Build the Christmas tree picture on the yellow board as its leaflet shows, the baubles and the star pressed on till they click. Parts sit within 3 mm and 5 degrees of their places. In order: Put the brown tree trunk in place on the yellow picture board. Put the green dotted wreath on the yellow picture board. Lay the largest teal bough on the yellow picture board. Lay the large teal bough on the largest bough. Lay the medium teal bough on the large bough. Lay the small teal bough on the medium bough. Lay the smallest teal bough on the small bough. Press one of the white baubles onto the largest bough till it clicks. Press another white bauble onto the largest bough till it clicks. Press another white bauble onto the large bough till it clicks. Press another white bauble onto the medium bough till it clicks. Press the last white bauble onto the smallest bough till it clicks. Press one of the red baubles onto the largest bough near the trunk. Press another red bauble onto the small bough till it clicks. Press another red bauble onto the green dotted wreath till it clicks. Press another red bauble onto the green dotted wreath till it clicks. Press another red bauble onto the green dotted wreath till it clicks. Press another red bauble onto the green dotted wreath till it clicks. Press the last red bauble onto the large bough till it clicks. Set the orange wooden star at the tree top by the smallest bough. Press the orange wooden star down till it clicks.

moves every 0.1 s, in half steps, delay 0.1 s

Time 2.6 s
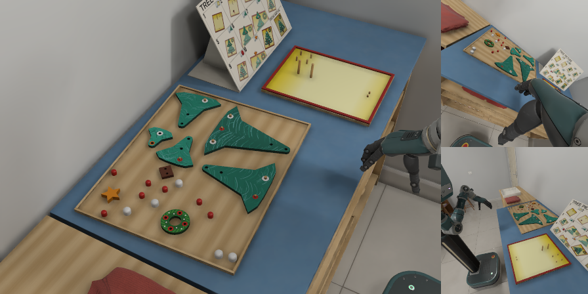C544 R597713452500600500418500558096t515488623i521606624m504606625r487607622l472604602e674708479

hold
B501504503
B504514511
B508528521
B512541529
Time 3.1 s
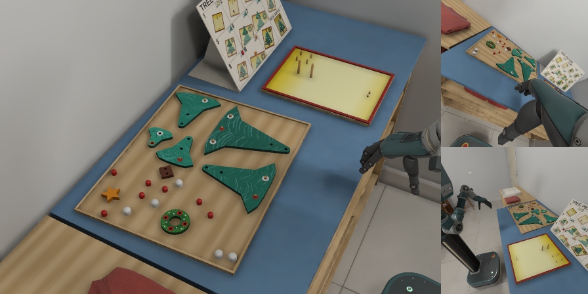C544 R594713447500600500417500555096t515488623i521606624m504606625r487607622l472604602e669708475

B514550535
B514553538
B513551537
B511544532
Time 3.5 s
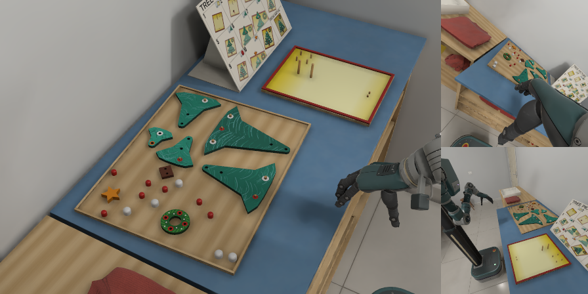C544 R576713422501600500411500546096t515488623i521606624m504606625r487607622l472604602e649708460

B509534525
B506520515
B503508507
B505509508
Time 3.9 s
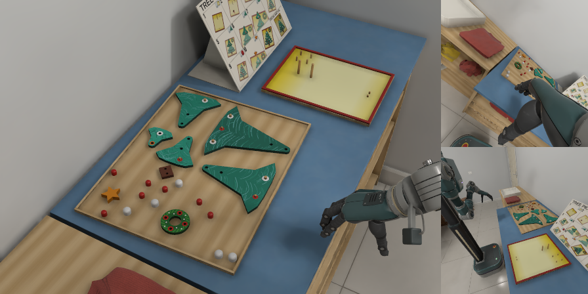C544 R570713410501600501409500541096t515488623i521606624m504606625r487607622l472604602e641708452

B511521517
R496502493 B519536528
B524547536
B526552539
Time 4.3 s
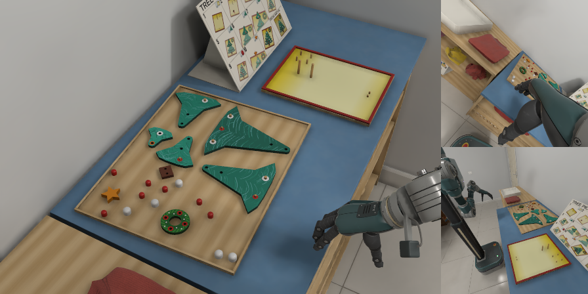C544 R560713396500600500406500534096t515488623i521606624m504606625r487607622l472604602e627708441

B525550538
B521542533
B515531524
B508516513
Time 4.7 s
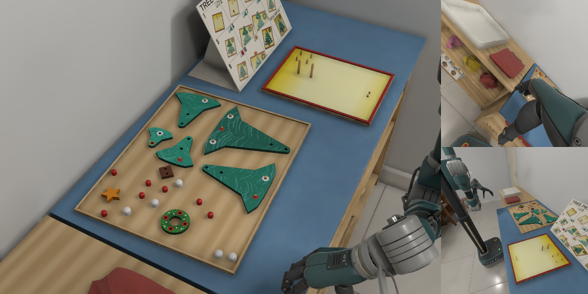C544 R548713375501600501403501525096t515488623i521606624m504606625r487607622l472604602e612708429

hold
hold
hold
hold
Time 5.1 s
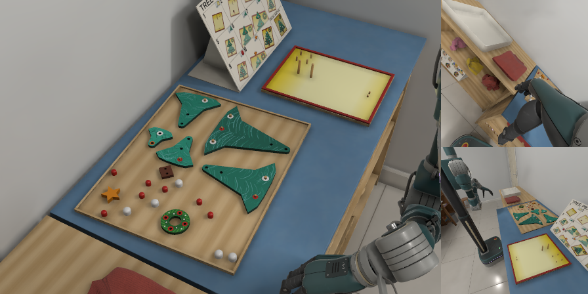C544 R548713373500600500403500524096t515488623i521606624m504606625r487607622l472604602e609708426

hold
hold
hold
hold
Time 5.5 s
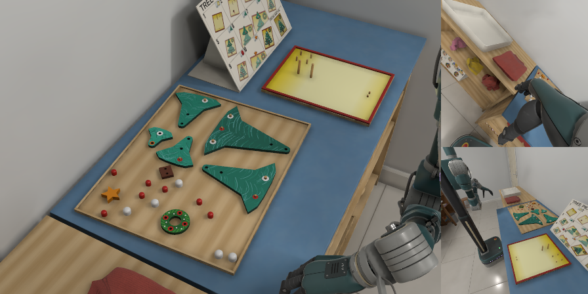C544 R547713373500600500403500524096t515488623i521606624m504606625r487607622l472604602e609708426

hold
Rr500499500
Ri501500500m501500500r500480501l501492504
Ri502500500m502500500r501448487l503463506
Ri502500500r502438457l507439486
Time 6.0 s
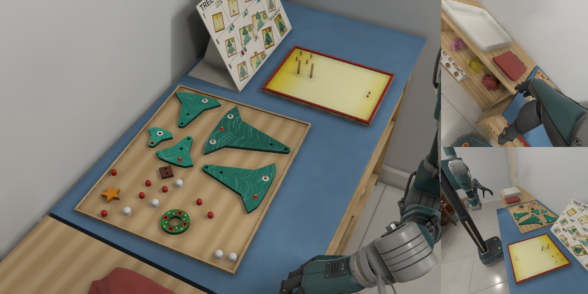C544 R547713373500600500403500524096t515488623i522605624m505606625r488582621l473591608e609708426

Rr502459447l506447460
Rr502486461l505474456
Rr501498487l501496474
Rr500500498l500500492
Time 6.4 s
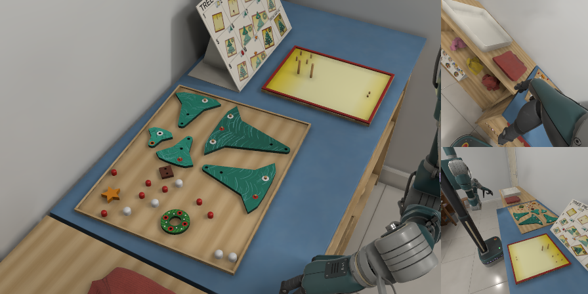C544 R547713373500600500403500524096t515488623i523606624m506606625r490540569l479538567e609708426

R498502504t500502501i501494501m500497500r500500497l500500495
R486506523500496500500t500508501i501489501m500492500r500501497e473506536
R470512550500494500500t500511501i500486501m500488500e445508575
R450520579500490500500t500512501i500488500m500488500e433506611
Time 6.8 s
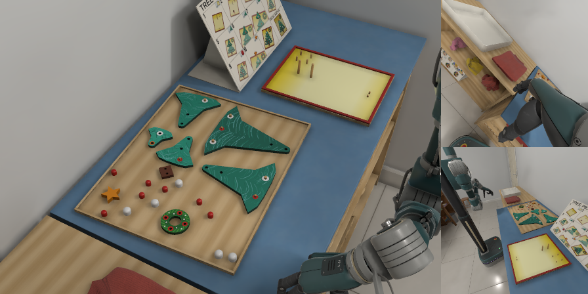C544 R544715378500600501402500522086t515495624i524594626m506599625r490540566l479539560e603709433

R437526599500488500500t500512500i500489500m500488500e454500619
R433526608500486500500t500512500i500489500m500488500e480496614
R435526607498486501500t500512500i500489500m500488500e494490608
R434526605499486503500t500511500i500495500m500489500e498484605
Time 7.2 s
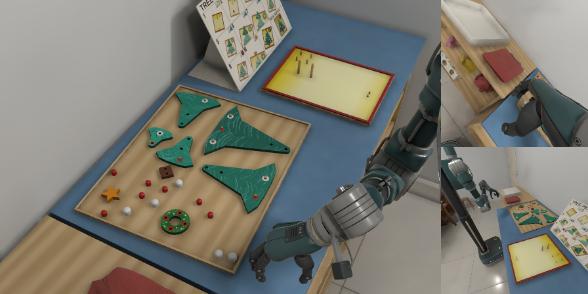C544 R530720400501600500401501512057t515510624i524580626m506583625r490540566l479539560e597708458

R434528605501486502500t500504500i500496500m500495500e499478600
R434528605500488500500t500503500m500497500e499472593
R434528605500488500500
R434526605499486503500t500511499i499494499m500494499r500500498l500501498
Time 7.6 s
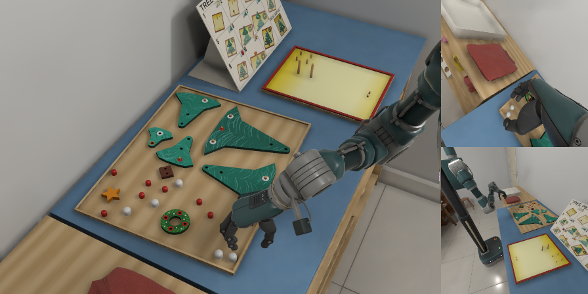C544 R516727424501600500400501502046t515516625i524576626m506577625r490540566l479539560e597702478

R434526605499486503500t500501500i500499500m500499500r500500499l500500499
R434526605501486502500t500499500i500501500r500500501
R433528604501488502500t500496500r500500501
R433528604500488500500i500502500
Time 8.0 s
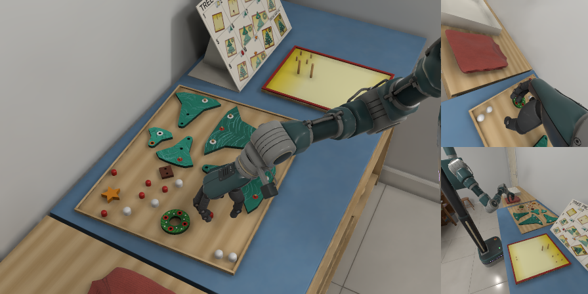C544 R501733447500600500400500492043t515518624i524575625m506576625r490540566l478539559e595695492

R434526605498486501500
R434526605499486503500
R434528605501486502500
R435528603501486502500
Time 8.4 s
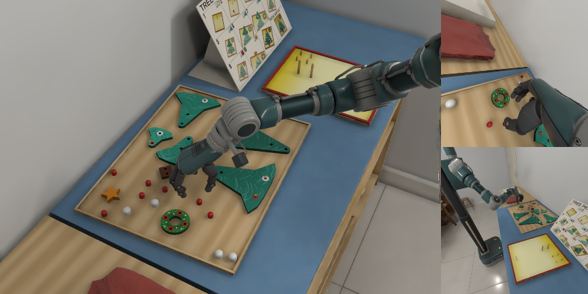C544 R487739471500600500402500482044t515517624i523576625m506576625r490540566l478539559e588687500

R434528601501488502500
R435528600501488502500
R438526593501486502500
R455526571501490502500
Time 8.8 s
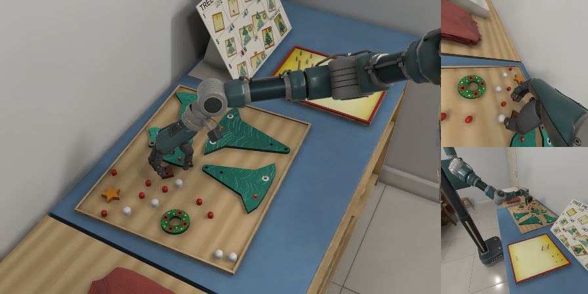C544 R472745494500600500404500473044t515517624i523576625m506576625r490540566l478539559e575680499

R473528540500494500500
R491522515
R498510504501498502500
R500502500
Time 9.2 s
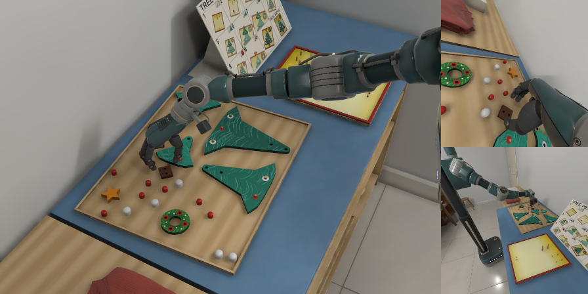C544 R469750500500600499405500470044t515517624i523576625m506576625r490540566l478539559e568678495

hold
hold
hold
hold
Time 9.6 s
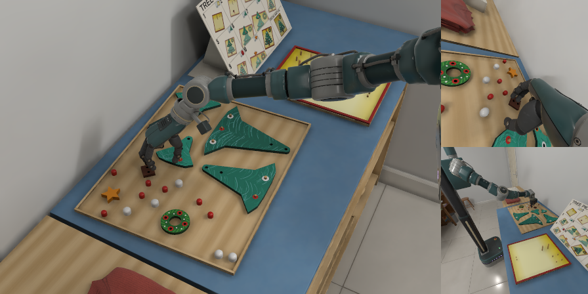C544 R468750501500600500405499470044t515517624i523576625m506576625r490540566l478539559e567678494

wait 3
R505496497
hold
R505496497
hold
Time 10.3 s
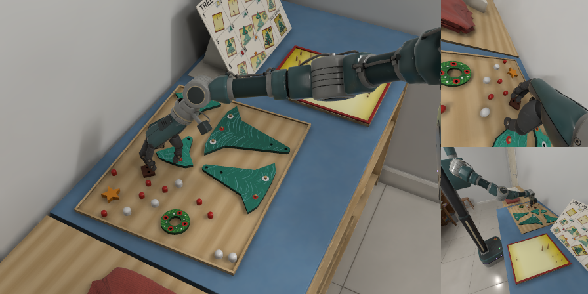C544 R469750500500600499405499470044t515517624i523576625m506576625r490540566l478539559e568678495

hold
R502474496
R502450496
R503442501
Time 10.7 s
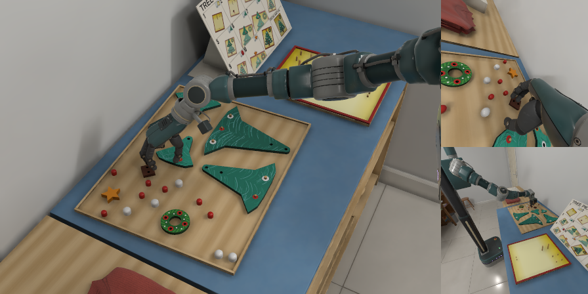C544 R469746500499600500405499469044t515517624i523576625m506576625r490540566l478539559e570677497

R503448498
R502466499
hold
hold
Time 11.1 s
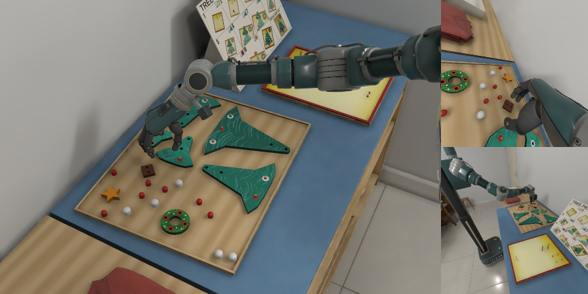C544 R469738500499600500405499470044t515517624i523576625m506576625r490540566l478539559e571676500

hold
B500499501
B497496508
B493491521
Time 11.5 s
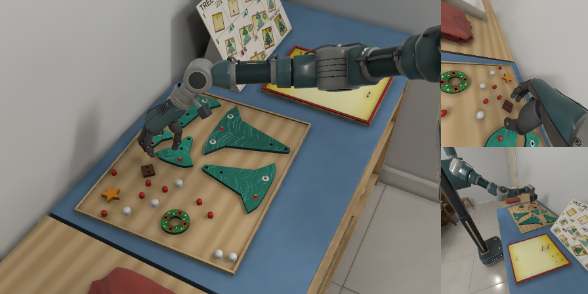C544 R469738500500600499405499469044t515517624i523576625m506576625r490540566l478539559e571676500

B489484536
B486477549
B482472560
B480468568
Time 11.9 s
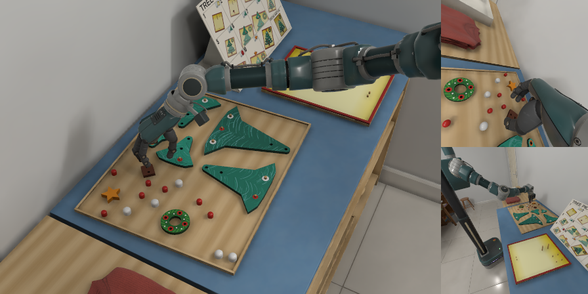C544 R465738488500600499409499458044t515517624i523576625m506576625r490540566l478539559e566676500

B479466572
B480466573
B480467571
B481470566
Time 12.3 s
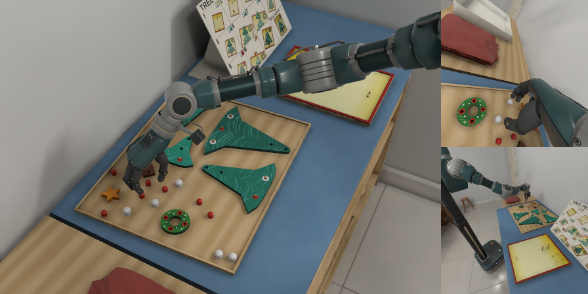C544 R462738466500600499420499440044t515517624i523576625m506576625r490540566l478539559e557676498

B483474558
B487479547
B491485533
B495492518
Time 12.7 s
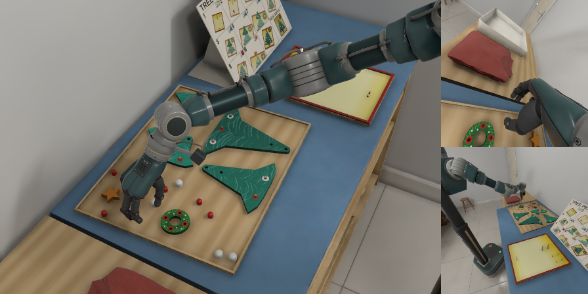C544 R463738448500600499431499428044t515517624i523576625m506576625r490540566l478539559e552676496

hold
hold
hold
hold
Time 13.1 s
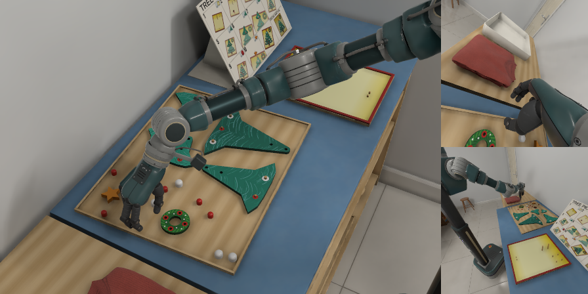C544 R463738446500600499432500426044t515517624i523576625m506576625r490540566l478539559e552676496

hold
R499504529500508500500
R493512561500518500500
R489522595500526500500
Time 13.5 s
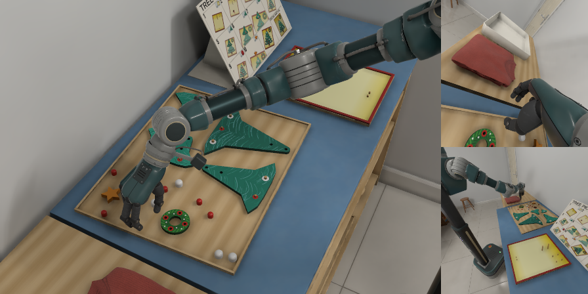C544 R462739450500600500429500429044t515517624i523576625m506576625r490540566l478539559e553676499

R487528615500532500500
R485528626500534500500
R485528626500536500500
R483528624500536500500
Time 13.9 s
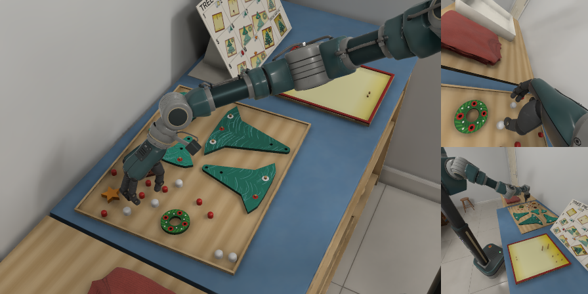C544 R459745475500600499415500448044t515517624i523576625m506576625r490540566l478539559e556676506

R485530618502534499500
R488530586502524499500
R495526548500514500500
R501518521501506502500
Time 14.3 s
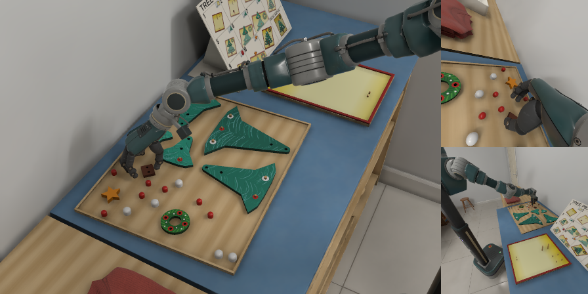C544 R456751498501600499406500467044t515517624i523576625m506576625r490540566l478539559e554674504

R503508508
R503500501501502502500
R504496500
hold
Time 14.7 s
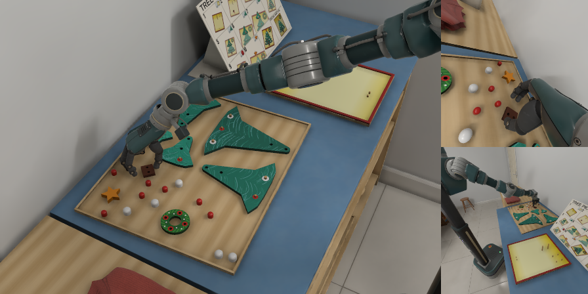C544 R455754500500600499405500469044t515517624i523576625m506576625r490540566l478539559e553674503

hold
hold
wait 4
R505494497
hold
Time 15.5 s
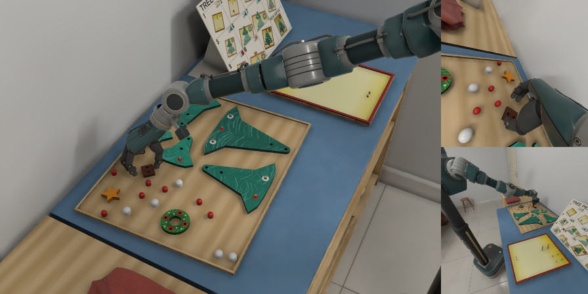C544 R455753500500600499405500469044t515517624i523576625m506576625r490540566l478539559e554674503

hold
R505496497
hold
R506496498
R508498509
R510502520502502499500
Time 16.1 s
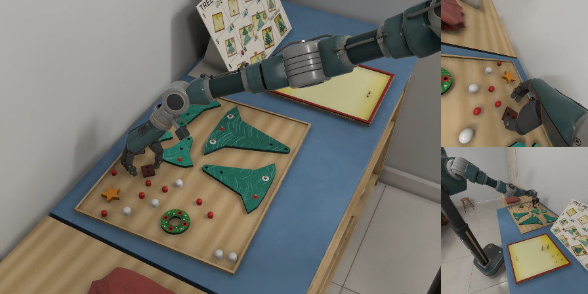C544 R456753500500600499405500469044t515517624i523576625m506576625r490540566l478539559e554674503

R510508520
R509512511
R506516501
R505518497
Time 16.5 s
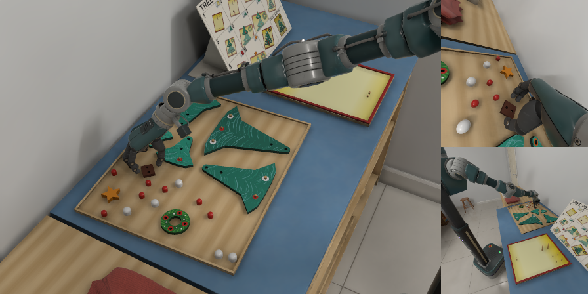C544 R457756504501600500405501470044t515517624i523576625m506576625r490540566l478539559e552674501

R507512496500500500500
R508504497
hold
Rm501501500
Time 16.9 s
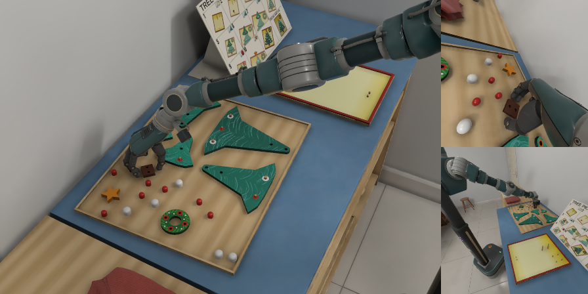C544 R457759504501600499405501470044t515517624i523576625m506576625r490540566l478539559e550672497

hold
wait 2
Rt499505500i500495500m500496500
R509498499
Ri500495500m500495500
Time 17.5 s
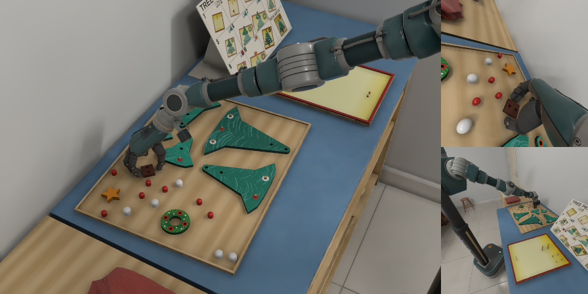C544 R457759504501600500405501470039t515519624i523573625m507573625r490540566l478539559e550672497

R509500499t500504500i500495500m500496500
Rt500504500i500495500m500496500
R505502497i500495500m500496500
Rt500505500i500495500m500496500
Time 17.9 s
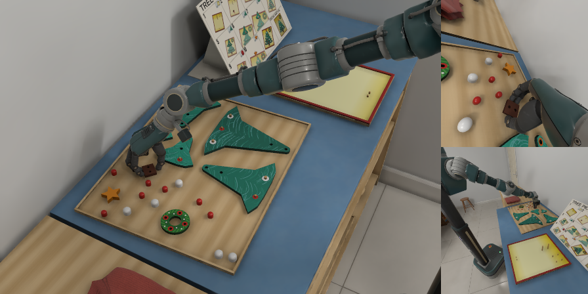C544 R457759504501600500405501470033t516521624i524568625m507569625r490540566l478539559e549672497

R507502496498500501500i500495500m500496500
Rt499506500i500494500m500495500
Rt500503500i500499500m499500500
Rt500508499i500497499m500499499r500500499
R508504497t501512497i499496498m500497498r500500497l501501498
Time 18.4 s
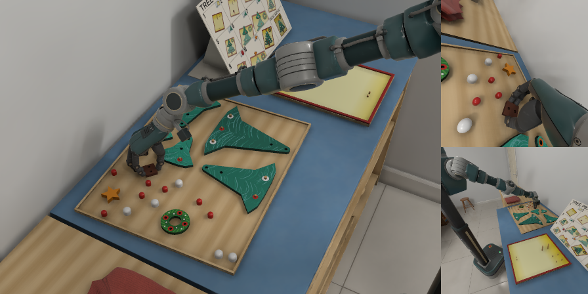C544 R457759504501600499404501470030t515520625i524564626m507565626r490540566l478539559e548671496

Rt501515497i499494498m500495498
Rr500500497l501501497
R505500497i499494498r500500497
R504484500r500500497l500500498
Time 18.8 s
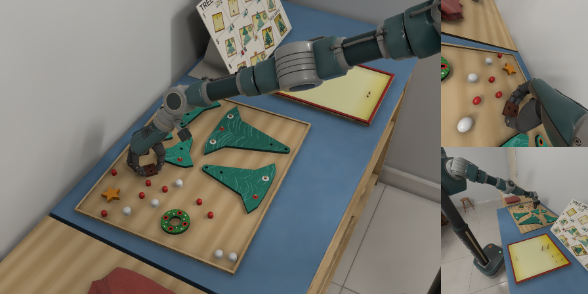C544 R457759504501600499405501470028t515521625i524564625m506565625r490540563l479540557e547670495

R504466500r500500497l500500498
R509448499
R508424497i499493498m500495498r500501497l500501498e531492568
R507412496500500500500
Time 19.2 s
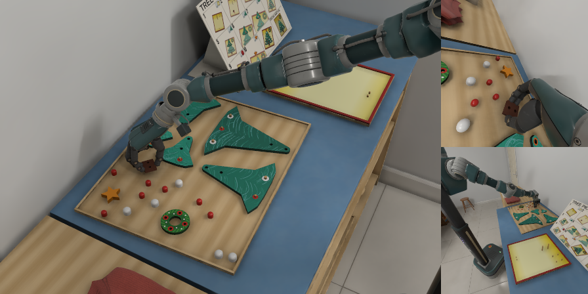C544 R457753504501600499405501470028t515522625i524564625m506565625r490540560l479540554e555674505

R505422497r500501498l500501498
R503444498
R503470498r499501498l500501498
R502488496
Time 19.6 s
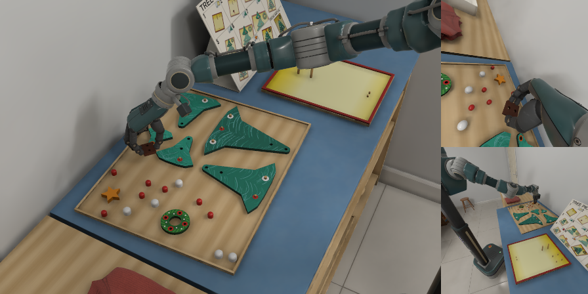C544 R457738504501600499405501470028t515522625i524564625m507565625r490541557l478541552e559670517

hold
hold
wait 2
R502498499
hold
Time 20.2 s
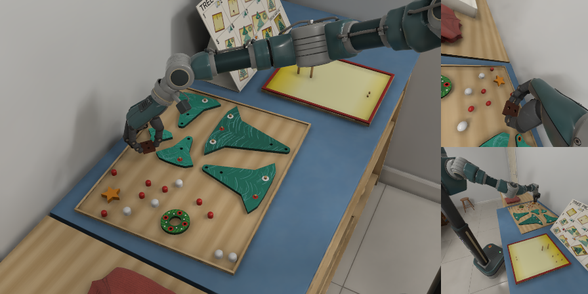C544 R457737504501600499405501470028t515522625i524564625m507565625r490542556l478542551e559670517

hold
hold
B500500499
B500501494
B499503485
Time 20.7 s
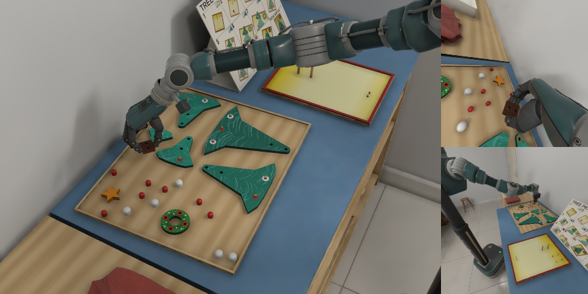C544 R457737504501600499405501470028t515522625i524564625m507565625r490542556l478542551e559670516

R504498500 B498505474
B497507465
B496508457
B495509449
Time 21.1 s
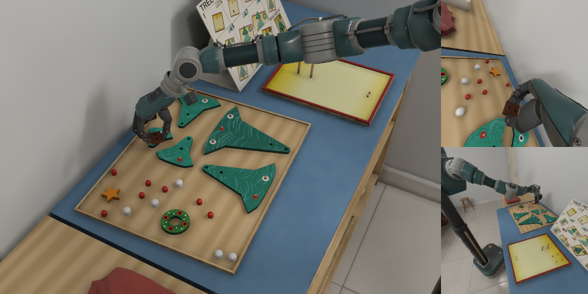C544 R465737518501600499402501479028t515522625i524564625m507565625r490542556l478542551e570670522

B495511442
B495512436
B495513430
B494514425
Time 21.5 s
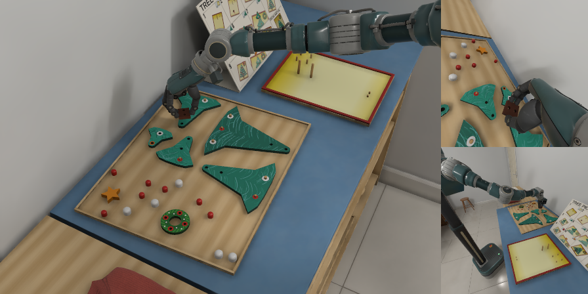C544 R486737544501600498400501496028t515522625i524564625m507565625r490542556l478542551e591670530

B494515422
B494515420
B494515418
B494515418
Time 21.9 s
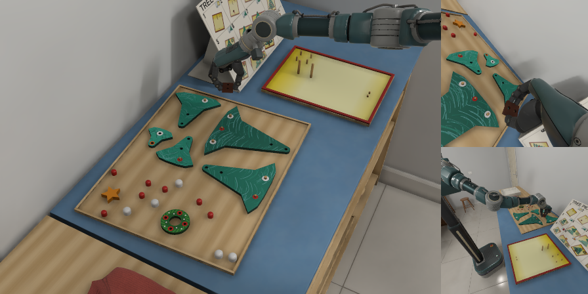C544 R520737571501600498402501520028t515522625i524564625m507565625r490542556l478542551e619670533

B494515419
B494515422
B494514425
B494513430
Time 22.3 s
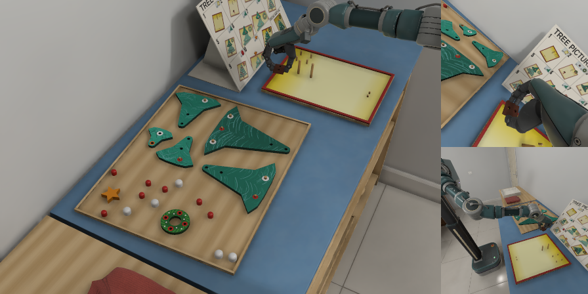C544 R560737591500600498410501543028t515522625i524564625m507565625r490542556l478542551e646670530

B495512435
B495511441
B496510448
B497508457
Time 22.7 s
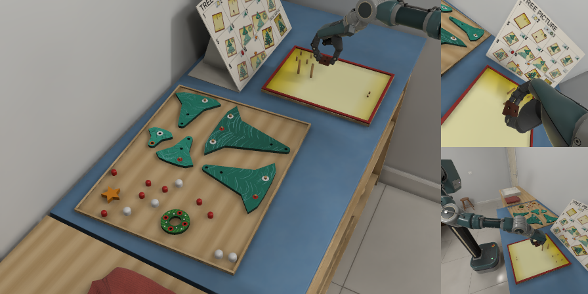C544 R594737599500600498419501559028t515522625i524564625m507565625r490542556l478542551e666670524

B497506465
B498505474
B498503484
B499501493
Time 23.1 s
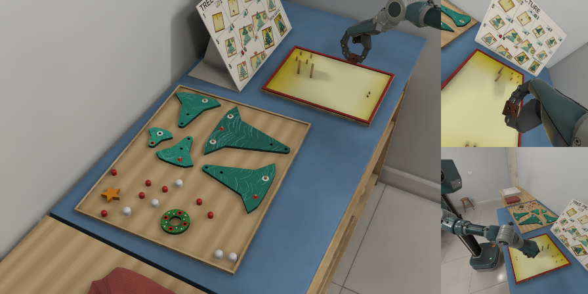C544 R612737601499600498425501567028t515522625i524564625m507565625r490542556l478542551e675670519

hold
hold
hold
hold
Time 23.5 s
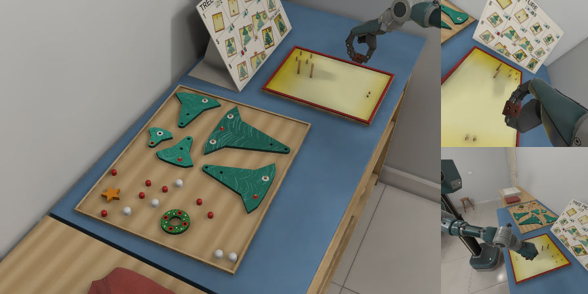C544 R613737601499600498426501567028t515522625i524564625m507565625r490542556l478542551e675670519

hold
R514510477500496500500
R531524455500492500500
R547538432502488499500
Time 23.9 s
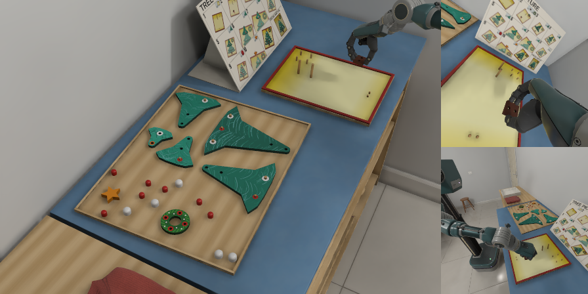C544 R616740596500600498424501565028t515522625i524564625m507565625r490542556l478542551e681671517

R555546423503484501500
R543544437500488500500
R523536462500492500500
R507524481
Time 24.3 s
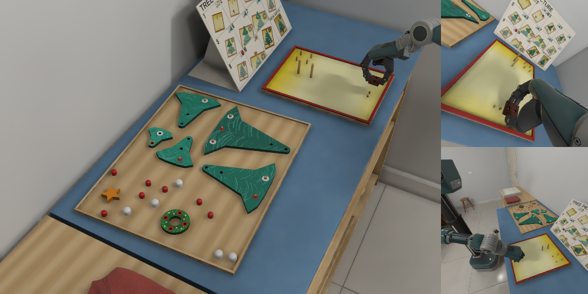C544 R625748585500600499419501558028t515522625i524564625m507565625r490542556l478542551e693673512

R502512492
R501502494
hold
hold
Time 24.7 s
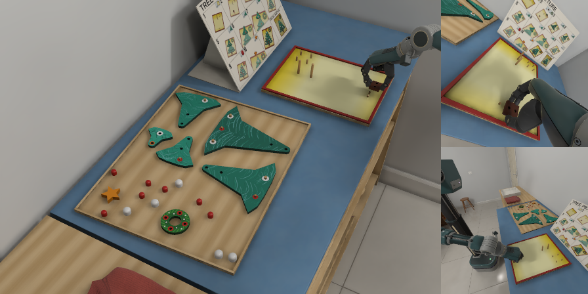C544 R625751583500600499418501557028t515522625i524564625m507565625r490542556l478542551e694675511

hold
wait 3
R494502494
R487506491
R486508490499498503500
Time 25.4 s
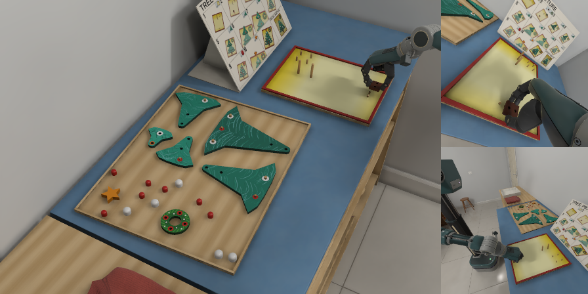C544 R625751583500600499418501557028t515522625i524564625m507565625r490542556l478542551e693675511

R489506490
R490504492
R490504492
R491504494
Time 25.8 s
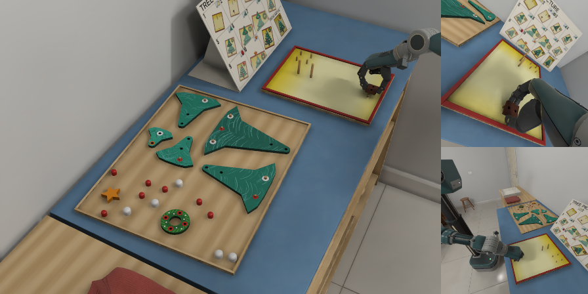C544 R622753582499600499418500557028t515522625i524564625m507565625r490542556l478542551e691677511

R491504494
hold
R497500495
hold
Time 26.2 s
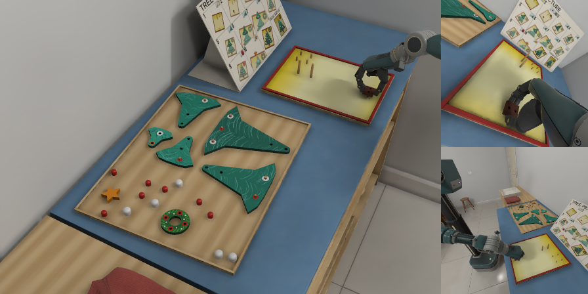C544 R620754581499600499418500557028t515522625i524564625m507565625r490542556l478542551e690677510

R500498496500498500500
hold
hold
hold
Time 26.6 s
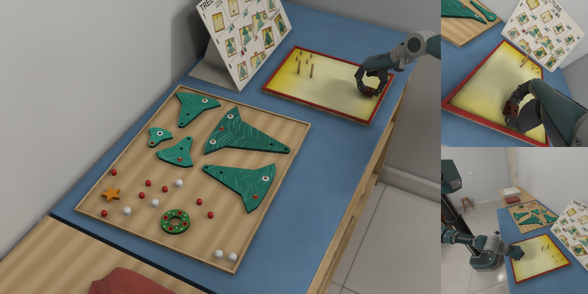C544 R620755581499600498417500556028t515522625i524564625m507565625r490542556l478542551e690677510

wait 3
R501496497500498500500
R501498497
R501502497
R501504497
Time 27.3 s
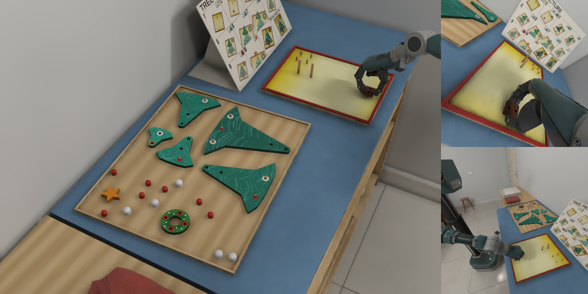C544 R620755581499600498417500555028t515522625i524564625m507565625r490542556l478542551e690677510

R501506497
hold
hold
hold
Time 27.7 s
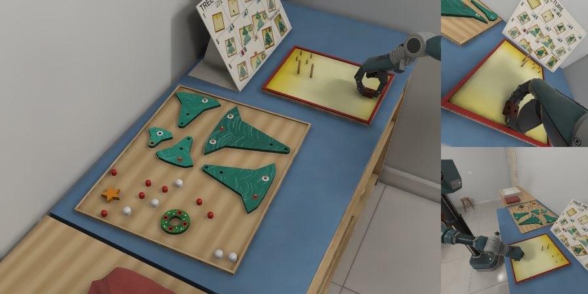C544 R620756581499600498417500555028t515522625i524564625m507565625r490542556l478542551e689678510

hold
hold
Rt500514497m499496499r500501500
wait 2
R498500497
R498502497
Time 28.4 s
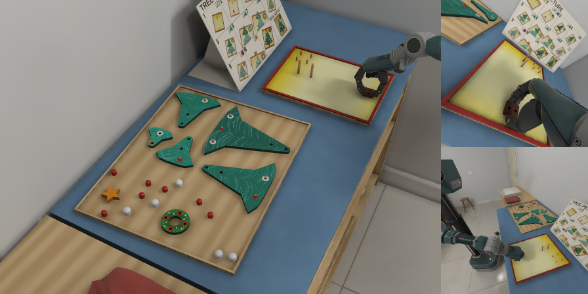C544 R620756581499600498417500555028t514522624i523564625m506566625r490543556l478542551e689678510

R500502496
R501502497
hold
hold
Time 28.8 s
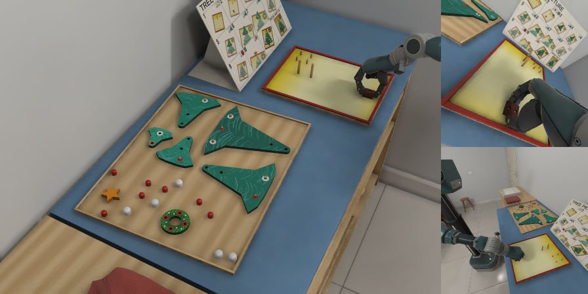C544 R620757581499600498417500555028t514522624i523564625m506566625r490543556l478542551e689678510

hold
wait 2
Rt501507499i500497499m500497499
Rt499500500i500499500m500499500
Rt500499500i500501500m500501500
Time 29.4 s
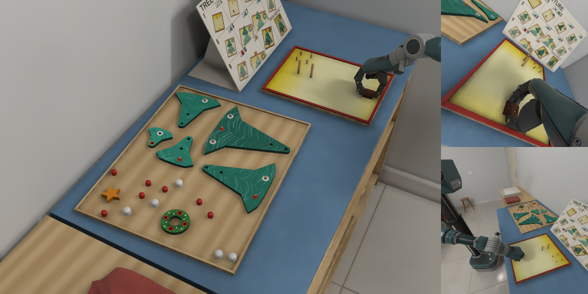C544 R620757581499600498417500555028t514522625i524564625m506566625r490543556l478542551e688678510

R500496496t500499500i500502500m500502500
Rt500498500i500503500m500503500
Rt500498500i500503500m500503500
Rt500496500i500508500m500507500r500500503l500499503
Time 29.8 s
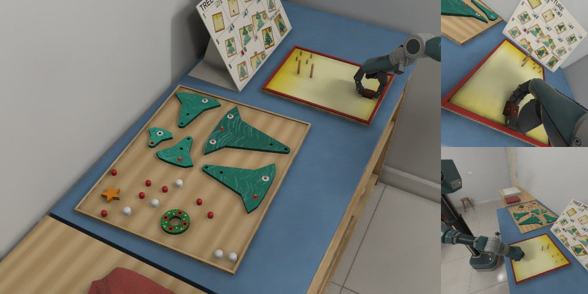C544 R620757581499600498417500555032t514520625i524566625m506568625r490543556l478542551e689678510

Rt501498500r500499504
Rt501500500r500498507l501498506
Ri500502500l500499504
Rr500500503l500500503
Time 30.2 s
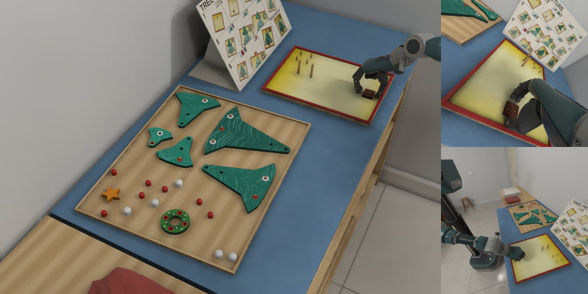C544 R620757581499600498417500555042t515517625i524574625m506575625r490541560l478540554e689678510

Rt500501500r500500502l500500502
Rr500500502
hold
Rr500500502l501500501
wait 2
R501476497l500499501
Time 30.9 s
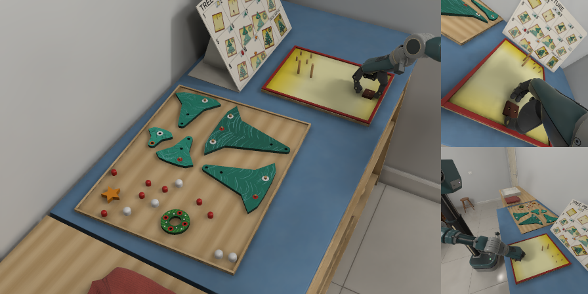C544 R620757581499600498417500555041t515519625i524575625m506575625r490541566l479540559e689678510

R501450497
R501432497
R502426496
R501432497
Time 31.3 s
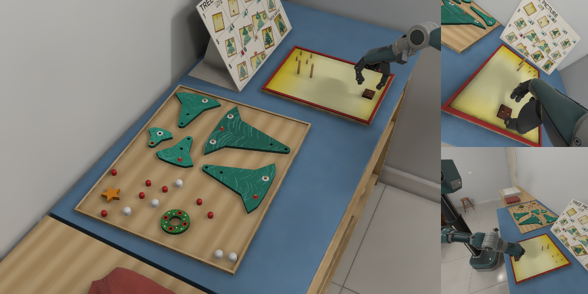C544 R620746581499600499417500555041t515519625i524575625m506575625r490541566l478539560e693675511

R500446496
R500470496
R501488497
Re500494504
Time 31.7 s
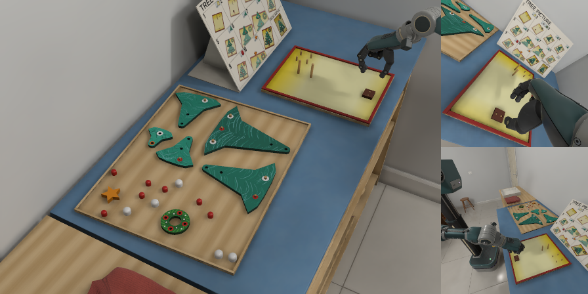C544 R620737581499600498417500555041t515519625i524575625m506575625r490541566l478539560e697670513

hold
hold
B500500501
B501499506
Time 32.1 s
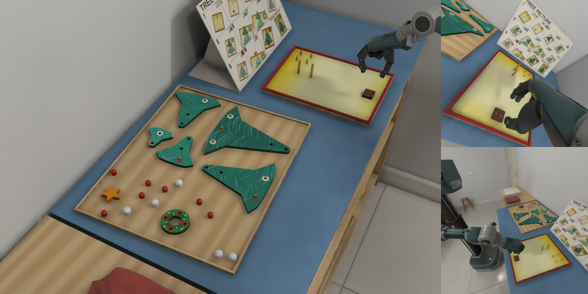C544 R620737581499600498417500555041t515519625i524575625m506575625r490541566l478539560e698669513

B503497516
B505494529
B508491541
B510489551
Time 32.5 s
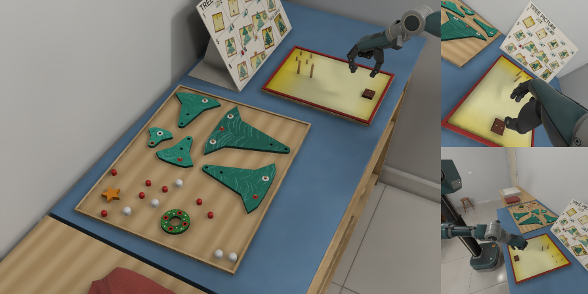C544 R607737581499600498413500549041t515519625i524575625m506575625r490541566l478539560e689669520

B511488559
B512487566
B514486572
B515485576
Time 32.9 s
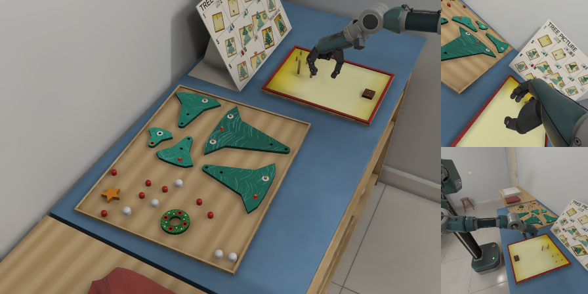C544 R574737578499600498405500531041t515519625i524575625m506575625r490541566l478539560e666669534

B515485578
B515485578
B514485577
B514485573
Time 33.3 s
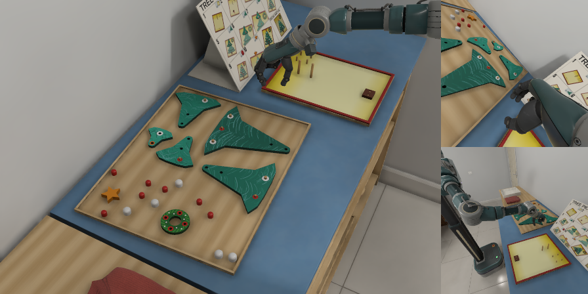C544 R540737567500600498401500511041t515519625i524575625m506575625r490541566l478539560e644669542

B513486568
B512488561
B510490553
B508492543
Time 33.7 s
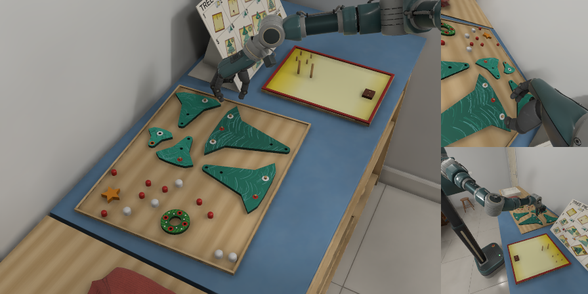C544 R508737549500600498401500489041t515519625i524575625m506575625r490541566l478539560e611669547

B505494532
B503496520
B501498509
hold
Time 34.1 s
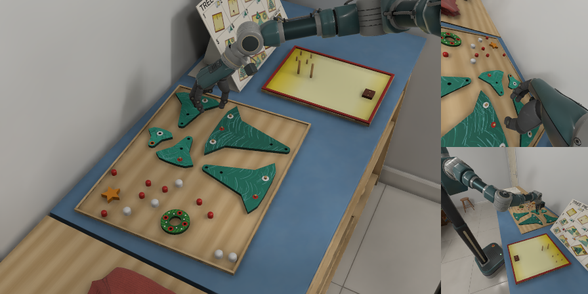C544 R499737542500600498402500482041t515519625i524575625m506575625r490541566l478539560e601669547

hold
hold
hold
R495502473500504500500t500498500i500502500m500502500
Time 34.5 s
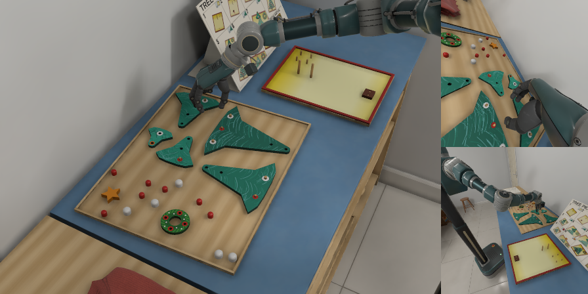C544 R499737542500600498402500482041t515519625i524575625m506575625r490541566l478539560e602669546

R488504444500510500500t500493500i500508500m500507500
R481508413502516499500t500487500i500513500m500513500
R475512393502520499500t500484500i500516500m500516500
R473514382502522499500t500485500i500514500m500514500
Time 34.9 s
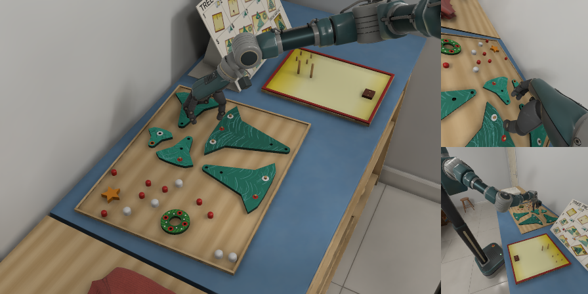C544 R494739525501600498400501493066t515507625i524588626m506588625r490541566l478539560e598674541

R473514382500522500500
R471512383500522500500
R473512382503522501500
R473514382503522501500
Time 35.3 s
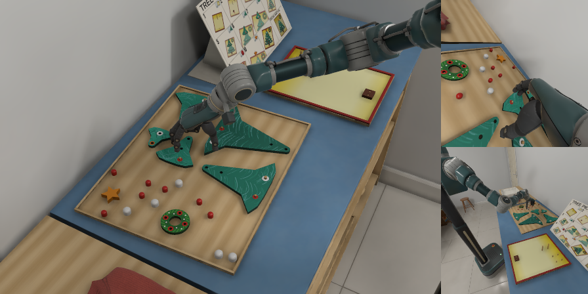C544 R488743500501600499400501509084t515497625i524596626m506596625r490541566l478539560e589686526

R473514382500522500500
R473514382500522500500
R471512383502522499500
R473514382502522499500
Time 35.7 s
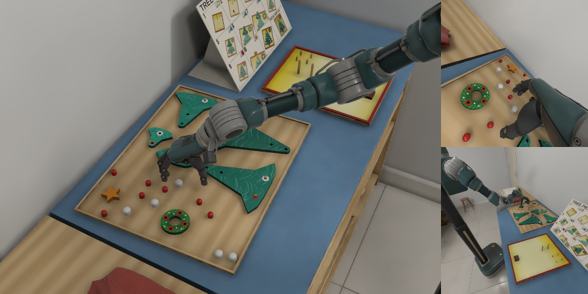C544 R481746475501600499403501526084t515497625i524596626m506596625r490541566l478539560e579693505

R475514388501520502500
R482518419501514502500
R492522453502508499500
R497516481
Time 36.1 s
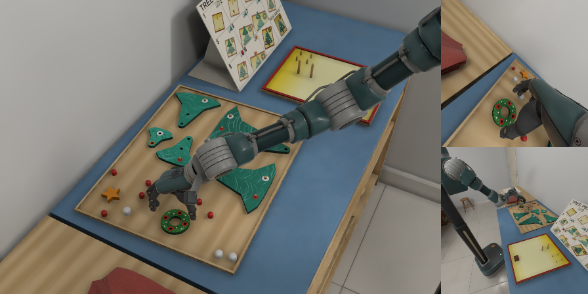C544 R476750458501600500407501536084t515497625i524596626m506596625r490541566l478539560e573693488

R501508490
hold
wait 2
R501500497
hold
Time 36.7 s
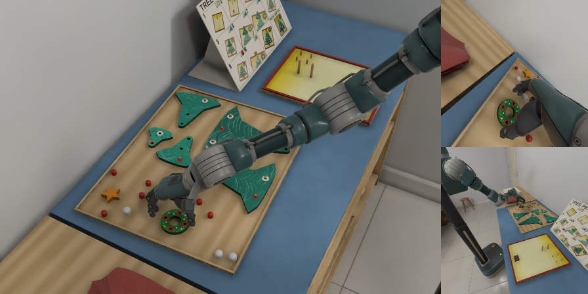C544 R476751457501600499407501536084t515497625i524596626m506596625r490541566l478539560e572693486

hold
R502498499501502502500
hold
R503498498500500500500
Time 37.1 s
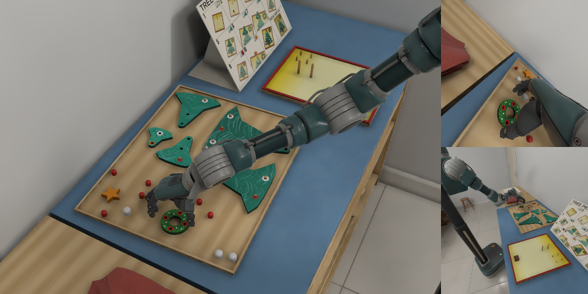C544 R476751457500600500407501537084t515497625i524596626m506596625r490541566l478539560e572693486

hold
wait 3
R502500499
hold
hold
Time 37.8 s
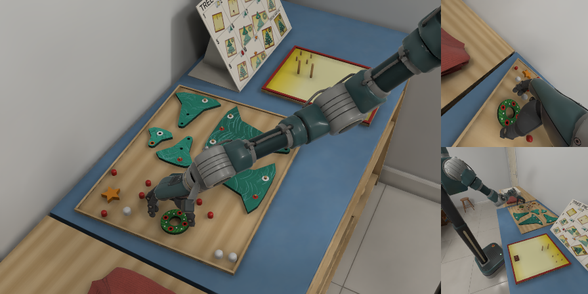C544 R476752457501600500407501537084t515497625i524596626m506596625r490541566l478539560e572693486

hold
R506504510499502503500
R509510522
R509518518
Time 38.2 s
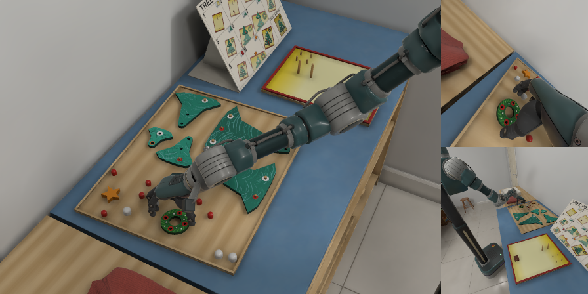C544 R476752458500600499407500538084t515497625i524596626m506596625r490541566l478539560e573693487

R504522507e499498503
R503526498e495498496
R501526497e496498493
R502518496
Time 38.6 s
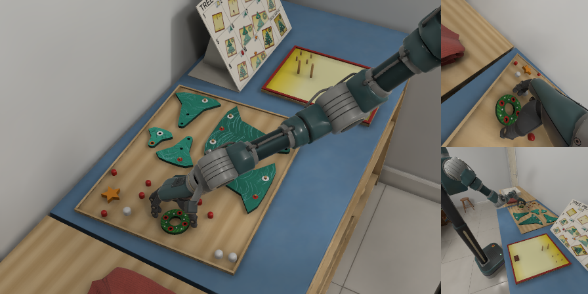C544 R477758460499600499407500538084t515497625i524596626m506596625r490541566l478539560e574694488

R502506499
hold
R502500499
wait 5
R503500498t500504500i500496500m500495500
R503500498498502501500
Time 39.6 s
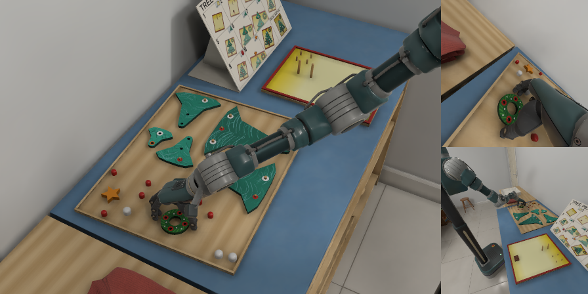C544 R477759460499600499407500538084t515497625i524596626m506596625r490541566l478539560e574694487

R503502498i500496500
Rt500503500i500496500m500495500
R503504498t500503500i500496500m500495500
Rt500503500i500496500m500495500
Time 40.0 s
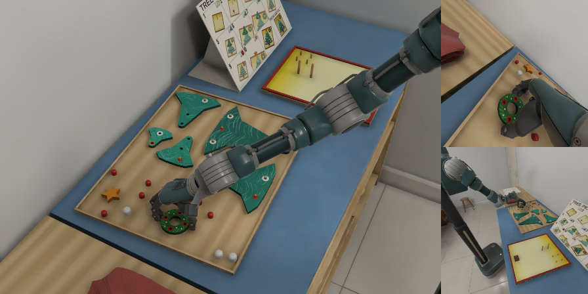C544 R477759460498600499408499538074t515502625i524590626m506591625r490541566l478539560e574694487

Rt500504500i500496500m500495501
Ri500496500m500495501
Rt500504500i500496500m500495500
Rt500499500i500501500m500495500
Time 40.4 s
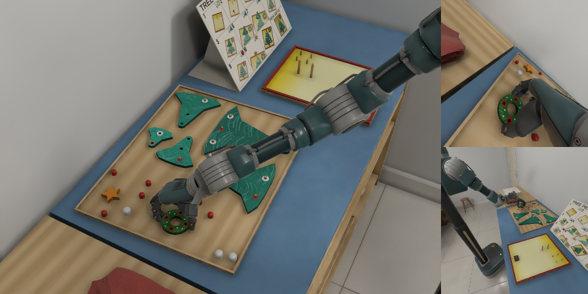C544 R477759460498600499408499538069t515504625i524587626m506589625r490541566l478539560e574694487

Ri500501500
Rt500502500i500499500m500499500
Rt501508500i500496500m500497500r500500498l500501499
Rt501512500i500494500m500495500r500500497l501500497
R504500500t501513500m500494500l501501497
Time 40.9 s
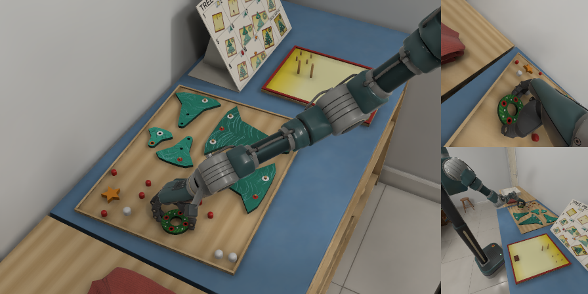C544 R477759460498600499408499538068t515504624i524586626m506588625r490541565l478539559e574694487

R508474505i499493500m500493500r500500497
R512448516502502499500t500512500m500492500r500500497l501500497
R531446549500508500500m500493499l500500498
R551464584500514500500r500500497l500500498
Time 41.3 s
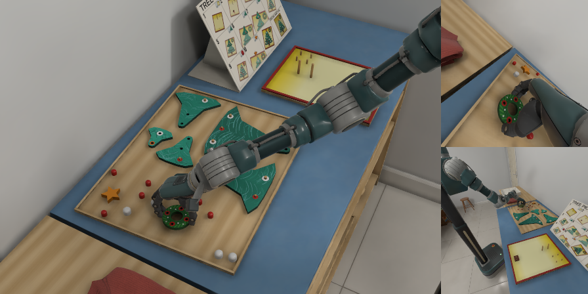C544 R479752462499600499408499540066t515505624i524585626m506587626r490541562l479540556e577695493

R563478607500516500500l500500498
R565486610500516500500e562502584
R565492610499516498500r500501497l500501498e561496582
R564492609500518500500e561490575
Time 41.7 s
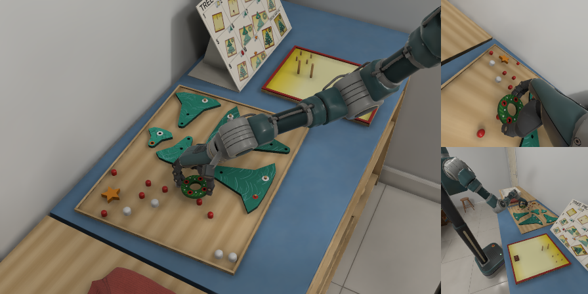C544 R492748485498600499413499550066t515505624i524585626m506586625r490540559l479540553e591697511

R565492608502518499500
R565492610502518499500r500501499l500501499
R565492610499516498500
R565492610500516500500
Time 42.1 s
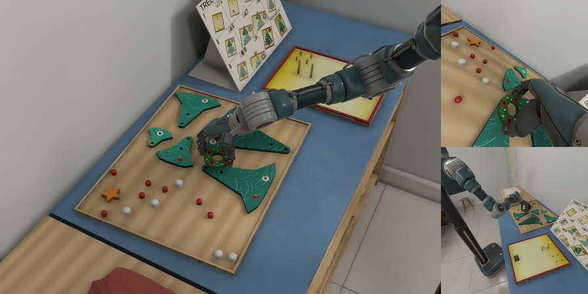C544 R504747506498600499420499560066t515505624i524585626m506586625r490542557l478541552e602694522

R564490609502516499500r499501499e561462563
R565490608502518499500e560456561
R565490608500518500500
R567492609500518500500
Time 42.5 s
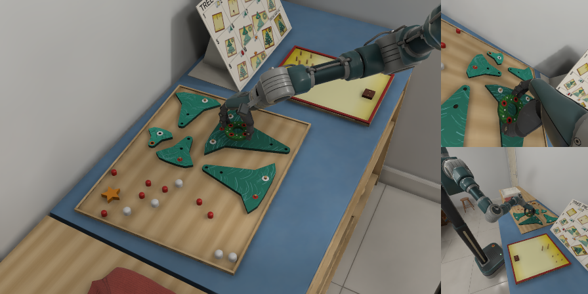C544 R518745530499600499428499569066t515505624i524585626m506586625r490543556l478541551e617687536

R564492609500516500500
R564492609502516499500
R567490609502518499500e546440539
R567490609502518499500
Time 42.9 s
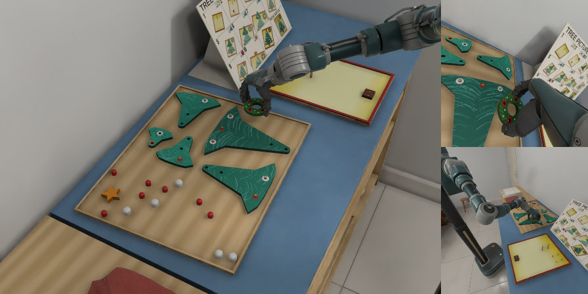C544 R534743556498600500438499579066t515505624i524585626m506586625r490543556l478542551e632672547

R567490609500518500500
R567490609500516500500
R567490609502516499500
R565490608502518499500e524464511
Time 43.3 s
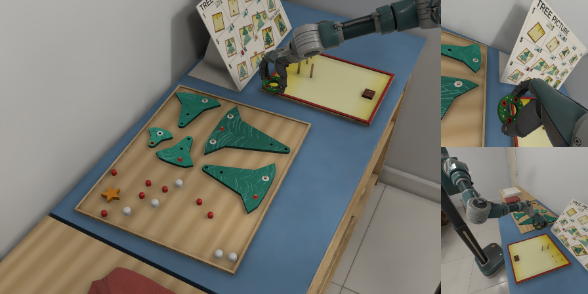C544 R546741577498600499447500585066t515505624i524585626m506586625r490543556l478542551e639664551

R565492608500518500500e518468510
R567490609500518500500e513474509
R567492609502518499500e504482507
R564492606502516499500e495484508
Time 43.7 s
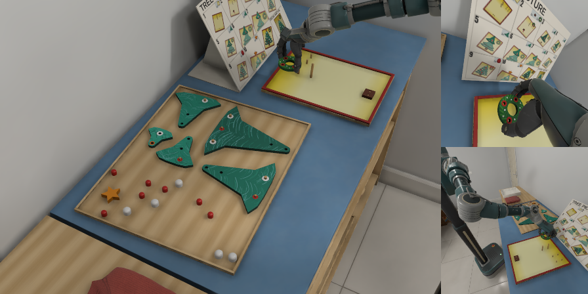C544 R562739604498600499460500592066t515505624i524585626m506586625r490543556l478542551e644656553

R561496601500516500500e486488509
R556504592500514500500
R543524568502512499500
R526540541
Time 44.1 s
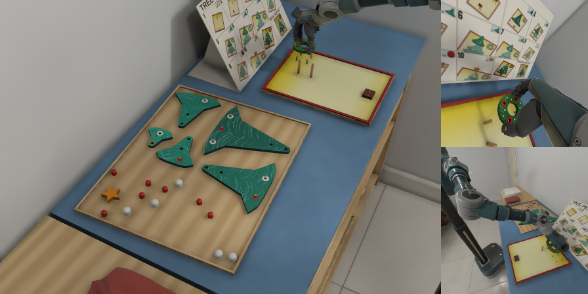C544 R573739624499600499470501595066t515505624i524585626m506586625r490543556l478542551e642655554

R512544516
R503538501
R500526493
R501512494500502500500t499512500
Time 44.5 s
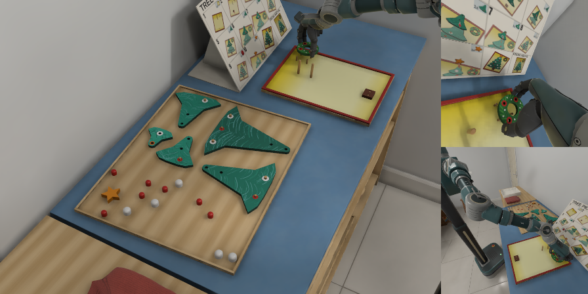C544 R577748630499600500472500596066t515505624i524585626m506586625r490543556l478542551e636661553

R502502496
hold
hold
hold
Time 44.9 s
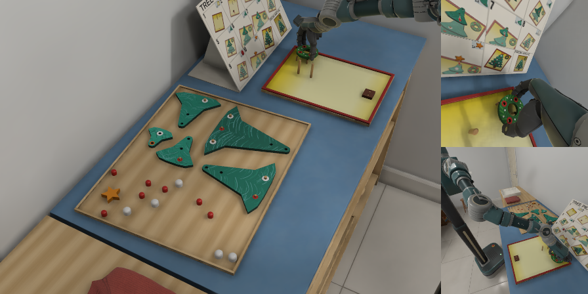C544 R577750630499600500473500596066t514505624i524585626m506586625r490543556l478542551e635662552

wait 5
R501496494
hold
R501496494
hold
hold
R497502495503500501500t501513500
R491504496504500502500
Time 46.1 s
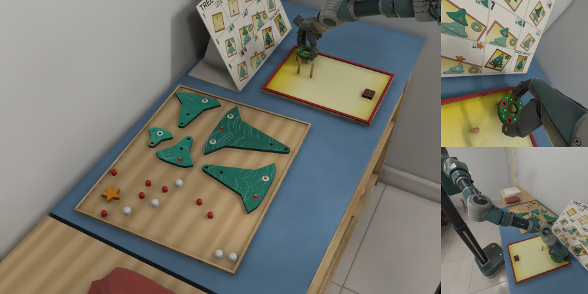C544 R577750629499600500473500596066t514505624i524585626m506586625r490543556l478542551e636663552

R491504496504500502500
R492502495503500501500
hold
hold
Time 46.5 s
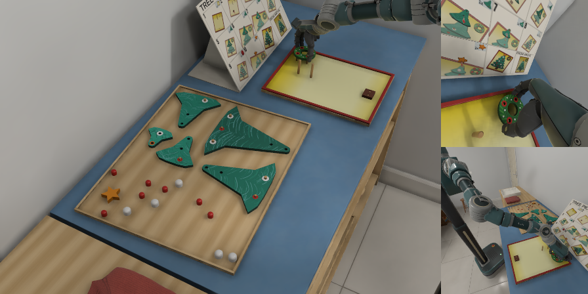C544 R575751629498600502473498596066t514505624i524585626m506586625r490543556l478542551e634664552

hold
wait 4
R503496498502498499500
hold
R501500497
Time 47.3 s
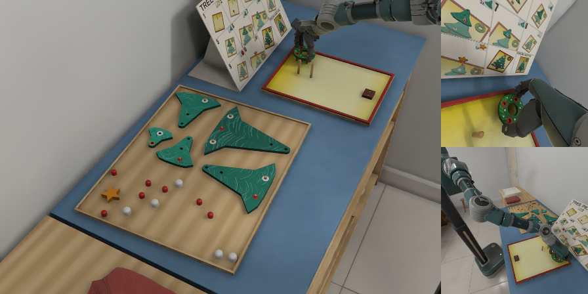C544 R575751630499600502472497596066t514505624i524585626m506586625r490543556l478542551e634664552

R501504497
R502506496
R502504496
R501502494
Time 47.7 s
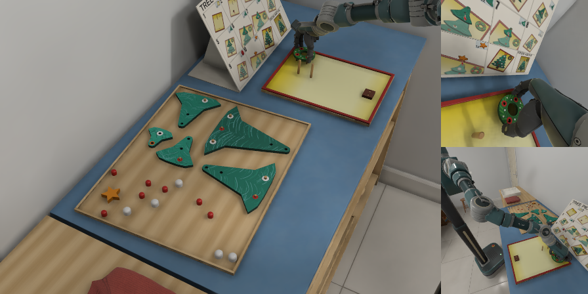C544 R575752630499600502472497596066t514505624i524585626m506586625r490543556l478542551e633665551

hold
hold
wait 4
R502506496
R502514496
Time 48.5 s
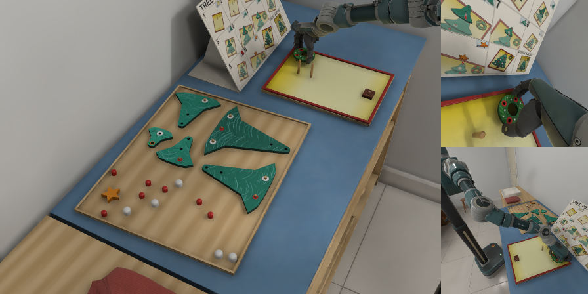C544 R575753630499600503472497596066t514505624i524585626m506586625r490543556l478542551e633666551

R502514496
R500508496
hold
hold
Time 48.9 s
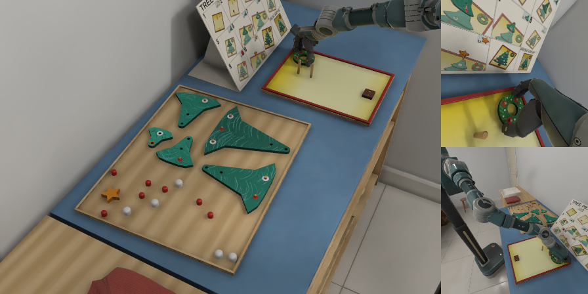C544 R575756630499600502472497596066t514505624i524585626m506586625r490543556l478542551e631668550

hold
Rt502513500
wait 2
Rt501506500i500497500m500497500
Rt499500500i500499500m500500501
Rt499499500i500501500m500501500
Rt500499500i500502500m500502500
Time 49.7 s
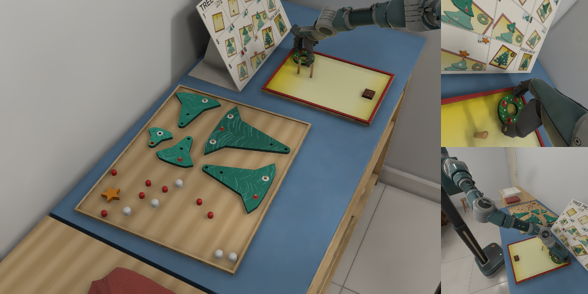C544 R575756630499600502472497596067t515504624i524585626m506587626r490543556l478542551e631668550

Rt500498500i500503500m500502499
Rt500497500i500503500m500503500
Rt500494500i500507500m500506500r500499502l500499502
Rt501494500r500498506l501497503
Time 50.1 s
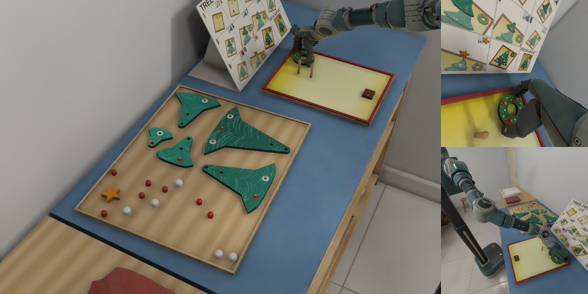C544 R575756630499600502472497596072t514502624i524588626m506589625r490543556l478542551e631668550

Rt501497500r500499505l501498505
Ri500504500l501499503
Rt500501500i500504499r500500502l500500502
Ri500504499r500500502l500500502
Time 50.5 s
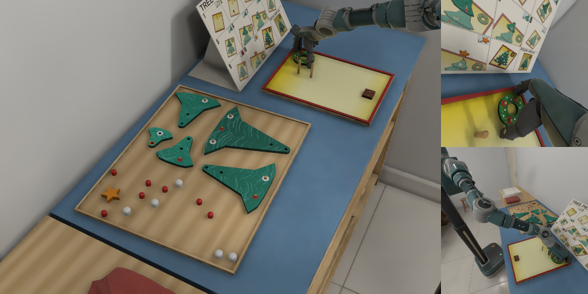C544 R575756630499600503472497596082t515497624i523593626m506594625r490541562l479539556e631668550

Rt500502501i500502500m500499500r500499504l500500504
Rt500507501i500499500m500497500r500499502l501500502
Rt500512501i500496500m500495500r500500498l501501498
Rt500514501i500495501m500494500
R502498496t500497499i501503500m500503500r500500502l500500501
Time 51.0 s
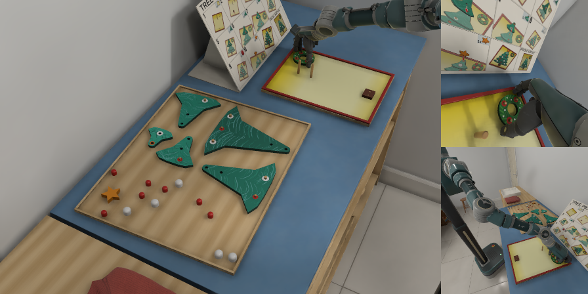C544 R575756630499600502472497596072t515504625i523590626m506591625r490541563l479539557e631668550

R503486498t500493499r500499503
R504464500t500492499m500505500r500500502
R502458496t500496499r500500501
R503474493t500500499
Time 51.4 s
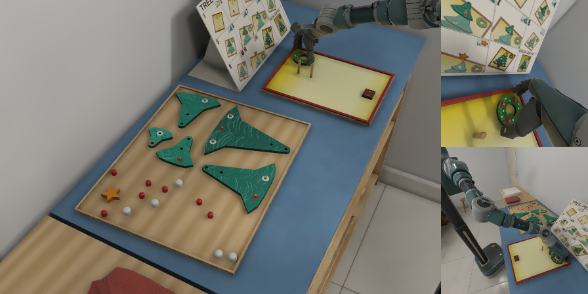C544 R575753630499600503472497596081t515499625i524594626m506594625r490540565l478539559e633665551

Rt500501500
R501498497
hold
hold
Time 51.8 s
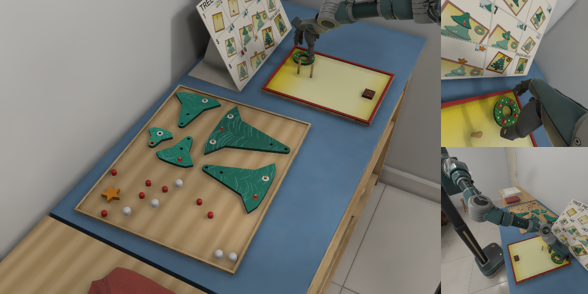C544 R575750630499600503472497596081t515498624i524594626m506595625r490540566l478539559e635663552

Ri500501500
Rt500498500i499504500m500502500r500499505l501499501
Rt500494500i498508500m499506500r500501525l501498515
Rt500491499i497508499m498509500r497526550l499510538
Rt500492499i498507499m498509500r496560549l494542546
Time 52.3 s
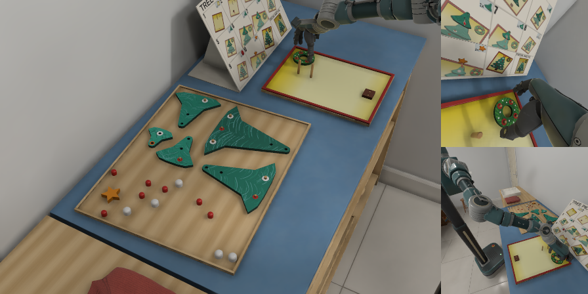C544 R575750630499600503472497596087t515496624i523599626m506597626r490538574l479537563e635663552

Rr497559528l493562528
Rr501541505l494554504
Rr501517498l499524495
Rl500510495
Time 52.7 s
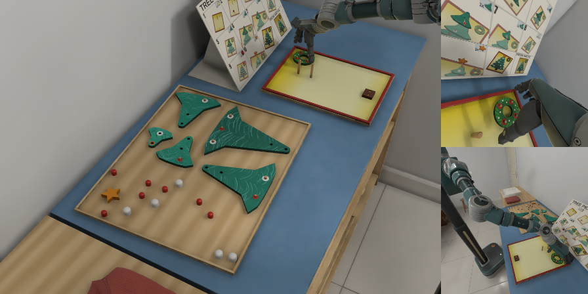C544 R575750630499600502472497596096t515488623i521605625m504606626r487602623l472599605e635663552

Rr500503499l500504498
hold
hold
hold
R503466493t500508502i500495501m500496500r500495500l500497502
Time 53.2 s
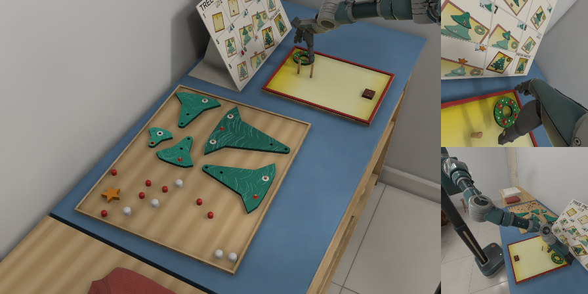C544 R575750630499600503472497596096t515488623i521604625m504606626r487607621l472604602e635663552

R498440485500504500500i500495501e522454517
R482438450500510500500t500507501m500496500r500495500l500497502
R466456413499516498500m500496500r500495500l500496502
R456478388497522499500m500496500
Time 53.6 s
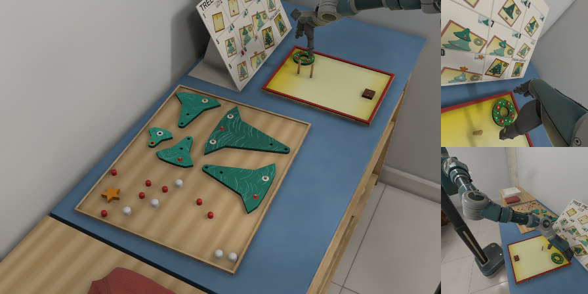C544 R572740623499600503477497597087t515496625i521595627m504602626r487601621l472601604e642656554

R449496378498526501500i500504498
R447506375497526499500t500504501i500506499m499500500e476538489
R447508375497526499500t500513501i500501500m500498500e464540487
R447508375497524499500t500499500i500503499m500499500
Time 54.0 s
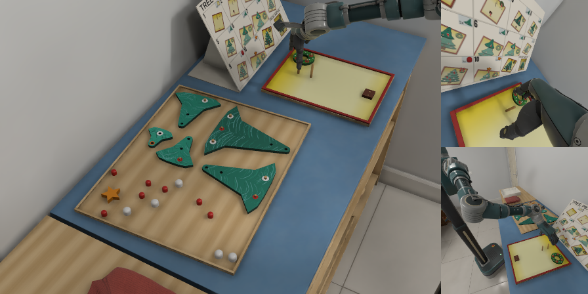C544 R561739598499600502496498600085t515499625i521598627m504599626r487598621l472598606e638663551

R446508373497524499500t500495499i500499499
R446508373497524499500i500501499
R445508376497524499500i500503498
R447508375497526499500
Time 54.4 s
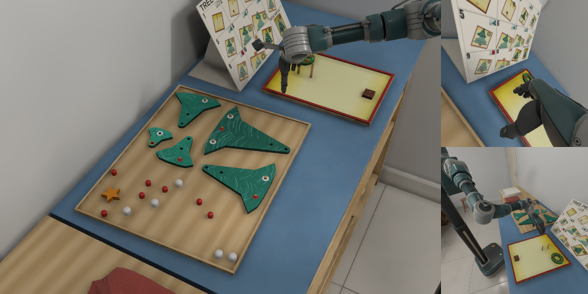C544 R551741575499600502512498599084t515497625i521595627m504597626r487598621l472598606e630674546

R448506377497526499500e426562443
R448506377497524499500l500503499e423556438
R451508382497524499500t500504501i500507498m500499500e425550429
R457520395498522501500t501514502i500502500m500497500l500501499e434542428
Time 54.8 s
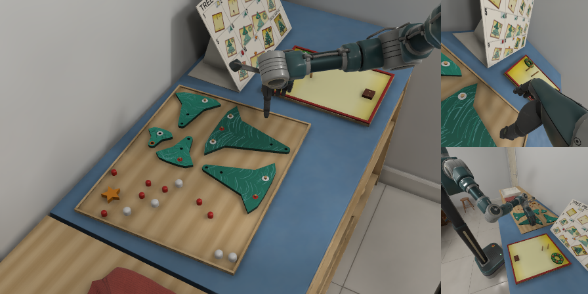C544 R538743545500600501533500594085t515496624i520595627m504597626r487598621l472600605e610691529

R466532415500516500500t501522501i500497501m500494500l500498501
R483538451500508500500t501520500i500495501l500498501
R497538483t499487498i501503498m500503500l500501500
R503528498i501504498
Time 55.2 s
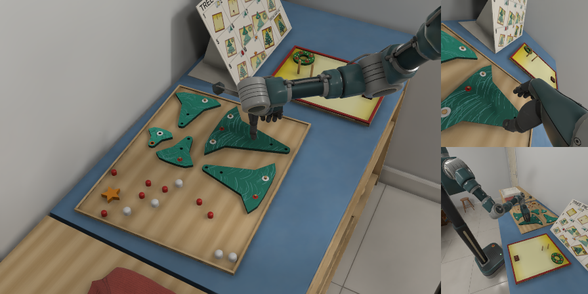C544 R532749531500600501542499591062t516516626i520593628m504592626r487598621l472597606e603696520

R503514498t499483499i500503498m500504500r500499500l500501500
Rt500494499i500501499m500502500r501500500
R502500499r500501500
Rr500501500
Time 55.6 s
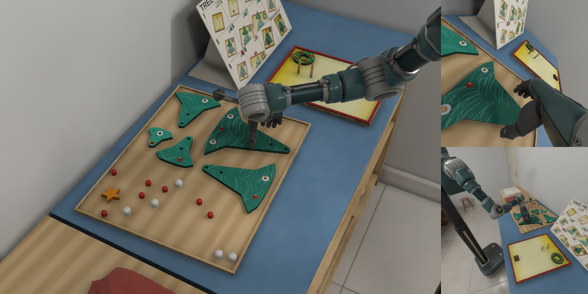C544 R532753531499600500542500591085t515497625i521597625m504597626r488598621l472597606e603696519

hold
Rt500499500
R502498499500502500500
hold
hold
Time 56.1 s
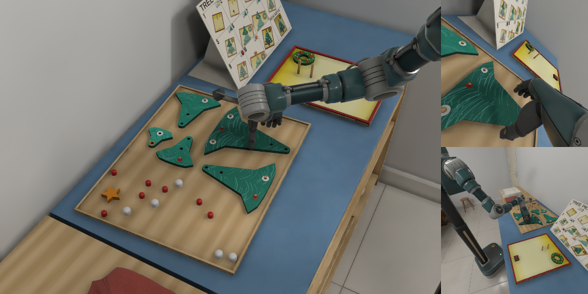C544 R532753531499600500543500590087t515496624i521597625m504598626r488598622l473596606e603696519

hold
hold
hold
R502500499
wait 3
Rr500486500
Rr499481501
Rr497482501
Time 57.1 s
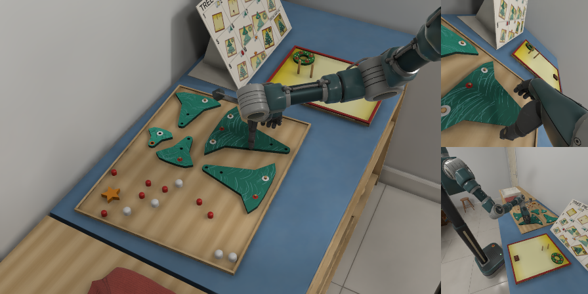C544 R532753531499600500543500590087t515496624i521597625m504598626r487586622l473596606e603696519

Rr498484499
Rr500484498l500502499
Rr501485498
Rr501487498
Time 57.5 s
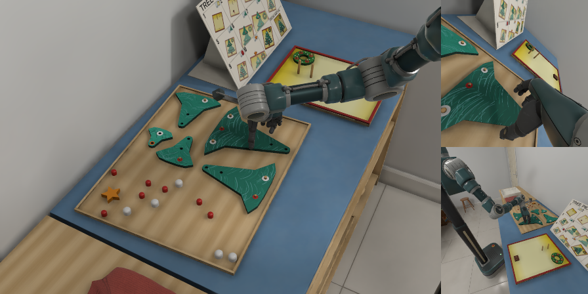C544 R532753531499600500543500590087t515496624i521597625m504598626r486569621l472596606e603696519

Rr501487498
Rr502487497
Rr502489497
hold
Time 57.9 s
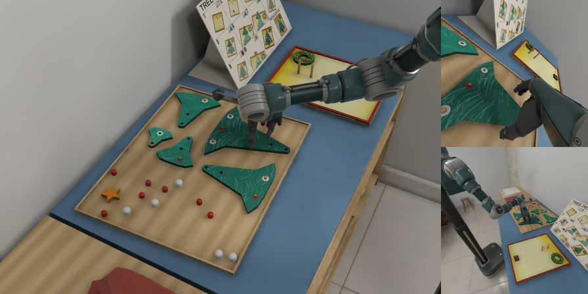C544 R532753531499600500543500590087t515496624i521597625m504598626r488551618l472597606e603696519

Rr500497499
R502500499
R500508500503498501500
R498518501
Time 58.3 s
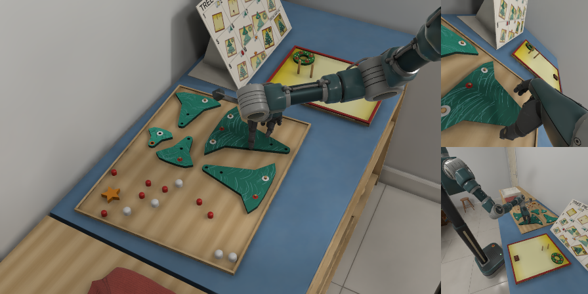C544 R532754532499600501542499591087t515496624i521597625m504598626r488548617l472597606e603696519

R498522501503500501500
R498520501
R499512498
R501504497
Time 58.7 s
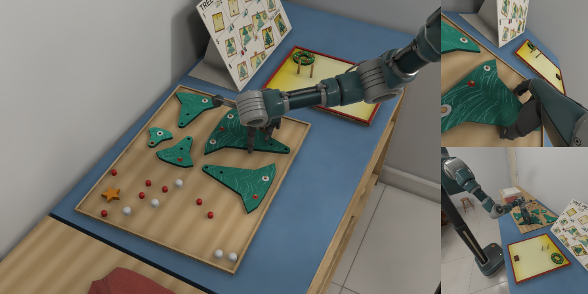C544 R531758532499600502542498591087t515496624i521597625m504598626r488548617l472597606e602697517

hold
hold
R502500499
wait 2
R502502499
R503504498503500501500
R503504498
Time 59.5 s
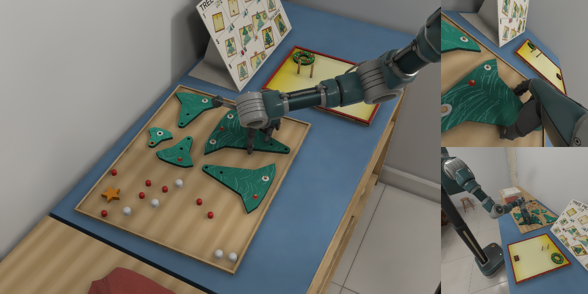C544 R531759532499600503542498591087t515496624i521597625m504597625r488548616l472597606e602697517

Rr500501500
Rr500502501
hold
Rt502508500i500492500r500503502
Rt504522499i500484501m500495500
Rt504526498i500484501m500483500r499503503
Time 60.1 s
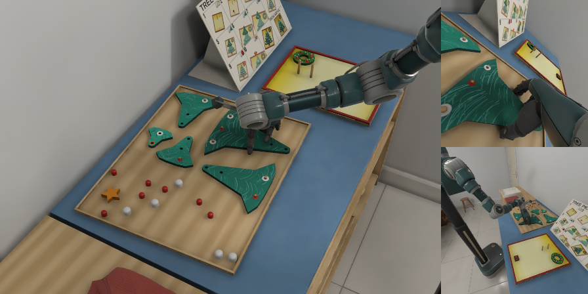C544 R531759532499600504542497591081t516500624i521592625m504597625r489548616l472597606e602697517

Rt504529495i500482500r499503503
Rt504534493i500481500m500489500r498503503
Rt504539491i500480499m500497500
Rt505543490i500479499
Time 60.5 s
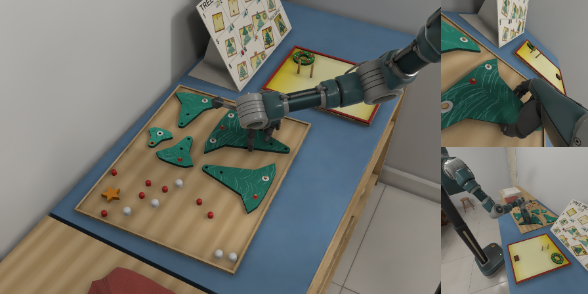C544 R531758532500600504542497591069t517506624i521591626m504587626r488548617l472597606e601697517

Rt503541490r500504503
hold
hold
hold
hold
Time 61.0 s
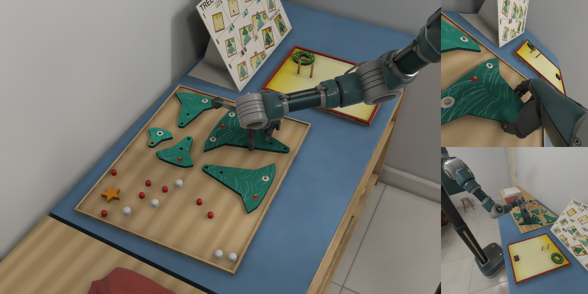C544 R531758532500600503542497591068t518510624i521595625m504590626r488548617l472597606e601697517

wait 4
R503500501
R503496501
R503490501
R504488500t497500502r500498498
R502492499t497491502
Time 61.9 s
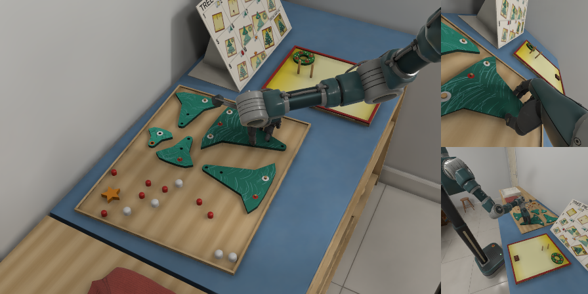C544 R532757532500600503542497590050t517523623i521587626m504587626r488551619l472597606e602697517

R501486497t496490501m500495500
R501486497t497489500i500493499
R502490499t499495501m500498500
Rt501499500
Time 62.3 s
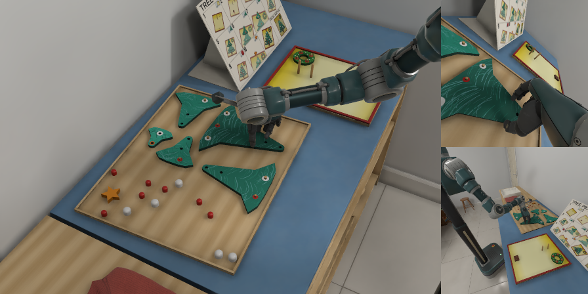C544 R531755532499600503542497591053t513509625i521570624m504582626r488548616l472597606e602697518

hold
Rt501502500
hold
Rt500501500
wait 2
Ri500511501r499517504l500491503
Rt500494500i500517501m500505500r498534506l500492503
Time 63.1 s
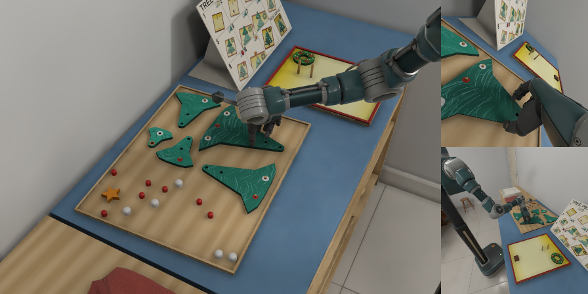C544 R531755532499600503542497591050t515512624i521572625m504582626r488551618l472595607e602697518

Rt500489500i500520501m500511500r499539504l500499500
Rt500485500i500518500m500515500r500527502l500509497
hold
Rr501511499
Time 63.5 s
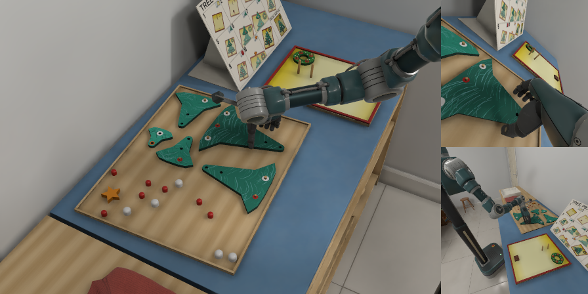C544 R531755532499600503542497591080t515500625i521594626m504595626r487589623l473592608e602697518

R500498500l500504498
R492500505500504500500
R481500512498506501500
R483500511498506501500l499503499
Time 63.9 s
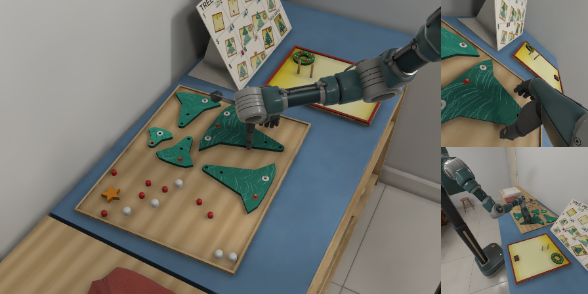C544 R529755534499600503545498590087t515496624i521597625m504598626r488598621l473595607e600696517

R493500504
R500498500
R502498499
hold
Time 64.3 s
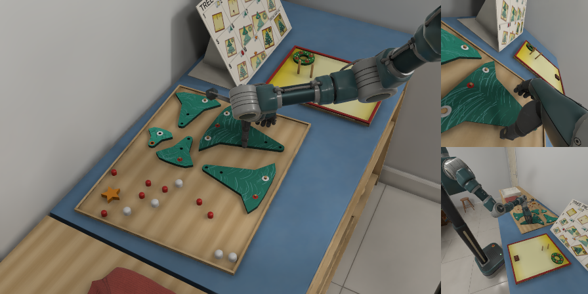C544 R528755535499600502546498589087t515496624i521597625m504598626r488598621l472598606e598696517

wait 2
Rr500486500
Rr499481501
Rr497483501
Rr498484499
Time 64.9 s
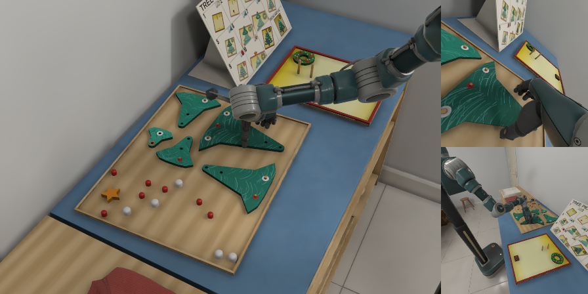C544 R528755535499600503546498589087t515496624i521597625m504598626r487586622l472598606e598696517

Rr500485498
Rr501485498
Rr501487498
Rr501488498
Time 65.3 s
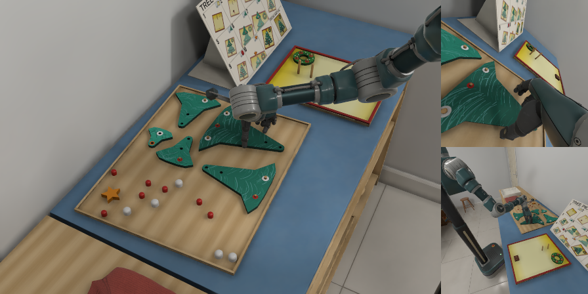C544 R528755535499600503546498589087t515496624i521597625m504598626r486567621l472598606e598696517

Rr501488497
Rr502489497
hold
hold
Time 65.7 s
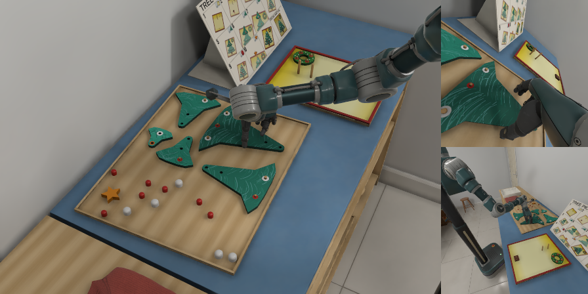C544 R528755535499600503546498589087t515496624i521597625m504598626r488552617l472598606e598696517

R502510499r500499500
R502520499502500499500
R501516497
R501506497
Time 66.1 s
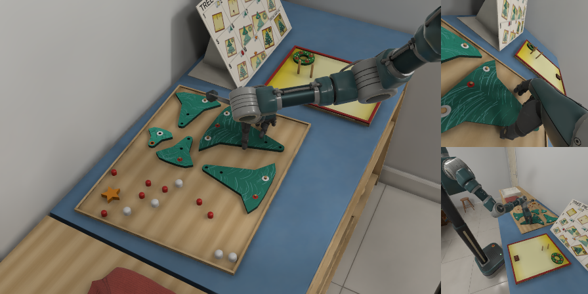C544 R528758535500600503546497589086t515496624i521597625m504598626r489548617l472598606e598696516

hold
hold
hold
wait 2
R502502499
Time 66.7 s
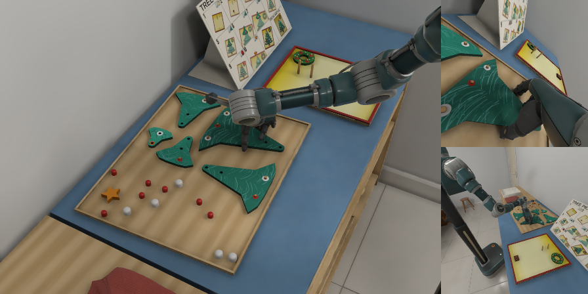C544 R528758535500600503546497589086t515496624i521597625m504598626r489548617l472598606e598697516

R502506499
hold
R501504497498500501500
Rr499501501e500498507
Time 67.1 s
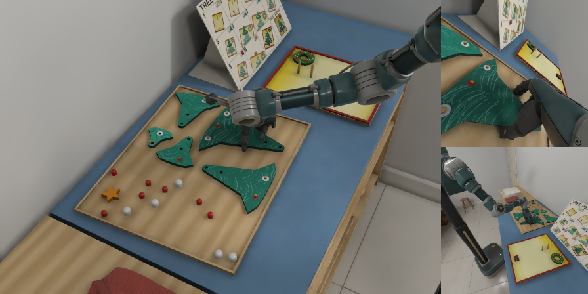C544 R528759535500600503546497589087t515496624i521597625m504598625r489548616l472598606e597697516

hold
hold
Rt502508500i500494500m500501500r499502502
Rt503515500i500485501m500494500r500502502
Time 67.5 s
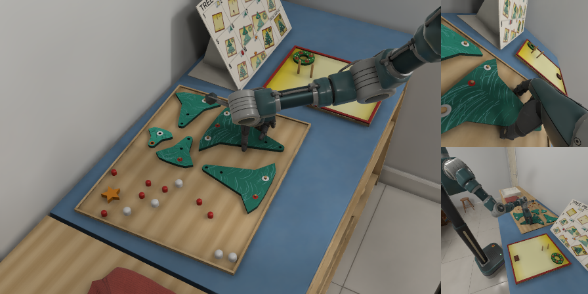C544 R528759535500600503546497589086t515496624i521597625m504598625r488547616l472598606e597696517

Ri500485501m500484500
Rt503518499i500486500r501503502
Rt504527497i500481499r501503503
Rt504529496m500498500r501504503
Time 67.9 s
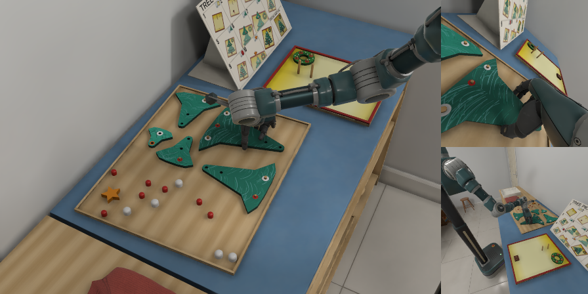C544 R528759535500600503546497589070t516502624i521589626m504586625r489547616l472598606e597696517

Ri500481499m500500501
Ri500480499m500501500r499505503
Rt502526497m500501501r498505503
hold
hold
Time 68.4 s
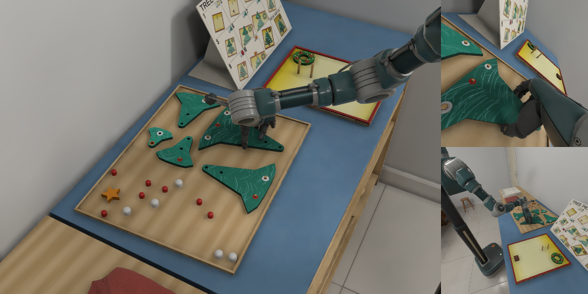C544 R528759535500600503546497589069t517505624i521591626m504587625r489548617l472598606e597696516

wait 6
R503500498
R503496498
R503492501r500499500
R503486501m500497500
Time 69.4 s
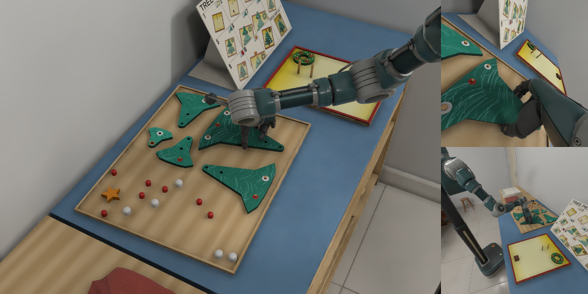C544 R528758534500600502546498589070t517505624i521591626m504588626r488549617l472598606e597696517

R502484499m500494500r501498499
R502484496m500492499r501498499
R502486499501500502500m500492499
R502488499m500491499r500501500
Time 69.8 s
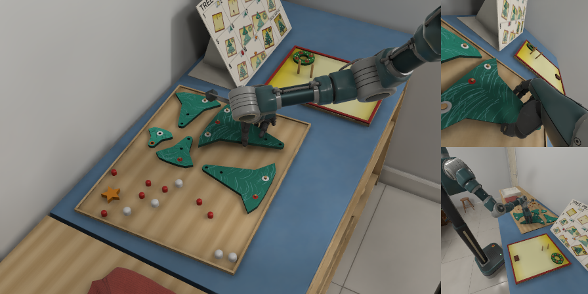C544 R528756535500600502546498589069t518505624i522591626m504586626r489547616l472598606e598696517

hold
hold
hold
hold
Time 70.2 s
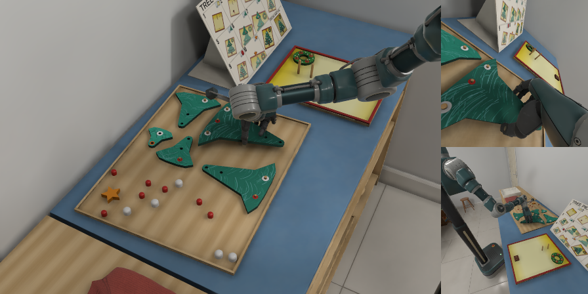C544 R528755535499600503546498589069t518505624i522591626m503586626r489546615l472598606e598696518

hold
R502478499
R502456499
R502436499
R501428497501500502500e495478529
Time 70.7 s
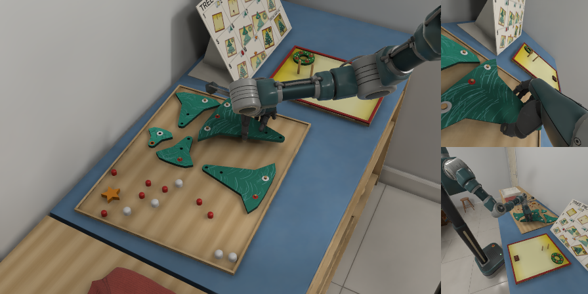C544 R528749535499600503546498589069t518505624i522591626m503586626r489546615l472598606e598695519

R494436494499498503500e478436573
R501458497500500500500e473418585
R508472505r499502502e484442557
Rr498504503e495476522
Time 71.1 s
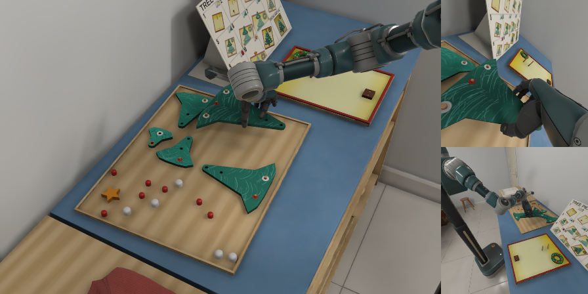C544 R527738535499600503546498589069t518505624i522591626m503586626r489547615l472598606e595685531

Rr497505504
R503498498r497505504
Rr498505504
Rr500504502 B500500499
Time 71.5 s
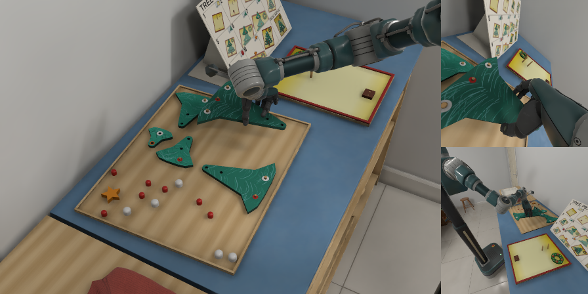C544 R528736535499600503546498589069t518505624i522591626m503586626r487549618l471598606e595682534

B499497491
B498491477
B497485461
B496480448
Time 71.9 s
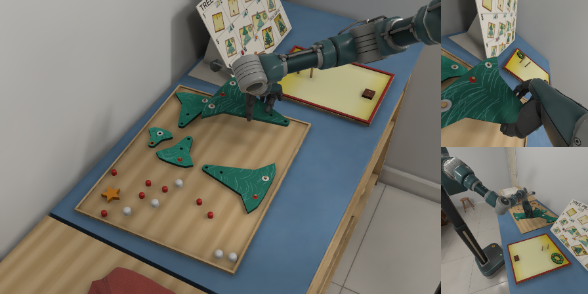C544 R535736544499600503552498586068t518505624i522591626m503586626r488549618l472598606e602682540

B495476438
B494474432
B493473428
B493473428
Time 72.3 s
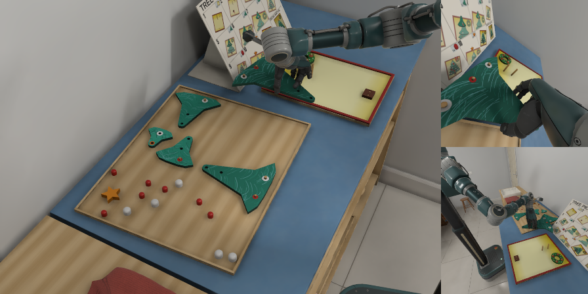C544 R558737570500600503566498576068t518505624i522591626m503586626r488549618l472598606e619682552

B494474431
B495477438
B496481448
B497485461
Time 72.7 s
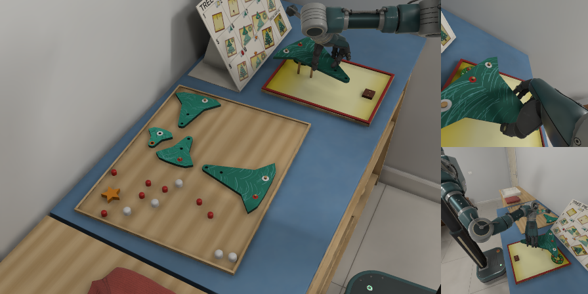C544 R592737596500600503580498560069t518505624i522591626m503586626r488549618l472598606e652682566

B498490475
hold
hold
hold
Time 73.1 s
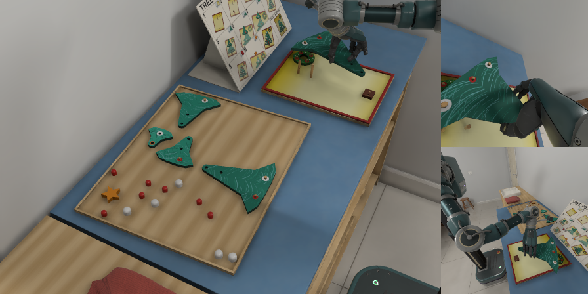C544 R600736600500600503583498556069t518505624i522591626m503586626r488549618l472598606e658682568

R501486497500490500500 B500500499
R503478501500476500500
R500482500500456500500
R496492498502440499500
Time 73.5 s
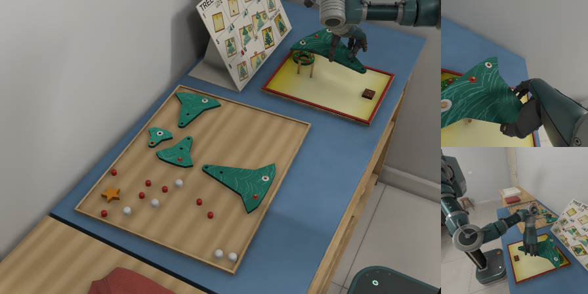C544 R599734601500600502572498570069t518505624i522591626m503586626r488549618l472598606e662679570

R492498495502430499500
R491500496500424500500
R492500498500422500500e554448525
R493498497500422500500
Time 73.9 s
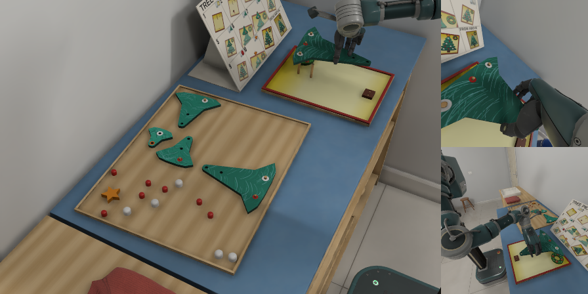C544 R598734600500600502524498597068t518505624i522591626m503586626r488549618l472598606e673671574

R492498495500422500500
R491498496500422500500
R491498496500422500500
R492498498500422500500
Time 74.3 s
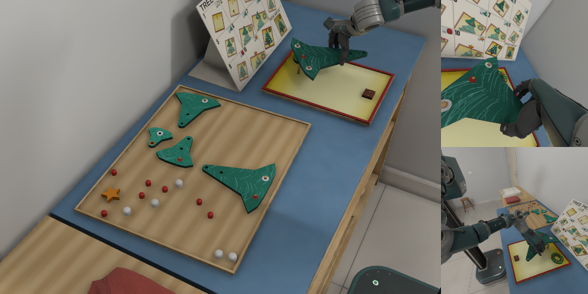C544 R596734600501600501467499594068t518505624i522591626m503586626r488549618l472598606e682659577

R491500496499422503500
R492500498499424503500
R493500497498424501500
R491498496498424501500e499456513
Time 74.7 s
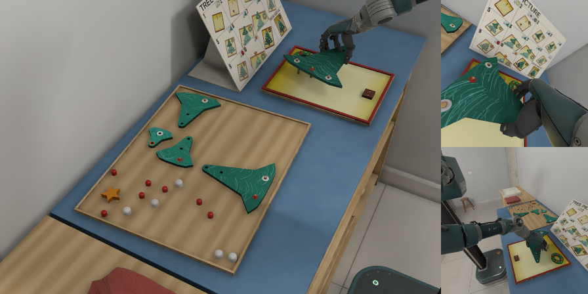C544 R594735600501600501425500566068t518505624i522591626m503586626r488549618l472598606e686651579

R492496498499436503500
R494494502499450503500
R494498499498454501500
R494498499500456500500
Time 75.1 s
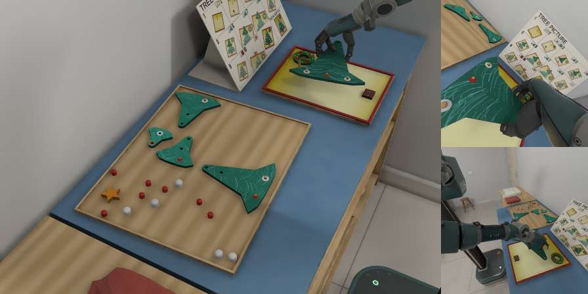C544 R593735600501600500403501523068t518505624i522591626m503586626r488549618l472598606e685644582

R493498497501456502500
R494498494499454503500
R494496494498452501500
R494498494500442500500
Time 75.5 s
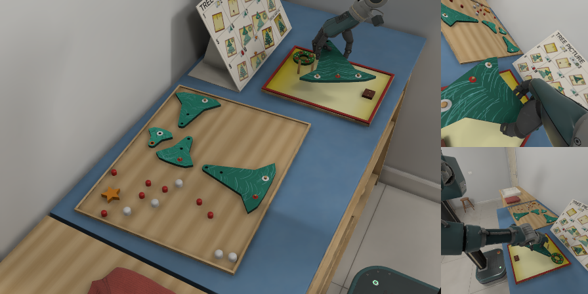C544 R592736600500600500400500494068t518505624i522591626m503586626r488549618l472598606e683645582

R491498494500428500500
R491498494499422503500
R491498496499422503500
R492500495498424501500
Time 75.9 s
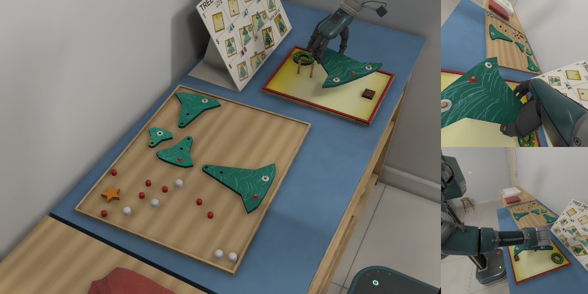C544 R590736600500600499421499439068t518505624i522591626m503586626r488549618l472598606e672656582

R493502497500430500500
R495510496500450500500
R498516497502468499500
R501512497502484499500
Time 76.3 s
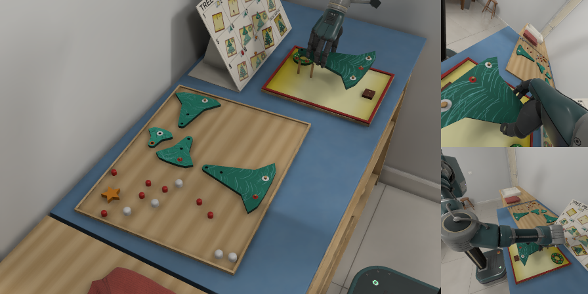C544 R588738599500600498450498414068t518505624i522591626m503586626r488549618l472598606e660661581

R502504499502492499500
hold
R501500497
hold
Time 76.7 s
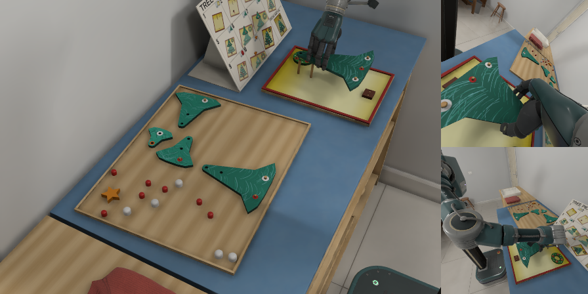C544 R588739600500600498453499412068t518505624i522591626m503586626r488549618l472598606e658662581

hold
hold
R502496496499500498500
hold
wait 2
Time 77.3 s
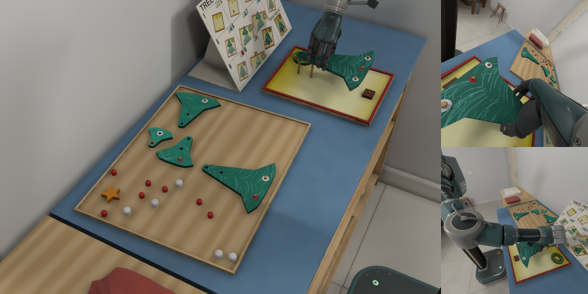C544 R589739600501600498453499412068t518505624i522591626m503586626r488549618l472598606e658662581

R501504497501500502500
R501510497502500503500
R502512496502500503500
R502508496502500503500
R502506496
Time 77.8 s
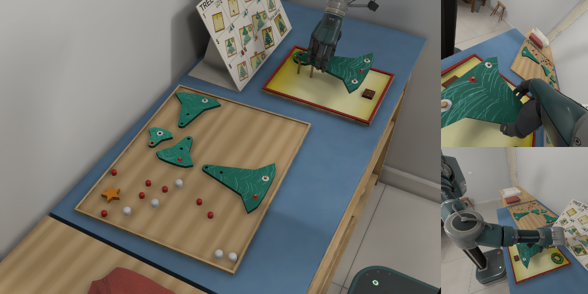C544 R589741600499600499453499412068t518505624i522591626m503586626r488549618l472598606e658663580

R502506496501500502500
R502506496
R502502496501500502500
hold
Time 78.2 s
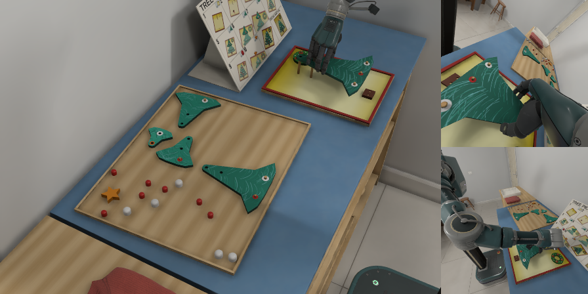C544 R589743600497600500453499412068t518505624i522591626m503586626r488549618l472598606e658663580

hold
R501498497
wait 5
R501498497
R501500497
R501502497
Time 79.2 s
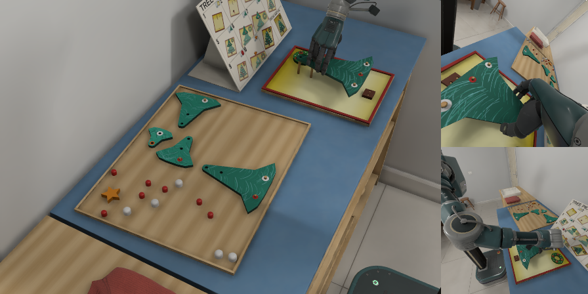C544 R589743600497600500453499412068t518505624i522591626m503586626r488549618l472598606e659664580

R501504497
R500504496
hold
hold
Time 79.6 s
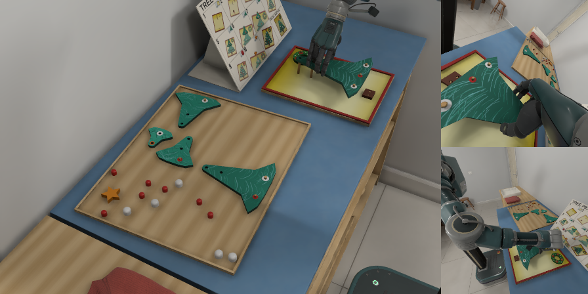C544 R589744599497600500453499412068t519505624i522591626m503586626r488549618l472598606e658664579

hold
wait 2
R501516497
R501534497
R501540497
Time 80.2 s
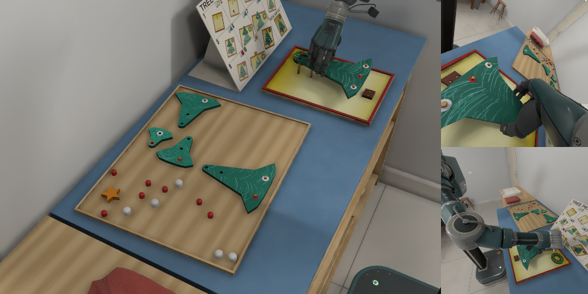C544 R589747599497600500453499412068t519505624i522591626m503586626r488549618l472598606e656666578

R501534497502500499500
R501528497
R502524496
R501518497
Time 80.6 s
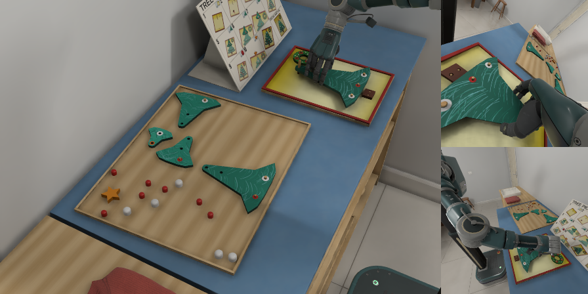C544 R589754600497600501453499412068t519505624i522591626m503586626r488549618l472598606e653669577

R501512497
R501504497
hold
hold
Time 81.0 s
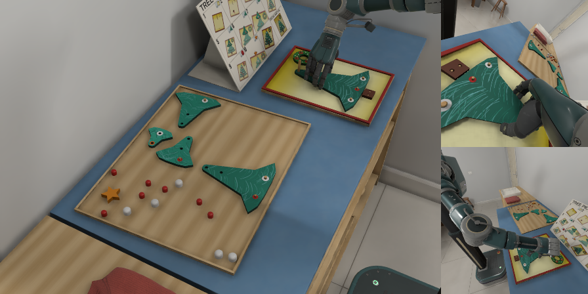C544 R589757600497600501453499412068t519505624i522591626m503586626r488549618l472598606e651671576

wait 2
Rt500513499i500489500m500496499r500499499
Rt500501500i500500501m500499500r500499500
Rt500499500i500501500m500501500r500501500l500501500
Rt500498500i500501500m500502500r500503501l500502499
Rt500498500i500501500m500502500r500504500
Rt500498500i500502500m500503500r500504500l500503498
Rt498491500i500508500m500511500r499511502l500506497
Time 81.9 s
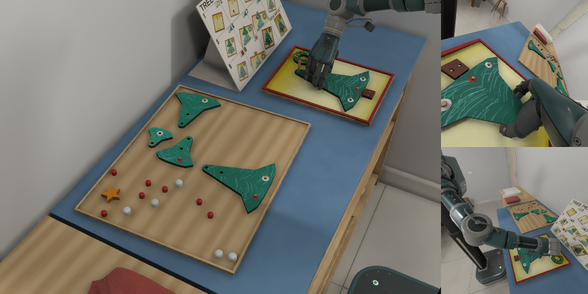C544 R589757600497600501453499412073t519502624i522593626m503588626r488551618l472599605e651671576

Rt497492500i499508500m501512499r499517503l501503498
Rt497496500i499504499m501511498r499522504
Rt498501500i499498500m501502499r500528503l500501499
Ri500500499m500498500r500536501l500502499
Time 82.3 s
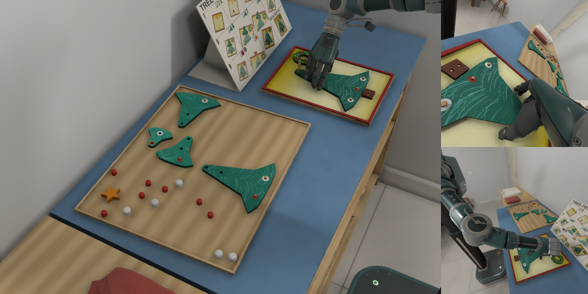C544 R589757600497600501453499412090t516494624i521599626m504600625r487568620l473600605e651670576

Ri500500499r501533499l499502499
Ri500501498m500498500r501522498l499500500
Ri500502498m500499500r500503500l500498501
Ri500504498r499495501
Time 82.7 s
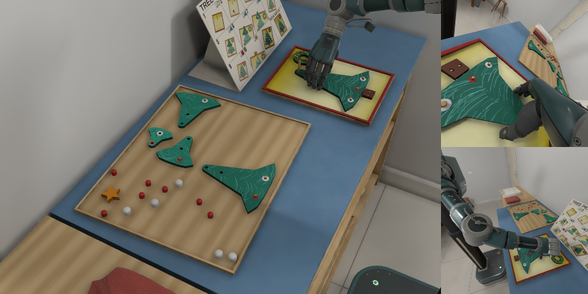C544 R589757600497600501453499412086t515496624i521595627m504598625r488605620l472599605e651671576

Ri500501499
Rt500501500r500496501
Ri500499500
Rl500501500
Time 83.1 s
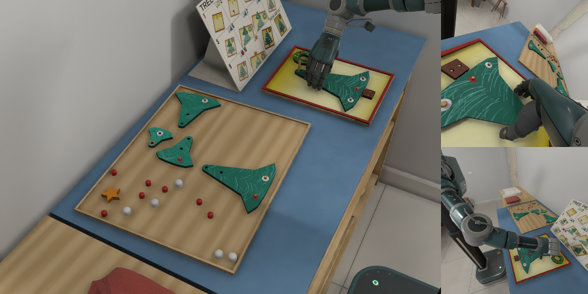C544 R589757600497600501453499412085t515497624i521597625m504597625r487598622l473597606e651671576

R503496498
hold
hold
hold
R494476487
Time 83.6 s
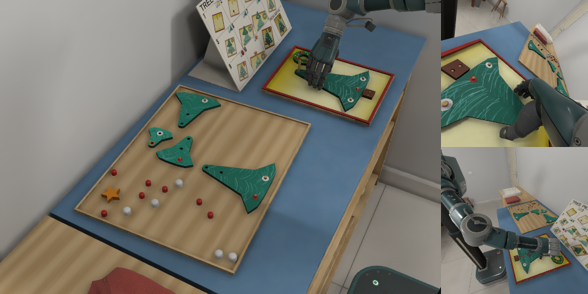C544 R589757600497600501453499412086t515497624i521597625m504597625r488597622l472598606e651671576

R486456474
R465464444e513486509
R443484413500498500500e493500500
R429494396499498498500e477510493
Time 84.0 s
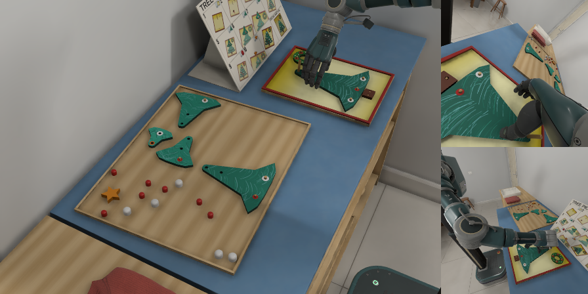C544 R581751589497600501453500412086t515497624i521597625m504597625r488597622l472598606e654668577

R428496394
R429496396
R432496396500498500500
R431496394499498498500
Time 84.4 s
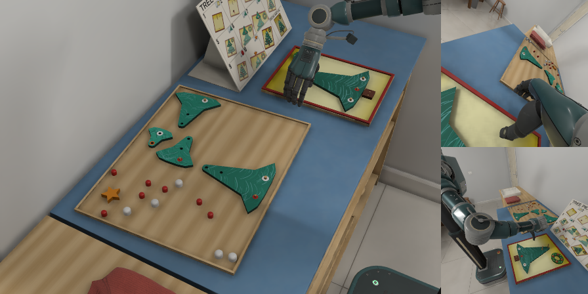C544 R567751570498600501454500411086t515497624i521597625m504597625r488597622l472598606e649671575

R431496394e443518477
R429496396e439514475
R431498397e436516469
R431498394500498500500e432518463
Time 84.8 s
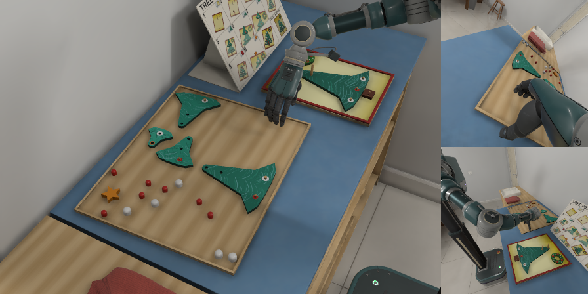C544 R550750545499600500454500411086t515497624i521597625m504597625r488597622l472598606e634676569

R431498394499498498500e427516456
R429496396e426512450
R432496396e425510445
R432496396500498500500e424506439
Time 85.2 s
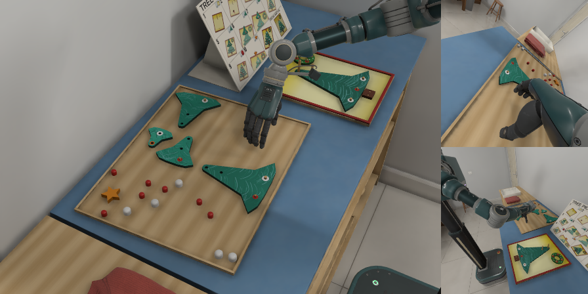C544 R536750526500600500455500411086t515497624i521597625m504597625r488597622l472598606e622678561

R432498396e422504429
R429496396e422498421
R435500401500500500500
R454508427
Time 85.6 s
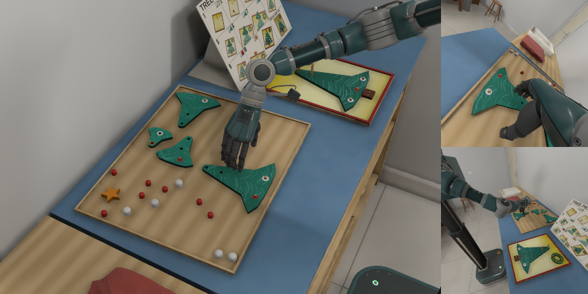C544 R519750502501600499456500410086t515497624i521597625m504597625r488597622l472598606e601678542

R475514457
R490512480
R496506490
R500502496
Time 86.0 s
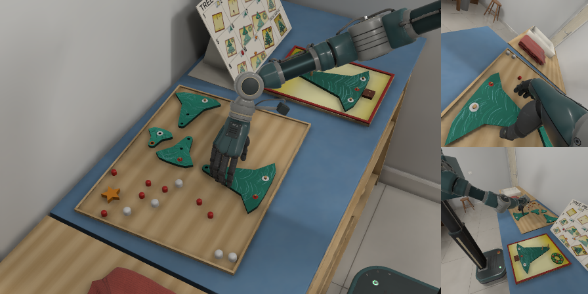C544 R515753496501600499456500410085t515497624i521597625m504597625r488597622l472598606e597678535

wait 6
R502500499
hold
hold
hold
Rr500486500
Rr499481500
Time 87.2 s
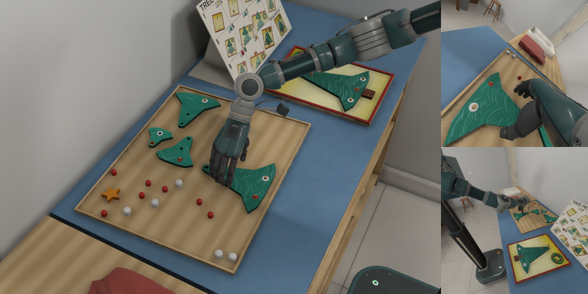C544 R515753496501600499456500410085t515497624i521597625m504597625r488597622l472598606e597678535

Rr497481500
Rr498484499
Rr500485499
Rr501486498
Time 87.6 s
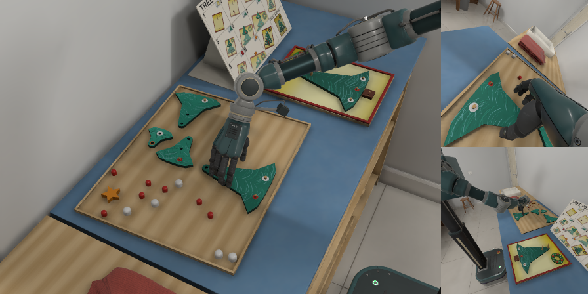C544 R515753496501600499456500410085t515497624i521597625m504597625r485575622l472598606e597678535

Rr501487498
Rr502487497
Rr502488497
Rr501490497
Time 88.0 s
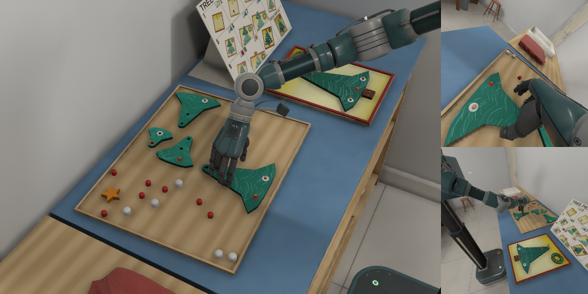C544 R515753496501600499456500410085t515497624i521597625m504597625r487558619l472598606e597678535

hold
hold
R502512499499498498500
R503524498500498496500
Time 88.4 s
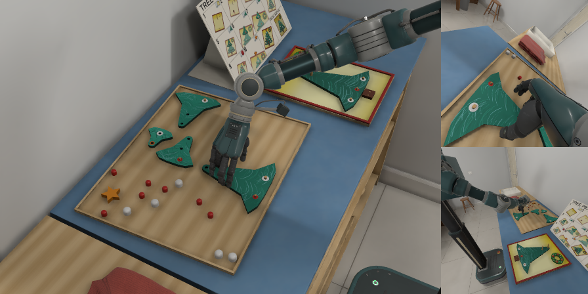C544 R515753496501600499456500410085t515497624i521597625m504597625r488548616l472598606e597678535

R502528496
R501524497
R502516496
Re492494495
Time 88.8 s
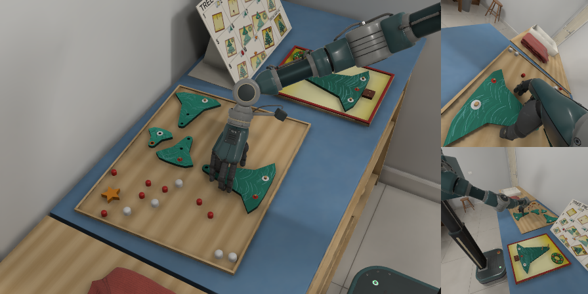C544 R515759496503600499457500410085t515497624i521597625m504597625r488548616l472598606e595679529

R502500499
hold
hold
hold
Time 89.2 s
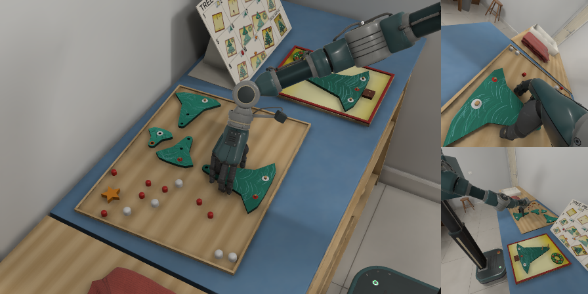C544 R515760496503600499457500410085t515497624i521597625m504597625r488548616l472598606e594678529

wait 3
R502502496
R502504496
R503504498
Rr501501501
Rr501502502
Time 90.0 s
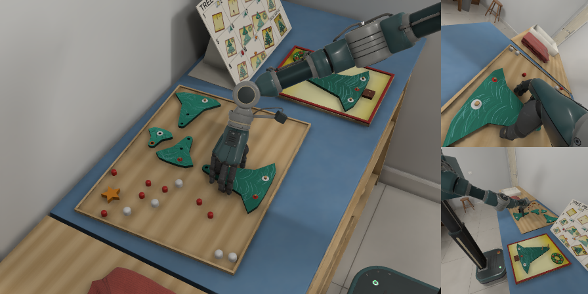C544 R515760496502600499457500410085t515497624i521597625m504597625r488547616l472598606e594678529

hold
Rt501509500i500493500r500504503
R505504497t502516500i500483501m500493500r499505503
Ri500483501m500484500r498506504
Rt502517500i500484499r497506504
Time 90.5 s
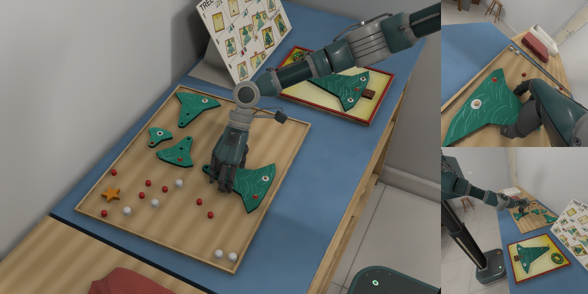C544 R515760496502600499457500410073t516503624i521589626m504593625r489547616l472598606e595678529

Rt503525499i500481499r497506504
Rt504527498m500498500
Rm500499500r498507504
Rr500508503
Rm500499500r501508503
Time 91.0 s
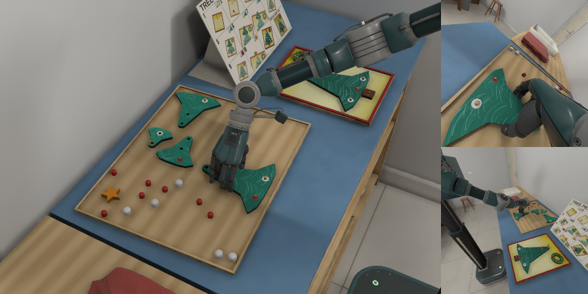C544 R515760496502600499457500410068t516504624i521588626m504585625r488548617l472598606e595678529

hold
hold
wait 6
R505500497
R505496497
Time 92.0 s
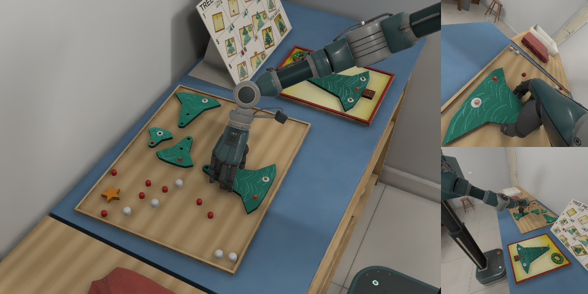C544 R515760496502600499457500410067t517505624i521589626m504586625r489550617l472598606e595678530

R503492498
R503486498r500495499e497492511
R503484498r500492498e499490513
R502484499r500489497
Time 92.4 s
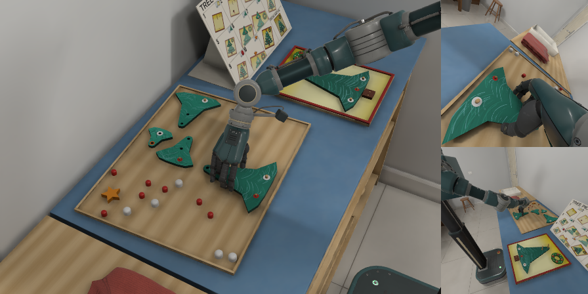C544 R515758496503600499457500410067t518505624i521589626m504586625r489549617l472598606e595678531

R501486497r501492497
R501490497r500499500
Rr500505501
R502496499
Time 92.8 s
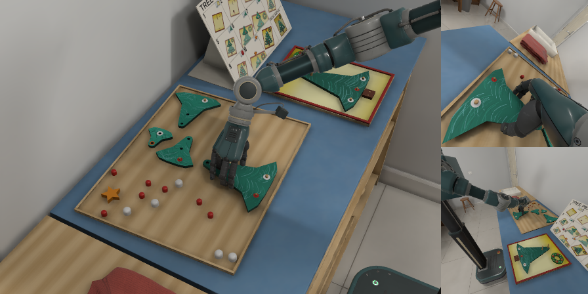C544 R515756495503600499457500410067t518506624i521589626m504586625r489542615l472598606e595677533

hold
hold
hold
R509486506
R517474520
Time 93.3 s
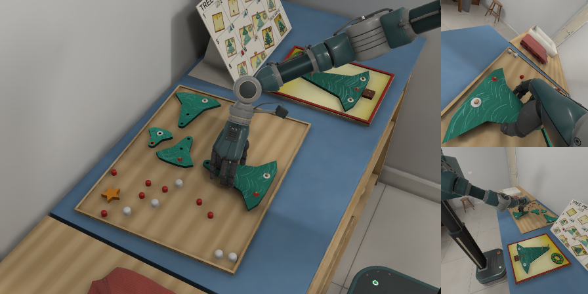C544 R515755496503600499457500410067t518506624i521589626m504586625r489545615l472598606e596677535

R532476544500502500500
R546484566
R557488580
R559486583499500498500e556494571
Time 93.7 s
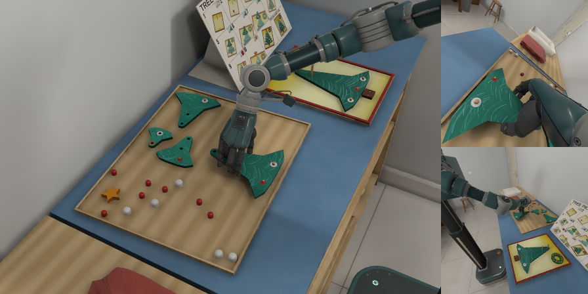C544 R523751507503600499456500410067t518506624i521589626m504586625r489545615l472598606e606677549

R559488583e555488565
R558488584499500498500
R561488585499502498500
R561488585
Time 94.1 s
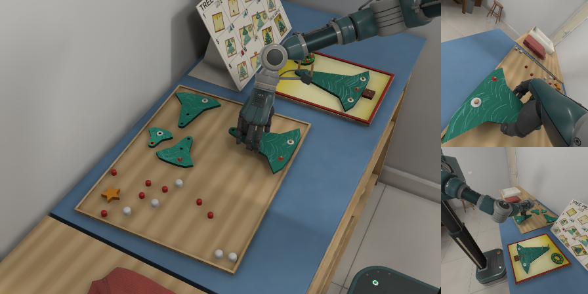C544 R536748525503600498456500410067t518506624i521589626m504586625r489545615l472598606e620675563

R561488585
R558486584498500497500e551480539
R558488584e548476536
R558486584501502497500
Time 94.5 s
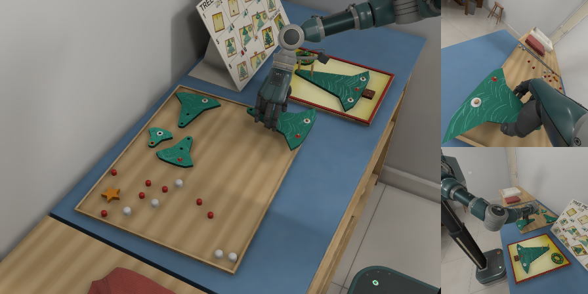C544 R549746544504600497455499411067t518506624i521589626m504586625r489545615l472598606e632671572

R561488585
R561488585
R559488586499500498500
R559488583
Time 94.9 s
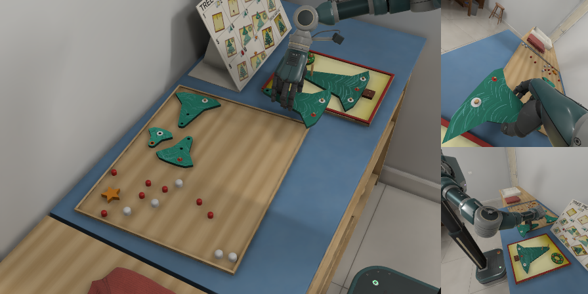C544 R562743563505600497454500411067t518506624i521589626m504586625r489545615l472598606e644667577

R559486583499502498500
R559486583e527478516
R561488585501500497500e520476513
R558488584501500497500e514482510
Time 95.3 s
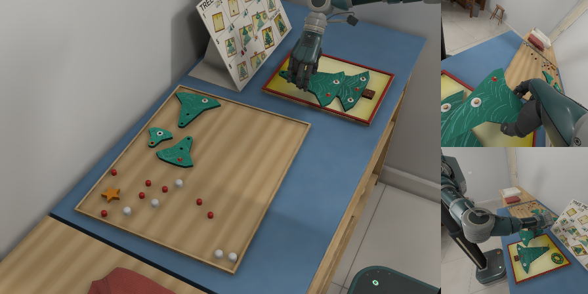C544 R574741579505600496454499411067t518506624i521589626m504586625r489545615l472598606e650664579

R553488577499502498500e509488506
R548492569e502492503
R534502547
R519510523
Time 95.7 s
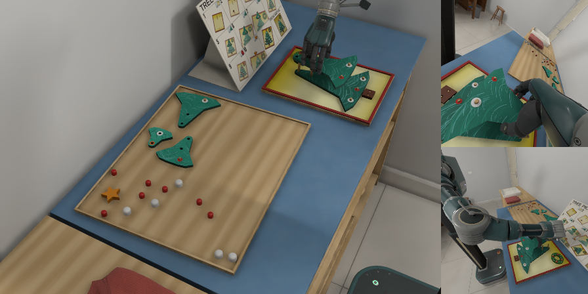C544 R585739596506600495453499412067t518506624i521589626m504586625r489545615l472598606e653661581

R509510506
R504506502
hold
R501498497502500499500
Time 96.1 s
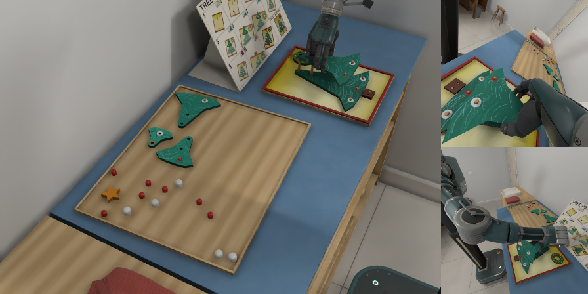C544 R588741600507600496453499412067t518506624i521589626m504586625r489545615l472598606e652661580

hold
hold
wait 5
R501496494
hold
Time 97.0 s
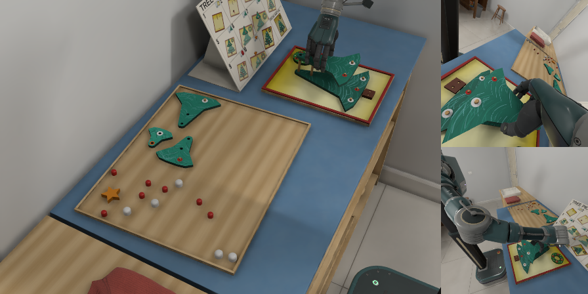C544 R588741600507600496453500412067t518506624i521589626m504586625r489545615l472598606e652661581

hold
hold
R502504496
R501508494501500502500
R501508494
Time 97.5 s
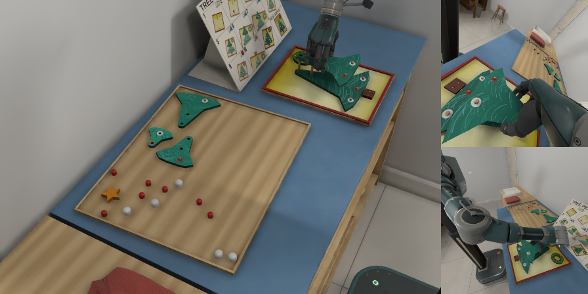C544 R588742600507600496453500412067t518506624i521589626m504586625r489545615l472598606e652662580

R500504496501500502500
hold
hold
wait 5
R503498498501500502500
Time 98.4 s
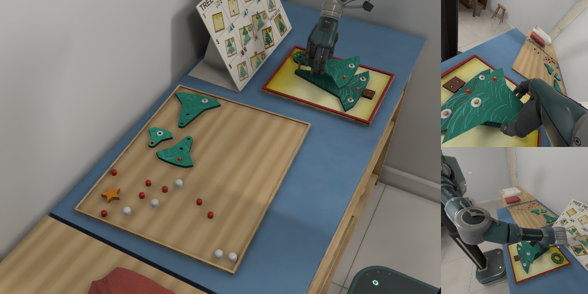C544 R588743600506600497453500412067t518506624i521589626m504586625r489545615l472598606e652662580

hold
hold
R501498497
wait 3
R501498497
R499500498
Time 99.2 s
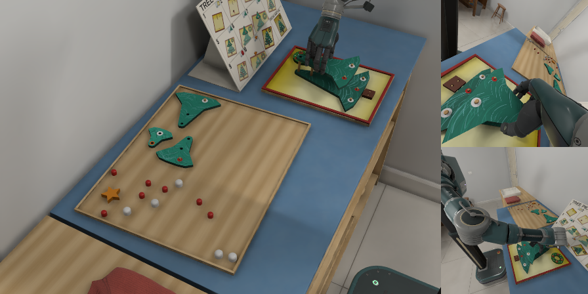C544 R588743600505600497453500412067t518506624i521589626m504586625r489545615l472598606e652662580

hold
R500502496
R502504496
R502504496
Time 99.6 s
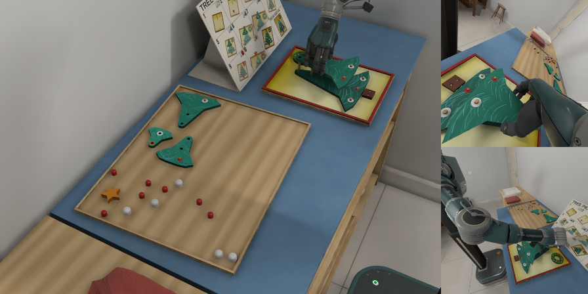C544 R588744600505600497453500412067t518506624i521589626m504586625r489545615l472598606e652663580

R501502497
R501500497r499504502
Rr499507503
Rr499508504
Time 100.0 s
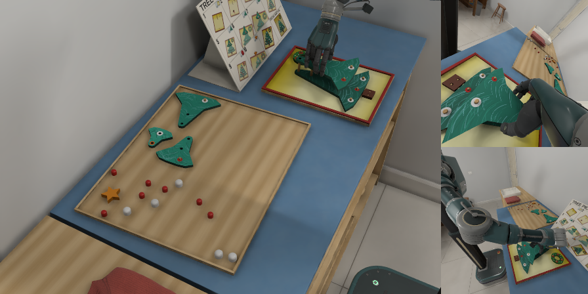C544 R588745600505600497453500412067t518506624i522589626m504586625r488548616l472598606e651663580

Rr499507503
Rr500503502
Rr500499500
hold
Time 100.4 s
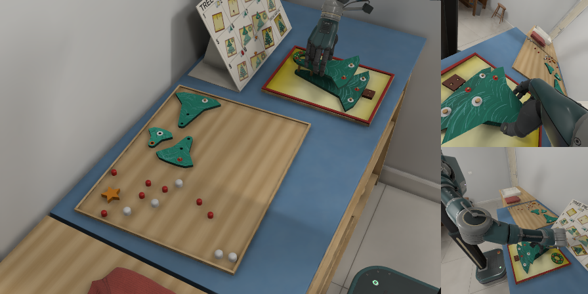C544 R588745600505600497453500412067t518506624i522589626m504586625r488552618l472598606e651663580

R502500496
R502510496501498502500
R502520496502498503500
R501524494503500505500
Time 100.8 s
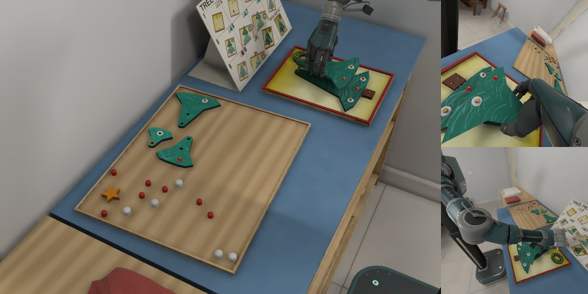C544 R588747600504600498454500411067t518506624i522589626m504586625r488551618l472598606e651664579

R502522496503500505500
R502518496503500505500
R502516496
R502512496502500503500
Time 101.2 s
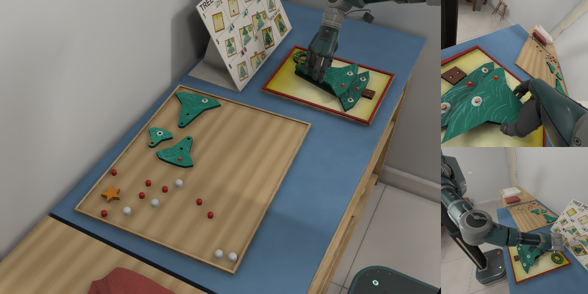C544 R588752600501600500453500411067t518506624i522589626m504586625r488551618l472598606e651666578

R501508497
hold
hold
hold
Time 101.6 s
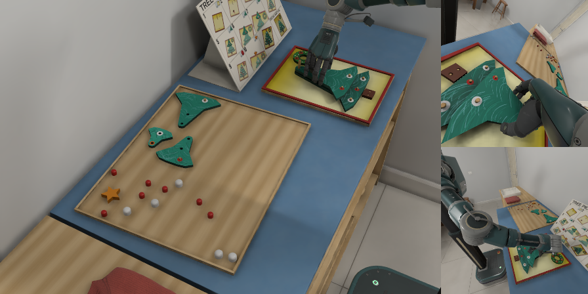C544 R588753600500600500454500411067t518506624i522589626m504586625r488551618l472598606e651667578

R502498496
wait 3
Rt501513500i500490500m500499500r500498499
Rt500499500i500499500m500499500r500499500
Ri500501500m500501500r500501500l500501500
Rt500499500i500502500m500502500r500503501l500502499
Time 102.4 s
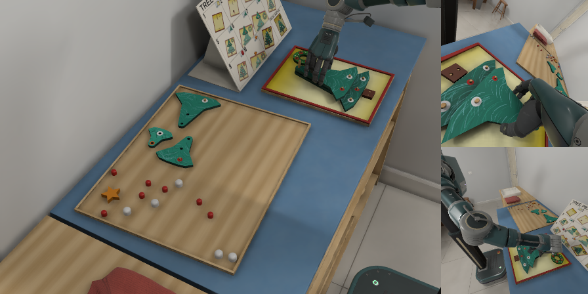C544 R588753600500600500454500411070t518503624i522590626m504586625r488550618l472599605e651667578

Rt500499500i500502500m500503500r500504501l500502499
Rt499494500i500507500m500508500r499514502
Rt498493500i500507500m500509500r499520503l500503499
Rt498495500i499504500r499523503l500503498
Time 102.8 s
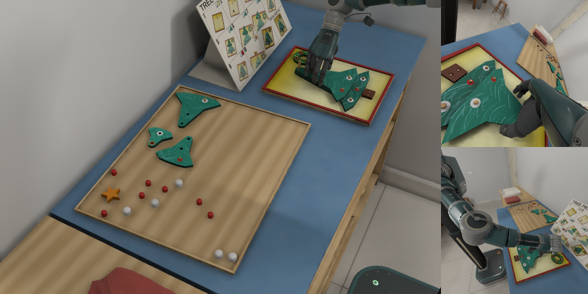C544 R588753600500600500453500411082t517499624i522597626m504593626r487563620l472601604e651667578

Rt498498500i499499500r499523502l500503498
Rr500516501l500502499
Rr501518500
Rr501513499l500498501
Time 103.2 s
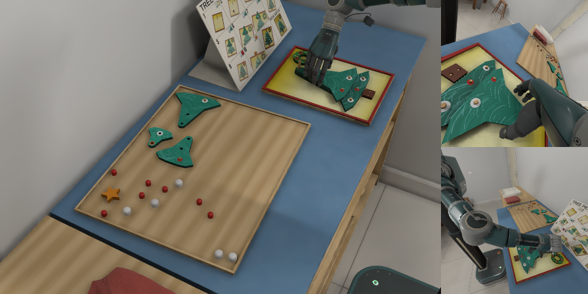C544 R588753600500600500454500411085t515497624i521596626m504596625r487588622l472604603e651667578

Rt500501500l500497502
Rl500496502
R501496497r500501500l500497502
R501492497l501497502
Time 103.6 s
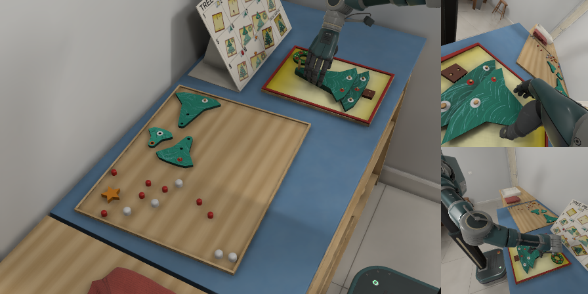C544 R588753600500600500454500411084t515497624i521596626m504596625r488597621l472600605e651667578

R501486497
R502480496
R502478496
R502482499
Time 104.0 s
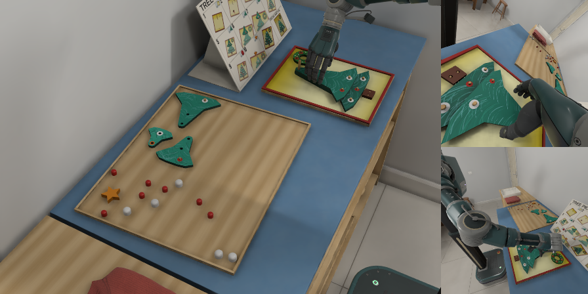C544 R588750600500600500453500411084t515498624i521596626m504596625r488597621l473596607e653665579

R501490497
R501494497
hold
hold
hold
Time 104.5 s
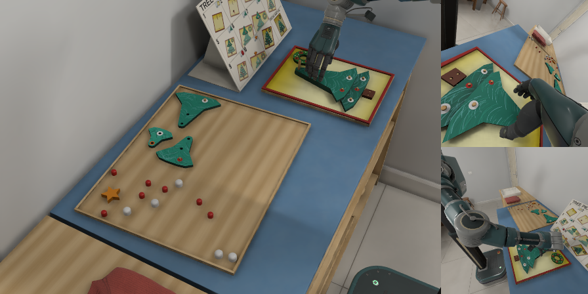C544 R588749600500600500453500411084t515498624i521596626m504596625r488597621l473596607e654665579

R502476496
R502452496e517474513
R502442499e518470514
R501448497e514478510
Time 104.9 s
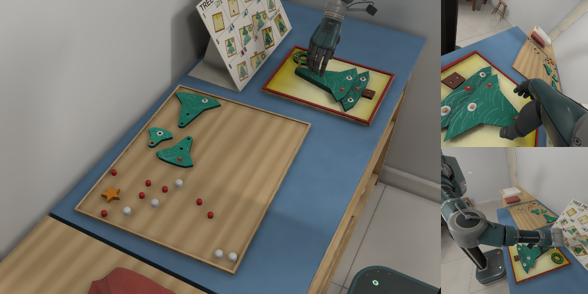C544 R588741600499600501453500412084t515498624i521596626m504596625r488597621l473596607e657660581

R501468494e506488506
hold
R501498497
hold
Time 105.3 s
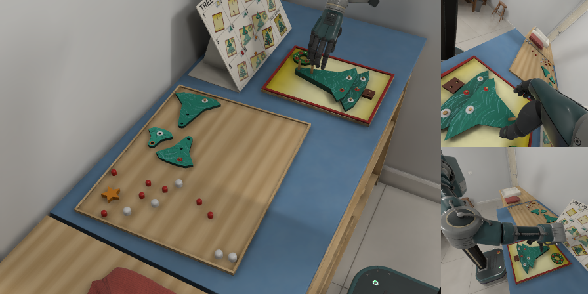C544 R588737600500600500453500412084t515498624i521596626m504596625r488597621l473596607e659659582

hold
hold
B500500503
B500500513
B499500528
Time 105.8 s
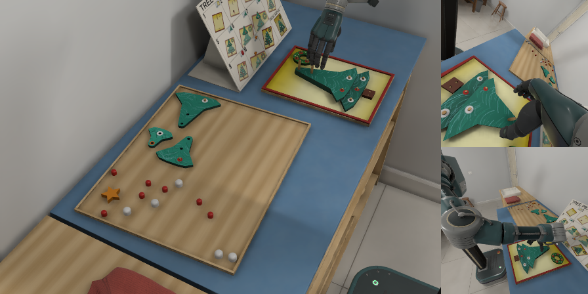C544 R587737599499600500454500411084t515498624i521596626m504596625r488597621l473596607e658659582

B498501544
B498502556
B498502564
B498502570
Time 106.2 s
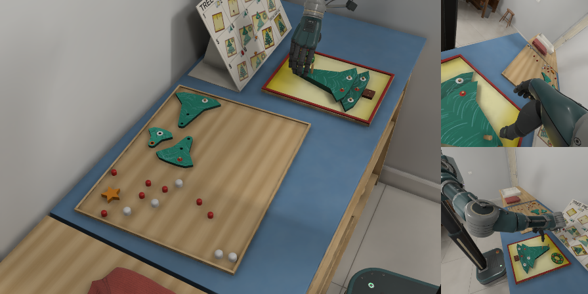C544 R569737589499600500467500406084t515498624i521596626m504596625r488597621l473596607e644659581

B497502573
B497502572
B498502568
B498502561
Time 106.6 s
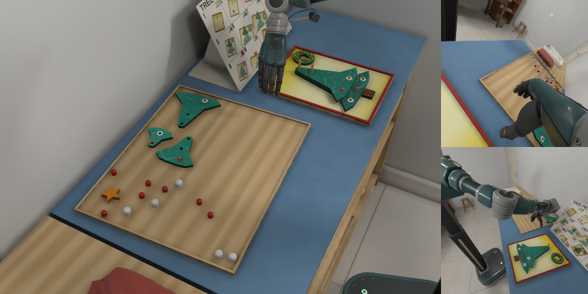C544 R541737564500600500490500400084t515498624i521596626m504596625r488597621l473596607e614659574

B498501552
B499501539
B499500525
hold
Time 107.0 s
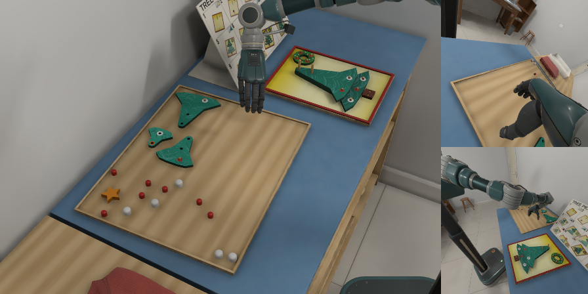C544 R530737550500600500502500400084t515498624i521596626m504596625r488597621l473596607e601659569

hold
hold
hold
hold
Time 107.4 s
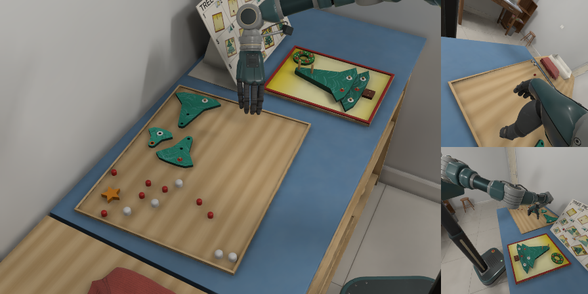C544 R530737549500600500503500400084t515498624i521596626m504596625r488597621l473596607e600659568

hold
Rt500499500i501502500m500501500r500498500
Rt500496500i501505500m501503500r500482498l500494502
Rt500493499i502507499m501507500r501454482l503466501
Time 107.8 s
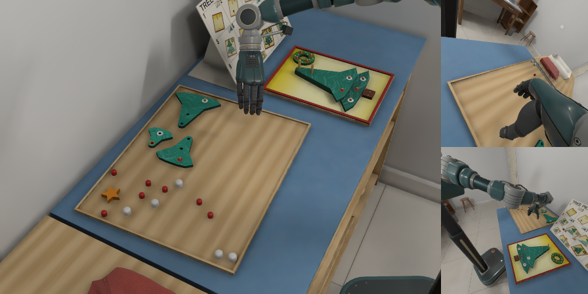C544 R530737549500600500503500400086t515497624i521598626m504597625r488596621l473595607e600659568

Rt500492499i502507499m502508500r502448457l506446480
Rm501507500r502466450l506454455
Rr501488469l502479456
Rl500498474
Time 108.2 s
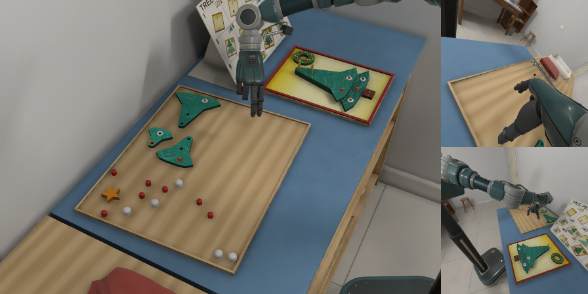C544 R530737549500600500503500400096t515488623i523605624m506606626r490540574l479537577e600659568

Rr500500498l500501493
Rt500505501i500496501m500498499r500501495l500501496
R492502503500512500500t500509501i500491501m500493499
R478504507500530500500i500491501m500488500
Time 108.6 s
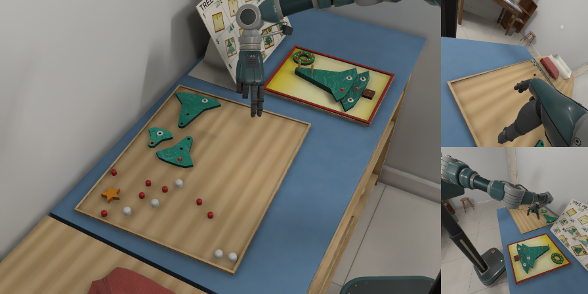C544 R529737550500600500499500400095t516493624i523601625m506603625r490540567l478539560e600659568

R463510512500550500500t499506500i500494500m500494500
R450514515499564498500t499504500i500496500m500494500
R444516516499572498500t500508501i500496501l501500499
R441514516500576500500t500501500i500499500l501500500
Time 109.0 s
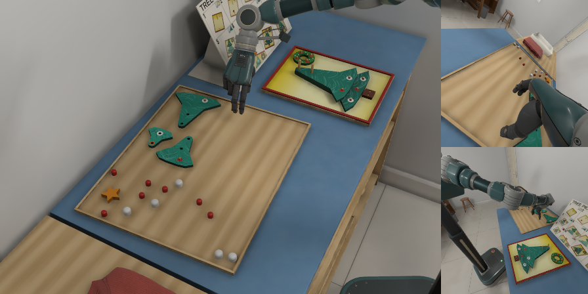C544 R520740553501600500463500407080t515499624i523594625m506595625r490540566l478539560e600660567

R441514518501576502500e495502496
R442514517500576500500
R440514517500576500500
R441516516500576500500
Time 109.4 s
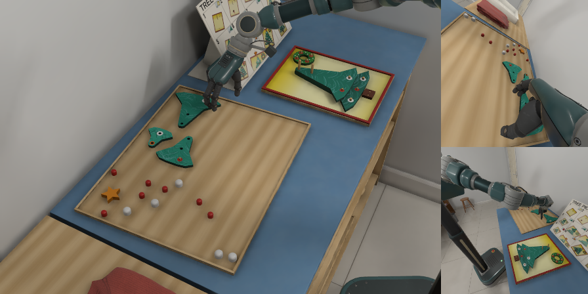C544 R506744558501600499415501447079t515500624i523594625m506594625r490540566l479539560e598661565

R443514515501574502500
R446514515503570501500
R447512514502566499500
R446512515501568502500e454520453
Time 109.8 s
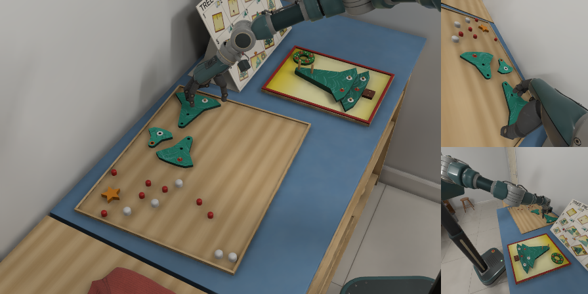C544 R494748562502600499400502496079t515500624i523594625m506594625r490540566l479539560e590661560

R450514515503564501500e455530443
R465522508502550499500e454528439
R477522505503534501500
R489514502503518501500
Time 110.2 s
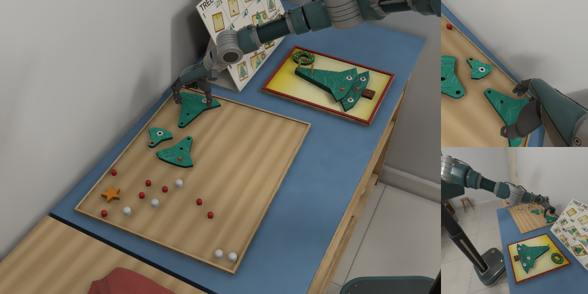C544 R485752565501600499406501533079t515500624i523594625m506594625r490540566l479539560e581666550

R497506499503508501500
hold
hold
R503496498500500500500
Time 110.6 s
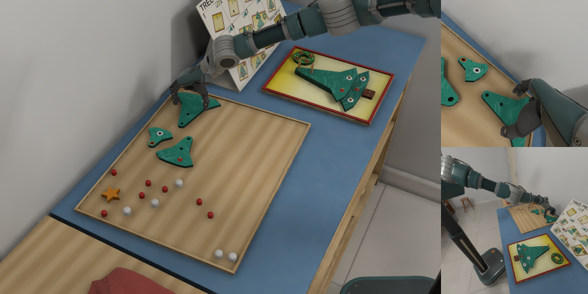C544 R484753565501600500407501536079t515500624i523594625m506594625r490540566l479539560e580667547

hold
hold
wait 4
R507496496
hold
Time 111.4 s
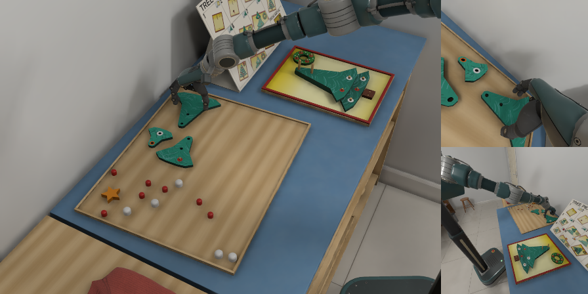C544 R484753565501600500407501536079t515500624i523594625m506594625r490540566l479539560e580667548

hold
hold
R504506500498500501500
R505516504498502501500
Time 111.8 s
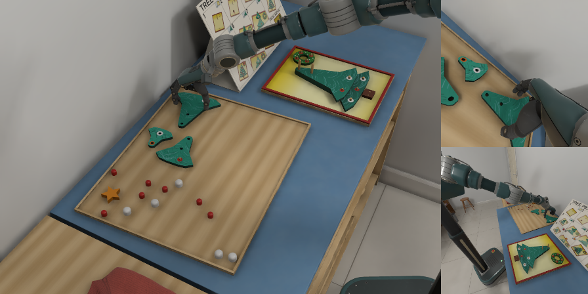C544 R484753565501600500407501536079t515500624i523594625m506594625r490540566l479539560e580667547

R506522501499502503500
R503520498
R505512497
R504504495
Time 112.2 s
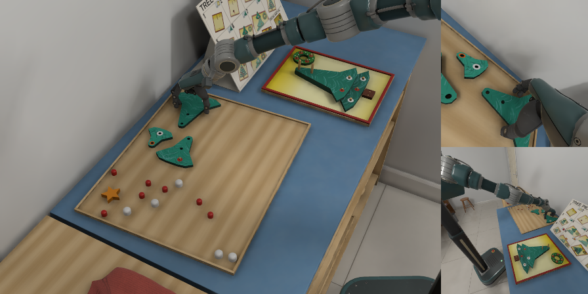C544 R484758566500600499407500537079t515500624i523594625m506594625r490540566l479539560e578670543

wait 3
Rm501501501
hold
hold
R505498497t500506500i500494500m500495500
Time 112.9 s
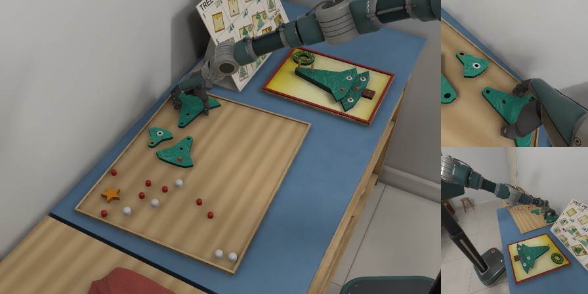C544 R484759566499600499407500537079t515500624i523594625m506593625r490540566l479539560e578670542

R505498497499500498500
R507500496i500494500
Rt500505500i500494500m500495500
R508502495t500505500i500494500m500495500
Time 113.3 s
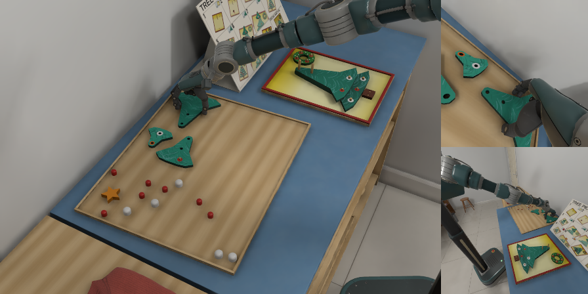C544 R484759566500600499407500537069t515505624i523588625m506591625r490540566l479539560e577670541

Rt500505500i500495500
Rt500505500i500495500m500495500
Rt501500500i501500500m500495501
hold
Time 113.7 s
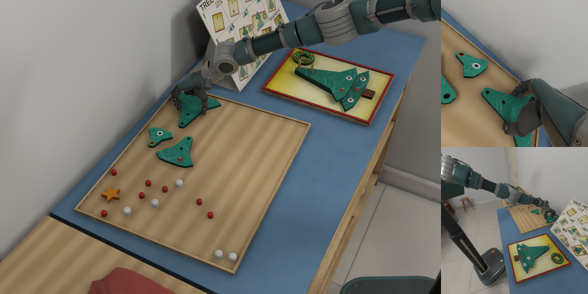C544 R484759566499600499407500537063t515508624i524583625m507588625r490540566l479539560e577670541

Ri500501500m500495501
Rt500509500i499496500m500497500r500500499l500500499
Rt500518499i499491500m500493500r500500497l500500498
Rt500524497i499488499m500490499l501500497
Rm500489499r500500497
Rt501522497i499487498m500487498r500500497l501501497
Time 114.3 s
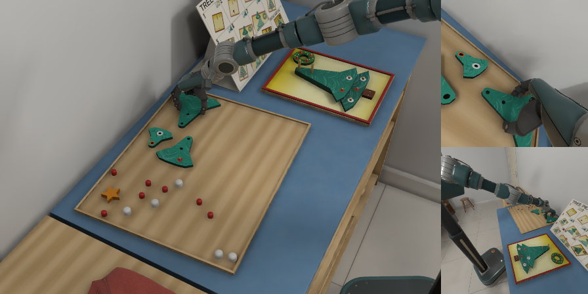C544 R484759566499600499407500537059t515511624i524582625m507588625r490540564l479539557e577670541

R510498496
R510494496r500500497l500500498
R508488497i499488499r500501497l500500498
R507482496
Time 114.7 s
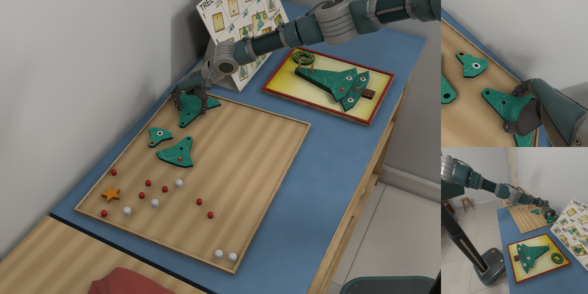C544 R484759566500600499407500537058t515511624i524581625m507587625r490540561l479540555e578670542

R504480495r500501497l500501498
R505482497
R504484495
R505486497r500501499l500501499
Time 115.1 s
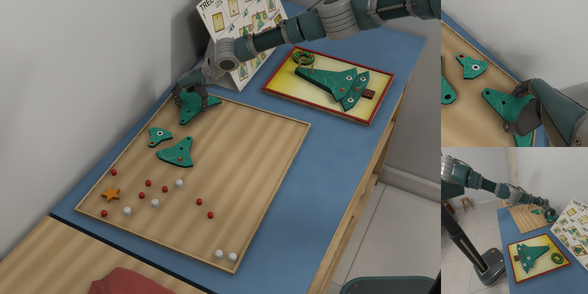C544 R484756566500600499407501537058t515511624i524581625m507586625r490541557l478540552e579668545

hold
hold
Rr500501499
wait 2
R510476496
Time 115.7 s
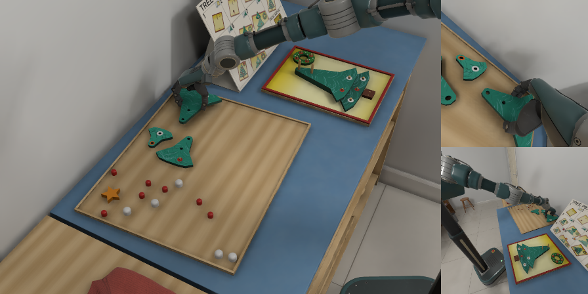C544 R484755566500600499407501537058t515511624i524581625m507586625r490543556l478541551e580668547

R519458497500504500500
R552460496500512500500
R586476491500520500500
R613484488502526499500e585478574
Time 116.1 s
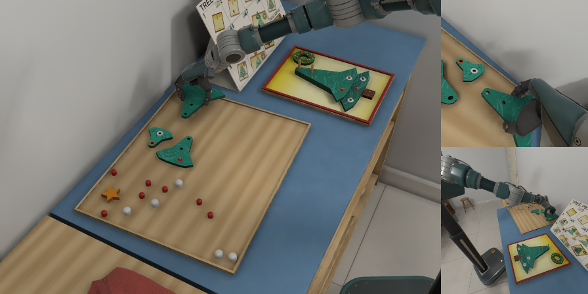C544 R491749565500600499409501542058t515511624i524581625m507586625r490543556l478541551e592664560

R626486487500530500500e584474565
R632490485499530498500e582472555
R635492486499532498500e574470546
R635492486499532498500
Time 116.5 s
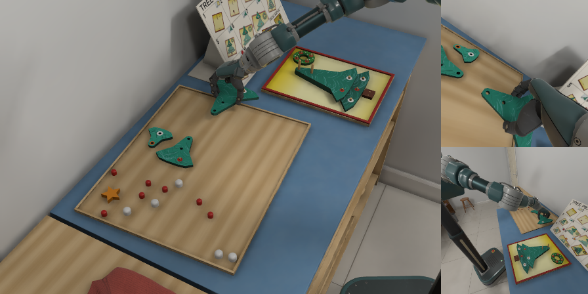C544 R518746563499600499421500561058t515511624i524581625m507586625r490543556l478541551e610657573

R635492488498532497500
R634490491498534497500
R634490496501536497500
R633490501501540497500
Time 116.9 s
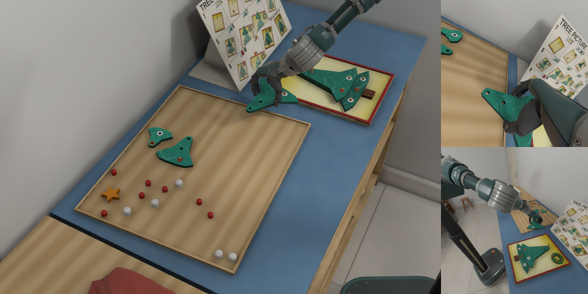C544 R546743560499600499438500578058t515511624i524581625m507586625r490543556l478541551e622649579

R634490510498544497500
R631488524498552497500
R624484540500558496500
R602482568500566496500
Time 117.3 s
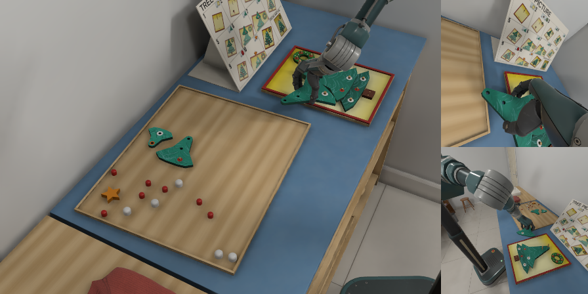C544 R571741563499600499464501593058t515511624i524581625m507586625r490543556l478541551e629641582

R574480595500574496500
R536478614498574497500
R509480622498570497500
R496486614498562497500
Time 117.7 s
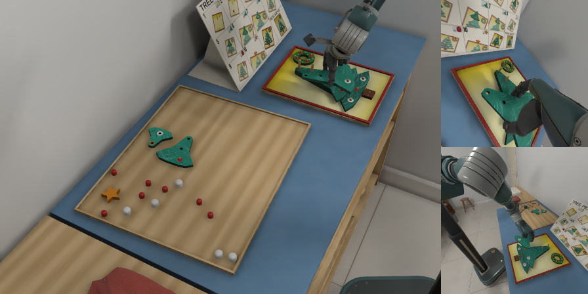C544 R587736585499600499520501598058t515511624i524581625m507586625r490543556l478541551e633627584

R497494592501552497500
R498510553502532499500
R501524521t503523497m499488499
R500520504500502500500
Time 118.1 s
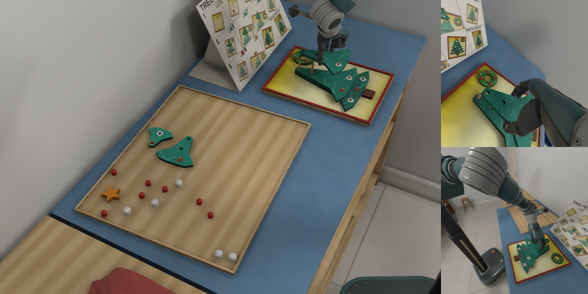C544 R586735601500600499549501587058t515511624i524581625m507586625r490543556l478541551e632629584

R502510499
hold
R503500498
Rt500523497m499489498
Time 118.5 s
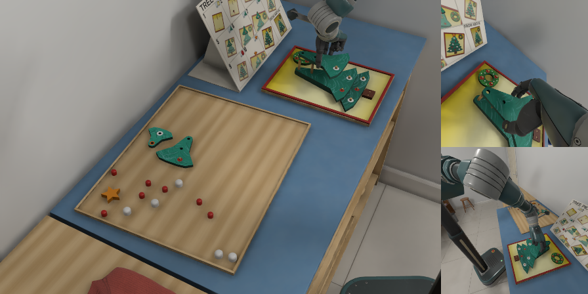C544 R586739602500600499550501587058t516510624i524581625m506586625r490543556l478541551e631632583

hold
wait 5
R499500498
Rt499523497m500489498
hold
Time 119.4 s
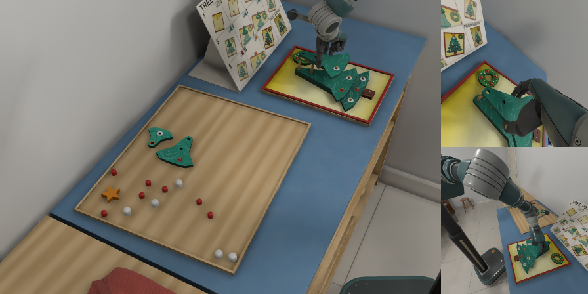C544 R586739602500600499550501587058t516510624i524581625m506586625r490543556l478541551e631632583

hold
R499504498502500499500
R496510498503498498500
R493512497503498498500
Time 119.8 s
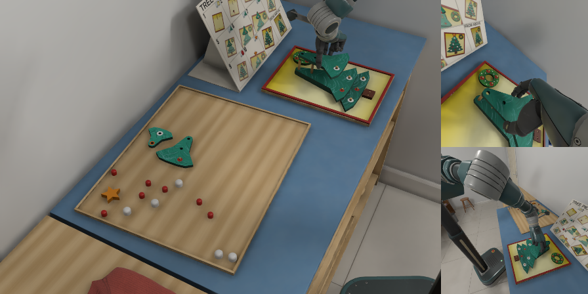C544 R586740602501600499550500587058t514510624i524581625m506586625r490543556l478541551e630634583

R494510499503498498500
R496508498
R499504498
hold
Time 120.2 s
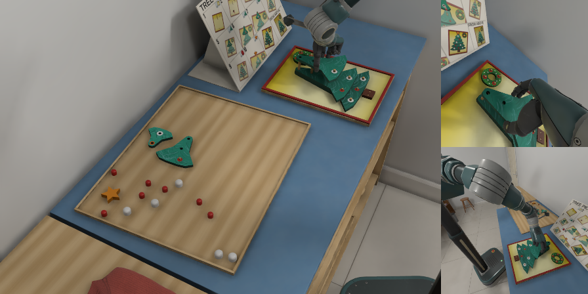C544 R584742602502600501549498587058t514510624i524581625m506586625r490543556l478541551e629637583

hold
hold
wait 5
R503498498501502497500
hold
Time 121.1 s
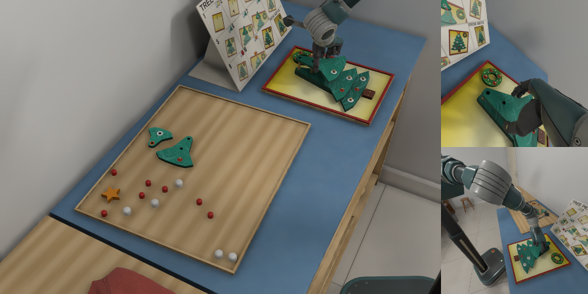C544 R584742602503600501549497587058t514510624i524581625m506586625r490543556l478541551e629637583

R502496499500502500500t502523497
hold
R503498498
hold
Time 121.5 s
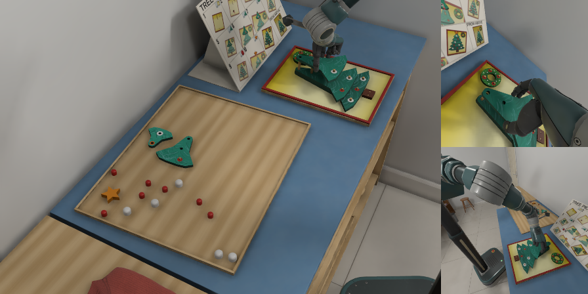C544 R584742602503600501550497587058t514510624i524581625m506586625r490543556l478541551e629637583

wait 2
R501500497
R502502496499502503500
R502502496
R503502498
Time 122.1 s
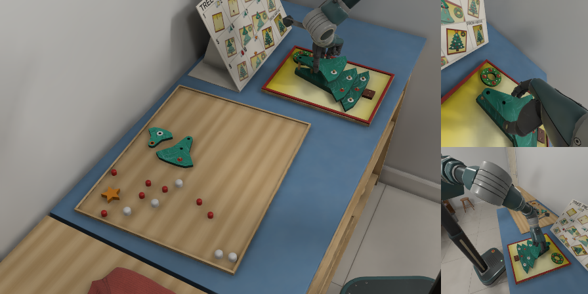C544 R585743602502600501551498586058t514510624i524581625m506586625r490543556l478541551e629637583

hold
hold
R502498499
hold
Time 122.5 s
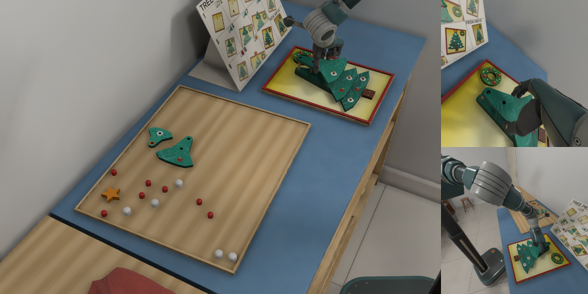C544 R585743602502600501551498586058t515510624i524581625m506586625r490543556l478541551e629638583

hold
R502496499499498498500
R500492500498498494500
R500492500498498494500
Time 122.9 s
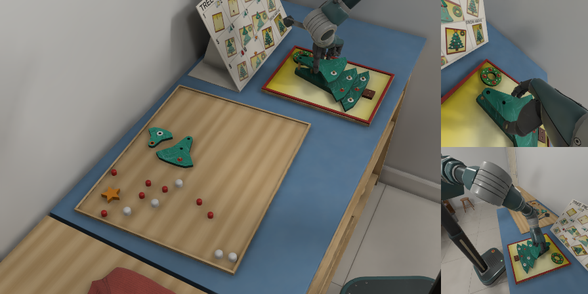C544 R585743602503600500550498587058t515510624i524581625m506586625r490543556l478541551e629638583

R501494497
hold
R502498499500500500500
R502498499
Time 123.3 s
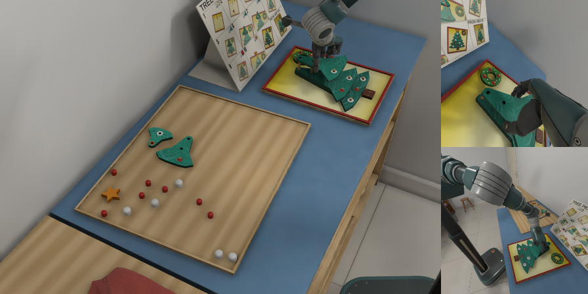C544 R584742602505600500549498587058t515510624i524581625m506586625r490543556l478541551e629638583

hold
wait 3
R503498498501500502500
R503498498502500503500
R502498496502500503500
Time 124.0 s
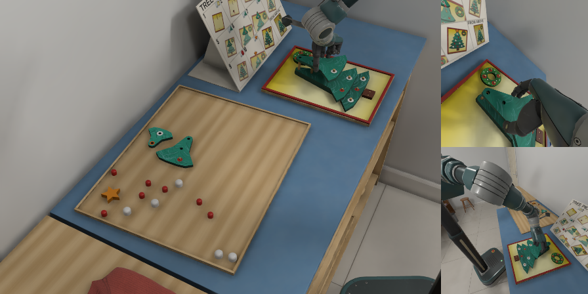C544 R584742602505600500549498587058t515510624i524581625m506586625r490543556l478541551e629637583

R502498496502500503500
hold
hold
hold
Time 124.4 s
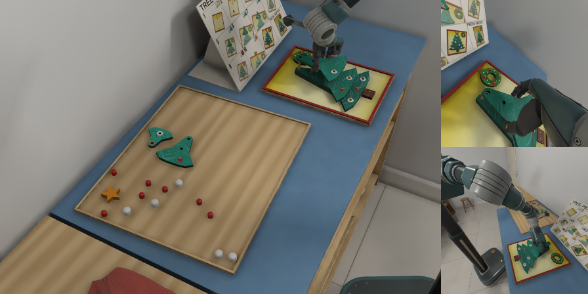C544 R585742602503600501549498587058t515510624i524581625m506586625r490543556l478541551e629637583

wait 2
R501500497
R501504497498500501500
R502504499
R503502498
hold
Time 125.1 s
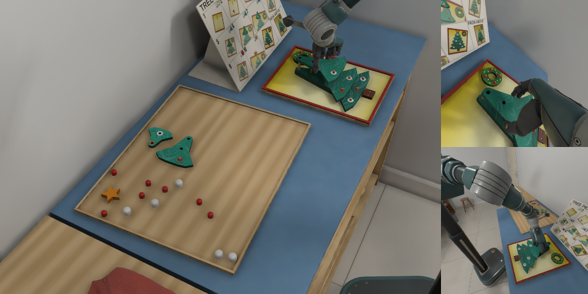C544 R584743602502600500549499587058t515510624i524581625m506586625r490543556l478541551e629637583

hold
hold
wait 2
R502508499
R502516499
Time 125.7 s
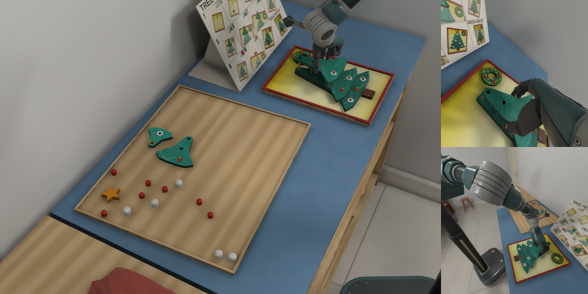C544 R585743602502600500550498587058t515510624i524581625m506586625r490543556l478541551e629637583

R501518497
R501516497
R502516496
R502514496499500498500e486512497
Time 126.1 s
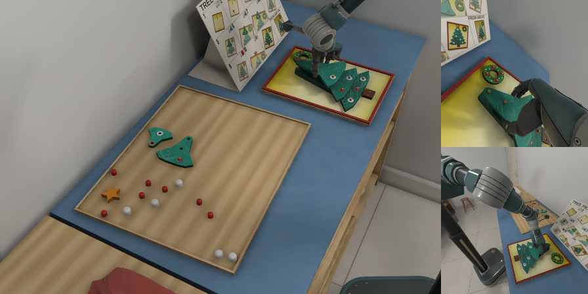C544 R584747602502600500549498587058t515510624i524581625m506586625r490543556l478541551e629640582

R502512499
R501510497
R503510498
R502508499502500499500
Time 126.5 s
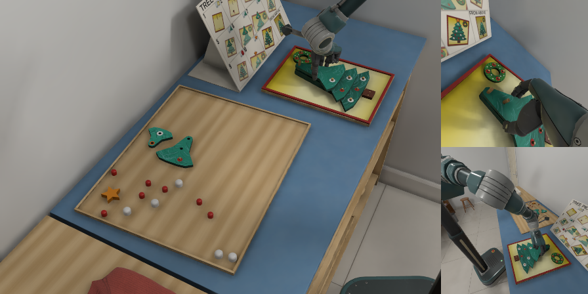C544 R585751602503600500550499587058t515510624i524581625m506586625r490543556l478541551e627643581

R501506497
R501504497
hold
hold
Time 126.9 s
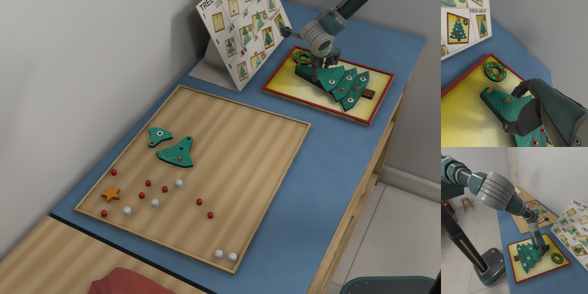C544 R584752602504600501550498587058t515510624i524581625m506586625r490543556l478541551e626644581

hold
hold
Rt500523497m500488498
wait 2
Rt500512499i500494500m500494499
Rt501500500i500499500m499500500
R503498498t500499500i500501500m500501500
Rt500498500i500502500m500501500
Rt500498500i500502500m500502500
Rt500498500i500503500m500503500
Rt500494500i500508500m500506500r500500503l500499501
Rm500504500r500499504l501498505
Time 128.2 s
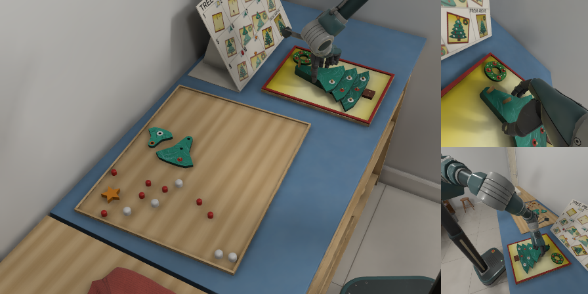C544 R585752602504600500550498587069t515506624i524587626m506591625r490543557l478541551e626644581

Rm500501500r500498507
Rt500499500m500498500
Rr500501503l500500502
Rr500500502l500500502
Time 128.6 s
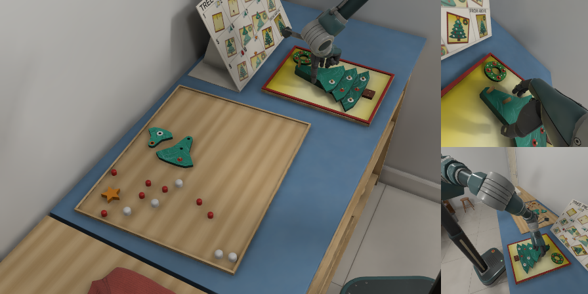C544 R585752602504600501550498587075t515502624i524591626m506592625r490541563l479539556e626644581

Rr500500502
Rr500499502l500500502
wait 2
R501468497t500505500i500495500m500495500
R493438493500496500500l501500501
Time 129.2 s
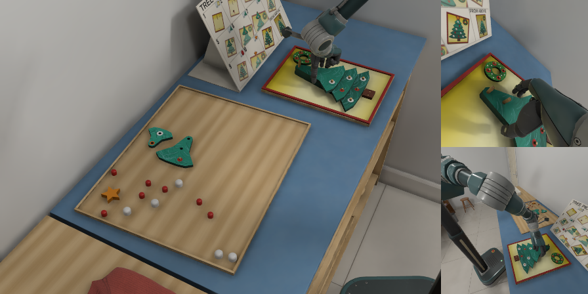C544 R585749602504600501550498587073t515503624i524590626m506590625r490541566l478539559e627642582

R470426474498484501500t500505500m500495500
R442434454498472501500t500504500i500495500m500495500
R417464436498462501500t500504500i500495500m500495500
R400498424498456501500t500501500i499500500m500499500
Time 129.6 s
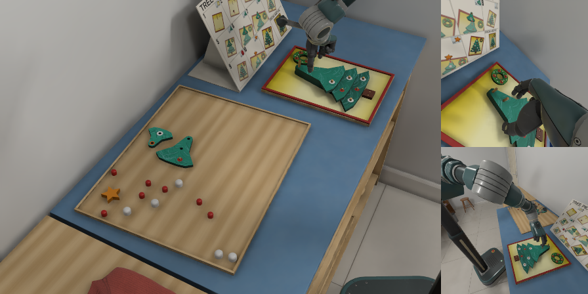C544 R573737594503600500533499595060t515509624i524583625m506583625r490540566l479539560e627638582

R394514418498452501500t500511499i499496499m500495499r500500499l500500499
R394514418499452503500t500501500i500499500m500499500r500500501l500499500
R397514419499452503500t500507500i500495500m500496500r499500500l500500499
R397514419499452503500t500497500i500501500m500502500r500500501l500500501
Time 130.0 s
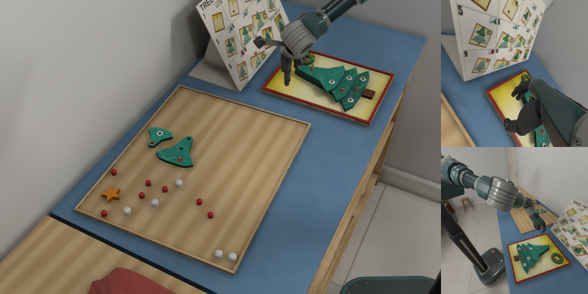C544 R552740579503600500502500600052t515514624i523581625m506581625r490540566l479539559e620649579

R397514419499452503500i500501500
R396516417499452503500m500502500e439540460
R395516420499450503500t500498500
R395514420499450503500
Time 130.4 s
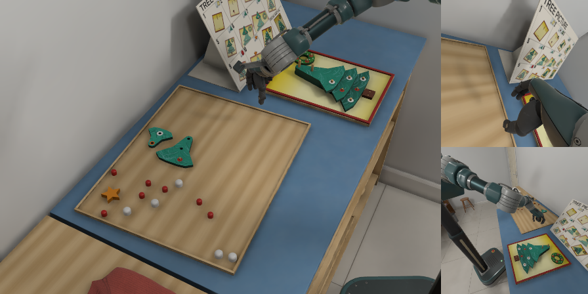C544 R526744560503600500462501592055t515512624i523582625m506582625r490540566l479539560e604662569

R397514419498452504500l500500499
R397514419499452506500
R397514419500452504500
R397514419499452503500e432514434
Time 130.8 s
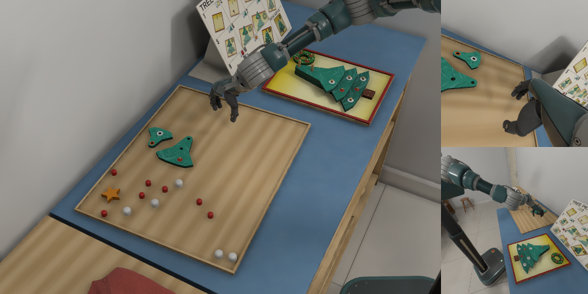C544 R506747545502600499435501576056t515512624i523582625m506582625r490540566l479539559e594667560

R397516419499452503500e433508427
R403516424500454504500e434508421
R429520443500466504500e451508429
R459522465499480503500
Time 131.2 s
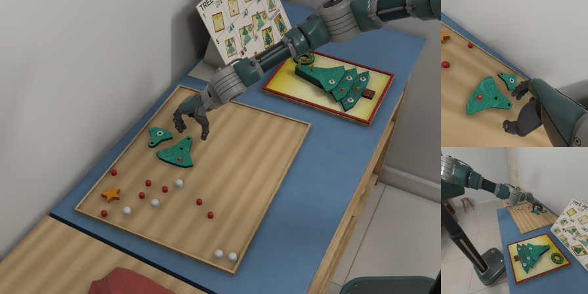C544 R483752528501600500412501548056t515511624i523582625m506582625r490540566l479539559e577670541

R482516483498490501500
R493510493499496503500
R499502498499498503500
hold
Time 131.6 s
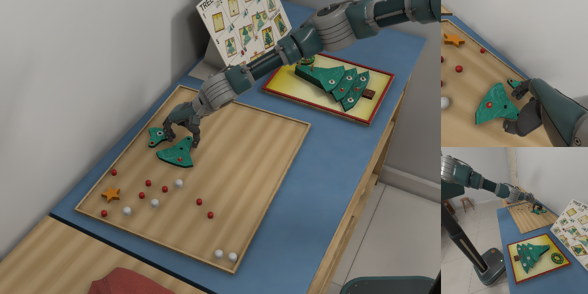C544 R479754526500600499410500543056t515511624i523582625m506582625r490540566l479539559e575671536

hold
R503500498
hold
hold
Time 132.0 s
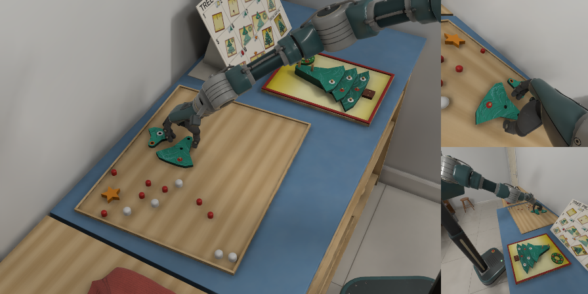C544 R479755526500600499410500543056t515511624i523582625m506582625r490540566l479539559e575671536

hold
R503506498
R503516498
R502518496
R502516499498502501500
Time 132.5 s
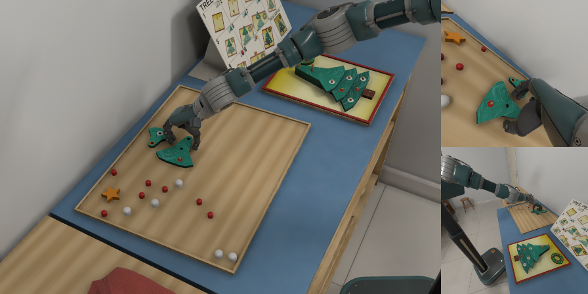C544 R480758526500600499410500543056t515511624i523582625m506582625r490540566l479539559e574672534

R502510499
R503504498
R503500498
hold
hold
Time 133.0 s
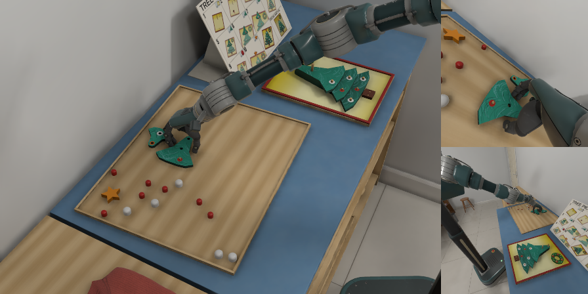C544 R479759526499600498410500544056t515511624i523582625m506582625r490540566l479539559e574673533

hold
Rm501500501
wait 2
R503500498502498499500t500505500i500495500m500495500
hold
R503502498t500505500i500495500m500495500
R503502498t500504500i500495500m500495500
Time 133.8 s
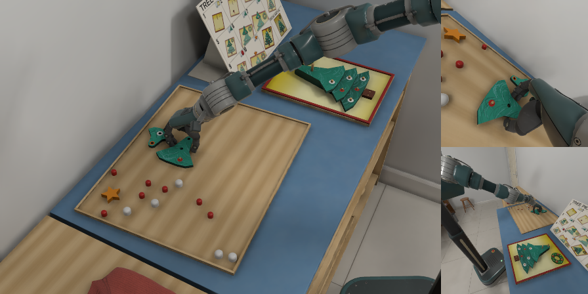C544 R479759526500600499410500543048t515515624i523578625m506579625r490540566l479539559e574673533

R503504498t500504500i500495500m500495500
Rt500504500i500495500m500495500
Rt500499500i500501500m500495500
Rm500495500
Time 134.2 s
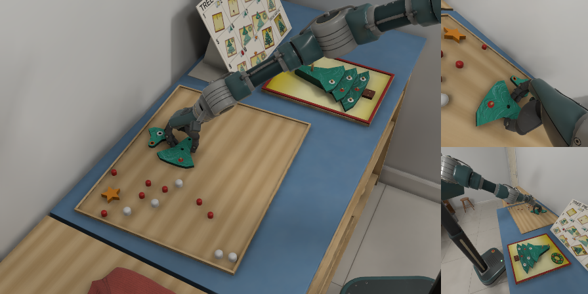C544 R479759526500600499410500543043t515516624i524574626m507573625r490540566l479539559e574673533

Rm500495500
Rm500496500
Rm500496500
Rt500504500i500498500m500499500
Rt501513498i500494499m500496498r500500498l500500498
Rt501521496i499490498m499492497r500500497l501500497
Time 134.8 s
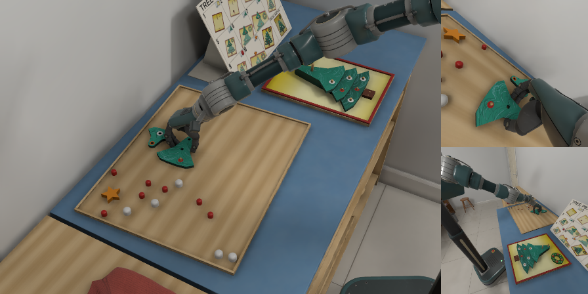C544 R479759526500600499410500543042t515515624i524575625m507569625r490540566l479539559e574673533

Rt502523495i499490498m499491497
R503498498i499490498m499490497r500500497l501501497
R503494498i499489498r500500497
R503488498t501518497i499491499m500492498l500500498
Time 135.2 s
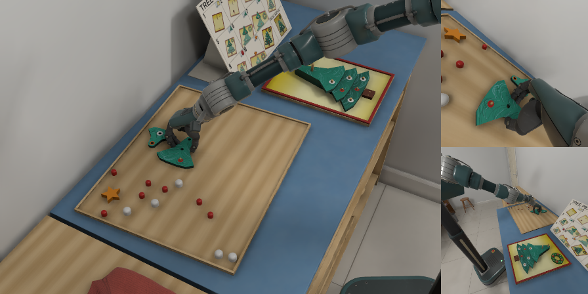C544 R479759526500600499410500543038t515519624i523573625m506568624r490540563l479539556e574673533

R503484498t501515498i500493499m500493498r500500497l500500498
R502482499l500500498
R502484499r499500497l500501498
R503486498r499501497l500501498
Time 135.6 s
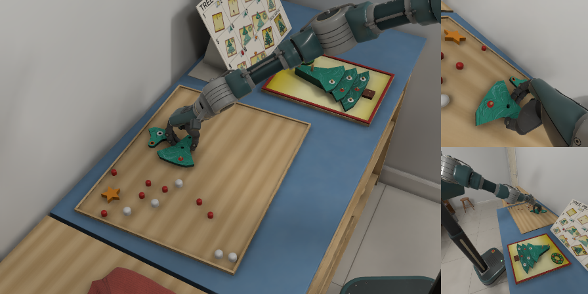C544 R479757526500600499410500543038t515518624i524573625m506568625r491540559l479540553e575672535

R503490498
R502492499
Rm500493498r500501499l500501499
R503498498
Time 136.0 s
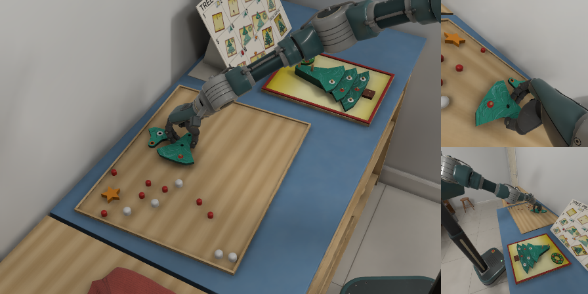C544 R479755526500600499410500543038t515518624i524573625m506568625r490541557l478541551e575671536

hold
Rr500502499
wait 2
R511484507500496500500
R525472517500490500500
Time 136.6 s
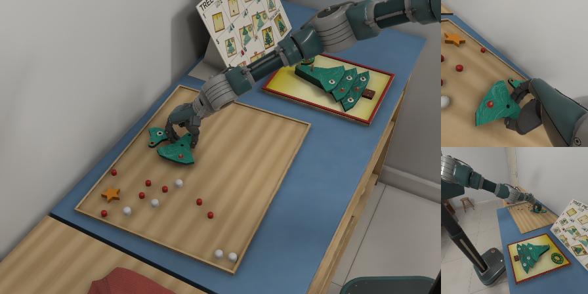C544 R480754526500600499409500542038t515518624i524573625m506569625r490543556l478542551e576671538

R547474537500480500500t501516497i499492499
R567482554500470500500e555472591
R585484572500462500500t502519496i499491498m500492497e570460600
R597484579500456500500t502521496i499490498m500490497e578450597
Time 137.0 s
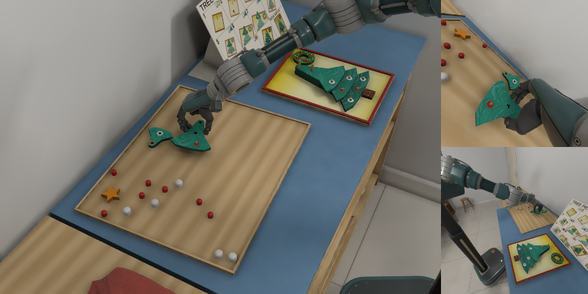C544 R491750535500600500404500527038t515518624i524573626m506569625r490543556l478542551e584667551

R601482581499454498500i498489498
R600484579499454498500t502522495
R586484569499462498500
R572488554499468498500
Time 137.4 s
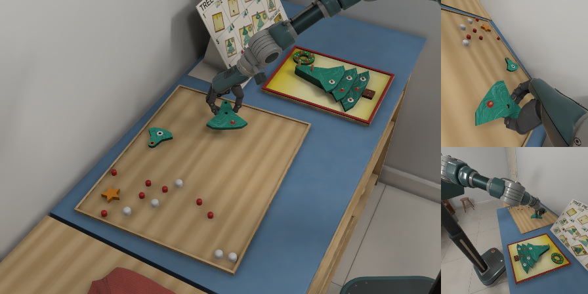C544 R514747554502600500400502492037t515519624i523573626m507568625r490543556l478542551e604652573

R563490548499470498500
R561488549500472500500
R564488549498472501500e558494520
R566488548497472499500t502519496i500491498m499491497e560504517
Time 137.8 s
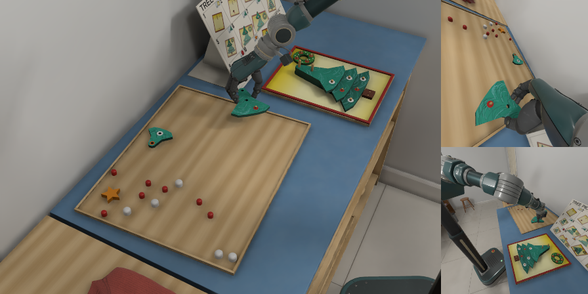C544 R525745564502600500404502473037t515519624i523573626m507569625r490543556l478542551e610647577

R574488557499468498500t502521495i500489497m499490496e556500514
R583484568500462500500e551490513
R593484576498456501500
R598482580497454499500i499490498m500491497
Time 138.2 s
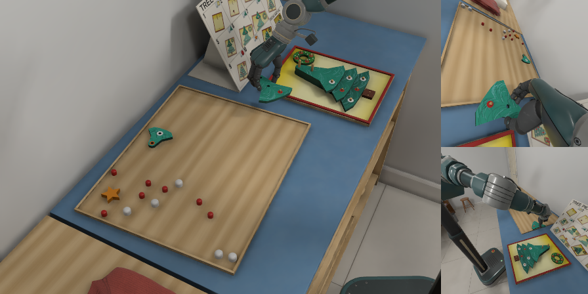C544 R545742580503600500416503446037t515519624i524573625m506568625r490543556l478542551e625644581

R601482581497454499500
R601484581499454498500
R596486577499456498500
R585488567499462498500
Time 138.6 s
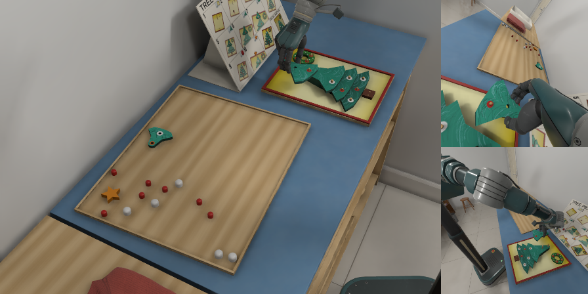C544 R565738597504600499438502422037t515519624i524573625m507568625r490543556l478542551e629640582

R570496551499470498500
R545508531499482498500
R525514513501490497500
R511510503t501519496i499491498
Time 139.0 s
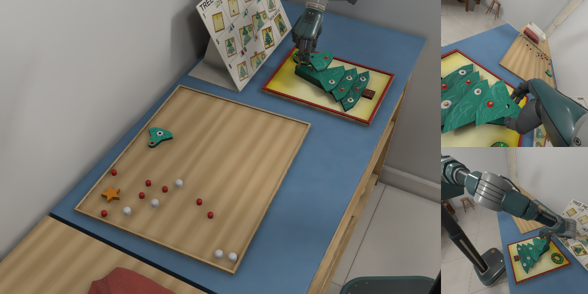C544 R576739605504600499451501413037t515519624i524573625m507568625r490543556l478542551e629644581

R507504500502498499500t501515497i499493499m499493498
hold
hold
hold
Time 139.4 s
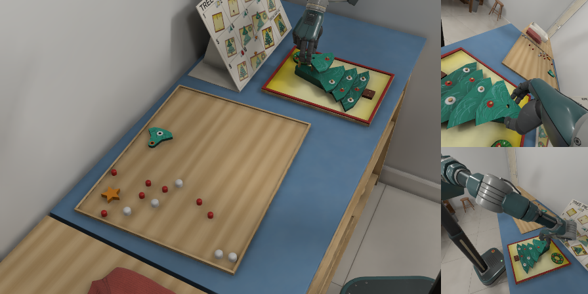C544 R576739606505600500452502413038t515519624i523573625m506568625r490543556l478542551e628645581

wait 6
R502496496
hold
hold
hold
R503502498499500498500
R503508498
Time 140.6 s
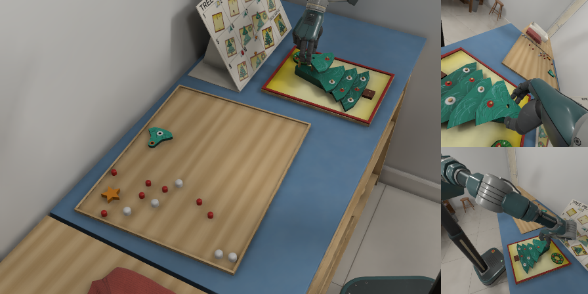C544 R576740606505600499451502413038t515519624i523573625m506568625r490543556l478542551e628645581

R503510498496498498500t500515497m500493498
R503506498
R502506496
R503502498
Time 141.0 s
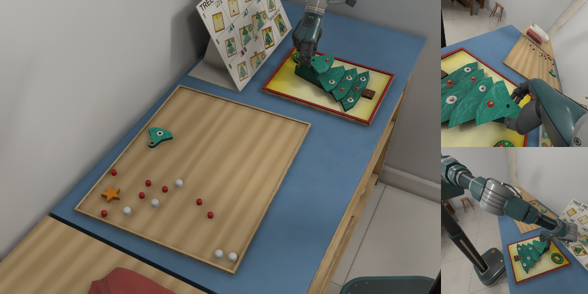C544 R576742606507600497452501412038t515519624i523573625m506569625r490543556l478542551e626649580

R502500496499500498500
hold
hold
hold
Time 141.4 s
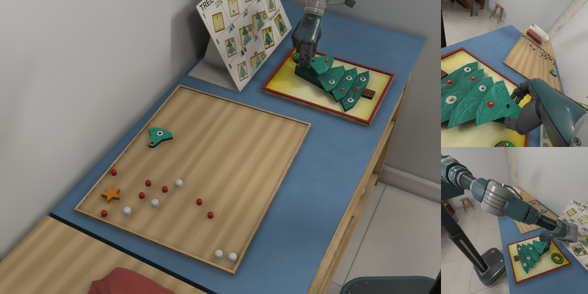C544 R576742606507600497452501412038t515519624i523573625m506569625r490543556l478542551e626650579

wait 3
R503496498503500501500
R506496498503502501500
R506498498501502502500
R503498498501502502500
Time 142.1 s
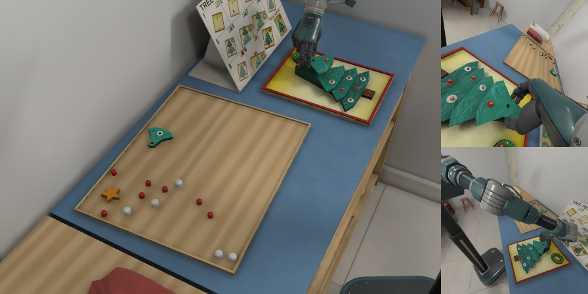C544 R577742606507600498452502413038t515519624i523573625m506569625r490543556l478542551e626649580

hold
hold
hold
hold
hold
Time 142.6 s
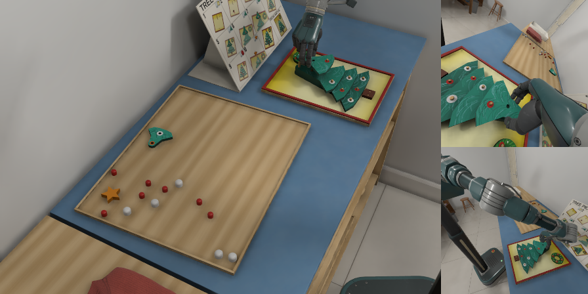C544 R577742606507600498451502413038t515519624i523573625m506569625r490543556l478542551e627649580

R503498493
hold
hold
R502498496
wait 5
R502498496498500501500
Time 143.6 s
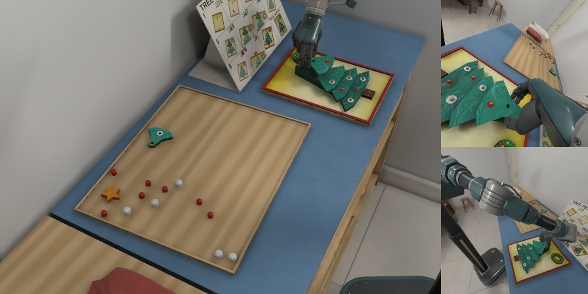C544 R576742606507600498451502413038t515519624i523573625m506569625r490543556l478542551e627649580

R502500496
R502502496
R502502496
hold
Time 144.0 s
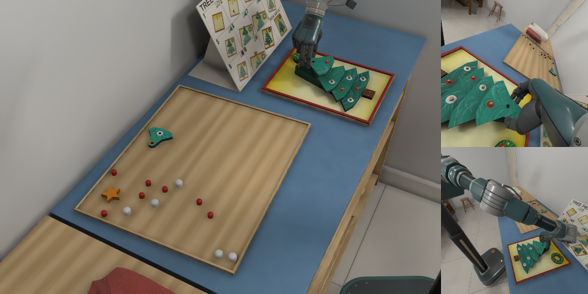C544 R576743606506600497451501413038t515519624i523573625m506569625r490543556l478542551e626650580

hold
hold
hold
hold
R502506496
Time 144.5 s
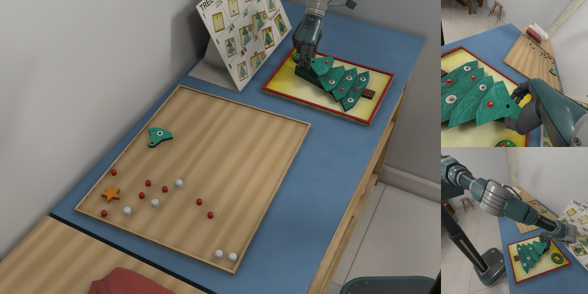C544 R576743606506600497451501413038t515518624i523573625m506569625r490543556l478542551e626650579

R501512494
R501514494499500498500
R502514496
R502512496t501518497m499492498
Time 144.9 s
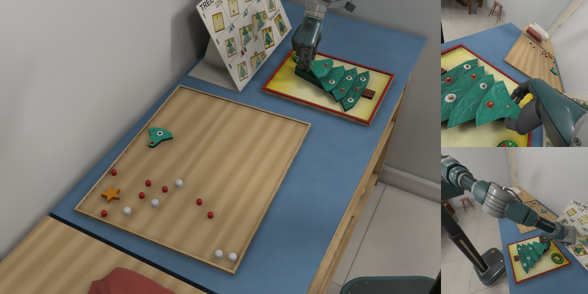C544 R576746606507600497451501413038t515518624i523573625m506568625r490543556l478542551e625653578

R502510496500500500500t501515498i500493499m499493498
R502508496
R501508494t501515497
R502504496
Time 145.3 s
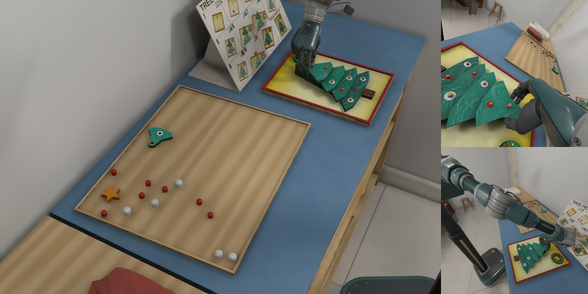C544 R576749606507600496451500413038t515518624i524573625m506568625r490543556l478542551e622657577

R502502496
R504500495499500498500
Rt501516497
Rt501518496i499492498m500492497
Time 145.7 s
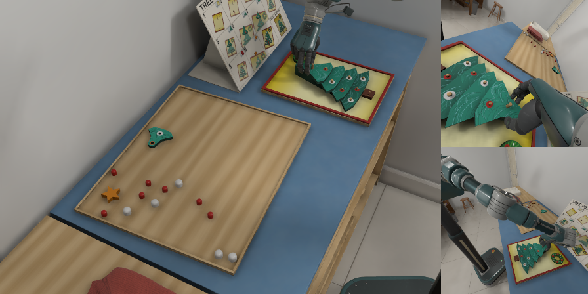C544 R576750606508600496451500413037t515518624i524573625m506568625r490543556l478542551e620659575

Rt501521496i499491498m500491497
Ri499490498
hold
Rt502521495
hold
Rt501516497i499493499m500493498
Rt500505499i500497499m500498499
Rt500499500i500501500m500501500
R504498495t500499500i500501500m500501500
Rt500499500i500502500m500502500
Rt500498500i500502500m500502500
Rt500495500i500506500m500507500r500499501l500499501
Ri500505500m500509500r500499502l501497503
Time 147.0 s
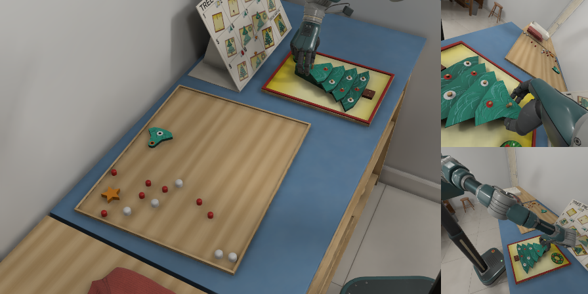C544 R576750606508600496451500413043t514516624i524575625m506571625r490543556l478542551e620659575

Rt501499500i500503500r500498506l500499504
Rr500499504l500499503
Rr500499506l500500506
Rr500499505l501499504
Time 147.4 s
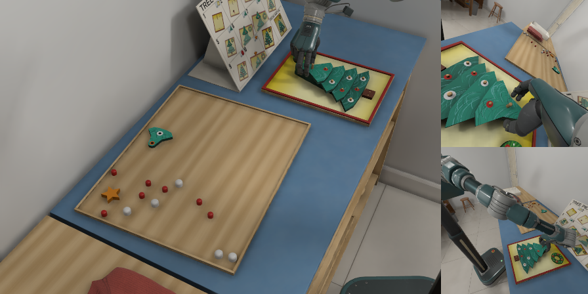C544 R576750606508600496451500413051t515513624i524580625m506579625r490541561l478540555e620659575

Rl501500504
hold
Rr500500501
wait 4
R503496493
hold
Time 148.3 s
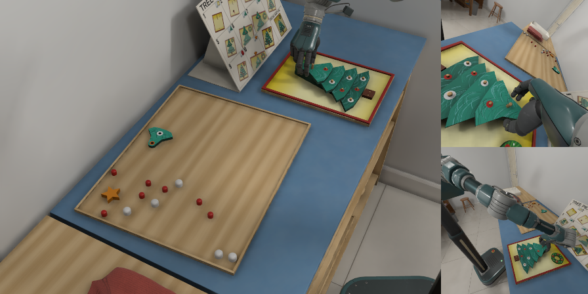C544 R576750606508600496451500413051t515514624i524580625m506579625r490540566l479539559e621659575

hold
R504496495
hold
R504492495
R504470495
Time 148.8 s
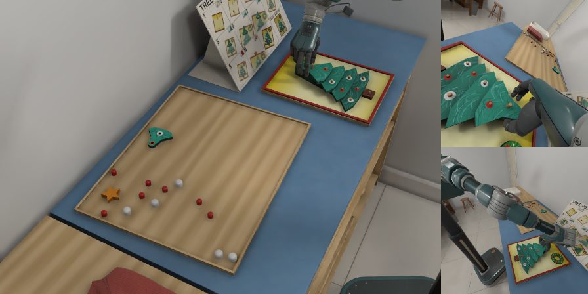C544 R576749606508600496451500413051t515514624i524580625m506579625r490540566l479539559e621658576

R504444495e522446524
R505434497
R504440495
R502462496
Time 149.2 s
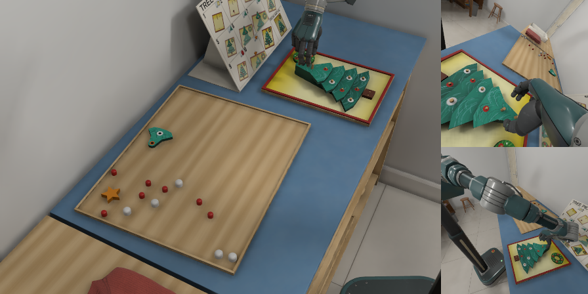C544 R576738606508600496451501413051t515514624i524580625m506579625r490540566l479539559e627645581

hold
R502498496
hold
hold
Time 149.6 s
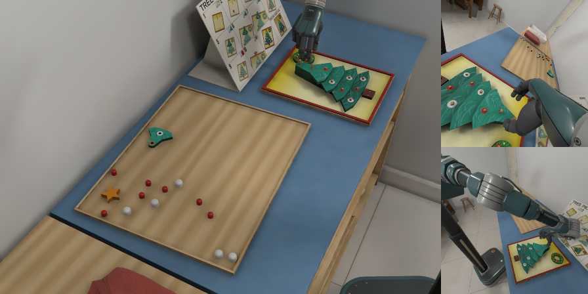C544 R576736606508600496451500413051t515514624i524580625m506579625r490540566l479539559e627644581

B500500507
B500500520
B499499536
R500498496 B499499549
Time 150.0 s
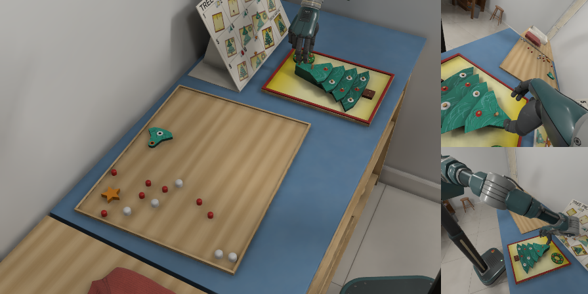C544 R569736602508600496456500410051t515514624i524580625m506579625r490540566l479539559e621644580

B499498559
B498498567
B498498572
B498499574
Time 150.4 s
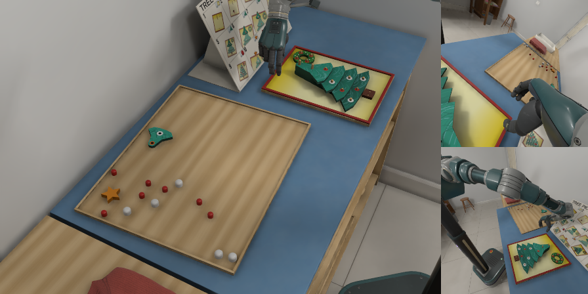C544 R543736584509600498474500403051t515514624i524580625m506579625r490540566l479539559e598644572

B499499572
B499499568
R503498498501500502500 B499498560
R504498500 B499499550
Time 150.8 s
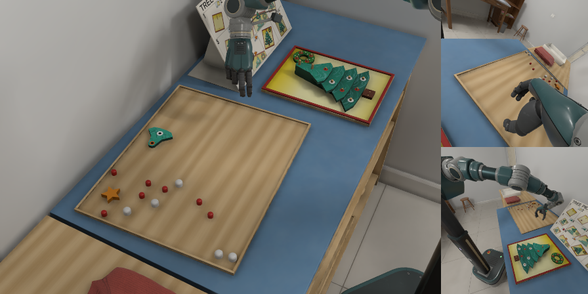C544 R522736562509600500492500400051t515514624i524580625m506579625r490540566l479539559e581644563

B499499538
B499499524
B499500510
hold
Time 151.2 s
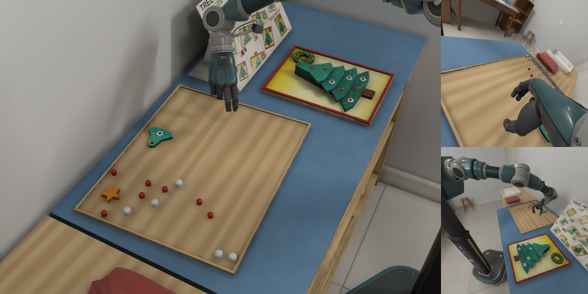C544 R512736549509600501502501400051t515514624i524580625m506579625r490540566l479539559e569643554

hold
hold
hold
R489502493501516502500t500503500i500497500m501498500
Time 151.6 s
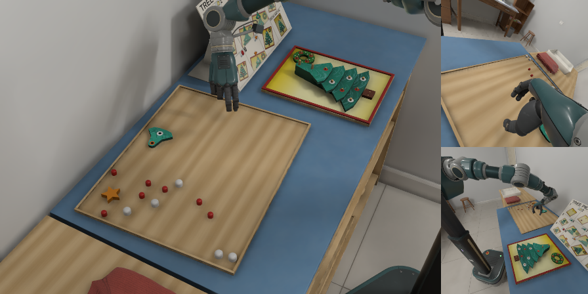C544 R513736549508600501502501400051t515514624i524580625m506579625r490540566l479539559e569644554

R470506486503536501500t500505500i500498500
R454510479504556502500t501520497i499491499m500491498r500500498l500500498
R439514475504570502500t500501500i500499500m499500500r500500501l500499500
R434516473506576501500t501513498i500492499m500493499r500500499l500500499
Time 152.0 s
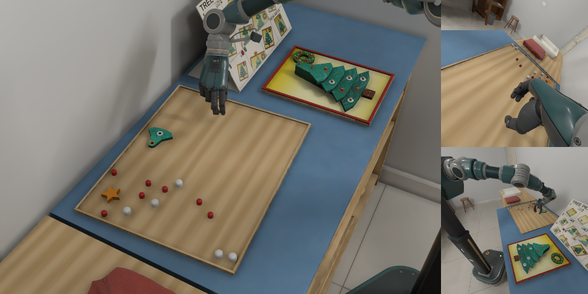C544 R505738546508600501472503404034t516525623i523574625m506574624r490540565l479539559e570644554

R430516471505578504500t499492501i501502500m500502501r500500501l500500501e503520498
R430516471505578504500
R434516473505576504500i500504501
R439512475503568505500
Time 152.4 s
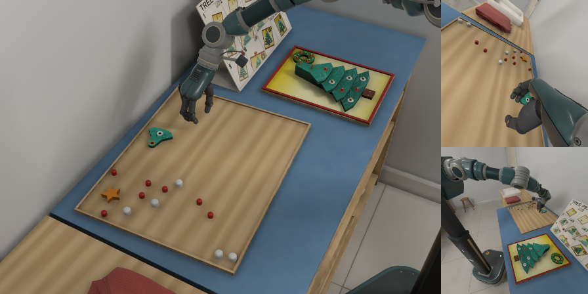C544 R489743541506600500424505435039t515520624i524574625m506575625r490540566l478539559e570646553

R447510476502558503500
R454510479504552502500
R458508482504548502500
R461508482502544503500
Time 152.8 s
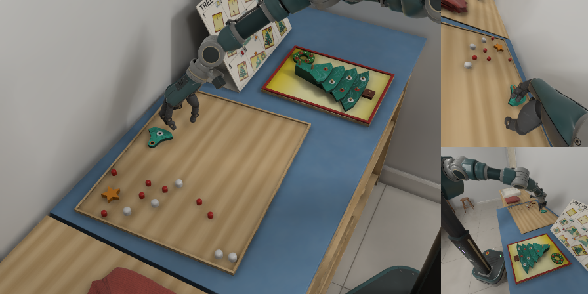C544 R477746536505600500404504472042t515518624i524575626m506575625r490540566l478539559e565648549

R463506483502542503500
R462506481501544502500
R457508480501550502500
R454510479502556503500
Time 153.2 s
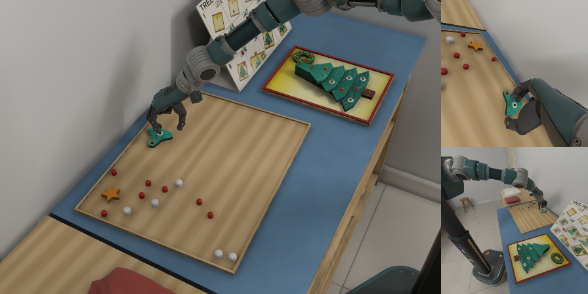C544 R467748533503600499400503509042t515518624i524575626m506575625r490540566l478539559e557651539

R458514482502552503500
R467522485501542502500
R479524489500530500500
R491514494500518500500
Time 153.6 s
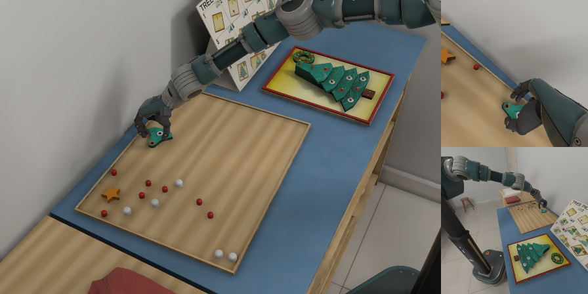C544 R458753530501600499408501539042t515518624i524575626m506575625r490540566l478539559e551659526

R501504497
hold
hold
hold
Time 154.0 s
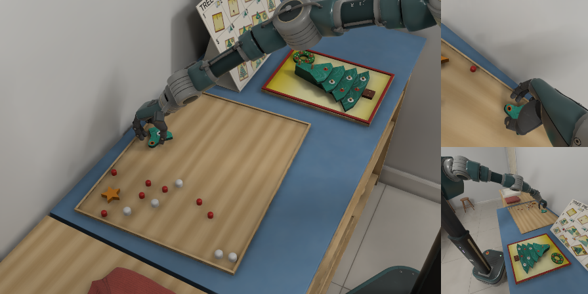C544 R457754529501600499409501542042t515518624i524575626m506575625r490540566l478539559e550660523

hold
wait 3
R508502509501502502500
R511508517500504504500
R509516514499504503500
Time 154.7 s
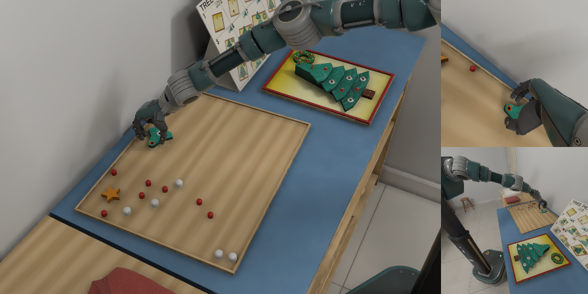C544 R458754531500600500410500543042t515518624i524575626m506575625r490540566l478539559e551661524

R508520505
R508516497
R505504497
hold
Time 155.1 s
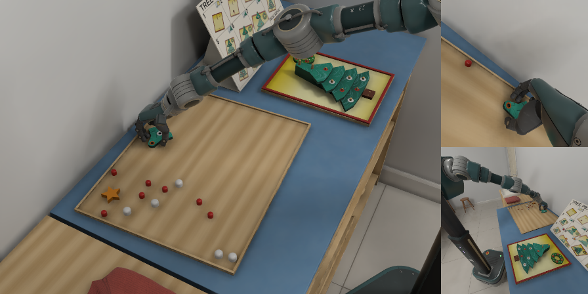C544 R458758532499600499410500544042t515518624i524575626m506575625r490540566l478539559e550664520

R508498497
hold
Rm500501501
hold
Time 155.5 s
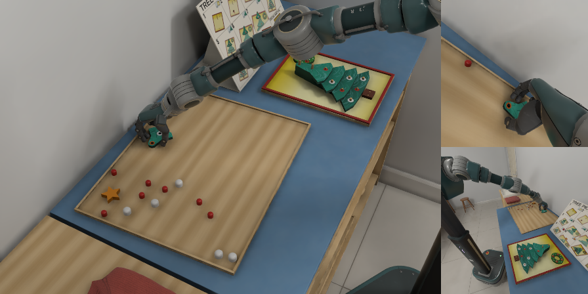C544 R458758532499600499410499544042t515518624i523575626m506575625r490540566l478539559e550664520

hold
R507500496500498500500t500505501i500495500m500496501
Rm500495500
R508502495499498498500t500505500i500494500m500495500
Rt500507500i500494500m500494500
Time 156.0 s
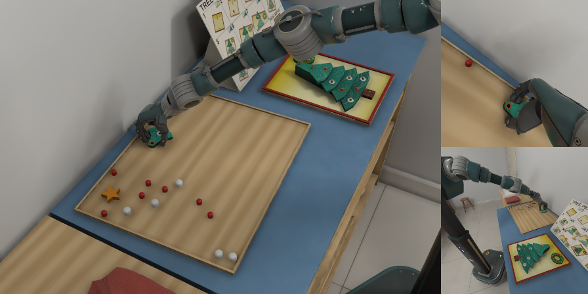C544 R458758532499600499410500543035t514521625i523570626m506571625r490540566l478539559e550664519

R508504497i500494500m500495500
R508506497t501506500i500494500m500495500
Rt501508499i500494500m500495500
Rt501508499i500494500m500495500
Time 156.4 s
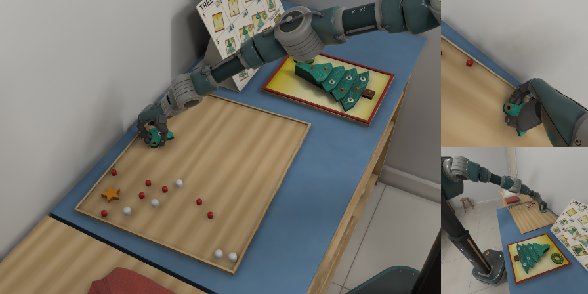C544 R458758532500600499410500543027t514523625i524563626m506566625r490540566l478539559e550665519

Rt501504499i500494500m501500500
Rt500505499i500498499m500499499
Rt501513497i499496498m500496498r500500499l500500499
Rt502521494i499493497m499492497r500500497l501500497
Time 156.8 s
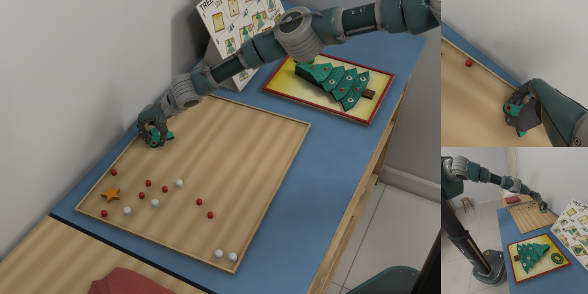C544 R458758532500600499410500543024t514524625i524560625m506565625r490540566l478539559e550665519

Rt503526492i498490496m499490496
Rr500500497l501501497
Rt502524493r500500497l501500498
R506500498t503523493m500490496l500500498
R506494498r500500497l500500498
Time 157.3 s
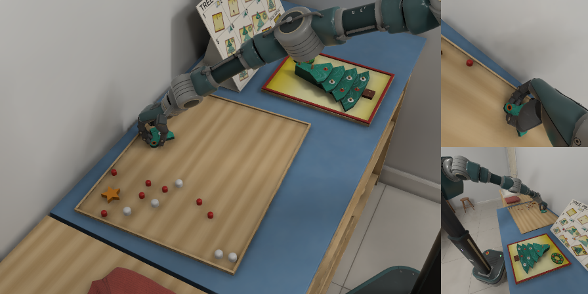C544 R458758532500600499410500543022t514526624i523560625m506565625r490540561l479540555e550665519

R506488498
R506484498t502520495i499491497m500491497r500501497l500501498
R508480497t501516496i499492498m500493498l500501498
R506480498
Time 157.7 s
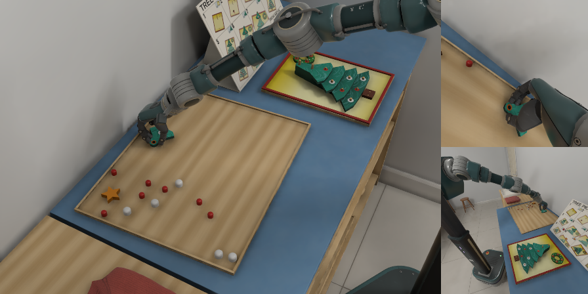C544 R458757532500600499410500543022t515526624i523560625m506564625r490540559l479540553e551663522

R505484497m499492497r499501498l500501499
R505488497l500501499
R506492498
Rr500502499
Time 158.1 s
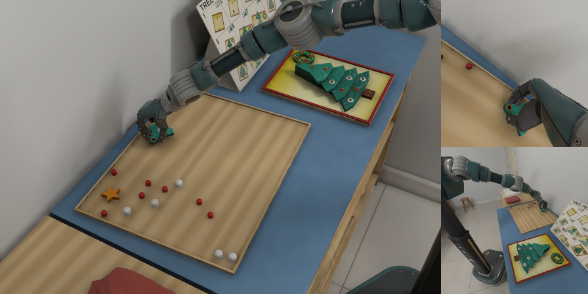C544 R458755532500600499410500543022t515526624i524560626m506565625r490542556l478541551e551661525

hold
hold
hold
R515482505500504500500
R528472515500510500500
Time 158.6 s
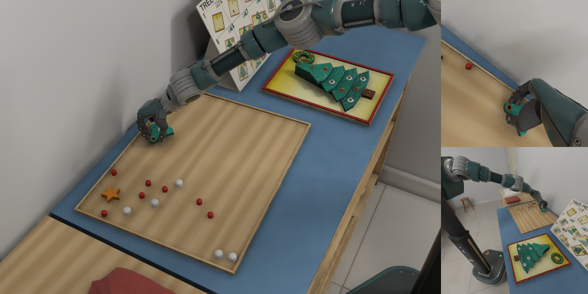C544 R458754532500600499410500543022t515526624i524560626m506565625r490543556l478542551e551661525

R552472534500520500500t502517496
R575482547500528500500t502520495i498490497m500490497
R593484562500536500500t502518496i499491497m500491497
R603486570499542498500t502520494i499490496
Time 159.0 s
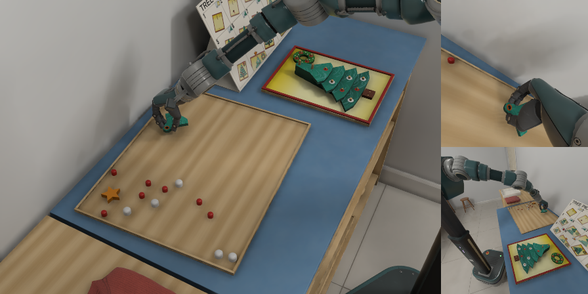C544 R470749540499600499418500558022t515526625i523560626m507565625r490543556l478542551e556653538

R608486574501546497500t502522493i498489496m499490495
R611486574501546497500t503523493m499489495
R611484574501544497500
R609486575501544497500
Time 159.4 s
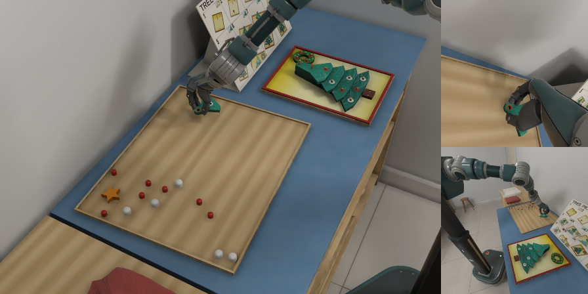C544 R496746558499600500445500583021t515526625i523560625m506564625r490543556l478542551e568639554

R609486575501546497500
R611486574500546496500
R611486574500546496500
R610486577501546497500
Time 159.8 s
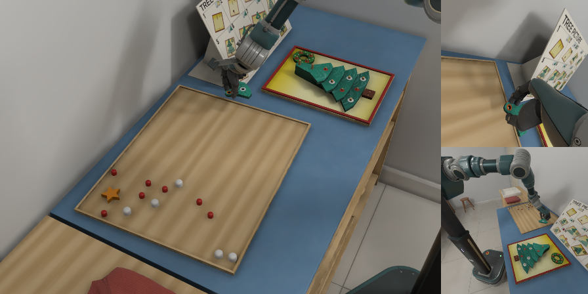C544 R519743574500600500475500597021t515526625i523560625m506564625r490543556l478542551e573627559

R610486577501546497500
R609486575501546497500e522466512
R608486574502546499500
R607486572500544500500
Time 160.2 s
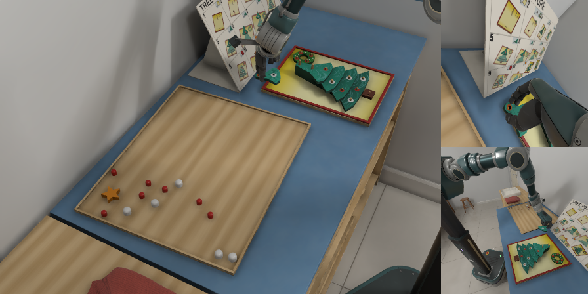C544 R542739590500600501509499600021t515526625i523560625m506564625r490543556l478542551e578618561

R609486575501544497500t501521494i499490497m499491497
R604486571501544497500t501523493i499489496m499490496
R593488565501540497500
R578492553502532499500
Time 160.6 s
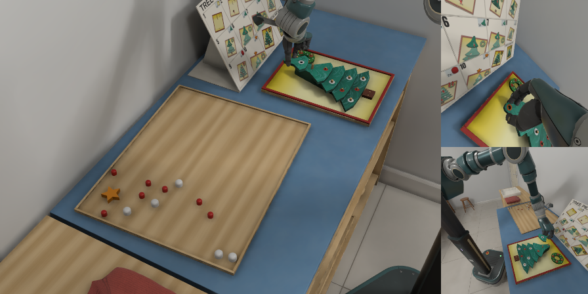C544 R564737605501600501540499592021t514526625i524560625m506565625r490543556l478542551e580613562

R552502534502520499500
R530512517502512499500t502519494i498491497m500491496
R513512506t502516496i498493498m500492497
R507506500499502498500
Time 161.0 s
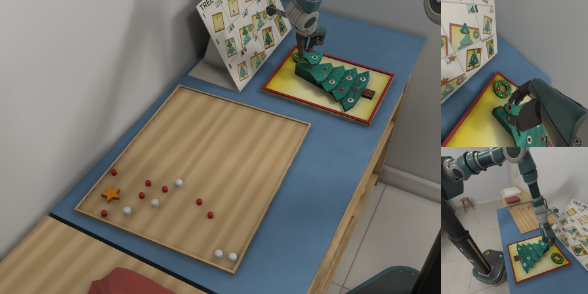C544 R572738611501600502550498587022t514526625i524560625m506565625r490543556l478542551e580615562

R503500498
Ri499492497
hold
hold
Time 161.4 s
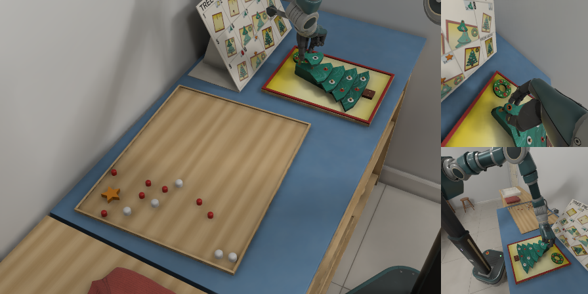C544 R572738611502600501550498587022t515526625i524560625m506565625r490543556l478542551e580615562

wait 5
R498500497
hold
hold
hold
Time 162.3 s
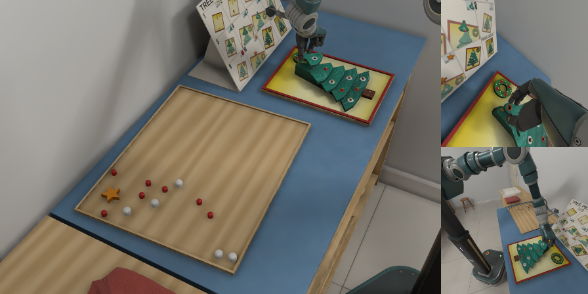C544 R572739611502600501550498587022t515526625i524560625m506565625r490543556l478542551e579616562

R498506497501500502500
R495512496
R495512496
R496506498
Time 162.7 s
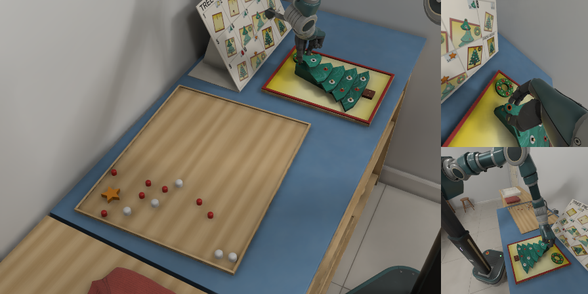C544 R571741610501600501550498587022t515526625i524560625m506565625r490543556l478542551e579617562

R499502498
hold
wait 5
R503498498
R505498497
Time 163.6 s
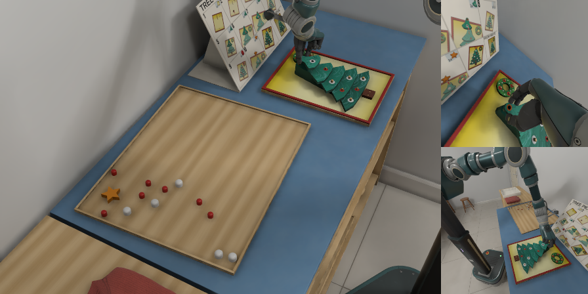C544 R570741611501600501550498587022t515526625i524560625m506565625r490543556l478542551e578618562

hold
R503498498
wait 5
R502496499
hold
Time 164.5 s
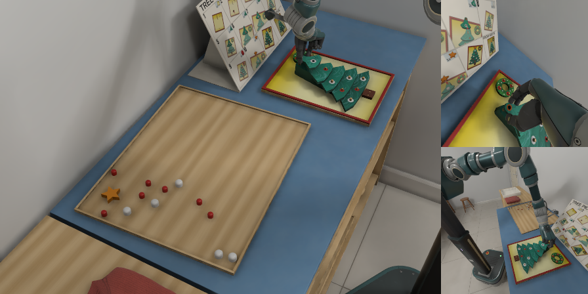C544 R571741611501600501550498587022t515526625i524560625m506565625r490543556l478542551e579618562

R502500499
R501504497
hold
R502502496
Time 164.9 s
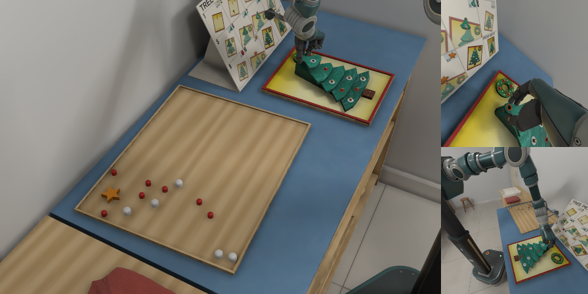C544 R571741611501600501550498587022t515526625i524560625m506565625r490543556l478542551e578618562

hold
hold
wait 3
R501506497499502503500
R501514497
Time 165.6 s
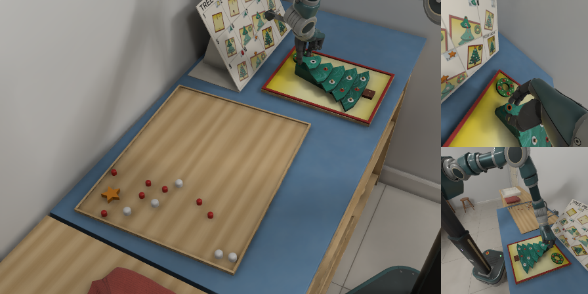C544 R571742611501600501550498587022t515526625i524560625m506565625r490543556l478542551e578619561

R501516497
R501512497
R502508496
R502506496
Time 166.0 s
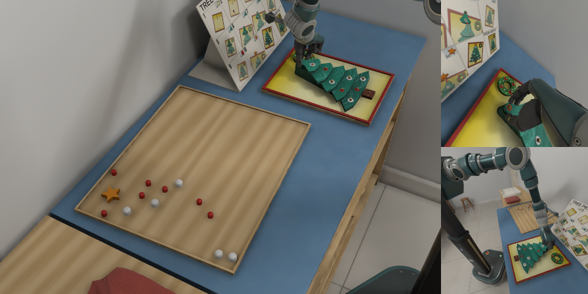C544 R571745611500600501551499586022t514526625i524560625m506565625r490543556l478542551e577621561

hold
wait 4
Rt501509498i499496499m500496498
Rt500501500i500499500m500499500
Rt500499500i500501500m500501500
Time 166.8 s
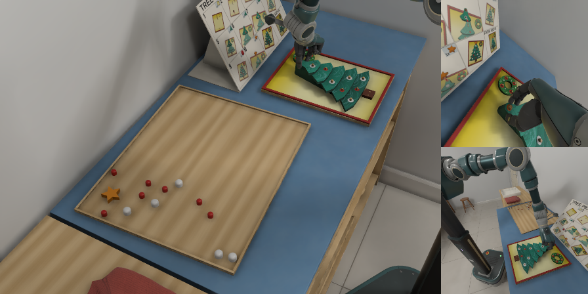C544 R571746611500600501551499586023t514525625i524561626m506565625r490543556l478542551e577622561

Rt500498500i500502500m500501500
R501498497t500498500i500502500m500502500
Rt500498500i500503500m500503500
Rt500495500i500510500m500507500r500498504l501498502
Rt501497500m500505500r500499503l501497503
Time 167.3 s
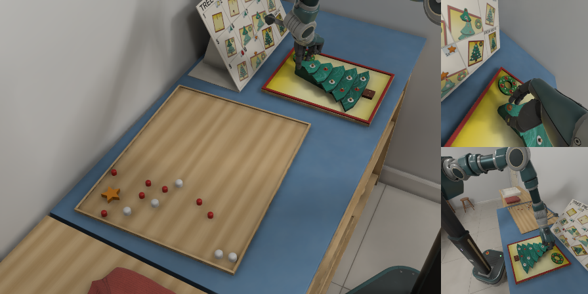C544 R571746611500600501551499586029t514522625i524564626m506568625r490543556l478542551e577622561

Rt501499500i500507500r500498507l500498505
Rr500500504
Rr500500504l500500502
Rr500500502l501500502
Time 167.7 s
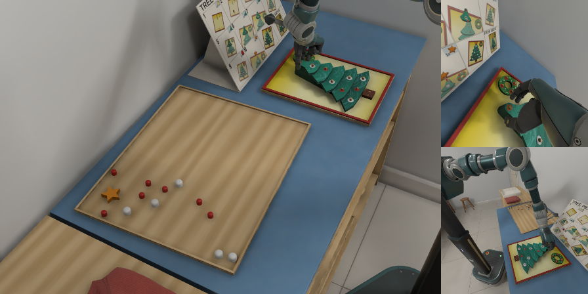C544 R571746611500600501551499586038t515520625i524573626m506573625r490541562l478539556e577622561

Rr500500502
Rr500500502
Rl500500502
Rr500499501
Rr500499501
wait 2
R501482497
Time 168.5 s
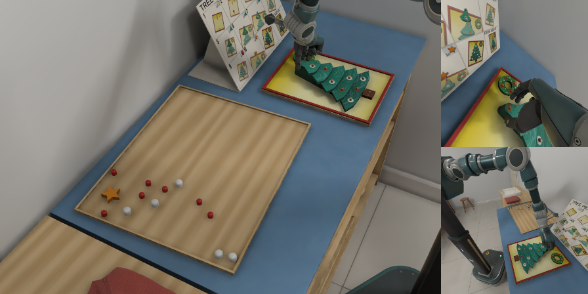C544 R571746611500600501551499586038t515520625i524573626m506573625r490540566l479539559e577622561

R501470497
R503476498
R502492496
hold
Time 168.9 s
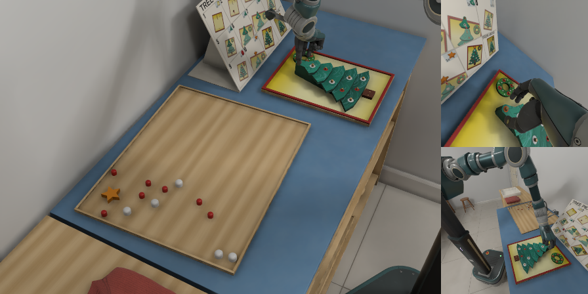C544 R571742611500600501551499586038t515520625i524573626m506573625r490540566l479539559e578618561

hold
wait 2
Rt500497500i499505501m500496498
Rt500487501i497516502m499483487
Rt500476500i496526500m499473469
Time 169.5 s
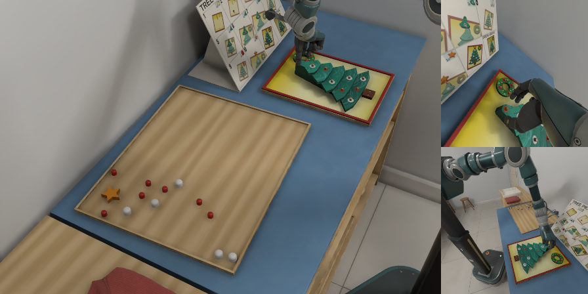C544 R571742611500600501551499586039t515519625i523576626m506570624r490540566l479539559e578618561

Rt500472498i495526497m500477460
Rt500480497i494517496m501488467
hold
Rm500499493
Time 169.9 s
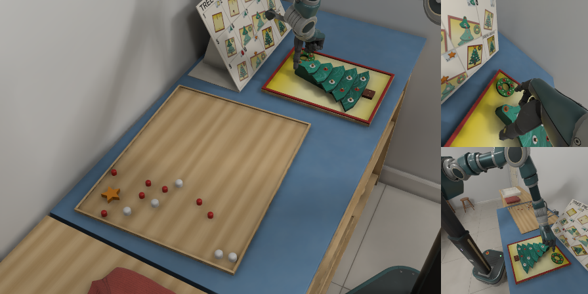C544 R571742611500600501551499586067t515491624i518604625m506543583r490540566l479539559e578618561

Rm500501496
R498498494500496500500t500508502i499497501m500501497
R484500475500482500500t500513502i499492502
R465502451501466502500t500515500i500489502
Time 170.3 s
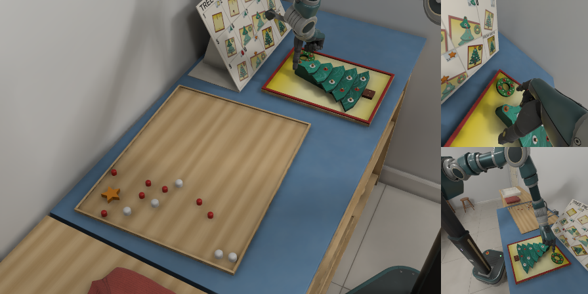C544 R571742611500600501550499587070t515490623i515605624m506543575r490540566l479539559e578618561

R443504425501448502500t500511496i500488501
R429506405500432500500t500509490i500489495
R421506396500426500500t501511484i500491491
R419506395501424502500t501509486i501490484
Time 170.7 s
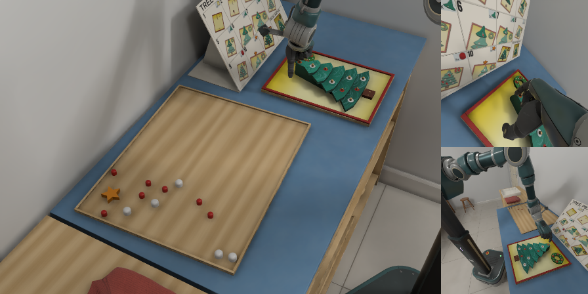C544 R557743593500600501508499600042t515509618i515587623m506543575r490540566l479539559e578617561

R421508396501424502500t501511491i501490486
R421508396501426502500t501510497i501490492
R421508396499426503500t500504499i501491497
R422508395498424501500t500502500i500496500
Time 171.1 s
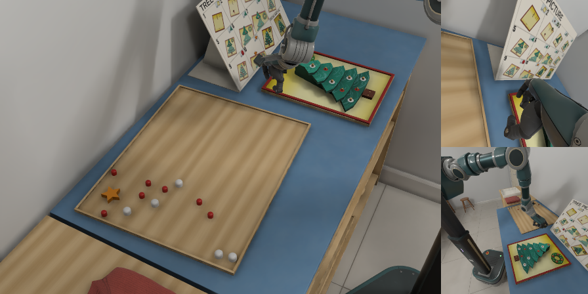C544 R541745574500600501460499592024t517521607i516576608m506543575r490540566l479539559e577620561

R423508397500424500500i501497500
R422506398500424500500
R422506398498424501500t500501500
R422506398499426503500t500501499i500498499m500500499
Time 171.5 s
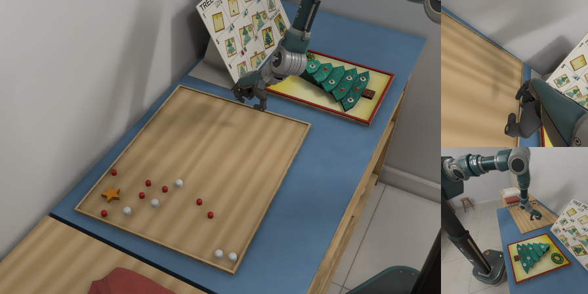C544 R524747552501600501417500556020t517523607i517570608m506543575r490540566l479539559e575626560

R422508398499426503500t500504499i500494498m500500497r500500498l500501498
R422508398498426501500t500501500i500499500m500500499r499500500l501500500
R428506404500430500500i500502501m500500501r500500501l500500501
R435506411500434500500r500500501
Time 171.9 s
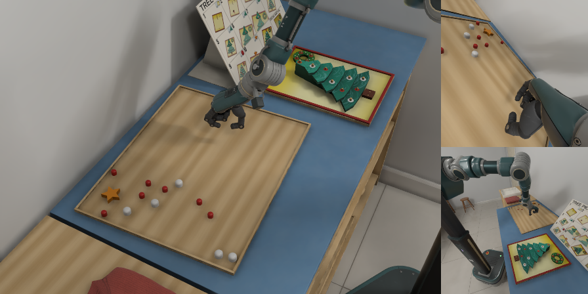C544 R504750528501600500400501498015t517525606i517567607m506543573r490540565l479539559e569637555

R444504426498446501500
R459500446498460501500
R471500457499470503500
R474500462499472503500
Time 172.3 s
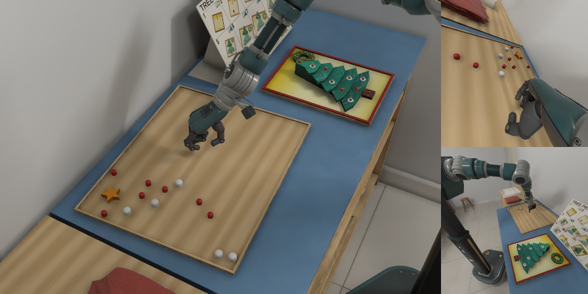C544 R493751514501600500407501462017t517524606i517570608m506543574r490540566l478539560e561640548

R475500464501474502500
R466496460499470503500e442486435
R450502439499454503500e436506410
R440508420500440500500e437534389
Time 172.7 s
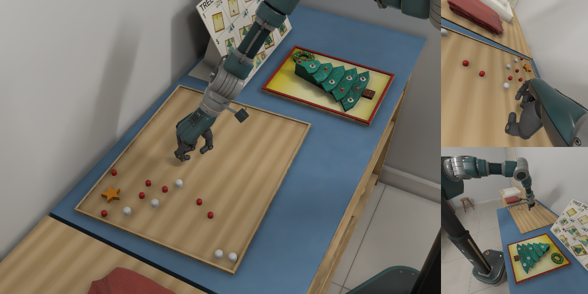C544 R486752505500600499418499442017t517524606i517570608m506543574r490540566l478539560e549639534

R450514428502448499500e461552404
R474522455502468499500e484558434
R493514481500486500500e495544465
R500506493498494501500
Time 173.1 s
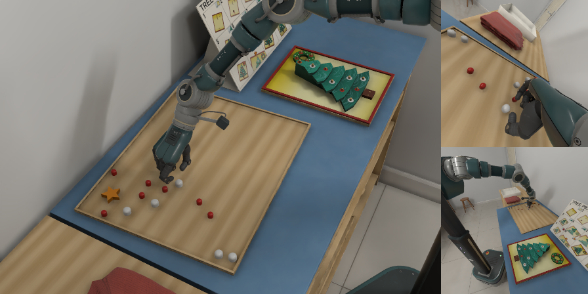C544 R476756492501600500441501419017t517524606i517570608m506543574r490540566l478539560e543648519

R501500497
hold
hold
hold
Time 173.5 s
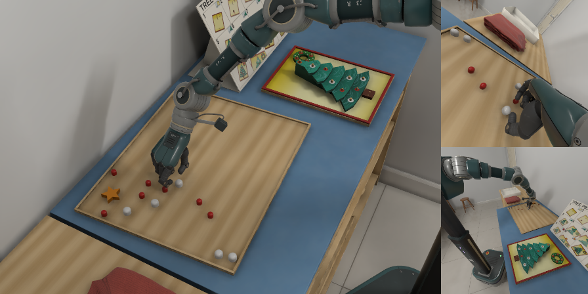C544 R475756492501600499442500418017t517524606i517570608m506543574r490540566l478539560e543649518

hold
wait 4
R506496501
hold
hold
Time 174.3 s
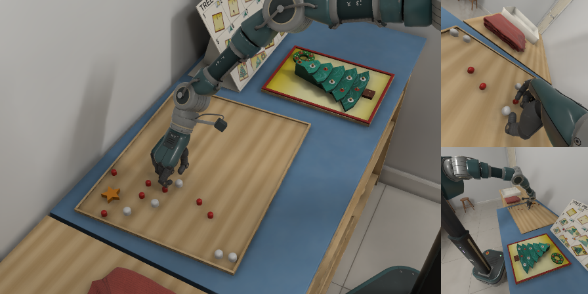C544 R475756492501600499442500418017t517524606i517570608m506543574r490540566l478539560e543649519

hold
R510508501
R515518505501500497500e509526499
R513526506
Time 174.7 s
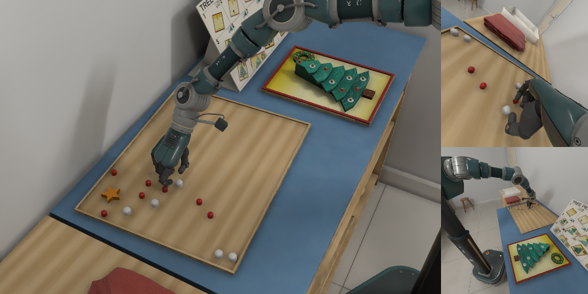C544 R476757493501600499442500418017t517524606i517570608m506543574r490540566l478539560e544651519

R507528503500500500500
R505520497
hold
R504500500
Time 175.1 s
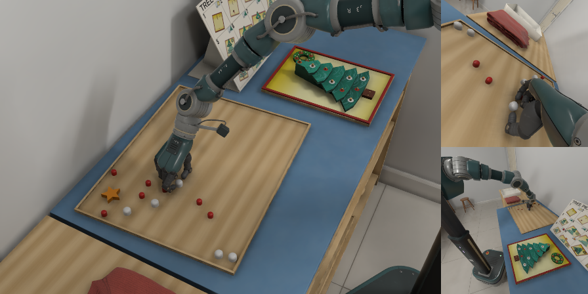C544 R477763493502600499443500418017t517524606i517570608m506543574r490540566l478539560e545656517

hold
hold
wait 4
R503496498502502499500t501505500i500495500
R502494496503502498500
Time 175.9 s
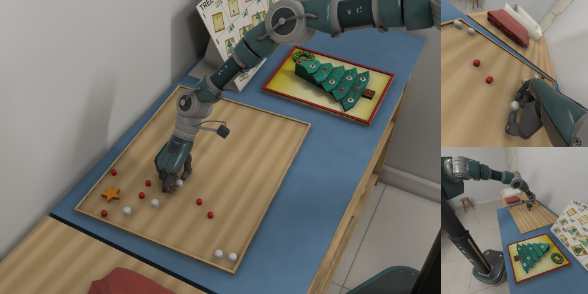C544 R477763493502600499442501418017t517525606i517570608m506543574r490540566l478539560e545655517

Ri501495500
Ri501495500
Rt500501500i501495500
Rt500502500i500495500
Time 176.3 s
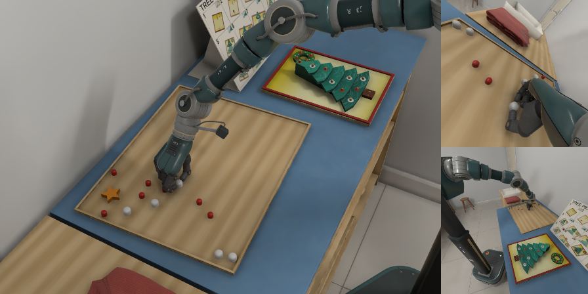C544 R477762493503600501442502419010t518529607i518564608m506543574r490540566l478539560e544655516

Rt500501500i500499500
Rt500501499i500498498m500500499r500500499l501500499
Rt500502498i500496497m500500497r500500497l501500497
hold
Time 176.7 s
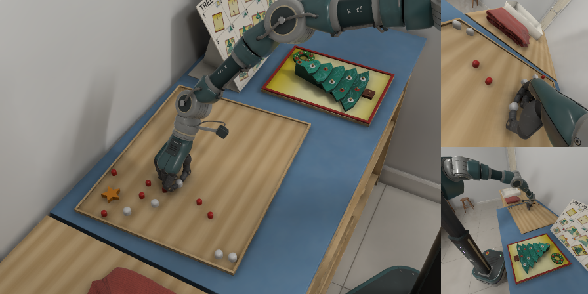C544 R477762493503600501442502419008t517530606i518561608m506543574r490540566l479539559e544655516

Rt501503499i501495499m500500497r500500497l501500497
Rt500503499m500500497r500500497l501500497
Rm500500497
Rt499501499i500496498m500500497r500500497l500501498
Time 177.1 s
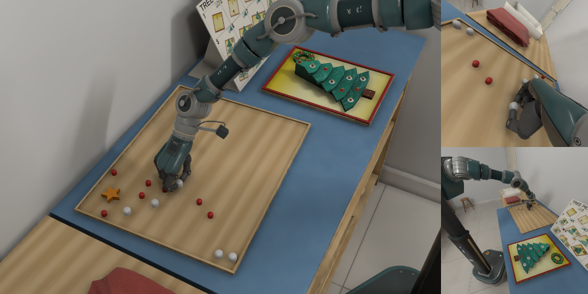C544 R477762493503600501442502419007t518531606i518561608m506544570r490540562l479539555e545655517

R506496501i500497498m500500497r500501498
R521484511m500500499
R541474524r500501500
R571474545501502502500l500500501
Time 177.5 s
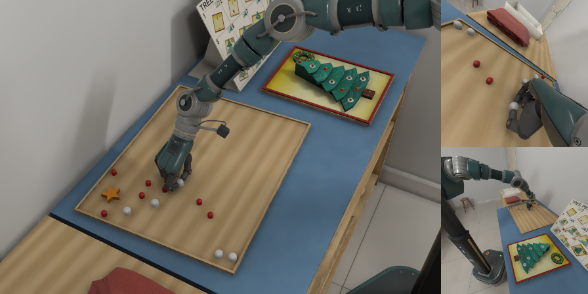C544 R479761494503600501442502419007t518531606i518561608m506544567r490541559l479540554e545653519

R597484564501504502500
R610488570500504500500
R613490571499504498500
R612492569i501496498
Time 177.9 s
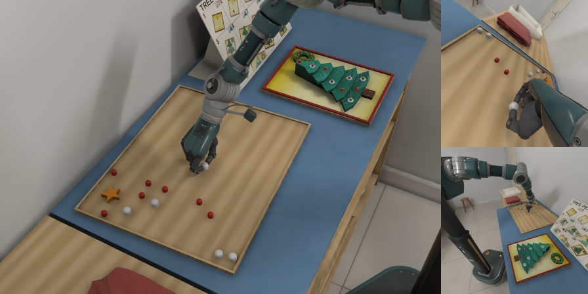C544 R500757508502600501440502420007t518531606i518561608m506544567r490541560l479540555e558641545

R610492570500504500500t500502499i501495498l500500499
R610492570500504500500m500501499r499501499
R611492572m500501498r499501498l500501498
R611494572500502500500
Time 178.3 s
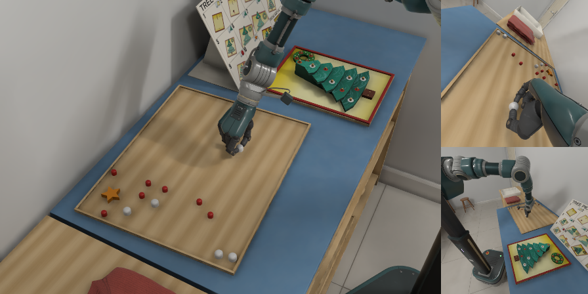C544 R521755521502600501437502422007t518531606i518561608m506544567r490541560l478540554e569635555

R611494572500504500500
R612494569500504500500
R612494569500504500500t499501499i501496498
R612494569500504500500m500500501l501500501
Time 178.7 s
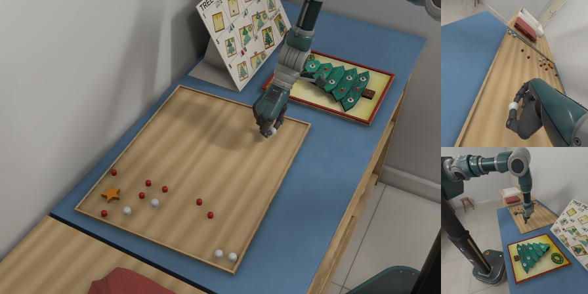C544 R547753538501600501435502424007t518531606i518561608m506545565r490542558l478541553e577625561

R610494570500504500500t499500499r500500501e513490509
R610494570m500499502l501499501e505502504
R610494570497504499500r500499502l500499501e495516496
R613494571499504498500e486530492
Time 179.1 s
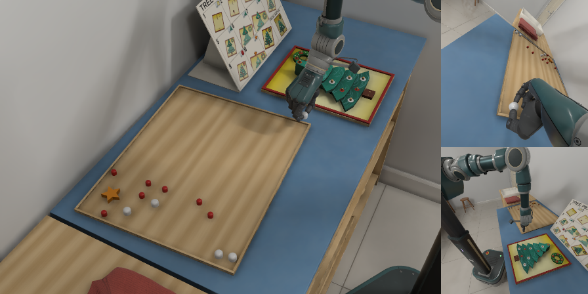C544 R571751553501600501433501426007t517530606i518561608m506544567r490542559l479541554e578624562

R612494569500504500500
R609494568500504500500e495560492
R604496564500504500500e509568499
R579504547t500502499
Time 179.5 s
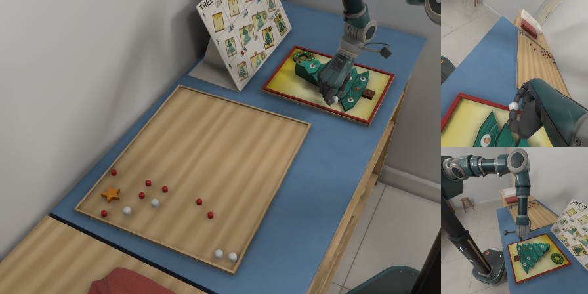C544 R595750568501600500431501428007t517530606i518561608m506544567r490541560l478540554e577635561

R552514531502502499500r500501499
R526516512i500496498m500501499
R512506504l501501499
R503502501t500501499
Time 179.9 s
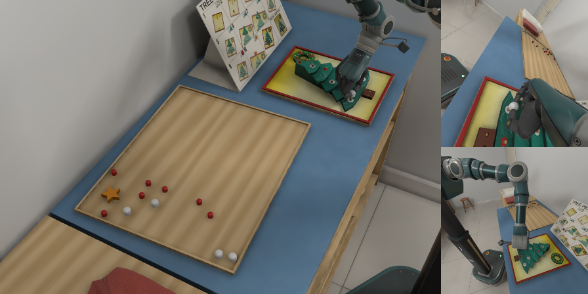C544 R604752574501600500430501428007t518531606i518561608m506544567r490542560l478540554e580642561

Ri501496498m500500501l501500500
Rr500499501
R501498497t499501500l500499501
hold
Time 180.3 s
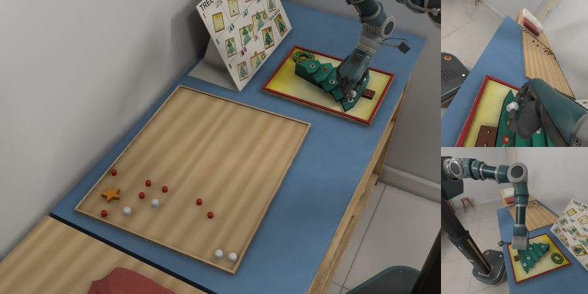C544 R604752574501600500430501428007t518531606i518561608m506544567r490542559l479540554e580642561

hold
hold
hold
hold
R497500495
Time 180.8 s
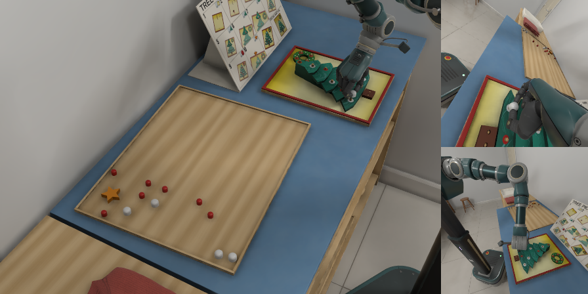C544 R605752574501600500430501428007t517531607i518561608m506544567r490541560l478540554e580642561

hold
hold
hold
R498504497
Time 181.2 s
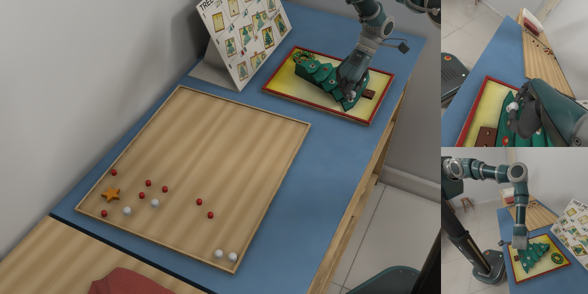C544 R604752574501600500431501428007t517531607i518561608m506544567r490541560l478540554e580642561

R498508497498500501500
R498508497
R498506497
R498504497499500498500
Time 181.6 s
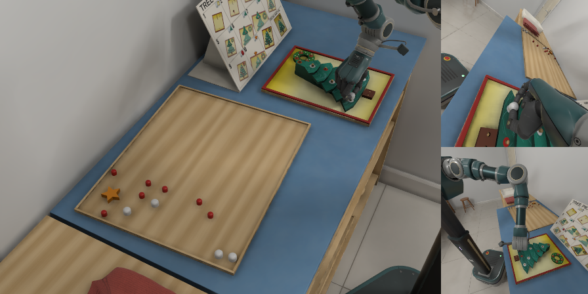C544 R604754574501600499430500428007t517531607i518561608m506544567r490541560l478540554e580644561

R501506497
R501508497
R501508497
hold
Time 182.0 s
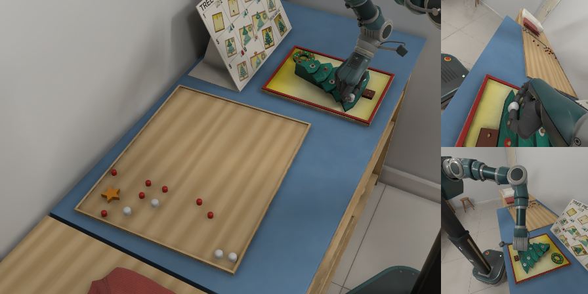C544 R604755574502600499431500428007t517531606i518561608m506544567r490541560l478540554e580645560

hold
Rt500501499
Rt500502499r500501499
Rm500500499l500501499
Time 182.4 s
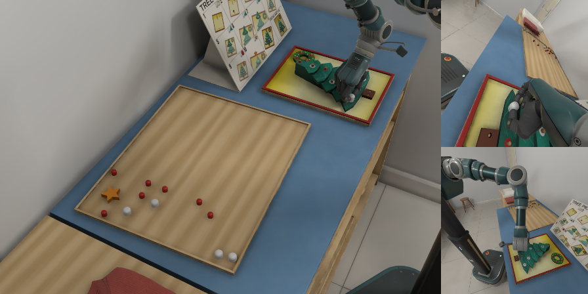C544 R604755574502600499430500428007t518531606i518561608m506544567r490541560l478540554e580645560

R501504497i501495498m500500498r500501498
Rl500501498
Rm500500498
Rr500500499
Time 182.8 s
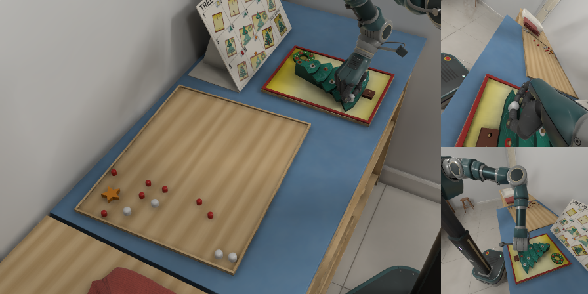C544 R604755574502600499430500428007t518531606i519561608m506544565r490542558l478541553e580645560

hold
R501502497
R501498497
R501492497
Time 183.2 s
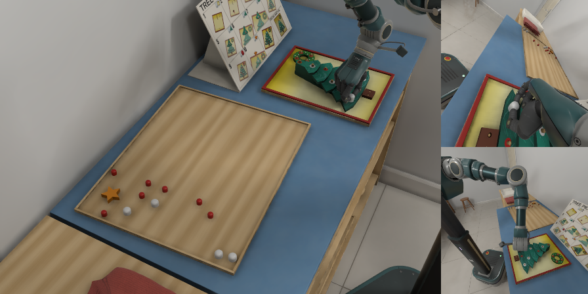C544 R604755574502600499430500428007t518531606i519561608m506544565r490542558l478541552e580645560

R502492499
R503496501
hold
R502500499
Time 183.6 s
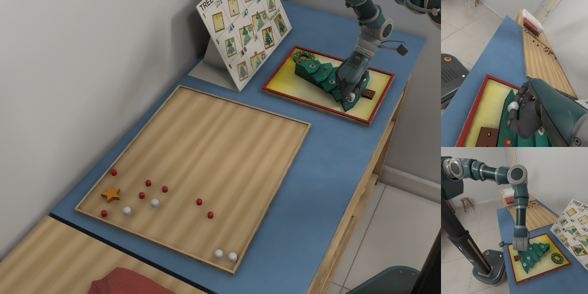C544 R604754574502600499430500428007t518531606i519561608m506544565r490542558l478541552e580644560

R502502499
R502504499
R501506497
R501508497
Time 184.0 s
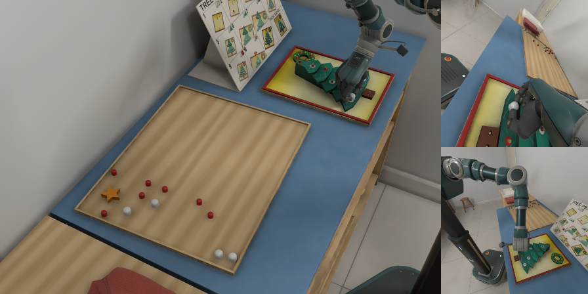C544 R604755574502600499431500428007t518531606i519561608m506544565r490542558l478541552e581645560

hold
R501502497
R501500497501500502500
hold
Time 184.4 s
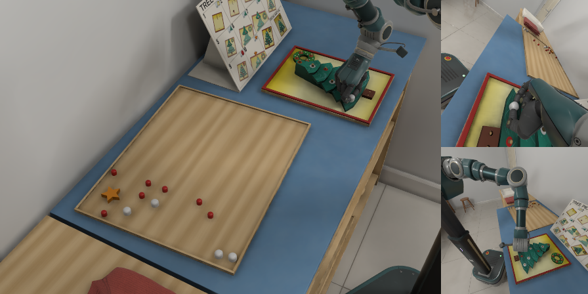C544 R604756574501600499431500428007t518531606i518561608m506544565r490542558l478541552e581646560

hold
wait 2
Rt500508496i501489495m500500501r500500501l501500501
Rt501516491i503482490
R501500497t502520489i504479487r500500499l501500500
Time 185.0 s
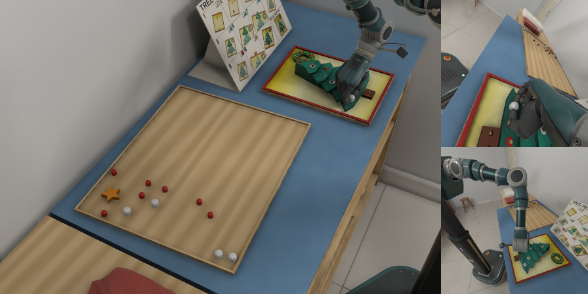C544 R604756574501600499430500428007t518531606i518561608m506544565r490542558l478541552e581646560

R501502497t502516491i504483489m500501498r500501498l500501498
R501506497t500512494i502487493m500500497
R501508497t500512494m500501497r500501498
R501510497t500514492i503485491m500500499
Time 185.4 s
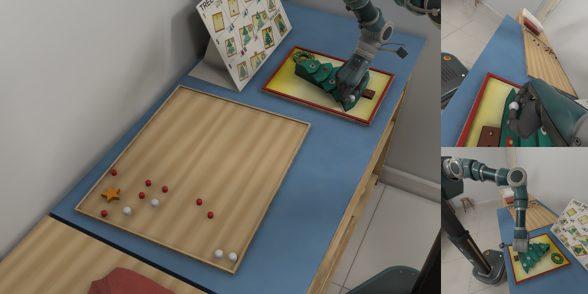C544 R604756574501600499431500428007t518531607i518561608m506545563r490543557l478542551e581647560

R501514497t501517491i504483490
R501516497t501519490i504480488
R502518496t501521488i502478486
Rt502523487i505476484
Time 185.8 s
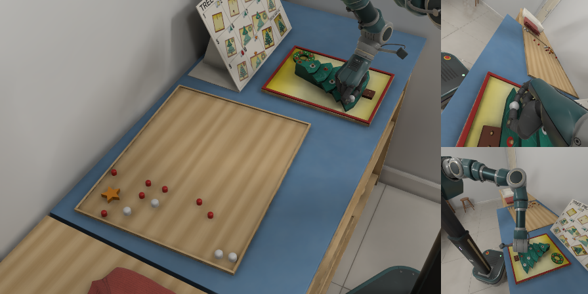C544 R604757574501600499431500428007t518532606i518561608m506545563r490543556l478542551e581648560

R501516497t502523487
hold
hold
R500510496t500512494i502487493
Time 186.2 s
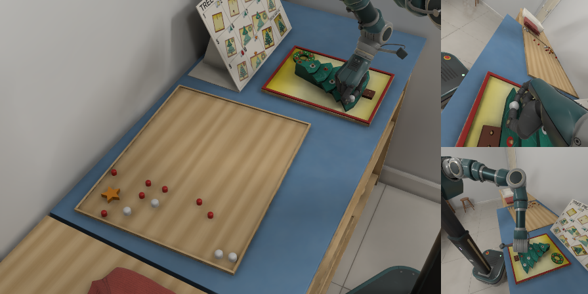C544 R604757574501600499431500428007t519532606i519561608m506545563r490543556l478542551e581648560

R501506494t499500500i500499500
R502502496t500499500i500501500
R502500496t500498500i500502500
R500498496t500497501i500502500
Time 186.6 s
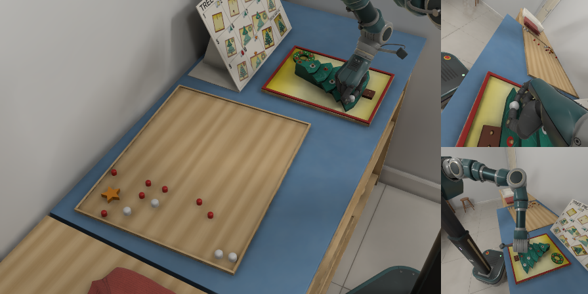C544 R604757574501600499430500428008t519531606i518563608m506545563r490543556l478542551e581648560

Rt499496500i500502500
Rt498494500i499506500m500499504r500498504l501498502
Rt499496500i499505500m500499506l500499503
R501498497t499498500m500500506r500498507l500498506
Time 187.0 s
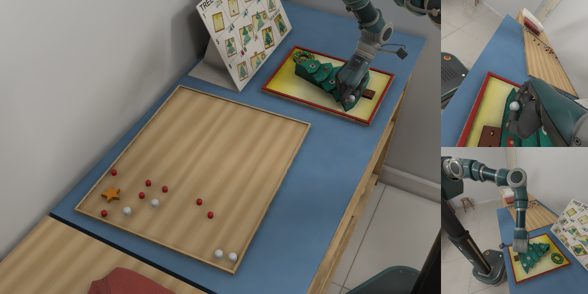C544 R604757574501600499430500428015t518526606i518567608m506544565r490542558l479541552e581647560

R501482497m500500506l500499504
R499462498m500500505r500500504
R499444498m500499504r500500502l500500502
R501434497t500500501r500500502
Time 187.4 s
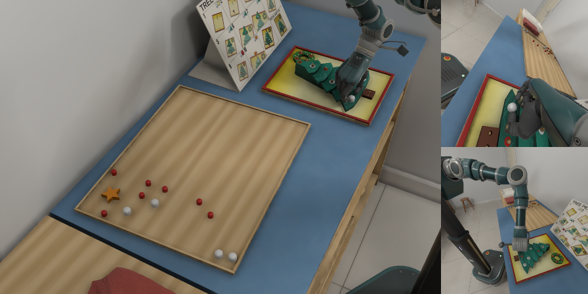C544 R604752574501600499430500428017t517525606i517569608m506544572r490541564l478540557e580641561

R502438499
R499452498m500500501r500500501l501500501
R499472498
Rl501500501
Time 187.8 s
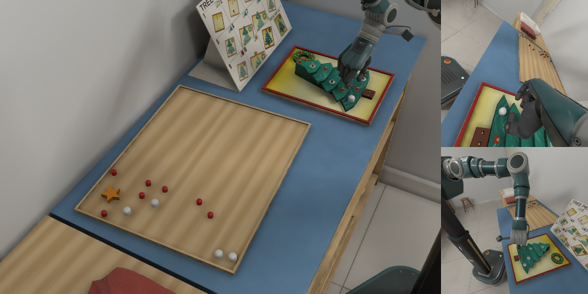C544 R604740574501600499430500428017t517525607i517569608m506543574r490541565l479540559e578631561

hold
hold
B501500502
B504501512
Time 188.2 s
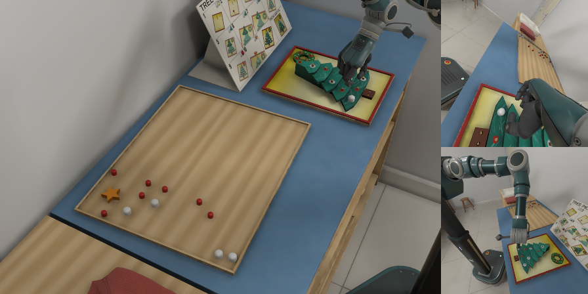C544 R604740574501600499431500428017t517525607i517569608m506543574r490541566l479540559e578631561

B509502526
B513503542
B517504554
B521506564
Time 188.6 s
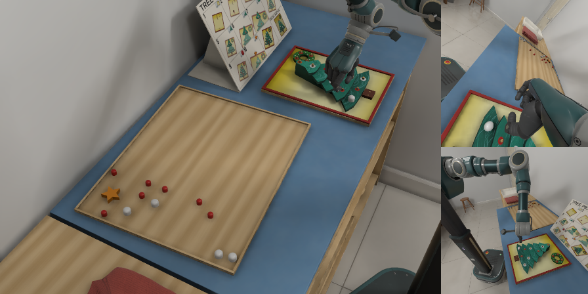C544 R588740564501600499439500421017t517525607i517569608m506543574r490541566l479540559e563631549

B523507569
B524507573
B524506574
B523506571
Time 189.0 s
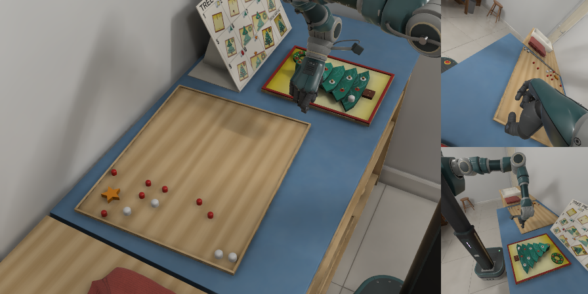C544 R563740543501600499455500411017t517525607i517569608m506543574r490541566l479540559e545631527

B521506565
B518505556
B514504545
B510502531
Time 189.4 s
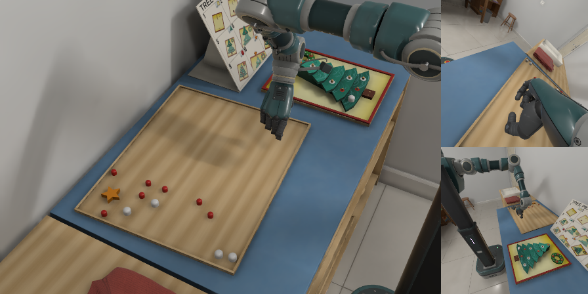C544 R543740518502600500472500404017t517525607i517569608m506543574r490541566l479540559e527631497

B505501516
hold
hold
hold
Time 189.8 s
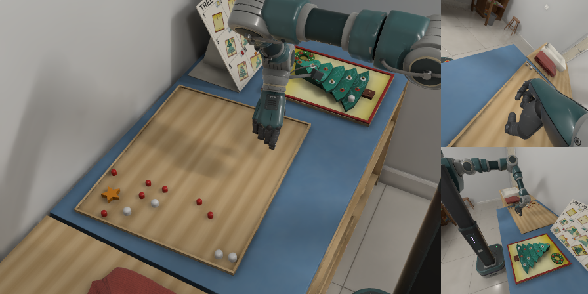C544 R539740512501600500476500403017t517525607i517569608m506543574r490541566l479540559e523631488

hold
hold
R473504484500510500500
R440508469500520500500
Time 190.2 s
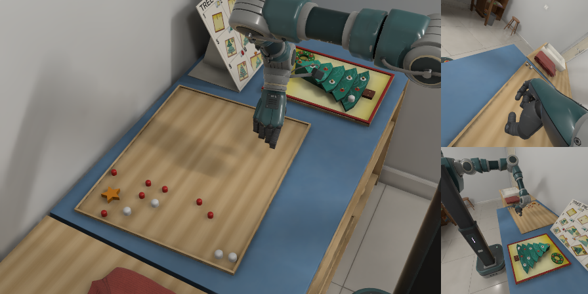C544 R538740511501600500474500404017t517525607i517569608m506543574r490541566l479540559e523631488

R407514454500528500500
R388516446502536499500
R378516442502540499500
R378516442501540502500
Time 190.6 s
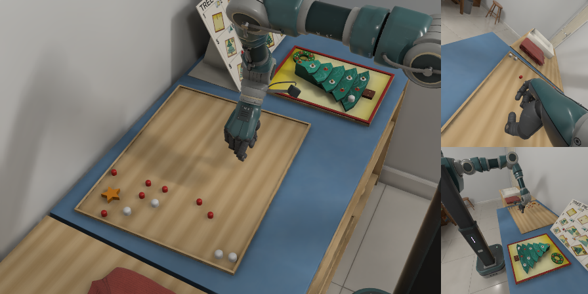C544 R518743502502600500454501411017t517525607i517569608m506543574r490541566l479540559e523626487

R378518442501540502500
R380518441501540502500
R380516441501540502500
R380516441503540501500
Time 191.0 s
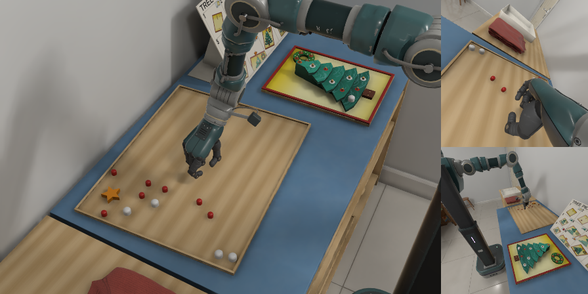C544 R491748491501600500430501429017t517525607i517569608m506543574r490541566l479540559e522624486

R380518441503540501500
R387520444501538502500
R415522459501528502500
R451524474501516502500
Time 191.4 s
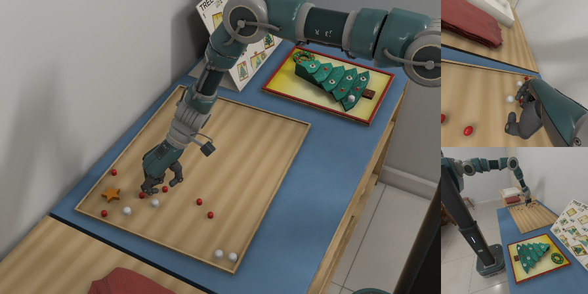C544 R464753479502600500412501453017t517525607i517569608m506543574r490541566l479540559e521632484

R478518488501508502500
R493510493
R501502497
hold
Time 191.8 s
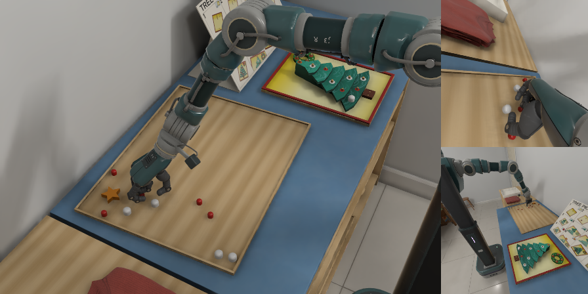C544 R460756477501600500410501457017t517525607i517569608m506543574r490541566l479540559e521636483

hold
hold
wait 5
R507498500
R508498502
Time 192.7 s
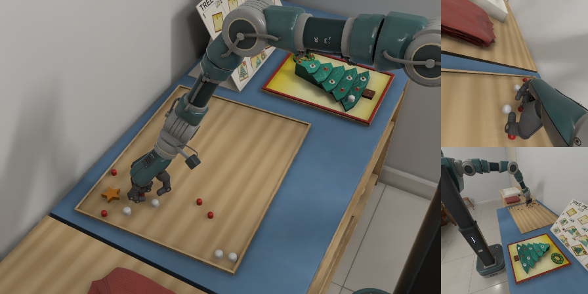C544 R460756477501600500410501456017t517525607i517569608m506543574r490541566l479540559e521637483

hold
hold
hold
R511506495498502501500
R516514492497504502500
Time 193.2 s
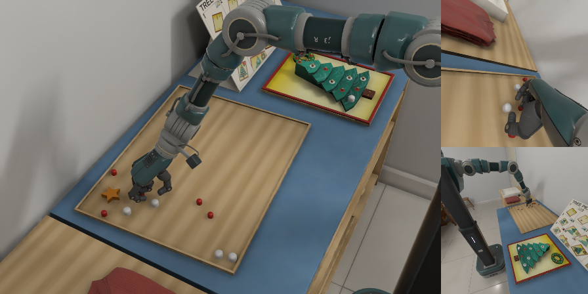C544 R461756477501600500410501456017t517525607i517569608m506543574r490541566l479540559e521637483

R515520493
R508520497
R506516498
R504508500
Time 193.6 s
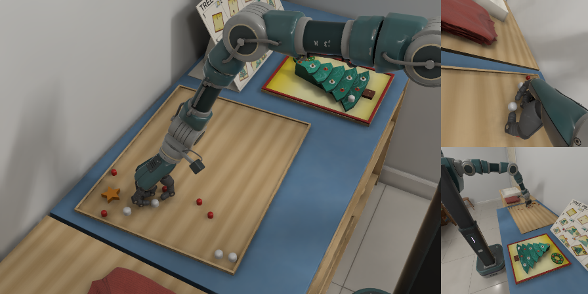C544 R462760476500600499409500458017t517525607i517569608m506543574r490541566l479540559e521641482

hold
hold
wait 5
R502498496t500505500i500495500
R501498494501500502500
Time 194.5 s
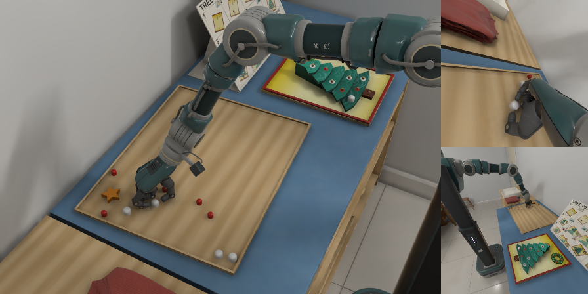C544 R462761476500600499409500458015t517526607i517568608m506543574r490541566l479540559e521641482

R502498496i500495500
Ri500495500
Rt500501500i500495500
Rt500502500i500495500
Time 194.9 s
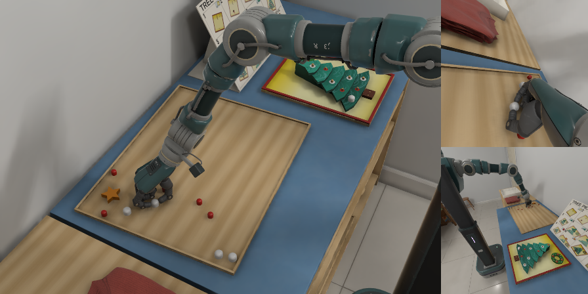C544 R462761476500600499409499458008t517530607i518562608m506543574r490541566l479540559e521641482

Rt500499499i500499499
Rt500502498i500498498m500500498r500500499l500500499
Ri501497498m500500497r500500497l500500497
Rt501504499i501496499m500500497
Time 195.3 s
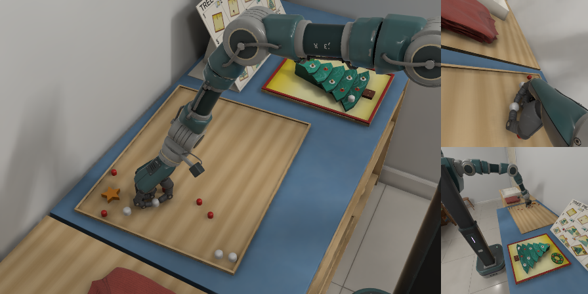C544 R462761476500600499409499458007t517530606i518561607m506543573r490541565l479540558e521641482

Rm500500497r500500497
Rm500500497r500500497l500500498
Ri500495498m500500497l500501498
Rm500500497r500500497l500501498
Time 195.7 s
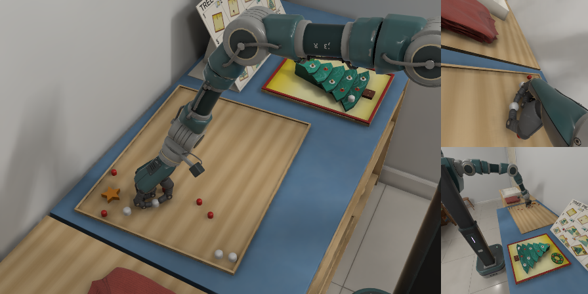C544 R462761476500600499409499458007t518531607i518561608m506543569r490540561l479540555e521641482

R504494500
R513476506500504500500m500500497r500501498l500501498
R528458518500510500500
R560462543498520501500
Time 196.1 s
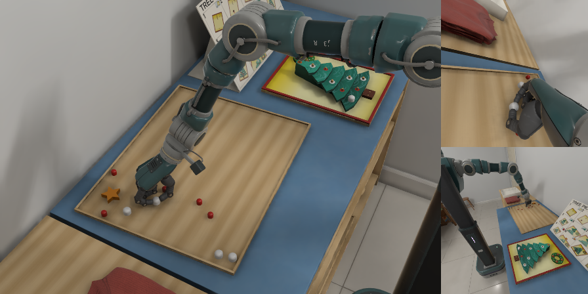C544 R463758477500600499408499460007t518531607i518561608m506543566r490541559l478541553e521639482

R591480566500530500500t499503498m500501499r499501499
R605492580501536497500
R604494583499538498500
R603494581500538500500
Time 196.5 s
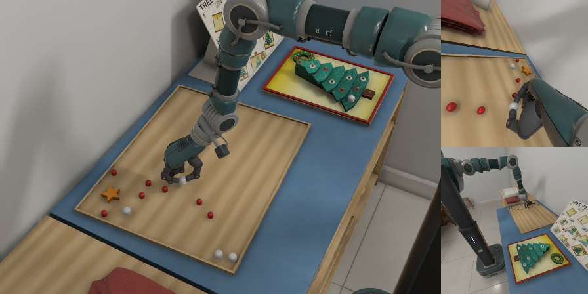C544 R482753492500600499402499481007t518531607i518561608m506544564r490542558l478541553e522628485

R603496581502536499500
R603496581501536497500
R605494580501538497500
R605494580502538499500
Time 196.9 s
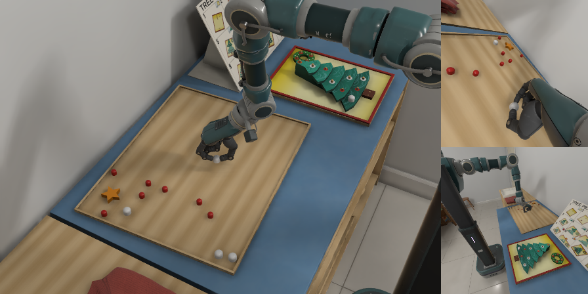C544 R504752509499600499400500509007t518531607i518561608m506544564r490542558l478541553e522627486

R603496581502536499500
R603496581500536500500
R603494581500538500500
R602494580501538497500e514550510
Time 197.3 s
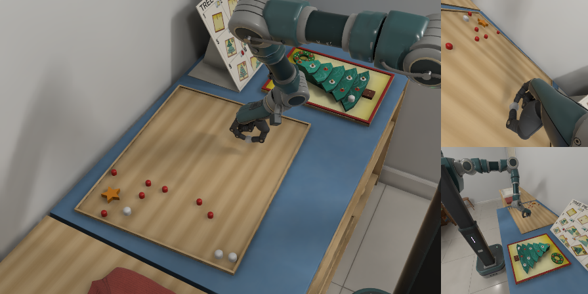C544 R526751527499600499407499536007t518531607i518561608m506544564r490542558l478541553e523634488

R602494580502536499500e518558510
R601494578502536499500
R603492581502538499500
R605494580502538499500
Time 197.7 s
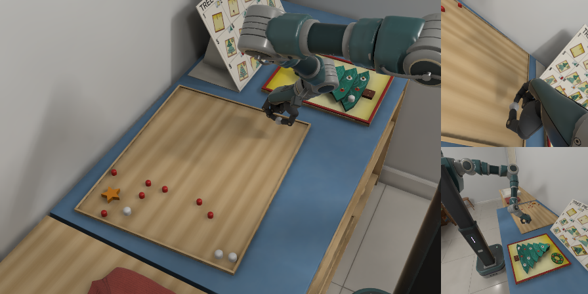C544 R551749546500600499422500563007t518531607i518561608m506544564r490542558l478541553e529649492

R602494580502538499500
R602494580502538499500
R602492580502536499500e552550531
R604492579503536501500e557548530
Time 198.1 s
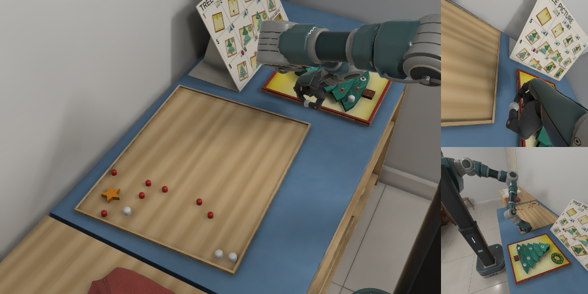C544 R573748564500600499442500582007t518531607i518561608m506544564r490542558l478541553e540660498

R603492577503538501500e564540533
R602492580502538499500e568524540
R602492580502538499500e572510547
R602492580502538499500
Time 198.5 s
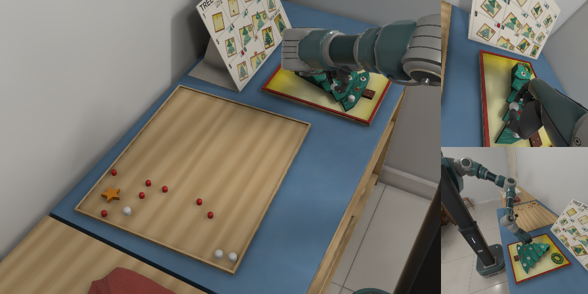C544 R592747579499600500464500593007t518531607i518561608m506544564r490542558l478541553e551665504

R601492578502536499500
R597494576502536499500
R590500568503534498500e589512529
R559516545503522498500
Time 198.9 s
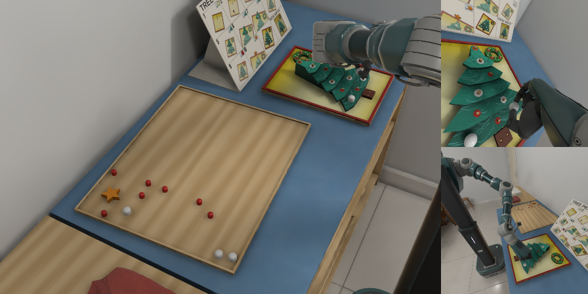C544 R616746598500600500493500600007t518531607i518561608m506544564r490542558l478541553e574667515

R525530517502510499500
R504526502
R502512499
hold
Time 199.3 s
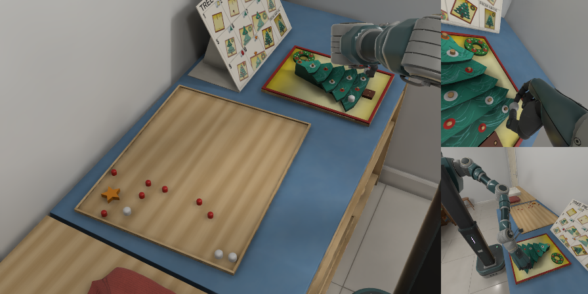C544 R620751601500600500498500600007t518531607i518561608m506544564r490542558l478541553e581669516

R501500497
Rt499502499i501494497
hold
hold
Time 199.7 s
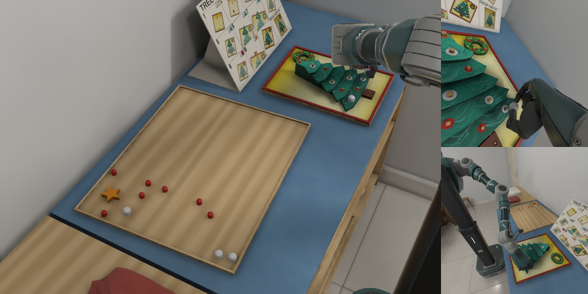C544 R620751601500600501498499600007t517531607i518561608m506544564r490542558l478541553e581670516

hold
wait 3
R498498494
R496498493
hold
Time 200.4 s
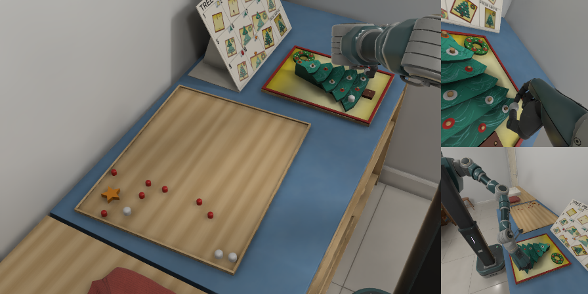C544 R619751601500600501498499600007t517531607i518561608m506544564r490542558l478541553e580669516

hold
hold
R500502496501500502500
R496506493
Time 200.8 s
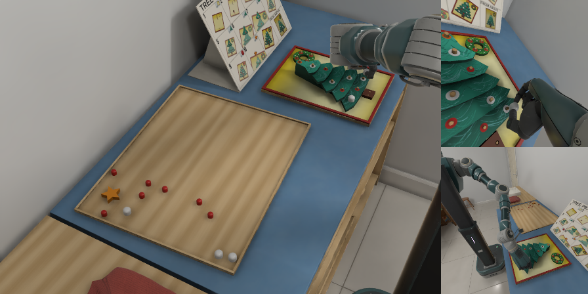C544 R619751601500600501498499600007t517531607i518561608m506544564r490542558l478541553e580669516

R492506491502500503500
R493504493
R496504493
R497504495
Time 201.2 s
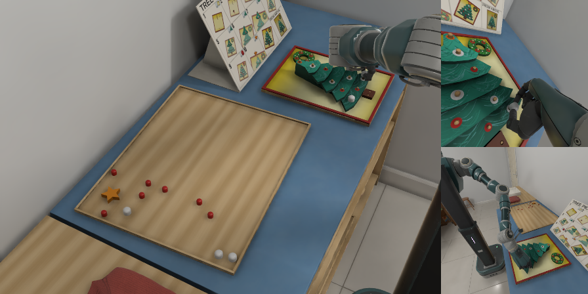C544 R617753600498600502498498600007t517531607i518561608m506544564r490542558l478541553e579670515

hold
hold
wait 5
R501496497501498502500
R503496498
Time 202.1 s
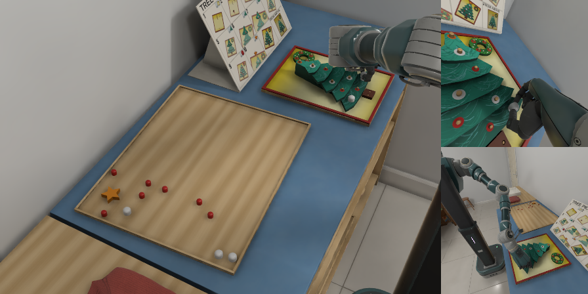C544 R617753600498600502497498600007t517531607i518561608m506544564r490542558l478541553e579670515

R503500498
R501504497502500499500
R501506497
R501506497
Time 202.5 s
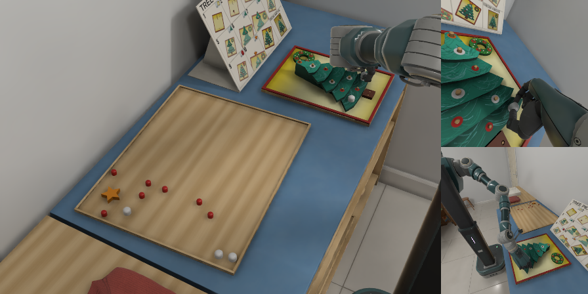C544 R617754600498600502497497600007t517531607i518561608m506544564r490542558l478541553e580671515

R501504497
hold
hold
hold
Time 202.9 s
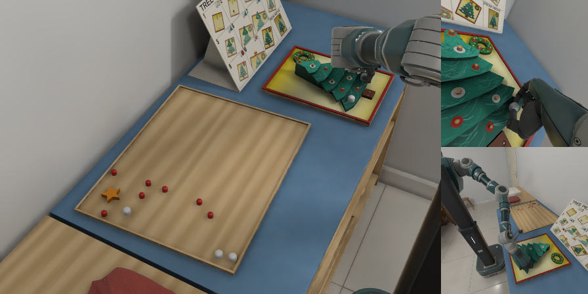C544 R617755600498600502497497600007t517531607i518561608m506544564r490542558l478541553e581671515

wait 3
Rt501508496i502489493m500500501r500500501
Rt502516491i504482488l501499501
R501502497t503523486i505477482r500501500l501500500
R501506497m500500499r500501498l500500499
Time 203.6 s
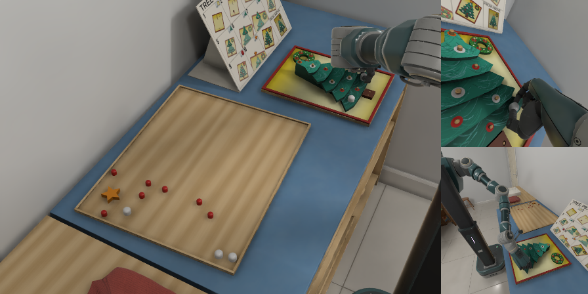C544 R617755600498600503497497600007t518531607i518561608m506544565r490542558l479541553e581671515

R500508496t503525485i506476482
R500508496m500501498
R500510496l500501499
R500514496
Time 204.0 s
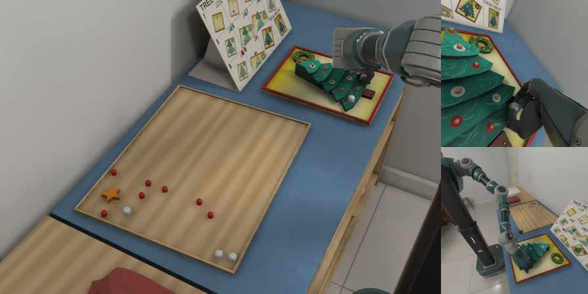C544 R618756600498600503497497600007t518531607i518561608m506545564r490543557l478541552e581671515

R500516496
R500518496
hold
Rt502525485i505476484
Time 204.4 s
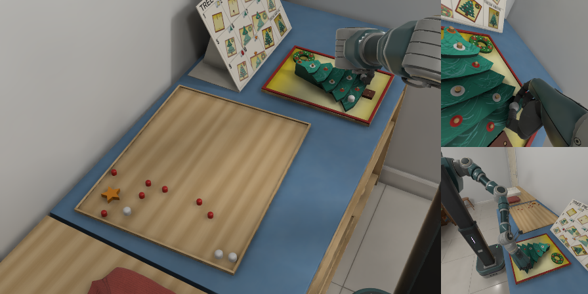C544 R618756600498600503496497600007t519531606i518561608m506545563r490543556l478542551e583672515

hold
hold
R497512495t500514494i502486493
R497506495t499500500i500499500
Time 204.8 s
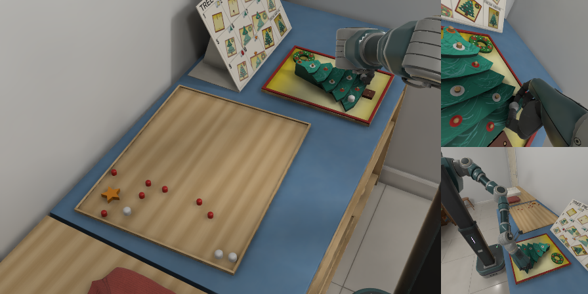C544 R618756600498600503497497600007t519531606i518561608m506545563r490543556l478542551e583672515

R498504494t500499500i500501500
R498500494t500498500i500502500
R500496496t500497501i500502500
R501492494t500496501i500503500e498504497
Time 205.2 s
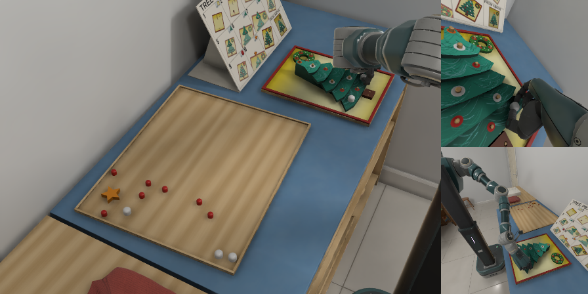C544 R617756600498600502497497600010t519530606i518563608m506545563r490543556l478542551e582671515

R498470489500498500500t499494500i499507500m500499504r500499502l501498502e480496498
R490450480500492500500t499496500m500500506r500497504l500499503e460484500
R468454449500478500500m500500506r500498506l501498505e434484489
R446474414499464498500t499500500m500500506l500499503e421492476
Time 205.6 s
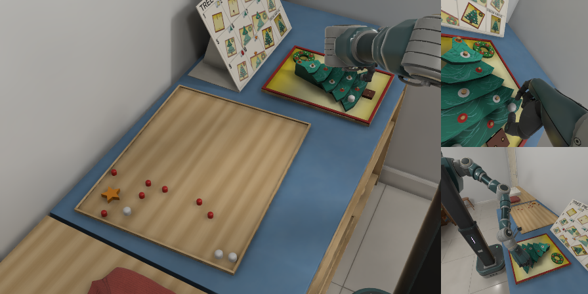C544 R614749595498600503489497599019t518524607i517570608m506545569r490540560l478541554e572669514

R433492393499456498500m500499505e420496467
R431500390500454500500m500499504r500500502l500500502e431496465
R432504389500454500500r500500502e438496466
R432502389497452499500r500500502e442480475
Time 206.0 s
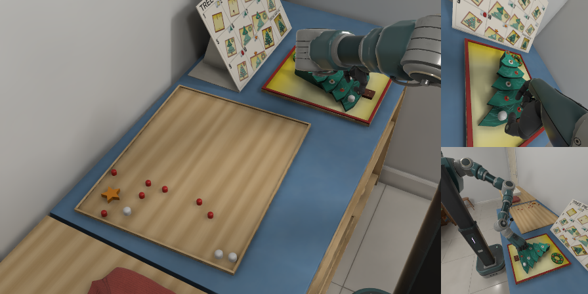C544 R600748573499600503458497591018t517524607i517570608m506544574r490540564l478540557e556668506

R431504390497452499500r500500502l501500502e447474479
R430504388498452501500e450478473
R430504388498452501500e452482469
R430504388497452499500l500499501e452478469
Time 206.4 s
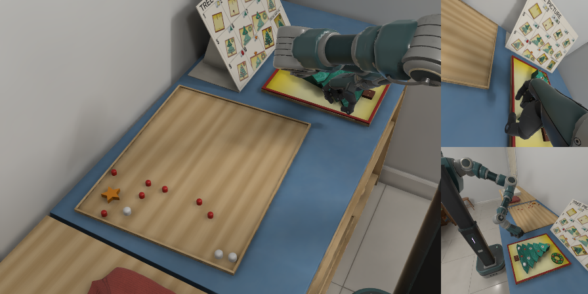C544 R585748550499600502429497571018t517524607i517570608m506544574r490540566l479540559e544663500

R430504388497452499500e452474469
R431504390498452501500
R431504390498452501500
R431502387497452499500
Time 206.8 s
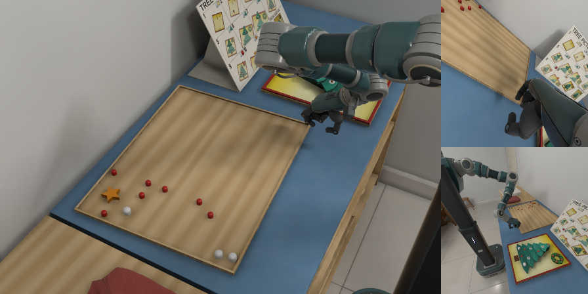C544 R570749527499600502409498542018t517524607i517570608m506544574r490540566l478539560e534656494

R431502387497452499500
R430504388498452501500
R430504388498452501500
R431502387497452499500
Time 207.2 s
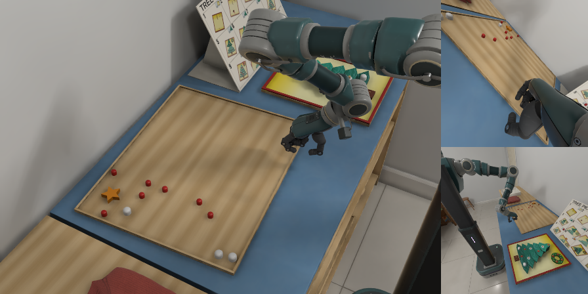C544 R554750504499600502400499509018t517524607i517570608m506544574r490540566l478539560e527646489

R432500389497452499500
R431500390498452501500
R431502390498452501500
R431502390499454498500
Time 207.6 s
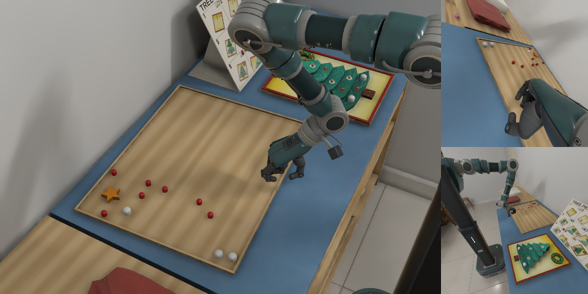C544 R539751481499600501403499474018t517524607i517570608m506544574r490540566l478539560e523634486

R432500392500454500500
R433498391498454501500
R433500391498454501500
R432500392498452501500
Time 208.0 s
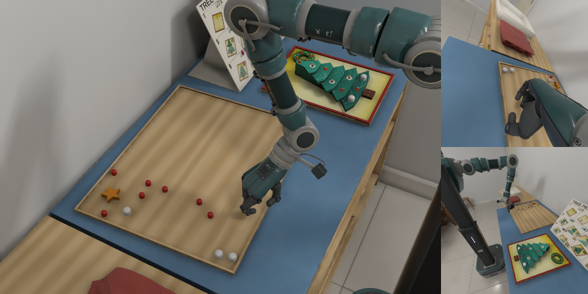C544 R526751460500600501416500446018t517524607i517570608m506544574r490540566l478539560e522628485

R433500393498454501500
R437500400498456501500
R456508426499468498500
R474516455500482500500
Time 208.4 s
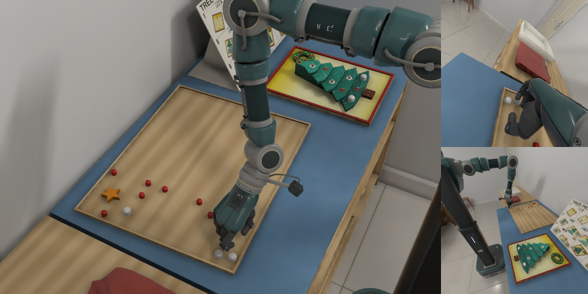C544 R511753437500600500439500421018t517524607i517570608m506544574r490540566l478539560e521628484

R491514478498492501500
R498506489498496501500
hold
R503500498
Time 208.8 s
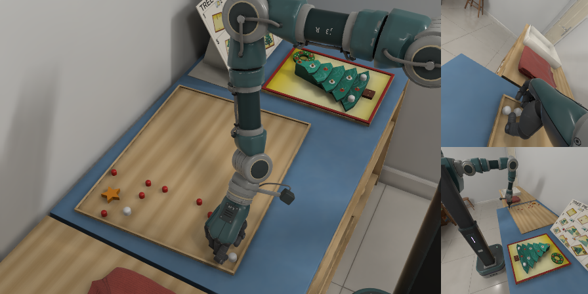C544 R509755434500600500443500418018t517524607i517570608m506544574r490540566l478539560e521630484

hold
hold
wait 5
R504500502
hold
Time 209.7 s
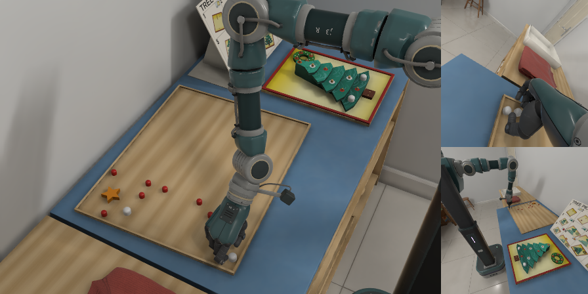C544 R509755434500600500443500418018t517524607i517570608m506544574r490540566l478539560e521631484

hold
R502498499
hold
R502500499
R506510501
R508522505499500498500
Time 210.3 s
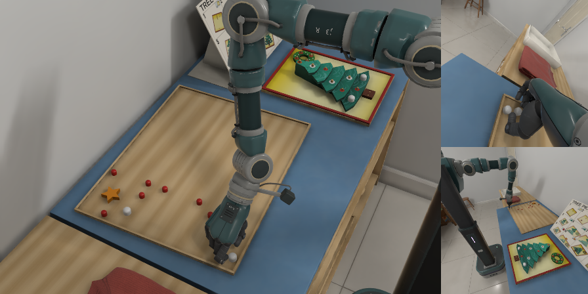C544 R509755435500600500443500418018t517524607i517570608m506544574r490540566l478539560e521631484

R507528503
R504528502
R504518500
R502508499
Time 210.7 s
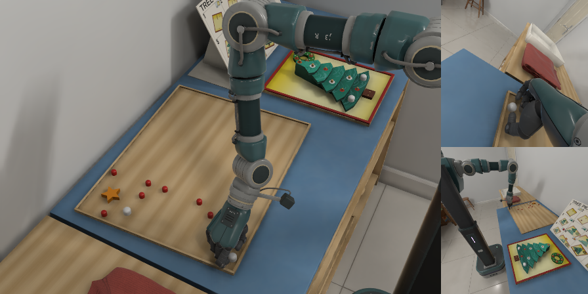C544 R510761435501600499443500418018t517524607i517570608m506544574r490540566l478539560e521636483

hold
hold
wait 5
Rt501505500i501494500
hold
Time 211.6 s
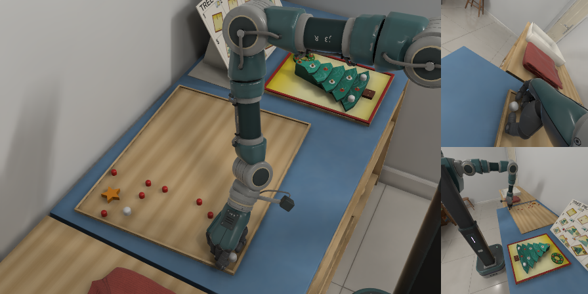C544 R510762435501600499443500418018t517524607i517570608m506544574r490540566l478539560e521637483

Ri501494500
Ri501494500
Rt500501500i501494500
Rt500502500i501494500
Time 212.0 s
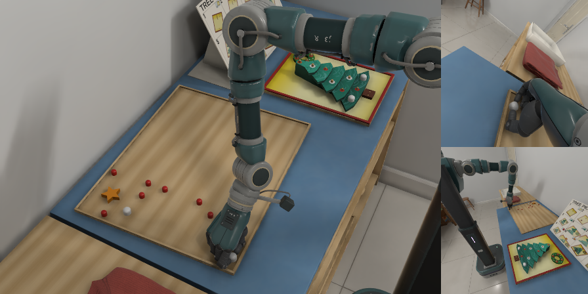C544 R510762435501600499443500418009t518529607i518562608m506544574r490540566l478539560e521637483

Rt500499499i500499499
Rt500502498i500497497m500500498r500500498l501501498
Rt500503498m500500497r500500497
Rt500505498i500496498m500500497l501500497
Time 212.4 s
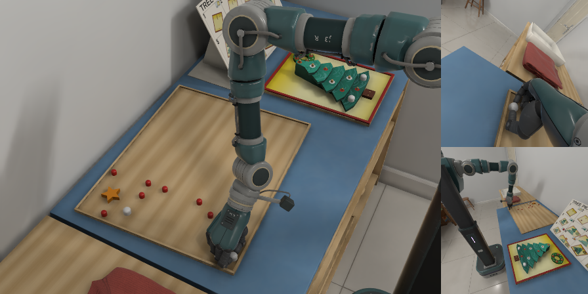C544 R510762435501600499443500418008t518529606i518560607m506544573r490540565l479539559e521637483

Rt500504499m500500497r500500497l500500497
Rt500503499m500500497r500500497
Ri501495498m500500497r500500497l500500498
R506486506498498501500m500500497r500500497l500501498
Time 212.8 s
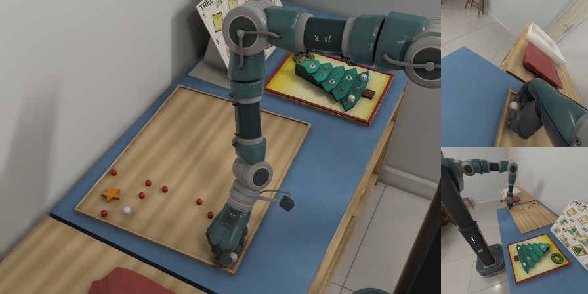C544 R510762435501600499443500418007t518531607i518560608m506544570r490540561l479540556e521637483

R512466516498492501500
R525460539500480500500m500500497r500501498l500501498
R541474569501464502500
R556490592501452502500
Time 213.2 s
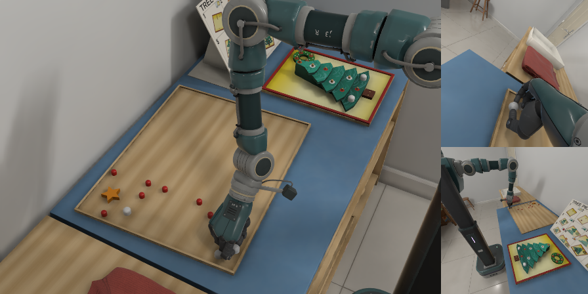C544 R513755441500600499452499412007t518531607i518561608m507544566r490541558l478541553e521628484

R566494605500444500500m500501499r500502499
R568494611500442500500
R569496613500440500500
R569496613500440500500
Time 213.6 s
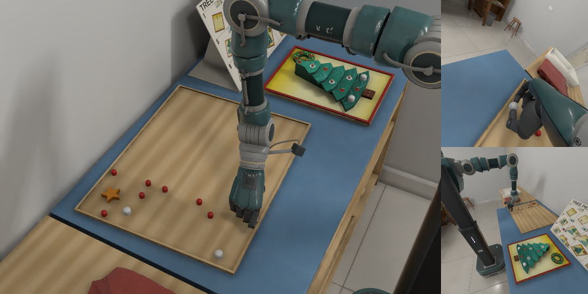C544 R527754464500600499491499400007t518531607i518561608m506545564r490542557l478541553e522626485

R569496613500440500500
R569496613501440502500
R568496611501442502500
R568494611500442500500
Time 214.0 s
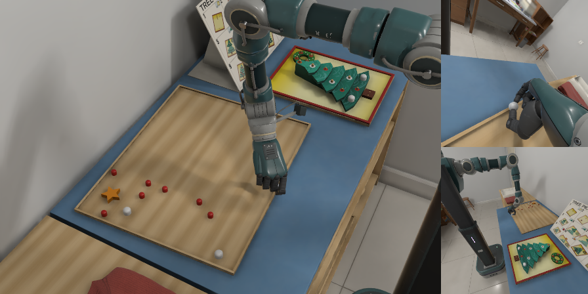C544 R540753485500600499530500405007t518531607i518561608m506545564r490543557l478541553e522628486

R568494611500442500500
R568494611501440502500
R567496609501440502500
R567496609501442502500e511540510
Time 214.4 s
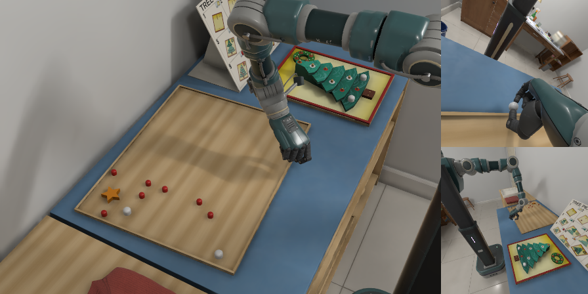C544 R556751513500600499572500431007t518531607i518561608m506545564r490543557l478541553e524635488

R568494611503442501500e511540507
R565494608503440501500
R567494609503440501500
R568494611501442502500
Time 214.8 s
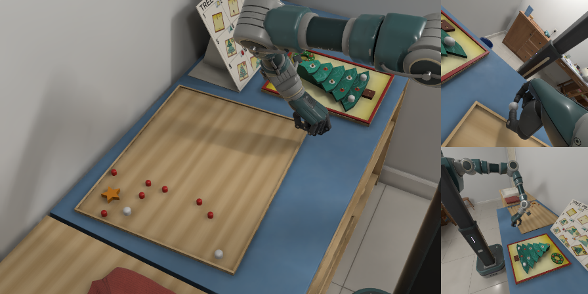C544 R570750537500600499595500468007t518531607i518561608m506545564r490543557l478541553e527643491

R568494611501442502500
R568494611503442501500
R568494611504442502500
R567492609504442502500
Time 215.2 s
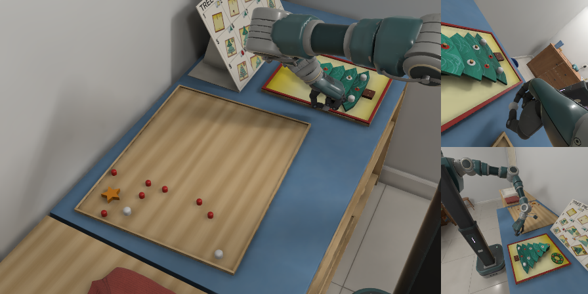C544 R585748561501600499599500511007t518531607i518561608m506545564r490543557l478541553e535652498

R569492610504440502500e559534545
R567492609504440502500e570530551
R567492609502442503500e584522558
R561494601504448502500
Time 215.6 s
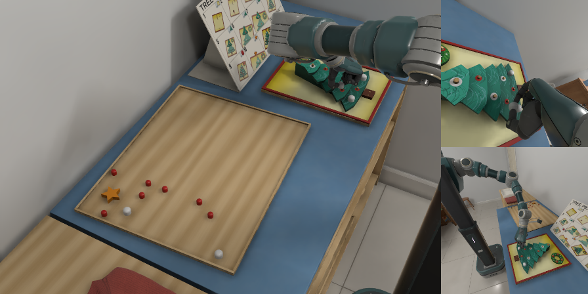C544 R597747582500600499587500548007t518531607i518561608m506545564r490543557l478541553e545656505

R546504570504462502500
R525512539504478502500
R511510517504490502500
R504504507503496501500
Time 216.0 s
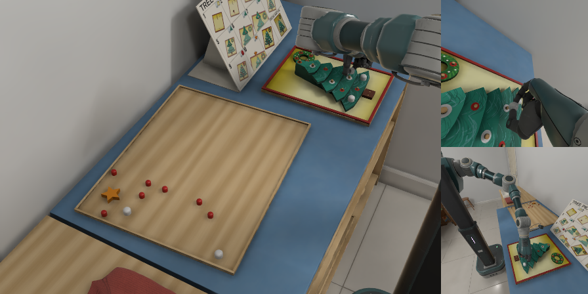C544 R607748599500600499569500572007t518531607i518561608m506545564r490543557l478541553e562659515

hold
hold
hold
hold
hold
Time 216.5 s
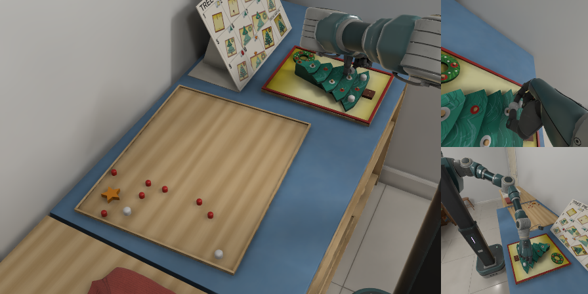C544 R607749600500600500568500573007t518531607i518561608m506545564r490543557l478541553e563660515

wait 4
R500496493
hold
hold
hold
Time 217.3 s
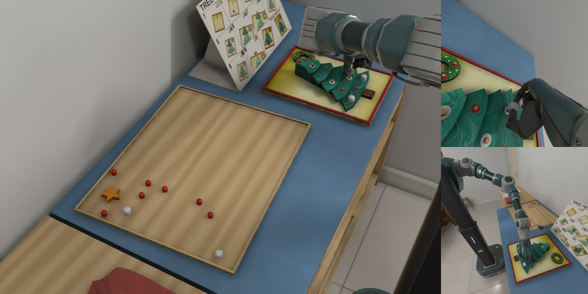C544 R607749599500600500568500573007t518531607i518561608m506545564r490543557l478541553e562660515

R499502491503500501500
R497506488506498501500
R497506488
R499502491503500501500
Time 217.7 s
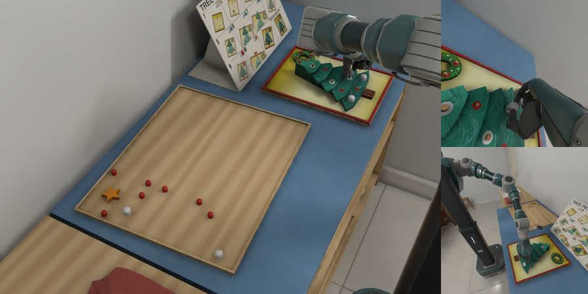C544 R606750598500600502568499574007t518531607i518561608m506545564r490543557l478541553e561659514

R500500493
hold
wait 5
R501498497
R502498499
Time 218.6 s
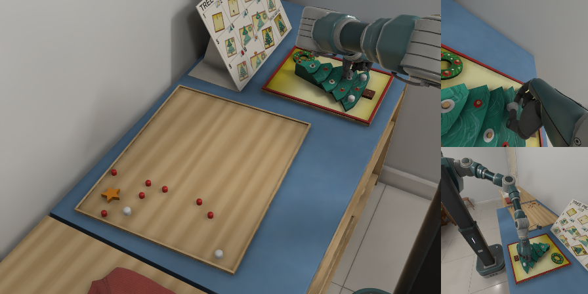C544 R606750598500600503568498573007t518531607i518561608m506545564r490543557l478541553e561659514

R502498499
R502498499502500499500
R502502496
R501504494
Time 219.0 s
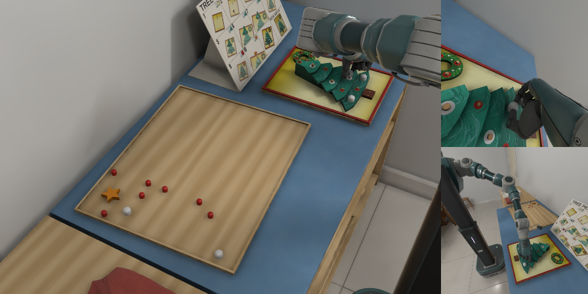C544 R606751599500600503568498573007t518531607i518561608m506545564r490543557l478541553e561660514

R501506494
R501506497
hold
hold
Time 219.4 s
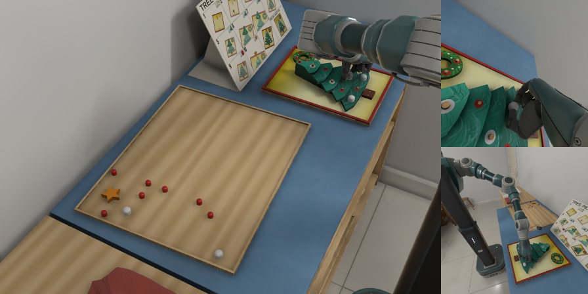C544 R606752598500600503568498573007t518531607i518561608m506545564r490543557l478541553e562661514

hold
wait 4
Rt501508495i502490496m500499501r500500501
R501498494t502517490i504483490
R501502494t503523485i505477484
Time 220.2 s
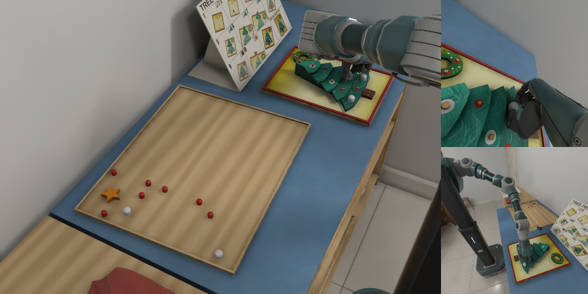C544 R606752598500600503568498573006t518531607i518561609m507544565r490542558l478541553e562661514

R502504496m500501499r499500499l500501499
R502506496t504524484i506475483m500501498r499500498
R502506496
R501510494r500501499
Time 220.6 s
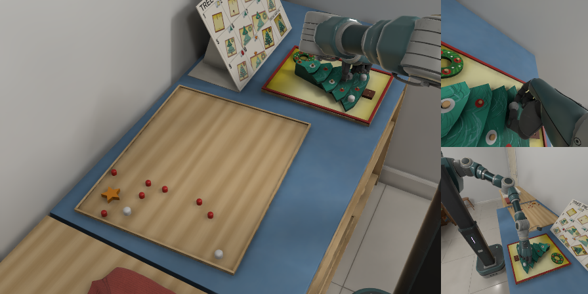C544 R606753598500600503568497574006t517532607i518561609m507545564r490542557l478542552e563662514

R501514494
R501516494
R501520494
hold
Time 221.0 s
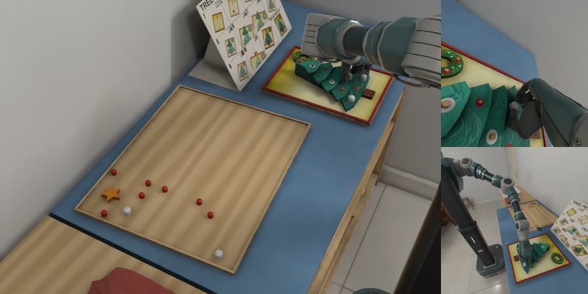C544 R606754599500600504568497574006t517532606i518561609m507545563r490543556l478542551e564663514

hold
hold
R501512494t502513494i503485493
R501508494t500500501i500499500
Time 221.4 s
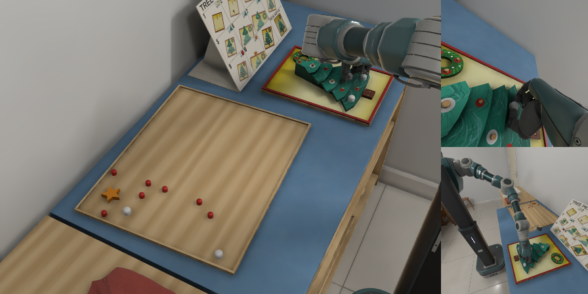C544 R606754599500600504568497574006t517532606i518561609m507545563r490543556l478542551e564663514

R501504494t500499500i500501500
R501500494t500498500i499502500
R501496494t500497500i499502500
R502490492t500497500i499502500
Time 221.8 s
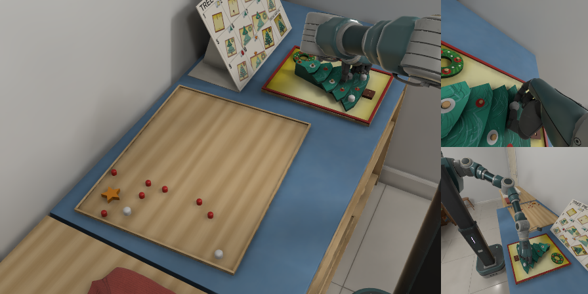C544 R606754599500600503568498573009t517530606i518563609m507545563r490543556l478542551e563662514

R499466487500502500500t500492501i499508499m500499504r500498503l501498502
R490446476501506502500t500495500i499508499m500498507r500499504l500499503
R465456441500518500500i499505499m500498507r500498506l500499504e424466470
R443478406498530501500i500500499m500500506r500500504l500499503e407476445
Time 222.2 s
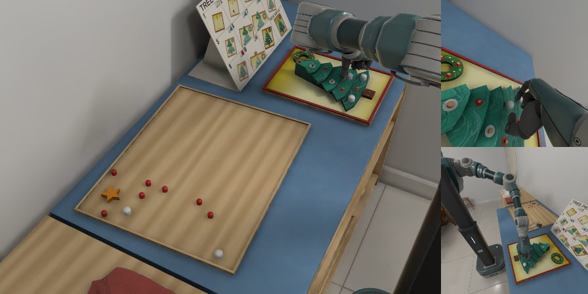C544 R603746593500600504572498569018t517524607i517571608m507543569r490542561l478540554e553655511

R429492387498538501500i500499500m500501504r500500503l500500502
R428500382498540501500i500499500m500501503r500500502l501500502
R431504383497540499500r500500502
R432504384497538499500l501500502
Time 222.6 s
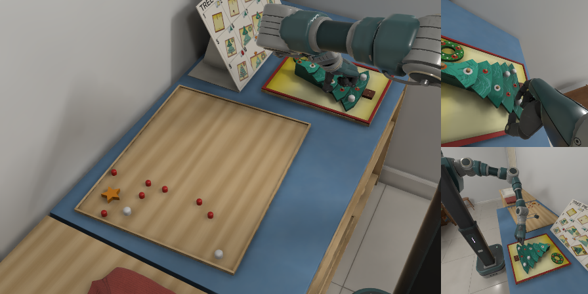C544 R587746569499600503589499546018t517524607i517570608m507544574r490541564l478540557e534648498

R429504384497538499500r500499501
R428504382497540499500r500499501
R429504384498540501500l500499501
R429504384500540500500
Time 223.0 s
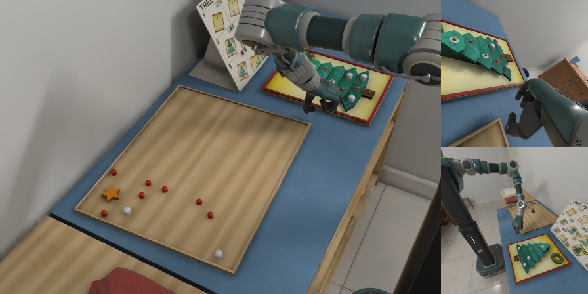C544 R572747545499600502598500519018t517524606i517570608m507544574r490540565l479540559e525637489

R427504385497540499500r500500501
R427504385497538499500
R430504386497538499500
R429504384498540501500
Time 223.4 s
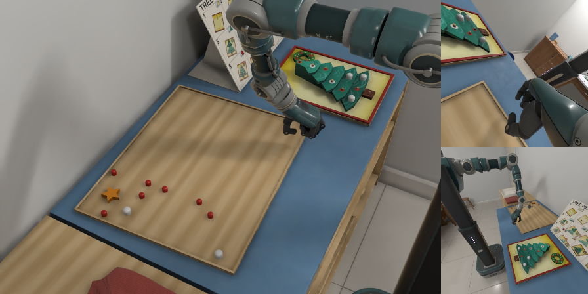C544 R558748523500600502600500494018t517524606i517570608m507544574r490540566l478539559e522628487

R427504385500540500500
R429504387500540500500
R429502387498540501500
R430502386497540499500
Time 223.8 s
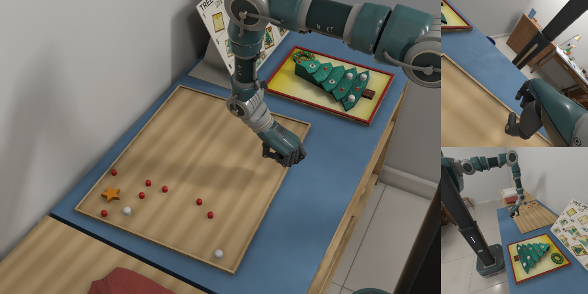C544 R540749496500600502592501461018t517524606i517570608m507544574r490540566l478539559e522622486

R432504384497538499500
R432504384498538501500
R431504387498540501500
R431502387500540500500
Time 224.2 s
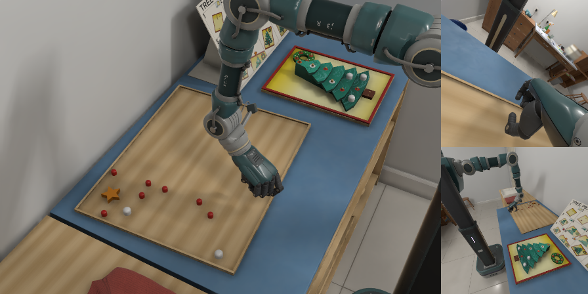C544 R525750472500600501577500437018t517524606i517570608m507544574r490540566l478539559e521624485

R431502387500540500500
R431502387497538499500
R431502387497538499500
R435504392498538501500
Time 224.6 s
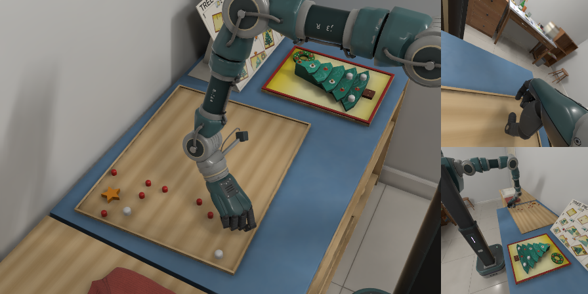C544 R511751451501600500559499419018t517524606i517570608m507544574r490540566l478539559e521628484

R452512419498528501500
R472518452500518500500
R489514479
R496506490499504503500
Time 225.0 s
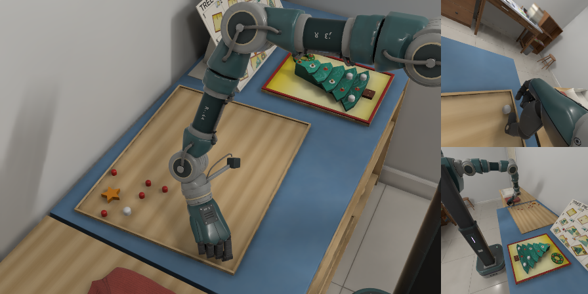C544 R502755435501600500543499410018t517524606i517570608m507544574r490540566l478539559e520637481

hold
hold
hold
hold
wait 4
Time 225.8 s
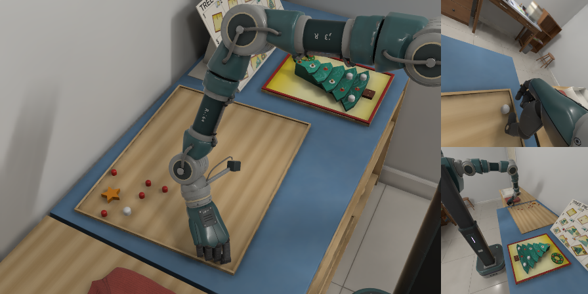C544 R501755435500600500542500409018t517524606i517570608m507544574r490540566l478539559e520637481

hold
R504500502
R502500503
R502500503
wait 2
R508508505502500499500
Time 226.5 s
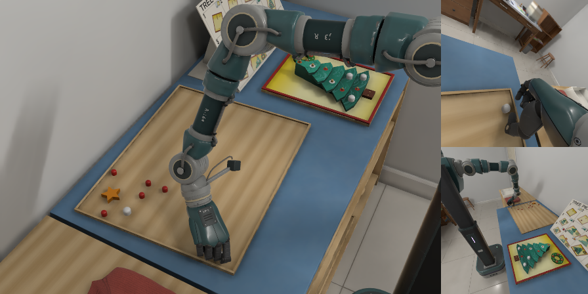C544 R501755436500600500542500409018t517524606i517570608m507544574r490540566l478539559e520637481

R511518510502502496500
R510528508
R505528504
R503520501
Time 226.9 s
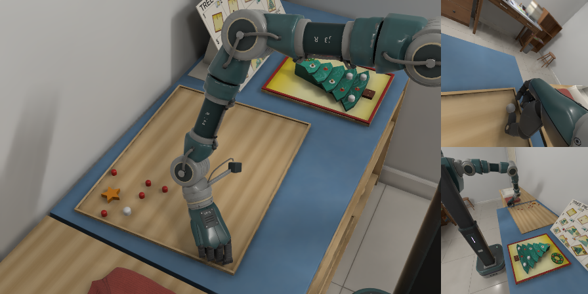C544 R502760437502600501541500409018t517524606i517570608m507544574r490540566l478539559e521642480

R501508502
hold
hold
hold
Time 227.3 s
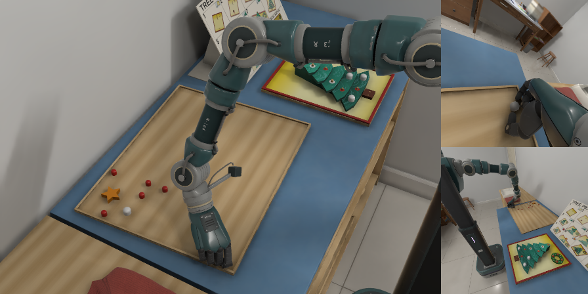C544 R502762437502600501542500409018t517524606i517570608m507544574r490540566l478539559e521643479

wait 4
R503498498t501505500i501495500
R502498496501498502500
Ri501495500
Rt500502500i500495500
Ri500495500
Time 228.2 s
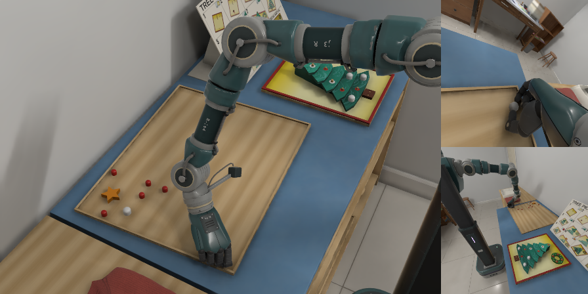C544 R502762437501600501542500409010t518529607i518564608m507544574r490540566l478539559e521643479

Rt500502500i500495500
Rt500499500i500499500
Rt500501499i500498499m500500499r500500499
Rt500503498i500497498m500500497r500500497l501500497
hold
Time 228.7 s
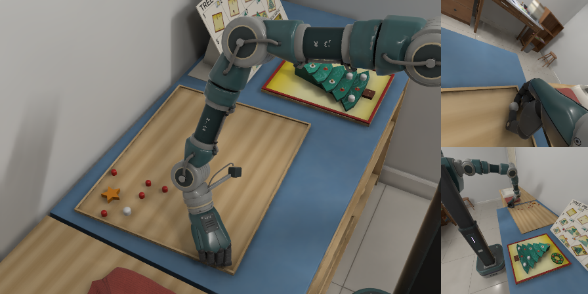C544 R502762437501600501542500409009t517529607i518561608m507544574r490540566l478539559e521643479

Rt501504499i501496499m500500497r500500497
Ri501495498m500500497r500500497l501500498
Rm500500497l501501498
Rm500500497r500500497l500500498
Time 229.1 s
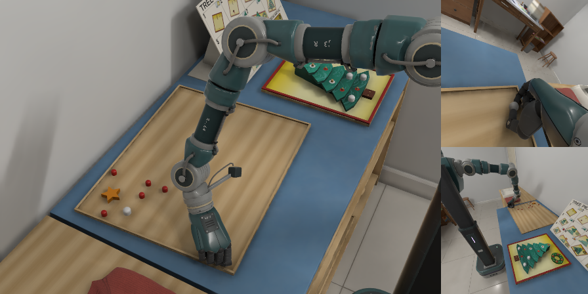C544 R502762437501600501542500409007t518531606i518561608m507544569r490540562l479539556e521643479

R504498502m500500497r500500497l500500498
R512486516500494500500
R525476539500488500500t499502498m500501498r500501498l500501499
R541476573500478500500
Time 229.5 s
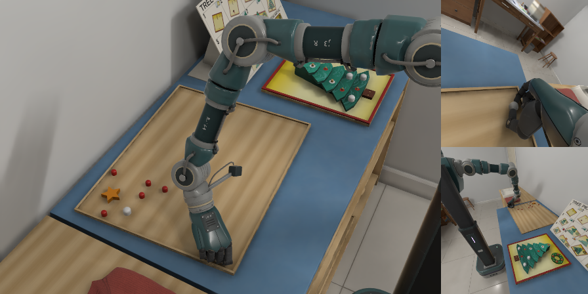C544 R504760439501600501545500411006t518531607i518561608m507544566r490540559l479539553e521639481

R557484599500470500500
R565490610500466500500m500500499r500501499l500501499
R566490612500464500500
R564490613500464500500
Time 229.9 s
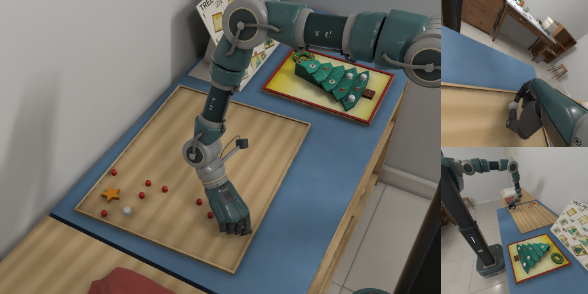C544 R516757460501600501564500423007t518531606i518561608m507545565r490541558l478541552e521631484

R564490613500466500500
R566490612500466500500
R566490612500464500500
R566490612502464499500
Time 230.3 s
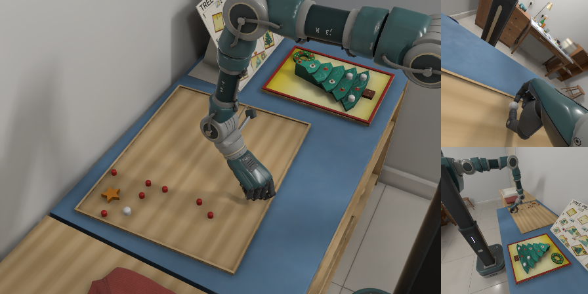C544 R529754484501600501581500442007t518531606i518561608m507545564r490542557l478541552e521627485

R566490612503464501500
R566490612501464502500
R566490612500464500500
R565490610502466499500
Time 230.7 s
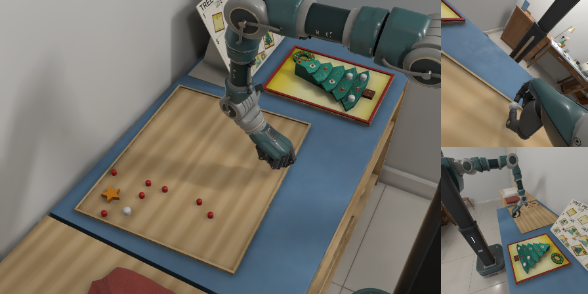C544 R544752509500600502594500465007t518531606i518561608m507545564r490542557l478541552e522628486

R565490610502466499500
R565490610500464500500
R566490612501464502500
R566488612503464501500e514544515
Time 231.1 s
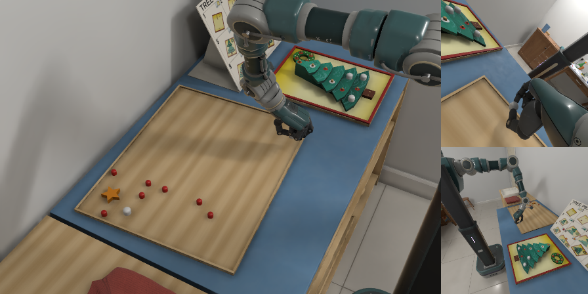C544 R557750533500600502600500491007t518531606i518561608m507545564r490542557l478541552e524634489

R566488612502464499500
R563490607500464500500
R566486612503466501500
R568488611503464501500
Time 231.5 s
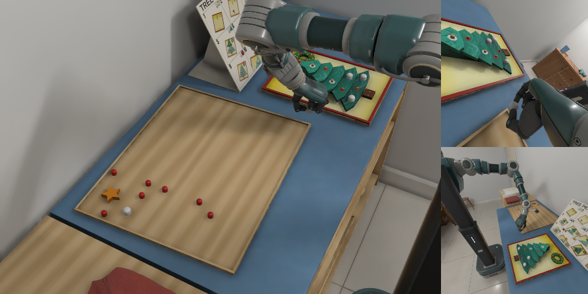C544 R571747557500600502599500517007t518531606i518561608m507545564r490542557l478541552e529644494

R567488609503464501500
R565488610503466501500
R562490603500468500500
R547500574500474500500e559534538
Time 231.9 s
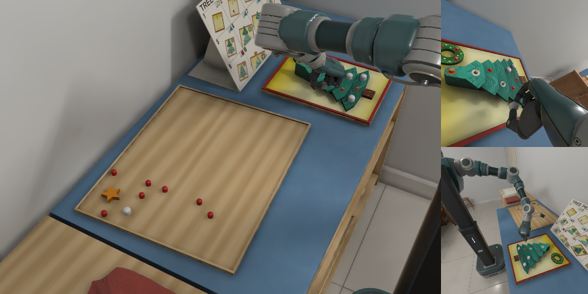C544 R585745582500600503591499542007t518531606i518561608m507545564r490542557l478541552e542652505

R527510542503484501500
R511514517503492501500
R505508504
R502502499
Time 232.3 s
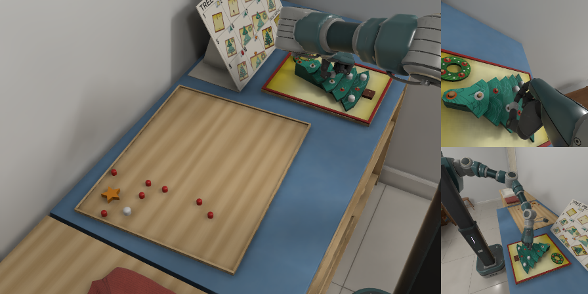C544 R591746591500600503586499551007t518531606i518561608m507545564r490542557l478541552e548656508

hold
hold
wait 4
Rt499501500r499501500
hold
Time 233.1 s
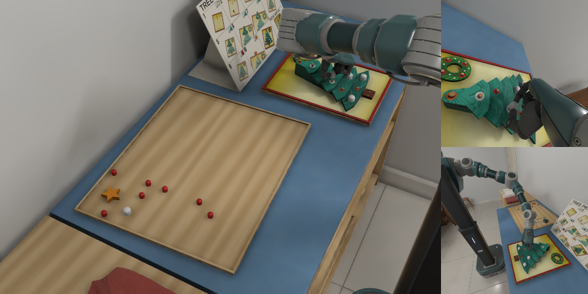C544 R591747591500600503586499551007t518531606i518561608m507545564r490542557l478541552e548656508

R501498494
R500496493
hold
hold
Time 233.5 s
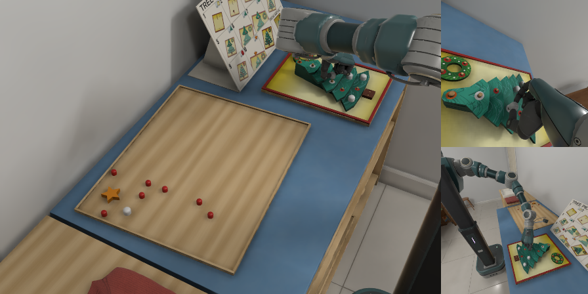C544 R591747590500600503586499551007t518531607i518561608m507545564r490542558l478541552e548656508

hold
R502504496
R504508495
R504506495
R502504496
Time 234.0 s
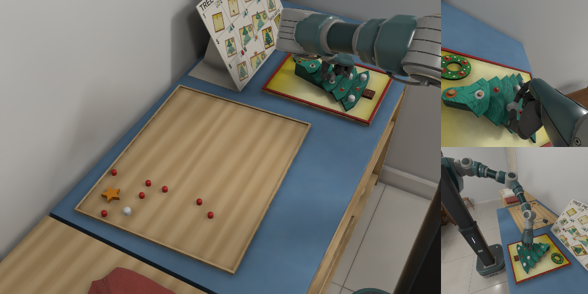C544 R591748590500600503586499551007t518531607i518561608m507545564r490542558l478541552e548656508

R501504497
R501504497
R502504496
R502506496
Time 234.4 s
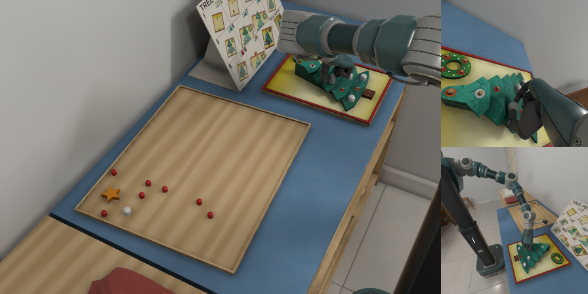C544 R591749590500600503586499551007t518531607i518561608m507545564r490542558l478541552e549657508

hold
R501504497
hold
hold
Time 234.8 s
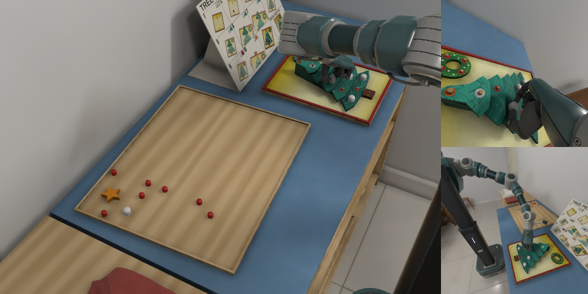C544 R591750590500600503586498551007t518531607i518561608m507545564r490542558l478541552e550658508

hold
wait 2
R501496497
R501492497
R501492497
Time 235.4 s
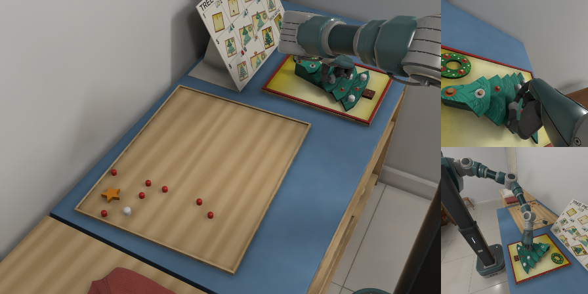C544 R591749590500600503586499551007t518531607i518561608m507545564r490542558l478541552e549657508

R502494499499500498500
R502498499
R501502497
R501506497
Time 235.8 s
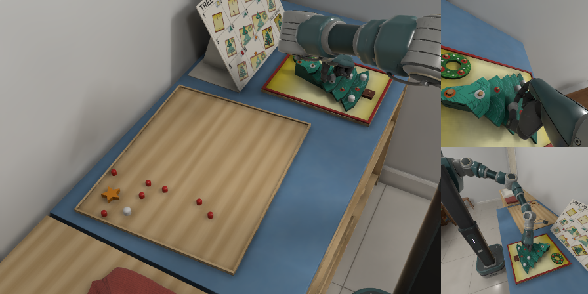C544 R591749591501600502586498551007t518531607i518561608m507545564r490542558l478541552e550658508

R501508497
hold
hold
hold
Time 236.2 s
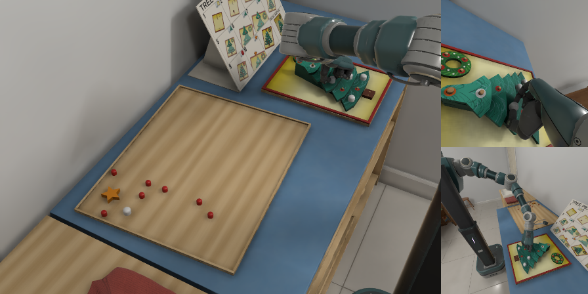C544 R591751591501600502586498551007t517531607i518561608m507545564r490542558l478541552e550659508

hold
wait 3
Rt501508496i502489494m500500501r500500501l501500501
Rt502517491i504482489
R501500497t503523486i505477483r501500500
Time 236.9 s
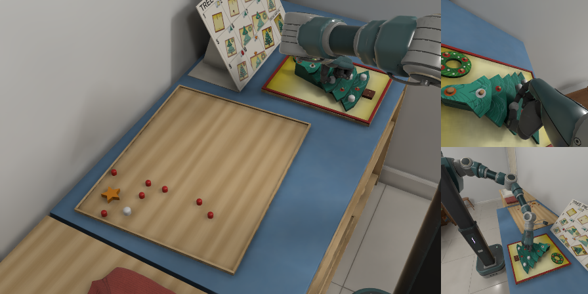C544 R591751591501600502586498551007t518531607i518561608m507545565r490542558l479541553e550659508

R501504497m500500499r500500498l500500499
R501506497t503524486i506476483m500500498
R501508497r500501498l500501498
R501512497r500501499
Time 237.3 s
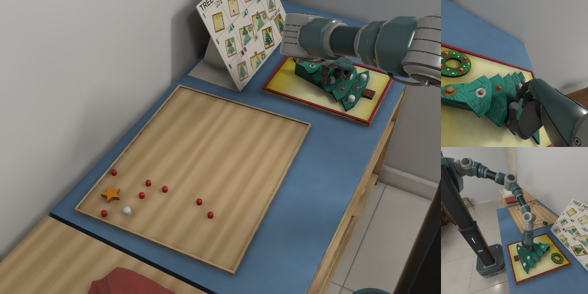C544 R591751591501600503586498551006t518531607i518560608m507545564r490542557l478541552e551659508

R501514497
R500518496
R500520496
hold
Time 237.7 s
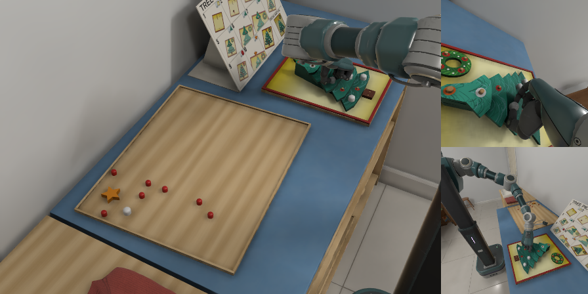C544 R591752591501600503586497551007t518531606i518561608m507545563r490543556l478542551e552660508

Rt503525485i506476484
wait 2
R498512497t501513493i502486493
R498508497t500499500i500499500
R500504496i500501500
R501500497t500498500i500501500
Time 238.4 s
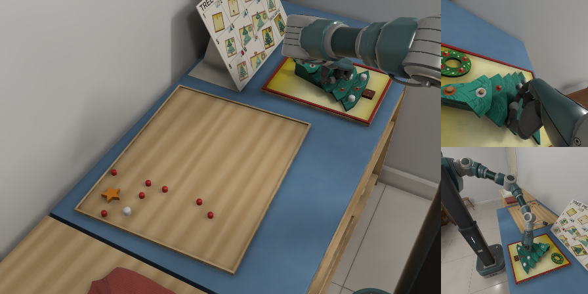C544 R591752591501600503586498551007t518531606i518561608m507545563r490543556l478542551e551660508

R502496496t500497500i500502500
R501490494t500497501i500502500
R496468490500504500500t500492501i499508499m500499504r500498503l500499503
R485448484500510500500t499496500i499506500m500500506r500499503
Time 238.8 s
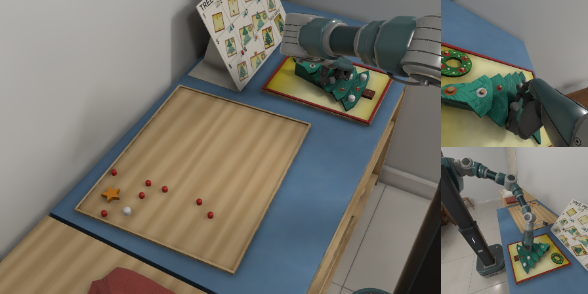C544 R591751590501600502586498551012t518528607i518564608m507545563r490543556l478542551e549657508

R452456457498530501500m500500506r500498506l501498506
R420478430498550501500m500500506r500500504l500499503
R402496415500562500500m500499505r500500504l500500503
R400502412500566500500r500500502l500500502
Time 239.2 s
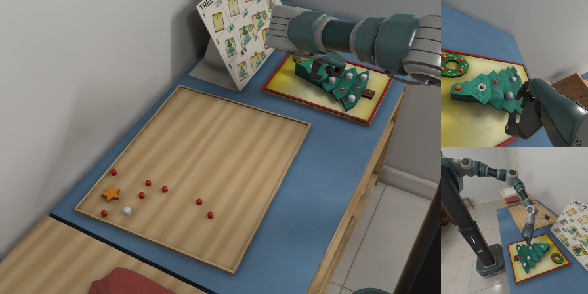C544 R581744583500600502595499532018t517524606i517569608m507544570r490541562l479540556e541652503

R400506412498566501500r500500502
R402506413498566501500r500500502e486504485
R401506411498566501500m500500501r500500502l500500501e490508488
R399506410497566502500r500499501e496510493
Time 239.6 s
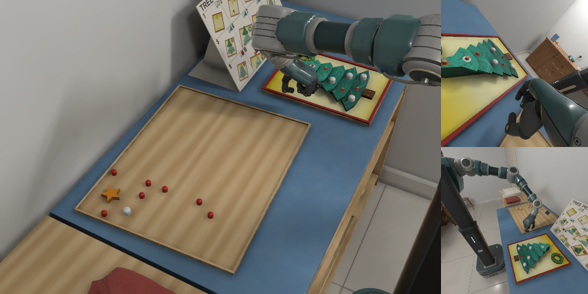C544 R557745563500600503598501478017t517524606i517569608m507543574r490541565l478540558e533649497

R397506411497564502500r500499501
R400506412497564499500l501499501
R399506410497566499500
R400506409498566501500
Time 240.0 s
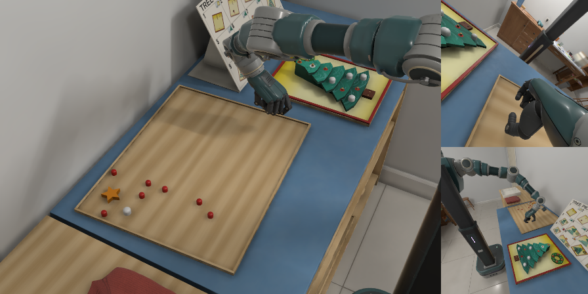C544 R538746547500600502580501441017t517524606i517569608m507543574r490540566l478540559e532649496

R400506409498566501500
R399504410498566501500
R399504410497566502500
R399504410498566501500
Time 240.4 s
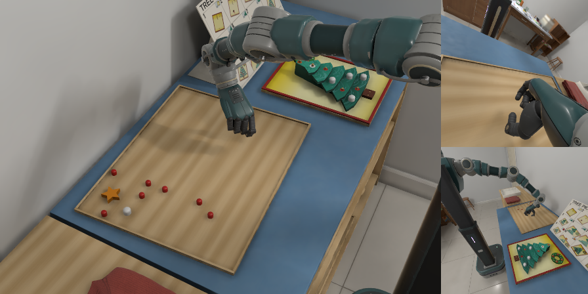C544 R513748526500600501538501407017t517524606i517569608m507543574r490540566l479539560e530648493

R401506411498566501500
R401504411498566501500
R401504411498564501500
R401504411498564501500
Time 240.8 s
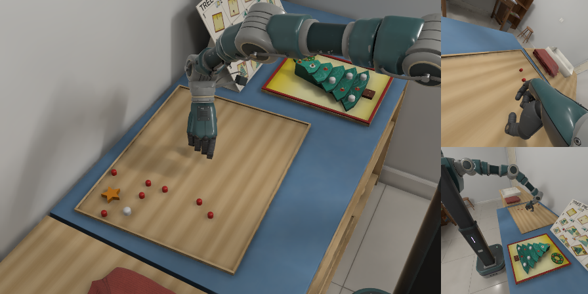C544 R494749510500600501496501400017t517524606i517569608m507543574r490540566l479539560e527645490

R402504413498564501500
R402504413500564500500
R402504413500564500500
R402504413500564500500
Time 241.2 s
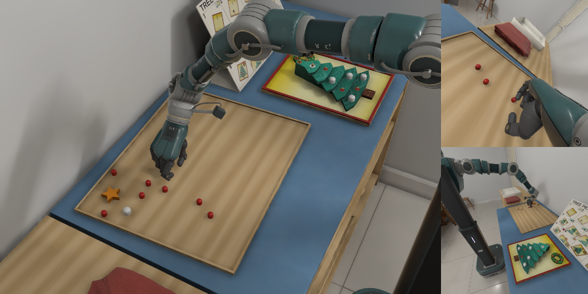C544 R472751492501600500450500413017t517524606i517569608m507543574r490540566l479539560e523640486

R403504414500564500500
R408504418501562502500e489528467
R433510438499546503500
R459518462499526503500
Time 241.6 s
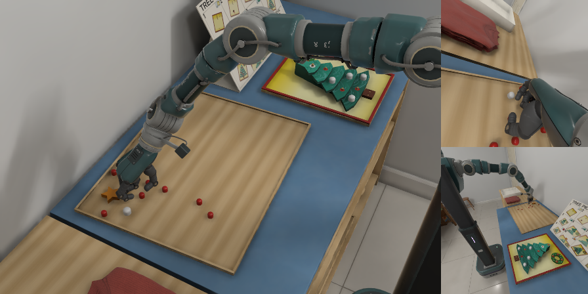C544 R451753475501600499416500446017t517524606i517569608m507543574r490540566l479539560e521642481

R482516483501514502500
R495508492
R501500497
hold
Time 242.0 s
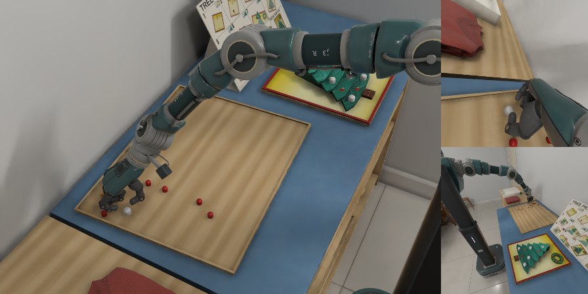C544 R444756469500600499409499458017t517524606i517569608m507543574r490540566l479539560e521648476

hold
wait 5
R507498500
R509498504
hold
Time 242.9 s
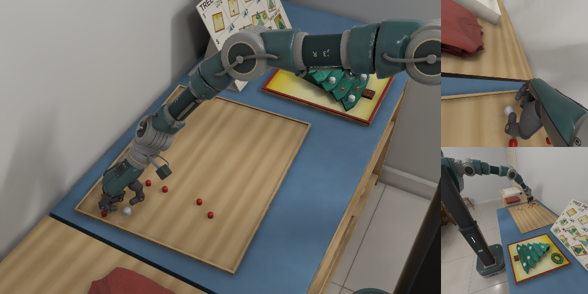C544 R444756469500600499409499458017t517524606i517569608m507543574r490540566l479539560e521647477

R507496503
hold
hold
hold
R509508499500502500500
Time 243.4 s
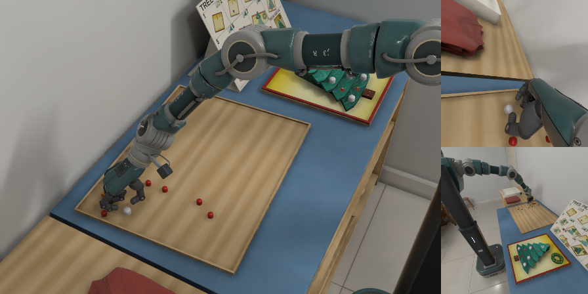C544 R444756470500600499410499457017t517524606i517569608m507543574r490540566l479539560e521647477

R512518500
R512520500
R507516500
R507512500
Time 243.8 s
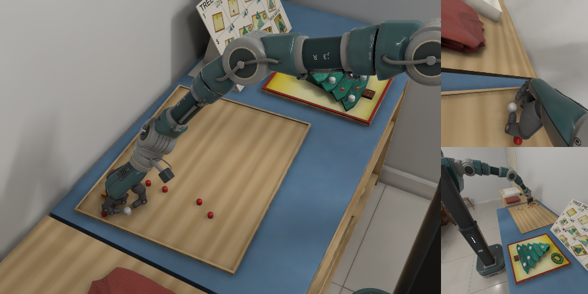C544 R445760470500600499409499458017t517524606i517569608m507543574r490540566l479539560e521651476

R506506501
hold
hold
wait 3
R505496497t501505500i501495500
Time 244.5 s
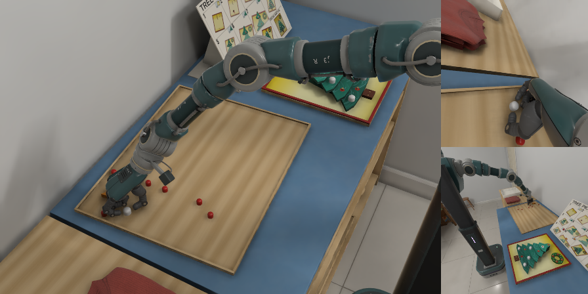C544 R445761470500600499409499458017t517524606i517569608m507543574r490540566l479539560e522653475

R505496497497498499500
Ri501495500
R504498500500500500500t500502500i500495500
Ri500495500
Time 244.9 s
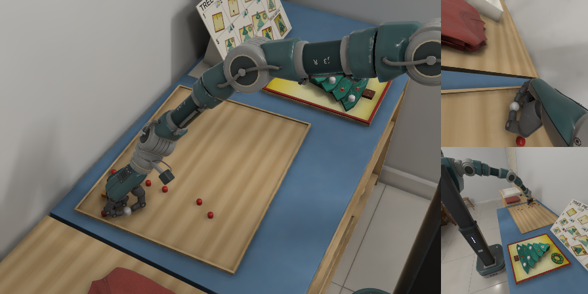C544 R445761469500600498410499457009t517529606i518563608m507543574r490540566l479539560e522653475

Rt500502500i500495500
Rt500499500i500499500
Rt500501499i500498498m500500499r500500499l500500499
R507498500t501503498i501497497m500500497r500500497l500500497
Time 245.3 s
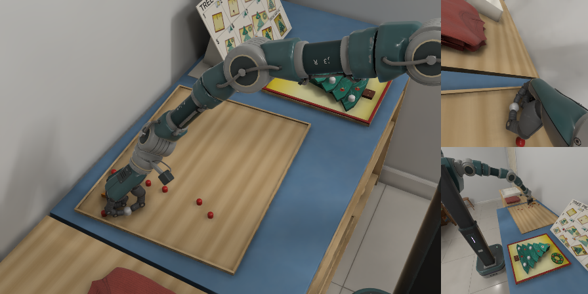C544 R445761469500600498409499458008t517529606i518561608m507543574r490540566l479539559e522653475

Ri501497498
Rt500504499i500496499m500500497r500500497l501500497
Rt499503499m500500497r500500497l501501498
Rt499502499i501495498m500500497r500500497l501501498
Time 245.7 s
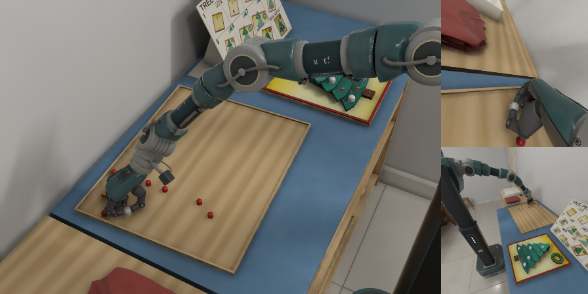C544 R445761469500600498409499457007t518531606i518561608m507543570r490540562l479539556e522653475

Rm500500497r500500497l500500498
R506494501
R513474509500504500500m500500497r500501498l500501498
R523456521500508500500
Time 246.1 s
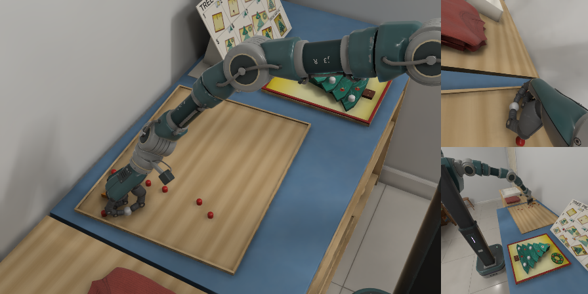C544 R445760470500600498409500458007t518531607i518561608m507543567r490540560l479539554e522653475

R541460538500512500500
R559480553500518500500m500501499r499501499l500501499
R566490560500522500500
R569490565500524500500
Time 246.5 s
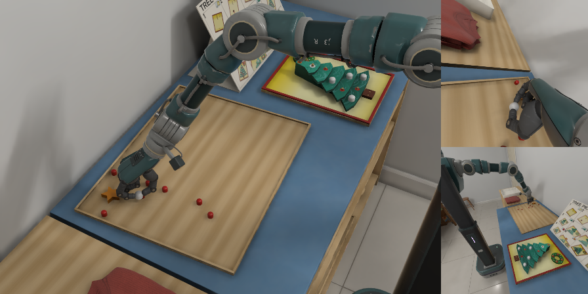C544 R454754479500600498405499468007t518531607i518561608m507544565r490541558l479541552e522640483

R574488569500526500500
R580490575502528499500
R587490585501530497500
R591490592501534497500
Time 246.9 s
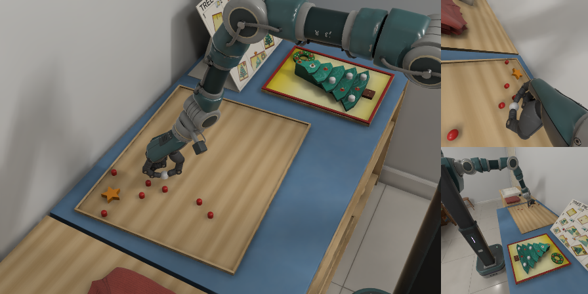C544 R472752497500600499400499490007t518531607i518561608m507544565r490542558l479542552e521628485

R590490594502534499500
R591490592502534499500
R591488592500534500500
R591490592500534500500
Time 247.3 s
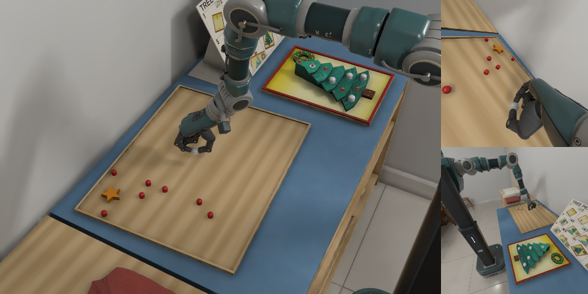C544 R489749515499600499401500513007t518531607i518561608m507544565r490542558l479542552e521626485

R592490593502534499500
R592490593502534499500
R592490593502534499500
R589490593502534499500
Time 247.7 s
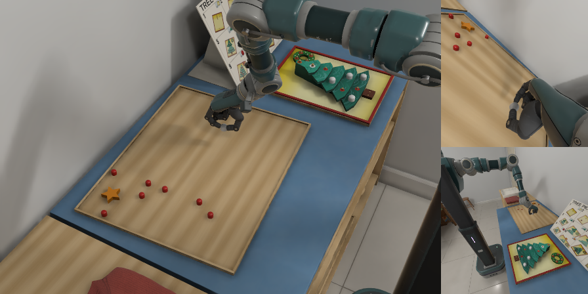C544 R508747535499600500407499537007t518531607i518561608m507544565r490542558l479542552e523630487

R589490593502534499500
R591490592501534502500
R591488592501534502500
R591488592502534499500
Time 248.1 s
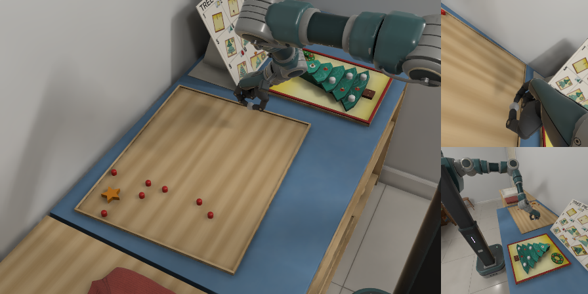C544 R530744558499600500421499562007t518531607i518561608m507544565r490542558l479542552e528640493

R589488593502534499500
R591488592503534501500
R591488592503534501500e546544535
R590488590503534501500e551544536
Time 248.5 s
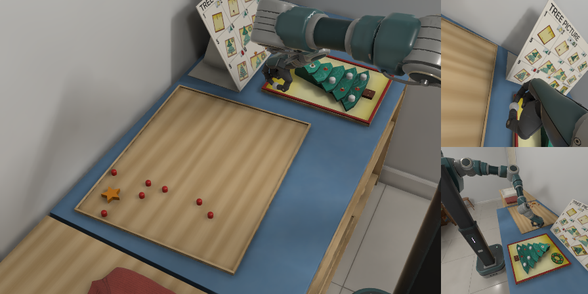C544 R550742578499600501439499580007t518531607i518561608m507544565r490542558l479542552e537649501

R590488590503534501500e559536541
R591486592502534499500e567536543
R590486590500534500500e576536542
R577494577501530502500e575530536
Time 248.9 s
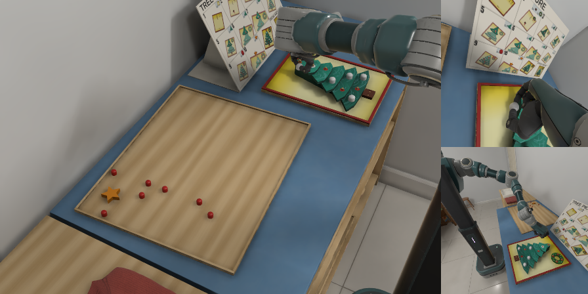C544 R567740596499600501458499591007t518531607i518561608m507544565r490542558l479542552e547655508

R554504551503520501500
R529512527503510501500
R511508510503506501500
R504502502
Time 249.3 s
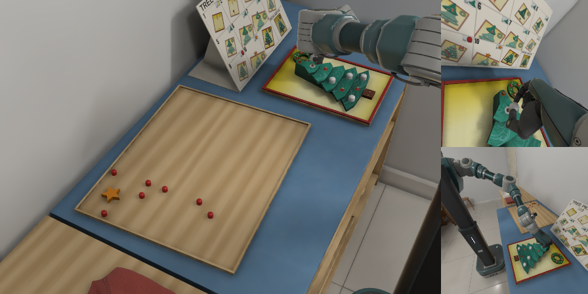C544 R577741606498600501471498596007t518531607i518561608m507544565r490542558l479542552e560660514

R502500499
hold
hold
hold
hold
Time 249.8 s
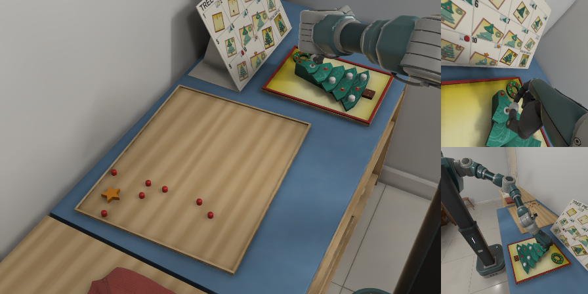C544 R577742607498600502471498596007t518531607i518561608m507544565r490542558l479542552e561660514

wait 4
R498498494
R497498492
R497498492
hold
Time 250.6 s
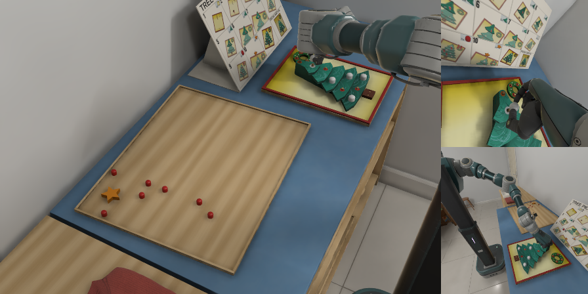C544 R576742606498600502471498596007t518531607i518561608m507544565r490542558l479542552e560660514

hold
hold
R501504494
R503510493499500498500
R500510493
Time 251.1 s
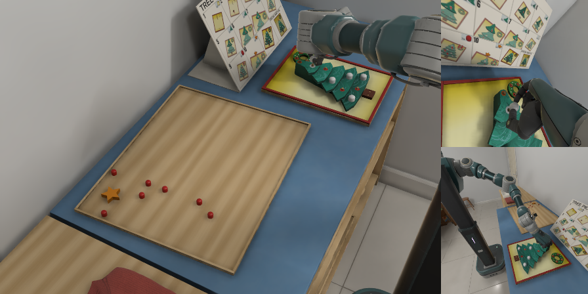C544 R576743606498600502471498596007t518531607i518561608m507544565r490542558l479542552e560660513

R500506493
R501504494
R501504497
R501506497
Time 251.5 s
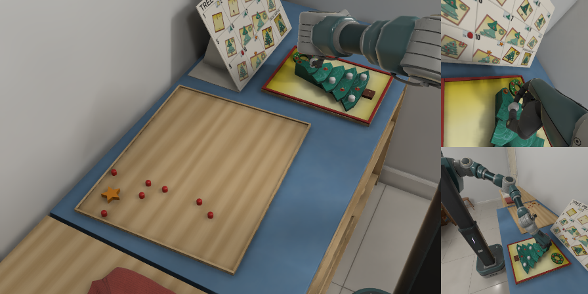C544 R576744605499600501471499596007t518531607i518561608m507544565r490542558l479542552e561661513

R502508496
hold
R500502496t499500499i500496499m500500501l500499501
Rm500500502r500500501l500499502
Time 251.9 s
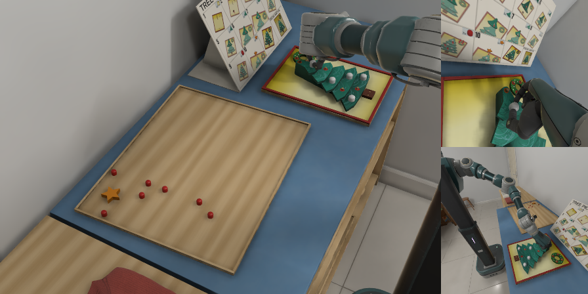C544 R577746605499600501471499596007t518531606i518561608m507544565r490542558l478541552e562661514

Rr500500502
Rm500500502
hold
Rt500501499i501496498
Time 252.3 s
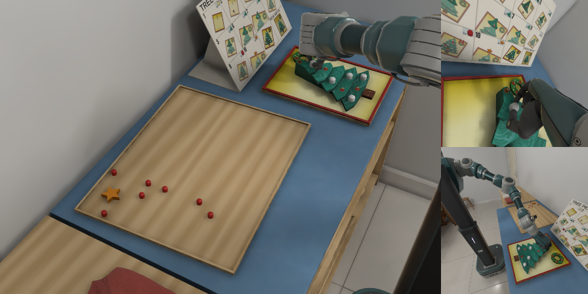C544 R576746605499600501471499596007t517530606i518561608m507544567r490541560l478541554e562661514

Rt500502499
Rm500500499r500500499
Rt500503499i501495498m500500498l501500499
Rt500504498i501493497
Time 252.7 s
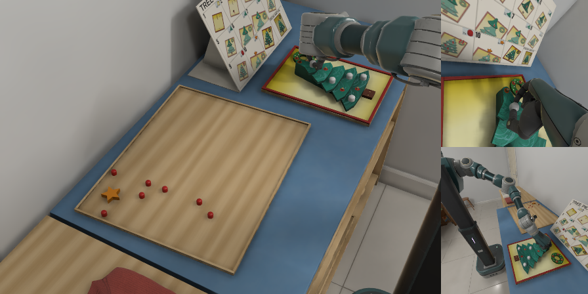C544 R577746605499600501471499596007t517531606i518561608m507544567r490541559l478541554e561661514

Rt501509496i502488494
Rt501510495i502487493m500500499r500501498l500501499
R500502496t501511494i503486492m500500498
R500504496r500501498l500501498
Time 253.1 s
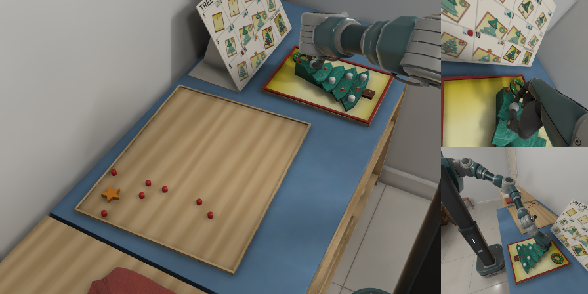C544 R577746605499600501471499596007t517531607i518561609m507544565r490542558l478541553e561661514

R500506496m500501498
R500510496t501514493i501483490r500501499
R500512496t502516492i502481489
R500516496t502518490i501479487
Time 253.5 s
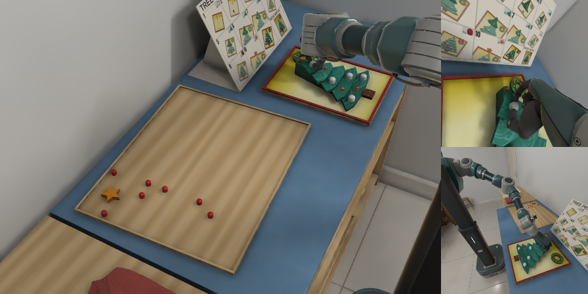C544 R577746605499600502471498596007t516532606i521561609m507545563r490543556l478542551e563662514

R500520496498500501500t504521489i501478485
R501520494t504523487i505476484
R500520496t504524486i505475483
hold
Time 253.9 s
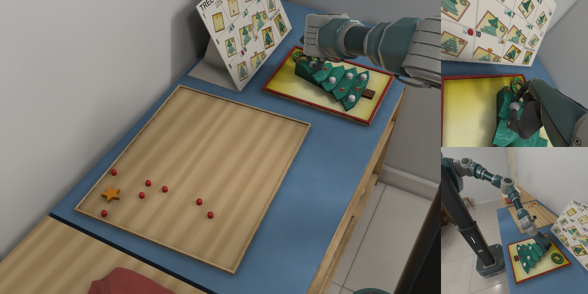C544 R577747605498600501471498596007t517532606i518562609m507545563r490543556l478542551e564662514

hold
R500512496t502513494i503486493
R500504496t499500500i500499500
R498500494t499499500i499501500
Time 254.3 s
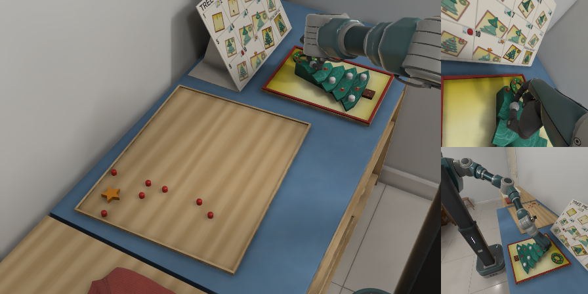C544 R577747605499600501471498596007t518531606i520561609m507545563r490543556l478542551e564662514

R498498494t499498500i498502500
R500496496t500497500i499503500
Rt500496501i499503500
Rt500493501i499507500m500499504r500498503l501498502
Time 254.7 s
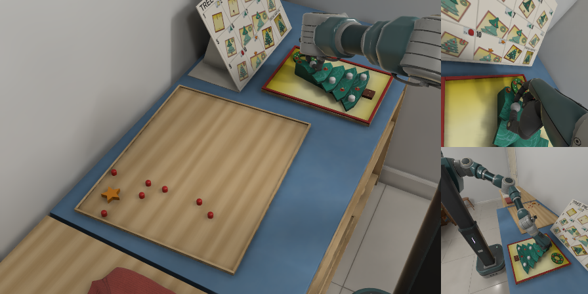C544 R576747605498600501471499596011t516529606i518564609m507545563r490543556l478542551e562662514

Rt501497500i499505499m500499506r500499503l501497503
Rm500500506r500498507l500498505
Rm499500506
R502490496m499499505r500500504l500500503
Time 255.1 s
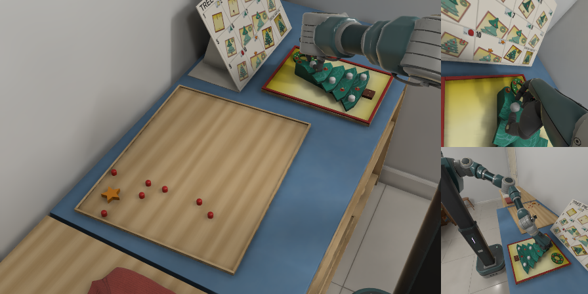C544 R576747605498600501471499596017t517525606i517569608m507545570r490541563l478539556e562661514

R502474496m500499504r500500502
R501464497r500500502l501500502
R501462497e487492499
R501472497l500500502
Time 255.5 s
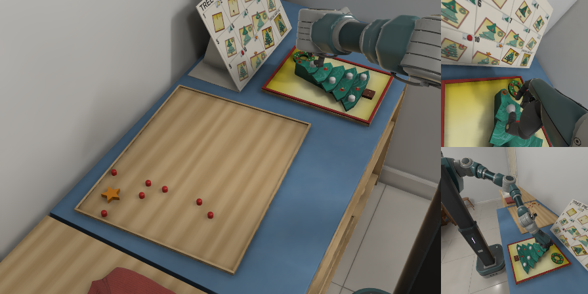C544 R576741605498600501471499596017t517525606i517569608m506544574r490541565l479539558e560659514

hold
Rl500500501
hold
hold
B503500500
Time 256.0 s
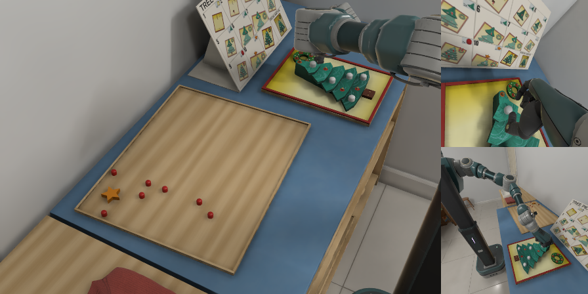C544 R576739605498600501471499596017t517525606i517569608m507544574r490541566l479539559e558658513

B513500500
B528499501
B542499503
R495494489 B552499504
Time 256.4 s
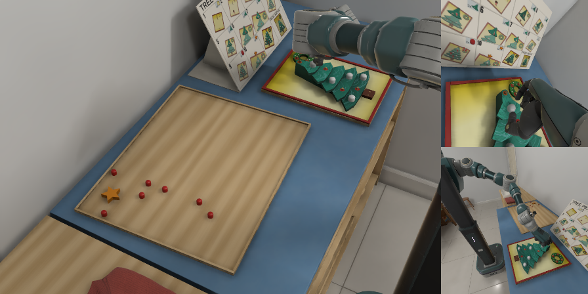C544 R573739599498600500471499596017t517525606i517569608m507544574r490541566l479539559e552658504

B559499504
B561499504
B559499504
B553499503
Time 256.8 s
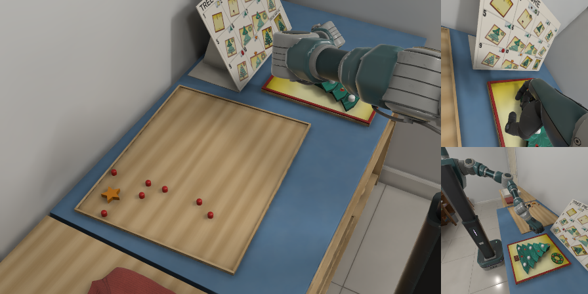C544 R560739578498600501470499595017t517525606i517569608m507544574r490541566l479539559e542658486

B544499502
B532499502
B518500501
hold
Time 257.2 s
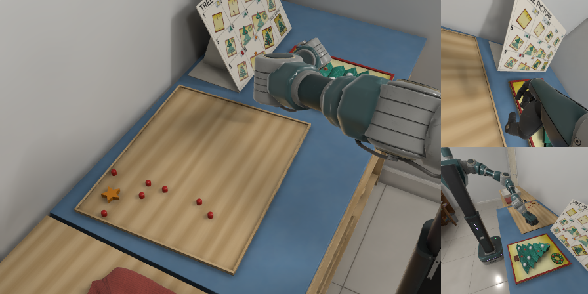C544 R548739559499600501469499595017t517525606i517569608m507544574r490541566l479539559e532659467

hold
hold
hold
hold
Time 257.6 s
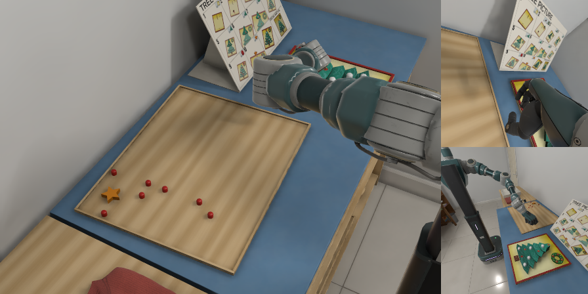C544 R549739560498600501469499595017t517525606i517569608m507544574r490541566l479539559e532658467

hold
hold
hold
hold
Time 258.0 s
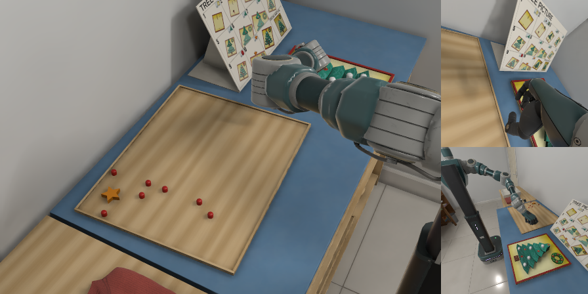C544 R548739559498600501469499595017t517525606i517569608m507544574r490541566l479539559e532658467

hold
R478500481500496500500t500501500i500499500
R454504461500490500500t501505499i501495498m500500499r500500499l500500499
R427506440500484500500t500502500i500498500m499500500r500499500l501500500
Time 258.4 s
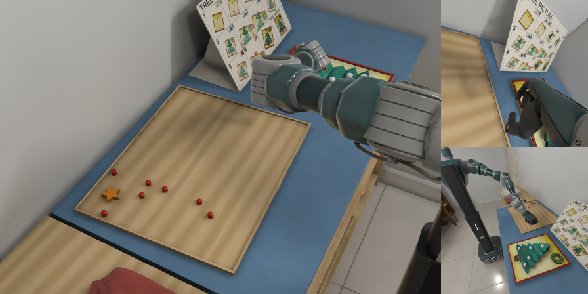C544 R547739558498600501468499595016t517525606i517569608m507544574r490541566l479539559e531658466

R411508426500478500500t501506498i501494498m500500498r500500498l500500499
R400510421500476500500t500499500i500499500m500500501r500500501l500500501
R400510421499478498500t500498501i500501501
R403510421499478498500e446472456
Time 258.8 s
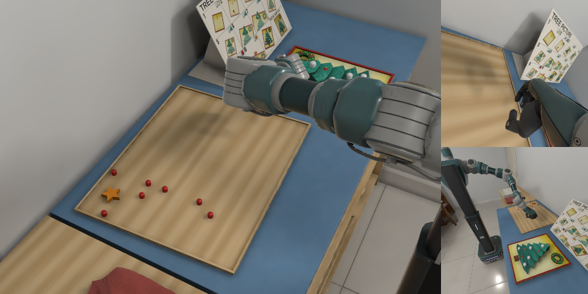C544 R526742542498600501453498588010t518529605i518564606m506543573r490540565l478539559e513651456

R403510421500476500500
R403510421500476500500
R402508423500478500500
R402508423497478499500
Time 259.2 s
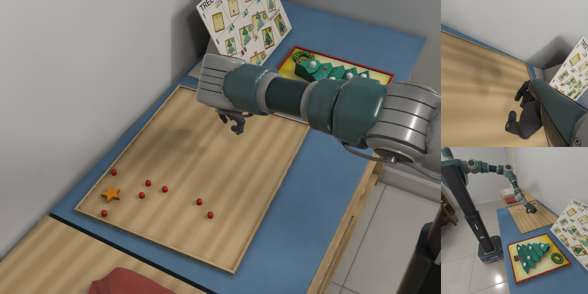C544 R505744526499600501439498579013t517527606i518567608m506543574r490540566l478539560e504643448

R400508421497478499500
R400508421500476500500
R402510420500476500500
R402510420498478501500
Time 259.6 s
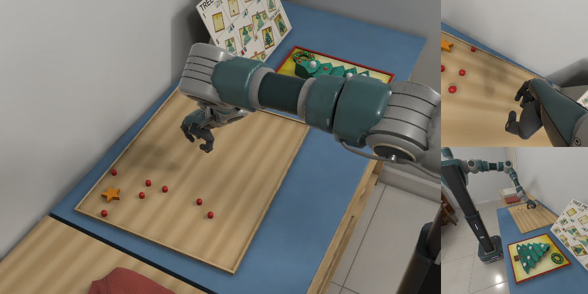C544 R486746512499600500428499569013t517527606i518567608m506543574r490540566l478539560e500637444

R403508421498478501500
R403508421500476500500
R402508423500476500500
R403508421500478500500
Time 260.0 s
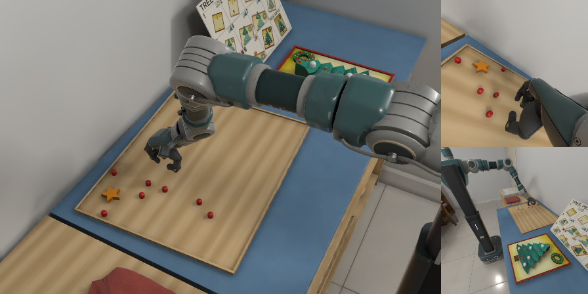C544 R461749494500600500416500554013t517527606i518567608m506543574r490540566l478539560e497632440

R403508421500478500500
R403508421498478501500
R411510426499480503500
R435514446501484502500
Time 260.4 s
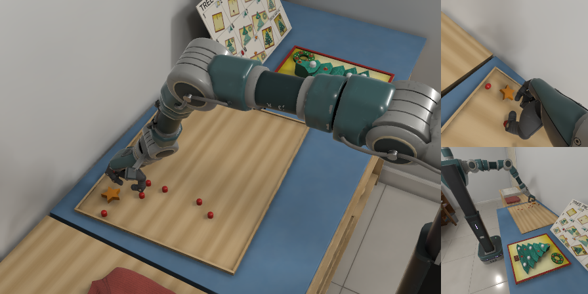C544 R442751480500600500409500541013t517527606i518567608m506543574r490540566l478539560e497634440

R465518467500490500500
R487514482
R498506489499498503500
R503502493
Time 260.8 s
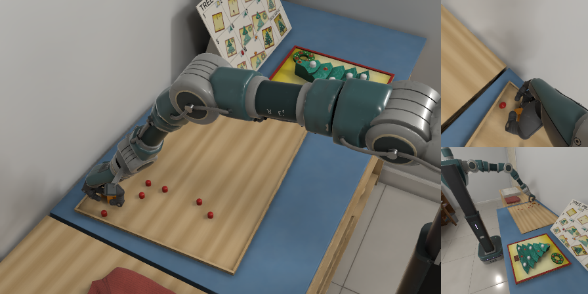C544 R432755472501600500406501534013t517527606i518567608m506543574r490540566l478539560e498641439

hold
hold
hold
hold
hold
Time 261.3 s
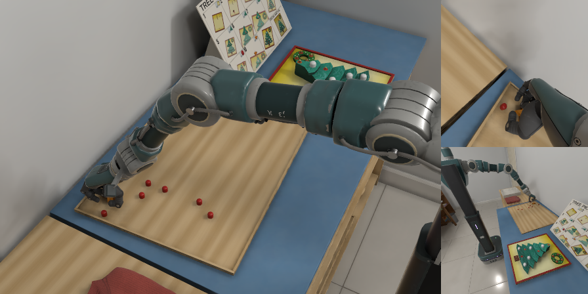C544 R431755472499600500406500533013t517527606i518567608m506543574r490540566l478539560e499642439

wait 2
R507498481
R505502471499502503500
R504508472
R505514478
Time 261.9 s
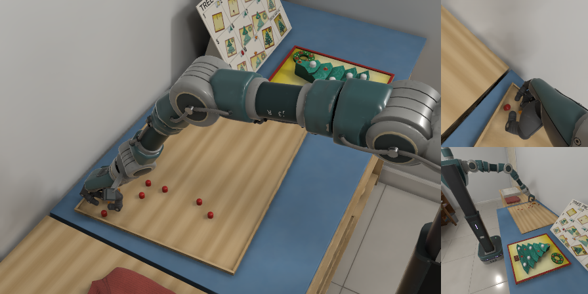C544 R431756469498600499406499534013t517527606i518567608m506543574r490540566l478539560e498642438

R506516487
R506518494
R507514496
hold
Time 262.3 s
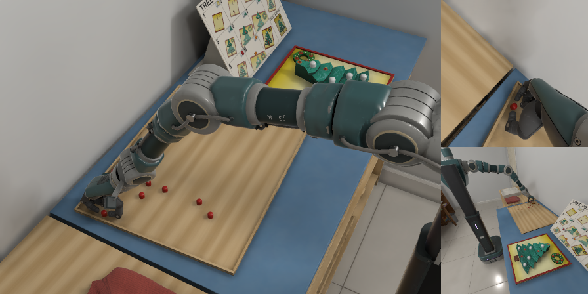C544 R431760468499600499406499534013t517527606i518567608m506543574r490540566l478539560e499646438

R504498495
hold
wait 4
Rt500503500i500497500
R506498494t500505500i500495500
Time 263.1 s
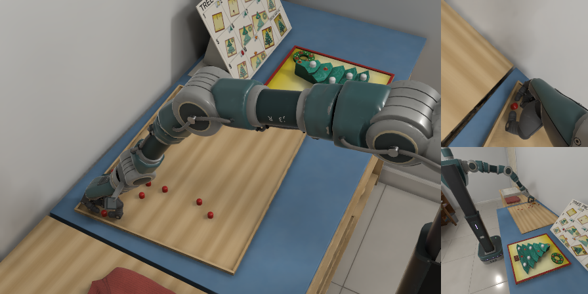C544 R431760468498600499406499534013t517527607i518566608m506543574r490540566l478539560e499647438

Ri500495500
Rt500503500i501495500
Rt500502500i501495500
Ri501495500
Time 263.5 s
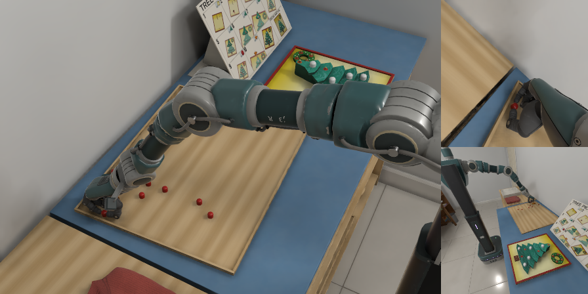C544 R431761468498600499406499534005t517532607i518560608m506543574r490540566l478539560e499647438

Rt500499500i500499500
Rt500501498i500498498m500500499r500500499l501500499
Rt500503498i500497498m500500497r500500497l501500497
hold
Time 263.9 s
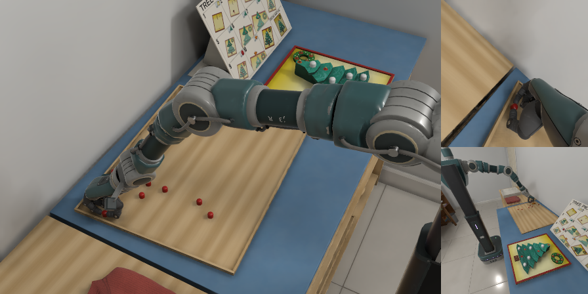C544 R431761468498600499406499534004t517532606i518558608m506544573r490540565l479539559e499647438

Rt501503499i501496499m500500497r500500497l501500497
Ri501495498m500500497r500500497l500500497
Rm500500497r500500497
Rt500503499m500500497r500500497l500500498
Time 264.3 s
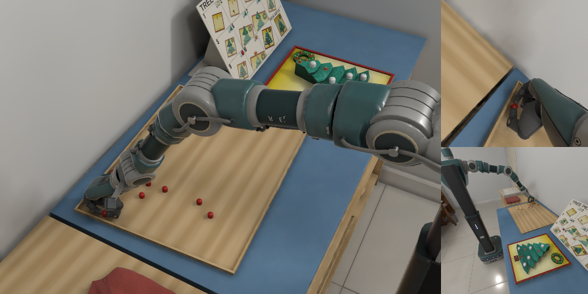C544 R431761468498600499406499534003t518533606i519558608m506544569r490540561l479539555e499647438

hold
R506484494m500500497r500501498l500501498
R506462494
R504436495
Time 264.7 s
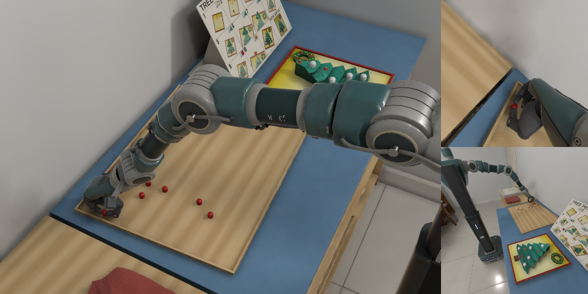C544 R431759468498600499406499534003t518533607i518558608m506544566r490541559l479540553e499646438

R506416494m500501499r499501499l500501499
R505416492
R506430494
R506456494
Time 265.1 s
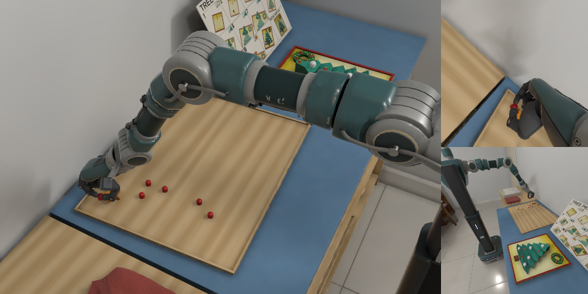C544 R431741468498600500406498534004t518533607i518558608m506545565r490542558l478541552e496626438

R504480495
hold
hold
R504498495
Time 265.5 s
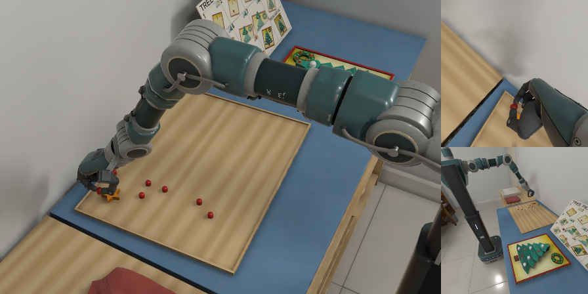C544 R431739468498600499406499534004t518533607i518558608m506545565r490542558l478541552e496623438

B498501496
B492504482
B485509464
B478514448
R510496501498500501500 B475516440
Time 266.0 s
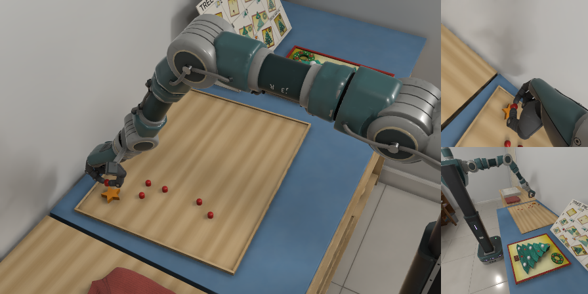C544 R437739478499600500408499539004t518533607i518558608m506545565r490542558l478541552e501623446

B474516439
B477514445
B483511458
B491506476
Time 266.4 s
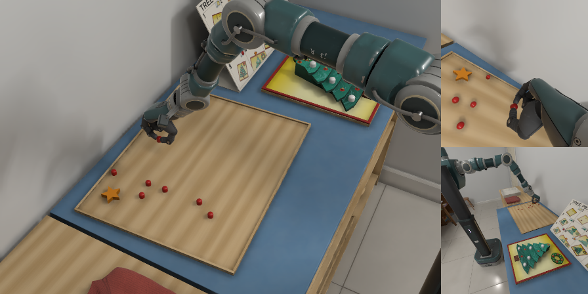C544 R471738518498600499417499556004t518533607i518558608m506545565r490542558l478541552e527623475

B496502489
B492502485
B484504467
B475507449
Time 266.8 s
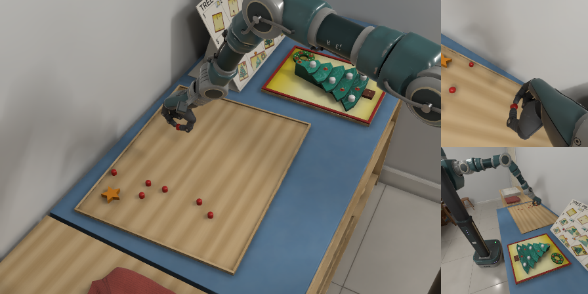C544 R479739527498600500420499560004t518533607i518558608m506545565r490542558l478541552e535623483

B470509439
B468510438
B472509446
B480506460
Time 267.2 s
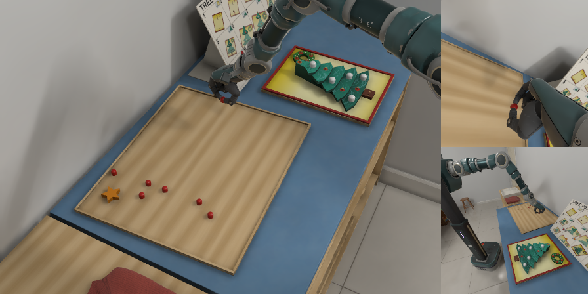C544 R517738560498600500432499574004t518533607i518558608m506545565r490542558l478541552e563623505

B491503479
hold
hold
hold
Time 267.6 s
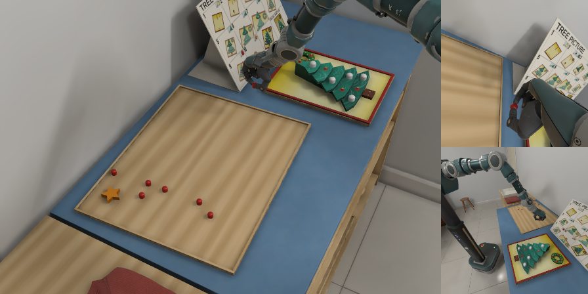C544 R529738568498600500437499577004t518533607i518558608m506545565r490542558l478541552e569623509

hold
hold
hold
hold
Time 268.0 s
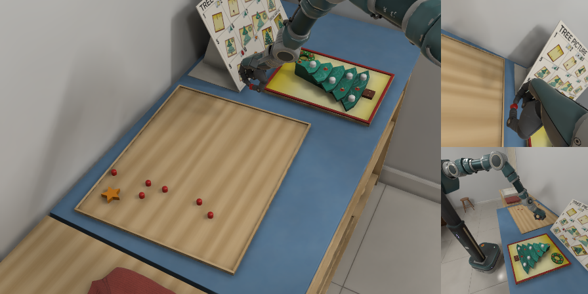C544 R528738567498600500436499577004t518533607i518558608m506545565r490542558l478541552e569623509

hold
R504498495
R519488500500506500500
R539482506500512500500
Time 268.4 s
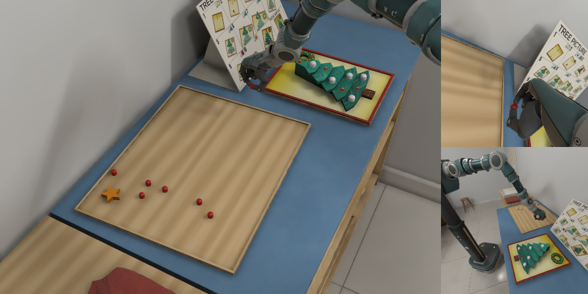C544 R528738567498600500436499577004t518533607i518558608m506545565r490542558l478541552e569623509

R572492514500522500500
R603506520502532499500
R616514526500538500500
R620514529499538498500
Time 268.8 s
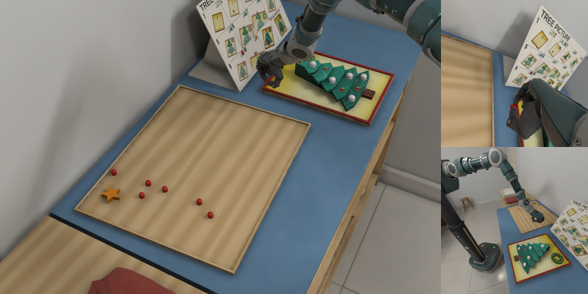C544 R546737572498600501452498588004t518533607i518558608m506545565r490542558l478541552e569620509

R619516527499538498500
R617514528502538499500
R617514528502536499500
R618512530501536497500
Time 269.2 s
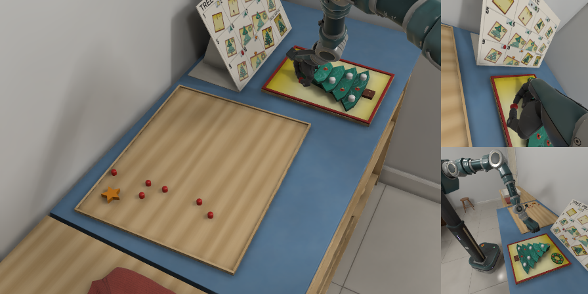C544 R571741578498600501479499598004t518533607i518558608m506545565r490542558l478541552e570626510

R618514530501538497500
R617514528502538499500
R617512528502538499500
R611512527502536499500
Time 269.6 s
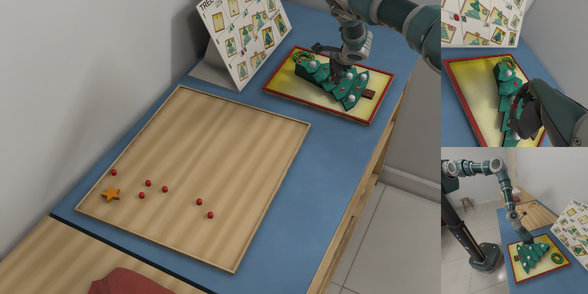C544 R597744585499600501506499600004t518533607i518558608m506545565r490542558l478541552e574636511

R580518518502526499500
R546522509502514499500
R518516503500508500500
R506506498
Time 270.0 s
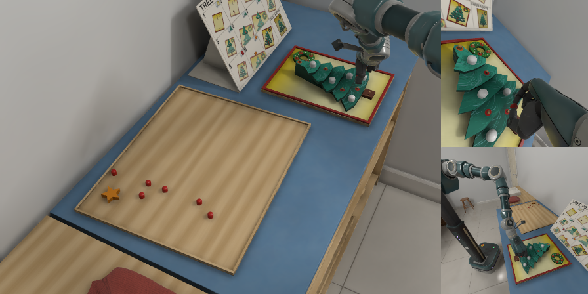C544 R612748589499600502522499597004t518533607i518558608m506545565r490542558l478541552e579644513

R502500496t499503498
R500500496502500499500
hold
R498498494
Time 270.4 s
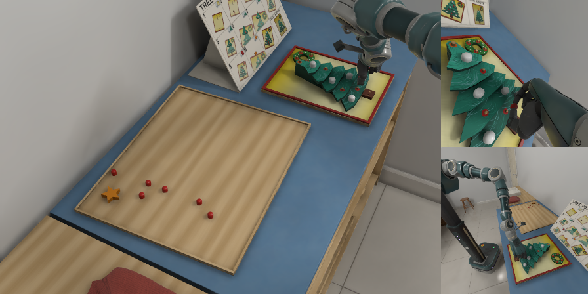C544 R612748589499600502524498597004t517533606i518558608m506545565r490542558l478541552e580644513

hold
R500498496
hold
hold
hold
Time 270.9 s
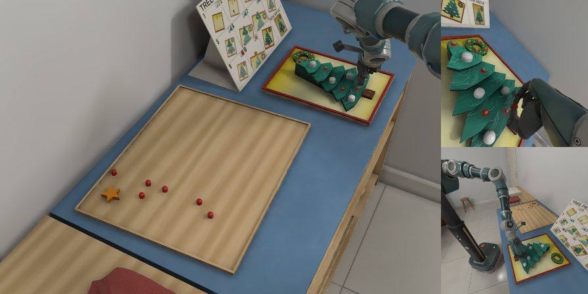C544 R612748589500600502524498597004t517533606i518558608m506545565r490542558l478541552e580644513

hold
R498498494
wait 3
R497506492
R497512492501498502500
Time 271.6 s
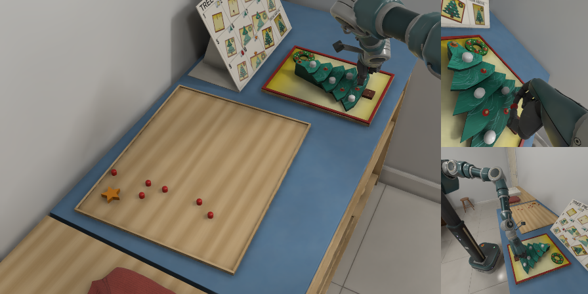C544 R612749589500600502524498597004t517533606i518558608m506545565r490542558l478541552e579644512

R497514492
R497510492
R497510492
R499508491501500502500
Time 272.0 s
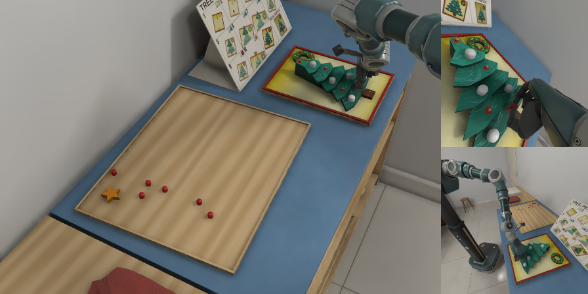C544 R612752588499600502523498597004t517533606i518558608m506545565r490542558l478541552e580646512

R500506493
R498504494
hold
hold
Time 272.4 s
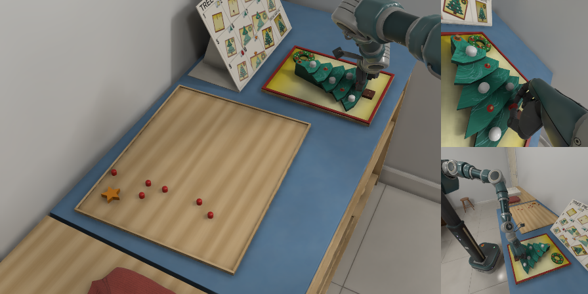C544 R611753588498600503523498597004t517533606i518558608m506545565r490542558l478541552e581647512

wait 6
R501498497
R501502497
R501504497
R500506496
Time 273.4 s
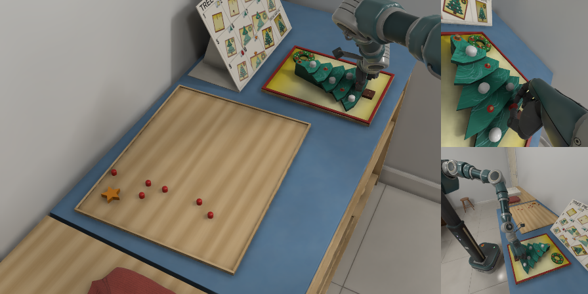C544 R612754588498600503523498597004t517533606i518558608m506545565r490542558l478541552e581648512

R500508496
hold
hold
hold
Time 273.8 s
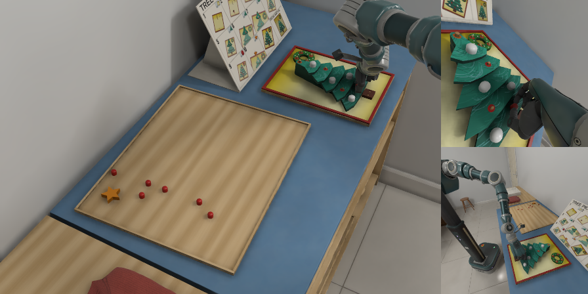C544 R612755588498600502523498597003t517533606i518558608m506545565r490542558l478541552e582649512

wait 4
Rt501509495i502490494m500500501r500500501l501500501
Rt503517491i504483489
R500502496t504523485i505477483m500500499r500501500
R500504496t503520488i504480486m500500498r500501498l500501499
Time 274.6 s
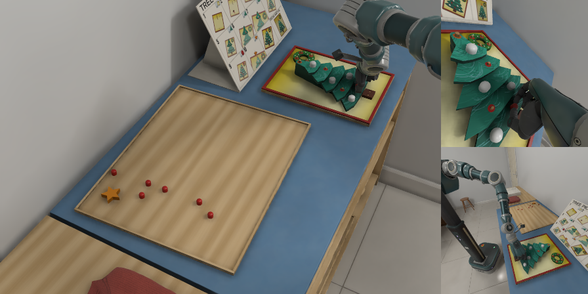C544 R612755588498600503523498597003t517533606i518558608m506545565r490542559l479541553e582649512

R500506496t502515491i503484490m500500497l500500498
R498508494t502511494i502488493r500501498l500501498
R498510494t503513493i502486491m500501499r500501498
R500514493t504515491i503484489
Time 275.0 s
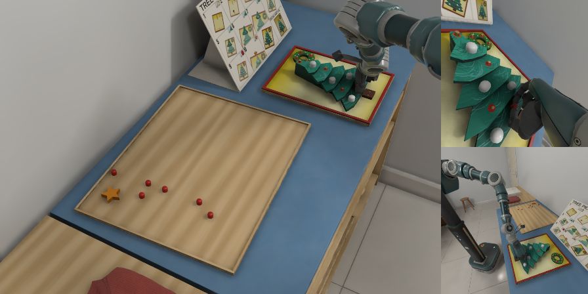C544 R612756588498600503523498597003t516534606i518558608m506545563r490543556l478542551e582650512

R500516493499500498500t504518490i504482488
R498518494t504520488i504480486
R498518494t504522487i505478485
Rt504523486i505477484
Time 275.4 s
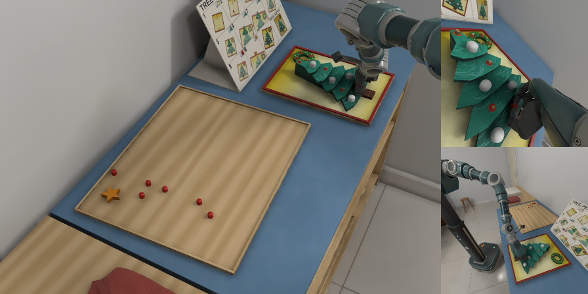C544 R612756588499600503522497597004t516534606i519558608m506546562r490543555l478542550e582651512

hold
hold
R500512496t502512494i502487493
R500508496t501500500i500499500
R498504494t500499500i500501500
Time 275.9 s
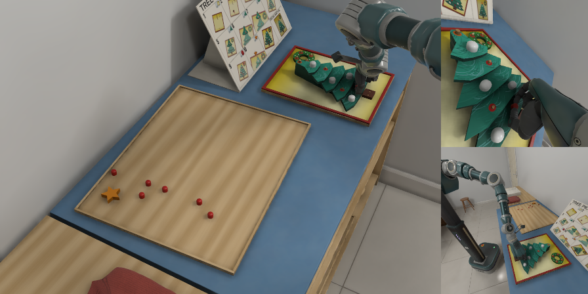C544 R612756588499600503523497597004t516534606i519558608m506546562r490543555l478542550e583651512

R498500494t500498500i500502500
R501496494t500497501i500502500
R501492494t500496501i500503500
R501472494t500493501i499507500m500499504r500498504l500498503
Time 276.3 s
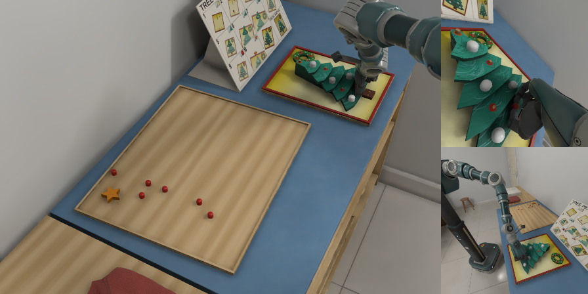C544 R612756588499600502523498597008t516530606i518561608m506546562r490543555l478542550e582650512

R500448496t501496500i499506500m500499506l500499503
R500430496t501499500m500500506r500498507l501498506
R500422496m500500506r500500504l500499503
R500428496t501501500m500499505r500500504
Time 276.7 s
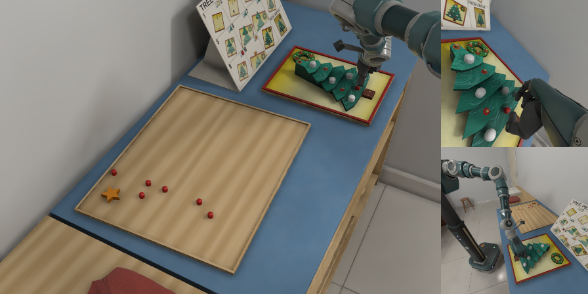C544 R612743588499600503523498597014t517527607i518567608m506545570r490541562l478540556e577639512

R500442496m500499504r500500502l500500502
R500468496m500499503r500500502
R498488497r500500502
Rl500500502
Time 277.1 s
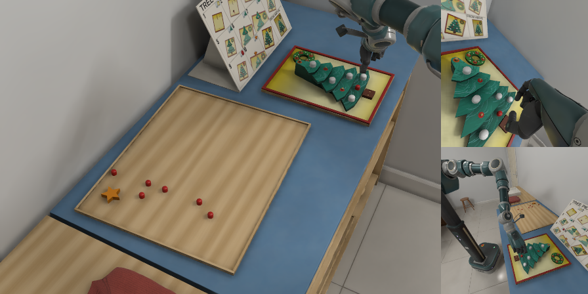C544 R612735588499600503523498597013t517527607i518567608m506543574r490541564l478540558e574633512

Rr500499501
Rr500499501l501500501
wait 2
Rl500499500
R500498496e497508499
Re496510498
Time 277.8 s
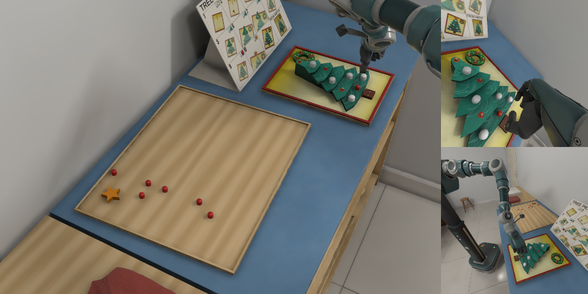C544 R612735588499600502523498597013t517527607i518567608m506543574r490540566l479539559e574634512

Re496510498
Re496510498
Re494512499
Re493514497
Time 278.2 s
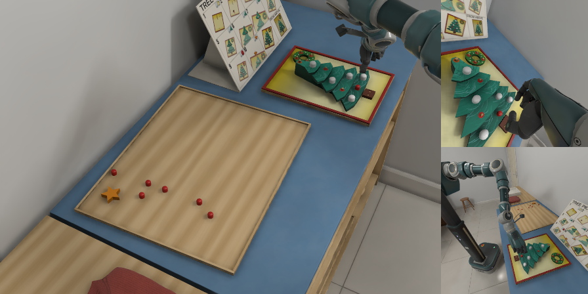C544 R611735588499600502523498597013t517527607i518567608m506543574r490540566l479539559e573635511

R501496497e493514497
Re492516495
R499496498e492516495
R500498496500498500500e492518495
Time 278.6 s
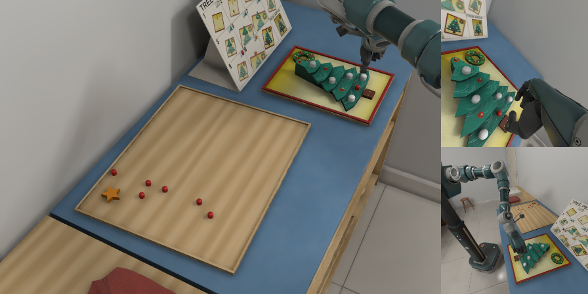C544 R612735588499600503523498597013t517527607i518567608m506543574r490540566l479539559e571637510

Re492518495
R501498497e492520495
Re494518494
Re494520494
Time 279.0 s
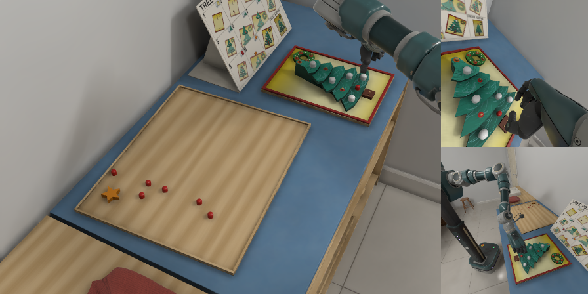C544 R611734588499600503522498598013t517527607i518567608m506543574r490540566l479539559e569641509

Re493522493
R501498497e493524493
Re492526491
Re492528491
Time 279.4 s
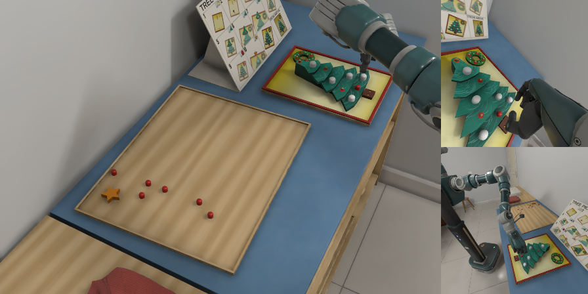C544 R612735588499600502522498597013t517527607i518567608m506543574r490540566l479539559e567645507

Re492528491
R501500497e493528493
Re496526493
Re496526493
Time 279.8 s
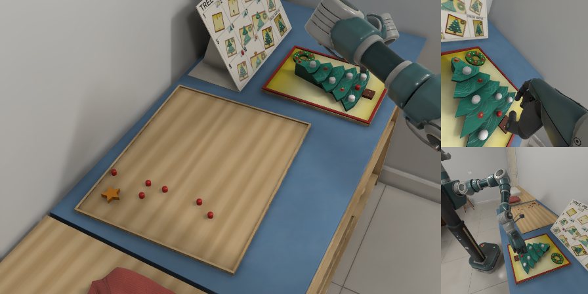C544 R612734588499600503522498598013t517527607i518567608m506543574r490540566l479539559e565650505

R501500497e495528492
Re496528493
Re496526493
hold
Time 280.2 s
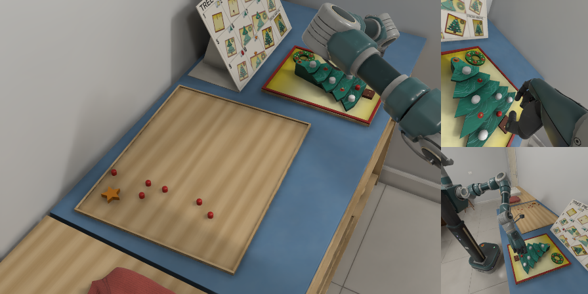C544 R612735588499600502522498597013t517527607i518567608m506543574r490540566l479539559e564654503

Re497518499
Re497518499
Re499518498
R499500498
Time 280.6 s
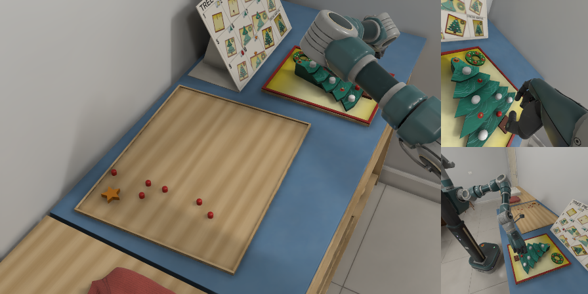C544 R612735587499600502522498598013t517527607i518567608m506543574r490540566l479539559e563657502

hold
hold
hold
hold
R501500497 B498496500
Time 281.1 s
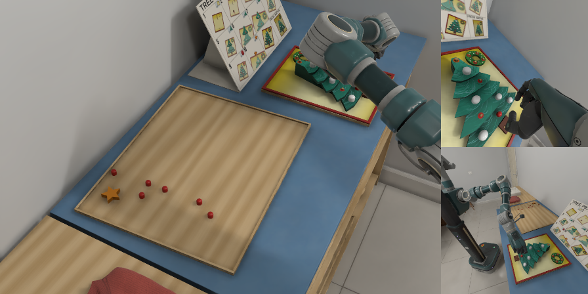C544 R611735588499600502522498598013t517527607i518567608m506543574r490540566l479539559e563658502

B494488500
B489478500
R499504503500500500500 B485470501
R501502502 B482464501
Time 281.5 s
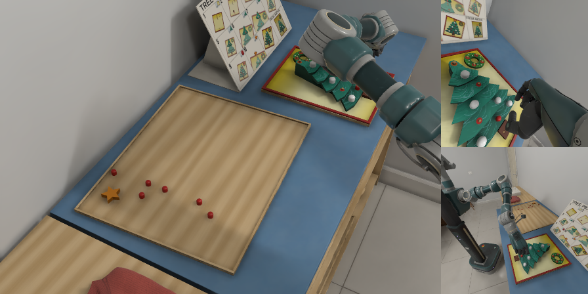C544 R611734592499600503522498597013t517527607i518567608m506543574r490540566l479539559e562658507

B480460501
B479459501
B480460501
B483465501
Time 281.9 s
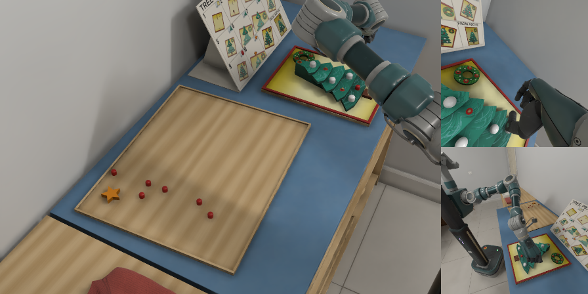C544 R608735614499600502522498598013t517527607i518567608m506543574r490540566l479539559e560658530

B486471500
B490480500
B494489500
R501498494
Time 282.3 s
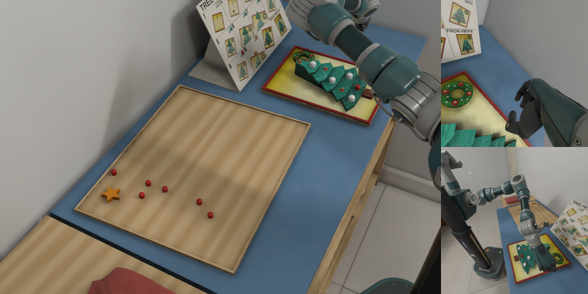C544 R607735626499600502522498598013t517527607i518567608m506543574r490540566l479539559e558658540

hold
hold
hold
hold
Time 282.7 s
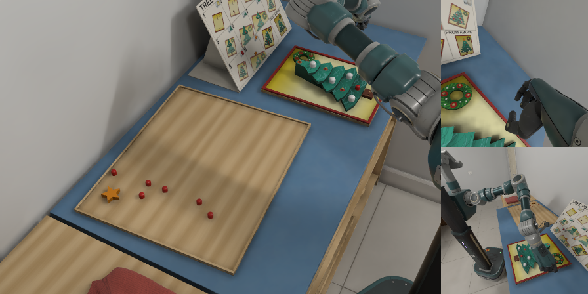C544 R607734626499600503522498598013t517527607i518567608m506543574r490540566l479539559e558658540

hold
hold
hold
R478500476500492500500
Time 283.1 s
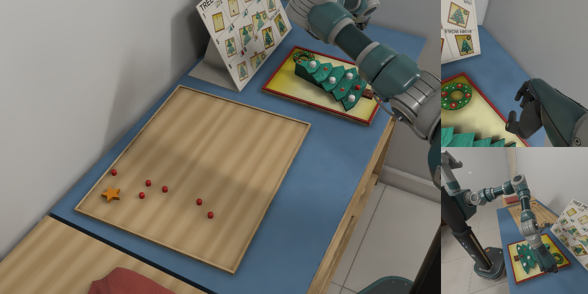C544 R607735626499600503522498598013t517527607i518567608m506543574r490540566l479539559e558658540

R454504453500482500500
R429504432500474500500
R412506416500468500500
R405508409499466498500e470450441
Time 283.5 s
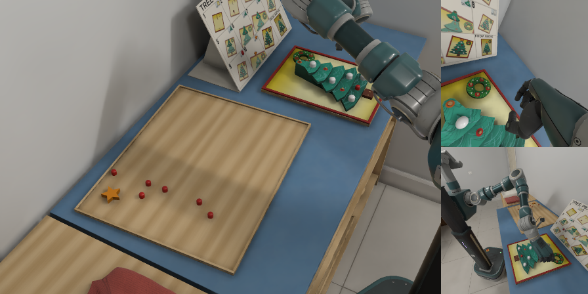C544 R593736614499600503504497600013t517527607i518567608m506543574r490540566l479539559e554647532

R406508408499464498500e467464440
R406508410500464500500e469472439
R405510409500464500500e469476437
R406510408498464501500e473478439
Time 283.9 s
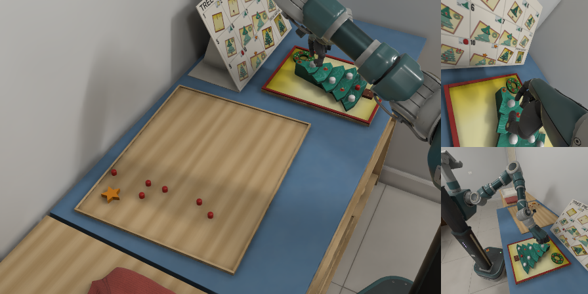C544 R574738597499600503481497598013t517527607i518567608m506543574r490540566l479539559e548641521

R407508409498464501500e476480439
R407508412498464501500e479484437
R407508412498464501500e480488435
R407508409498466501500e489482441
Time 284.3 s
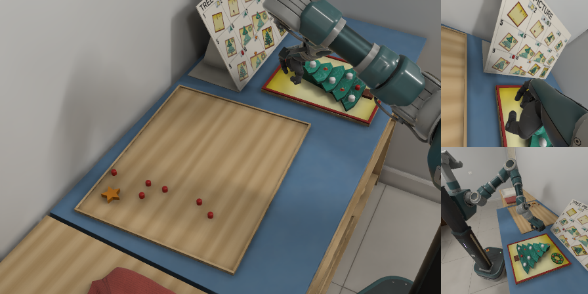C544 R554741578499600502456498590013t517527607i518567608m506543574r490540566l479539559e542637506

R407508409500466500500e501472452
R407508409500464500500e512464466
R407508412498464501500e519464481
R407508412498464501500e529460505
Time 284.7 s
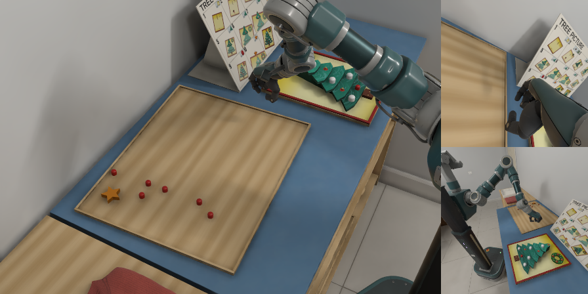C544 R530743556499600502432498573013t517527607i518567608m506543574r490540566l479539559e542629493

R406508410498464501500e534464521
R406506410498464501500e524476520
R407508409500464500500e509492511
R407508409500464500500e498504504
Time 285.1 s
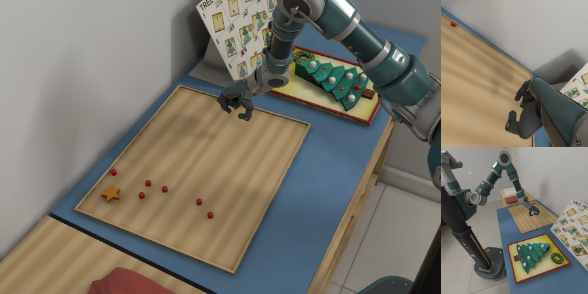C544 R509745537499600501415499552013t517527607i518567608m506543574r490540566l479539559e547624494

R409508411498464501500e490512499
R409506411498466501500e485518495
R409506411498466501500e482522497
R407506412498464501500
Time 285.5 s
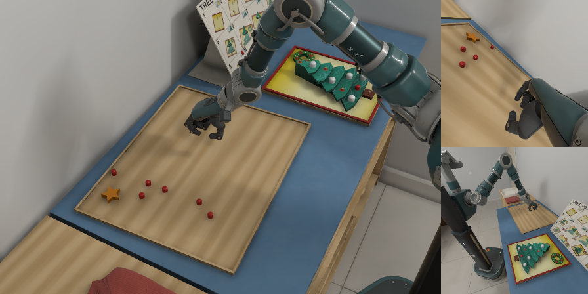C544 R488748518500600500404499528013t517527607i518567608m506543574r490540566l479539559e544627492

R408508414498464501500
R408506414499466503500
R409506411499466503500
R410508410498464501500
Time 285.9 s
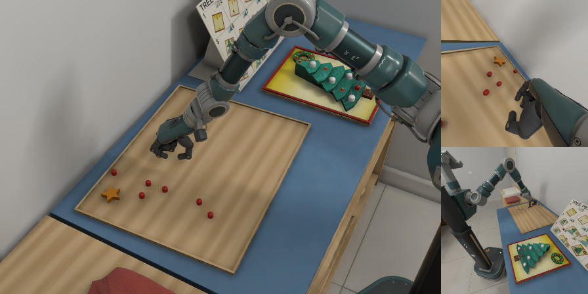C544 R468750498500600500400500502013t517527607i518567608m506543574r490540566l479539559e540634495

R413508418498466501500
R436512443499476503500
R463516467499486503500
R484514482499492503500
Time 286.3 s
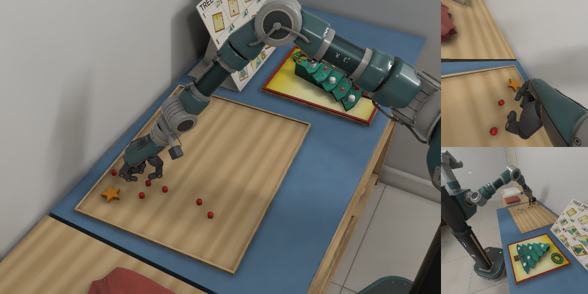C544 R454753486500600500401500484013t517527607i518567608m506543574r490540566l479539559e536645502

R496506493
hold
R503500498
hold
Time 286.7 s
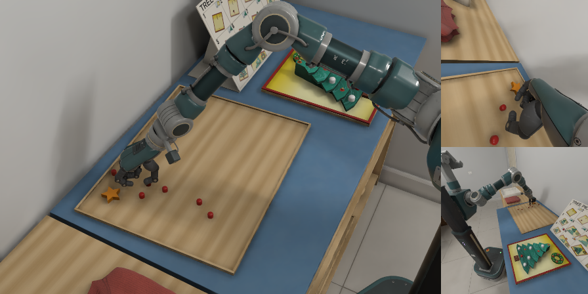C544 R452755484499600500402499482013t517527607i518567608m506543574r490540566l479539559e535649503

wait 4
R504498500
R508498502
hold
hold
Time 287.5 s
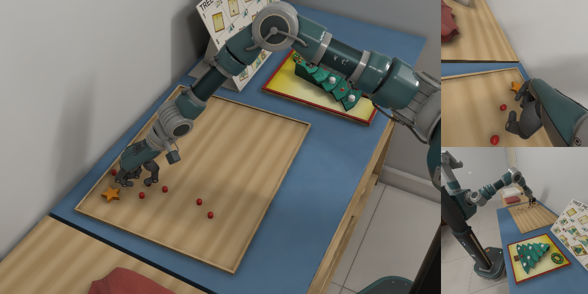C544 R452755485499600500402499482013t517527607i518567608m506543574r490540566l479539559e535649504

hold
R509502487
R512506478499500498500
R511514479
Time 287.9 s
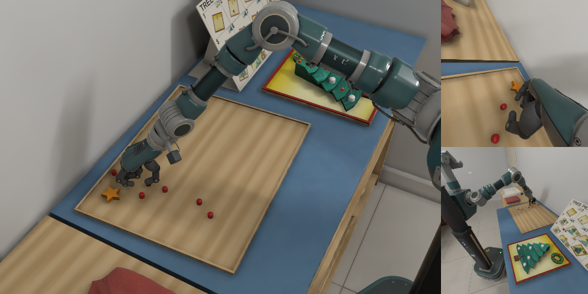C544 R453755483499600499402499482013t517527607i518567608m506543574r490540566l479539559e535649501

R506524491
R504528500
R504524500
R504514500
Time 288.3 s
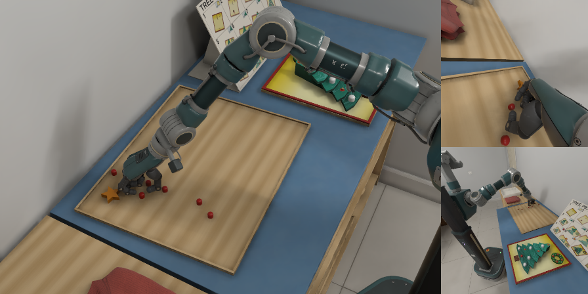C544 R454761482500600499402500482013t517527607i518567608m506543574r490540566l479539559e533652499

R503504498
R503500498
hold
hold
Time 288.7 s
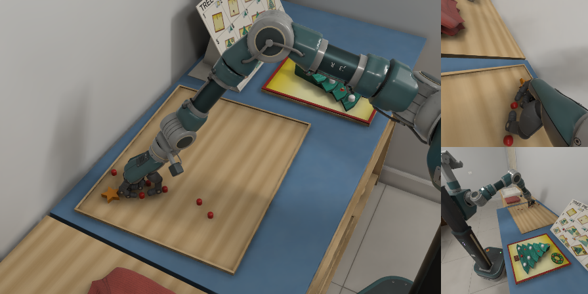C544 R454762481500600499402500482013t517527607i518567608m506543574r490540566l479539559e532653499

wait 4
R502498499t500505500i500495500
R499498498501502502500
R501498497i500495500
Ri501495500
Rt500501500i501495500
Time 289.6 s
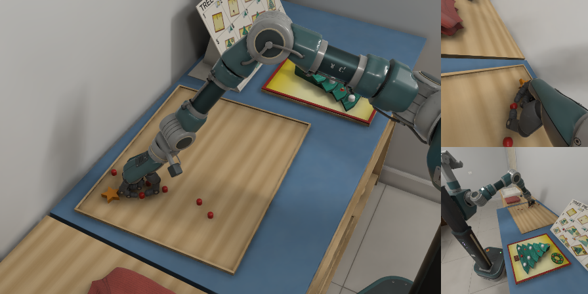C544 R453762481500600499402499483006t517532607i518562608m506543574r490540566l479539559e532652497

Rt500501500i501495500
Rt500499500i500499500
Rt500501498i500498498m500500499r500500499
Rt500503498i500497498m500500497r500500497l501500497
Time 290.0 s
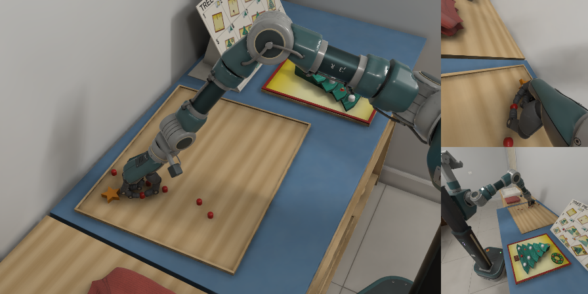C544 R453762481499600499402499483004t517532607i519558608m506543574r490540566l479539559e532652497

Rt501503498
Rt501504499i501496499m500500497r500500497
Rm500500497r500500497l501500497
Rm500500497r500500497
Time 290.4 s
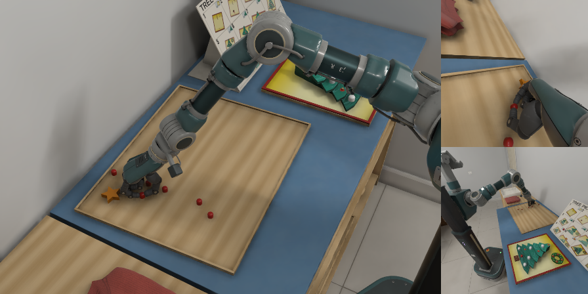C544 R453762481500600499402499483003t518533606i519558608m507543571r490540563l479539556e532652497

Rm500500497r500500497
R506494501m500500497l500501498
R514474508500496500500
R527456521498494501500m500501498r500501498
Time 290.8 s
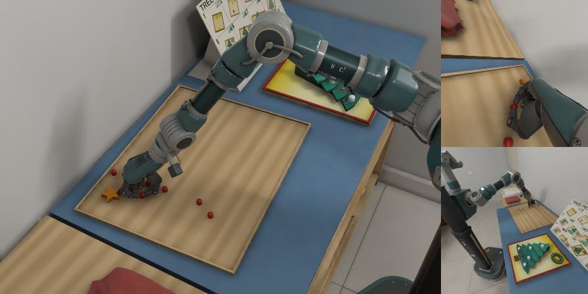C544 R454761482500600499402500482003t518533606i519558608m507543567r490540560l479540553e533651499

R558460551500486500500
R584476573500480500500m500501498l500501499
R583490571500480500500r499501499
R571494557500482500500
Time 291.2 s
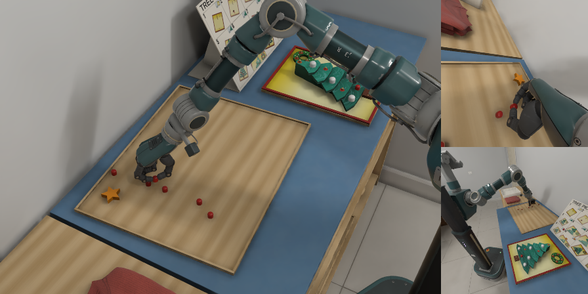C544 R464754492499600499403499474003t518533606i519558608m507544565r491540558l479540552e542645514

R561494549502484499500e568528601
R557494545500486500500e569534591
R553494540500486500500e566536579
R550496537500486500500
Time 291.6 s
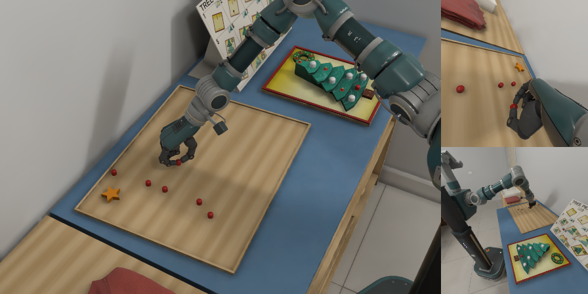C544 R479753505499600499408499462003t518533606i519558608m507545564r490541558l479541552e560649538

R547496537502488499500
R548494538501488497500
R551492543500486500500
R556490547500486500500
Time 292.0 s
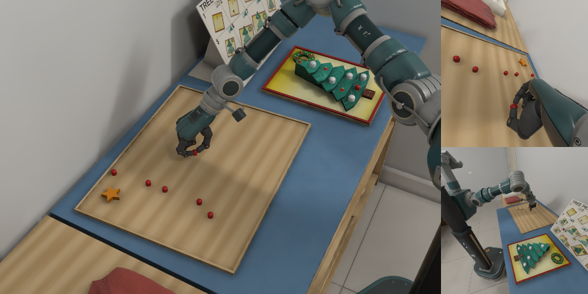C544 R488752513500600500411500455003t518533606i519558608m507545564r490541558l479541552e569652546

R558490551500486500500
R568488563500482500500
R582488578502478499500
R593488588500476500500
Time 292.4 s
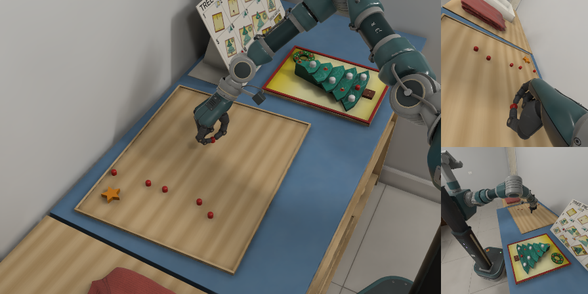C544 R503750527500600499418499443003t518533606i519558608m507545564r490541558l479541552e591656556

R597488590501476502500e609532526
R598488592501476502500e604540519
R598488592502476499500
R596488593501474497500
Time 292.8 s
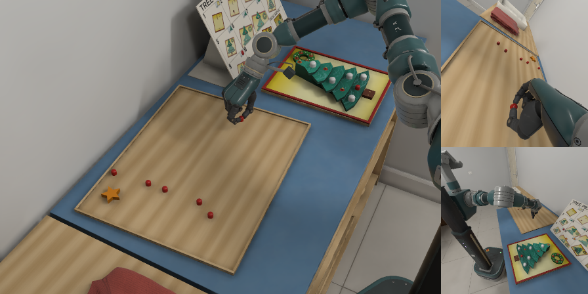C544 R525748546499600499429499430003t518533606i519558608m507545564r490541558l479541552e614662559

R597488595502474499500
R597488595502476499500
R597488595503476498500e537510495
R596488593503476498500e524506497
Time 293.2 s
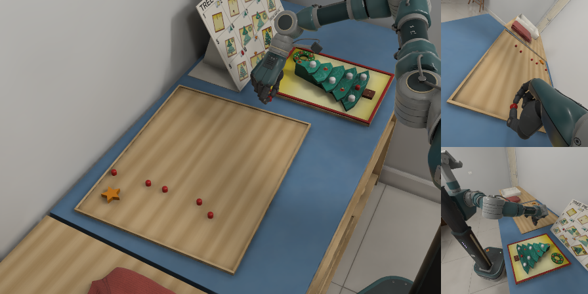C544 R543746562499600499442498419003t518533606i519558608m507545564r490541558l479541552e624666559

R596486593502476499500e513508499
R597486595502476499500e504514502
R596486596503476498500e493516504
R596486596503476498500e480514506
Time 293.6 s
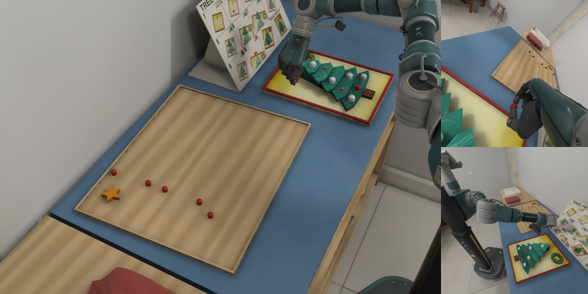C544 R565744582499600498457498410003t518533606i519558608m507545564r490541558l479541552e630668558

R595488591503476498500e469518508
R576494572502480496500
R549504547502486496500
R526508526
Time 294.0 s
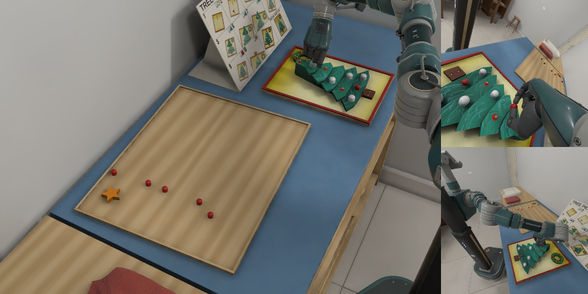C544 R586743601500600498474498403003t518533606i519558608m507545564r490541558l479541552e625673559

R513504513503498498500
R505500504503498498500
hold
hold
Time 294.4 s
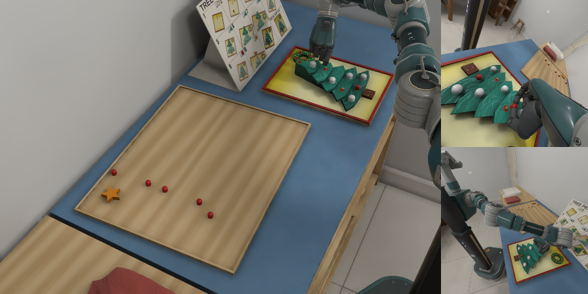C544 R588744604501600499477499403003t518533606i519558608m507545564r490541558l479541552e624674560

hold
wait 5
R497498495
hold
R497498495
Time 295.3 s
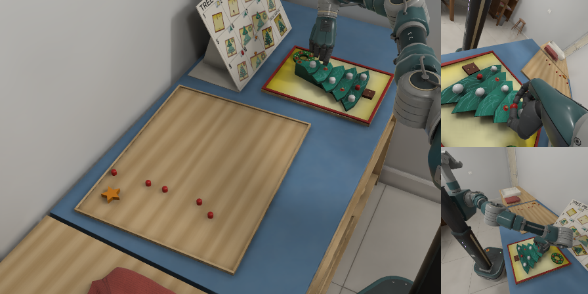C544 R588744604501600500477500403003t518533606i519558608m507545564r490541558l479541552e624674560

hold
hold
hold
R504506495500502500500
R506514494499502498500
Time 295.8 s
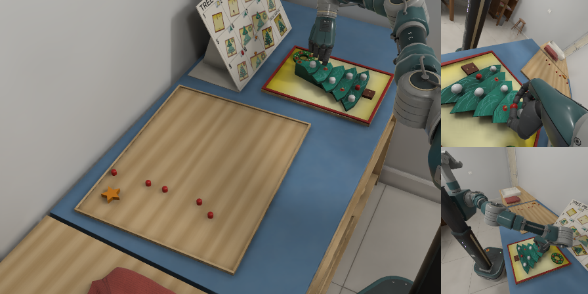C544 R588745604501600500476500403003t518533606i519558608m507545564r490541558l479541552e624675560

R506516494499502498500
R504512495499502498500
R504508495
R501504494
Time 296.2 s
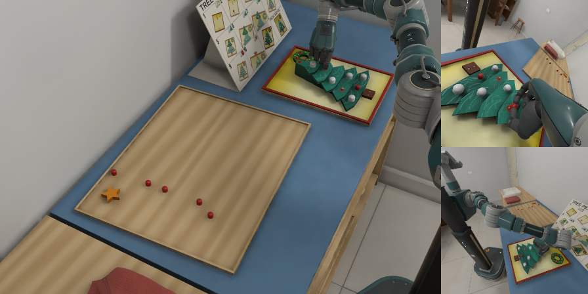C544 R589748603502600498475499403003t518533606i519558608m507545564r490541558l479541552e624677560

R501502494
hold
hold
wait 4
R499498498502502499500
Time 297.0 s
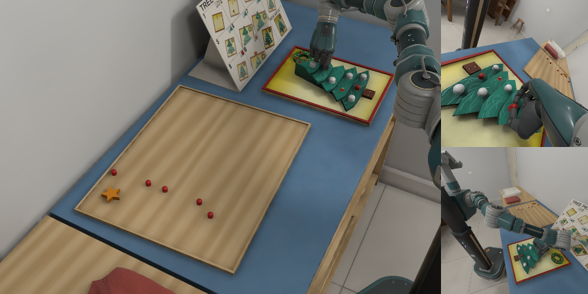C544 R589748603502600499475499403003t518533606i519558608m507545564r490541558l479541552e624677560

hold
R501500497
R501502497
R500506496
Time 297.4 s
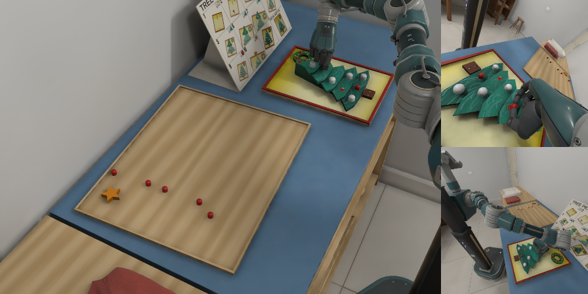C544 R589748604502600499474500403003t518533606i519558608m507545564r490541558l479541552e624677560

R500508496
hold
hold
R500500496
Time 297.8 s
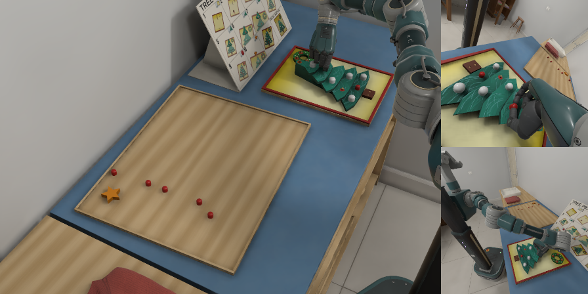C544 R589750604502600499474500403003t518533606i519558608m507545564r490541558l479541552e624678560

hold
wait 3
Rt501508496i502490494m500500501r500501501l500500501
Rt502517491i503483488
R500502496t503523485i505478482r500501500
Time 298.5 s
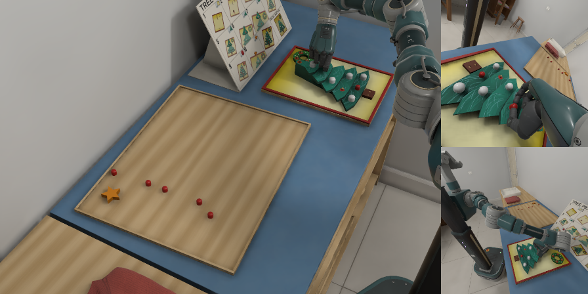C544 R589750604502600499474500403003t518533606i519558608m507545564r490541558l479541552e624678560

R500506496t503524485m500500499r500501498l500501499
R500508496i505477482m500500498
R501508497t503523486i505478484r500501498l500501498
R501512497t504525484i506477482
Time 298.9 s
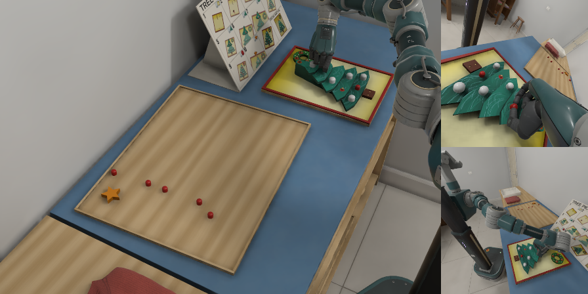C544 R589751604502600499474500403003t518533607i518558608m507545564r490543557l478542552e624679560

R501516497
R500518496t503525484
R498520497i505477484
hold
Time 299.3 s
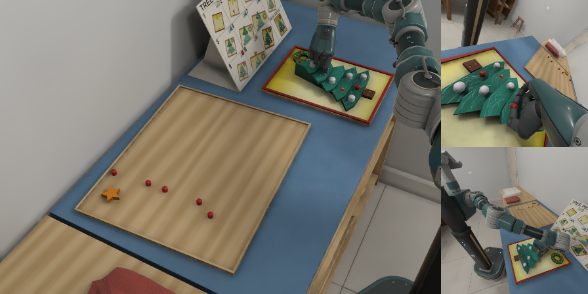C544 R590751604502600499474500403003t518533606i518558607m507545563r490543556l478542551e623679560

hold
hold
R500514496t501513493i502487493
R500508496t500500501i500499500
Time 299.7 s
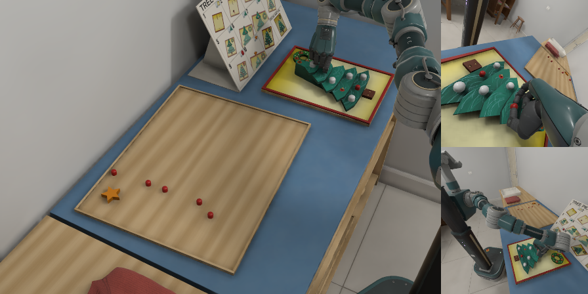C544 R590751604502600499474500403003t518533606i519558607m507545563r490543556l478542551e623680560

R501504497t500499500i500501500
R502500496t500497500i498502500
R500496496500500500500t500496501i499502500
R498490494t500496501i499502500
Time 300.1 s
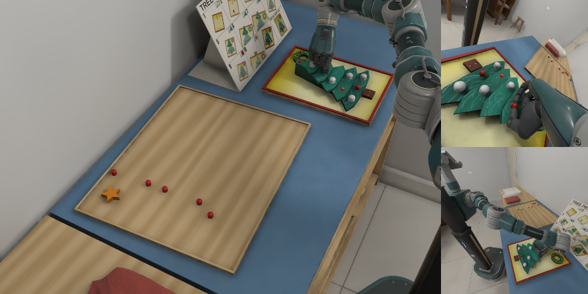C544 R590751604503600499474500403005t518533606i520559608m507545563r490543556l478542551e624679560

R497468492t500495501i498507500m500499504r500498503l501498503
R491446486500502500500t500497500m500500506r500497504l500499503e500462500
R462444462500506500500m500500506r500498506l501498506
R432458437500512500500m500500506l500499504
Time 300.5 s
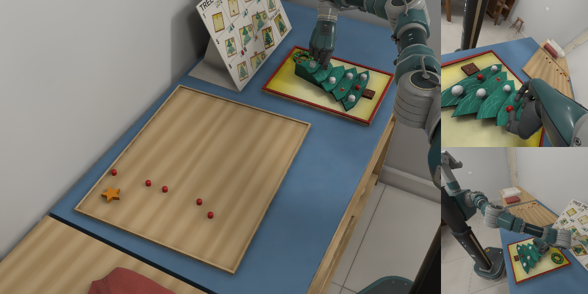C544 R588744602503600499473500404014t517527607i517566608m507544568r490541559l478541553e626671559

R411482419500518500500m500499505e510472496
R402502413500520500500r500500502l500500502
R400510409500520500500r500500502
R399512410501520502500m500500501r500500502e483500503
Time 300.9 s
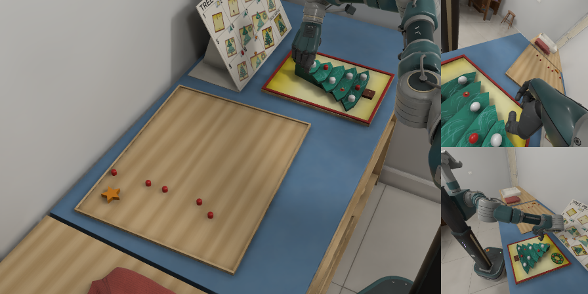C544 R568741586503600499461500408014t518527606i517567608m507543573r490540563l478540557e628666558

R400510409499520503500r500500502l501500501e470494505
R400510409499518503500
R400512409501518502500
R400512412501520502500l500499501
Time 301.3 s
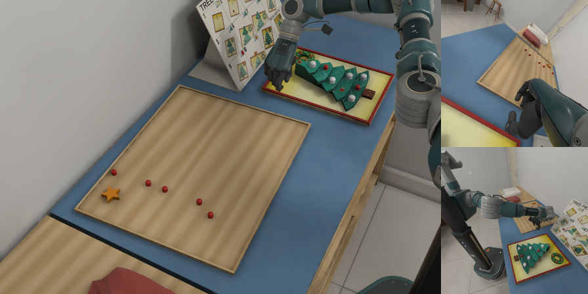C544 R547744567503600499449501414014t518527606i517567608m507543574r490540566l479540559e621664559

R400512412499520503500e437498504
R399512410499520503500e428500503
R399512410501520502500e422504500
R399512410501520502500e414504495
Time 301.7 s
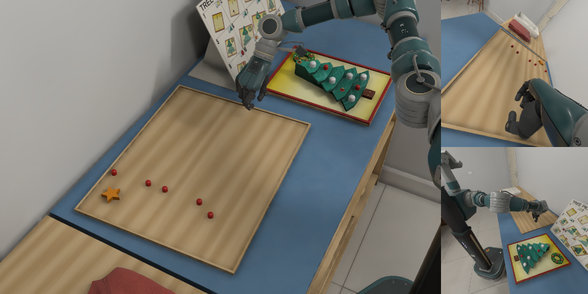C544 R525747549502600499437500422014t518527606i517567608m507543574r490540566l479539560e607664560

R399510410501520502500e408502489
R400510412501520502500e405506484
R401512411499520503500e405514480
R401512411499520503500e403520474
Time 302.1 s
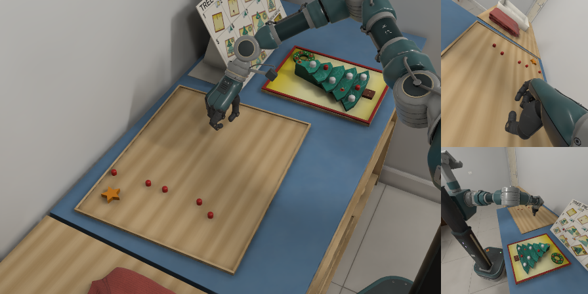C544 R503749531502600499426501432014t518527606i517567608m507543574r490540566l479539560e588664557

R400512412501520502500
R400512412501520502500
R401510411501520502500
R402510413501520502500
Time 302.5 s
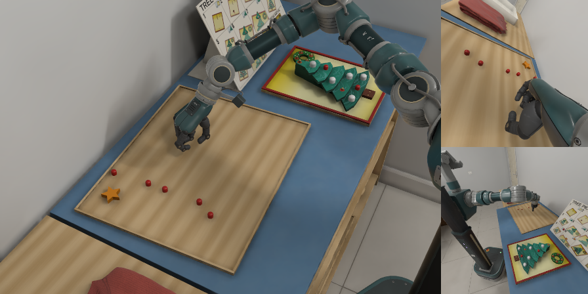C544 R481752512502600499418500443014t518527606i517567608m507543574r490540566l479539560e568672550

R401510414499520503500
R406510418500518504500
R431514439502514503500
R459518465501508502500
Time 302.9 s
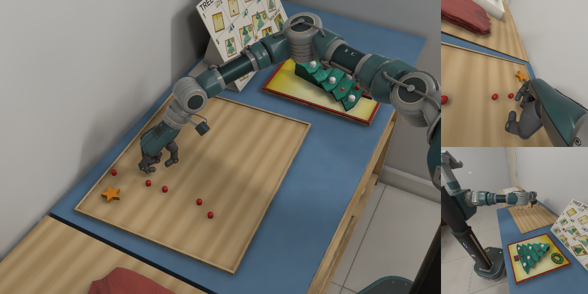C544 R463755497501600498411500453014t518527606i517567608m507543574r490540566l479539560e556684541

R480514484501504502500
R493506493
R498502497501502502500
hold
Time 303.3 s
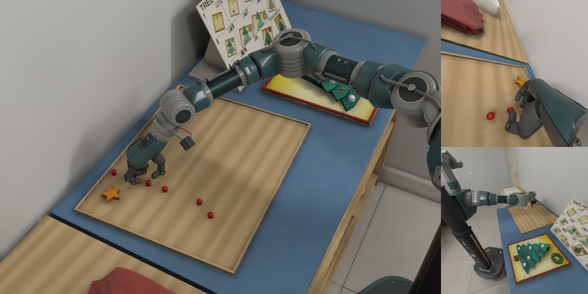C544 R456758492500600499410500457014t518527606i517567608m507543574r490540566l479539560e551689535

hold
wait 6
R506498501
hold
R506496501
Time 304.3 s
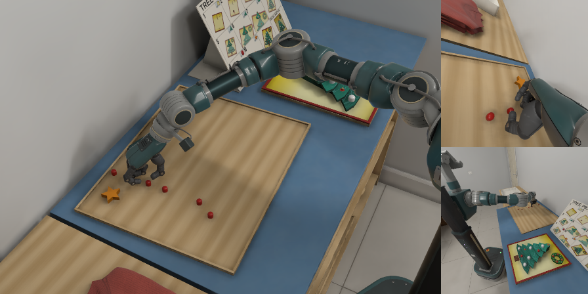C544 R456758492500600499409499458014t518527606i517567608m507543574r490540566l479539560e551689535

hold
R503498498
hold
R504504502
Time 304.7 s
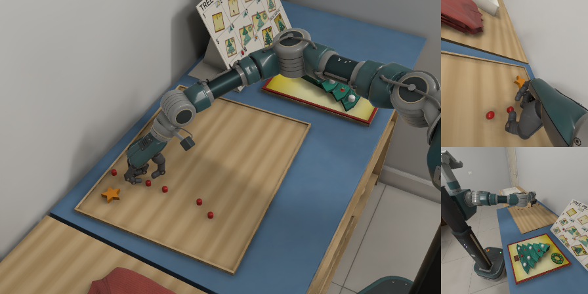C544 R456758492500600499409499458014t518527606i517567608m507543574r490540566l479539560e551689535

R507512507500502500500
R506516506
R504518502
R503514498
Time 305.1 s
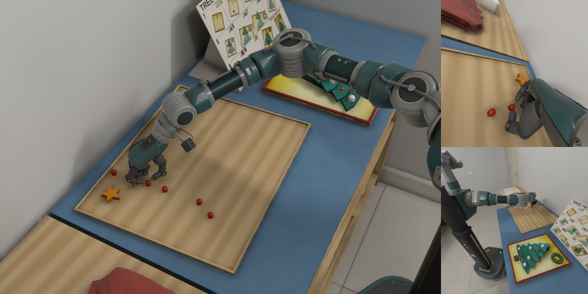C544 R457761493500600499409499458014t518527606i517567608m507543574r490540566l479539560e551690535

R503508498
R502500499500500500500
R503498501
hold
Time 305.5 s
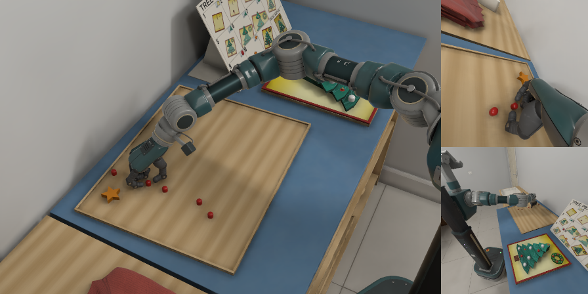C544 R457763493500600499409500458014t518527606i517567608m507543574r490540566l479539560e551690535

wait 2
Rt500505500i501496500
Ri501495500
Ri500495500
Rt500502500i500495500
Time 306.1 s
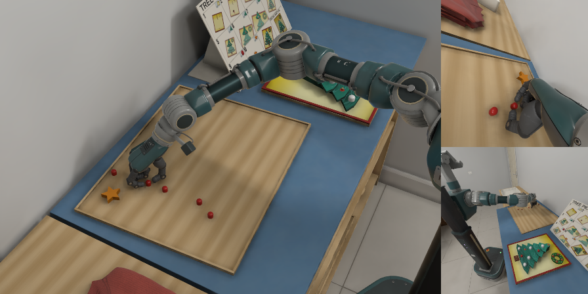C544 R457763493500600499409500458008t518531606i518563608m507543574r490540566l479539560e551690535

Ri500495500
Rt500502500i501495500
Ri500499500
Rt500501499i500499499m500500499l500501499
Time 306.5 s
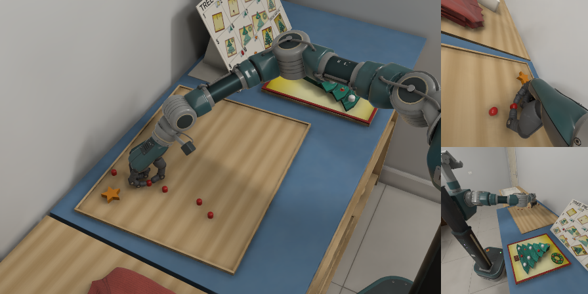C544 R457763493500600499409500458004t517532607i518559608m507543574r490540566l479539560e551690535

Rt500502498i500497498m500500497r500500497l501500498
Rl501500497
Rt501503498i501495498m500500497r500500497l501500497
Rm500500497r500500497
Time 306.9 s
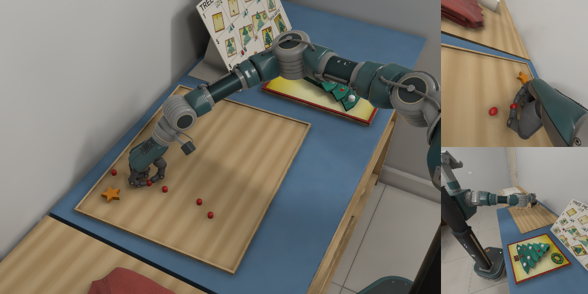C544 R457763493500600499409500458003t517533606i518559608m507543572r490540564l479539558e551690535

Rt500503499m500500497r500500497l500500498
Rm500500497r500500497l500500498
Rm500500497l500501498
R508494505500502500500
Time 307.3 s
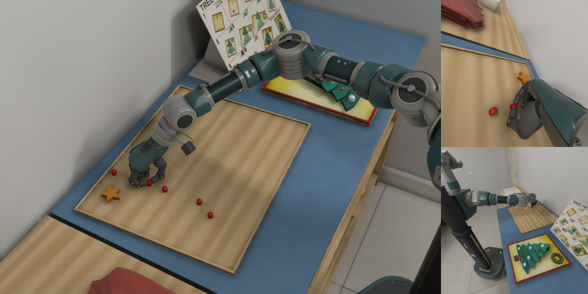C544 R457763493500600499409500458003t518533606i518558608m507543568r490540560l479539554e551690535

R521482518500508500500m500501498r500501498l500501499
R539472539500516500500
R563474567500528500500
R580482586502536499500m500500499r500501499l500501499
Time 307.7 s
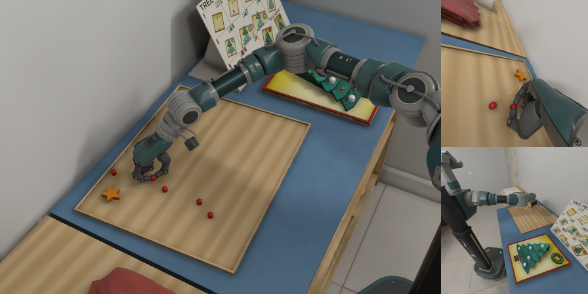C544 R461760497500600499407500464003t518533606i518558608m507544565r490541558l478540553e555686540

R587484594500538500500
R587486594499538498500e569428539
R587486594499540498500e570440532
R585486593500540500500
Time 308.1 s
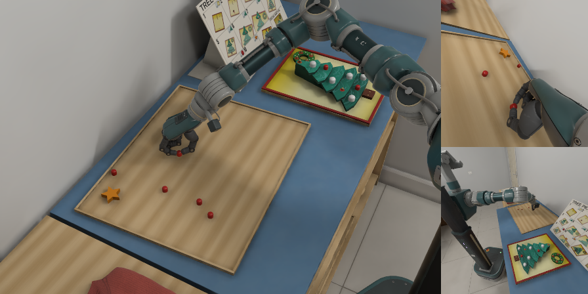C544 R481756520500600499400500494003t518533606i518558608m507544564r490542557l478541552e574666552

R586486595502538499500
R587486594501538497500
R587486594501540497500
R586486595502540499500
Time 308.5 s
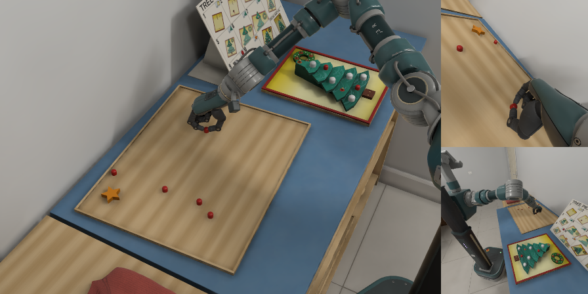C544 R497753538500600500402500519003t518533606i518558608m507544564r490542557l478541552e586657555

R586486595500538500500e573474506
R585486593500538500500e573478504
R585486593502538499500e566478499
R585486593501538497500e558474494
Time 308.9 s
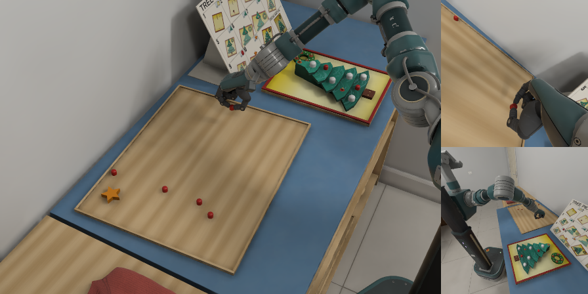C544 R516750558499600500412499547003t518533606i518558608m507544564r490542557l478541552e603651556

R586486595501540497500
R584486596502540499500
R585486593500538500500
R584486591500538500500
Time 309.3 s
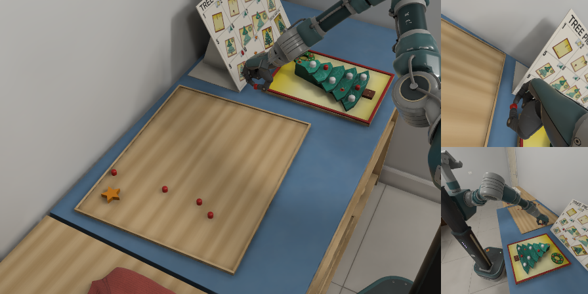C544 R537746581500600500432500573003t518533606i518558608m507544564r490542557l478541552e619644554

R585486593502538499500
R583486594502538499500
R583486594502538499500
R584488591500540500500e483478492
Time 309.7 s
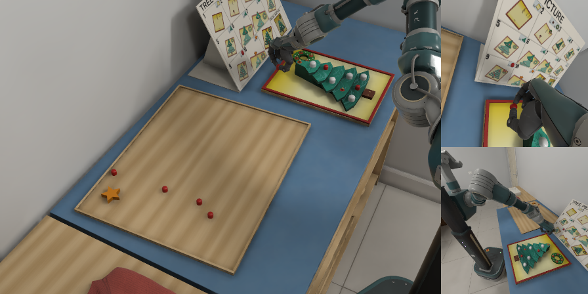C544 R556743602499600501455499589003t518533606i518558608m507544564r490542557l478541552e624641551

R584488591500540500500e448464488
R583488590502538499500e445478495
R579492587502536499500e471506506
R570504577502532499500e491528515
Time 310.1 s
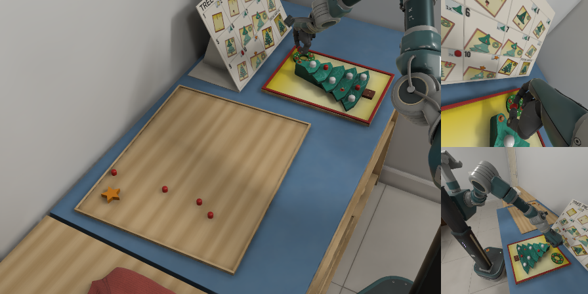C544 R572741619499600501479499598003t518533606i518558608m507544564r490542557l478541552e617636549

R550526553502524499500e492542521
R527542528500514500500e486546523
R509544511e481538519
R500536500e482530513
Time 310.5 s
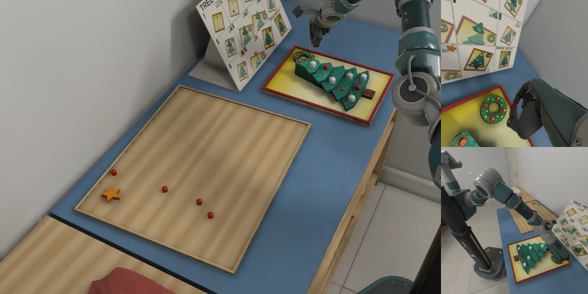C544 R584746633499600501498499600003t518533606i518558608m507544564r490542557l478541552e615644554

R500522496e486520509
R500508496502500499500e494514506
R500502496
hold
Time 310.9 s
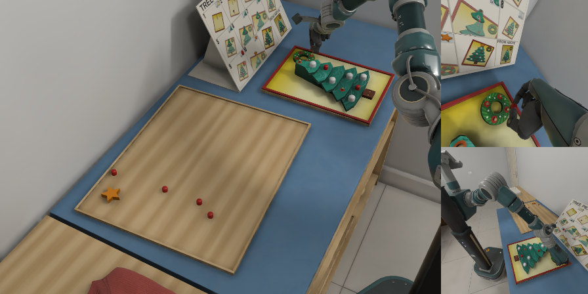C544 R584751633500600501498499600003t518533606i518558608m507544564r490542557l478541552e614646555

hold
hold
R500498496
hold
hold
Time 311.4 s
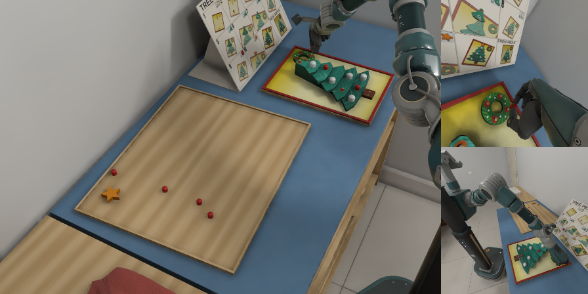C544 R584751633500600501498499600003t518533606i518558608m507544564r490542557l478541552e614646555

hold
hold
R498500494
R497500492
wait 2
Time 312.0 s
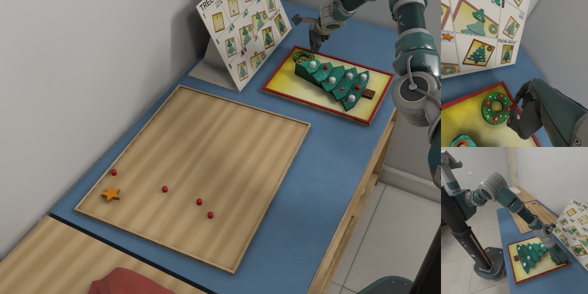C544 R584751632500600501498499600003t518533606i518558608m507544564r490542557l478541552e614646555

R498506494501502502500
R497512495
R497514495
R500510496503500501500
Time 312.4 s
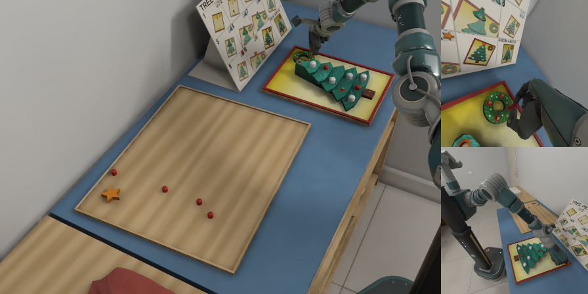C544 R583752632499600502499498600003t518533606i518558608m507544564r490542557l478541552e613646555

R501506494
R501504494
R500506496
R498508497
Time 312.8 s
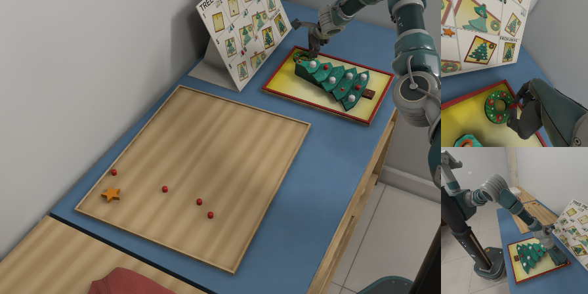C544 R583754632499600503499497600003t518533606i518558608m507544564r490542557l478541552e614648555

R500508496
R500508496
hold
hold
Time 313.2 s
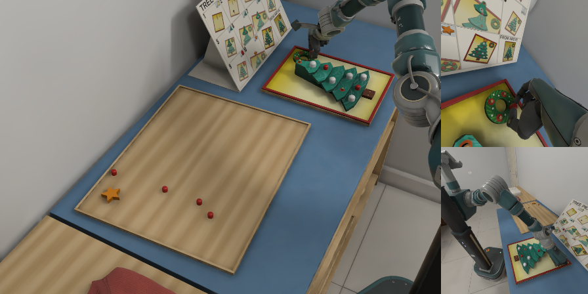C544 R583756632499600503499497600003t518533606i518558608m507544564r490542557l478541552e614649556

hold
hold
hold
Rt501509496i502490495m500500501r499500501l501500501
Rt503517491i504483489
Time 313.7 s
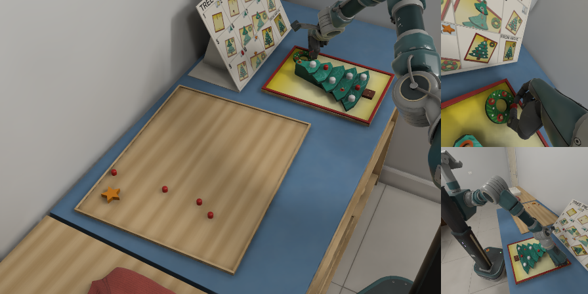C544 R583756632499600503499497600003t517533606i518559608m507544564r490542557l478541552e614649556

R500500496t503523485i505477483r500501500
R500502496m500501499r500501499l500500499
R498506494t503524484i506476482m500501498r500501498
R498508494l500500498
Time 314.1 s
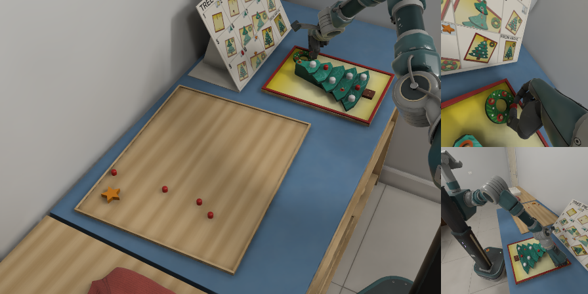C544 R583756632498600503499497600003t518534606i518558608m507545564r490542557l478541552e614649556

R497512495
R497516495m500500499
R497518495
R497520495
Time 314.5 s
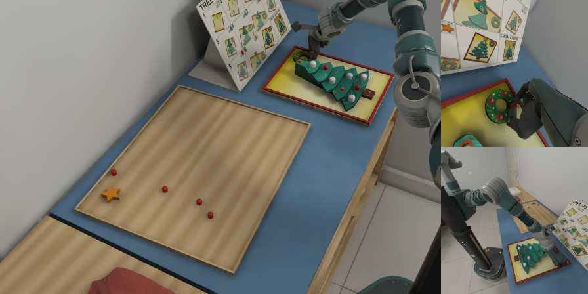C544 R583756632498600503499497600003t519534606i518558608m507545563r490543556l478541551e614650556

hold
hold
hold
R496514493t500513493i503487493
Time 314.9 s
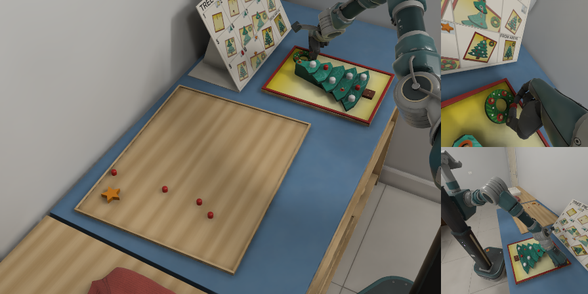C544 R584757632498600503499497600003t520534606i518558608m507545563r490543556l478541551e614650556

R496508493t499500500i500499500
R496504493t500499500i500501500
R496500493t500498500i500502500
R497496495t500497501i500502500
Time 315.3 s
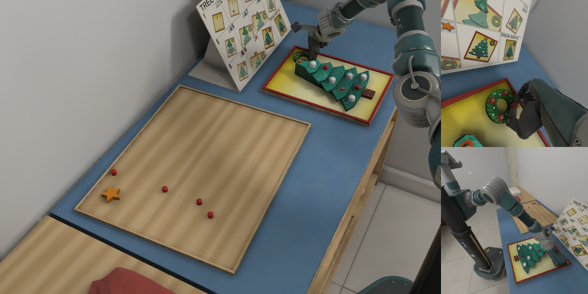C544 R583757632498600503499497600004t519533606i518559608m507545563r490543556l478541551e614650556

R500490496t500496500i500502500
R501466494t499494500i499507500m500499504r500499502l500500502
R498440489500500500500t498496500i499506500m500499506r500498506l500499503
R479428466500496500500m500500506l501498506
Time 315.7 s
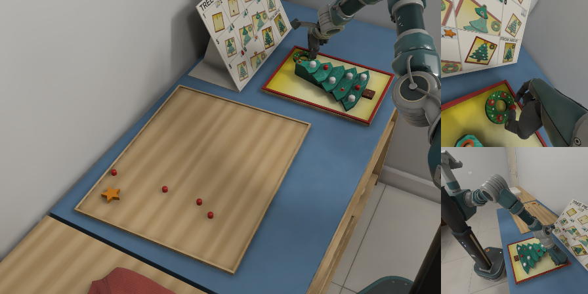C544 R583752632499600503498497600012t519528606i518565608m507544565r490542557l478541552e614647555

R459432438500492500500m499500506r500499503
R439460415499490498500m499500505r500500502l500500503
R425490400499488498500m500499504r500500502l500500502
R418508393498486501500m500500502l500500502
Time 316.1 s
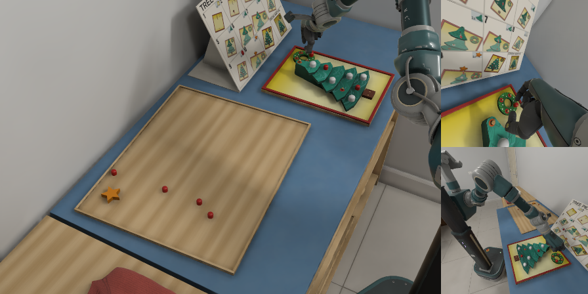C544 R573741618499600502493497600014t518527606i517567608m506544572r490540563l478540557e614635549

R420508392498484501500r500500502
R420508392500484500500m500500501r500500502
R420508392500486500500
R420510392498486501500
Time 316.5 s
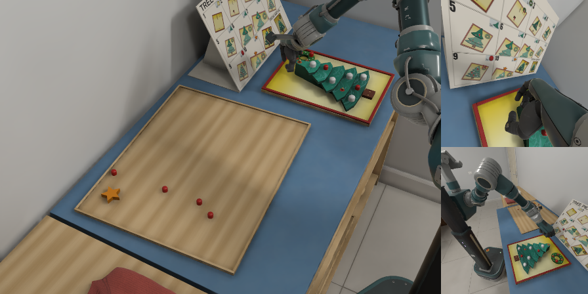C544 R552743593499600502480498598014t518527606i517567608m506544574r490540565l478539559e611634549

R421508394497486499500
R421508394499486498500
R421508394500486500500
R419508395500486500500
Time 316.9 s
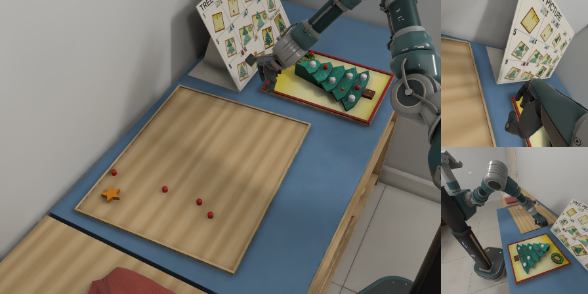C544 R535745571499600502470498596014t518527606i517567608m506543574r490540566l478539559e601639551

R421508394498486501500
R421508394498486501500
R421508394500486500500
R421508394500486500500
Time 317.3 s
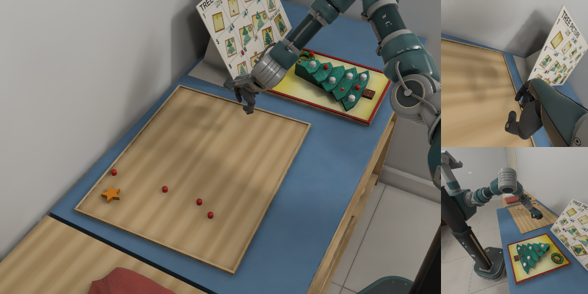C544 R517747548499600501461499592014t518527606i517567608m506543574r490540566l478539559e587649552

R422508395498484501500
R422508395498484501500
R422508395500486500500l500500501
R422508395500486500500
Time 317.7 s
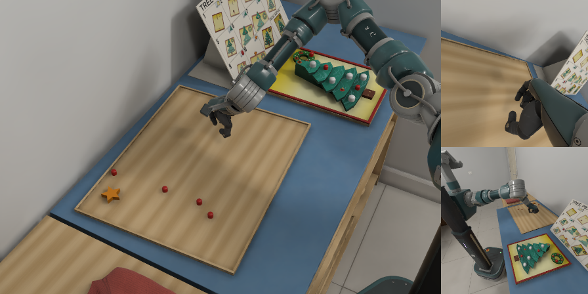C544 R499750526499600500451499587014t518527606i517567608m506543574r490540566l478539559e571665550

R422508395498486501500
R422506395499486503500
R422506395499486503500
R423508397499486503500
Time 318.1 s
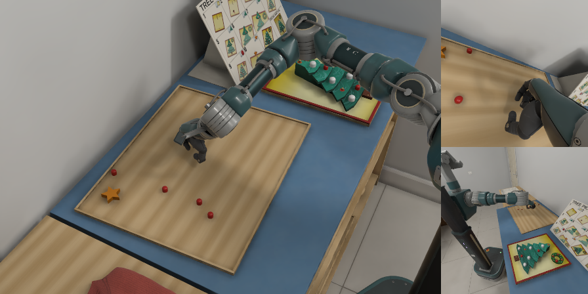C544 R484751506499600500443500582014t518527606i517567608m506543574r490540566l478539560e559681544

R428508401500486500500e435566420
R447514427501490502500e455546436
R468518456499494503500e474528459
R488516481
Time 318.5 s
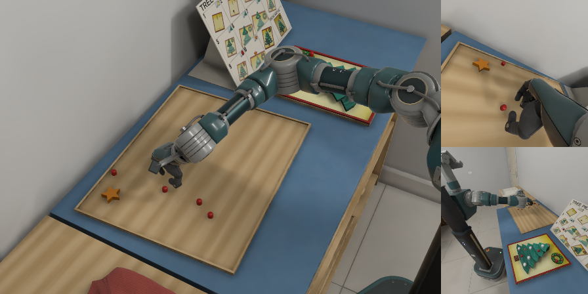C544 R469755488500600500436500577014t518527606i517567608m506543574r490540566l478539560e545698527

R495506492
hold
hold
hold
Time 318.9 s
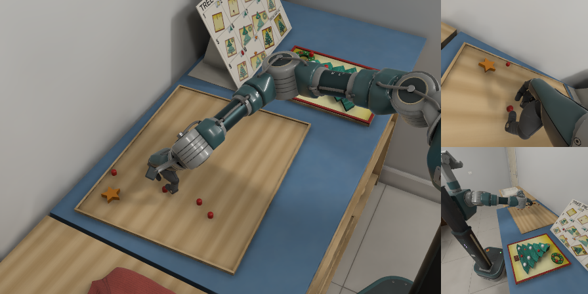C544 R468756487499600499436500577014t518527606i517567608m506543574r490540566l478539560e544698525

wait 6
R506498501
hold
R504498502
hold
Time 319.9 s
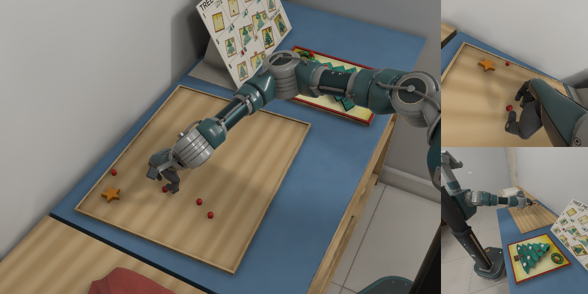C544 R469756487499600499436500577014t518527606i517567608m506543574r490540566l478539560e545698526

hold
R501510502501500502500
R501520502503500501500
R503526501
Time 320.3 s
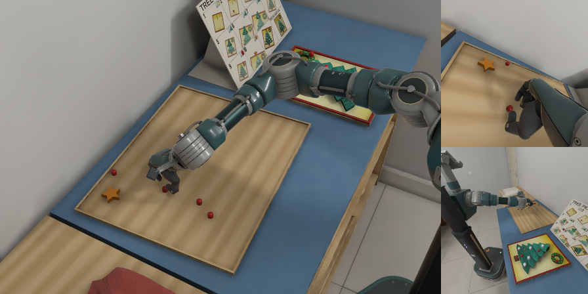C544 R468759488499600500436499577014t518527606i517567608m506543574r490540566l478539560e545699526

R502522499
R503514501
R503506501
hold
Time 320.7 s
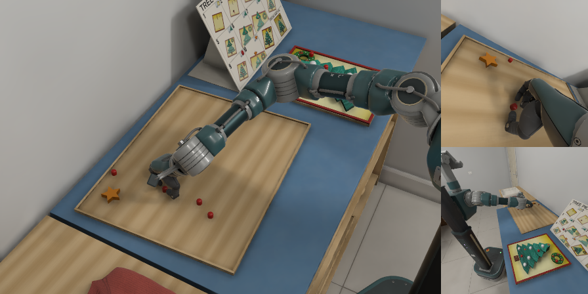C544 R468762488499600500436499577014t518527606i517567608m506543574r490540566l478539560e545700525

hold
R502498499
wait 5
Rt500505500i501495500
hold
Ri501495500
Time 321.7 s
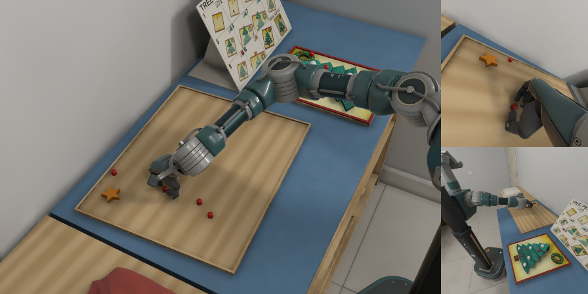C544 R468762488499600500436499577009t518530606i518564608m506543574r490540566l478539560e545700525

Rt500502500i500495500
Ri500495500
Rt500502500i500495500
Ri500497500
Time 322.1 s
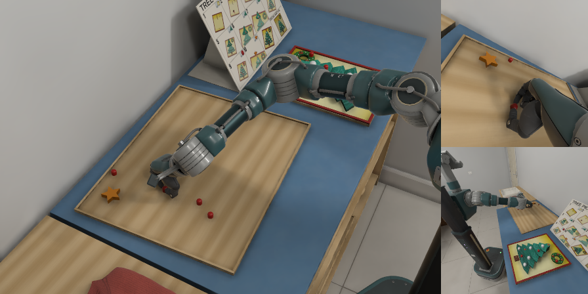C544 R468762488499600500436499577005t518532606i518559608m506543574r490540566l478539560e545700525

Rt500501499i500498499m500500499l501500499
Rt501502498i501497497m500500497r500500497l501500497
hold
Rt500504499i501495498m500500497r500500497
Rm500500497r500500497l500500498
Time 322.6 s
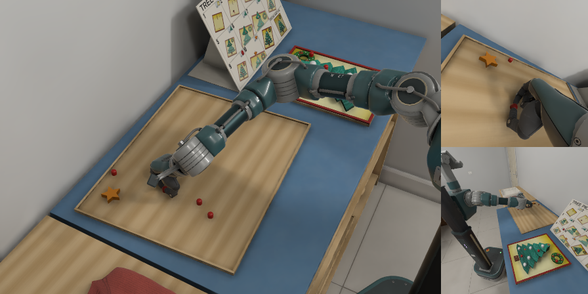C544 R468762488499600500436499577003t519533606i519558607m506544571r490540563l479539557e545700525

Rm500500497l500500498
Rm500500497r500500497l500500498
Rm500500497r500500497l500501498
R508492509
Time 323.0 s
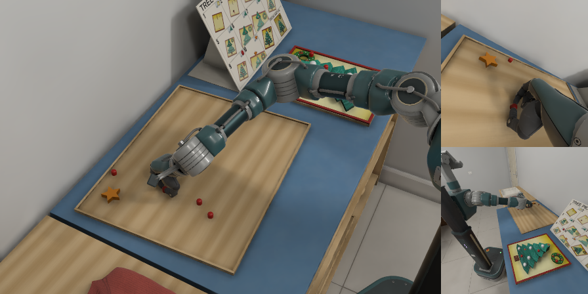C544 R468762488499600500436499577003t518533606i519558608m506544568r490540560l479540555e545700525

R520480525501502502500m500501498r500501498l500501498
R539474551501506502500
R560478580500508500500
R573484601499508498500m500500499r500502499
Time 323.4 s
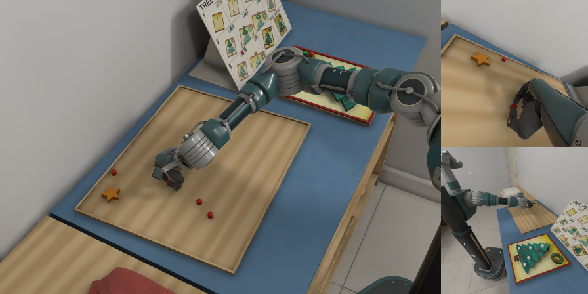C544 R474759495498600501438498578003t518533606i518558608m506545565r490541558l478541553e551693535

R576488606500508500500
R576488606500508500500
R576488606499508498500
R576488606499508498500e565404532
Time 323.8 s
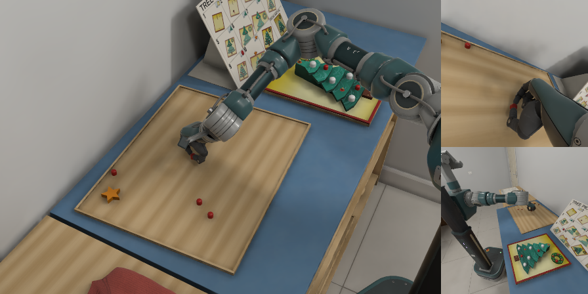C544 R488756515498600501442498581003t518533606i518558608m506544565r490543557l478541552e562678546

R575488604502508499500
R575488604500510500500
R576488606500510500500
R576488606500508500500
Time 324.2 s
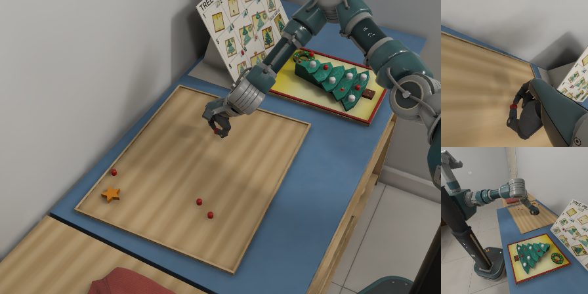C544 R504754538498600501447498585003t518533606i518558608m506544564r490543557l478541552e576657551

R576488606502508499500
R576488606501508497500
R573488605500508500500
R573488605500510500500
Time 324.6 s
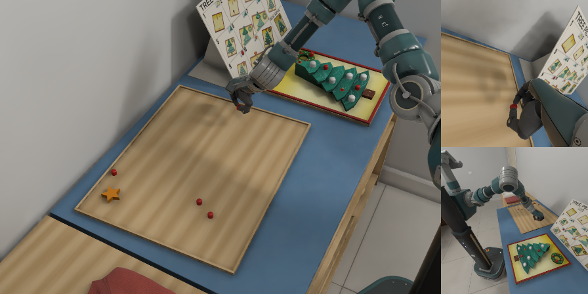C544 R523751564499600501453499589003t518533606i518558608m506544564r490543557l478541552e592641550

R573488605502510499500
R573488605502508499500
R575488604500508500500
R576490606500510500500
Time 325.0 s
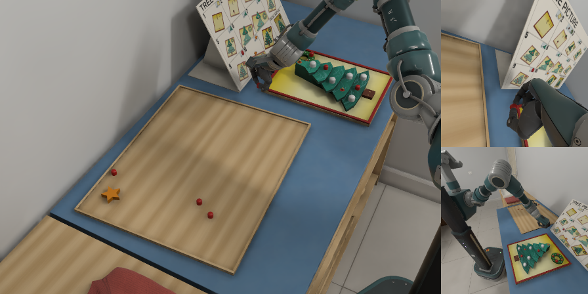C544 R539749587499600501459498591003t518533606i518558608m506544564r490543557l478541552e600635549

R573490605502510499500
R573488605502508499500
R575488604502508499500
R575488604502510499500
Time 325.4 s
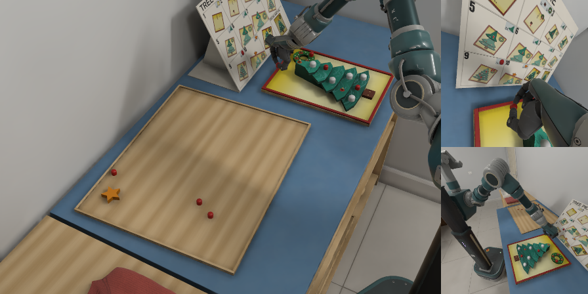C544 R556746610499600501465499594003t518533606i518558608m506544564r490543557l478541552e601634549

R574490602501510502500
R567498595501508502500
R559512583502506499500
R540526555502504499500
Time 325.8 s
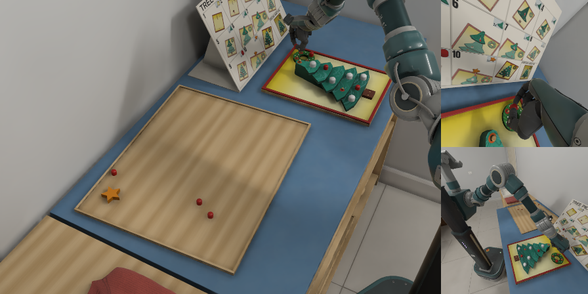C544 R571745632498600501471498596003t518533606i518558608m506544564r490543557l478541552e590642550

R517534523
R503530501
R500518496502502499500
R500508496
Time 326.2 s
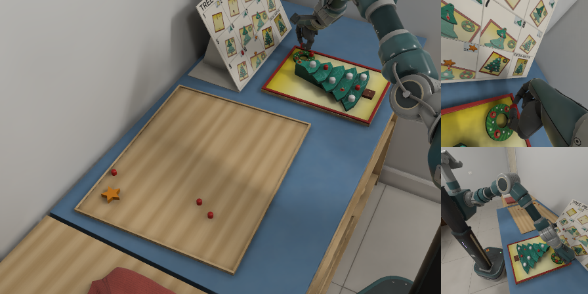C544 R575751637498600501472498596003t518533606i518558608m506544564r490543557l478541552e591647553

hold
hold
hold
hold
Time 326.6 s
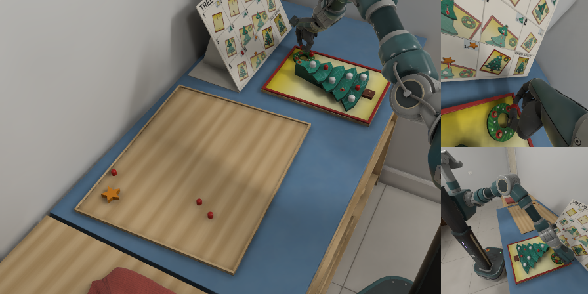C544 R575752637499600502473498596003t518533606i518558608m506544564r490543557l478541552e591648553

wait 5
R497500492
hold
hold
hold
R498502494
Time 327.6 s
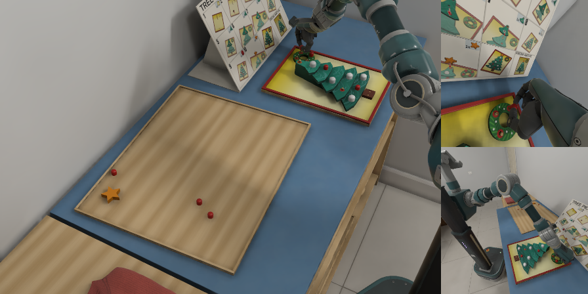C544 R575752637499600502473498596003t518533606i518558608m506544564r490543557l478541552e592648553

R497506492
R498506494500498500500
R500504496
R500504496
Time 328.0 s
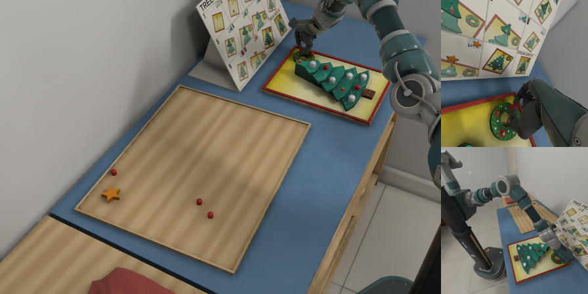C544 R575753636499600501472498596003t518533606i518558608m506544564r490543557l478541552e592649554

R500504496
R500506496
R500510496
hold
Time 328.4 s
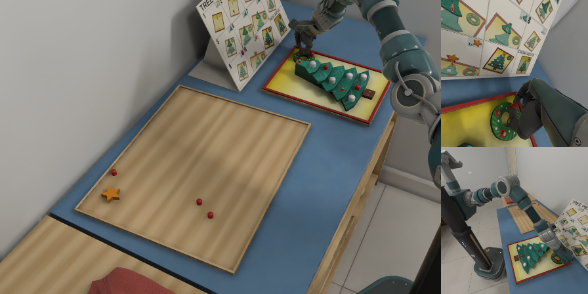C544 R575754636499600502472498596003t518533606i519558608m506544564r490543557l478541552e593650554

R500508496
hold
hold
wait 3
R500500496500500500500
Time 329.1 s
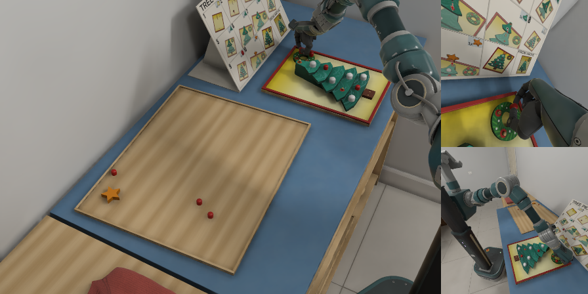C544 R575755636499600502472498596003t518533606i519558608m506544564r490543557l478541552e593650554

R500494496
R501494497
R503496498t500502499
R503498498t500501499i501497498m500500501r500499501
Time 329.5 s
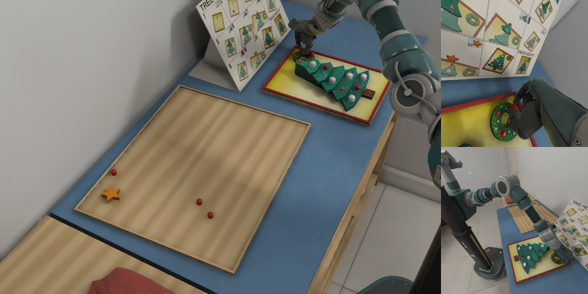C544 R575754636499600502472498596003t518533606i518558608m506544564r490543557l478541552e593649554

R501502497m500500502r500499502l501500501
R500506496m500500503l501500502
R500508496r499500502
hold
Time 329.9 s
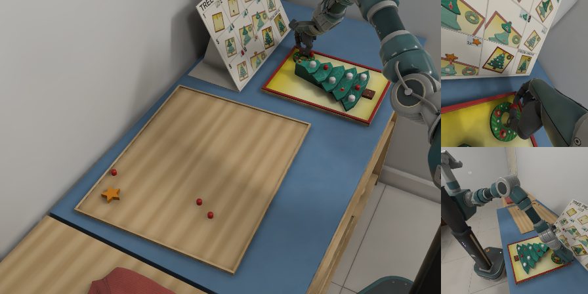C544 R575755637499600502472498596003t518533606i519558608m506544567r490542559l479541554e593650554

hold
hold
R500500496
hold
hold
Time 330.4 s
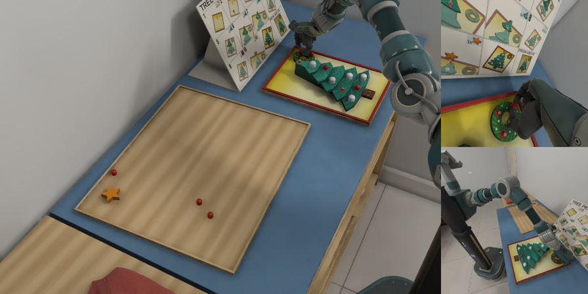C544 R575756637499600502472498596003t518533606i519558608m506544568r490542560l479541554e594650555

hold
Rt500504498i501494497m500499501r500499501l500499501
Rt500509495i501489494m500499500r500499500l500499500
R500500496t501514493i502485491m500500498r500500498l500500498
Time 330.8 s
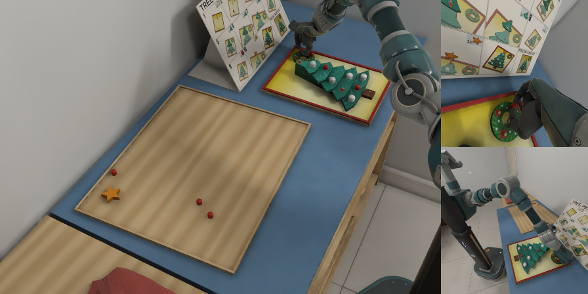C544 R575756637499600502472498596003t518533606i519558608m506544568r490541560l479540555e594650555

R500504496i503485491m500500497
R500506496t501515492m500500497r500501497
R498510494t502516492i503484490m500501497l500501498
R500514496t502518490i503481488r500501498
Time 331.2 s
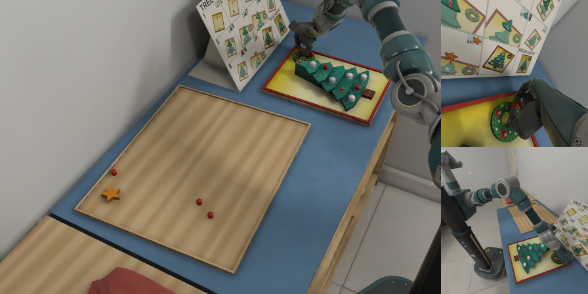C544 R575756637498600502472498596003t518533606i519558608m506544564r490542557l478541552e594651555

R501518494t503521488i505479486
R498520494t502523486i505478484r500501499
R498522494t503524485i506477483
hold
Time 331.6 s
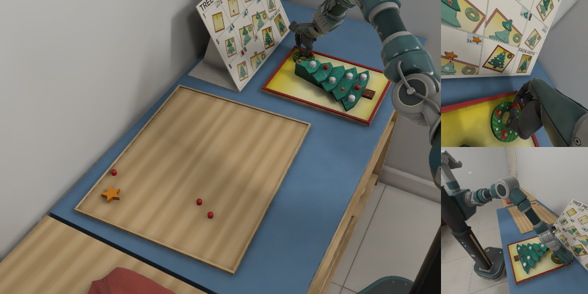C544 R575756637498600503473497596003t518533606i518558608m506545563r490543556l478541551e594652555

hold
hold
R498514494t501513494i503487493
R498508494t499500500i500499500
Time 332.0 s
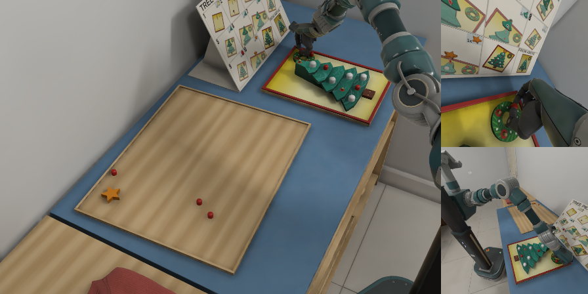C544 R575756637498600502473497596003t519533606i518558608m506545563r490543556l478541551e594652555

R498504494t500499500i500501500
R498500494t500498500i500502500
Rt500497500i500502500
R501490494t500497500i500503500
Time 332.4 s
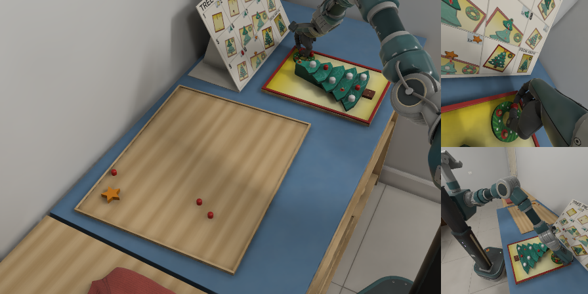C544 R575757637499600502472498596006t518531606i518560608m506545563r490543556l478541551e594651555

R501466494t499493501i499507500m500499504r500499504l500500501
R500440488t499496501m500498507l501497503
R489428460500496500500m500498507r500498507l501498505
R474432429500492500500m500500506l501499503
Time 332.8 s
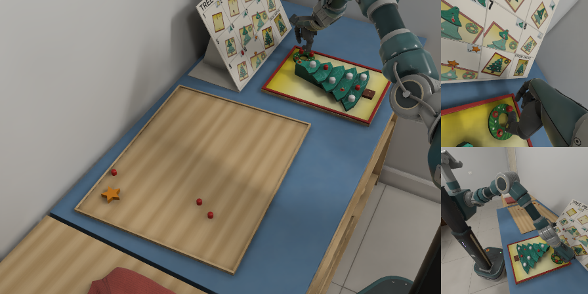C544 R573746633499600502471498596014t517526607i517567608m506543569r490541561l478539554e593641551

R459460401500490500500t500501500m500501504r500501503l500500502
R450490383500486500500m500501503r500500502l500500502e579464490
R444506374499484498500r500500502e578490500
R444508374500486500500r500499502e559502503
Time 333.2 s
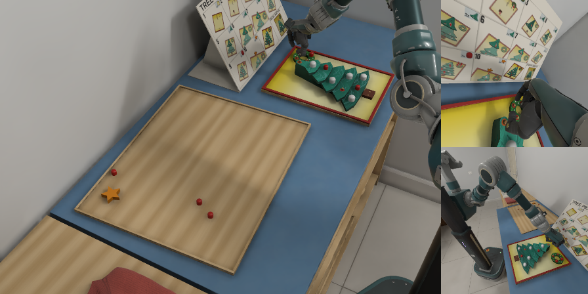C544 R563742611499600502463498593014t517527607i517567608m506544574r490541564l478539557e610632547

R446508373498486501500l501500502e538508504
R447508375498486501500
R447508375499486498500
R445510376499484498500l500500501
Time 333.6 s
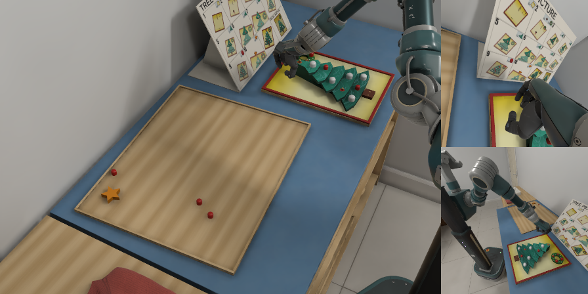C544 R551744584499600502454498589014t517527607i517567608m506544574r490540566l479539559e616633548

R445510376500484500500
R448508377498486501500
R448508377498486501500
R448510377500486500500
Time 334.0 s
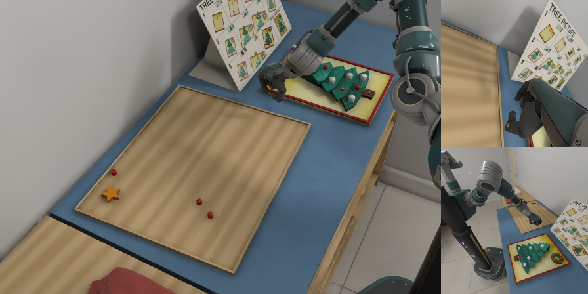C544 R540746558499600501444498583013t517527607i517567608m506544574r490540566l479539560e609638551

R447510375500486500500
R447510375499486498500
R448510377497486499500
R448510377498486501500
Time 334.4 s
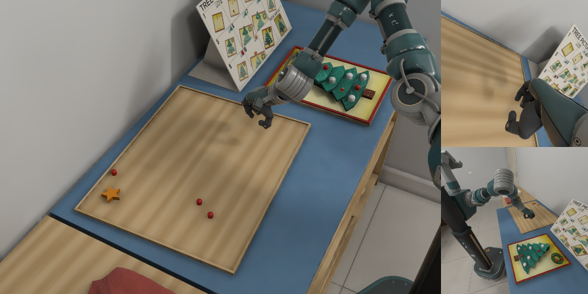C544 R529748535499600501437499578013t517527607i517567608m506544574r490540566l479539560e598645553

R448508377500486500500
R448508377500486500500
R448508377500486500500
R448508377498486501500
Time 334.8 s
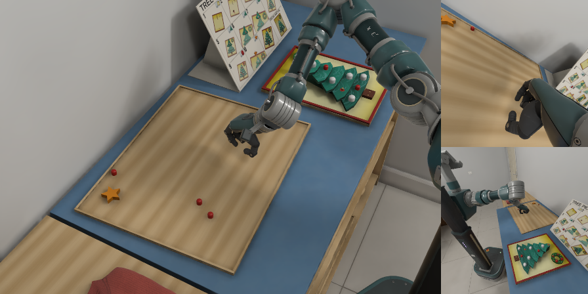C544 R516750506499600501428499570013t517527607i517567608m506544574r490540566l479539560e573666551

R448508377498486501500
R449508378501486502500
R451508377501486502500
R453510383498488501500
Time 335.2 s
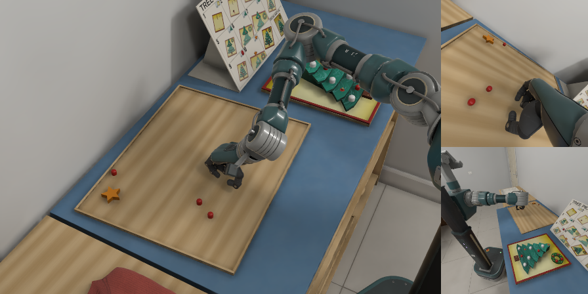C544 R504753479499600501421499562013t517527607i517567608m506544574r490540566l479539560e554688538

R467516414498490501500
R481520448e473530460
R492516476e486508481
R496506490498498501500e495502492
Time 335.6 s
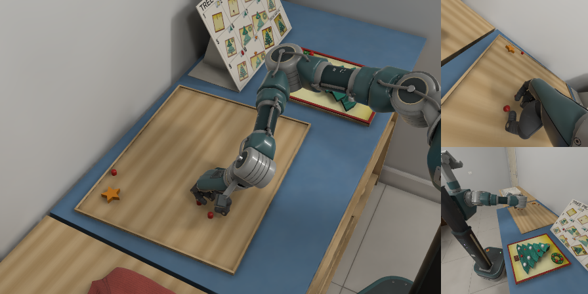C544 R498757466499600500419499558013t517527607i517567608m506544574r490540566l479539560e546696528

R501502497500498500500
hold
hold
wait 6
R504498502
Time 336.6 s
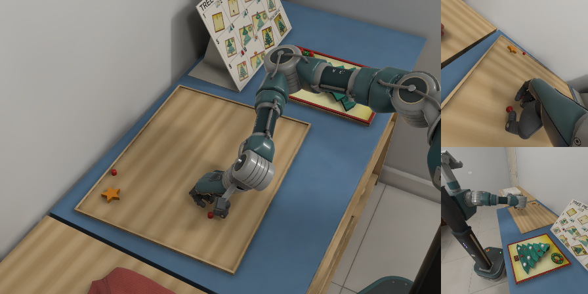C544 R498757466499600500418499558013t517527607i517567608m506544574r490540566l479539560e546696528

hold
hold
hold
R504510500
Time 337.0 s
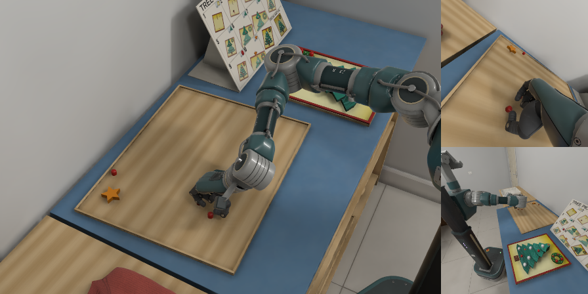C544 R498757466499600500418499558013t517527607i517567608m506544574r490540566l479539560e546696529

R504520500498500501500
R504524500
R503520501
R502514499
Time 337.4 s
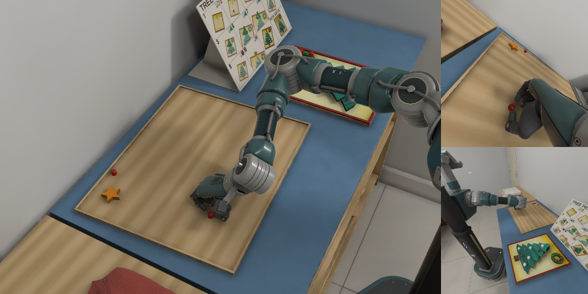C544 R498762466499600500418499558013t517527607i517567608m506544574r490540566l479539560e547697528

hold
R503502498
hold
hold
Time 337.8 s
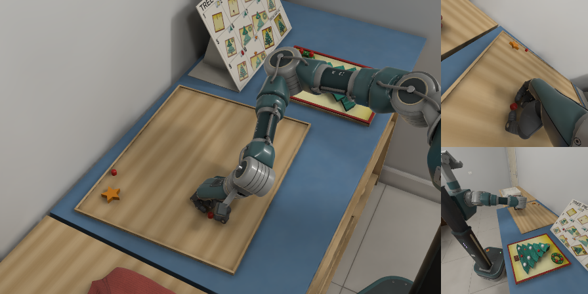C544 R498763466499600500418499558013t517527607i517567608m506544574r490540566l479539560e546698528

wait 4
Rt500505500i501495500
R502498499
Ri500495500
Ri500495500
R502498499t500501500i500495500
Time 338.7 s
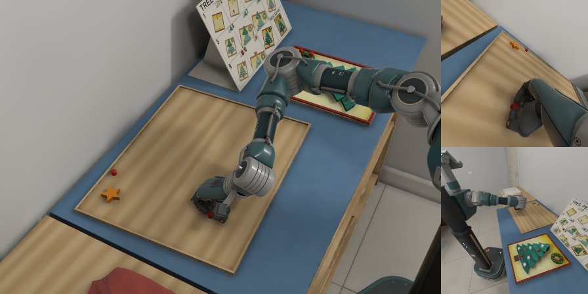C544 R498763466499600500418499558007t517532607i518562608m506544574r490540566l479539560e546698528

Rt500502500i501495500
Rt500499499i500499499
Rt500501498i500498498m500500499r500500499l500500499
Rt501503498i501497498m500500497r500500497l501500497
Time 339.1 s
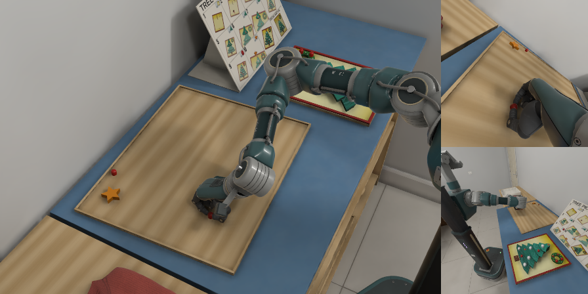C544 R498763466499600500418499558004t517532607i518558609m506544574r490540566l479539560e546698528

Ri501496498
Rm500500497r500500497l501500497
Rt500503499m500500497r500500497l500500498
Rm500500497l500500498
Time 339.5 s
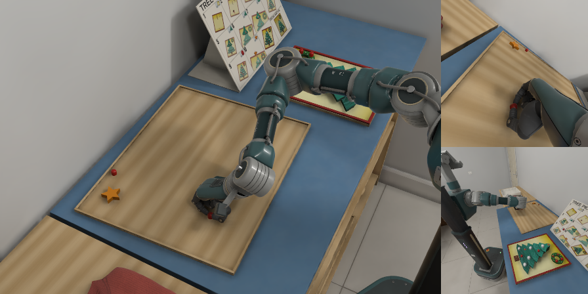C544 R498763466499600500418499558003t518533606i519558608m507544571r490540563l479539557e546698528

Ri500495498m500500497r500500497l500500498
R504496502
R510484520m500500497r500501498l500501498
R519474542500498500500
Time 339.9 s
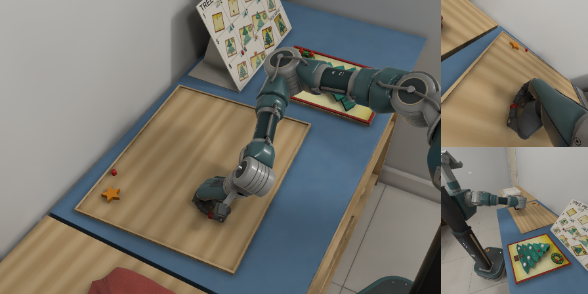C544 R498762466499600499418499557003t518533606i518558608m507544567r490540559l479539554e547697530

R534474576500496500500
R546480603500494500500m500501499r499501499l500501499
R553484618500492500500
R554484620500492500500t500502499i501497498l500501500
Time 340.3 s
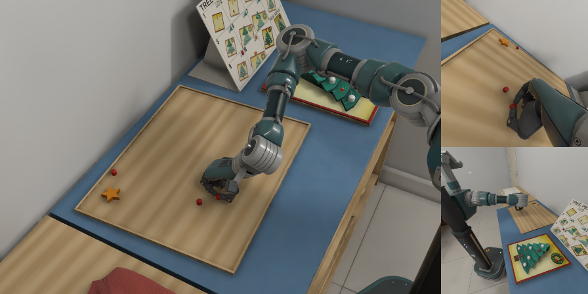C544 R505758481499600499417499555003t518533606i518558608m507544565r490541558l478540553e556685541

R553484618500492500500t499501499m500499502r500500501l501500501
R553486618500492500500r500500502l501499502e602390535
R551486619502492499500i500497499m500499503e600398520
R551484619500492500500e599404506
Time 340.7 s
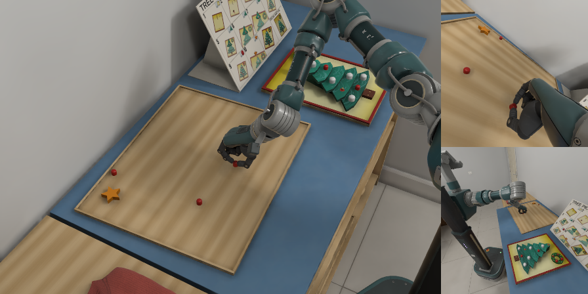C544 R518754510499600499413499550003t518533606i519558608m507544566r490542559l479540554e582655553

R551484619500492500500t500502499e592414496
R551484619500492500500i501496498e587432492
R551486619502492499500t500503499i501495498m500501499r500500499
R551486619502492499500t500504498m500501498l500501499
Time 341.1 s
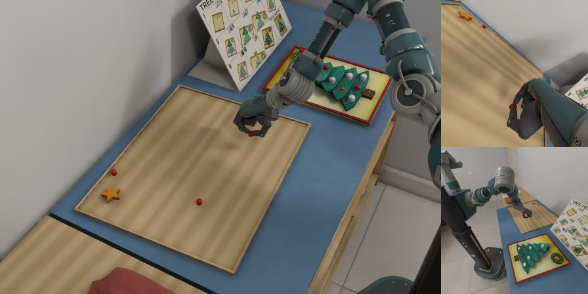C544 R527751533499600499411499545003t517533606i518558608m507543568r490542560l479540554e598642552

R551486619500492500500r500501498
R551484619500492500500m500500498l500501498
R550484617500492500500
R550484617502492499500
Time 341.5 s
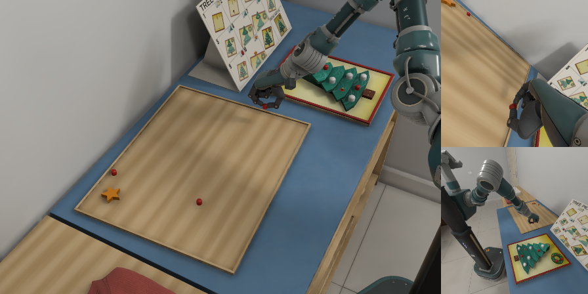C544 R539748559499600499408499539003t517533607i518558608m507544565r490542558l478541553e613635550

R549486618502492499500
R549486618502494499500
R549484616500494500500
R550484617500492500500
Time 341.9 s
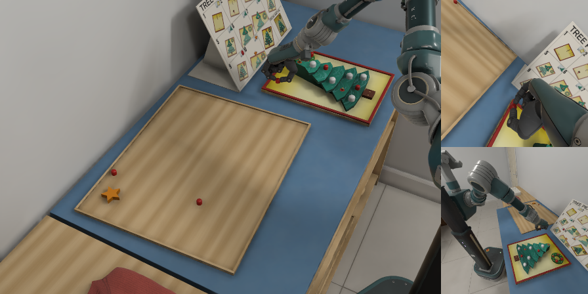C544 R552744588500600500406500534003t517533607i518558608m507544565r490542558l478541552e621637550

R549484618502492499500e506544520
R547486617502492499500e499554524
R547490612500492500500
R543498603503494501500
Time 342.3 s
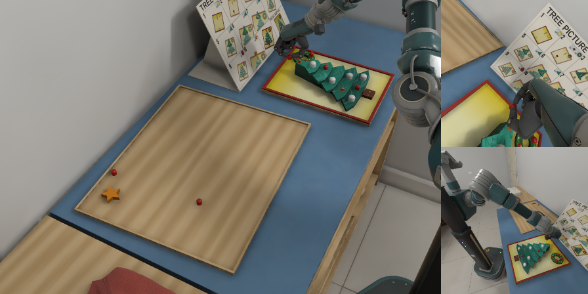C544 R563741614500600500404500527003t517533607i518558608m507544565r490542558l478541552e622647554

R533518579503496501500
R522536550
R509542522502498499500
R500538504
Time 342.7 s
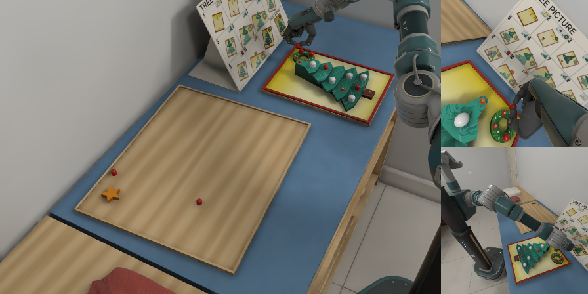C544 R570747629500600500403500525003t517533607i518558608m507544565r490542558l478541552e619661559

R498524497t501502499i501496498
R500512496m500500502r500499501l501499501
Rr500499502l501499502
Rt500502499m500500502
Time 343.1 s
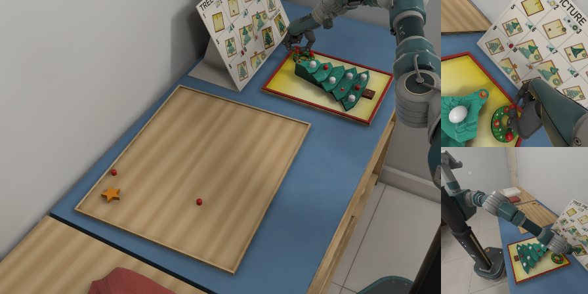C544 R570751629500600500403500524003t518533607i519558608m507544565r490542558l478541552e619663559

Rm500500502
hold
hold
hold
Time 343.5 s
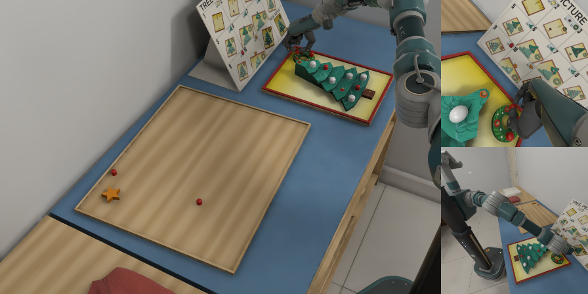C544 R570752629500600500403500524003t518533607i519558608m507544568r490541560l479540554e619663559

hold
hold
hold
R498498494
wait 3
R501506494498500501500
R501512494
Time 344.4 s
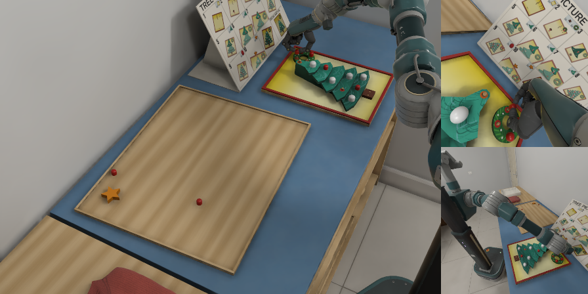C544 R570752629500600500403500524003t518533607i519558608m507544568r490541560l479540554e619664559

R498512494498500501500
R500508496498500501500
R501506494
R500504496
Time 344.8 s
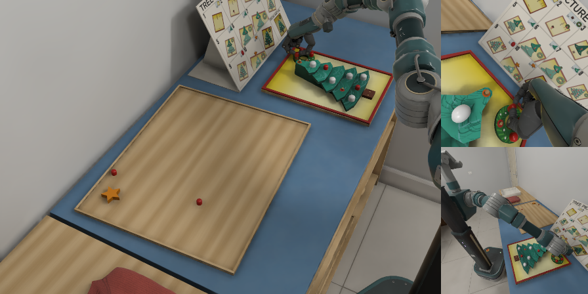C544 R570754629499600499403500524003t518533607i519558608m507544568r490541560l479540554e619666560

R500506496
R500508496
R500506496
hold
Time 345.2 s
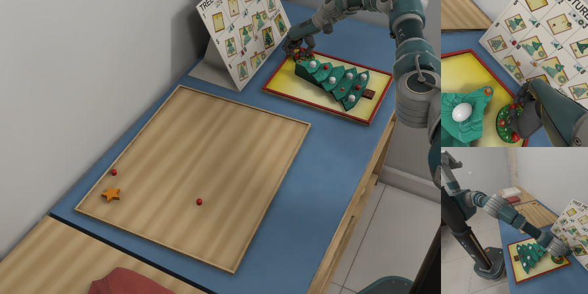C544 R570756628499600498403500524003t518533607i519558608m507544568r490541560l479540554e619667560

hold
hold
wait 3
Rt501505497i501494497r500500501l500500501
Rt501509495i501491495m500500499r500501500
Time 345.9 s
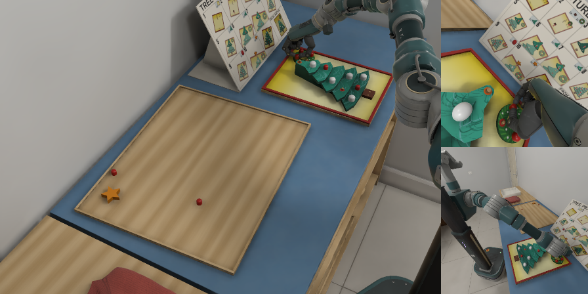C544 R570756628499600498403500524003t518533607i519558608m507544568r490541560l479540554e619667560

R500500496t501512493i502488493m500500497r500501498l500501499
Rl500501498
R500504496m500500497r500501497
R500508496t502515492i502486491m500501498l500501498
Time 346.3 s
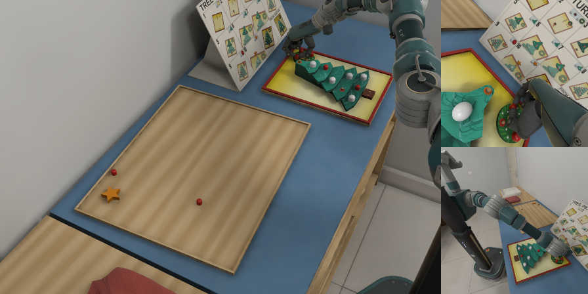C544 R570756628499600499403500524003t518533607i520558608m507544566r490542559l478541553e619667560

R498510494t502517490i502484489m500501498r500501498
R498514497t502520488i503482488
R498516497499500498500t503522486i505480486
R498518497t503524485i505478485
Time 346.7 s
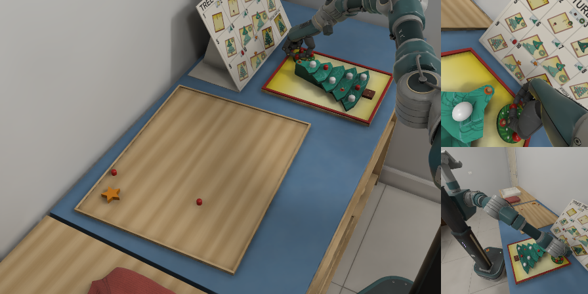C544 R570757628499600499403499524004t518533607i518558608m507545563r490543556l478542551e619668560

Rt502525484i505477484
R498518494t502525484
hold
hold
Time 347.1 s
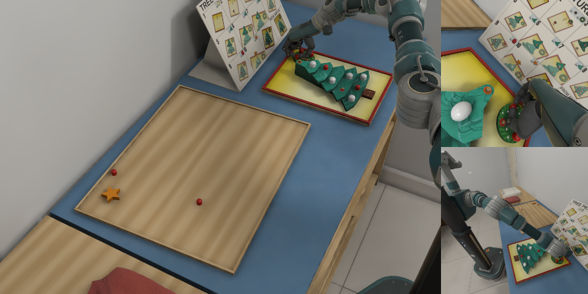C544 R570757629499600498403500525004t519533606i519558607m507545563r490543556l478542551e618669560

R498512494t500514493i502487493
R498506494t499500500i500499500
R497504492t499499500i498501500
R497498492t500498500i496502500
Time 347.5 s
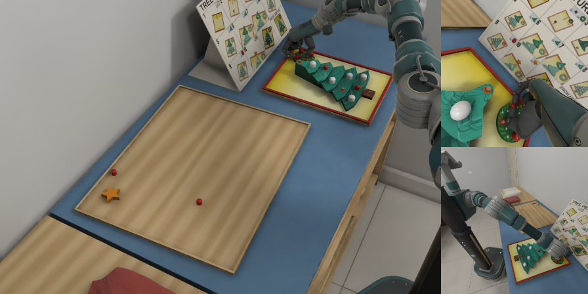C544 R570757629500600498403500525004t519533606i521557608m507545563r490543556l478542551e618669560

R498496494t501497501i499503500
R500492496t500497500i499503500
R500466496t499493500i499507500m500499504r500498503l501498502
R498440489t498494499m500500506r500499503l500499503
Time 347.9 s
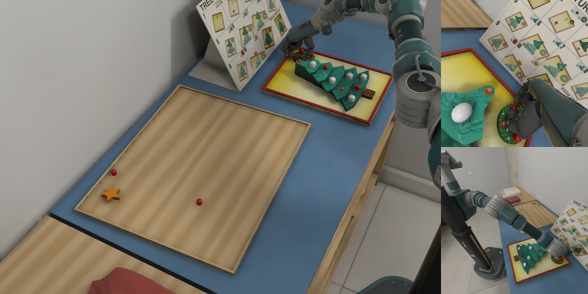C544 R570756628500600498403500524009t519529607i518561608m507545563r490543556l478542551e619666560

R488428463500502500500t498498500i499505500m500500506r500498506l501498505
R471434431500506500500m500500506l500499503
R454462404500506500500t500502500m500499505r500500504
R443492387500506500500t500501500r500500502l500500502
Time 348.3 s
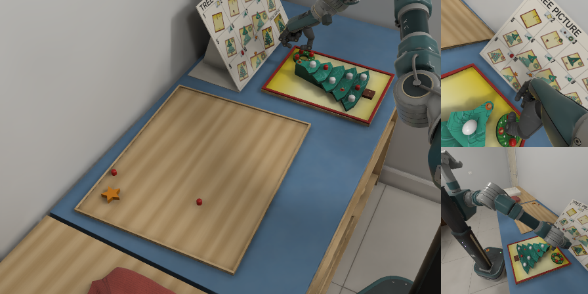C544 R567743621500600498404500526016t517525607i517567608m507545570r490541562l479540556e621651556

R440508379498508501500t500501500m500499502r500500502
R442510378498508501500r500500502
R442510378500508500500r500500502l500500502
R440510379500508500500r500499501
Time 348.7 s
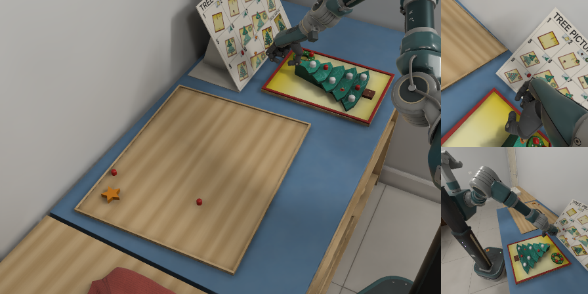C544 R554743597499600498405500532014t517527607i517567608m507543574r490541565l478540558e620639551

R439510377500508500500r500499501
R440510379500508500500l501499501
R443510380500508500500
R441510381498508501500e439502501
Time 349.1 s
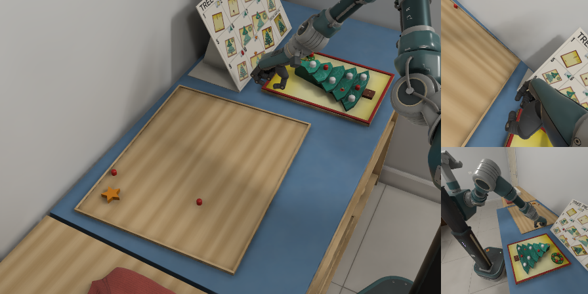C544 R540746572499600499407500538014t517527607i517567608m507543574r490540566l478539560e613634549

R440510379498508501500
R440512379500508500500
R441510381500508500500
R441510381500508500500
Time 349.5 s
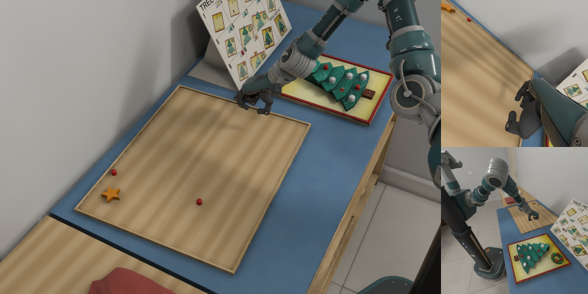C544 R527748546499600499410499543014t517527607i517567608m507543574r490540566l479539560e600636549

R443510380500508500500
R441510381500508500500
R443510383500508500500
R443510383501508502500
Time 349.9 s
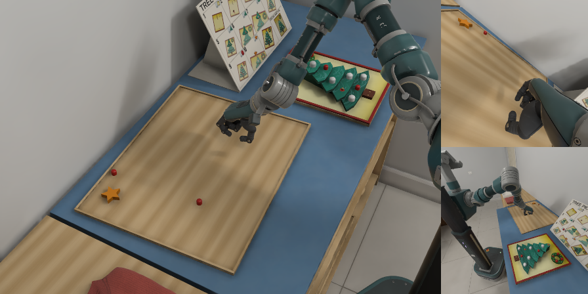C544 R514751521499600499413500549014t517527607i517567608m507543574r490540566l479539560e582647550

R443508383501508502500
R441508384500508500500
R443510383500508500500
R446510388501508502500
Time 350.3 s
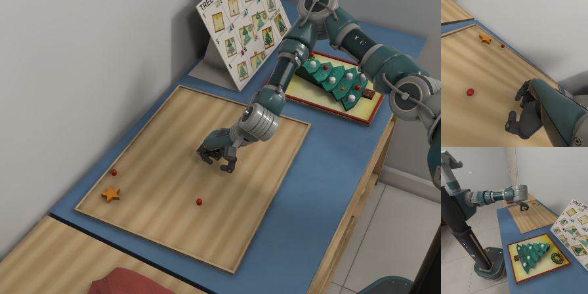C544 R499754493499600499416500555014t517527607i517567608m507543574r490540566l479539560e560681544

R461516416501506502500
R478520450
R492516476
R498508489
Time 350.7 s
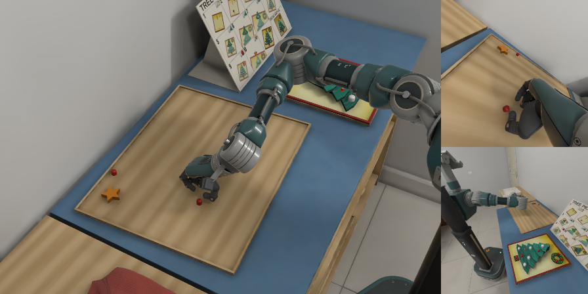C544 R491757477499600500418499557014t517527607i517567608m507543574r490540566l479539560e552696534

hold
hold
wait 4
R502500499500502500500
R504500502
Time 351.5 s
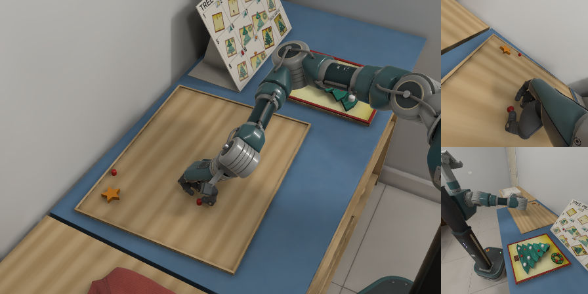C544 R490758477498600500418499557014t517527607i517567608m507543574r490540566l479539560e551697534

hold
hold
hold
R504506500
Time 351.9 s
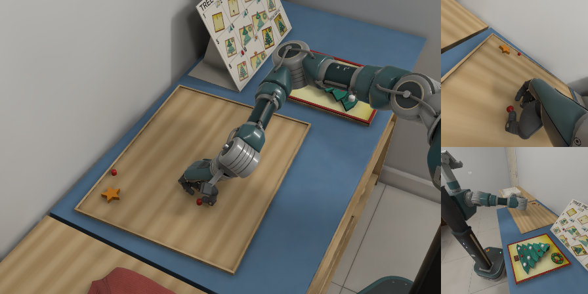C544 R490758477498600500419499558014t517527607i517567608m507543574r490540566l479539560e552697534

R506514498
R506518498
R504516500
R503510501
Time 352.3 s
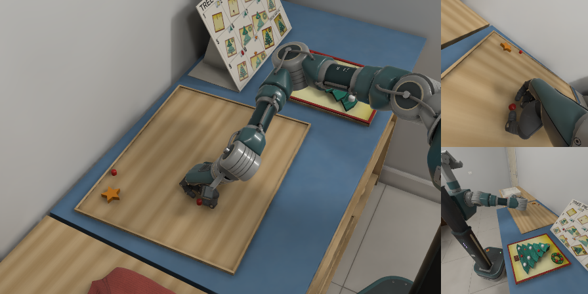C544 R491762477499600500419499558014t517527607i517567608m507543574r490540566l479539560e552698534

R502504499
hold
R502500499
hold
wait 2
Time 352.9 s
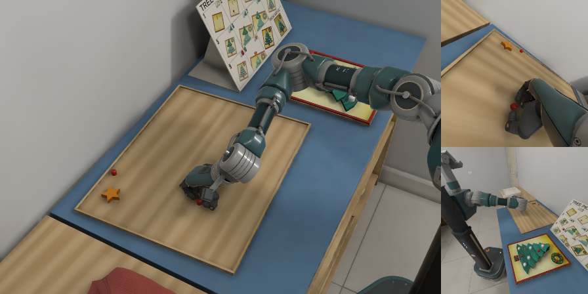C544 R491763477498600500419499558014t517527607i517567608m507543574r490540566l479539560e552698534

Rt500505500i501495500
R502498499
Ri501495500
Ri500495500
Rt500501500i500495500
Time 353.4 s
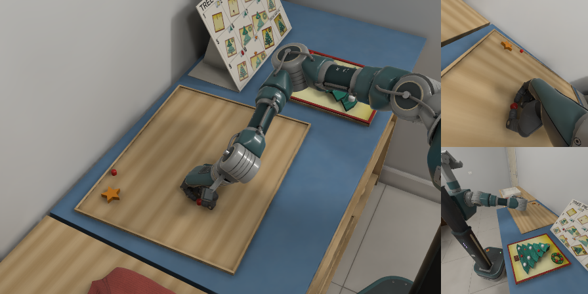C544 R491763477498600500419499558006t517532607i518561608m507543574r490540566l479539560e552699534

Rt500502500i500495500
Rt500499499i500499499
Rt500502498i500498498m500500499r500500498l500501498
Rm500500497r500500497l501500497
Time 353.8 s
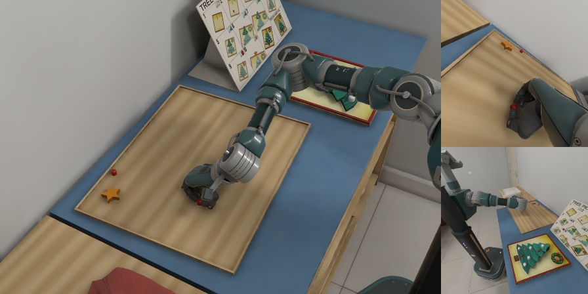C544 R491763477498600500419499558005t517531606i518559608m507543574r490540566l479539560e552699534

Rt501504499i501497499
Ri501496499m500500497r500500497l500500497
Rm500500497r500500497l500500497
Rt500503499m500500497r500500497
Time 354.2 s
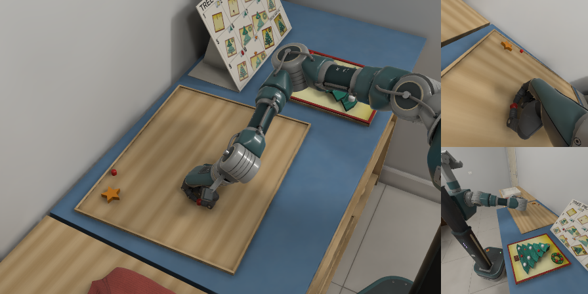C544 R491763477498600500419499558003t518533606i519558608m507543570r490540562l479539556e552699534

Ri500496498m500500497r500500497l500501498
R504496502
R512484516500506500500m500500497r500501498l500501498
R526474538498514501500
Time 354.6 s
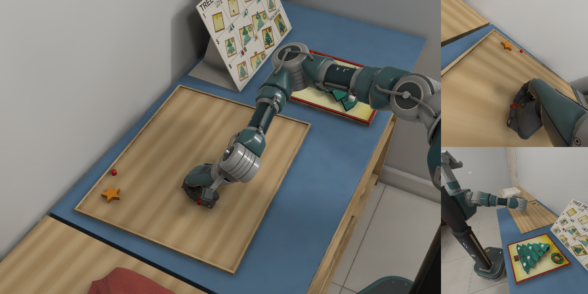C544 R491762477499600500419499558003t518533606i518558608m507543567r491540559l479540554e552698534

R545474571500528500500
R560480599500538500500m500501499r499501499l500501499
R567484609500542500500
R569484613501544497500
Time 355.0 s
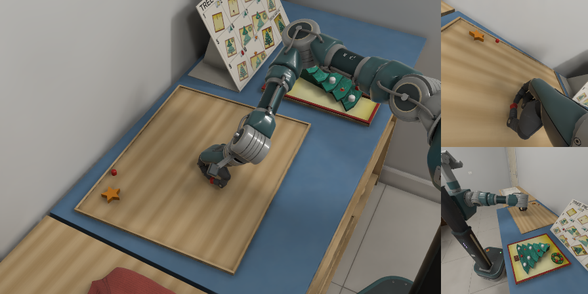C544 R503757497497600500437499577003t518533606i518558608m507544564r490541558l478541552e560681544

R569486613501544497500
R569486613501544497500e554404522
R569484613501544497500
R566484612500546500500
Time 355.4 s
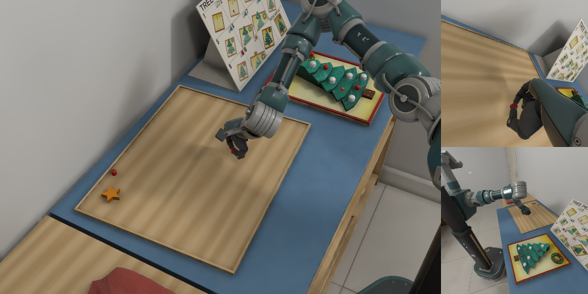C544 R518754521498600500465499594003t518533606i518558608m507544564r490541558l478541552e572660549

R566484612500544500500
R568484611501544497500
R568484611501544497500
R566484612500544500500
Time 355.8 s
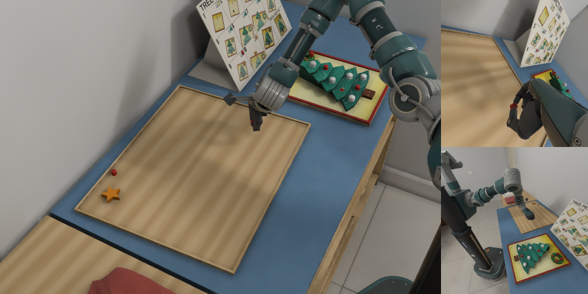C544 R532750545499600501498499600003t518533606i518558608m507544564r490541558l478541552e583644549

R566484612500544500500
R566486612502544499500
R566486612502544499500e536480501
R565484610502544499500e533488503
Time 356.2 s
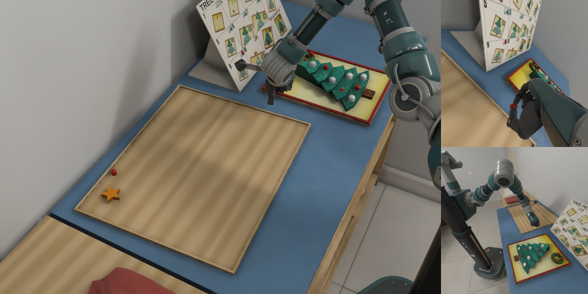C544 R545748567498600501527499596003t518533606i518558608m507544564r490541558l478541552e591637548

R567484609502542499500
R567484609500542500500
R565484610500544500500
R564484613502544499500
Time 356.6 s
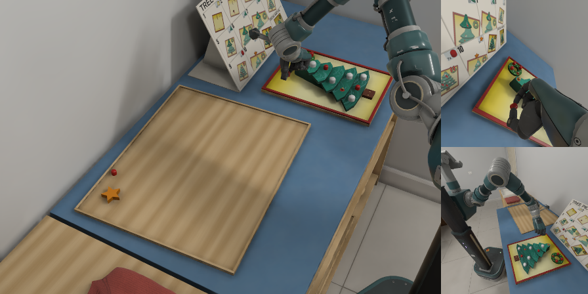C544 R561744594498600502560500580003t518533606i518558608m507544564r490541558l478541552e599635549

R565486610502544499500
R563488607500542500500e505544523
R555500595500538500500e500554526
R546514577502532499500
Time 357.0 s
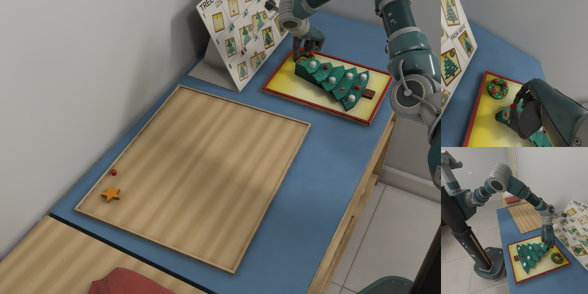C544 R575742618499600502581500558003t518533606i518558608m507544564r490541558l478541552e600643553

R527528542502518499500
R507534512
R501526497
R500512496
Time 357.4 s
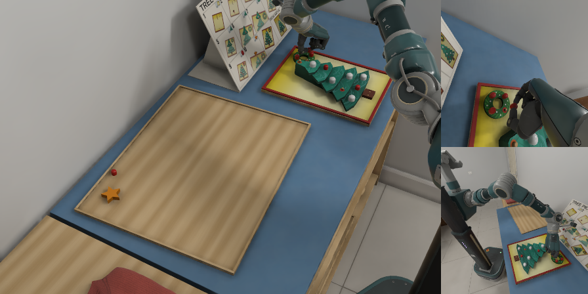C544 R579748624499600502586500551003t518533606i518558608m507544564r490541558l478541552e598649555

hold
hold
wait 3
R501500497
hold
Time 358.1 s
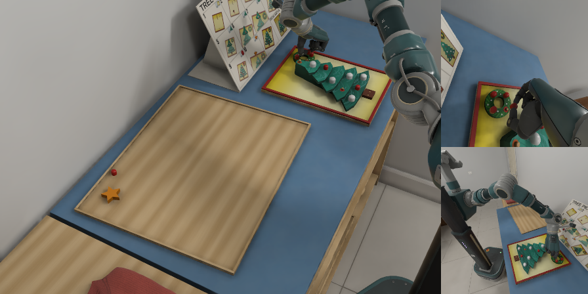C544 R579749624499600503586499552003t518533606i518558608m507544564r490541558l478541552e597650555

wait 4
R497498495
hold
hold
hold
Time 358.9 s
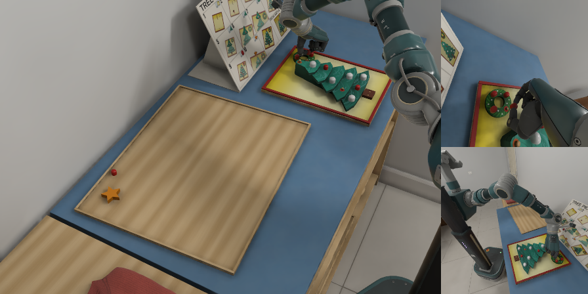C544 R579749623499600503586499552003t518533606i518558608m507544564r490541558l478541552e597650555

R500504496
R500512496502502499500
R498514497
R499514498502500499500
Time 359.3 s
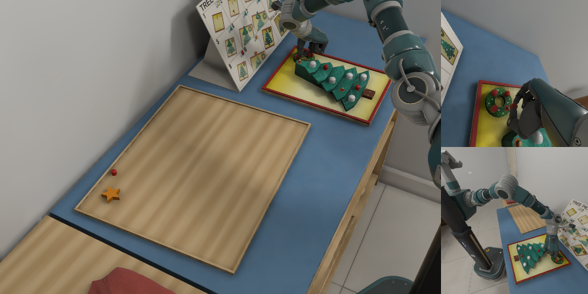C544 R578751623500600503586499551003t518533606i518558608m507544564r490541558l478541552e596651556

R501510497
R500508496
R500506496
R501504497
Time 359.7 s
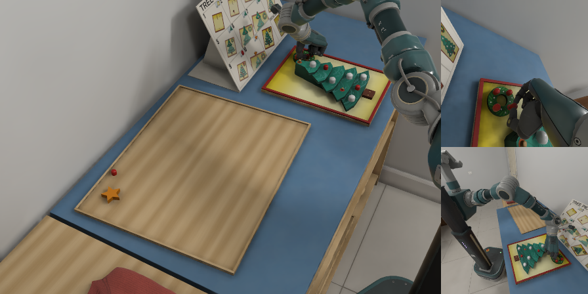C544 R578753623500600504586498551003t518533606i518558608m507544564r490541558l478541552e595653556

R501502497
hold
R501498497502500499500
hold
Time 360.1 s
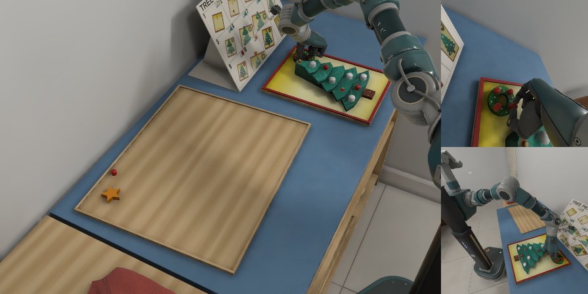C544 R578754623500600504586498551003t518533606i518558608m507544564r490541558l478541552e595653556

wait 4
R502498499
R502500499
R499504498
R499506498
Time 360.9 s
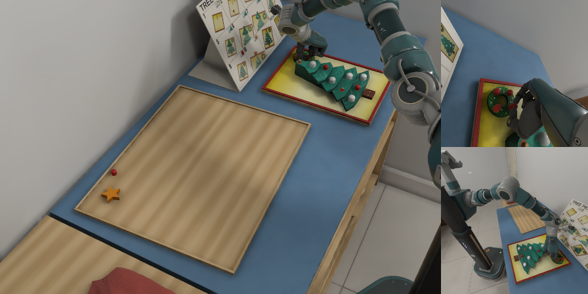C544 R579754624500600504586497551003t518533606i518558608m507544564r490541558l478541552e595653556

R501508497
hold
R500502496
hold
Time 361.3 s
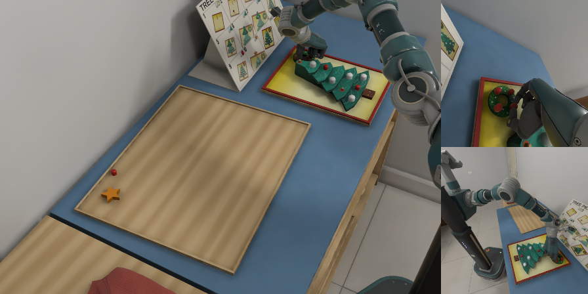C544 R579756624500600504586497551003t518533606i518558608m507544564r490541558l478541552e594654556

hold
hold
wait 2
Rt501509496i502490495m500500501r500501501l501500501
Rt502517491i504483490
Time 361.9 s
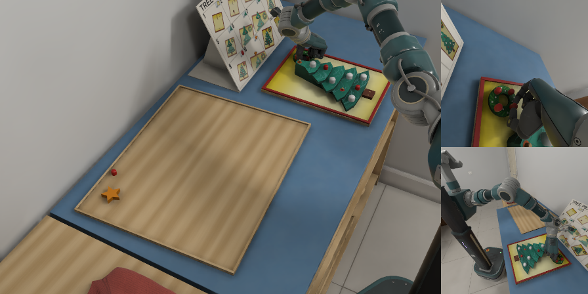C544 R579756624500600504586497551003t518533606i518558608m507544564r490541558l478541552e594654556

R498502497t503523485i505478484r500501500
R498506497t503524485m500500499r500501498l500500499
R498508497t504525484i506477483m500501498
R500508496
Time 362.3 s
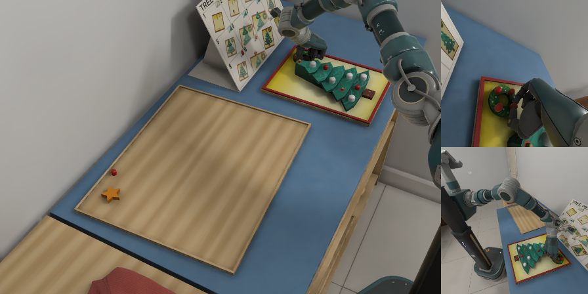C544 R579756624501600504586497551003t517534606i518558608m507544565r490542558l479541553e594655556

R500512496
R498516497
R498518497
R498520497
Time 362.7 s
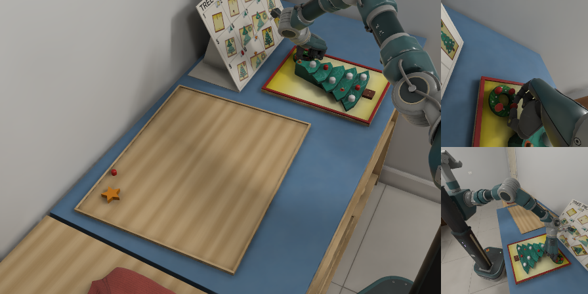C544 R579757624500600505586497551003t517534606i518558608m507545563r490543557l478541552e593656556

hold
hold
hold
R498512497t502513493i503487493
R498504497t500500501i500499500
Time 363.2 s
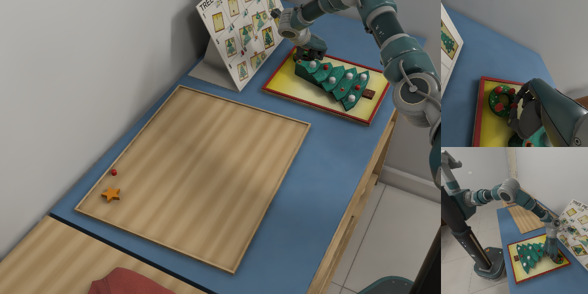C544 R579757624500600505586497551003t517534606i518558607m507545563r490543557l478541552e593656556

R498500497t500499500i500501500
R500498496t500498500i500501500
Rt501497500i500502500
Rt501497500i500502500
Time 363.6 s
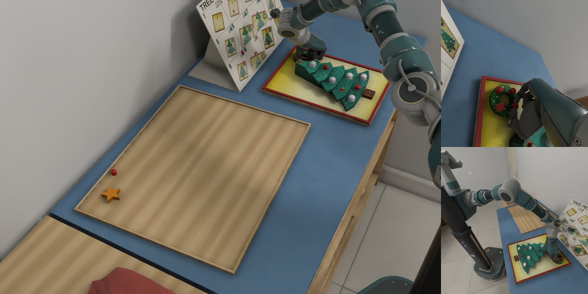C544 R579757624500600504586498551005t517533606i518560608m507545563r490543557l478541552e593655556

R501496497t500494500i499507500m500499504r500499502l500499502
R501496497t500497500m500500506r500497504l501497503
Rm500500506r500498506l500498505
Ri500501500m499500506r500500504
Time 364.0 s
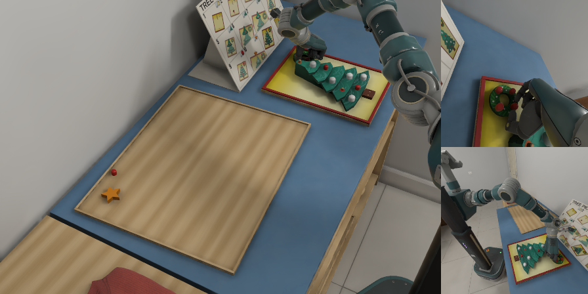C544 R579757624500600504586498551013t517527606i517566608m507544567r490541559l478540553e593655556

R501488497m499499505r500500502l500500502
R501470497r500500502l501500502
R501450497r500500502
R501436497m500500501r500500502
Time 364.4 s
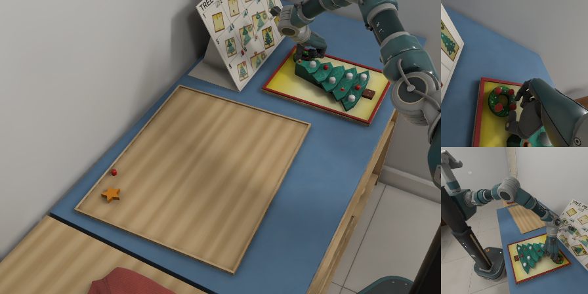C544 R578754624500600504586497551013t518527606i517567608m506544573r490540563l478539557e594653556

R501436497r500500502l500500502
R501446497499500498500
R501464497
hold
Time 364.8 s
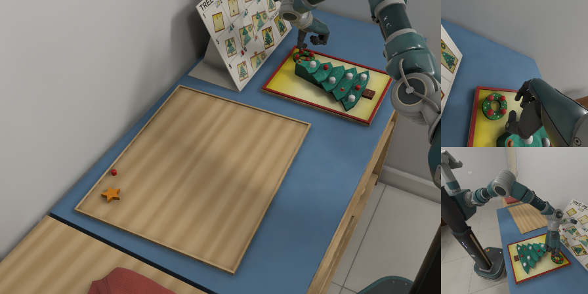C544 R579741624501600504586497551013t518527606i517567608m506544574r490540566l479539560e598646554

hold
hold
hold
B501501500
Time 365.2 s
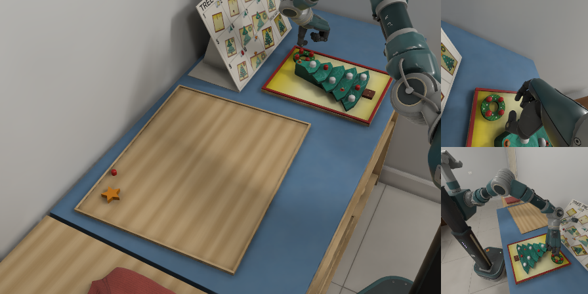C544 R579739624501600504586497551013t518527606i517567608m506544574r490540566l479539560e599645554

B507505500
B517511500
B530519499
B540526499
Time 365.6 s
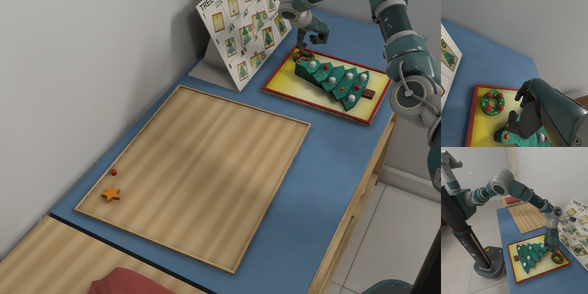C544 R576740617501600503586497551013t518527606i517567608m506544574r490540566l479539560e596645546

B547531499
B550533499
B550532499
B545529499
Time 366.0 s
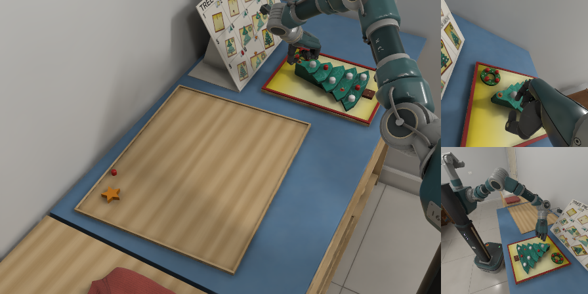C544 R567739596501600504586497551013t518527606i517567608m506544574r490540566l479539560e589645529

B538525499
B528518499
B516510499
hold
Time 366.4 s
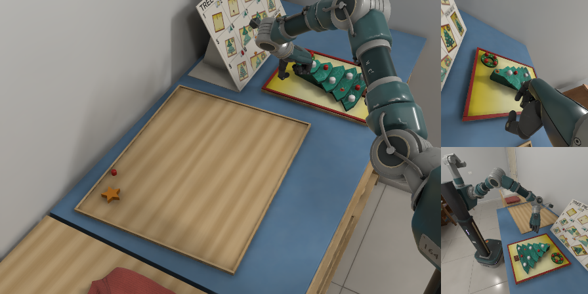C544 R559739579501600504586497551013t518527606i517567608m506544574r490540566l479539560e579645510

hold
hold
hold
hold
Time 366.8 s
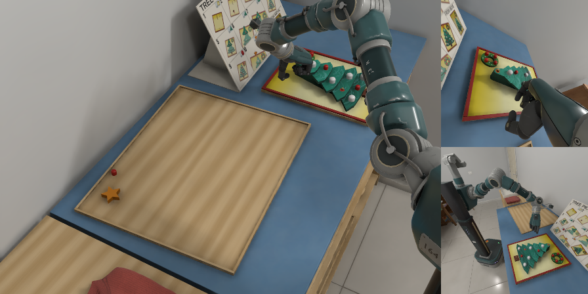C544 R560740581501600504586497550013t518527606i517567608m506544574r490540566l479539560e580645510

R498496494
hold
hold
R477500482500494500500t500499500
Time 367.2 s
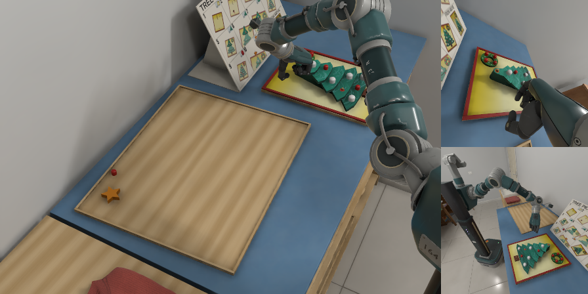C544 R560739580501600504586497550013t518527606i517567608m506544574r490540566l479539560e580645510

R452502464500488500500
R424506446500484500500
R407508435500480500500
R400510431500478500500
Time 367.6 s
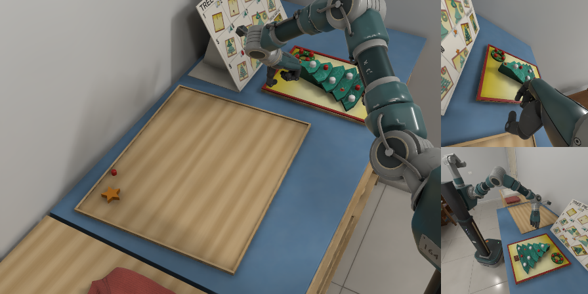C544 R545741571501600504580497560014t518527606i517567608m506544574r490540566l479539560e575644509

R397510430500476500500
R397508430497476499500
R396508429497476499500
R397510430498478501500
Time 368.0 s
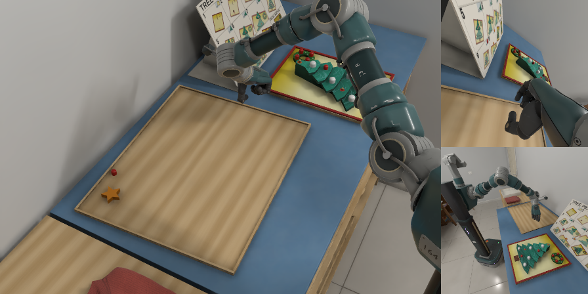C544 R525743558501600503570497572014t518526606i517567608m506544574r490540566l479539560e568645508

R399510429499478503500
R400508431499476503500
R398508432500476500500
R398510432500476500500
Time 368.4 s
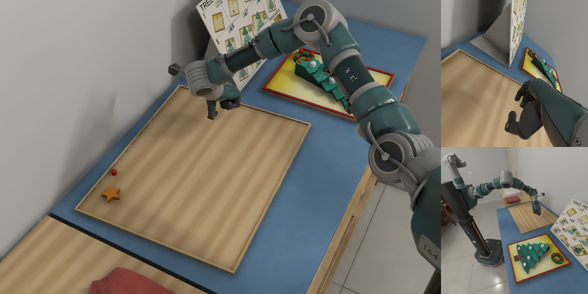C544 R499745542501600502554498584014t518526606i517567608m506544574r490540566l479539560e556655507

R397510430498476501500
R400508431498478501500
R400508431499478503500
R398510432499476503500
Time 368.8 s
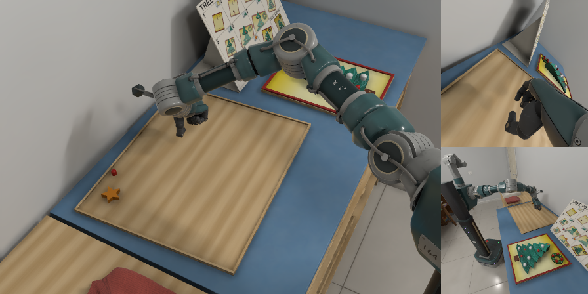C544 R477748527501600501539499592014t518526606i517567608m506544574r490540566l479539560e545672504

R398510432499476503500
R398510432501476502500
R398508432501476502500e426582419
R399508429499476503500e425556408
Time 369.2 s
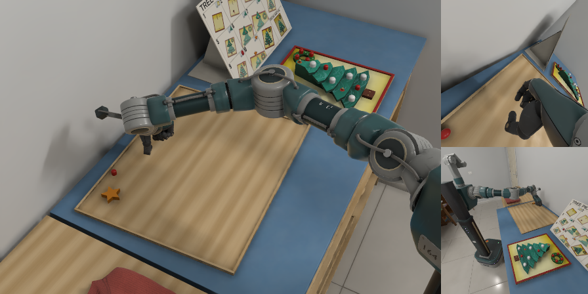C544 R457750515501600500525499597014t518526606i517567608m506544574r490540566l479539560e535688496

R404508433500478504500
R431514451502482503500
R461518472
R482512490501494502500
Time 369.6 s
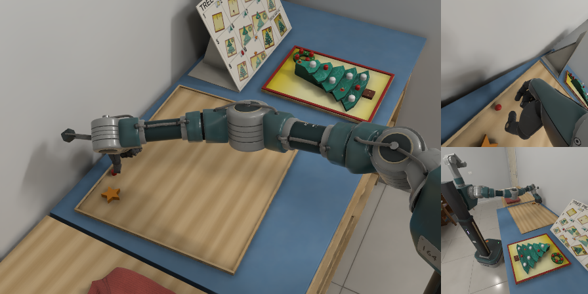C544 R438754503500600500511500599014t518526606i517567608m506544574r490540566l479539560e520697475

R492506495
hold
R503498498
R503496498501500502500
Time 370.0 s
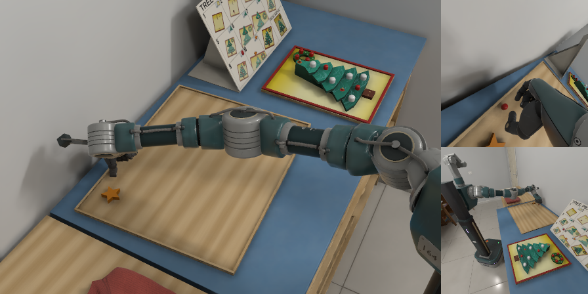C544 R437755502500600500509500600014t518526606i517567608m506544574r490540566l479539560e519698473

hold
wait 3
R507498500
R508498502
R508496502
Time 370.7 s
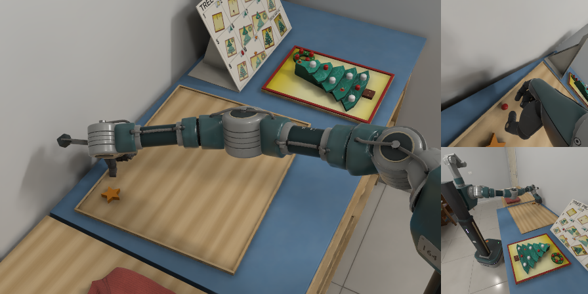C544 R437755502500600500509500600014t518526606i517567608m506544574r490540566l479539560e519698473

hold
hold
R503500501
R493502500
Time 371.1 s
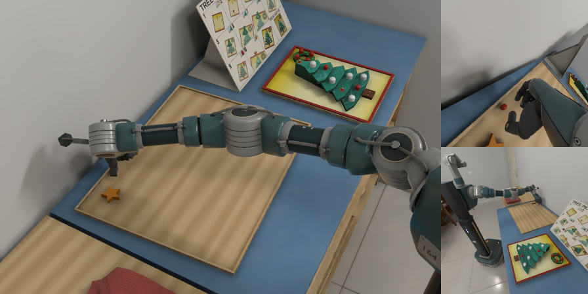C544 R437755503500600500509500600014t518526606i517567608m506544574r490540566l479539560e519698474

R485504498
R487512494
R498518497
R503520498
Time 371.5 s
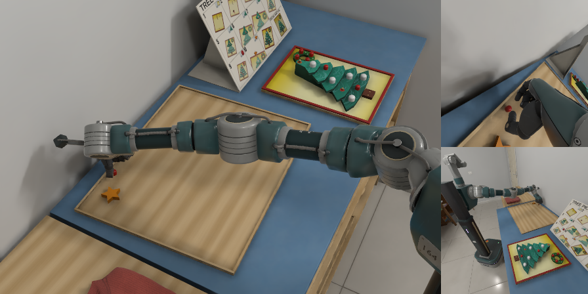C544 R434757503500600500509500600014t518526606i517567608m506544574r490540566l479539560e515697465

R507520500
R505514497
R506506498
hold
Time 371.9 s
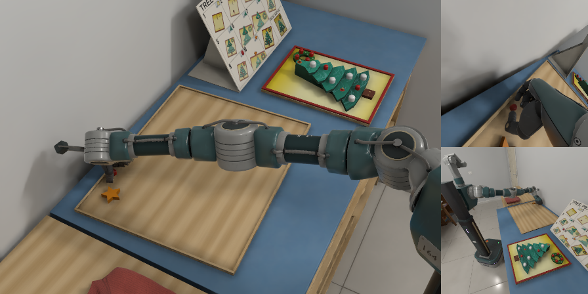C544 R434761503500600500509500600014t518526606i517567608m506544574r490540566l479539560e514698462

hold
hold
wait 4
R511496498
hold
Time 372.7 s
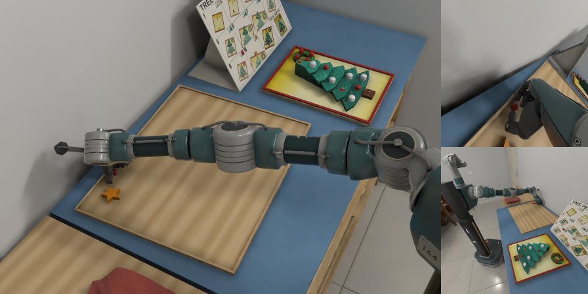C544 R434761503500600500509500600014t518526606i517567608m506544574r490540566l479539560e514698463

hold
R508496497
hold
Rt500503500i500497500
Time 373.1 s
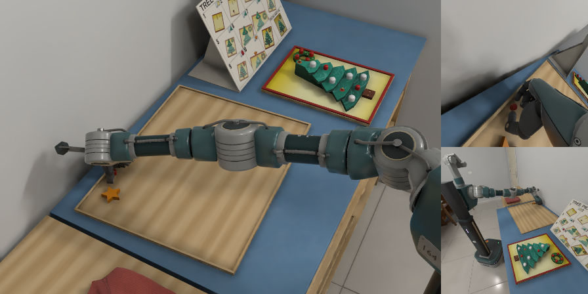C544 R434761503500600500509500600014t518526606i517567608m506544574r490540566l479539560e515699464

Rt500505500i501495500
hold
Rt500503500i501495500
Rt500502500i500495500
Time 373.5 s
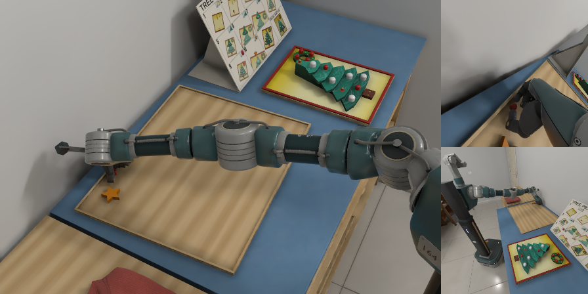C544 R434761503500600500509500600008t518531606i518563608m506544574r490540566l479539560e515699464

Ri500495500
Rt500502500i500495500
Ri500499500
Rt500501499i500498498l500500499
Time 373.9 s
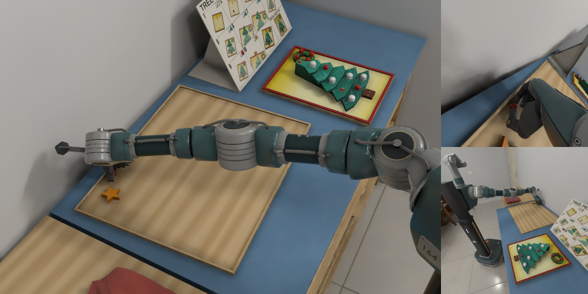C544 R434761503500600500509500600004t518532607i518558609m506544574r490540566l479539560e515699464

Rt501503498i501496497m500500497r500500497l501500497
Ri501496498
Rt500504498i501496498m500500497r500500497l501501497
Rm500500497r500500497l501500497
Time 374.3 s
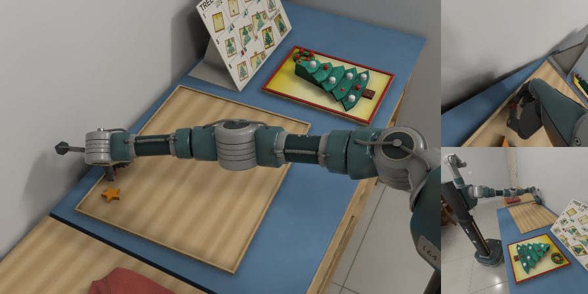C544 R434761503500600500509500600003t518533606i519558608m506544571r490540563l479539557e515699464

Rm500500497
Rm500500497r500500497l500500498
R510496501
R525484510500504500500m500500497r500501498l500501499
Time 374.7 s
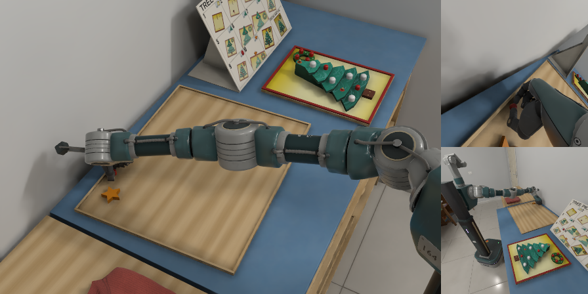C544 R434761503500600500509500600003t518534606i519558608m506544568r490540560l479539554e515699465

R549474521500506500500
R578476538501508502500
R601484548498510501500m500501499r499501498l500501499
R614488553497512499500e581440610
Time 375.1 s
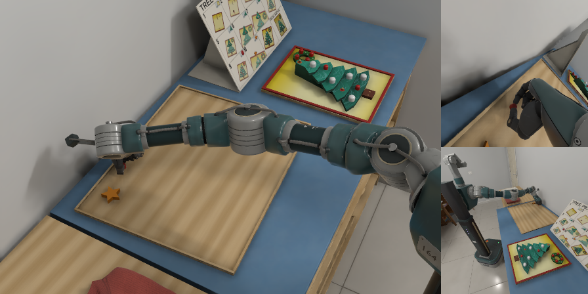C544 R443758507499600501513499599003t517534606i519558608m506544565r490541559l479540553e524699481

R621488556499514498500
R624488559499514498500
R626488558499514498500
R626488558499514498500e552380526
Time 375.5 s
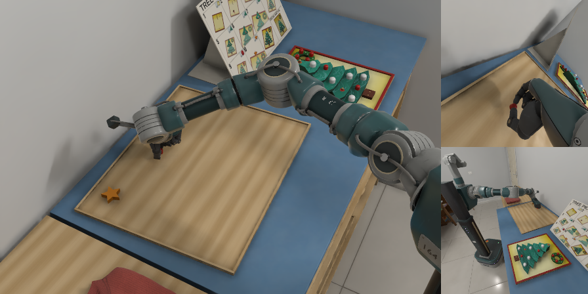C544 R471756520499600502523499597003t517534606i519558608m506545565r490542557l478541552e544672503

R624490559499514498500
R624490561497516499500
R626488560499516498500
R624488559499514498500
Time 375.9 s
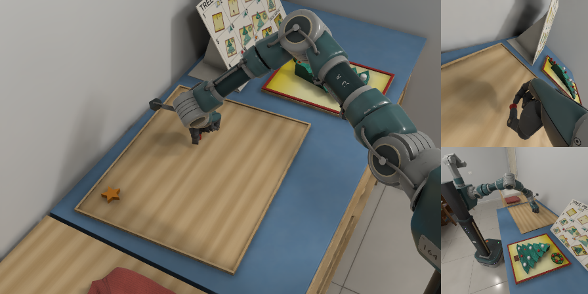C544 R497753533499600501533499594003t517534606i519558608m506545565r490542557l478541552e555650505

R623490560500514500500
R623490560500514500500
R622490558501514497500
R622490558501514497500
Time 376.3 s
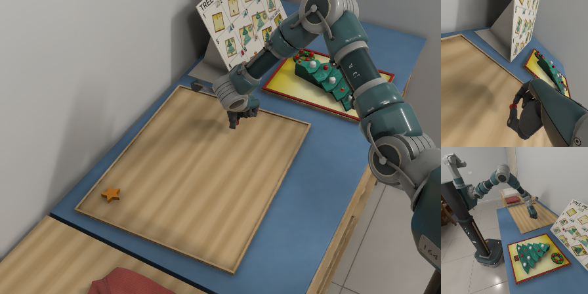C544 R524751546499600501543499590003t517534606i519558608m506545565r490542557l478541552e565638503

R620490559500514500500e540478500
R619490557500514500500e542484502
R621490556502514499500e538490504
R622490558502514499500
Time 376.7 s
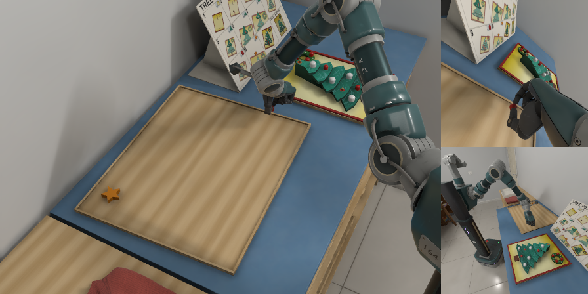C544 R547749557499600501551500586003t517534606i519558608m506545565r490542557l478541552e572634503

R620490559502514499500
R619490557502512499500
R617488559500514500500
R617488559500514500500
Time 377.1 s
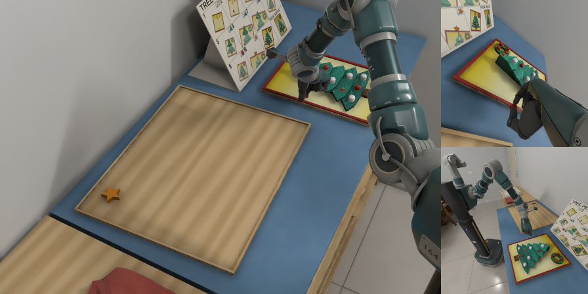C544 R576747571499600502560499580003t517534606i519558608m506545565r490542557l478541552e583633504

R616490557502514499500
R593498543502510499500
R559510526502506499500
R530512514502504499500
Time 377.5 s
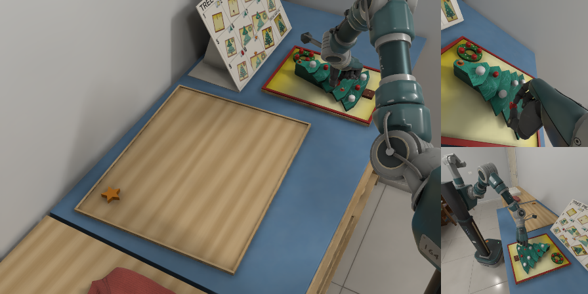C544 R599747582499600502567500574003t517534606i519558608m506545565r490542557l478541552e594637507

R513506506
R506500498
R502500496
hold
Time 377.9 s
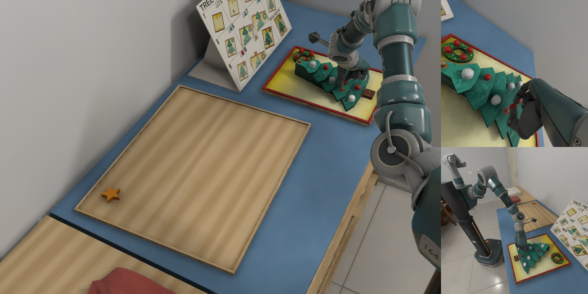C544 R602748583499600502568499573003t517534606i519558608m506545565r490542557l478541552e594639508

hold
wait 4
Rt501503498i500495498r500501500
R495498496
R492500495
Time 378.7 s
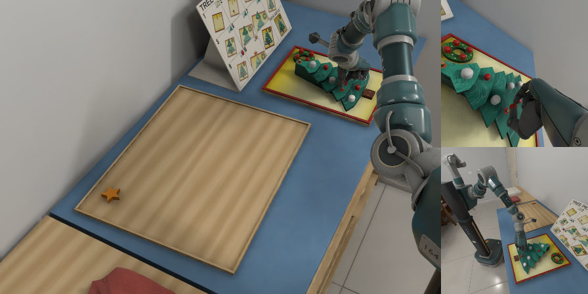C544 R602748583499600503568499573003t518534606i518558608m506545565r490542558l478541552e594639508

hold
hold
R498498497
hold
hold
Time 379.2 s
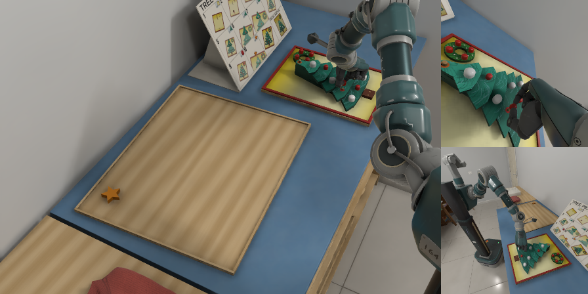C544 R601748583499600503568499573003t518534606i518558608m506545565r490542558l478541552e594639508

R500502496
R498508494
R498510494501502497500
R497508495
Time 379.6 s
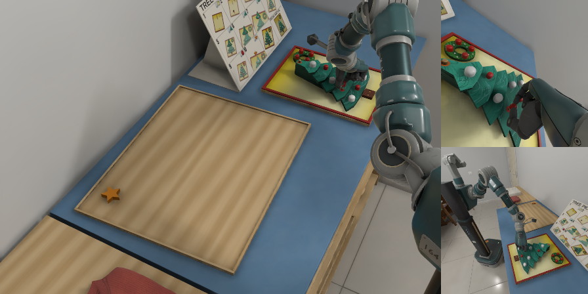C544 R601750583499600503568499573003t518534606i518558608m506545565r490542558l478541552e593639508

R498506497502500499500
R500504496
R500506496
R501508497
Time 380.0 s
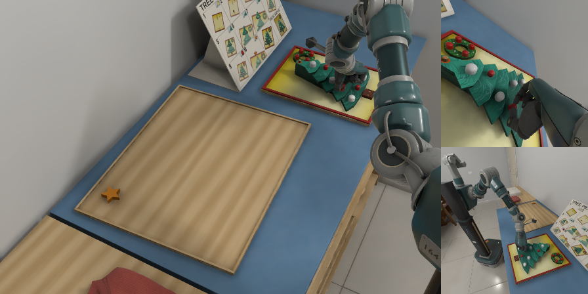C544 R601751583500600503568497573003t518534606i518558608m506545565r490542558l478541552e591640509

R499506498
hold
hold
hold
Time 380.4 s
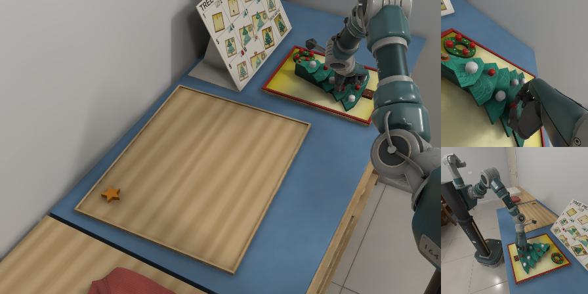C544 R601752583500600503568498573003t518534606i518558608m506545565r490542558l478541552e591642509

hold
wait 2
Rt501505498i502493497
Rt502513493i503486492m500499501r500500501l500500501
R500502496t503521487i505479485
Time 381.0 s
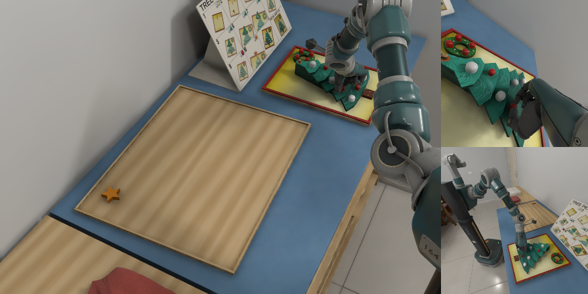C544 R601752583500600503568498573003t518534606i519558608m506545565r490542558l478541552e591642509

R498506497t503524484i505477482m500500499r500500499l500500499
R498508497t504525484i506476482l500501498
R500508496m500501498r500501498
R500512496
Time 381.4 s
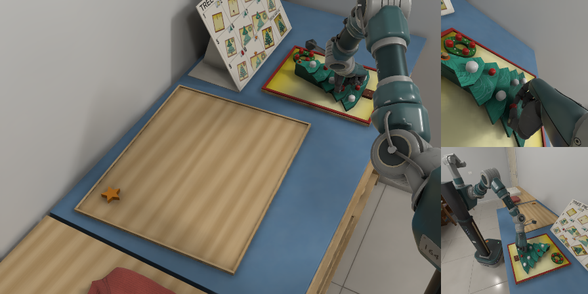C544 R601753583500600503568497573003t518534606i518558609m506545564r490542557l478541552e590642510

R498516497
R498520497
R498520497
hold
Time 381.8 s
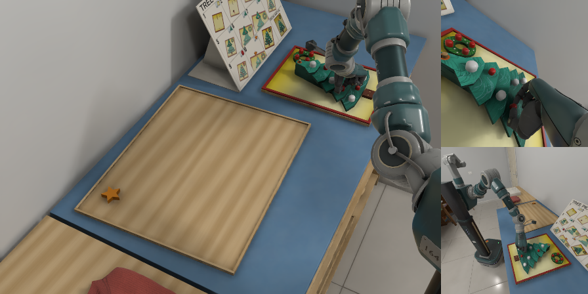C544 R601753583500600504568497573003t518534606i518558608m506545563r490543556l478542551e590643510

hold
hold
R498512497t502513493i503486492
R498506497t500500501i500499500
R498502497t500499500i500501500
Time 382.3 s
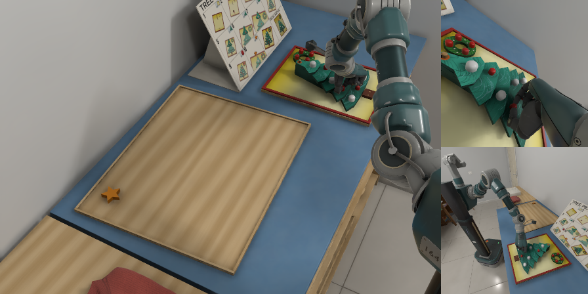C544 R601753583500600504568497573003t518534606i518558609m506545563r490543556l478542551e590643510

R498498497t500498500i500502500
R500496496t500497500i499503500
Rt500497500i499503500
Rt500494501i499507499m500499504r500498503l501498502
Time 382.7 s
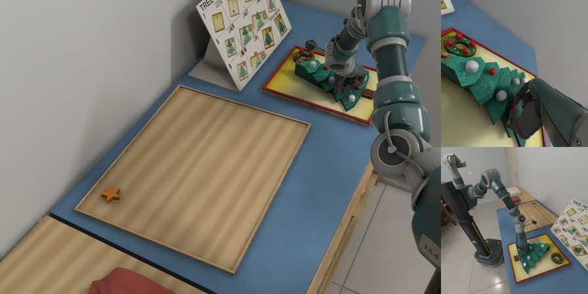C544 R601754583500600503568498573007t517531606i518560609m506545563r490543556l478542551e591642510

Rt500497500m500499507r500499503l500499502
Rm500498507r500497504l501498505
R501482497m500500506r500499505l500500504
R501462497m500500504l500499502
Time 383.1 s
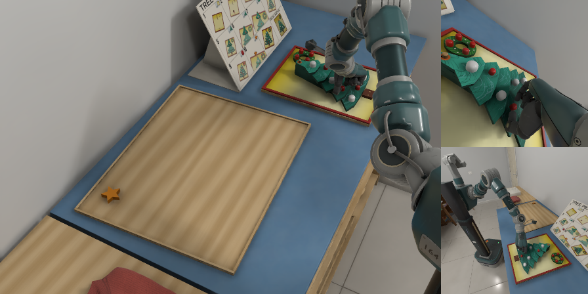C544 R601752583500600503568498573013t517527606i517567608m506543571r490540561l478540556e591641509

R501452497r500500504l500500502
R500454496r500500502
R498470497m500500501r500500502
R498488497l501500502
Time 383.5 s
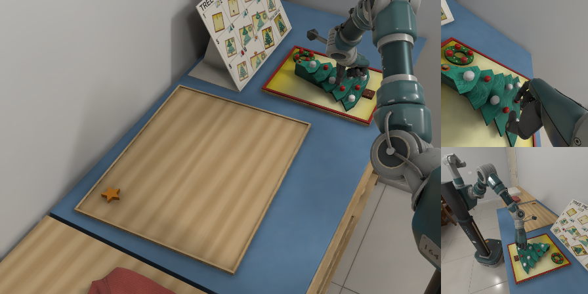C544 R601743583500600503568497573013t517527606i517567608m506543574r490540565l478540558e594635506

Rr500500501
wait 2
Rt500498503i500502504m500500503
Rt501490512i498512514m499500516
Rt502475517i502526517m498518538
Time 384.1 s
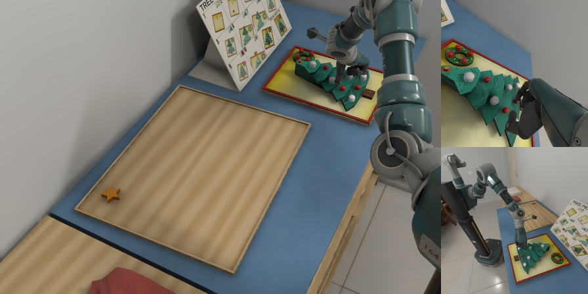C544 R601743583500600503568498573015t517526608i517569611m506543576r490540566l479540559e594635506

Rt498467514i503533511m500551546
Rt499472505i506522503m500556533
Rt497485500i506511499m502542512
Rt498493498i504503499m501521500
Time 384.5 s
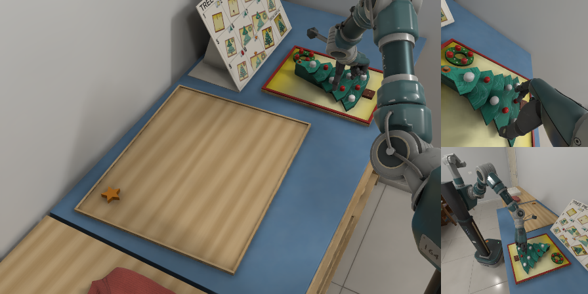C544 R601743583500600503568498573092t517492624i521603625m505593626r490540566l479540559e594635506

Rt498498499
hold
R493494493500498500500t500509501i500492501m500494500
R477484482500496500500t500515501i500487501m500488500
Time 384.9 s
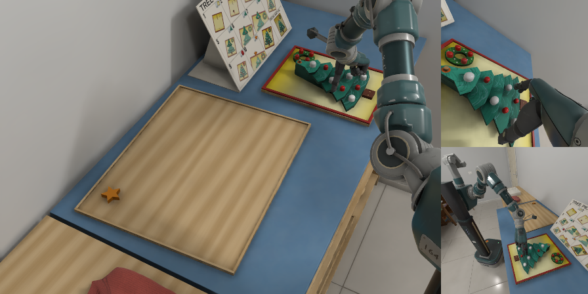C544 R600743583500600503568498573096t515488623i524605624m506606625r490540566l479540559e594635506

R450480465500490500500t500516501i500486501m500488500
R416490446500484500500t500514500i500488500m500488500e459474483
R396502433500480500500t500512500i500488500m500488500e447478484
R389506428500478500500t500507500i500490500m500488500e447484484
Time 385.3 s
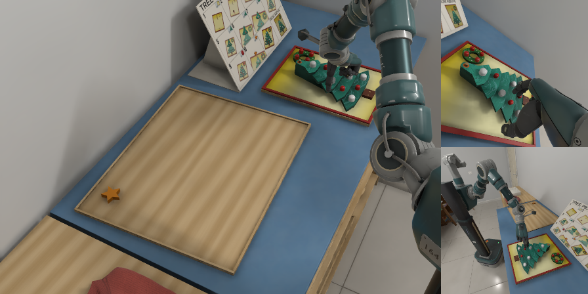C544 R587741574500600503561498579067t515508624i523587626m506590625r490540566l479540559e585629502

R389506428500478500500t500505500i500496500m500495500
R390504427500478500500i500497500m500495500
R390504427498478501500t500506500i500497500
R390504430498478501500t500500501i500499500m500499500
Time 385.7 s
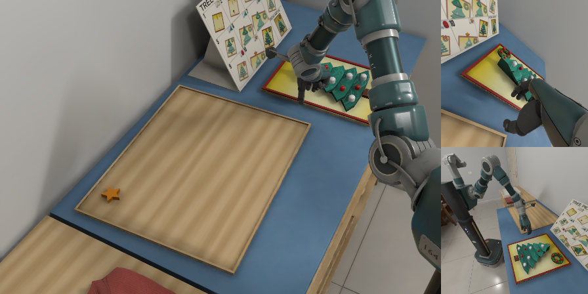C544 R565742562500600503549497587053t515514624i523580626m506582625r490540566l479540559e578626499

R390506430498478501500t500499500m500499500
R390506430498478501500t500498500
R390504430500478500500
R390504430500478500500
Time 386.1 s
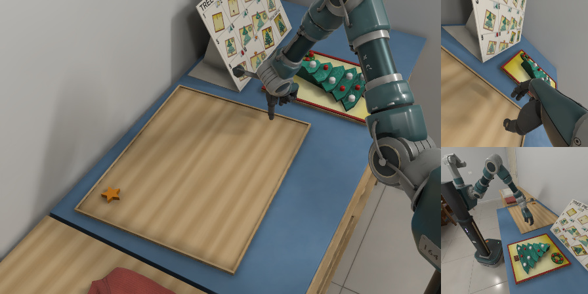C544 R541743547500600502534498594051t515514624i523579626m506580625r490540566l479540559e571627497

R391504429498478501500
R390504430498478501500
R390504430500478500500
R390506430498478501500
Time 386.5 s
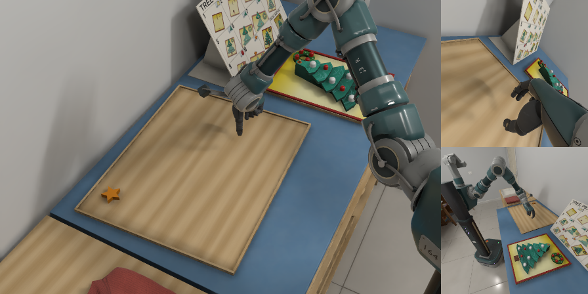C544 R517745533500600502518498598050t515514624i523579626m506579625r490540566l479540559e563632498

R392506431498478501500
R392504431499478503500
R391504432499478503500
R391504432499478503500
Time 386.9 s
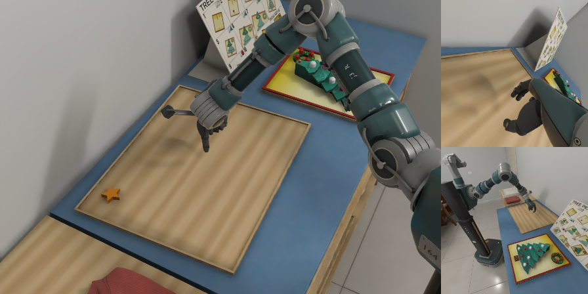C544 R492746518500600501502499600050t515514624i523579626m506579625r490540566l479540559e554643500

R391504432500476500500
R390504430501476502500
R395504434499478503500
R402504441499482503500
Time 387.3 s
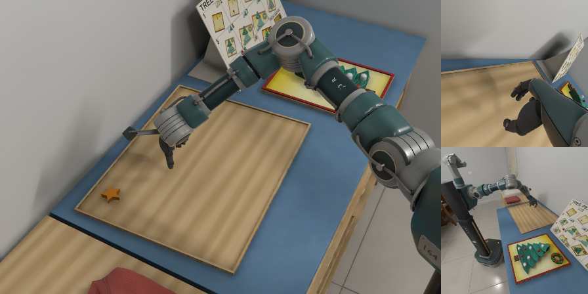C544 R468747503500600501485499599050t515514624i523579626m506579625r490540566l479540559e544664502

R408504444499482503500
R405506439499480503500
R402502434502480503500
R423508445502484503500
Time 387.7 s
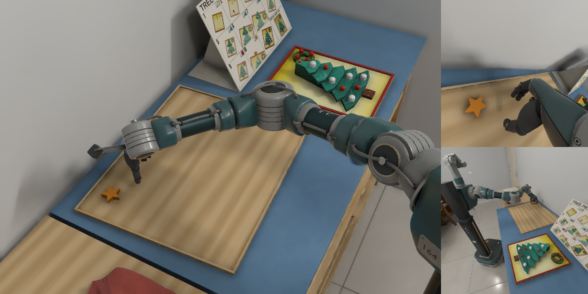C544 R444749490501600499470501595050t515514624i523579626m506579625r490540566l479540559e530703487

R450514463502488503500
R476512484
R490504495500496504500
R496500498
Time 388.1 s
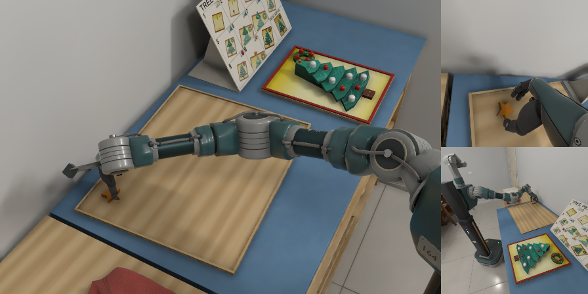C544 R434752483500600500463500593050t515514624i523579626m506579625r490540566l479540559e526706479

hold
hold
hold
hold
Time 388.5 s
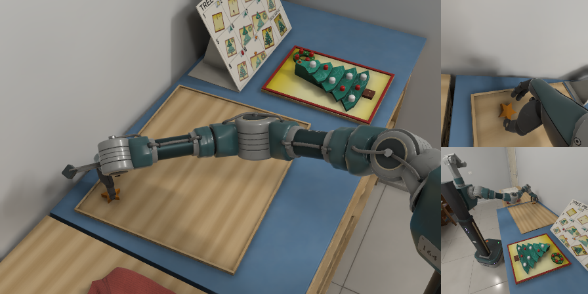C544 R433753483499600500463500593050t515514624i523579626m506579625r490540566l479540559e526707479

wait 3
R504498500
R506496501
R507496503
hold
hold
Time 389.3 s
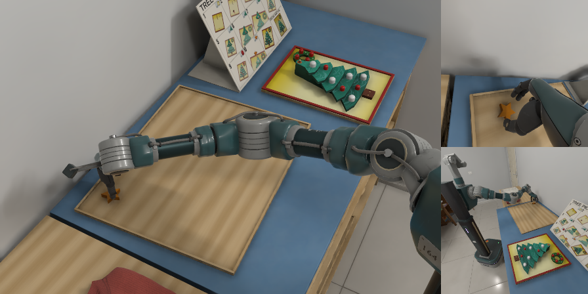C544 R434752484499600500463499593050t515514624i523579626m506579625r490540566l479540559e526706480

R503498498
hold
R504504495
R505514492
R503520493
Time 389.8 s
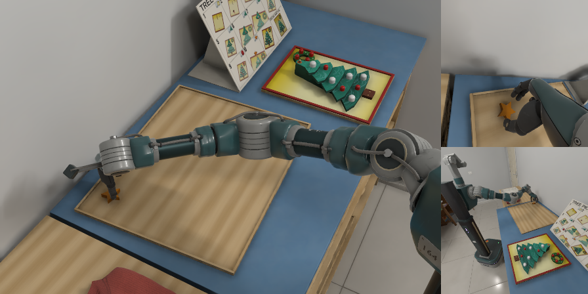C544 R434754483499600500462500593050t515514624i523579626m506579625r490540566l479540559e526707479

R502520496
R503516498
R504508500
R503502501
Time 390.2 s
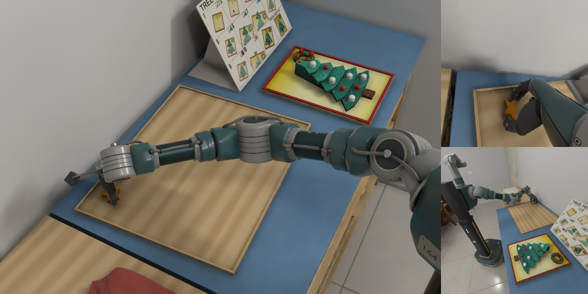C544 R434758482499600500462500593050t515514624i523579626m506579625r490540566l479540559e526708478

hold
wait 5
R503498498503502501500t500504500i500496500m500496500
R503500498t500505500i500495500m500495500
Rt500505500i500495500m500495500
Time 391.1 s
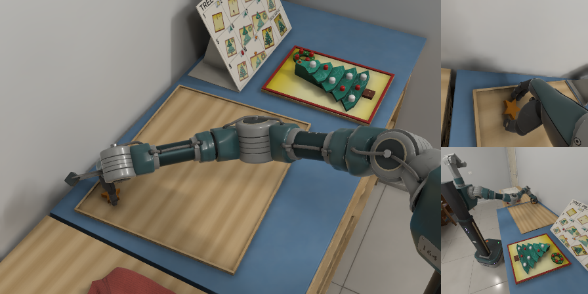C544 R434758482499600501463498593047t515516624i523577626m506577625r490540566l479540559e526709478

R503500501t500504500i500494500m500495500
R503500501t500504500i500494500m500495500
R502500499t500504500i500494500m500495500
Rt500504500i500494500m500495500
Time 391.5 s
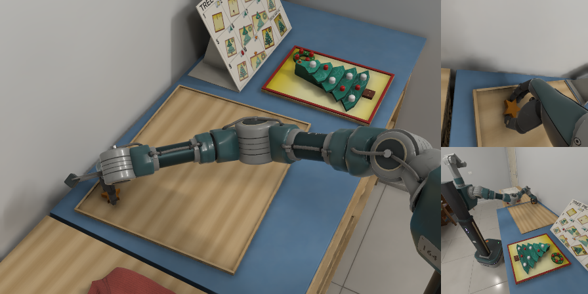C544 R434758482499600501463498593037t515520625i523571626m506572625r490540566l479540559e526709478

Rt500505500i500494500m500495500
Rt500505500i500494500m500495500
Rt500506500i500494500m500495500
Rt500501500i500493500m501495500
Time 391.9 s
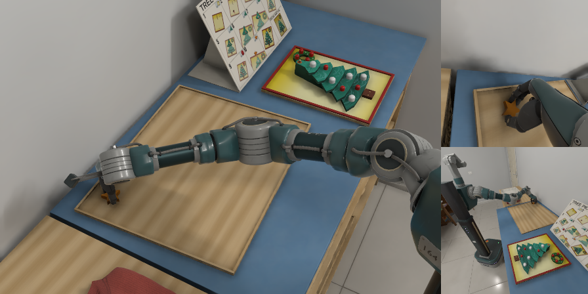C544 R434758482499600501463499593028t515523625i524564626m506566625r490540566l479540559e526709477

Ri500493499m501494499
R504502500t500501499i500492499m500494499
Ri499492499m500494499
Ri499492499m500494499
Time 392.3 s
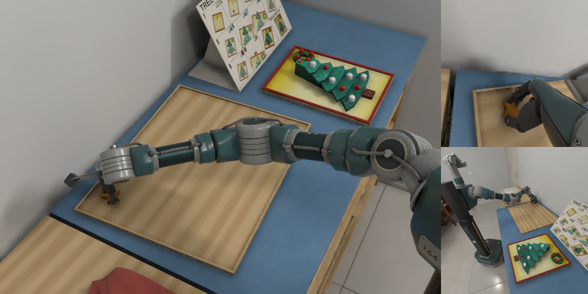C544 R434758483499600501463498593025t515520625i525559626m506561626r490540566l479540559e526709478

R503502498i499492499m500494500
Rm500494500
Rm500493499
Rm500497498
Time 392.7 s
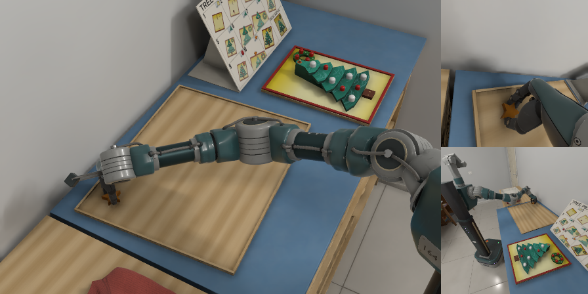C544 R434758483499600502463498593023t514518625i525554627m507558627r490540566l479540559e526709478

Rt501513498i498492497m499495497r500500499
R506500498t502520496i497490496m499492496r500500497l500500497
R518486510500502500500t502524495i496488495m499490495
R535472530500504500500r500500497
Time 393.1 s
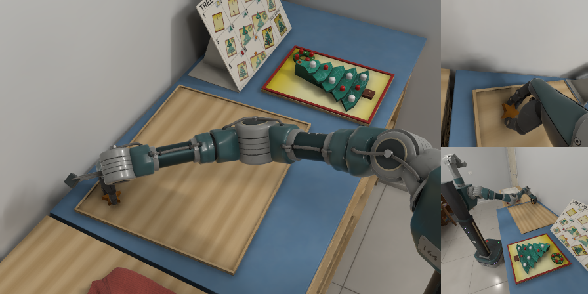C544 R434758483499600501463498593021t514519624i525553626m506556626r490540564l479540558e527708479

R561470559500506500500r500500497l501501498
R582478581500510500500l501501498
R589484586500510500500r500500497l501501498e556390592
R586484580499510498500r500500497l500500498e547334574
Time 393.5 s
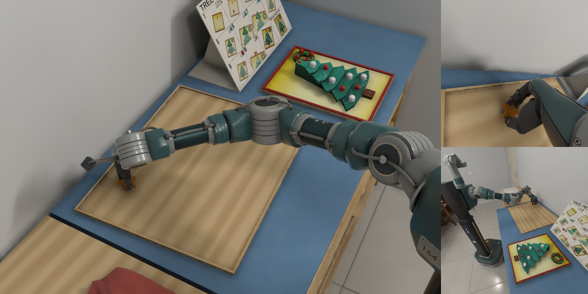C544 R448753496498600502469498595020t514520625i525553626m506556626r490540561l479540555e539694497

R589484581499512498500e533308538
R593486583499512498500r500501497l500500498
R596484588499512498500
R595484591499512498500
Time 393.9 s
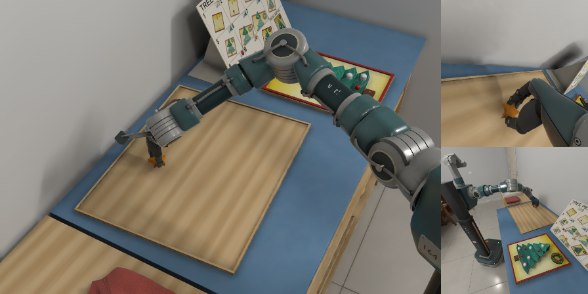C544 R464751511499600502475498597020t514520625i525553626m506556625r490540558l479541553e544664502

R595484591500512500500r499501499l500501499
R594486590500512500500
R593486588502512499500
R590486587501512497500r500502499
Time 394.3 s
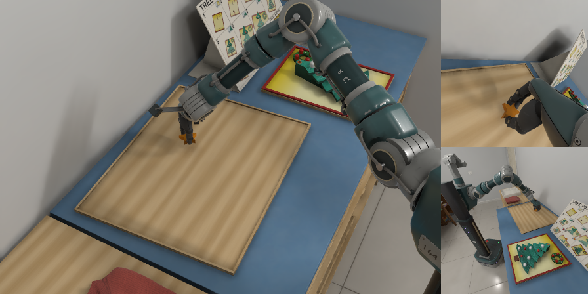C544 R487747533499600502485498599020t513520625i525553626m506556625r490542556l478542551e553641500

R592486586499512498500
R593486588500512500500
R593486588502512499500
R591486589502512499500
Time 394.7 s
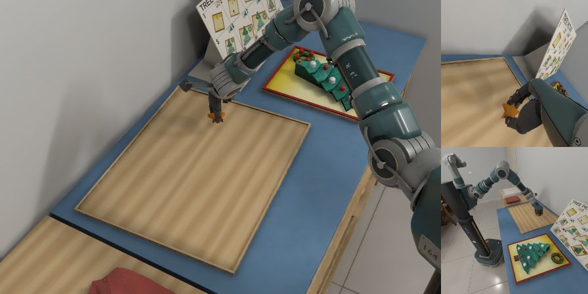C544 R505745549499600501493498600020t513520625i525553626m506556625r490543556l478542551e559636499

R590486587502512499500
R590486587502510499500
R592486586500510500500
R591486584500512500500
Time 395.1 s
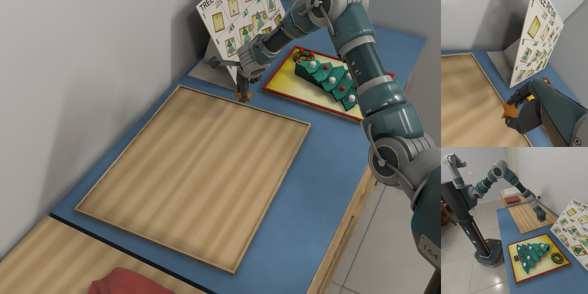C544 R527741571500600502502498600020t513520625i525553626m506556625r490543556l478542551e567635502

R589486586502512499500
R589486586502512499500
R589486586503512501500
R589484586503512501500
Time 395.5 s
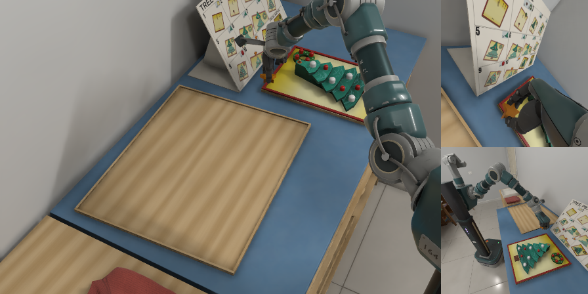C544 R547739590499600502511498599020t513520625i525553626m506556625r490543556l478542551e579640508

R588484587502510499500t504521495
R587486585502510499500
R567496564502508499500
R541508535502506499500
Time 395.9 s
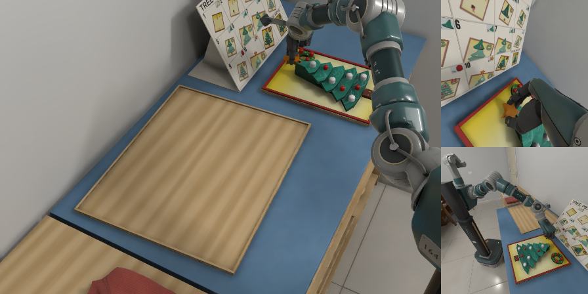C544 R567736609499600503519498598020t514521624i525554626m506556626r490543556l478542551e592653514

R518510514
R508504505
R503500501
hold
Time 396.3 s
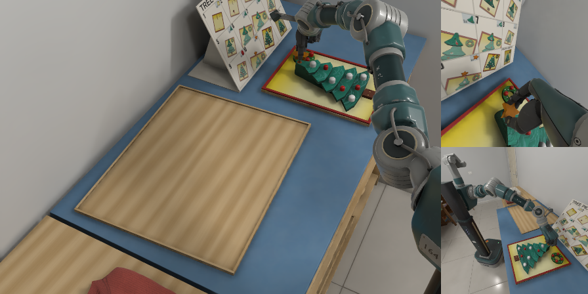C544 R570738612500600503521497598020t514521624i525554626m506556626r490543556l478542551e593657515

hold
R500498496
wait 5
R498498494
R497498492
R497498492
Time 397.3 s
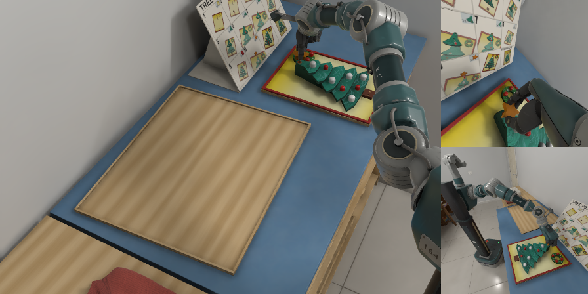C544 R570738613500600503521497598020t514521624i525554626m506556626r490543556l478542551e592657515

hold
hold
R498502494500502500500
R497508492
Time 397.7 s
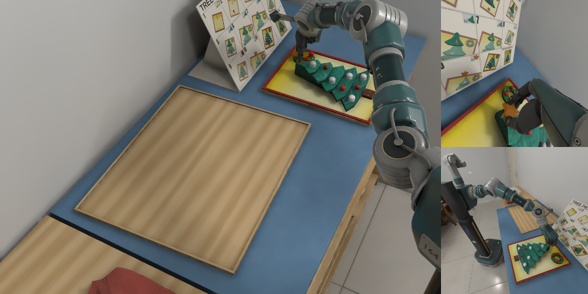C544 R570739612500600503521497598020t514521624i525554626m506556626r490543556l478542551e592656515

R497510492502502499500
R497506492
R498502494501500497500t502520496i496487495m500491496
hold
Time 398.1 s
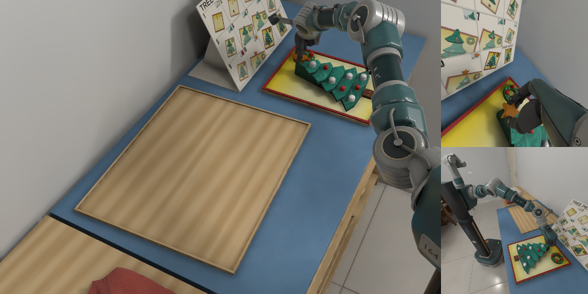C544 R570740612501600504522496597020t514521625i525554626m506556626r490543556l478542551e591656515

hold
hold
hold
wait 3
R502496496503502501500
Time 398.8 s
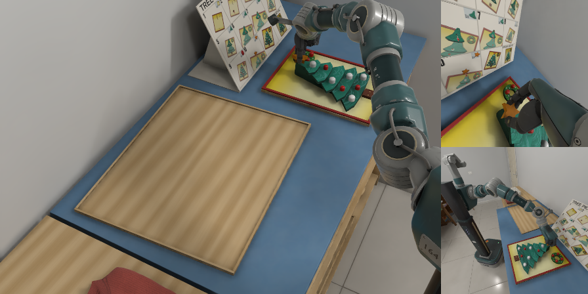C544 R570741612501600503522496598020t514521625i525554626m506556626r490543556l478542551e591657515

R503496498503504501500
hold
hold
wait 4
R500502496499502498500
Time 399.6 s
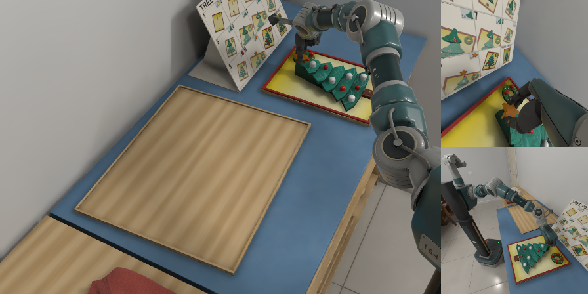C544 R570740612501600504524495597020t514521625i525554626m506556626r490543556l478542551e590656515

R500504496
R498508497
R500508496
hold
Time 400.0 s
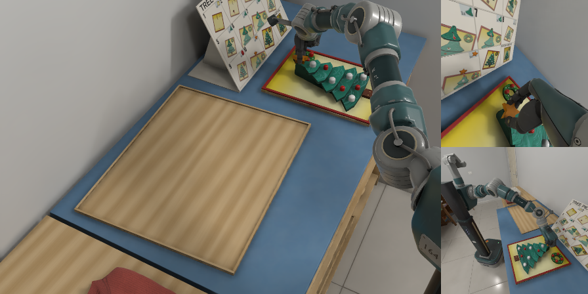C544 R570742612502600504524496597020t513521625i525554626m506556626r490543556l478542551e590657515

hold
hold
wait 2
Rt504520496m500490495
hold
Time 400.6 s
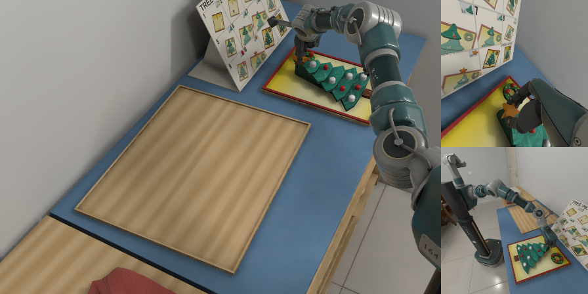C544 R570742612502600504524496597020t513521625i525554627m506557626r490543556l478542551e589658515

hold
R500500496
hold
hold
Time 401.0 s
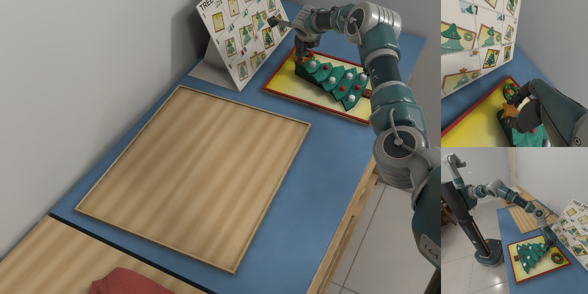C544 R570743612502600504524496597020t514521625i525554627m506557626r490543556l478542551e589658515

hold
Rt498485500i500503501m501504500
hold
Ri499504501m500504500
Rt499489499i499504501m500504500
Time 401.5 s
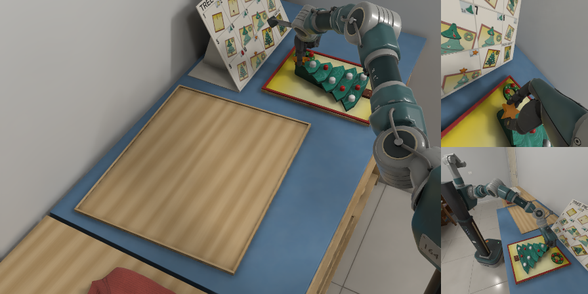C544 R570743612502600504524496597034t512510625i526557628m507560626r490543556l478542551e589658515

Rt500496499m499504499
Rt500499500i499504501
Rt500502500i499504500m500504499
R500498496i500503500m501505500
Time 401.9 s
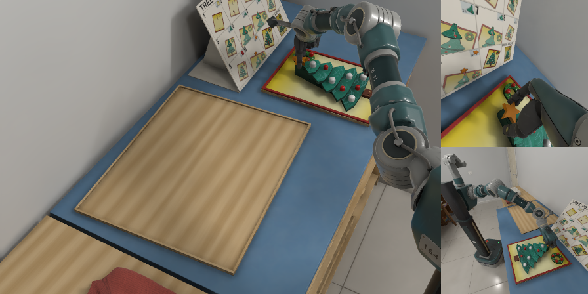C544 R570743612502600504524496597044t512504624i525561628m506564625r490543556l478542551e589658515

Ri501503500m501506501
Rt500501500m501507502
Ri502503501m501507501
Ri499504501m499505500
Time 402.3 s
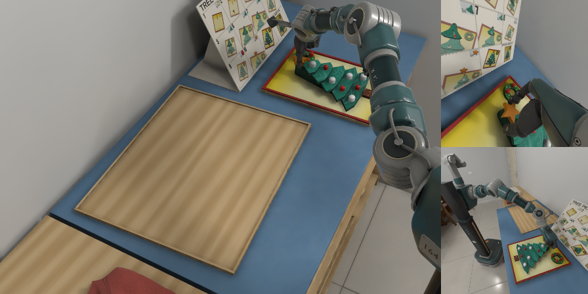C544 R570743612502600504524496597045t512505624i524560628m507571626r490543556l478542551e589658515

Rt500501500m498505500
R501498497i499504501m498505500
R501498502i498504501m498505500
R502498503m499505499
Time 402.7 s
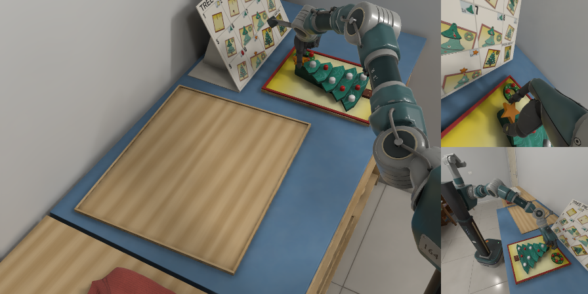C544 R570743612502600504524496597050t512506624i523564629m506578626r490543556l478542551e589658515

R501498502i498504500m499505499
Ri498504500m499505499
R501498497i499504500m499506500
hold
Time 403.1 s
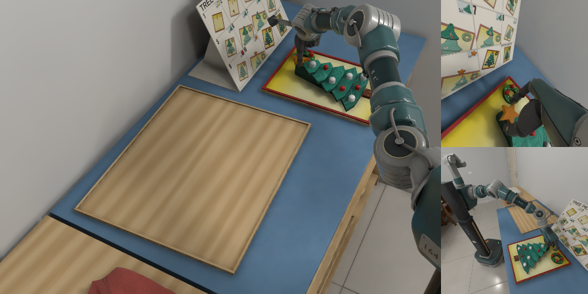C544 R571743613502600504524496597054t512506624i520565629m504585625r490543556l478542551e590660516

hold
Ri500504501
Rt501501500
hold
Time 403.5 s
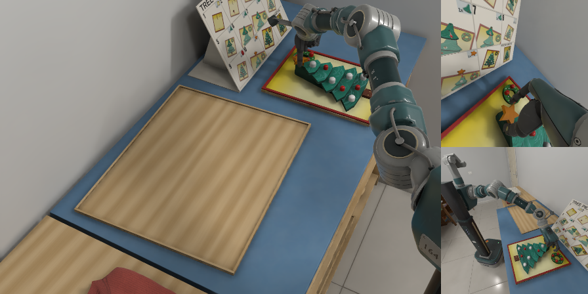C544 R571743614502600504524496597056t512506624i520566629m504588625r490543556l478542551e590660516

Ri500503500
Ri500503500
Ri500503500
Ri500503500
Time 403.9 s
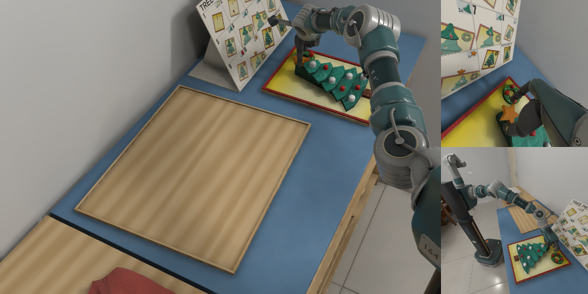C544 R571743614502600504524496597058t513507624i520571629m504588625r490543556l478542551e590660516

R503498493499500503500i500503500
R506498491499500506500i500503500
R507498493i500503500
R505498497i500503500
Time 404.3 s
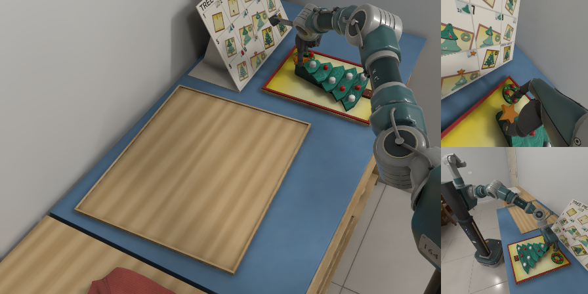C544 R571743613499600503524497597059t513507624i520575629m504588625r490543556l478542551e592660516

Ri500503500
R501498497i500503500
Ri500503500
Ri500503500
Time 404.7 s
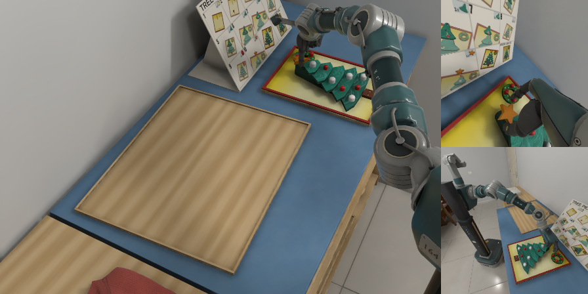C544 R572743613499600503524497597061t513507624i520578629m504588625r490543556l478542551e592660516

Ri500503500
Ri500503500
Ri500503500
Ri500503500
Ri500503500
Ri500503500
Ri500503500
R501498497i500503500
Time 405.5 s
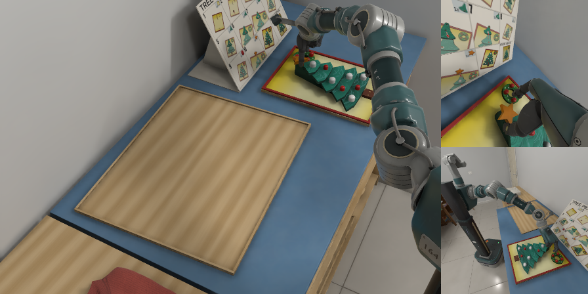C544 R572743613499600503524497597065t513507624i521586629m504588625r490543556l478542551e592660516

Ri500503500
Ri500503500
Ri500503500
Ri500503499
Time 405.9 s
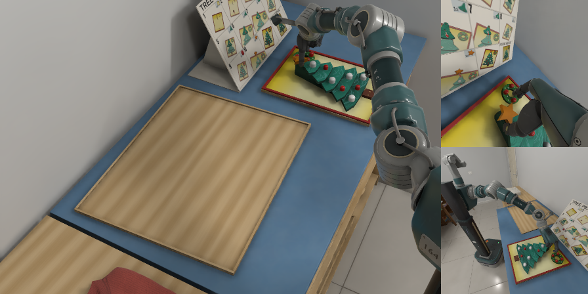C544 R572743614499600503524497597067t513507624i521590628m504588625r490543556l478542551e592661516

Ri500503499
Ri500503499
Ri501503499
Ri501503499
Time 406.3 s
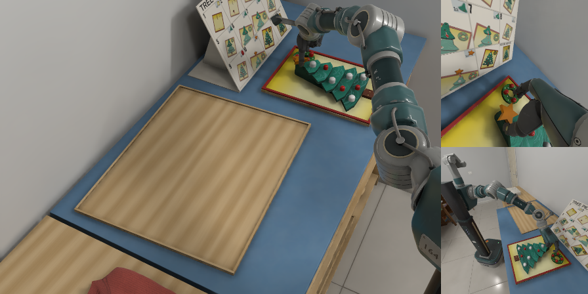C544 R572743614499600503524497597068t513507624i521592627m504588625r490543556l478542551e592661516

Ri500503499
Ri500503499
R501496497i500501499
hold
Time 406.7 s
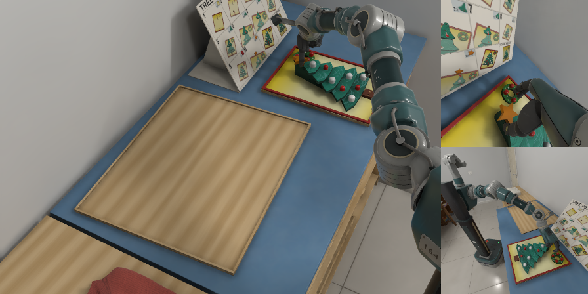C544 R572743614499600503524497597070t513507624i521596626m504588625r490543556l478542551e592661516

Ri500498500
Ri500497500
Ri500497500
Ri500497500
Ri500497500
Ri500497500
Ri500497500
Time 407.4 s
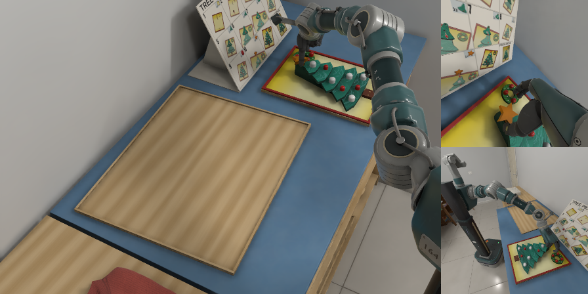C544 R572743614499600503524497597067t513507624i521589626m504588625r490543556l478542551e592661516

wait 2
R498496494i500499500
R497492492
R498484494
R500478496
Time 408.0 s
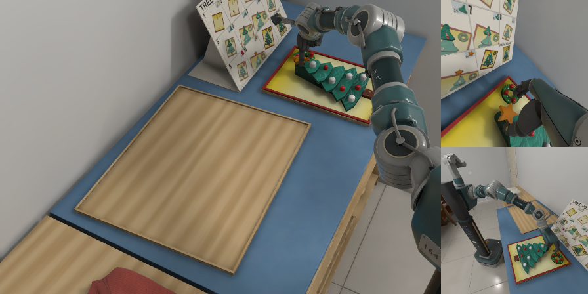C544 R572742614499600503524497597066t513507624i521588626m504588625r490543556l478542551e592659515

R499482503
R497488511
R496494519
R496496524
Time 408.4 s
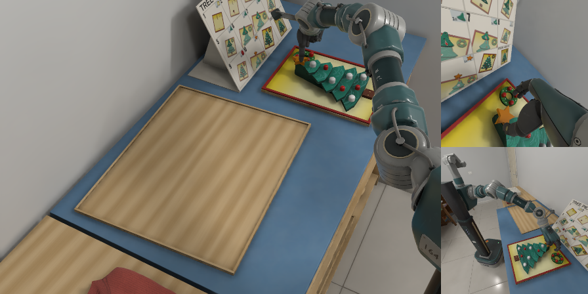C544 R572739615499600503524497597066t513507624i521588626m504588625r490543556l478542551e592661516

R499498517e488554507
R499496506e497542507
R502496499e496522500
Re494516502
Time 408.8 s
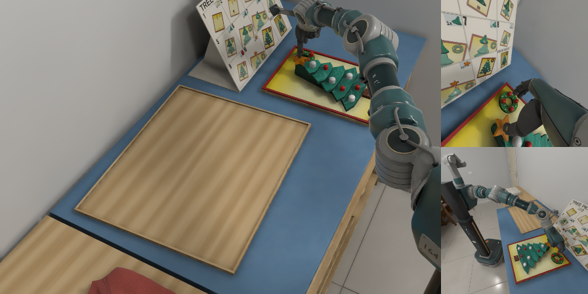C544 R571739620499600503524498597066t513507624i521588626m504588625r490543556l478542551e591669517

hold
hold
hold
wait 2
R500502493
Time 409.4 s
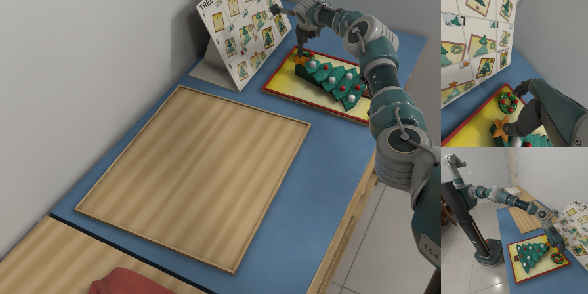C544 R571739620499600503524497597066t513507624i521588626m504588625r490543556l478542551e591669517

R500506493
R500508493
R498506494e498526504
R498504494
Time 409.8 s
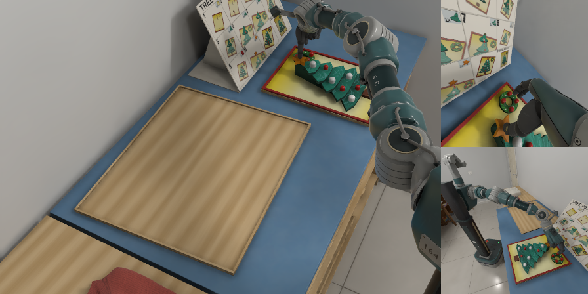C544 R571740620500600503524497597066t512507624i521588626m504588625r490543556l478542551e592671517

R500508493
R498510494t501499500
R498514494
R497516495
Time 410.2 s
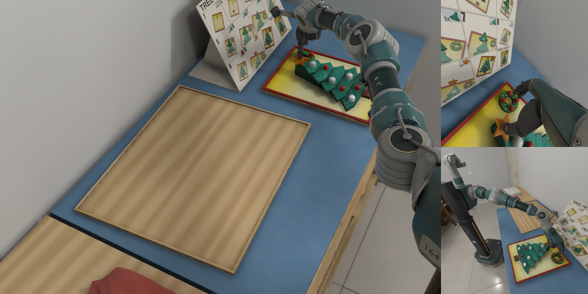C544 R572741620499600503525498597066t514507624i521588626m504588625r490543556l478542551e592672517

R497516495t500499500e502522499
R497516495t501499501
hold
hold
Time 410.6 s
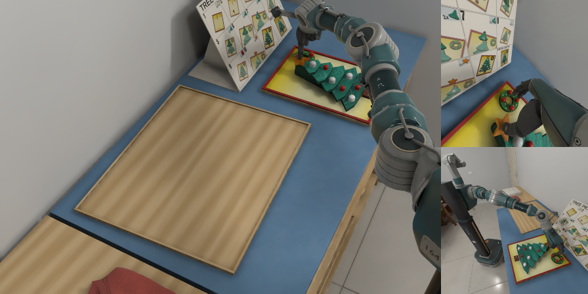C544 R572741619499600502525499597066t515507624i521588626m504588625r490543556l478542551e592674517

hold
Rt499499500
Rt500499500
R495514496t500494500i503503500m503503500r500497507l501498506
R495494496t500493500
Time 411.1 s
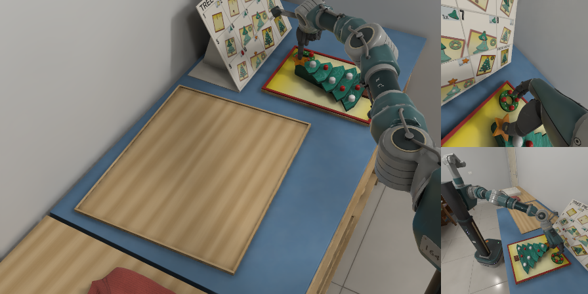C544 R572741619499600501525499597066t515508624i521588626m504588625r490543556l478542551e592675517

R497468495t500491500i502503500m502503500
R512436490t500495500r500500502
R532418480t501500500r500500502l500500502
R555422470t500502500r500500502
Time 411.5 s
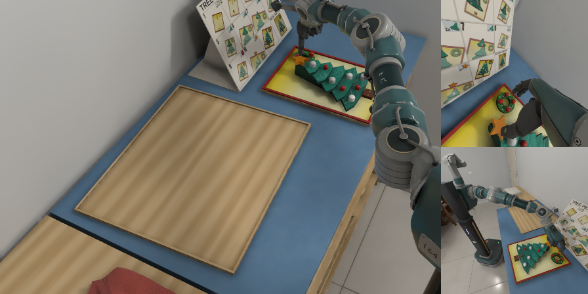C544 R573733619500600503525498597077t515500625i524591626m506592625r490540563l479540557e595668517

R568434462r500500502l500500502
R576442459t500501500r500500502e566436470
R575448458e557442467
R562458463499498498500e529446470
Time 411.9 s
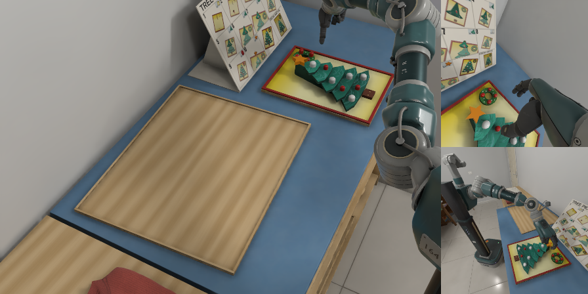C544 R590718610499600504525497597075t515502625i524592626m506592625r490540566l479540559e613647509

R544470472e493448478
R524484485e482468490
Re489494502
hold
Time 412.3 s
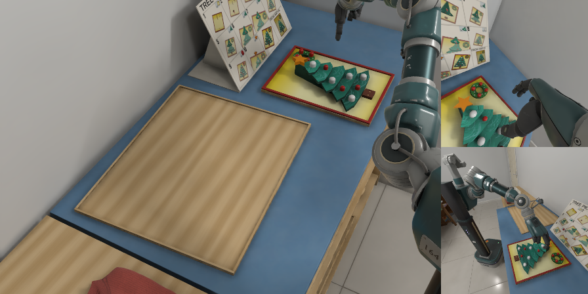C544 R596714607500600503524497597075t515502625i524592626m506592625r490540566l479540559e612639505

R501498497
hold
hold
hold
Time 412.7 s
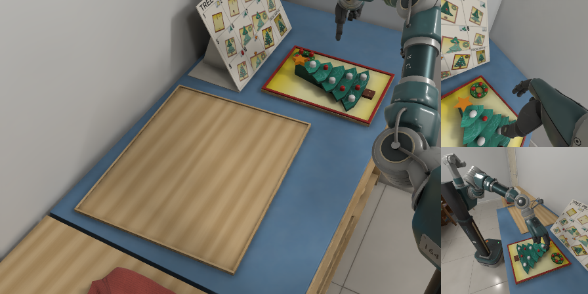C544 R596713607500600503524497597075t515502625i524592626m506592625r490540566l479540559e612639505

hold
hold
hold
hold
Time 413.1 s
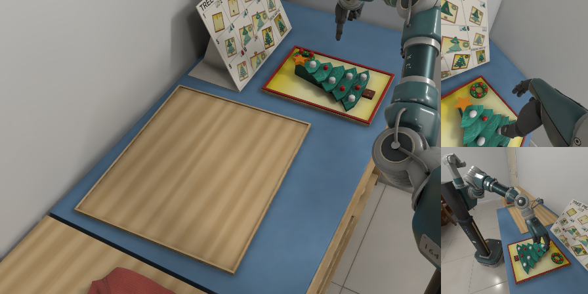C544 R596713607500600503524497597075t515502625i524592626m506592625r490540566l479540559e612639505

hold
hold
hold
hold
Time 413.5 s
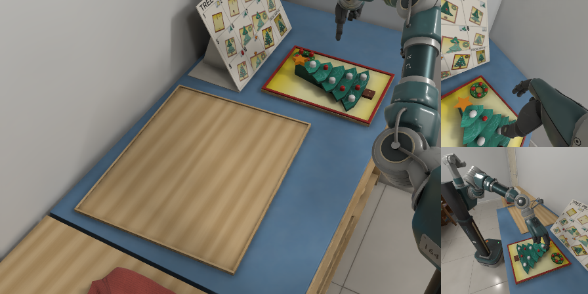C544 R596714607500600503524497597075t515502625i524592626m506592625r490540566l479540559e612639505

done
